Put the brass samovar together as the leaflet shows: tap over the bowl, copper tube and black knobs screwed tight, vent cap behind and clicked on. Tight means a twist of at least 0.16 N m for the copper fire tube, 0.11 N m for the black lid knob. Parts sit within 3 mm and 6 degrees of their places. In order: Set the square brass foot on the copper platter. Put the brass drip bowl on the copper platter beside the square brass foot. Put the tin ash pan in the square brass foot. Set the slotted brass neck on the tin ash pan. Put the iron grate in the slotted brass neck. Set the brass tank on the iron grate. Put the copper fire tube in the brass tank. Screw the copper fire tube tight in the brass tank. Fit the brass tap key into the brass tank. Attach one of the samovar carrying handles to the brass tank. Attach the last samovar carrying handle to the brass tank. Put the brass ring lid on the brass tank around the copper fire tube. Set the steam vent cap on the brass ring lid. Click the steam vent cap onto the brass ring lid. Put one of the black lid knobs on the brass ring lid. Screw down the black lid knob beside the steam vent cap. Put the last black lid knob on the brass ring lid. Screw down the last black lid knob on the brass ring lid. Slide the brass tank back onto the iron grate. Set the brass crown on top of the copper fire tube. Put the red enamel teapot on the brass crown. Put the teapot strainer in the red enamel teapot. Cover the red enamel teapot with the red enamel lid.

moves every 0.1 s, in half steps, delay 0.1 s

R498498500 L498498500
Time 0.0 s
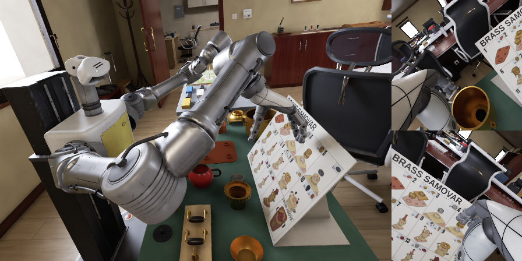C527 R548575384500600500599500489104t509490633i525612635m507613635r489613631e474553320 L550576486500600500401500511104t509510633i525388635m506387635r489387631e487567559

R498498500
hold
Re502500500 Le502500500
hold
Re502496498 Le502496502
R498500500e502494496 L498500500e502494502
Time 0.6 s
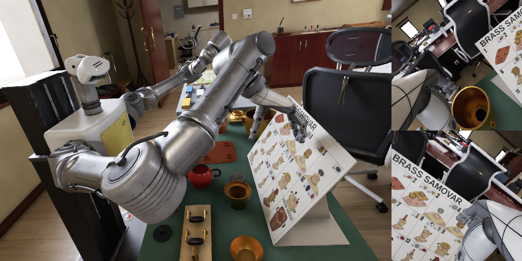C527 R547575384500600500599500489104t509490633i525612635m507613635r489613631e474553320 L550576486500600500401500511104t509510633i525388635m506387635r489387631e487566559

Re502492496 Le500492502
Re502494496 Le500494502
Re502492496 Le500492502
Re502490496 Le500488504
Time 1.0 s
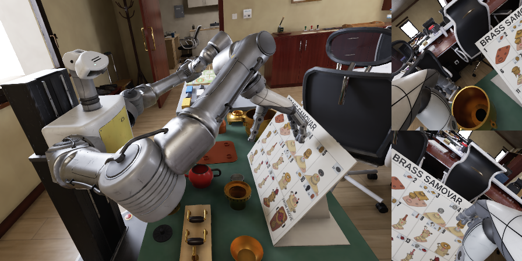C527 R548575384500600500599500489104t509490633i525612635m507613635r489613631e474551319 L551576486500600500401500511104t509510633i525388635m506387635r489387631e487564560

Re502488494 Le500488504
R498500498e502488494 Le500488504
Re502486494 L498500498e500486504
Re502484496 Le500486504
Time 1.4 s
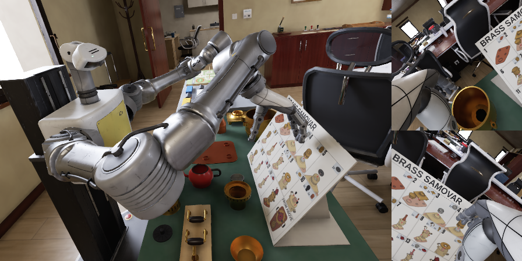C527 R548575384500600500599500489104t509490633i525612635m507613635r489613631e474548318 L550576486500600500401500511104t509510633i525388635m506387635r489387631e486561561

Re502482496 Le498484504
Re502484496 Le498484506
Re502484496 Le500482506
Re502482496 Le498484504
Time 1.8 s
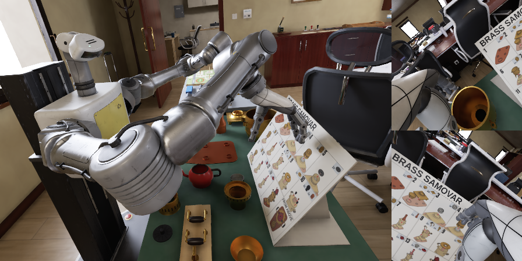C527 R548575384500600500599500489104t509490633i525612635m507613635r489613631e474544317 L551576486500600500401500511104t509510633i525388635m506387635r489387631e485557563

Re502484496 Le500486504
Re502484496 Le500486504
Re502482496 Le498484504
Re502482498 Le500484504
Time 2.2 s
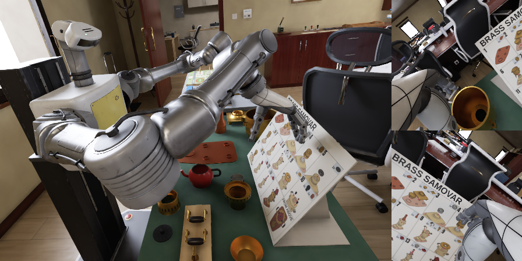C527 R548575384500600500599500489104t509490633i525612635m507613635r489613631e474539315 L551576486500600500401500511104t509510633i525388635m506387635r489387631e485553564

Re502484498 Le500486502
Re504486498 Le500488502
Re504484498 Le498484502
Re502480498 Le498482500
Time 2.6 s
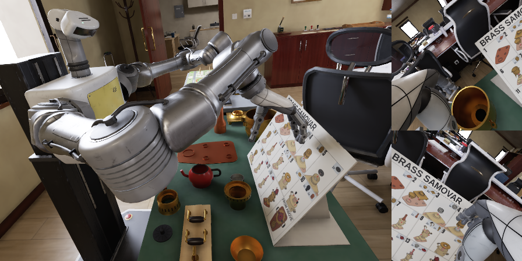C527 R548575384500600500599500489104t509490633i525612635m507613635r489613631e474535315 L551576486500600500401500511104t509510633i525388635m506387635r489387631e484550565

Re502482498 Le498484500
Re502482498 Le498484500
Re502480500 Le496482500
Re502480500 Le498484500
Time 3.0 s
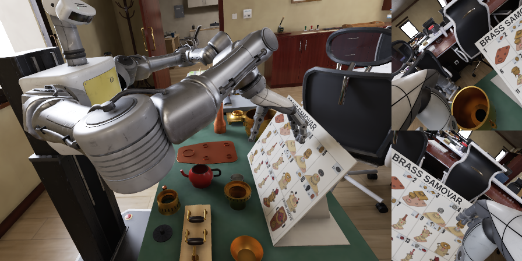C527 R548575384500600500599500489104t509490633i525612635m507613635r489613631e474531314 L551576486500600500401500511104t509510633i525388635m506387635r489387631e483546565

Re502484500 Le498486500
Re504486500 Le498486500
Re504482500 Le498482500
Re502480500 Le498482498
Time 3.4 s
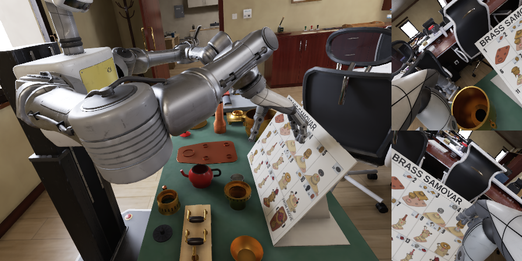C527 R548575384500600500599500489104t509490633i525612635m507613635r489613631e474526313 L551576486500600500401500511104t509510633i525388635m506387635r489387631e482542566

Re502480502 Le498484498
Re502482502 Le498486498
Re502484502 Le498486498
Re502484502 Le498486498
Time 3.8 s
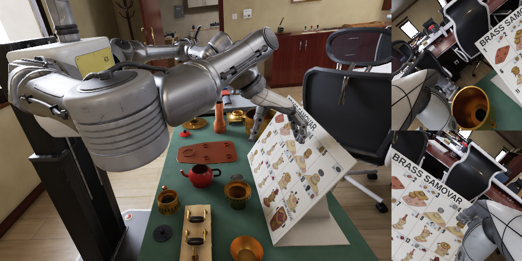C527 R548575384500600500599500489104t509490633i525612635m507613635r489613631e474522313 L551577486500600500401500511104t509510633i525388635m506387635r489387631e481538566

Re502486502 Le498486498
Re502486502 Le498486496
Re502482504 L496496500e498484496
Re502482504 Le498484496
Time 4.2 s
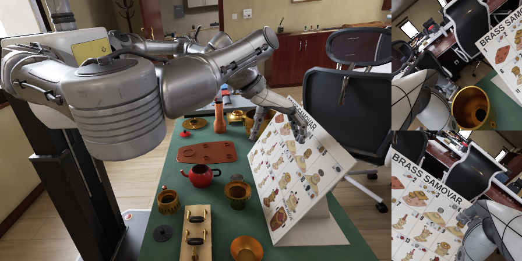C527 R548575384500600500599500489104t509490633i525612635m507613635r489613631e475518313 L550577486499600500401499511104t509510633i525388635m506387635r489387631e480534566

Re502486504 Le498488496
R498496500e502488504 Le498490496
Re502490504 Le498492496
Re502492502 Le500492496
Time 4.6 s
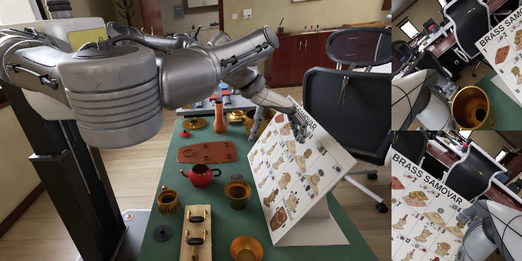C527 R548575384500600500599500489104t509490633i525612635m507613635r489613631e475514314 L550576486499600500401499511104t509510633i525388635m506387635r489387631e479531566

Re502494502 Le500494496
hold
Re502496502 Le502496496
Re502498502 Le502496496
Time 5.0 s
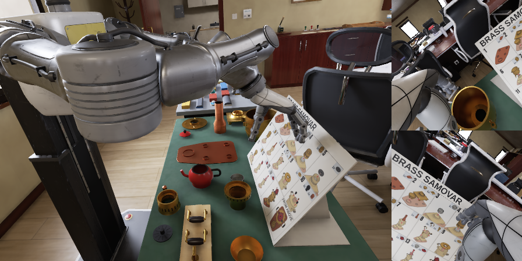C527 R548575384500600500599500489104t509490633i525612635m507613635r489613631e475512314 L550576486500600500401500511104t509510633i525388635m506387635r489387631e479529566

hold
L498498500
hold
hold
hold
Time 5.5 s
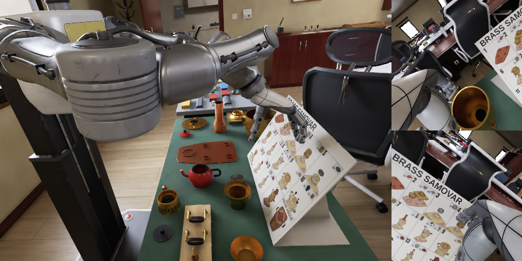C527 R548575384500600500599500489104t509490633i525612635m507613635r489613631e475512314 L550576486500600500401500511104t509510633i525388635m506387635r489387631e479528566

B498505500
B495516500
B490531500
B485544499
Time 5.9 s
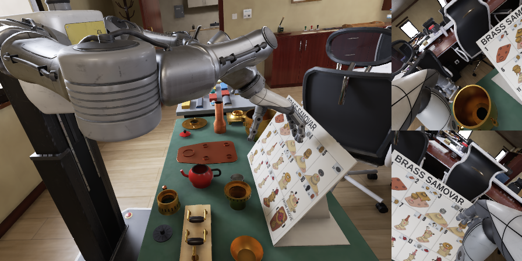C527 R547575387500600501599500489104t509490633i525612635m507613635r489613631e474512317 L550576489500600501401499511104t509510633i525388635m506387635r489387631e478528568

B483550499
B484549500
B486542500
B490530500
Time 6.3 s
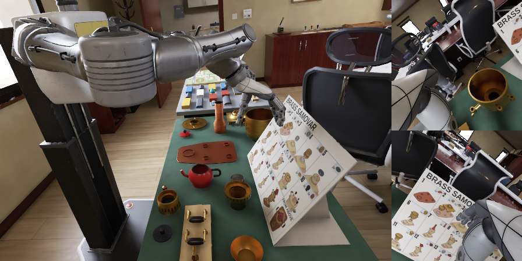C527 R542574411500600499599500489104t509490633i525612635m507613635r489613631e470512337 L545576512500600500401500511104t509510633i525388635m506387635r489387631e474528589

B495514500
hold
hold
hold
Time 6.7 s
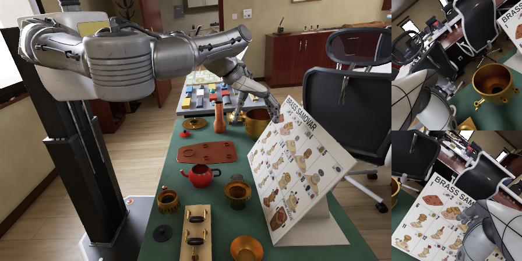C527 R541575415500600500599500489104t509490633i525612635m507613635r489613631e467512344 L544576516500600500401500511104t509510633i525388635m506387635r489387631e473529596

hold
hold
hold
hold
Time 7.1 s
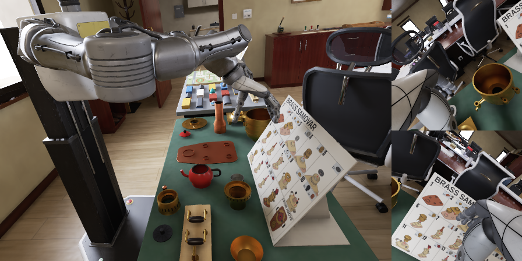C527 R541575416500600500599500489104t509490633i525612635m507613635r489613631e468512345 L544576517500600500401500511104t509510633i525388635m506387635r489387631e472528596

hold
hold
R494498504506502500500
R485500513514506505500e498502498
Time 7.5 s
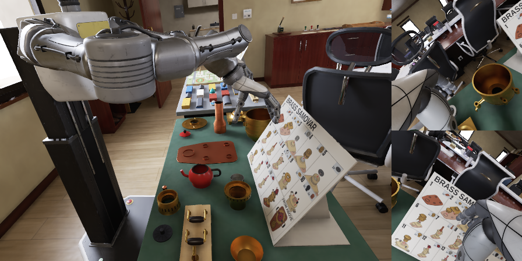C527 R541575415500600500599500489104t509490633i525612635m507613635r489613631e468512345 L544576516500600500401500511104t509510633i525388635m506387635r489387631e472528596

R477500521524510507500e492502492
R470498528533514510500e490504491
R462496536545520517500e485506485
R457488544557526521500e481508483
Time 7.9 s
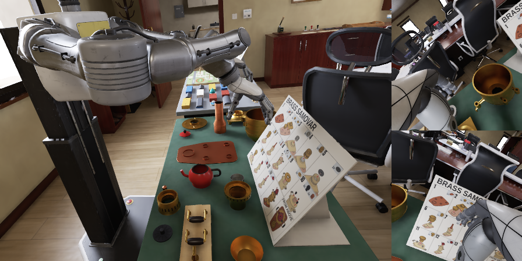C527 R536575421494598520598510481104t509490633i525612635m507613635r489613631e466512343 L544576516500600500401500511104t509510633i525388635m506387635r489387631e472528596

R455476549565534526500e475506476
R453464551572542532500e473504476
R457448552580550541500e469508474
R465432544587558547500e464506470
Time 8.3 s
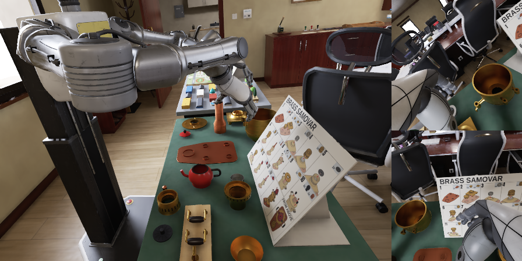C527 R526569434488575565585542468104t509490633i525612635m507613635r489613631e461513338 L544576516500600500401500511104t509510633i525388635m506387635r489387631e472528596

R476416533593566556500e460506470
R491404515596572564500e456504467
R510398495600578572500e454502467
R528400470602582578500e452506469
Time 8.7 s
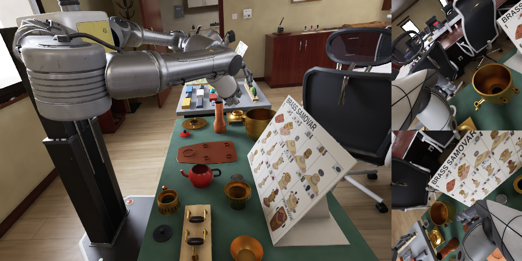C527 R524548441512516598542589480104t509490633i525612635m507613635r489613631e453512332 L544576516500600500401500511104t509510633i525388635m506387635r489387631e472528596

R546410443603584584500e452506471
R555426415605586588500e448506471
R561448389605590592500e448506473
R558472369607590593500e447504475
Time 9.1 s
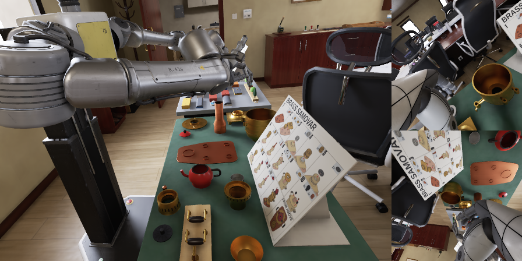C527 R537529426572478566487589544104t509490633i525612635m506613635r489613631e442511325 L544576516500600500401500511104t509510633i525388635m506387635r489387631e472529596

R549500359607590591500
R537528348603592588500
R519550347601592584500
R499568352597592580500
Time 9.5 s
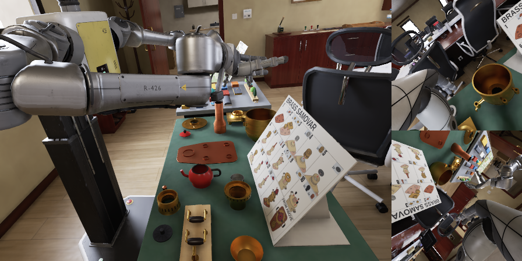C527 R548533393599515499497522598104t509490633i525612635m506613635r489613631e431509320 L544576516500600500401500511104t509510633i525388635m506387635r489387631e472528596

R480578363592592574500
R461582373582590567500
R447584389574588563500
R438580404567584556500
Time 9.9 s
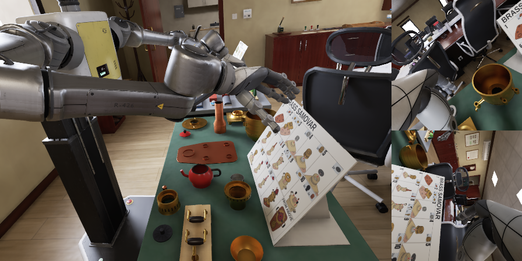C527 R542552364564572473560475576104t509490633i525612635m506613635r489613631e421506316 L544576516500600500401500511104t509510633i525388635m506387635r489387631e472528596

R433574420557578549500
R430566436548570543500
R431556450540564538500
R436546460532554532500
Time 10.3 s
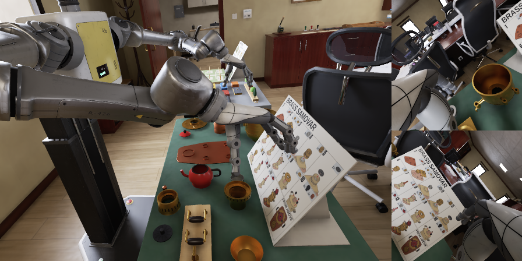C527 R526568348521597486596482522104t509490633i525612635m506613635r489613631e413502315 L544576516500600500401500511104t509510633i525388635m506387635r489387631e472528596

R448536471525544526500
R459526480517534521500
R473516488509522515500
R484506495504510506500
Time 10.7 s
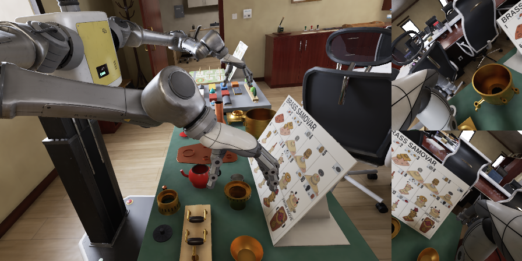C527 R516576343502600499600498491104t509490633i525612635m506613635r489613631e410500314 L544576516500600500401500511104t509510633i525388635m506387635r489387631e472528596

hold
hold
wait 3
R498496504
hold
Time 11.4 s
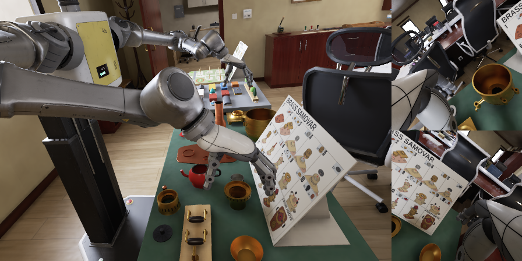C527 R514577342500600500599500489104t509490633i525612635m506613635r489613631e409499314 L544576516500600500401500511104t509510633i525388635m506387635r489387631e472528596

hold
hold
Le504486502
Le512454503
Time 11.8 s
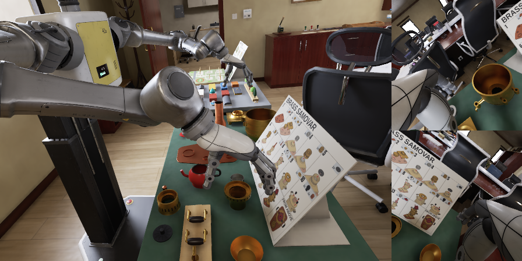C527 R514576343500600500599500489104t509490633i525612635m506613635r489613631e409499314 L544576516500600500401500511104t509510633i525388635m506387635r489387631e472528596

Le516432503
Le516424501
Le516428495
Le517430491
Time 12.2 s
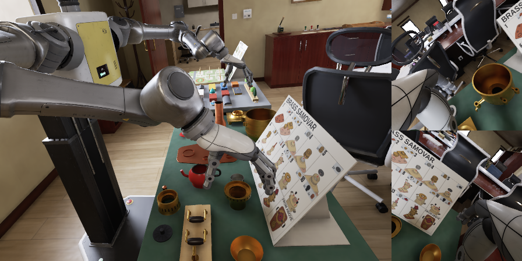C527 R514576343500600500599500489104t509490633i525612635m506613635r489613631e409499314 L544576516500600501401500511104t509510633i525388635m506387635r489387631e475516597

Le515430491
R498498502 Le515432487
Le513440485
Le513442483
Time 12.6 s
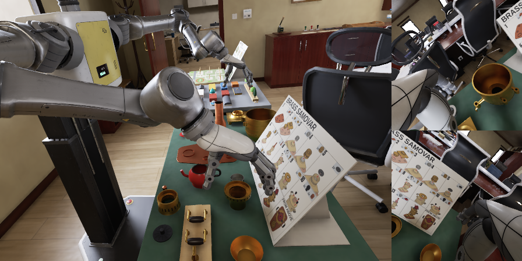C527 R514576343500600500599500489104t509490633i525612635m506613635r489613631e409499314 L544576516500600500401500511104t509510633i525388635m506387635r489387631e477501595

hold
hold
hold
hold
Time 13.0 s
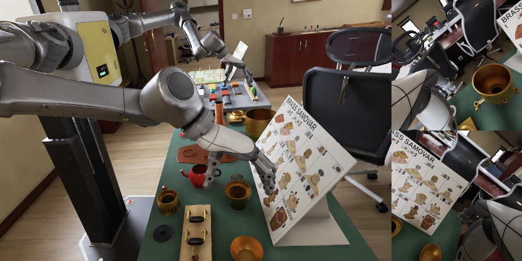C527 R514576343500600500599500489104t509490633i525612635m506613635r489613631e409499314 L544576516500600500401500511104t509510633i525388635m506387635r489387631e479494594

Li500499500
Lt499505498i500493497m500496498r500499500
Lt498515493i500482490m500489494r500492496
Lt497523488i500475483m500481488r500481488
Lt498523485i500476480m500476481r500475481
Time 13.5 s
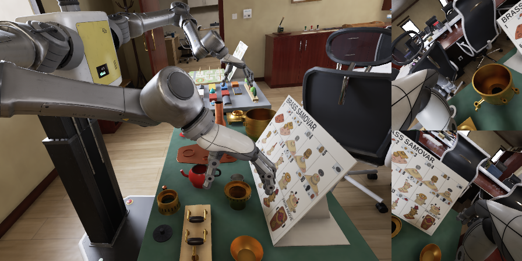C527 R514576343500600500599500489104t509490633i525612635m506613635r489613631e409499314 L544576516500600500401500511104t508519629i525378631m507380631r489382629e479494594

Li500486485m500484486
Li500493491r500492492
Lt500503496m500495495r500495494
Lt500502498r500496496
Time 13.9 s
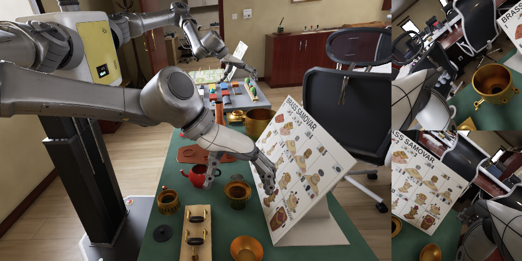C527 R514576343500600500599500489104t509490633i525612635m506613635r489613631e409499314 L544576516500600500401500511104t506538616i525359613m507361615r489361612e479494594

hold
Rr500496501
Rr499475499
Ri501500500r499439478
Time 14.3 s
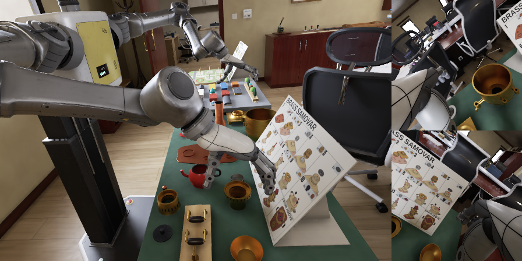C527 R514576343500600500599500489104t509490633i525612635m506613635r489610632e409499314 L544576516500600500401500511104t506539615i525358612m507357612r489357608e479494594

Rr500437450
Rr502462445
Rr502490464
Rr501501488
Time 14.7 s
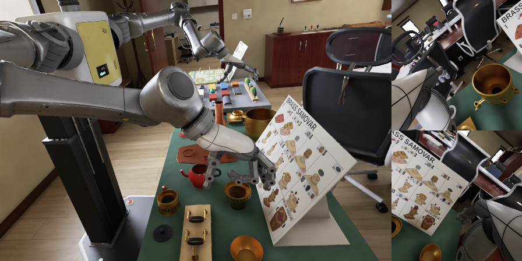C527 R514576343500600500599500489104t509490633i526612635m506613635r489543579e409499314 L544576516500600500401500511104t506539615i525358612m507357612r489357608e479494594

Rr500500495
R498504502t501504501i500497501m500498500 L498504506t500499500i500502502m500503503r500503503
R500522498t501507501i500495501m500495500 L499516518t500496503i500506506m500506506r500506506
R504544496i500495500 L502534532500498500500t501493506i500509509m500509509r500509509e494514508
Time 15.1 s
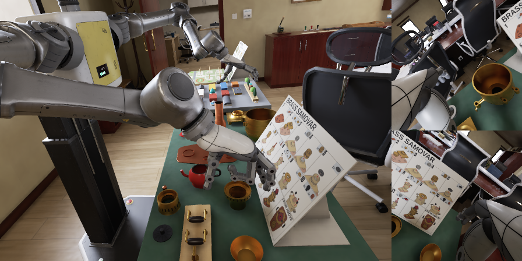C527 R514577343500600500599500489103t509492634i526611635m506612635r489543571e409499314 L544577517500600500401500511104t506539615i525359613m507359614r489358610e478494594

R510568495i500497500m500495500 L505556546t501491508i500510509m500510509r500511509e491526510
R512582493i500501500m500499500 L507572555500496500500t500491508i500504503m500503502r500506505e489540513
R510588493t500510501i500496501m500494500r500500499 L509580559t499489507i500507504m500505502r500505504e489544513
R508588492t500500499i500498500m500498500r500500501 L507584556498494498500t500501500i500502502m500502502r500501501e491550510
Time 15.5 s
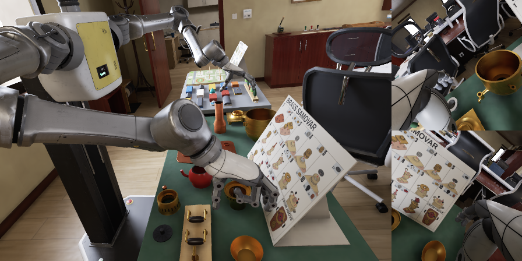C527 R517592341500600500599500489094t510497634i526608636m506607635r489543571e413508315 L545590526499600501400499509104t507528625i525369622m507367622r489369619e476499596

R508580492t500504500i500498500m500497500r500501500 L505584556498494498500t500499500i500503503m500504504r500503502
R506566494t499495499i500501499m500501500r500500501 L505582552t499497501i500501500m500499500
R504552496 L503578544500496500500t499482508i500510504m500505501
R502534498 L502568534t500503499i500501501m500502502
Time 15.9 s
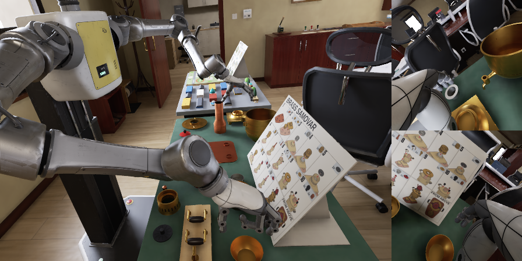C527 R519609340500600500599500489089t510499634i526604636m506604635r489544571e416520316 L547608538499600500400499506104t507524627i525373624m507370624r489372622e474509599

R500516500t500499500 L501552524500498498500t499504498i500497499m500500501
L499536514t500505496i500499501m500503503r500504503e502526494
R498498500 L500516506t500502498i500499500m500500501r500500501
L498504502m499500500r500499499
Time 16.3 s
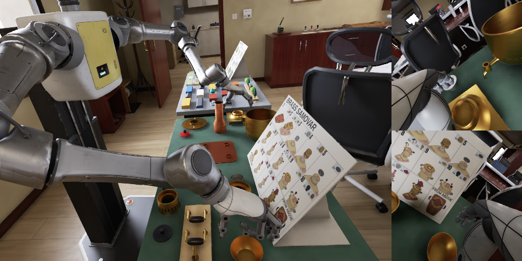C527 R519612339500600500599500489091t510497634i526605635m506604635r489543572e417524317 L548618542500600500400500505104t507523627i525374626m507374627r489374623e473517599

Lm500498499r500498498
hold
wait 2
L498496502
hold
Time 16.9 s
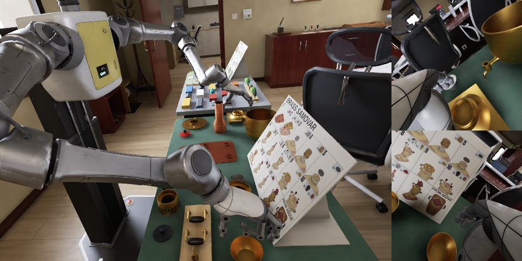C527 R519612339500600500599500489091t510497634i526605635m506604635r489543572e417524317 L548618542500600500400500505104t507525626i525373626m506372626r489372622e473518598

hold
hold
L498522500500498500500
L500544500
L500556500
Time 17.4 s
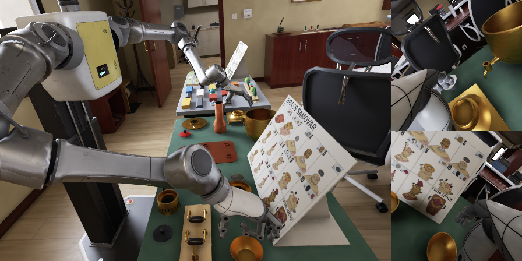C527 R519612339500600500599500489091t510498634i526605635m506604635r489543572e417524317 L548619542500600500400500505104t507525626i525373626m506372626r489372622e473519598

L500554500
L498546500
L496532502
L498516502e504512492
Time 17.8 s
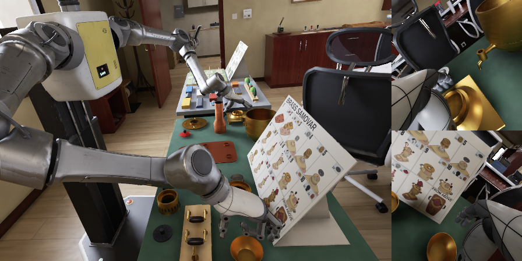C527 R519612339500600500599500489091t510498634i526605635m506604635r489543572e417524317 L548631542500600500400500504104t507525626i525373626m506372626r489372622e473528596

hold
hold
L498498500t500498500i500502501m500502501r500501501
Lt501495502i500505504m500506504r500504503
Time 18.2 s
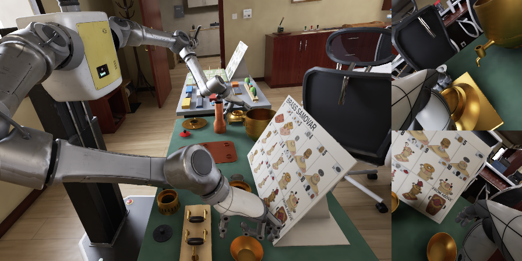C527 R519612339500600500599500489091t510498634i526605635m506604635r489543572e417525317 L548633542500600500400500504104t507525626i525373626m506372626r489372622e473529595

Lt501495502r500504503
Lt501495502i500500499m500505503r500505503
Lm500500499r500505503
Li500499498m500499499r500504503
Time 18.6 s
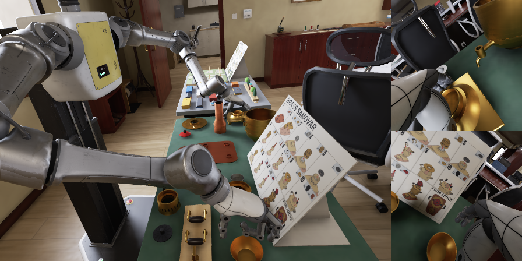C527 R519612339500600500599500489091t510498634i526605635m506604635r489543572e417524317 L548633542500600500400500504104t508519628i525375627m506377630r489376625e473529595

Lt500498501r500499500
Lt500498502i500498500r500499499
Lt500498502
Lt500499500i500499500r500502501
Lt500486503i500508503m500505501r500503501
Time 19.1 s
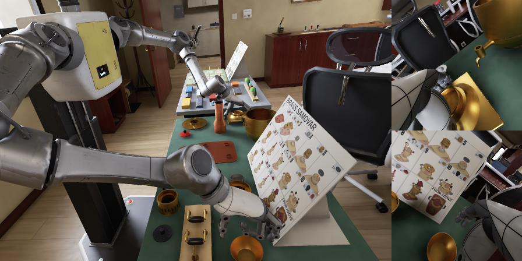C527 R519612339500600500599500489091t510498634i526605635m506604635r489543572e417524317 L548633542500600500400500504104t508518630i525372626m506376629r489375625e473529595

Lt500471504i499515505m500509502r500505502
Lt500461504i499520506m500513503r500507502
Lt500463503m500512502
Lt499465503r500507502
Lt499465504
Lt499465504
L498496502t499465504r500506502
L498486502t499464504i500516505
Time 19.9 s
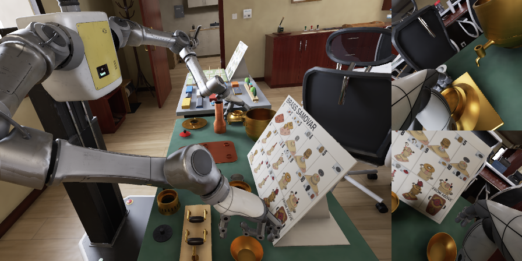C527 R519612339500600500599500489091t510498634i526605635m506604635r489543572e417524317 L548633542500600500400500504104t509513630i525377627m507379629r489377625e473530595

L498472500t499464503
L500450498t499464503
L498430496t499464503
L501408488t499464503e508436508
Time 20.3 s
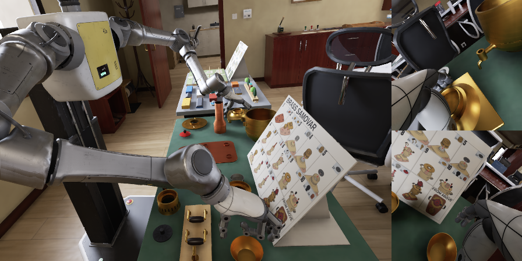C527 R520612339500600500599500489091t510498634i526605635m506604635r489543572e417524317 L548629542500600500400500504104t509513630i525377627m507378629r489376625e473526596

L501394476t498464503e512430503
L506392460t498464503e518434493
L505398444t498464503e523442485
L504410428t498464503e532454474
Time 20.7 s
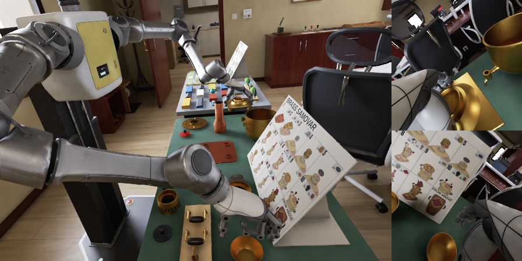C527 R519612339500600500599500489091t510498634i526605635m506604635r489543572e417524317 L549609537500600500400500504104t509513630i525377627m507378629r489376625e474513598

L499422416500500500500t498464503e538460464
L494434405t498464503e545472455
L486446399500498500500t498464503e549486449
L478458395t498464503e550494441
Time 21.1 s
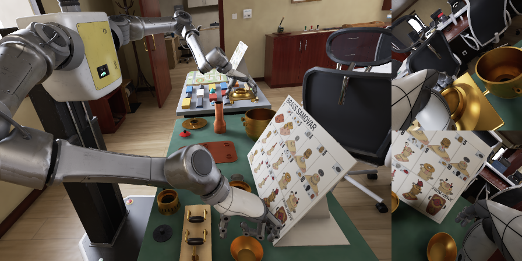C527 R519612339500600500599500489091t510498634i526605635m506604635r489543572e417525317 L549593521500600500400500504104t509513630i525377627m507378629r489376625e481505592

L468472396t498464503e548504439
L460482397t498464503e550510433
L452492399t498464503e546520429
L444502404500500500500t498464503r500507502e540526430
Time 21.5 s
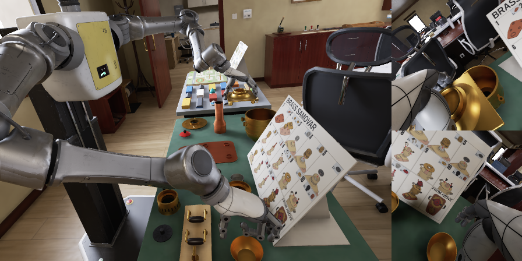C527 R519612339500600500599500489091t510498634i526605635m506604635r489543572e417525317 L543588499500600500400500502104t509513630i525377627m507378629r489376625e491505579

L435516410t498464503e536536428
L431528420t498464503e530546430
L428540428t498464503r500506502e524554429
L428552438t497464503e518558433
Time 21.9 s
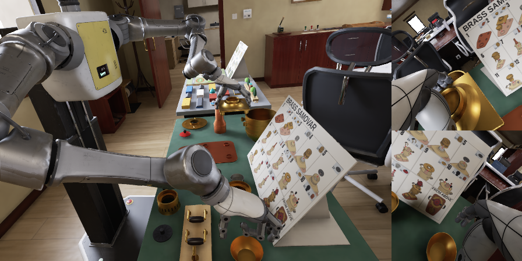C527 R519612339500600500599500489091t510498634i526605635m506604635r489543572e417524317 L531591479501600500400501502104t509513630i525377627m507378629r489376625e498512565

L429562446t497464503e510566436
L436576460500498502500t497464503e501574446
L446584469t497464503e493578453
L459588482t497464503m500511502e488572465
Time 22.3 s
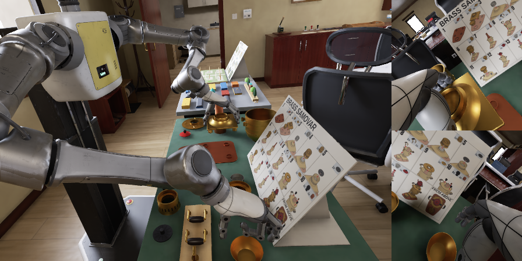C527 R519612339500600500599500489091t510498634i526605635m506604635r489543572e417524317 L516605467500600500400500502104t509513630i525377627m507378629r489376625e501527552

L473582488t497464503e485560475
L484568497t497464503r500507502e487546483
L492548502t497464503e488532491
L498522502t497464503e494516496
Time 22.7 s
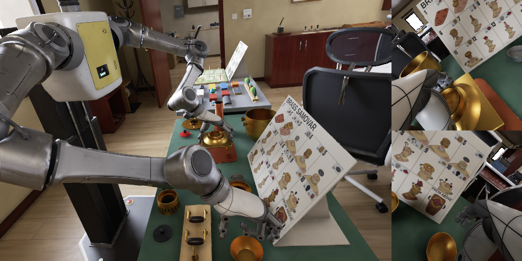C527 R519612339500600500599500489091t510498634i526605635m506604635r489543572e417524317 L510623464499600501400499501104t509513630i525377627m507378629r489376625e498540546

L500502502t497464503e498504498
Lt497464503i499515505
Lt497464503
L498496502498500498500t497464503
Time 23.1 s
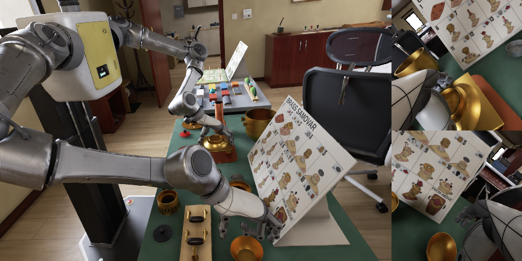C527 R519612339500600500599500489091t510498634i526605635m506604635r489543572e417524317 L510627464500600500400500501104t509513630i525376627m507378629r489376625e497542545

L498508502496500498500t497464503
L498518504494498498500t497465503
L498520504t497465503
L500514502496500500500t497465503e496508498
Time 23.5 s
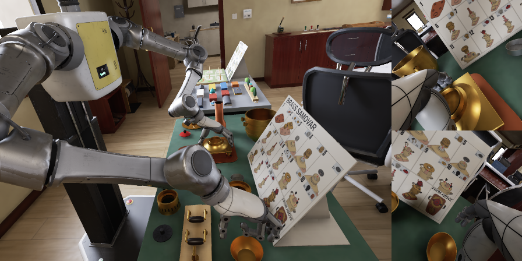C527 R519612339500600500599500489091t510498634i526605635m506604635r489543572e417524317 L510630464501600498400501501104t509513630i525376627m507378629r489376625e496545546

L498506502t497464503e500500496
L498498502t497465503
Lt497465503
Lt496465503
L498500502t497474503i499512504m500508502r500505502
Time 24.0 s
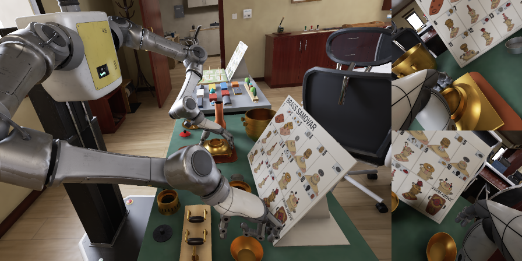C527 R519612339500600500599500489091t510498634i526605635m506604635r489543572e417524317 L510632464500600497400501501104t509512630i525376627m507378629r489376624e495546546

Lt499491502i500504502m500503501r500502501
Lt500501500i500499500m500500499r500499500
L498496502i500499499m500500499r500499499
Lt500500499m500500499
Lt500500499i500500499m500499499r500499499
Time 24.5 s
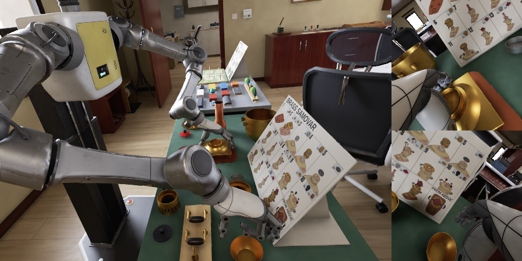C527 R519612339500600500599500489091t510498634i526605635m506604635r489543572e417524317 L510632464500600496400500501104t508515630i525374626m507376628r489375624e495546546

Lt500502499i500497498m500498498r500497497
Lt499509498i500494495m500495496r500495496
Lt499511497i500494495m500495496
Li500497498r500498499
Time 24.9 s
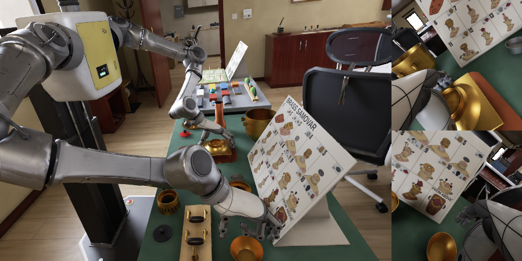C527 R519612339500600500599500489091t510498634i526605635m506604635r489543572e417524317 L510632464501600496400501501104t508521628i525370622m507372625r489371620e495546546

R498502502 L498496502i499500501m499500500r500501501
R496520502 L498486502i499502502m500501501
R496540504 L498472502i500503502
R496552504 L498452502i500503502m500501501
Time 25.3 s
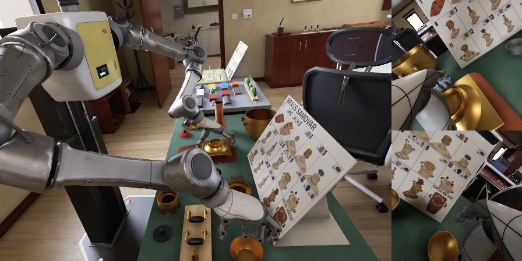C527 R519615339500600500599500489091t510498634i526605635m506604635r489543572e417526317 L510630464501600496400501501104t507527626i525369622m507371624r489371621e495545547

R496550502 L500436504i500502502e516460507
R496542502 L503428512500504500500e517446515
R498528502t500501500i500498500m500498500 L506426526502508500500e514440531
R498514502t501505500i500495500m500495500 L513424549502514500500e507428558
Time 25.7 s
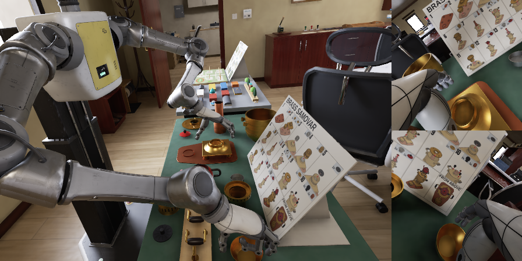C527 R519626339500600500599500489091t510498634i526605635m506604635r489543572e417534320 L511617465501600496400501503104t507527626i525372625m507372625r489371621e498538549

R498504504i500495500 L522422569502520500500e495416584
Rt501504500i500495500m500495500 L525422582502526500500e482406597
Rt501504500i500495500m500495500 L527424586502528502500e470400602
Rt501505500i500495500m500495500 L527428586502530502500e458406598
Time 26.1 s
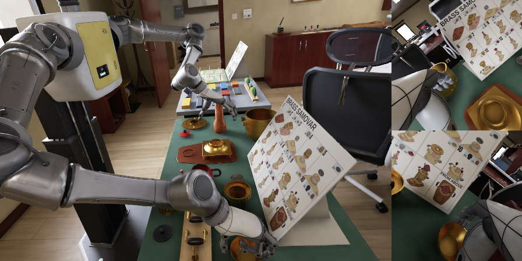C527 R519627339500600500599500489080t511503634i526599635m506599635r489543572e417536320 L515601480501600498402501519104t507527626i525372625m506372625r489371621e497521566

Ri500495500m500495500e504504502 L527430586502530500500e446408595
Rt501505500i500495500m500495500 L529430590502530500500e436408592
Rt500504500i500498500m500498500r500500499 L529432590500528500500e431412578
Rt500512500i500496500m500496499r500500497 L527438586500522500500
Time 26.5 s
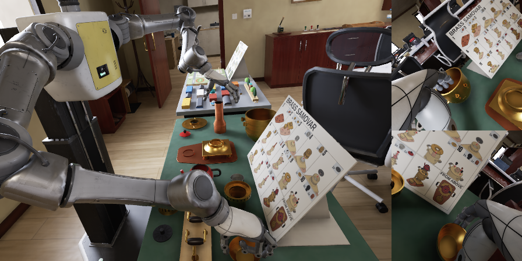C527 R519627339500600500599500489073t511506634i526594635m506595635r489543572e417536320 L522586498500600500408500540104t507527626i525372625m506372625r489371621e486501586

Rt501518499i499493500m500493499 L524446576500518500500
Rt501519499i499492500m500492499r500500497 L518462561500512500500
Rt501519499i499489500m500490499r500500497 L513476545500508500500
Rt501518499r500500497 L507488524
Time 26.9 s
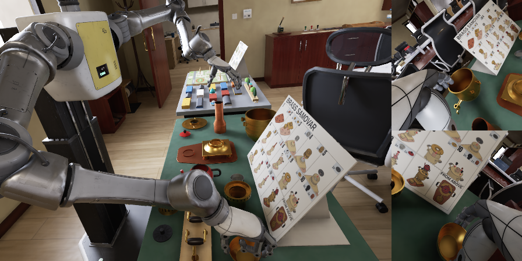C527 R519627339500600500599500489071t512508634i526595635m506595635r489543568e417536320 L526577512500600499414501551104t507527626i525372625m506372625r489371621e472488598

Rt501518499r500500497
Rt501519499r500501497
Rt501519499r500501497 L498500502
Rt501519499r500501497
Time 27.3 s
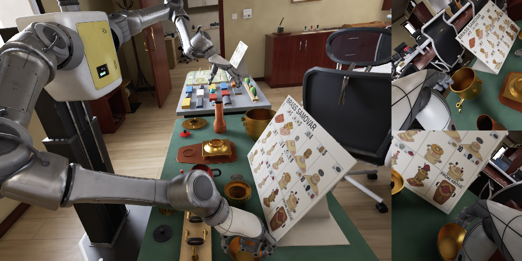C527 R519627339500600500599500489070t512508634i526594635m506594635r489544564e417536320 L527576514500600500414500551104t507527626i525372625m506372625r489371621e470486600

R498486500t501519499
R498472502t501519499r500501498
R498452504500498500500t501519499i499490500
R495436510500496502500t500519499r500502499
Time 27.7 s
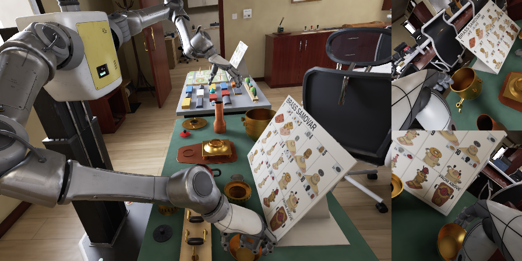C527 R519624339500600500599500489070t512508634i526594635m506594635r489545561e417534320 L527576514500600500414500551104t507527626i525372625m506372625r489371621e470486600

R488420529500494502500t500519499e503442486
R481416557500490500500t500519499e497438486
R473426579500486500500t500519499e500456492
R468442592500484500500t500519499e500474496
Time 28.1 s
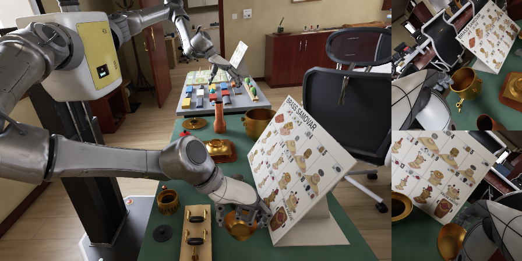C527 R516608347500600500600500495070t512508634i526594635m506594635r489547560e416523317 L527576514500600500414500551104t507527626i525372625m506372625r489371621e470486600

R468456602500482500500t500519499
R466466606502480502500t500519499
R465476608502478502500t500519499
R463480608502478502500t500519499
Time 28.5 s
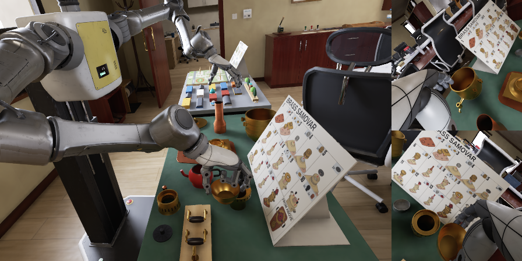C527 R510599368500600500600500508070t512508634i526594635m506594635r489547560e416520316 L527576514500600500414500551104t507527626i525372625m506372625r489371621e470486600

R463484610500478500500t500519499
R463486610500476500500t500519499
R465492610502476500500t500519499e541532518
R465496608502476502500t500519499e547536523
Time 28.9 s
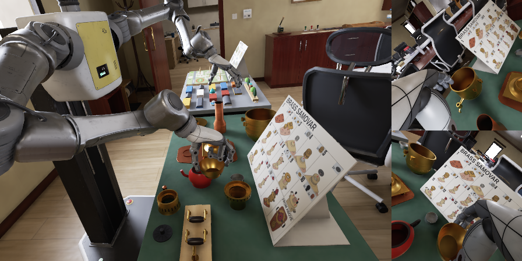C527 R502597391500600499597500524070t512508634i526594635m506594635r489547560e421525318 L527576514500600500414500551104t507527626i525372625m506372625r489371621e470486600

R463498610500476502500t500519499e552544529
R463500608500476500500t500519499e552548533
R464502608502478500500t500519499e554552539
R464506608502478500500t500519499e557554547
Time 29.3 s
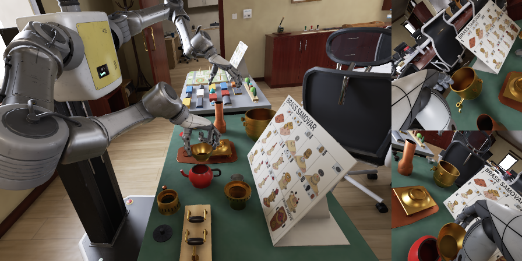C527 R495597414500600499591500541070t512508634i526594635m506594635r489547560e431534324 L527576514500600500414500551104t507527626i525372625m506372625r489371621e470486600

R464510608500478500500t500519499
R466514606500478500500t500519499
R466520604502478500500t500519499
R466526602502480500500t500519499
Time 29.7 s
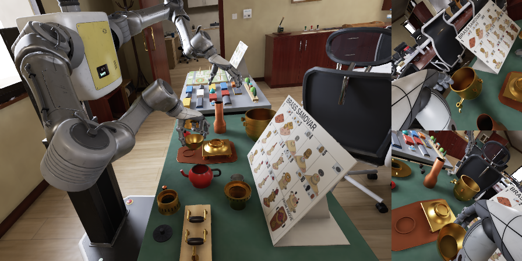C527 R488600437500600500584500555070t512508634i526594635m506594635r489547560e442547335 L527576514500600500414500551104t507527626i525372625m506372625r489371621e470486600

R464536600500482500500t500519499e542558577
R466544594500484500500t500519499e534556576
R473556579502486500500t500519499e514554565
R478564561502488500500t500519499e501548550
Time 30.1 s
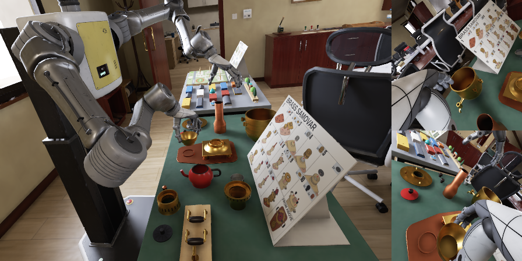C527 R481609458500600499576500565070t512508634i526594635m506594635r489547560e451560351 L527576514500600500414500551104t507527626i525372625m506372625r489371621e470486600

R486558535502492500500t500519499
R491546513502496500500t500519499
R496526502t500519499
R498508498500498500500t500519499
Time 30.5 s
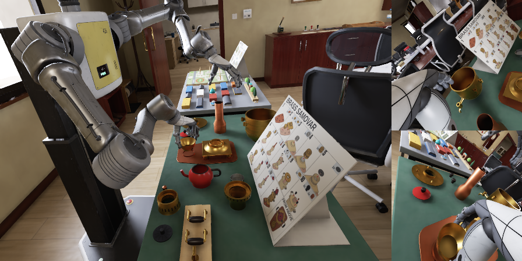C527 R479620465500600500573500569070t512508634i526594635m506594635r489547560e450568359 L527576514500600499414500551104t507527626i525372625m506372625r489371621e470486600

Rt500519499
Rt500519499
Rt500519499
Rt500519499
R496498496t500519499
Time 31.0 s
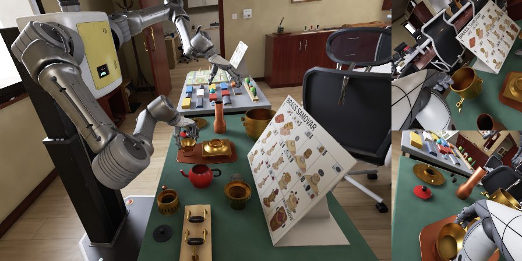C527 R479621465500600500572501569070t512508634i526594635m506594635r489547560e449568359 L527576514500600499414500551104t507527626i525372625m506372625r489371621e470486600

Rt500519499
Rt500519499
Rt500519499
Rt500519499
Rt500519499
R500504498t500519499
R502516500502500500500t500519499
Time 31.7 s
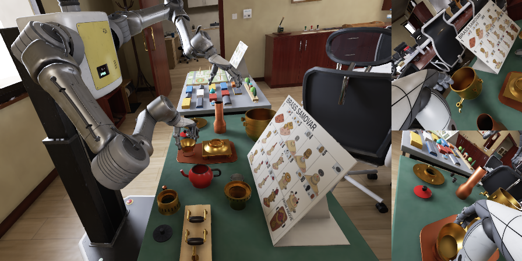C527 R479621464500600500572500569070t512508634i526594635m506594635r489547560e449568359 L527576514500600499414500551104t507527626i525372625m506372625r489371621e470486600

R502524502t500519499
R500522502t499519499
R498514498t499519499
R498504498t499519499
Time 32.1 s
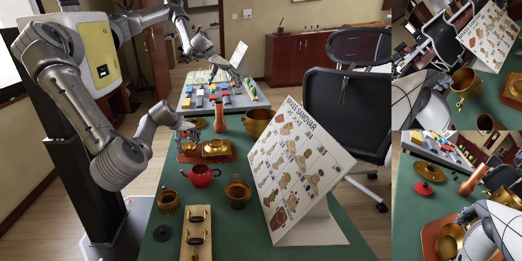C527 R480626465499600500572500569070t512508634i526594635m506594635r489547560e448570359 L527576514500600499414500551104t507527626i525372625m506372625r489371621e470486600

R498500498t499519499
Rt499519499
Rt499519499
Rt500510500i500495500m500495500
Rt500501500i500500501m500499500
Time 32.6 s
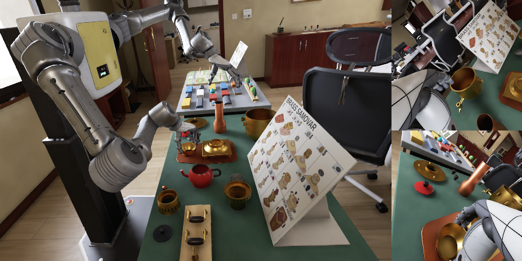C527 R480626465499600501572500569070t512507634i526594635m506594635r489547560e447571359 L527576514500600499414500551104t507527626i525372625m506372625r489371621e470486600

Rt500499500i500501500m500501500
hold
Rt500499500i500501500m500501500
Ri500501500m500501500
Rt499496500i500505500m500505500
Rt499494500i500506500m500506500r500498505
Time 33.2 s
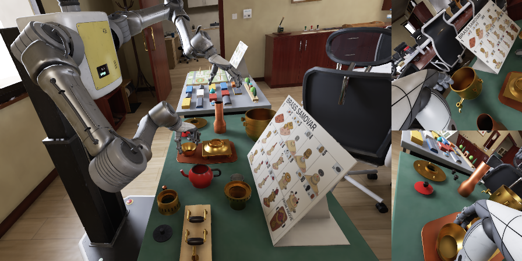C527 R480626464499600501572500569075t511505634i526596636m507596635r489547560e447571359 L527576514500600499414500551104t507527626i525372625m506372625r489371621e470486600

Rt499495500m500504500r500497507
Rt500498500r500497507
R498492500t500501500r500499506
R498482500
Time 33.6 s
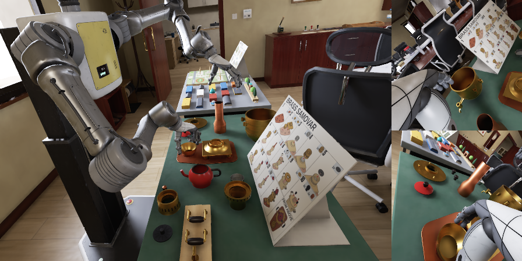C527 R480626464499600500572500569086t510499634i526602636m507601635r489544567e447571359 L527576514500600499414500551104t507527626i525372625m506372625r489371621e470486600

R498468498t501503500i499498500m500497500r500500503
R498456498t501506500i499494500m500493500e522476495
R511452485i500491500m500495500
R530456462t501505500i500496500m500495500
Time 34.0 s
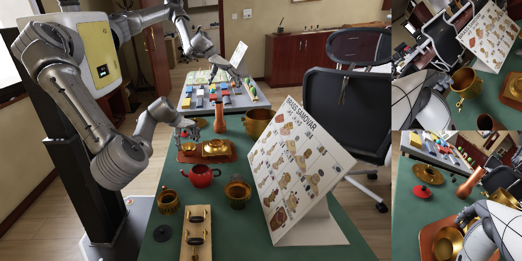C527 R480620464500600501572500569080t511503634i525600636m507598635r489543571e449568359 L527576514500600499414500551104t507527626i525372625m506372625r489371621e470486600

R550464439t501505500i500496500m500495500
R563472424t500502500i500500499m500499500
R571482414t500506501i500497500m500498500r500500499
R573488412t500501500i500499500r501500500e499426446
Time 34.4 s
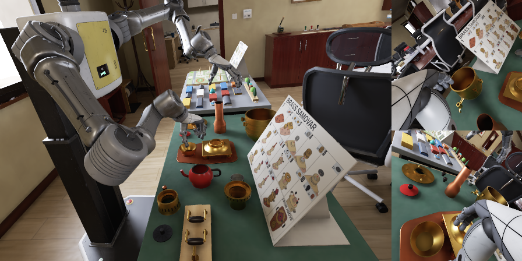C527 R489612453499600500572500569068t512508634i526593635m507592635r489543572e452556349 L527576514500600499414500551104t507527626i525372625m506372625r489371621e470486600

R573490412t500503500i500498500r500500499e499428452
R571492412t500508499i500495500m500495499r500500498e496434460
R571496414t500499500i500499500m500499500r499500500e498442470
R573498412t500498500r500500501e501444476
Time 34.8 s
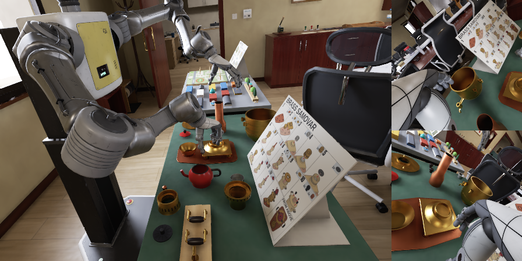C527 R505611435499600500572500569062t512513634i526591635m507591635r489543570e451542338 L527576514500600500414500551104t507527626i525372625m506372625r489371621e470486600

R569504416498502498500e505452484
R565510422
R552514437
R537520454
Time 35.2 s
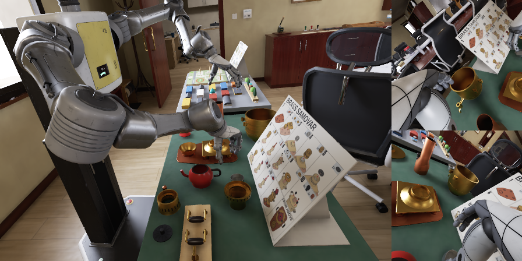C527 R520612418500600500572500569063t512511634i526591635m507591635r489543571e451531334 L527576514500600500414500551104t507527626i525372625m506372625r489371621e470486600

R520518475
hold
hold
hold
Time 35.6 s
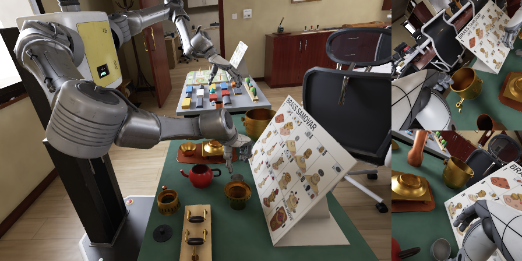C527 R526615411500600500573500569064t512511634i526591635m507591635r489543571e452530335 L527576514500600500414500551104t507527626i525372625m506372625r489371621e470486600

R498500500
R498504500
R498522500
R498544500
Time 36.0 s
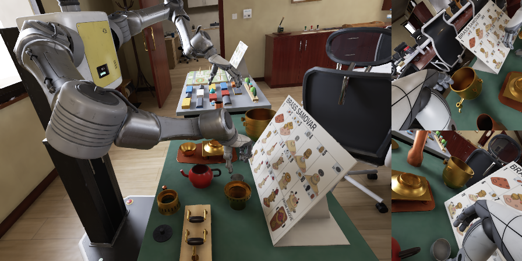C527 R526616411500600500573500569064t512511634i526591635m507591635r489543571e452530335 L527576514500600500414500551104t507527626i525372625m506372625r489371621e470486600

R498556502
R498554502
R496544500
R496532500
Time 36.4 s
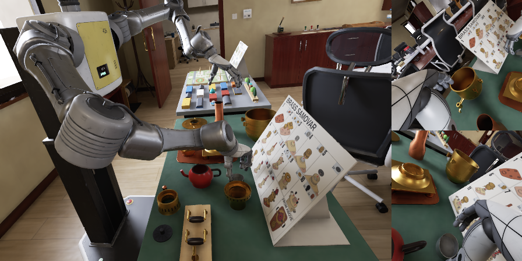C527 R526626411500600500572500569064t512511634i526591635m507591635r489543571e452538337 L527576514500600500414500551104t507527626i525372625m506372625r489371621e470486600

R498516500
hold
hold
Rt500502500i500498500m500498500
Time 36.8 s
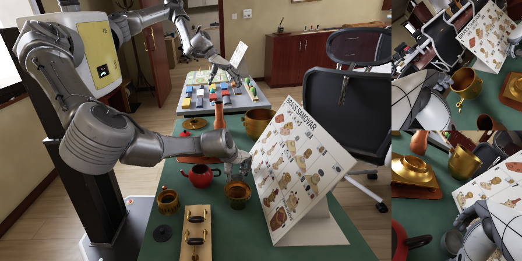C527 R526631411500600500573500569063t512511634i526591635m507591635r489543571e451541339 L527576514500600500414500551104t507527626i525372625m506372625r489371621e470486600

Rt501505500i500495500m500495500
hold
Rt501505500i500495500m500495500
Rt501504500i500495500m500495500
Rt501504500i500495500m500495500
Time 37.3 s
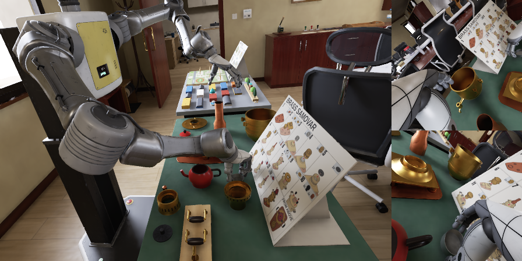C527 R526631411500600500573500569052t513516634i526585635m506585635r489543571e451541339 L527576514500600500414500551104t507527626i525372625m506372625r489371621e470486600

Rt501504500i500495500m500495500
Ri500495500m500495500
Rt500499500i500495500m500495500
Rt500502500i500499500m500499500
Rt501507499i500499499m500499499r500500499
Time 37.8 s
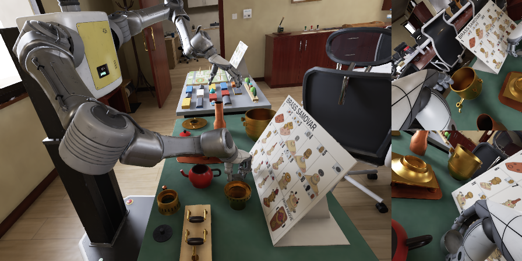C527 R526631411500600500573500569044t513518634i526579636m506579636r489543571e451541339 L527576514500600500414500551104t507527626i525372625m506372625r489371621e470486600

Rt501513498i500498499m500497498r500500497
Rt501513498i499496499m500495498
Rt501511498i499494499m500494498r500500497
Rt500511499r500500497
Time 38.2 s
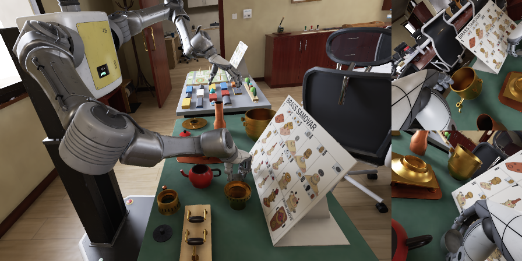C527 R526631411500600500573500569042t514521634i526579635m506579635r489543569e451541339 L527576514500600500414500551104t507527626i525372625m506372625r489371621e470486600

Rt500511499m500494499r500500497
Rt500511499r500500497
Rt500511498r500501497
Rt500511498r500501497
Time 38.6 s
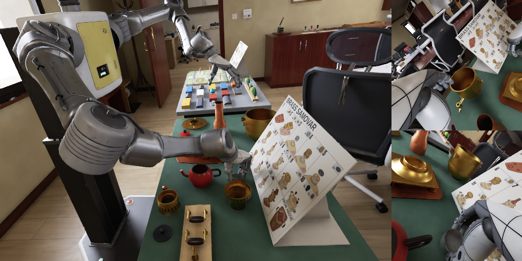C527 R526631411500600500573500569042t514521634i525579635m506579635r489543565e451541339 L527576514500600500414500551104t507527626i525372625m506372625r489371621e470486600

Rt500511498r500501497
R498498502t500511498r500501498
Rt500511498r500501498
Rt500511498r500501499
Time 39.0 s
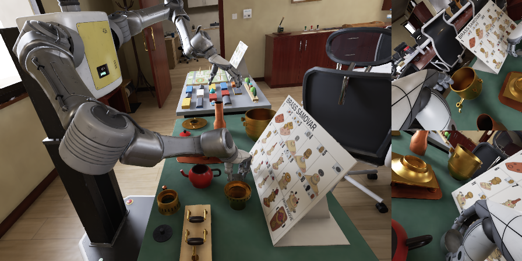C527 R526631411500600500573500569042t514521634i526579635m506579635r489545562e451541339 L527576514500600500414500551104t507527626i525372625m506372625r489371621e470486600

Rt500511498r500502499
Rt500511498
R498492500t500511498
R498482500t500511498
R498468500t500511498
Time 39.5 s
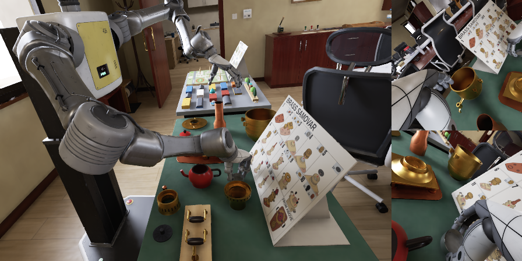C527 R526630411500600500573500569042t514521634i526579635m506579635r489547560e451541339 L527576514500600500414500551104t507527626i525372625m506372625r489371621e470486600

R498454502t500511498
R493444520t500511498
R485442547t500511498
R480446573t500511498e523494515
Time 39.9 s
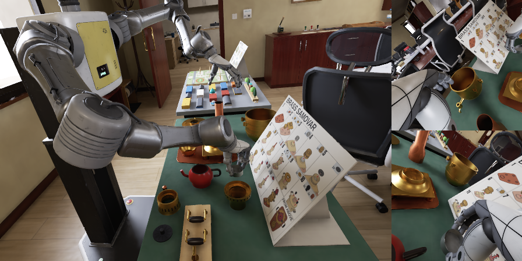C527 R525620414500600500573500569042t514521634i526579635m506579635r489547560e451536337 L527576514500600500414500551104t507527626i525372625m506372625r489371621e470486600

R475458589t500511498
R472470599t500511498
R470478602t500511498
R470482602t500511498
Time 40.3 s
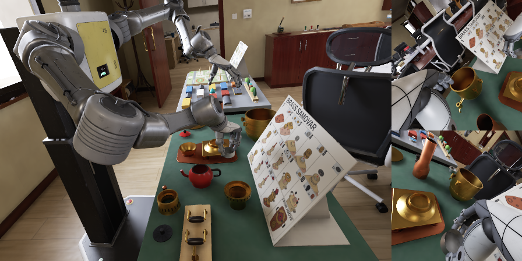C527 R520612433500600500573500569042t514521634i526579635m507579635r489547560e456538342 L527576514500600500414500551104t507527626i525372625m506372625r489371621e470486600

R470488602t500511498
R470494596t500511498e536532562
R473498589t500511498
R478504573t500511498
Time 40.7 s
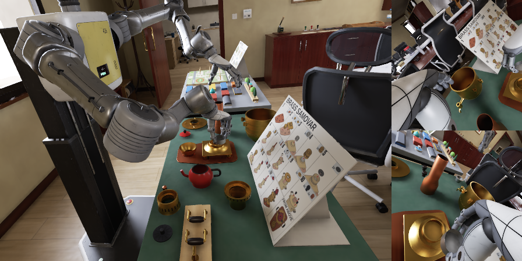C527 R514611454500600500573500569042t514521634i526579635m507579635r489547560e463546353 L527576514500600500414500551104t507527626i525372625m506372625r489371621e470486600

R483514551t500511498
R490514529502498500500t500511498
Rt500511498
Rt500511498
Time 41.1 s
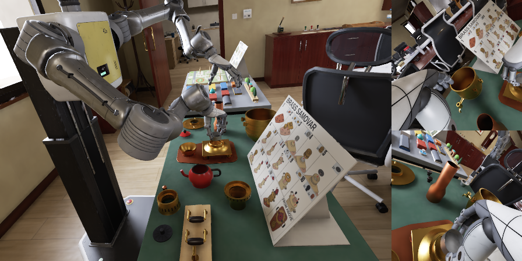C527 R512613464500600500572500569042t514521634i526579635m507579635r489547560e466552362 L527576514500600499414500551104t507527626i525372625m506372625r489371621e470486600

Rt499511498
Rt499511498
Rt499511498
Rt499511498
Rt499511498
R496500496t499511498
Rt499511498
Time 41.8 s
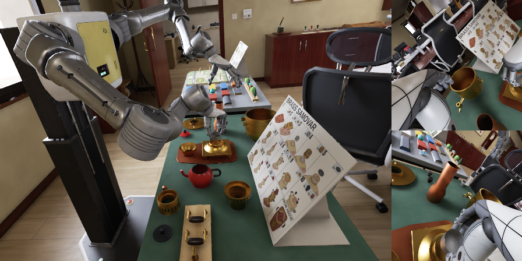C527 R512613464500600500572500569042t514521634i526579635m507579635r489547560e466552362 L527576514500600499414500551104t507527626i525372625m506372625r489371621e470486600

R498498498t499511498
Rt499511498
R498500500498500500500t499511498
R496512500496500498500t499511498
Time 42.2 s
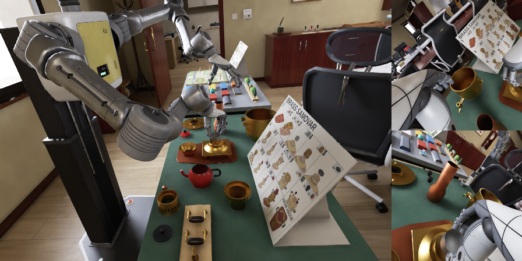C527 R512613464500600500572500569042t514521634i526579635m507579635r489547560e466552362 L527576514500600499414500551104t507527626i525372625m506372625r489371621e470486600

R494526500494500498500t499511498
R496530500494500498500t499511498
R498524500t499511498
Rt499511498
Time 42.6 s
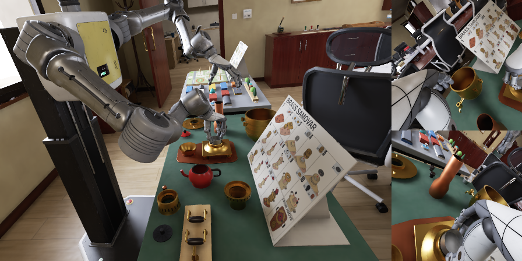C527 R511619464501600496572502569042t514521634i526579635m507579635r489547560e466555364 L527576514500600499414500551104t507527626i525372625m506372625r489371621e470486600

R496504498t499511498
R496502498t499511499
Rt499511499
Rt499508499i500496500m500496499
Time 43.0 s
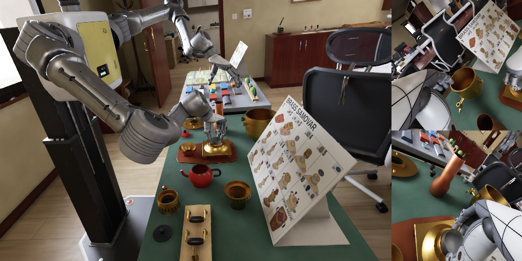C527 R511619464502600496572501569042t514521634i525579635m506579635r489547560e465556365 L527576514500600499414500551104t507527626i525372625m506372625r489371621e470486600

Rt500503499i500499500m500499500
Rt500500499i500501500m500501500
hold
Rt500499500i500501500m500502500
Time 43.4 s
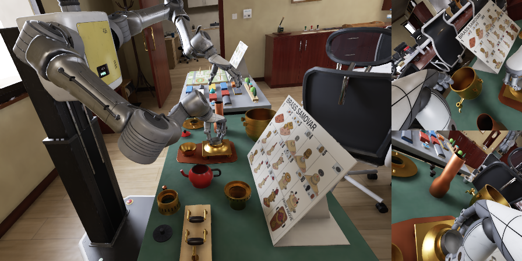C527 R511619464502600496572501569044t513519634i526580635m506579635r489547560e465556365 L527576514500600499414500551104t507527626i525372625m506372625r489371621e470486600

Ri500501500
Rt500497500i500503500m500504501
Rt499495500i500507500m500509501r500498503
Rt499496500m500511501r500497507
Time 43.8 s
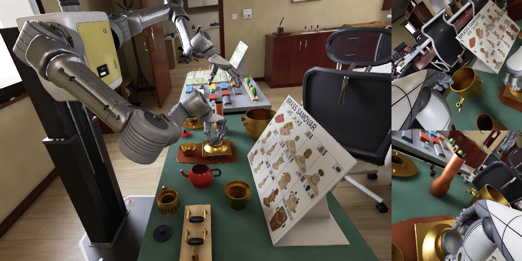C527 R511620464501600496572501569048t513517634i526582635m506580634r489547560e465556365 L527576514500600499414500551104t507527626i525372625m506372625r489371621e470486600

Rr500497507
Rm500501500r500499506
Rr500500504
R498496498r500500503
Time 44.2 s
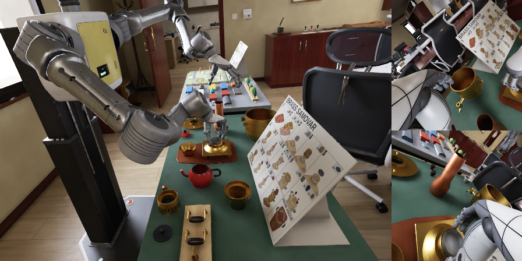C527 R511620464501600496572502569058t513514634i526587635m506589635r489544568e465556365 L527576514500600499414500551104t507527626i525372625m506372625r489371621e470486600

R498486498
R498476498t500499500i500502500m500501500r500500501
R498464500t499495500i500506500m500505500
R496456496t499492500i500509500m500508500
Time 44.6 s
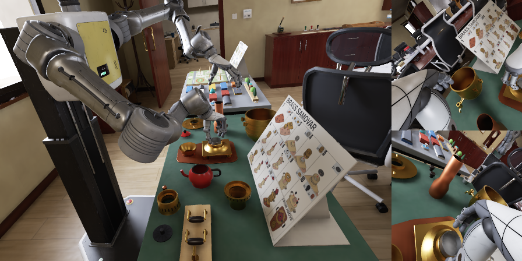C527 R511617464501600496572502569059t512513634i526588635m506589635r489544571e466555364 L527576514500600499414500551104t507527626i525372625m506372625r489371621e470486600

R485456477t498490500i500511500m500510500e502470472
R471462452502498500500t499491500i500509500m500509500e485466449
R456472427502496500500e466466428
R445480413
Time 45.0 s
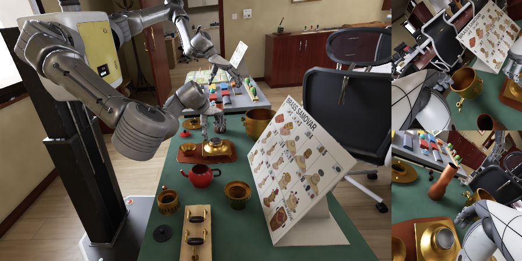C527 R507608458502600497571501570082t511502634i526601635m506601635r489544571e465549358 L527576515500600499414500551104t507527626i525372625m506372625r489371621e470486600

R442486404500494502500
R442490404500492502500
R442494404502492502500
R441496406502494502500
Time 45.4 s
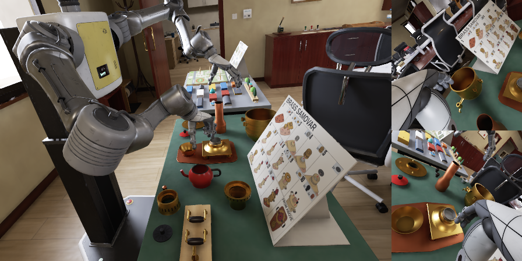C527 R496605438502600498568500573085t510500634i526601635m506602635r489544571e452542340 L527576514500600499414500551104t507527626i525372625m506372625r489371621e470486600

R442498404502494502500
R442500404500492502500e418432435
R442502404500492502500
R440504404500492502500
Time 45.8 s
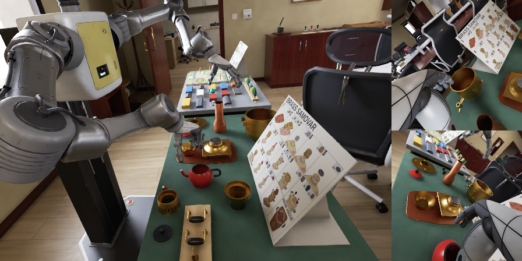C527 R484605418502600499564500577085t510500634i526601635m506602635r489544571e433532324 L527576514500600499414500551104t507527626i525372625m506372625r489371621e470486600

R442508404502494502500
R443508408502494502500
R445512415
R451516423500496502500
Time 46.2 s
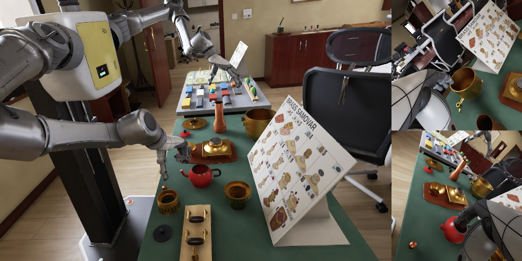C527 R472607398501600500561499579085t510500634i526601635m506602635r489544571e414517315 L527576514500600500414500551104t507527626i525372625m506372625r489371621e470486600

R463522444
R478524465500498502500
R489516483
hold
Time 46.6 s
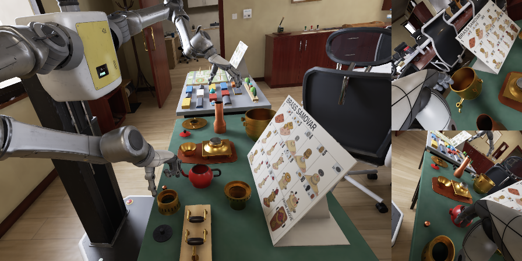C527 R465611388500600500559500581085t510500634i526601635m506602635r489544571e405510313 L527576514500600500414500551104t507527626i525372625m506372625r489371621e470486600

hold
hold
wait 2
R498498504
hold
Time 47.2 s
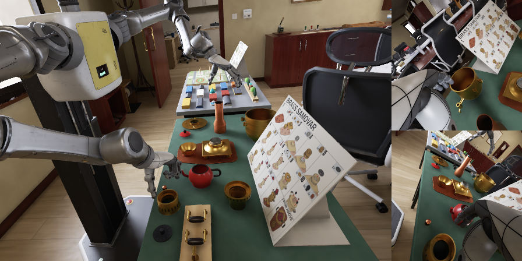C527 R465611387500600500559500580085t510500634i526601635m506602635r489544571e405510313 L527576514500600500414500551104t507527626i525372625m506372625r489371621e470486600

hold
hold
R498522502
R500546502
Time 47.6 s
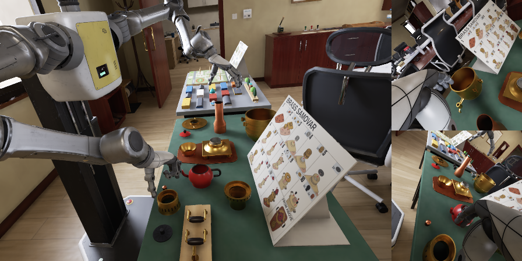C527 R465612388500600500559500580085t510500634i526601635m506602635r489544571e405510313 L527576514500600500414500551104t507527626i525372625m506372625r489371621e470486600

R500558500
R498554500
R498544502
R498530502
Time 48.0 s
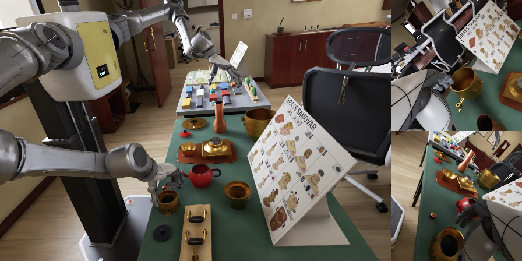C527 R465623388499600500559500581085t510500634i526601635m506602635r489544571e406519314 L527576514500600500414500551104t507527626i525372625m506372625r489371621e470486600

R498516500
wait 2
Rt500502500i500498500m500498500
Rt501505500i500495500m500495500
Rt501505500i500495500
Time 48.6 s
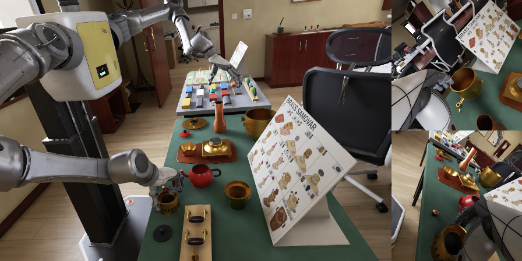C527 R465627388500600500559500580084t510501634i526601635m506602635r489544571e405523315 L527576514500600500414500551104t507527626i525372625m506372625r489371621e470486600

Rt501505500i500495500m500495500
Rt501505500i500495500m500495500
Rt501505500i500495500m500495500
Rt501505500i500495500m500495500
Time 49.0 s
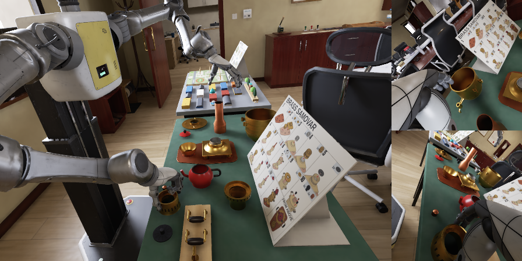C527 R465627388500600500559500580072t511507634i526594635m506595635r489544571e405523315 L527576514500600500414500551104t507527626i525372625m506372625r489371621e470486600

Rt500500501i500495500m500495500
Rt500499500i500495500m500495500
Rt500509500i500497500m500497500
Rt502526497i499491499m500492498r500500498
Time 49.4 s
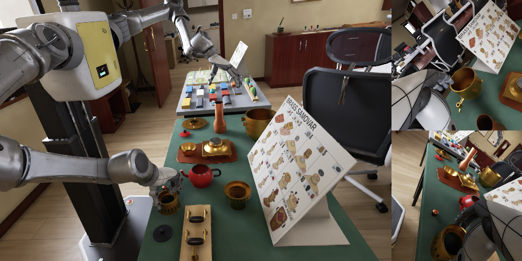C527 R465627388500600500559500580066t511507634i526589635m506589635r489544571e405523315 L527576514500600500414500551104t507527626i525372625m506372625r489371621e470486600

Rt504540492i498485498m500486496r500500497
Rt503541491i498481498m500482496r500500497
Rt504541490i498478497m500479495r500500497
Rt503540491r500500497
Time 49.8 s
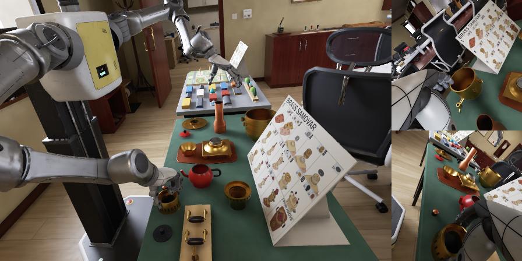C527 R465627388500600500559500580062t512512634i526590635m506590635r489544568e405523315 L527576514500600500414500551104t507527626i525372625m506372625r489371621e470486600

Rt503540490r500500497
Rt503540490r500501497
Rt503540490r500501497
R498488502t503540490r500501497
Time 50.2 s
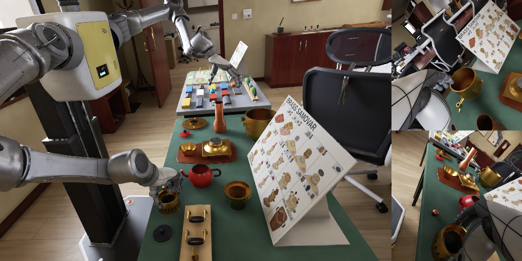C527 R465627388500600500559500580061t512512634i526590635m507590635r489545564e405523315 L527576514500600500414500551104t507527626i525372625m506372625r489371621e470486600

R498474502t503540490r500501497
R500456500t503540490
R504440504t503540490r500501499
R523426511t503540490
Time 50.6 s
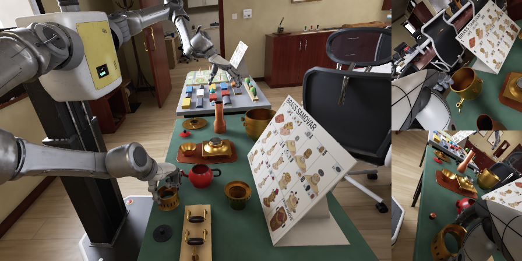C527 R465620388500600500559500580061t512512634i526590635m507590635r489546561e405519314 L527576514500600500414500551104t507527626i525372625m506372625r489371621e470486600

R545418523t503540490
R564426536t503540490
R575440547t503540490e579480515
R579454557t503540490e585500519
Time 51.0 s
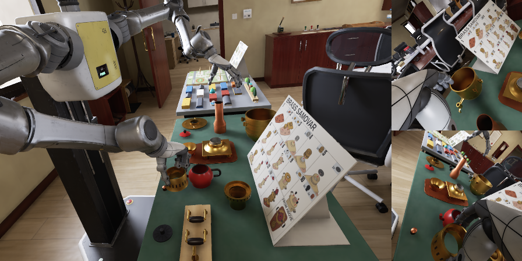C527 R476605393500600500559500580061t512512634i526590635m507590635r489546560e412510314 L527576514500600500414500551104t507527626i525372625m506372625r489371621e470486600

R580464563t503540490e591508525
R576472573t503540490
R571476578t503540490
R565482584t503540490
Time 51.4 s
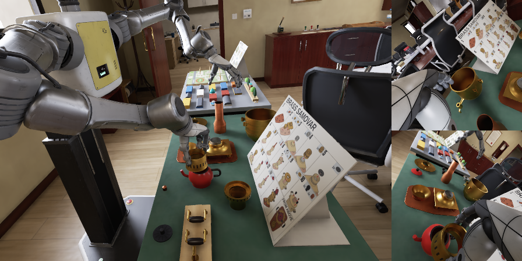C527 R493599407499600500559500581061t512512634i526590635m507590635r489546560e431511320 L527576514500600500414500551104t507527626i525372625m506372625r489371621e470486600

R559486590t503540490
R551492593t503540490
R544496597t503540490
R536500602t503540490e578544569
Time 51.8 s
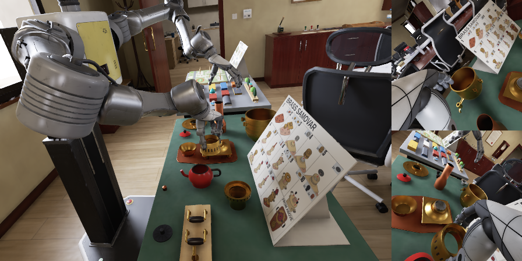C527 R505597426499600500559501581061t512512634i526590635m507590635r489546560e449518330 L527576514500600500414500551104t507527626i525372625m506372625r489371621e470486600

R530504604t503540491e574540573
R520510605t503540491e566546576
R514516603t503540490e557550580
R504524594t503540490e544552573
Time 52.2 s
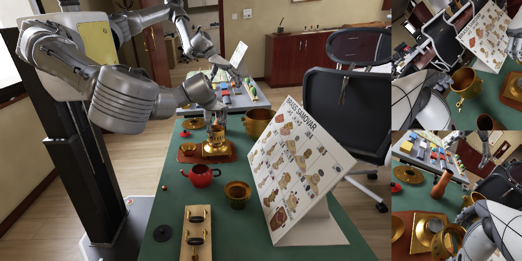C527 R511599448499600500559501581061t512512634i526590635m507590635r489546560e465526345 L527576514500600500414500551104t507527626i525372625m506372625r489371621e470486600

R497528580t503540490e532552568
R493532556t503540490e515546547
R494530532t503540490
R495520512t503540490
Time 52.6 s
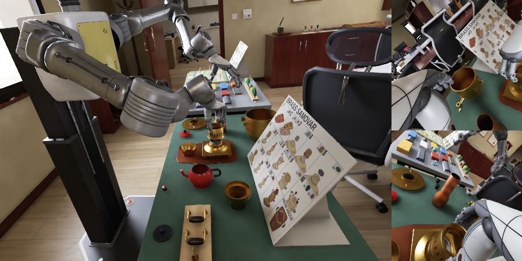C527 R512605464499600500559501581061t512512634i526590635m507590635r489546560e472536359 L527576515500600499414500551104t507527626i525372625m506372625r489371621e470486600

Rt503540490
R498500498500500498500t503540490
Rt503540490
Rt503540490
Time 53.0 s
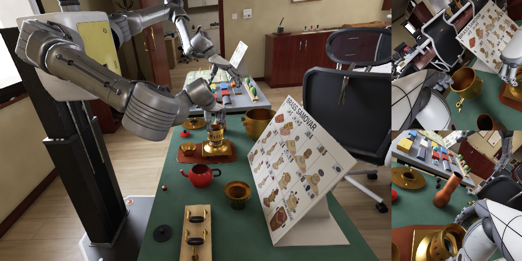C527 R511607465500600500559500581061t512512634i526590635m507590635r489546560e472539361 L527576514500600500414500551104t507527626i525372625m506372625r489371621e470486600

Rt503540490
Rt503540490
R496496496t503540490
R496496494t503540490
Rt502540490
Rt502540490
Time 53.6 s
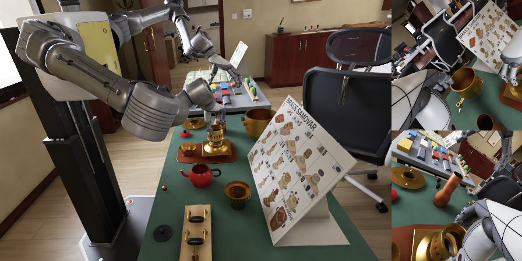C527 R511607464500600500559500581061t512512634i526590635m507590635r489546560e472539360 L527576514500600499414500551104t507527626i525372625m506372625r489371621e470486600

Rt502540490
Rt502540490m500480496
R498504498t502540490
R498516498t502540490
R496524498t502540490
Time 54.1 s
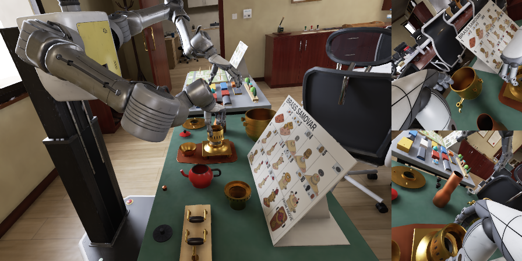C527 R511608464500600500559500581061t512512634i526590635m507590635r489546560e472540360 L527576514500600499414500551104t507527626i525372625m506372625r489371621e470486600

R496526498t502540490
R496524498t502540490
R498520498t502540490
R498514500t502540490
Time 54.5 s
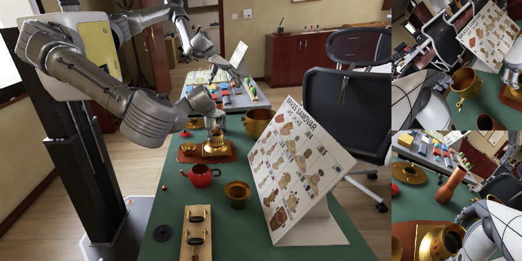C527 R511614464500600500559500581061t512512634i526590635m507590635r489546560e470544361 L527576514500600499414500551104t507527626i525372625m506372625r489371621e470486600

R498506500t502540490
Rt502540490
Rt502540490
Rt502540490
Rt501521497i499489499m500489498
Rt500501500i500500501m500499500
Rt500499500i500501500m500501500
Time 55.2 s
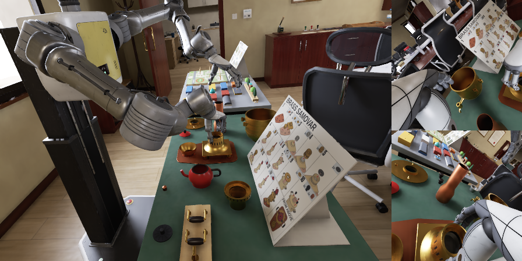C527 R511616464500600500559500581062t512511634i526590635m507590635r489546560e470545361 L527576514500600499414500551104t507527626i525372625m506372625r489371621e470486600

hold
Rt500501500i500501500m500501500
Rt500501500i500501500m500501500
Rt499497500i500505500m500505500
Rt499492500i499507500m500508500r500498505
Rt499492500i499508500m500508500r500499506
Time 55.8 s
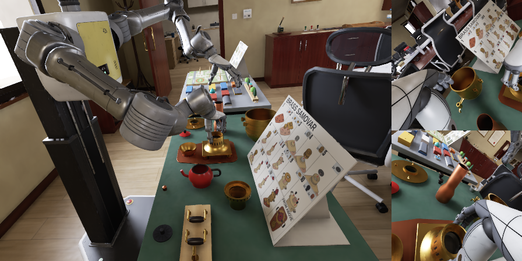C527 R511616464500600500559500581068t512509634i527593636m507593636r489546560e470545361 L527576514500600499414500551104t507527626i525372625m506372625r489371621e470486600

Rt499496500i499504500m500504500r500499506
R498494498t500501500i500501500m500500499r500499506
R498482498i500498500m500498500
R498470498t500502500m500497500r500499504
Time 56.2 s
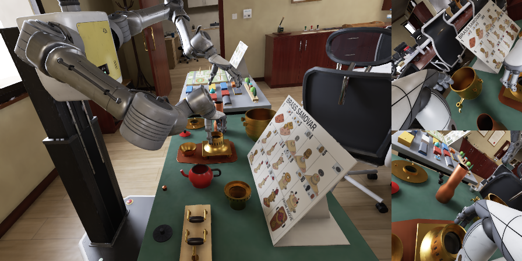C527 R511615464500600500559500581082t511502634i526600636m507600635r489544568e470545361 L527576514500600499414500551104t507527626i525372625m506372625r489371621e470486600

R496462500t501505500i500495500m500494500
R491462487t501508500i500492500m500492500r500500501
R484468469t502510500i500490500m500490500
R471478442t502511500i500489500m500489500e477470449
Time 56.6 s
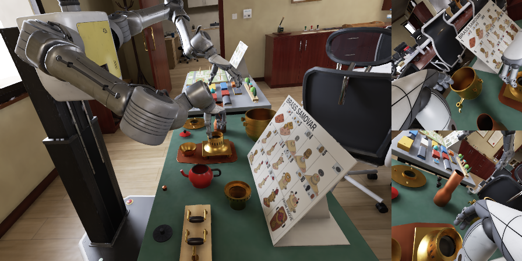C527 R511608463500600500559500581070t512507634i526594636m507594635r489543572e471541359 L527576515500600499414500551104t507527626i525372625m506372625r489371621e470486600

R459488417t502510500i500489500m500489500e458468429
R454494403t502510500i500489500m500489500
R450498397t501509500i500489500m500489500
R448502397t501508500i500494500m500495500
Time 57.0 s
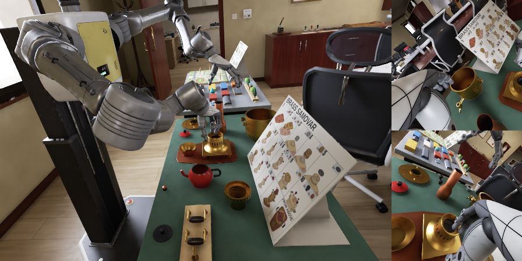C527 R504605448501600500559500580044t514520634i526580636m507580635r489543572e462535345 L527576514500600499414500551104t507527626i525372625m506372625r489371621e470486600

R450502399t500502500i500496500m500496500
R452504399t500503500
R452506399i500497499m500498499
R450506399t501509498i499494498m500495498r500500497
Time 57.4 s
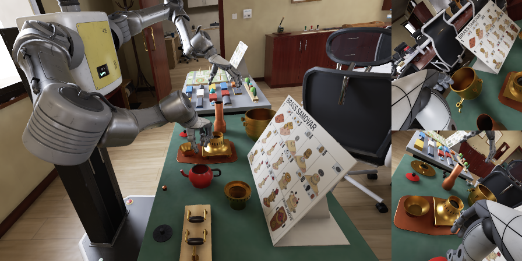C527 R493606426501600500559500580031t515526634i526573636m507573635r489543572e444528329 L527576514500600499414500551104t507527626i525372625m506372625r489371621e470486600

R450506399t500501500i500500499m500501500r500500499
R450508401i500502501m500501501r500500501
R450510401r500500502
R450510399r500500501
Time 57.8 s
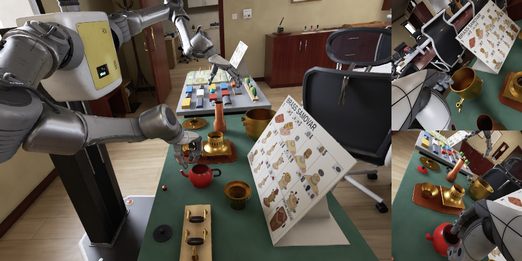C527 R483607405501600500559499581026t515530634i525572635m507572635r489543571e425518318 L527576514500600499414500551104t507527626i525372625m506372625r489371621e470486600

R452512399
R452514401
R452514403
R454516405
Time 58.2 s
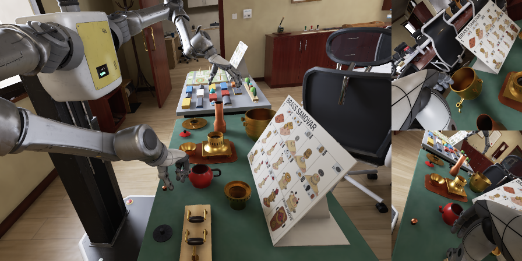C527 R473610383501600500559500581028t515529634i525573636m507572635r489543572e410506314 L527576514500600500414500551104t507527626i525372625m506372625r489371621e470486600

R457520415
R464524432
R475526452
R484522473
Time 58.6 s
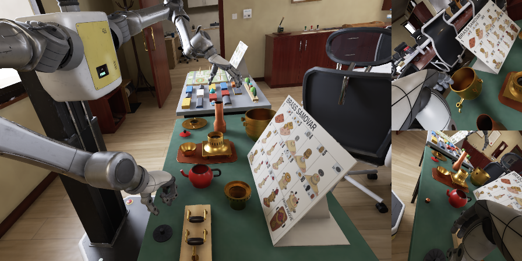C527 R464614365501600500559499581028t515528634i525573636m507572635r489543572e403497314 L527576514500600500414500551104t507527626i525372625m506372625r489371621e470486600

hold
hold
hold
hold
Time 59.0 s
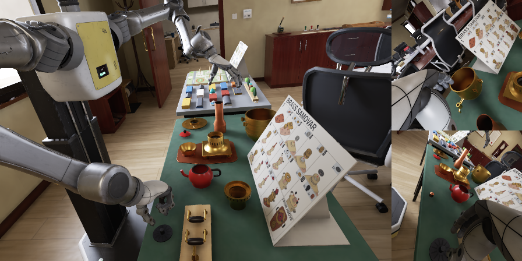C527 R463617361500600500559500581028t515528634i525573636m507572635r489543572e403497314 L527576514500600500414500551104t507527626i525372625m506372625r489371621e470486600

hold
R500500504
R500500506
hold
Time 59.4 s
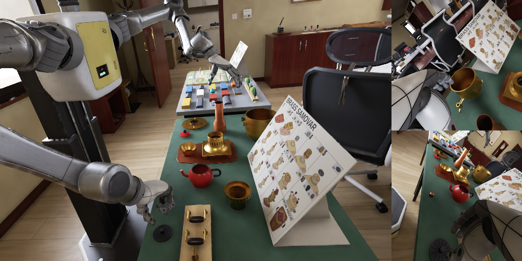C527 R463617362500600500559500581028t515528634i525573636m507572635r489543572e403497314 L527576514500600500414500551104t507527626i525372625m506372625r489371621e470486600

hold
hold
R498522500
R498544500
R496556500
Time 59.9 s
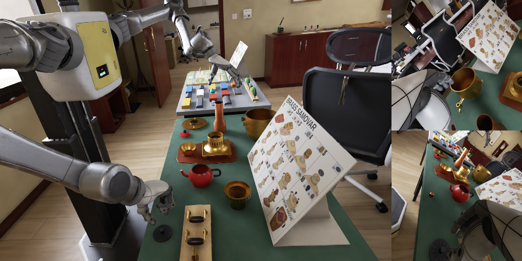C527 R463619362500600500559500581028t515528634i525573636m507572635r489543572e403499314 L527576514500600500414500551104t507527626i525372625m506372625r489371621e470486600

R498554500500500500500
R498544500
R498530500
R498514502
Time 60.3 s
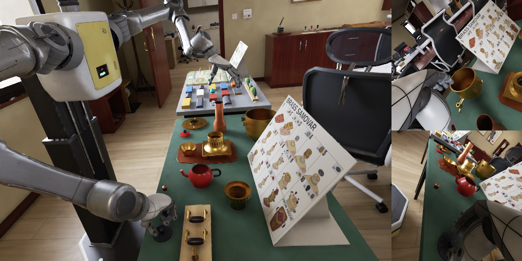C527 R463630362500600500559500581028t515528634i525573636m507572635r489543572e404510313 L527576514500600500414500551104t507527626i525372625m506372625r489371621e470486600

hold
hold
Rt500502500i500498500m500498500
Rt501505500i500495500m500495500
Ri500495500m500495500
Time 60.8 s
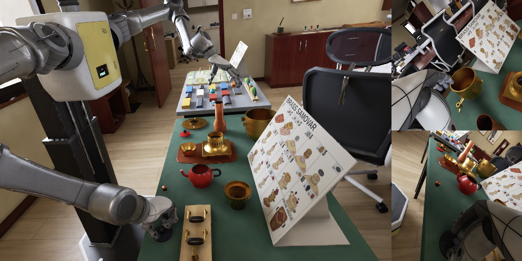C527 R463632362500600500559500581027t515528634i525572636m507572635r489543572e404512314 L527576514500600500414500551104t507527626i525372625m506372625r489371621e470486600

Rt501505500i500494500m500495500
Rt501504500i500494500m500495500 L498498500
Rt501504500i500494500m500495500
Rt501504500i500493500m500495500
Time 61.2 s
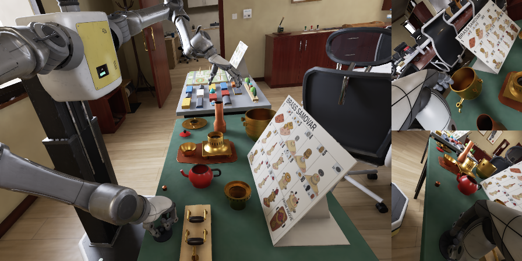C527 R463632362500600500559500581015t516534634i526566636m507565635r489543572e404512314 L527576514500600500414500551104t507527626i525372625m506372625r489371621e470486600

Rt501504500i500493499m500495500
Rt500499500i500493499m500495500
Rt500501500m500499500
Rt500505498i499498499m500498498r500500499
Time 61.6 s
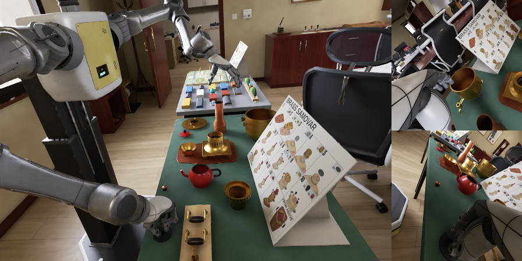C527 R463632362500600500559500581006t516536635i526558635m507560636r489543572e404512313 L527576514500600500414500551104t507527626i525372625m506372625r489371621e470486599

Rt501511497i499498499m500497498r500500497
Rt501512497i499497499m500495498
Rt501509498i499497499m499496498r500500497
Rt501509498m499495498r500500497
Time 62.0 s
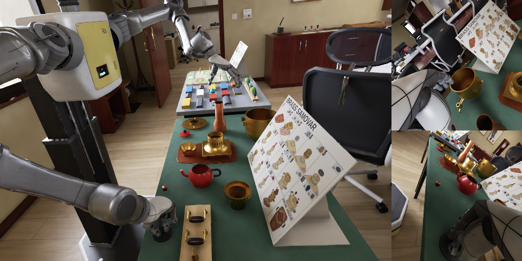C527 R463632362500600500559500581004t516538634i526557635m507560635r489544569e404512313 L527576514500600500414500551104t507527626i525372625m506372625r489371621e470486599

Rt501509497i499496498r500500497
Rt500509497r500500497
R498498502t500509497r500501497
R498488500t500509498r500501497
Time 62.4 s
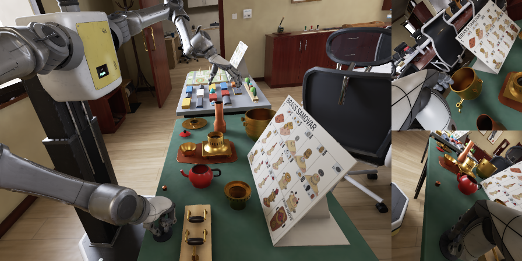C527 R463632362500600500559500581004t517538634i525557635m506560635r489544565e404512313 L527576514500600500414500551104t507527626i525372625m506372625r489371621e470486599

R498474500t500507498i499497499m500496498r500501497
R498452502t500505498i499498499r500501498
R502432508t500505498r500501499
R509414525500498500500t500507498
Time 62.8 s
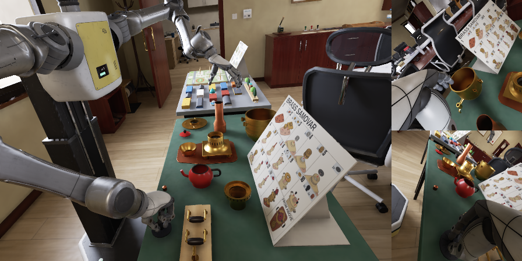C527 R463625362500600500559500581004t517538634i525557635m506560635r489545562e404507313 L527576514500600500414500551104t507527626i525372625m506372625r489371621e470486600

R517406545t500508498r500501499
R528414568500496500500t500509497i500497499
R535430584t500509498m500495498
R541446593500494500500t499509498i499496499e554498507
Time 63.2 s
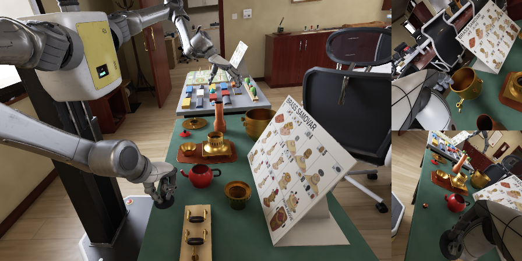C527 R468607372500600500558500582004t517539634i526557635m506560635r489546561e405494314 L527576514500600500414500551104t507527626i525372625m506372625r489371621e470486599

R544458599502494500500t499508498e568512508
R546466603502494500500t499508497e575528513
R546472603502494500500t499508497
R546478603t499508497
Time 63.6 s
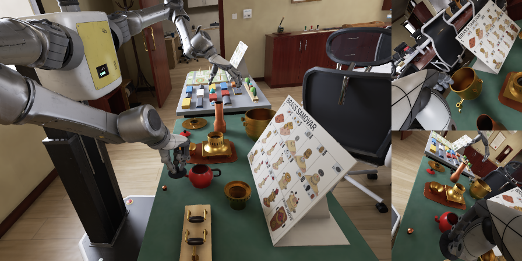C527 R477599393499600500554500584004t517539634i525557635m507560635r489546561e417496316 L527576514500600500414500551104t507527626i525372625m506372625r489371621e470486599

R546482605500496500500t499508498
R546488605500494498500t499508498
R548490605500494498500t499509498
R548494605502494498500t499509497
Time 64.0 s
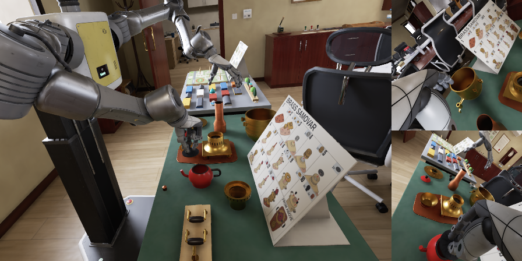C527 R488596415499600500551501586004t517538634i525557635m507560635r489546561e437505322 L527576514500600500414500551104t507527626i525372625m506372625r489371621e470486600

R548496605502494498500t499509497e600532566
R546500605500496498500t499508497e600528576
R546504605500496498500t499508497e591530580
R546510603500496498500t499508497
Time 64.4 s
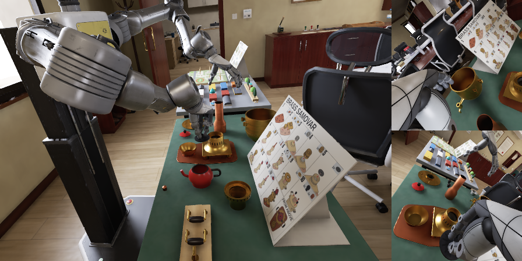C527 R498596437499600500548501588004t517539634i525557635m507560635r489546561e458512335 L527576514500600500414500551104t507527626i525372625m506372625r489371621e470486600

R546512601500496498500t499508498
R542520595502496498500t498508498
R537528582t498508498
R525532556t498509497i499497499
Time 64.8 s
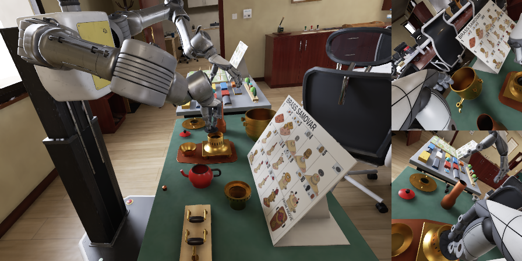C527 R508600458499600500545501589004t517538634i525557635m507560635r489546561e474518353 L527576514500600500414500551104t507527626i525372625m506372625r489371621e470486600

R514532531t498509497
R505522510500500498500t498509497
Rt498508497
Rt498508497
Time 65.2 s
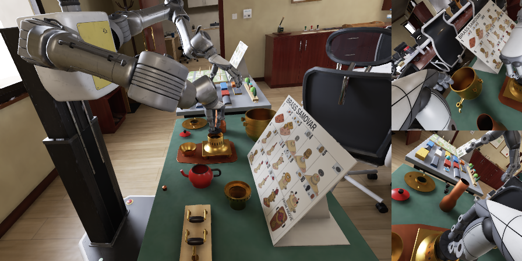C527 R511605465500600500545501589004t517539634i525557635m507560635r489546561e478525362 L527576514500600500414500551104t507527626i525372625m506372625r489371621e470486600

Rt498508497
Rt498508498
Rt498508498
R496498496t498509498
R496498494t498509497
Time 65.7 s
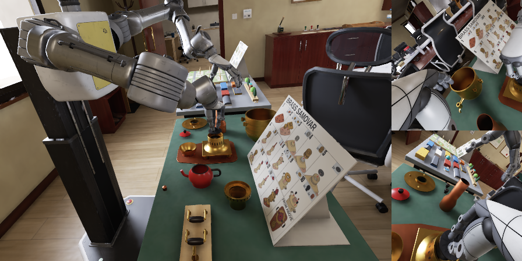C527 R511605465500600500545500589004t517538634i525557635m507560635r489546561e478525362 L527576514500600499414500551104t507527626i525372625m506372625r489371621e470486600

Rt498509497
Rt497508497m500494497
R498498498t497508497
Rt497508497
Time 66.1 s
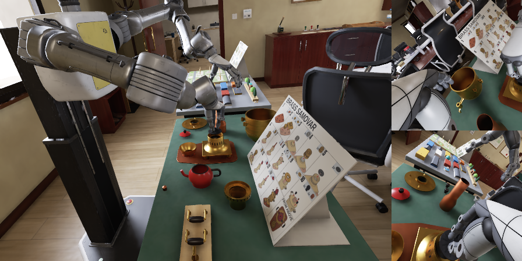C527 R511605464500600500545500589004t517539634i525557635m507560635r489546561e478525361 L527576514500600499414500551104t507527626i525372625m506372625r489371621e470486600

R498504498502500500500t497509498
R498520498506500502500t497509498i500497499
R500532498508500502500t497509498
R500534498t497509497
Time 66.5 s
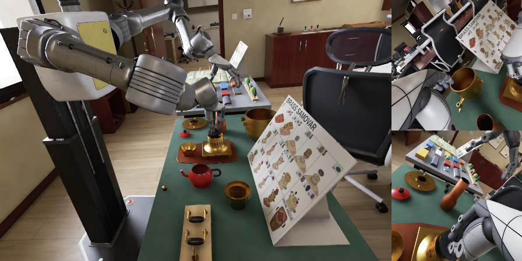C527 R511607464499600502545499589004t517538634i525557635m507560635r489546561e477527361 L527576514500600499414500551104t507527626i525372625m506372625r489371621e470486600

R498526498t497509497
R498512498t497509497
Rt497509497
Rt497509497
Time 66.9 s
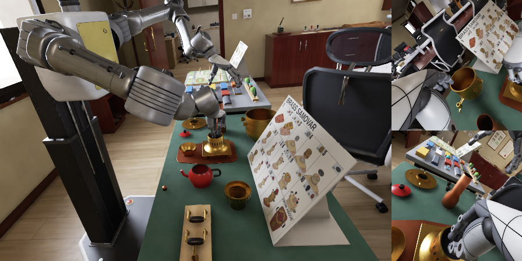C527 R511613464498600504545497589004t517538634i526557635m507560635r489546561e476532361 L527576514500600499414500551104t507527626i525372625m506372625r489371621e470486600

Rt497508497
Rt497508497
Rt497508497 Lt500497501i500503503m500501501r500500501
Rt497509498 Lt501492504i500509507m500506505r500504503
Rt497509498 Lt502487506i500511508m500512508r500508506
Rt497509498 Lt502487506i500513507m500512508r499510507
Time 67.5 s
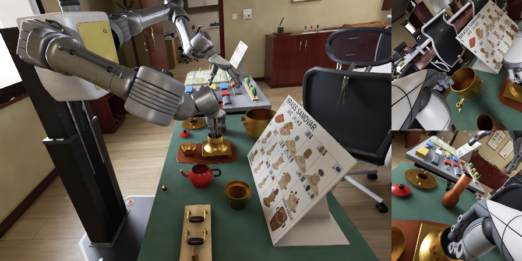C527 R511613464498600504545497589004t517538634i526557635m507560635r489546561e476532361 L527576514500600499414500551104t507524627i525374628m506373627r489372622e470486600

Rt497509497 Lm500510506r499508506
Rt497508497 Lm500505503r500509505
Rt497508497
Rt497508497 Lm500501500
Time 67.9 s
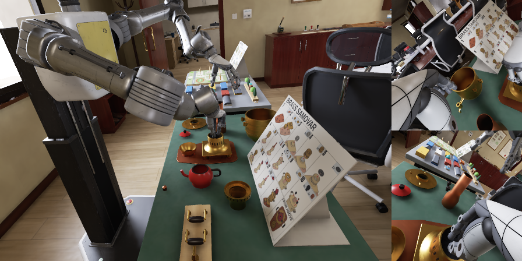C527 R511613464498600504545497589004t517539634i526557635m507560635r489546561e476532361 L527576514500600499414500551104t509511633i525387635m506386635r488383630e470486600

R496500498t498505498i499498499m500497498
Rt500501500i500499500m500499500
Rt500499500i500501500m500501500
hold
Rt500499500i500501500m500501500
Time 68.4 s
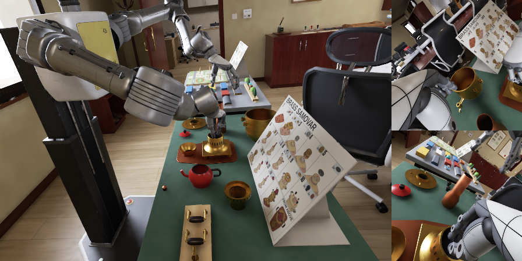C527 R511613464499600504545497589006t516537634i526557635m507561636r489546561e475532361 L527576514500600499414500551104t509510633i525387635m506387635r489387631e470486600

Rt500499500i500502500m500501500
Rt499495500i500505500m500504500
Rt498491500i501513500m500510500r500498504
Rt498489500i500512500m500512499r500497507
Rt498490500i499507500m500506500r500497507
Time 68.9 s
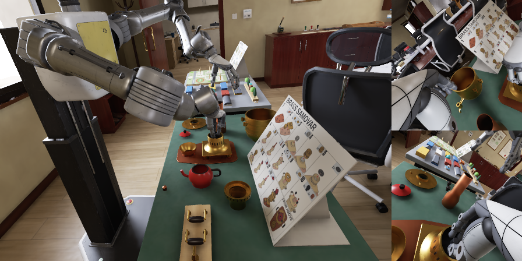C527 R511613464498600504545497589014t516534634i526564635m507566635r489546562e475532361 L527576514500600499414500551104t509510633i525387635m506387635r489387631e470486600

Rt499492501r500499506
Rt499495501m500503502r500500504
Rt500499501m500502501
R498500498t500505499i500498499m500501500r500501500
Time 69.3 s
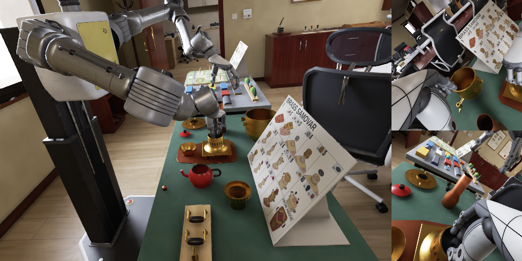C527 R511613464499600504545497589024t515529633i525570635m507569634r489543570e475532361 L527576514500600499414500551104t509510633i525387635m506387635r489387631e470486600

Rt501510498i500496499m500498499r500500497
Rt501509498
R498496500t500506499r500500497 L504498496500502500500t501495501i500505501m500503500r500503500
R498484500t499493502i500504501m500503502r500500503 L519498491500508496500t501491501i500509501m500506500r500506500
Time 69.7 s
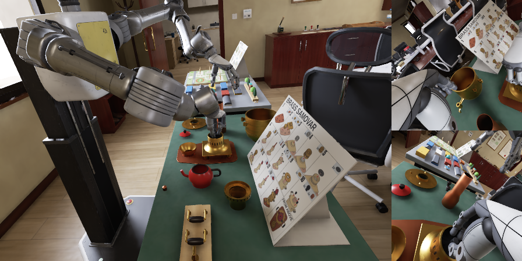C527 R511613464499600504545497589013t517538632i525566634m507567633r489543568e475532361 L527576514500600499414500551104t509510633i525387635m506388635r489387631e470486600

R498470498 L539504482496518492500t502489501i500511501m500509500r500509500
R498458498e512458499 L564520472491532487500t502489500i500510500m500510500r500510500
R501450488500504500500e507452488 L580536467485542485500t502490500i500510500m500511500r500511500
R510446465500510500500e494456474 L586548467481550483500t502490500i500509500m500511500r500511500
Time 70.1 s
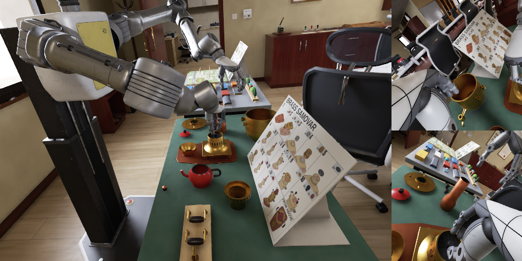C527 R511606464499600504545497589023t515531634i525570635m507570635r489543571e476527360 L538579510506600495425508565081t511497634i525401636m506398635r489398631e474488597

R516450439500518500500 L582552471479552481500t502490500i500510500m500511500r500511500
R521458417498528500500 L570554474481548483500t502490500i500510500m500511500r500510500
R522466405498534500500 L555552477485538489500t502491500i500510500m500511500r500510500
R524472403498536500500 L535546484488524493500t501491500i500510500m500511500r500511500
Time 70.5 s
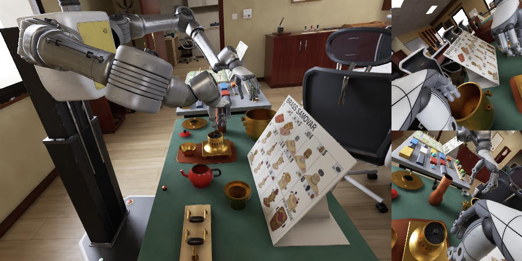C527 R515597450500600503559498581024t515530634i525571635m507570635r489543571e472520351 L555590503511597479454524585055t513484634i525414636m506413635r489412631e483501589

R526476403496536500500 L516536493492512496500t501491500i500510500m500511500r500511500
R526480403496536500500e460480458 L504518498t501491500m500505500r500507500
R524484405496536500500e462478462 Lt500497500i500505500m500505500r500505500
R523490409498530500500 Lt500497500m500504500r500504500
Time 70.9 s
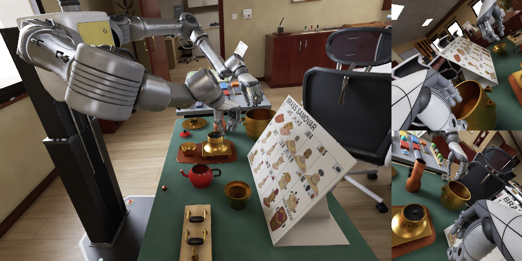C527 R521592429500600501578499562024t515530634i525571635m507570635r489543571e461517339 L558597502512596473462529588033t515474634i525425636m506424635r489424631e487509584

R521496421498522500500 L498496498500500500500i500504499m500502499
R515506443498516500500 Lt500501500i500501500m500501500r500501500
R510512465498510500500 L500498500t500499500
R503508484 Li500499500
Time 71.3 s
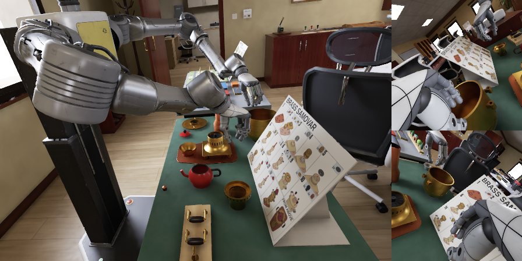C527 R525593415500600501587500550024t515530634i525571635m507570635r489543571e454514333 L558596501511596473462529588030t515473634i525428636m506427635r489427631e487509584

hold
Lt500499500
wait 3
R498498502
hold
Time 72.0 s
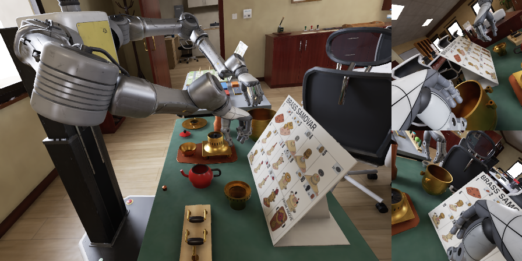C527 R526593413500600500587500549024t515530634i525571635m507570635r489543571e454515332 L559596501511596473462529588029t515472634i525427635m506427635r489427631e488509584

R498498502
hold
hold
L498522500
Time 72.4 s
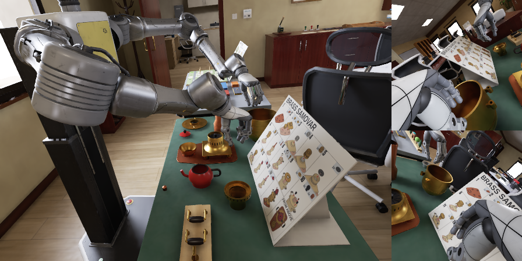C527 R526593414500600500587500549024t515530634i525571635m507570635r489543571e454515332 L559596501511596473462529588029t515472634i525427635m506427635r489427631e488509584

L500546498
L500562498
L500562500
L498562502
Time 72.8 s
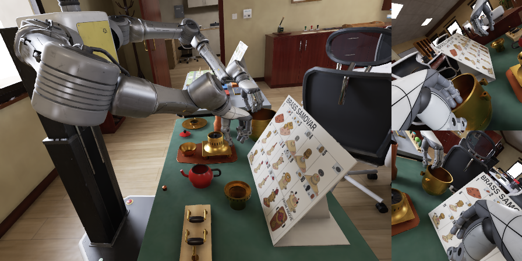C527 R526593414500600500587500549024t515530634i525571635m507570635r489543571e454515332 L559606501511596473462529588029t515472634i525427635m506427635r489427631e488516582

L498556500
L498546500
L498532500500500498500
L498516500
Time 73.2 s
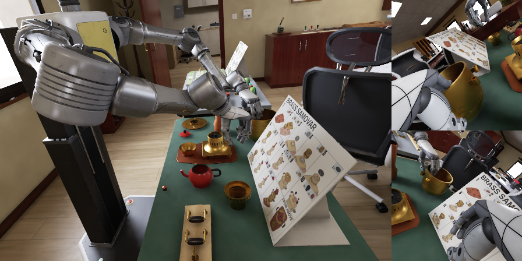C527 R526593414500600500587500549024t515530634i525571635m507570635r489543571e454515332 L559618501511596473462529588029t515472634i525427635m506427635r489427631e488526579

L496504500
hold
Lt500498500i500502500m500502500r500502500
L498498500t501495500i500505500m500505500r500505500
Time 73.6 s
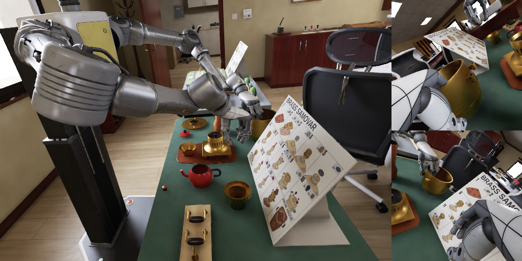C527 R526593414500600500587500549024t515530634i525571635m507570635r489543571e454515332 L559619501512596473462529588028t515472634i525427635m506427635r489427631e488528579

Lm500505500r500505500
Lt501495500i500505500m500505500r500501500
Lt501496500i500505500m500505500r500498500
Lt501496500i500505500m500505500r500498500
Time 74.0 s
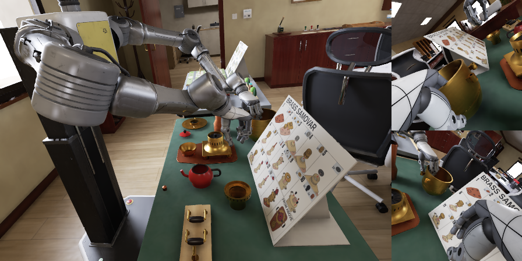C527 R526593414500600500587500549024t515530634i525571635m507570635r489543571e454515332 L559619501512596473462529588017t516466634i525433636m506433636r489430632e488528579

Lt501496500i500505500m500506500
Lt501496500i500501500m500506500
Lt501496500i500499500m500506500
Lt501496500m500501499
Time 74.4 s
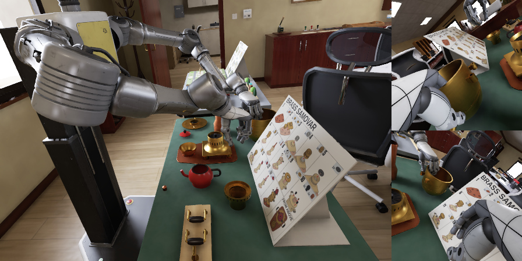C527 R526593414500600500587500549024t515530634i525571635m507570635r489543571e454515332 L559619501512596473462529588007t517461634i525437636m506439636r489429632e488528579

Lt501496500m500500499
Lt501496500
Lt500495498i500505498m500504498r500502499
Lt502480491i498514495m500509496r500504499
Lt504467482i497520491m499513493r500505498
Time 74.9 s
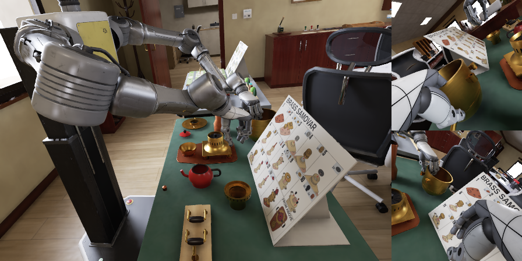C527 R526593414500600500587500549024t515530634i525571635m507570635r489543571e454515332 L559619501512596473462529588004t517457634i525436635m506439636r489429631e488528579

Lt505464479i497519491m499514493r500505499
Lt504465480m499514493
Lt504465481
Lt504466481r500504499
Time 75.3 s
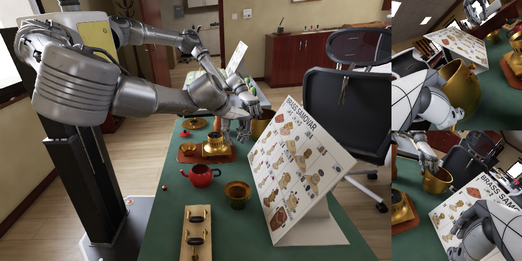C527 R526593414500600500587500549024t515530634i525571635m507570635r489543571e454515332 L559619501511596474462529588000t518455633i524440634m506440635r489432631e488528578

Lt504466481i497518492
Lt504465480
Lt504465480
Lt503466481
Lt503466481
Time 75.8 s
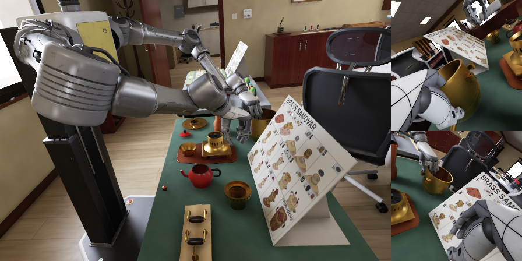C527 R526593414500600500587500549024t515530634i525571635m507570635r489543571e454515332 L559619501511596474462528588000t518455633i522440634m506440635r489433630e488527578

L500494500t503466481
Lt503466481
Lt503466481
Lt503466481
Lt503466481
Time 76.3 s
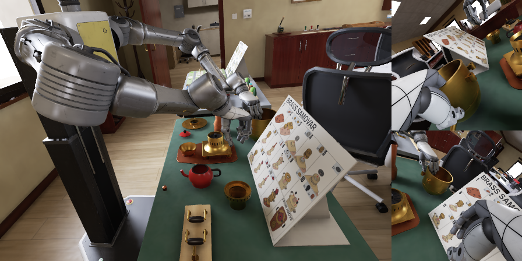C527 R526593414500600500587500549024t515530634i525571635m507570635r489543571e454515332 L559619501511596474462528588000t518455633i522441634m506440635r489434630e488527578

R498494500 L498490500t502466481
R498480500e506482504 L498478500t502466481e500490498
R496464500e506466502 L498460500t502465481e500474498
R496450500e504456502 L496442500t502465480e500460500
R494450500e504456504 L496442500t502465480e500458500
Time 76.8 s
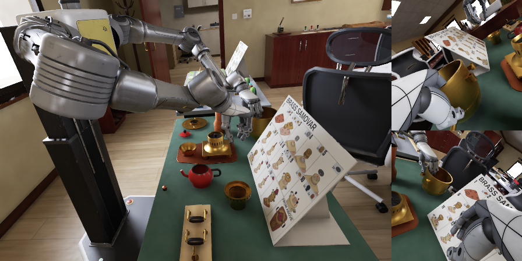C527 R526590414500600500587500549024t515530634i525571635m507570635r489543571e454511332 L559616501511596474462528588000t518455633i522441634m506441635r489434630e488524579

R496454500e506458504 L496446500496500498500t502465480e500460498
R498462500e506462504 L498454500t502465480m499514492e500464496
R498470502e506470506 L498464500496500498500t501465480e500474494
Lt501465480i500517492e502492492
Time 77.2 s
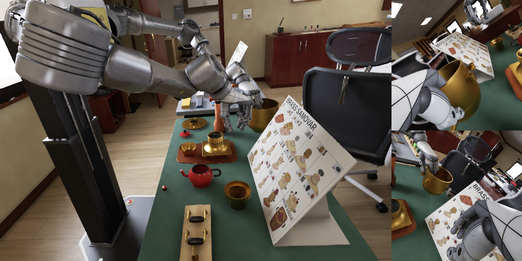C527 R526580414500600500587500549024t515530634i525571635m507570635r489543571e454502332 L559606501511596474462528588000t518455633i522441634m506441635r489434630e488514579

Lt501465481
Lt501465480r500501500
L498490500t501465480
Lt500465480
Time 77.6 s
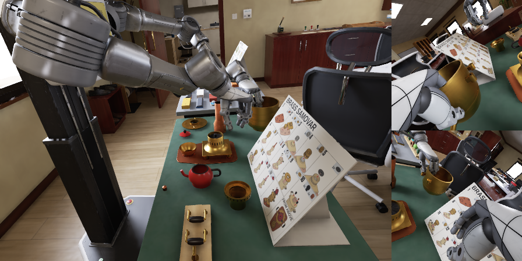C527 R526579414500600500587500549024t515530634i525571635m507570635r489543571e454500332 L559604501511596474462529588000t518455633i523441634m504441635r489435630e488512578

L498484502498498498500t500465480r500502500
L506460506504494500500t500465480
L513432513510488505500t500465480i499516492
L515406519514482507500t500465480i499516493r500503499
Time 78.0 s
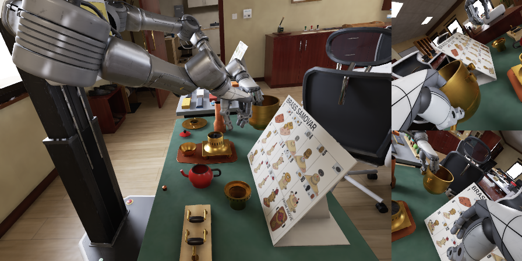C527 R526578414500600500587500549024t515530634i525571635m507570635r489543571e454500332 L560602502511596476460527588000t518455633i523441634m504441635r489435631e488509579

L509392521517478509500t499465481
L497384522515474511500t499465480i498515493
L483384519513470511500t499465480
L461390516512468509500t499465480i498516493
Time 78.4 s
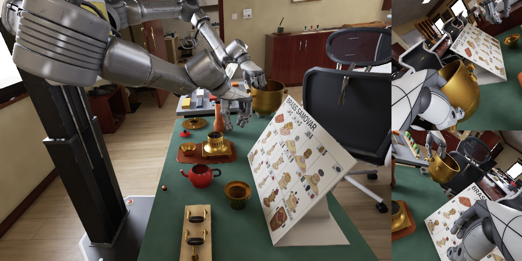C527 R526578414500600500587500549024t515530634i525571635m507570635r489543571e454500332 L562582507507599489445513583000t518455633i524440634m504441635r489435631e491484579

L444398507508466506500t499465481
L426412496504464504500t499466481e467418512
L415426485502464504500t498465480e469442512
L407442472502462502500t498465480e475470515
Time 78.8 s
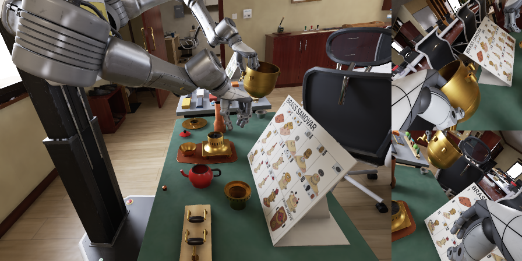C527 R526578414500600500587500549024t515530634i525571635m507570635r489543571e454500332 L551562509503600497426504567000t518455633i525440634m504441635r489435631e484462582

L406458464500462500500t498466481e488490507
L407470454500462500500t498465481e504500492
L409480446500464500500t498465480
L411492439500464500500t498465480
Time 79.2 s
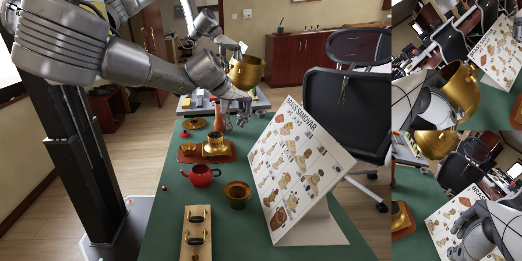C527 R526578414500600500587500549024t515530634i525571635m507570635r489543571e454500333 L533553502502600498410503543000t518455633i525440634m504441635r489435630e480457585

R498498498 L416500433500462498500t498465480
L418510427500462498500t497466481m502514492e570520394
L423518421500462496500t497465481e576526368
L429528420500462494500t497466481e573540350
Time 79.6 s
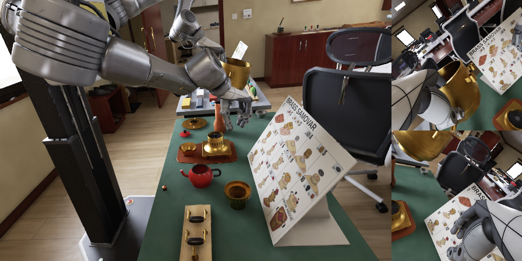C527 R526578414500600500587500549024t515530634i525571635m507570635r489543571e454500333 L515554489502600499401502517000t518455633i525440634m505441635r489435631e491460571

L433538418500464492500t497466480i497515493m497512493e564560338
L439552420501466488500t497465481m496512494e552574331
L447562423501468484500t497465481e534584328
L454574431503468480500t497466481i498516493m498513493
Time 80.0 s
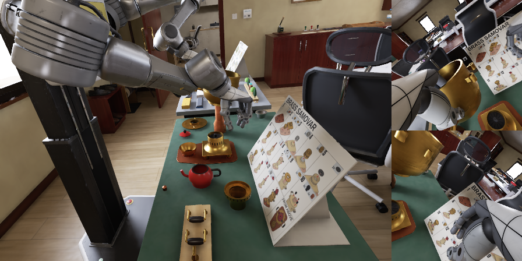C527 R526578413500600500587500549024t515530634i525571635m507570635r489543571e454500333 L502563472506600500401506490000t518455633i524440634m507441635r489435631e505471540

L463584442505472478500t497466481
L472586458505476476500t497466481
L480582473505482478500t497466481e478598406
L487566487507486482500t497465481m500514492e478572433
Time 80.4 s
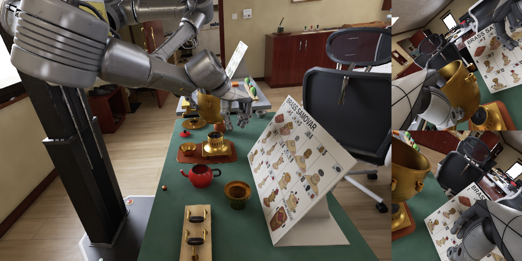C527 R526579413500600500587500549024t515530634i525571635m507570635r489543571e454500333 L496580459519598505407520470000t518455633i524441634m505441635r489435631e506493511

L492544496505492486500t496466481e482550459
L496520500503496490500t496465481
Lt496465481
Lt496465481
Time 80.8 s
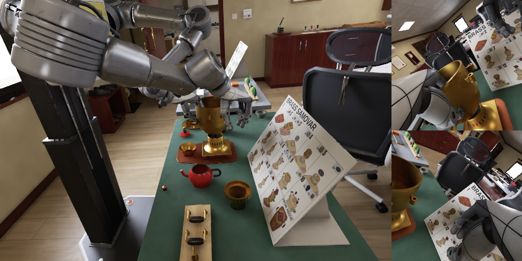C527 R526578413500600500587500549024t515530634i525571635m507570635r489543571e454500333 L495591457527596510411528464000t518456633i524441634m504442635r488436630e502505502

L496494502t496465481
Lt496465481
L496494502504500496500t495465481
Lt495465481m502514492
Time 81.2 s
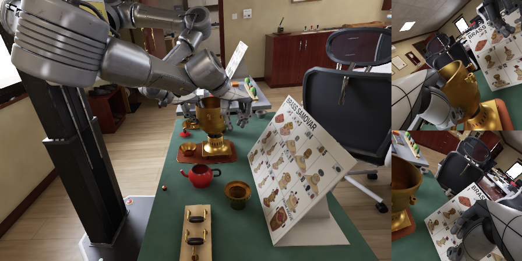C527 R526578413500600500587500549024t515530634i525571635m507570635r489543571e454500333 L495592457527596510411529464000t518455633i524441634m504442635r488436630e502505502

L498496504t495465481
Lt495465481
Lt495466481m499513493
Lt495466481
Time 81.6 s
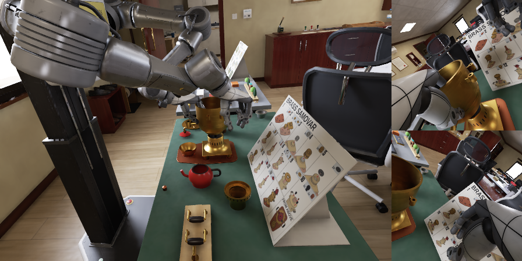C527 R526578413500600500587500549024t515530634i525571635m507570635r489543571e454500333 L495592458527596511411529465000t518455633i524441634m507442635r489435631e502505501

Lt495466481
L498496502502502498500t494465480
L498500502502504498500t494465480i499515493
L500504502500504496500t494465480
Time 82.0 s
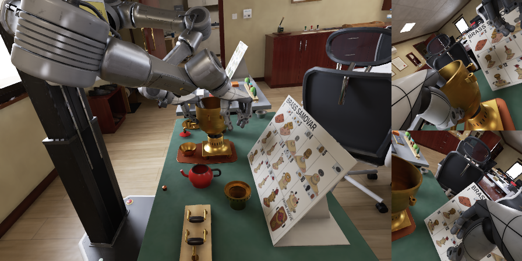C527 R526578413500600500587500549024t515530634i525571635m507570635r489543571e454500333 L495592458527596511411529465000t518456633i524441634m505442635r489435630e502505501

L500506502500506496500t494466481
L500506502500506496500t494465481i497513495
L500504500500506498500t494465481i496512495
L498502500t494465481
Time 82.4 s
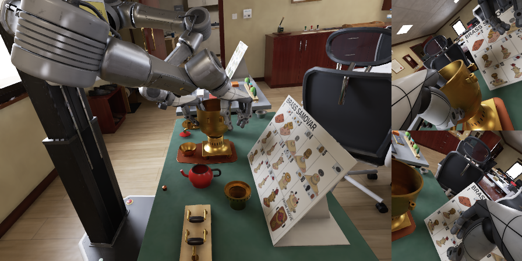C527 R526578413500600500587500549024t515530634i525571635m507570635r489543571e454500333 L495594458528596510410530469000t518456633i526441634m505442635r489435631e502506501

L498498502t494465481i497514494
L498494504500500496500t494465480i498515493m500513492
Lt494465480
L498494502t494465480
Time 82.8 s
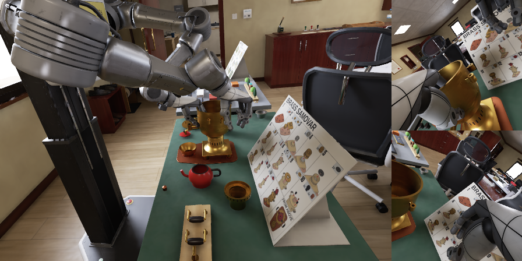C527 R526578413500600500587500549024t515530634i525571635m507570635r489543571e454500333 L495595457528596509409529470000t518456633i524441634m505442635r489436630e502506502

Lt494465481i498514494
Lt494465481m501514492
Lt494465481
Lt494465481i497513494
L498494502t494465481
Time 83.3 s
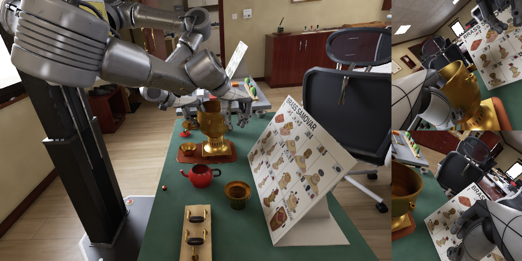C527 R526578413500600500587500549024t515530634i525571635m507570635r489543571e454500333 L495595457528596508409529470000t518456633i525441634m503442635r488436630e502506502

Lt494465481i497514494
Lt494465481
Lt494465480i498515493
L498494502500504496500t494465481m502514492
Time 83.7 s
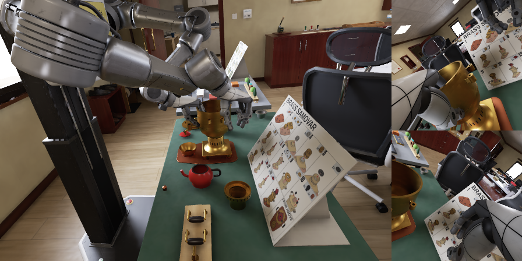C527 R526578413500600500587500549024t515530634i525571635m507570635r489543571e454500333 L495595457528596508409529470000t518456633i523441634m503442634r488437630e502506502

L500496502498506494500t494465481i499516493e501508510
Lt493465481m503515491r501503499
Lt493465481m504515491
Lt493465481i498514494m503514492
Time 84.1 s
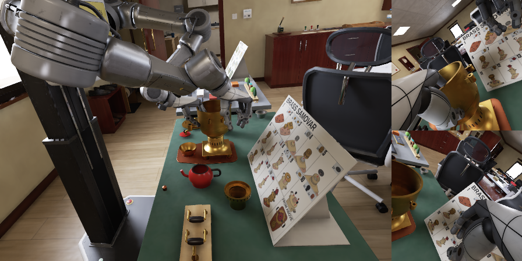C527 R526578414500600500587500549024t515530634i525571635m507570635r489543571e454500333 L496595457529595506409530472000t518456633i525441634m505443634r489437630e502507503

Lt493465481i497513494m500511494r500504499
L496494502t493465481m499509495
L496496502502496496500t493465481m498508496
L496500502502494496500t493466481r500505498
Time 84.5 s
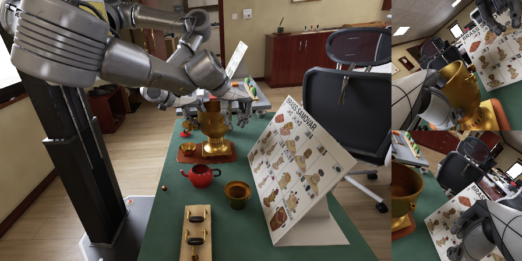C527 R526578413500600500587500549024t515530634i525571635m507570635r489543571e454500333 L496595457529595507409530472000t518456633i524441634m508442635r489437631e502507503

L496510502500494498500t493466481i498514494m498509495
L498514504t493466482e497528514
L498508504500500496500t493466482m499510495e497522510
Lt493466481e500508504
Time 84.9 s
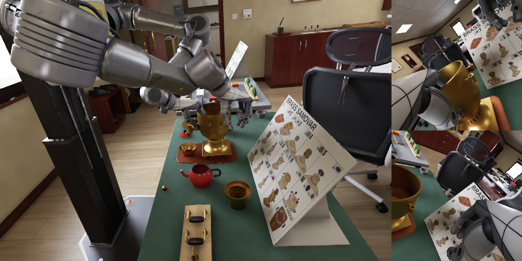C527 R526579413500600500587500549024t515530634i525571635m507570635r489543571e454500333 L496599457529595508410530468000t518456633i525441634m507442635r489437630e501512504

Lt493466481
Lt493466482r500505498
L498500502500500500500t497476489i499510496m499507497r500504499
Lt498493497i500503499m500502499r500501500
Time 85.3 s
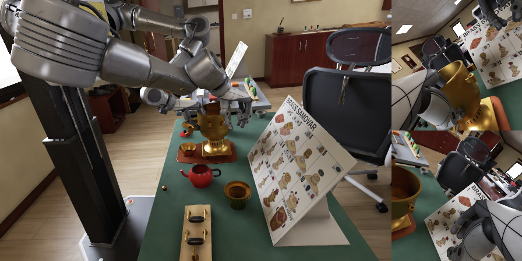C527 R526578413500600500587500549024t515530634i525571635m507570635r489543571e454500333 L496599457529595507410530469000t518456633i525441634m508442635r489437630e501513505

Lt500501500i500499500m500499500r500499500
hold
Lt500500499i499499500m500499500r500499500
Lt500500499m500499500r500499500
Lt500502500i500497500m500497500r500496500
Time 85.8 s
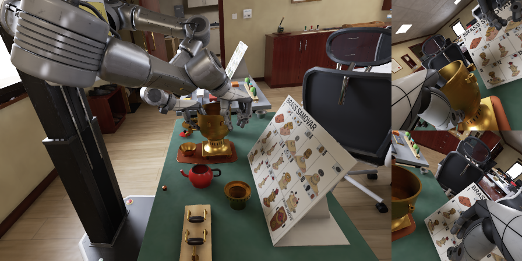C527 R526579413500600500587500549024t515530634i525571635m507570635r489543571e454500333 L496599457529595507410530469003t517458633i524438635m508440635r489435631e501513505

Lt499508501i500492500m500492500r500492500
Lt498511501i501488500m499491500r500492500
Lt499508501i500491500
Li500498501r500499501
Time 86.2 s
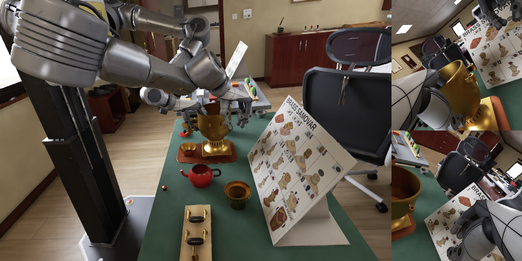C527 R526578413500600500587500549024t515530634i525571635m507570635r489543571e454500333 L496599457529595508410530469020t516467633i525429635m507432635r489427631e501513505

Li500502501r500501501
L498496502i500503500r500502500
L498486502i500502500r500503500
L500474502
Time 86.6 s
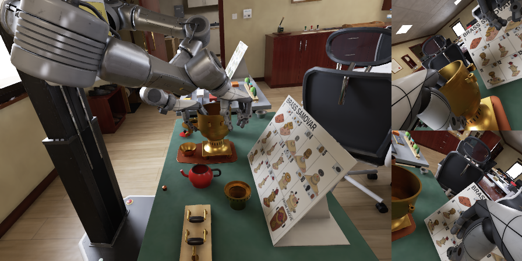C527 R526578413500600500587500549024t515530634i525571635m507570635r489543571e454500333 L495598457529595508410530469023t515469634i525430635m507430635r489428631e501513505

L500458502e508468502
L498444502e510458503
L498430502e512452509
L498426502e511450511
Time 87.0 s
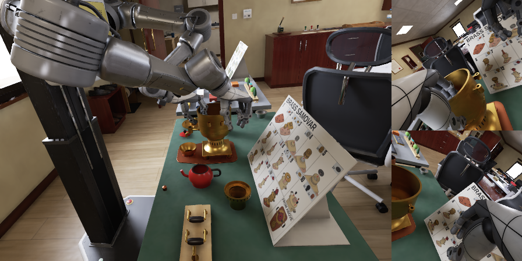C527 R526578413500600500587500549024t515530634i525571635m507570635r489543571e454500333 L495589457529595507410530469022t515469634i525430636m507430635r489430631e503507505

L498438502e508458506
L498456502e506462502
L498476502
hold
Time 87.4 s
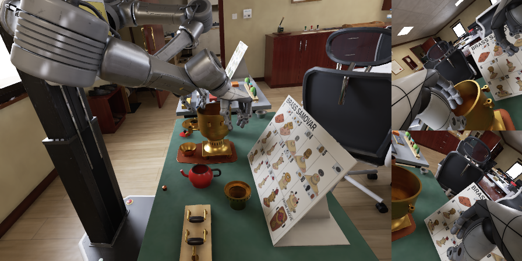C527 R526578413500600500587500549024t515530634i525571635m507570635r489543571e454500333 L496577457529595507410530469022t515469634i525430636m507430635r489430631e504498507

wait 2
Lt500501501i500497501m500499501
Lt498511503i501486503m500492502r499506497
Lt496525502i501473502m500477502r499521481
Lt494534499i500469499m500466500r500529458
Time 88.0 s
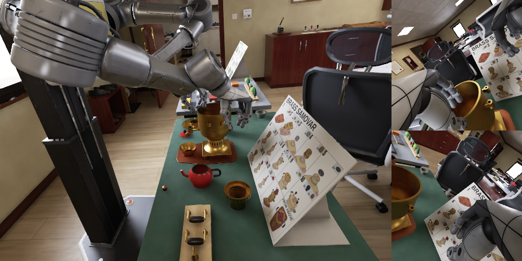C527 R526578413500600500587500549024t515530634i525571635m507570635r489543571e454500333 L496577457529595508410530469036t514475636i525421638m507426637r488434629e505497506

Lt495530496i500473496m500467498r501518453
Li500483497m500479498r501504463
Lt499508498r501499483
Lr500500494
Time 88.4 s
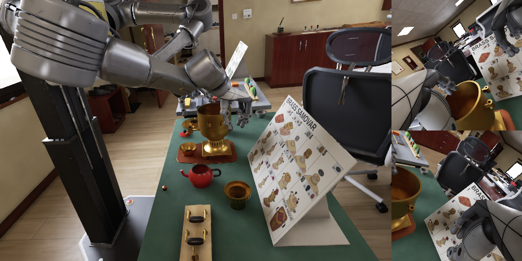C527 R526578413500600500587500549024t515530634i525571635m507570635r489543571e454500333 L496577457529595508410530469104t509509633i526388635m507389636r489457576e505497506

Rm500501500 Lt500499501i500502501r500500497
R484494505498496500500t499496500i500504500m500504500 L502480504500510502500t501492501i500506501m500503500
R463490508494488498500t499493500i500508500m500508500 L510450507500524502500t502489501i500509501m500507500r500499498
R435490516488476491500t498491500i500510500m500509500 L527428514500544504500i500509500m500510500
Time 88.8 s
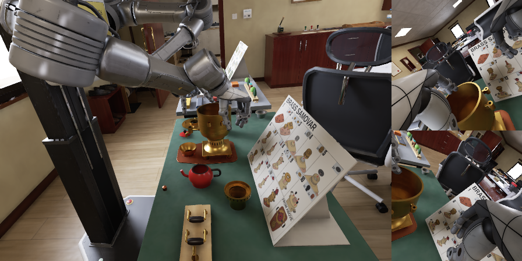C527 R524578414500600499586500551028t515528634i525573635m507573635r489543571e454500332 L496574457529596506408529474099t509507634i525393637m507389636r489457572e505496507

R410498529485462487500m500507500 L547420525498560508500t501494500m500511499e505364615
R397506544481450483500 L560426536499572510500i500505499m500511500e493384676
R396512556479442479500 L565438546499578510500t500498498i500507499m500511500e470416709
R404518566479436475500 L567456556502580508500t501495499i500509499m500505500e447434709
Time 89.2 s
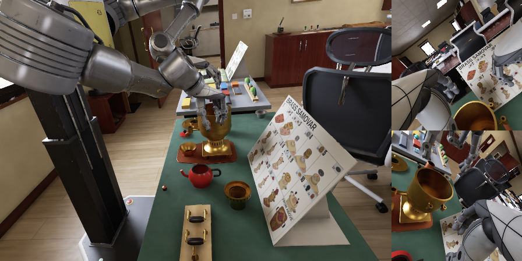C527 R506578420514598489567499574044t514521634i525581635m507581635r489543571e449500329 L506560462523597495404524516079t511498634i525402636m507403635r489456571e506473530

R412522573482432471500 L563468560502580508500t501491500i500503500m500505500e431444686
R423524580486432469500 L554478563502580506500t501494500i500504500e425462656
R435526584490432467500 L548486567504580506500t500499500i500501500m500501500
R448528591494434468500 L540496572506580506500t500492500i500507500m500504500r500500499
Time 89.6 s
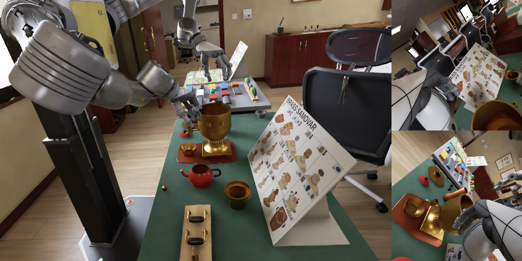C527 R490582435541591490525499597044t514521634i525581635m507581635r489543571e451509332 L518554473513598487428518567065t512490634i525409635m507410635r489456571e494460567

R460532596498436468500e537552548 L534502576506580506500t500498500i500501500m500501500r500501500
R474534593502444472500e539544550 L523510580506578506500t500493500i500503500m500504500r500500499
R487534585505452478500 L515518579508578504500t500502500i500498500m500499500r500500501
R496534568505464484500 L505528578510578503500
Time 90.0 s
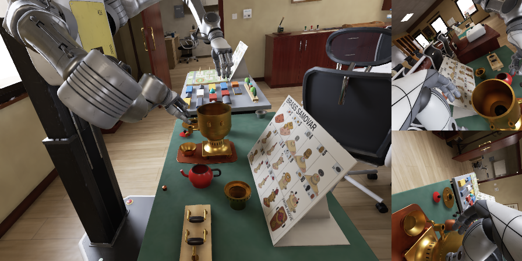C527 R483589456560579511481501598044t514521634i525581635m507581635r489543571e458520342 L524555489503599488476512596057t513485634i526412635m507412635r489457571e484460582

R501532546505478490500 L498536574510578501500e516538495
R503522524502488494500 L488550569510578501500t500501500
L482562565510578499500
R498500500 L481574555510572499500
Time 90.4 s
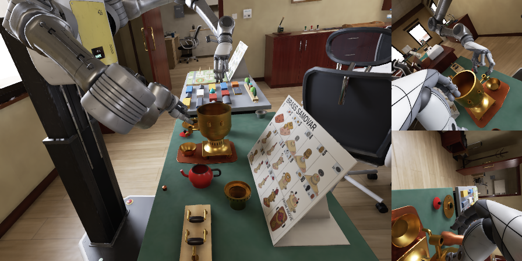C527 R484594465563574522467501594044t514521634i525581635m507581635r489543571e462527349 L523564504499600494532506595061t512488634i526411635m507411635r489457572e485467583

L484582541508564498500
L486576525506550498500
L491562512506536498500
L496538504504520498500
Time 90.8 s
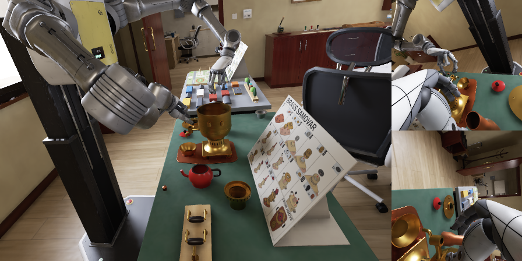C527 R484594465563575522467500594044t514521634i525581635m507581635r489543571e462528349 L520580512499600499568501573061t512488634i526411635m507411635r489457572e492476577

L496514500
L496502500
hold
hold
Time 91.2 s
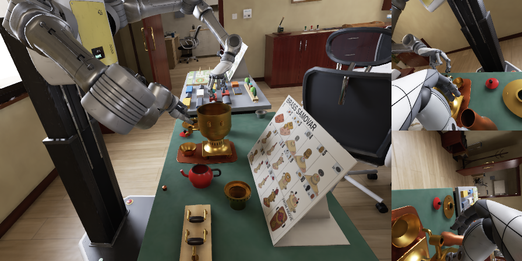C527 R484594465563575522467500594044t514521634i525581635m507581635r489543571e462528349 L520583513500600500572500569061t512488634i526411635m507411635r489457572e494479574

hold
hold
L498498498
R498498498
L498498498
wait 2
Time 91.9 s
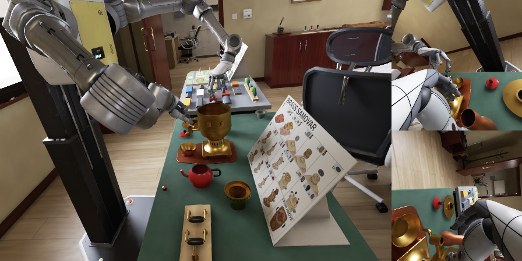C527 R484594465563575522467500594044t514521634i525581635m507581635r489543571e461527349 L520583512500600500572500569061t512488634i526411635m507411635r489457572e494479574

L498522498
L500548498
L500560498
L500558498e515542479
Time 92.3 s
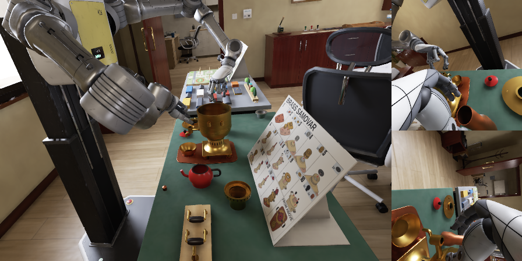C527 R484594465563575522467500594044t514521634i525581635m507581635r489543571e461527349 L521590512500600500572500569061t512488634i526411635m507411635r489457572e495483572

L498548500
L498532498
L496514500
L496504500
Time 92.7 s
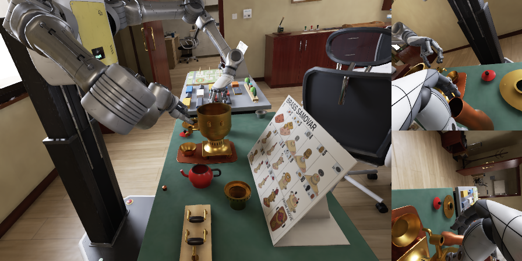C527 R484594465563575522467500594044t514521634i525581635m507581635r489543571e462527349 L521599512500600500572500569061t512488634i526411635m507411635r489457572e497490570

hold
Lt500498500i500502500m500502500
Lt501495500i500505500m500505500
Lt501495500
Lt501495500i500505500m500505500
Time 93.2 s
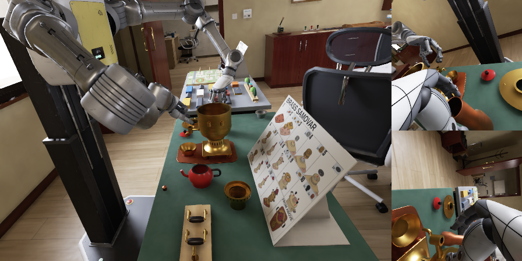C527 R484594465563575522467500594044t514521634i525581635m507581635r489543571e462527349 L521600512500600500572500569055t513485634i525414635m507414635r489457572e496491570

Lt501496500i500505500m500505500
Lt501496500i500505500m500505500
Lt501497500i500505500m500505500
Lt501497500i500505500m500505500
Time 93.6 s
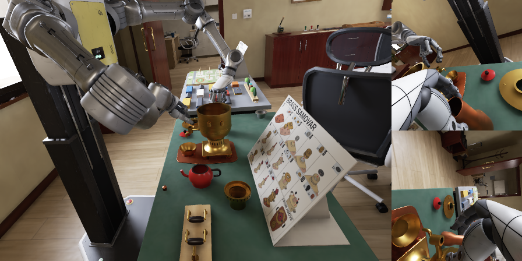C527 R484594465563575522467500594044t514521634i525581635m507581635r489543571e462527349 L521600512500600500572500569044t514480634i525420635m507420635r489457572e496491570

Lt501497500i500505500m500505500
Lt501497500i500505500m499500500
Lt500500501i500505500m500499500
Lt500497500i500502500m500503499
Lt501490498i499504498m500507498r500500497
Lt501489498i499504499
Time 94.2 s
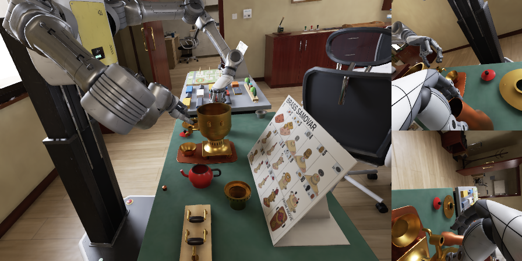C527 R484594465563575522467500594044t514521634i525581635m507581635r489543571e462527349 L521599512500600500572500569037t514478634i526425636m507424635r489457572e496491570

Lt501489498i499505499r500500497
Lt501488498i499506499m500506499r500500497
Lt501485497i499507498m500507498r500500497
Lt501485497r500500497
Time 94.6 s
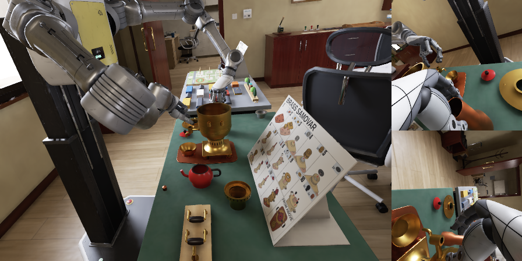C527 R484594465563575522467500594044t514521634i525581635m507581635r489543571e462527349 L521600512500600500572500569035t514476634i525426635m507425635r489457567e496491570

Lt501484496i499509498m500509497r500499497
R498504500 L498496500t501484496r500499497
R498524500 L498486500t501484497r500499497
R496544502 L498472498500502500500t501484497r500499497
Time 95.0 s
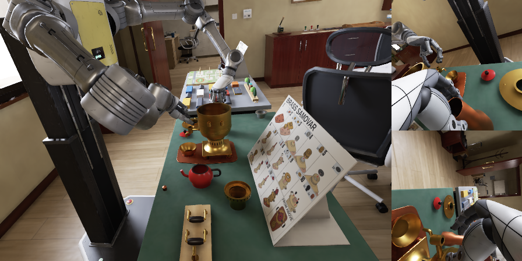C527 R484595465563575522467500594044t514521634i525581635m507581635r489543571e461528349 L521599512500600500572500569035t514476634i525426635m507425635r489456563e496491570

R496546502 L498452498500508500500t501481496i499510498m499510497
R496536500502500498500t500503500i500499500m500498500 L496432498500516500500t501480495r500499498
R498520498t501506500i500496500m500495500 L498410496500536500500t501477494i499511497m499511496r500499499
R498508498m500495500 L496394494500558500500t502477494
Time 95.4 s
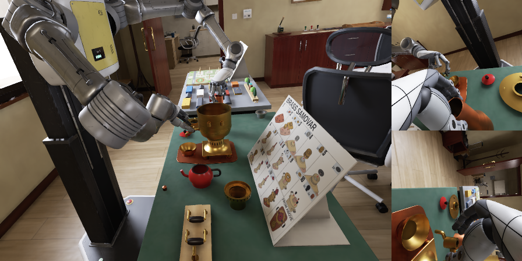C527 R484604465563574522467500594042t514522634i525581635m507580635r489543571e457535350 L521589512500600500578500562034t514476634i526426636m506425635r489454560e496485570

R498500498500500500500t501505500i500496500m500495500 L497392490502572500500t501477494
Rt501504500i500496500m500495500 L495396486502576500500t501477494e518434437
Ri500496500m500495500 L495404482502578502500t501477494
Rt501504500i500496500m500495500 L493410478502580502500t501477494
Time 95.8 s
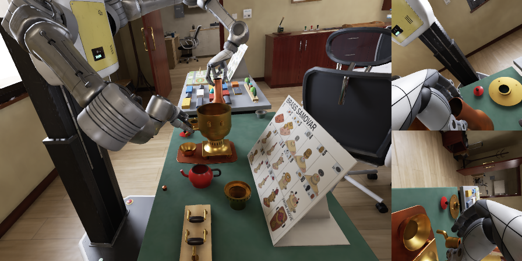C527 R484604465563574522467500594030t515528634i525575635m507574635r489543571e457536350 L520567510501600499599499516034t514476634i526426635m506426635r489454560e498470563

Rt501504500i500496500m500495500 L494416474502580500500t501477494
Ri500496500m500495500 L492420467502580500500t501477494
Rt500499500i500496500m500495500 L490426461504580502500t501477494m501511497e504450426
Ri500496500m500495500 L489430457504580500500t501477494e501448424
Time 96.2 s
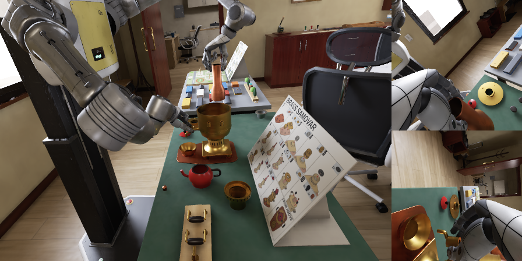C527 R484604465563574522467500594021t515531634i525570635m507567636r489543571e457536350 L519550504501600499591499459034t514476634i526426635m506426635r489454560e499458551

Ri500496500m500494500 L487436447502578500500t501477494e496452426
Rt500499500i500496500m500494500 L486444439502578500500t501477494e494458426
Ri500495500m500497500 L484454431502580500500t501477494e493464423
Ri500495500m500500499 L483464423500580500500t501477494e491468421
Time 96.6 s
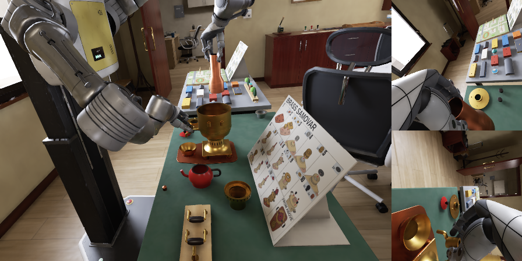C527 R484604465563574523467500594018t515529634i525565635m507562636r489543571e457536350 L517538493500600500554500416034t514476634i527427635m507426635r489454560e498447537

Ri500495500 L479478415500578500500t501477494
Rt500502500i500499500m500498499 L477490408500576500500t501477494
Rt501511498i499496498m499494498r500500499 L479512411500568500500t501477494
Rt502519495i499493497m499490496r500500497 L483530421500558498500t501477494
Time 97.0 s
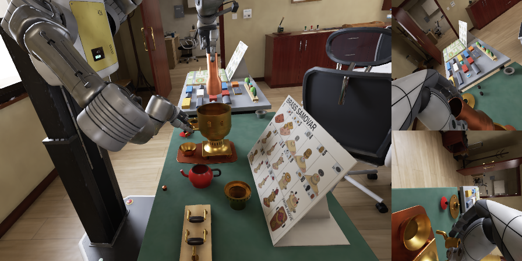C527 R484604465563574523467500594016t515529634i526562636m507561635r489543571e457536350 L513535474499600500500500400034t514476634i527427635m507426635r489454560e496442521

Rt502524492i498489496m499488495 L487540449500542498500t501477494i497511497
Rt502523493i498489496r500500497 L491538475498528500500t501477494
Rt502523493i498488496r500500497 L496522496t501477494
Rt502522493r500500497 L498506502498504500500t501477494
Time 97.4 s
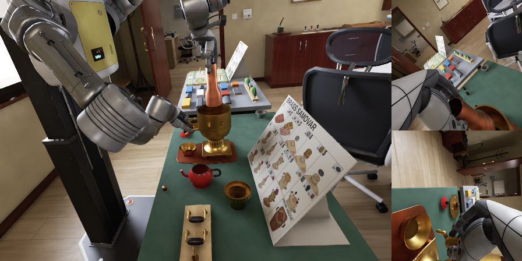C527 R484604465563574523467500594012t516532634i526562635m507559635r489543568e457536350 L511543464499600501472500404034t514476634i526426635m507426635r489454560e496445509

Rt502523493r500500497 Lt501477494
Rt502523493r500501497 Lt501477494
R498500502t502523492r500501497 Lt501477494
Rt502523492r500501497 Lt501477494
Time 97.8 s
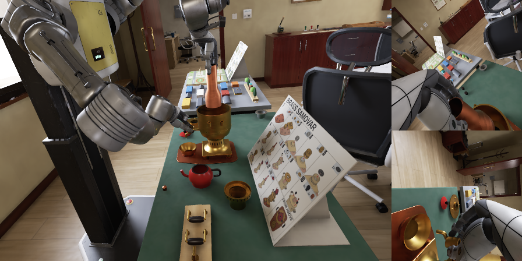C527 R484604465563574523467500594012t515532634i526561635m507559635r489544564e457536350 L512543464500600500471500404034t514476634i525426635m507426635r489454560e496446509

R498500504t502523492 L498496506t501477494
R498500506t501523492r500501498 L498496508t501477494
Rt501523492 Lt501477494
Rt501523492r500502499 Lt501477494
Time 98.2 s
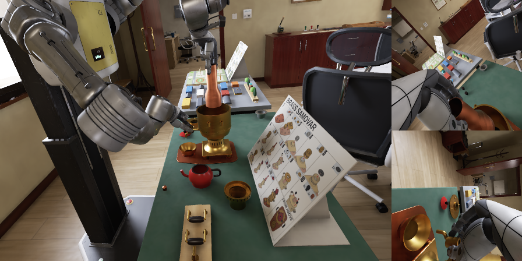C527 R484605465563574523467500594012t516532634i526561635m507559635r489545561e457537350 L511543465500600500471500404034t514476634i525426635m507426635r489454560e496445509

Rt501523492 Lt501477494
Rt501523492 Lt501477494
Rt501523492 L496510502t501477494
Rt501522492 L496532502502500500500t501477494
Rt501522492 L498554502504500502500t501477494e511538477
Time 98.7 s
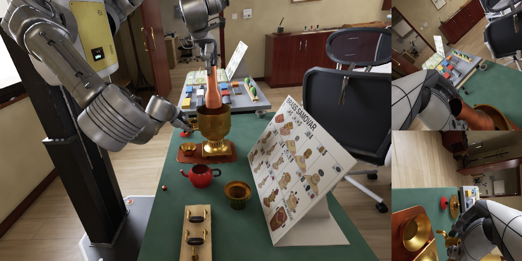C527 R484605465563574523467500594012t516532634i526561635m507559635r489547560e457537350 L511545464500600500471500404034t514476634i525426635m507426635r489454560e497446509

Rt501523493 L498566502t501477494e514546475
Rt501523493 L496572500t501477494e515552479
Rt501523493 L496572502t501477494i499511497e515554485
Rt501523493 L498572504t501477494e511554481
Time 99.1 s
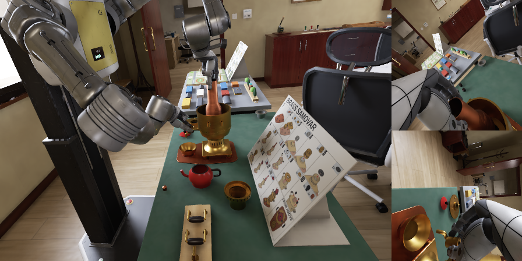C527 R484605465563574523467499594012t515532634i526561635m507559635r489547560e457537350 L511560464498600502472501404034t514476634i526426635m507426635r489454560e499455504

Rt501523492 L498568504t501477494
Rt501523492m499489494 L498556502t501477494
Rt501523492 L498542502t501477494
Rt501522493i497488495 L498524504t501477494
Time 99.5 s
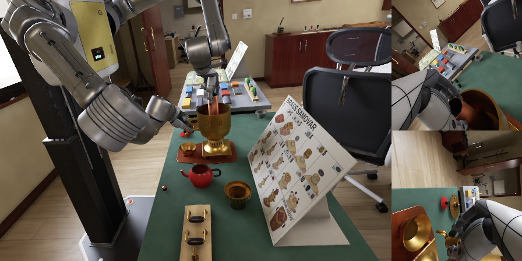C527 R484605465563574523467499594012t516532634i526561635m506559635r489547560e457537350 L511574464498600502471501404034t514476634i526427635m507426635r489454560e501466500

Rt501522493 L498508504t501477494
Rt501522492 Lt501477494
Rt501523493 L498498502t501477494
Rt500523493 Lt501477494
Rt500523493 L498498502500522500500t501479494
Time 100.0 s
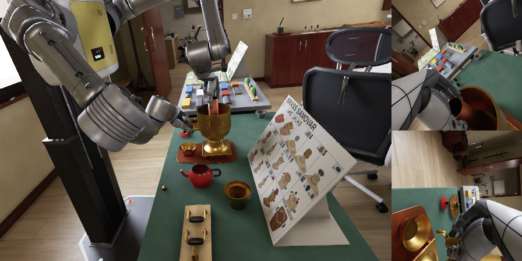C527 R484605465563574523467500594012t515532634i526561635m506558635r489547560e457537350 L511576464499600502471501404034t514476634i526427635m507426635r489454560e502468500

Rt500523493 L498498504498560500500t501480495i498510497m499510496
Rt500523493 L498498504498586500500t501481496i498509498
Rt500523493 L498498502500596498500t501481496m500509497
Rt500523493 L498498502500598498500t501481496
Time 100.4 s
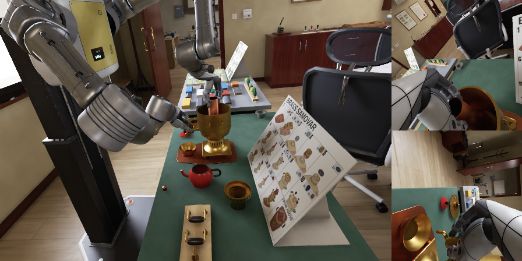C527 R484605465563574523467500594012t515532634i526561635m506558635r489547560e457537350 L511576464499600501432500426034t514477634i526427635m506426635r489454560e501463500

Rt500523493 L498498502500600500500t501481496m500508498e491458517
Rt500523492 L498498504500600500500t501482496
Rt500523492 L498498504500600500500t501482496
Rt499523492 L498498504500598500500t501482496e499472544
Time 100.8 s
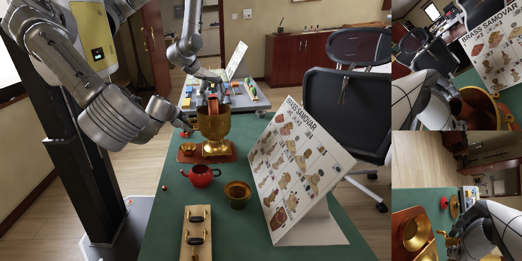C527 R484604465563574523467500594012t515532634i526561635m506558635r489547560e457537350 L511576464500600502400501490034t514476634i526426635m506426635r489454560e499454504

Rt499523493 L498498504500598500500t501482496e504482562
Rt499523493 L498498504498598500500t501482496e516508609
Rt499523493 L498500504498598500500t500482496e518528637
Rt499523492 L500500506498578500500t500491499i499504499m500504499e511530611
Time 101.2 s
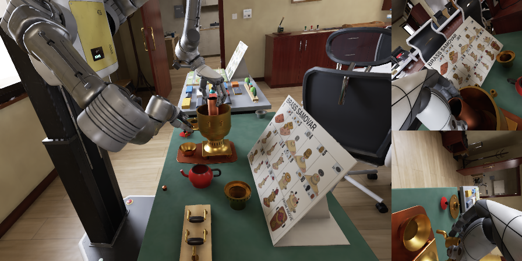C527 R484605465563574523467500594012t515532634i526561635m506558635r489547560e457537350 L511576464501600502419500558034t514476634i526426635m506426635r489454560e500451518

Rt499523492 L500498506498538500500t500501500i501500500m500501500e504522562
Rt499523493 L500498502498510500500i500499500m500499500
Rt499523493
Rt499523493 Lt500501500i499499500m500499500
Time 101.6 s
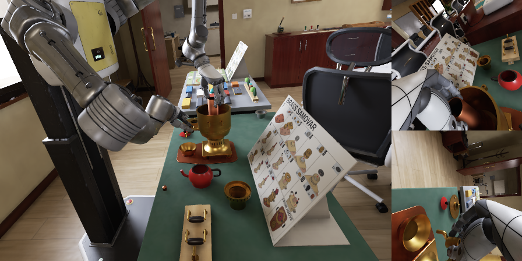C527 R484605465563574522467500594012t515532634i526561635m506558635r489547560e457537350 L511576464502600501437501577038t514478634i527425636m506424636r489454560e501455533

Rt498523492 Lm500499500
Rt498523492 Lt499505500i500495500m500495500
Rt498523492 Lt499507500i500490500m500491500r500502505
Rt498523492 Lt499504500i499490500r500501506
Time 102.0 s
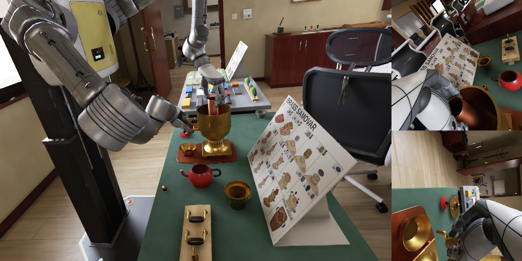C527 R484604465563574522467500594012t515532634i526561635m506558635r489547560e457537350 L512576464502600501436501577044t513481634i526421636m506421636r489454560e501455533

Rt498523493 Lt500501500i499496500r500501507
Rt498523493 Lr500501506
Rt498523493 Lt500499500r500501505
Rt498523492 L498500502500478502500e506516502
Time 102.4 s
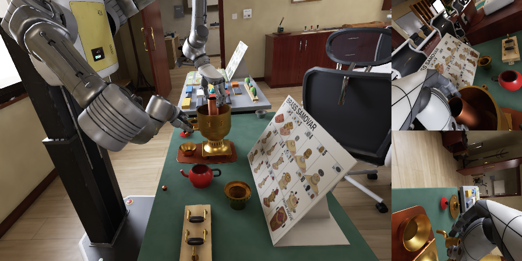C527 R484604465563574522467500594012t515532634i526561635m506558635r489547560e457537350 L512576464502600501436501577053t513484634i525415636m506415636r489456569e501455533

Rt498523492 L498500502502438504500
Rt497523492 L498500502504410506500
Rt497523492 L498500502504400508500
Rt497523493 L498500502503398510500e509532448
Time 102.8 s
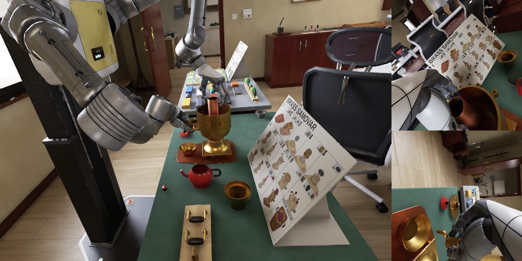C527 R484605465563574522467500594012t515532634i526561635m506558635r489547560e457537350 L512577465497600501408497540052t513483634i525415636m506415636r489456571e503460532

Rt497523493 L498498504501398510500
Rt497523493 L496498504500398508500
Rt497523492 L496498504500398504500
Rt497523492 L496500504500398502500t501497500i500504500m501504500
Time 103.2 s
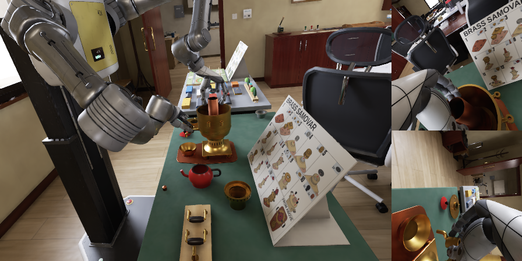C527 R484604465563574522467500594012t515532634i526561635m506558635r489547560e457537350 L511576465491600496406490467052t513483634i525415636m506415636r489456571e505466523

Rt497523492 L494500502500398502500t501495500i500506500m501506500e504538464
Rt497523492 L494500502500398502500
Rt496523492 L496498500500400500500t501496500i500506500m500506500
Rt496523492 L496500500502422500500t501496500i500506500m500506500
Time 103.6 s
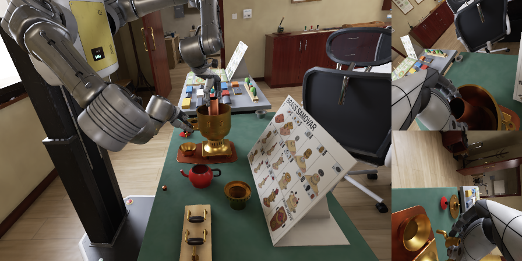C527 R484605465563574522467500594012t515532634i526561635m506558635r489547560e457537350 L511576465495599490454489412042t514479634i525421636m507420636r489456571e506474517

Rt496523492 L498500502502460500500t500501500i500506500m500506500
Rt496523493 Li500502500m500506500
Rt496523493 Lm500506499
Rt496523493 Lt501493499i500505499m499503498
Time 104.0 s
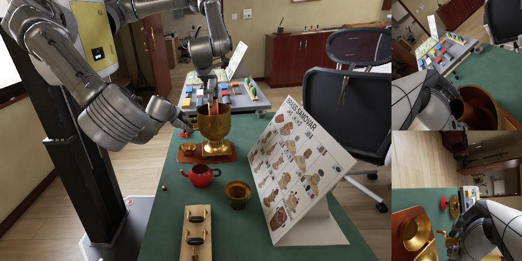C527 R484605465563574522467500594012t515532634i526561635m506558635r489547560e457537350 L511576465498600490479490403038t514480634i526425636m507427636r489456571e506479515

Rt496523492 L498500500498526500500t501488498i500507498m499504498r500500497
Rt496523492 L500500502498572500500t501490499i500506499
Rt496523492 L500500502500606500500t501490499i499506499r500500497
Rt495523492 L500500502500616500500t501489498i499507498m500505498r500500497
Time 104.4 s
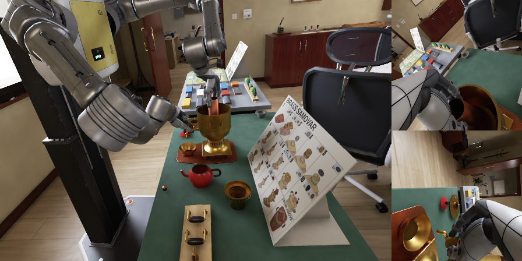C527 R484605465563574523467500594012t515532634i526561635m506558635r489547560e457537350 L511577465494599491448489415035t514478634i526425636m506428635r489456568e506476516

Rt495523492 L500500500500618500500t501487498i499509498m500506498r500500497
Rt495523492 L500500500500618500500t501485497r500500497e494456542
Rt495523492 L500500500500618500500t501484497i498510498m500507498r500499497
Rt495523493 L498500500498618500500t501483496i498511497r500499497
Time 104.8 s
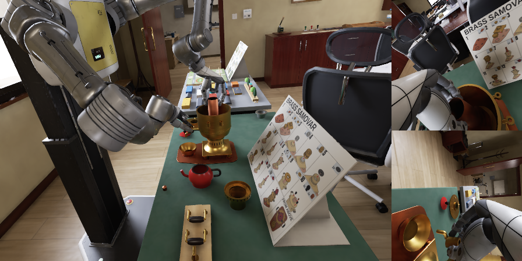C527 R484605465563574523467500594012t515532634i526561635m506558635r489547560e457537350 L512577465489599499402489484034t514477634i526425636m506428635r489456565e505467523

Rt495522492 L498500500498618500500t501483496r500499497e489464555
Rt495522492 L496500502498616500500t501483496
Rt495523492 L496500502500616500500t500483497r500499498
Rt494523493 L496502500500618500500t500484497e478428433
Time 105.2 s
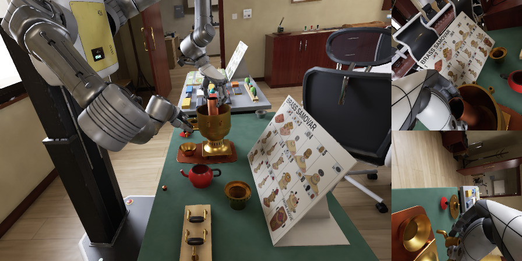C527 R484605465563574522467500594012t516532634i526561635m506558635r489547560e457537350 L512577464492599507423489563034t514477634i526425635m506428635r489455561e503459532

Rt494522493 L496500498498618502500t500484497r500499499
Rt494522493 L496498500500616502500t500483497
Rt494523493 L498498504500592502500t500491499i499505499m500504499
Rt494523493 L498498506502546502500t500499500i500499500m500500499
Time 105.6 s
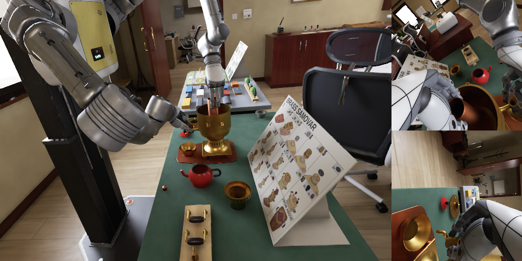C527 R484605465563574523467500594012t515532634i526561635m506558635r489547560e457537350 L512577464500599510496490599034t514477634i526426635m506428635r489454560e497445513

Rt494523492 Lt500501500m500499500
Rt494523492 L498500506500500500500
Rt494523492 Lt500501500i500500499m500499500
Rt494523492 Lt500501500i500499500
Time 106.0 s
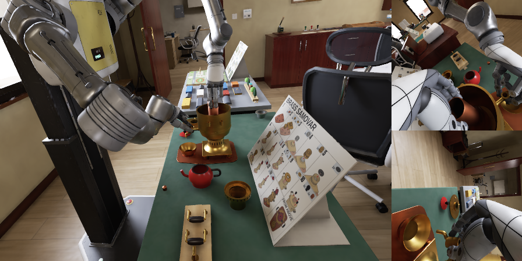C527 R484605465563574522467500594012t515532634i526561635m506558635r489547560e457537350 L512577464501599510508490599038t514478634i526423636m506426635r489454560e496445508

Rt493523492 Lt499505500i500495500m500495500r500501501
Rt493522492 L498498502t499507500i500492500m500489500r500502505
Rt493522492 Lt499504500m500488500r500503507
Rt493523493 Lt500501500i500497500m500494500r500502507
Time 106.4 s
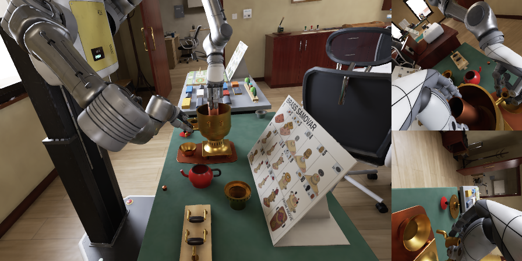C527 R484605465563574523467500594012t515531634i526561635m506558635r489547560e457537350 L512577464501599510508490599050t513483634i526417635m506417635r489456563e496445508

Rt493523493 Lm501500500r500500506
Rt493523492 Lm500502500r500500504
Rt493523492 L500498502500474500500
Rt493523492 L500498502500430498500
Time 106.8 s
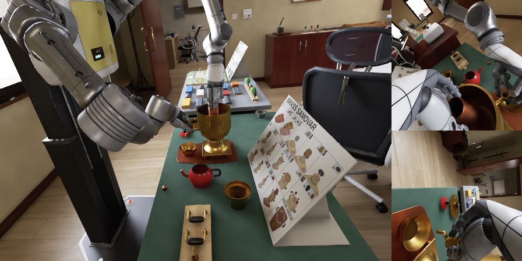C527 R484605465563574523467500594012t515531634i526561635m506558635r489547560e457537350 L512577464500599511506489599052t513483634i526415635m507415635r489457571e496445508

Rt493523492 L500500502498396498500
Rt493523492 L498500508500384500500e535576646
Rt493523493 L499498514500382502500e528586608
Rt493523492 L500496508500384498500e521578545
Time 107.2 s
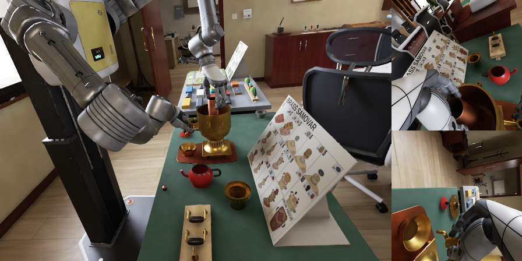C527 R484605465563574522467500594012t515531634i526561635m506558635r489547560e457537350 L512577465493599509437489577052t513483634i526415635m506415635r489457571e501452529

Rt493523492 L498496502500384498500e518562495
Rt493523492 L496498500500382498500
Rt493523492 L496500500500382498500
Rt493523492 L494500502502384498500
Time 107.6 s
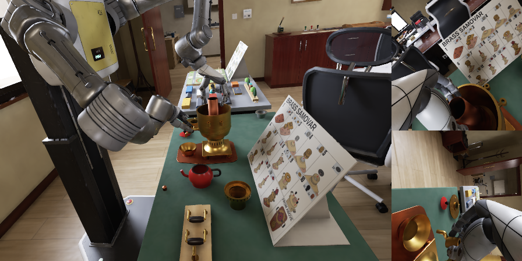C527 R484605465563574522467500594012t515531634i526561635m506558635r489547560e457537350 L511576465489599500401489503052t513483634i526415635m506415635r489457571e504465532

Rt493523492 L494500502502384498500t501497500i500504500m500503500e508542440
Rt493523492 L494500502502382498500t501495500i500505500m500505500
Rt493523492 L494500500502382500500t501495500i500505500m500505500
Rt493523492 L494500500502384500500t501496500i500505500m500505500
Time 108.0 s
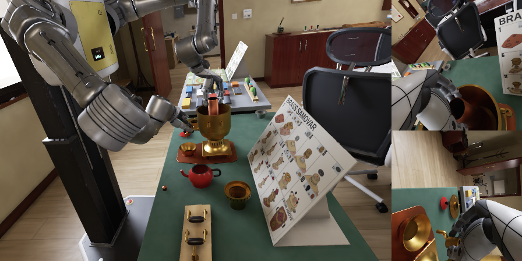C527 R484605465563574522467500594012t515532634i526561635m506558635r489547560e457537350 L511576465493599492433489427045t514480634i526419635m506419635r489457571e506474521

Rt493523492 L496500500502408500500t501496500i500505500m500505500
Rt493523492 L498500502500454500500t501496500i500505500m500505500
Rt493523492 Lt500501500i500505500m500505500
Rt493523492 Li499500500m500505500
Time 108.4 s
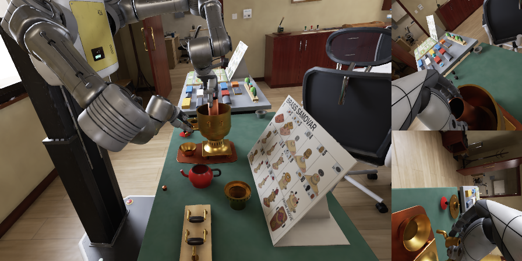C527 R484605465563574523467500594012t515532634i526561635m506558635r489547560e457537350 L511577465498599490478490403038t514478634i526424636m506425635r489457571e507482517

Rt493523492 L498498502500500500500m500505500
Rt493523492 L500498500500526500500t501494499i499503499m500501499
Rt493523492 L500500500500570500500t501487498i500507499m500503498r500499498
Rt493523492 L502498502500604500500t501484497i500508498m500505497r500500497e497454514
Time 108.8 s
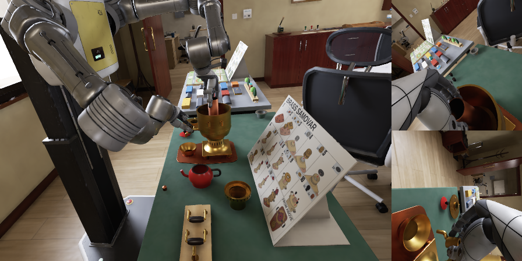C527 R484605465563574523467500594012t515531634i526561635m506558635r489547560e457537350 L511577465496599490465490407036t514478634i525425635m506427635r489457571e506482517

Rt493523492 L502498502500616500500t501484497i499509498m500506498r500500497
Rt493523492 L502498500500618500500t501483497i499509498m500507498r500500497
Rt493523492 L500498500498616500500t501483496i498510498r500500497
Rt493523492 L500498500498616500500t501483496r500500497
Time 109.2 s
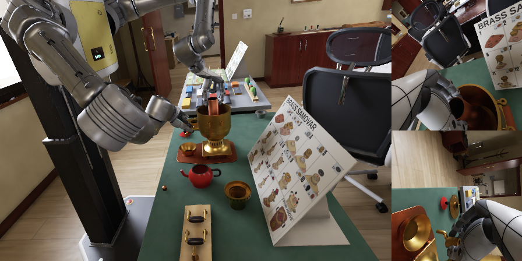C527 R484605465563574523467500594012t515531634i526561635m506558635r489547560e457537350 L511577465490599497407490464034t514476634i526425635m506428635r489456567e506472522

Rt493523492 L500498500498616500500t501483496r500499497e489460557
Rt493523492 L498498500500616500500t501483497r500499497
Rt493523492 L496498500500616500500t501484497r500499497
Rt493523492 L496498500498616502500t501484497r500499497e484444503
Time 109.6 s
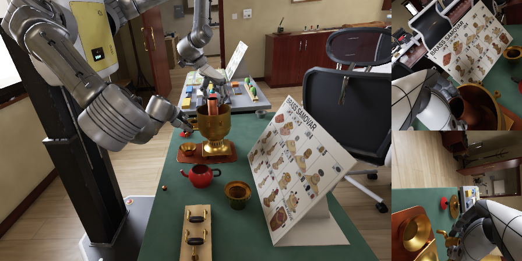C527 R484605465563574523467500594012t515532634i526561635m506558635r489547560e457537350 L512577465491599506412489547034t514476634i525425635m506427635r489455563e504463533

Rt493523492 L496500498498612502500t501484496
Rt493523492 L498500496498612502500t501484496r500499499
Rt493522492i497488495 L498498498500612500500t500484496r500499499e462434327
Rt493522493 L498498502502592500500t500491499i500506499m500504499
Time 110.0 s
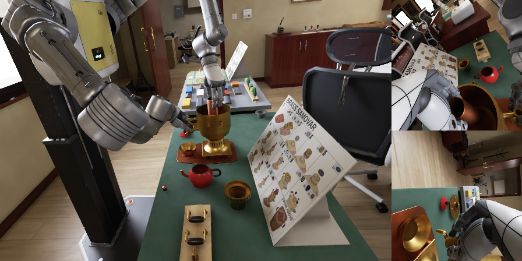C527 R484605466563574522467500594012t516532634i526561635m506558635r489547560e457537350 L512577464499600510476490597034t514476634i525425636m506427635r489454561e499448522

Rt493522493 L498498504502548502500t500499500i500501500m500501500r500501500
Rt493522493 L500498506502514502500t500501500i500499500m500499500r500501501
Rt493522493 L498498506
Rt493523493 Lt500501500i500499500m500499500
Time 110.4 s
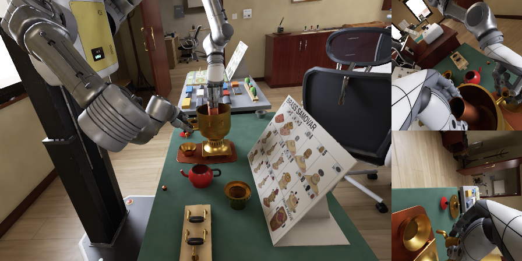C527 R484605465563574522467500594012t515531634i525561635m506558635r489547560e457537350 L512577464501599510509490599037t514477634i526423636m506426635r489455561e495444507

Rt493523492i498489496 L496500500500498500500t500501500m500499500
Rt493523492 Lt499504500i499496500m500496500
Rt493523492 L498498502t499507500i499492500m500489500r500501504
Rt493523493 Lt499505500i500494499m501489499r500501506
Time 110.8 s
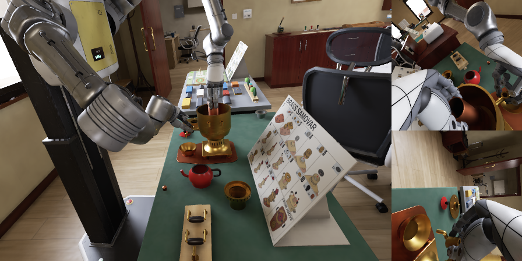C527 R484605465563574523467500594012t515532634i525561635m506558635r489547560e457537350 L512577464501599511508489599042t514480634i525420636m506422636r489455561e495444506

Rt493523493 Lt500502500m501494500r500502507
Rt493523493 Lm501500500r500501506
Rt493523492
Rt493523492 L498500502500478500500r500500502
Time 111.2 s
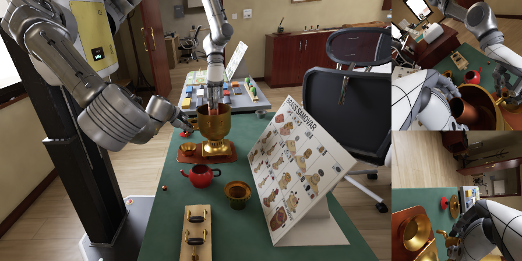C527 R484605465563574522467500594012t515532634i525561635m506558635r489547560e457537350 L512576464501599511508489599052t513483634i526415635m507415635r489457569e495444506

Rt493523492 L500500502498434500500r500500501
Rt493523492 L500502504498400500500
Rt493522493 L497500510500392500500e540586671
Rt493522493 L497498514502390500500e532602636
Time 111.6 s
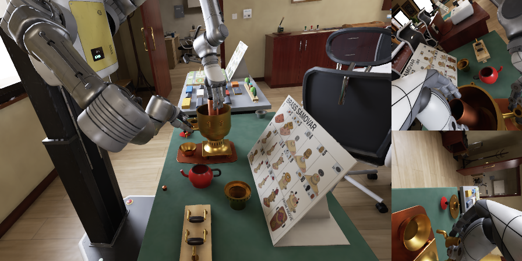C527 R484605465563574523467500594012t515532634i525561635m506558635r489547560e457537350 L512577464495599510458489590052t513483634i526415635m507415635r489457571e499448520

Rt493522492 L502494508500388498500e520588561
Rt493523492 L500496500498384498500e518568503
Rt493523492 L498498498500384498500
Rt493522493 L498498500502382498500
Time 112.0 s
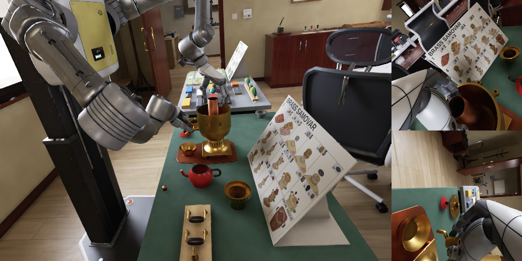C527 R484604465563574522467500594012t516532634i525562635m506558635r489547560e457537350 L511577465489599503406488531052t513483634i526415635m507415635r489457571e504465537

Rt493522493 L496500502502382498500e510542430
Rt493522493 L496500502502384498500t500497500i500502501m500503500
Rt493522493 L494500502502384498500t501495500i500504501m500505500
Rt493522493 L494498502502382498500t501495500i500505500m500505500
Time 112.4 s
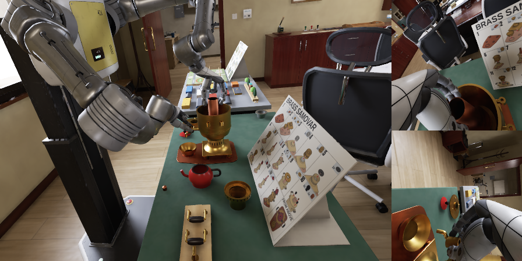C527 R484605465563574522467500594012t515532634i525562635m506558635r489547560e457537350 L511577465490599494415489448049t513482634i526416635m507417635r489457571e506474526

Rt493522493 L494498500502382500500t501496500i500506500m500505500
Rt493522493 L496500500502396500500t501496500i500506500m500505500
Rt493522493 L498500502502440500500t500501500i500505500m500505500
Rt493522493 L498500502500480500500i500506500m500505500
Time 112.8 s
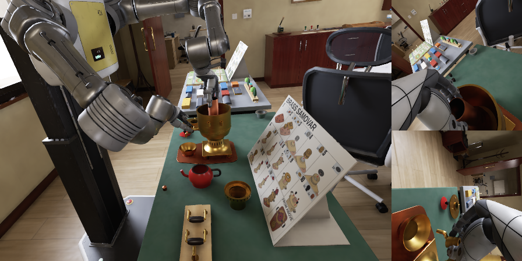C527 R484605465563574522467500594012t515532634i525562635m506558635r489547560e457537350 L511577465497599490476490404038t514478634i526423636m507424635r489457571e507484519

Rt493522493 Li500501500m500505500
Rt493522492 Lm500505500
Rt493523492 Lt500496499i500503499m500501499
Rt493523492 Lt501489498i499507498m500503498r500499499
Rt493522493 L500498498t501483497i499509498m499506497r500500497
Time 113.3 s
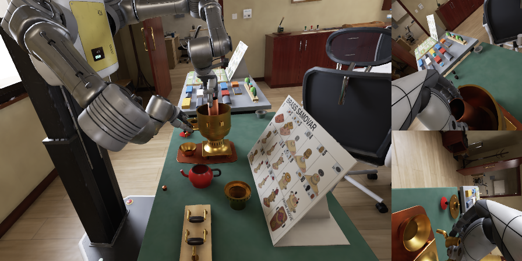C527 R484605465563574522467500594012t516532634i525562635m506558635r489547560e457537350 L511577465497599490479490403036t514479634i526426635m507427635r489457571e507485519

Rt493522493 L500498498t501483497i499510498m499508497r500500497
Rt493522493 Lt501488498i499508498m500506498r500500497
Rt493523492 Lt500487498i499509498m500507498r500500497
Rt493523492 Lt501485497i498510498m500508498r500500497
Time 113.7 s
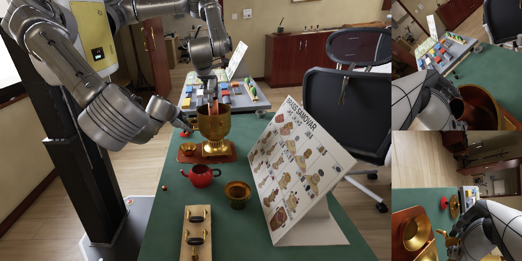C527 R484605465563574522467500594012t515532634i525561635m506558635r489547560e457537350 L511577465497599490478490403034t514477634i526426635m507427635r489456567e507485518

Rt493523492 L498498500500502498500t501484497r500499497
Rt493522493 L500498500500534498500t501484496m500508497r500499497
Rt493522493 L502500500498580500500t501484497r500499497
Rt493522493 L502500500500608500500t500484496r500499497
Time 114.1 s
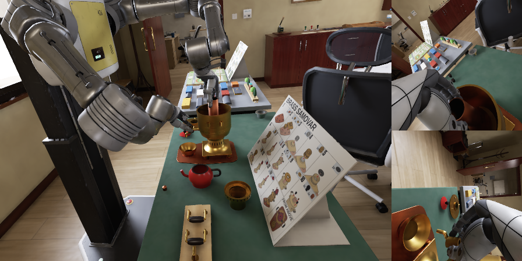C527 R484605465563574522467500594012t515532634i525562635m506558635r489547560e457537350 L511577465496599491462490408034t514477634i525426636m507428635r489456563e507484518

Rt493523492 L500498500500616500500t500484497
Rt493523492 L500498500500616500500t500484497r500499499e496454540
Rt493523492 L500498500500616500500t500484497r500499499
Rt493522493 L498498500498616500500t500484497
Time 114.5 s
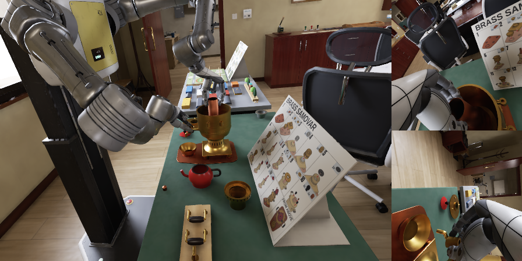C527 R484605465563574522467500594012t515532634i525562635m506558635r489547560e457537350 L511577465490599497406490467034t514477634i525426636m507428635r489454561e506474524

Rt493522493 L498500500498616502500t500483497
Rt493522493 L498500500500616502500t500483497e488462559
Rt493522493 L496500500500616500500t500484497e486452535
Rt493522493 L496500500498610502500t500484496
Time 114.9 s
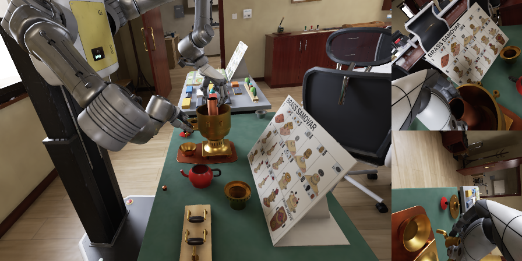C527 R484605465563574522467500594012t516532634i525562635m506558635r489547560e457537350 L512577464491599507414489550034t514477634i525426636m507428635r489454560e504466536

Rt493522493 L494502500498602504500t500484496e480418435
Rt493522493 L498502498496596502500t500484496
Rt493522493 L500500498498602500500t499484496m500507498e459420311
Rt493522493 L500498502500596500500t500489498i500507498m500504499
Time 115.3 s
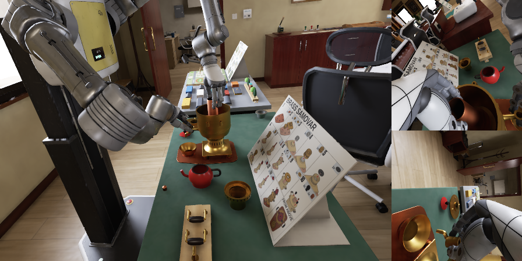C527 R484605466563574522467500594012t515532634i525562635m506558635r489547560e457537350 L512577464498600509472491596034t514477634i525426636m507428635r489454560e500450524

Rt493522493 L496498506504558502500t500498500i500502500m500501500
Rt493522493 Lt500501500i500499500m500500499
Rt493522492 L498498506502502500500
Rt493522492 Lt500501500i499499500m500500499
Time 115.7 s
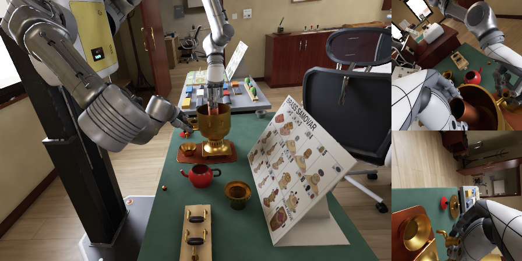C527 R484605465563574522467500594012t515532634i525561635m506558635r489547560e457537350 L512577464501599510508490599037t514478634i526425636m507426635r489454560e495445506

Rt493523492 Lt500501500m500499500
Rt493522493 Lt499504500i500497500m500497500
Rt493522493 Lt499506500i500490499m500490500r500502504
Rt493522493 Li500490499m500488500r500503507
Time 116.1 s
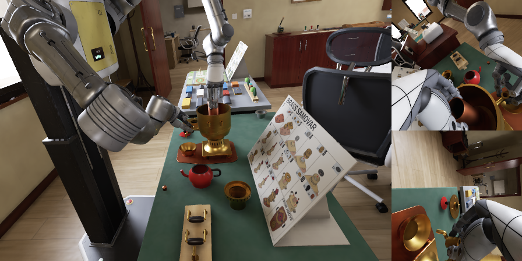C527 R484605465563574523467500594012t515532634i525561635m506558635r489547560e457537350 L512577464501599511508489599042t513481634i525422636m507424635r489454560e495444505

Rt493522493 Lt500502500i500494499m500493500r500503507
Rt493523492 Lt500499500i501500500r500501506
Rt493523492 Lr500500504
Rt493523492 L500498502498486500500i500501500r500499503
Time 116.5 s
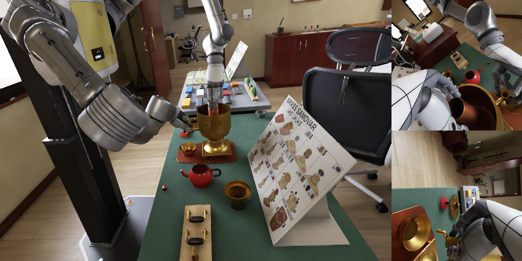C527 R484605465563574523467500594012t515532634i525561635m506558635r489547560e457537350 L512577464501599511508489599053t513484634i526415635m507415635r489457569e495444505

Rt493523493 L500500502498442500500
Rt493522493 L500502502498406500500r500500501
Rt493522493 L496502508500396500500e542582675
R498500504t493522492 L497498512502398500500e535604656
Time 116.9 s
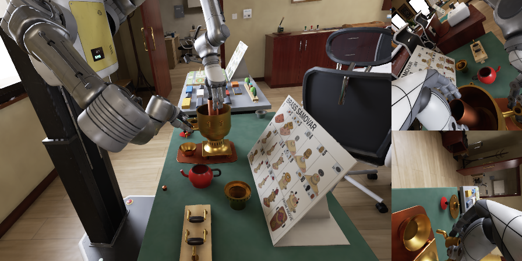C527 R484605465563574523467499594012t515532634i525561635m506558635r489547560e457537350 L512577463496599510463489592052t513483634i525415635m507415635r489456571e498447518

Rt493523492 L501494510500394498500e523594588
Rt493523492 L500496502498388498500e517574517
Rt493522493 L498498498498384498500
Rt493522493 L496498500500384498500
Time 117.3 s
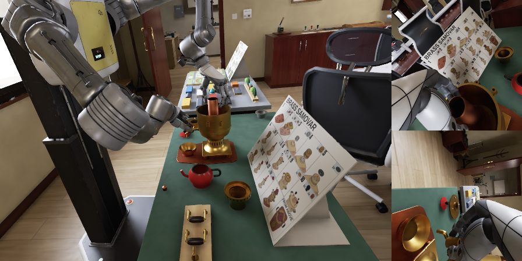C527 R484605466563574522467500594012t515532634i525561635m506558635r489547560e457537350 L512577465489599504408489539052t513483634i525415635m507415635r489457571e504465538

Rt493522493 L496498502502382498500
Rt493522492 L494500502502382498500t500499500i500501500e510542430
Rt493523492 L494500502502384498500t501496500i500504500m500504500
Rt493523492 L494500500502384500500t501495500i500505500
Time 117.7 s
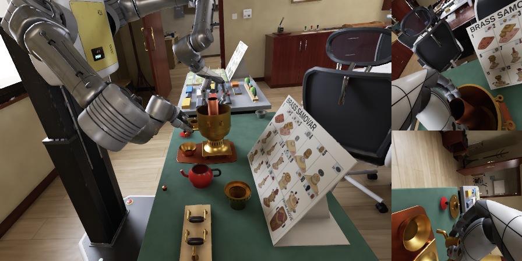C527 R484605465563574522467500594012t515532634i525561635m506558635r489547560e457537350 L511577465490599494411489456051t513483634i525416635m507415635r489457571e506474528

Rt493522493 L494500500502382500500m500504500
Rt493522493 L494500500502386500500t501496500i500504500m500504500
Rt493522493 L496498500502422500500i500504500m500504500
Rt493522493 L496500502500466500500t500501500i500504500m500504500
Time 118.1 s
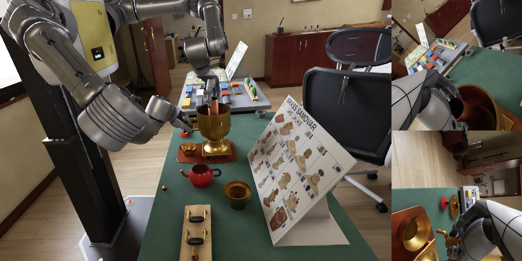C527 R484605465563574523467500594012t515532634i525561635m506558635r489547560e457537350 L511577464497599490472490405041t514478634i525421635m507421635r489457571e507485520

Rt493522492 Li500504500m500504500
Rt493522492 L498498502500500500500i500499500m500504500
Rt493523492 Lm500504500
Rt493522493 L498498502500504500500m500504500
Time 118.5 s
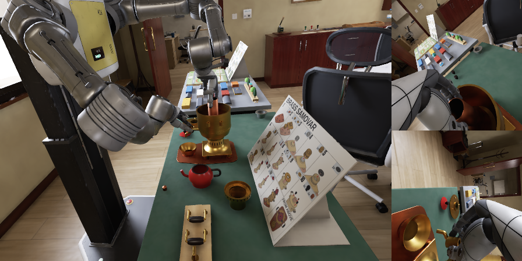C527 R484605465563574522467500594012t515532634i525561635m506558635r489547560e457537350 L511577464498599490478490403039t514479634i526423635m507425635r489457571e507487519

Rt493522493 L500500502500538500500t500494500i500503500m500501500
Rt493522493 L500500502500584500500t501488498i499507499m499504498r500500497
Rt493522493 L500498500500610500500t501484497i499509499m499505498
Rt493522493 L502498502500616500500t501484496m500507497r500500497
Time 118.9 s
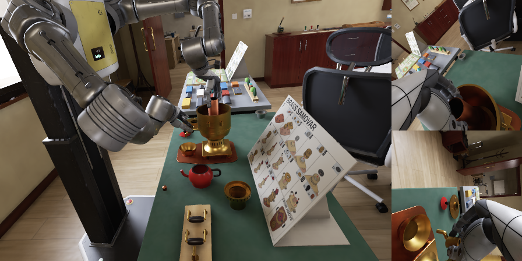C527 R484605465563574523467500594012t515532634i525561635m506558635r489547560e457537350 L511577464494599492442490419036t514477634i525424635m506426635r489457570e507483520

Rt493522493 L502496502498616500500t501485497r500500497e495450544
Rt493523493 L500496502498616500500t501483497i499509498m500509498r500500497
Rt493523493 L500496500498616500500t501483497r500500497
Rt493522493 L500496500498616500500t501483497r500499497
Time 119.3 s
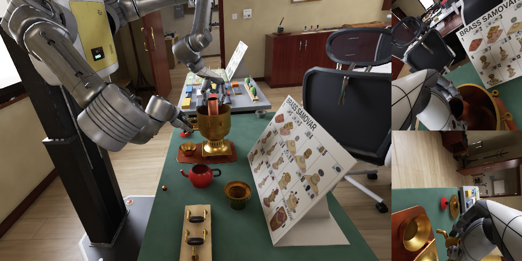C527 R484605465563574523467500594012t515532634i525561635m506558635r489547560e457537350 L511577464489599500401489490035t514476634i526425635m506426635r489457566e506473528

Rt493522492 L500498500498616500500t501483496r500499497e487460557
Rt493522492 L498498500500618500500t501483496r500499497
Rt493522492 L496498500500608502500t500483496e484438497
Rt493522493 L496500500498596502500t500483496r500499498e483424443
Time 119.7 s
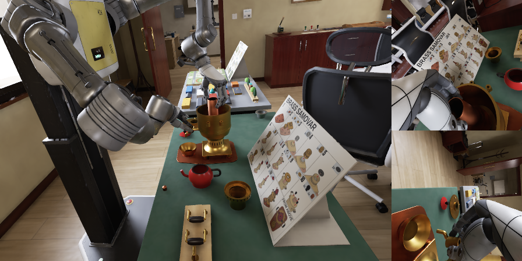C527 R484605465563574522467500594012t516532634i525561635m506558635r489547560e457537350 L511577464493599509428489568035t514476634i526425635m506426635r489455562e503464539

Rt493522493 L498500496496590502500t500483496
Rt493522493 L500498496496598500500t500483496r500498499e458410301
Rt493522493 L502496500500596500500t500488498i499506499m500506498r500499500e463456342
Rt493522493 L498496504504564502500t500496500i500501500m500501500r500501500
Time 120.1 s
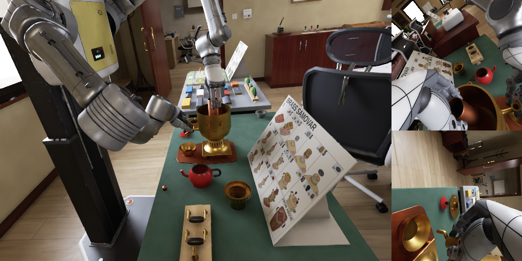C527 R484605465563574522467500594012t515531634i525561635m506558635r489547560e457537350 L512577464500600509489491599035t514477634i526425635m506427635r489454560e498446516

Rt493522493 Lt500499500i500499500m500499500
Rt493522493 Lt500501500
Rt493522493 Li500499500m500499500
Rt493523492 Lt500501500
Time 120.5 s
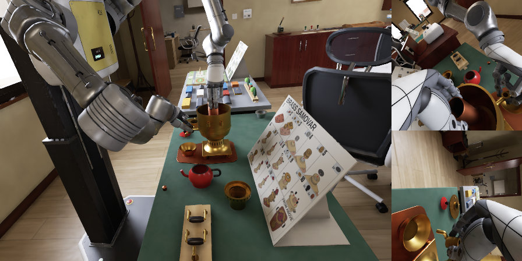C527 R484605465563574522467500594012t515531634i525561635m506558635r489547560e457537350 L512577464501599510508490599038t514478634i526422636m506425636r489455561e495445506

Rt493523492 Lt500503500i499498500m500497500
Rt493523492 Lt499506499i499493499m500491499r500501504
Rt492522493 Lt499505500i500492500r500501506
Rt492522493 Li500495500r500501506
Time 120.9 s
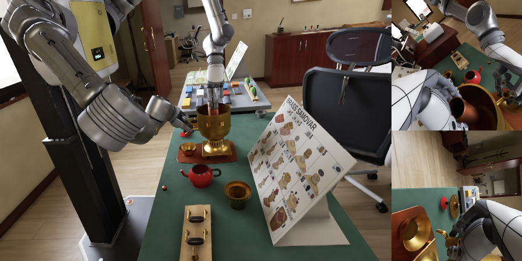C527 R484605465563574523467500594012t515532634i525561635m506558635r489547560e457537350 L512577464501599511508489599047t513482634i525418635m506419635r489456563e495445505

Rt492522493 Li500499500m501498500r500500506
Rt492523492 Lt500499500r500500505
Rt492523492i499490496 L498498502500490500500
Rt492523492 L500500502500448500500
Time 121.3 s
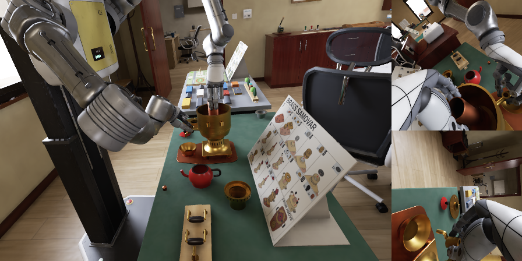C527 R484605465563574523467500594012t515531634i525561635m506558635r489547560e457537350 L512577464501599511507489599052t513483634i525415635m507415635r489456570e495445505

Rt492522493 L500502502498408500500
Rt492522493i498489496 L496502508500394500500e542576675
Rt493522493 L497498514500396500500e535602658
Rt493523492 L501494510500392498500e523592590
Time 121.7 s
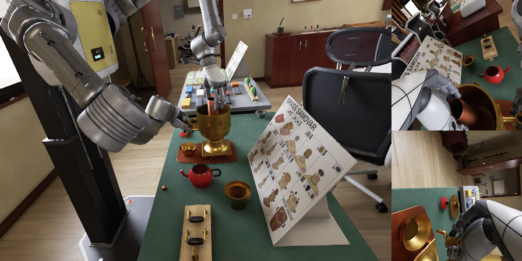C527 R484605465563574522467500594012t515531634i526561635m506558635r489547560e457537350 L511578464494599510447488584052t513483634i525415635m507415635r489456571e500452526

Rt493523492 L500494502500386498500e519574523
Rt493523492 L496496500500382498500
Rt493522493 L496498500500382496500e515546449
Rt493522493 L496500502500384498500
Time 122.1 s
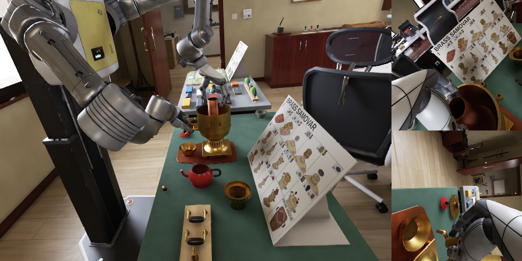C527 R484605465563574522467500594012t515532634i526561635m506558635r489547560e457537350 L511577465488599502402488517052t513483634i525415635m507415635r489456571e504467536

Rt493522493 L496500502502384498500t500499500i500501500m500501500
Rt493522493 L494500502502382498500t501495500i500504500m500504500
Rt493523493 L494500500502382498500i500505500m500505500e503544446
Rt493523493 L494500500502384500500t501495500i500505500m500505500
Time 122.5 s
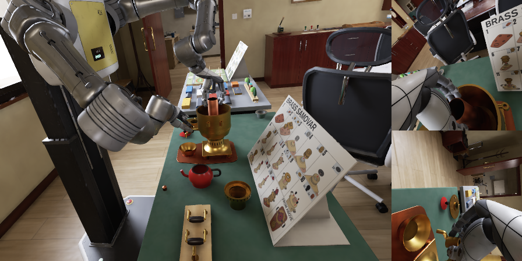C527 R484605465563574522467500594012t515531634i526561635m506558635r489547560e457537350 L511577465492599493423489438047t513480634i525418635m507418635r489456571e506477524

Rt493523492 L496498500502386500500t500499500i500505500m500504500
Rt493523492 L496498502500422500500t500501500i500505500m500504500
Rt493523492 L498500502500466500500i500505500m500504500
Rt493522492 L498500502i500505500m500504500
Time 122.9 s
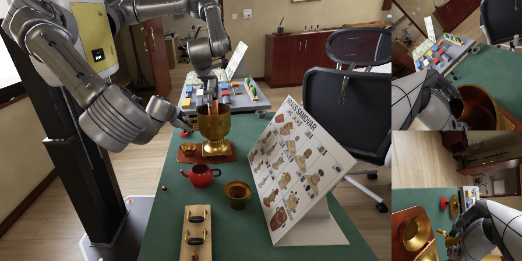C527 R484605465563574523467500594012t515532634i526561635m506558635r489547560e457537350 L511577464498599490477489403040t514479634i525424635m507423635r489456571e507485519

Rt493522492 Li500499500m500504500
Rt493523492 L498498500500504500500i500499500m500505500
Rt493523493 L500498502500538500500t501493499i500503499m500502499
Rt493522493 L500500502500584500500t501487498i499507499m499504498r500500497
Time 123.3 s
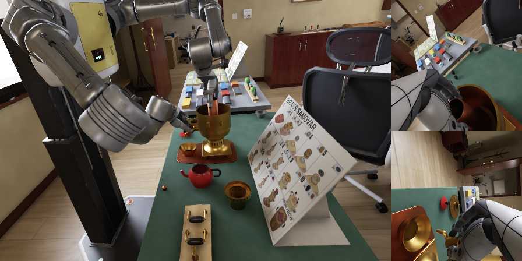C527 R484605465563574523467500594012t515531633i526561635m506558635r489547560e457537350 L511577464497599490475490404039t514480634i526424635m507426636r489456571e507485518

Rt493523493 L500498502500610500500t501489498
Rt493523492 L500496500498616500500t501488498i499506499m500504499r500500497
Rt493523492 L502498502498618500500t500487498i499508499m500505499r500500497
Rt493523492 L502498502500618500500t501486497i499509498m500506498r500500497e495456554
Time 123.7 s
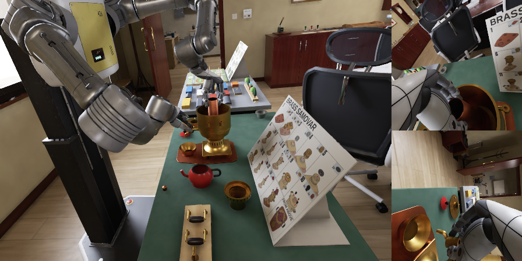C527 R484605465563574523467500594012t515531634i526561635m506558635r489547560e457537350 L511577464491599495414489450035t514477634i525425636m507427635r489456568e506478523

Rt493523492 L500498500500616500500t501484497i499510498r500500497
Rt493522492 L498498500498616500500t501484497r500499497
Rt493522492 L498498502498616500500t500484497r500499497e486460559
Rt493522492 L498498502498616500500t500484496r500499497
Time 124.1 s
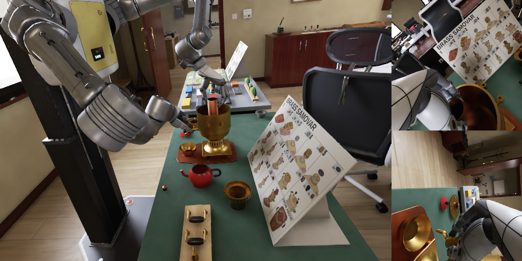C527 R484605465563574523467500594012t516532633i526561635m506558635r489547560e457537350 L511577464490599504406489532034t514477634i525426636m507427635r489456564e505469534

Rt493522493 L496498500498608502500t500484496
Rt493522493 L496500500498598504500t500484496r500499498e482418433
Rt493522493 L498500496498594500500t500485497
Rt493522493 L502498496498600498500t500485497i499510497r500498499e458414303
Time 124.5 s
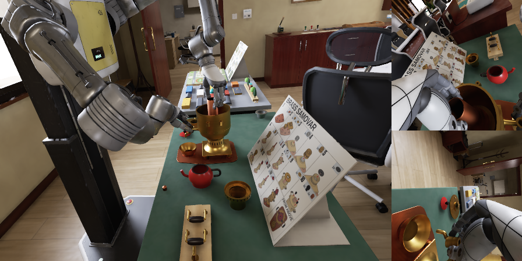C527 R484605466563574522467500594012t515532633i526561635m506558635r489547560e457537350 L511577464495599510456489589034t514477634i525426636m506427634r489455561e502456534

Rt493522493 L500496502500596500500t500490498i499506498m500504499r500499500
Rt493523493 L498496506504560502500t500497500i500501500m500501500r500501500
Rt493523493 Lt500501500i500499500m500499500r500501501
Rt493523492
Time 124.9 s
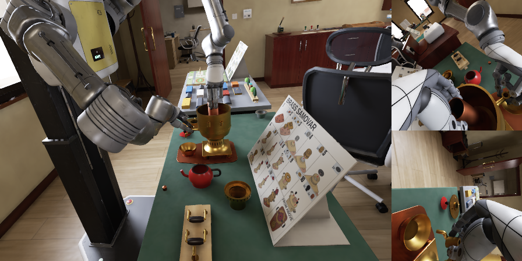C527 R484605465563574523467499594012t515531634i526561635m506558635r489547560e457537350 L512577464501599510508490599036t514477634i526425636m507426635r489454560e495445506

Rt493523492 Lt500501500i500499500m500499500
Rt493523492 Lt500501500
Rt493523492 Lt499504500i499497500m500497500
Rt493523492 Lt499507500i499491500m500490500r500501504
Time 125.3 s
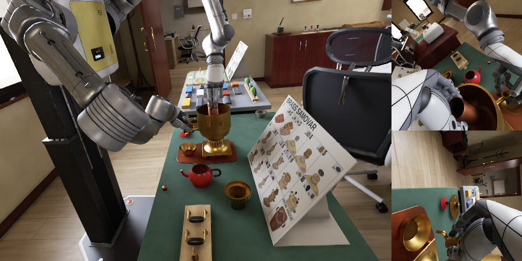C527 R484605465563574522467500594012t515531634i526561635m506558635r489547560e457537350 L512577464501599510508490599039t514479634i526423636m507425635r489454561e495444504

Rt493523492 Lt499505500r500501506
Rt493523492 Lt500502500i500495499m500494500r500501506
Rt493523492 Li501500499r500501505
Rt493523492 Lt500499500r500501504
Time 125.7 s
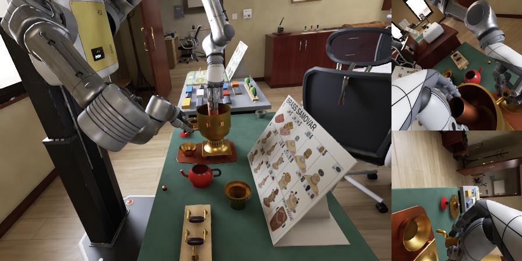C527 R484605465563574523467500594012t515531634i526561635m506558635r489547560e457537350 L512577464501599510508489599053t513484634i525414635m507415635r489456567e495444504

Rt493523492 L498498502500488500500i500501500r500501503e505504512
Rt493523492 L500500502500450500500
Rt493522492i497488495 L500500502498414500500
Rt493522492 L496502504498400500500e542576671
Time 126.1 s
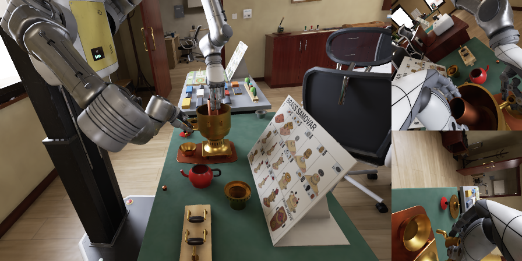C527 R484605465563574523467499594012t515532634i526561635m506558635r489547560e457537350 L512577463499599511484489598052t513483634i525416635m507415635r489457571e496445509

Rt493523492 L495500512500400502500
Rt493523493i498489496m501491495 L501496512500398500500
Rt493523493 L502494506500396498500e516576533
Rt493523493m500492496 L498496500500396496500
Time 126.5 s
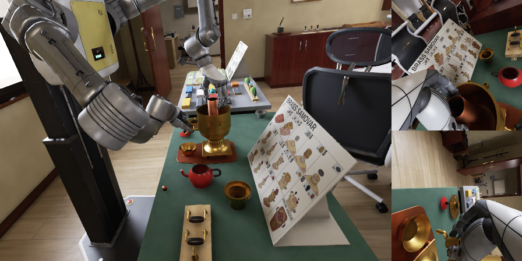C527 R484605466563574522467500594012t515531634i524561635m507558635r489547560e457537350 L512577465491599507422488561051t513483634i525416635m507415635r489457571e503462538

Rt493523492m499493496 L494498498500396498500
Rt493523492 L496500500500396498500e512540441
Rt493522493i499489496m499492496 L496500502502396498500t500498500i500502500m500502500
Rt493522493 L494500502502396498500t501495500i500505500m500505500
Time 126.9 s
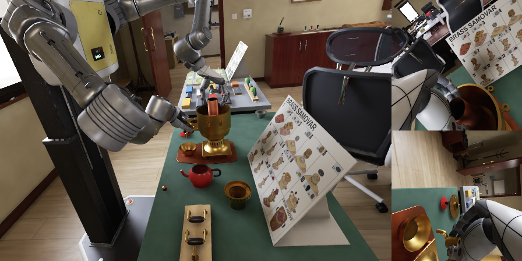C527 R484605465563574522467500594012t515532634i524561635m507558635r489547560e457537350 L512577465489599498401489490051t513483634i525416635m507415635r489457571e505472533

Rt493522493 L494500502502396500500
Rt493522493m499491496 L494500500502396500500t501496500i500504500m500505500
Rt493522493 L494500500502404500500t500501500i500504500m500505500
Rt493522493 L496500502502442500500i500504500
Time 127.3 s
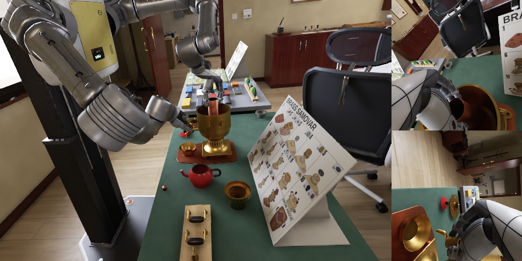C527 R484605465563574522467500594012t515531634i525561635m507558635r489547560e457537350 L511577465493599492435489425042t514479634i525421635m507421635r489457571e507480523

Rt493522493m500491495 L498500502500480500500i500504500m500504500
Rt493522493 Li500504500m500504500
Rt493522492 Li500504500m500504500
Rt493523493m499492496 Li500499500m500505500
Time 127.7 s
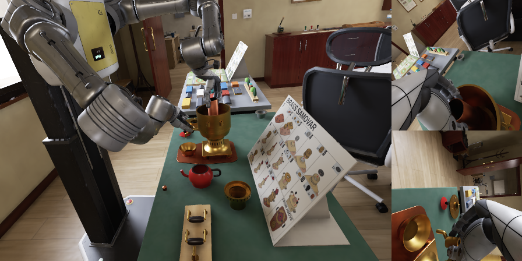C527 R484605465563574522467500594012t515531634i525561635m508558635r489547560e457537350 L511577465494599491449489415038t513480634i525426635m507426635r489457571e507483521

Rt493523493 Lt500495500i500501500m500501500
Rt493523493 L498498500500526500500t501483497i499506498m500506497r500500498
Rt493523493 L500500500500564500500t503471493i499513497m500512495r500500497
Rt493522493 L502500500500590498500t504463488i498519494m499518492r500500497
Rt493522492 L500498500500598498500t503464488r500500497
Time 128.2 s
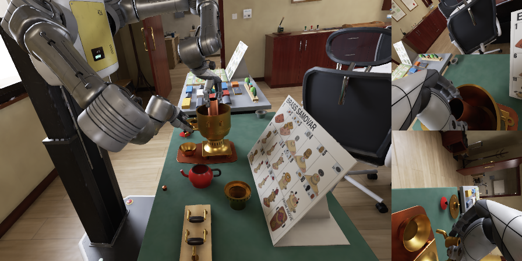C527 R484604465563574523467499594012t515531634i525561635m508558635r489547560e457537350 L511577465492599493432489428034t514477634i525426635m507428635r489457569e507481522

Rt493523492 L500498502500600500500t503463487i497520494m499519492r500500497e495458544
Rt493523492m499492495 L500498502498600502500t503463488r500500497
Rt493522493 L500498500498598502500t503464488r500499497
Rt493522493 L500498500498598500500t503463487i498520494m500518493r500499497
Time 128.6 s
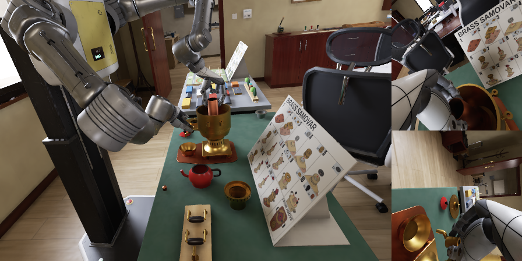C527 R484604465563574523467499594012t515532634i525561635m508558635r489547560e457537350 L511577464489599500401489492033t514476634i525427635m506428635r489457565e506473530

Rt493522493 L498498502498574500500t503463487r500499497
Rt493522493 L498498504498534500500t503463487
Rt493522493 Lt503463487r500499498
Rt493522493 Lt503463487
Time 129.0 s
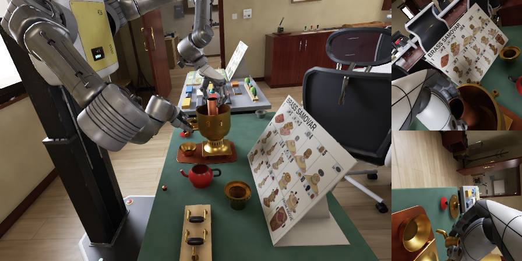C527 R484605465563574522467500594012t515532634i525561635m508558635r489547560e457537350 L512577465491599504410490542033t514476634i526427635m506428635r489455562e504468539

Rt493522493 L498498502t503463487r500498499
Rt493522493 L498498502500522500500t503463487e496486500
Rt493522493 L498500500500556500500t503463487
Rt493522493 L498500500502578502500t503463487
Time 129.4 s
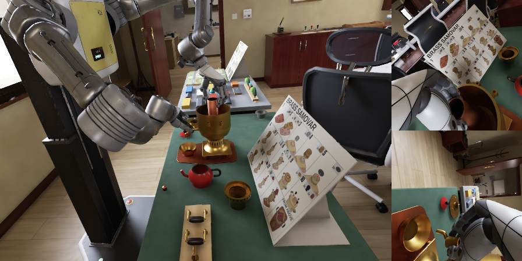C527 R484605465563574522467500594012t515532634i525561635m508558635r489547560e457537350 L512577464491600505412490547033t514476634i526427635m507428635r489454560e504467539

Rt493522493 L496500502502580502500t503463487
Rt493522493 L496500500500572502500t503463487e488432433
Rt493522493 L496500500498564502500t502463487
Rt493522493 L500500502498544500500t502463487
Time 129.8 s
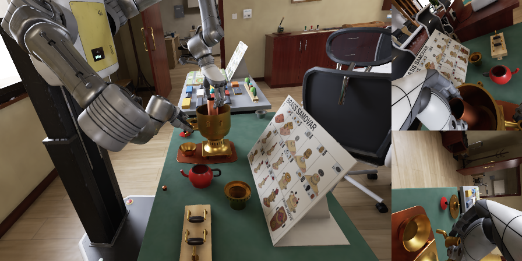C527 R484605465563574522467500594012t515532634i525561635m508558635r489547560e457537350 L511577464495599510449489585033t514476634i525427635m506428635r489453560e502457535

Rt493522493 L500498504500520500500t502463487
Rt493522493m498491495 Lt502464487i498521493
Rt493522493 Lt502464487
Rt493522493m499490495 Lt502464487
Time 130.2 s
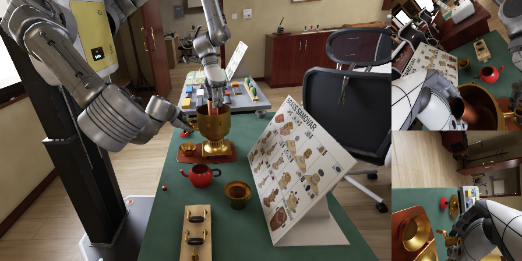C527 R484604465563574523467499594012t516532634i525562635m507559635r489547560e457537350 L512577464497599509466490594033t514476634i525426635m506429635r489453560e499449523

Rt492521493 L496500502502506500500t502464487
Rt492521493 L496500502502516500500t502464487
Rt492521493 L496498502502520500500t502464487
Rt492521493 L496498502502520500500t502464488
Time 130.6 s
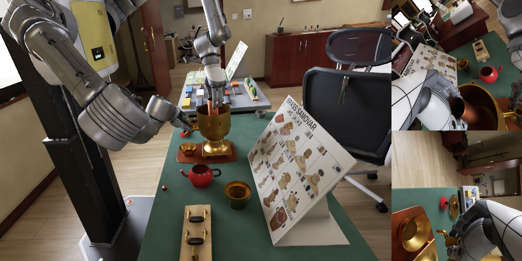C527 R484604466563574523467500594012t516532634i525562636m507559635r489547560e457537350 L512577464497600509470490595033t514476634i526426635m506429635r489453560e499447519

Rt492521493 L496500502500516500500t502464488i497523493
Rt492521493 Lt501464488m500514494
Rt492521493 Lt501465487
Rt492521493 L494500504502502500500t501465487
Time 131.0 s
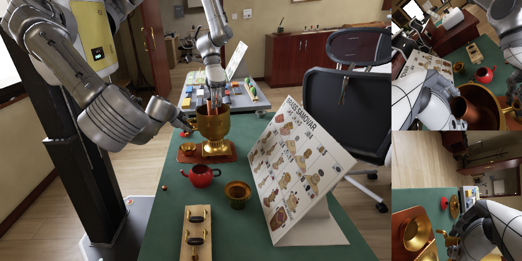C527 R484605465563574523467499594012t516532634i525562636m507559635r489547560e456537350 L512577464498600509479490597030t514475634i526426635m506431635r489453560e497445513

Rt492521493 Lt501465487
Rt492521493 Lt501467489i497521493
Rt492521493 Lt500483496i499511497m500506497
Rt492521493 Lt500501500i500501500m500500501
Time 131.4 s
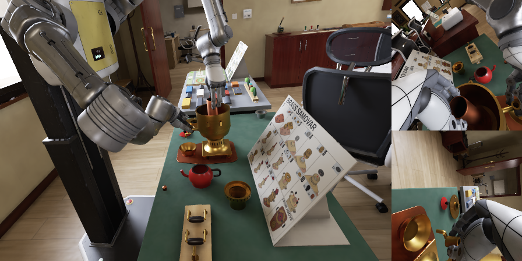C527 R484605465563574523467499594012t516532634i525562636m508559635r489547560e456537350 L512577464498600510480490598030t514475634i526426635m507431635r489453560e497445512

Rt492521493 Li500499500m500499500
Rt492521493 Lm500499500
Rt492521493 Lt500500499i500499500m500499500
Rt492521493 Lt500501500i500499500m500498500
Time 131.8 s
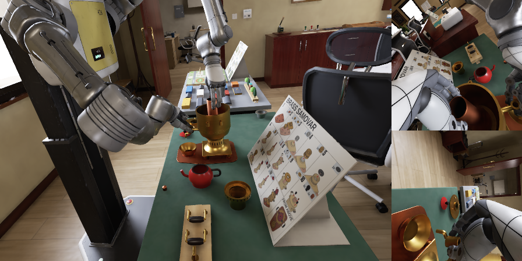C527 R484605465563574522467500594012t516532634i525562636m508559635r489547560e456537350 L512577464498599510480490598035t514477634i526423636m507429635r489453560e497445512

Rt492521493 Lt499504500i500495500m500494500r500501501
Rt492521493 Lt499507500i500491499m500487499r500502505
Rt492521493 Lt499508500i499490499m500482499r500501506
Rt492521493 Lt499507500i500492500m500487500r500501506
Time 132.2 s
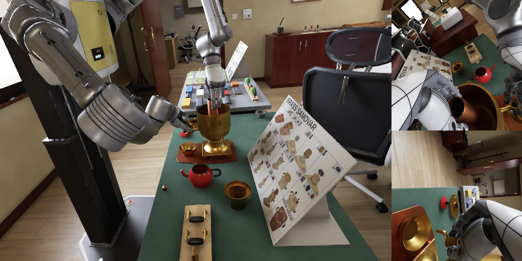C527 R484605465563574522467500594012t516532634i525562636m507559635r489547560e457537350 L512577464498599510480489598048t513482634i526416635m507420635r489455563e497445511

Rt492521493 Lt499503501i500497501m500495501r500501506
Rt492521493 Lt500501500
Rt492521493 L498492502i500501500r500501503
Rt492521493i498489496 L498482502
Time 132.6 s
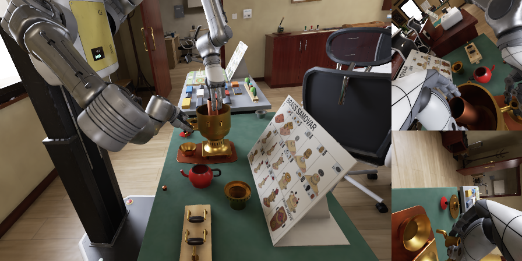C527 R484605465563574523467500594012t516532634i525562635m507559635r489547560e457537350 L512577464498599510480489597060t512487634i526411636m507411635r489456570e497445511

Rt492521493 L498470502
Rt492521493 L498460502e479466485
Rt492521493 L498458502e479466489
Rt492521493 L496460502e480468493
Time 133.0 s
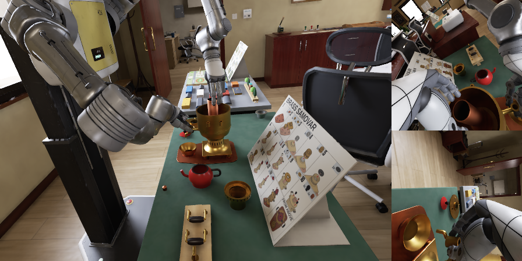C527 R484605465563574523467499594012t516532634i525562635m507559635r489547560e457537350 L512571464498599510480490597059t512487634i526412635m507411635r489457571e494440510

Rt492521493 L498470502e485478491
Rt492521493 Le492492492
Rt493521493
Rt493521493
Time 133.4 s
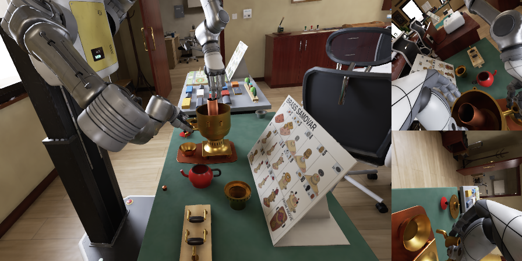C527 R484605465563574523467500594012t516532634i525562635m507559635r489547560e457537350 L512566464498599510480490597059t512487634i526412635m507411635r489457571e491434510

Rt493521493
Rt493521493 L496498502
Rt493521493
Rt493521493 L494498502
Rt493521493 L496498504
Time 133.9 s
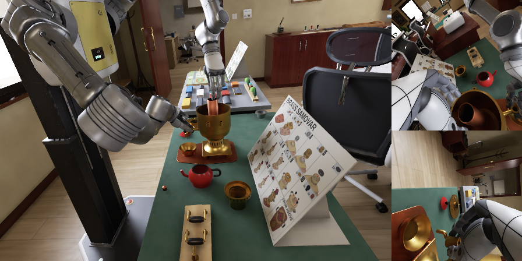C527 R484605465563574523467500594012t516532634i525562635m507559635r489547560e457537350 L512566464498599510480489597059t512487634i526412635m507411635r489457571e490434510

Rt493521493
Rt493521493
Rt493521493m499490494
R498498502t493521493
R498496502t493521493
R498494502t493521493i498490496
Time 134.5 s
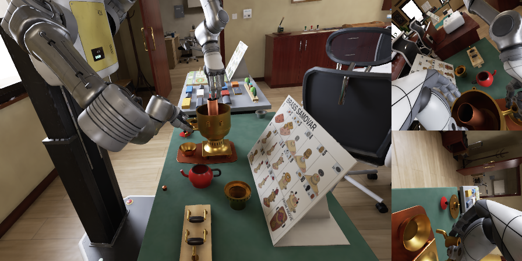C527 R484604465563574522467500594012t515532634i525561635m508558635r489547560e457537350 L512566464498599510480489597059t512487634i526412635m507411635r489457571e490434510

R498494500500498500500t493521493
R500496498500496500500t493521493
R500502498t493521493
R498508500t493521493
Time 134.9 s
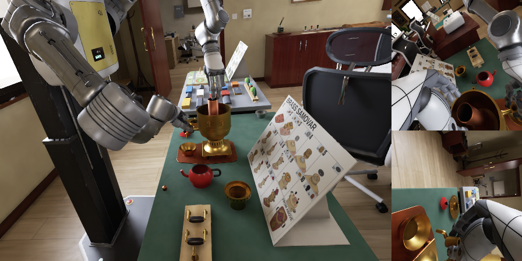C527 R484604465562574524466499594012t516532634i525562635m508558635r489547560e457536350 L512566464498599510480489597059t512487634i526412635m507411635r489457571e490434510

R500506502498502498500t493521493m498490495
R502502504t493521493
R502498504500502500500t493521493
R502498502t493521493
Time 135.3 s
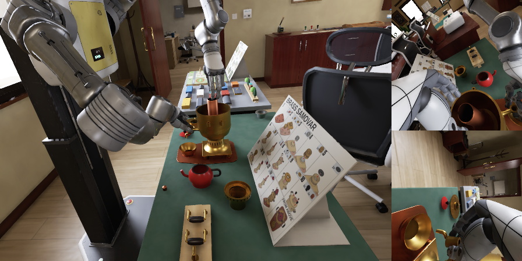C527 R484605465563574523467500594012t515532634i525561635m507558635r489547560e457537350 L511566464498599510480489597059t512487634i526412635m507411635r489457571e490434510

Rt493521493
R500500502t493521493
R500500502t493521493
Rt493521493
Rt493521493
R500502502t493521493
R502506502t493521493
Rt493521493
R504502502500502500500t493521493
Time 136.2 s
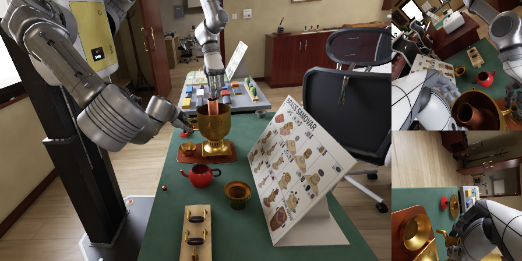C527 R484605465563574523467499594012t516532634i525561635m507558635r489547560e457537350 L511566464498599510480489597059t512487634i526412635m507411635r489457571e490434510

R504498502t493521493
R504498502t493521493
Rt493521493
R502500502t493521493
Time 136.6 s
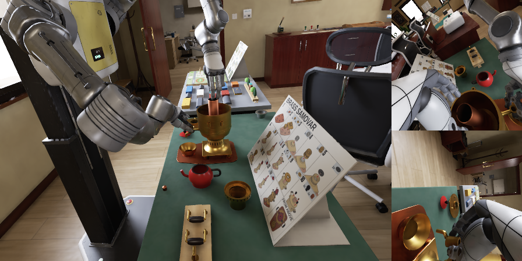C527 R484605465563574522468499595012t516532634i525562635m507558635r489547560e457537350 L511566464498599510480489597059t512487634i526412635m507411635r489457571e490434510

Rt493521493
Rt493521493
Rt494515496i499493498m499493496
Rt498504499i500498499m500498499
Rt500499500i500501500m500501500
hold
Rt500499500i500501500m500501500
Rm500501500
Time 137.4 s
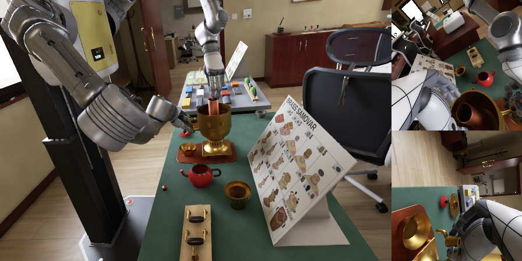C527 R485605465563574522468499595015t515530634i525564636m507559635r489547560e457537350 L512566464498599510480489597059t512487634i526412635m507411635r489457571e490434510

Rt500497500i500503500m500503500
Rt499494500i500510500m500509500r500498504
Rt499491500i500514499m500516500r500499505
R498498502t498490500i500513500m500517500r500499506
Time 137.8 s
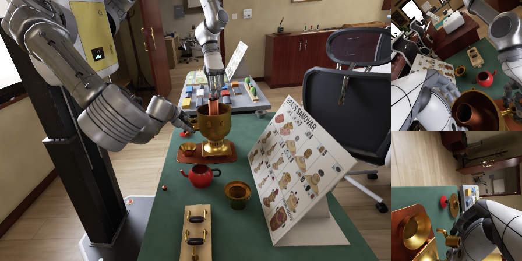C527 R485605465563574522468499595026t515526634i525570635m507566635r489546562e457537350 L511566464498599510480489597059t512487634i526412635m507411635r489457571e490434510

Rt499494500r500499506
Rt500498500r500499505
R498496502t500501500r500499504
R498490502t500502500r500499502
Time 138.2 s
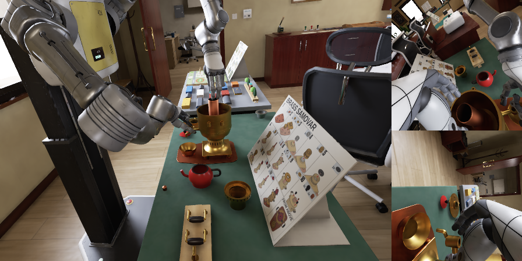C527 R485605465563574522468499595045t513519634i525580635m507580635r489544569e457537350 L511566464498599510480489597059t512487634i526412635m507411635r489457571e490434510

R498482502t500502500
R498474502
R498468500
R498468500
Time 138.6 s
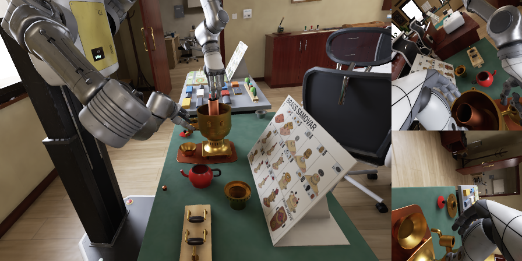C527 R485601465563574522468499595043t514521634i525580635m507580635r489543571e458534350 L512566464498599510480489597059t512487634i526412635m507411635r489457571e490434510

R500472502
R498482502
hold
R498498502
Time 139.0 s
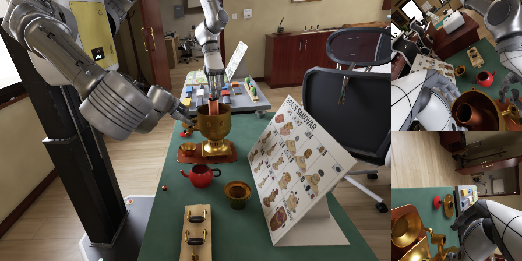C527 R485596465563574522468499595043t514521634i525580635m507580635r489543571e460530349 L511566464498599510480489597059t512487634i526412635m507411635r489457571e490434510

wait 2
Rt499496501i499505501m499494498
Rt498486502i497516502m498478484
Rt496476501i495522501m499471467
Rt496475498i494523498m501475453
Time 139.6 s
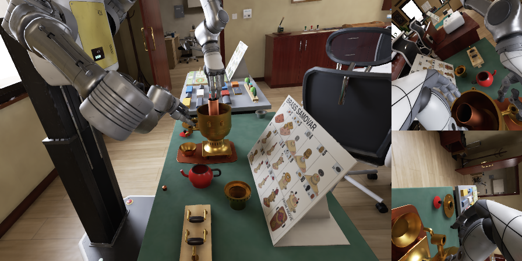C527 R485596465563574522468499595050t512512636i523592637m505564625r489543571e460530349 L511566464498599510480489597059t512487634i526412635m507411635r489457571e490434510

Rt498483497i494516497m501488467
Rm501497481
Rm500500493
hold
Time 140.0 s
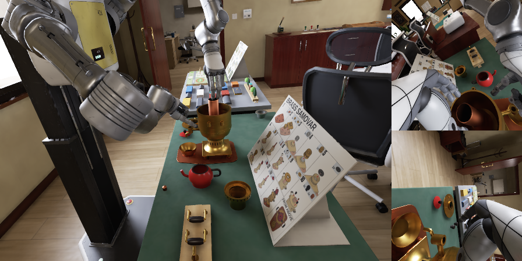C527 R485596465563574522468499595072t509491633i517612634m507547583r489543571e460530349 L511566464498599510480489597059t512487634i526412635m507411635r489457571e490434510

R498494498t501505501i500498501 L496494506500498500500t500502500i500498500m500498500
R499476480t501508501i499495501 L491474519500488500500t499504500i500495500m500496500
R499460454498502502500t502511501i500492501 L486456539498476500500m500496500
R498460426498506506500t502510500i500491500e474430440 L476456569498460500500
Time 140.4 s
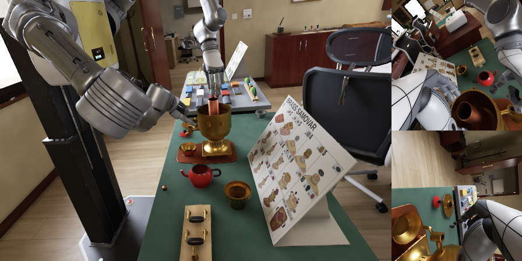C527 R485593462563574522468499595064t510497634i516608635m506547581r489543571e460528348 L511563467498599510475489596065t512489634i526409636m507409635r489457571e489432512

R500468408500508508500t502510500i500490500e452428427 L466468592498450500500
R502478396500508508500t502510500i500490500 L464482606498440500500
R502486394498508508500t502510500i500490500 L464494608498436500500e481580715
R502490392498508508500t502511500i500490500 L464502608498430498500e468574664
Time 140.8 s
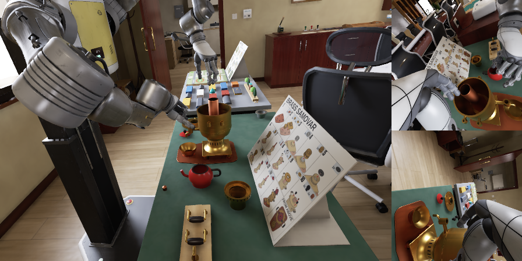C527 R485587442560578518473498596045t512510634i516595636m506547581r489543571e450514333 L504557486495600507440491579068t512491634i526407635m507407635r489457571e488434550

R501492388499508510500t502510500i500489500 L464508600498426496500
R501494384501510510500t502509500i500489500 L466516594500424496500
R503498386499510510500t500499500i500497500 L469524590500424498500
R503500388499510512500t500504499i501494499m500500499 L471534586500424498500e498550534
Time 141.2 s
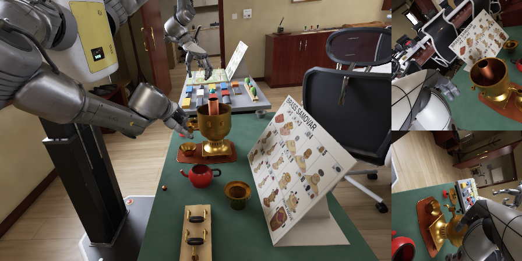C527 R485585418556582515479497598027t514521634i516582636m507547581r489543571e433502321 L497559507494600502407494537068t512491634i526407635m507407635r489457571e480449580

R505500390499510512500t500497500i500498500 L471542584502424498500
R503504390499510512500t500501500i499495500 L473552581502424496500
R503506390499510510500t500503500 L474560573504424496500
R502508392501510510500i500498500m500500501 L476572565504424498500
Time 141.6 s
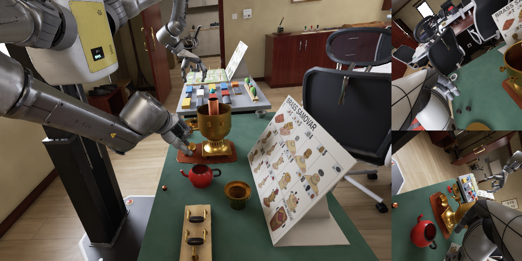C527 R486586394549586511486495599026t514520634i516578635m507547580r489543571e420491316 L492568524496600498402496482068t512491634i526407635m507407635r489457571e480461587

R500510392501510512500t500503500i500496500 L479582557504424498500e541590478
R500514392499510512500t501510498i502488497m500501498r500500498 L481592551504424498500e538600472
R502516392499510510500t500500501i500499500m500501500r500500501 L484600541504426498500
R502520392501510510500t500499501i500504501r500500501 L486606531502432498500
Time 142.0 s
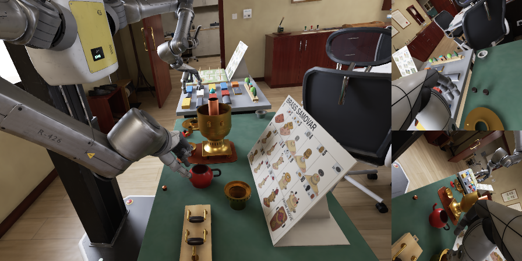C527 R486589371543590509494493600014t515528633i517570634m507547579r489543570e412486315 L488586536498600498426497433068t512491634i526407635m507407635r489457571e486480585

R500526394501510510500i499507501 L489606523502438498500
R500536398500508508500t500499500 L493598516502448498500
R502546406500506506500 L495586510502458498500
R501558422500506506500 L498568504502472498500
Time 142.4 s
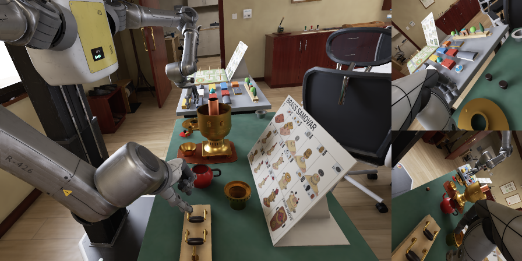C527 R486595348538592508500492600021t514525634i517577635m507547580r489543571e411487314 L486607540500600499461499408068t512491634i526407635m507407635r489457571e488502581

R501562442500506506500 L496548502502482500500
R500556466 L498524502500492500500
R499544486498502502500
R498522500 L498500502
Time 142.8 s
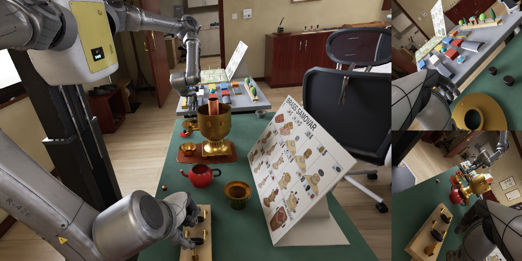C527 R487608337535593508504490599021t514525634i517577635m507547580r489543571e415496315 L486616541500600500472500404068t512491634i526407635m507407635r489457571e488512579

hold
hold
hold
hold
R498498502
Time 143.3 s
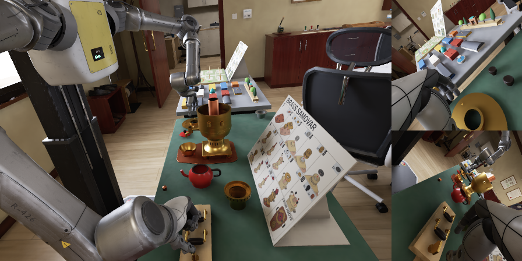C527 R487610337535594507504491600021t514525634i517577635m507547580r489543571e416499316 L486616540500600500471500404068t512491634i526407635m507407635r489457571e488512579

R498496502 L500500502
R500494502 L502500502
hold
hold
R498502502
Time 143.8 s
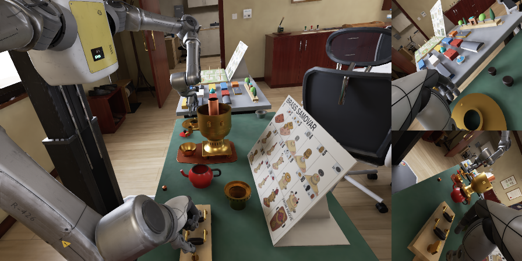C527 R487610337535594507504491600021t514525634i517577635m507547580r489543571e416498315 L487616540500600500471500404068t512491634i526407635m507407635r489457571e488511579

R498522502500502500500
R498544500500504500500
R500554500500504500500e519542511
R498554502
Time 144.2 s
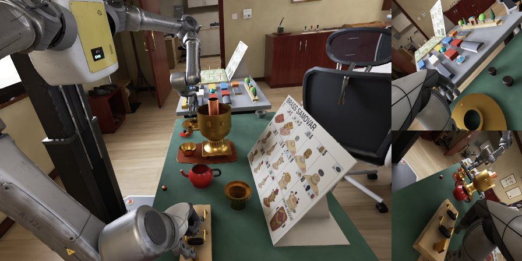C527 R487616337534594507506491599021t514525634i517577635m507547580r489543571e417502316 L487616541500600500471500404068t512491634i526407635m507407635r489457571e488511579

R498544502
R496530502
R498512502
hold
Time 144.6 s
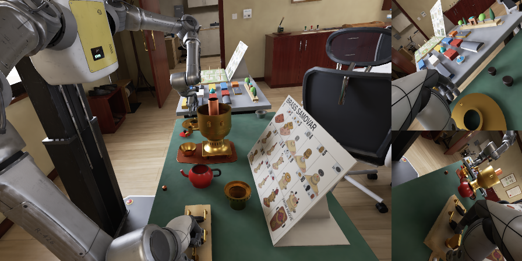C527 R487624336535594507506491599020t514525634i517574635m507547580r489543571e420510318 L487616540500600500471500404068t512491634i526407635m507407635r489457571e488511578

Ri499503501
R500500504t500502500i499502501
Rt501505500i500498501
Rt501505500i500497500
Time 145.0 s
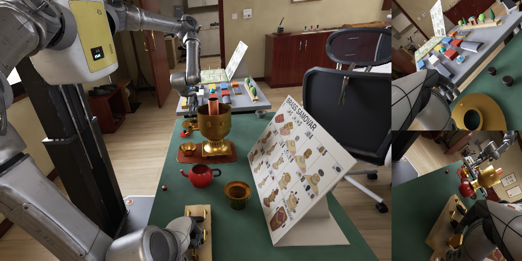C527 R487625336535594506506491599019t514526634i516575635m507547580r489543571e420511318 L487616540500600500471500404068t512491634i526407635m507407635r489457571e488511578

Rt501505500i500495500
Rt501504500i500495500
Rt500501500i500499500
Rt500505498i501495498m500500499r500500499
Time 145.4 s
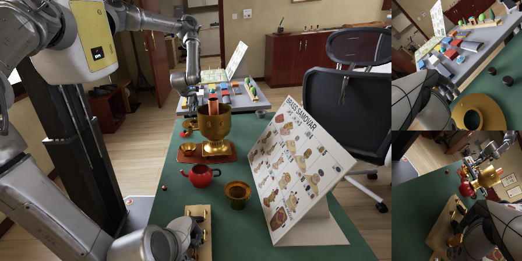C527 R487625337534594506506491599013t515530634i516571636m507547580r489543571e420511318 L487616541500600500471500404068t512491634i526407635m507407635r489457571e488511578

Rt500510497i501491497m500500496r500500497
Rt501512497i502489497
Rt500510498m500500497r500500497
Rt500508498i501493498m500500497r500500497
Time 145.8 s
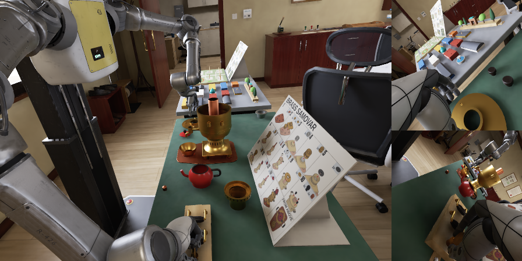C527 R487625337535594506506491599005t516535633i518566634m507547576r489543569e420511318 L487616540500600500471500404068t512491634i526407635m507407635r489457571e488511578

Rt500508498i500492498m500500497r500500497
Rt500509498m500500497r500500497
R498496504t500509498m500500497r500501497
R498486504t500510498i501491498m500500497r500501497
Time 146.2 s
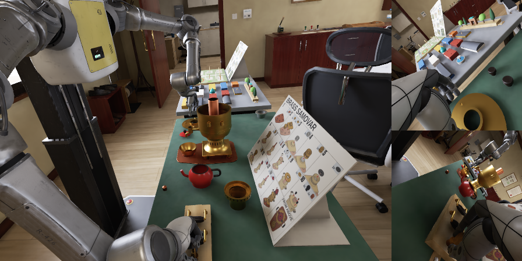C527 R487625337535594506506491599005t516535633i517565634m507548573r489544565e420511318 L487616540500600500471500404068t512491634i526407635m507407635r489457571e488511578

R498472502t500510497m500500497r500501497
R498452502t500511497m500500497
R498436508t500511497m500501497r500501498
R498420528t500511497i502490497
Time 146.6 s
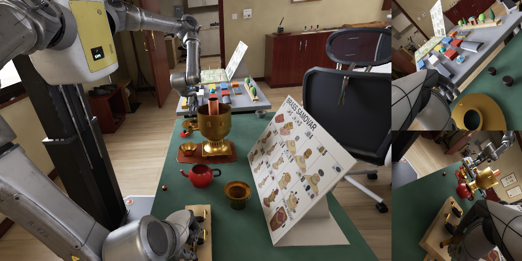C527 R487618337535594506506491599005t516536633i517566635m507548569r489545561e419506317 L487616540500600500471500404068t512491634i526407635m507407635r489457571e488511578

R497412552t500512497i502488496r500502499
R497420576t500511497
R496438594t500511497
R498454606502498500500t500511496
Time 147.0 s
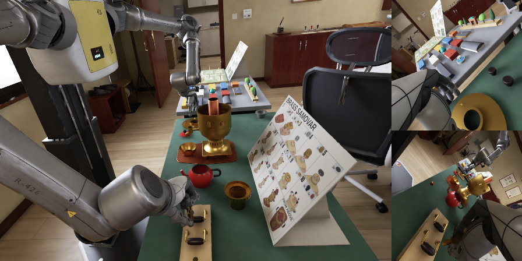C527 R487602349535594505507492599005t516536633i517565635m507549568r489547560e414493315 L486616541500600500471500404068t512491634i526407635m507407635r489457571e488511578

R497462610t500511496
R495470612502498500500t500511497e522490505 Le500502500
R495474612t500511497
R495478614500498500500t500511497
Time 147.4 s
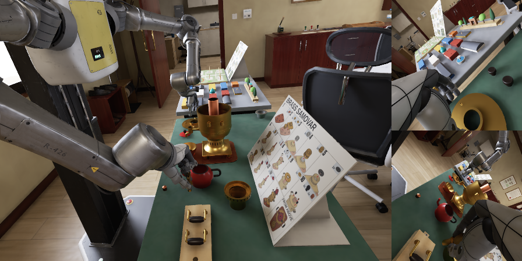C527 R486595372534594506506492599005t516536633i517565635m507549568r489547560e415489315 L487616540500600500471500404068t512491634i526407635m507407635r489457571e488511579

R495480614t500511497
R495484614502496498500t500511497
R495486614t500511497
R495488614t500511497
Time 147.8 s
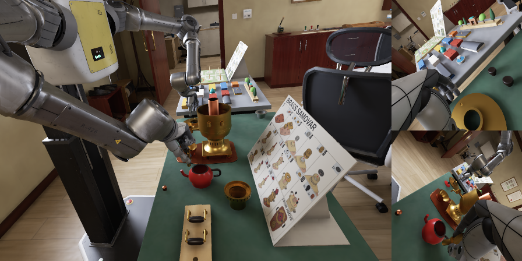C527 R486592396535594507504492600005t516536633i517565635m507549568r489547560e424491317 L487616541500600500471500404068t512491634i526407635m507407635r489457571e488511579

R495490614t499511497
R495490614500498500500t499511497
R495492614t499511497
R495492614t499511497
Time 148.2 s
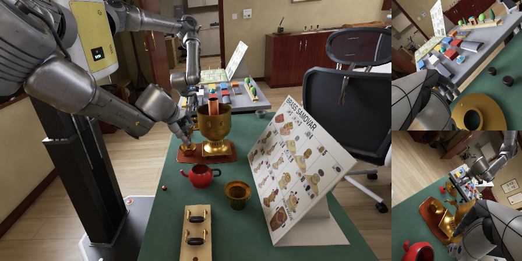C527 R485590420534594507503492600005t516536633i517565635m507549568r489547560e439497323 L487616541500600500471500404068t512491634i526407635m507407635r489457571e488512579

R495494614t499511496
R493494614502498500500t499511496
R495496612t499511497
R496498606t499511497
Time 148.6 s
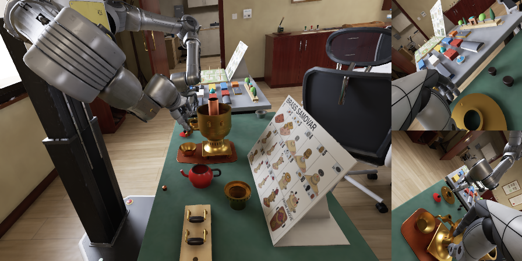C527 R485590444534594507502491600005t516536633i517565635m507549568r489547560e456506335 L487616541500600500471500404068t512491634i526407635m507407635r489457571e488512579

R494500596500498498500t499511497e565534578
R496502574t499511497
R497502552t499511497
R496502526t499511497
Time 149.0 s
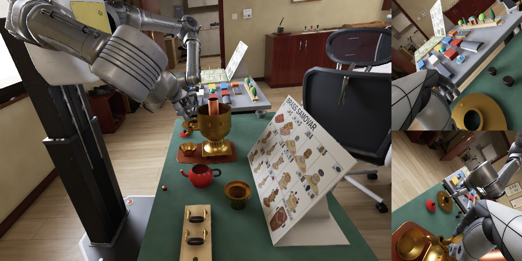C527 R485590462534594507501492600005t516536633i517565635m507549568r489547560e470513351 L487616541500600500471500404068t512491634i526407635m507407635r489457571e488512579

R496500508t499511496
Rt499511497
Rt499511497
Rt498511497
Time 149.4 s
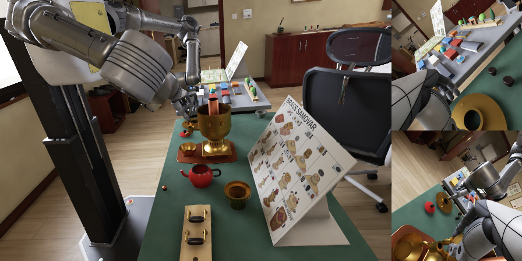C527 R484590465534594508501491600005t516536633i517565635m507549568r489547560e471515354 L487616541500600500471500404068t512491634i526407635m507407635r489457571e488512579

Rt498511497
R498498498t498511497
R498500496t498511496
Rt498511496
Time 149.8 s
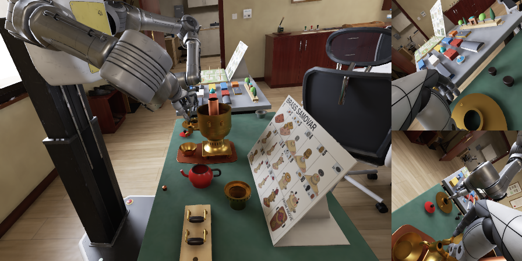C527 R484590464534594508501491600004t516536634i517565635m507549568r489547560e471515354 L487616541500600500471500404068t512491634i526407635m507407635r489457571e488512579

Rt498511496
Rt498511497
Rt498511497
R498500500500498498500t498511497
R498502500498494496500t498511497
R500504502496490494500t498511497
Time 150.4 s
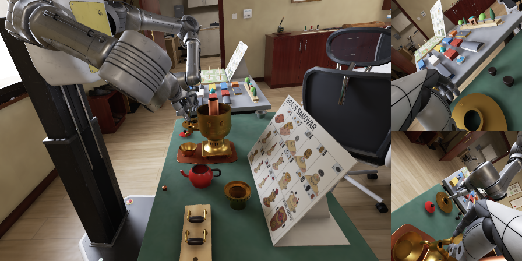C527 R484591464535593508501491600005t516536633i517565635m507549568r489547560e471515353 L487616541500600500471500404068t512491634i526407635m507407635r489457571e488512579

R500504502496488492500t498511497
R500506502496488492500t498511497
R500506502498488492500t498511497
R500506502498490492500t498511497i502488496
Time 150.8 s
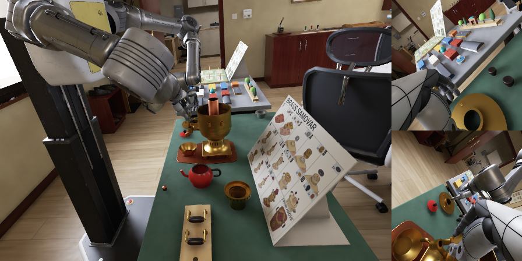C527 R485592465539592508492494600004t516536634i517565635m507549568r489547560e472514355 L487616541500600500471500404068t512491634i526407635m507407635r489457571e488512579

R498506500496490492500t498511497
R498502500498492494500t498511496
Rt498511496
R498498500t498511496
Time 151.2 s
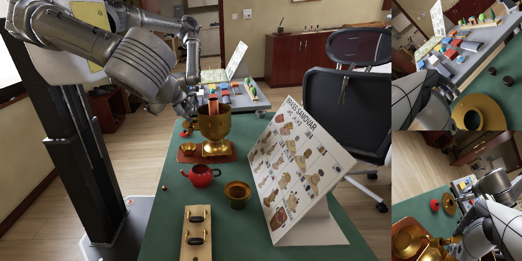C527 R485593465543590510485496599004t516536634i517565635m507549568r489547560e473514356 L487616541500600500471500404068t512491634i526407635m507407635r489457571e488512579

Rt497510497
Rt497510497
R498502500500498498500t497511497
R498506500500496496500t497511497
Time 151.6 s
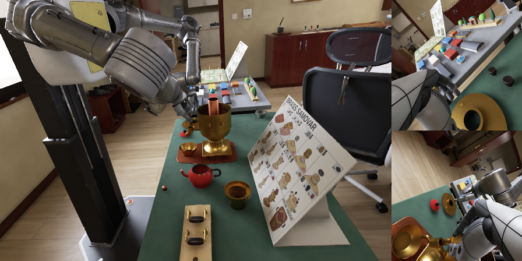C527 R486594465544589511484496599005t516536633i517565635m507549568r489547560e473515356 L487616541500600500471500404068t512491634i526407635m507407635r489457571e488512579

R498510500500496498500t497506498i501492498
R498512500t497505498i501494498
R498512500t496507498i501492498
Rt497509497i501491497
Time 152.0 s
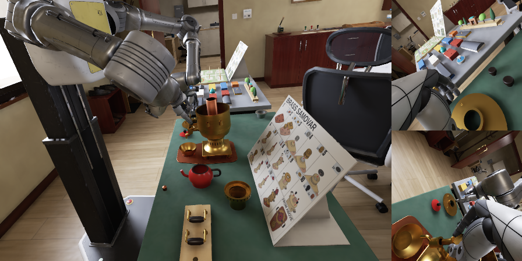C527 R485595466544589511483496598005t516535633i517565634m507549568r489547560e472516356 L487616541500600500471500404068t512491634i526407635m507407635r489457571e488512579

Rt497511497i501490497
Rt497512497i502489496
Rt497511497
R498496498t497511496
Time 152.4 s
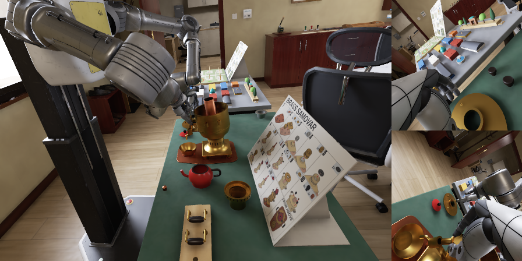C527 R485596466544589511483496598005t516536633i517565634m507549567r489547560e472517356 L487616541500600500471500404068t512491634i526407635m507407635r489457571e488512579

R498492498t497512496
R496490498t496509497i501491497
R494496496t497511497i502490497
R494504496t497512497i502489497
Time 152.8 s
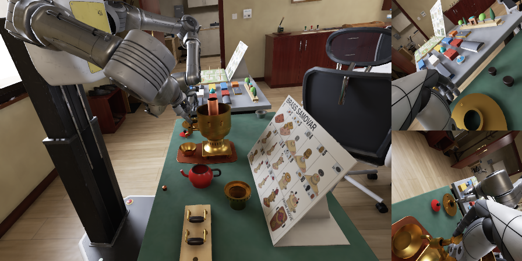C527 R485594465544589511483496598005t516536633i517565634m507549567r489547560e473515356 L487616541500600500471500404068t512491634i526407635m507407635r489457571e488512579

R496510496t497512497
R496510498t497511496
Rt497511497
Rt497511497
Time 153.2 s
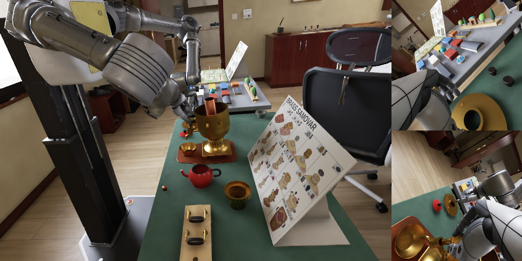C527 R485596465544589512482496598004t516536633i518565635m507549567r489547560e472517355 L487616541500600500471500404068t512491634i526407635m507407635r489457571e488512579

Rt497511497
Rt497511497
R498498498t497511496
R498492498t497511496
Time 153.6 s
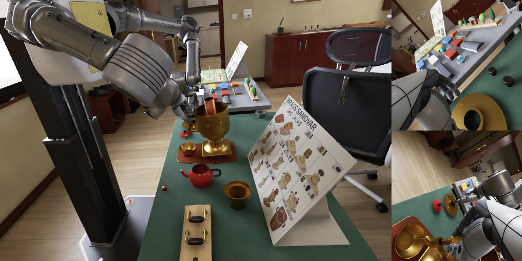C527 R485596465544589511483496598005t516536634i518565635m507549567r489547560e472517355 L487616541500600500471500404068t512491634i526407635m507407635r489457571e488512579

R498490498t497511497
R494496496t497511497
R494504496t497511497
R494508496t497511496i501488496
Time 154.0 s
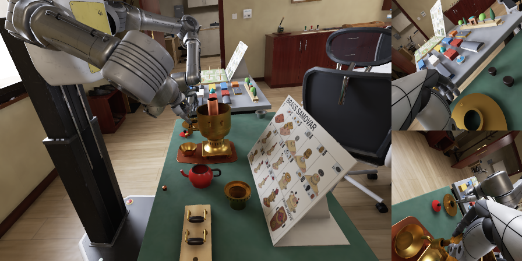C527 R484594464544589511483496598005t516536634i518565635m507549567r489547560e472516355 L487616541500600500471500404068t512491634i526407635m507407635r489457571e488512579

R496508498t497511497
Rt497511497
Rt497511497
Rt497511496
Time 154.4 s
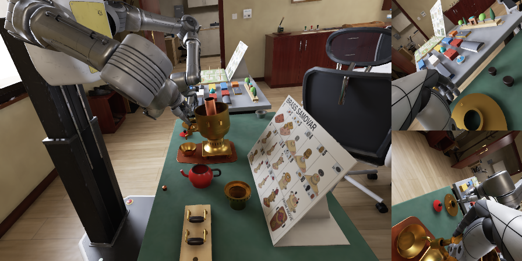C527 R484596464544589512482496598005t516536634i517565635m507549567r489547560e471517354 L487616541500600500471500404068t512491634i526407635m507407635r489457571e488512579

Rt496511496
R498498498t496511496
R494492498t496511497
Rt496511497
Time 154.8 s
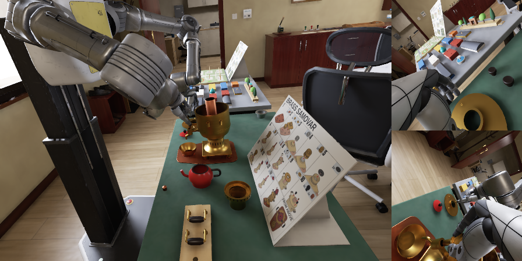C527 R484595464544589511482496598005t516536633i517565635m507549567r489547560e471517354 L487616541500600500471500404068t512491634i526407635m507407635r489457571e488512579

R494504500t496511497
R496510500t496512496
Rt496512496
Rt496510497i502491497
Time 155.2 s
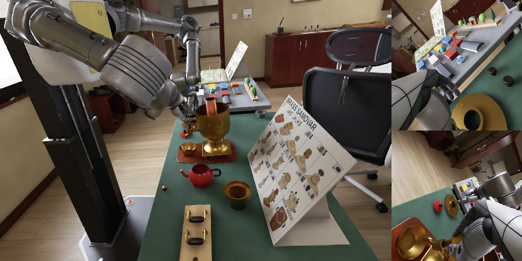C527 R483596464544589511483496598005t516536634i517565635m507549567r489547560e471517354 L487616541500600500471500404068t512491634i526407635m507407635r489457571e488512579

Rt496511497i502489496
Rt496511497i502488496
R498496500t496512496
R498490500t496512496i502489496
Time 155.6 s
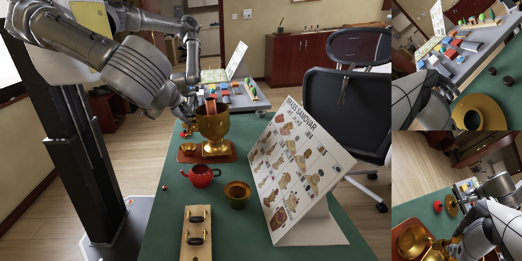C527 R483596464544589511483496598005t516535634i517564634m507549567r489547560e471517354 L487616541500600500471500404068t512491634i526407635m507407635r489457571e488512579

R500490502t496512496
R500498504t496512496e510490509
R500504504t496510497i501491497e507496510
R500506504t496509498i501493498e502504504
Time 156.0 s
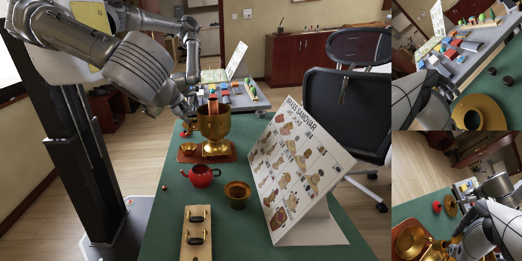C527 R483595465544589511483496598005t516535634i518564634m507549567r489547560e472516355 L487616541500600500471500404068t512491634i526407635m507407635r489457571e488512579

R498508502t496510497i501491497
Rt496512497i501490497
Rt496512496i501489496
Rt497513496
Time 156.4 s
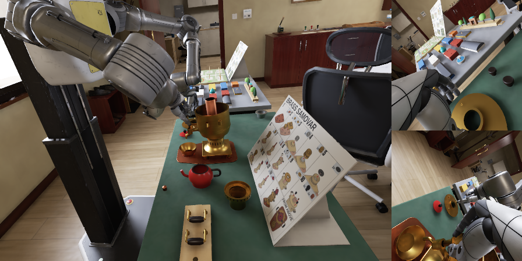C527 R483596465544589511483496598005t516535634i517565634m507549567r489547560e472517356 L487616541500600500471500404068t512491634i526407635m507407635r489457571e488512579

Rt496512496i502488496
Rt496512496
Rt496512496
R500498498t496512496
R500496496t496512496
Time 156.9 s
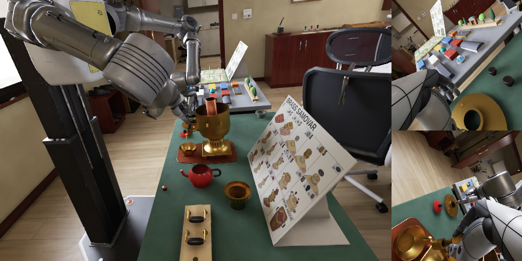C527 R483596465544589511483496598005t516536634i517564634m507549567r489547560e472517356 L487616541500600500471500404068t512491634i526407635m507407635r489457571e488512579

R500494496t496512496
R500496498t496512496
Rt496512496
Rt496512496
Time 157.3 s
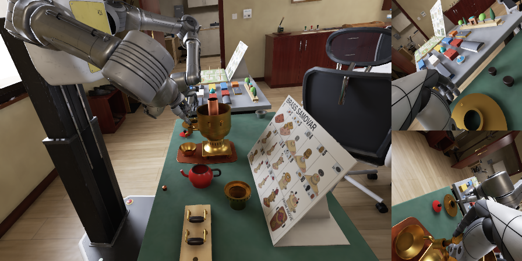C527 R484595465544589511483496598005t516536633i517565634m507549567r489547560e472516355 L487616541500600500471500404068t512491634i526407635m507407635r489457571e488511579

Rt496512496
Rt496512496
R498498498t496512496
R498494498t496512496
R498494500498500502500t496512496
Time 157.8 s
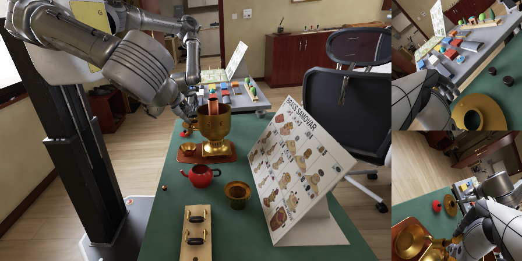C527 R484594465544589511483496598005t516536633i517565634m507549567r489547560e472516355 L487616541500600500471500404068t512491634i526407635m507407635r489457571e488512579

R498494500498502504500t496508498i501493498
R498496500500502506500t497504499i500497499
R500498498500502506500t497504499m500500502r500499501
R500498498500502506500t497505499i501496499
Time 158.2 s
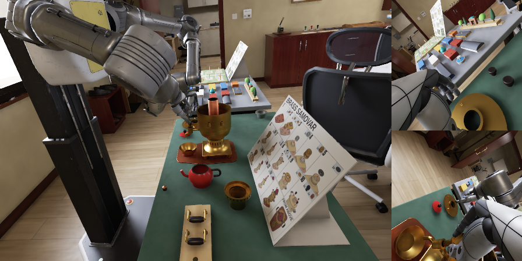C527 R484594465542590510484496599006t516535634i517565635m507549567r489547560e473514356 L487616541500600500471500404068t512491634i526407635m507407635r489457571e488512579

R498498500500502504500t497505499r500499502
R498498500500502504500t497505499m500500501
R498498498498502506500t497505499
R498498498498502506500t497505499
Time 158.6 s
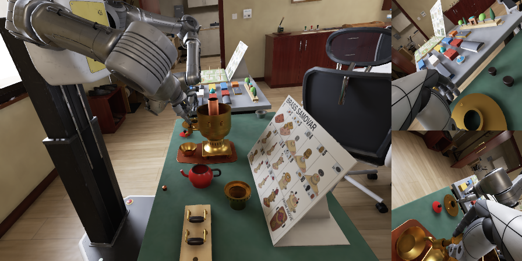C527 R484594464538592509485496599006t516535634i517566635m507548569r489546562e474512356 L487616541500600500471500404068t512491634i526407635m507407635r489457571e488511579

R500498500500502506500t497505499
Rt497505498m500500501
R498498498t497505498
Rt497505498i500494499
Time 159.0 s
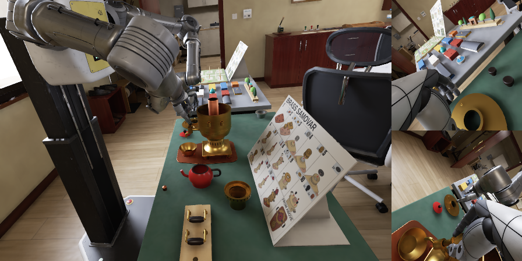C527 R484594464535593508487496599005t516535634i517566635m507548570r489546562e475510357 L487616541500600500471500404068t512491634i526407635m507407635r489457571e488512579

Rt497505499
Rt497505499
Rt497505499
Rt497507498
R498500500t497507498
R498502500t497507498
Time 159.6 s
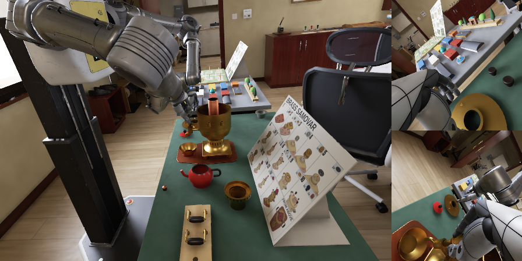C527 R484594464535593508487496599006t516535634i517565635m507548570r489546562e475510357 L487616541500600500471500404068t512491634i526407635m507407635r489457571e488512579

R498504500t497506498i501494498
R498504500t497506498
R498502500t497506498
Rt497506498
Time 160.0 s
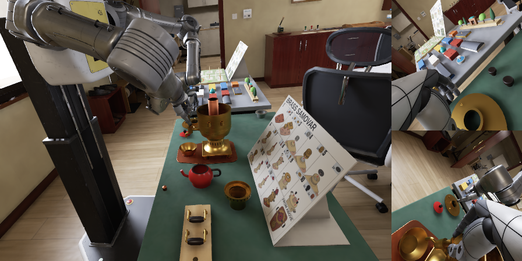C527 R484595464535593508487496599005t516535634i517565635m507548570r489546562e475511357 L487616541500600500471500404068t512491634i526407635m507407635r489457571e488512579

Rt497506499
Rt497506499
Rt497507499
R498504500t498507498
R498512498t497507498
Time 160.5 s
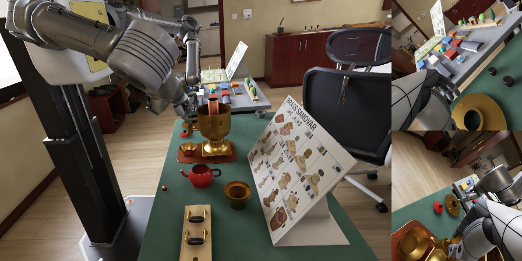C527 R484595464535593508487496599006t516535634i517565635m507548570r489546562e475511357 L487616541500600500471500404068t512491634i526407635m507407635r489457571e488512579

R498518498t497506498
R500520498t497506498
R498516500t497506498
Rt497506498
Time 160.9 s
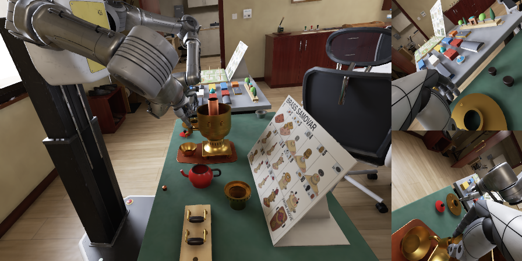C527 R484599464535593508486496599005t516535634i517565635m507548570r489546562e474515357 L487616541500600500471500404068t512491634i526407635m507407635r489457571e488512579

Rt497506498
Rt497507498
Rt498507499
Rt499503499i501497499
Rt500500499i500499500
Rt500499500i500501500
hold
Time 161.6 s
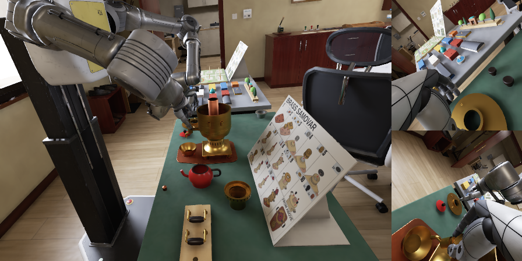C527 R484600464535593508487496599006t516534634i517565635m507548570r489546562e474515357 L487616541500600500471500404068t512491634i526407635m507407635r489457571e488512579

Rt500499500i500501500
R498500500t500499500i500502500
Rt499495500i499505500
Rt499492500i499509500m500500502r500499504
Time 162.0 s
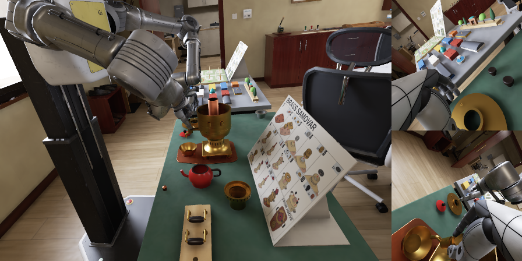C527 R484600464535593508487496599009t516533634i517567635m507548570r489546562e474516357 L487616541500600500471500404068t512491634i526407635m507407635r489457571e488512579

Rm500497505r500499506
Rm500498505r500498507
Ri500502500m500500503
Rm500500502r500499503
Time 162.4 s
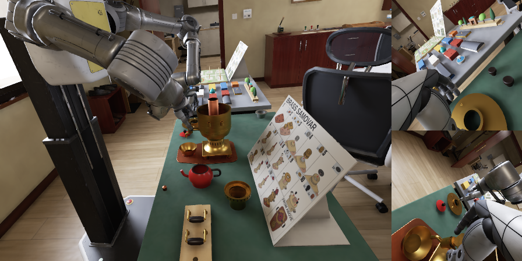C527 R484600464535593508487496599019t514525634i516575635m507546575r489544568e474516357 L487616541500600500471500404068t512491634i526407635m507407635r489457571e488512579

R498494498m500500502
R498484498m500499503
R498474498m500500502
R498462500m500500502
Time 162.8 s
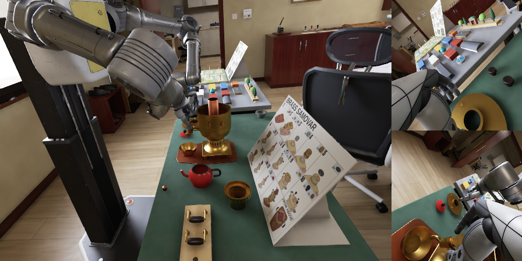C527 R484599464535593508487496599020t514525634i516577635m507546577r489543571e474515357 L487616541500600500471500404068t512491634i526407635m507407635r489457571e488512579

R498458500m500501502
R498460500
R498472500
R498486500
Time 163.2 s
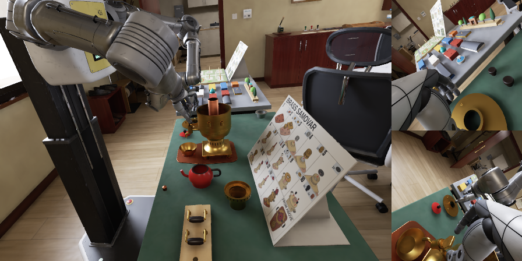C527 R484591464535593508487496599020t514525634i516577635m507547580r489543571e475508357 L487616541500600500471500404068t512491634i526407635m507407635r489457571e488512579

hold
R498498498
hold
Rt500499500i500502501m499500501
Rt498492502i501511502m499501512
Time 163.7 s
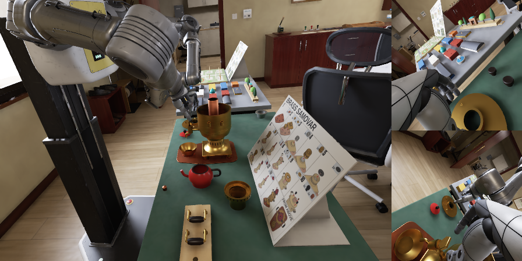C527 R484589464535593508487496599021t514525634i516577635m507547580r489543571e476506356 L487616541500600500471500404068t512491634i526407635m507407635r489457571e488512579

Rt496479502i502519502m498512535
Rt495471500i506528500m498544550
Rt496474497i508524498m499556541
Ri507515497m502549519
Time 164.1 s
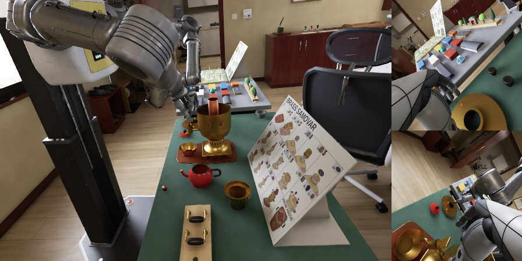C527 R484589464535593508487496599071t510500636i520603637m505572627r489543571e476506356 L487616541500600500471500404068t512491634i526407635m507407635r489457571e488512579

Rm502528502
Rm502512499
hold
R493488490t501505501i500500499m500495500
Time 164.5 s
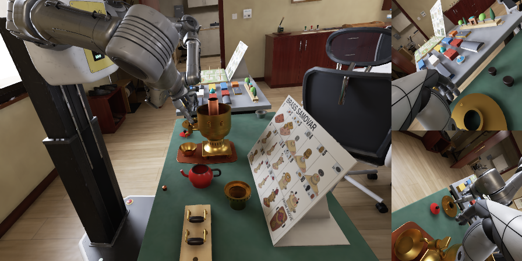C527 R484589464535593508487496599104t509490633i526609636m507612635r489543571e476506356 L487616541500600500471500404068t512491634i526407635m507407635r489457571e488512579

R484470473500502502500t501509501i500496500m500491500
R473460446498502504500t502511500i500494499m500488500
R465464422498502506500t502510500i500496498m500489500e458438433
R462472404500502506500t502509500i500497498m500489500e438442424
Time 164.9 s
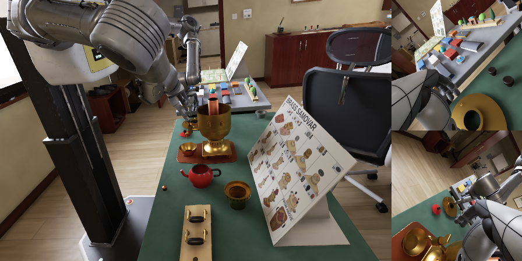C527 R481583456534594507488497599085t510501634i525602637m507601635r489543571e473501351 L487616541500600500471500404068t512491634i526407635m507407635r489457571e488512579

R464480398500504508500t502509500i500496499m500489500
R470486394497504510500t502510500i500493500m500489500
R476492392497504510500t502510500i500490500m500489500
R480494393497504510500t502510500i500489500m500489500
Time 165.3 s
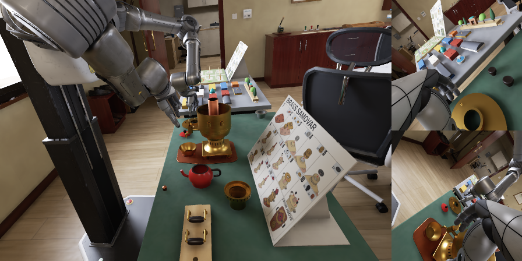C527 R474580435529596506490497599063t512512634i525595635m507587635r489543571e457489334 L487616541500600500471500404068t512491634i526407635m507407635r489457571e488511579

R484496391497504510500t502510500i500489500m500489500
R490500391497504512500t501509500i500489500m500495500
R497504390497504512500t501507500i500489500m500496500
R505506390495506512500t500502500i500495500
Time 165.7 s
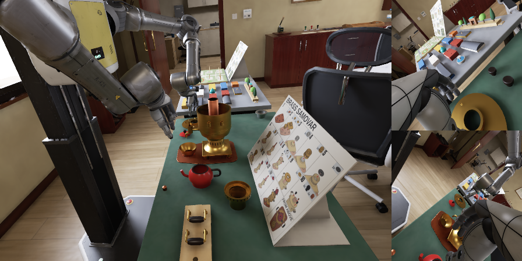C527 R471579412522597505494497600039t514524634i525581635m507576635r489543571e440476325 L486616541500600500471500404068t512491634i526407635m507407635r489457571e488511579

R510508392497506512500t500502500i500495500m500499500e474450498
R513510391497504512500t500502500i500499500m500498500e472476494
R515516389495504512500t500499500m500501500e473496490
R521522391495504512500t500501500i500499500m500499500e483510491
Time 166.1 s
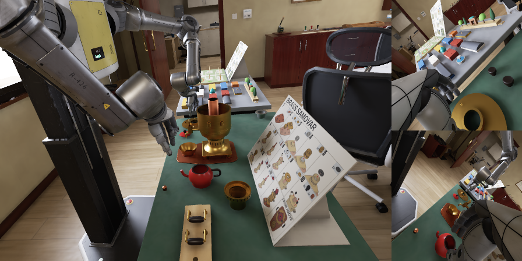C527 R473581389515599503497497600032t515527634i525576635m507574635r489543571e431466322 L487616541500600500471500404068t512491634i526407635m507407635r489457571e488511579

R526526395497504512500m500501500e487526489
R530530398497504512500t500501500e493536490
R532536402497504510500e502548492
R535546410498504508500e512560495
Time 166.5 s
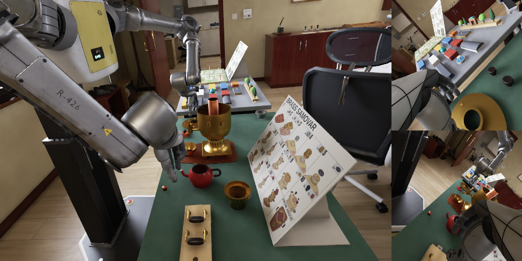C527 R479587366507600501501499600032t515527634i525575635m507575635r489543571e426471320 L487616541500600500471500404068t512491634i526407635m507407635r489457571e488512579

R537558418498504508500e524566499
R534566432498504508500e542568508
R529572452498504506500e545564513
R520568471e539556516 L498500502
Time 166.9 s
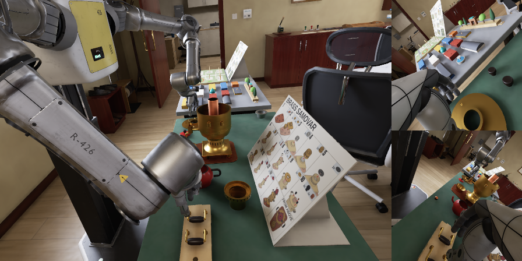C527 R486600350501600501503499600032t515527634i525575635m507575635r489543571e431484320 L487616540500600500471500404068t512491634i526407635m507407635r489457571e488511579

R509556487498502500500
R500536498
R498514502
hold
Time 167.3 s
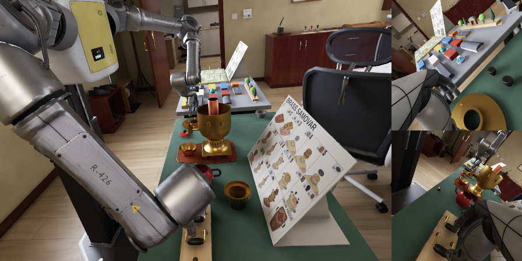C527 R488611347500600501505499600032t515527634i525575635m507575635r489543571e436494322 L487616540500600500471500404068t512491634i526407635m507407635r489457571e488512579

R500498502498500500500
hold
hold
R498520502
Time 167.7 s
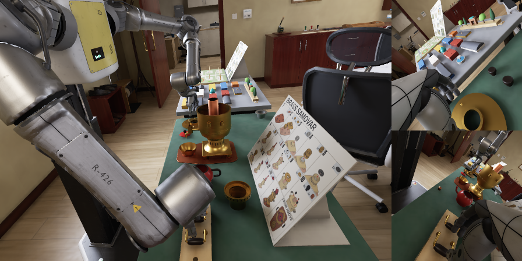C527 R488611347500600500505500600032t515527634i525575635m507575635r489543571e437494322 L487616541500600500471500404068t512491634i526407635m507407635r489457571e488512579

R498544502
R498556502
R500552502
R498542502
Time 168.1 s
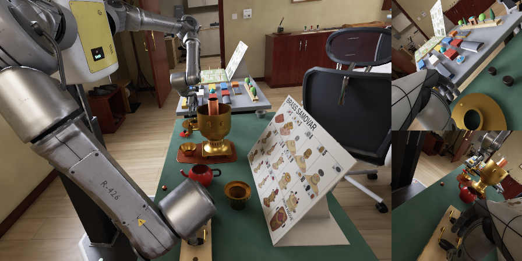C527 R488620347499600500504500600032t515527634i525575635m507575635r489543571e439501323 L487616540500600500471500404068t512491634i526407635m507407635r489457571e488512579

R496528502
R498514502
hold
hold
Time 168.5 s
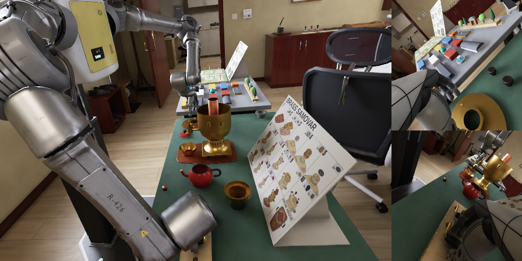C527 R488626347500600500505500600032t515527634i525575635m507575635r489543571e440507325 L487616540500600500471500404068t512491634i526407635m507407635r489457571e488512579

Rt500501500i500498500m500498500
Rt501504500i500495500m500495500
Rm500495500
Rt501504500i500495500m500495500
Rt501504500i500495500m500495500
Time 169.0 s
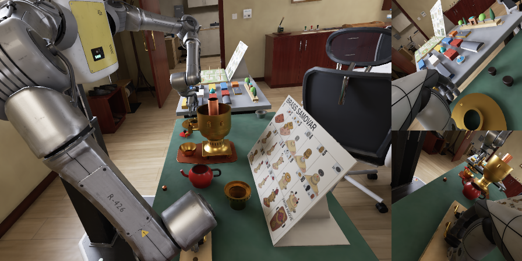C527 R488626347500600500505500600024t515530634i525570635m507570635r489543571e440507325 L487616540500600500471500404068t512491634i526407635m507407635r489457571e488512579

Ri500495500m500495500
Rt500501500i500495500m500495500
Rt500498500i500495500m500495500
Ri500495500m500494500
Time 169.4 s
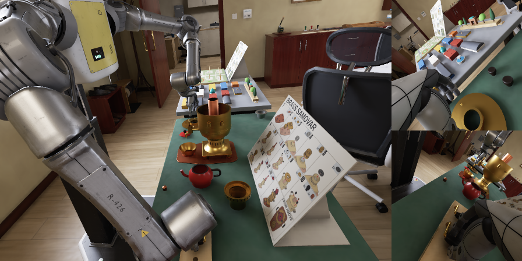C527 R488626347500600500505500600016t515532634i525564636m507564636r489543571e440507325 L487616540500600500471500404068t512491634i526407635m507407635r489457571e488512579

Rt500504499i500498499m500498499
R498498500t501512497i499496498m500496497r500500498
Rt502518496i499493497m499494496r500500497
Rt501517495i499492497m499492496r500500497
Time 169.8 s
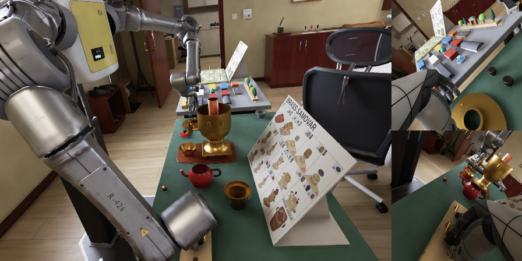C527 R488626347500600500505500600014t516533634i525563635m507563635r489543570e440507325 L487616541500600500471500404068t512491634i526407635m507407635r489457571e488512579

Rt501516496i498491497m499491496r500500497
Rt501516495r500500497
Rt501516495r500500497
Rt501516495i499491497r500500497
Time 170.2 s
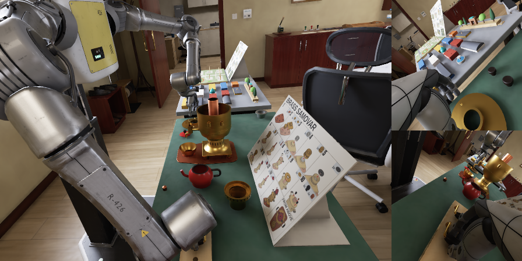C527 R488626347500600500505500600013t516534634i525563635m507563635r490543566e440507325 L487616541500600500471500404068t512491634i526407635m507407635r489457571e488512579

Rt501516495r500501497
Rt501516495r500501497
R498496502t500516495
Rt500516495r500501498
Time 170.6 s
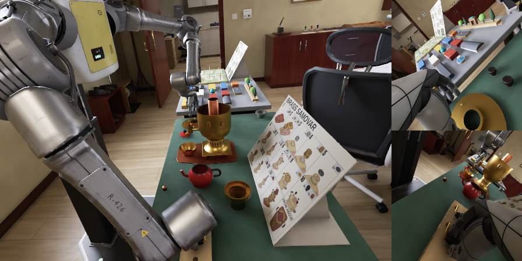C527 R488626347500600500504500600013t516534634i526563635m507563635r489544562e440507325 L487616540500600500471500404068t512491634i526407635m507407635r489457571e488512579

Rt500516495
Rt500516495r499502499
Rt500516495
Rt500516495
R500490502t500516495
R500478502t500516495
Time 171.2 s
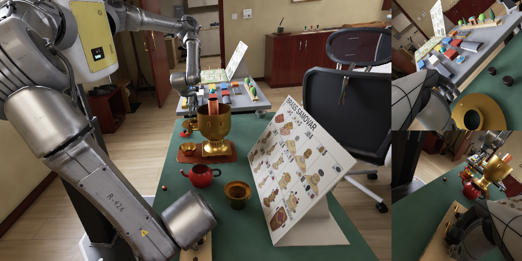C527 R488626347500600500505500600013t516534634i526563635m507563635r489546560e440506325 L487616540500600500471500404068t512491634i526407635m507407635r489457571e488512579

R498458504t500516495
R498436504t500516495
R503420520t500516495m500492497
R509412545t500516495
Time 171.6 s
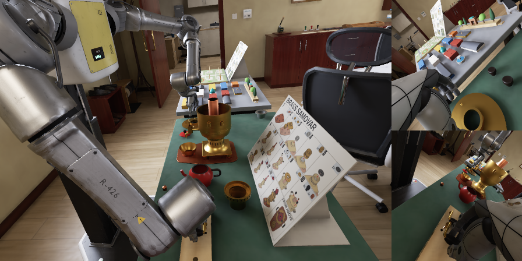C527 R488616347500600500505500600013t516534634i526563635m507563635r489546560e438500323 L487616540500600500471500404068t512491634i526407635m507407635r489457571e488512579

R514416569t500516495
R521428585t500516495e523446511
R524440598500498500500t500516495
R524446604t499516495
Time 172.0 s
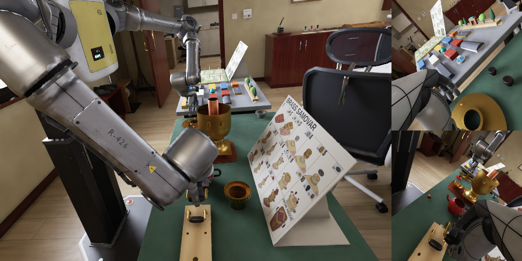C527 R492600362500600499504501600013t516534634i526563635m507563636r489547560e438486323 L486616541500600500471500404068t512491634i526407635m507407635r489457571e488511579

R524454604t499516495
R526456606502498500500t499516495
R526460608t499516495
R524462608t499516495
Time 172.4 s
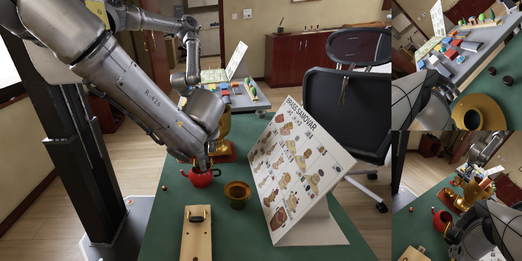C527 R498590384500600499503501600013t516534634i526563635m507563636r489547560e447480328 L487616541500600500471500404068t512491634i526407635m507407635r489457571e488511578

R524464608t499516495
R526466610500498500500t499516495
R526468610t499516495
R526470610t499516495
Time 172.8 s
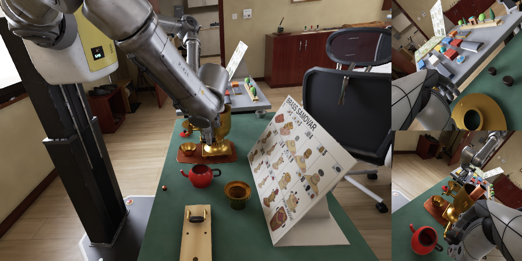C527 R504583407500600499502501600013t516534634i526563635m507563636r489547560e459475337 L487616541500600500471500404068t512491634i526407635m507407635r489457571e488511578

R524472606t499516495
R522474597t499516495
R519480583t499516495
R514490563502498500500t499516495
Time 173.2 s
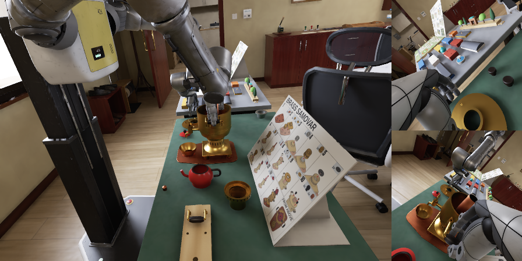C527 R509578429500600499502501600013t516534634i526563635m507563636r489547560e471472350 L487616541500600500471500404068t512491634i526407635m507407635r489457571e488511578

R508496539t499516495
R501498514t499516495
Rt499516495
Rt499516495
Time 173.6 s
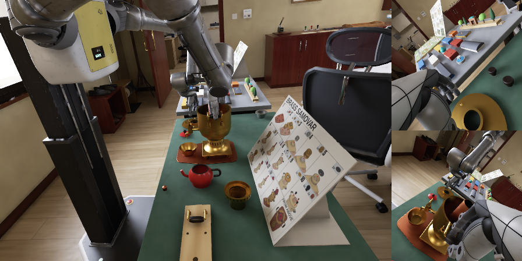C527 R511578436499600499501501600013t516534634i526563635m507563636r489547560e476472357 L487616541500600500471500404068t512491634i526407635m507407635r489457571e488511578

Rt499516495
Rt499516495
Rt499516495
Rt499516495
Rt499516495
Rt499516495
Rt499516495
Rt499516495
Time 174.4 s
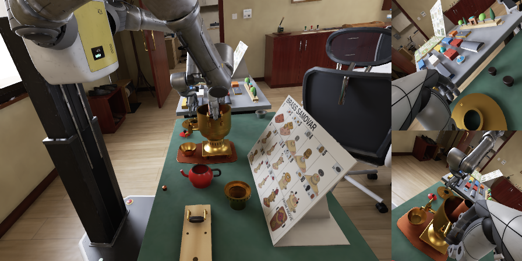C527 R511578436499600500501500600013t516534634i526563635m507563636r489547560e476472357 L487616541500600500471500404068t512491634i526407635m507407635r489457571e488511578

R498500500t499516495
R498500502494502498500t499516495
R498500504488502497500t499516495
R498500504488502499500t499517495
R498502504490502499500t498517495
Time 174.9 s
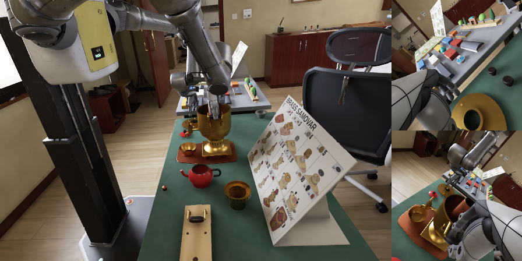C527 R511578436501600495502505600013t516534634i526563635m507563636r489547560e478469359 L487616541500600500471500404068t512491634i526407635m507407635r489457571e488511578

R498506502494502500500t498517495
R498508500t498517495
R498504498t498517495
R498500498t498517495
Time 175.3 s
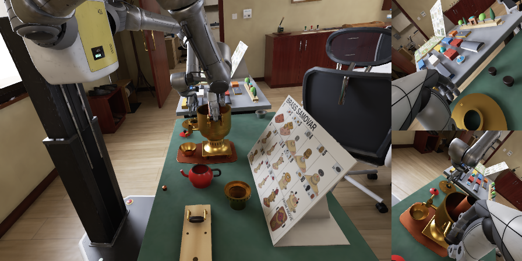C527 R511580436500600491503509600013t516534634i526563635m507563636r489547560e479467363 L487616541500600500471500404068t512491634i526407635m507407635r489457571e488511578

Rt498517495
Rt498517495i498492497
R498500500t498517494
R498508500t498517494
R498514498t498517494i499492497
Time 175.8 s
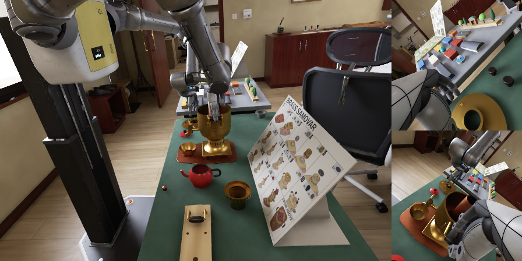C527 R511580436500600491503509600013t516534634i525563635m507563636r489547560e480468363 L487616541500600500471500404068t512491634i526407635m507407635r489457571e488511578

R498518498t498517495m499493497
R498516500t498517495
R496510500t498517495
Rt498517495
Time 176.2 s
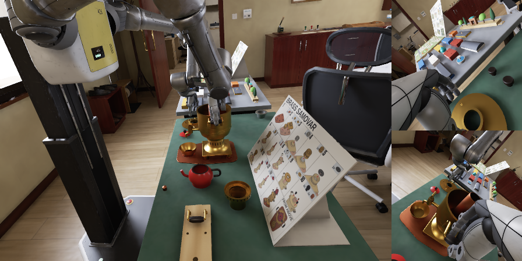C527 R511584436500600491503509600013t516534634i526562635m507563636r489547560e480471363 L487616541500600500471500404068t512491634i526407635m507407635r489457571e488511578

Rt498517495
Rt498517495
Rt498513496i499494498m500494498
Rt499504499i500498499m500498499
Rt500499500i500501500m500501500
hold
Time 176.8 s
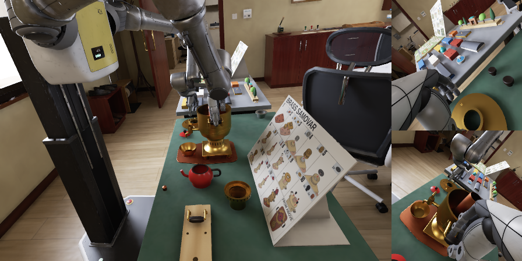C527 R511584436500600491503509600013t516533634i526563635m507563636r489547560e480471363 L487616541500600500471500404068t512491634i526407635m507407635r489457571e488511578

Ri500501500m500501500
Rt500499500i500501500m500501500
Rt500497500i500503500m500503500
Rt499496500i500503500m500504500
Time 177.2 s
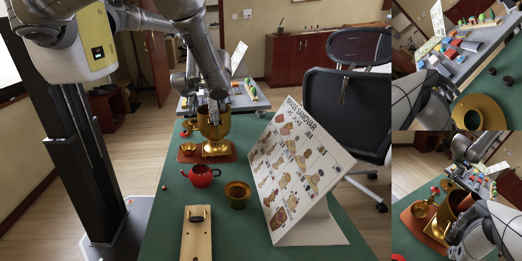C527 R511584436500600491503509600017t515531634i526565635m507565636r489547560e480471363 L487616541500600500471500404068t512491634i526407635m507407635r489457571e488511578

Rt500498500i500503500m500503500
Rt500501500i500503500m500504500r500498505
R498496500i500503500
R498486500t500502500r500498505
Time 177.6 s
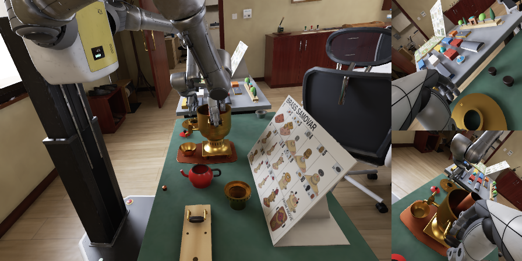C527 R511584436500600491503509600023t515529634i526569635m507568635r489545563e480471363 L487616541500600500471500404068t512491634i526407635m507407635r489457571e488511578

R498474500t500501500i500502500m500504500
R498452498500494500500t499497500i500505500m500506500r501499504
R496432494500486500500m500504500r501500504
R491414479500470500500
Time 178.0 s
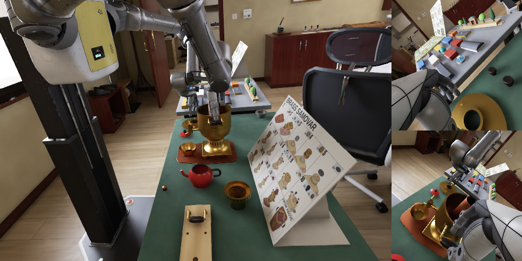C527 R511577436501600491500509600028t515529634i526573635m507574635r489543568e479467363 L487616541500600500471500404068t512491634i526407635m507407635r489457571e488511578

R484406461500452500500r500500502
R478416435502436500500e464472464
R471434414502426502500e465502452
R470456402500422504500e473516456
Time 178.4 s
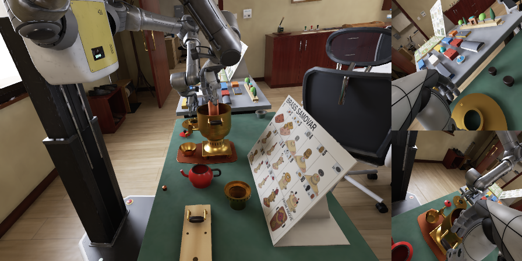C527 R508559426505600493464508593032t515527634i526575635m507575636r489544571e472456358 L486616541500600500471500404068t512491634i526407635m507407635r489457571e488511579

R470474400500420504500e484512473
R470490404500420506500
R471498410498420506500
R471506412498420504500
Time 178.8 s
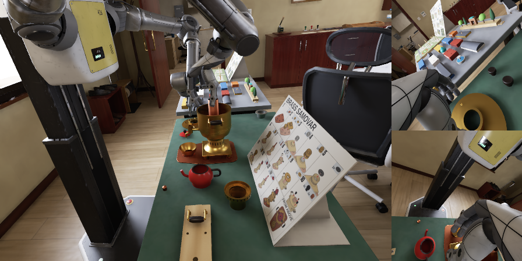C527 R502555406506600498419506558032t515527634i526575635m507575636r489543571e467458350 L487616541500600500471500404068t512491634i526407635m507407635r489457571e488511579

R471516414498418504500
R473526416496418504500e504524494
R475534420496420504500e504524494
R474544424496420504500e508516502
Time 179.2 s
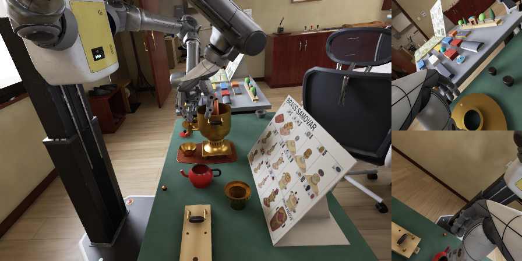C527 R496559389505600501400505503032t515527634i526575635m507575636r489543571e465460347 L487616541500600500471500404068t512491634i526407635m507407635r489457571e488511579

R476552430496420504500
R478560439496418502500
R479570445496420502500e508540494
R483580451496420502500
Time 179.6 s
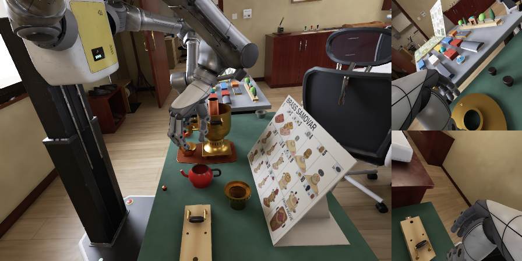C527 R492570375503600503415504447032t515527634i526575635m507575636r489543571e466463347 L487616541500600500471500404068t512491634i526407635m507407635r489457571e488512579

R485592457496420502500
R488600467496420500500
R489606475496424500500e521568509
R491602483496434500500e518576507
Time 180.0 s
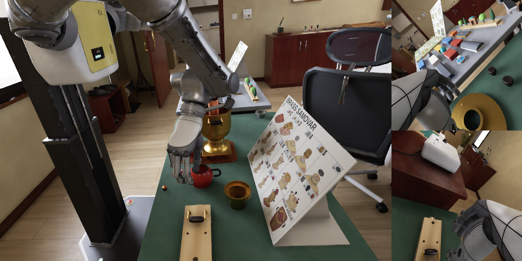C527 R490590366500600502458502409032t515527634i526575635m507575636r489543571e468472347 L487616541500600500471500404068t512491634i526407635m507407635r489457571e488512579

R493594490498446500500
R496576496498460498500
R496556500498474498500
R496530500500486498500
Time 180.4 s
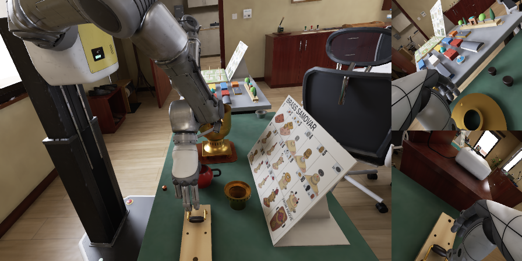C527 R489608364499600500492500400032t515527634i526575635m507575636r489543571e472485349 L487616541500600500471500404068t512491634i526407635m507407635r489457571e488512579

hold
hold
hold
R498524500
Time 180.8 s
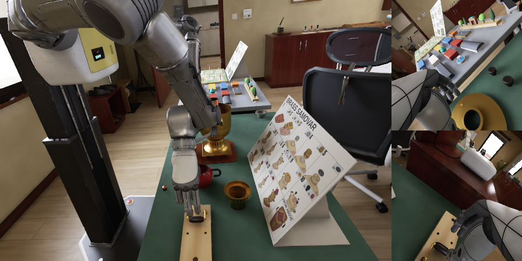C527 R489610364500600500496500400032t515527634i526575635m507575636r489543571e472488349 L487616541500600500471500404068t512491634i526407635m507407635r489457571e488512579

R498548500498500500500
R498558500
R498554502
R498542500
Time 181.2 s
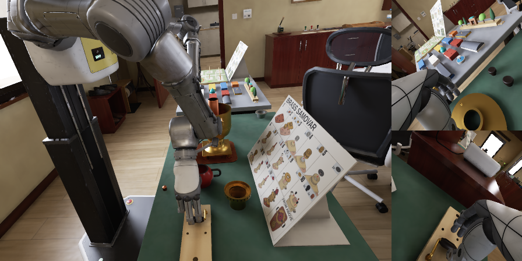C527 R489620364500600500496500400032t515527634i526575635m507575636r489543571e474495352 L487616541500600500471500404068t512491634i526407635m507407635r489457571e488512579

R498530500
R498514500
hold
hold
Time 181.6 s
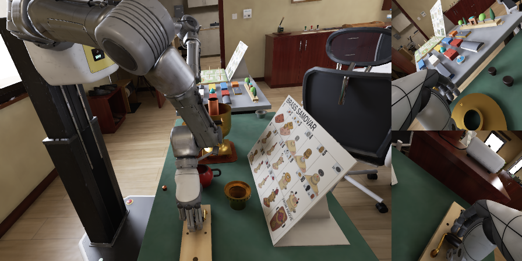C527 R489626364500600500496500400032t515527634i526575635m507575636r489543571e474501353 L487616541500600500471500404068t512491634i526407635m507407635r489457571e488512579

Rt500503500i500498500m500498500
Rt501506500i500495500m500494500
R498500500
Rt501505500i500495500m500494500
Rt501504500i500495500m500494500
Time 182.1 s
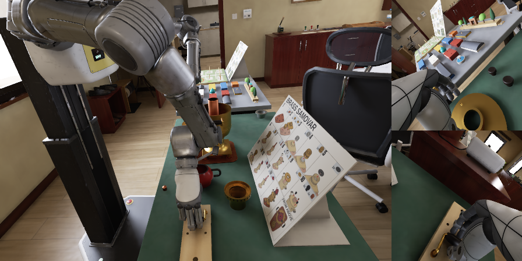C527 R489626364500600500496500400021t516532634i526570635m507570636r489543571e474501353 L487616541500600500471500404068t512491634i526407635m507407635r489457571e488512579

Rt501504500i500495500m500494500
Rt501504500i500495500m500494500
Rt500501500i499499500m500498499
Rt501507498i499497499m499496498
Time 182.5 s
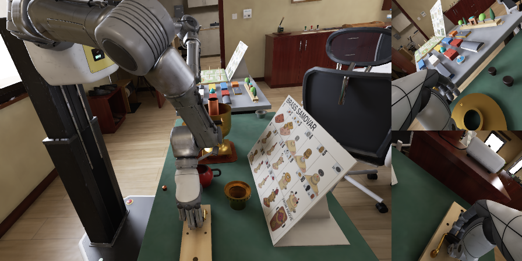C527 R489626364500600500496500400014t516535635i526566636m507565637r489543571e474501353 L487616541500600500471500404068t512491634i526407635m507407635r489457571e488512579

Rt501514495i498494498m499493496r500500497
Rt502518494i499492497m499491496
Rt501517494r500500497
Rt501517494i499492497m500490496r500500497
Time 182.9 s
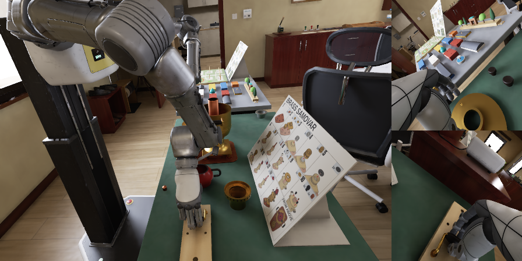C527 R489626364500600500496500400012t516536634i526565635m507565636r489544568e474502353 L487616541500600500471500404068t512491634i526407635m507407635r489457571e488512579

Rt501517495r500500497
Rt501517495r500500497
R498496500t501517495r500501497
R498486500t501517494r500501497
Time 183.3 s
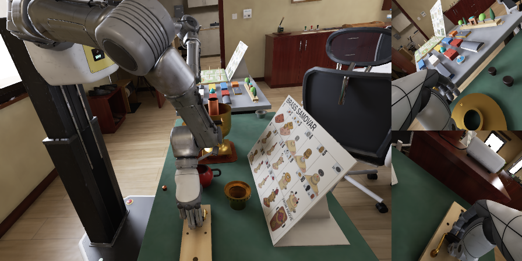C527 R489626364500600500496500400012t516536634i526565635m508564636r489544565e474502353 L487616541500600500471500404068t512491634i526407635m507407635r489457571e488512579

R498472500t501517494r500501497
R498448500500502500500t501517494r500501498
R498426500500506500500t501517494e497444490
R498406504500518500500t501517494r500502499 Le504496494
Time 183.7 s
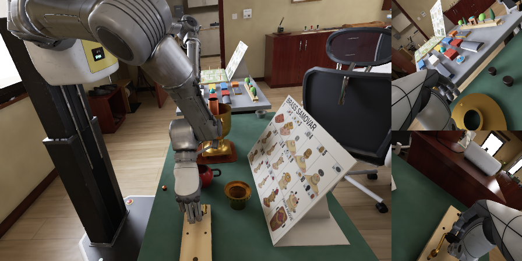C527 R489618364500600500495500400012t516536634i526565635m508565636r489545561e474497352 L487616541500600500471500404068t512491634i526407635m507407635r489457571e488512579

R500392508500528500500t501517494
R501388514500534500500t501517494
R501388518500538502500t501517494
R504388528502544502500t501517494
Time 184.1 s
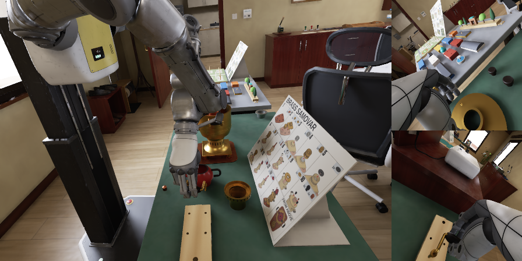C527 R489596366501600499475500403012t516536634i526565635m508564636r489547560e471481348 L487616541500600500471500404068t512491634i526407635m507407635r489457571e489511578

R506392536502546500500t501517494
R507396545500550502500t501517494
R509398553500552502500t501517494i499493498e501458514
R510404563500554502500t501517494e509462523
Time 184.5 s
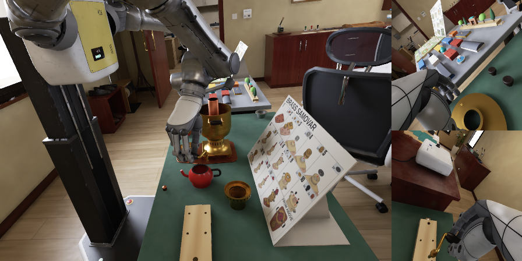C527 R490574374500600499443500418012t516536634i526565635m508564636r489547560e467469346 L487616541500600500471500404068t512491634i526407635m507407635r489457571e489511578

R512412573500556500500t501517494
R513420581502560500500t501517495
R515428587502562502500t501517495
R516438595502562502500t501517495
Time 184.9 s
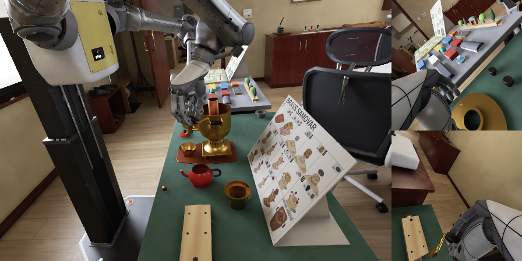C527 R493556389500600499415500448012t516536634i526565635m508565636r489547560e468462350 L487616541500600500471500404068t512491634i526407635m507407635r489457571e489511578

R516446601502562500500t501517494
R516454603502564500500t501517494e526496538
R518462607502566500500t501517494
R518470609502566500500t500517494
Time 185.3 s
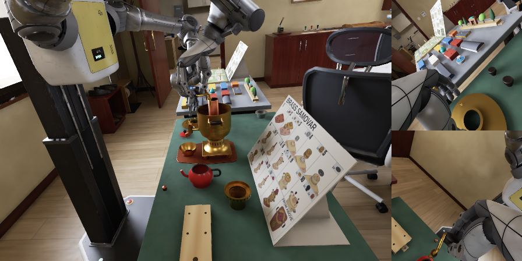C527 R497545410499600499400499491012t516537634i526565635m508565636r489547560e473460357 L487616541500600500471500404068t512491634i526407635m507407635r489457571e489511578

R517478611502564500500t500517494
R517484611502564498500t500517494
R517490611502564498500t500517495e522506535
R517496611504564498500t500517495e522506537
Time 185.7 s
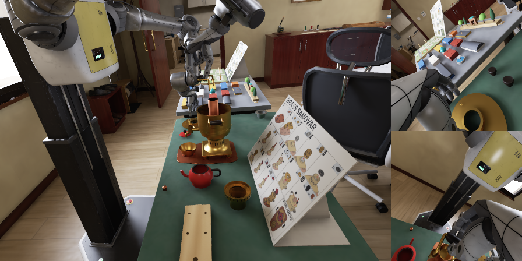C527 R501541433499600498407500536012t516537634i526565635m508565636r489547560e478461365 L487616541500600500471500404068t512491634i526407635m507407635r489457571e489511578

R517504613504562498500t500517494
R517512611504560498500t500517494
R518518609502560498500t500517494
R518526607502558498500t500517494
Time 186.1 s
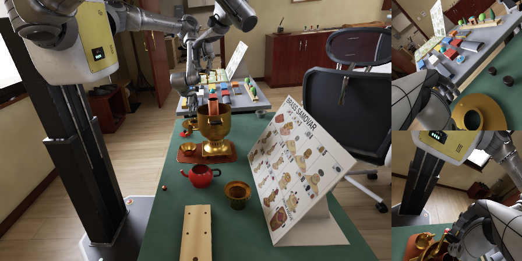C527 R505543457499600499431500573012t516536634i526565635m508565636r489547560e483461373 L487616541500600500471500404068t512491634i526407635m507407635r489457571e489511578

R518534607504554498500t500517494
R516546601504552496500t500517494
R514556595502550496500t500517494
R511570583502546498500t500517494
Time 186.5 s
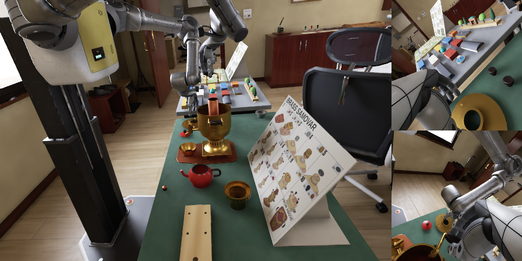C527 R509552479499600499464501593012t516537634i526565635m508565636r489547560e488464385 L487616541500600500471500404068t512491634i526407635m507407635r489457571e489511578

R510582571504542498500t500517494
R507588551502536496500t500517494
R504586532502530496500t500517495
R499570516502522496500t500517495
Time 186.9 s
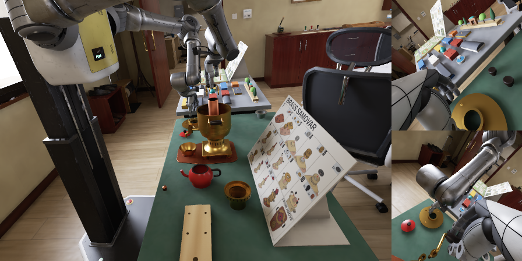C527 R512569492499600499491501600012t516537634i526565635m508565636r489547560e492472398 L487616541500600500471500404068t512491634i526407635m507407635r489457571e489511578

R498552506502516498500t500517494
R498528502t500517494
Rt500517494
Rt500517494
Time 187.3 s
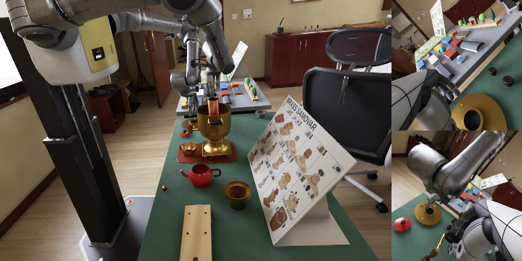C527 R512578494499600500500500600012t516537634i526565635m508565636r489547560e493479401 L487616541500600500471500404068t512491634i526407635m507407635r489457571e489511578

R498498498500500498500t500517494
R498498498t500517494
Rt500517494
Rt500517494
Rt500517494
Rt500517494
R496498498t500517494
Rt500517494
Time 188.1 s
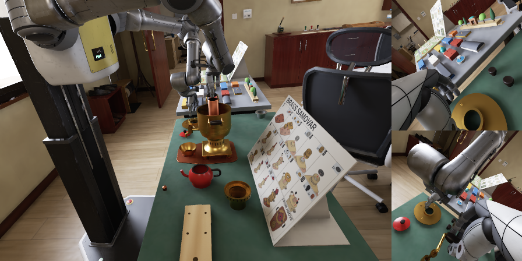C527 R512578494500600500500500600012t516537634i526565635m508565636r489547560e493479401 L487616541500600500471500404068t512491634i526407635m507407635r489457571e489511578

Rt500517494
Rt500517495
Rt500517495
R496498496504500500500t500517494
R497498490508500500500t500517494
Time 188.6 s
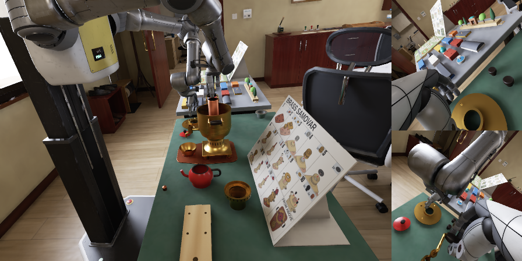C527 R512578494500600500500500600012t516536634i526565635m508565636r489547560e493479401 L487616541500600500471500404068t512491634i526407635m507407635r489457571e489511578

R497502488510500501500t500517494
R496506492t500517494
R496508496t500517494
Rt500517494
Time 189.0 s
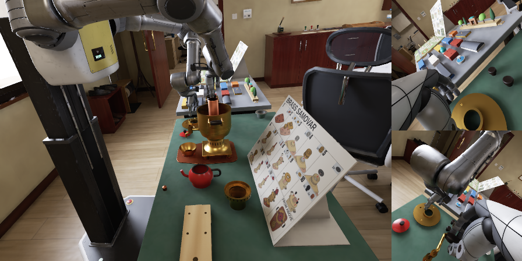C527 R512580492499600506500494600012t516537634i526565635m508565636r489547560e493483396 L487616541500600500471500404068t512491634i526407635m507407635r489457571e489511578

Rt500517494
Rt500517494
Rt500517494
R498502498t500517494
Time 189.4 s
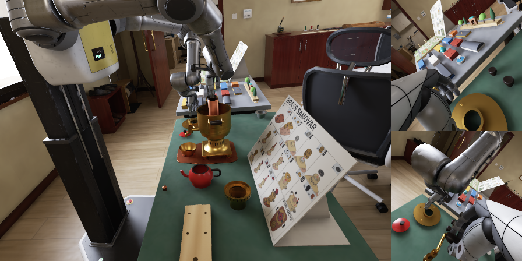C527 R512580493499600505500495600012t516536634i526565635m508565636r489547560e493484396 L487616541500600500471500404068t512491634i526407635m507407635r489457571e489511578

R498512498t500517494
R496518498t500517494
R496518498t500517494
R498512498t500517494
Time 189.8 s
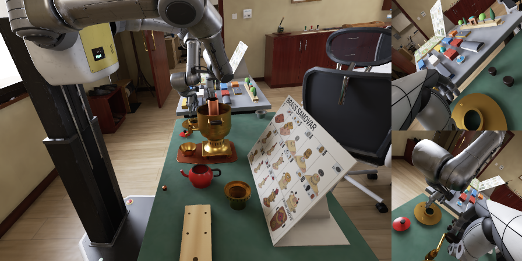C527 R512583492499600505500495600012t516537634i526565635m508565636r489547560e493486396 L487616541500600500471500404068t512491634i526407635m507407635r489457571e489511578

R498506498t500517494
Rt500517495
Rt500517495
Rt499517494
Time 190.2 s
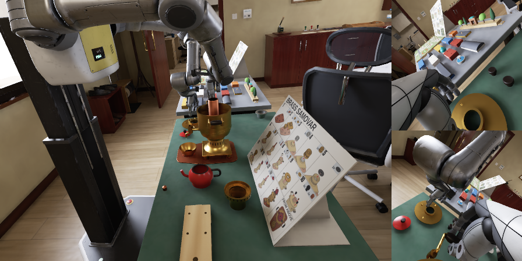C527 R512585492499600505500495600012t516536634i526565635m508565636r489547560e493488396 L487616541500600500471500404068t512491634i526407635m507407635r489457571e489511578

Rt500509497i499497499m499495498
Rt500500499i500500501m500499500
Rt500499500i500501500m500501500
hold
Rt500499500i500501499m500501499
Ri500502500m500501500
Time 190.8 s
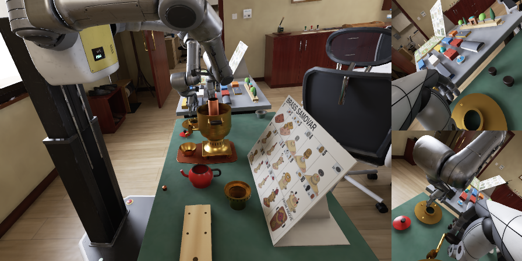C527 R512585492499600505500495600016t516534634i526566635m508566636r489547560e493488396 L487616541500600500471500404068t512491634i526407635m507407635r489457571e489511578

Rt499496500i500505500m500505500
Rt499496500i500505500m500506500r500498505
Ri500503500m499504499r500497507
Rr500497507
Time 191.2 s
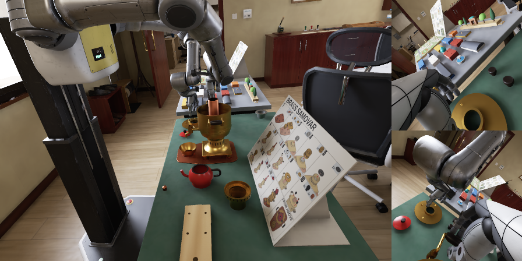C527 R512584492499600505500495600025t515530634i526571635m508571636r489545563e493488396 L487616541500600500471500404068t512491634i526407635m507407635r489457571e489511578

R496492500r500499506 L498510498
R496480500 L498530496
R498466498t500499500i500501500m500501500 L498548494
R496454498r500500501 L498552494
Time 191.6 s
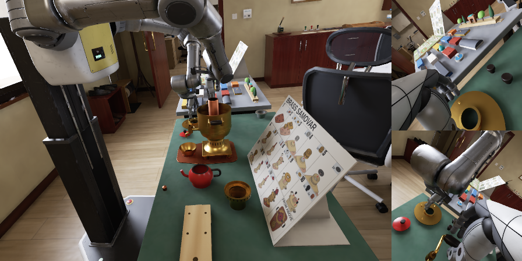C527 R511582492500600505500495600026t515530634i526572635m507572635r489544570e493486396 L487621540500600500471500404068t512491634i526407635m507407635r489457571e489513577

R479446489500498500500 L498546496
R451446475500496500500 L498534498
R428456460500494500500 L496522500t501495500i500503500m500503500
R413466447500492500500 Lt501494500i500505500m500505500
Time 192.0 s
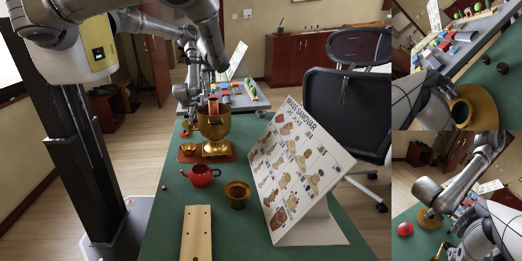C527 R505572489500600505499495600027t515529634i526572635m507573635r489544571e492476393 L487630540500600500471500404067t512491634i526407635m507407635r489457571e488521574

R410478436500492500500 L498502498t501494500i500505500
R410488431500490502500 Lt501495500i500505500m500505500
R416494425500488502500 Li500505500m500505500
R421500417498488502500 Lt501496500i500505500m500505500
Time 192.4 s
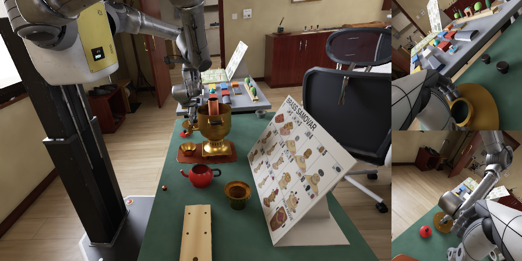C527 R487567476500600506492494600027t515529634i526572635m507573635r489544571e487467382 L487630540500600500471500404057t513486634i526412635m507412635r489457571e488522574

R425504411498488502500 Lt501496500i500505500m500505500
R431508408498488502500 Lt501496500i500505500m500505500
R438516404498488502500 Lt500501500i500505500m500505500
R444524400498486502500 Li500505500m500499500
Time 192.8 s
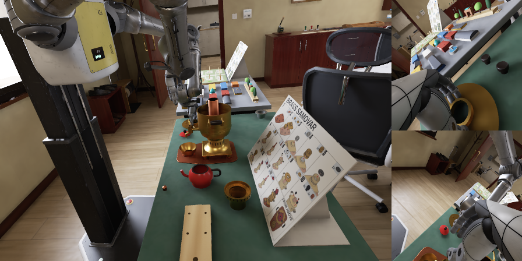C527 R472568457500600505484495599027t515529634i526572635m507573635r489544571e480465366 L487630540500600500472500404052t513484634i526415636m507416635r489457571e488522574

R452530399498486502500 Li500506500m500499500
R460536399498486502500
R466546402498488502500e433552414 Li499506500
R472556402498488500500 Lt500495500i499503499m500502500
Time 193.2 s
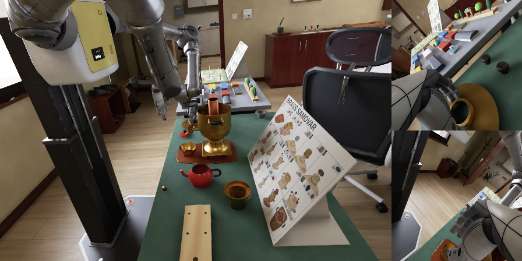C527 R462575437499600505474495597027t515529634i526572635m507573635r489544571e469471347 L487630540500600501472501404053t513485634i526417636m507416635r489457571e488522574

R482568407498488500500 Lt501488499i499506499m500505499r500500498
R487576417498488502500 Lt501481498i499510498m500509498r500500497
R490586427498490502500 Lt501481497i499511498m500509498r500500497
R495594442498490500500 Lt501482497i499512498m500510498r500500497
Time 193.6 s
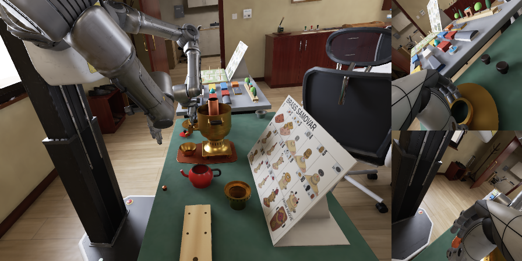C527 R459590418498600505467495594027t515529634i526572635m507573635r489544571e455483332 L487630540500600500471500404049t513482634i526417635m507417635r489457569e488522574

R499598456498492500500 Lt501482497r500500497
R500596470498494498500 Lt501482497r500500497
R497582484498494498500 Lt501482497r500500497
R498562494 Lt501482497r500499497
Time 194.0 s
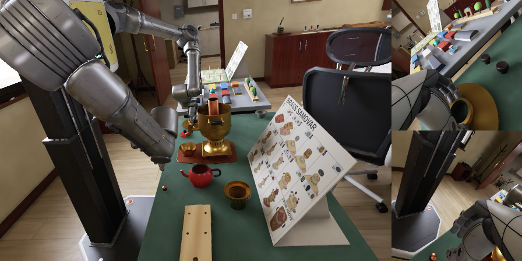C527 R459610409498600504461495592027t515529634i526572635m507573635r489544571e450499330 L487630540500600500472500404048t513482634i526418635m507417635r489457565e488521574

R498538498 Lt501482497r500499497
R500516500 Lt501482497
Lt501482497r500499498
Lt501482497
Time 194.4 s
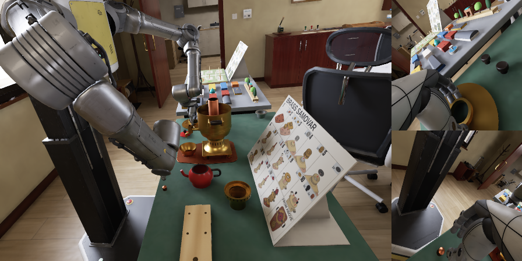C527 R459617409498600504460496592027t515529634i526572635m507573635r489544571e451506331 L487630540500600500472500404048t513482634i526418635m507417635r489456562e488521574

Lt501482497r500499499
Lt501482497r500498499
Lt501482497
R500498502 Lt501482497
Lt501482497
Lt501482497
Lt501482497
Lt501482497
L498500498t501482497
L498490500t501482497
L498476500500498500500t501482497
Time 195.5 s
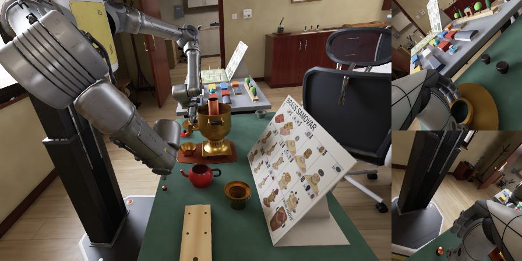C527 R459617409499600504460496592027t515529634i526572635m507573635r489544571e451506332 L487630540500600500472500404048t513482634i526418635m507417635r489453560e488521574

L500452500500492500500t501482497
L498432500500484500500t501481497
L498408496500466500500t501481497
L500392492500448500500t501481497
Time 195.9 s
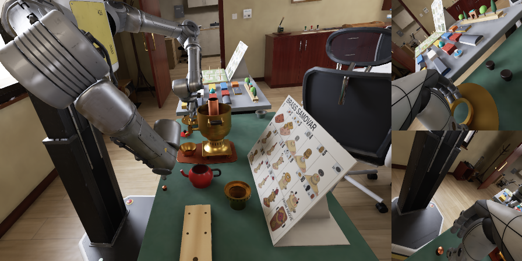C527 R459617409499600504460496592027t515529634i526572635m507573635r489544571e451506331 L487622540500600500477500403048t513482634i526418635m507417635r489453560e488516576

L505386486500434500500t501481497
L507388482500426500500t501481497
L507394476500422502500t501481497
L508400468500420502500t501481497e502464506
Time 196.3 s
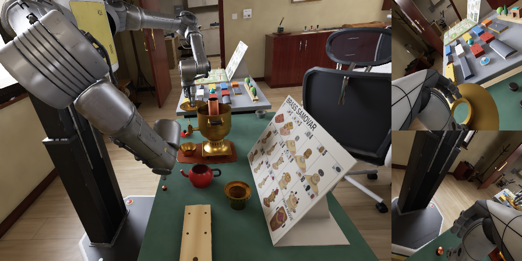C527 R459617409499600504460496592027t515529634i526572635m507573635r489544571e451506331 L488599537501600500522500402048t513482634i526419635m507417635r489453560e487505582

L510408463500420500500t501481497
L513414457500420500500t501481497
L515424451498420502500t501481497
L517430443498418500500t501481497
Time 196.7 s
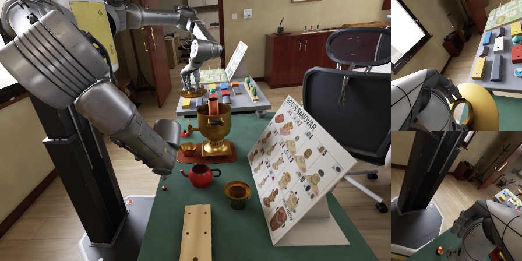C527 R459617409499600504460496592027t515529634i526572635m507573635r489544571e451506331 L490579530501600501572500430048t513482634i526419635m507417635r489453560e487499583

L520438437498418500500t501481497
L522446433498418500500t501481497
L524454427498420500500t501481497
L525460423498420500500t501481497e509494488
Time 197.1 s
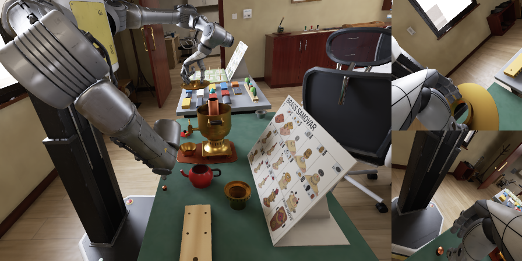C527 R459617409499600504460496592027t515529634i526572635m507573635r489544571e451506331 L494566517500600501598500483048t513482634i526419635m507417635r489453560e488497583

L525466417498418500500t501481497e509496488
L525474413498418500500t501481497
L528482407498418500500t501481497
L530486404496418498500t501481497
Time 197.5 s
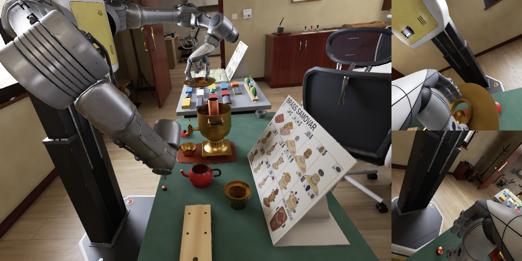C527 R459617409499600504460496592027t515529634i526572635m507573635r489544571e451506331 L500560500500600501592500540048t513482634i526419635m507417635r489453560e490497581

L532496398496420498500t501481497
L532506396496424498500t501481497
L532518402498434498500t501481497
L527528413498444498500t501481497
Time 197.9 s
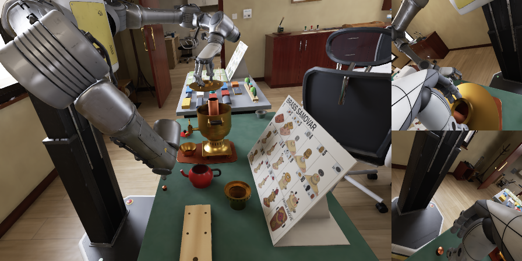C527 R459617409499600504460496592027t515529634i526572635m507573635r489544571e451506331 L507559479499600501555499583048t513482634i526419635m507418635r489453560e493498575

L518534439496460498500t501481497
L508534466496474498500t501481497
L503520488496486498500t501481497
L500506498t501481497
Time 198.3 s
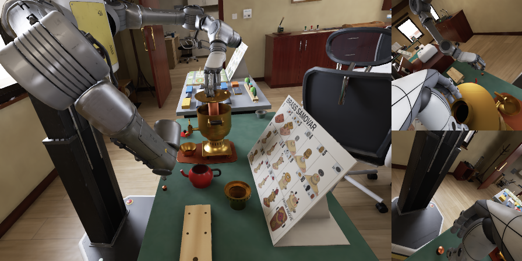C527 R459617409499600504460496592027t515529634i526572635m507573635r489544571e451506331 L511566465499600501528499596048t513482634i526419635m507418635r489453560e497500568

Lt501481497
Lt501481497
L498498500500500498500t501481497
L496506498t501481497
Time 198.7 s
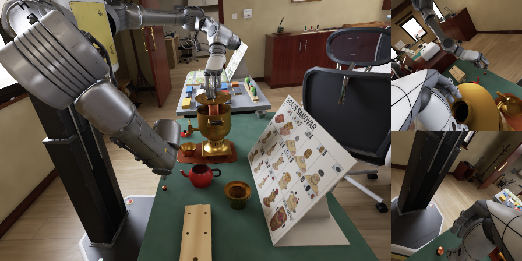C527 R459617409499600504460496592027t515529634i526572635m507573635r489544571e451506331 L512567465500600500525500597048t513482634i526419635m507418635r489453560e497501568

L496514494502498498500t501481497
L496522496t501481497
L498526500t501481497
L496528502t501481497
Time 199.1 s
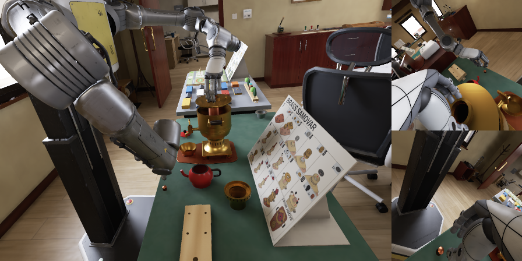C527 R459617409499600504460496592027t515529634i526572635m507573635r489544571e451506331 L511571463501600501525499597048t513482634i526419635m507418635r489453560e497502566

L496528502t501481497
L498528502t501481496i498511498
L498526502t501481496
L498514502t501481497
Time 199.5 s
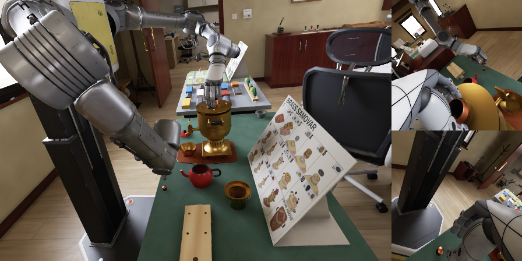C527 R459617409499600504460496592027t515529634i526572635m507573635r489544571e451506331 L511577463501600501525499597048t513482634i526419635m507418635r489453560e497506566

Lt501480497
Lt501481496
Lt501480496
L498500500t501485498i498508499m500506499
Lt500495500i499503500m500502500
Lt500501500i500499500m500499500
L498500502
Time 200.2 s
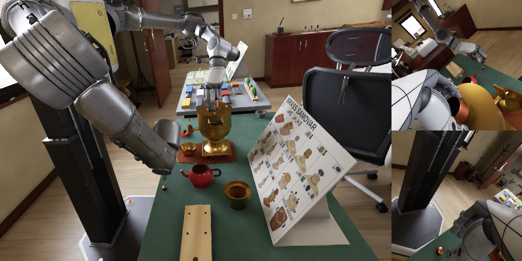C527 R459617409499600504460496592027t515529634i526572635m507573635r489544571e451506331 L511579463501600501525499597051t513485634i526418635m507417635r489453560e496507566

Li500499500m500499500
Lt500501500i500499500m500499500
Lt500502500i500496500m500497500
Lt499506500i500491500m500492500r500502503
Lt499504500i499489500m500491500r500503507
Li499490500m500492500r500503507
Lm500495500r500501506
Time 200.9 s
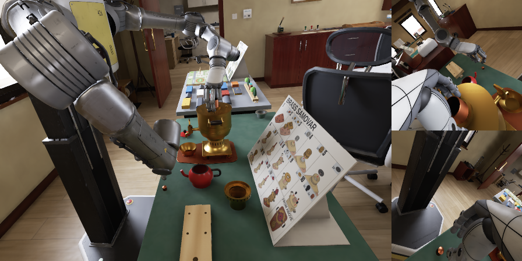C527 R459617409499600504460496592027t515529634i526572635m507573635r489544571e451506331 L511579464501600501525499597063t512489634i526410635m507410635r489455563e496507566

Lt500499500r500500505
R498502502 L498498502
R498520502 L498486500i500501500r500500502
R498542500498498500500 L498472500i500503500m501499501
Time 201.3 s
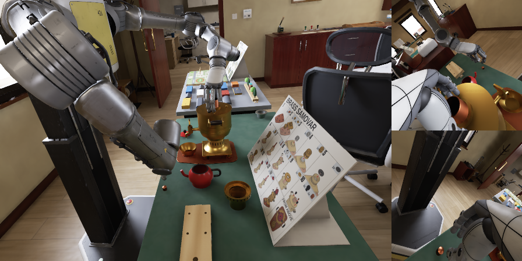C527 R459617409499600504460496592027t515529634i526572635m507573635r489544571e451506331 L511579464501600501525499597067t512489634i525405635m507407635r489456570e496507566

R498554498 L498454500i500504500m500502501
R498554500 L498446504t500499500i500502500m500501500
R498542502 L499454514t501495500i500504500m500505500
R496530502t500502500i500498500m500499500 L500470532500504500500t501492500i500507500m500507500
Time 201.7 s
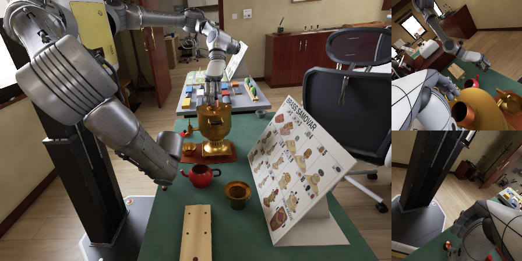C527 R459628409498600503460497591027t515529634i526572635m507573635r489544571e451515334 L511571464501600501525499597065t512489634i525408635m507407636r489456571e497502567

R498516502t501505500i500495500m500496500 L506484564500510500500t502490500i500510500m500510500
R500506502 L510494593500516500500t501492500i500510500m500511500
Rt501504500i500495500m500496500 L512502609500520502500t500497500i500505500m500505500
Rt501504500i500495500m500496500 L513504613500524502500t500498500i500504500m500505500
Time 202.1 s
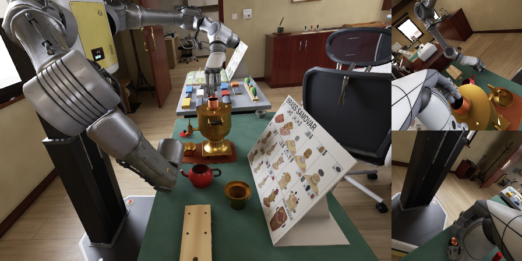C527 R459632409498600503460497591020t516533634i526568635m507570635r489544571e451519335 L513567475502600501531499595045t514479634i525418635m507417636r489456571e492500576

Ri500495500m500496500 L513508615500526500500i500501500m500502500
Rt501504500i500495500m500496500 L515512613502528500500t500494499i500503500m500504499r500500498
Rt501504500i499494500m500496500 L513516613502530502500t500499500i500501500m500501500r500500501
Rt500499500i499499500m500496500 L513520613502532502500t500497500i500502500m500503500r500501500
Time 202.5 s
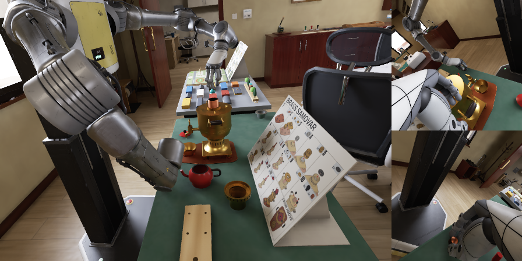C527 R459632409499600503460497591012t516536634i526563636m507565635r489544571e451519335 L516569499502600500548499588038t514476634i525422635m507422635r489456571e483501588

Rm500495500 L513528611502532500500t500502500i501500500m500499500r500500501
Rt500502499i500497499m501500500 L514536609502532500500t500501500
Rt501509498i500494499m500500499 L512544605502532502500i500499500m500499500
Rt502514496i499492498m500498498r500500497 L512552601502532502500
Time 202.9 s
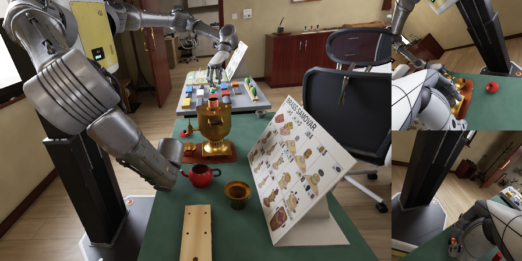C527 R459632409499600503460497591010t516535634i526562636m507561635r489544571e451518335 L519574523501600499567500575037t514476634i526423635m507422635r489456571e478502594

Rt501511497i499494498 L510564593502532500500
Rt501511497i498493497m500496498r500500497 L509576583504530500500
Rt501511497r500500497 L508590569504528500500
Rt501511497r500500497 L505598554502526500500
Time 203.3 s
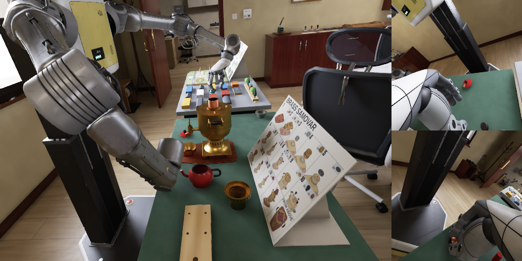C527 R459632409499600503460497591008t516538634i527561636m507562635r489544568e451518335 L522587543500600499582501558037t514476634i525422635m507423635r489456571e477507594

Rt501511497r500500497 L504598536502522498500
Rt501512497r500501497 L501594524502518498500
Rt501512497i498492498r500501497 L499576512502514498500
Rt502512496m499496498r500501497 L498554504502510498500
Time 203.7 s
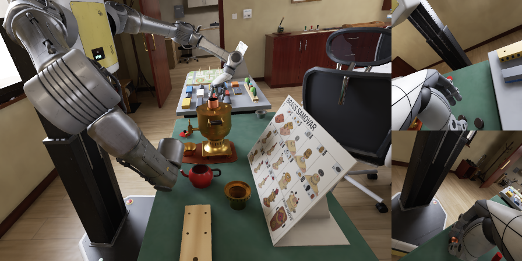C527 R459632409499600503460497591008t516538634i526561636m507562635r489544564e451518335 L523608551499600499590501544037t514476634i525422635m507423635r489456571e480518587

Rt502512496 L498528500
Rt502512496i498491497m499495498r500501498
Rt502512496 L498500500502500498500
Rt502513496r499502499
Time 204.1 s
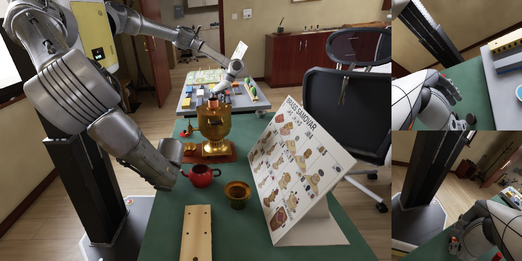C527 R459632409499600503460497591007t517538634i526561636m506562634r489545561e451518335 L523615552500600499592501540037t514476634i525422635m507423635r489456571e481523584

R498498500t502513496i498491496
R498488500t502513496
R498476500t502514495
R498458500t502514495
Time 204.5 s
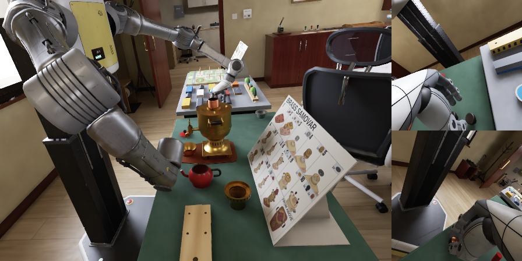C527 R459632409499600503460497591006t517538634i527560636m506562635r488547560e451518335 L523616552500600500592500540037t514476634i525422635m507423635r489456571e481522584

R500440500t502514495
R504418498500502500500
R508402498
R516394501500504502500
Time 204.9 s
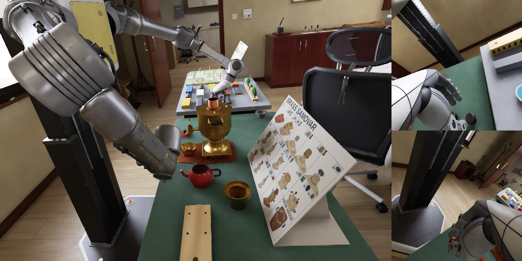C527 R459619409499600503460497592006t517539634i527560636m506562635r488547560e451507332 L523615552500600500592500540037t514476634i525422635m507423635r489456571e481522584

R524394501
R536398504502504502500
R544402507502504500500t501513496i497490497
R554406509500504500500
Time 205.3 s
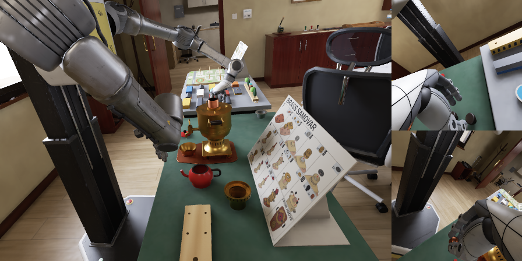C527 R465597409499600503463497593006t517539634i527560636m506562635r488547560e450490329 L523615552500600500592500540037t514476634i525422635m507423635r489456571e481522584

R561412514500504502500e517446515
R573422520500504502500t501514496e529456524
R579430527500506500500e534468530
R582440535500506500500t501514495e542476535
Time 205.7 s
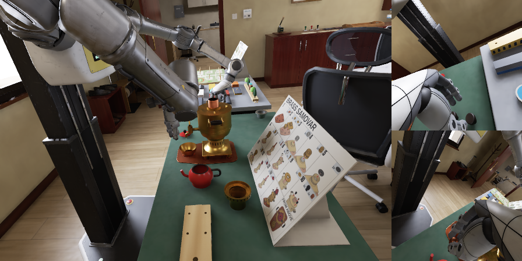C527 R478579412498600503465497594006t517538634i526560636m506562635r488547560e453478332 L523615552500600500592500540037t514476634i525422635m507423635r489456571e481522584

R584448543500504500500t501514495
R585458551500504498500t501514495
R583470559500506498500t501514496
R578476569500506498500t501514496i497490496
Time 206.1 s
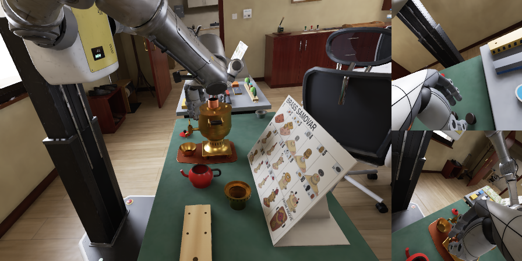C527 R496568421498600503469497595006t517538634i526560636m506562635r488547560e462474340 L523616552500600500592500540037t514476634i525422635m507423635r489456571e481522583

R574484575500506498500t501514496
R567490580500504498500t501514495
R561498586500504498500t501514495
R553506591500504498500t501514495m501496499
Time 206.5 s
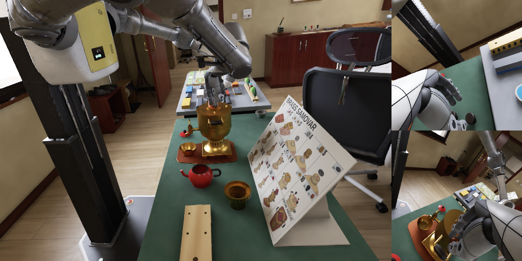C527 R512565436498600503472497596007t516538634i525560636m506562634r488547560e475475354 L523616552500600500592500540037t514476634i525422635m507423635r489456571e481522583

R545514593500504498500t501514495
R535522588500504498500t501514495
R523530578500504496500t501514495
R513534553t501514495
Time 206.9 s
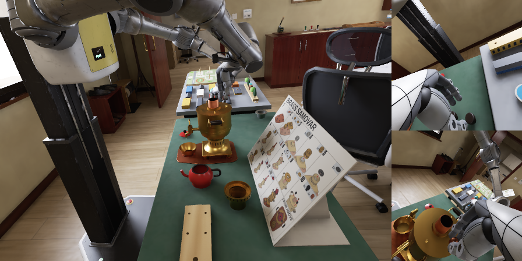C527 R523567456498600503475497597007t516538634i525560636m507562635r488547560e485480371 L523616552500600500592500540037t514476634i525422635m507423635r489456571e481522584

R504534530502502498500t501514496
R499522510t501514496 L496496496
Rt501514496
Rt501515495
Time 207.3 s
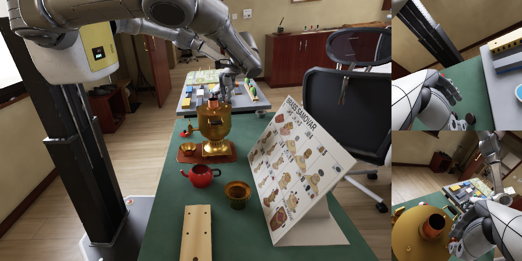C527 R525574464498600503476497597007t516538634i525560636m507562635r488547560e488485378 L523616552500600500592500540037t514476634i525422635m507423635r489456571e481522584

Rt501515495
Rt501515495
Rt501514495
R496500498t501514495
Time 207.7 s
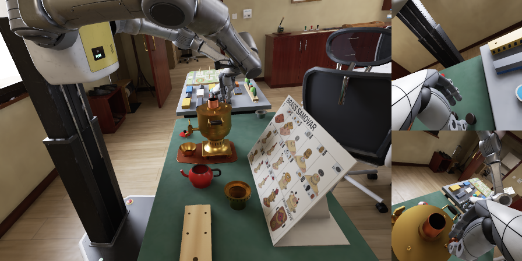C527 R525574464499600503476497597007t516538634i525560636m507562635r488547560e488485378 L523616552500600500592500540037t514476634i525422635m507423635r489456571e481522584

Rt501514495
R496498496t501514496
Rt501514496
R496498498t501514496
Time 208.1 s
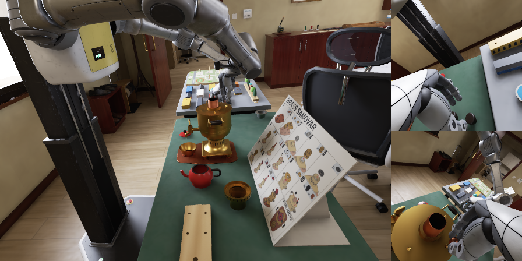C527 R525574464499600503476497597007t516538634i525560636m507562635r488547560e488486378 L523616552500600500592500540037t514476634i525422635m507423635r489456571e481522584

Rt501514495
R496504498500500498500t501514495
R494512496t501514495
R492516496500500498500t501514496
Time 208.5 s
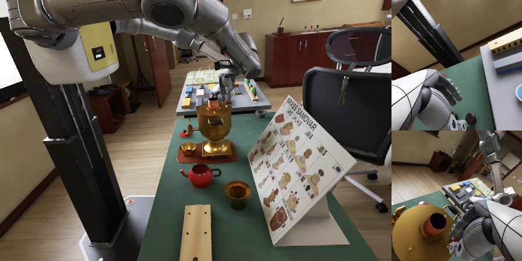C527 R525574464499600503476497597007t516538634i525560636m507562635r488547560e488486378 L523616552500600500592500540037t514476634i525422635m507423635r489456571e481522584

R494514498t501514496
R496508498t501514496
Rt501515495
Rt501515495
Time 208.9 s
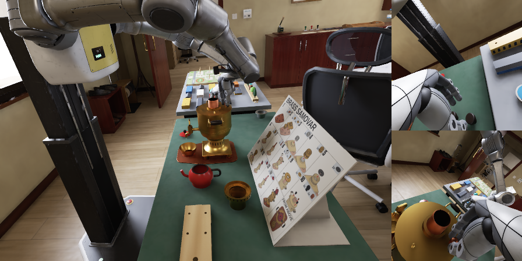C527 R524577464500600503476497597007t516538634i525560636m507562635r488547560e488488377 L523616552500600500592500540037t514476634i525422635m507423635r489456571e481522584

Rt501515495
Rt501514495
R498500500t501517495i498489496m499495498
R498504500t501517494
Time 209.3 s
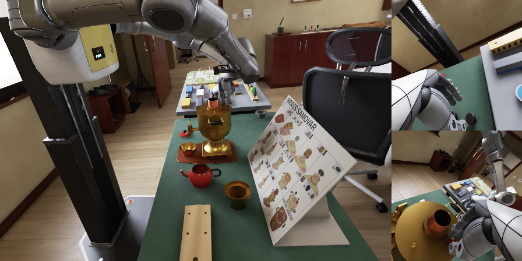C527 R524578464500600503476497597007t516538634i525560636m507562635r488547560e488488377 L523616552500600500592500540037t514476634i525422635m507423635r489456571e481522584

Rt500509498i499495498m500497499
R496502498t500499500i499500500m501500500
Ri499501500m501501500
Rt500499500
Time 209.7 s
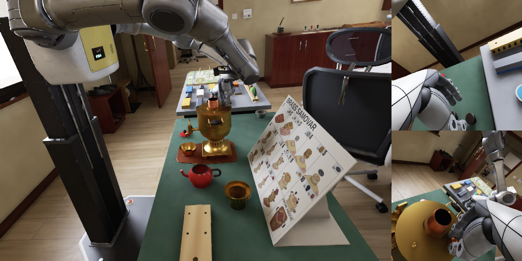C527 R524578464500600503476497597009t516537635i525561636m507562635r488547560e488488378 L523616552500600500592500540037t514476634i525422635m507423635r489456571e481522584

R498498498i500501500m500501500
Rt500499500i500501500m500501500
Rt500497499i500503499m500503499
Rm500503499
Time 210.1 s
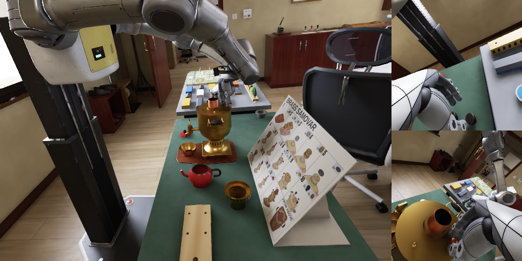C527 R524578464500600503476497597012t516535635i525563636m507564635r488547560e488488378 L523616552500600500592500540037t514476634i525422635m507423635r489456571e481522584

Ri500502500m500502500
Rt500501500i500503500r500498504
R496494498i500502500r500499505
R496484500m500499500r501499506
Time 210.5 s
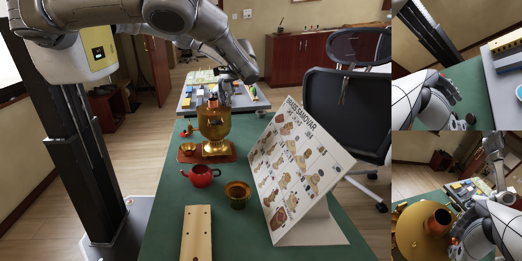C527 R524578464500600503476497597016t516534634i525566636m507567635r488546562e488488378 L523616552500600500592500540037t514476634i525422635m507423635r489456571e481522584

R498480502i501500500r501499506
R498482502r500499505
R496490500t500501500i500499500r500498504
R496494498
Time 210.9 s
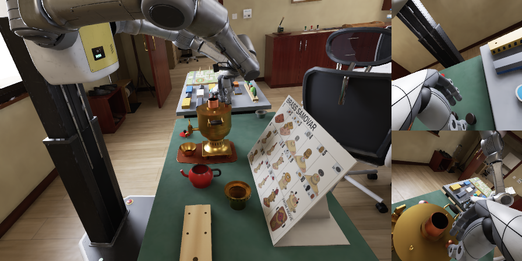C527 R524575464500600503476497597015t516535634i526566635m507566635r489545569e488486378 L523616552500600500592500540037t514476634i525422635m507423635r489456571e481522584

hold
Ri500498500m500499500r500500501
Rt501504500i500495500m500495500
Ri500495500
Ri500494500m500495500
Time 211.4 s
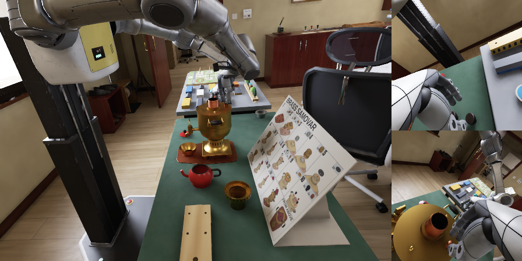C527 R524575464500600503476497597012t516536634i525564636m507564635r489543571e488486377 L523616552500600500592500540037t514476634i525422635m507423635r489456571e481522584

Rt500503500i500494500m500495500
Rt500503501i500494500m500495500
Rt500503500m500495500
Rt501504500
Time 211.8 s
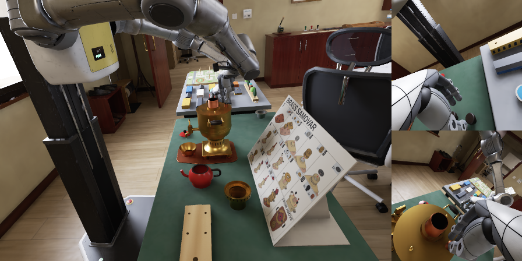C527 R524575464500600503476497597000t517540634i526557636m507558635r489543572e488486377 L523616552500600500592500540037t514476634i525422635m507423635r489456571e481522584

R498500498t500502499i500498499m500499499
R498504498t501507498i499496498m499497498r500500498
R496510498t501513495i498494497m499495497r500500497
R496512498t501514495i498493497m499494497r500500497
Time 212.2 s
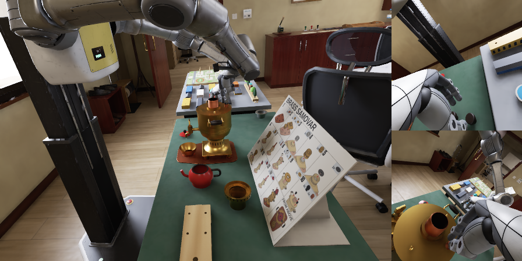C527 R524575464500600503476497597000t517543634i526554635m507555634r489543571e488486378 L523616552500600500592500540037t514476634i525422635m507423635r489456571e481522584

R496516498t501515494r500500497
Rt501509497i499494498m500497499r500500497
Rt500505499i499496499m500500501r500500497
R496504500t500504499r500501498
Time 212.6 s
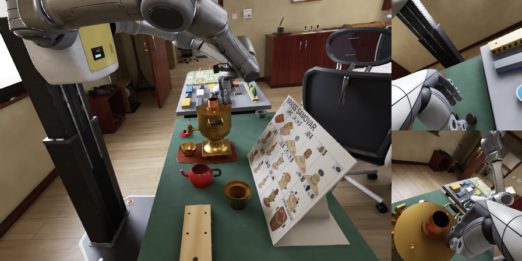C527 R524576464500600503476497597000t518546633i526554635m506552633r489544567e488487378 L523615552500600500592500540037t514476634i525422635m507423635r489456571e481522583

R494496500t500505499
R496494500t500502499i499499500m500504501r500501501
Rt499496500i501506500m501510501r500499504
R496498498t499492500i501511501m501513501r500499506
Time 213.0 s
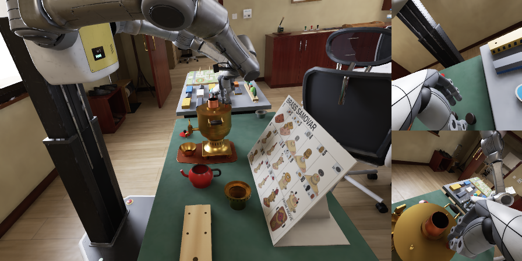C527 R524576464500600503476497597000t518544634i526554636m506553634r489545565e488486378 L523616552500600500592500540037t514476634i525422635m507423635r489456571e481522583

Rt499492501i501511500
Ri499507500
hold
Rt500499500
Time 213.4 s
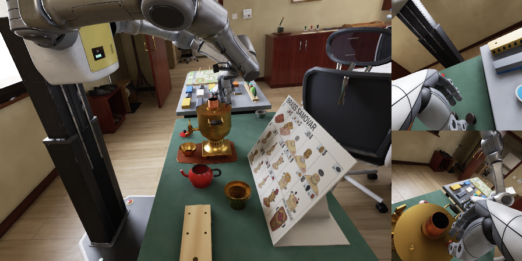C527 R524576464500600503476497597013t516536634i526565636m507566635r489543571e488486378 L523615552500600500592500540037t514476634i525422635m507423635r489456571e481522584

hold
R498506498
R498512496
R496514496
R498508496
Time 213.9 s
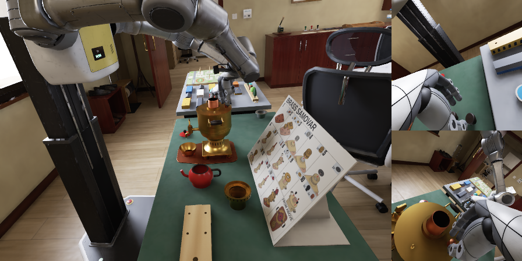C527 R524577464500600503476497597014t516535634i525566636m507566635r489544571e488488378 L523616552500600500592500540037t514476634i525422635m507423635r489456571e481522584

hold
hold
Rt500502500i500497500m500499500
Rt501506500i500494500m500495500
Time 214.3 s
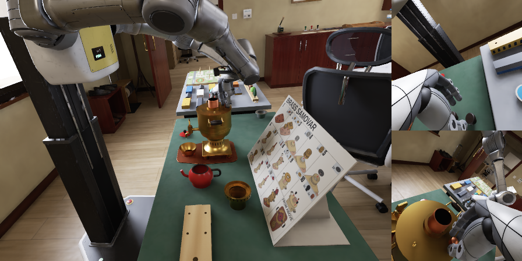C527 R524579464500600503476497597014t516535634i525565636m507566635r489544571e488489378 L523616552500600500592500540037t514476634i525422635m507423635r489456571e481522584

R496500498
Rt500501500i500493500m499500500
Rt501507497i499496498m499498498
Rt501514495i499494497m499494497r500500497
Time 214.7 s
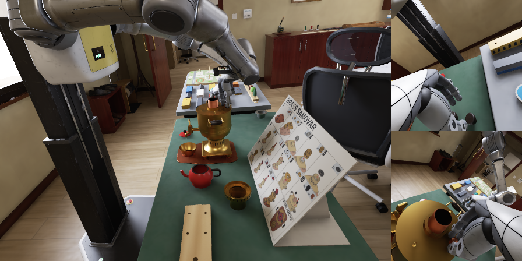C527 R524579464500600503476497597009t516537635i526560637m507564636r489544571e488489378 L523616552500600500592500540037t514476634i525422635m507423635r489456571e481522584

R498498498t502517494i498494497m500493497
R498494500t501512496i499495498m500494498r500500497
R498490500t501512497r500500497
Rt501511497r500500497
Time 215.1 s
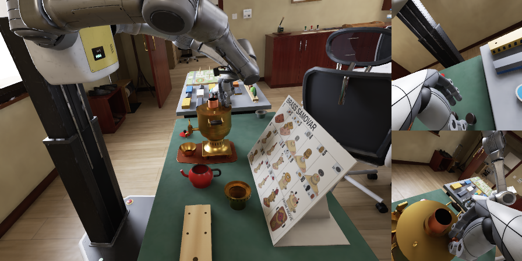C527 R524578464500600503476497597007t517539634i526561636m507564635r489544568e488488378 L523616552500600500592500540037t514476634i525422635m507423635r489456571e481522584

Rt501511497r500500497
Rt501512496i498494498r500501497
Rt501513496m500493497r500501497
Rt501514495i498493497r500501497
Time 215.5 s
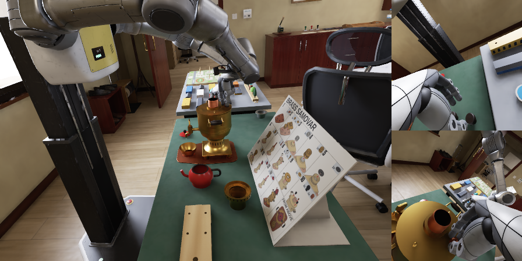C527 R524578464500600503476497597007t517539634i526561636m507564635r489544564e488488378 L523615552500600500592500540037t514476634i525422635m507423635r489456571e481522584

R498500498t501515495i498492497m500492497
R498502498t501512496i499494498m499493497
R496502498t500504499i500498500m500498499r500500501
Rt500499500i500501500m500501500
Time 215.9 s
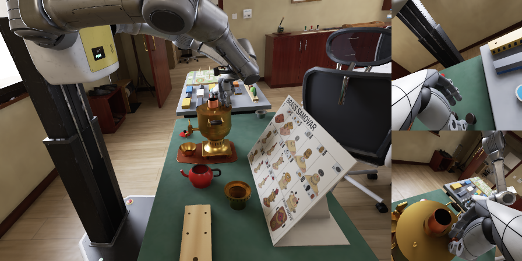C527 R524578464500600503476497597007t517539634i526561636m507564635r489545562e488488378 L523616552500600500592500540037t514476634i525422635m507423635r489456571e481522584

hold
Rt500499500i499501500m500501500
Ri500501500
Rt500497500i500504500m500503500
Rt499494499i500509499m500507499r500499503
Rt499495500i500507500r500499505
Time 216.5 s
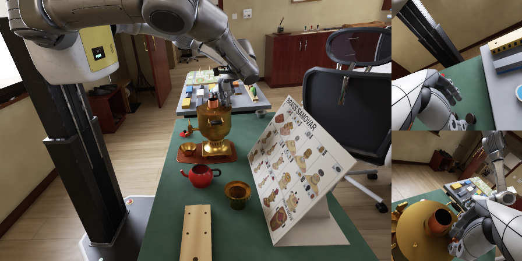C527 R524579464500600503476497597012t516537635i526563636m507567636r489545563e488488377 L523616552500600500592500540037t514476634i525422635m507423635r489456571e481522584

Ri500504500m500502500r500499506
Rm500498500r500500505
Ri500499500
Rm500499500r500500502
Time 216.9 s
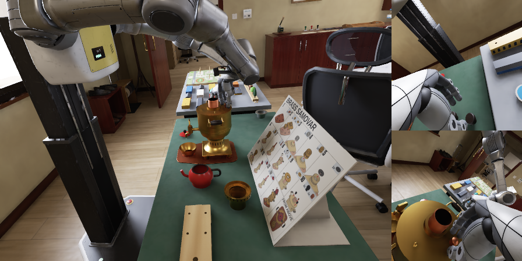C527 R524579464500600503476497597023t515532634i526570636m507571635r489544569e488488377 L523616552500600500592500540037t514476634i525422635m507423635r489456571e481522584

hold
hold
R498488500 L498520498
R498474498 L498542496
R498458498 L496552494
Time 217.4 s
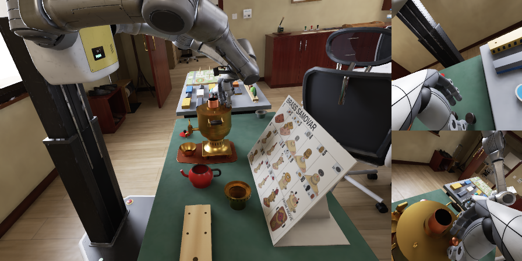C527 R524578464500600503476497597022t515532635i526569636m507570635r489544571e488488377 L523617552500600500592500540037t514476634i525422635m507423635r489456571e481523583

R496446492 L496550496
R498438470500504500500 L498542498
R497436444500506500500 L498530498t500499500i500501500m500502500
R499448418500510500500 L496514498t501496500i500504500m500505500
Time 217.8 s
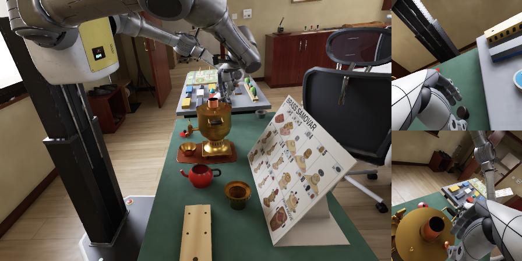C527 R524568461500600503477497597022t515532635i526569636m507570635r489544571e487480374 L523628552500600500592501540037t514476634i525422635m507423635r489456571e481531576

R500460402500512500500 Lm500505500
R500472394498512502500e460474437 L496498498t501496500i500504500m500505500
R500478394498512502500 L498498498t500497500i500504500m500505500
R500484394498514502500 Lt500497500i500504500m500505500
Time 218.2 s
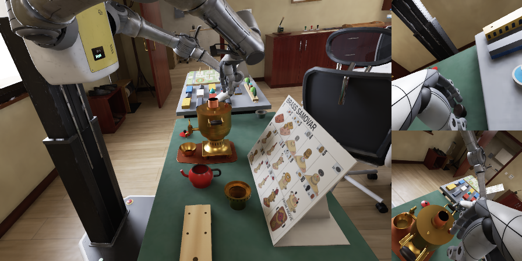C527 R525559442501600503485497599022t515532635i526569636m507570635r489544571e478472360 L523630551500600500592500540029t515472634i525426635m507428635r489456571e481532575

R500488392498514502500 Lt500497500i500504500m500505500
R498492392496512502500 Lt500497500i500504500m500505500
R498494394496512502500 Lt500497500i500505500m500505500
R500498402498510500500 Lt500501500i500505500m500501500
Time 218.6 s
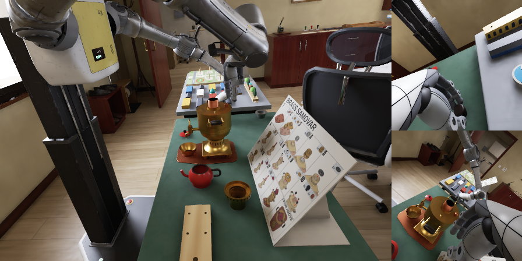C527 R525556420500600501495499600022t515532635i526569636m507570635r489544571e468470347 L523630551500600500592500540020t515469634i525431635m507434636r489456571e481532575

R501502412498508500500 Li500505500
R500510434498506502500 Lt500495499i500501499m500503498
R499514456 Lt501488498i499502499m500506498r500500497
R497510480 Lt501489498i499501499m500505499
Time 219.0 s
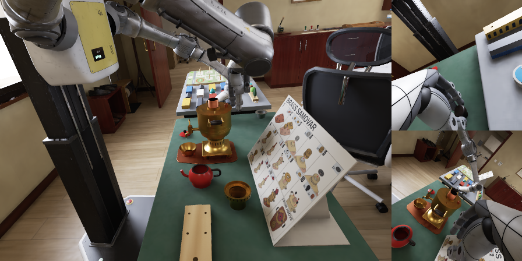C527 R525557401500600500501500600022t515532635i526569636m507570635r489544571e460471339 L523630551500600500592500540019t515470634i526435636m507435635r489456571e481532575

Lt501491498i499503499m500504499r500500497
Lt501491498i499504499m499505498r500500497
Lt501491497r500500497
Lt501490497r500500497
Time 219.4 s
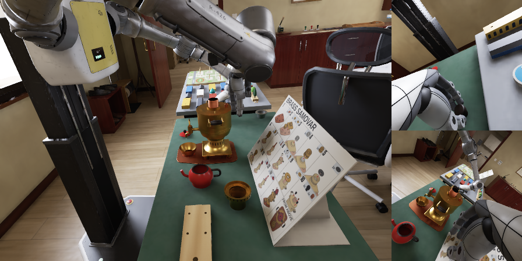C527 R525558399500600500501500600022t515532635i526569636m507570635r489544571e459472338 L523630551500600500592500540017t516468634i525433635m507436636r489456567e482532575

Lt501490497i500505498r500499497
L496498500t500490497r500499497
R498498502 Lt500490498m500506498r500499497
L496498500t500491498
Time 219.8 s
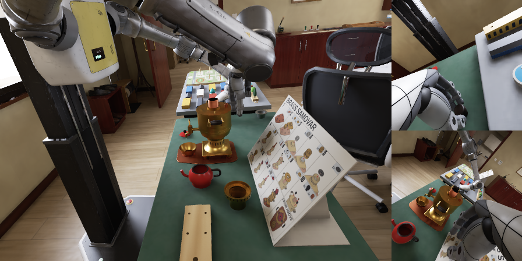C527 R525558399500600500501500600022t515532635i526569636m507570635r489544571e459471338 L523630551500600500592500540016t516467634i526434635m506436635r489455563e481532576

Lt500491498r500499498
Lt500490497
Lt500489497r499499499
L498492500t500489497
L496480500t500489497m500505497
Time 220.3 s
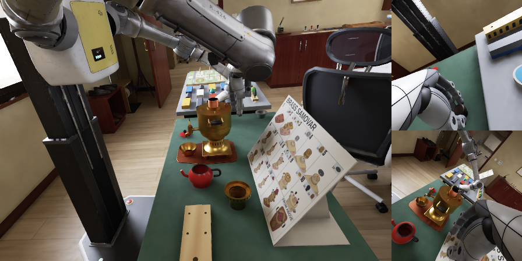C527 R525558399500600500501500600022t515532635i526569636m507570635r489544571e460471338 L523630551500600500592500540016t516467634i526434635m506437635r489454560e481532576

R498498500 L498464500t500489497i499505499
L498446498500498500500t500488497m500506497
L498424498500496500500t500488497
L498404494500494500500t500487497i498506498
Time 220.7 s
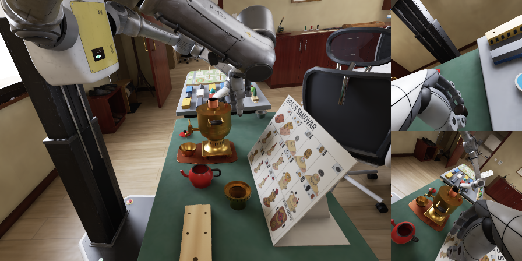C527 R526558399500600500501500600022t515532635i526569636m507570635r489544571e460471338 L523624551500600500591499540016t516467634i526434635m506437635r488454560e481528580

L497392490498494502500t500487497i498507498
L495388486498492502500t500488496e498436530
L495388480500490502500t500487496
L496390472500490502500t500487496
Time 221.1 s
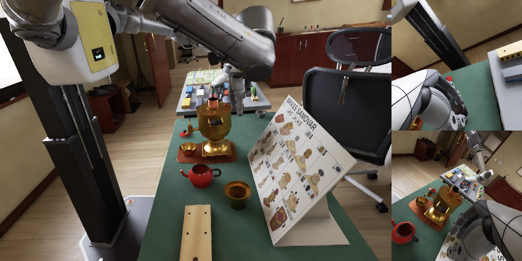C527 R526558399500600500501500600022t515532635i526569636m507570635r489544571e460471338 L523602549501600500590499544016t516467634i525434635m507437635r488454560e479514589

L494394464498490502500t500488497
L493396455498488502500t500488496
L491402445500488502500t500488496
L492406435500488502500t500487497
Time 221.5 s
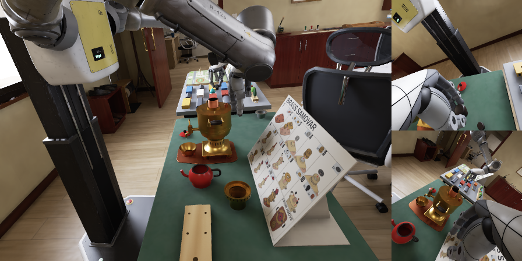C527 R526558399500600500501500600022t515532635i526569636m507570635r489544571e460471338 L522580542501600500586499551016t516467634i525434635m507437635r488454560e478502594

L490414425498488502500t500487497
L489424419498488500500t500487497
L487434411498486500500t500487496
L486444403498486502500t500487496
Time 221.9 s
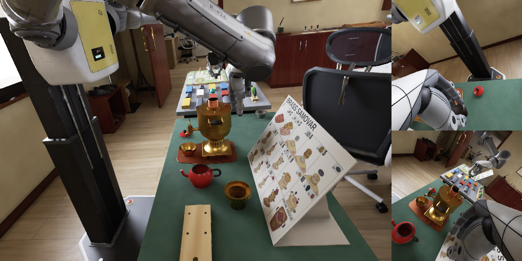C527 R526558399500600500501500600022t515532635i526569636m507570635r489544571e460471338 L520562527501600500581499559016t516467634i525434635m507437635r488454560e480496592

L486454397498488502500t500487496
L486462395500488500500t500488496
L484472393500486500500t499488496e541496446
L484482391498486500500t499488497e539498444
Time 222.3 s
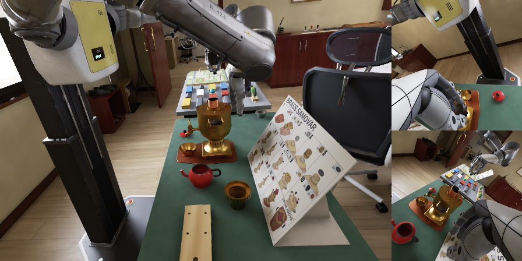C527 R526558399500600500501500600022t515532635i526569636m507570635r489544571e460471338 L518552506500600501575499566016t516467634i525434635m507437635r488454560e487494585

L484490391496488500500t499488497
L484498391498488500500t499488497
L484508391498488500500t499487496
L486518391498490498500t499487496
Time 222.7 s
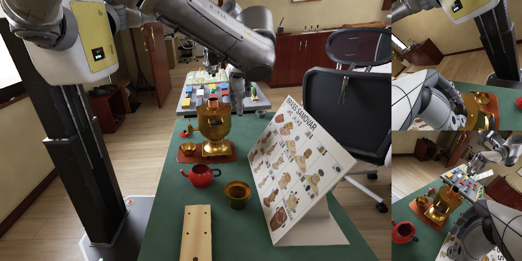C527 R526558399500600500501500600022t515532635i526569636m507570635r489544571e460471338 L515550483499600501569500573016t516467634i525434635m507437635r488454560e495494573

L486530395498490498500t499487496
L486542399498490498500t499487497
L487556413498492498500t499488497
L490568435498492498500t499487497
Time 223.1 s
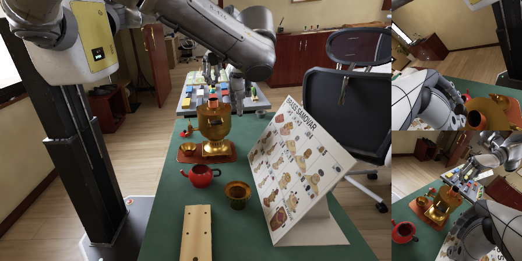C527 R526558399500600500501500600022t515532635i526569636m507570635r489544571e460471338 L512556461499600501563500578016t516467634i525434635m507437635r488454560e502498557

L492568459t499487496
L495558482496496498500t499487496
L498540496t499487496
Lt499488496
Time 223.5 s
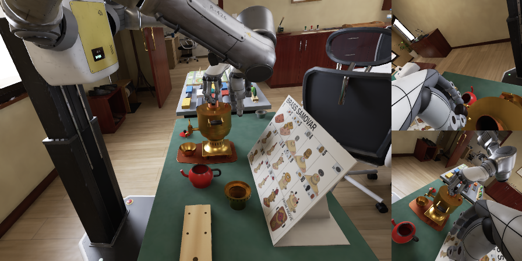C527 R526558398500600500501500600022t515532635i526569636m507570635r489544571e460471338 L511569450500600501560500580016t516467634i525434635m507437635r488454560e503506548

L498502502t499488496
Lt499487496
L498500502500500500500t499487497
L498498502t499487497e504484492
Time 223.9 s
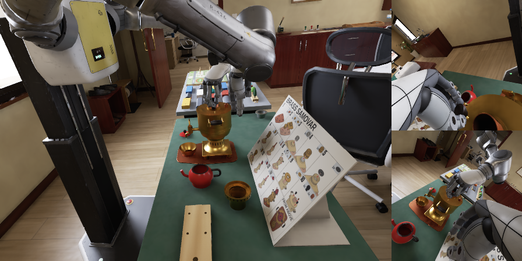C527 R525558399500600500501500600022t515532635i526569636m507570635r489544571e460471338 L511572450500600500559500580016t516467634i525434635m507437635r488454560e503507548

Lt498487497e511450489
Lt498487496e515422481
L498498502t498487496e514416475
Lt498487496e510422473
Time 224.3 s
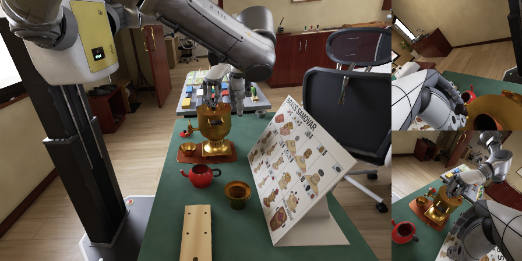C527 R526558399500600500501500600022t515532635i526569636m507570635r489544571e460471338 L511572450500600500560500580016t516467634i525434635m507437635r488454560e504497546

Re506504504 Lt498487496e506428468
Lt498487496e504434462
L498498502t498487496m500505498e500434462
Lt498487496e499440458
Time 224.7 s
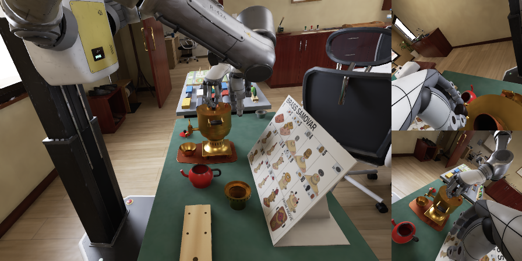C527 R526558399500600500501500600022t515532635i526569636m507570635r489544571e460471338 L511572450500600500559500580016t516467634i525434635m507437635r488454560e506480540

Lt498488496e497448454
Lt498488496e495446454
Lt498488496e493452451
Lt498488497e489450447
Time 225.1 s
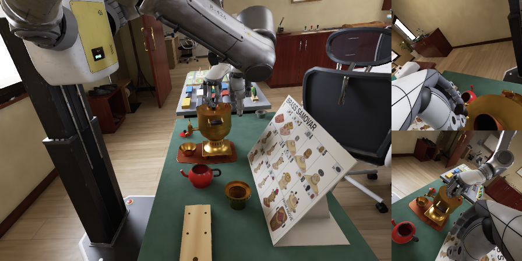C527 R526558399500600500501500600022t515532635i526569636m507570635r489544571e460471338 L511572450500600500559500580016t516467634i525434635m507437635r488454560e505467531

Lt498488497e489458445
Lt498488497e492474461
Lt498487496
Lt498487496
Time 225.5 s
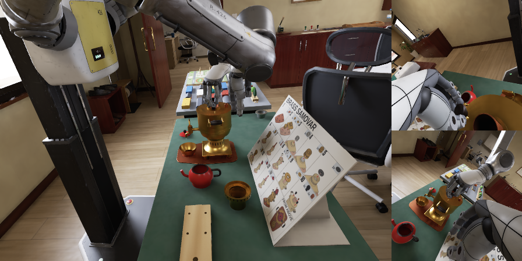C527 R525558398500600500501500600022t515532635i526569636m507570635r489544571e460471338 L511572450500600500559500580016t516467634i525434635m507437635r488454560e503458522

Lt498487496
Lt497488496
L500500502498500502500t497488496
L504506504494500504500t497488496
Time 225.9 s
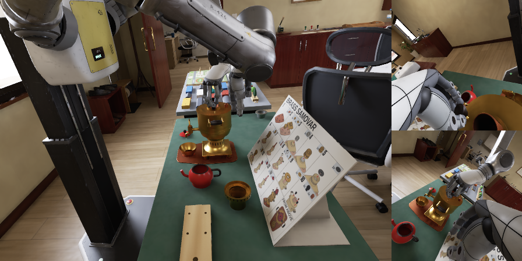C527 R526558399500600500501500600022t515532635i526569636m507570635r489544571e460471338 L511572450500600500559500580016t516467634i525434635m507437635r488454560e503458522

L508510506492500504500t497488497e511538521
L504508506t497488497
L500502504t497488497
Lt497487496
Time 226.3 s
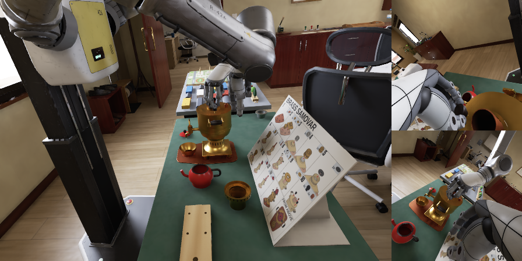C527 R526558399500600500501500600022t515532635i526569636m507570635r489544571e460471338 L512574450498600496559504580016t516467634i525434635m507437635r488454560e504462525

Lt497487496
L496500502t497487496
L498506502t497488496
L498510502t497488496e506524500
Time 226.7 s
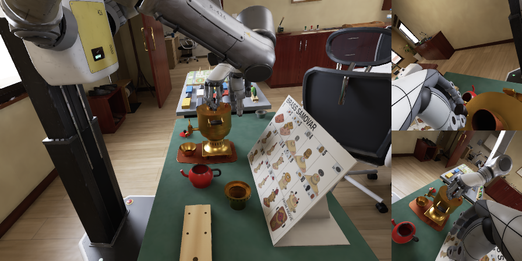C527 R525558398500600500501500600022t515532635i526569636m507570635r489544571e460471338 L512574450498600496559504580016t516467634i525434635m507437635r488454560e504463525

Lt497488496
L498500502t497488497
Lt497488497
Lt497488497
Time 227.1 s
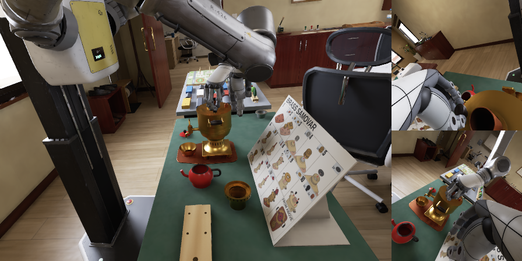C527 R526558399500600500501500600022t515532635i526569636m507570635r489544571e460471338 L512575450498600496559504580016t516467634i525434635m507437635r488454560e504465526

Lt497488496
Lt497487496
L498498504t497487496
Lt496488496
L498498504t496488496
Lt496488496
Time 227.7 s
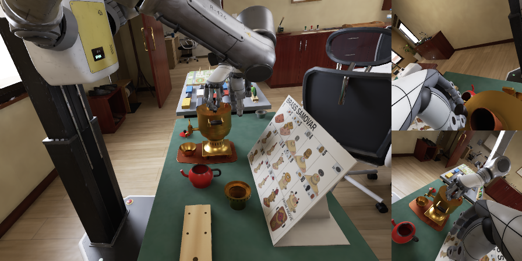C527 R526558399500600500501500600022t515532635i526569636m507570635r489544571e460471338 L512575450498600496559504580016t516467634i525434635m507437635r488454560e504465526

Lt496488497
Lt496488497
L498502502t496489497i499506498
L498504502500502500500t496489497
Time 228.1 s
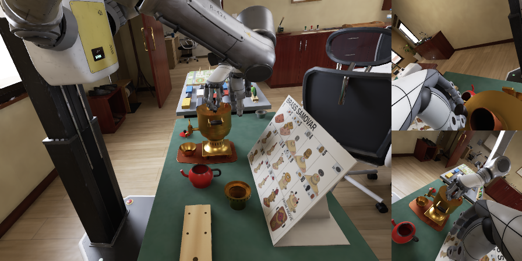C527 R526558399500600500501500600022t515532635i526569636m507570635r489544571e460471338 L512575450498600496559504580016t516467634i525434635m507437635r488454560e504465526

L498502502500532500500t496490497m500504499e505526478
L498500500500568500500t496490497e508550460
L498500502500590500500t496490497e509568452
L498500502502596500500t496490497i499505498m500504498e505574444
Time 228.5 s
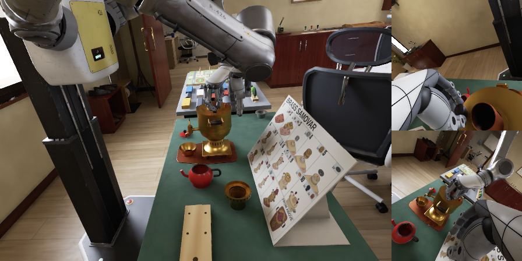C527 R525558399500600500501500600022t515532635i526569636m507570635r489544571e460471338 L512576450497600496577505564016t516467634i525434635m507437635r488454560e505469522

L498500504502596500500t496490497
L498498504502594500500t496490497
L496498502502596500500t495491497
L496498504504594500500t496492498e483530419
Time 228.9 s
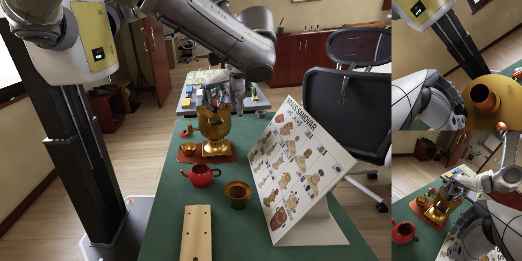C527 R526558398500600500501500600022t515532635i526569636m507570635r489544571e460471338 L512576450495600498600505500016t516467634i525433635m507436635r488454560e505479509

L498498504504564500500t498497499i500502499m500502499
L500498504502526498500t500499500i500499500m500499500e495520480
Lt500501500
Li500499500m500499500
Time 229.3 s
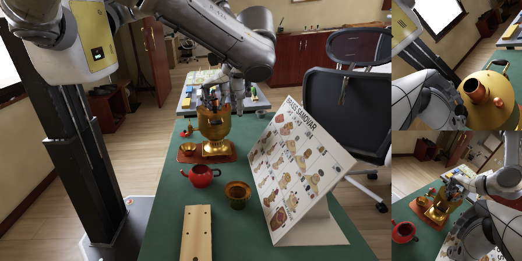C527 R525558398500600500501500600022t515532635i526569636m507570635r489544571e460471339 L512576450495600501590505456018t516468634i526433635m507436635r488454560e503482499

Lt500501500i500499500m500499500
Lt500502500i500497500m500498500
Lt499505500i500494500m500493499r500501502
Lt499505500m500489499r500501506
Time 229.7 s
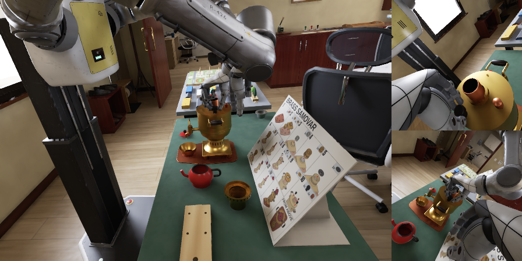C527 R525558399500600500501500600022t515532635i526569636m507570635r489544571e460471338 L512576450496600502590505456021t515469634i525431635m507433636r488454560e503483499

Li500496500m500493500r501503507
L496498504500498500500t500501500r501502507
L496498504498462492500t500499500r501501505e511510543
L496500504495418484500
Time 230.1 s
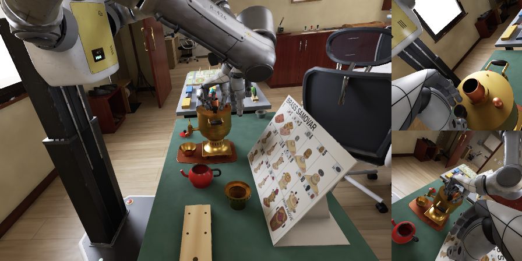C527 R526558399500600500501500600022t515532635i526569636m507570635r489544571e460471338 L512576450496600502590505457033t515474634i525426635m507424635r489457568e503483499

L496498506497390478500r500500502
L496496504501382478500e508462593
L496496500505380478500
L496496496507382480500
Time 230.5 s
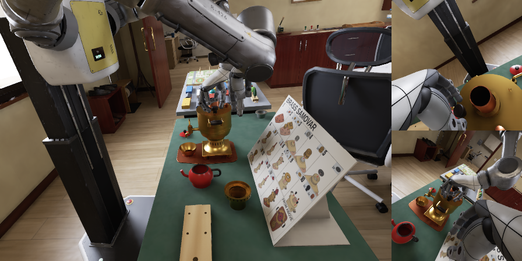C527 R526558399500600500501500600022t515532635i526569636m507570635r489544571e460471338 L512576450509599504596490525032t515473634i525425635m507425635r490457571e506478518

L498496496507382486500
L500496498502382494500
L502498502498382498500
L504498504498382500500
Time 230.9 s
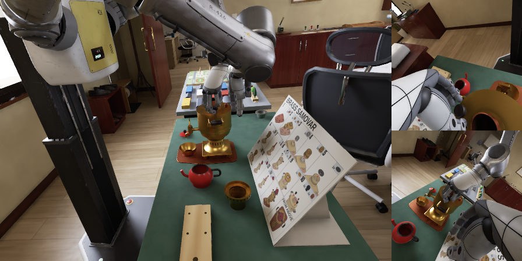C527 R525558398500600500501500600022t515532635i526569636m507570635r489544571e460471338 L512576450509598520543478587032t515473634i525425635m507425635r490457571e504465523

L504496504498382500500
L502496502498382498500m500501500
L502496504498382498500t500497500i500503500m500505500e465446418
L504498504500382498500t501494500i500507500m500505500e474468434
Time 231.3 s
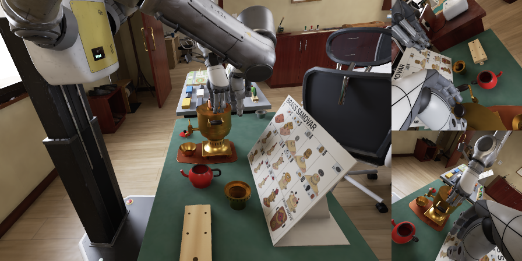C527 R526558399500600500501500600022t515532635i526569636m507570635r489544571e460471338 L512576450491598519462479590032t515473634i525425635m507425635r490457571e499450513

L503500510502382496500t501497500i500509500m500505500e488492461
L501500514502382496500t500502500i500504500m500505500e507520490
L499502514502382498500t500501500i500499500m500501500e525550520
L497500512504384498500t500495499i500500499m500502499r500500499e538580536
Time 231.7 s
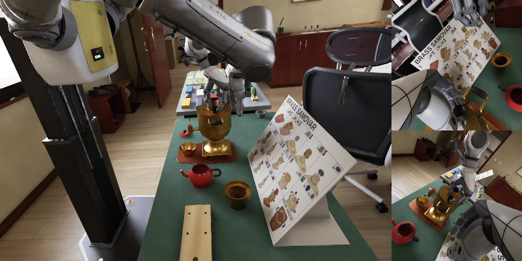C527 R525558398500600500501500600022t515532635i526569636m507570635r489544571e460471339 L513576450480598505407479530022t515470634i525433635m507431635r490457571e496447505

L493500510504420500500t501490498i499503499m500503498r500500497e530570530
L494500508t501488497i499505499m500504498
L498500502502532498500t500491498r500500497
L498500498502584498500t500491498i499505499r500500497e504500534
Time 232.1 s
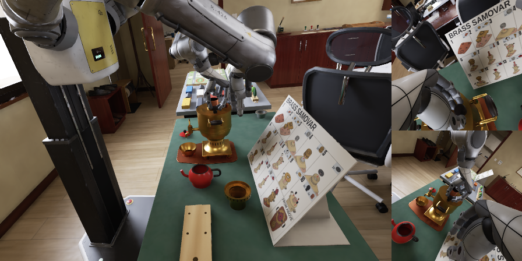C527 R526558399500600500501500600022t515532635i526569636m507570635r489544571e460471338 L512576451479598494406478475018t516467633i525432635m507433634r490457569e502458512

L498500498500610500500t500492498m500503499r500500497e505500548
L498502500498618500500t500491498i500506499r500500497e503498546
L496502500498620500500t500491498r500499497
L494502500498618500500t500491498r500499497
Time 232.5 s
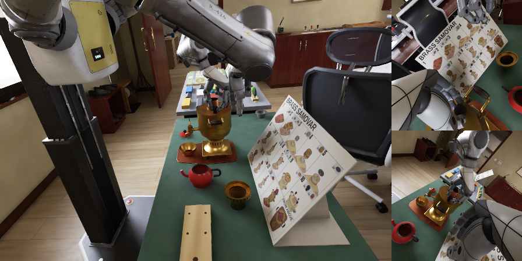C527 R525558399500600500501500600022t515532635i526569636m507570635r489544571e460471338 L512576450481598510412479543017t516467633i525433635m507434634r490457565e502457519

L494502500498618502500t500491498r500499497
L494500502500618502500t500491498
L494500502498618500500t500491498m500502500r500499498
L492500502498618502500t500491498r499498499e495500452
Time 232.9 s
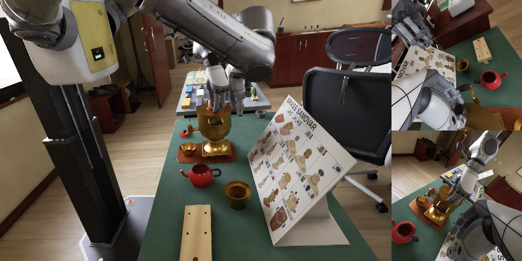C527 R526558399500600500501500600022t515532635i526569636m507570635r489544571e460471338 L512576450495598521475479594017t516467634i526433635m507434634r489455561e501453520

L492500506500618502500t500490497e499514450
L494500508502618502500t500490497e501524450
L494500506500618502500t500491497e512548471
L494500506500618502500t500491498e520570493
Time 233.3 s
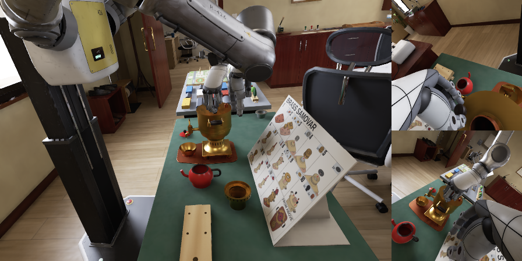C527 R526558399500600500501500600022t515532635i526569636m507570635r489544571e460471338 L512576450512598517555479581017t516467634i526433636m507434634r489454560e500454511

L495502510502618500500t500491498e524586505
L499502512504616498500t500490498e515572487
L501500510504616498500t500490497e501540458
L500500508502614500500t500492498e493520444
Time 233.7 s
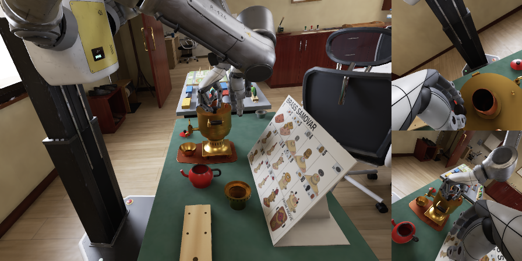C527 R526558399500600500501500600022t515532635i526569636m507570635r489544571e460471338 L511576450521598501597479511017t516467634i526433635m507434634r489454560e504467510

L498500506502580500500t500497499i499502499m500501500
L498500504502534500500t500501500i499500500m500501500
Li500499500m500499500
Lt500501500
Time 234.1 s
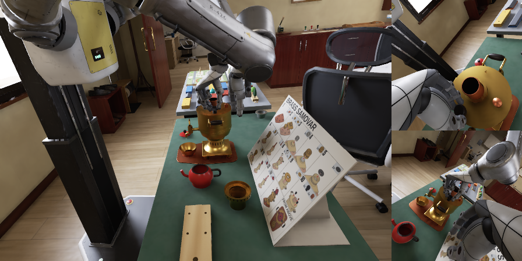C527 R525558398500600500501500600022t515532635i526569636m507570635r489544571e460471338 L511576450519598490588479457018t516468634i526432635m507434635r489454560e503468504

Li500499500m500498500
Lt500502500i500497500m500497500
Lt499506500i500493500m500493500r500501502
Lt499505500i500494500m500493500r500501505
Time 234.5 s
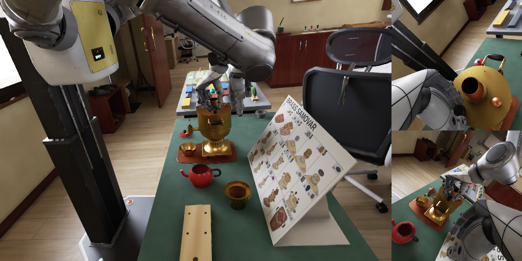C527 R526558399500600500501500600022t515532635i526569636m507570635r489544571e460471338 L511576450519598491588479457023t515470634i526430636m507431635r489454560e502468503

L498498504t500503500m500496501r500501506
L498498504500498500500r500501506
L498498502500462500500r501501505
L498498498500416500500r501502504
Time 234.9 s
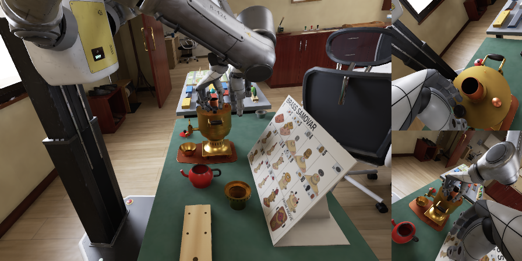C527 R526558399500600500501500600022t515532635i526569636m507570635r489544571e460471338 L511576450519598491588479457033t515474634i526425636m507425635r489455567e503468503

L500498498500390500500
L500498500498382500500e507492551
L500496498498382500500r500500501
L500496498498382500500
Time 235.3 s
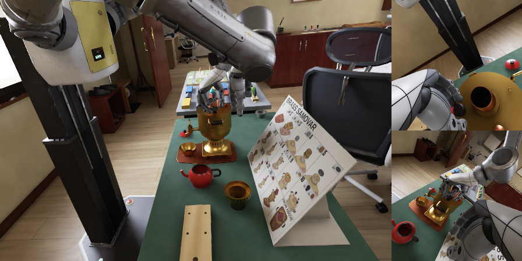C527 R526558399500600500501500600022t515532635i526569636m507570635r489544571e460471338 L512576450520598506595479525033t515474634i526425636m507425636r490457571e504467512

L500498498498382500500
L502498500498382500500
L504496502498382498500
L502498502498382498500
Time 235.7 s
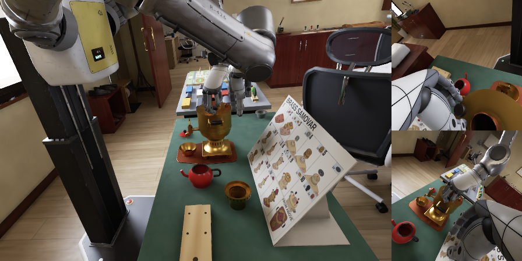C527 R525558399500600500501500600022t515532635i526569636m507570635r489544571e460471338 L512576450509598520543478588033t515474634i526425636m507425636r490457571e503461519

L502498502498382498500
L502498504498382498500i500502500m500502500
L502498506500384498500t500497501i500505500m500505500
L502498506500382498500t501493501i500506500m500505500e481474445
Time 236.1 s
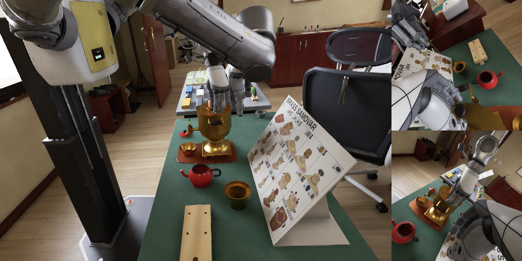C527 R525558398500600500501500600022t515532635i526569636m507570635r489544571e460471338 L512576450491598519462479590032t515473634i526425636m507426636r490457571e499450514

L502498506500382498500t501495500i500506500m500506500e496500470
L500498508500382498500t501494500i500506500m500505500e514532505
L497500512502382498500t501495498i500501499m500501499e530566530
L495502514504386498500t501491498i499502499m500502499r500499498e527568516
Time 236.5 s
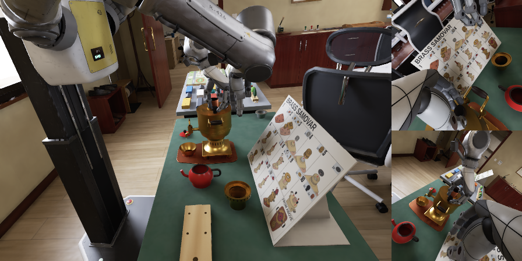C527 R525558398500600500501500600022t515532635i526569636m507570635r489544571e460471338 L513576450479598505407479530021t515469635i526432636m507433636r490457571e498449509

L495500510504422498500t501488496i499503498m500504497r500500497
L494500502502466498500t501490497i499505498m500503498r500500497
Lt501489497i499507498m500503499r500500497
L496500502502500500500t500491498r500500497
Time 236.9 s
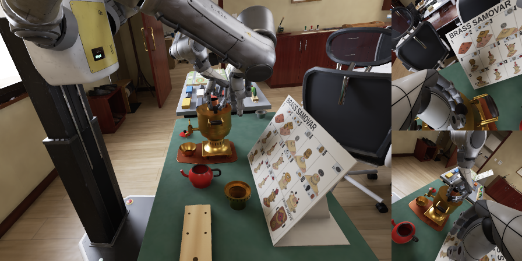C527 R526558399500600500501500600022t515532635i526569636m507570635r489544571e460471338 L512576451480598494406479475016t516466634i526431635m507435634r490457569e502458511

Lt500491498r500500497
L498500502t500491498r500500497
L498500502500504500500t500491497i498508498r500499497
L498500500500538500500t500491497r500499497
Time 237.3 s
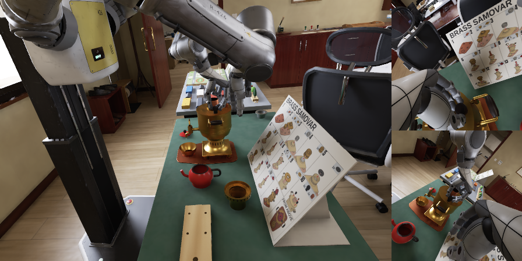C527 R526558399500600500501500600022t515532635i526569636m507570635r489544571e460471338 L512576451480598495406479474016t516466634i526431635m507436634r490456565e501458510

L498500498500584500500t500491497r500499497e506500538
L498500498498610500500t500491498i499508498
L496498498498616500500t500490498r499499498e503496548
L496498498498618502500t500490497r499498499
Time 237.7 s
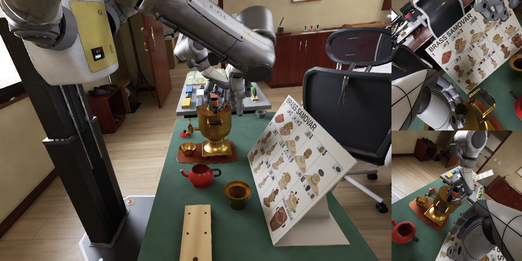C527 R525558399500600500501500600022t515532635i526569636m507570635r489544571e460471338 L513576451480598506405479523016t516466634i525432635m507436634r489455561e502457517

L494500498500618502500t500490497
L494500500498618500500t500490497
L492498502498618502500t499490497
L492498502498618502500t499490497
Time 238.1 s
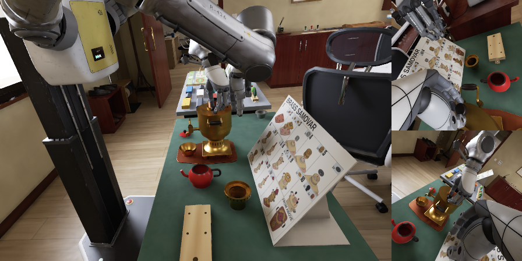C527 R525558398500600500501500600022t515532635i526569636m507570635r489544571e460471338 L512576450491598519455479587016t516466634i526432635m507436634r489453560e502455521

L494500502500618502500t499490497e493498447
L494500504500618502500t499490497
L494498508502618500500t499490497
L494498506500618502500t499491498e510542469
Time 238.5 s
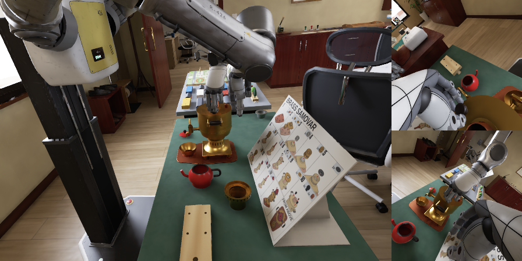C527 R525558398500600500501500600022t515532635i526569636m507570635r489544571e460471338 L512576450509598519537479590016t516466634i526432635m507436634r489453560e500453512

L494498508500618502500t499491498e520566493
L497500510502616500500t499491498e524582505
L499500512502616498500t499491497e515570487
L501500512504616498500t499491497
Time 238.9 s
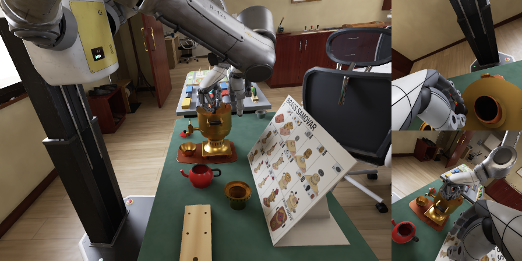C527 R526558398500600500501500600022t515532635i526569636m507570635r489544571e460471338 L511576450520598505593479531016t516466634i526432635m507436634r489453560e503463511

L501500510504614500500t499492498i499507498
L502500506502578500500t499497499i500503499m500501500
L502500506502532500500t500500501i500499500m500499500
Lt500501500
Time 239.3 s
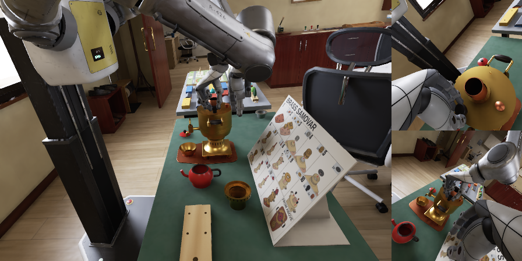C527 R525558398500600500501500600022t515532635i526569636m507570635r489544571e460471338 L511576450519598491589479459017t516467634i526432635m507436634r489453560e503468504

Li500499500m500499500
Lt500500499i500499500m500499500
L498498502t500501500i500497500m500498500
Lt499506500i500494500m500493500r500501502
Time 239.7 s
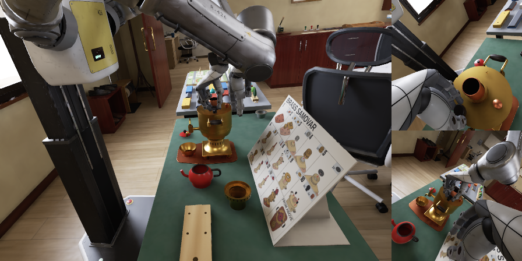C527 R526558399500600500501500600022t515532635i526569636m507570635r489544571e460471339 L511576451518598491588480457020t515468634i526430635m506434634r489453560e502468503

Li500496500m500492500r500502506
Lt499504500m500493501r501503507
L498498502500498500500t500501500m500497501r501502507
L496498500500462500500m500500501r500501505
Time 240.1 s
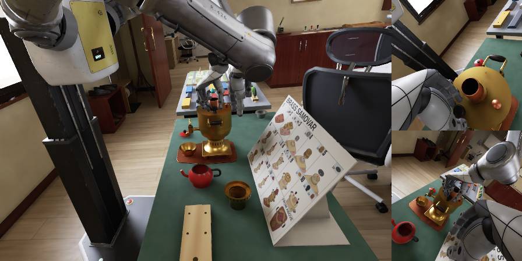C527 R526558399500600500501500600022t515532635i526569636m507570635r489544571e460471338 L512576451519598491588479457032t515474634i526425635m507425634r489455566e502468503

L496500498500416500500
L500500498498390500500r500500502e509500547
L500500500498384500500
L500498500500382500500
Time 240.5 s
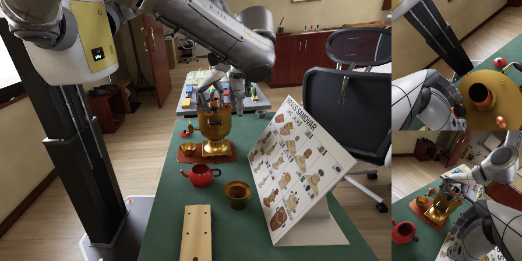C527 R526558398500600500501500600022t515532635i526569636m507570635r489544571e460471338 L512576450521598501598479504033t515474634i526425635m507425635r489457571e504468509

L500498498498382500500
L502498498498382500500
L502498500498382500500
L502498502498382498500
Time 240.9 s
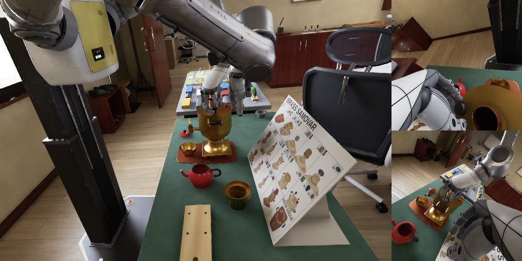C527 R525558399500600500501500600022t515532635i526569636m507570635r489544571e460471338 L512576450513598517561479576032t515474634i526425635m507425635r489456571e504463518

L502498502498382498500
L502496504498382498500
L502498504498382498500t500499500i500501500m500501500
L502498506500382498500t501496500i500504500m500505500
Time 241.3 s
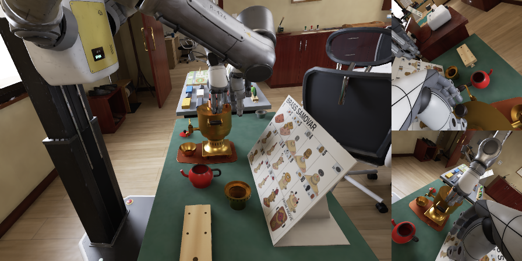C527 R526558399500600500501500600022t515532635i526569636m507570635r489544571e460471338 L512576450495598521482479596032t515473634i526425635m507425635r489456571e500453517

L502498506500382498500t501495500i500505500e483478447
L502498506500382498500i500505500m500505500e497504476
L500500508500382498500t500501500i500505500m500505500e517538509
L497502512502382498500t500499500i500501500m500501500e532572532
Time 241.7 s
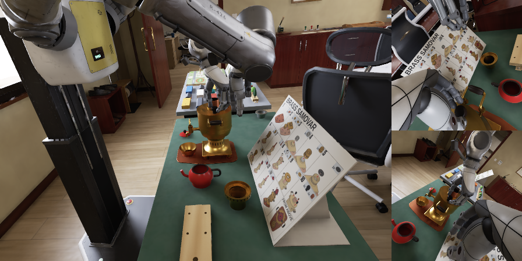C527 R525558398500600500501500600022t515532635i526569636m507570635r489544571e460471338 L513576450481598509415479549024t515470634i526430635m507430635r489456571e498448509

L495502514504386498500t500494499i500501500m500501499r500500499e527572516
L493502512504422500500t501488497i499503499m500503498r500500497
Lt501487497i499505499m500505498
L498500498502530498500t501488497r500500497
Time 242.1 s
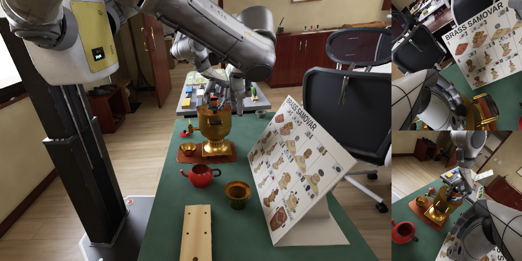C527 R526558399500600500501500600022t515532635i526569636m507570635r489544571e460471339 L512576451479598494405478478020t515468634i526432635m507433634r489456570e502459513

L500498498500584498500t500490497i499506498r500500497e504500534
L500500498500610500500t500490498i499508498m500502500r500500497
L498500500500618500500t500490498r500500497e501494544
L494498498498618500500t500490498r500499497
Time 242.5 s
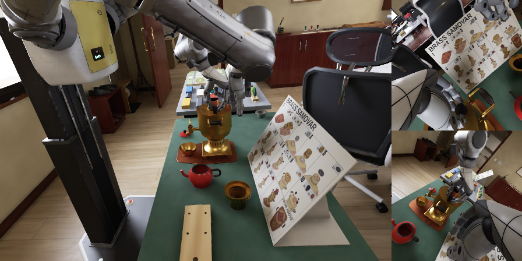C527 R525558399500600500501500600022t515532635i526569636m507570635r489544571e460471339 L513576451480598506405479523016t516466634i525432635m507436634r489456566e503459518

L492500498498618500500t500490497r500499497e497486518
L492500498498618502500t500491497r500499497
L492500500500618502500t500491497r500499498
L492500502498618502500t500490497r500499498
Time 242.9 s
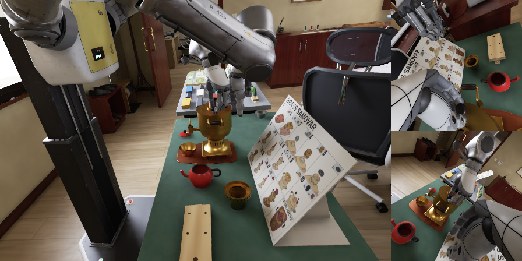C527 R526558399500600500501500600022t515532635i526569636m507570635r489544571e460471338 L512576450492598519456479587016t516466634i526432636m507436634r489455562e502455521

L492498504498616502500t500491497r500499499e493498449
L494500506500616502500t500490497r500499499e495508446
L494498506502618502500t500491498e499522446
L492498506502618502500t500491498e510544469
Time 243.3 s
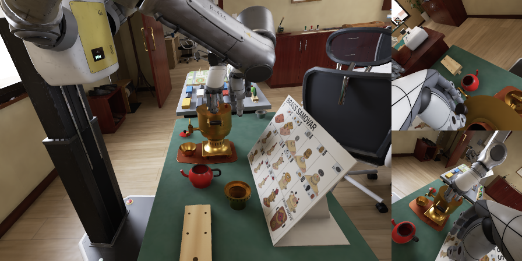C527 R525558398500600500501500600022t515532635i526569636m507570635r489544571e460471338 L512576450509598518537480591016t516466634i526432636m507436634r489454560e500453512

L492500508502618502500t500491498m500502499e518564493
L495500510502616500500t500491498e524582503
L499500512502616500500t500491498e515570489
L501500512502616500500t500491497
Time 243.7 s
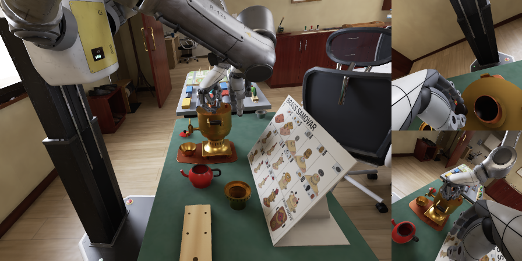C527 R526558398500600500501500600022t515532635i526569636m507570635r489544571e460471338 L511576450520598505593479531016t516466634i526432636m507436634r489454560e503463510

L500500508504614500500t500492498i499507498
L500502506504578498500t500497499i500503499m500501500
L500500504502534500500t500500501i500499500m500499500
Lt500501500
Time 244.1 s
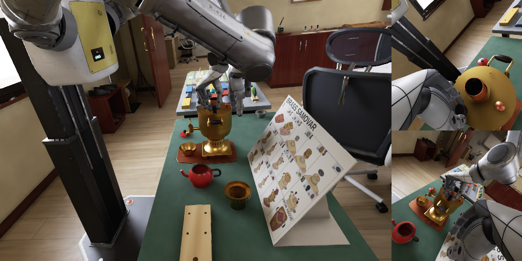C527 R525558398500600500501500600022t515532635i526569636m507570635r489544571e460471338 L511576450519598491589479459016t516467634i526432636m506436634r489454560e502468503

Li500499500m500499500
Lt500500499i500499500m500499500
Lt500502500i500497500m500498500
Lt499505500i500494500m500493500r500501502
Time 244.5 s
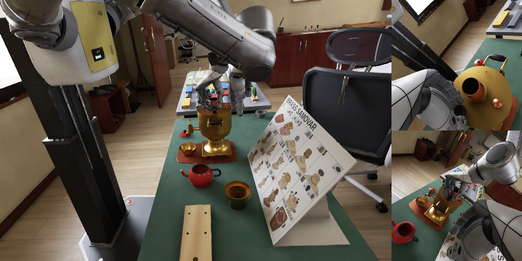C527 R526558399500600500501500600022t515532635i526569636m507570635r489544571e460471339 L511576451518598491588480456020t515469634i526430636m506434634r489454560e502468503

Lt499506500m500491501r500501506
Lt499503500i500497500r500502508
Lm500497501r500502507
Lr500501505
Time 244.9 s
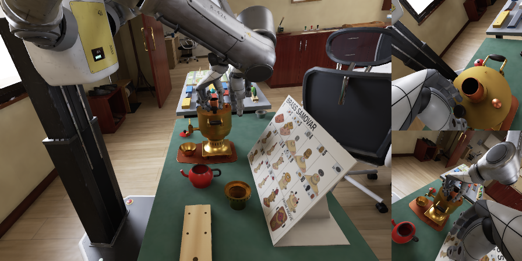C527 R526558399500600500501500600022t515532635i526569636m507570635r489544571e460471338 L512576450518598491588480456033t515474634i526425636m506425635r489455566e502468503

L498498502500496498500
L498500502500462498500r500500502
L498500500500416500500
L498500500498390500500
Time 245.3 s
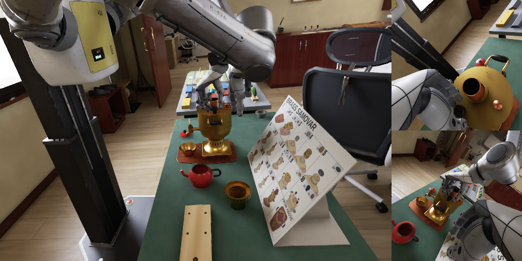C527 R525558398500600500501500600022t515532635i526569636m507570635r489544571e460471338 L511576450520598493592479466033t515473634i526425636m506425636r489456571e503468504

L500500500498382500500i500501500e509496553
L500498498498382500500
L500496498498382500500
L500498500498382500500
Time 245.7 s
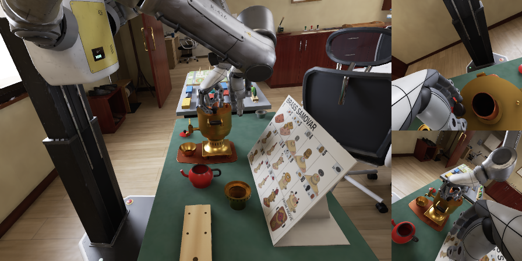C527 R526558399500600500501500600022t515532635i526569636m507570635r489544571e460471338 L512576450519598510587478544032t515473634i526425636m506425636r489456571e504466514

L502498500498380500500
L504498502498382500500
L504498502498382500500
L502498504498382498500
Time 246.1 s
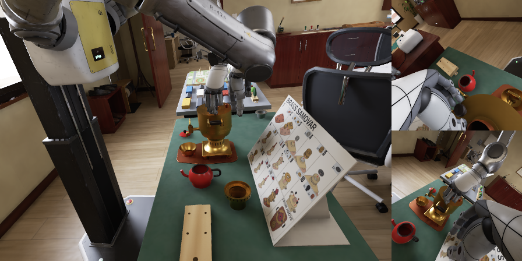C527 R525558399500600500501500600022t515532635i526569636m507570635r489544571e460471338 L512576450504598521523478595032t515473634i526426636m506425636r489456571e502458519

L502498504498382498500t500499500i500502500m500501500
L500498506500384498500t501496500i500506500m500505500
L502498506500384498500t501495500i500507500e483478449
L502500506500382496500i500507500m500505500e499506478
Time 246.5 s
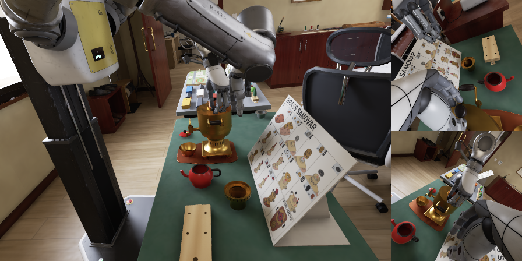C527 R525558399500600500501500600022t515532635i526569636m507570635r489544571e460471338 L512576450487598517444479580029t515472634i526428636m506426636r489456571e498448511

L499500510500382498500t500501500m500505500e517540509
L497502512502382498500t500498499i500502499m500501499e532572532
L495502512504386500500t501494499i499503499m500502499r500500499e527572516
L493502510504420500500t501489497i499504498m500502498r500500497e512544493
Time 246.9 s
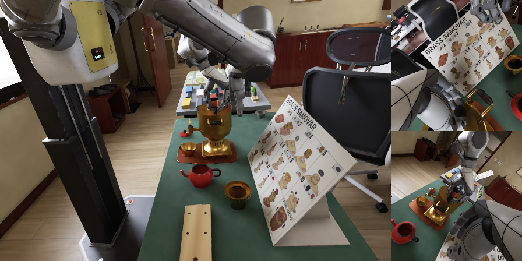C527 R525558399500600500501500600022t515532635i526569636m507570635r489544571e460471339 L513576450479598500403479510021t515470634i526434636m506432635r489456571e501455513

L494500504t501489497i499505498m500503498
L496500502502494498500t501489497i499507498m500503499r500500497
Lt500490498r500500497
Lt500495499i499506499m500500501r500500497
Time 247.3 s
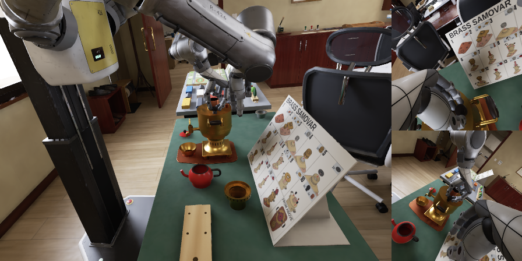C527 R525558398500600500501500600022t515532635i526569636m507570635r489544571e460471338 L512576451480598494405479475017t516467634i526433635m506435633r489456568e502460512

Lt500496500m500499501r500500497
L498500502500502500500t500493498i499506498r500499497
L498500500500538500500t500491498i499506498m500501500r500499497
L498500498500584500500t500490497i499506498r500499497e504498536
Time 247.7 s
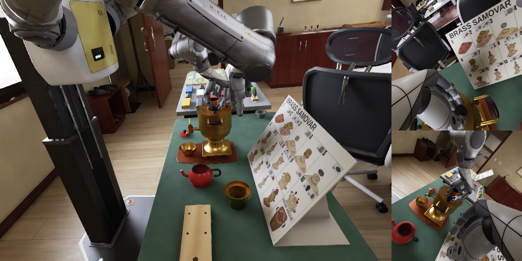C527 R526558399500600500501500600022t515532635i526569636m507570635r489544571e460471338 L512576451480598495405479475018t515468634i526434636m506434634r489456564e502460512

L498500500500610500500t500490497i499507498m500502499r500499498
L496500500500618500500t500490497r500499498e501494544
L496500500498618500500t500489498i498509498m500502499r500499499
L494500498498618502500t500490498r500499499e497486518
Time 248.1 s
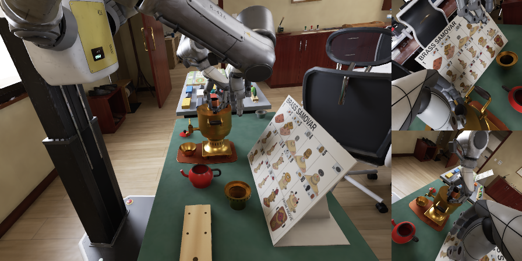C527 R525558399500600500501500600022t515532635i526569636m507570635r489544571e460471338 L512576451482598510412479543017t516467634i526434635m506435634r489455561e503458520

L494500500498618502500t500489498
L494500502498618502500t500489497
L494500504498618502500t500489497
L494500504500618500500t500489497i499508497
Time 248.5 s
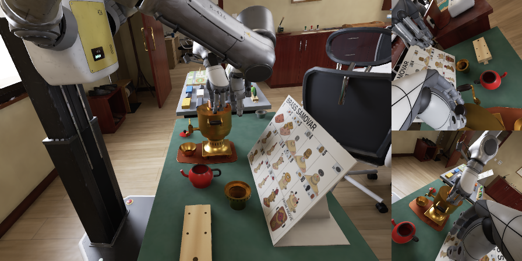C527 R525558398500600500501500600022t515532635i526569636m507570635r489544571e460471338 L512576450495598520475479595017t516467634i526434636m506435634r489454560e501454520

L494500504500618500500t500490497i499509497e494506438
L494500506500618500500t500490497
L494500508502618502500t500490497e510544471
L494500508502618502500t500490497e520568493
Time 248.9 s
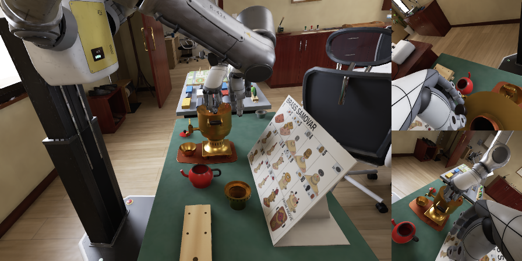C527 R525558398500600500501500600022t515532635i526569636m507570635r489544571e460471338 L512576450513598516556479581016t516467634i526434636m506435634r489454560e500453509

L495500510502616500500t500490497e524582501
L499500510502616500500t500490497e515568487
L501500510504616498500t500490497e502544460
L500500508504614498500t500492498i498507498m500501500e493522447
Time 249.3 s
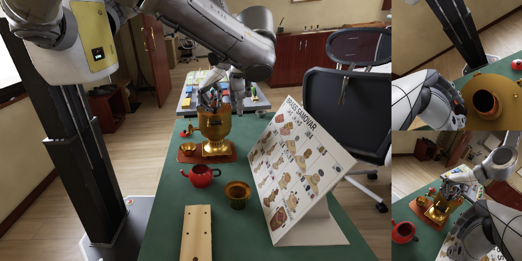C527 R526558399500600500501500600022t515532635i526569636m507570635r489544571e460471338 L511576450521598501597479511016t516467634i526434636m506435634r489454560e503465509

L500500506502578500500t500496499i499503499e493510457
L502500506502534500500t500499500i501500500m500499500
Lt500501500i500499500
Li500499500m500499500
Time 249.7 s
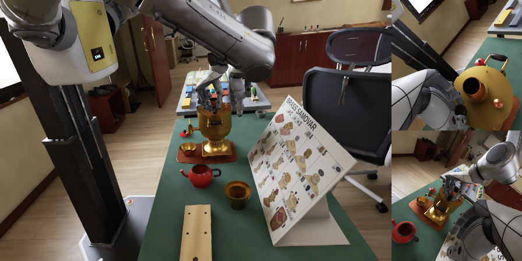C527 R525558398500600500501500600022t515532635i526569636m507570635r489544571e460471339 L511576450518598490588479457018t516468634i526433636m506435634r489454560e502467502

Lt500501500m500499500
Lt500502500i500497500m500498500
Lt499506500i500493500m500494500r500501502
Lt499505500m500492501r500501506
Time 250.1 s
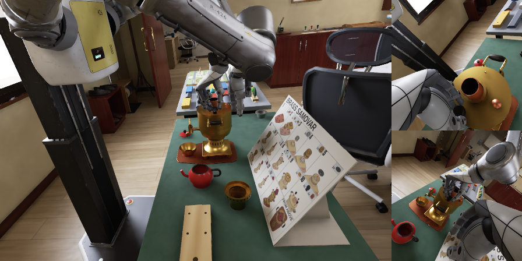C527 R526558399500600500501500600022t515532635i526569636m507570635r489544571e460471339 L512576451519598491588479457021t515469634i526431636m506432634r489454560e502467502

Lt500503500r500503507
Lm501498501r500502507
Li499500499r500501505
L496498502500498500500
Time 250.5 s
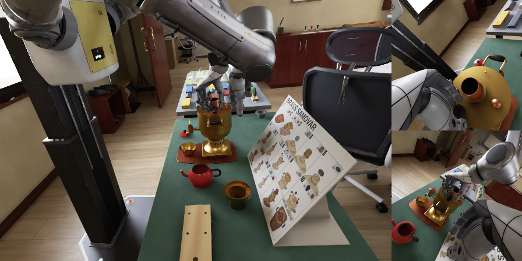C527 R526558399500600500501500600022t515532635i526569636m507570635r489544571e460471338 L512576451519598491588479457033t515474634i526425636m506425635r489457567e502467502

L496498500500462500500r500500502
L498500498500416500500
L500500500498390500500
L500498500498382500500e509494555
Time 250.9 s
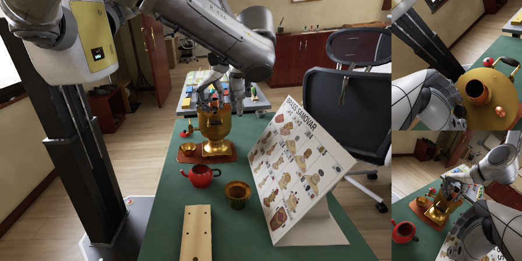C527 R525558398500600500501500600022t515532635i526569636m507570635r489544571e460471338 L511576450521598497596479483032t515474634i525425635m507425635r489457571e503467505

L500498500498382500500
L500498498498382500500
L502498498498382500500
L504496500498382500500
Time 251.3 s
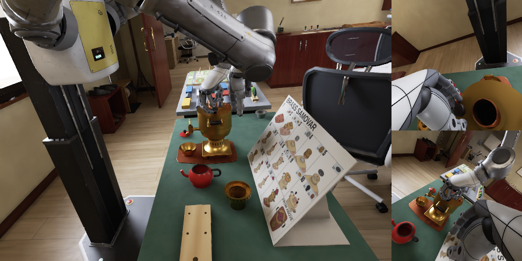C527 R526558399500600500501500600022t515532635i526569636m507570635r489544571e460471338 L512576450516598514576479561032t515474634i525425635m507425635r489457571e504464516

L502496502498382500500
L502498502498382498500
L502498504498382498500
L502498506498382498500t500499500m500501500
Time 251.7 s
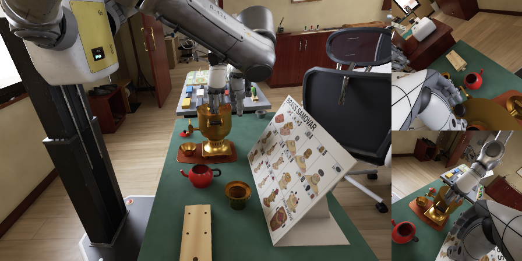C527 R526558399500600500501500600022t515532635i526569636m507570635r489544571e460471338 L512576450500598522503478598032t515473634i525425635m507425635r489457571e502455518

L502498506500382498500t501497500i500503500m500505500
L502498506500382498500t501496500i500506500e485482453
L502498506500382498500t501496500i500509500m500505500e501512484
L499500510500382498500t501496500i500504500m500505500e521548517
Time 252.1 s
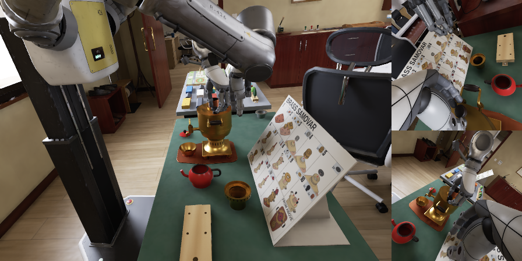C527 R525558399500600500501500600022t515532635i526569636m507570635r489544571e460471338 L513576450484598513428479566026t515471634i525428635m507429635r489457571e498448510

L497502514502382498500t500501500i500504500e529568524
L495502514504386500500t500497499i500499500m499501499e517554491
L494500508504422500500t500493498i500501499m499501498r500500497
Lt501489497i499503498m500503498
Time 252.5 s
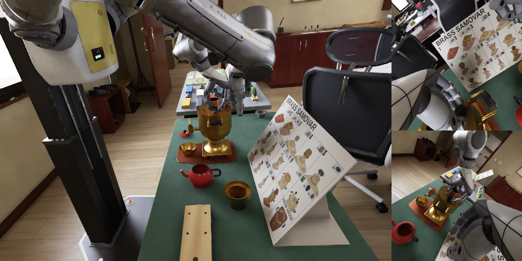C527 R526558399500600500501500600022t515532635i526569636m507570635r489544571e460471339 L513576451478598496403478489021t515470634i526433635m507434635r489457571e502458513

L496498498502530498500t500491498r500500497
L500498498500584498500t500492498i499506498r500500497e504500534
L500498500498610500500t500493499i499506499r500500497
L498498500498616500500t500492498m500503499r500500497e503496546
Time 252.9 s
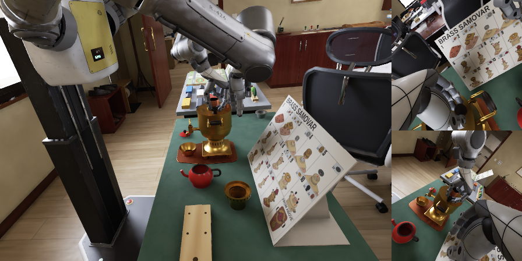C527 R525558398500600500501500600022t515532635i526569636m507570635r489544571e460471338 L512576450479598501402479503017t516467633i525432634m507435634r489457567e502458514

L496498498498618500500t500492498r500499497
L494500498500618500500t500492498i499506498r500499497
L494500500498618500500t500491498r500499497
L494498502498618502500t500491498
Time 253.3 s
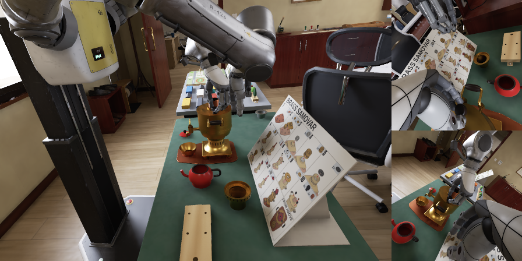C527 R526558399500600500501500600022t515532635i526569636m507570635r489544571e460471338 L512576450487598517438479575017t516467634i525433635m507436634r489456563e502456521

L494498502498618502500t500491498i500506499r500499498
L494498502500618502500t500491498e495500450
L494498504500616502500t500491498r500498499
L494500508502616502500t500490497i499507498m499504499
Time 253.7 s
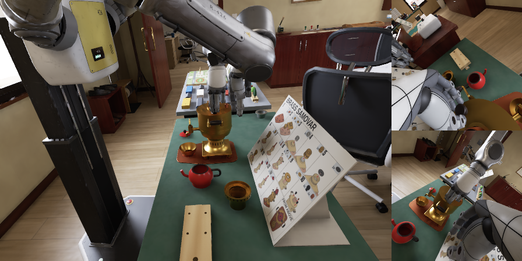C527 R525558399500600500501500600022t515532635i526569636m507570635r489544571e460471338 L512576449505598520517480596017t516467634i526433635m507436634r489455561e500453515

L492500506500618502500t500491498e510544471
L492500506500618502500t500491498e518568493
L497500510502616500500t500491497e520578497
L499500512504616500500t500490497m500502499
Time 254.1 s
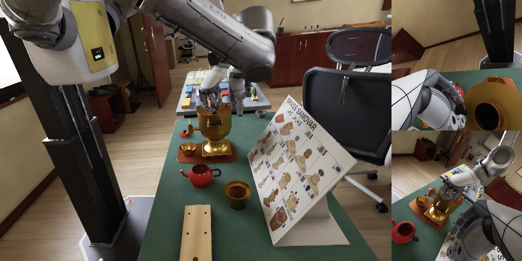C527 R525558398500600500501500600022t515532635i526569636m507570635r489544571e460471338 L511576449518598509584480550016t516467634i526433635m506437634r489453560e502460511

L499500510504616500500t500491497
L500500508502614500500t500492498i499506498
L500500506502580500500t500497499i499503499m500501500
Lt500499500i500499500m500500501
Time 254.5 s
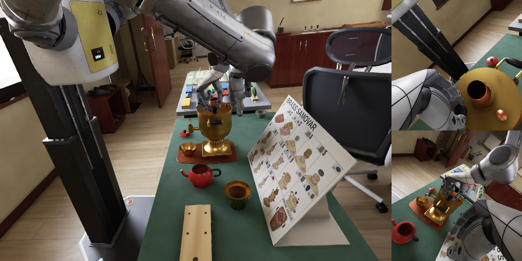C527 R525558398500600500501500600022t515532635i526569636m507570635r489544571e460471338 L511576450520598493593479470016t516467634i526433635m506437633r489453560e502467504

L502498506502506498500t500501500m500499500
Li500499500m500499500
L500500504t500501500i500499500m500499500
Lt500502500i500498500m500498500
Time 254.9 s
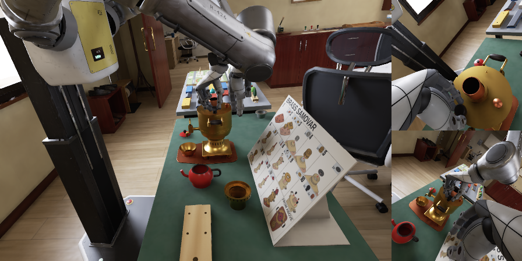C527 R525558399500600500501500600022t515532635i526569636m507570635r489544571e460471339 L511576450519598491587479456019t515468634i526431635m506435634r489453560e502467502

Lt499506500i500494500m500492500r500501502
Lt499506500m501490500r500502506
Lt499503500m501491501r500503507
L496498502500496500500m501497501r500502507
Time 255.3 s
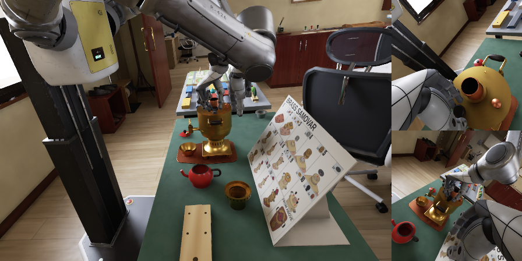C527 R526558399500600500501500600022t515532635i526569636m507570635r489544571e460471338 L512576451519598491588479456030t515473634i526426635m506428634r489454563e502467502

L496498500498462500500r500501505e509516523
L498500498498416500500e517526553
L500500500500390500500m500501500r500500502
L500498500500382500500
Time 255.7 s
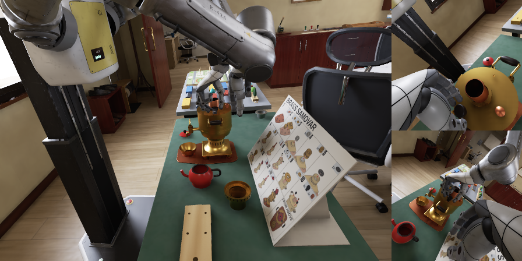C527 R525558398500600500501500600022t515532635i526569636m507570635r489544571e460471338 L512576450521598497596479483033t515474634i526425635m507425635r489457570e503469507

L500498498498382500500
L500498498498382500500
L500498500498382500500
L502496500498382500500
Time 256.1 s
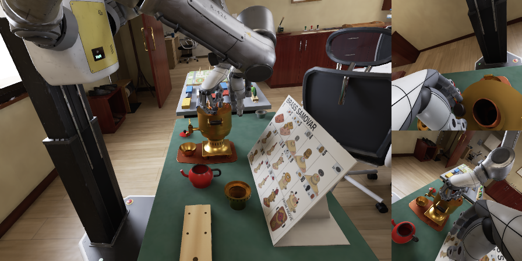C527 R526558399500600500501500600022t515532635i526569636m507570635r489544571e460471338 L512577450516598514576478561032t515474634i526425635m507425635r489456571e504466518

L502496502496382500500
L504496502498382498500
L502498502498382498500
L500498504498382498500i500501500
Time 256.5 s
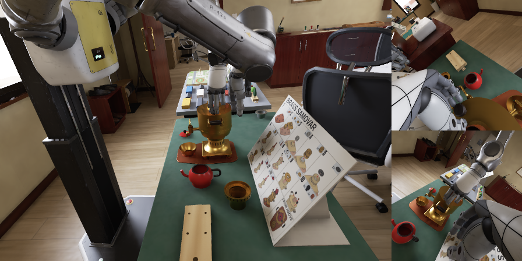C527 R526558399500600500501500600022t515532635i526569636m507570635r489544571e460471338 L512576450500598522503478598032t515473634i526425635m507425635r489456571e502456519

L500498506500382498500t500497500i499504500m500504500e475460440
L504498506500382498500t501493500i499505500e481476447
L504498508500382498500t501496500i500505500m500505500e497504476
L501498510500382496500t501497500i500505500m500505500e516536507
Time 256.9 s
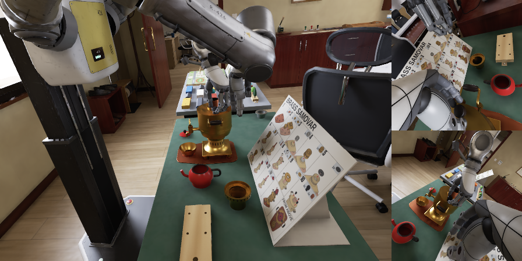C527 R525558398500600500501500600022t515532635i526569636m507570635r489544571e460471338 L512576450483598514428479566026t515470634i525428635m507428635r489456571e497448509

L497502514502382498500t500501500i500505500m500505500e530570528
L495502514504386500500t500498500i500500499m500500499e527572516
L493500510504420500500t500494498i500501499m500500499r500500499
L494500504504466498500t501489498i499503499m500502499r500500497
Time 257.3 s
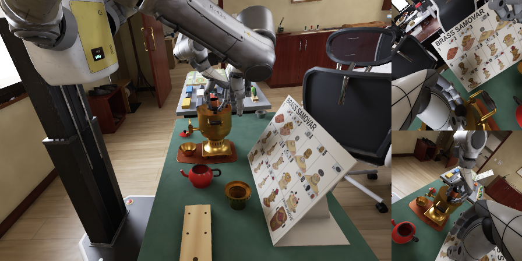C527 R526558399500600500501500600022t515532635i526569636m507570635r489544571e460471339 L513576451479598496403478489021t515470634i526433635m507433635r489456571e502458513

L496498500502492498500t501489497i499504499
Lt500491498i499506499m500503499r500500497
Lt500491498i499508498m500503499r500500497
Lt500491498r500500497
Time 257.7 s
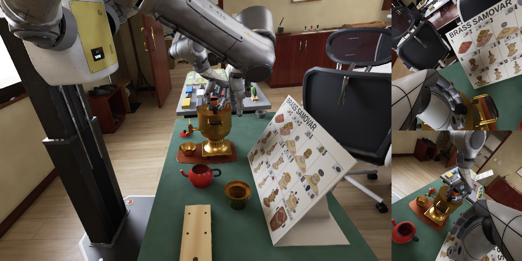C527 R525558398500600500501500600022t515532635i526569636m507570635r489544571e460471338 L512576451480598495406479474017t516466634i525431635m507434634r489456568e502459511

L498500502500504500500t500491498r500500497
L498500500500538500500t500490497r500499497
L498500500500584500500t500490497m500501500r500499497e504498536
L498500498498610500500t500490497r500499497
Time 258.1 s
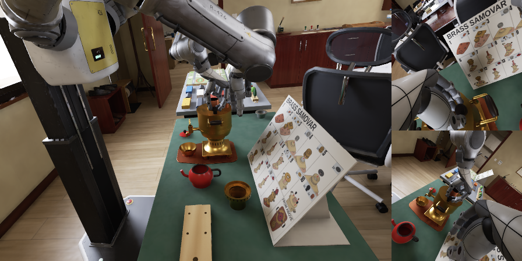C527 R526558398500600500501500600022t515532635i526569636m507570635r489544571e460471338 L512576451480598497403479485016t516467634i526432635m507436633r489456564e502459513

L496498498498618500500t500490498e503496548
L496500498498618500500t500490498i499508498r500499498
L494500498500618502500t500490498
L492500500500618502500t500490497r499498499
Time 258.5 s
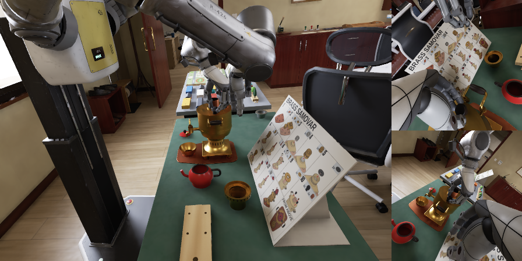C527 R526558399500600500501500600022t515532635i526569636m507570635r489544571e460471338 L513576450484598513423479561016t516467634i526433635m507436634r489455561e502457521

L492500500498618502500t500490497
L494498502498618502500t500490497
L494498504498618502500t500490497e493496447
L492500504500616502500t500490498
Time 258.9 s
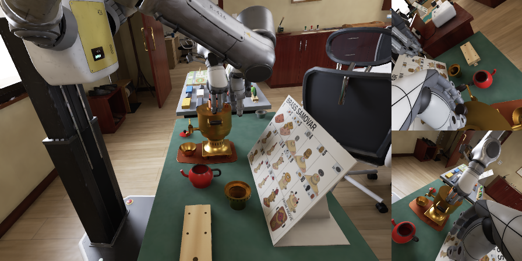C527 R525558398500600500501500600022t515532635i526569636m507570635r489544571e460471338 L512576450500598521496479598016t516467634i526432635m507436634r488453560e501453517

L494498506500616502500t500490498
L492498506500618502500t500490498e510544471
L492500508502618500500t500491497e520568497
L497500510502618500500t499491497e524584505
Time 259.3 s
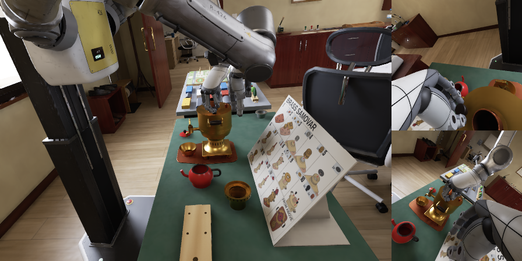C527 R525558398500600500501500600022t515532635i526569636m507570635r489544571e460471338 L511576449515598513571480567016t516466634i526432636m507436634r488453560e501456509

L501500512502616500500t499491497e515570487
L501500512504616500500t499491498
L500500508504614498500t499492498i499507498
L500500506502578498500t500497499i499503499m500501500
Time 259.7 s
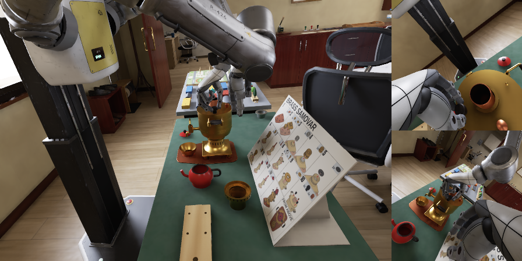C527 R526558399500600500501500600022t515532635i526569636m507570635r489544571e460471338 L511576450521598497597479490016t516466634i526432636m507436634r488453560e503467507

L500500506502534500500t500500499i500499500m500499500
Lt500500499
Lt500500499i500499500m500498500
L500498502t500501500i500498500
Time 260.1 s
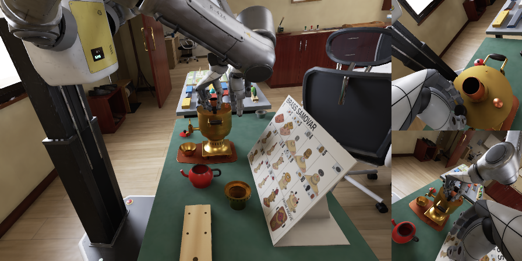C527 R525558398500600500501500600022t515532635i526569636m507570635r489544571e460471339 L511576450518598491587480456019t515468634i526432636m507434634r488453560e502468503

Lt500501500i500497500m500498500
Lt499505500i500494500m500494500r500501502
Lm500492501r501503506
Lr501503507
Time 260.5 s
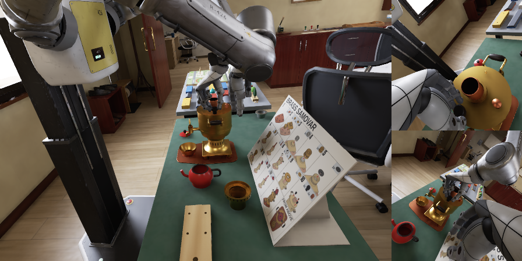C527 R525558399500600500501500600022t515532635i526569636m507570635r489544571e460471338 L512576450518598491587480456025t515470634i526428635m507431634r488453560e502468502

L498498502500496500500t500501501r501502507
L496498502500464500500r500501505
L498500500500422498500r500500504
L498500500498398500500
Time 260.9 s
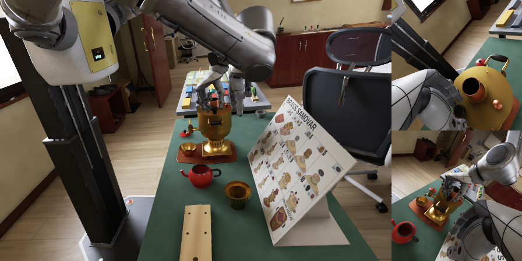C527 R526558399500600500501500600022t515532635i526569636m507570635r489544571e460471338 L511576450519598493591479465033t515474634i526425636m507425635r490457569e502468503

L500500500498394500500e509500549
L500498500498392500500
L500496498498392500500t500498500i500501500
L500498498498392500500t501494500i500505500m500504500
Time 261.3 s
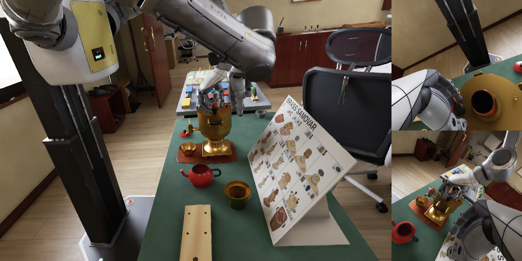C527 R526558399500600500501500600022t515532635i526569636m507570635r489544571e460471338 L512577450520598509590478537033t515474635i526425636m507425635r489456571e504466513

L500498500498390500500t501494500m500508500
L502498500498390500500t501494500i500506500m500505500
L502496502498392500500t501495500i500506500m500505500
L502498502498392500500t500498500i500501500m500500499
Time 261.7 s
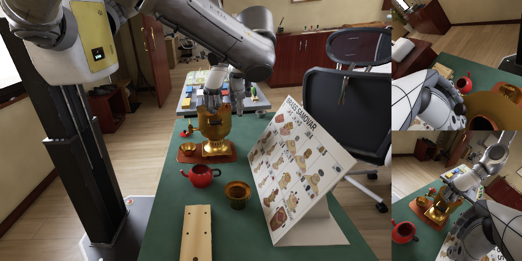C527 R525558399500600500501500600022t515532635i526569636m507570635r489544571e460471338 L512577450508598520537478590021t516468635i526430636m507431635r489456571e503460519

L502498504498394498500t500494498i499502499m500502499r500500499
L502498504498428498500t501490496i499504498m500503498r500500497
Lt501489496i499505498m500504499
L496500502500528498500t501491497i499506498r500500497
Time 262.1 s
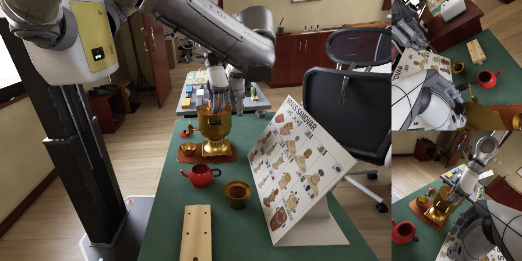C527 R525558398500600500501500600022t515532635i526569636m507570635r489544571e460471338 L512576450493598520471479593018t516466634i526431636m507432634r489456570e500452516

L494498502500576498500t500494499i499505499m500502500r500500497
L494498502500602500500t500493499i499506499r500500497
L494498504500608500500t500492498m500502500r500500497
L494498504500610500500t500490497i499507498m500503499r500499497
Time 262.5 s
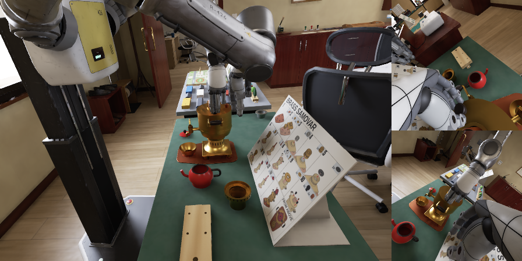C527 R526558399500600500501500600022t515532635i526569636m507570635r489544571e460471338 L512576450503598521512479597017t516465634i526431635m507433634r490456566e502457520

L494500504500610502500t500490497m500504499r500499497
L496500506502608502500t500490497r500499497
L496498506502608500500t500490497
L496498508502608500500t500490497r500499498
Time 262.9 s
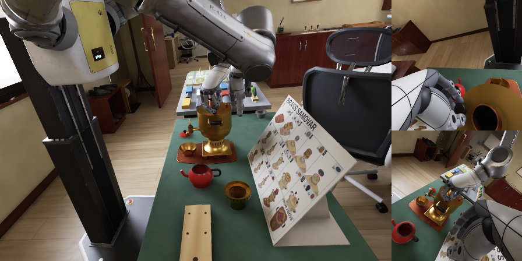C527 R526558399500600500501500600022t515532635i526569636m507570635r489544571e460471338 L512576450517598512577479560017t516465634i526431635m507434635r489455562e504465517

L496498508502608500500t500491497e495520442
L498500508502608500500t500491497r499498499e492512439
L498500508502606500500t500492498i499506498m500502499e489508441
L500500508502572500500t500497500i499503500m500501500r500500501
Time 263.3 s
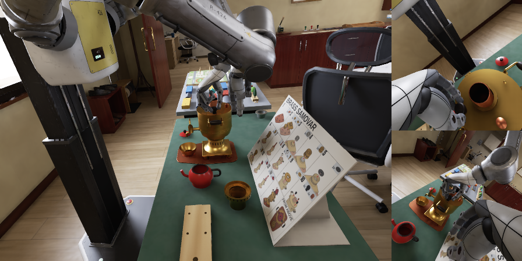C527 R525558398500600500501500600022t515532635i526569636m507570635r489544571e460471338 L511576450521598496597479487016t516465634i526430635m506435634r489454560e503468507

L500500506502530498500t500500501i500499500m500499500r501501501
Lt500500499m500499500r501501500
Lt500500499i500498500m500499500
Lt500500499i500498500m500499500
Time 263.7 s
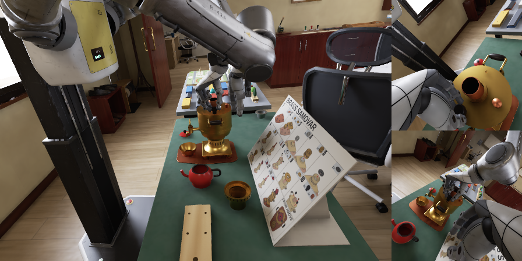C527 R525558399500600500501500600022t515532635i526569636m507570635r489544571e460471339 L511576450519598490587479456019t516467635i526430635m506433635r490454561e502468503

L498498502500498500500t500501500i500497500m500498500
Lt499506500i500495500m501494500r500501502
Lt499507500i500496500m501493500r500501506
Lt499505500i500498500r500501506
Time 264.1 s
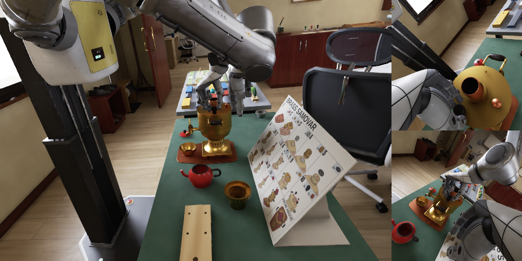C527 R526558399500600500501500600022t515532635i526569636m507570635r489544571e460471338 L511576450518598491588479456025t515469634i526427635m506430635r490454561e502468503

Lm500498500r500501506
Li500501500r500501505
hold
Lr500500503
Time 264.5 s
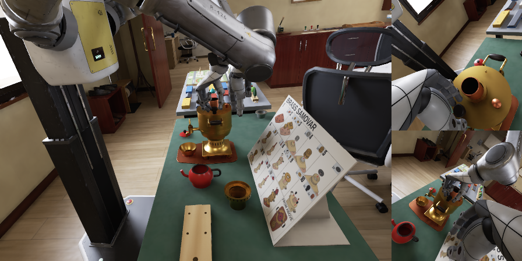C527 R526558399500600500501500600022t515532635i526569636m507570635r489544571e460471338 L511576450519598491588479456033t515474634i526425635m507424635r490456569e502468503

hold
hold
L498488502
L498476504t500501500i500498500m500499500
L498460504t500502500i500497500m500498500
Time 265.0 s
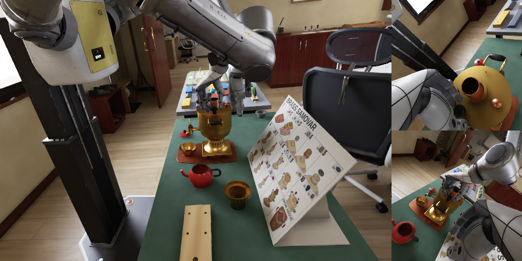C527 R526558399500600500501500600022t515532635i526569636m507570635r489544571e460471338 L511576450519598491588479456033t515474634i526425635m507424635r490456571e502468503

L500446508500498500500
L500442534500494502500
L504446564502490502500t500501500
L508460593502484504500
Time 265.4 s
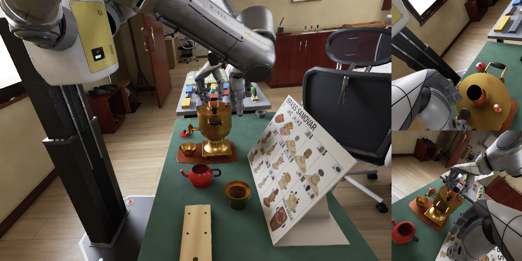C527 R525558398500600500501500600022t515532635i526569636m507570635r489544571e460471338 L512566453519598491588479458037t514476634i526423635m507423635r490456571e501460507

L512472609502480504500
L511486615502478506500e504502604
L509494615502478506500e502514604
L509504615504476506500e498526608
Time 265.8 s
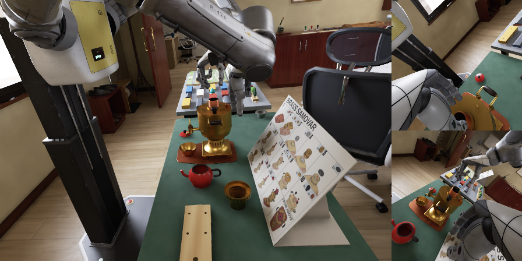C527 R526558399500600500501500600022t515532635i526569636m507570635r489544571e460471338 L514559474517598494594482470038t514476634i526422635m507423635r490456571e501454528

L509510615504474506500e494532602
L511520613502472508500e488536599
L509526611502472508500e484544597
L510538609502472508500
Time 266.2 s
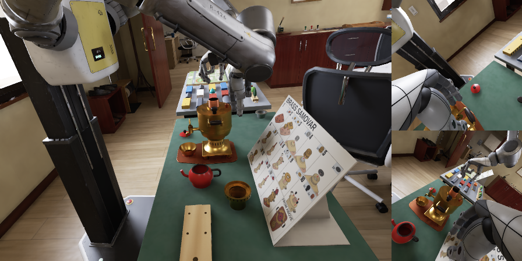C527 R525558399500600500501500600022t515532635i526569636m507570635r489544571e460471338 L516562498513599498598487488038t514476634i526422635m507423635r490456571e499459551

L510546605502472506500
L510558595500472506500
L509568585500472506500e485570557
L505582576500474506500
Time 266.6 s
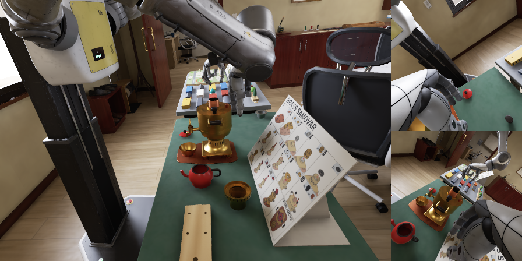C527 R526558399500600500501500600022t515532635i526569636m507570635r489544571e460471338 L519572520508600500599492509038t514476634i526422635m507423635r490456571e495469568

L504592566500476504500
L503598550500476504500
L502604536500478504500
L503602522500482502500
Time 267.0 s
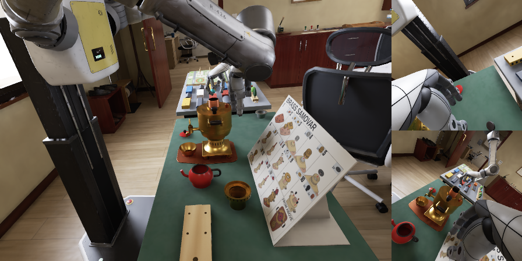C527 R526558399500600500501500600022t515532635i526569636m507570635r489544571e460471338 L520591534502600501596498528038t514476634i526422635m507422635r490456571e493485576

L501596514500484500500
L498578508498490500500
L498556502498494500500
L498530498500496498500
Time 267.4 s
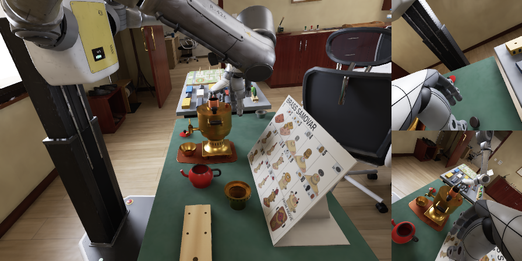C527 R526558399500600500501500600022t515532635i526569636m507570635r489544571e460471338 L520611538499600500592500538038t514476634i526422635m507422635r490456571e493502574

L498510496
L498500498
hold
hold
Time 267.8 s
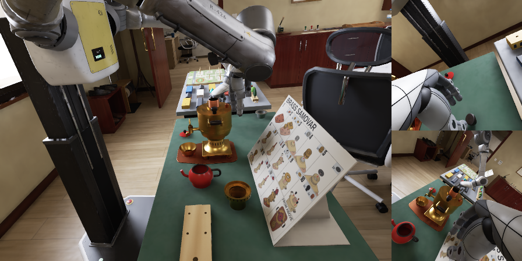C527 R525558399500600500501500600022t515532635i526569636m507570635r489544571e460471338 L520615538500600500592500540038t514476634i526422635m507422635r490456571e493505573

hold
hold
L498498498
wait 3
L498520500
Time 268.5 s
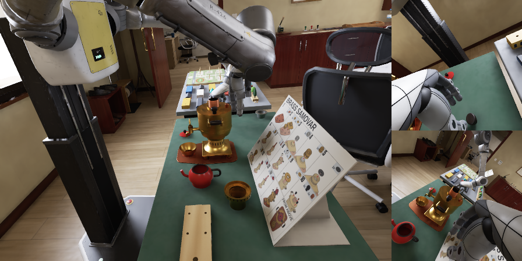C527 R526558399500600500501500600022t515532635i526569636m507570635r489544571e460471338 L521615538500600500592500540038t514476634i526422635m507422635r490456571e493505573

L498544498
L498556498
L498552500
L498542500
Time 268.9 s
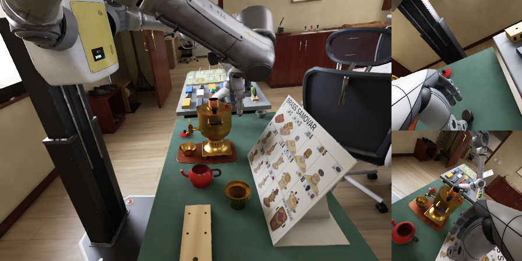C527 R526558399500600500501500600022t515532635i526569636m507570635r489544571e460471338 L521623537500600500592500540038t514476634i526422635m507422635r490456571e493512570

L498530500
L496514500
L498502500
L498498500
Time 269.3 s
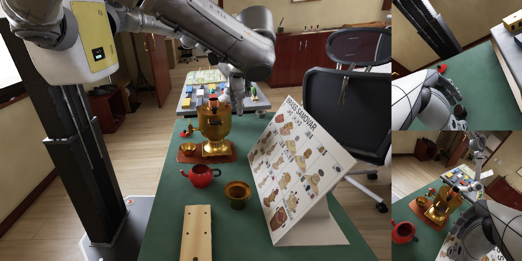C527 R526558399500600500501500600022t515532635i526569636m507570635r489544571e460471338 L521630537500600500592500540038t514476634i526422635m507422635r490456571e492518568

Lt500499500i500502500m500501500
Lt501496500i500505500m500504500
Li500505500
Lt501496500i500505500m500504500
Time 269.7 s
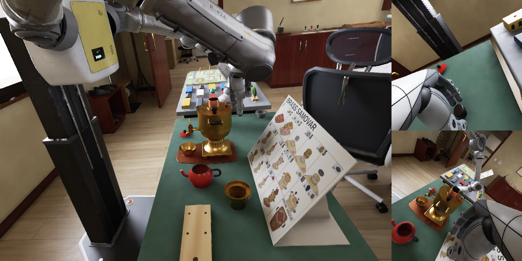C527 R526558399500600500501500600022t515532635i526569636m507570635r489544571e460471338 L521630537500600500592500540033t515474634i526426636m507425635r490456571e492518568

Lt501497500i500505500m500504500
Lt500497500i500505500m500504500
Lt500497501i500506500m500504501
Lt501497501i500506500m500504501
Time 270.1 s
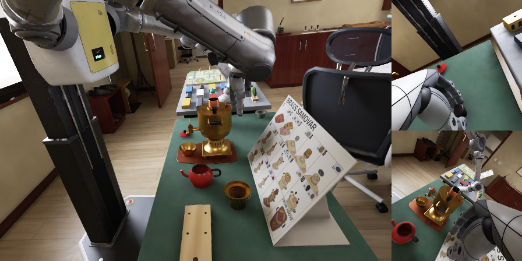C527 R526558399500600500501500600022t515532635i526569636m507570635r489544571e460471338 L521630537500600500592500540023t515470634i526432636m507430635r490456571e492518568

Lt501496500i500506500m500505500
Lt500499500i499501500m500506500
Lm500506499
Lt501493499i499504499m500501499
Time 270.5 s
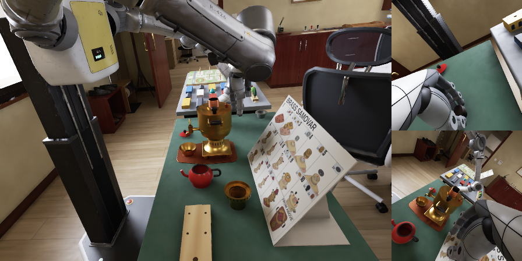C527 R526558399500600500501500600022t515532635i526569636m507570635r489544571e460471338 L521630537500600500592500540019t515470635i526435636m507435636r490456571e492518568

Lt501487497i499507498m500502498r499500497
Lt502485496i499507498m500503498
Lt501486496i499508498m500505498r500500497
Lt501487497r500500497
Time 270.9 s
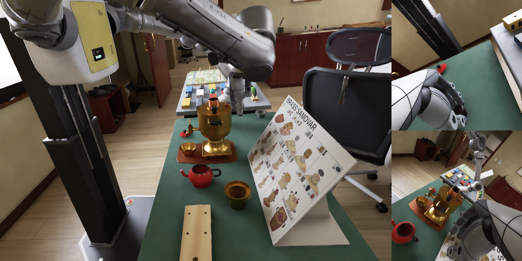C527 R526558399500600500501500600022t515532635i526569636m507570635r489544571e460471338 L521630537500600500592500540016t516468635i526436636m507434635r489456569e492518568

Lt501487497i499509497r500500497
Lt501487497m499506498r500500497
Lt501486496r500499497
L498496500t501486496r500499497
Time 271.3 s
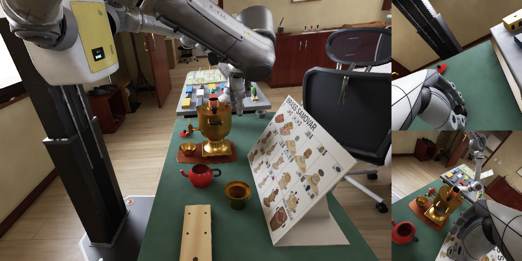C527 R526558399500600500501500600022t515532635i526569636m507570635r489544571e460471338 L521630537500600500592500540016t515468635i527436636m507435635r489456565e492518568

L498488500t501485496r500499497
L498474502t501485496r500499497e506480500
L498452502500506500500t501485496e510460503
L498430500500516500500t501485496i497509497r500499498
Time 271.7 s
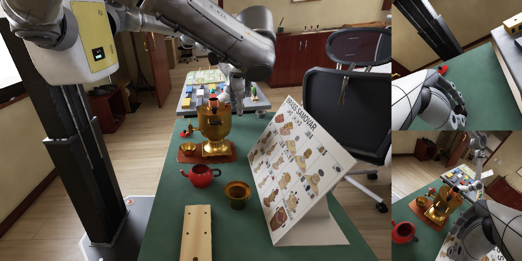C527 R526558399500600500501500600022t515532635i526569636m507570635r489544571e460471338 L521627538500600500592500540015t516467635i527436636m506435635r489455561e493516568

L498408496500536500500t501484495r500499499
L496392492500554502500t501483495i498510497m500506498
L497386486500568502500t501483495i498510497
L495388482500576502500t501484495
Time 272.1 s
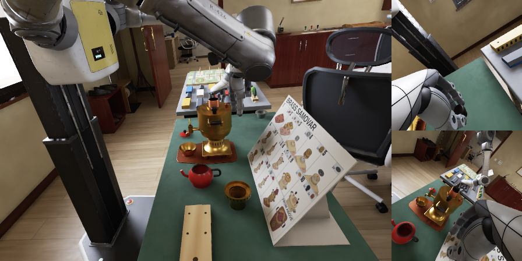C527 R526558399500600500501500600022t515532635i526569636m507570635r489544571e460471338 L521607536501600500599499511015t516467635i527436636m506435635r489453560e496499570

L493394476502580502500t501484495m500506497
L494400472502580502500t501484495e514430463
L494406464502582502500t501484495i498511496e513434457
L493416457504582502500t501484495e513436447
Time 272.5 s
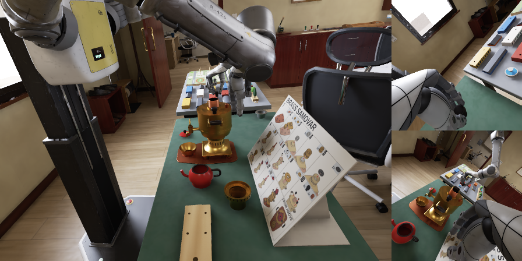C527 R526558399500600500501500600022t515532635i526569636m507570635r489544571e460471338 L520585531501600499589499455015t516467635i526436636m507435635r489453560e499481564

L489422447504582502500t501484495
L488430437502580502500t501483495
L488440429502580500500t501483495i497510497
L485450423502582500500t501483495
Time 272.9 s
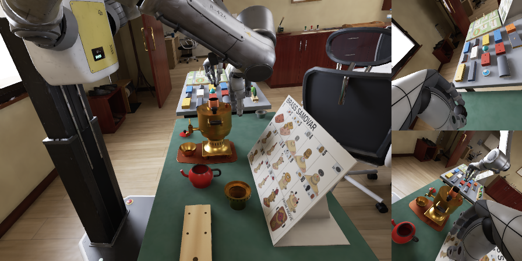C527 R526558399500600500501500600022t515532635i526569636m507570635r489544571e460471338 L518570519500600499549500413015t516467635i527436636m507436635r489453560e500466554

L483460413500582500500t501483495
L484470407500580500500t501483495e505466414
L482484399502578500500t501484495e506476406
L480498395502576500500t501484495e506492404
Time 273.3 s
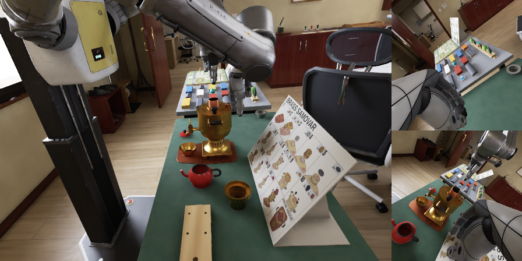C527 R525558399500600500501500600022t515532635i526569636m507570635r489544571e460471338 L515563501500600500491500400015t516467635i526436636m507436635r489453560e501457539

L482516401500566500500t501483495m500505498e505506412
L485530415498556500500t501484495e505518424
L487540445498540500500t500484495e505526444
L492540473498524500500t500484495
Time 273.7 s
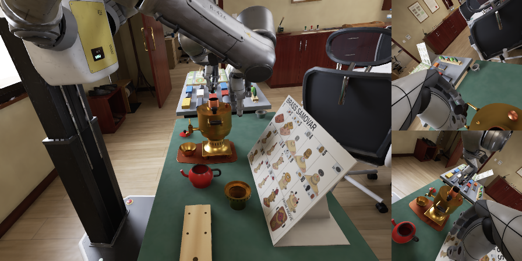C527 R525558398500600500501500600022t515532635i526569636m507570635r489544571e460471338 L512567480500600501447501415015t516467634i526436636m507435635r489453560e502457520

L496524492498510500500t500484495
L498508500t500484495
Lt500484495
L498498502498500498500t500484495
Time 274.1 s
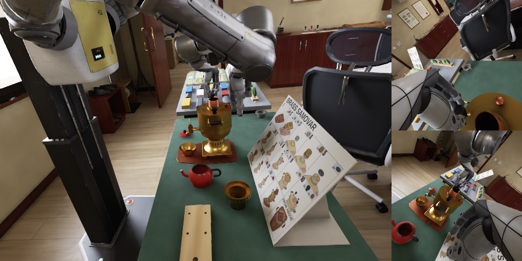C527 R526558399500600500501500600022t515532635i526569636m507570635r489544571e460471339 L511571478499600501441500419015t516467634i526436636m507435635r489453560e503460515

L498498502t500484495
Lt500484495
Lt500484495
Lt500484495i498511496
L498500506t500484495
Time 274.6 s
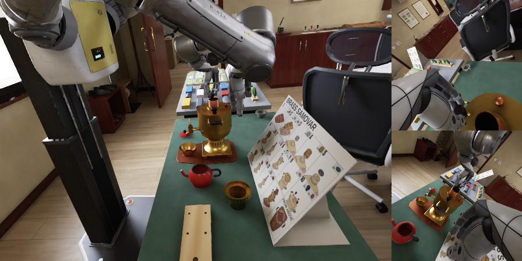C527 R525558398500600500501500600022t515532635i526569636m507570635r489544571e460471338 L511571478500600500441500420015t516467634i526436636m507435635r489453560e503460515

Lt500484495
Lt500484495
Lt500484495
Lt500484495
Lt500484495
L502502502500500498500t500484495
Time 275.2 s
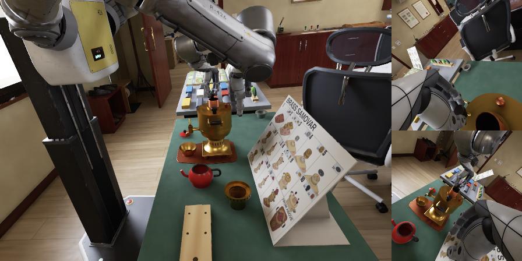C527 R526558399500600500501500600022t515532635i526569636m507570635r489544571e460471338 L511572478500600500441500419015t516468634i526437636m507435635r489453560e503460516

L506510500502500494500t500484495
L506510500502500494500t500484495
L502504500500500496500t500484495
Lt500484495
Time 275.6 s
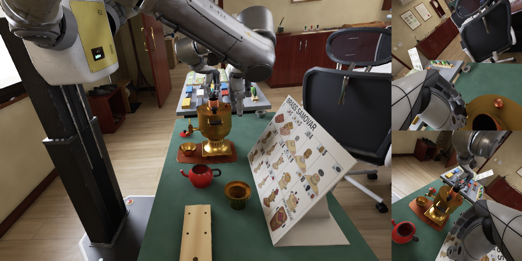C527 R526558399500600500501500600022t515532635i526569636m507570635r489544571e460471338 L513573478503600501441503419015t516468634i526437636m507435635r489453560e503462514

Lt500484495
Lt500484495
L498502502t500484495
L498504502498500500500t500484495
L498506502t500484496
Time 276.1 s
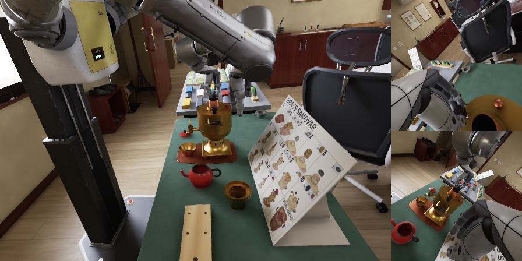C527 R525558399500600500501500600022t515532635i526569636m507570635r489544571e460471338 L513573478504600501441503419015t516468634i526437636m507435635r489453560e503462514

L498508502498500500500t500484496
L498506504t500484495
L498502504t500483495
Lt500483495
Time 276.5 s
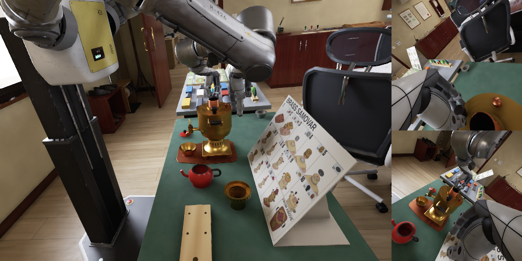C527 R526558399500600500501500600022t515532635i526569636m507570635r489544571e460471338 L513575478503600500441502419015t516468634i526437636m507436635r489453560e503463514

Lt500484495
Lt500484495
L498500502t500492498i499505498m500502499
L498502502t500499500i500500501m500501500
L498504502500524500500t500501500i500499500m500499500
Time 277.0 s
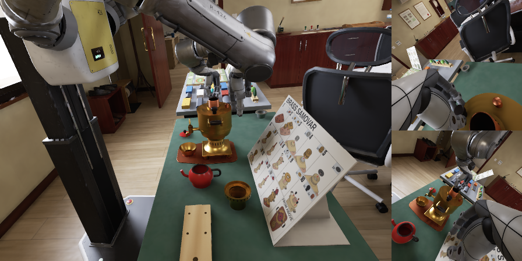C527 R526558399500600500501500600022t515532635i526569636m507570635r489544571e460471338 L513575478504600500441502419016t516468634i527436636m507435635r489453560e503463514

L500502502500566500500t500499500i500501500
L500500502500598500500t500499500i500501499
L498498504500608500500m500501500e490456535
L498498504498610500500
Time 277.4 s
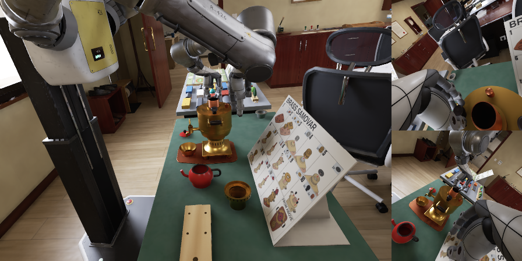C527 R526558398500600500501500600022t515532635i526569636m507570635r489544571e460471338 L513576478503600499414502450019t515470635i527436636m507434635r489453560e503459516

L498498504498610500500t501497499i499501500m500502500
L498498502500610500500e496488604
L498498502500610500500t501496499m500502499e494512638
L500498504498586500500t500500499i499498499m500498499e493522622
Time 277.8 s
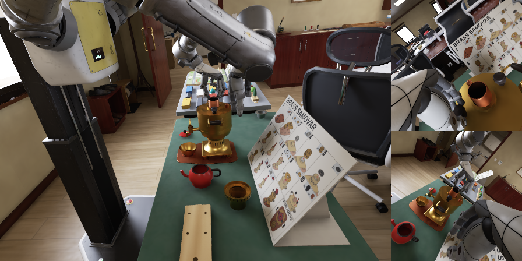C527 R525558399500600500501500600022t515532635i526569636m507570635r489544571e460471338 L513576478500600498404501527019t515470635i527435637m507434636r489453560e501453530

L500496506496544500500t499504499i499492499m500493499r500501503
Lt499507499i499488498m500489499r500502506e498512532
Lt499506500m500492500r500503507
Lt500502501i500496500m500497501r500502507
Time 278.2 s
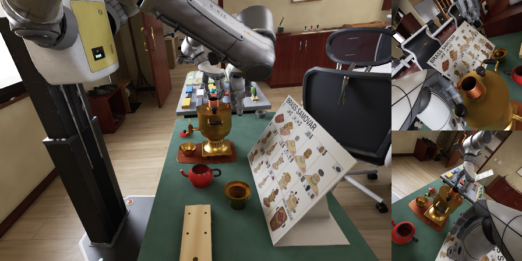C527 R526558399500600500501500600022t515532635i526569636m507570635r489544571e460471338 L513576478499600497422501562029t515473634i525428635m507428635r489455563e500455546

Lt500499501i500501501r500501505
Lt500498500
Lr500500502
L498498502504476504500e505508488
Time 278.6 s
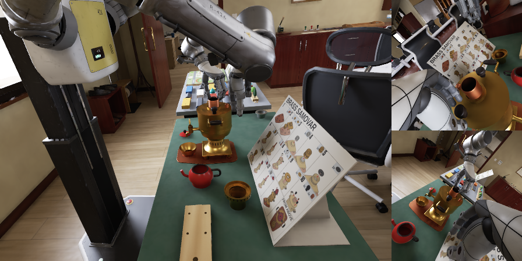C527 R526558399500600500501500600022t515532635i526569636m507570635r489544571e460471338 L513576478499600497421501562034t514474634i525424636m507425636r489457570e499456547

L500500500509436515500
L500500500511406523500
L500498502509394525500
L500498504504392526500t500498500i500505500m500504500e510518461
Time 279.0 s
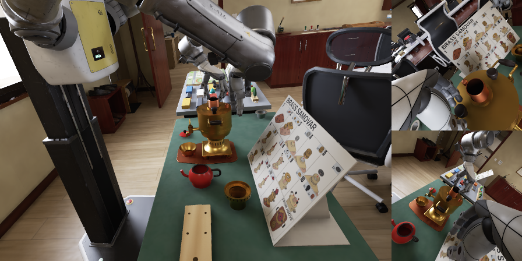C527 R525558399500600500501500600022t515532635i526569636m507570635r489544571e460471338 L513576478491600499404491526033t515474634i525425636m507425636r489457571e501457541

L500498508500392528500t501494501i500506500m500506500
L500498508495394524500t501491501i500506500
L498498508493392516500t501496500i500506500m500506500e508530498
L494500508496392508500i500502499m500501499e508528492
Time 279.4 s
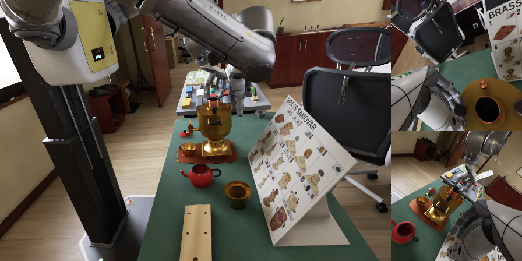C527 R526558398500600500501500600022t515532635i526569636m507570635r489544571e460471338 L513576478477596486416473452023t515469635i525430636m507430636r489457571e503462537

L492498504498392504500t501494498i500503499m500502499r500500499e507522484
L492500502500416502500t501489497i499504498m500503498r500500497e507522490
L496500502500458500500t501487497i499505499e504516496
L500500504500514500500t501489497i499506498m500504498r500500497
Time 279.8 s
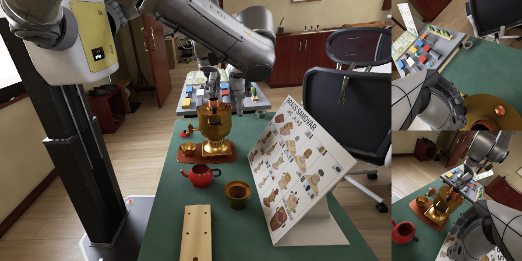C527 R526558398500600500501500600022t515532635i526569636m507570635r489544571e460471338 L512576478491595471471469409019t516467634i526432635m507433635r489457570e504466535

L502500502500566500500t501489497r500500497
L504502500500598500500t501489497r500500497
L504502498500606500500t501489497m499503499r500500497e495488518
L504502498500608500500t501489497r500499497
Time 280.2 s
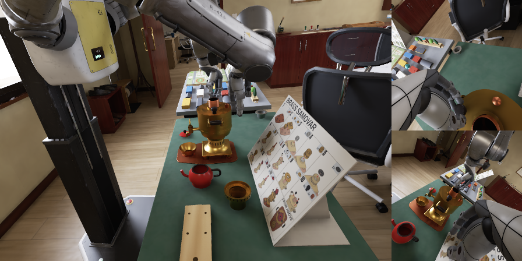C527 R525558399500600500501500600022t515532635i526569636m507570635r489544571e460471338 L513576478481595476441469425018t516467634i526432635m507434634r489457566e504465537

L502500496500608500500t501489497r500499497e493486522
L500500496498608500500t501489497r500499497
L498500496498610500500t501489497r500499498
L498502496498608500500t500489497r500499498e494498528
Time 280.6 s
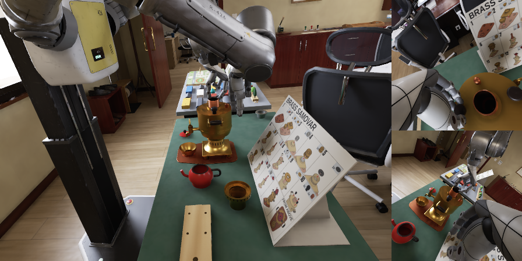C527 R525558399500600500501500600022t515532635i526569636m507570635r489544571e460471338 L513576478469595497406469489018t516467634i526432635m506434634r489456562e502461542

L496502496498608500500t500490497r500498499
L496500498498584500500t500495499i499503500m500501500r500499500
L498500500498542500500t500499500i500499500m500499500r500501501
Lt500501500
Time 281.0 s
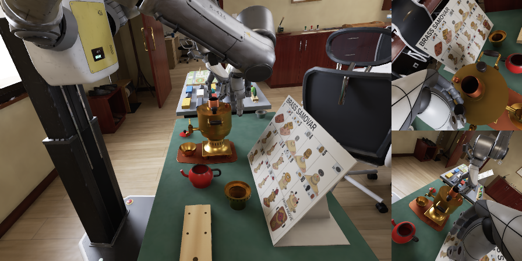C527 R525558399500600500501500600022t515532635i526569636m507570635r489544571e460471338 L513576478475595519423469555018t516467634i526432635m506434634r489454561e501461547

Lm500499500
Li500499500m500499500
Lt500501500i500498500m500498500
Lt499504500i500495500m500495500
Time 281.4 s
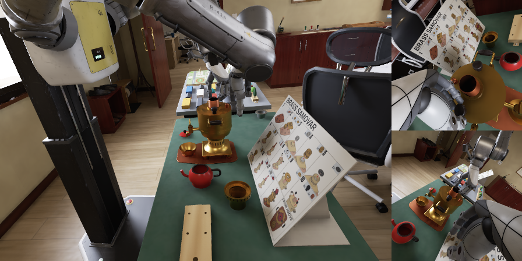C527 R526558399500600500501500600022t515532635i526569636m507570635r489544571e460471338 L513576478475595519425469559021t515469634i526430635m506433634r489455562e501461547

Lt499505500m500494501r500501505
L496498502r500501506
Lm501497501r500501506
L498498504500478500500r500500505
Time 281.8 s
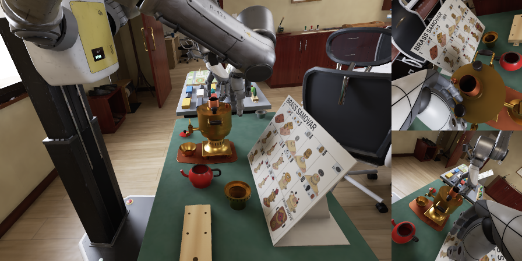C527 R526558399500600500501500600022t515532635i526569636m507570635r489544571e460471338 L513576478475595519425469559031t515474634i526426635m506427635r489456567e501461547

L500498506500436500500
L498498506500404498500
L498498508500392498500r500500501e508502466
L498498508500392498500t501496500i500503500m500503500e508506464
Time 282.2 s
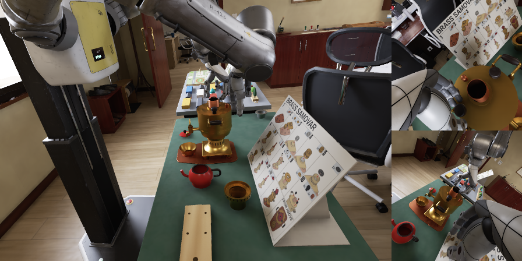C527 R526558399500600500501500600022t515532635i526569636m507570635r489544571e460471338 L513576478469595505406469516032t515474634i526426635m507426635r489456571e501461545

L496498508502392500500t501495500i500506500m500505500e510514469
L494500508502392500500t501495500i500504500e510518469
L494500508502392500500t501496500i500504500m500505500e510520471
L492500506502392500500t501496500i500504500m500505500e510522475
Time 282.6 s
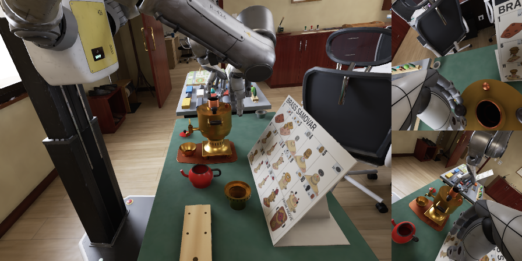C527 R526558399500600500501500600022t515532635i526569636m507570635r489544571e460471338 L513576479475595481423469445023t515469634i526430635m507430635r489456571e503462539

L492498504500392500500t500499500i499500500m499500500e507522476
L492500504500416500500t500495498i499501499m500500499r500500499e507524488
L494502504500458502500t501491497i499502499m500502498r500500497e504518496
L498500502500512502500t501490497i500505499m500504498
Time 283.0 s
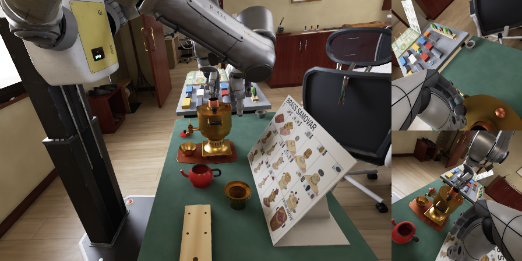C527 R526558398500600500501500600022t515532635i526569636m507570635r489544571e460471338 L513576478492595470473469409020t516468634i525431635m507432635r489456570e504466535

L502500502500564500500t500491498r500500497
L504500500500596500500t500491498r500500497
L504502500500606500500t500491498i499505499r500500497e495488516
L502502498500608500500t500490498m500503500r500499497
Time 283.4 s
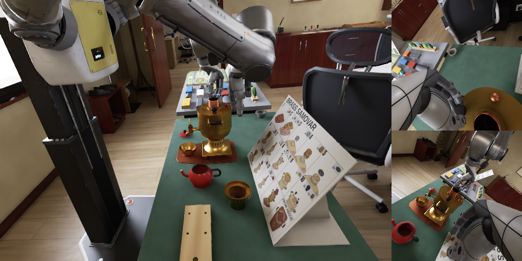C527 R525558399500600500501500600022t515532635i526569636m507570635r489544571e460471338 L513576478478595478434469432018t516467634i526432635m507434634r489456566e504465537

L502502496500608498500t500490498r500499497
L500502496500608500500t500490497r500499497e493490524
L498502496498608500500t500490497r500499497
L496502496498608500500t500490497
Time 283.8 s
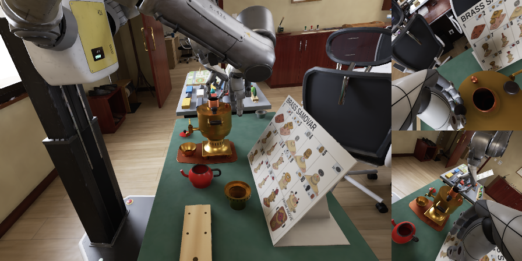C527 R525558399500600500501500600022t515532635i526569636m507570635r489544571e460471338 L513576478469595501405469499018t516467634i526432635m507434635r489455563e502461541

L496502496498608500500t500490497r500499498
L496502498498584500500t500495499i500503499m500501499r500499500
L496500502498542500500t500500501i500501500m500501500r500501501e499506510
Lt500501500i500499500m500499500
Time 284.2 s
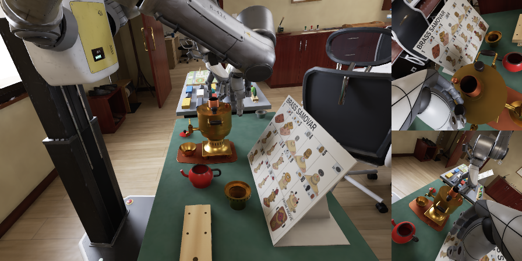C527 R526558399500600500501500600022t515532635i526569636m507570635r489544571e460471338 L513576478476595520425469558018t516467634i526432635m507434634r489454561e501461547

Lr500501501
Lt500501499i500499500m500498500
Li500499500m500498500
Lt499505500i500495500m500494500
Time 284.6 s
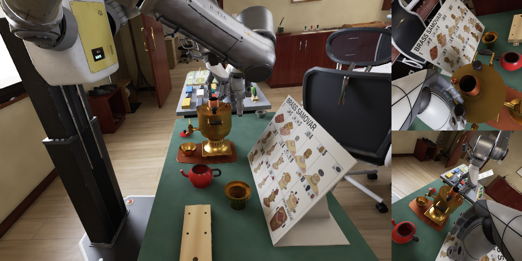C527 R526558399500600500501500600022t515532635i526569636m507570635r489544571e460471338 L513576478476595519425469559022t515469634i526430635m507432635r489455562e501461547

Li499494499m500494500r500501504
Li500495500m500495501r500501506
Lt500501500i500499500r500501506
L498498502500476500500r500500505
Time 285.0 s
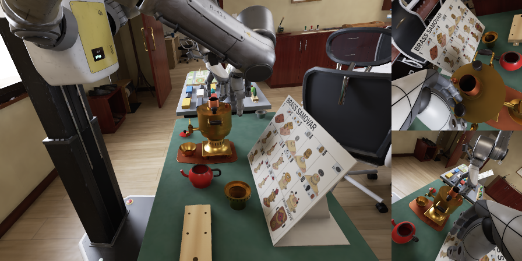C527 R526558399500600500501500600022t515532635i526569636m507570635r489544571e460471338 L513576478476595519425469559032t515473634i526424635m507426635r489456567e501461547

L500498506500434500500
L500498506500404500500r500500502
L498498508500394500500e508504470
L496498508500392500500t500497500i500503500m500504500r500500501e508506464
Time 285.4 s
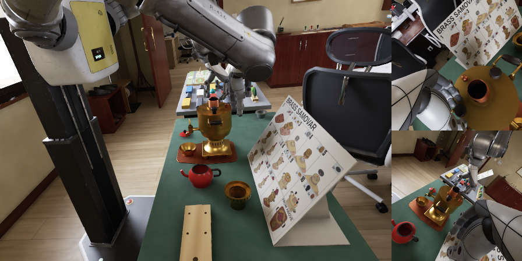C527 R525558399500600500501500600022t515532635i526569636m507570635r489544571e460471338 L513576478469595505406469516032t515473634i526425635m507425635r489456571e501461545

L496498508502392498500t501494500i500506500m500505500
L494500506502392498500i500504500m500505499
L494500506502392500500i500504500m500505500
L492500506500392500500t500497500i500504500m500504500e509524477
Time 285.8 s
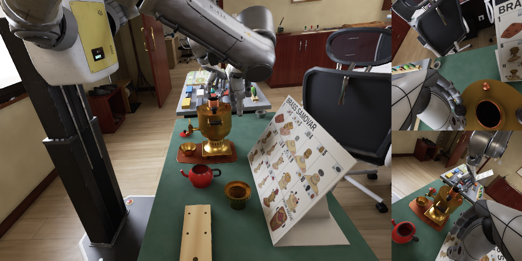C527 R525558399500600500501500600022t515532635i526569636m507570635r489544571e460471338 L513576478475595481423469444022t515469634i526430635m507431635r489456571e503462539

L492500506500392500500t500501500i500499500m500499500e507520476
L492500504502418500500t500496499i500501499m500500499r500500499e507522486
L494500502502458502500t501492498i499502499m500503498r500500497e504516492
Lt501489497i499505499m500504498
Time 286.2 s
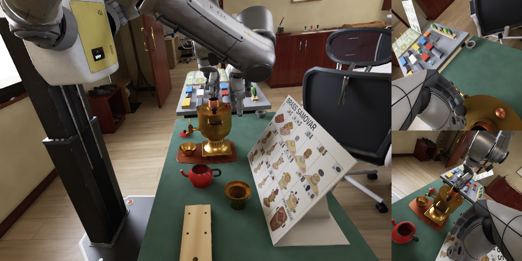C527 R526558399500600500501500600022t515532635i526569636m507570635r489544571e460471338 L513576478492595471473469409020t516468634i526431635m507432635r489456571e504466535

L498500504t500491498r500500497
Lt500491498i499505499m500503499r500500497
Lt500491498r500500497
Lt500490498r500500497
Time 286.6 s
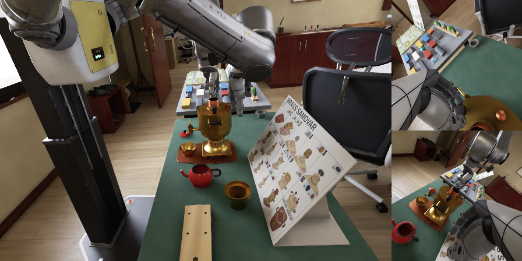C527 R525558399500600500501500600022t515532635i526569636m507570635r489544571e460471338 L512576478492595471475469408018t516467634i525432635m507434634r489456567e504466535

L500500502500524500500t500490497r500499497
L502500500498566500500t500490497m500502500r500499497
L504500500498596500500t500490497r500499497
L504500500500606500500t500490498i500505499e493482514
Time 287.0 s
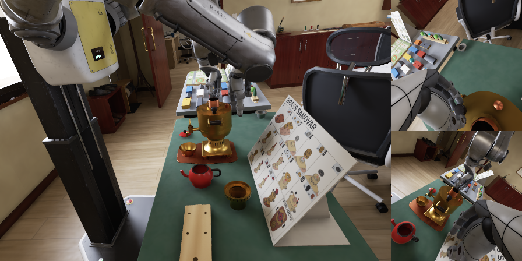C527 R525558399500600500501500600022t515532635i526569636m507570635r489544571e460471338 L513576478483595474449469420018t516467634i525432635m507434634r489455563e504466536

L502500498500608498500t500490497r500499498
L502500496500608500500t500490497
L500500496498608500500t500490497r500499499
L498500496498608500500t500490497e494494530
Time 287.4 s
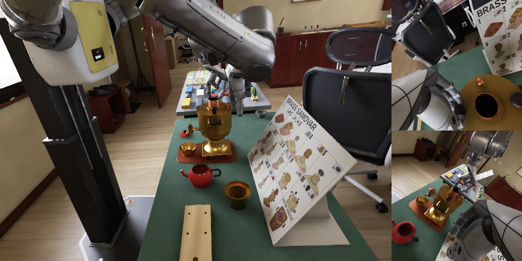C527 R525558399500600500501500600022t515532635i526569636m507570635r489544571e460471338 L513576478469595494407469480017t516467634i526432635m507434634r489454561e502462540

L496500496498608500500t500490497
L496500496498606500500t500490497
L496500498498582500500t500495499i499503499m500501500
L496498500498542500500t500501500i500501500m500501500
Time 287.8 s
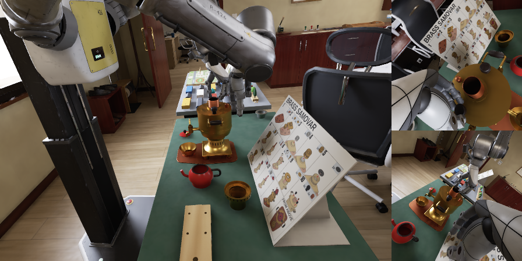C527 R526558399500600500501500600022t515532635i526569636m507570635r489544571e460471338 L513576478474595517420469551017t516466634i526432635m507434634r489454560e501461546

Li500499500m500499500
Lt500501500
Lt500501500i500499500m500498500
Lt500501500i500499500m500498500
Lt499505500i500494500m500494500r500500501
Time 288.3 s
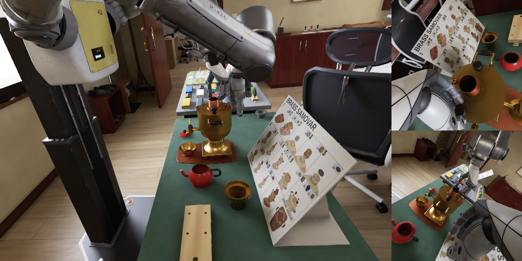C527 R526558399500600500501500600022t515532635i526569636m507570635r489544571e460471338 L513576478476595519426469559021t515469634i526430636m507432635r489454560e501461548

Lm500494500r500502505
Lr500501506
Li500499500m500498501r500501506
L498500504500476500500m500499501r500501506
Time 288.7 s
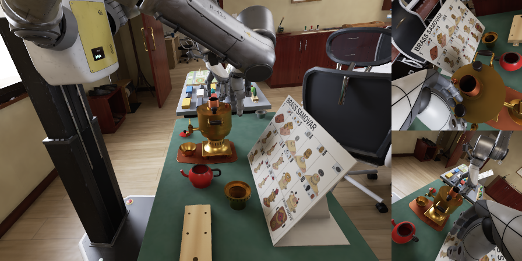C527 R526558399500600500501500600022t515532635i526569636m507570635r489544571e460471338 L513576478476595519425469559031t515473634i526425636m507426635r489455565e501461548

L498500506500434500500e503496478
L500500508500404500500r500501503
L500498508500394500500
L498498508502392498500t500498501i499504500m500504500r500500501e510510467
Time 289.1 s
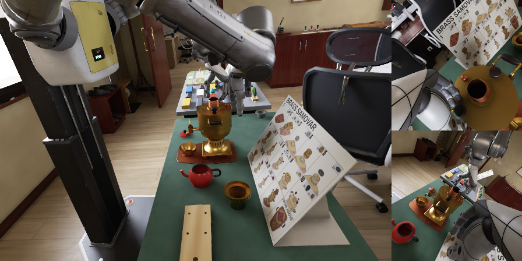C527 R525558399500600500501500600022t515532635i526569636m507570635r489544571e460471338 L513576478469595505406469516032t515473634i526425636m507425636r489457571e501461545

L496498508502392498500t501494501i499505500m500506500e510510463
L496498506502392500500t501496500i500506500e510516467
L492500506502392500500t501494500i500505500m500506500
L492500506502392500500t500499500i500501500m500501500
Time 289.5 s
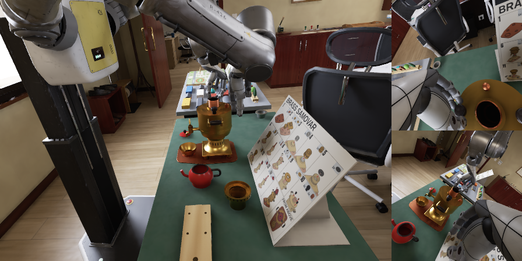C527 R525558399500600500501500600022t515532635i526569636m507570635r489544571e460471338 L513576478475595481423469445022t515469634i526430636m507431636r489456571e503463539

L492500506500392500500t500494499i500502499m500502499r500500499e507522478
L492500504500416500500t501490497i499504498m500503497r500500497
L494500504502458500500t501488496i499505498m500505497
L500500502502512500500t501489497i499504499m500504499r500500497
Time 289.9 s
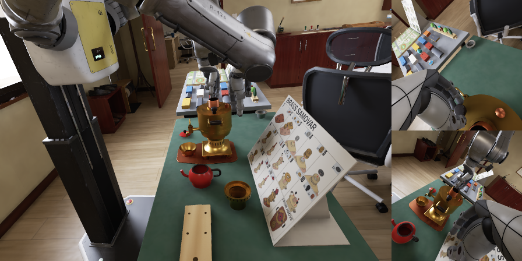C527 R526558399500600500501500600022t515532635i526569636m507570635r489544571e460471338 L512576478492595470473469409018t516467634i526432635m507433634r489456569e504466535

L504500502500564500500t501489497i499505499r500500497
L504498500498596500500t501489497r500500497
L504498500500606500500t501489497r500500497
L502500498500608500500t500489497r500499497e493484518
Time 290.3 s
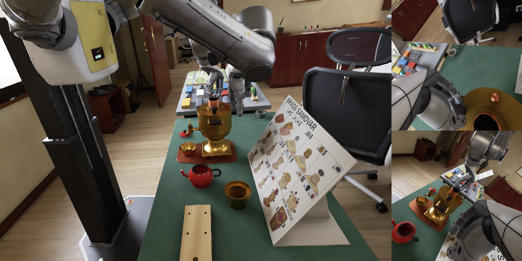C527 R525558399500600500501500600022t515532635i526569636m507570635r489544571e460471338 L513576478479595478434469432018t516467634i525432635m507434635r489456566e504465537

L502500496500608500500t500489497r500499497
L500498496500608500500t500489497r500499497
L498500496498606500500t500489497
L496500496498606500500t500489497r500499498e494498528
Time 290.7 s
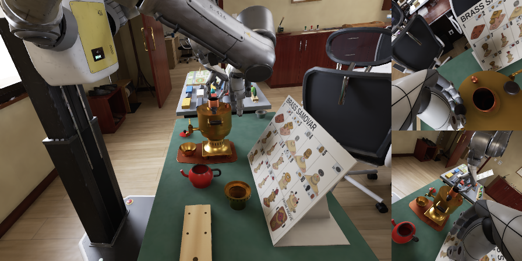C527 R525558399500600500501500600022t515532635i526569636m507570635r489544571e460471338 L513576478469595501405469499018t516467634i525432635m507434635r489455562e502461542

L496500496498606502500t500489497
L496500498498584500500t500495499i500503500m500502500
L496498500498542500500t500501500i500501500m500501500r500501501
Li500499500m500499500
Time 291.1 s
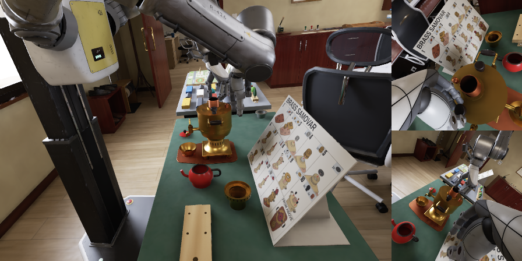C527 R525558399500600500501500600022t515532635i526569636m507570635r489544571e460471338 L513576478476595519425469558018t516467634i526431636m507434635r489454561e501461547

Lt500501500
Li500499500m500498500
Lt500501500i500498500m500498500
Lt499505500i500495500m500494500
Li500494500m500493500r500501505
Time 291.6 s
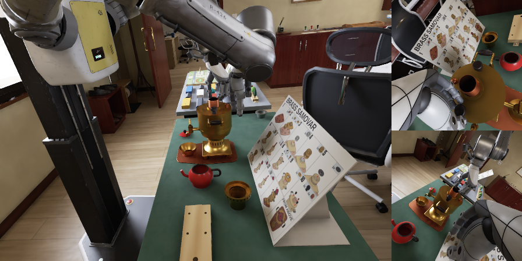C527 R525558399500600500501500600022t515532635i526569636m507570635r489544571e460471338 L513576478476595519425469559023t515469634i526429635m507431635r489455562e501461548

Li500497500m500495500r500501506
Lr500501506
L498500504500476500500r500500505
L500500506500434500500
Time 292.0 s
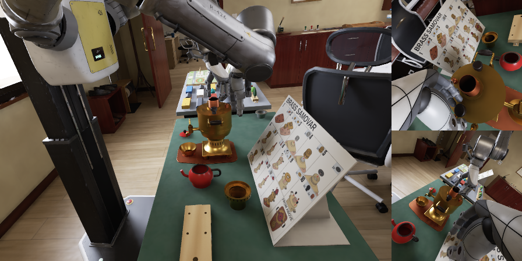C527 R526558399500600500501500600022t515532635i526569636m507570635r489544571e460471338 L513576478475595519424469558032t515473634i526425635m507425635r489457568e501461548

L500498508500404500500e506500472
L498498508500394498500r500500501e508502468
L496498508502392498500t501497500i500504500m500503500e510512469
L496500508502392500500t501495500i500505500m500504500e510516467
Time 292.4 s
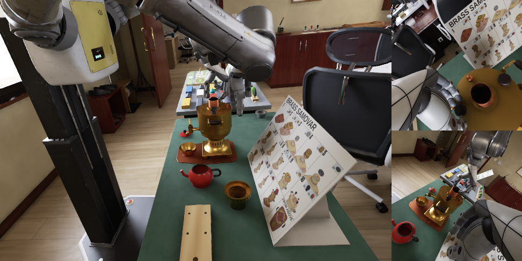C527 R525558399500600500501500600022t515532635i526569636m507570635r489544571e460471338 L513576478469595499405469497032t515473634i526425635m507425635r489457571e502461544

L496500508500392500500i500505500m500504500e508514466
L494500508500392500500t501496500i500505500m500505500
L492498506502392500500t501496500i500505500m500504500
L492498504502392500500t500501500m500504500
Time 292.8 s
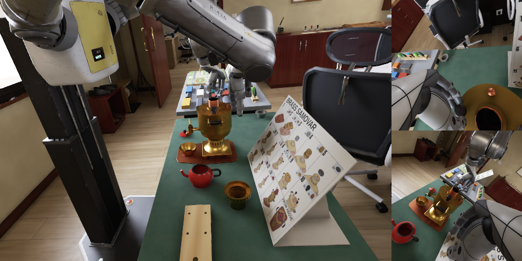C527 R526558399500600500501500600022t515532635i526569636m507570635r489544571e460471338 L513576479479595476435469431022t515469634i526431636m507431635r489457571e503463538

L492500504502416500500t500497499i499502499m500500499
L494502504502458502500t501492498i499503499m500501499r500500497
L498500502500512502500t501488497i499503499m500502499
L502500502500566500500t501488497m500503499r500500497e498488504
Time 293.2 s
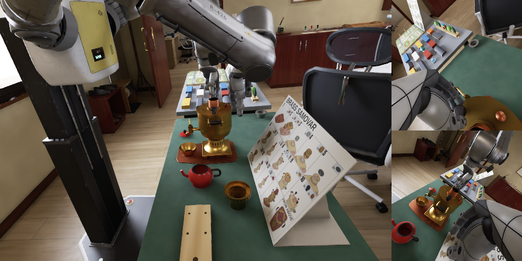C527 R526558399500600500501500600022t515532635i526569636m507570635r489544571e460471338 L513576478491595471474469408019t515468634i525433635m507433634r489457569e504467536

L504500500500598500500t501489497i499506498m500504499r500500497
L504500500500608500500t501489497r500500497
L502500500500608500500t501489497r500500497e493484522
L502500498498608500500t501489497r500499497
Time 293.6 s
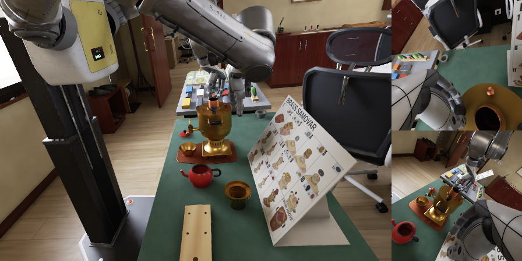C527 R525558398500600500501500600022t515532635i526569636m507570635r489544571e460471338 L513576478474595483422469446018t516467634i525433635m507434634r489457566e504464538

L500498498498610500500t501489497r500499497
L498500498500610500500t500489497r500499497
L498500498500608498500t500489497e494496526
L498500498498608500500t500489498r500499498
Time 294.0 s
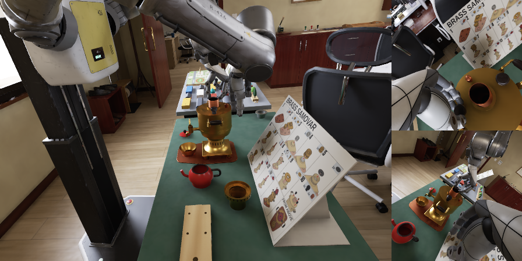C527 R525558399500600500501500600022t515532635i526569636m507570635r489544571e460471338 L513576478469595507407468517018t516467634i525433635m507434634r489455562e502462543

L498500498498586500500t500495499i500503500m500502500r500499500
L498498502498544500500t500501500i500501500m500501500r500500501
Li500499500m500499500
L498500504r500501501
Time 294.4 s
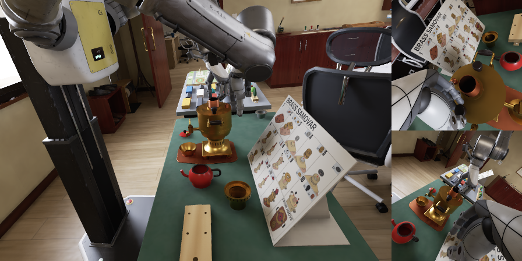C527 R525558399500600500501500600022t515532635i526569636m507570635r489544571e460471338 L513576478476595520425469559019t515468634i526432636m507433635r489455562e501461547

Lt500501500i500499500m500498500
Li500499500m500498500
Lt499505500i499495500m500495500
Li499494499m500494500r500501504
Lr500501506
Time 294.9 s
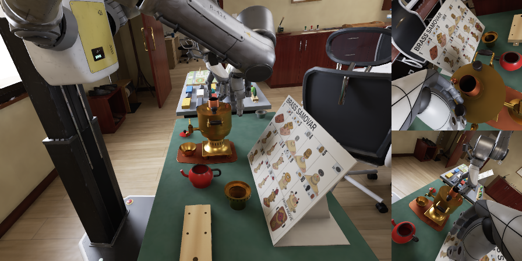C527 R525558399500600500501500600022t515532635i526569636m507570635r489544571e460471338 L513576478476595520425469559024t515470634i526429636m507430635r489456562e501462548

Lt500501500i500498500r500501506
L498498504500476500500r500500505
L498500506500434500500
L498500506500404500500i501501500e506498470
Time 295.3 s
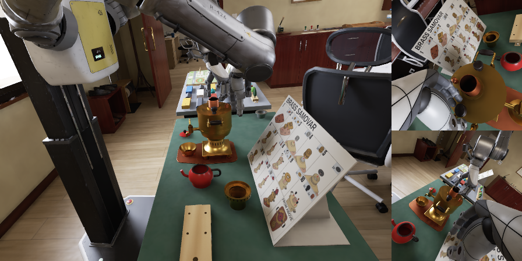C527 R526558399500600500501500600022t515532635i526569636m507570635r489544571e460471338 L513576478474595518422469554032t515473634i525425635m507426635r489457569e501461548

L500498508500394498500r500500501
L498498508500392498500t501497500i500503500m500503500
L496498508502392498500t501495500i500505500m500504500
L496500508502392500500e510516465
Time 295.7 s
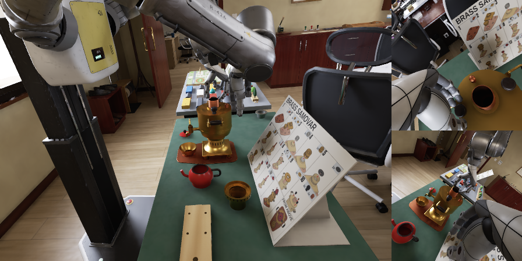C527 R525558399500600500501500600022t515532635i526569636m507570635r489544571e460471338 L513576478469595495406469488031t515473634i526426635m507426635r489457571e502462543

L494500506502392500500t501496500i500505500m500504500e510516467
L492500506502392500500t500501500i500505500m500504500
L492498506500392500500m500504500
L492500504500416500500t500497499i500501499m500499500
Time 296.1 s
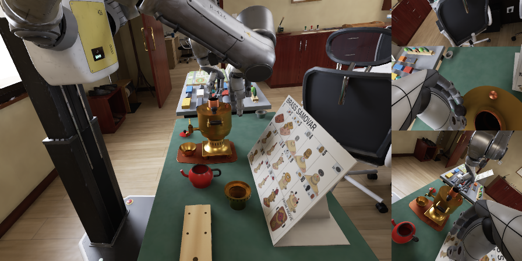C527 R525558399500600500501500600022t515532635i526569636m507570635r489544571e460471338 L513576479481595475442469424021t515469634i526432636m507432635r489457571e504465537

L494500504502460500500t501492498i499502499m500501499r500500498
L496500502t501488497i499503498m500503498r500500497
Lt501489498i499504499r500500497
Lt500490498i499505499r500500497
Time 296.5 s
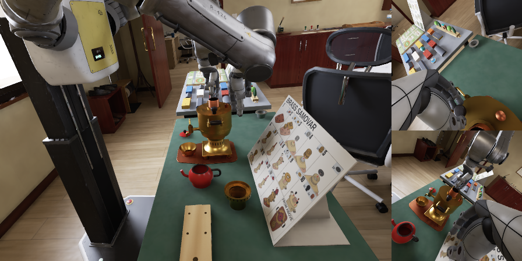C527 R526558399500600500501500600022t515532635i526569636m507570635r489544571e460471338 L512576478492595471475470408019t516468634i525433635m507433634r489457570e504467536

Lt500491498r500500497
Lt500491498r500500497
L500500502498522500500t500491498r500499497
L502500502498564500500t500490498r500499497e496486504
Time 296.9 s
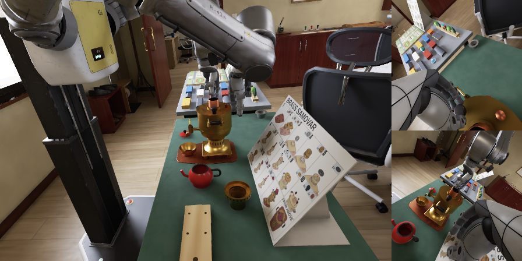C527 R525558399500600500501500600022t515532635i526569636m507570635r489544571e460471338 L512576478492595471475470408018t516468634i525433635m507433634r489457566e504467536

L504500500500596500500t500490498r500499497
L504500498502608500500t500490497r500499497
L502500498500608500500t500490497
L502500498498608500500t500490497r500499498e494492530
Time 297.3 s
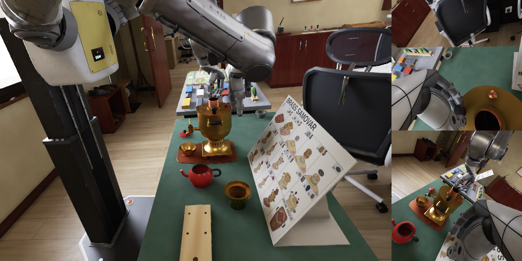C527 R525558398500600500501500600022t515532635i526569636m507570635r489544571e460471338 L513576478476595480428469438018t516467634i525433635m507434634r489455562e503464538

L500500498498608500500t500491497r500498499
L500500498500610500500t500490497m500501500
L498500498500608500500t499491497e492494526
L496500498498606500500t499491498
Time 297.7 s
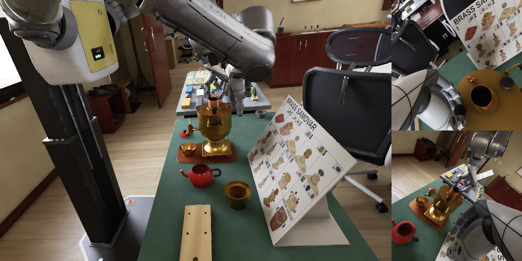C527 R525558399500600500501500600022t515532635i526569636m507570635r489544571e460471338 L513576478469595504405469509018t516467634i525433635m507434634r489453560e502462544

L496498498498584500500t500495499i500503499m500501500
L498498502498542500500t500501500i500501500m500501500
L500500504498512500500i499500500m500500499
Lt500501500i499500500m500499500
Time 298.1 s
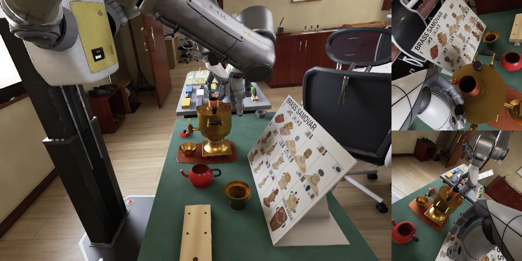C527 R526558399500600500501500600022t515532635i526569636m507570635r489544571e460471338 L513576478476595520425469558019t516467634i526432635m507433634r489453560e501461547

Lt500501500i500499500m500498500
Lt500501500m500498500
Lt499505500i500496500m500496500
Lt499504500i500496499m500496500
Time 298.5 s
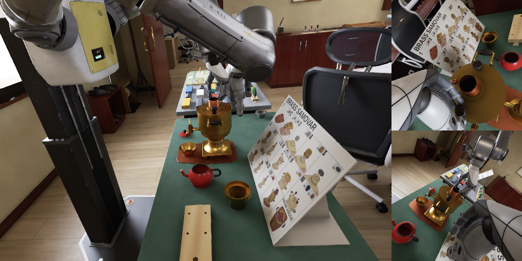C527 R526558399500600500501500600022t515532635i526569636m507570635r489544571e460471338 L513576478476595520426469559022t515470634i526430636m507432634r489453560e501462548

Lt500502500
Li500497500m500497501r500502505
L498498502500476500500t500500501
L498498506500434500500t500501500m500498501r500501506
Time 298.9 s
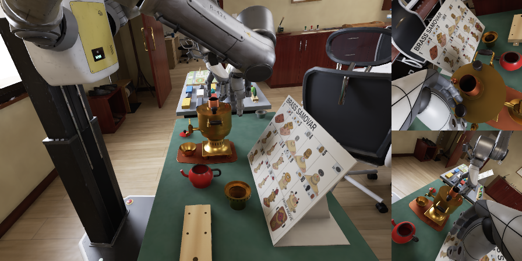C527 R526558399500600500501500600022t515532635i526569636m507570635r489544571e460471338 L513576478475595519424469558030t515473634i525426635m507427634r489454563e501462548

L498498508500404500500r500501506
L498500508500394498500r500501505e508502466
L498500508500392498500t501496500i500503500m500503500r500502504
L496498506502392498500t501494500i500505500m500504500r500501502
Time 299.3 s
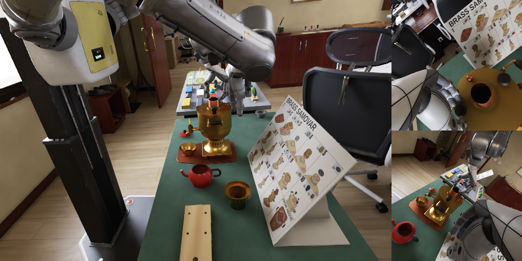C527 R525558399500600500501500600022t515532635i526569636m507570635r489544571e460471338 L513576478469595499405469497032t515473634i525425635m507426635r489456570e502461544

L496498508502392500500m500504500
L494500508502392500500i500505500m500504500e510518471
L492500506500392500500t500502500i500505500m500504500e510522475
L492500506500392500500t500499500i500501500m499500500e507522476
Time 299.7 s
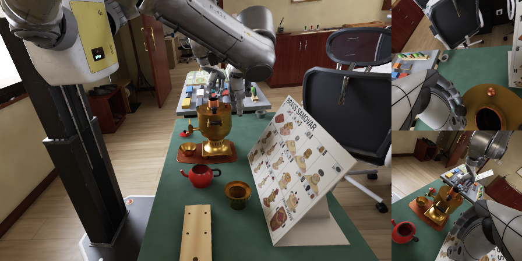C527 R525558399500600500501500600022t515532635i526569636m507570635r489544571e460471338 L513576479479595477435469430022t515469634i525431635m507431635r489457571e503464538

L492500504502416500500t500495499i500501499m500500499r500500499e505518482
L494500502502460502500t501490498i499502499m500502499r500500497e504516492
L500498502500514502500t501489497i499504498m500504498
L502500502500564500500t501490498i499505499m500504499r500500497
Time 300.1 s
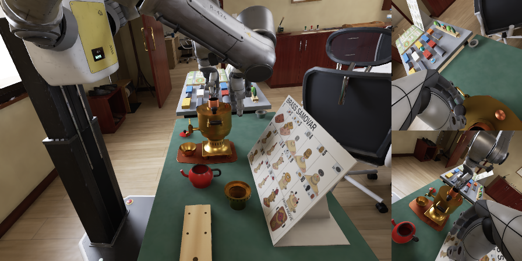C527 R526558398500600500501500600022t515532635i526569636m507570635r489544571e460471338 L512576478491595471474469409019t516467634i525432635m507432634r489457569e504467535

L504500502500596500500t500491498i500506499m500504499r500500497
L504498500500608500500t500491498r500500497e493482518
L502500498500610500500t500490497r500500497
L500500496500610500500t500490497r500499497
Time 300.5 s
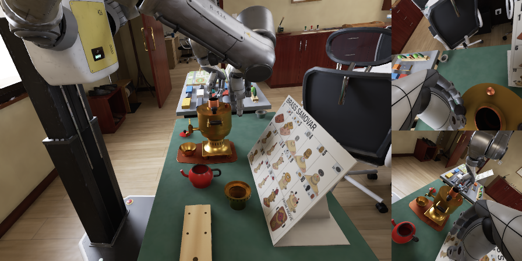C527 R525558399500600500501500600022t515532635i526569636m507570635r489544571e460471338 L513576478474595483422469446018t516467634i526433635m507434634r489457566e504464538

L500498496498608500500t500490497r500499497e492490528
L498500498498608500500t500490497r500499497
L496500498498608500500t500490497r500499498
L496498496498608500500t500491498r500499498
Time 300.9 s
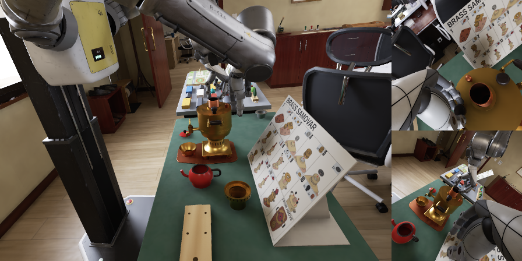C527 R525558399500600500501500600022t515532635i526569636m507570635r489544571e460471338 L513576478469595506407469517018t516467634i526433635m507434634r489455562e502461543

L496498498498586500500t500495499i499503499m500502499r500499500e497504520
L498498502498544500500t500501500i500501500m500501500r500501501
Li500499500m500499500
Lt500501500
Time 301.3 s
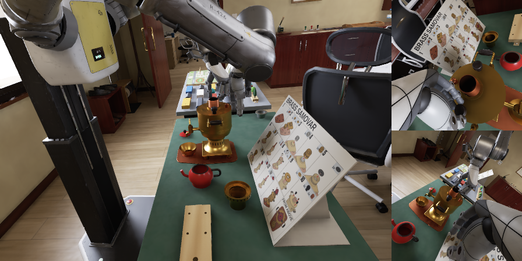C527 R526558399500600500501500600022t515532635i526569636m507570635r489544571e460471338 L513576478476595520425469559019t516468634i526432636m507433635r489455562e501461547

Lt500501500i500499500m500498500
Lt500501500i500499500m500498500
Lt499505500i500495500m500495500r500500501
Li499493499m500495500r500501505
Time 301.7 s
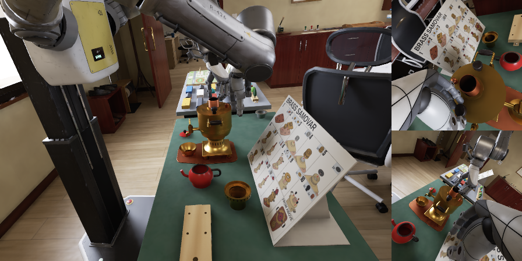C527 R526558399500600500501500600022t515532635i526569636m507570635r489544571e460471338 L513576478476595519425469559022t515469634i526430636m507431635r489456562e501461548

Li499495499m500495500r500501506
Li500498500m500497501r500501506
L498500502500476500500r500500504
L498500506500434500500r500500503
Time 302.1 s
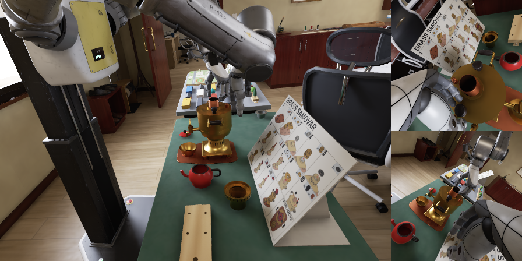C527 R526558399500600500501500600022t515532635i526569636m507570635r489544571e460471338 L513576478475595519424469557032t515473634i526424635m507425635r489457569e501461548

L498500506500404500500i500501500
L498498508500394498500
L498498508502392498500t500497500i500503500m500504500e510510469
L496498508502392500500t501494500i500505500m500505500e510514467
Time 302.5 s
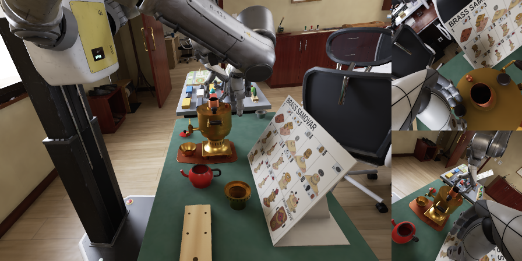C527 R525558399500600500501500600022t515532635i526569636m507570635r489544571e460471338 L513576478469595498405469497032t515474634i526425635m507425635r489457571e502462544

L494500508502392500500t501491500m500505500e510516467
L492500508500392500500t500497500i500505500m500505500e508518470
L492500506500392500500t500502500i500505500m500505500
L492500506502392500500t500499500i499500500m500501500
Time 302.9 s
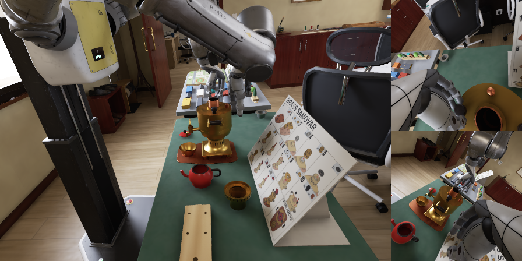C527 R525558399500600500501500600022t515532635i526569636m507570635r489544571e460471338 L513576479479595476435469431021t515468634i526431635m507432636r489457571e503464538

L494500504502416500500t501494499i499501500m500501499r500499499
L496500502502460500500t501489498i499502499m500503498r500500497
L498500502500512500500t501488497i499504499m500504498r500500497
L502500502500564500500t501488497i499506498m499505498r500500497
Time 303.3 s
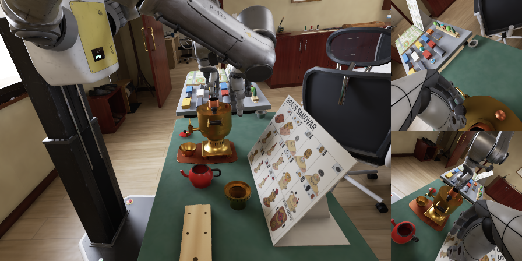C527 R526558399500600500501500600022t515532635i526569636m507570635r489544571e460471338 L513576478492595471473469409019t516467634i525432635m507433635r489457569e504467536

L504500500500596502500t501489497r500500497e495484512
L504500500500608500500t501489497r500500497
L502500498500608500500t501489497m500504499r500500497
L502500498500608500500t500489497r500499497e494490528
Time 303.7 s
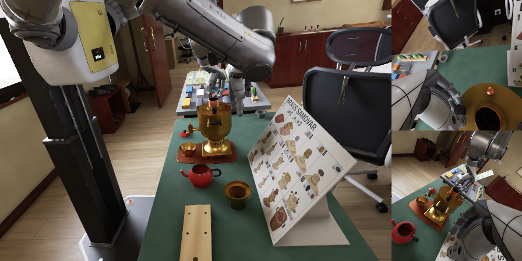C527 R525558399500600500501500600022t515532635i526569636m507570635r489544571e460471338 L513576478474595483422469446018t516467634i525432635m506434634r489457565e503464538

L500500496500608500500t500489497r500499497
L498500496498608500500t500489497
L496500496498608500500t500489497r500499498e492494528
L496500498498608500500t500489497
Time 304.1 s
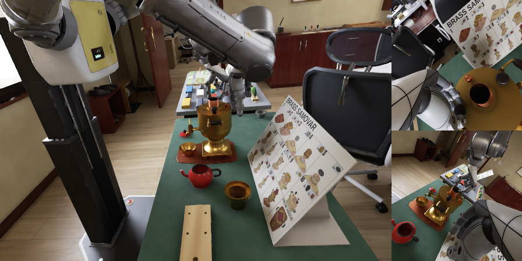C527 R525558399500600500501500600022t515532635i526569636m507570635r489544571e460471338 L513576478469595506407469517018t516467634i525432635m506434635r489456562e502462544

L496498498498584500500t500495499i500503500m500502500
L498498502498542500500t500501500i500501500m500501500r500501501
Li500499500m500499500
L498500502t500501500
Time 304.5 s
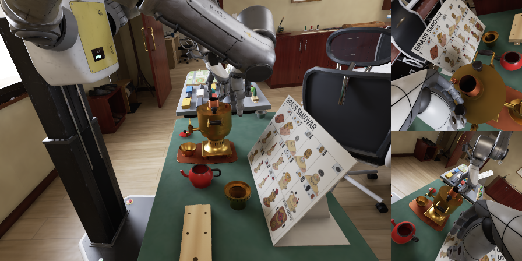C527 R526558399500600500501500600022t515532635i526569636m507570635r489544571e460471338 L513576478476595520425469559019t516468634i526431636m506434635r489455561e501461547

Lt500501500i500499500m500498500
Lt500501500i500499500m500498500
Lt499505500i500495500m500495500
Li500495500m500494500r500501504
Lm500495500r500501506
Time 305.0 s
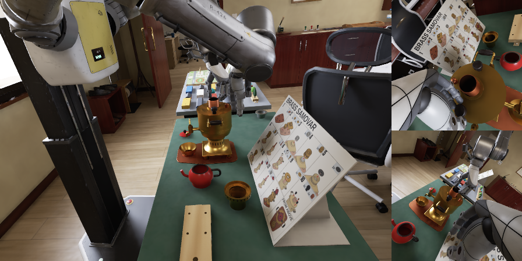C527 R526558399500600500501500600022t515532635i526569636m507570635r489544571e460471338 L513576478476595519425469559027t515471634i525428635m506430635r489456562e501462548

Li500499500r500501506
Lr500500505
Lm500499500
L498498504500478500500r500499502
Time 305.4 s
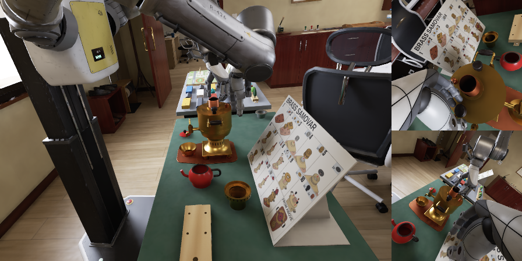C527 R526558399500600500501500600022t515532635i526569636m507570635r489544571e460471338 L513576478476595519425469559032t515474634i525425635m506426635r489457570e501462548

L498500506500436500500
L498500508500404500500r500500501
L498498508500392498500e508504470
L498498508500392498500t501496500i500504500m500503500e510510469
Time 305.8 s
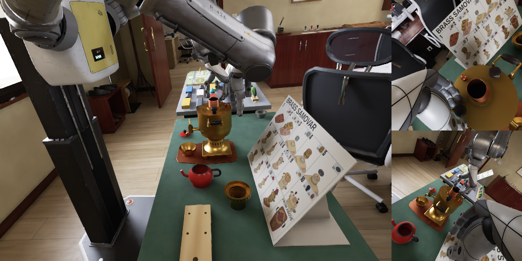C527 R525558399500600500501500600022t515532635i526569636m507570635r489544571e460471338 L513576478469595505406469516032t515474634i525425635m506425635r489457571e501462546

L496500508502392500500t501495500i500505500m500506500e510512465
L496500508502392500500t501495500i500505500m500504500
L494500506502392500500t501496500i500505500m500504500
L492498506502392500500t501496500i500505500m500504500
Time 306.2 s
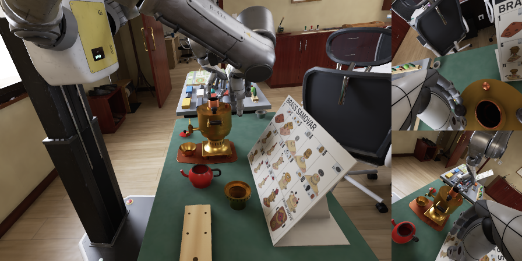C527 R526558399500600500501500600022t515532635i526569636m507570635r489544571e460471338 L513576479475595482423469445023t515469634i526430636m506430635r489457571e503463540

L490500505502392500500t500501500m500504500e507520476
L492500504500416500500t500496499i499502499m500500499e505516482
L494500502500460500500t501491498i499503499m500501499r500500497e504516496
Lt501487496i499504498m500502498
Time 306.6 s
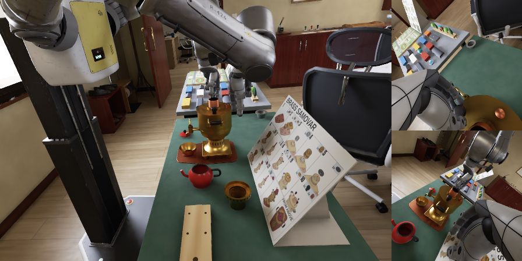C527 R526558399500600500501500600022t515532635i526569636m507570635r489544571e460471338 L513576478492595470474469409020t515469634i526433636m506432635r489457571e504467536

L498500504t501491497r500500497
Lt501492498m500503500r500500497
L498498504500500500500t500492498m500502500r500500497
Lt500492498r500500497
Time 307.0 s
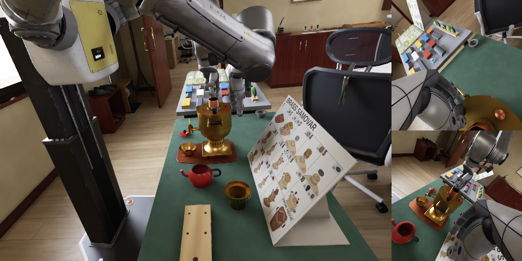C527 R525558398500600500501500600022t515532635i526569636m507570635r489544571e460471338 L512576478492595470475469408018t516468634i526433635m506433634r489457567e505468536

L500500502500524500500t500492498r500499497
L502500502500566500500t500492498r500499497
L504498500500596500500t500491498r500499497e495484514
L504498498500606500500t501490497m500502499
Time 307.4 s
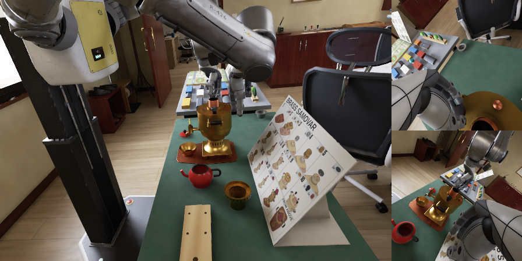C527 R525558398500600500501500600022t515532635i526569636m507570635r489544571e460471338 L513576478483595474448469420018t516468634i525433635m506433634r489456563e504467537

L502498498500608500500t501488497i499505499m500503499r500499498e493484520
L502498498498608500500t501488497
L502498498498608500500t500489497r500498499
L500500498498608500500t500489497e492490526
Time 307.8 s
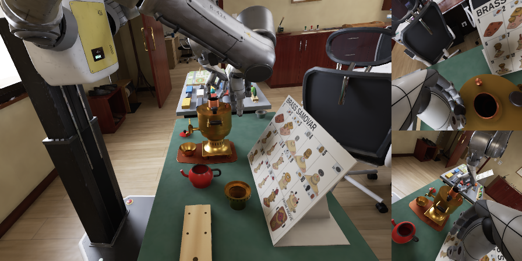C527 R525558398500600500501500600022t515532635i526569636m507570635r489544571e460471338 L513576478469595494407469480018t516467634i525433635m506433634r489455561e503463541

L498500498498608500500t500489497
L498498498498608500500t500489497
L498498500498584498500t500494499i500503500m500501500
L500498502498542498500t500501500i500501500m500501500
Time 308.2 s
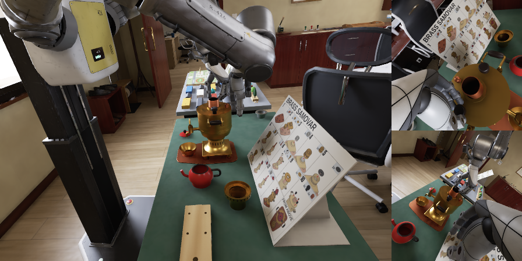C527 R525558398500600500501500600022t515532635i526569636m507570635r489544571e460471338 L513576478474595517420468551018t516467634i525433635m506433634r489453560e501461546

Li500500499m500499500
Lt500501500i499499500
Lt500501500i499499500m500498500
Lt500501500i500499500m500498500
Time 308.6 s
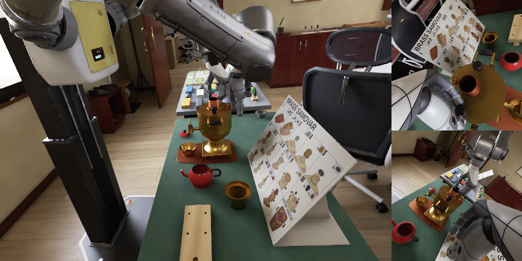C527 R526558399500600500501500600022t515532635i526569636m507570635r489544571e460471338 L513576478476595519425469559021t515469634i525431636m506432635r489453560e501462548

Lt499505500i500495500m500495500
Li500493499m500494500r500502505
Li500495500r500503507
Lt500501500m500497501r500503507
L498500504500476500500r500501506
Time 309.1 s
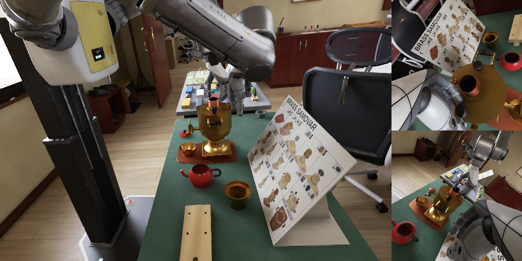C527 R526558399500600500501500600022t515532635i526569636m507570635r489544571e460471338 L513576478476595519425469559032t515473634i525425635m506426635r489455565e501462548

L498500506500436500500i500501500
L498500508500404500500e508504472
L498498508500394500500r500500501e508504468
L498498506500392500500t501497500i500503500m501504500e508508464
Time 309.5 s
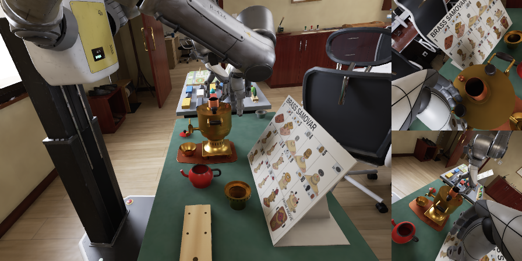C527 R526558399500600500501500600022t515532635i526569636m507570635r489544571e460471338 L513576478470595508408469525033t515474634i525425635m506425636r489456571e501462546

L496498506502392498500t501495500i500505500m501505500
L496498508502392498500i500505500m500505500
L494500508502392500500t501496500i500505500m500506500
L492500506500392500500t501497500i500505500m500505500
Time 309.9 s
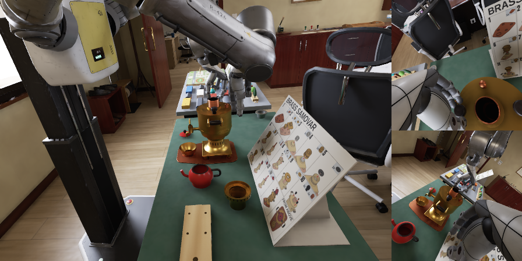C527 R526558399500600500501500600022t515532635i526569636m507570635r489544571e460471338 L513576478474595484418469452024t515469634i525430635m507430636r489457571e503463540

L492500506500392500500t500499500e507520476
L492498504502416500500t500497499i500501499m500502499e507520484
L494498502502458502500t501491498i499502499m499503498r500500497e504516492
L498500502500512502500t501488496i499503498m499504497
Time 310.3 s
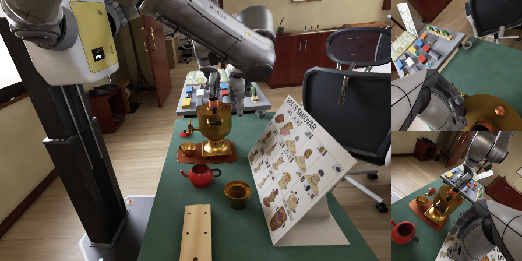C527 R526558399500600500501500600022t515532635i526569636m507570635r489544571e460471338 L513576479491595471470469410020t515469634i526433636m507433636r489457571e504467536

L502500500500566500500t501490497i499504499r500500497
L504500500500596500500t501489498i499506499m500505499r500500497e495484510
L504500500500606500500t500490498m500504499r500500497
L502498498500608500500t500489497r500500497
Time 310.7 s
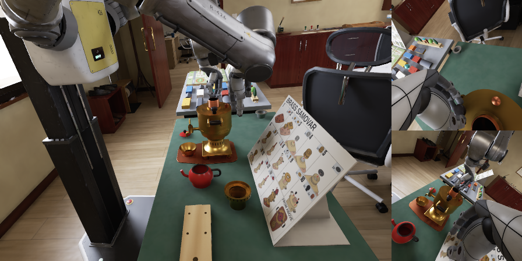C527 R525558399500600500501500600022t515532635i526569636m507570635r489544571e460471338 L513576478481595476441469425018t516467634i525433635m506434634r489456567e504466537

L502500498500608500500t500489497r500499497
L500500496498608500500t500489497r500499497e492490528
L498500496498608500500t500489497r500499497
L498500496498608500500t500489497
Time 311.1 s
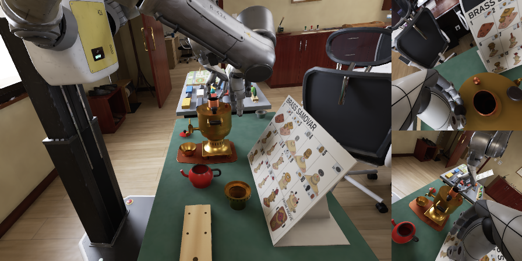C527 R525558399500600500501500600022t515532635i526569636m507570635r489544571e460471338 L513576478469595497406469489017t516467634i525433636m506434635r489456563e502463542

L496500498498608500500t500489497r500499498e494502528
L496500500498584500500t500495499i500503499m500502500r500499500
L498498502498542500500t500501500i500501500m500501500r500500501
Li500499500m500499500
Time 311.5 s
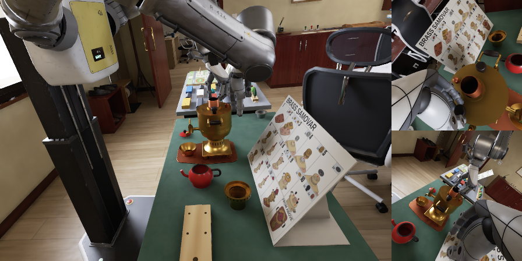C527 R526558399500600500501500600022t515532635i526569636m507570635r489544571e460471338 L513576478475595519423469555018t516467634i525433636m506434635r489455561e501462547

Lt500501500r500501501
Li499499500m500498500
Lt500501500i500499500m500498500
Lt499505500i500495500m500495500
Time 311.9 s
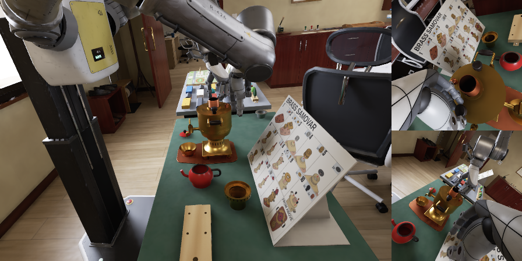C527 R526558399500600500501500600022t515532635i526569636m507570635r489544571e460471338 L513576478476595519425469559021t515469634i525431636m506433635r489455562e501462548

Li500493499m500493500r500501504
Lr500501506
Lt500501500i500498500r500501506
Lr500500505
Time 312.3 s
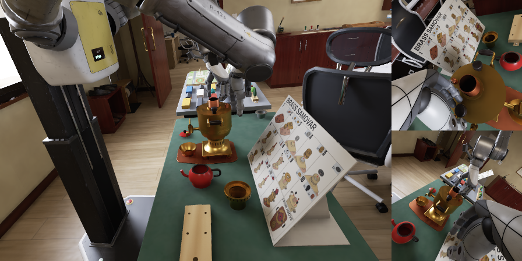C527 R526558399500600500501500600022t515532635i526569636m507570635r489544571e460471338 L513576478476595519425469559032t515474634i525425635m506426635r489456566e501462548

hold
L498500502500476500500m501500500
L498500506500436500500r500500501
L498500508500404500500
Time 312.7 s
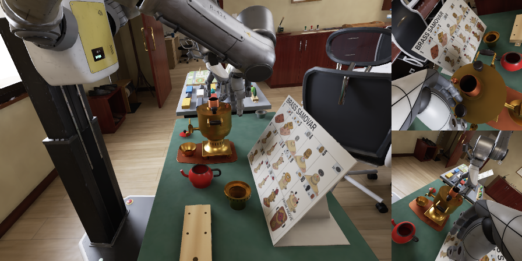C527 R526558399500600500501500600022t515532635i526569636m507570635r489544571e460471338 L513576478474595518422469554033t515474634i525425636m506425635r489457571e501462548

L500498508500394498500e508506470
L498498508502392498500t501497500i500504500m500503500e510508465
L496498508502392500500t501495500i500505500m500504500e510512465
L494500508500392500500i500506500m500504500e510520471
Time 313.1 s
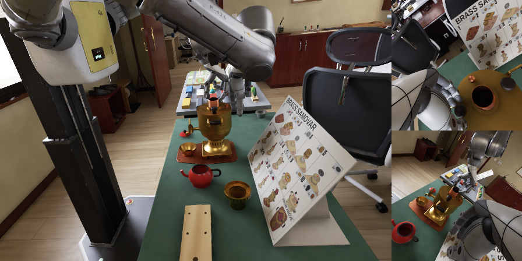C527 R525558399500600500501500600022t515532635i526569636m507570635r489544571e460471338 L513576478469595496406469488031t515473634i525426636m507426635r489457571e502462543

L494500506500392500500t501496500i500506500m500505500e510524475
L492500506502392500500t501496500i500505500m500505500
L492498506502392500500i500501499
L492500504502416500500t500497499i500502499m500500499e505516482
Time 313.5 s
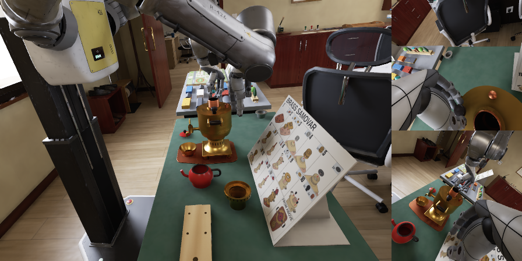C527 R526558399500600500501500600022t515532635i526569636m507570635r489544571e460471338 L513576478481595475442469425021t515469634i526432636m507432635r489457571e504466538

L494500502500458500500t501492498i499504499m499501499r500500498e503510488
L498500502500512500500t501489497i499506499m499503499r500500497
L502500502500564502500t501490497m500504498r500500497
L504500500500598502500t501489497i499507498m500505498r500500497
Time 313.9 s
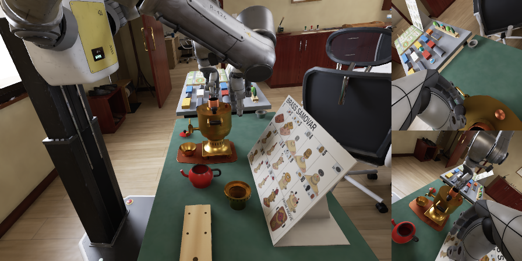C527 R526558398500600500501500600022t515532635i526569636m507570635r489544571e460471338 L513576478491595471470469410019t516467634i525433636m506432635r489457570e504467536

L504498498500608500500t501489497m500504499r500500497e495486518
L502498498500610498500t501489497r500500497
L502498498500608500500t501489497r500500497e493486524
L500500496500608500500t500489497r500499497
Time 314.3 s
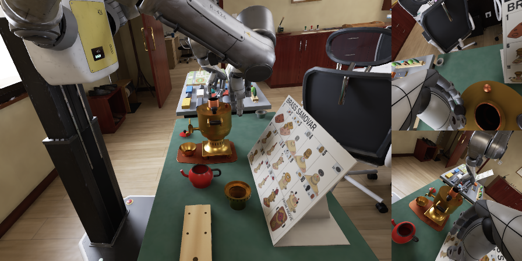C527 R525558399500600500501500600022t515532635i526569636m507570635r489544571e460471338 L513576478473595485417469454018t516467634i526433635m507434635r489457566e503464540

L498500496498608500500t500489497r500499497
L498498498498608500500t500489497e492494530
L496500498498610500500t500489497r500499498
L496498498498586500500t500494498i500503499m500501499r500500499
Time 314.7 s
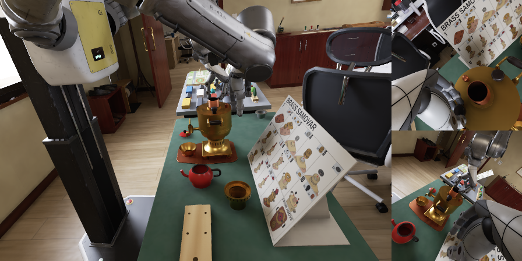C527 R526558399500600500501500600022t515532635i526569636m507570635r489544571e460471338 L513576478470595509409469526018t516467634i526433635m506434635r489456562e502462545

L498498502498542500500t500501500i499500500m500501500r500500501
Li500499500m500499500
Lt500501500
Lt500501500i500499500m500498500
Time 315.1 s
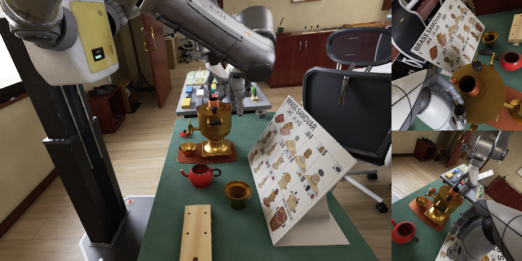C527 R526558399500600500501500600022t515532635i526569636m507570635r489544571e460471338 L513576478476595520425469559020t515469634i526432636m507433635r489455562e501462548

Lt500501500
Lt499505500i500495500m500495500
Li500493499m500494500r500501504
Lr500501506
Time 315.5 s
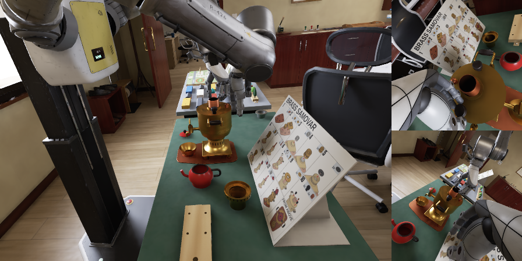C527 R526558399500600500501500600022t515532635i526569636m507570635r489544571e460471338 L513576478476595519425469559027t515472634i526429636m507429635r489455563e501462548

Lt500501500i500498500r500501506
L498498502500478500500r500500504
L500500506500436500500r500500503
L500500508500404500500
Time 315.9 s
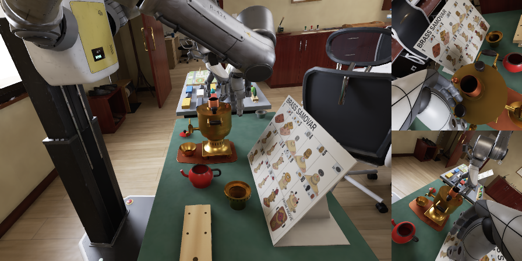C527 R526558399500600500501500600022t515532635i526569636m507570635r489544571e460471338 L513576478473595516419469549032t515474634i526425635m507426635r489456570e501462548

L498498508500392498500e508504468
L496498508500392498500t500497500i500503500m500503500e508504464
L496498508502392500500t501494500i500505500m500504500
L496498506502392500500t501496500i500505500
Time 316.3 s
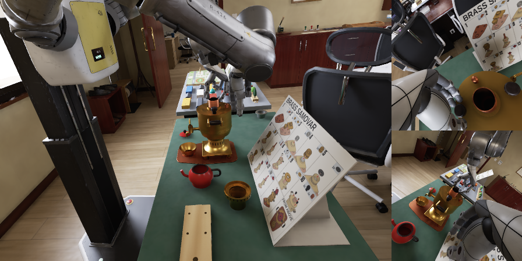C527 R525558399500600500501500600022t515532635i526569636m507570635r489544571e460471338 L513576479470595492407469479029t515472634i526427635m507427635r489456571e502462543

L494500506502392500500t501496500i500505500m500504500
L492500506502392500500t500497500i500505500m500504500
L492500506502392500500m500504500e509524477
L492498504500416500500t500499499i499501499m500499500e505514480
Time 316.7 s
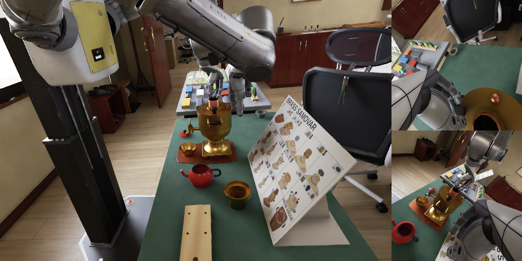C527 R526558399500600500501500600022t515532635i526569636m507570635r489544571e460471338 L513576479484595473451469419020t515468634i526432636m507432635r489456571e504466538

L494500502500460500500t500494498i499502499m500500499r500500499e503508490
Lt501490497i499504498m500503498r500500497
Lt501490498i499505499
L498500504500500500500t500491498r500500497
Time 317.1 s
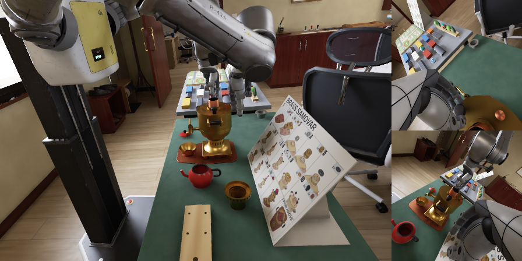C527 R526558399500600500501500600022t515532635i526569636m507570635r489544571e460471338 L512576478492595470475469408018t516467633i526432635m507432634r489456569e504468536

Lt500493498m500502500r500500497
Lt500494499i499504499m500501500r500500497
L500500502500524500500t500492498i499505499m500502500r500500497
L502498500500566500500t500490497r500499497
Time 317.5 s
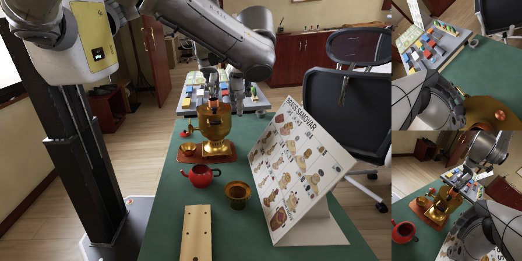C527 R525558398500600500501500600022t515532635i526569636m507570635r489544571e460471338 L513576478492595470474469409019t516468634i525433635m507433634r489456565e504468536

L504498500500596500500t500490497m500502499r500499497
L504500498500606500500t500489497i499506498m500503499r500499497
L502500498500608500500t500489497e495488524
L502498498498608500500t500489497r500499498
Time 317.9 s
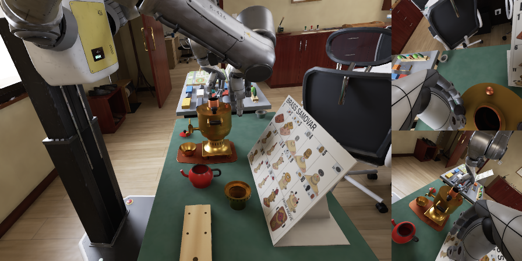C527 R525558399500600500501500600022t515532635i526569636m507570635r489544571e460471338 L513576478474595483422469446018t516467634i525433635m507433634r489455562e504465539

L502500498498608500500t500489497r499498499e492488528
L500500498498608500500t500489497
L498498496498608500500t500490497
L496500498498608500500t500489497
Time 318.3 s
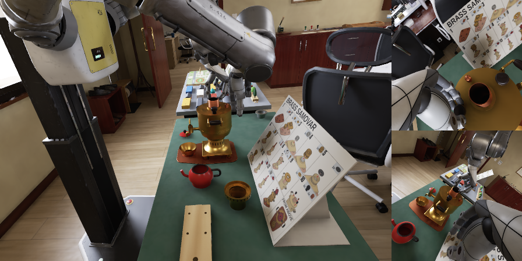C527 R525558398500600500501500600022t515532635i526569636m507570635r489544571e460471338 L513576478469595506407468517018t516467634i525433635m507433634r489453560e502462544

L496498500498584498500t500495499i500503499m500501499e497506518
L498498502498542498500t500501500i500501500m500501500
Li499500500m500499500
Lt500501500i499499500
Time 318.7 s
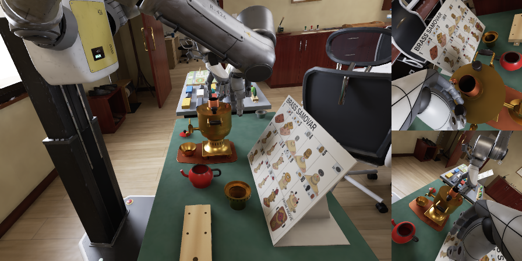C527 R525558399500600500501500600022t515532635i526569636m507570635r489544571e460471338 L513576478476595520425469559019t516468634i526432636m507433634r488453560e501462548

Lt500501500m500498500
Lt500501500i500499500m500498500
Lt499505500i500496500m500495500
Lt499504500i500495499m500496500
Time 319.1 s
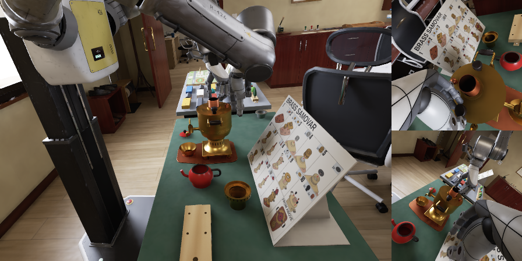C527 R526558399500600500501500600022t515532635i526569636m507570635r489544571e460471338 L513576478476595519425469559023t515469634i525430636m507431634r488453560e501462548

Lt500502500i500497499
Li500498500m500498500r500502505
L498498502500476500500t500500501m500498501r501503507
L500500504500436500500r501503507
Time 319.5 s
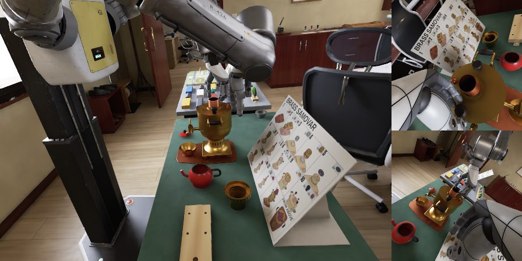C527 R526558399500600500501500600022t515532635i526569636m507570635r489544571e460471338 L513576478476595519424469557030t515472634i525426635m507427634r489455563e501462548

L500500508500404500500t500501500r500501506e506502474
L498498508500394500500m500499500r500500504e508506470
L496498508500392500500t501495500i501503500m500504500r500500503e508508466
L496498508502392500500t501495500i501505500m500505500
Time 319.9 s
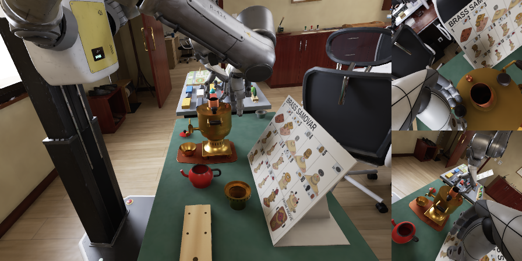C527 R526558399500600500501500600022t515532635i526569636m507570635r489544571e460471338 L513576478469595499405469498031t515473634i525426635m507425635r489456570e502462545

L494500508502392500500m500505500
L492498506502392500500i500505500m500505500
L492500506502392500500t500501500i500502500m500502500
L492500506502392500500t500496499i499502499m500502499r500500499e508520474
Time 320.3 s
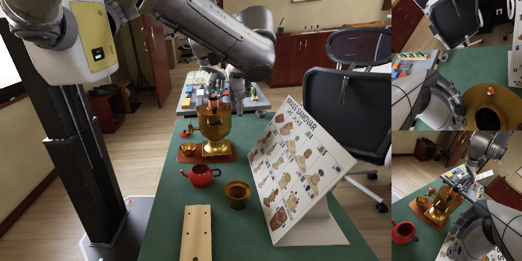C527 R526558399500600500501500600022t515532635i526569636m507570635r489544571e460471338 L513576479479595477435469431021t515469634i526431635m507432636r489457571e504465539

L492500504500416500500t501491498i499503499m500503498r500500497e505516480
L494498502500458500500t501488497i499504499m500504498e504516494
L498500502500512500500t501489497r500500497
L504500502500564500500t500490498i499506499m500504499r500500497
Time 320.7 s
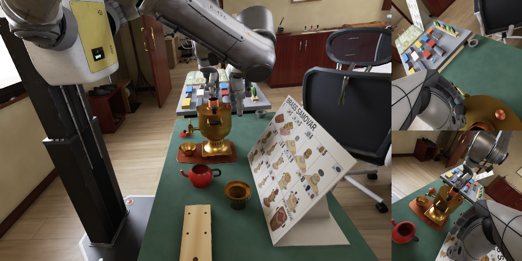C527 R526558398500600500501500600022t515532635i526569636m507570635r489544571e460471338 L512576478492595470473469409018t516467634i526432635m507433634r489457569e505468536

L504500500500596500500t500491498m500504499r500500497e495486512
L504500498500608500500t500490498r500500497
L502500496500608500500t500490497r500499497
L502500496500608500500t500490497i499505498r500499497e493486524
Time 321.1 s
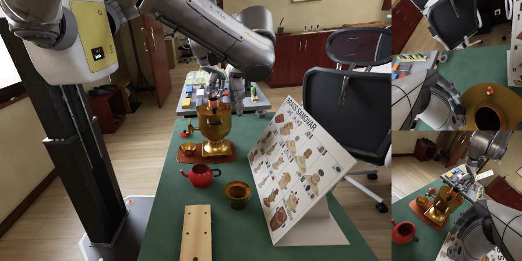C527 R525558399500600500501500600022t515532635i526569636m507570635r489544571e460471338 L513576478474595483422469446018t516467634i525433635m507434634r489457565e504465539

L500500496500608500500t500490497r500499497
R498498502 L498500496498608500500t500490497
L498500496498606500500t500490497r500499498e494496530
L496498498498606500500t500490497
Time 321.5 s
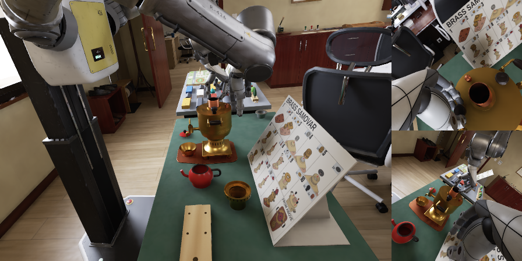C527 R525558398500600500501500600022t515532635i526569636m507570635r489544571e460471338 L513576478469595507407469518018t516467634i525433635m507434634r489455562e502463544

L496498498498584500500t500495499i500502500m500501500
L498498500498542500500t500501500i500501500m500501500r500501501
Li500500499m500499500
Lt500501500i500499500
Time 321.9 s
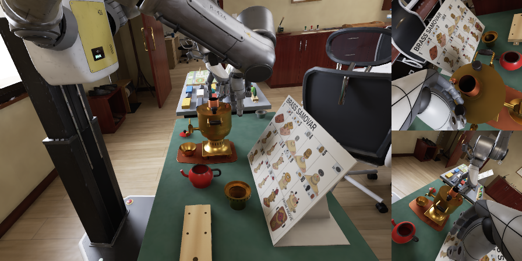C527 R526558399500600500501500600022t515532635i526569636m507570635r489544571e460471338 L513576478476595520426469559019t516468634i526432635m507434635r489455561e501462548

Lt500501500m500498500
Lt500501500i500499500m500498500
Lt499505500i499495500m500495500
Li500495500m500494500r500501505
Lr500501506
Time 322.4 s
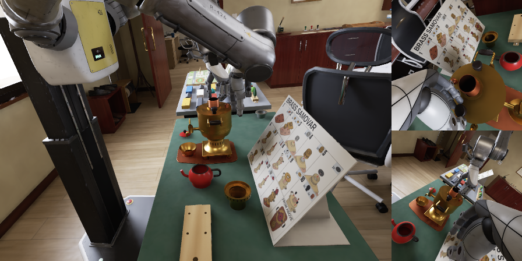C527 R526558399500600500501500600022t515532635i526569636m507570635r489544571e460471338 L513576478476595519425469559027t515472634i525428635m507430635r489456562e501462548

Lt500501500r500501506
L498500502500484500500i500499500m500499500r500500505
L498500504500458500500
L500500506500438500500
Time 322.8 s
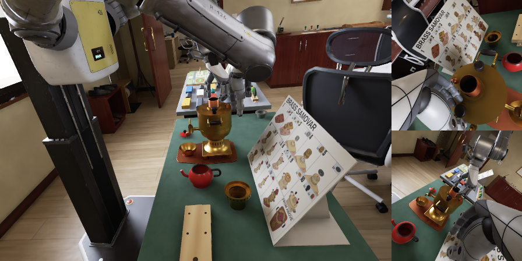C527 R526558399500600500501500600022t515532635i526569636m507570635r489544571e460471338 L513576478474595517421469552032t515474634i526425635m507426635r489457570e501462548

L500498506500432500500r500500501e503498480
L498498506500432498500t500497500i500503500m500502500
L496498506500430498500t501494500i500505500m500504500
L496498506500430500500t501496500
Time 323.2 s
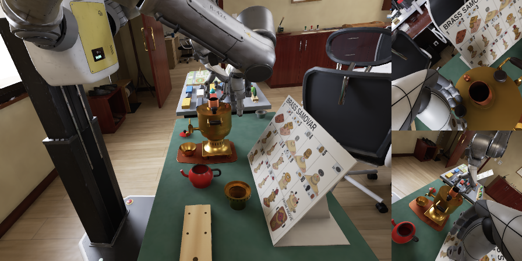C527 R526558399500600500501500600022t515532635i526569636m507570635r489544571e460471338 L513576478469595502405469509029t515472634i526427635m507427635r489457571e502462545

L498500506502432500500t501496500i500505500m500504500
L498500506502432500500t500497500i500505500m500504500
L496500506500432500500t500502500m500504500
L494500504500446500500t500499500i500501500m500499500
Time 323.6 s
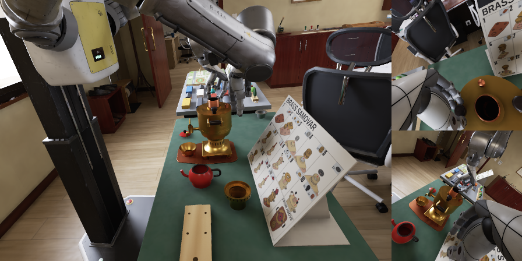C527 R526558399500600500501500600022t515532635i526569636m507570635r489544571e460471338 L513576478472595487413469461021t515469634i526432636m507432635r489457571e503464541

Lt500494498i499502499m500500499r500500499
L498498500500518500500t501489497i499504498m500502498r500500497e500496496
L500498498500570500500t501491498m500503499
L502498496500604500500t500494499m500502500r500500497
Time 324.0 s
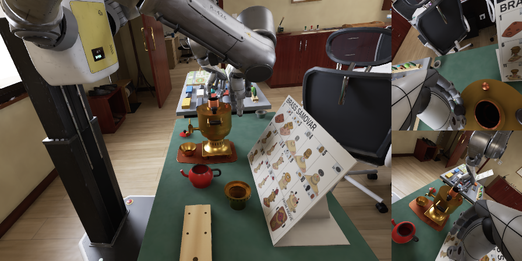C527 R526558398500600500501500600022t515532635i526569636m507570635r489544571e460471338 L513576478472595486415469457019t516467634i526433635m507433634r489457569e503465540

L500500498500616500500t500493498r500500497e492492530
L498500498500618500500t500492498i499504499r500500497
L496500496498616500500t500491497m500502499r500500497
L498500498498592500500t500496499i500502499m500501499r500500499
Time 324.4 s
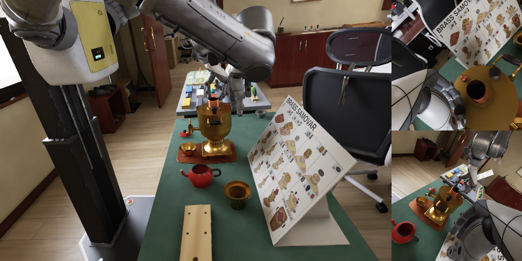C527 R525558399500600500501500600022t515532635i526569636m507570635r489544571e460471338 L513576478471595512411468533018t516467634i525433635m507433634r489457565e502462545

L498500502498546500500t500501500i500501500m500499500r500500502
Li500499500
L498500502498502500500t500501500
Lt500501500i500499500m500498500
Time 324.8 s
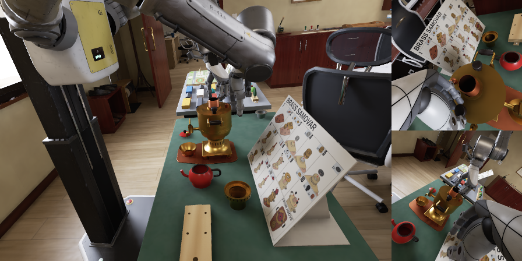C527 R526558399500600500501500600022t515532635i526569636m507570635r489544571e460471338 L513576478476595520425469559020t516468634i526432635m507433634r489457567e501463548

Lt500502500i500499500m500498500
Lt499504500i500496500m500496500
hold
Lt500502500i500497500m500497500r500500501
Li500498500m500497501r500500502
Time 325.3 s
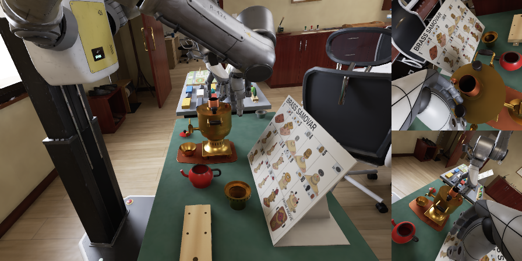C527 R526558399500600500501500600022t515532635i526569636m507570635r489544571e460471338 L513576478476595519426469559027t515472634i526429635m507429634r489457567e501463549

Lt500501500i500498500r500500503
Lt500501501m500498501r500500503
hold
hold
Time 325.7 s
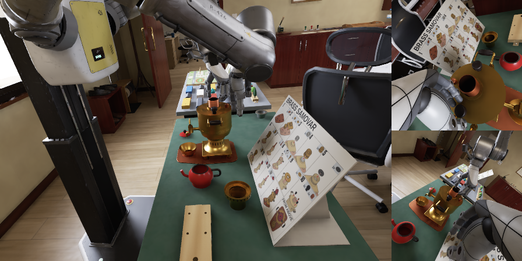C527 R526558399500600500501500600022t515532635i526569636m507570635r489544571e460471338 L513576478476595519426469559032t515473634i526426635m507426635r489457571e501463549

Lr500500501
Li500499501
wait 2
R493490524500510502500t500497500i500503500m500503500 L496486502
R485482549502524506500t499494500i500506500m500506500 L496474502t500501500m500499500e496484502
R477486579503542514500i500506500 L496460502498496500500i500499500m500498500e492476508
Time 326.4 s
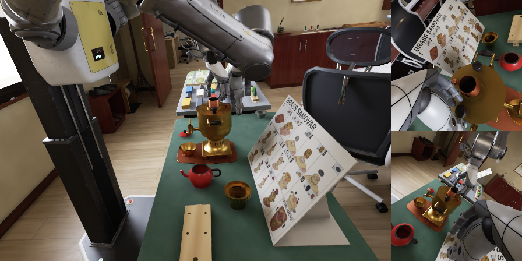C527 R525557402498600500506500600025t515530635i526571636m507572635r489544571e460471339 L513575478476595519426469559032t515473634i526425636m507426635r489457571e501462549

R474498599505556518500 L498450504494488500500e487474515
R471510608507568520500 L498446508486466497500
R472514606511574521500 L497450510478446497500
R470518602515576521500 L495458510476438495500
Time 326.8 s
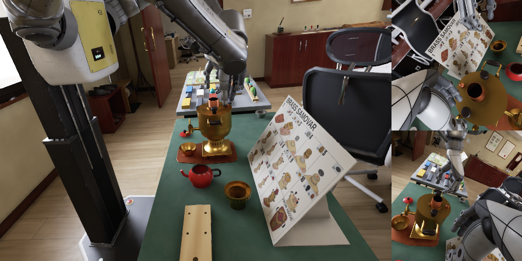C527 R519558422486599507547500588034t514526635i526576636m507576635r489544571e463464343 L513565478475596508416474548034t514474634i526424636m507424635r489457571e498455552

R468524600517574519500 L496466508478442493500
R470530594517566513500 L496476506483456491500
R473536583515556509500 L494490506487464491500
R478538559512538505500 L492510508487458489500
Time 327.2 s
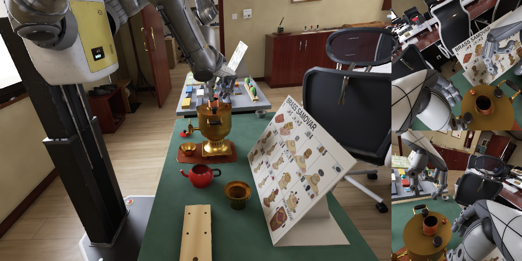C527 R514563443482594527584501554034t514526635i526576636m507576635r489544571e471461353 L513558479481597485403484516034t514474634i526424636m507424635r489457571e494453560

R486534537508524502500e521554509 L490526505485450487500
R493522518504512500500 L490536503483444483500
L490540501483442479500
L490536499487450481500e531576456
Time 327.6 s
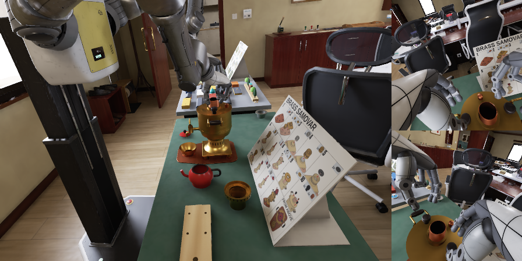C527 R512569450484593534591501540034t514526635i526576636m507576635r489544571e476468357 L512564479499595469402493481035t514474634i526424636m507424635r489457571e497463560

L492532500491464485500e525558457
L494520500496480492500e514538471
Le507514488
hold
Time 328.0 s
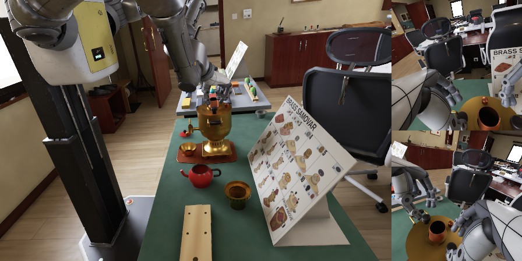C527 R512569450485593534591500541034t514526635i526576636m507576635r489544571e476469357 L512569479515593465409499459035t514474634i526424636m507424635r489457571e502475553

hold
R496518502 L496518500
R494534502 L498534498
R496538500 L498538498
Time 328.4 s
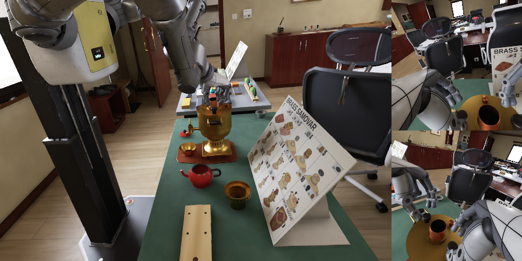C527 R511572450485593534591500541034t514526635i526576636m507576635r489544571e476470357 L512572479515593466409500459035t514474634i526424636m507424635r489457571e503476552

R498530500 L498530500
R496516500 L496516500
L496504500500500498500
hold
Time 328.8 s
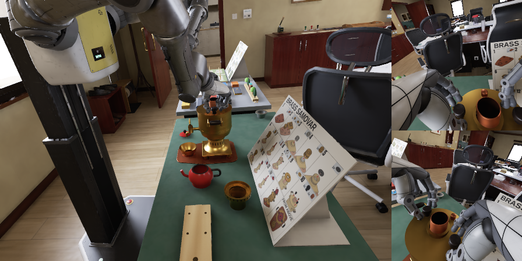C527 R511577450485593534591500541034t514526635i526576636m507576635r489544571e477477356 L512577479515593466409500459035t514474634i526424636m507424635r489457571e504482551

hold
Rt501504500i500498500m500499500 L498498502t501497500i500504500m500502500
Rt501507500i500494500m500495500 Lt501494500i500507500m500505500
Lt501494500
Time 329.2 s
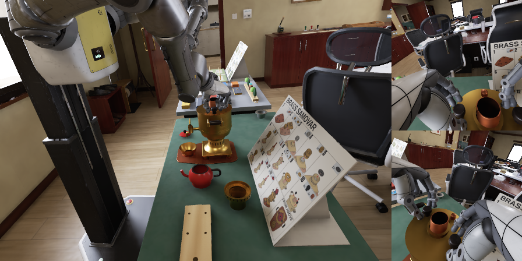C527 R511577450485593534591500541031t515528635i526575636m507576635r489544571e477477356 L512577479515593466409500460032t515473634i526426636m507425635r489457571e504482551

Rt501505500i500494500m500495500 Lt501495500i500507500m500505500
Rt501505500i500494500m500495500 Lt501496500i500507500m500505500
Rt501505500i500494500m500495500 Lt500498500i500507500m500505500
Rt500500499i500496500m499500500 Lt500500499i500502499m500505500
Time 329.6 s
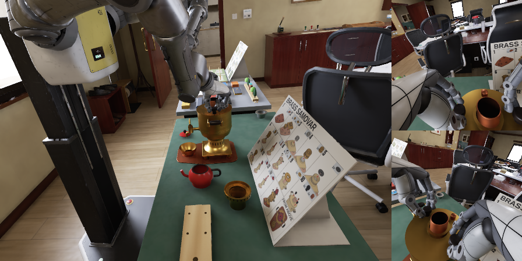C527 R511577450485593534591500541019t516533635i526568636m507570636r489544571e477477356 L512577479516593466409500460020t515468635i526433637m507431635r489457571e504482551

Rt501514495i498493497m499494497r500500499 Lm500502500
Rt503529489i497487495m499488494r500500497 Lt502484496i498510497m500505498r500500499
Rt504534486i497485494m500485493 Lt503470490i497517495m500510495r500500497
R498496502500504500500t503526490i498488495m500489495r500500497 L498498500500502500500t503470490m499511495
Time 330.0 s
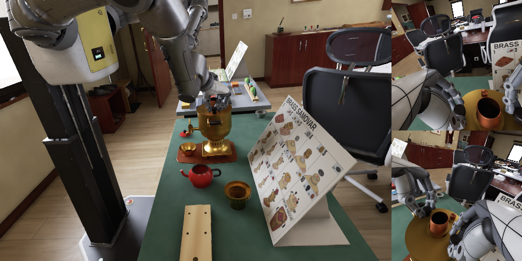C527 R511577450485593534591500541016t516535634i526566635m506568634r489544569e477477356 L512577479516593466409500460017t516467634i526435636m507434635r489457571e504482551

R498496500500516500500t503529488i498486495m500487495r500500497e500508500 L500498500500516500500t503472490i497517494m499511495r500500497
R498496502500530500500t503529488r500500497e498522494 L500498502500532500500t503473490r500500497
R496498502500538500500t503533486i497484494m499485494r500500497 L500500502500538500500t503473490r500500497
R494498502500542500500t504536484i496482493m499483493r500501497e502534498 L500500502500540500500t503472489i495518493m500512494r500500497
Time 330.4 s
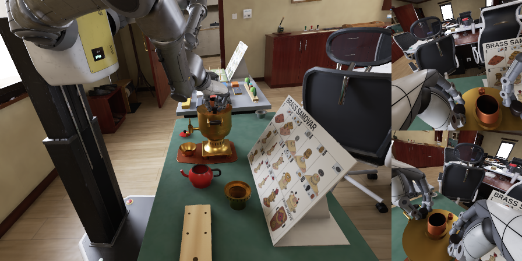C527 R511577450489593536596501527015t516536634i527566635m507568635r489544565e476478355 L512577479510593464404501473015t516465634i527435636m506434635r489457567e503479554

R496498502500542498500t504535483m499483492r500501497e502542496 L500498502500540500500t503468487i495519492m500514493r500499497
R496500500500542498500t504535483i496483493r500501497 L500498502500540500500t504465484i495522491m500515492r500499497
R496498500500540500500t504535483r500501498 L500500502500540500500t504463483i495523490m500516492r500499497
R496498500500540500500t503535484e513536519 L500500502500540502500t504464483m500515493
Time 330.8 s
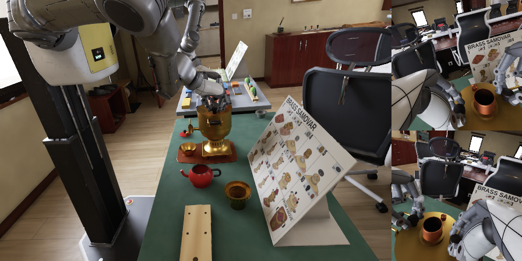C527 R511577450500593538600500498014t516536634i526565635m506568635r489545562e477486355 L512577478500593463400501502014t516465634i528435636m506435634r489456563e500474560

R496498500498542500500t503535484r500502499e511550517 L500498502500540502500t504464483r500499498e486482525
R496498500498542498500t503535484 L500500502500542500500t504465484e484498535
R496498502500542498500t503535484e509556523 L500500502498542500500t504465484i496525489r500498499e484502533
R498500500500540500500t503535484e503568516 L500500502498538500500t503465484e491500519
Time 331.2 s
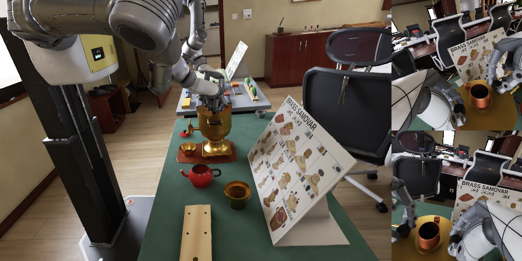C527 R510577450511593536595500470014t516536634i526564635m506568635r489547560e479494359 L513577478489593465405501531014t516464634i525433637m506435634r489455561e497471566

R498500498500526500500t503535484 L498500502500524502500t503465484e493502514
Rt503535484i497485494 Lt503465484i501527489m500514494
Rt503535484i498486494m500482492 Lt503465484i502528489
Rt502535484 L496500502500500500500t502465484m500512495
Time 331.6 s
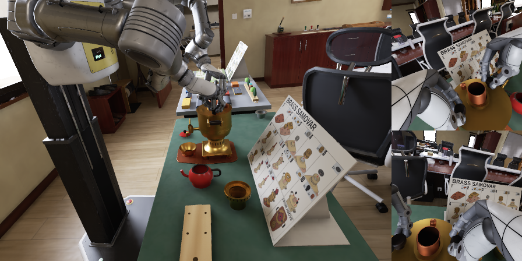C527 R511577451516593534590500457013t516536634i525562634m506569635r489547560e480503361 L513577479484593466410500544014t516464634i524432637m506437633r489453560e495471570

Rt502535484i497487495 Lt502465484i494525490
Rt502535484i497488495 Lt502465484i491521491m500512495
Rt501527489i498491496m500486494 Lt501473489i492517493m500510496
Rt500509497i500497498m500495498 L498502500t500491497i498506498m500504499
Rt500499500i501500500m499500500 Lt500501500i501501500m500501500
Rm500501500 Li501500500m500499500
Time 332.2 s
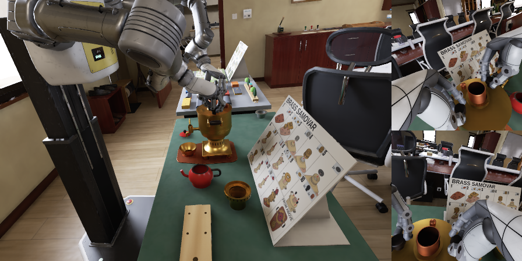C527 R511577451517593534590500456015t516535634i526563634m506570635r489547560e480503362 L513577479484593466410501544013t516464634i530435636m506436634r489453560e495471570

Ri500501500 Lt500501500i501500500
Rt500500499m500501500 Li500500499m500499500
Rt500499500i499503500m500503500 L496500498t500502500i500498499m500497500
Rt499494499i500509500m500506500r500499503 Lt499506500i500493499m500492501r500501503
Rt499493500i500511500r500497506 Lt499509500i496488499m501487501r500501506
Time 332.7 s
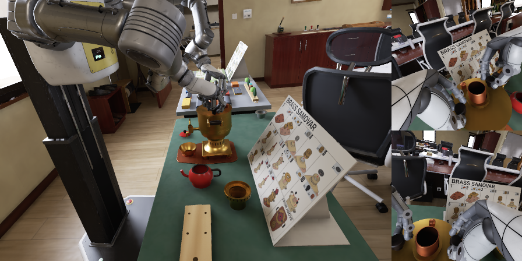C527 R511577450516593534590500456021t516532634i527566635m506572635r489547560e479503361 L513577479484593466410500544018t516467634i532433636m506433634r489453560e495471570

Ri499508501m501503500r500497507 Lt499505500i496493499m501490501r500501506
Rt500498501i499503501m501500500r500498507 Li495498500m501497500r500501506
Rm500498500 Lm500502500r500502505
Rt500501500i500499500m500498500r500500503 Lm500504500
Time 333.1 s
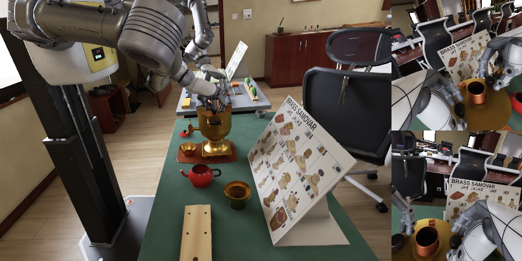C527 R511577450516593534590500456034t514526634i526575635m507576635r489543569e479503361 L513577479484593466410500544034t515474634i527425635m507423635r489455568e495471570

Li499501500r500501502
Rr500500501
Lr500500501
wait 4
L498498498
hold
hold
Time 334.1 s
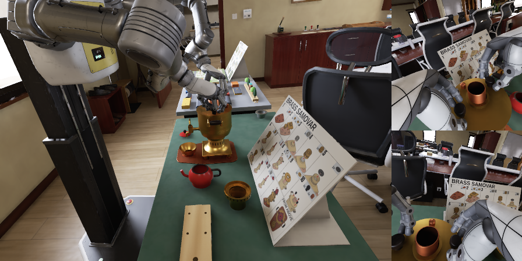C527 R511577450516593534590500456031t515527634i526574635m507574635r489543571e479503361 L513577479484593466410500544032t515473634i526426635m507426635r489457571e495471570

hold
R498498496500484500500 L496498498500484500500
R498500492500468500500 L494498496500468500500
R500498492500462500500 L494498496500460500500
R500498494500460500500 L494498496500462500500
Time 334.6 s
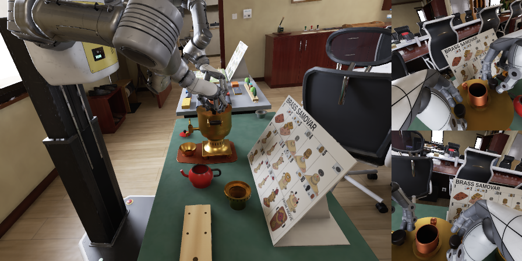C527 R511577450512593535594500466031t515527634i526574635m507574635r489543571e478501358 L513577478487593465406500534031t515473634i526426635m507426635r489457571e495475571

R502498496500460500500 L496498500500462500500
R502498498502460500500e482472471 L496500500500460498500
R502496500502460500500 L494500500500460498500
R502496498502462500500 L494500500500464500500
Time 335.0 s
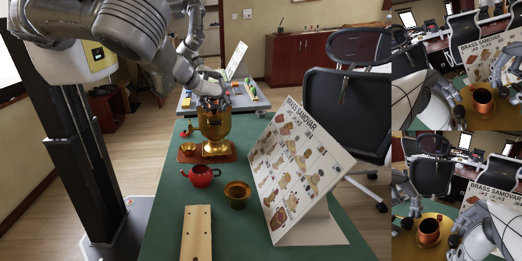C527 R511577449502593537600500494031t515527634i526574635m507574635r489543571e474496351 L513577478498593463400500505031t515473634i526426635m507426635r489457571e496482570

R500498498500476500500 L494500500500478500500
L496498498
hold
Rt500501500i500498500m500499500 Lt500499500i500502500m500501500
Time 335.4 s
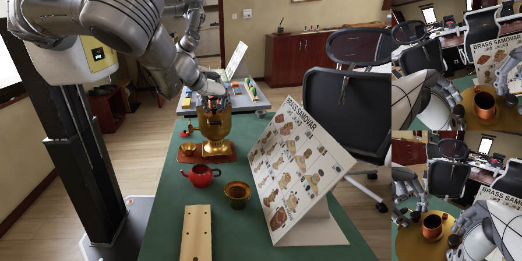C527 R511577449495593537599500512031t515527634i526574635m507574635r489543571e472493349 L512577478505593463401500488031t515473634i526426635m507426635r489457571e498487567

Rt501504500i500495500m500495500 Lt501496500i500505500m500504500
hold
Rt501504500i500495500m500495500 Lt501496500i500505500m500504500
Rt501503500i500495500m500495500 Lt501496500i500505500m500504500
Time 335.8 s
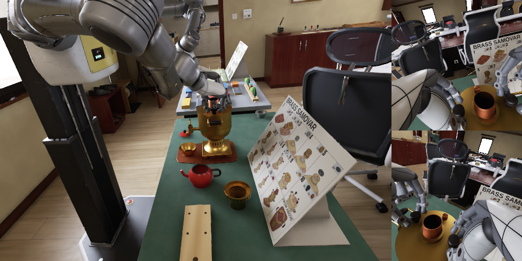C527 R511577449495593537599500512024t515530634i526570635m507571635r489543571e472493349 L512577478504593463401500488025t515470634i526430635m507429635r489457571e498486567

Rt500503500i500495500m500495500 Li500505500m500504500
Rt500499500i500497500m500495500 Lt501497500i500505500m500499500
Rt500506499i499496499m500497499 Lt500494499i499503499m500503499
Rt502523492i498489496m499490495r500500498 Lt502478492i498510496m500511495r500500497
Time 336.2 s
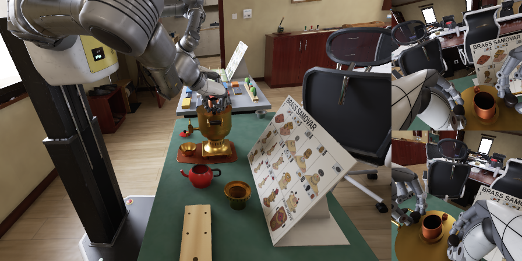C527 R511577449495593537599500512019t515531634i526566636m507566636r489543571e472493349 L512577478504593463401500488019t516468634i526435636m507431635r489457571e498486567

Rt505538483i497482492m499484491r500500497 Lt503470488i497514494m499515493
R496498500500502500500t505541480i496479491m499482490r500500497 Lt503471489m499514494r500500497
R496496500500514500500t505540481i496478491m499482491r500500497 L500498500500514500500t503472489i497515495m499515494r500500497
R496496500500528500500t505539482r500500497e509514513 L500498502500528500500t503472489r500500497
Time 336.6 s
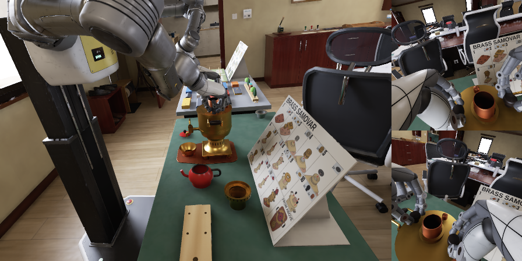C527 R511577449496593537599500510014t516535633i526566635m506564634r489544568e472493349 L512577478504593463401500490015t516465634i526435635m506433634r489456568e498487567

R496498502500534498500t504539481r500500497 L500498502500534500500t503472489r500500497
R496498504500536498500t504538481i493476490m501488495r500501497e515524521 L500498500500536500500t503471488r500499497
R496498504500536500500t504537481i492475489m501491497r500501497 L500498500500536500500t503468485i497517493m501515493r500499497
R496498504500536500500t504537481m501492497r500501497e518520529 L500500500500536500500t504464483i497518492m501518492r500499497e494466504
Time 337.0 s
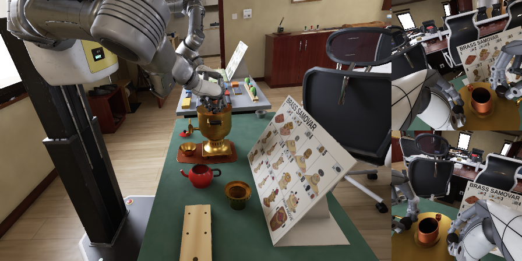C527 R510577449505593537599500486009t516537633i532566636m505558631r489544564e474497352 L513577478495593463401500514014t516465634i525437635m505433634r489456564e496482571

R498498504500536498500t504536482i488476489r500501497 L500500498498536502500t504461481i497519491m500519491r500499497
R498496506500534498500t504535482i486475488m501496498 L500498498498534502500t504461481
R498498504500522500500t504534483i485473487r500501499 L498498500500522500500t503464483i497513494m500519492r500499499
R500498502500510500500t504531484i486470486m500500501r500501499 L498500502t503464482m502520491r500499499
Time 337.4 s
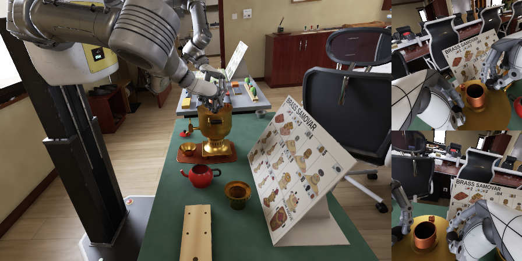C527 R510577449514593534593500463005t517541632i530570637m506553629r489545561e477502357 L513577478486593465407501537011t516463633i525441633m504432634r489455561e495475571

Rt504532484i494465484m500503502 Lt503463481i497513494m501522490
Rt504531485i493469487m499495497 L498500500500500502500t503463481
Rt504531484i494468486 Lt503464482i498512495
Rt504531484i493469486 Lt502467483i500504499m504528487
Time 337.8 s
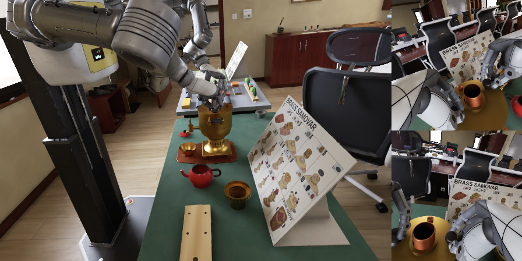C527 R510577449514593534592500461004t517540632i531570637m505551629r489546560e478503359 L512577477486593466408500540004t517459632i523448630m501431635r489454560e495474571

Rt505534483i490465485m500494498 Lt501468484i499508497m505526488
Rt504534484 Lt501468484
Rt503532485i498467486 Lt500468484i498509496m502527487
Rt502523487i496480491m500497499 Lt503470484i496515494m500506499
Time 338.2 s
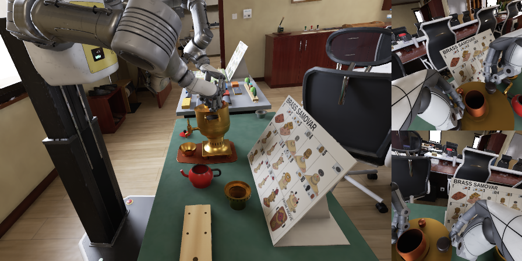C527 R510577449514593534592500461000t520553628i526559634m505545626r489546560e478503359 L513577478485593466408500539000t518452630i525444633m505452626r489454560e495474571

Rt502523487m500498500 Lt503471484i496516493
Rt497488506i501499501m501513509r500497511 Lt498509505i502496502m501486510r500503511
Rt498490506i503496500m501511508 Lt499506504i507501501m502490508
Rt498492505i502495500m501510507 Lt499503504m502493507
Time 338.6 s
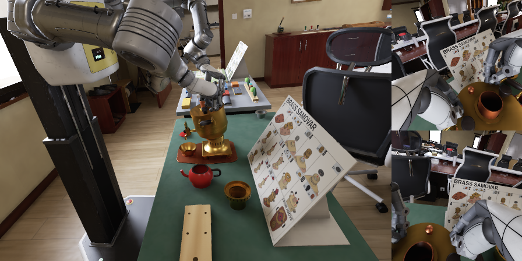C527 R510577449514593534592500461000t519552630i525561636m506547630r489544566e478503359 L513577478485593466408500539000t518453632i522441635m505448631r489456566e495474571

Rt499496501i500496498m500505503 Lt500499501i502504500r500500503
Rt499497501i499496498m500503502r500501498 Lt501491497i499505499m500501500r500499500
R502500498t499497501i499496498r500500497e502494502 L500500498t503475489i497512495m499509495r500499497
Rr500500497 L502500498t502484494i498507497m499505497r500500497
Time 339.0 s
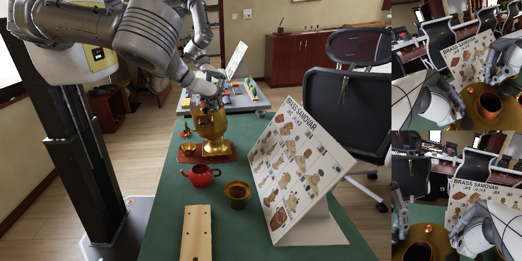C527 R510577449514593534592500461000t519550632i526560636m506549632r489544570e478503359 L513577478485593466408500539000t518454634i526444635m507447634r489456571e495473571

Ri499496499r500500497 Lt500495499i499503499m500501500r500500497
R498498500m500504503r500501498 Lt500499500i499502500m500499501r500500497
Rr500501498 Lt500498499r500500497
Lt500498499i500502499m500498501r500499497
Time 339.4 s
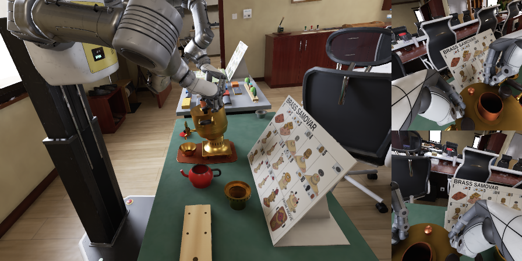C527 R511577449514593534592500461000t519550632i526560636m506549632r489544566e478502359 L513577478485593466408500539000t518454634i526443636m506448634r489456566e495473571

Lm500499501r500499499
Rm500505502 Lt501497499
Rt499497501 L500500498r500500501
R502500498 L502500498i499502500
R506500498 L506500498
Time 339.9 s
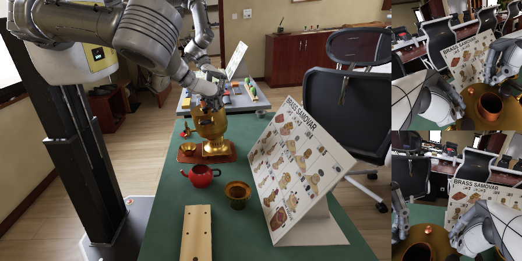C527 R511577449514593534592500461000t519550632i526560636m506549632r489545565e478502359 L514577478485593466408500539000t518454634i526443635m506449634r489455565e495473570

R510500497 L508500498
R512500497 L510502499
R512500497 L512502499i499502499
R512500499 L512502497
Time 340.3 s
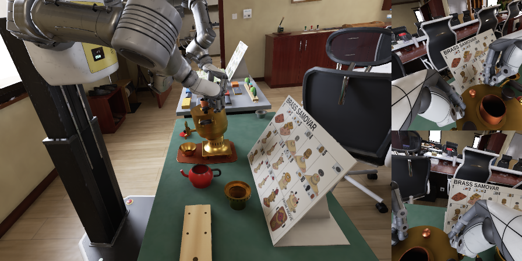C527 R514577449514593534592500461000t519550632i526560636m506550632r489545565e478502359 L516577477485593466408500539000t518454634i526444636m506449633r489455565e495473570

R510498499t499496500 L512502497i499502499
R510498497 L510500497
R510500497i499497499 L510500497
R510500499 L508500496m500498501
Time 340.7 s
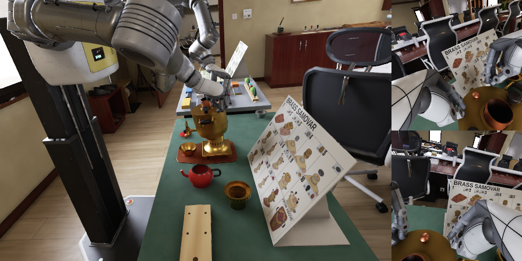C527 R516578448514593534592500461000t519549631i526559636m506550632r489545565e478501359 L519577477485593466408500539000t518454634i525444636m506449634r489455565e496472568

R508500498 L508500496
R506500498 L508502498t503486494i498507497m500503498
R506500496e502494502 L506502498t505476489i497512495m499509495r500500499
R506498498 L506500498t506473487i497514494m499510494r500499497
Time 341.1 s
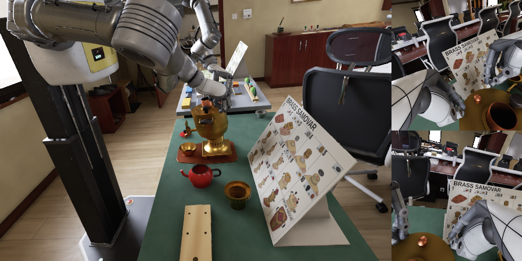C527 R518578448514593534592500461000t518548631i526559636m506550633r489545565e478501359 L521577476485593466408500539000t518453633i525444635m506448634r489455565e496472567

R506498498 L506500498t505476489i497514494
R506496498i500497499 L506498498t502481492i496513495m501502499r500499497
R506492498m499504502 L504492498t502480490i494514494m501501500
R504484498i499497499 L502484500t502479489i494515493r500499498
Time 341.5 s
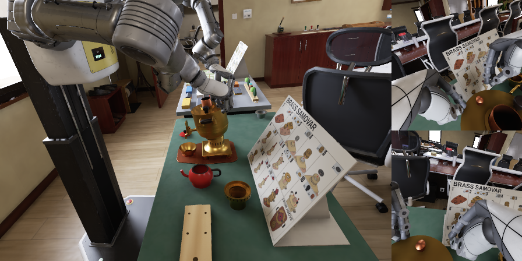C527 R520578448514593534592500461000t518548631i526559636m506551633r489545565e478500359 L523577476485593466408500539000t519448632i527442636m505456629r489454562e497471566

R500476500 L500476500t501483492i496514494m501500500
R496468500m500501501 L498470500t501487494i498513495m500498501r499500500
R494466500e502470498 L496466500t501488495r500501501
R486470501t500499501i500499500m501501500r500500501e502476500 L486468501t502492496i498511496m500496502r500501502
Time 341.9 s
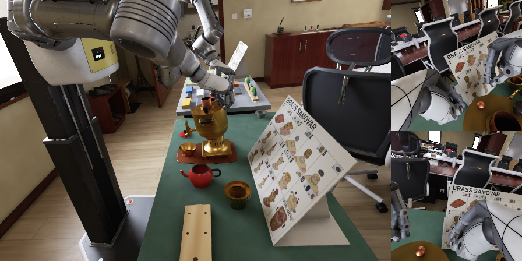C527 R521573448514593534592500461000t518546632i525558635m505554635r489545565e478497358 L523572476485593466408500539000t519447632i527441636m506455630r489454561e496467566

R474474504t499497501i500501500m501503500r500499503e502486502 L472474504t500500499i498505498m500492503r500502505
R468482506t499493501i500505500m501508500r500499505 L466482504t498509501i499501499m500488505r500502509
R468490506t498489501i500509500m501512501r500499505 L468492504t497515502i500495500m501484505r500502508
R478496503t498487501i500512500m501513501 L478496503t497517502i501491501m500483504
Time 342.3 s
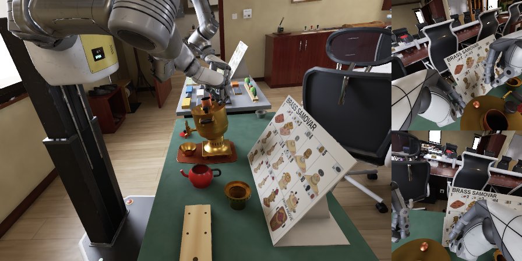C527 R516568448514593534592500461003t517541633i525560635m506560635r489543569e478494358 L518568477486593466408500539000t518451632i526441636m506448632r489456568e494463568

Rt498488500i500512500m500512500 Lt497516501i500489500m500485502r500500502
Rt499492500m500508500 Lt498512500i499489499m500488500
R498498500 Lt499508500i499492499m500491500
hold
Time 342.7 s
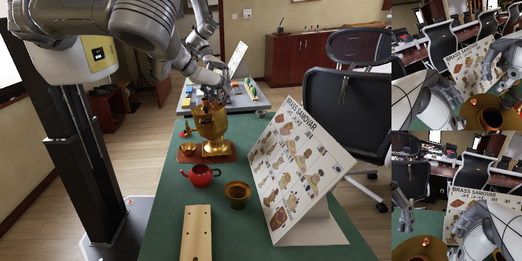C527 R514568449514593534592500461029t515528634i525573635m506574636r489543571e478494358 L516568477485593466408500539026t515471634i526428636m506429635r489457571e493464569

R496498500 L496498500
Rt500500501 Li499500500m501500500
R496500498 L494500498
Li500501500
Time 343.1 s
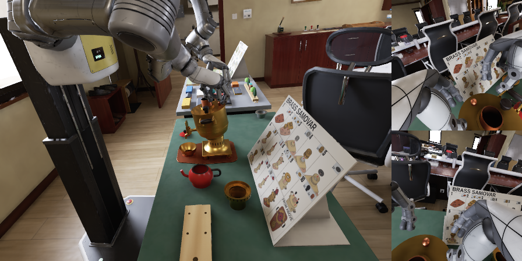C527 R514568449514593534592500461031t515527634i525574635m506574636r489543571e478494358 L516567477485593466408500539032t515473634i526425636m507425636r489457571e493464569

hold
L498498500
R496498500
R494498496498498500500t500499500i500502500m500501500
R483500479494486502500t499496500i500505500m500504500
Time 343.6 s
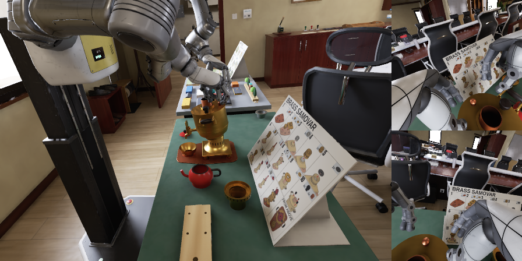C527 R513568448514593534592500461031t515527635i525574635m506574636r489543571e478494358 L516568477485593466408500539032t515474634i526426636m507426635r489457571e493464569

R468502460486472505500e476466463
R451506443476456507500e465452450
R442512434468442506500e459446449
R440518438464434502500e462448458
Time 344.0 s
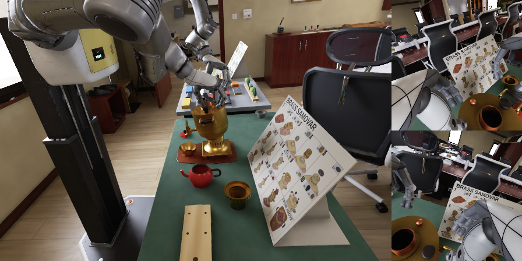C527 R506569439504597523599499485039t514523635i525579635m506578636r489543571e473489351 L516568477485593466408500539032t515474634i526426636m507426635r489457571e493464569

R441518448462432498500e470458468
R442522458462432494500e479470481
R440526466462432492500e487482487
R439528474465434486500e492500492
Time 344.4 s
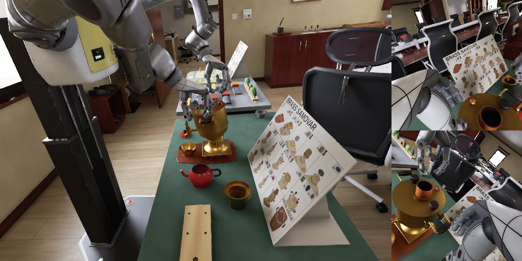C527 R494574427503600497594499534039t514523635i525579635m506578636r489543571e467480344 L516568477485593466408500539032t515474634i526426636m507426635r489457571e493464569

R439534484467434482500e500516496
R438538498471432478500e492552494
R441542513473432474500e485582483 Le502500494
R448542527478434471500e483598487
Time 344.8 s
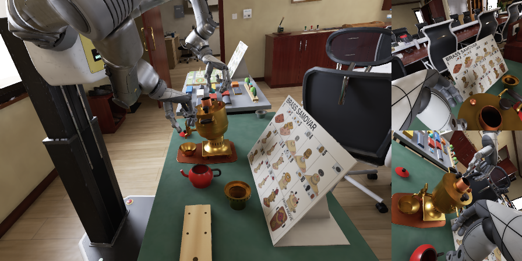C527 R482581424524595480566499575039t514523635i525579635m506578636r489543571e465485342 L516568477485593466408500539032t515474634i526426636m507426635r489457571e493464569

R456540539482434469500e490588499
R465538548486434465500e488580499
R475538555490432463500e480576499
R482536559494432464500e484562501
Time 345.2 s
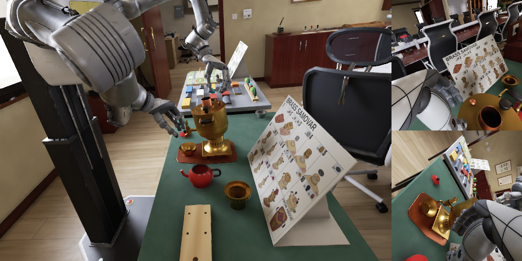C527 R475589433555583487523500597039t514523635i525579635m506578636r489543571e463504341 L516568477485593466408500539032t515474634i526426636m507426635r489457571e493464569

R488534563500432464500e484552501
R494534568506432464500
R498536570510434465500
R502536572512438469500e503544522
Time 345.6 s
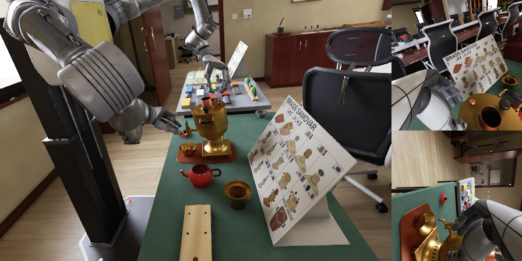C527 R473596448574564520474500597039t514523635i525579635m506578636r489543571e460517342 L516568477485593466408500539032t515474634i526426636m507426635r489457571e493464569

R506536564512448475500e512538531
R505526544507478486500e503538522
R500512526502506496500
R495502520502520500500
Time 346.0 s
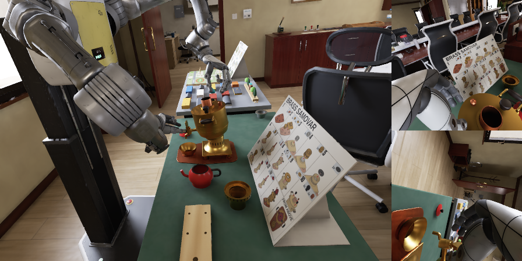C527 R474602461575550543450500587039t514523635i525579635m506578636r489543571e460527347 L516568477485593466408500539032t515474634i526426636m507426635r489457571e493464569

R493502520502524500500
R495504522500528500500
R497506522500528498500
R497504520500526498500
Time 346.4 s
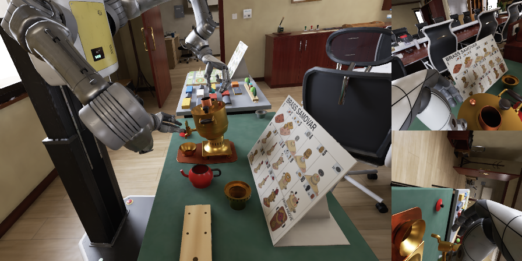C527 R474603465582549530466500594039t514523635i525579635m506578636r489543571e457536350 L516568477485593466408500539032t515474634i526426636m507426635r489457571e493464569

R497504516500524498500e492542530
R497502514500520500500e494534526
R497502510502516500500e495526520
Re495514510
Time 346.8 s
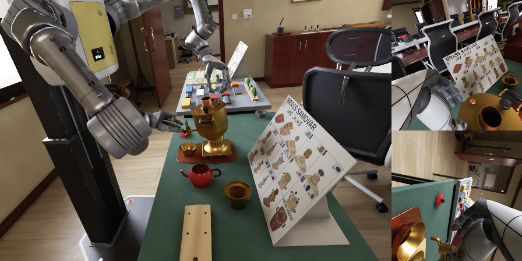C527 R474604467586549517480500598039t514523635i525579635m506578636r489543571e455545356 L516568477485593466408500539032t515474634i526426636m507426635r489457571e493464569

hold
hold
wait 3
R500498500
hold
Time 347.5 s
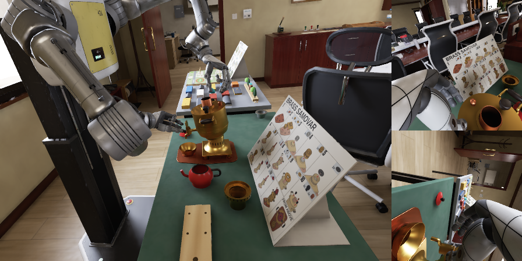C527 R473604468586549515483500598039t514523635i525579635m506578636r489543571e455547357 L516568477485593466408500539032t515474634i526426636m507426635r489457571e493464569

R500498500
hold
hold
R510506501
R522512501498500498500
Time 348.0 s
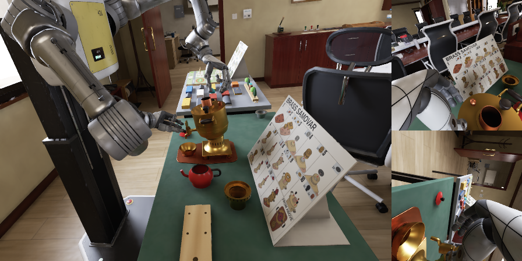C527 R474604468586549516482500598039t514523635i525579635m506578636r489543571e455547357 L516568477485593466408500539032t515474634i526426636m507426635r489457571e493464569

R528514502
R524514503
R520510503
R514508503
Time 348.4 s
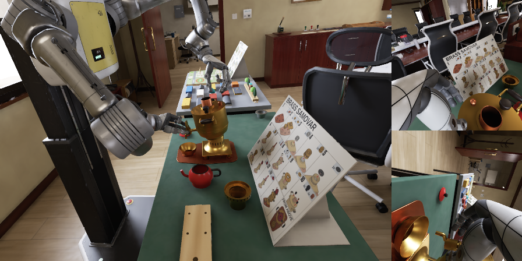C527 R480607468586548515483501598039t514523635i525579635m506578636r489543571e456547359 L516568477485593466408500539032t515474634i526426636m507426635r489457571e493464569

R506504500
R500500500
hold
Rt501504500i500499500m500498500
Rt501507500i500495500m500494500
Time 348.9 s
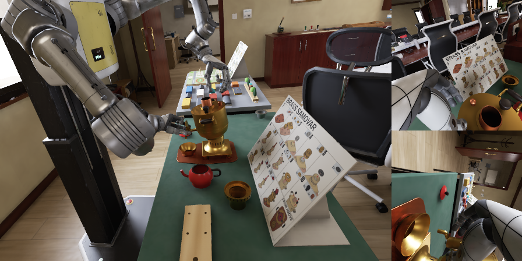C527 R481608468586548515483500598039t514523635i525579635m506578636r489543571e456547359 L516568477485593466408500539032t515474634i526426636m507426635r489457571e493464569

Rt501507500
Rt501506500i500495500m500494500
Rt501505500i500495500m500494500
Rt500500499i500495500m500494499
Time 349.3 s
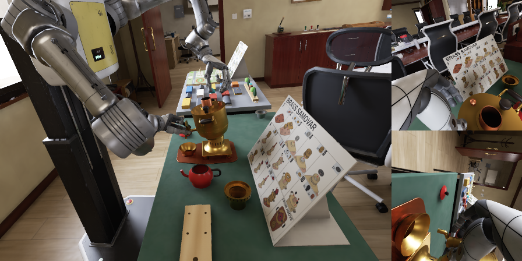C527 R481608468586548515483500598027t515530635i525574635m506572636r489543571e456547359 L516568477485593466408500539032t515474634i526426636m507426635r489457571e493464569

Ri500495500m500494499
Ri500495500m500495500
Ri500495500m500496500
Rt500499500i500495500m500496500
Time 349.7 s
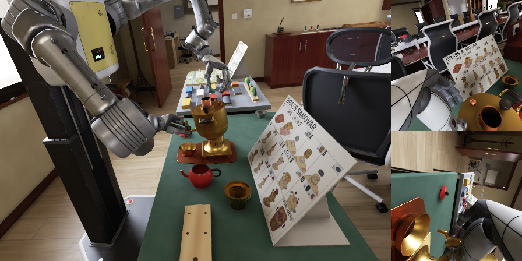C527 R481608468586548515482501598020t515530634i525568635m506565635r489543571e456547359 L516568477485593466408500539032t515474634i526426636m507426635r489457571e493464569

Ri500495500m500495500
Ri500495500m501500500
Ri500495500
Rt500505499i500498499m500497498
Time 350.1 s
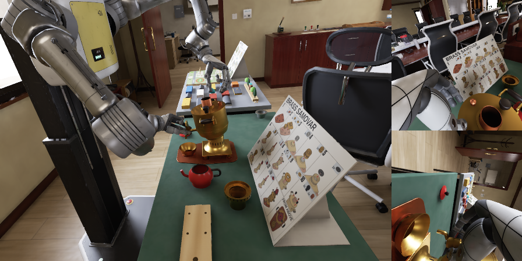C527 R481608468586548515482501598017t515529634i526562636m507562636r489543571e456547359 L516568477485593466408500539032t515474634i526426636m507426635r489457571e493464569

Rt501512497i499495497m499492497r500500497
Rt502520495i498492496m499489496
Rt502520495i498491497r500500497
Rt502520495i498491497r500500497
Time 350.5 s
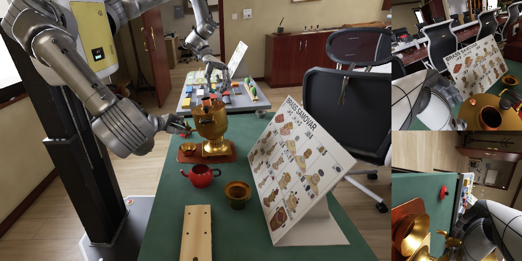C527 R481608468586548515483500598014t515531634i526561635m507560635r489543569e456547359 L516568477485593466408500539032t515474634i526426636m507426635r489457571e493464569

Rt501519494i498490496m499490495r500500497
Rt501519494i498490496r500500497
Rt501519494r500501497
Rt501519494r500501497
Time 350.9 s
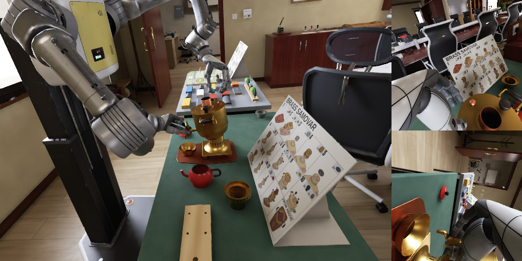C527 R481608468586548515483500598013t515531634i525561635m506560635r489543565e456547359 L516568477485593466408500539032t515474634i526426636m507426635r489457571e493464569

R500498500t501519494r500501497
R502498498t501519494r500501497e508492502
R504498498t501518494
R506498498t500518494r500501499
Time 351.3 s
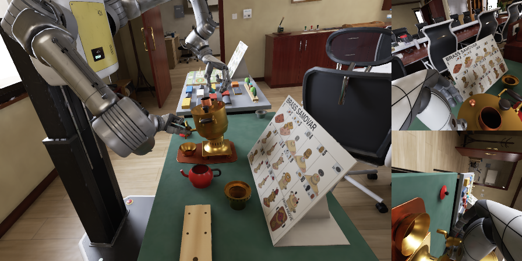C527 R482608468586548515482501598013t516532634i525561635m506560635r489545561e457546359 L516568477485593466408500539032t515474634i526426636m507426635r489457571e493464569

Rt500518494r500502499
R506498498t500518495
R506496498502500502500t500518495
R506494498502500504500t500517495
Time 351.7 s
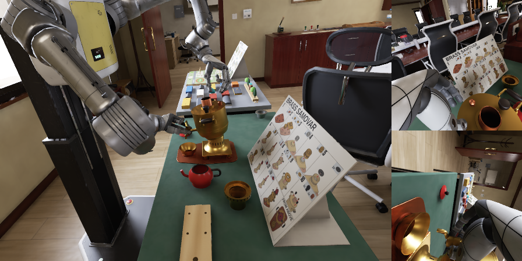C527 R482608468586549515482500598012t516532633i526562635m506560635r489547560e457546359 L516568477485593466408500539032t515474634i526426636m507426635r489457571e493464569

R508494498502500506500t500518495
R506494498502500506500t500518495
Rt499518495
Rt499518494
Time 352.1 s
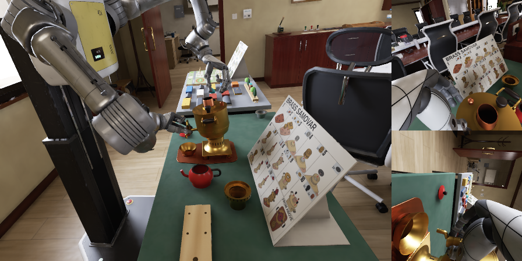C527 R483607468584552516482498598012t516532634i526561635m506560635r489547560e458544358 L516568477485593466408500539032t515474634i526426636m507426635r489457571e493464569

Rt499518494
Rt499518494
Rt499518495
R502498498t499517495
R504498498t499518495
R504496498500500502500t499518495
R504496498502500506500t499518495
R506494498502500506500t498518495
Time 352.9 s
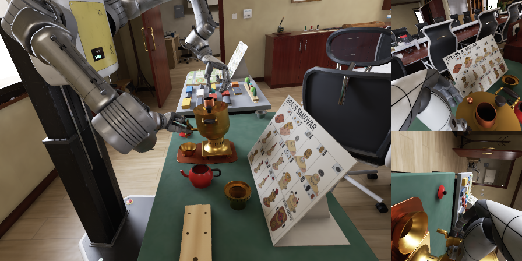C527 R483607468583553516482498598012t516532634i526561635m506560635r489547560e458543358 L516568477485593466408500539032t515474634i526426636m507426635r489457571e493464569

R504494498502500506500t498518494
Rt498518495
Rt498518494
Rt498518494
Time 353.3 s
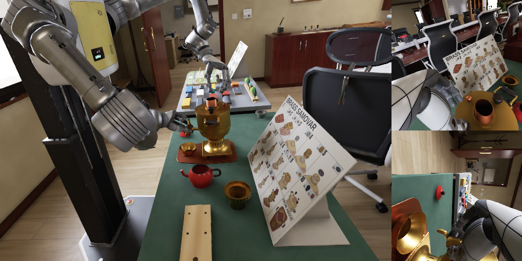C527 R484606468581556517482496598013t516532634i525561635m506560635r489547560e459542357 L516568477485593466408500539032t515474634i526426636m507426635r489457571e493464569

Rt498518494
R502500500500500500500t498518495i498490497
R502498500502500504500t498518495
R502494500502500506500t497518495
R502494498502502506500t497518494
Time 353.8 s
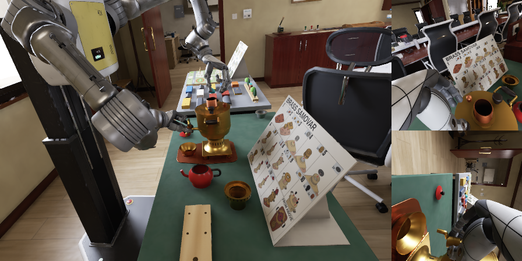C527 R484606468580557517482495598013t515531634i525561635m506560635r489547560e459541357 L516568477485593466408500539032t515474634i526426636m507426635r489457571e493464569

R502496498502500506500t497519494
R500496500t497519494
R500498500500500502500t497518494
Rt497518494
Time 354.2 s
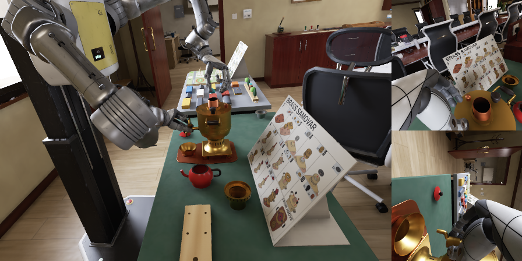C527 R484605468578560518483493598013t515532634i525561636m506560635r489547560e459540356 L516568477485593466408500539032t515474634i526426636m507426635r489457571e493464569

Rt497518494
R498498500500500500500t497518494
Rt497518494
Rt496518494
R498496498t496518494
R498494498t496518495
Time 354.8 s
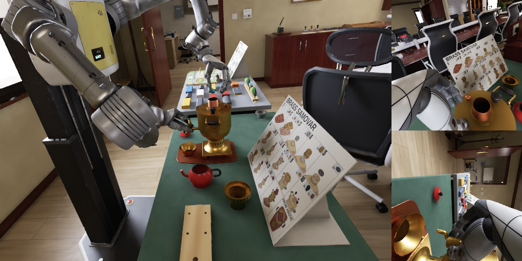C527 R484605468577561518483493598013t515532633i525561636m506560635r489547560e460540356 L516568477485593466408500539032t515474634i526426636m507426635r489457571e493464569

R498494496500496500500t496518495
R498496494500494500500t496518494
R498496492500494498500t496518494e503486490
R499498490500494498500t496518494
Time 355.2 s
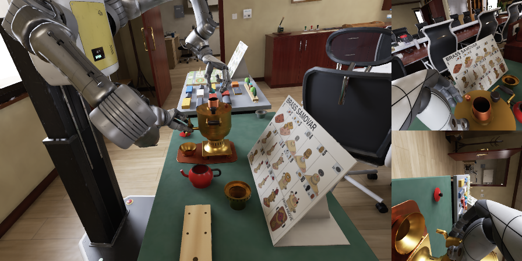C527 R484605467576561520480493598013t515532634i525561636m506560635r489547560e460539355 L516568477485593466408500539032t515474634i526426636m507426635r489457571e493464569

R498502494t495518494
R498504498500498500500t495518494
R498504498500498500500t495518494
R498504496500496500500t495518494
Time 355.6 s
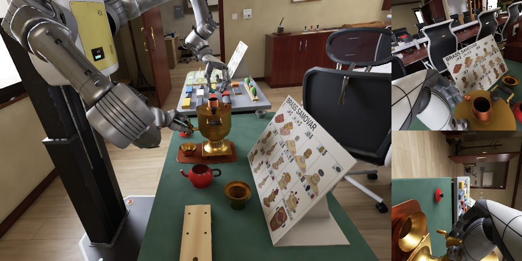C527 R484605466576561522478493597013t515531633i525561636m506560635r489547560e459537353 L516567477485593466408500539032t515474634i526426636m507426635r489457571e493464569

R500502496t495518494
R500502496500496500500t495518495
R500500496t495518495
R500498498t495518495
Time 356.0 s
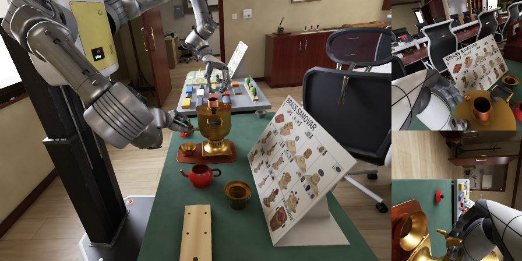C527 R484605465576561524475493596013t515532633i525561636m506560635r489547560e459537352 L516568477485593466408500539032t515474634i526426636m507426635r489457571e493464569

Rt494518494
Rt494518494
Rt494518494
Rt494518494
Rt494518494
R498496498t494518495
R498496496500498500500t494518495
R498500496t493518495m500490495
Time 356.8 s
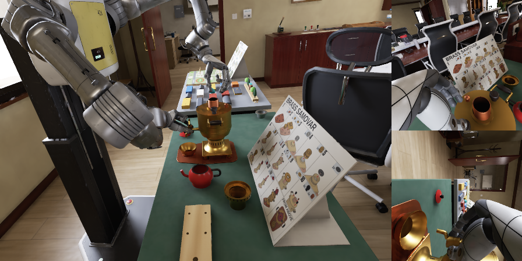C527 R484605465575561524475493597013t515532633i525561636m506560635r489547560e459536352 L516568477485593466408500539032t515474634i526426636m507426635r489457571e493464569

R498502498500498498500t493518494
Rt493518494
R498498500t495514496i499493497m499493496
Rt498505499i500498499m500498499
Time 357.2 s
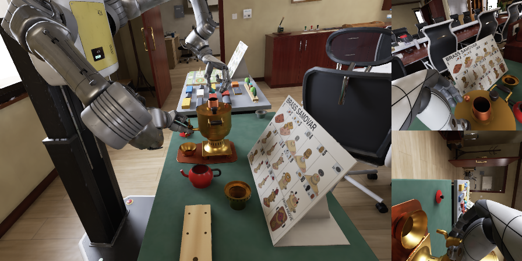C527 R484605465575561525474493596013t515531634i525561635m507560635r489547560e458536351 L516568477485593466408500539032t515474634i526426636m507426635r489457571e493464569

Rt500499500i500501500m500501500
hold
Rt500499500i499501500
Rt500499500m500501500
Rt500497500i500503500m500503500
Rt499494500i500509500m500509499r500498503
Rt499492500i500513500m500514499r500497507
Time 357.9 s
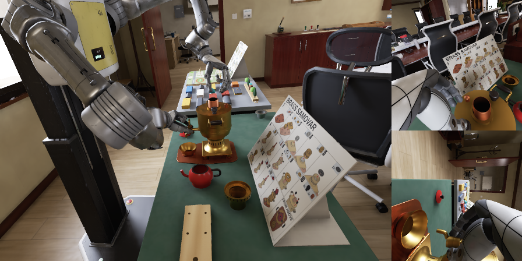C527 R484605465575561525474493596020t515528634i525565636m507564636r489547560e458536351 L516568477485593466408500539032t515474634i526426636m507426635r489457571e493464569

Rt499492500i500512500m500514500r500497507
Rt499495500r500499506
Rt500499500r500500505
R498498500t500501500
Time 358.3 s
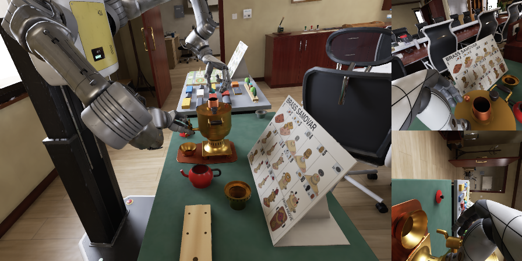C527 R484605465575561525474493596042t514520634i525578636m507579635r489544568e458536351 L516568477485593466408500539032t515474634i526426636m507426635r489457571e493464569

R490492497t500503500r500500502
R480484493
R469474490e503482490
R465470490
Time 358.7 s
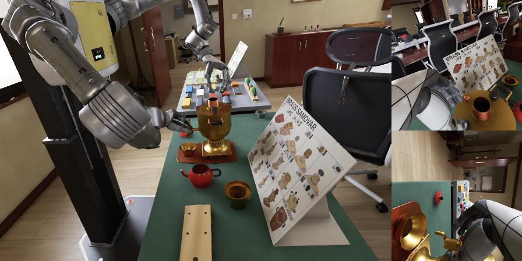C527 R481603464575561525474493596040t514522634i525578636m507579635r489544571e458536350 L516568477485593466408500539032t515474634i526426636m507426635r489457571e493464569

R474480492
hold
hold
hold
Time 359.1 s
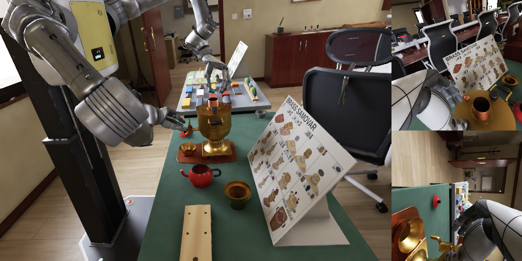C527 R477599462575561525474493596040t514522634i525578636m507579635r489544571e458533348 L516568477485593466408500539032t515474634i526426636m507426635r489457571e493464569

hold
hold
hold
R496498502
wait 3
R497490480498498504500t499497500i500504500m500504500 L498488502t499503500i500496500m500496500
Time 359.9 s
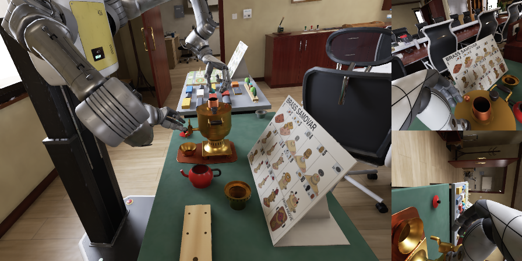C527 R477599462575561525474493596040t514522634i525578636m507579635r489544571e458533349 L516568477485593466408500539032t515474634i526426636m507426635r489457571e493464569

R495480456496496508500t499493500i500508500m500507500 L502480504500498500500t499507500i500492500m500493500
R496478426495494514500t498490500i500510500m500510500 L515486519500494500500t498510500i500490500m500490500
R502484406493492518500t498489500i500511500m500510500e454422425 L532498536502488500500t498511500i500489500m500489500e492488508
R512490397491490523500t498489500i500511500m500511500e440424426 L551508555504478498500t498511500i500489500m500489500e489496515
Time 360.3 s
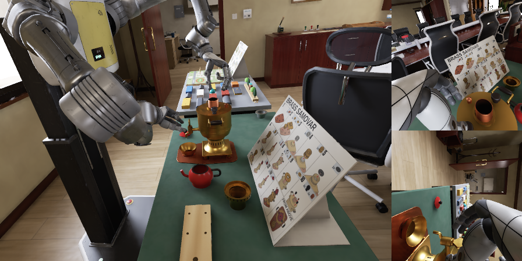C527 R477597454571565526471494596053t513516634i525586636m507586635r489544571e454525341 L518565479486593465407500537045t514480634i526419636m507419636r489457571e492461570

R520494395488488527500t498489500i500511500m500511500 L566516570504470498500t498511500i500489500m500489500e491508519
R528498396486488529500t498489500i500511500m500511500 L570524576504464498500t498511500i500489500m500489500e493518522
R536500396484488531500t498489500i500510500m500511500 L570524576506460498500
R544500400484488531500t499491500i500508500m500509500 L568526574508456498500
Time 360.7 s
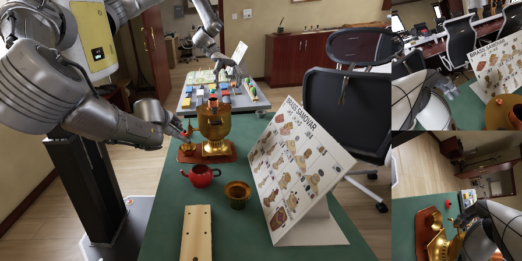C527 R480596432556579525465495593081t511502634i525600636m507600636r489544571e440513327 L531569492493594466402499518073t511493634i526404636m507405636r489457571e490462575

R552500405484488531500 L570526574508452498500
R559504411482488531500 L568528574508450500500
R565504416482488531500 L568530572508448500500
R573506420480488531500 L568534570508448500500e522528475
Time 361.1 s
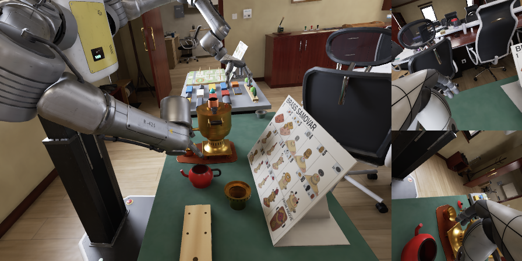C527 R489597412535592520457497590099t509493634i525608636m507609636r489544571e439506325 L546574508504595470401499485081t511498634i526401636m507401636r489457571e490467576

R577508424480488529500 L568536570508448500500e526532467
R584512431480490527500 L566538570508448500500
R586514437481490523500 L564542568508448502500
R583516447483492519500 L564548566506450502500
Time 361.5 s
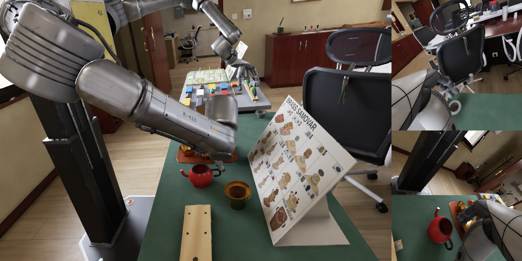C527 R504600395513599511449498586099t509493634i525608636m507609636r489544571e452504332 L561582523512597478414499449081t511498634i526401636m507401636r489457571e494474572

R574518460485494515500 L562552564506452502500
R558520473489496509500 L559560560506456502500
R537520486492498506500 L551568553504460502500
R516514493494498502500 L538574542504466502500
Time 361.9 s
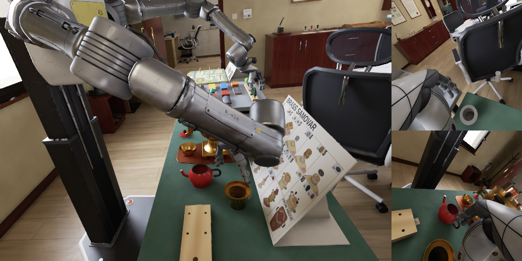C527 R519604385501600503445498584099t509493634i525608636m507609636r489544571e466510345 L575594537515598486436499423081t511498634i526401636m507401636r489457571e499486564

R504504500 L526572530504474502500
L513560515502482500500
R498498502 L504546506502488500500
L498526500
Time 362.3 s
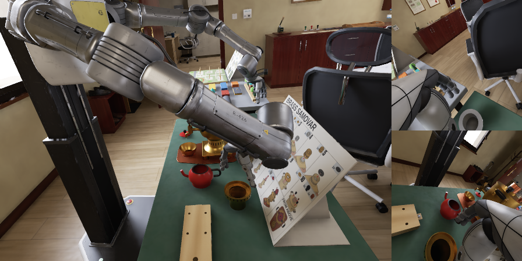C527 R522606384500600500445500583099t509493634i525608636m507609636r489544571e468512348 L582609544515599491453499412081t511498634i526401636m507401636r489457571e501503555

L496508498500498498500
hold
hold
L498498500
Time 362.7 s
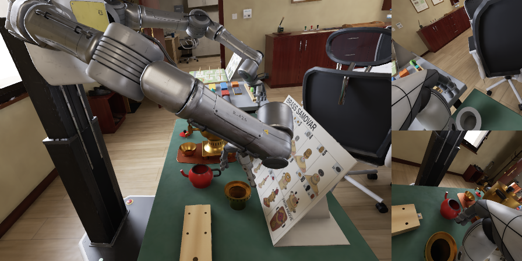C527 R522606384500600500445500583099t509493634i525608636m507609636r489544571e468512349 L582612544516598492456500410081t511498634i526401636m507401636r489457571e501506553

hold
R498512500
R498534500
R498550500
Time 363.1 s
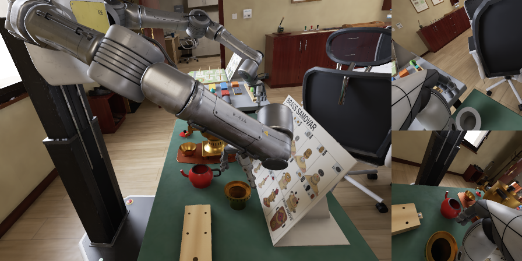C527 R522608384500600500445500583099t509493634i525608636m507609636r489544571e468512349 L582612544516598492456500410081t511498634i526401636m507401636r489457571e501507553

R498554500
R498548502
R496538502
R496520500
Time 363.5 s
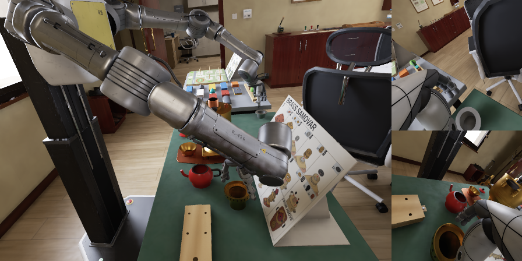C527 R522619384500600500445500583099t509493634i525608636m507609636r489544571e469521354 L583612544516598492455500410081t511498634i526401636m507401636r489457571e501507553

R496508500
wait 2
Rt500502500i500498500m500497500
Rt501504500i500496500m500496500
Rm500496500
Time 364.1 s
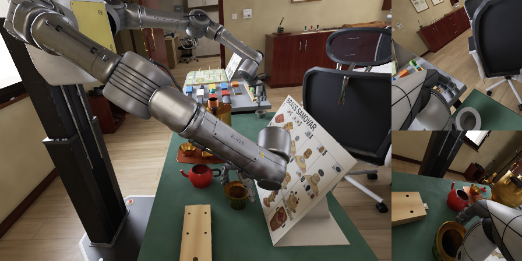C527 R522621384500600500445500583098t509494634i525608636m507608636r489544571e469524356 L582612544516598492455500410081t511498634i526401636m507401636r489457571e501507553

Rt501503500i500497500m500496500
Rt501503500i500497500m500496500
Rt501503500m500495500
Rt501503500i500497500m500495500
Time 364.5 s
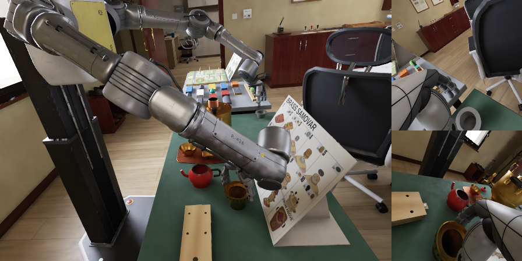C527 R522621384500600500445500583086t510500634i525602636m507602636r489544571e469524356 L582612544516598492456500410081t511498634i526401636m507401636r489457571e501507553

Rt501503500i500497500m500495500
Rt501503500m500495500
Rt501503500i500497500m500500499
Rt500499500m500501500
Ri500497500
Rt500504500i500501500m500497500
Rt500512500i500497500m500494499r500500498
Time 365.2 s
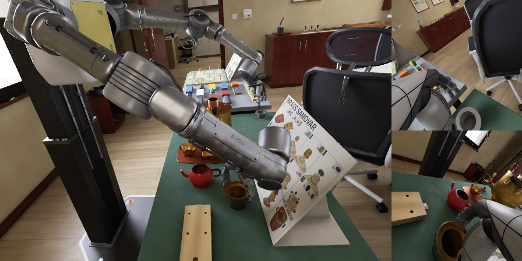C527 R522621384500600500445500583081t511501634i525598636m507599635r489544571e469524356 L582612544516598492456500410081t511498634i526401636m507401636r489457571e501507553

Rt501518500i500494500m500491499r500500497
Rt500517500i500492500m500491499r500500497
Rt500518499i499491500m500489499r500500497
Rt500518499i499491500r500500497
Rt500518499r500500497
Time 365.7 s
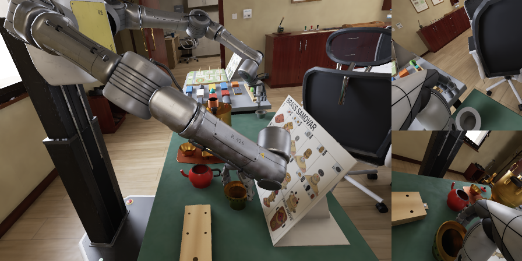C527 R522621384500600500445500583076t511504634i526597636m507597635r489544567e469524356 L582612544516598492456500410081t511498634i526401636m507401636r489457571e501507553

Rt500518499r500501497
Rt500518500r500501497
Rt500518500r500501497
Rt500518500r500501497
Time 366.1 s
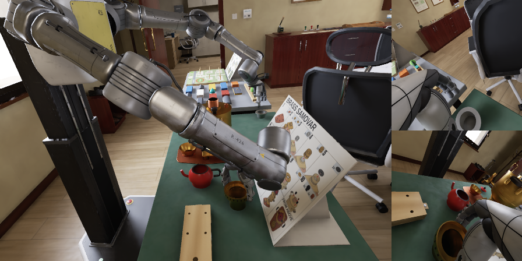C527 R522621384500600500445500583076t511504634i525597635m507597635r489545563e469524356 L582612544516598492456500410081t511498634i526401636m507401636r489457571e501507553

R498494502t500519500
Rt500519500r500501499
Rt500519499
Rt500519499
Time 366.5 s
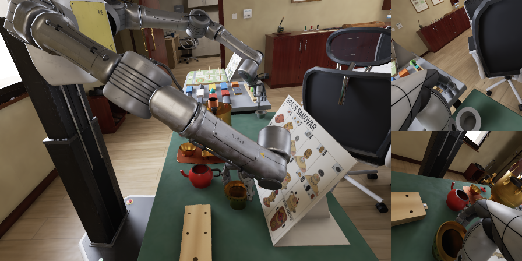C527 R522621384500600500445500583076t511504634i525597635m507597635r489546561e469523356 L582612544516598492456500410081t511498634i526401636m507401636r489457571e501507553

Rt500519499
R496496500t500519500
R496486500t500519500
R496472500t500519500
R498450502t500519499
R496430502t500519499
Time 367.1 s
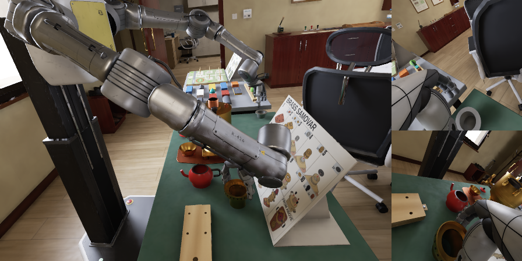C527 R522618384500600500445500583076t511504634i525597635m507596635r489546561e469521354 L583612544516598492455500410081t511498634i526401636m507401636r489457571e501507553

R498406504t500519499
R496392508t500518500
R497384514t500518500
R495384520t500518500
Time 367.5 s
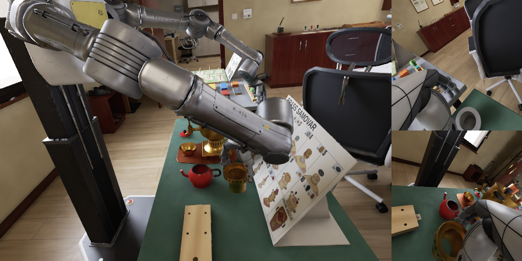C527 R522600385501600500445501583076t511504634i525597635m507597635r489546561e467508347 L582612544516598492455500410081t511498634i526401636m507401636r489457571e501507553

R494386528t500519499
R494388536t500519499e504438496
R491392546t500519499e506436502
R491398556t500518500
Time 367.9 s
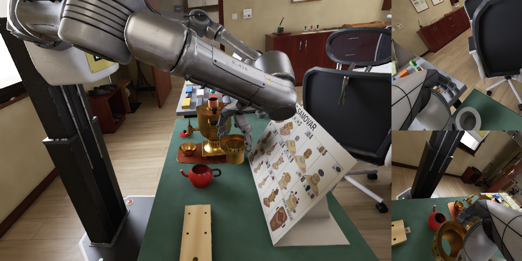C527 R521577390501600500444501583076t511504634i525597635m507596635r489546561e466493342 L582612544516598492455500410081t511498634i526401636m507401636r489457571e501507553

R490406570t500518500
R487416579t499518500
R487428589t500519500
R486438597t499519499
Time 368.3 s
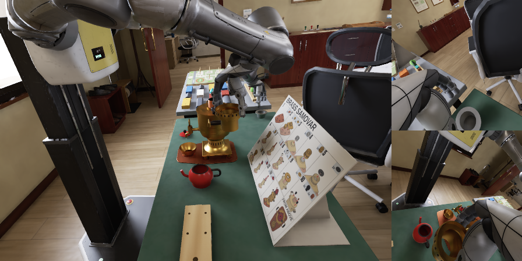C527 R519557404501600499445501583076t511504634i525597635m507596635r489546561e467481344 L582612544516598492455500410081t511498634i526401636m507401636r489457571e501507553

R486452605t499519499
R483464609t499519499
R483474611t499519500
R483484611t499518500
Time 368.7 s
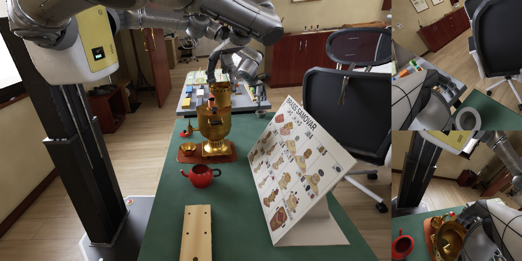C527 R517547426500600499445501583076t511504634i525597635m507596635r489546561e473476351 L582612544516598492456500410081t511498634i526401636m507401636r489457571e501507553

R483496613t499518500e542498567
R483504611t499519499
R484518601t499519499
R487528587t499519499
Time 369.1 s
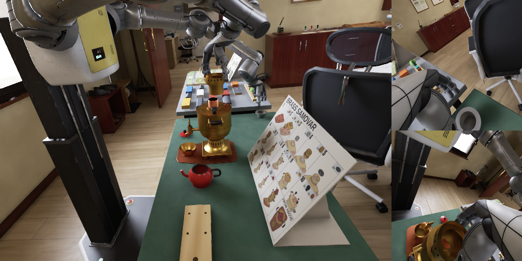C527 R514546450500600499445501583076t511504634i525597635m507596635r489546561e482475365 L583612544516598492456500410081t511498634i526401636m507401636r489457571e501507553

R488536559t499519499
R492536532t499518500
R495524510t499518500 L496496498
Rt499518500
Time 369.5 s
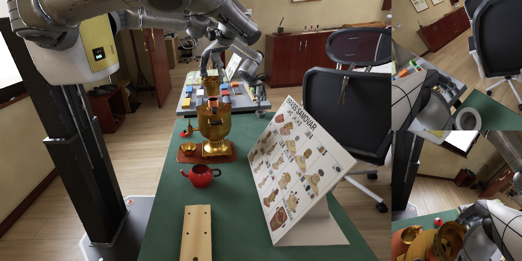C527 R512553464500600499445501583076t511504634i525597635m507596635r489546561e487479375 L583612545516598492456500410081t511498634i526401636m507401636r489457571e501507553

Rt499519499
Rt499519499
Rt499519499
Rt499518499
R498498498t499518500
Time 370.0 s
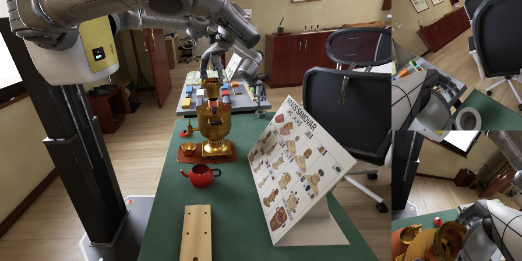C527 R512554464500600500445500583076t511504634i525597635m507596635r489546561e487480375 L582612545516598492456500410081t511498634i526401636m507401636r489457571e501507553

R498500496t499519500
Rt499519500
Rt499519499
Rt499519499
Rt499519499
R496504500t499518499
R494520500t499518499
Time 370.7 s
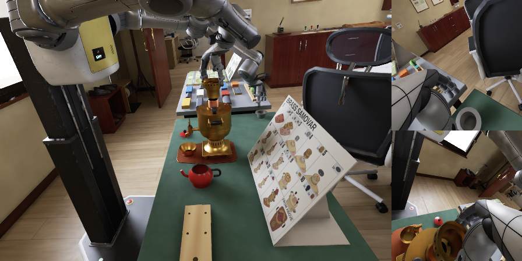C527 R512555464500600500445500583076t511504634i525597635m507596635r489546561e487480375 L582612545516598492456500410081t511498634i526401636m507401636r489457571e501507553

R494530500500500498500t498519500
R496530500t498519500
R498528498t498519500
R496528498t498519499
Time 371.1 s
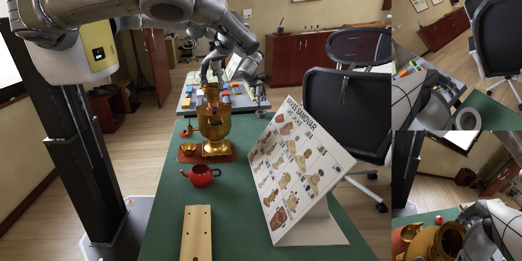C527 R511560464501600500444501583076t511504634i525597635m507596635r489546561e487483375 L583612545516598492456500410081t511498634i526401636m507401636r489457571e501507553

R496520498t498519499
Rt498519499
R498500500t498518499
Rt498518499
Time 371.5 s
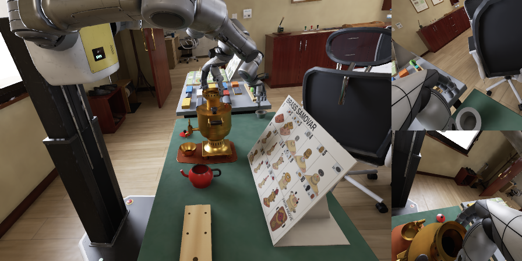C527 R512565464501600500445500583076t511504634i525597635m507596635r489546561e487486375 L583612545516598492455500410081t511498634i526401636m507401636r489457571e501507553

Rt498519499
Rt499509500i500496500m500495500
Rt500500501i500500501m500499500
Rt500499500i500501500m500501500
hold
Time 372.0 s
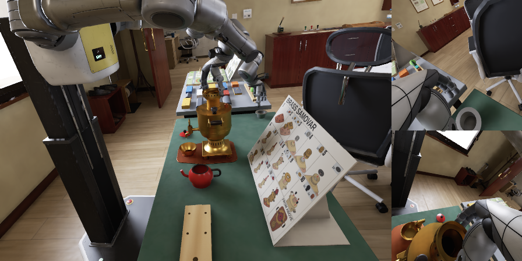C527 R512565464501600500445501583078t511503634i526597636m507597635r489546561e487487376 L583612545516598492456500410081t511498634i526401636m507401636r489457571e501507553

Rt500500499i500501500m500501500
Ri500502500m500501500
R496498498t499496500i500505500m500506500
Rt499493501i500507500m500508500r500498505
Rm500506500r500497507
Rt500498500r500497507
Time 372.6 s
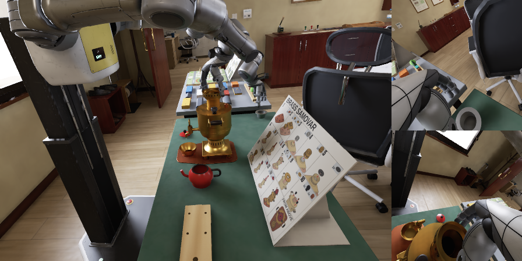C527 R511565464501600500445501583089t510498634i526603636m507603635r489546562e487486376 L582612545516598492456500410081t511498634i526401636m507401636r489457571e501507553

R498492498t500501500r500499506
R498482498
R498466498t499496500i500504500m500505500
R496452498500496500500t499495499i500506499m500506500
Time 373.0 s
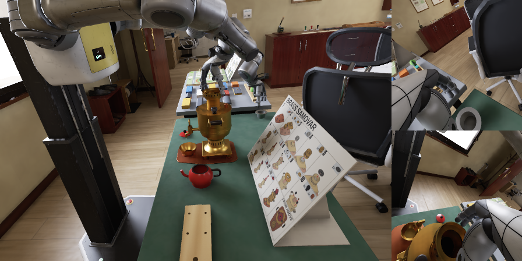C527 R512563464501600500445501583094t510496634i526606636m507605635r489543570e487485375 L583612545516598492456500410081t511498634i526401636m507401636r489457571e501507553

R489444481500486502500
R481444457498470502500i500501500
R472452430498452502500t500499500
R465468410496438504500
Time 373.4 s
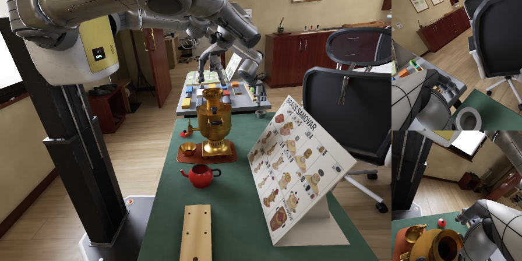C527 R510553460501600500436501577103t509491633i526609636m507611635r489543571e486479373 L582612545516598492455500410081t511498634i526401636m507401636r489457571e501507553

R462482402496430504500
R462494406494426504500
R463504410492424504500
R465510416492422504500
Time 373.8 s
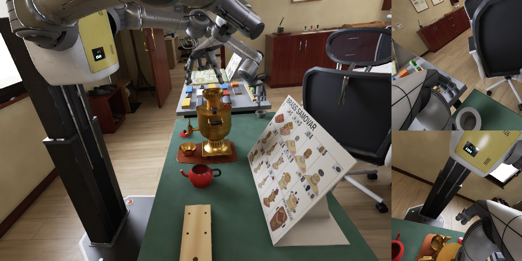C527 R503548441500600498407501538104t509491633i526612635m507611635r489543571e483476368 L582612545516598492455500410081t511498634i526401636m507401636r489457571e501507553

R465518420492422502500e500486504
R466528424492422502500
R468536428492424500500
R472546434492424500500
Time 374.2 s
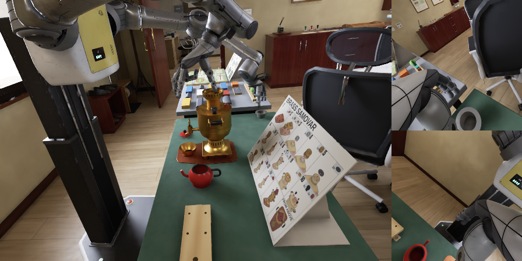C527 R496552424502600495402501482104t509491633i526612635m507611635r489543571e482473366 L582612545516598492455500410081t511498634i526401636m507401636r489457571e501507553

R475556442492422498500
R479564455494422498500
R482572465494422498500
R487580475494424498500e517526525
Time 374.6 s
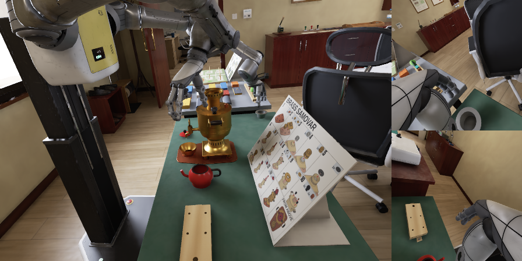C527 R491564412507600494426501433104t509491633i526612635m507611635r489543571e482474366 L582612545516598492455500410081t511498634i526401636m507401636r489457571e501507553

R491586485496424496500e520528535
R494592496496422494500
R498596506498422494500
R501600514498424496500
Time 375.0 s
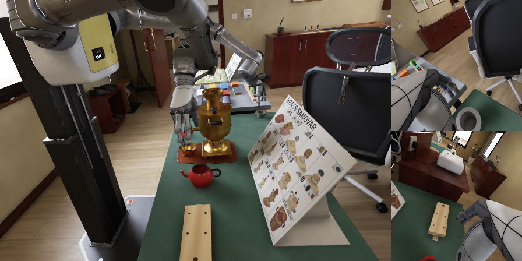C527 R490582408513599497473500404104t509491633i526612635m507611635r489543571e486480372 L582612545516598492456500410081t511498634i526401636m507401636r489457571e501507553

R503600518500432496500
R505592520500442496500
R505578520500454496500
R503558518500468496500
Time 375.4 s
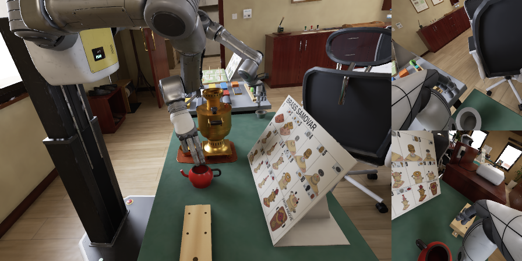C527 R492602412515599503522500402104t509491633i526612635m507611635r489543571e489492380 L582612545516598492456500410081t511498634i526401636m507401636r489457571e501507553

R501536512502482498500
R498516504502492498500
hold
hold
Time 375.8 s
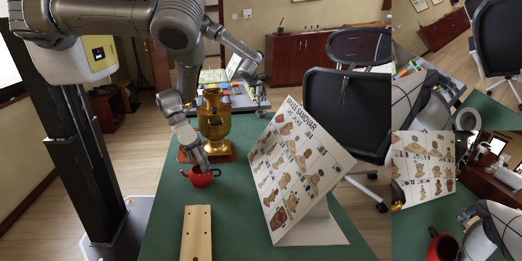C527 R493611415516599507537500407104t509491633i526612635m507611635r489543571e490498384 L582612545516598492455500410081t511498634i526401636m507401636r489457571e501507553

hold
R498524500
R498550502500502500500
R496562500
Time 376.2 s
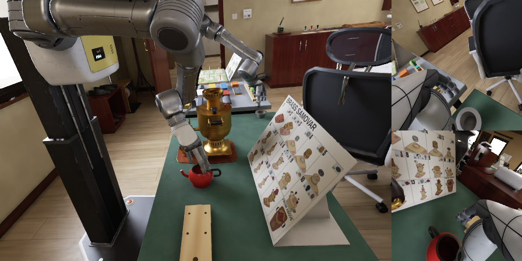C527 R493613415516598507537500407104t509491633i526612635m507611635r489543571e490500384 L582612545516598492456500410081t511498634i526401636m507401636r489457571e501507553

R498558500
R498546498
R496534500
R496518500
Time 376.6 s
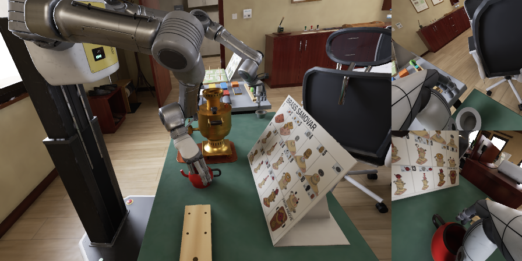C527 R493625415516598506536500407104t509491633i526612635m507611635r489543571e488510387 L583612545516598492455500410081t511498634i526401636m507401636r489457571e501507553

hold
hold
Rt500503500i500498500m500498500
Rt501506500i500495500m500495500
Rt501506500i500494500m500495500
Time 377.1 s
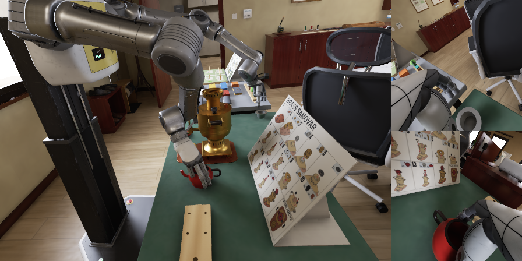C527 R492627415516598506536500407103t509491633i526611635m507611635r489543571e488512387 L582612545516598492455500410081t511498634i526401636m507401636r489457571e501507553

Rt501505500i500495500m500495500
Rt501506500i500495500m500495500
Rt501506500i500495500m500495500
Rt501506500i500495500m500495500
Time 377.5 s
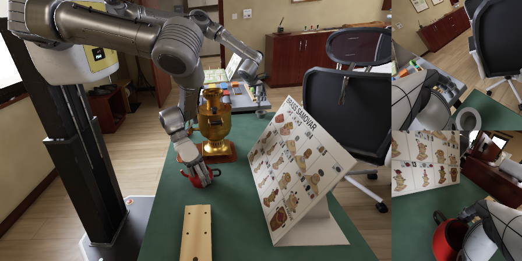C527 R493627415516598507536500407087t510500633i526603635m507604635r489543571e488512387 L582612545516598492455500410081t511498634i526401636m507401636r489457571e501507553

Rt500509501
Rt501524500i499489501m500489500r500501498
Rt502539497i499482501m499482499r500500497
Rt503543495i498479501m499480498r500500497
Rt503543494i498478500m499478498r500500497
Rt503543494r500500497
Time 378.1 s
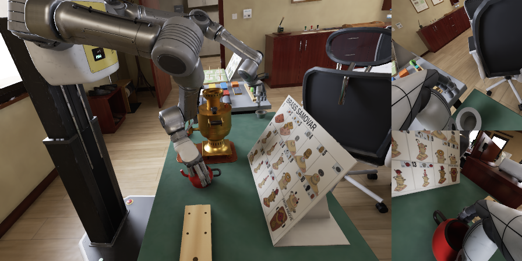C527 R492627415516598507536500407083t511503634i526601635m507602635r489543568e488512387 L582612545516598492456500410081t511498634i526401636m507401636r489457571e501507553

Rt503542494r500500497
Rt503542494r500501497
R500496498t502542494r500501497
R498488498t502542494r500501497
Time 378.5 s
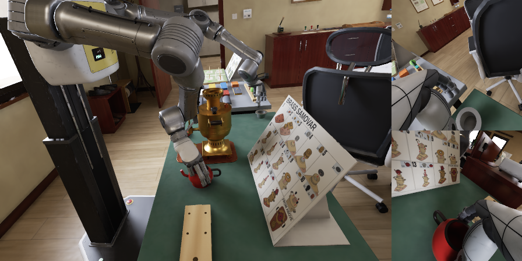C527 R492627415516598507536500407083t511503634i526601635m507602635r489544564e488512387 L582612545516598492456500410081t511498634i526401636m507401636r489457571e501507553

R498474498t502542494
R498452500498504500500t502542494r500501498
R498432500498510500500t502542494
R498410502500518500500t502542494r500502499e509432490
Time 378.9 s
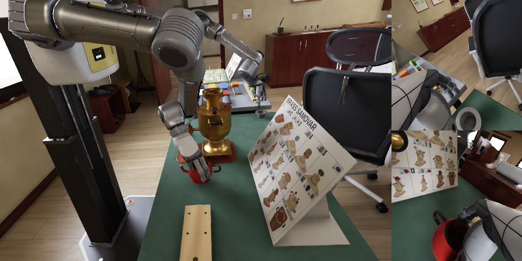C527 R493620415516599505534499406083t511503634i526601635m507602635r489545561e489508386 L583612545516598492456500410081t511498634i526401636m507401636r489457571e501507553

R498394504500528500500t502542494
R500388508500536500500t502542494
R502386508500540500500t502542494
R503386512500544500500t502542494
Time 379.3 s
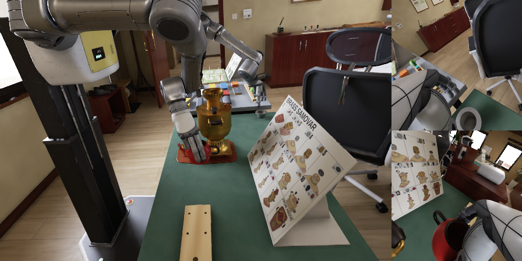C527 R493598416518598502514500401083t511503634i526601635m506602635r489547560e490493383 L582612545516598492456500410081t511498634i526401636m507401636r489457571e501507553

R505384516500548502500t501542494
R507386522500550502500t501542494m500479498
R508390529500552500500t501542494
R512392535500554500500t501542494
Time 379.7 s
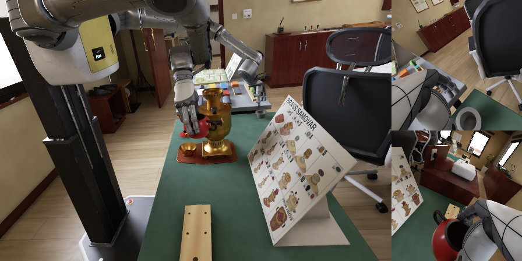C527 R494574420517598496479499402083t511503634i526601635m507602635r489547560e489479380 L582612545516598492456500410081t511498634i526401636m507401636r489457571e501507553

R515396543502556500500t501542494e499454520
R521402555502554500500t501542494e501440542
R526410566500554500500t501542494e505446558
R531424580500552500500t501542494e506452574
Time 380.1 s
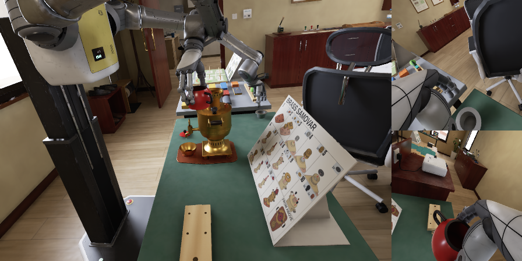C527 R499551431514598489439499421083t511503634i526601635m507602635r489547560e489465388 L582612545516598492456500410081t511498634i526401636m507401636r489457571e501507553

R535442590502550500500t501542494e509474581
R538462598502546498500t501542494
R538484600502542498500t501542494
R534510594502534498500t501542494
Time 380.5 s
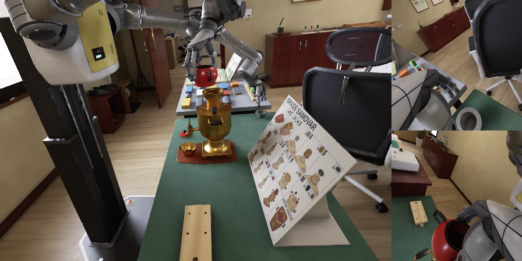C527 R506543449509598485418499443083t511503634i526601635m507602635r489547560e490462401 L582612545516598492456500410081t511498634i526401636m507401636r489457571e501507553

R529530580502528498500t500542494
R519540553502520498500t500542494
R508538527502514498500t500542494
R502524508t500542494
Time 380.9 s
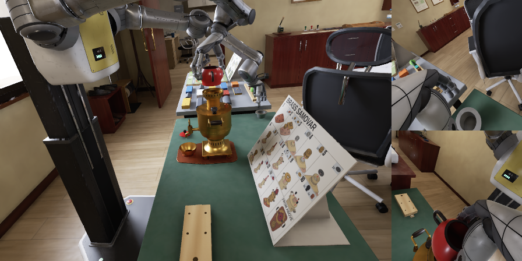C527 R511549464506598484409499459083t511503634i526601635m507602635r489547560e492471416 L583613545516598492455500410081t511498634i526401636m507401636r489457571e501506553

R498508500t500542494m500479498
Rt500542494
Rt500542494
R498500500t500542494
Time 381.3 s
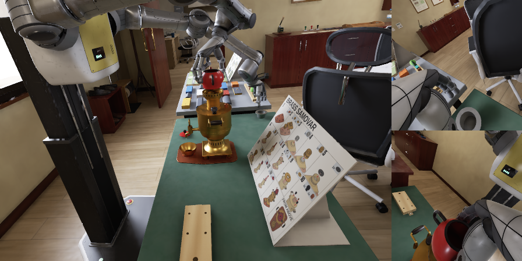C527 R512551464507599484408500461083t511503634i526601635m507602635r489547560e493474417 L582612545516598492455500410081t511498634i526401636m507401636r489457571e501506553

R496514500500500498500t500542494
R496528498t500542494
R496530498500500498500t500542494
R496524498t500542494
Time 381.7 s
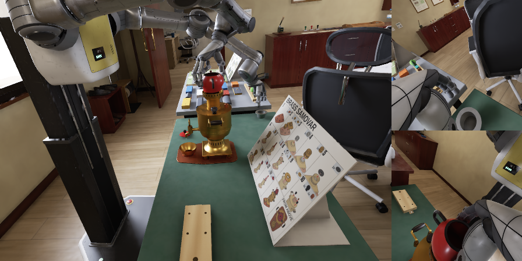C527 R512555464507598484408500461083t511503634i526601635m507602635r489547560e493476417 L582612545516598492456500410081t511498634i526401636m507401636r489457571e501507553

R496512498t500542494
R496502498t500542494
Rt500542494
Rt499542494
Rt499532497i499483501m500484499
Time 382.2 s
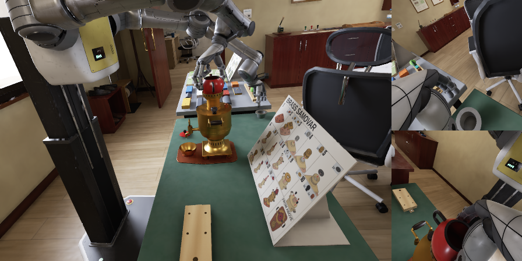C527 R512558464508598484408501461083t511503634i526601635m507602635r489547560e493478418 L583612545516598492455500410081t511498634i526401636m507401636r489457571e501506553

R496500498t499511500i500494500m500494500
Rt500499500i500501500m500501500
hold
Ri499501500m500501500
Rt500501500i500501500m500501500
Rt500499500i500503500m500503500
Rt499493500i500506500m500506500r500499503
Rt498490499i499504500m500507500r500499505
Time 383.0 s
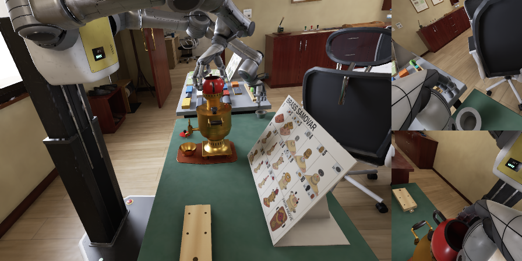C527 R512558465508598484408501461090t510499633i526605635m507606635r489547560e493478417 L583612545516598492455500410081t511498634i526401636m507401636r489457571e501507553

Rt499494500i499503500m500504500r500499506
R498496498t500499500i499500500m500501500r500499506 L496500498
R498488498t500502500m500498500r500499505 L498518498
R498476498t500502500i500499500r500498504 L498540498
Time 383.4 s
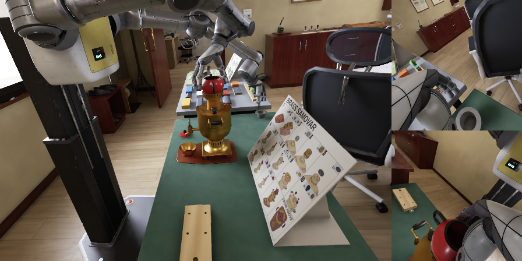C527 R512558464508598484408501461102t509492633i525609635m507611635r489545568e493478417 L583613545516598492455500410081t511498634i526401636m507401636r489457571e501507553

R496462498 L498550500
R496452496 L496550500
R496452492500504500500r500500501 L496538500
R493462482500506500500 L496526498i500501500m500502500
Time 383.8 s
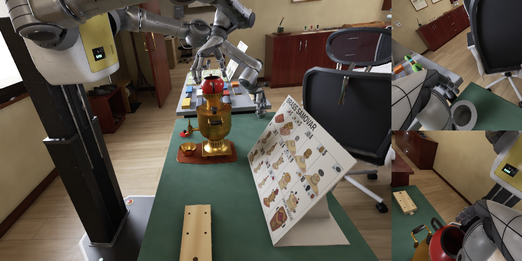C527 R512550464508598484408501461099t509493633i525608635m507609635r489543571e493474416 L583624545515599492455499410081t511498634i526401636m507401636r489457571e500516548

R489476451502514502500 L496514498t501496500i500504500m500505500
R487488421504524502500e497488418
R486496405506532502500 L496498496i500504500m500505500
R484502405508536502500 Lt501496500i500504500m500505500
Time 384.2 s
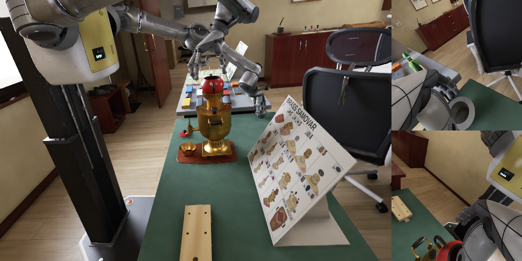C527 R510546453506599485404501473099t509493633i525608635m507609635r489544572e492469405 L583627545515598492456500410073t511494634i526404636m507405636r489457571e499521546

R483506411508536502500 Li500504500m500505500
R483508417506536502500 Lt501496500i500504500m500505500
R485508421506538502500 Lt501496500i500504500m500505500
R485508423508538502500 Lt501496500i500505500m500505500
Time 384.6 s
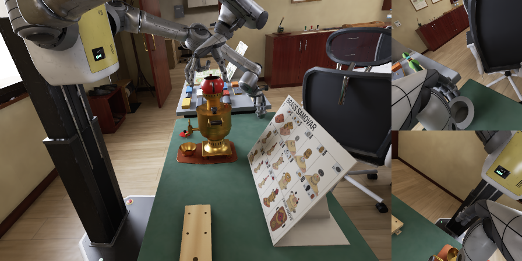C527 R507547435501599489400501499099t509493633i525608635m507609635r489544572e488469382 L583627545516598492455500410064t512490634i526409636m507411636r489457571e499521545

R485510421508536500500 Lt500501500i500505500m500501500
R485512419508536498500 Lt500501500i500505500
R483516417508536498500 Li500505500
R483518415506536500500e447510421 Lt500496500i500501500m500502499
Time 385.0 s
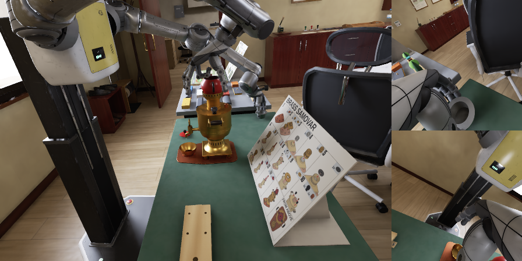C527 R504550419500600495404501527099t509493633i525608635m507609635r489544572e479471361 L583627545516598492455500410062t512491634i526414636m507413636r489457571e499521546

R483522417506534498500e448510431 Lt501491500i499502500m500504499r500500498
R485528423504528498500 Lt501486499i499503499m500506499r500500497
R487530441504520498500 Lt501487499i499505499r500500497
R492528463502514500500 Lt501487499i499507499m500507499r500500497
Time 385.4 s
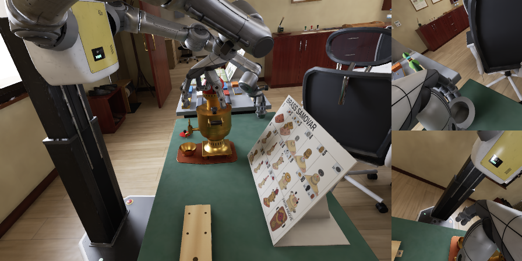C527 R501555402500600499412500548099t509493633i525608635m507609635r489544572e467473345 L583627544516598492456500410059t512489634i526414635m507414635r489456569e499521545

R495516486 Lt500488499r500500497
Lt500488500r500500497
Lt500488500r500499497
R498498502 Lt500488499r500499497
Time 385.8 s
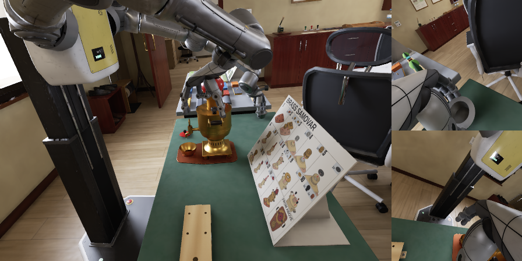C527 R500558399500600500414500552099t509493633i525608635m507609635r489544572e463475341 L583627544516598492456500410058t512489634i525415635m507415635r489456565e499521545

Lt500487499r500499497
Lt500487499r500499497
L498496500t500487499
R498498502 L498494500t500487499r500499498
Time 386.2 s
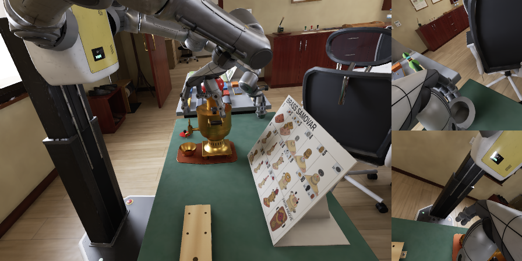C527 R500558399500600500414500552099t509493633i525608635m507609635r489544572e463475341 L583627544516598492455500410058t512489634i525415635m507415635r489455562e499521545

Lt500487499r500499499
Lt500487499
Lt500487499
Lt500487499
L496490502t500487499i500506500
L496480502t500487499
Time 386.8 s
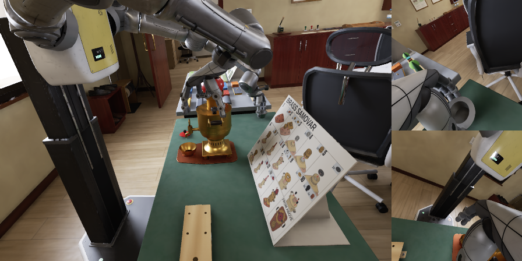C527 R500558399500600500414500551099t509493633i525608635m507609635r489544572e464475341 L583627544516598492455500410058t512489634i525415635m507415635r489454560e499521545

L496464500t500487499
L496446500t500487499
L496426498t500487499
L494404498t499488499i499507499
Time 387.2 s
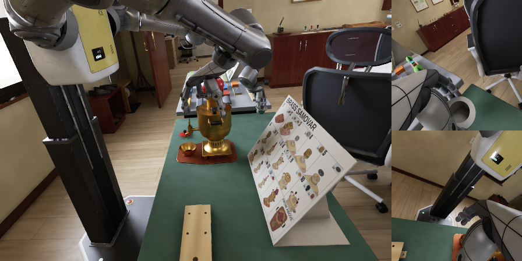C527 R501558399500600500414500551099t509493633i525608635m507609635r489544572e464475341 L583618544516598492456500410056t512488634i526414636m507418635r489454560e501514549

L490390495t499489499i499509499m500501500
L488386491t499489499
L485388485t499489499
Re506506504 L481390479t499489499e497418514
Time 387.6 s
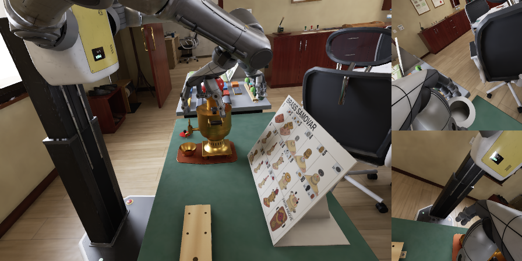C527 R500558399500600500414500552099t509493633i525608635m507609635r489544572e464475341 L581596543517598492455500410055t512488634i527414636m507419635r489454560e501496557

L475392474t499489499
L470396468t499489499
L464398462t499489499
L459404455t499489499
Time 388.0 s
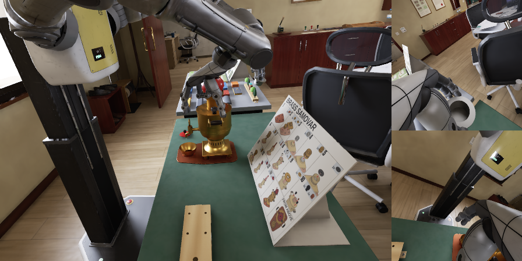C527 R501558399500600500414500551099t509493633i525608635m507609635r489544572e464475341 L576575537517598492456500410055t512488634i527414636m507419635r489454560e499477562

L453412449t499489499
L447420441t499489499
L442426436t499489499
L438434430t499489499
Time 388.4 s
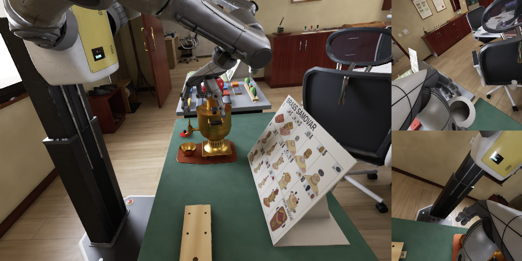C527 R500558399500600500414500551099t509493633i525608635m507609635r489544572e464475341 L566557526517598492456500410055t512488634i527414636m507419635r489454560e497464563

L434444428t499489499m500501500
L432450424t499489499
L431458422t499489499i498509499e505468452
L429464420t499489499
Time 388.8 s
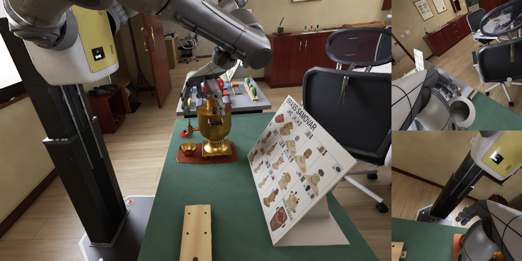C527 R500558399500600500414500551099t509493633i525608635m507609635r489544572e464475341 L553545511517598492456500410055t512488634i527414636m507419635r489454560e495455558

L427470417t499489499
R498498502 L425476417t499489499m500500499
L425482417t499489499
L425486417t498489499
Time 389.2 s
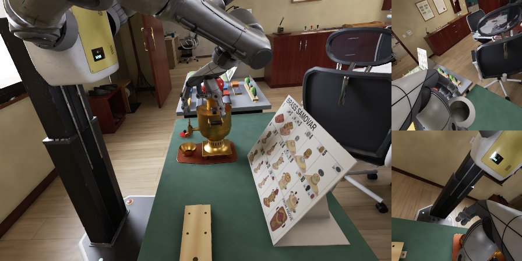C527 R500558399500600500414500551099t509493633i525608635m507609635r489544572e464475341 L538540494516598492456500410055t512488634i526413636m507419634r489454560e496449548

L425488417t498489499m500500501
L425490417t498489499
L427496421t498489499
L432498426t498489499
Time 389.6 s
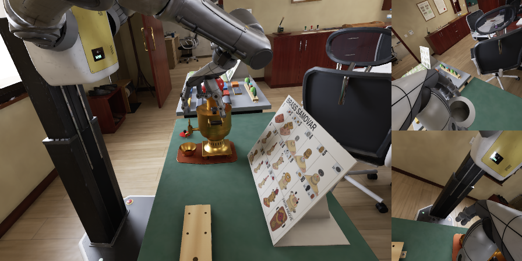C527 R501558399500600500414500551099t509493633i525608635m507609635r489544572e464475341 L523538476516598492456500410056t512487634i526413636m507418635r489454560e498447533

L443502441t498489499e500502430
L457504455t498489499e499504446
L471504474t498489499
Lt498489499
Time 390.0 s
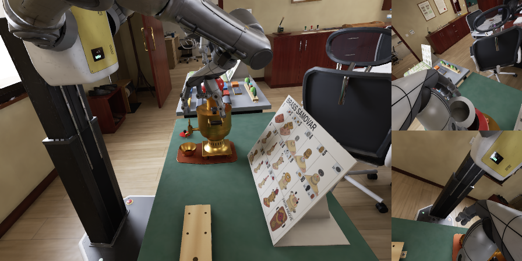C527 R500559399500600500414500551099t509493633i525608635m507609635r489544572e464475341 L512538464516598492456500410056t512487634i526413636m507418635r489454560e498447518

Lt498489499
Lt497489499
Lt497489499
Lt497489499
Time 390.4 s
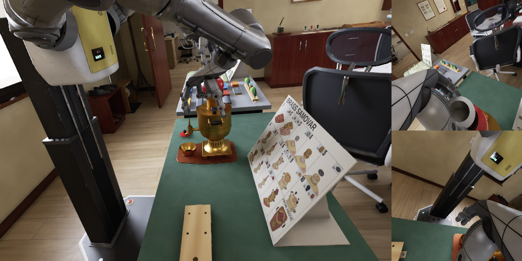C527 R501558399500600500414500551099t509493633i525608635m507609635r489544572e464475341 L511538464516598492456500410056t512487634i526413636m507418635r489454560e498448517

Lt497489499
L498500502t497489499
Lt497489499
Lt497489499
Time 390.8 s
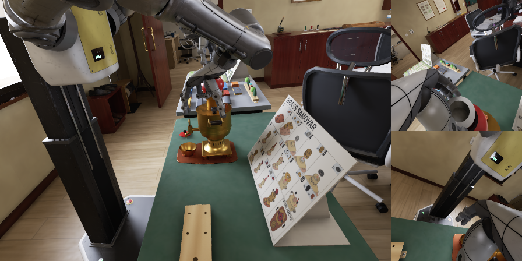C527 R500558399500600500414500551099t509493633i525608635m507609635r489544572e464475341 L511539463516598492456500410056t512488634i526413636m507418635r489454560e498448517

L498498504t497489499
Lt497489499
Lt497489499
L498500502500500496500t497489499
L498500502498502492500t496489499
L496500502498502492500t496489499
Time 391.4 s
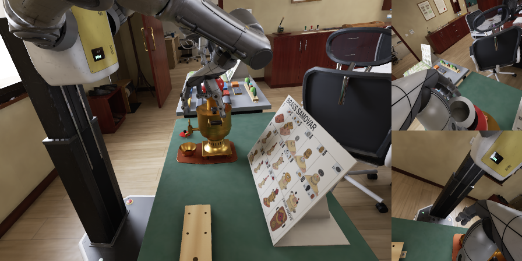C527 R501558399500600500414500551099t509493633i525608635m507609635r489544572e464475341 L512539463517598492456501410056t512488634i526413636m507418635r489454560e498448517

L496500502496502492500t496489499
L496500502497502490500t496489499
L496500502499502490500t496489499
L496502502498500492500t496489499
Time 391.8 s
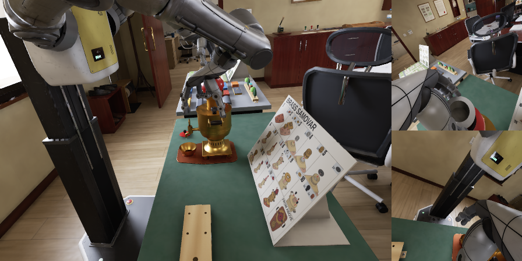C527 R501558399500600500414500551099t509493633i525608635m507609635r489544572e464475341 L512539463524597490454502411056t512488634i526413636m507418635r489454560e498447516

L496502502498500492500t496489499
L496500502496502492500t496489499
L496500504497502490500t496489499
L496500504499502490500t496489499
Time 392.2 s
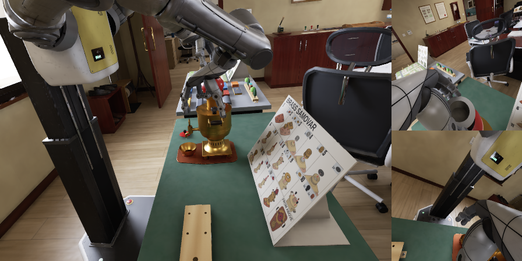C527 R501559399500600500414500551099t509493633i525608635m507609635r489544572e464475341 L511540463529595488453503412056t512488634i526413636m507418635r489454560e498447514

L496500502498502492500t496489499
L496500502498502492500t495489499
L496502502499502490500t495489499
L496502502497500490500t495489499
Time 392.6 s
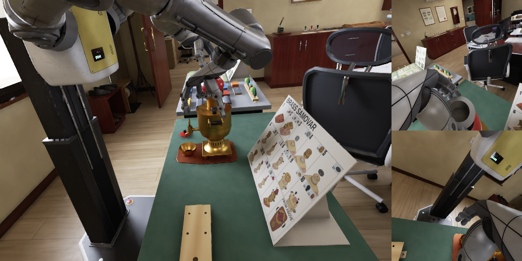C527 R501558399500600500414500551099t509493633i525608635m507609635r489544572e464475341 L511540463535593487452505412056t512488634i526413636m507418635r489454560e497447512

L496500502496500492500t495489499
L496500502498502492500t495489499
L496502502498502492500t495489499
L496508504498502492500t495489499
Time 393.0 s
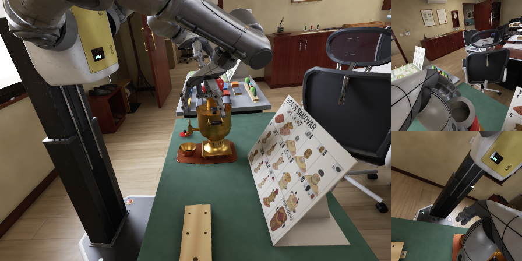C527 R501558399500600500414500551099t509493633i525608635m507609635r489544572e464475341 L511540463541590485452507413056t512488634i526413636m507418635r489454560e497447510

L498514506t495489499
L498518506t495489499
L498520506t495489499m501501500
L498522508t495489499
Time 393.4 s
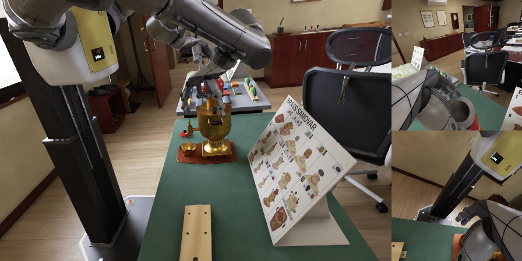C527 R501558399500600500414500551099t509493633i525608635m507609635r489544572e464475341 L511544463543589484452508413056t512488634i526413636m507418635r489454560e498449509

L498520508t494489499
Lt494489499
L498502502t494489499
Lt494489499
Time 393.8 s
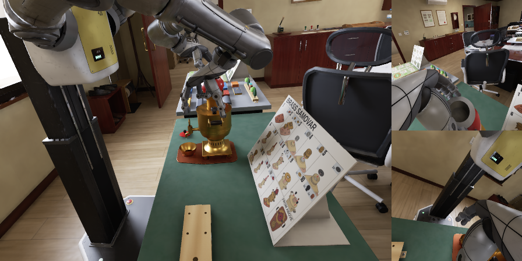C527 R501558399500600500414500551099t509493633i525608635m507609635r489544572e464475341 L511547464544589484452508413056t512488634i526414636m508418635r489454560e499452508

Lt494489498i500509499
Lt496491499i500507499
Lt498497500i500502500
Lt500500501i499500500m500499500
Lt500501500i499499500
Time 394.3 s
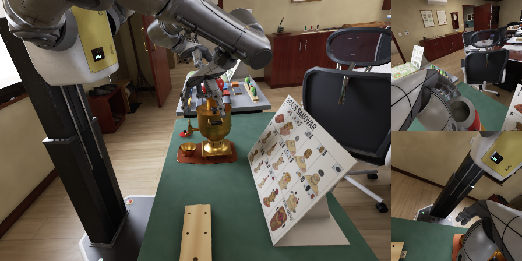C527 R501558399500600500414500551099t509493633i525608635m507609635r489544572e464475341 L511547464543589484452508413056t512488634i527413636m508418635r489454560e499452508

Lm500498500
Lt500501500i500499500
Lt500502500i500497500m500497500
L498500504t499504500i500495500m500494500r500501503
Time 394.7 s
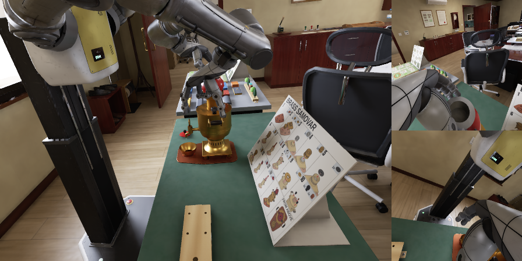C527 R501558399500600500414500551099t509493633i525608635m507609635r489544572e464475341 L511547464543589484452508413060t512490634i526412636m508417636r489454560e499452508

Lt500502500i500496500m500492500r500501506
Lt500499500m499494500r500501506
Lt500499500i500498500m499495500r500501506
L498500502t500501500i500498500m499496500r500501505
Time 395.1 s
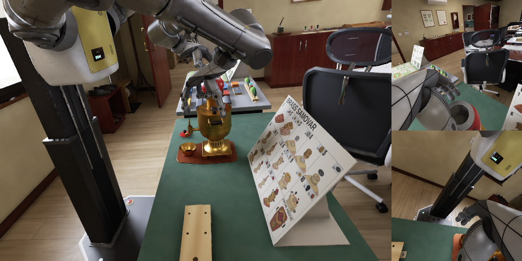C527 R501558399500600500414500551099t509493633i525608635m507609635r489544572e464475341 L511547464543589484452508413068t512493634i526408636m507409636r489455565e499452508

Lr500501504
L498502502t499504500i500496500m500496500
hold
hold
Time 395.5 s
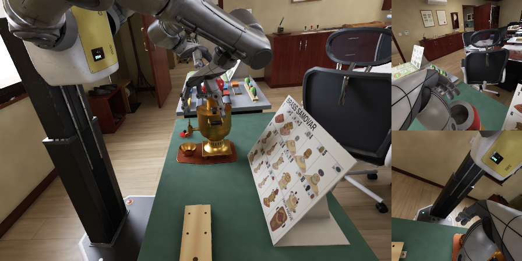C527 R500558399500600500414500551099t509493633i525608635m507609635r489544572e464475341 L511548464543589484452508413073t511494634i526405636m507405636r489456571e499452508

hold
hold
L496488502
L496476502m500502500
L498466504t501497500i500504500m500505500
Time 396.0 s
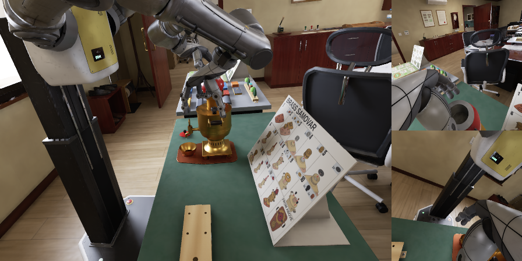C527 R501559399500600500414500551099t509493633i525608635m507609635r489544572e464475341 L511547464543589484452508413077t511496634i526402636m507403636r489456571e499452508

L498462506t501493500i500508500m500508500
L487468519500498500500t502490500i500510500m500510500
L472482534500498502500t502490500i500511500m500511500
L455494555502496506500t502491500i500511500m500511500
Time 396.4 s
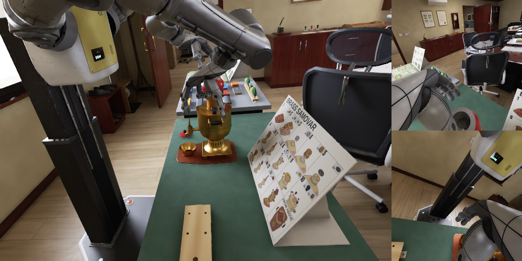C527 R500558399500600500414500551099t509493633i525608635m507609635r489544572e464475341 L510541465543589484452508413063t512490634i526410636m507411636r489456571e497447511

L442502573504496508500t502490500i500511500m500511500e502492536
L435512582503494510500t502491500i500506500m500506500e504500536
L433522582503492512500t502490500i500506500m500506500e508512535
L435536580505492514500t500500499m500502499
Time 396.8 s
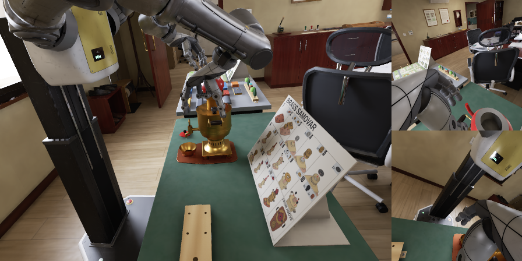C527 R500558399500600500414500551099t509493633i525608635m507609635r489544572e464475341 L499541479539591486454506412038t514478634i526423636m507424636r489456571e497445518

L439546577507492516500t500496499i499506499m500506499r500500499
L446560571507490516500t500499500i500502500m500501500r500500501
L450572565505490518500t500499500i500501500
L455582555505492518500t500496499i500502499m500501499r500500499
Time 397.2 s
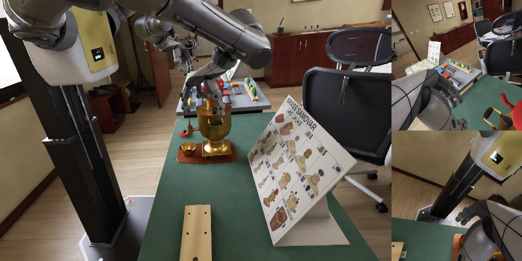C527 R500558399500600500414500551099t509493633i525608635m507609635r489544572e464475341 L486550495530595492459505409028t515473634i525428635m507429635r489456571e501453523

L461586548505492518500t500499500i500499500m500499500r500501500
L470592538505492516500t500498500i500501500m500501500r500500499e517584509
L476598533503492516500t500495500i500502500m500502500r500500499e513584513
L480602525503492516500t500491498i499505499m500505499r500500497
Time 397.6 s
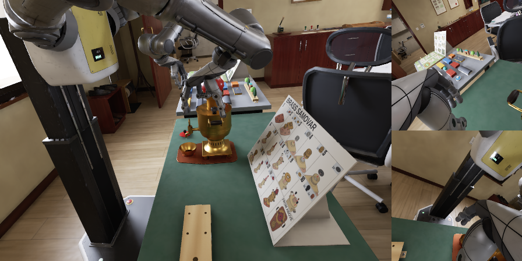C527 R501558399500600500414500551099t509493633i525608635m507609635r489544572e464475341 L478569505518598496464503407027t515471634i526428635m507428635r489457571e506470525

L485602521503492516500t500501500i500498500m500499500r500500501
L489604517503492514500t499505501m500497501
L491604512501494512500
L494596508499496510500
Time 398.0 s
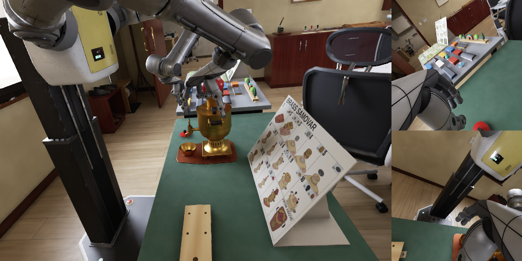C527 R501558399500600500414500551099t509493633i525608635m507609635r489544572e464475341 L475592509507600499469502405024t515469633i525429635m507429635r489457571e507490528

L496584506500496508500
L496566504500498506500
L498548502500498504500
L500524502
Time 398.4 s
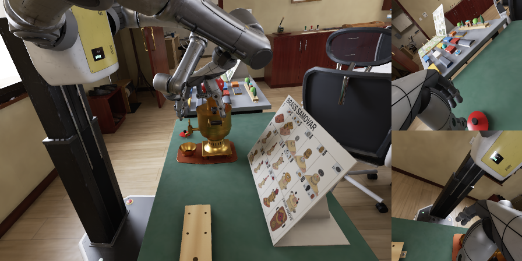C527 R501558399500600500414500551099t509493633i525608635m507609635r489544572e464475341 L474610510501600500471500404028t515472634i526427635m507428636r489456571e506504529

L500506502
hold
hold
L498522502
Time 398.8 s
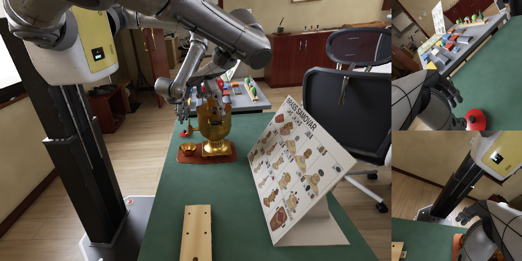C527 R500558399500600500414500551099t509493633i525608635m507609635r489544572e464475341 L474613510500600500472500404028t515472634i526427635m507428636r489456571e505506529

L498546500e493534488
L498556500
L498552502
L498542502
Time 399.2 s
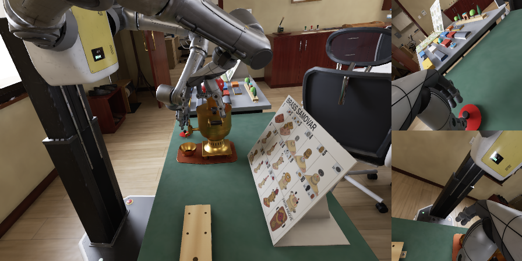C527 R501559399500600500414500551099t509493633i525608635m507609635r489544572e464475341 L474623510500600500472500404028t515472634i526427635m507428636r489456571e504512528

L498530502
L500516502
hold
hold
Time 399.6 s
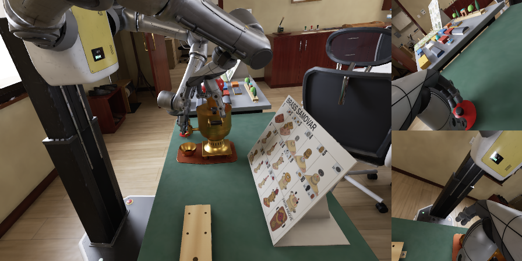C527 R500558399500600500414500551099t509493633i525608635m507609635r489544572e464475341 L474629510500600500472500404028t515472634i526427635m507428636r489456571e502518527

Lt500498500i500501500m500502500
Lt501495500i500504500m500505500
Lm500505500
Lt501496500i500504500m500506500
Lt501496500i500504500m500506500
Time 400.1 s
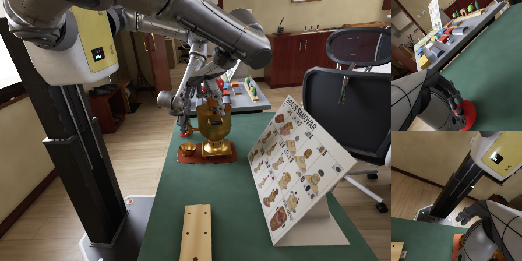C527 R501558399500600500414500551099t509493633i525608635m507609635r489544572e464475341 L474628510500600500472500404020t516467634i526431635m507432636r489456571e502518527

Li500504500m500506499
Lt501497500i500505500m500506499
Lt501496500i500505500m500505500
Lt500501500i500505500m500499500
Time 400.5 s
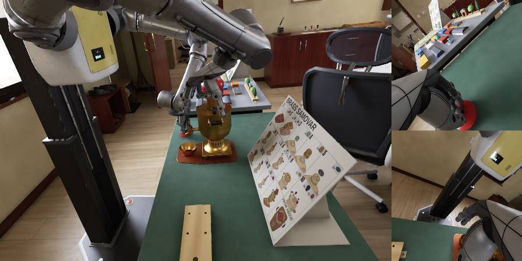C527 R501558399500600500414500551099t509493633i525608635m507609635r489544572e464475341 L474628510500600500472500404011t516464634i526436635m507439635r489456571e502518527

Li500505500m500499500
hold
Lt501493499i499501499m500504499
Lt501490498m500505498r500500497
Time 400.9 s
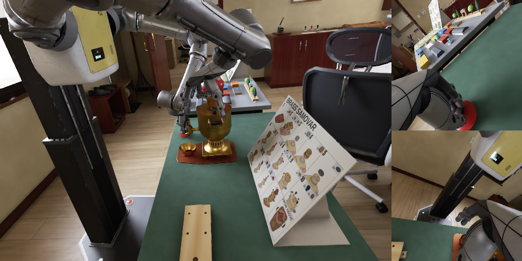C527 R501558399500600500414500551099t509493633i525608635m507609635r489544572e464475341 L474628510500600500472500404011t516466634i526440636m507438636r489456571e502518527

Lt501492498m500504499
Lt501493498i500502499r500500497
Lt501493498i500504499m500505498r500500497
Lt501492498r500500497
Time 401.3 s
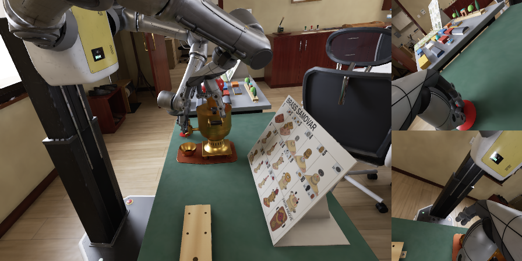C527 R500558399500600500414500551099t509493633i525608635m507609635r489544572e464475341 L474628510500600500472500404008t516463634i526439635m507439636r489456568e502518527

Lt501492498r500500497
Lt501492498i499503499m499506498r500499497
L498496502t501491498r500499497
L498488502t501491498r500499497
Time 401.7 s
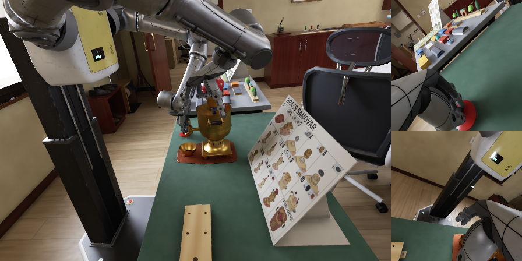C527 R501558399500600500414500551099t509493633i525608635m507609635r489544572e464475341 L474628510500600500472500404008t516463634i526440635m507439636r489456564e502518527

L498476500t501491497m500506497
L498458500500502500500t501491497r500499498
L498440502t501491497
L500420500t500490497i499504499r500498499
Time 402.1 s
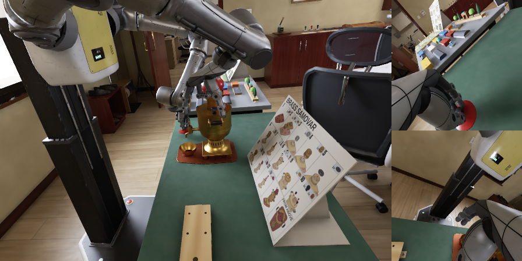C527 R501558399500600500414500551099t509493633i525608635m507609635r489544572e464475341 L474622510500600500471500404007t516463634i526440635m507439636r489455561e504514528

L500402500500502500500t501490497
L500394498500504500500t501489497m500507497
L502392496t501489497
L504392494500504500500t500489496i499504498e504404504
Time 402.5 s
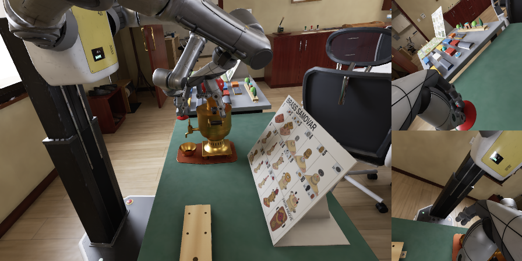C527 R501558399500600500414500551099t509493633i525608635m507609635r489544572e464475341 L474601510500600499469500405007t516463634i526440635m507439636r489453560e506499530

L506390494502504500500t500489496
L507392490502504500500t500489496m499507496
L509392487500504500500t500489497
L513394483500506500500t500489497
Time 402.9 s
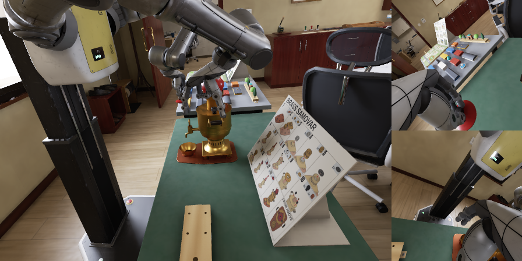C527 R501559399500600500414500551099t509493633i525608635m507609635r489544572e464475341 L476578507501600500467500406007t516463634i526440635m507439635r489453560e506478531

L517394481t500489497
L520396475500504500500t500489497
L524400469500506500500t500489497e471412518
L530404462500506502500t500489497e467420510
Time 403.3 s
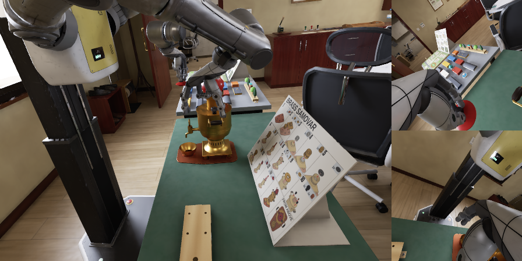C527 R501558399500600500414500551099t509493633i525608635m507609635r489544572e464475341 L480556503501600500463500407007t516463634i526440635m506439635r489453560e502458535

L537408454500504500500t500489497
L541418446500504500500t500489497
L550428437500506500500t500489497
L556442429500506500500t500489497
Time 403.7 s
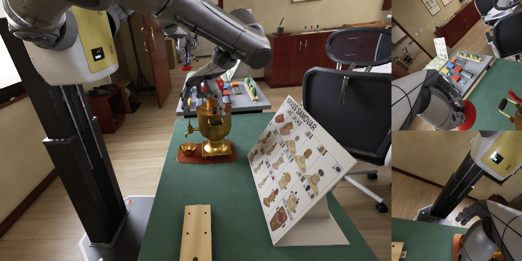C527 R500558399500600500414500551099t509493633i525608635m507609635r489544572e464475341 L488538492500600500460500408007t516463634i526440635m506439635r489453560e496443536

L561458423498504500500t500489497
L565478420498504500500t500489497
L565496420498504498500t500489497i499503499
L558516427498504498500t500489497e512524437
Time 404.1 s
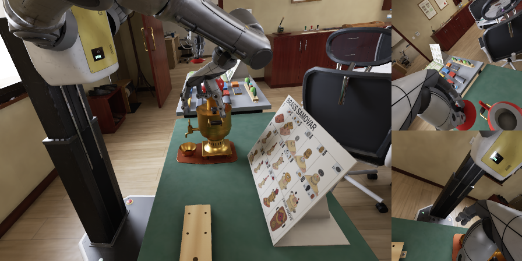C527 R500558399500600500414500551099t509493633i525608635m507609635r489544572e464475341 L502531476499600500457500410007t516463634i526440635m506439635r489453560e495441528

L550530441t500489497
L532538462498502498500t500489497
L515538481t500489497
L504524496t499489497
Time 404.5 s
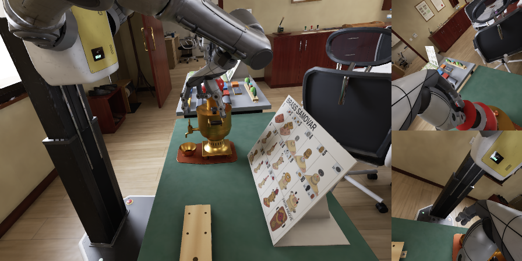C527 R501559399500600500414500551099t509493633i525608635m507609635r489544572e464475341 L511537464499600501456500410007t516462634i525439635m506439635r489453560e498446516

Lt499490497
Lt499490497
L498498502t499489496
L498500502t499489496
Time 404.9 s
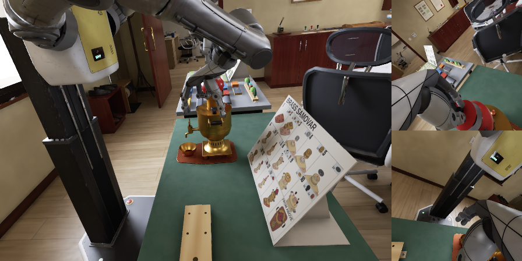C527 R500558399500600500414500551099t509493633i525608635m507609635r489544572e464475341 L511539464500600500456500410007t516463634i525439635m506439635r489453560e499448515

L500510502496500498500t499489497
L500520502494500496500t499490497
L500522504t499490497
L498520504t499489497
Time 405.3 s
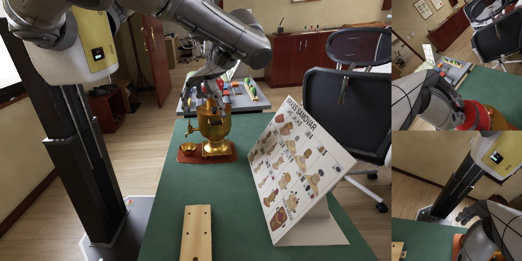C527 R501559399500600500414500552099t509493633i525608635m507609635r489544572e464475341 L512543464502600498456499410007t516463634i525439635m506439635r489453560e499450515

L496510502t499489497
Lt499489497
L498498502t499489497
Lt499489496
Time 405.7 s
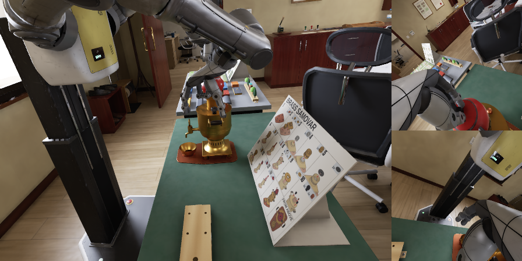C527 R501559399500600500414500551099t509493633i525608635m507609635r489544572e464475341 L512544464502600498456499410007t516462634i525439635m506439635r489453560e500451515

Lt499489496
Lt499490496
Lt498490497
Lt499495499i500502500m500504499
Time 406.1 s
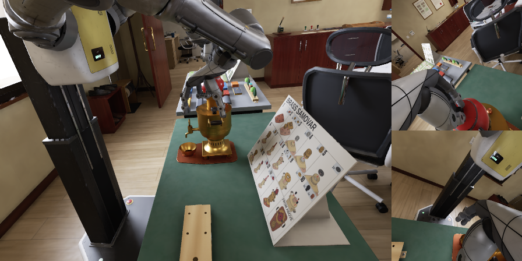C527 R501558399500600500414500551099t509493633i525608635m507609635r489544572e464475341 L512544464502600498456499410007t516463634i525440635m506439635r489453560e500451515

Lt500499500i500499500m500500501
Lt500501500m500499500
hold
Li500499500m500499499
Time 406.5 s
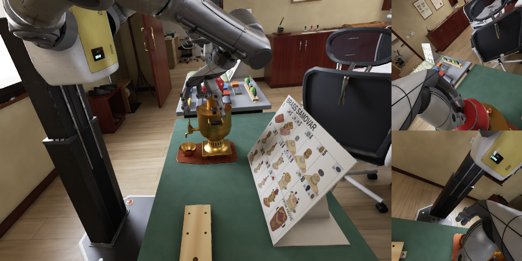C527 R500558399500600500414500551099t509493633i525608635m507609635r489544572e464475341 L512544464502600498456499410010t516464634i525438635m506438636r489453560e500451515

Lt500501500i500498500m500499500
Lt499504500i500494500m500494500
Lt499507500i500492500m500491500r500502505
Lt499505500
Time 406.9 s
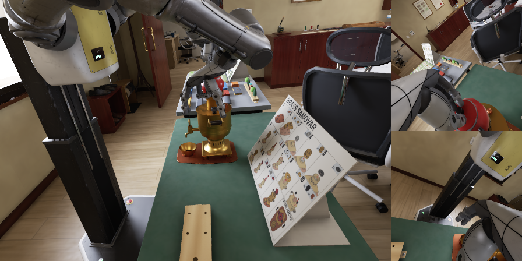C527 R501558399500600500414500551099t509493633i525608635m507609635r489544572e464475341 L512544464502600498456499410016t516467634i525434635m506434635r489453561e500451515

Lt500502500r500501506
Lr500501506
hold
L498492502r500501504
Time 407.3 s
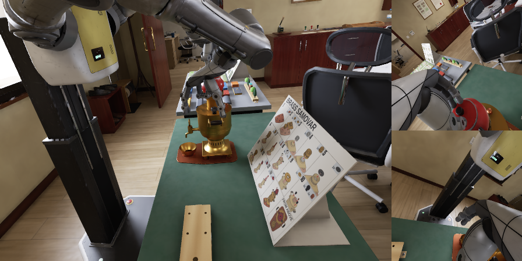C527 R501558399500600500414500551099t509493633i525608635m507609635r489544572e464475341 L512544464502600497456499410025t515470634i526429635m506429635r489456569e500451515

L498482502r500501502
L498470504
L496460504
L489466513500492500500
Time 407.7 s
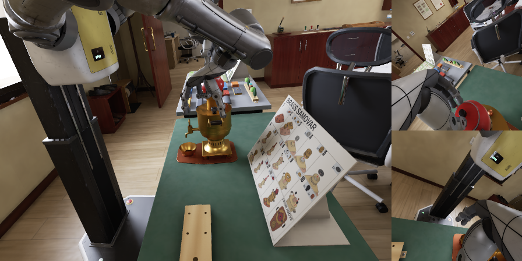C527 R501559399500600500414500551099t509493633i525608635m507609635r489544572e464475341 L512540464502600497456499410025t515470634i526429635m506428635r489457571e499449516

L478482531500476500500
L467498548500456502500
L460510560500436502500e508516531
L458516564500426502500e510522537
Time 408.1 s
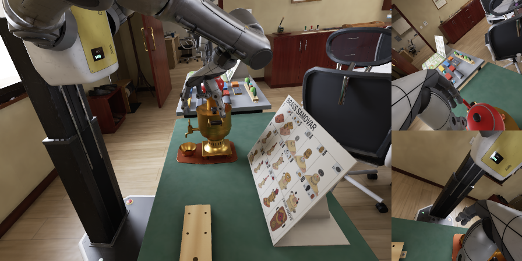C527 R500558399500600500414500551099t509493633i525608635m507609635r489544572e464475341 L507537470502600497477498403025t515470634i526429635m506428635r489457571e498447520

L460516560502422502500e511526543
L460516558502420502500e509526551
L463516554502418502500
L465518552500418504500
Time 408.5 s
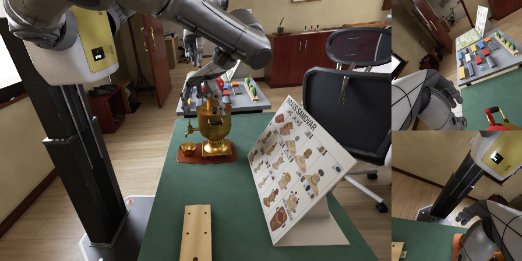C527 R501559399500600500414500551099t509493633i525608635m507609635r489544572e464475341 L499541483503600499533498406025t515470634i526429635m506428635r489457571e500451529

L467516550500420504500
L467518550500420502500
L467518548500420502500
L467518550498420502500e478518595
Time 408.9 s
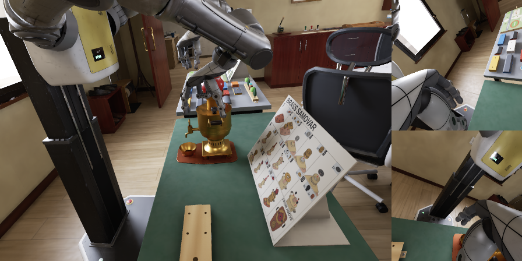C527 R501558399500600500414500551099t509493633i525608635m507609635r489544572e464475341 L492544492502600501580499440025t515470634i526429635m506428635r489457571e500456545

L465520550498420502500e470514600
L463522552498420502500e462520604
L463524554498420502500e452522607
L463528556498422502500e441520609
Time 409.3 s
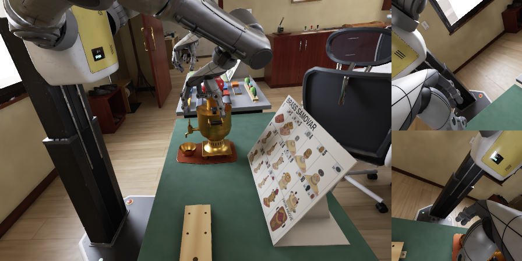C527 R500558399500600500414500551099t509493633i525608635m507609635r489544572e464475341 L485549503501600501600499493025t515470634i526429635m506428635r489457571e493458566

L463532556498428502500e436520602
L467536548498440502500e441520587
L476536535498454500500
L485526519498472500500
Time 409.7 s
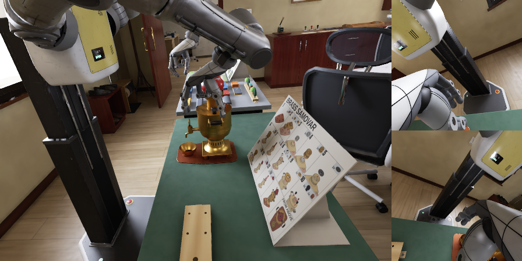C527 R500558399500600500414500552099t509493633i525608635m507609635r489544572e464475341 L479556513500600500591500541025t515470634i526429635m506428635r489457571e481462587

L492512506
L498502500
L498500498500500500500
hold
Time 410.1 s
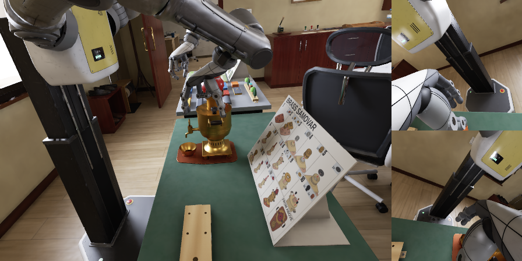C527 R501558399500600500414500551099t509493633i525608635m507609635r489544572e464475341 L478558515500600500588500548025t515470634i526429635m506428635r489457571e477464591

hold
hold
hold
hold
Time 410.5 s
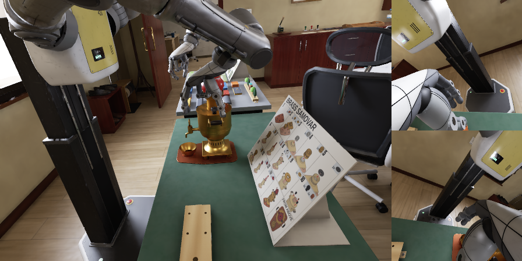C527 R500558399500600500414500551099t509493633i525608635m507609635r489544572e464475341 L477559515500600500588500548025t515470634i526429635m506428635r489457571e477464591

hold
L498498500
hold
hold
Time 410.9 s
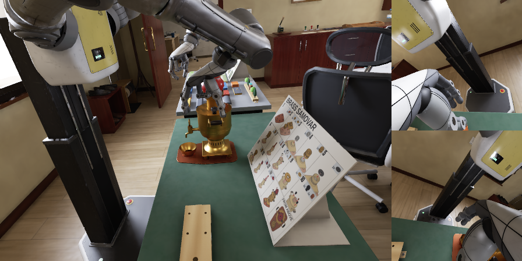C527 R501558399500600500414500551099t509493633i525608635m507609635r489544572e464475341 L477559515500600500588500548025t515470634i526429635m506428635r489457571e477464591

done
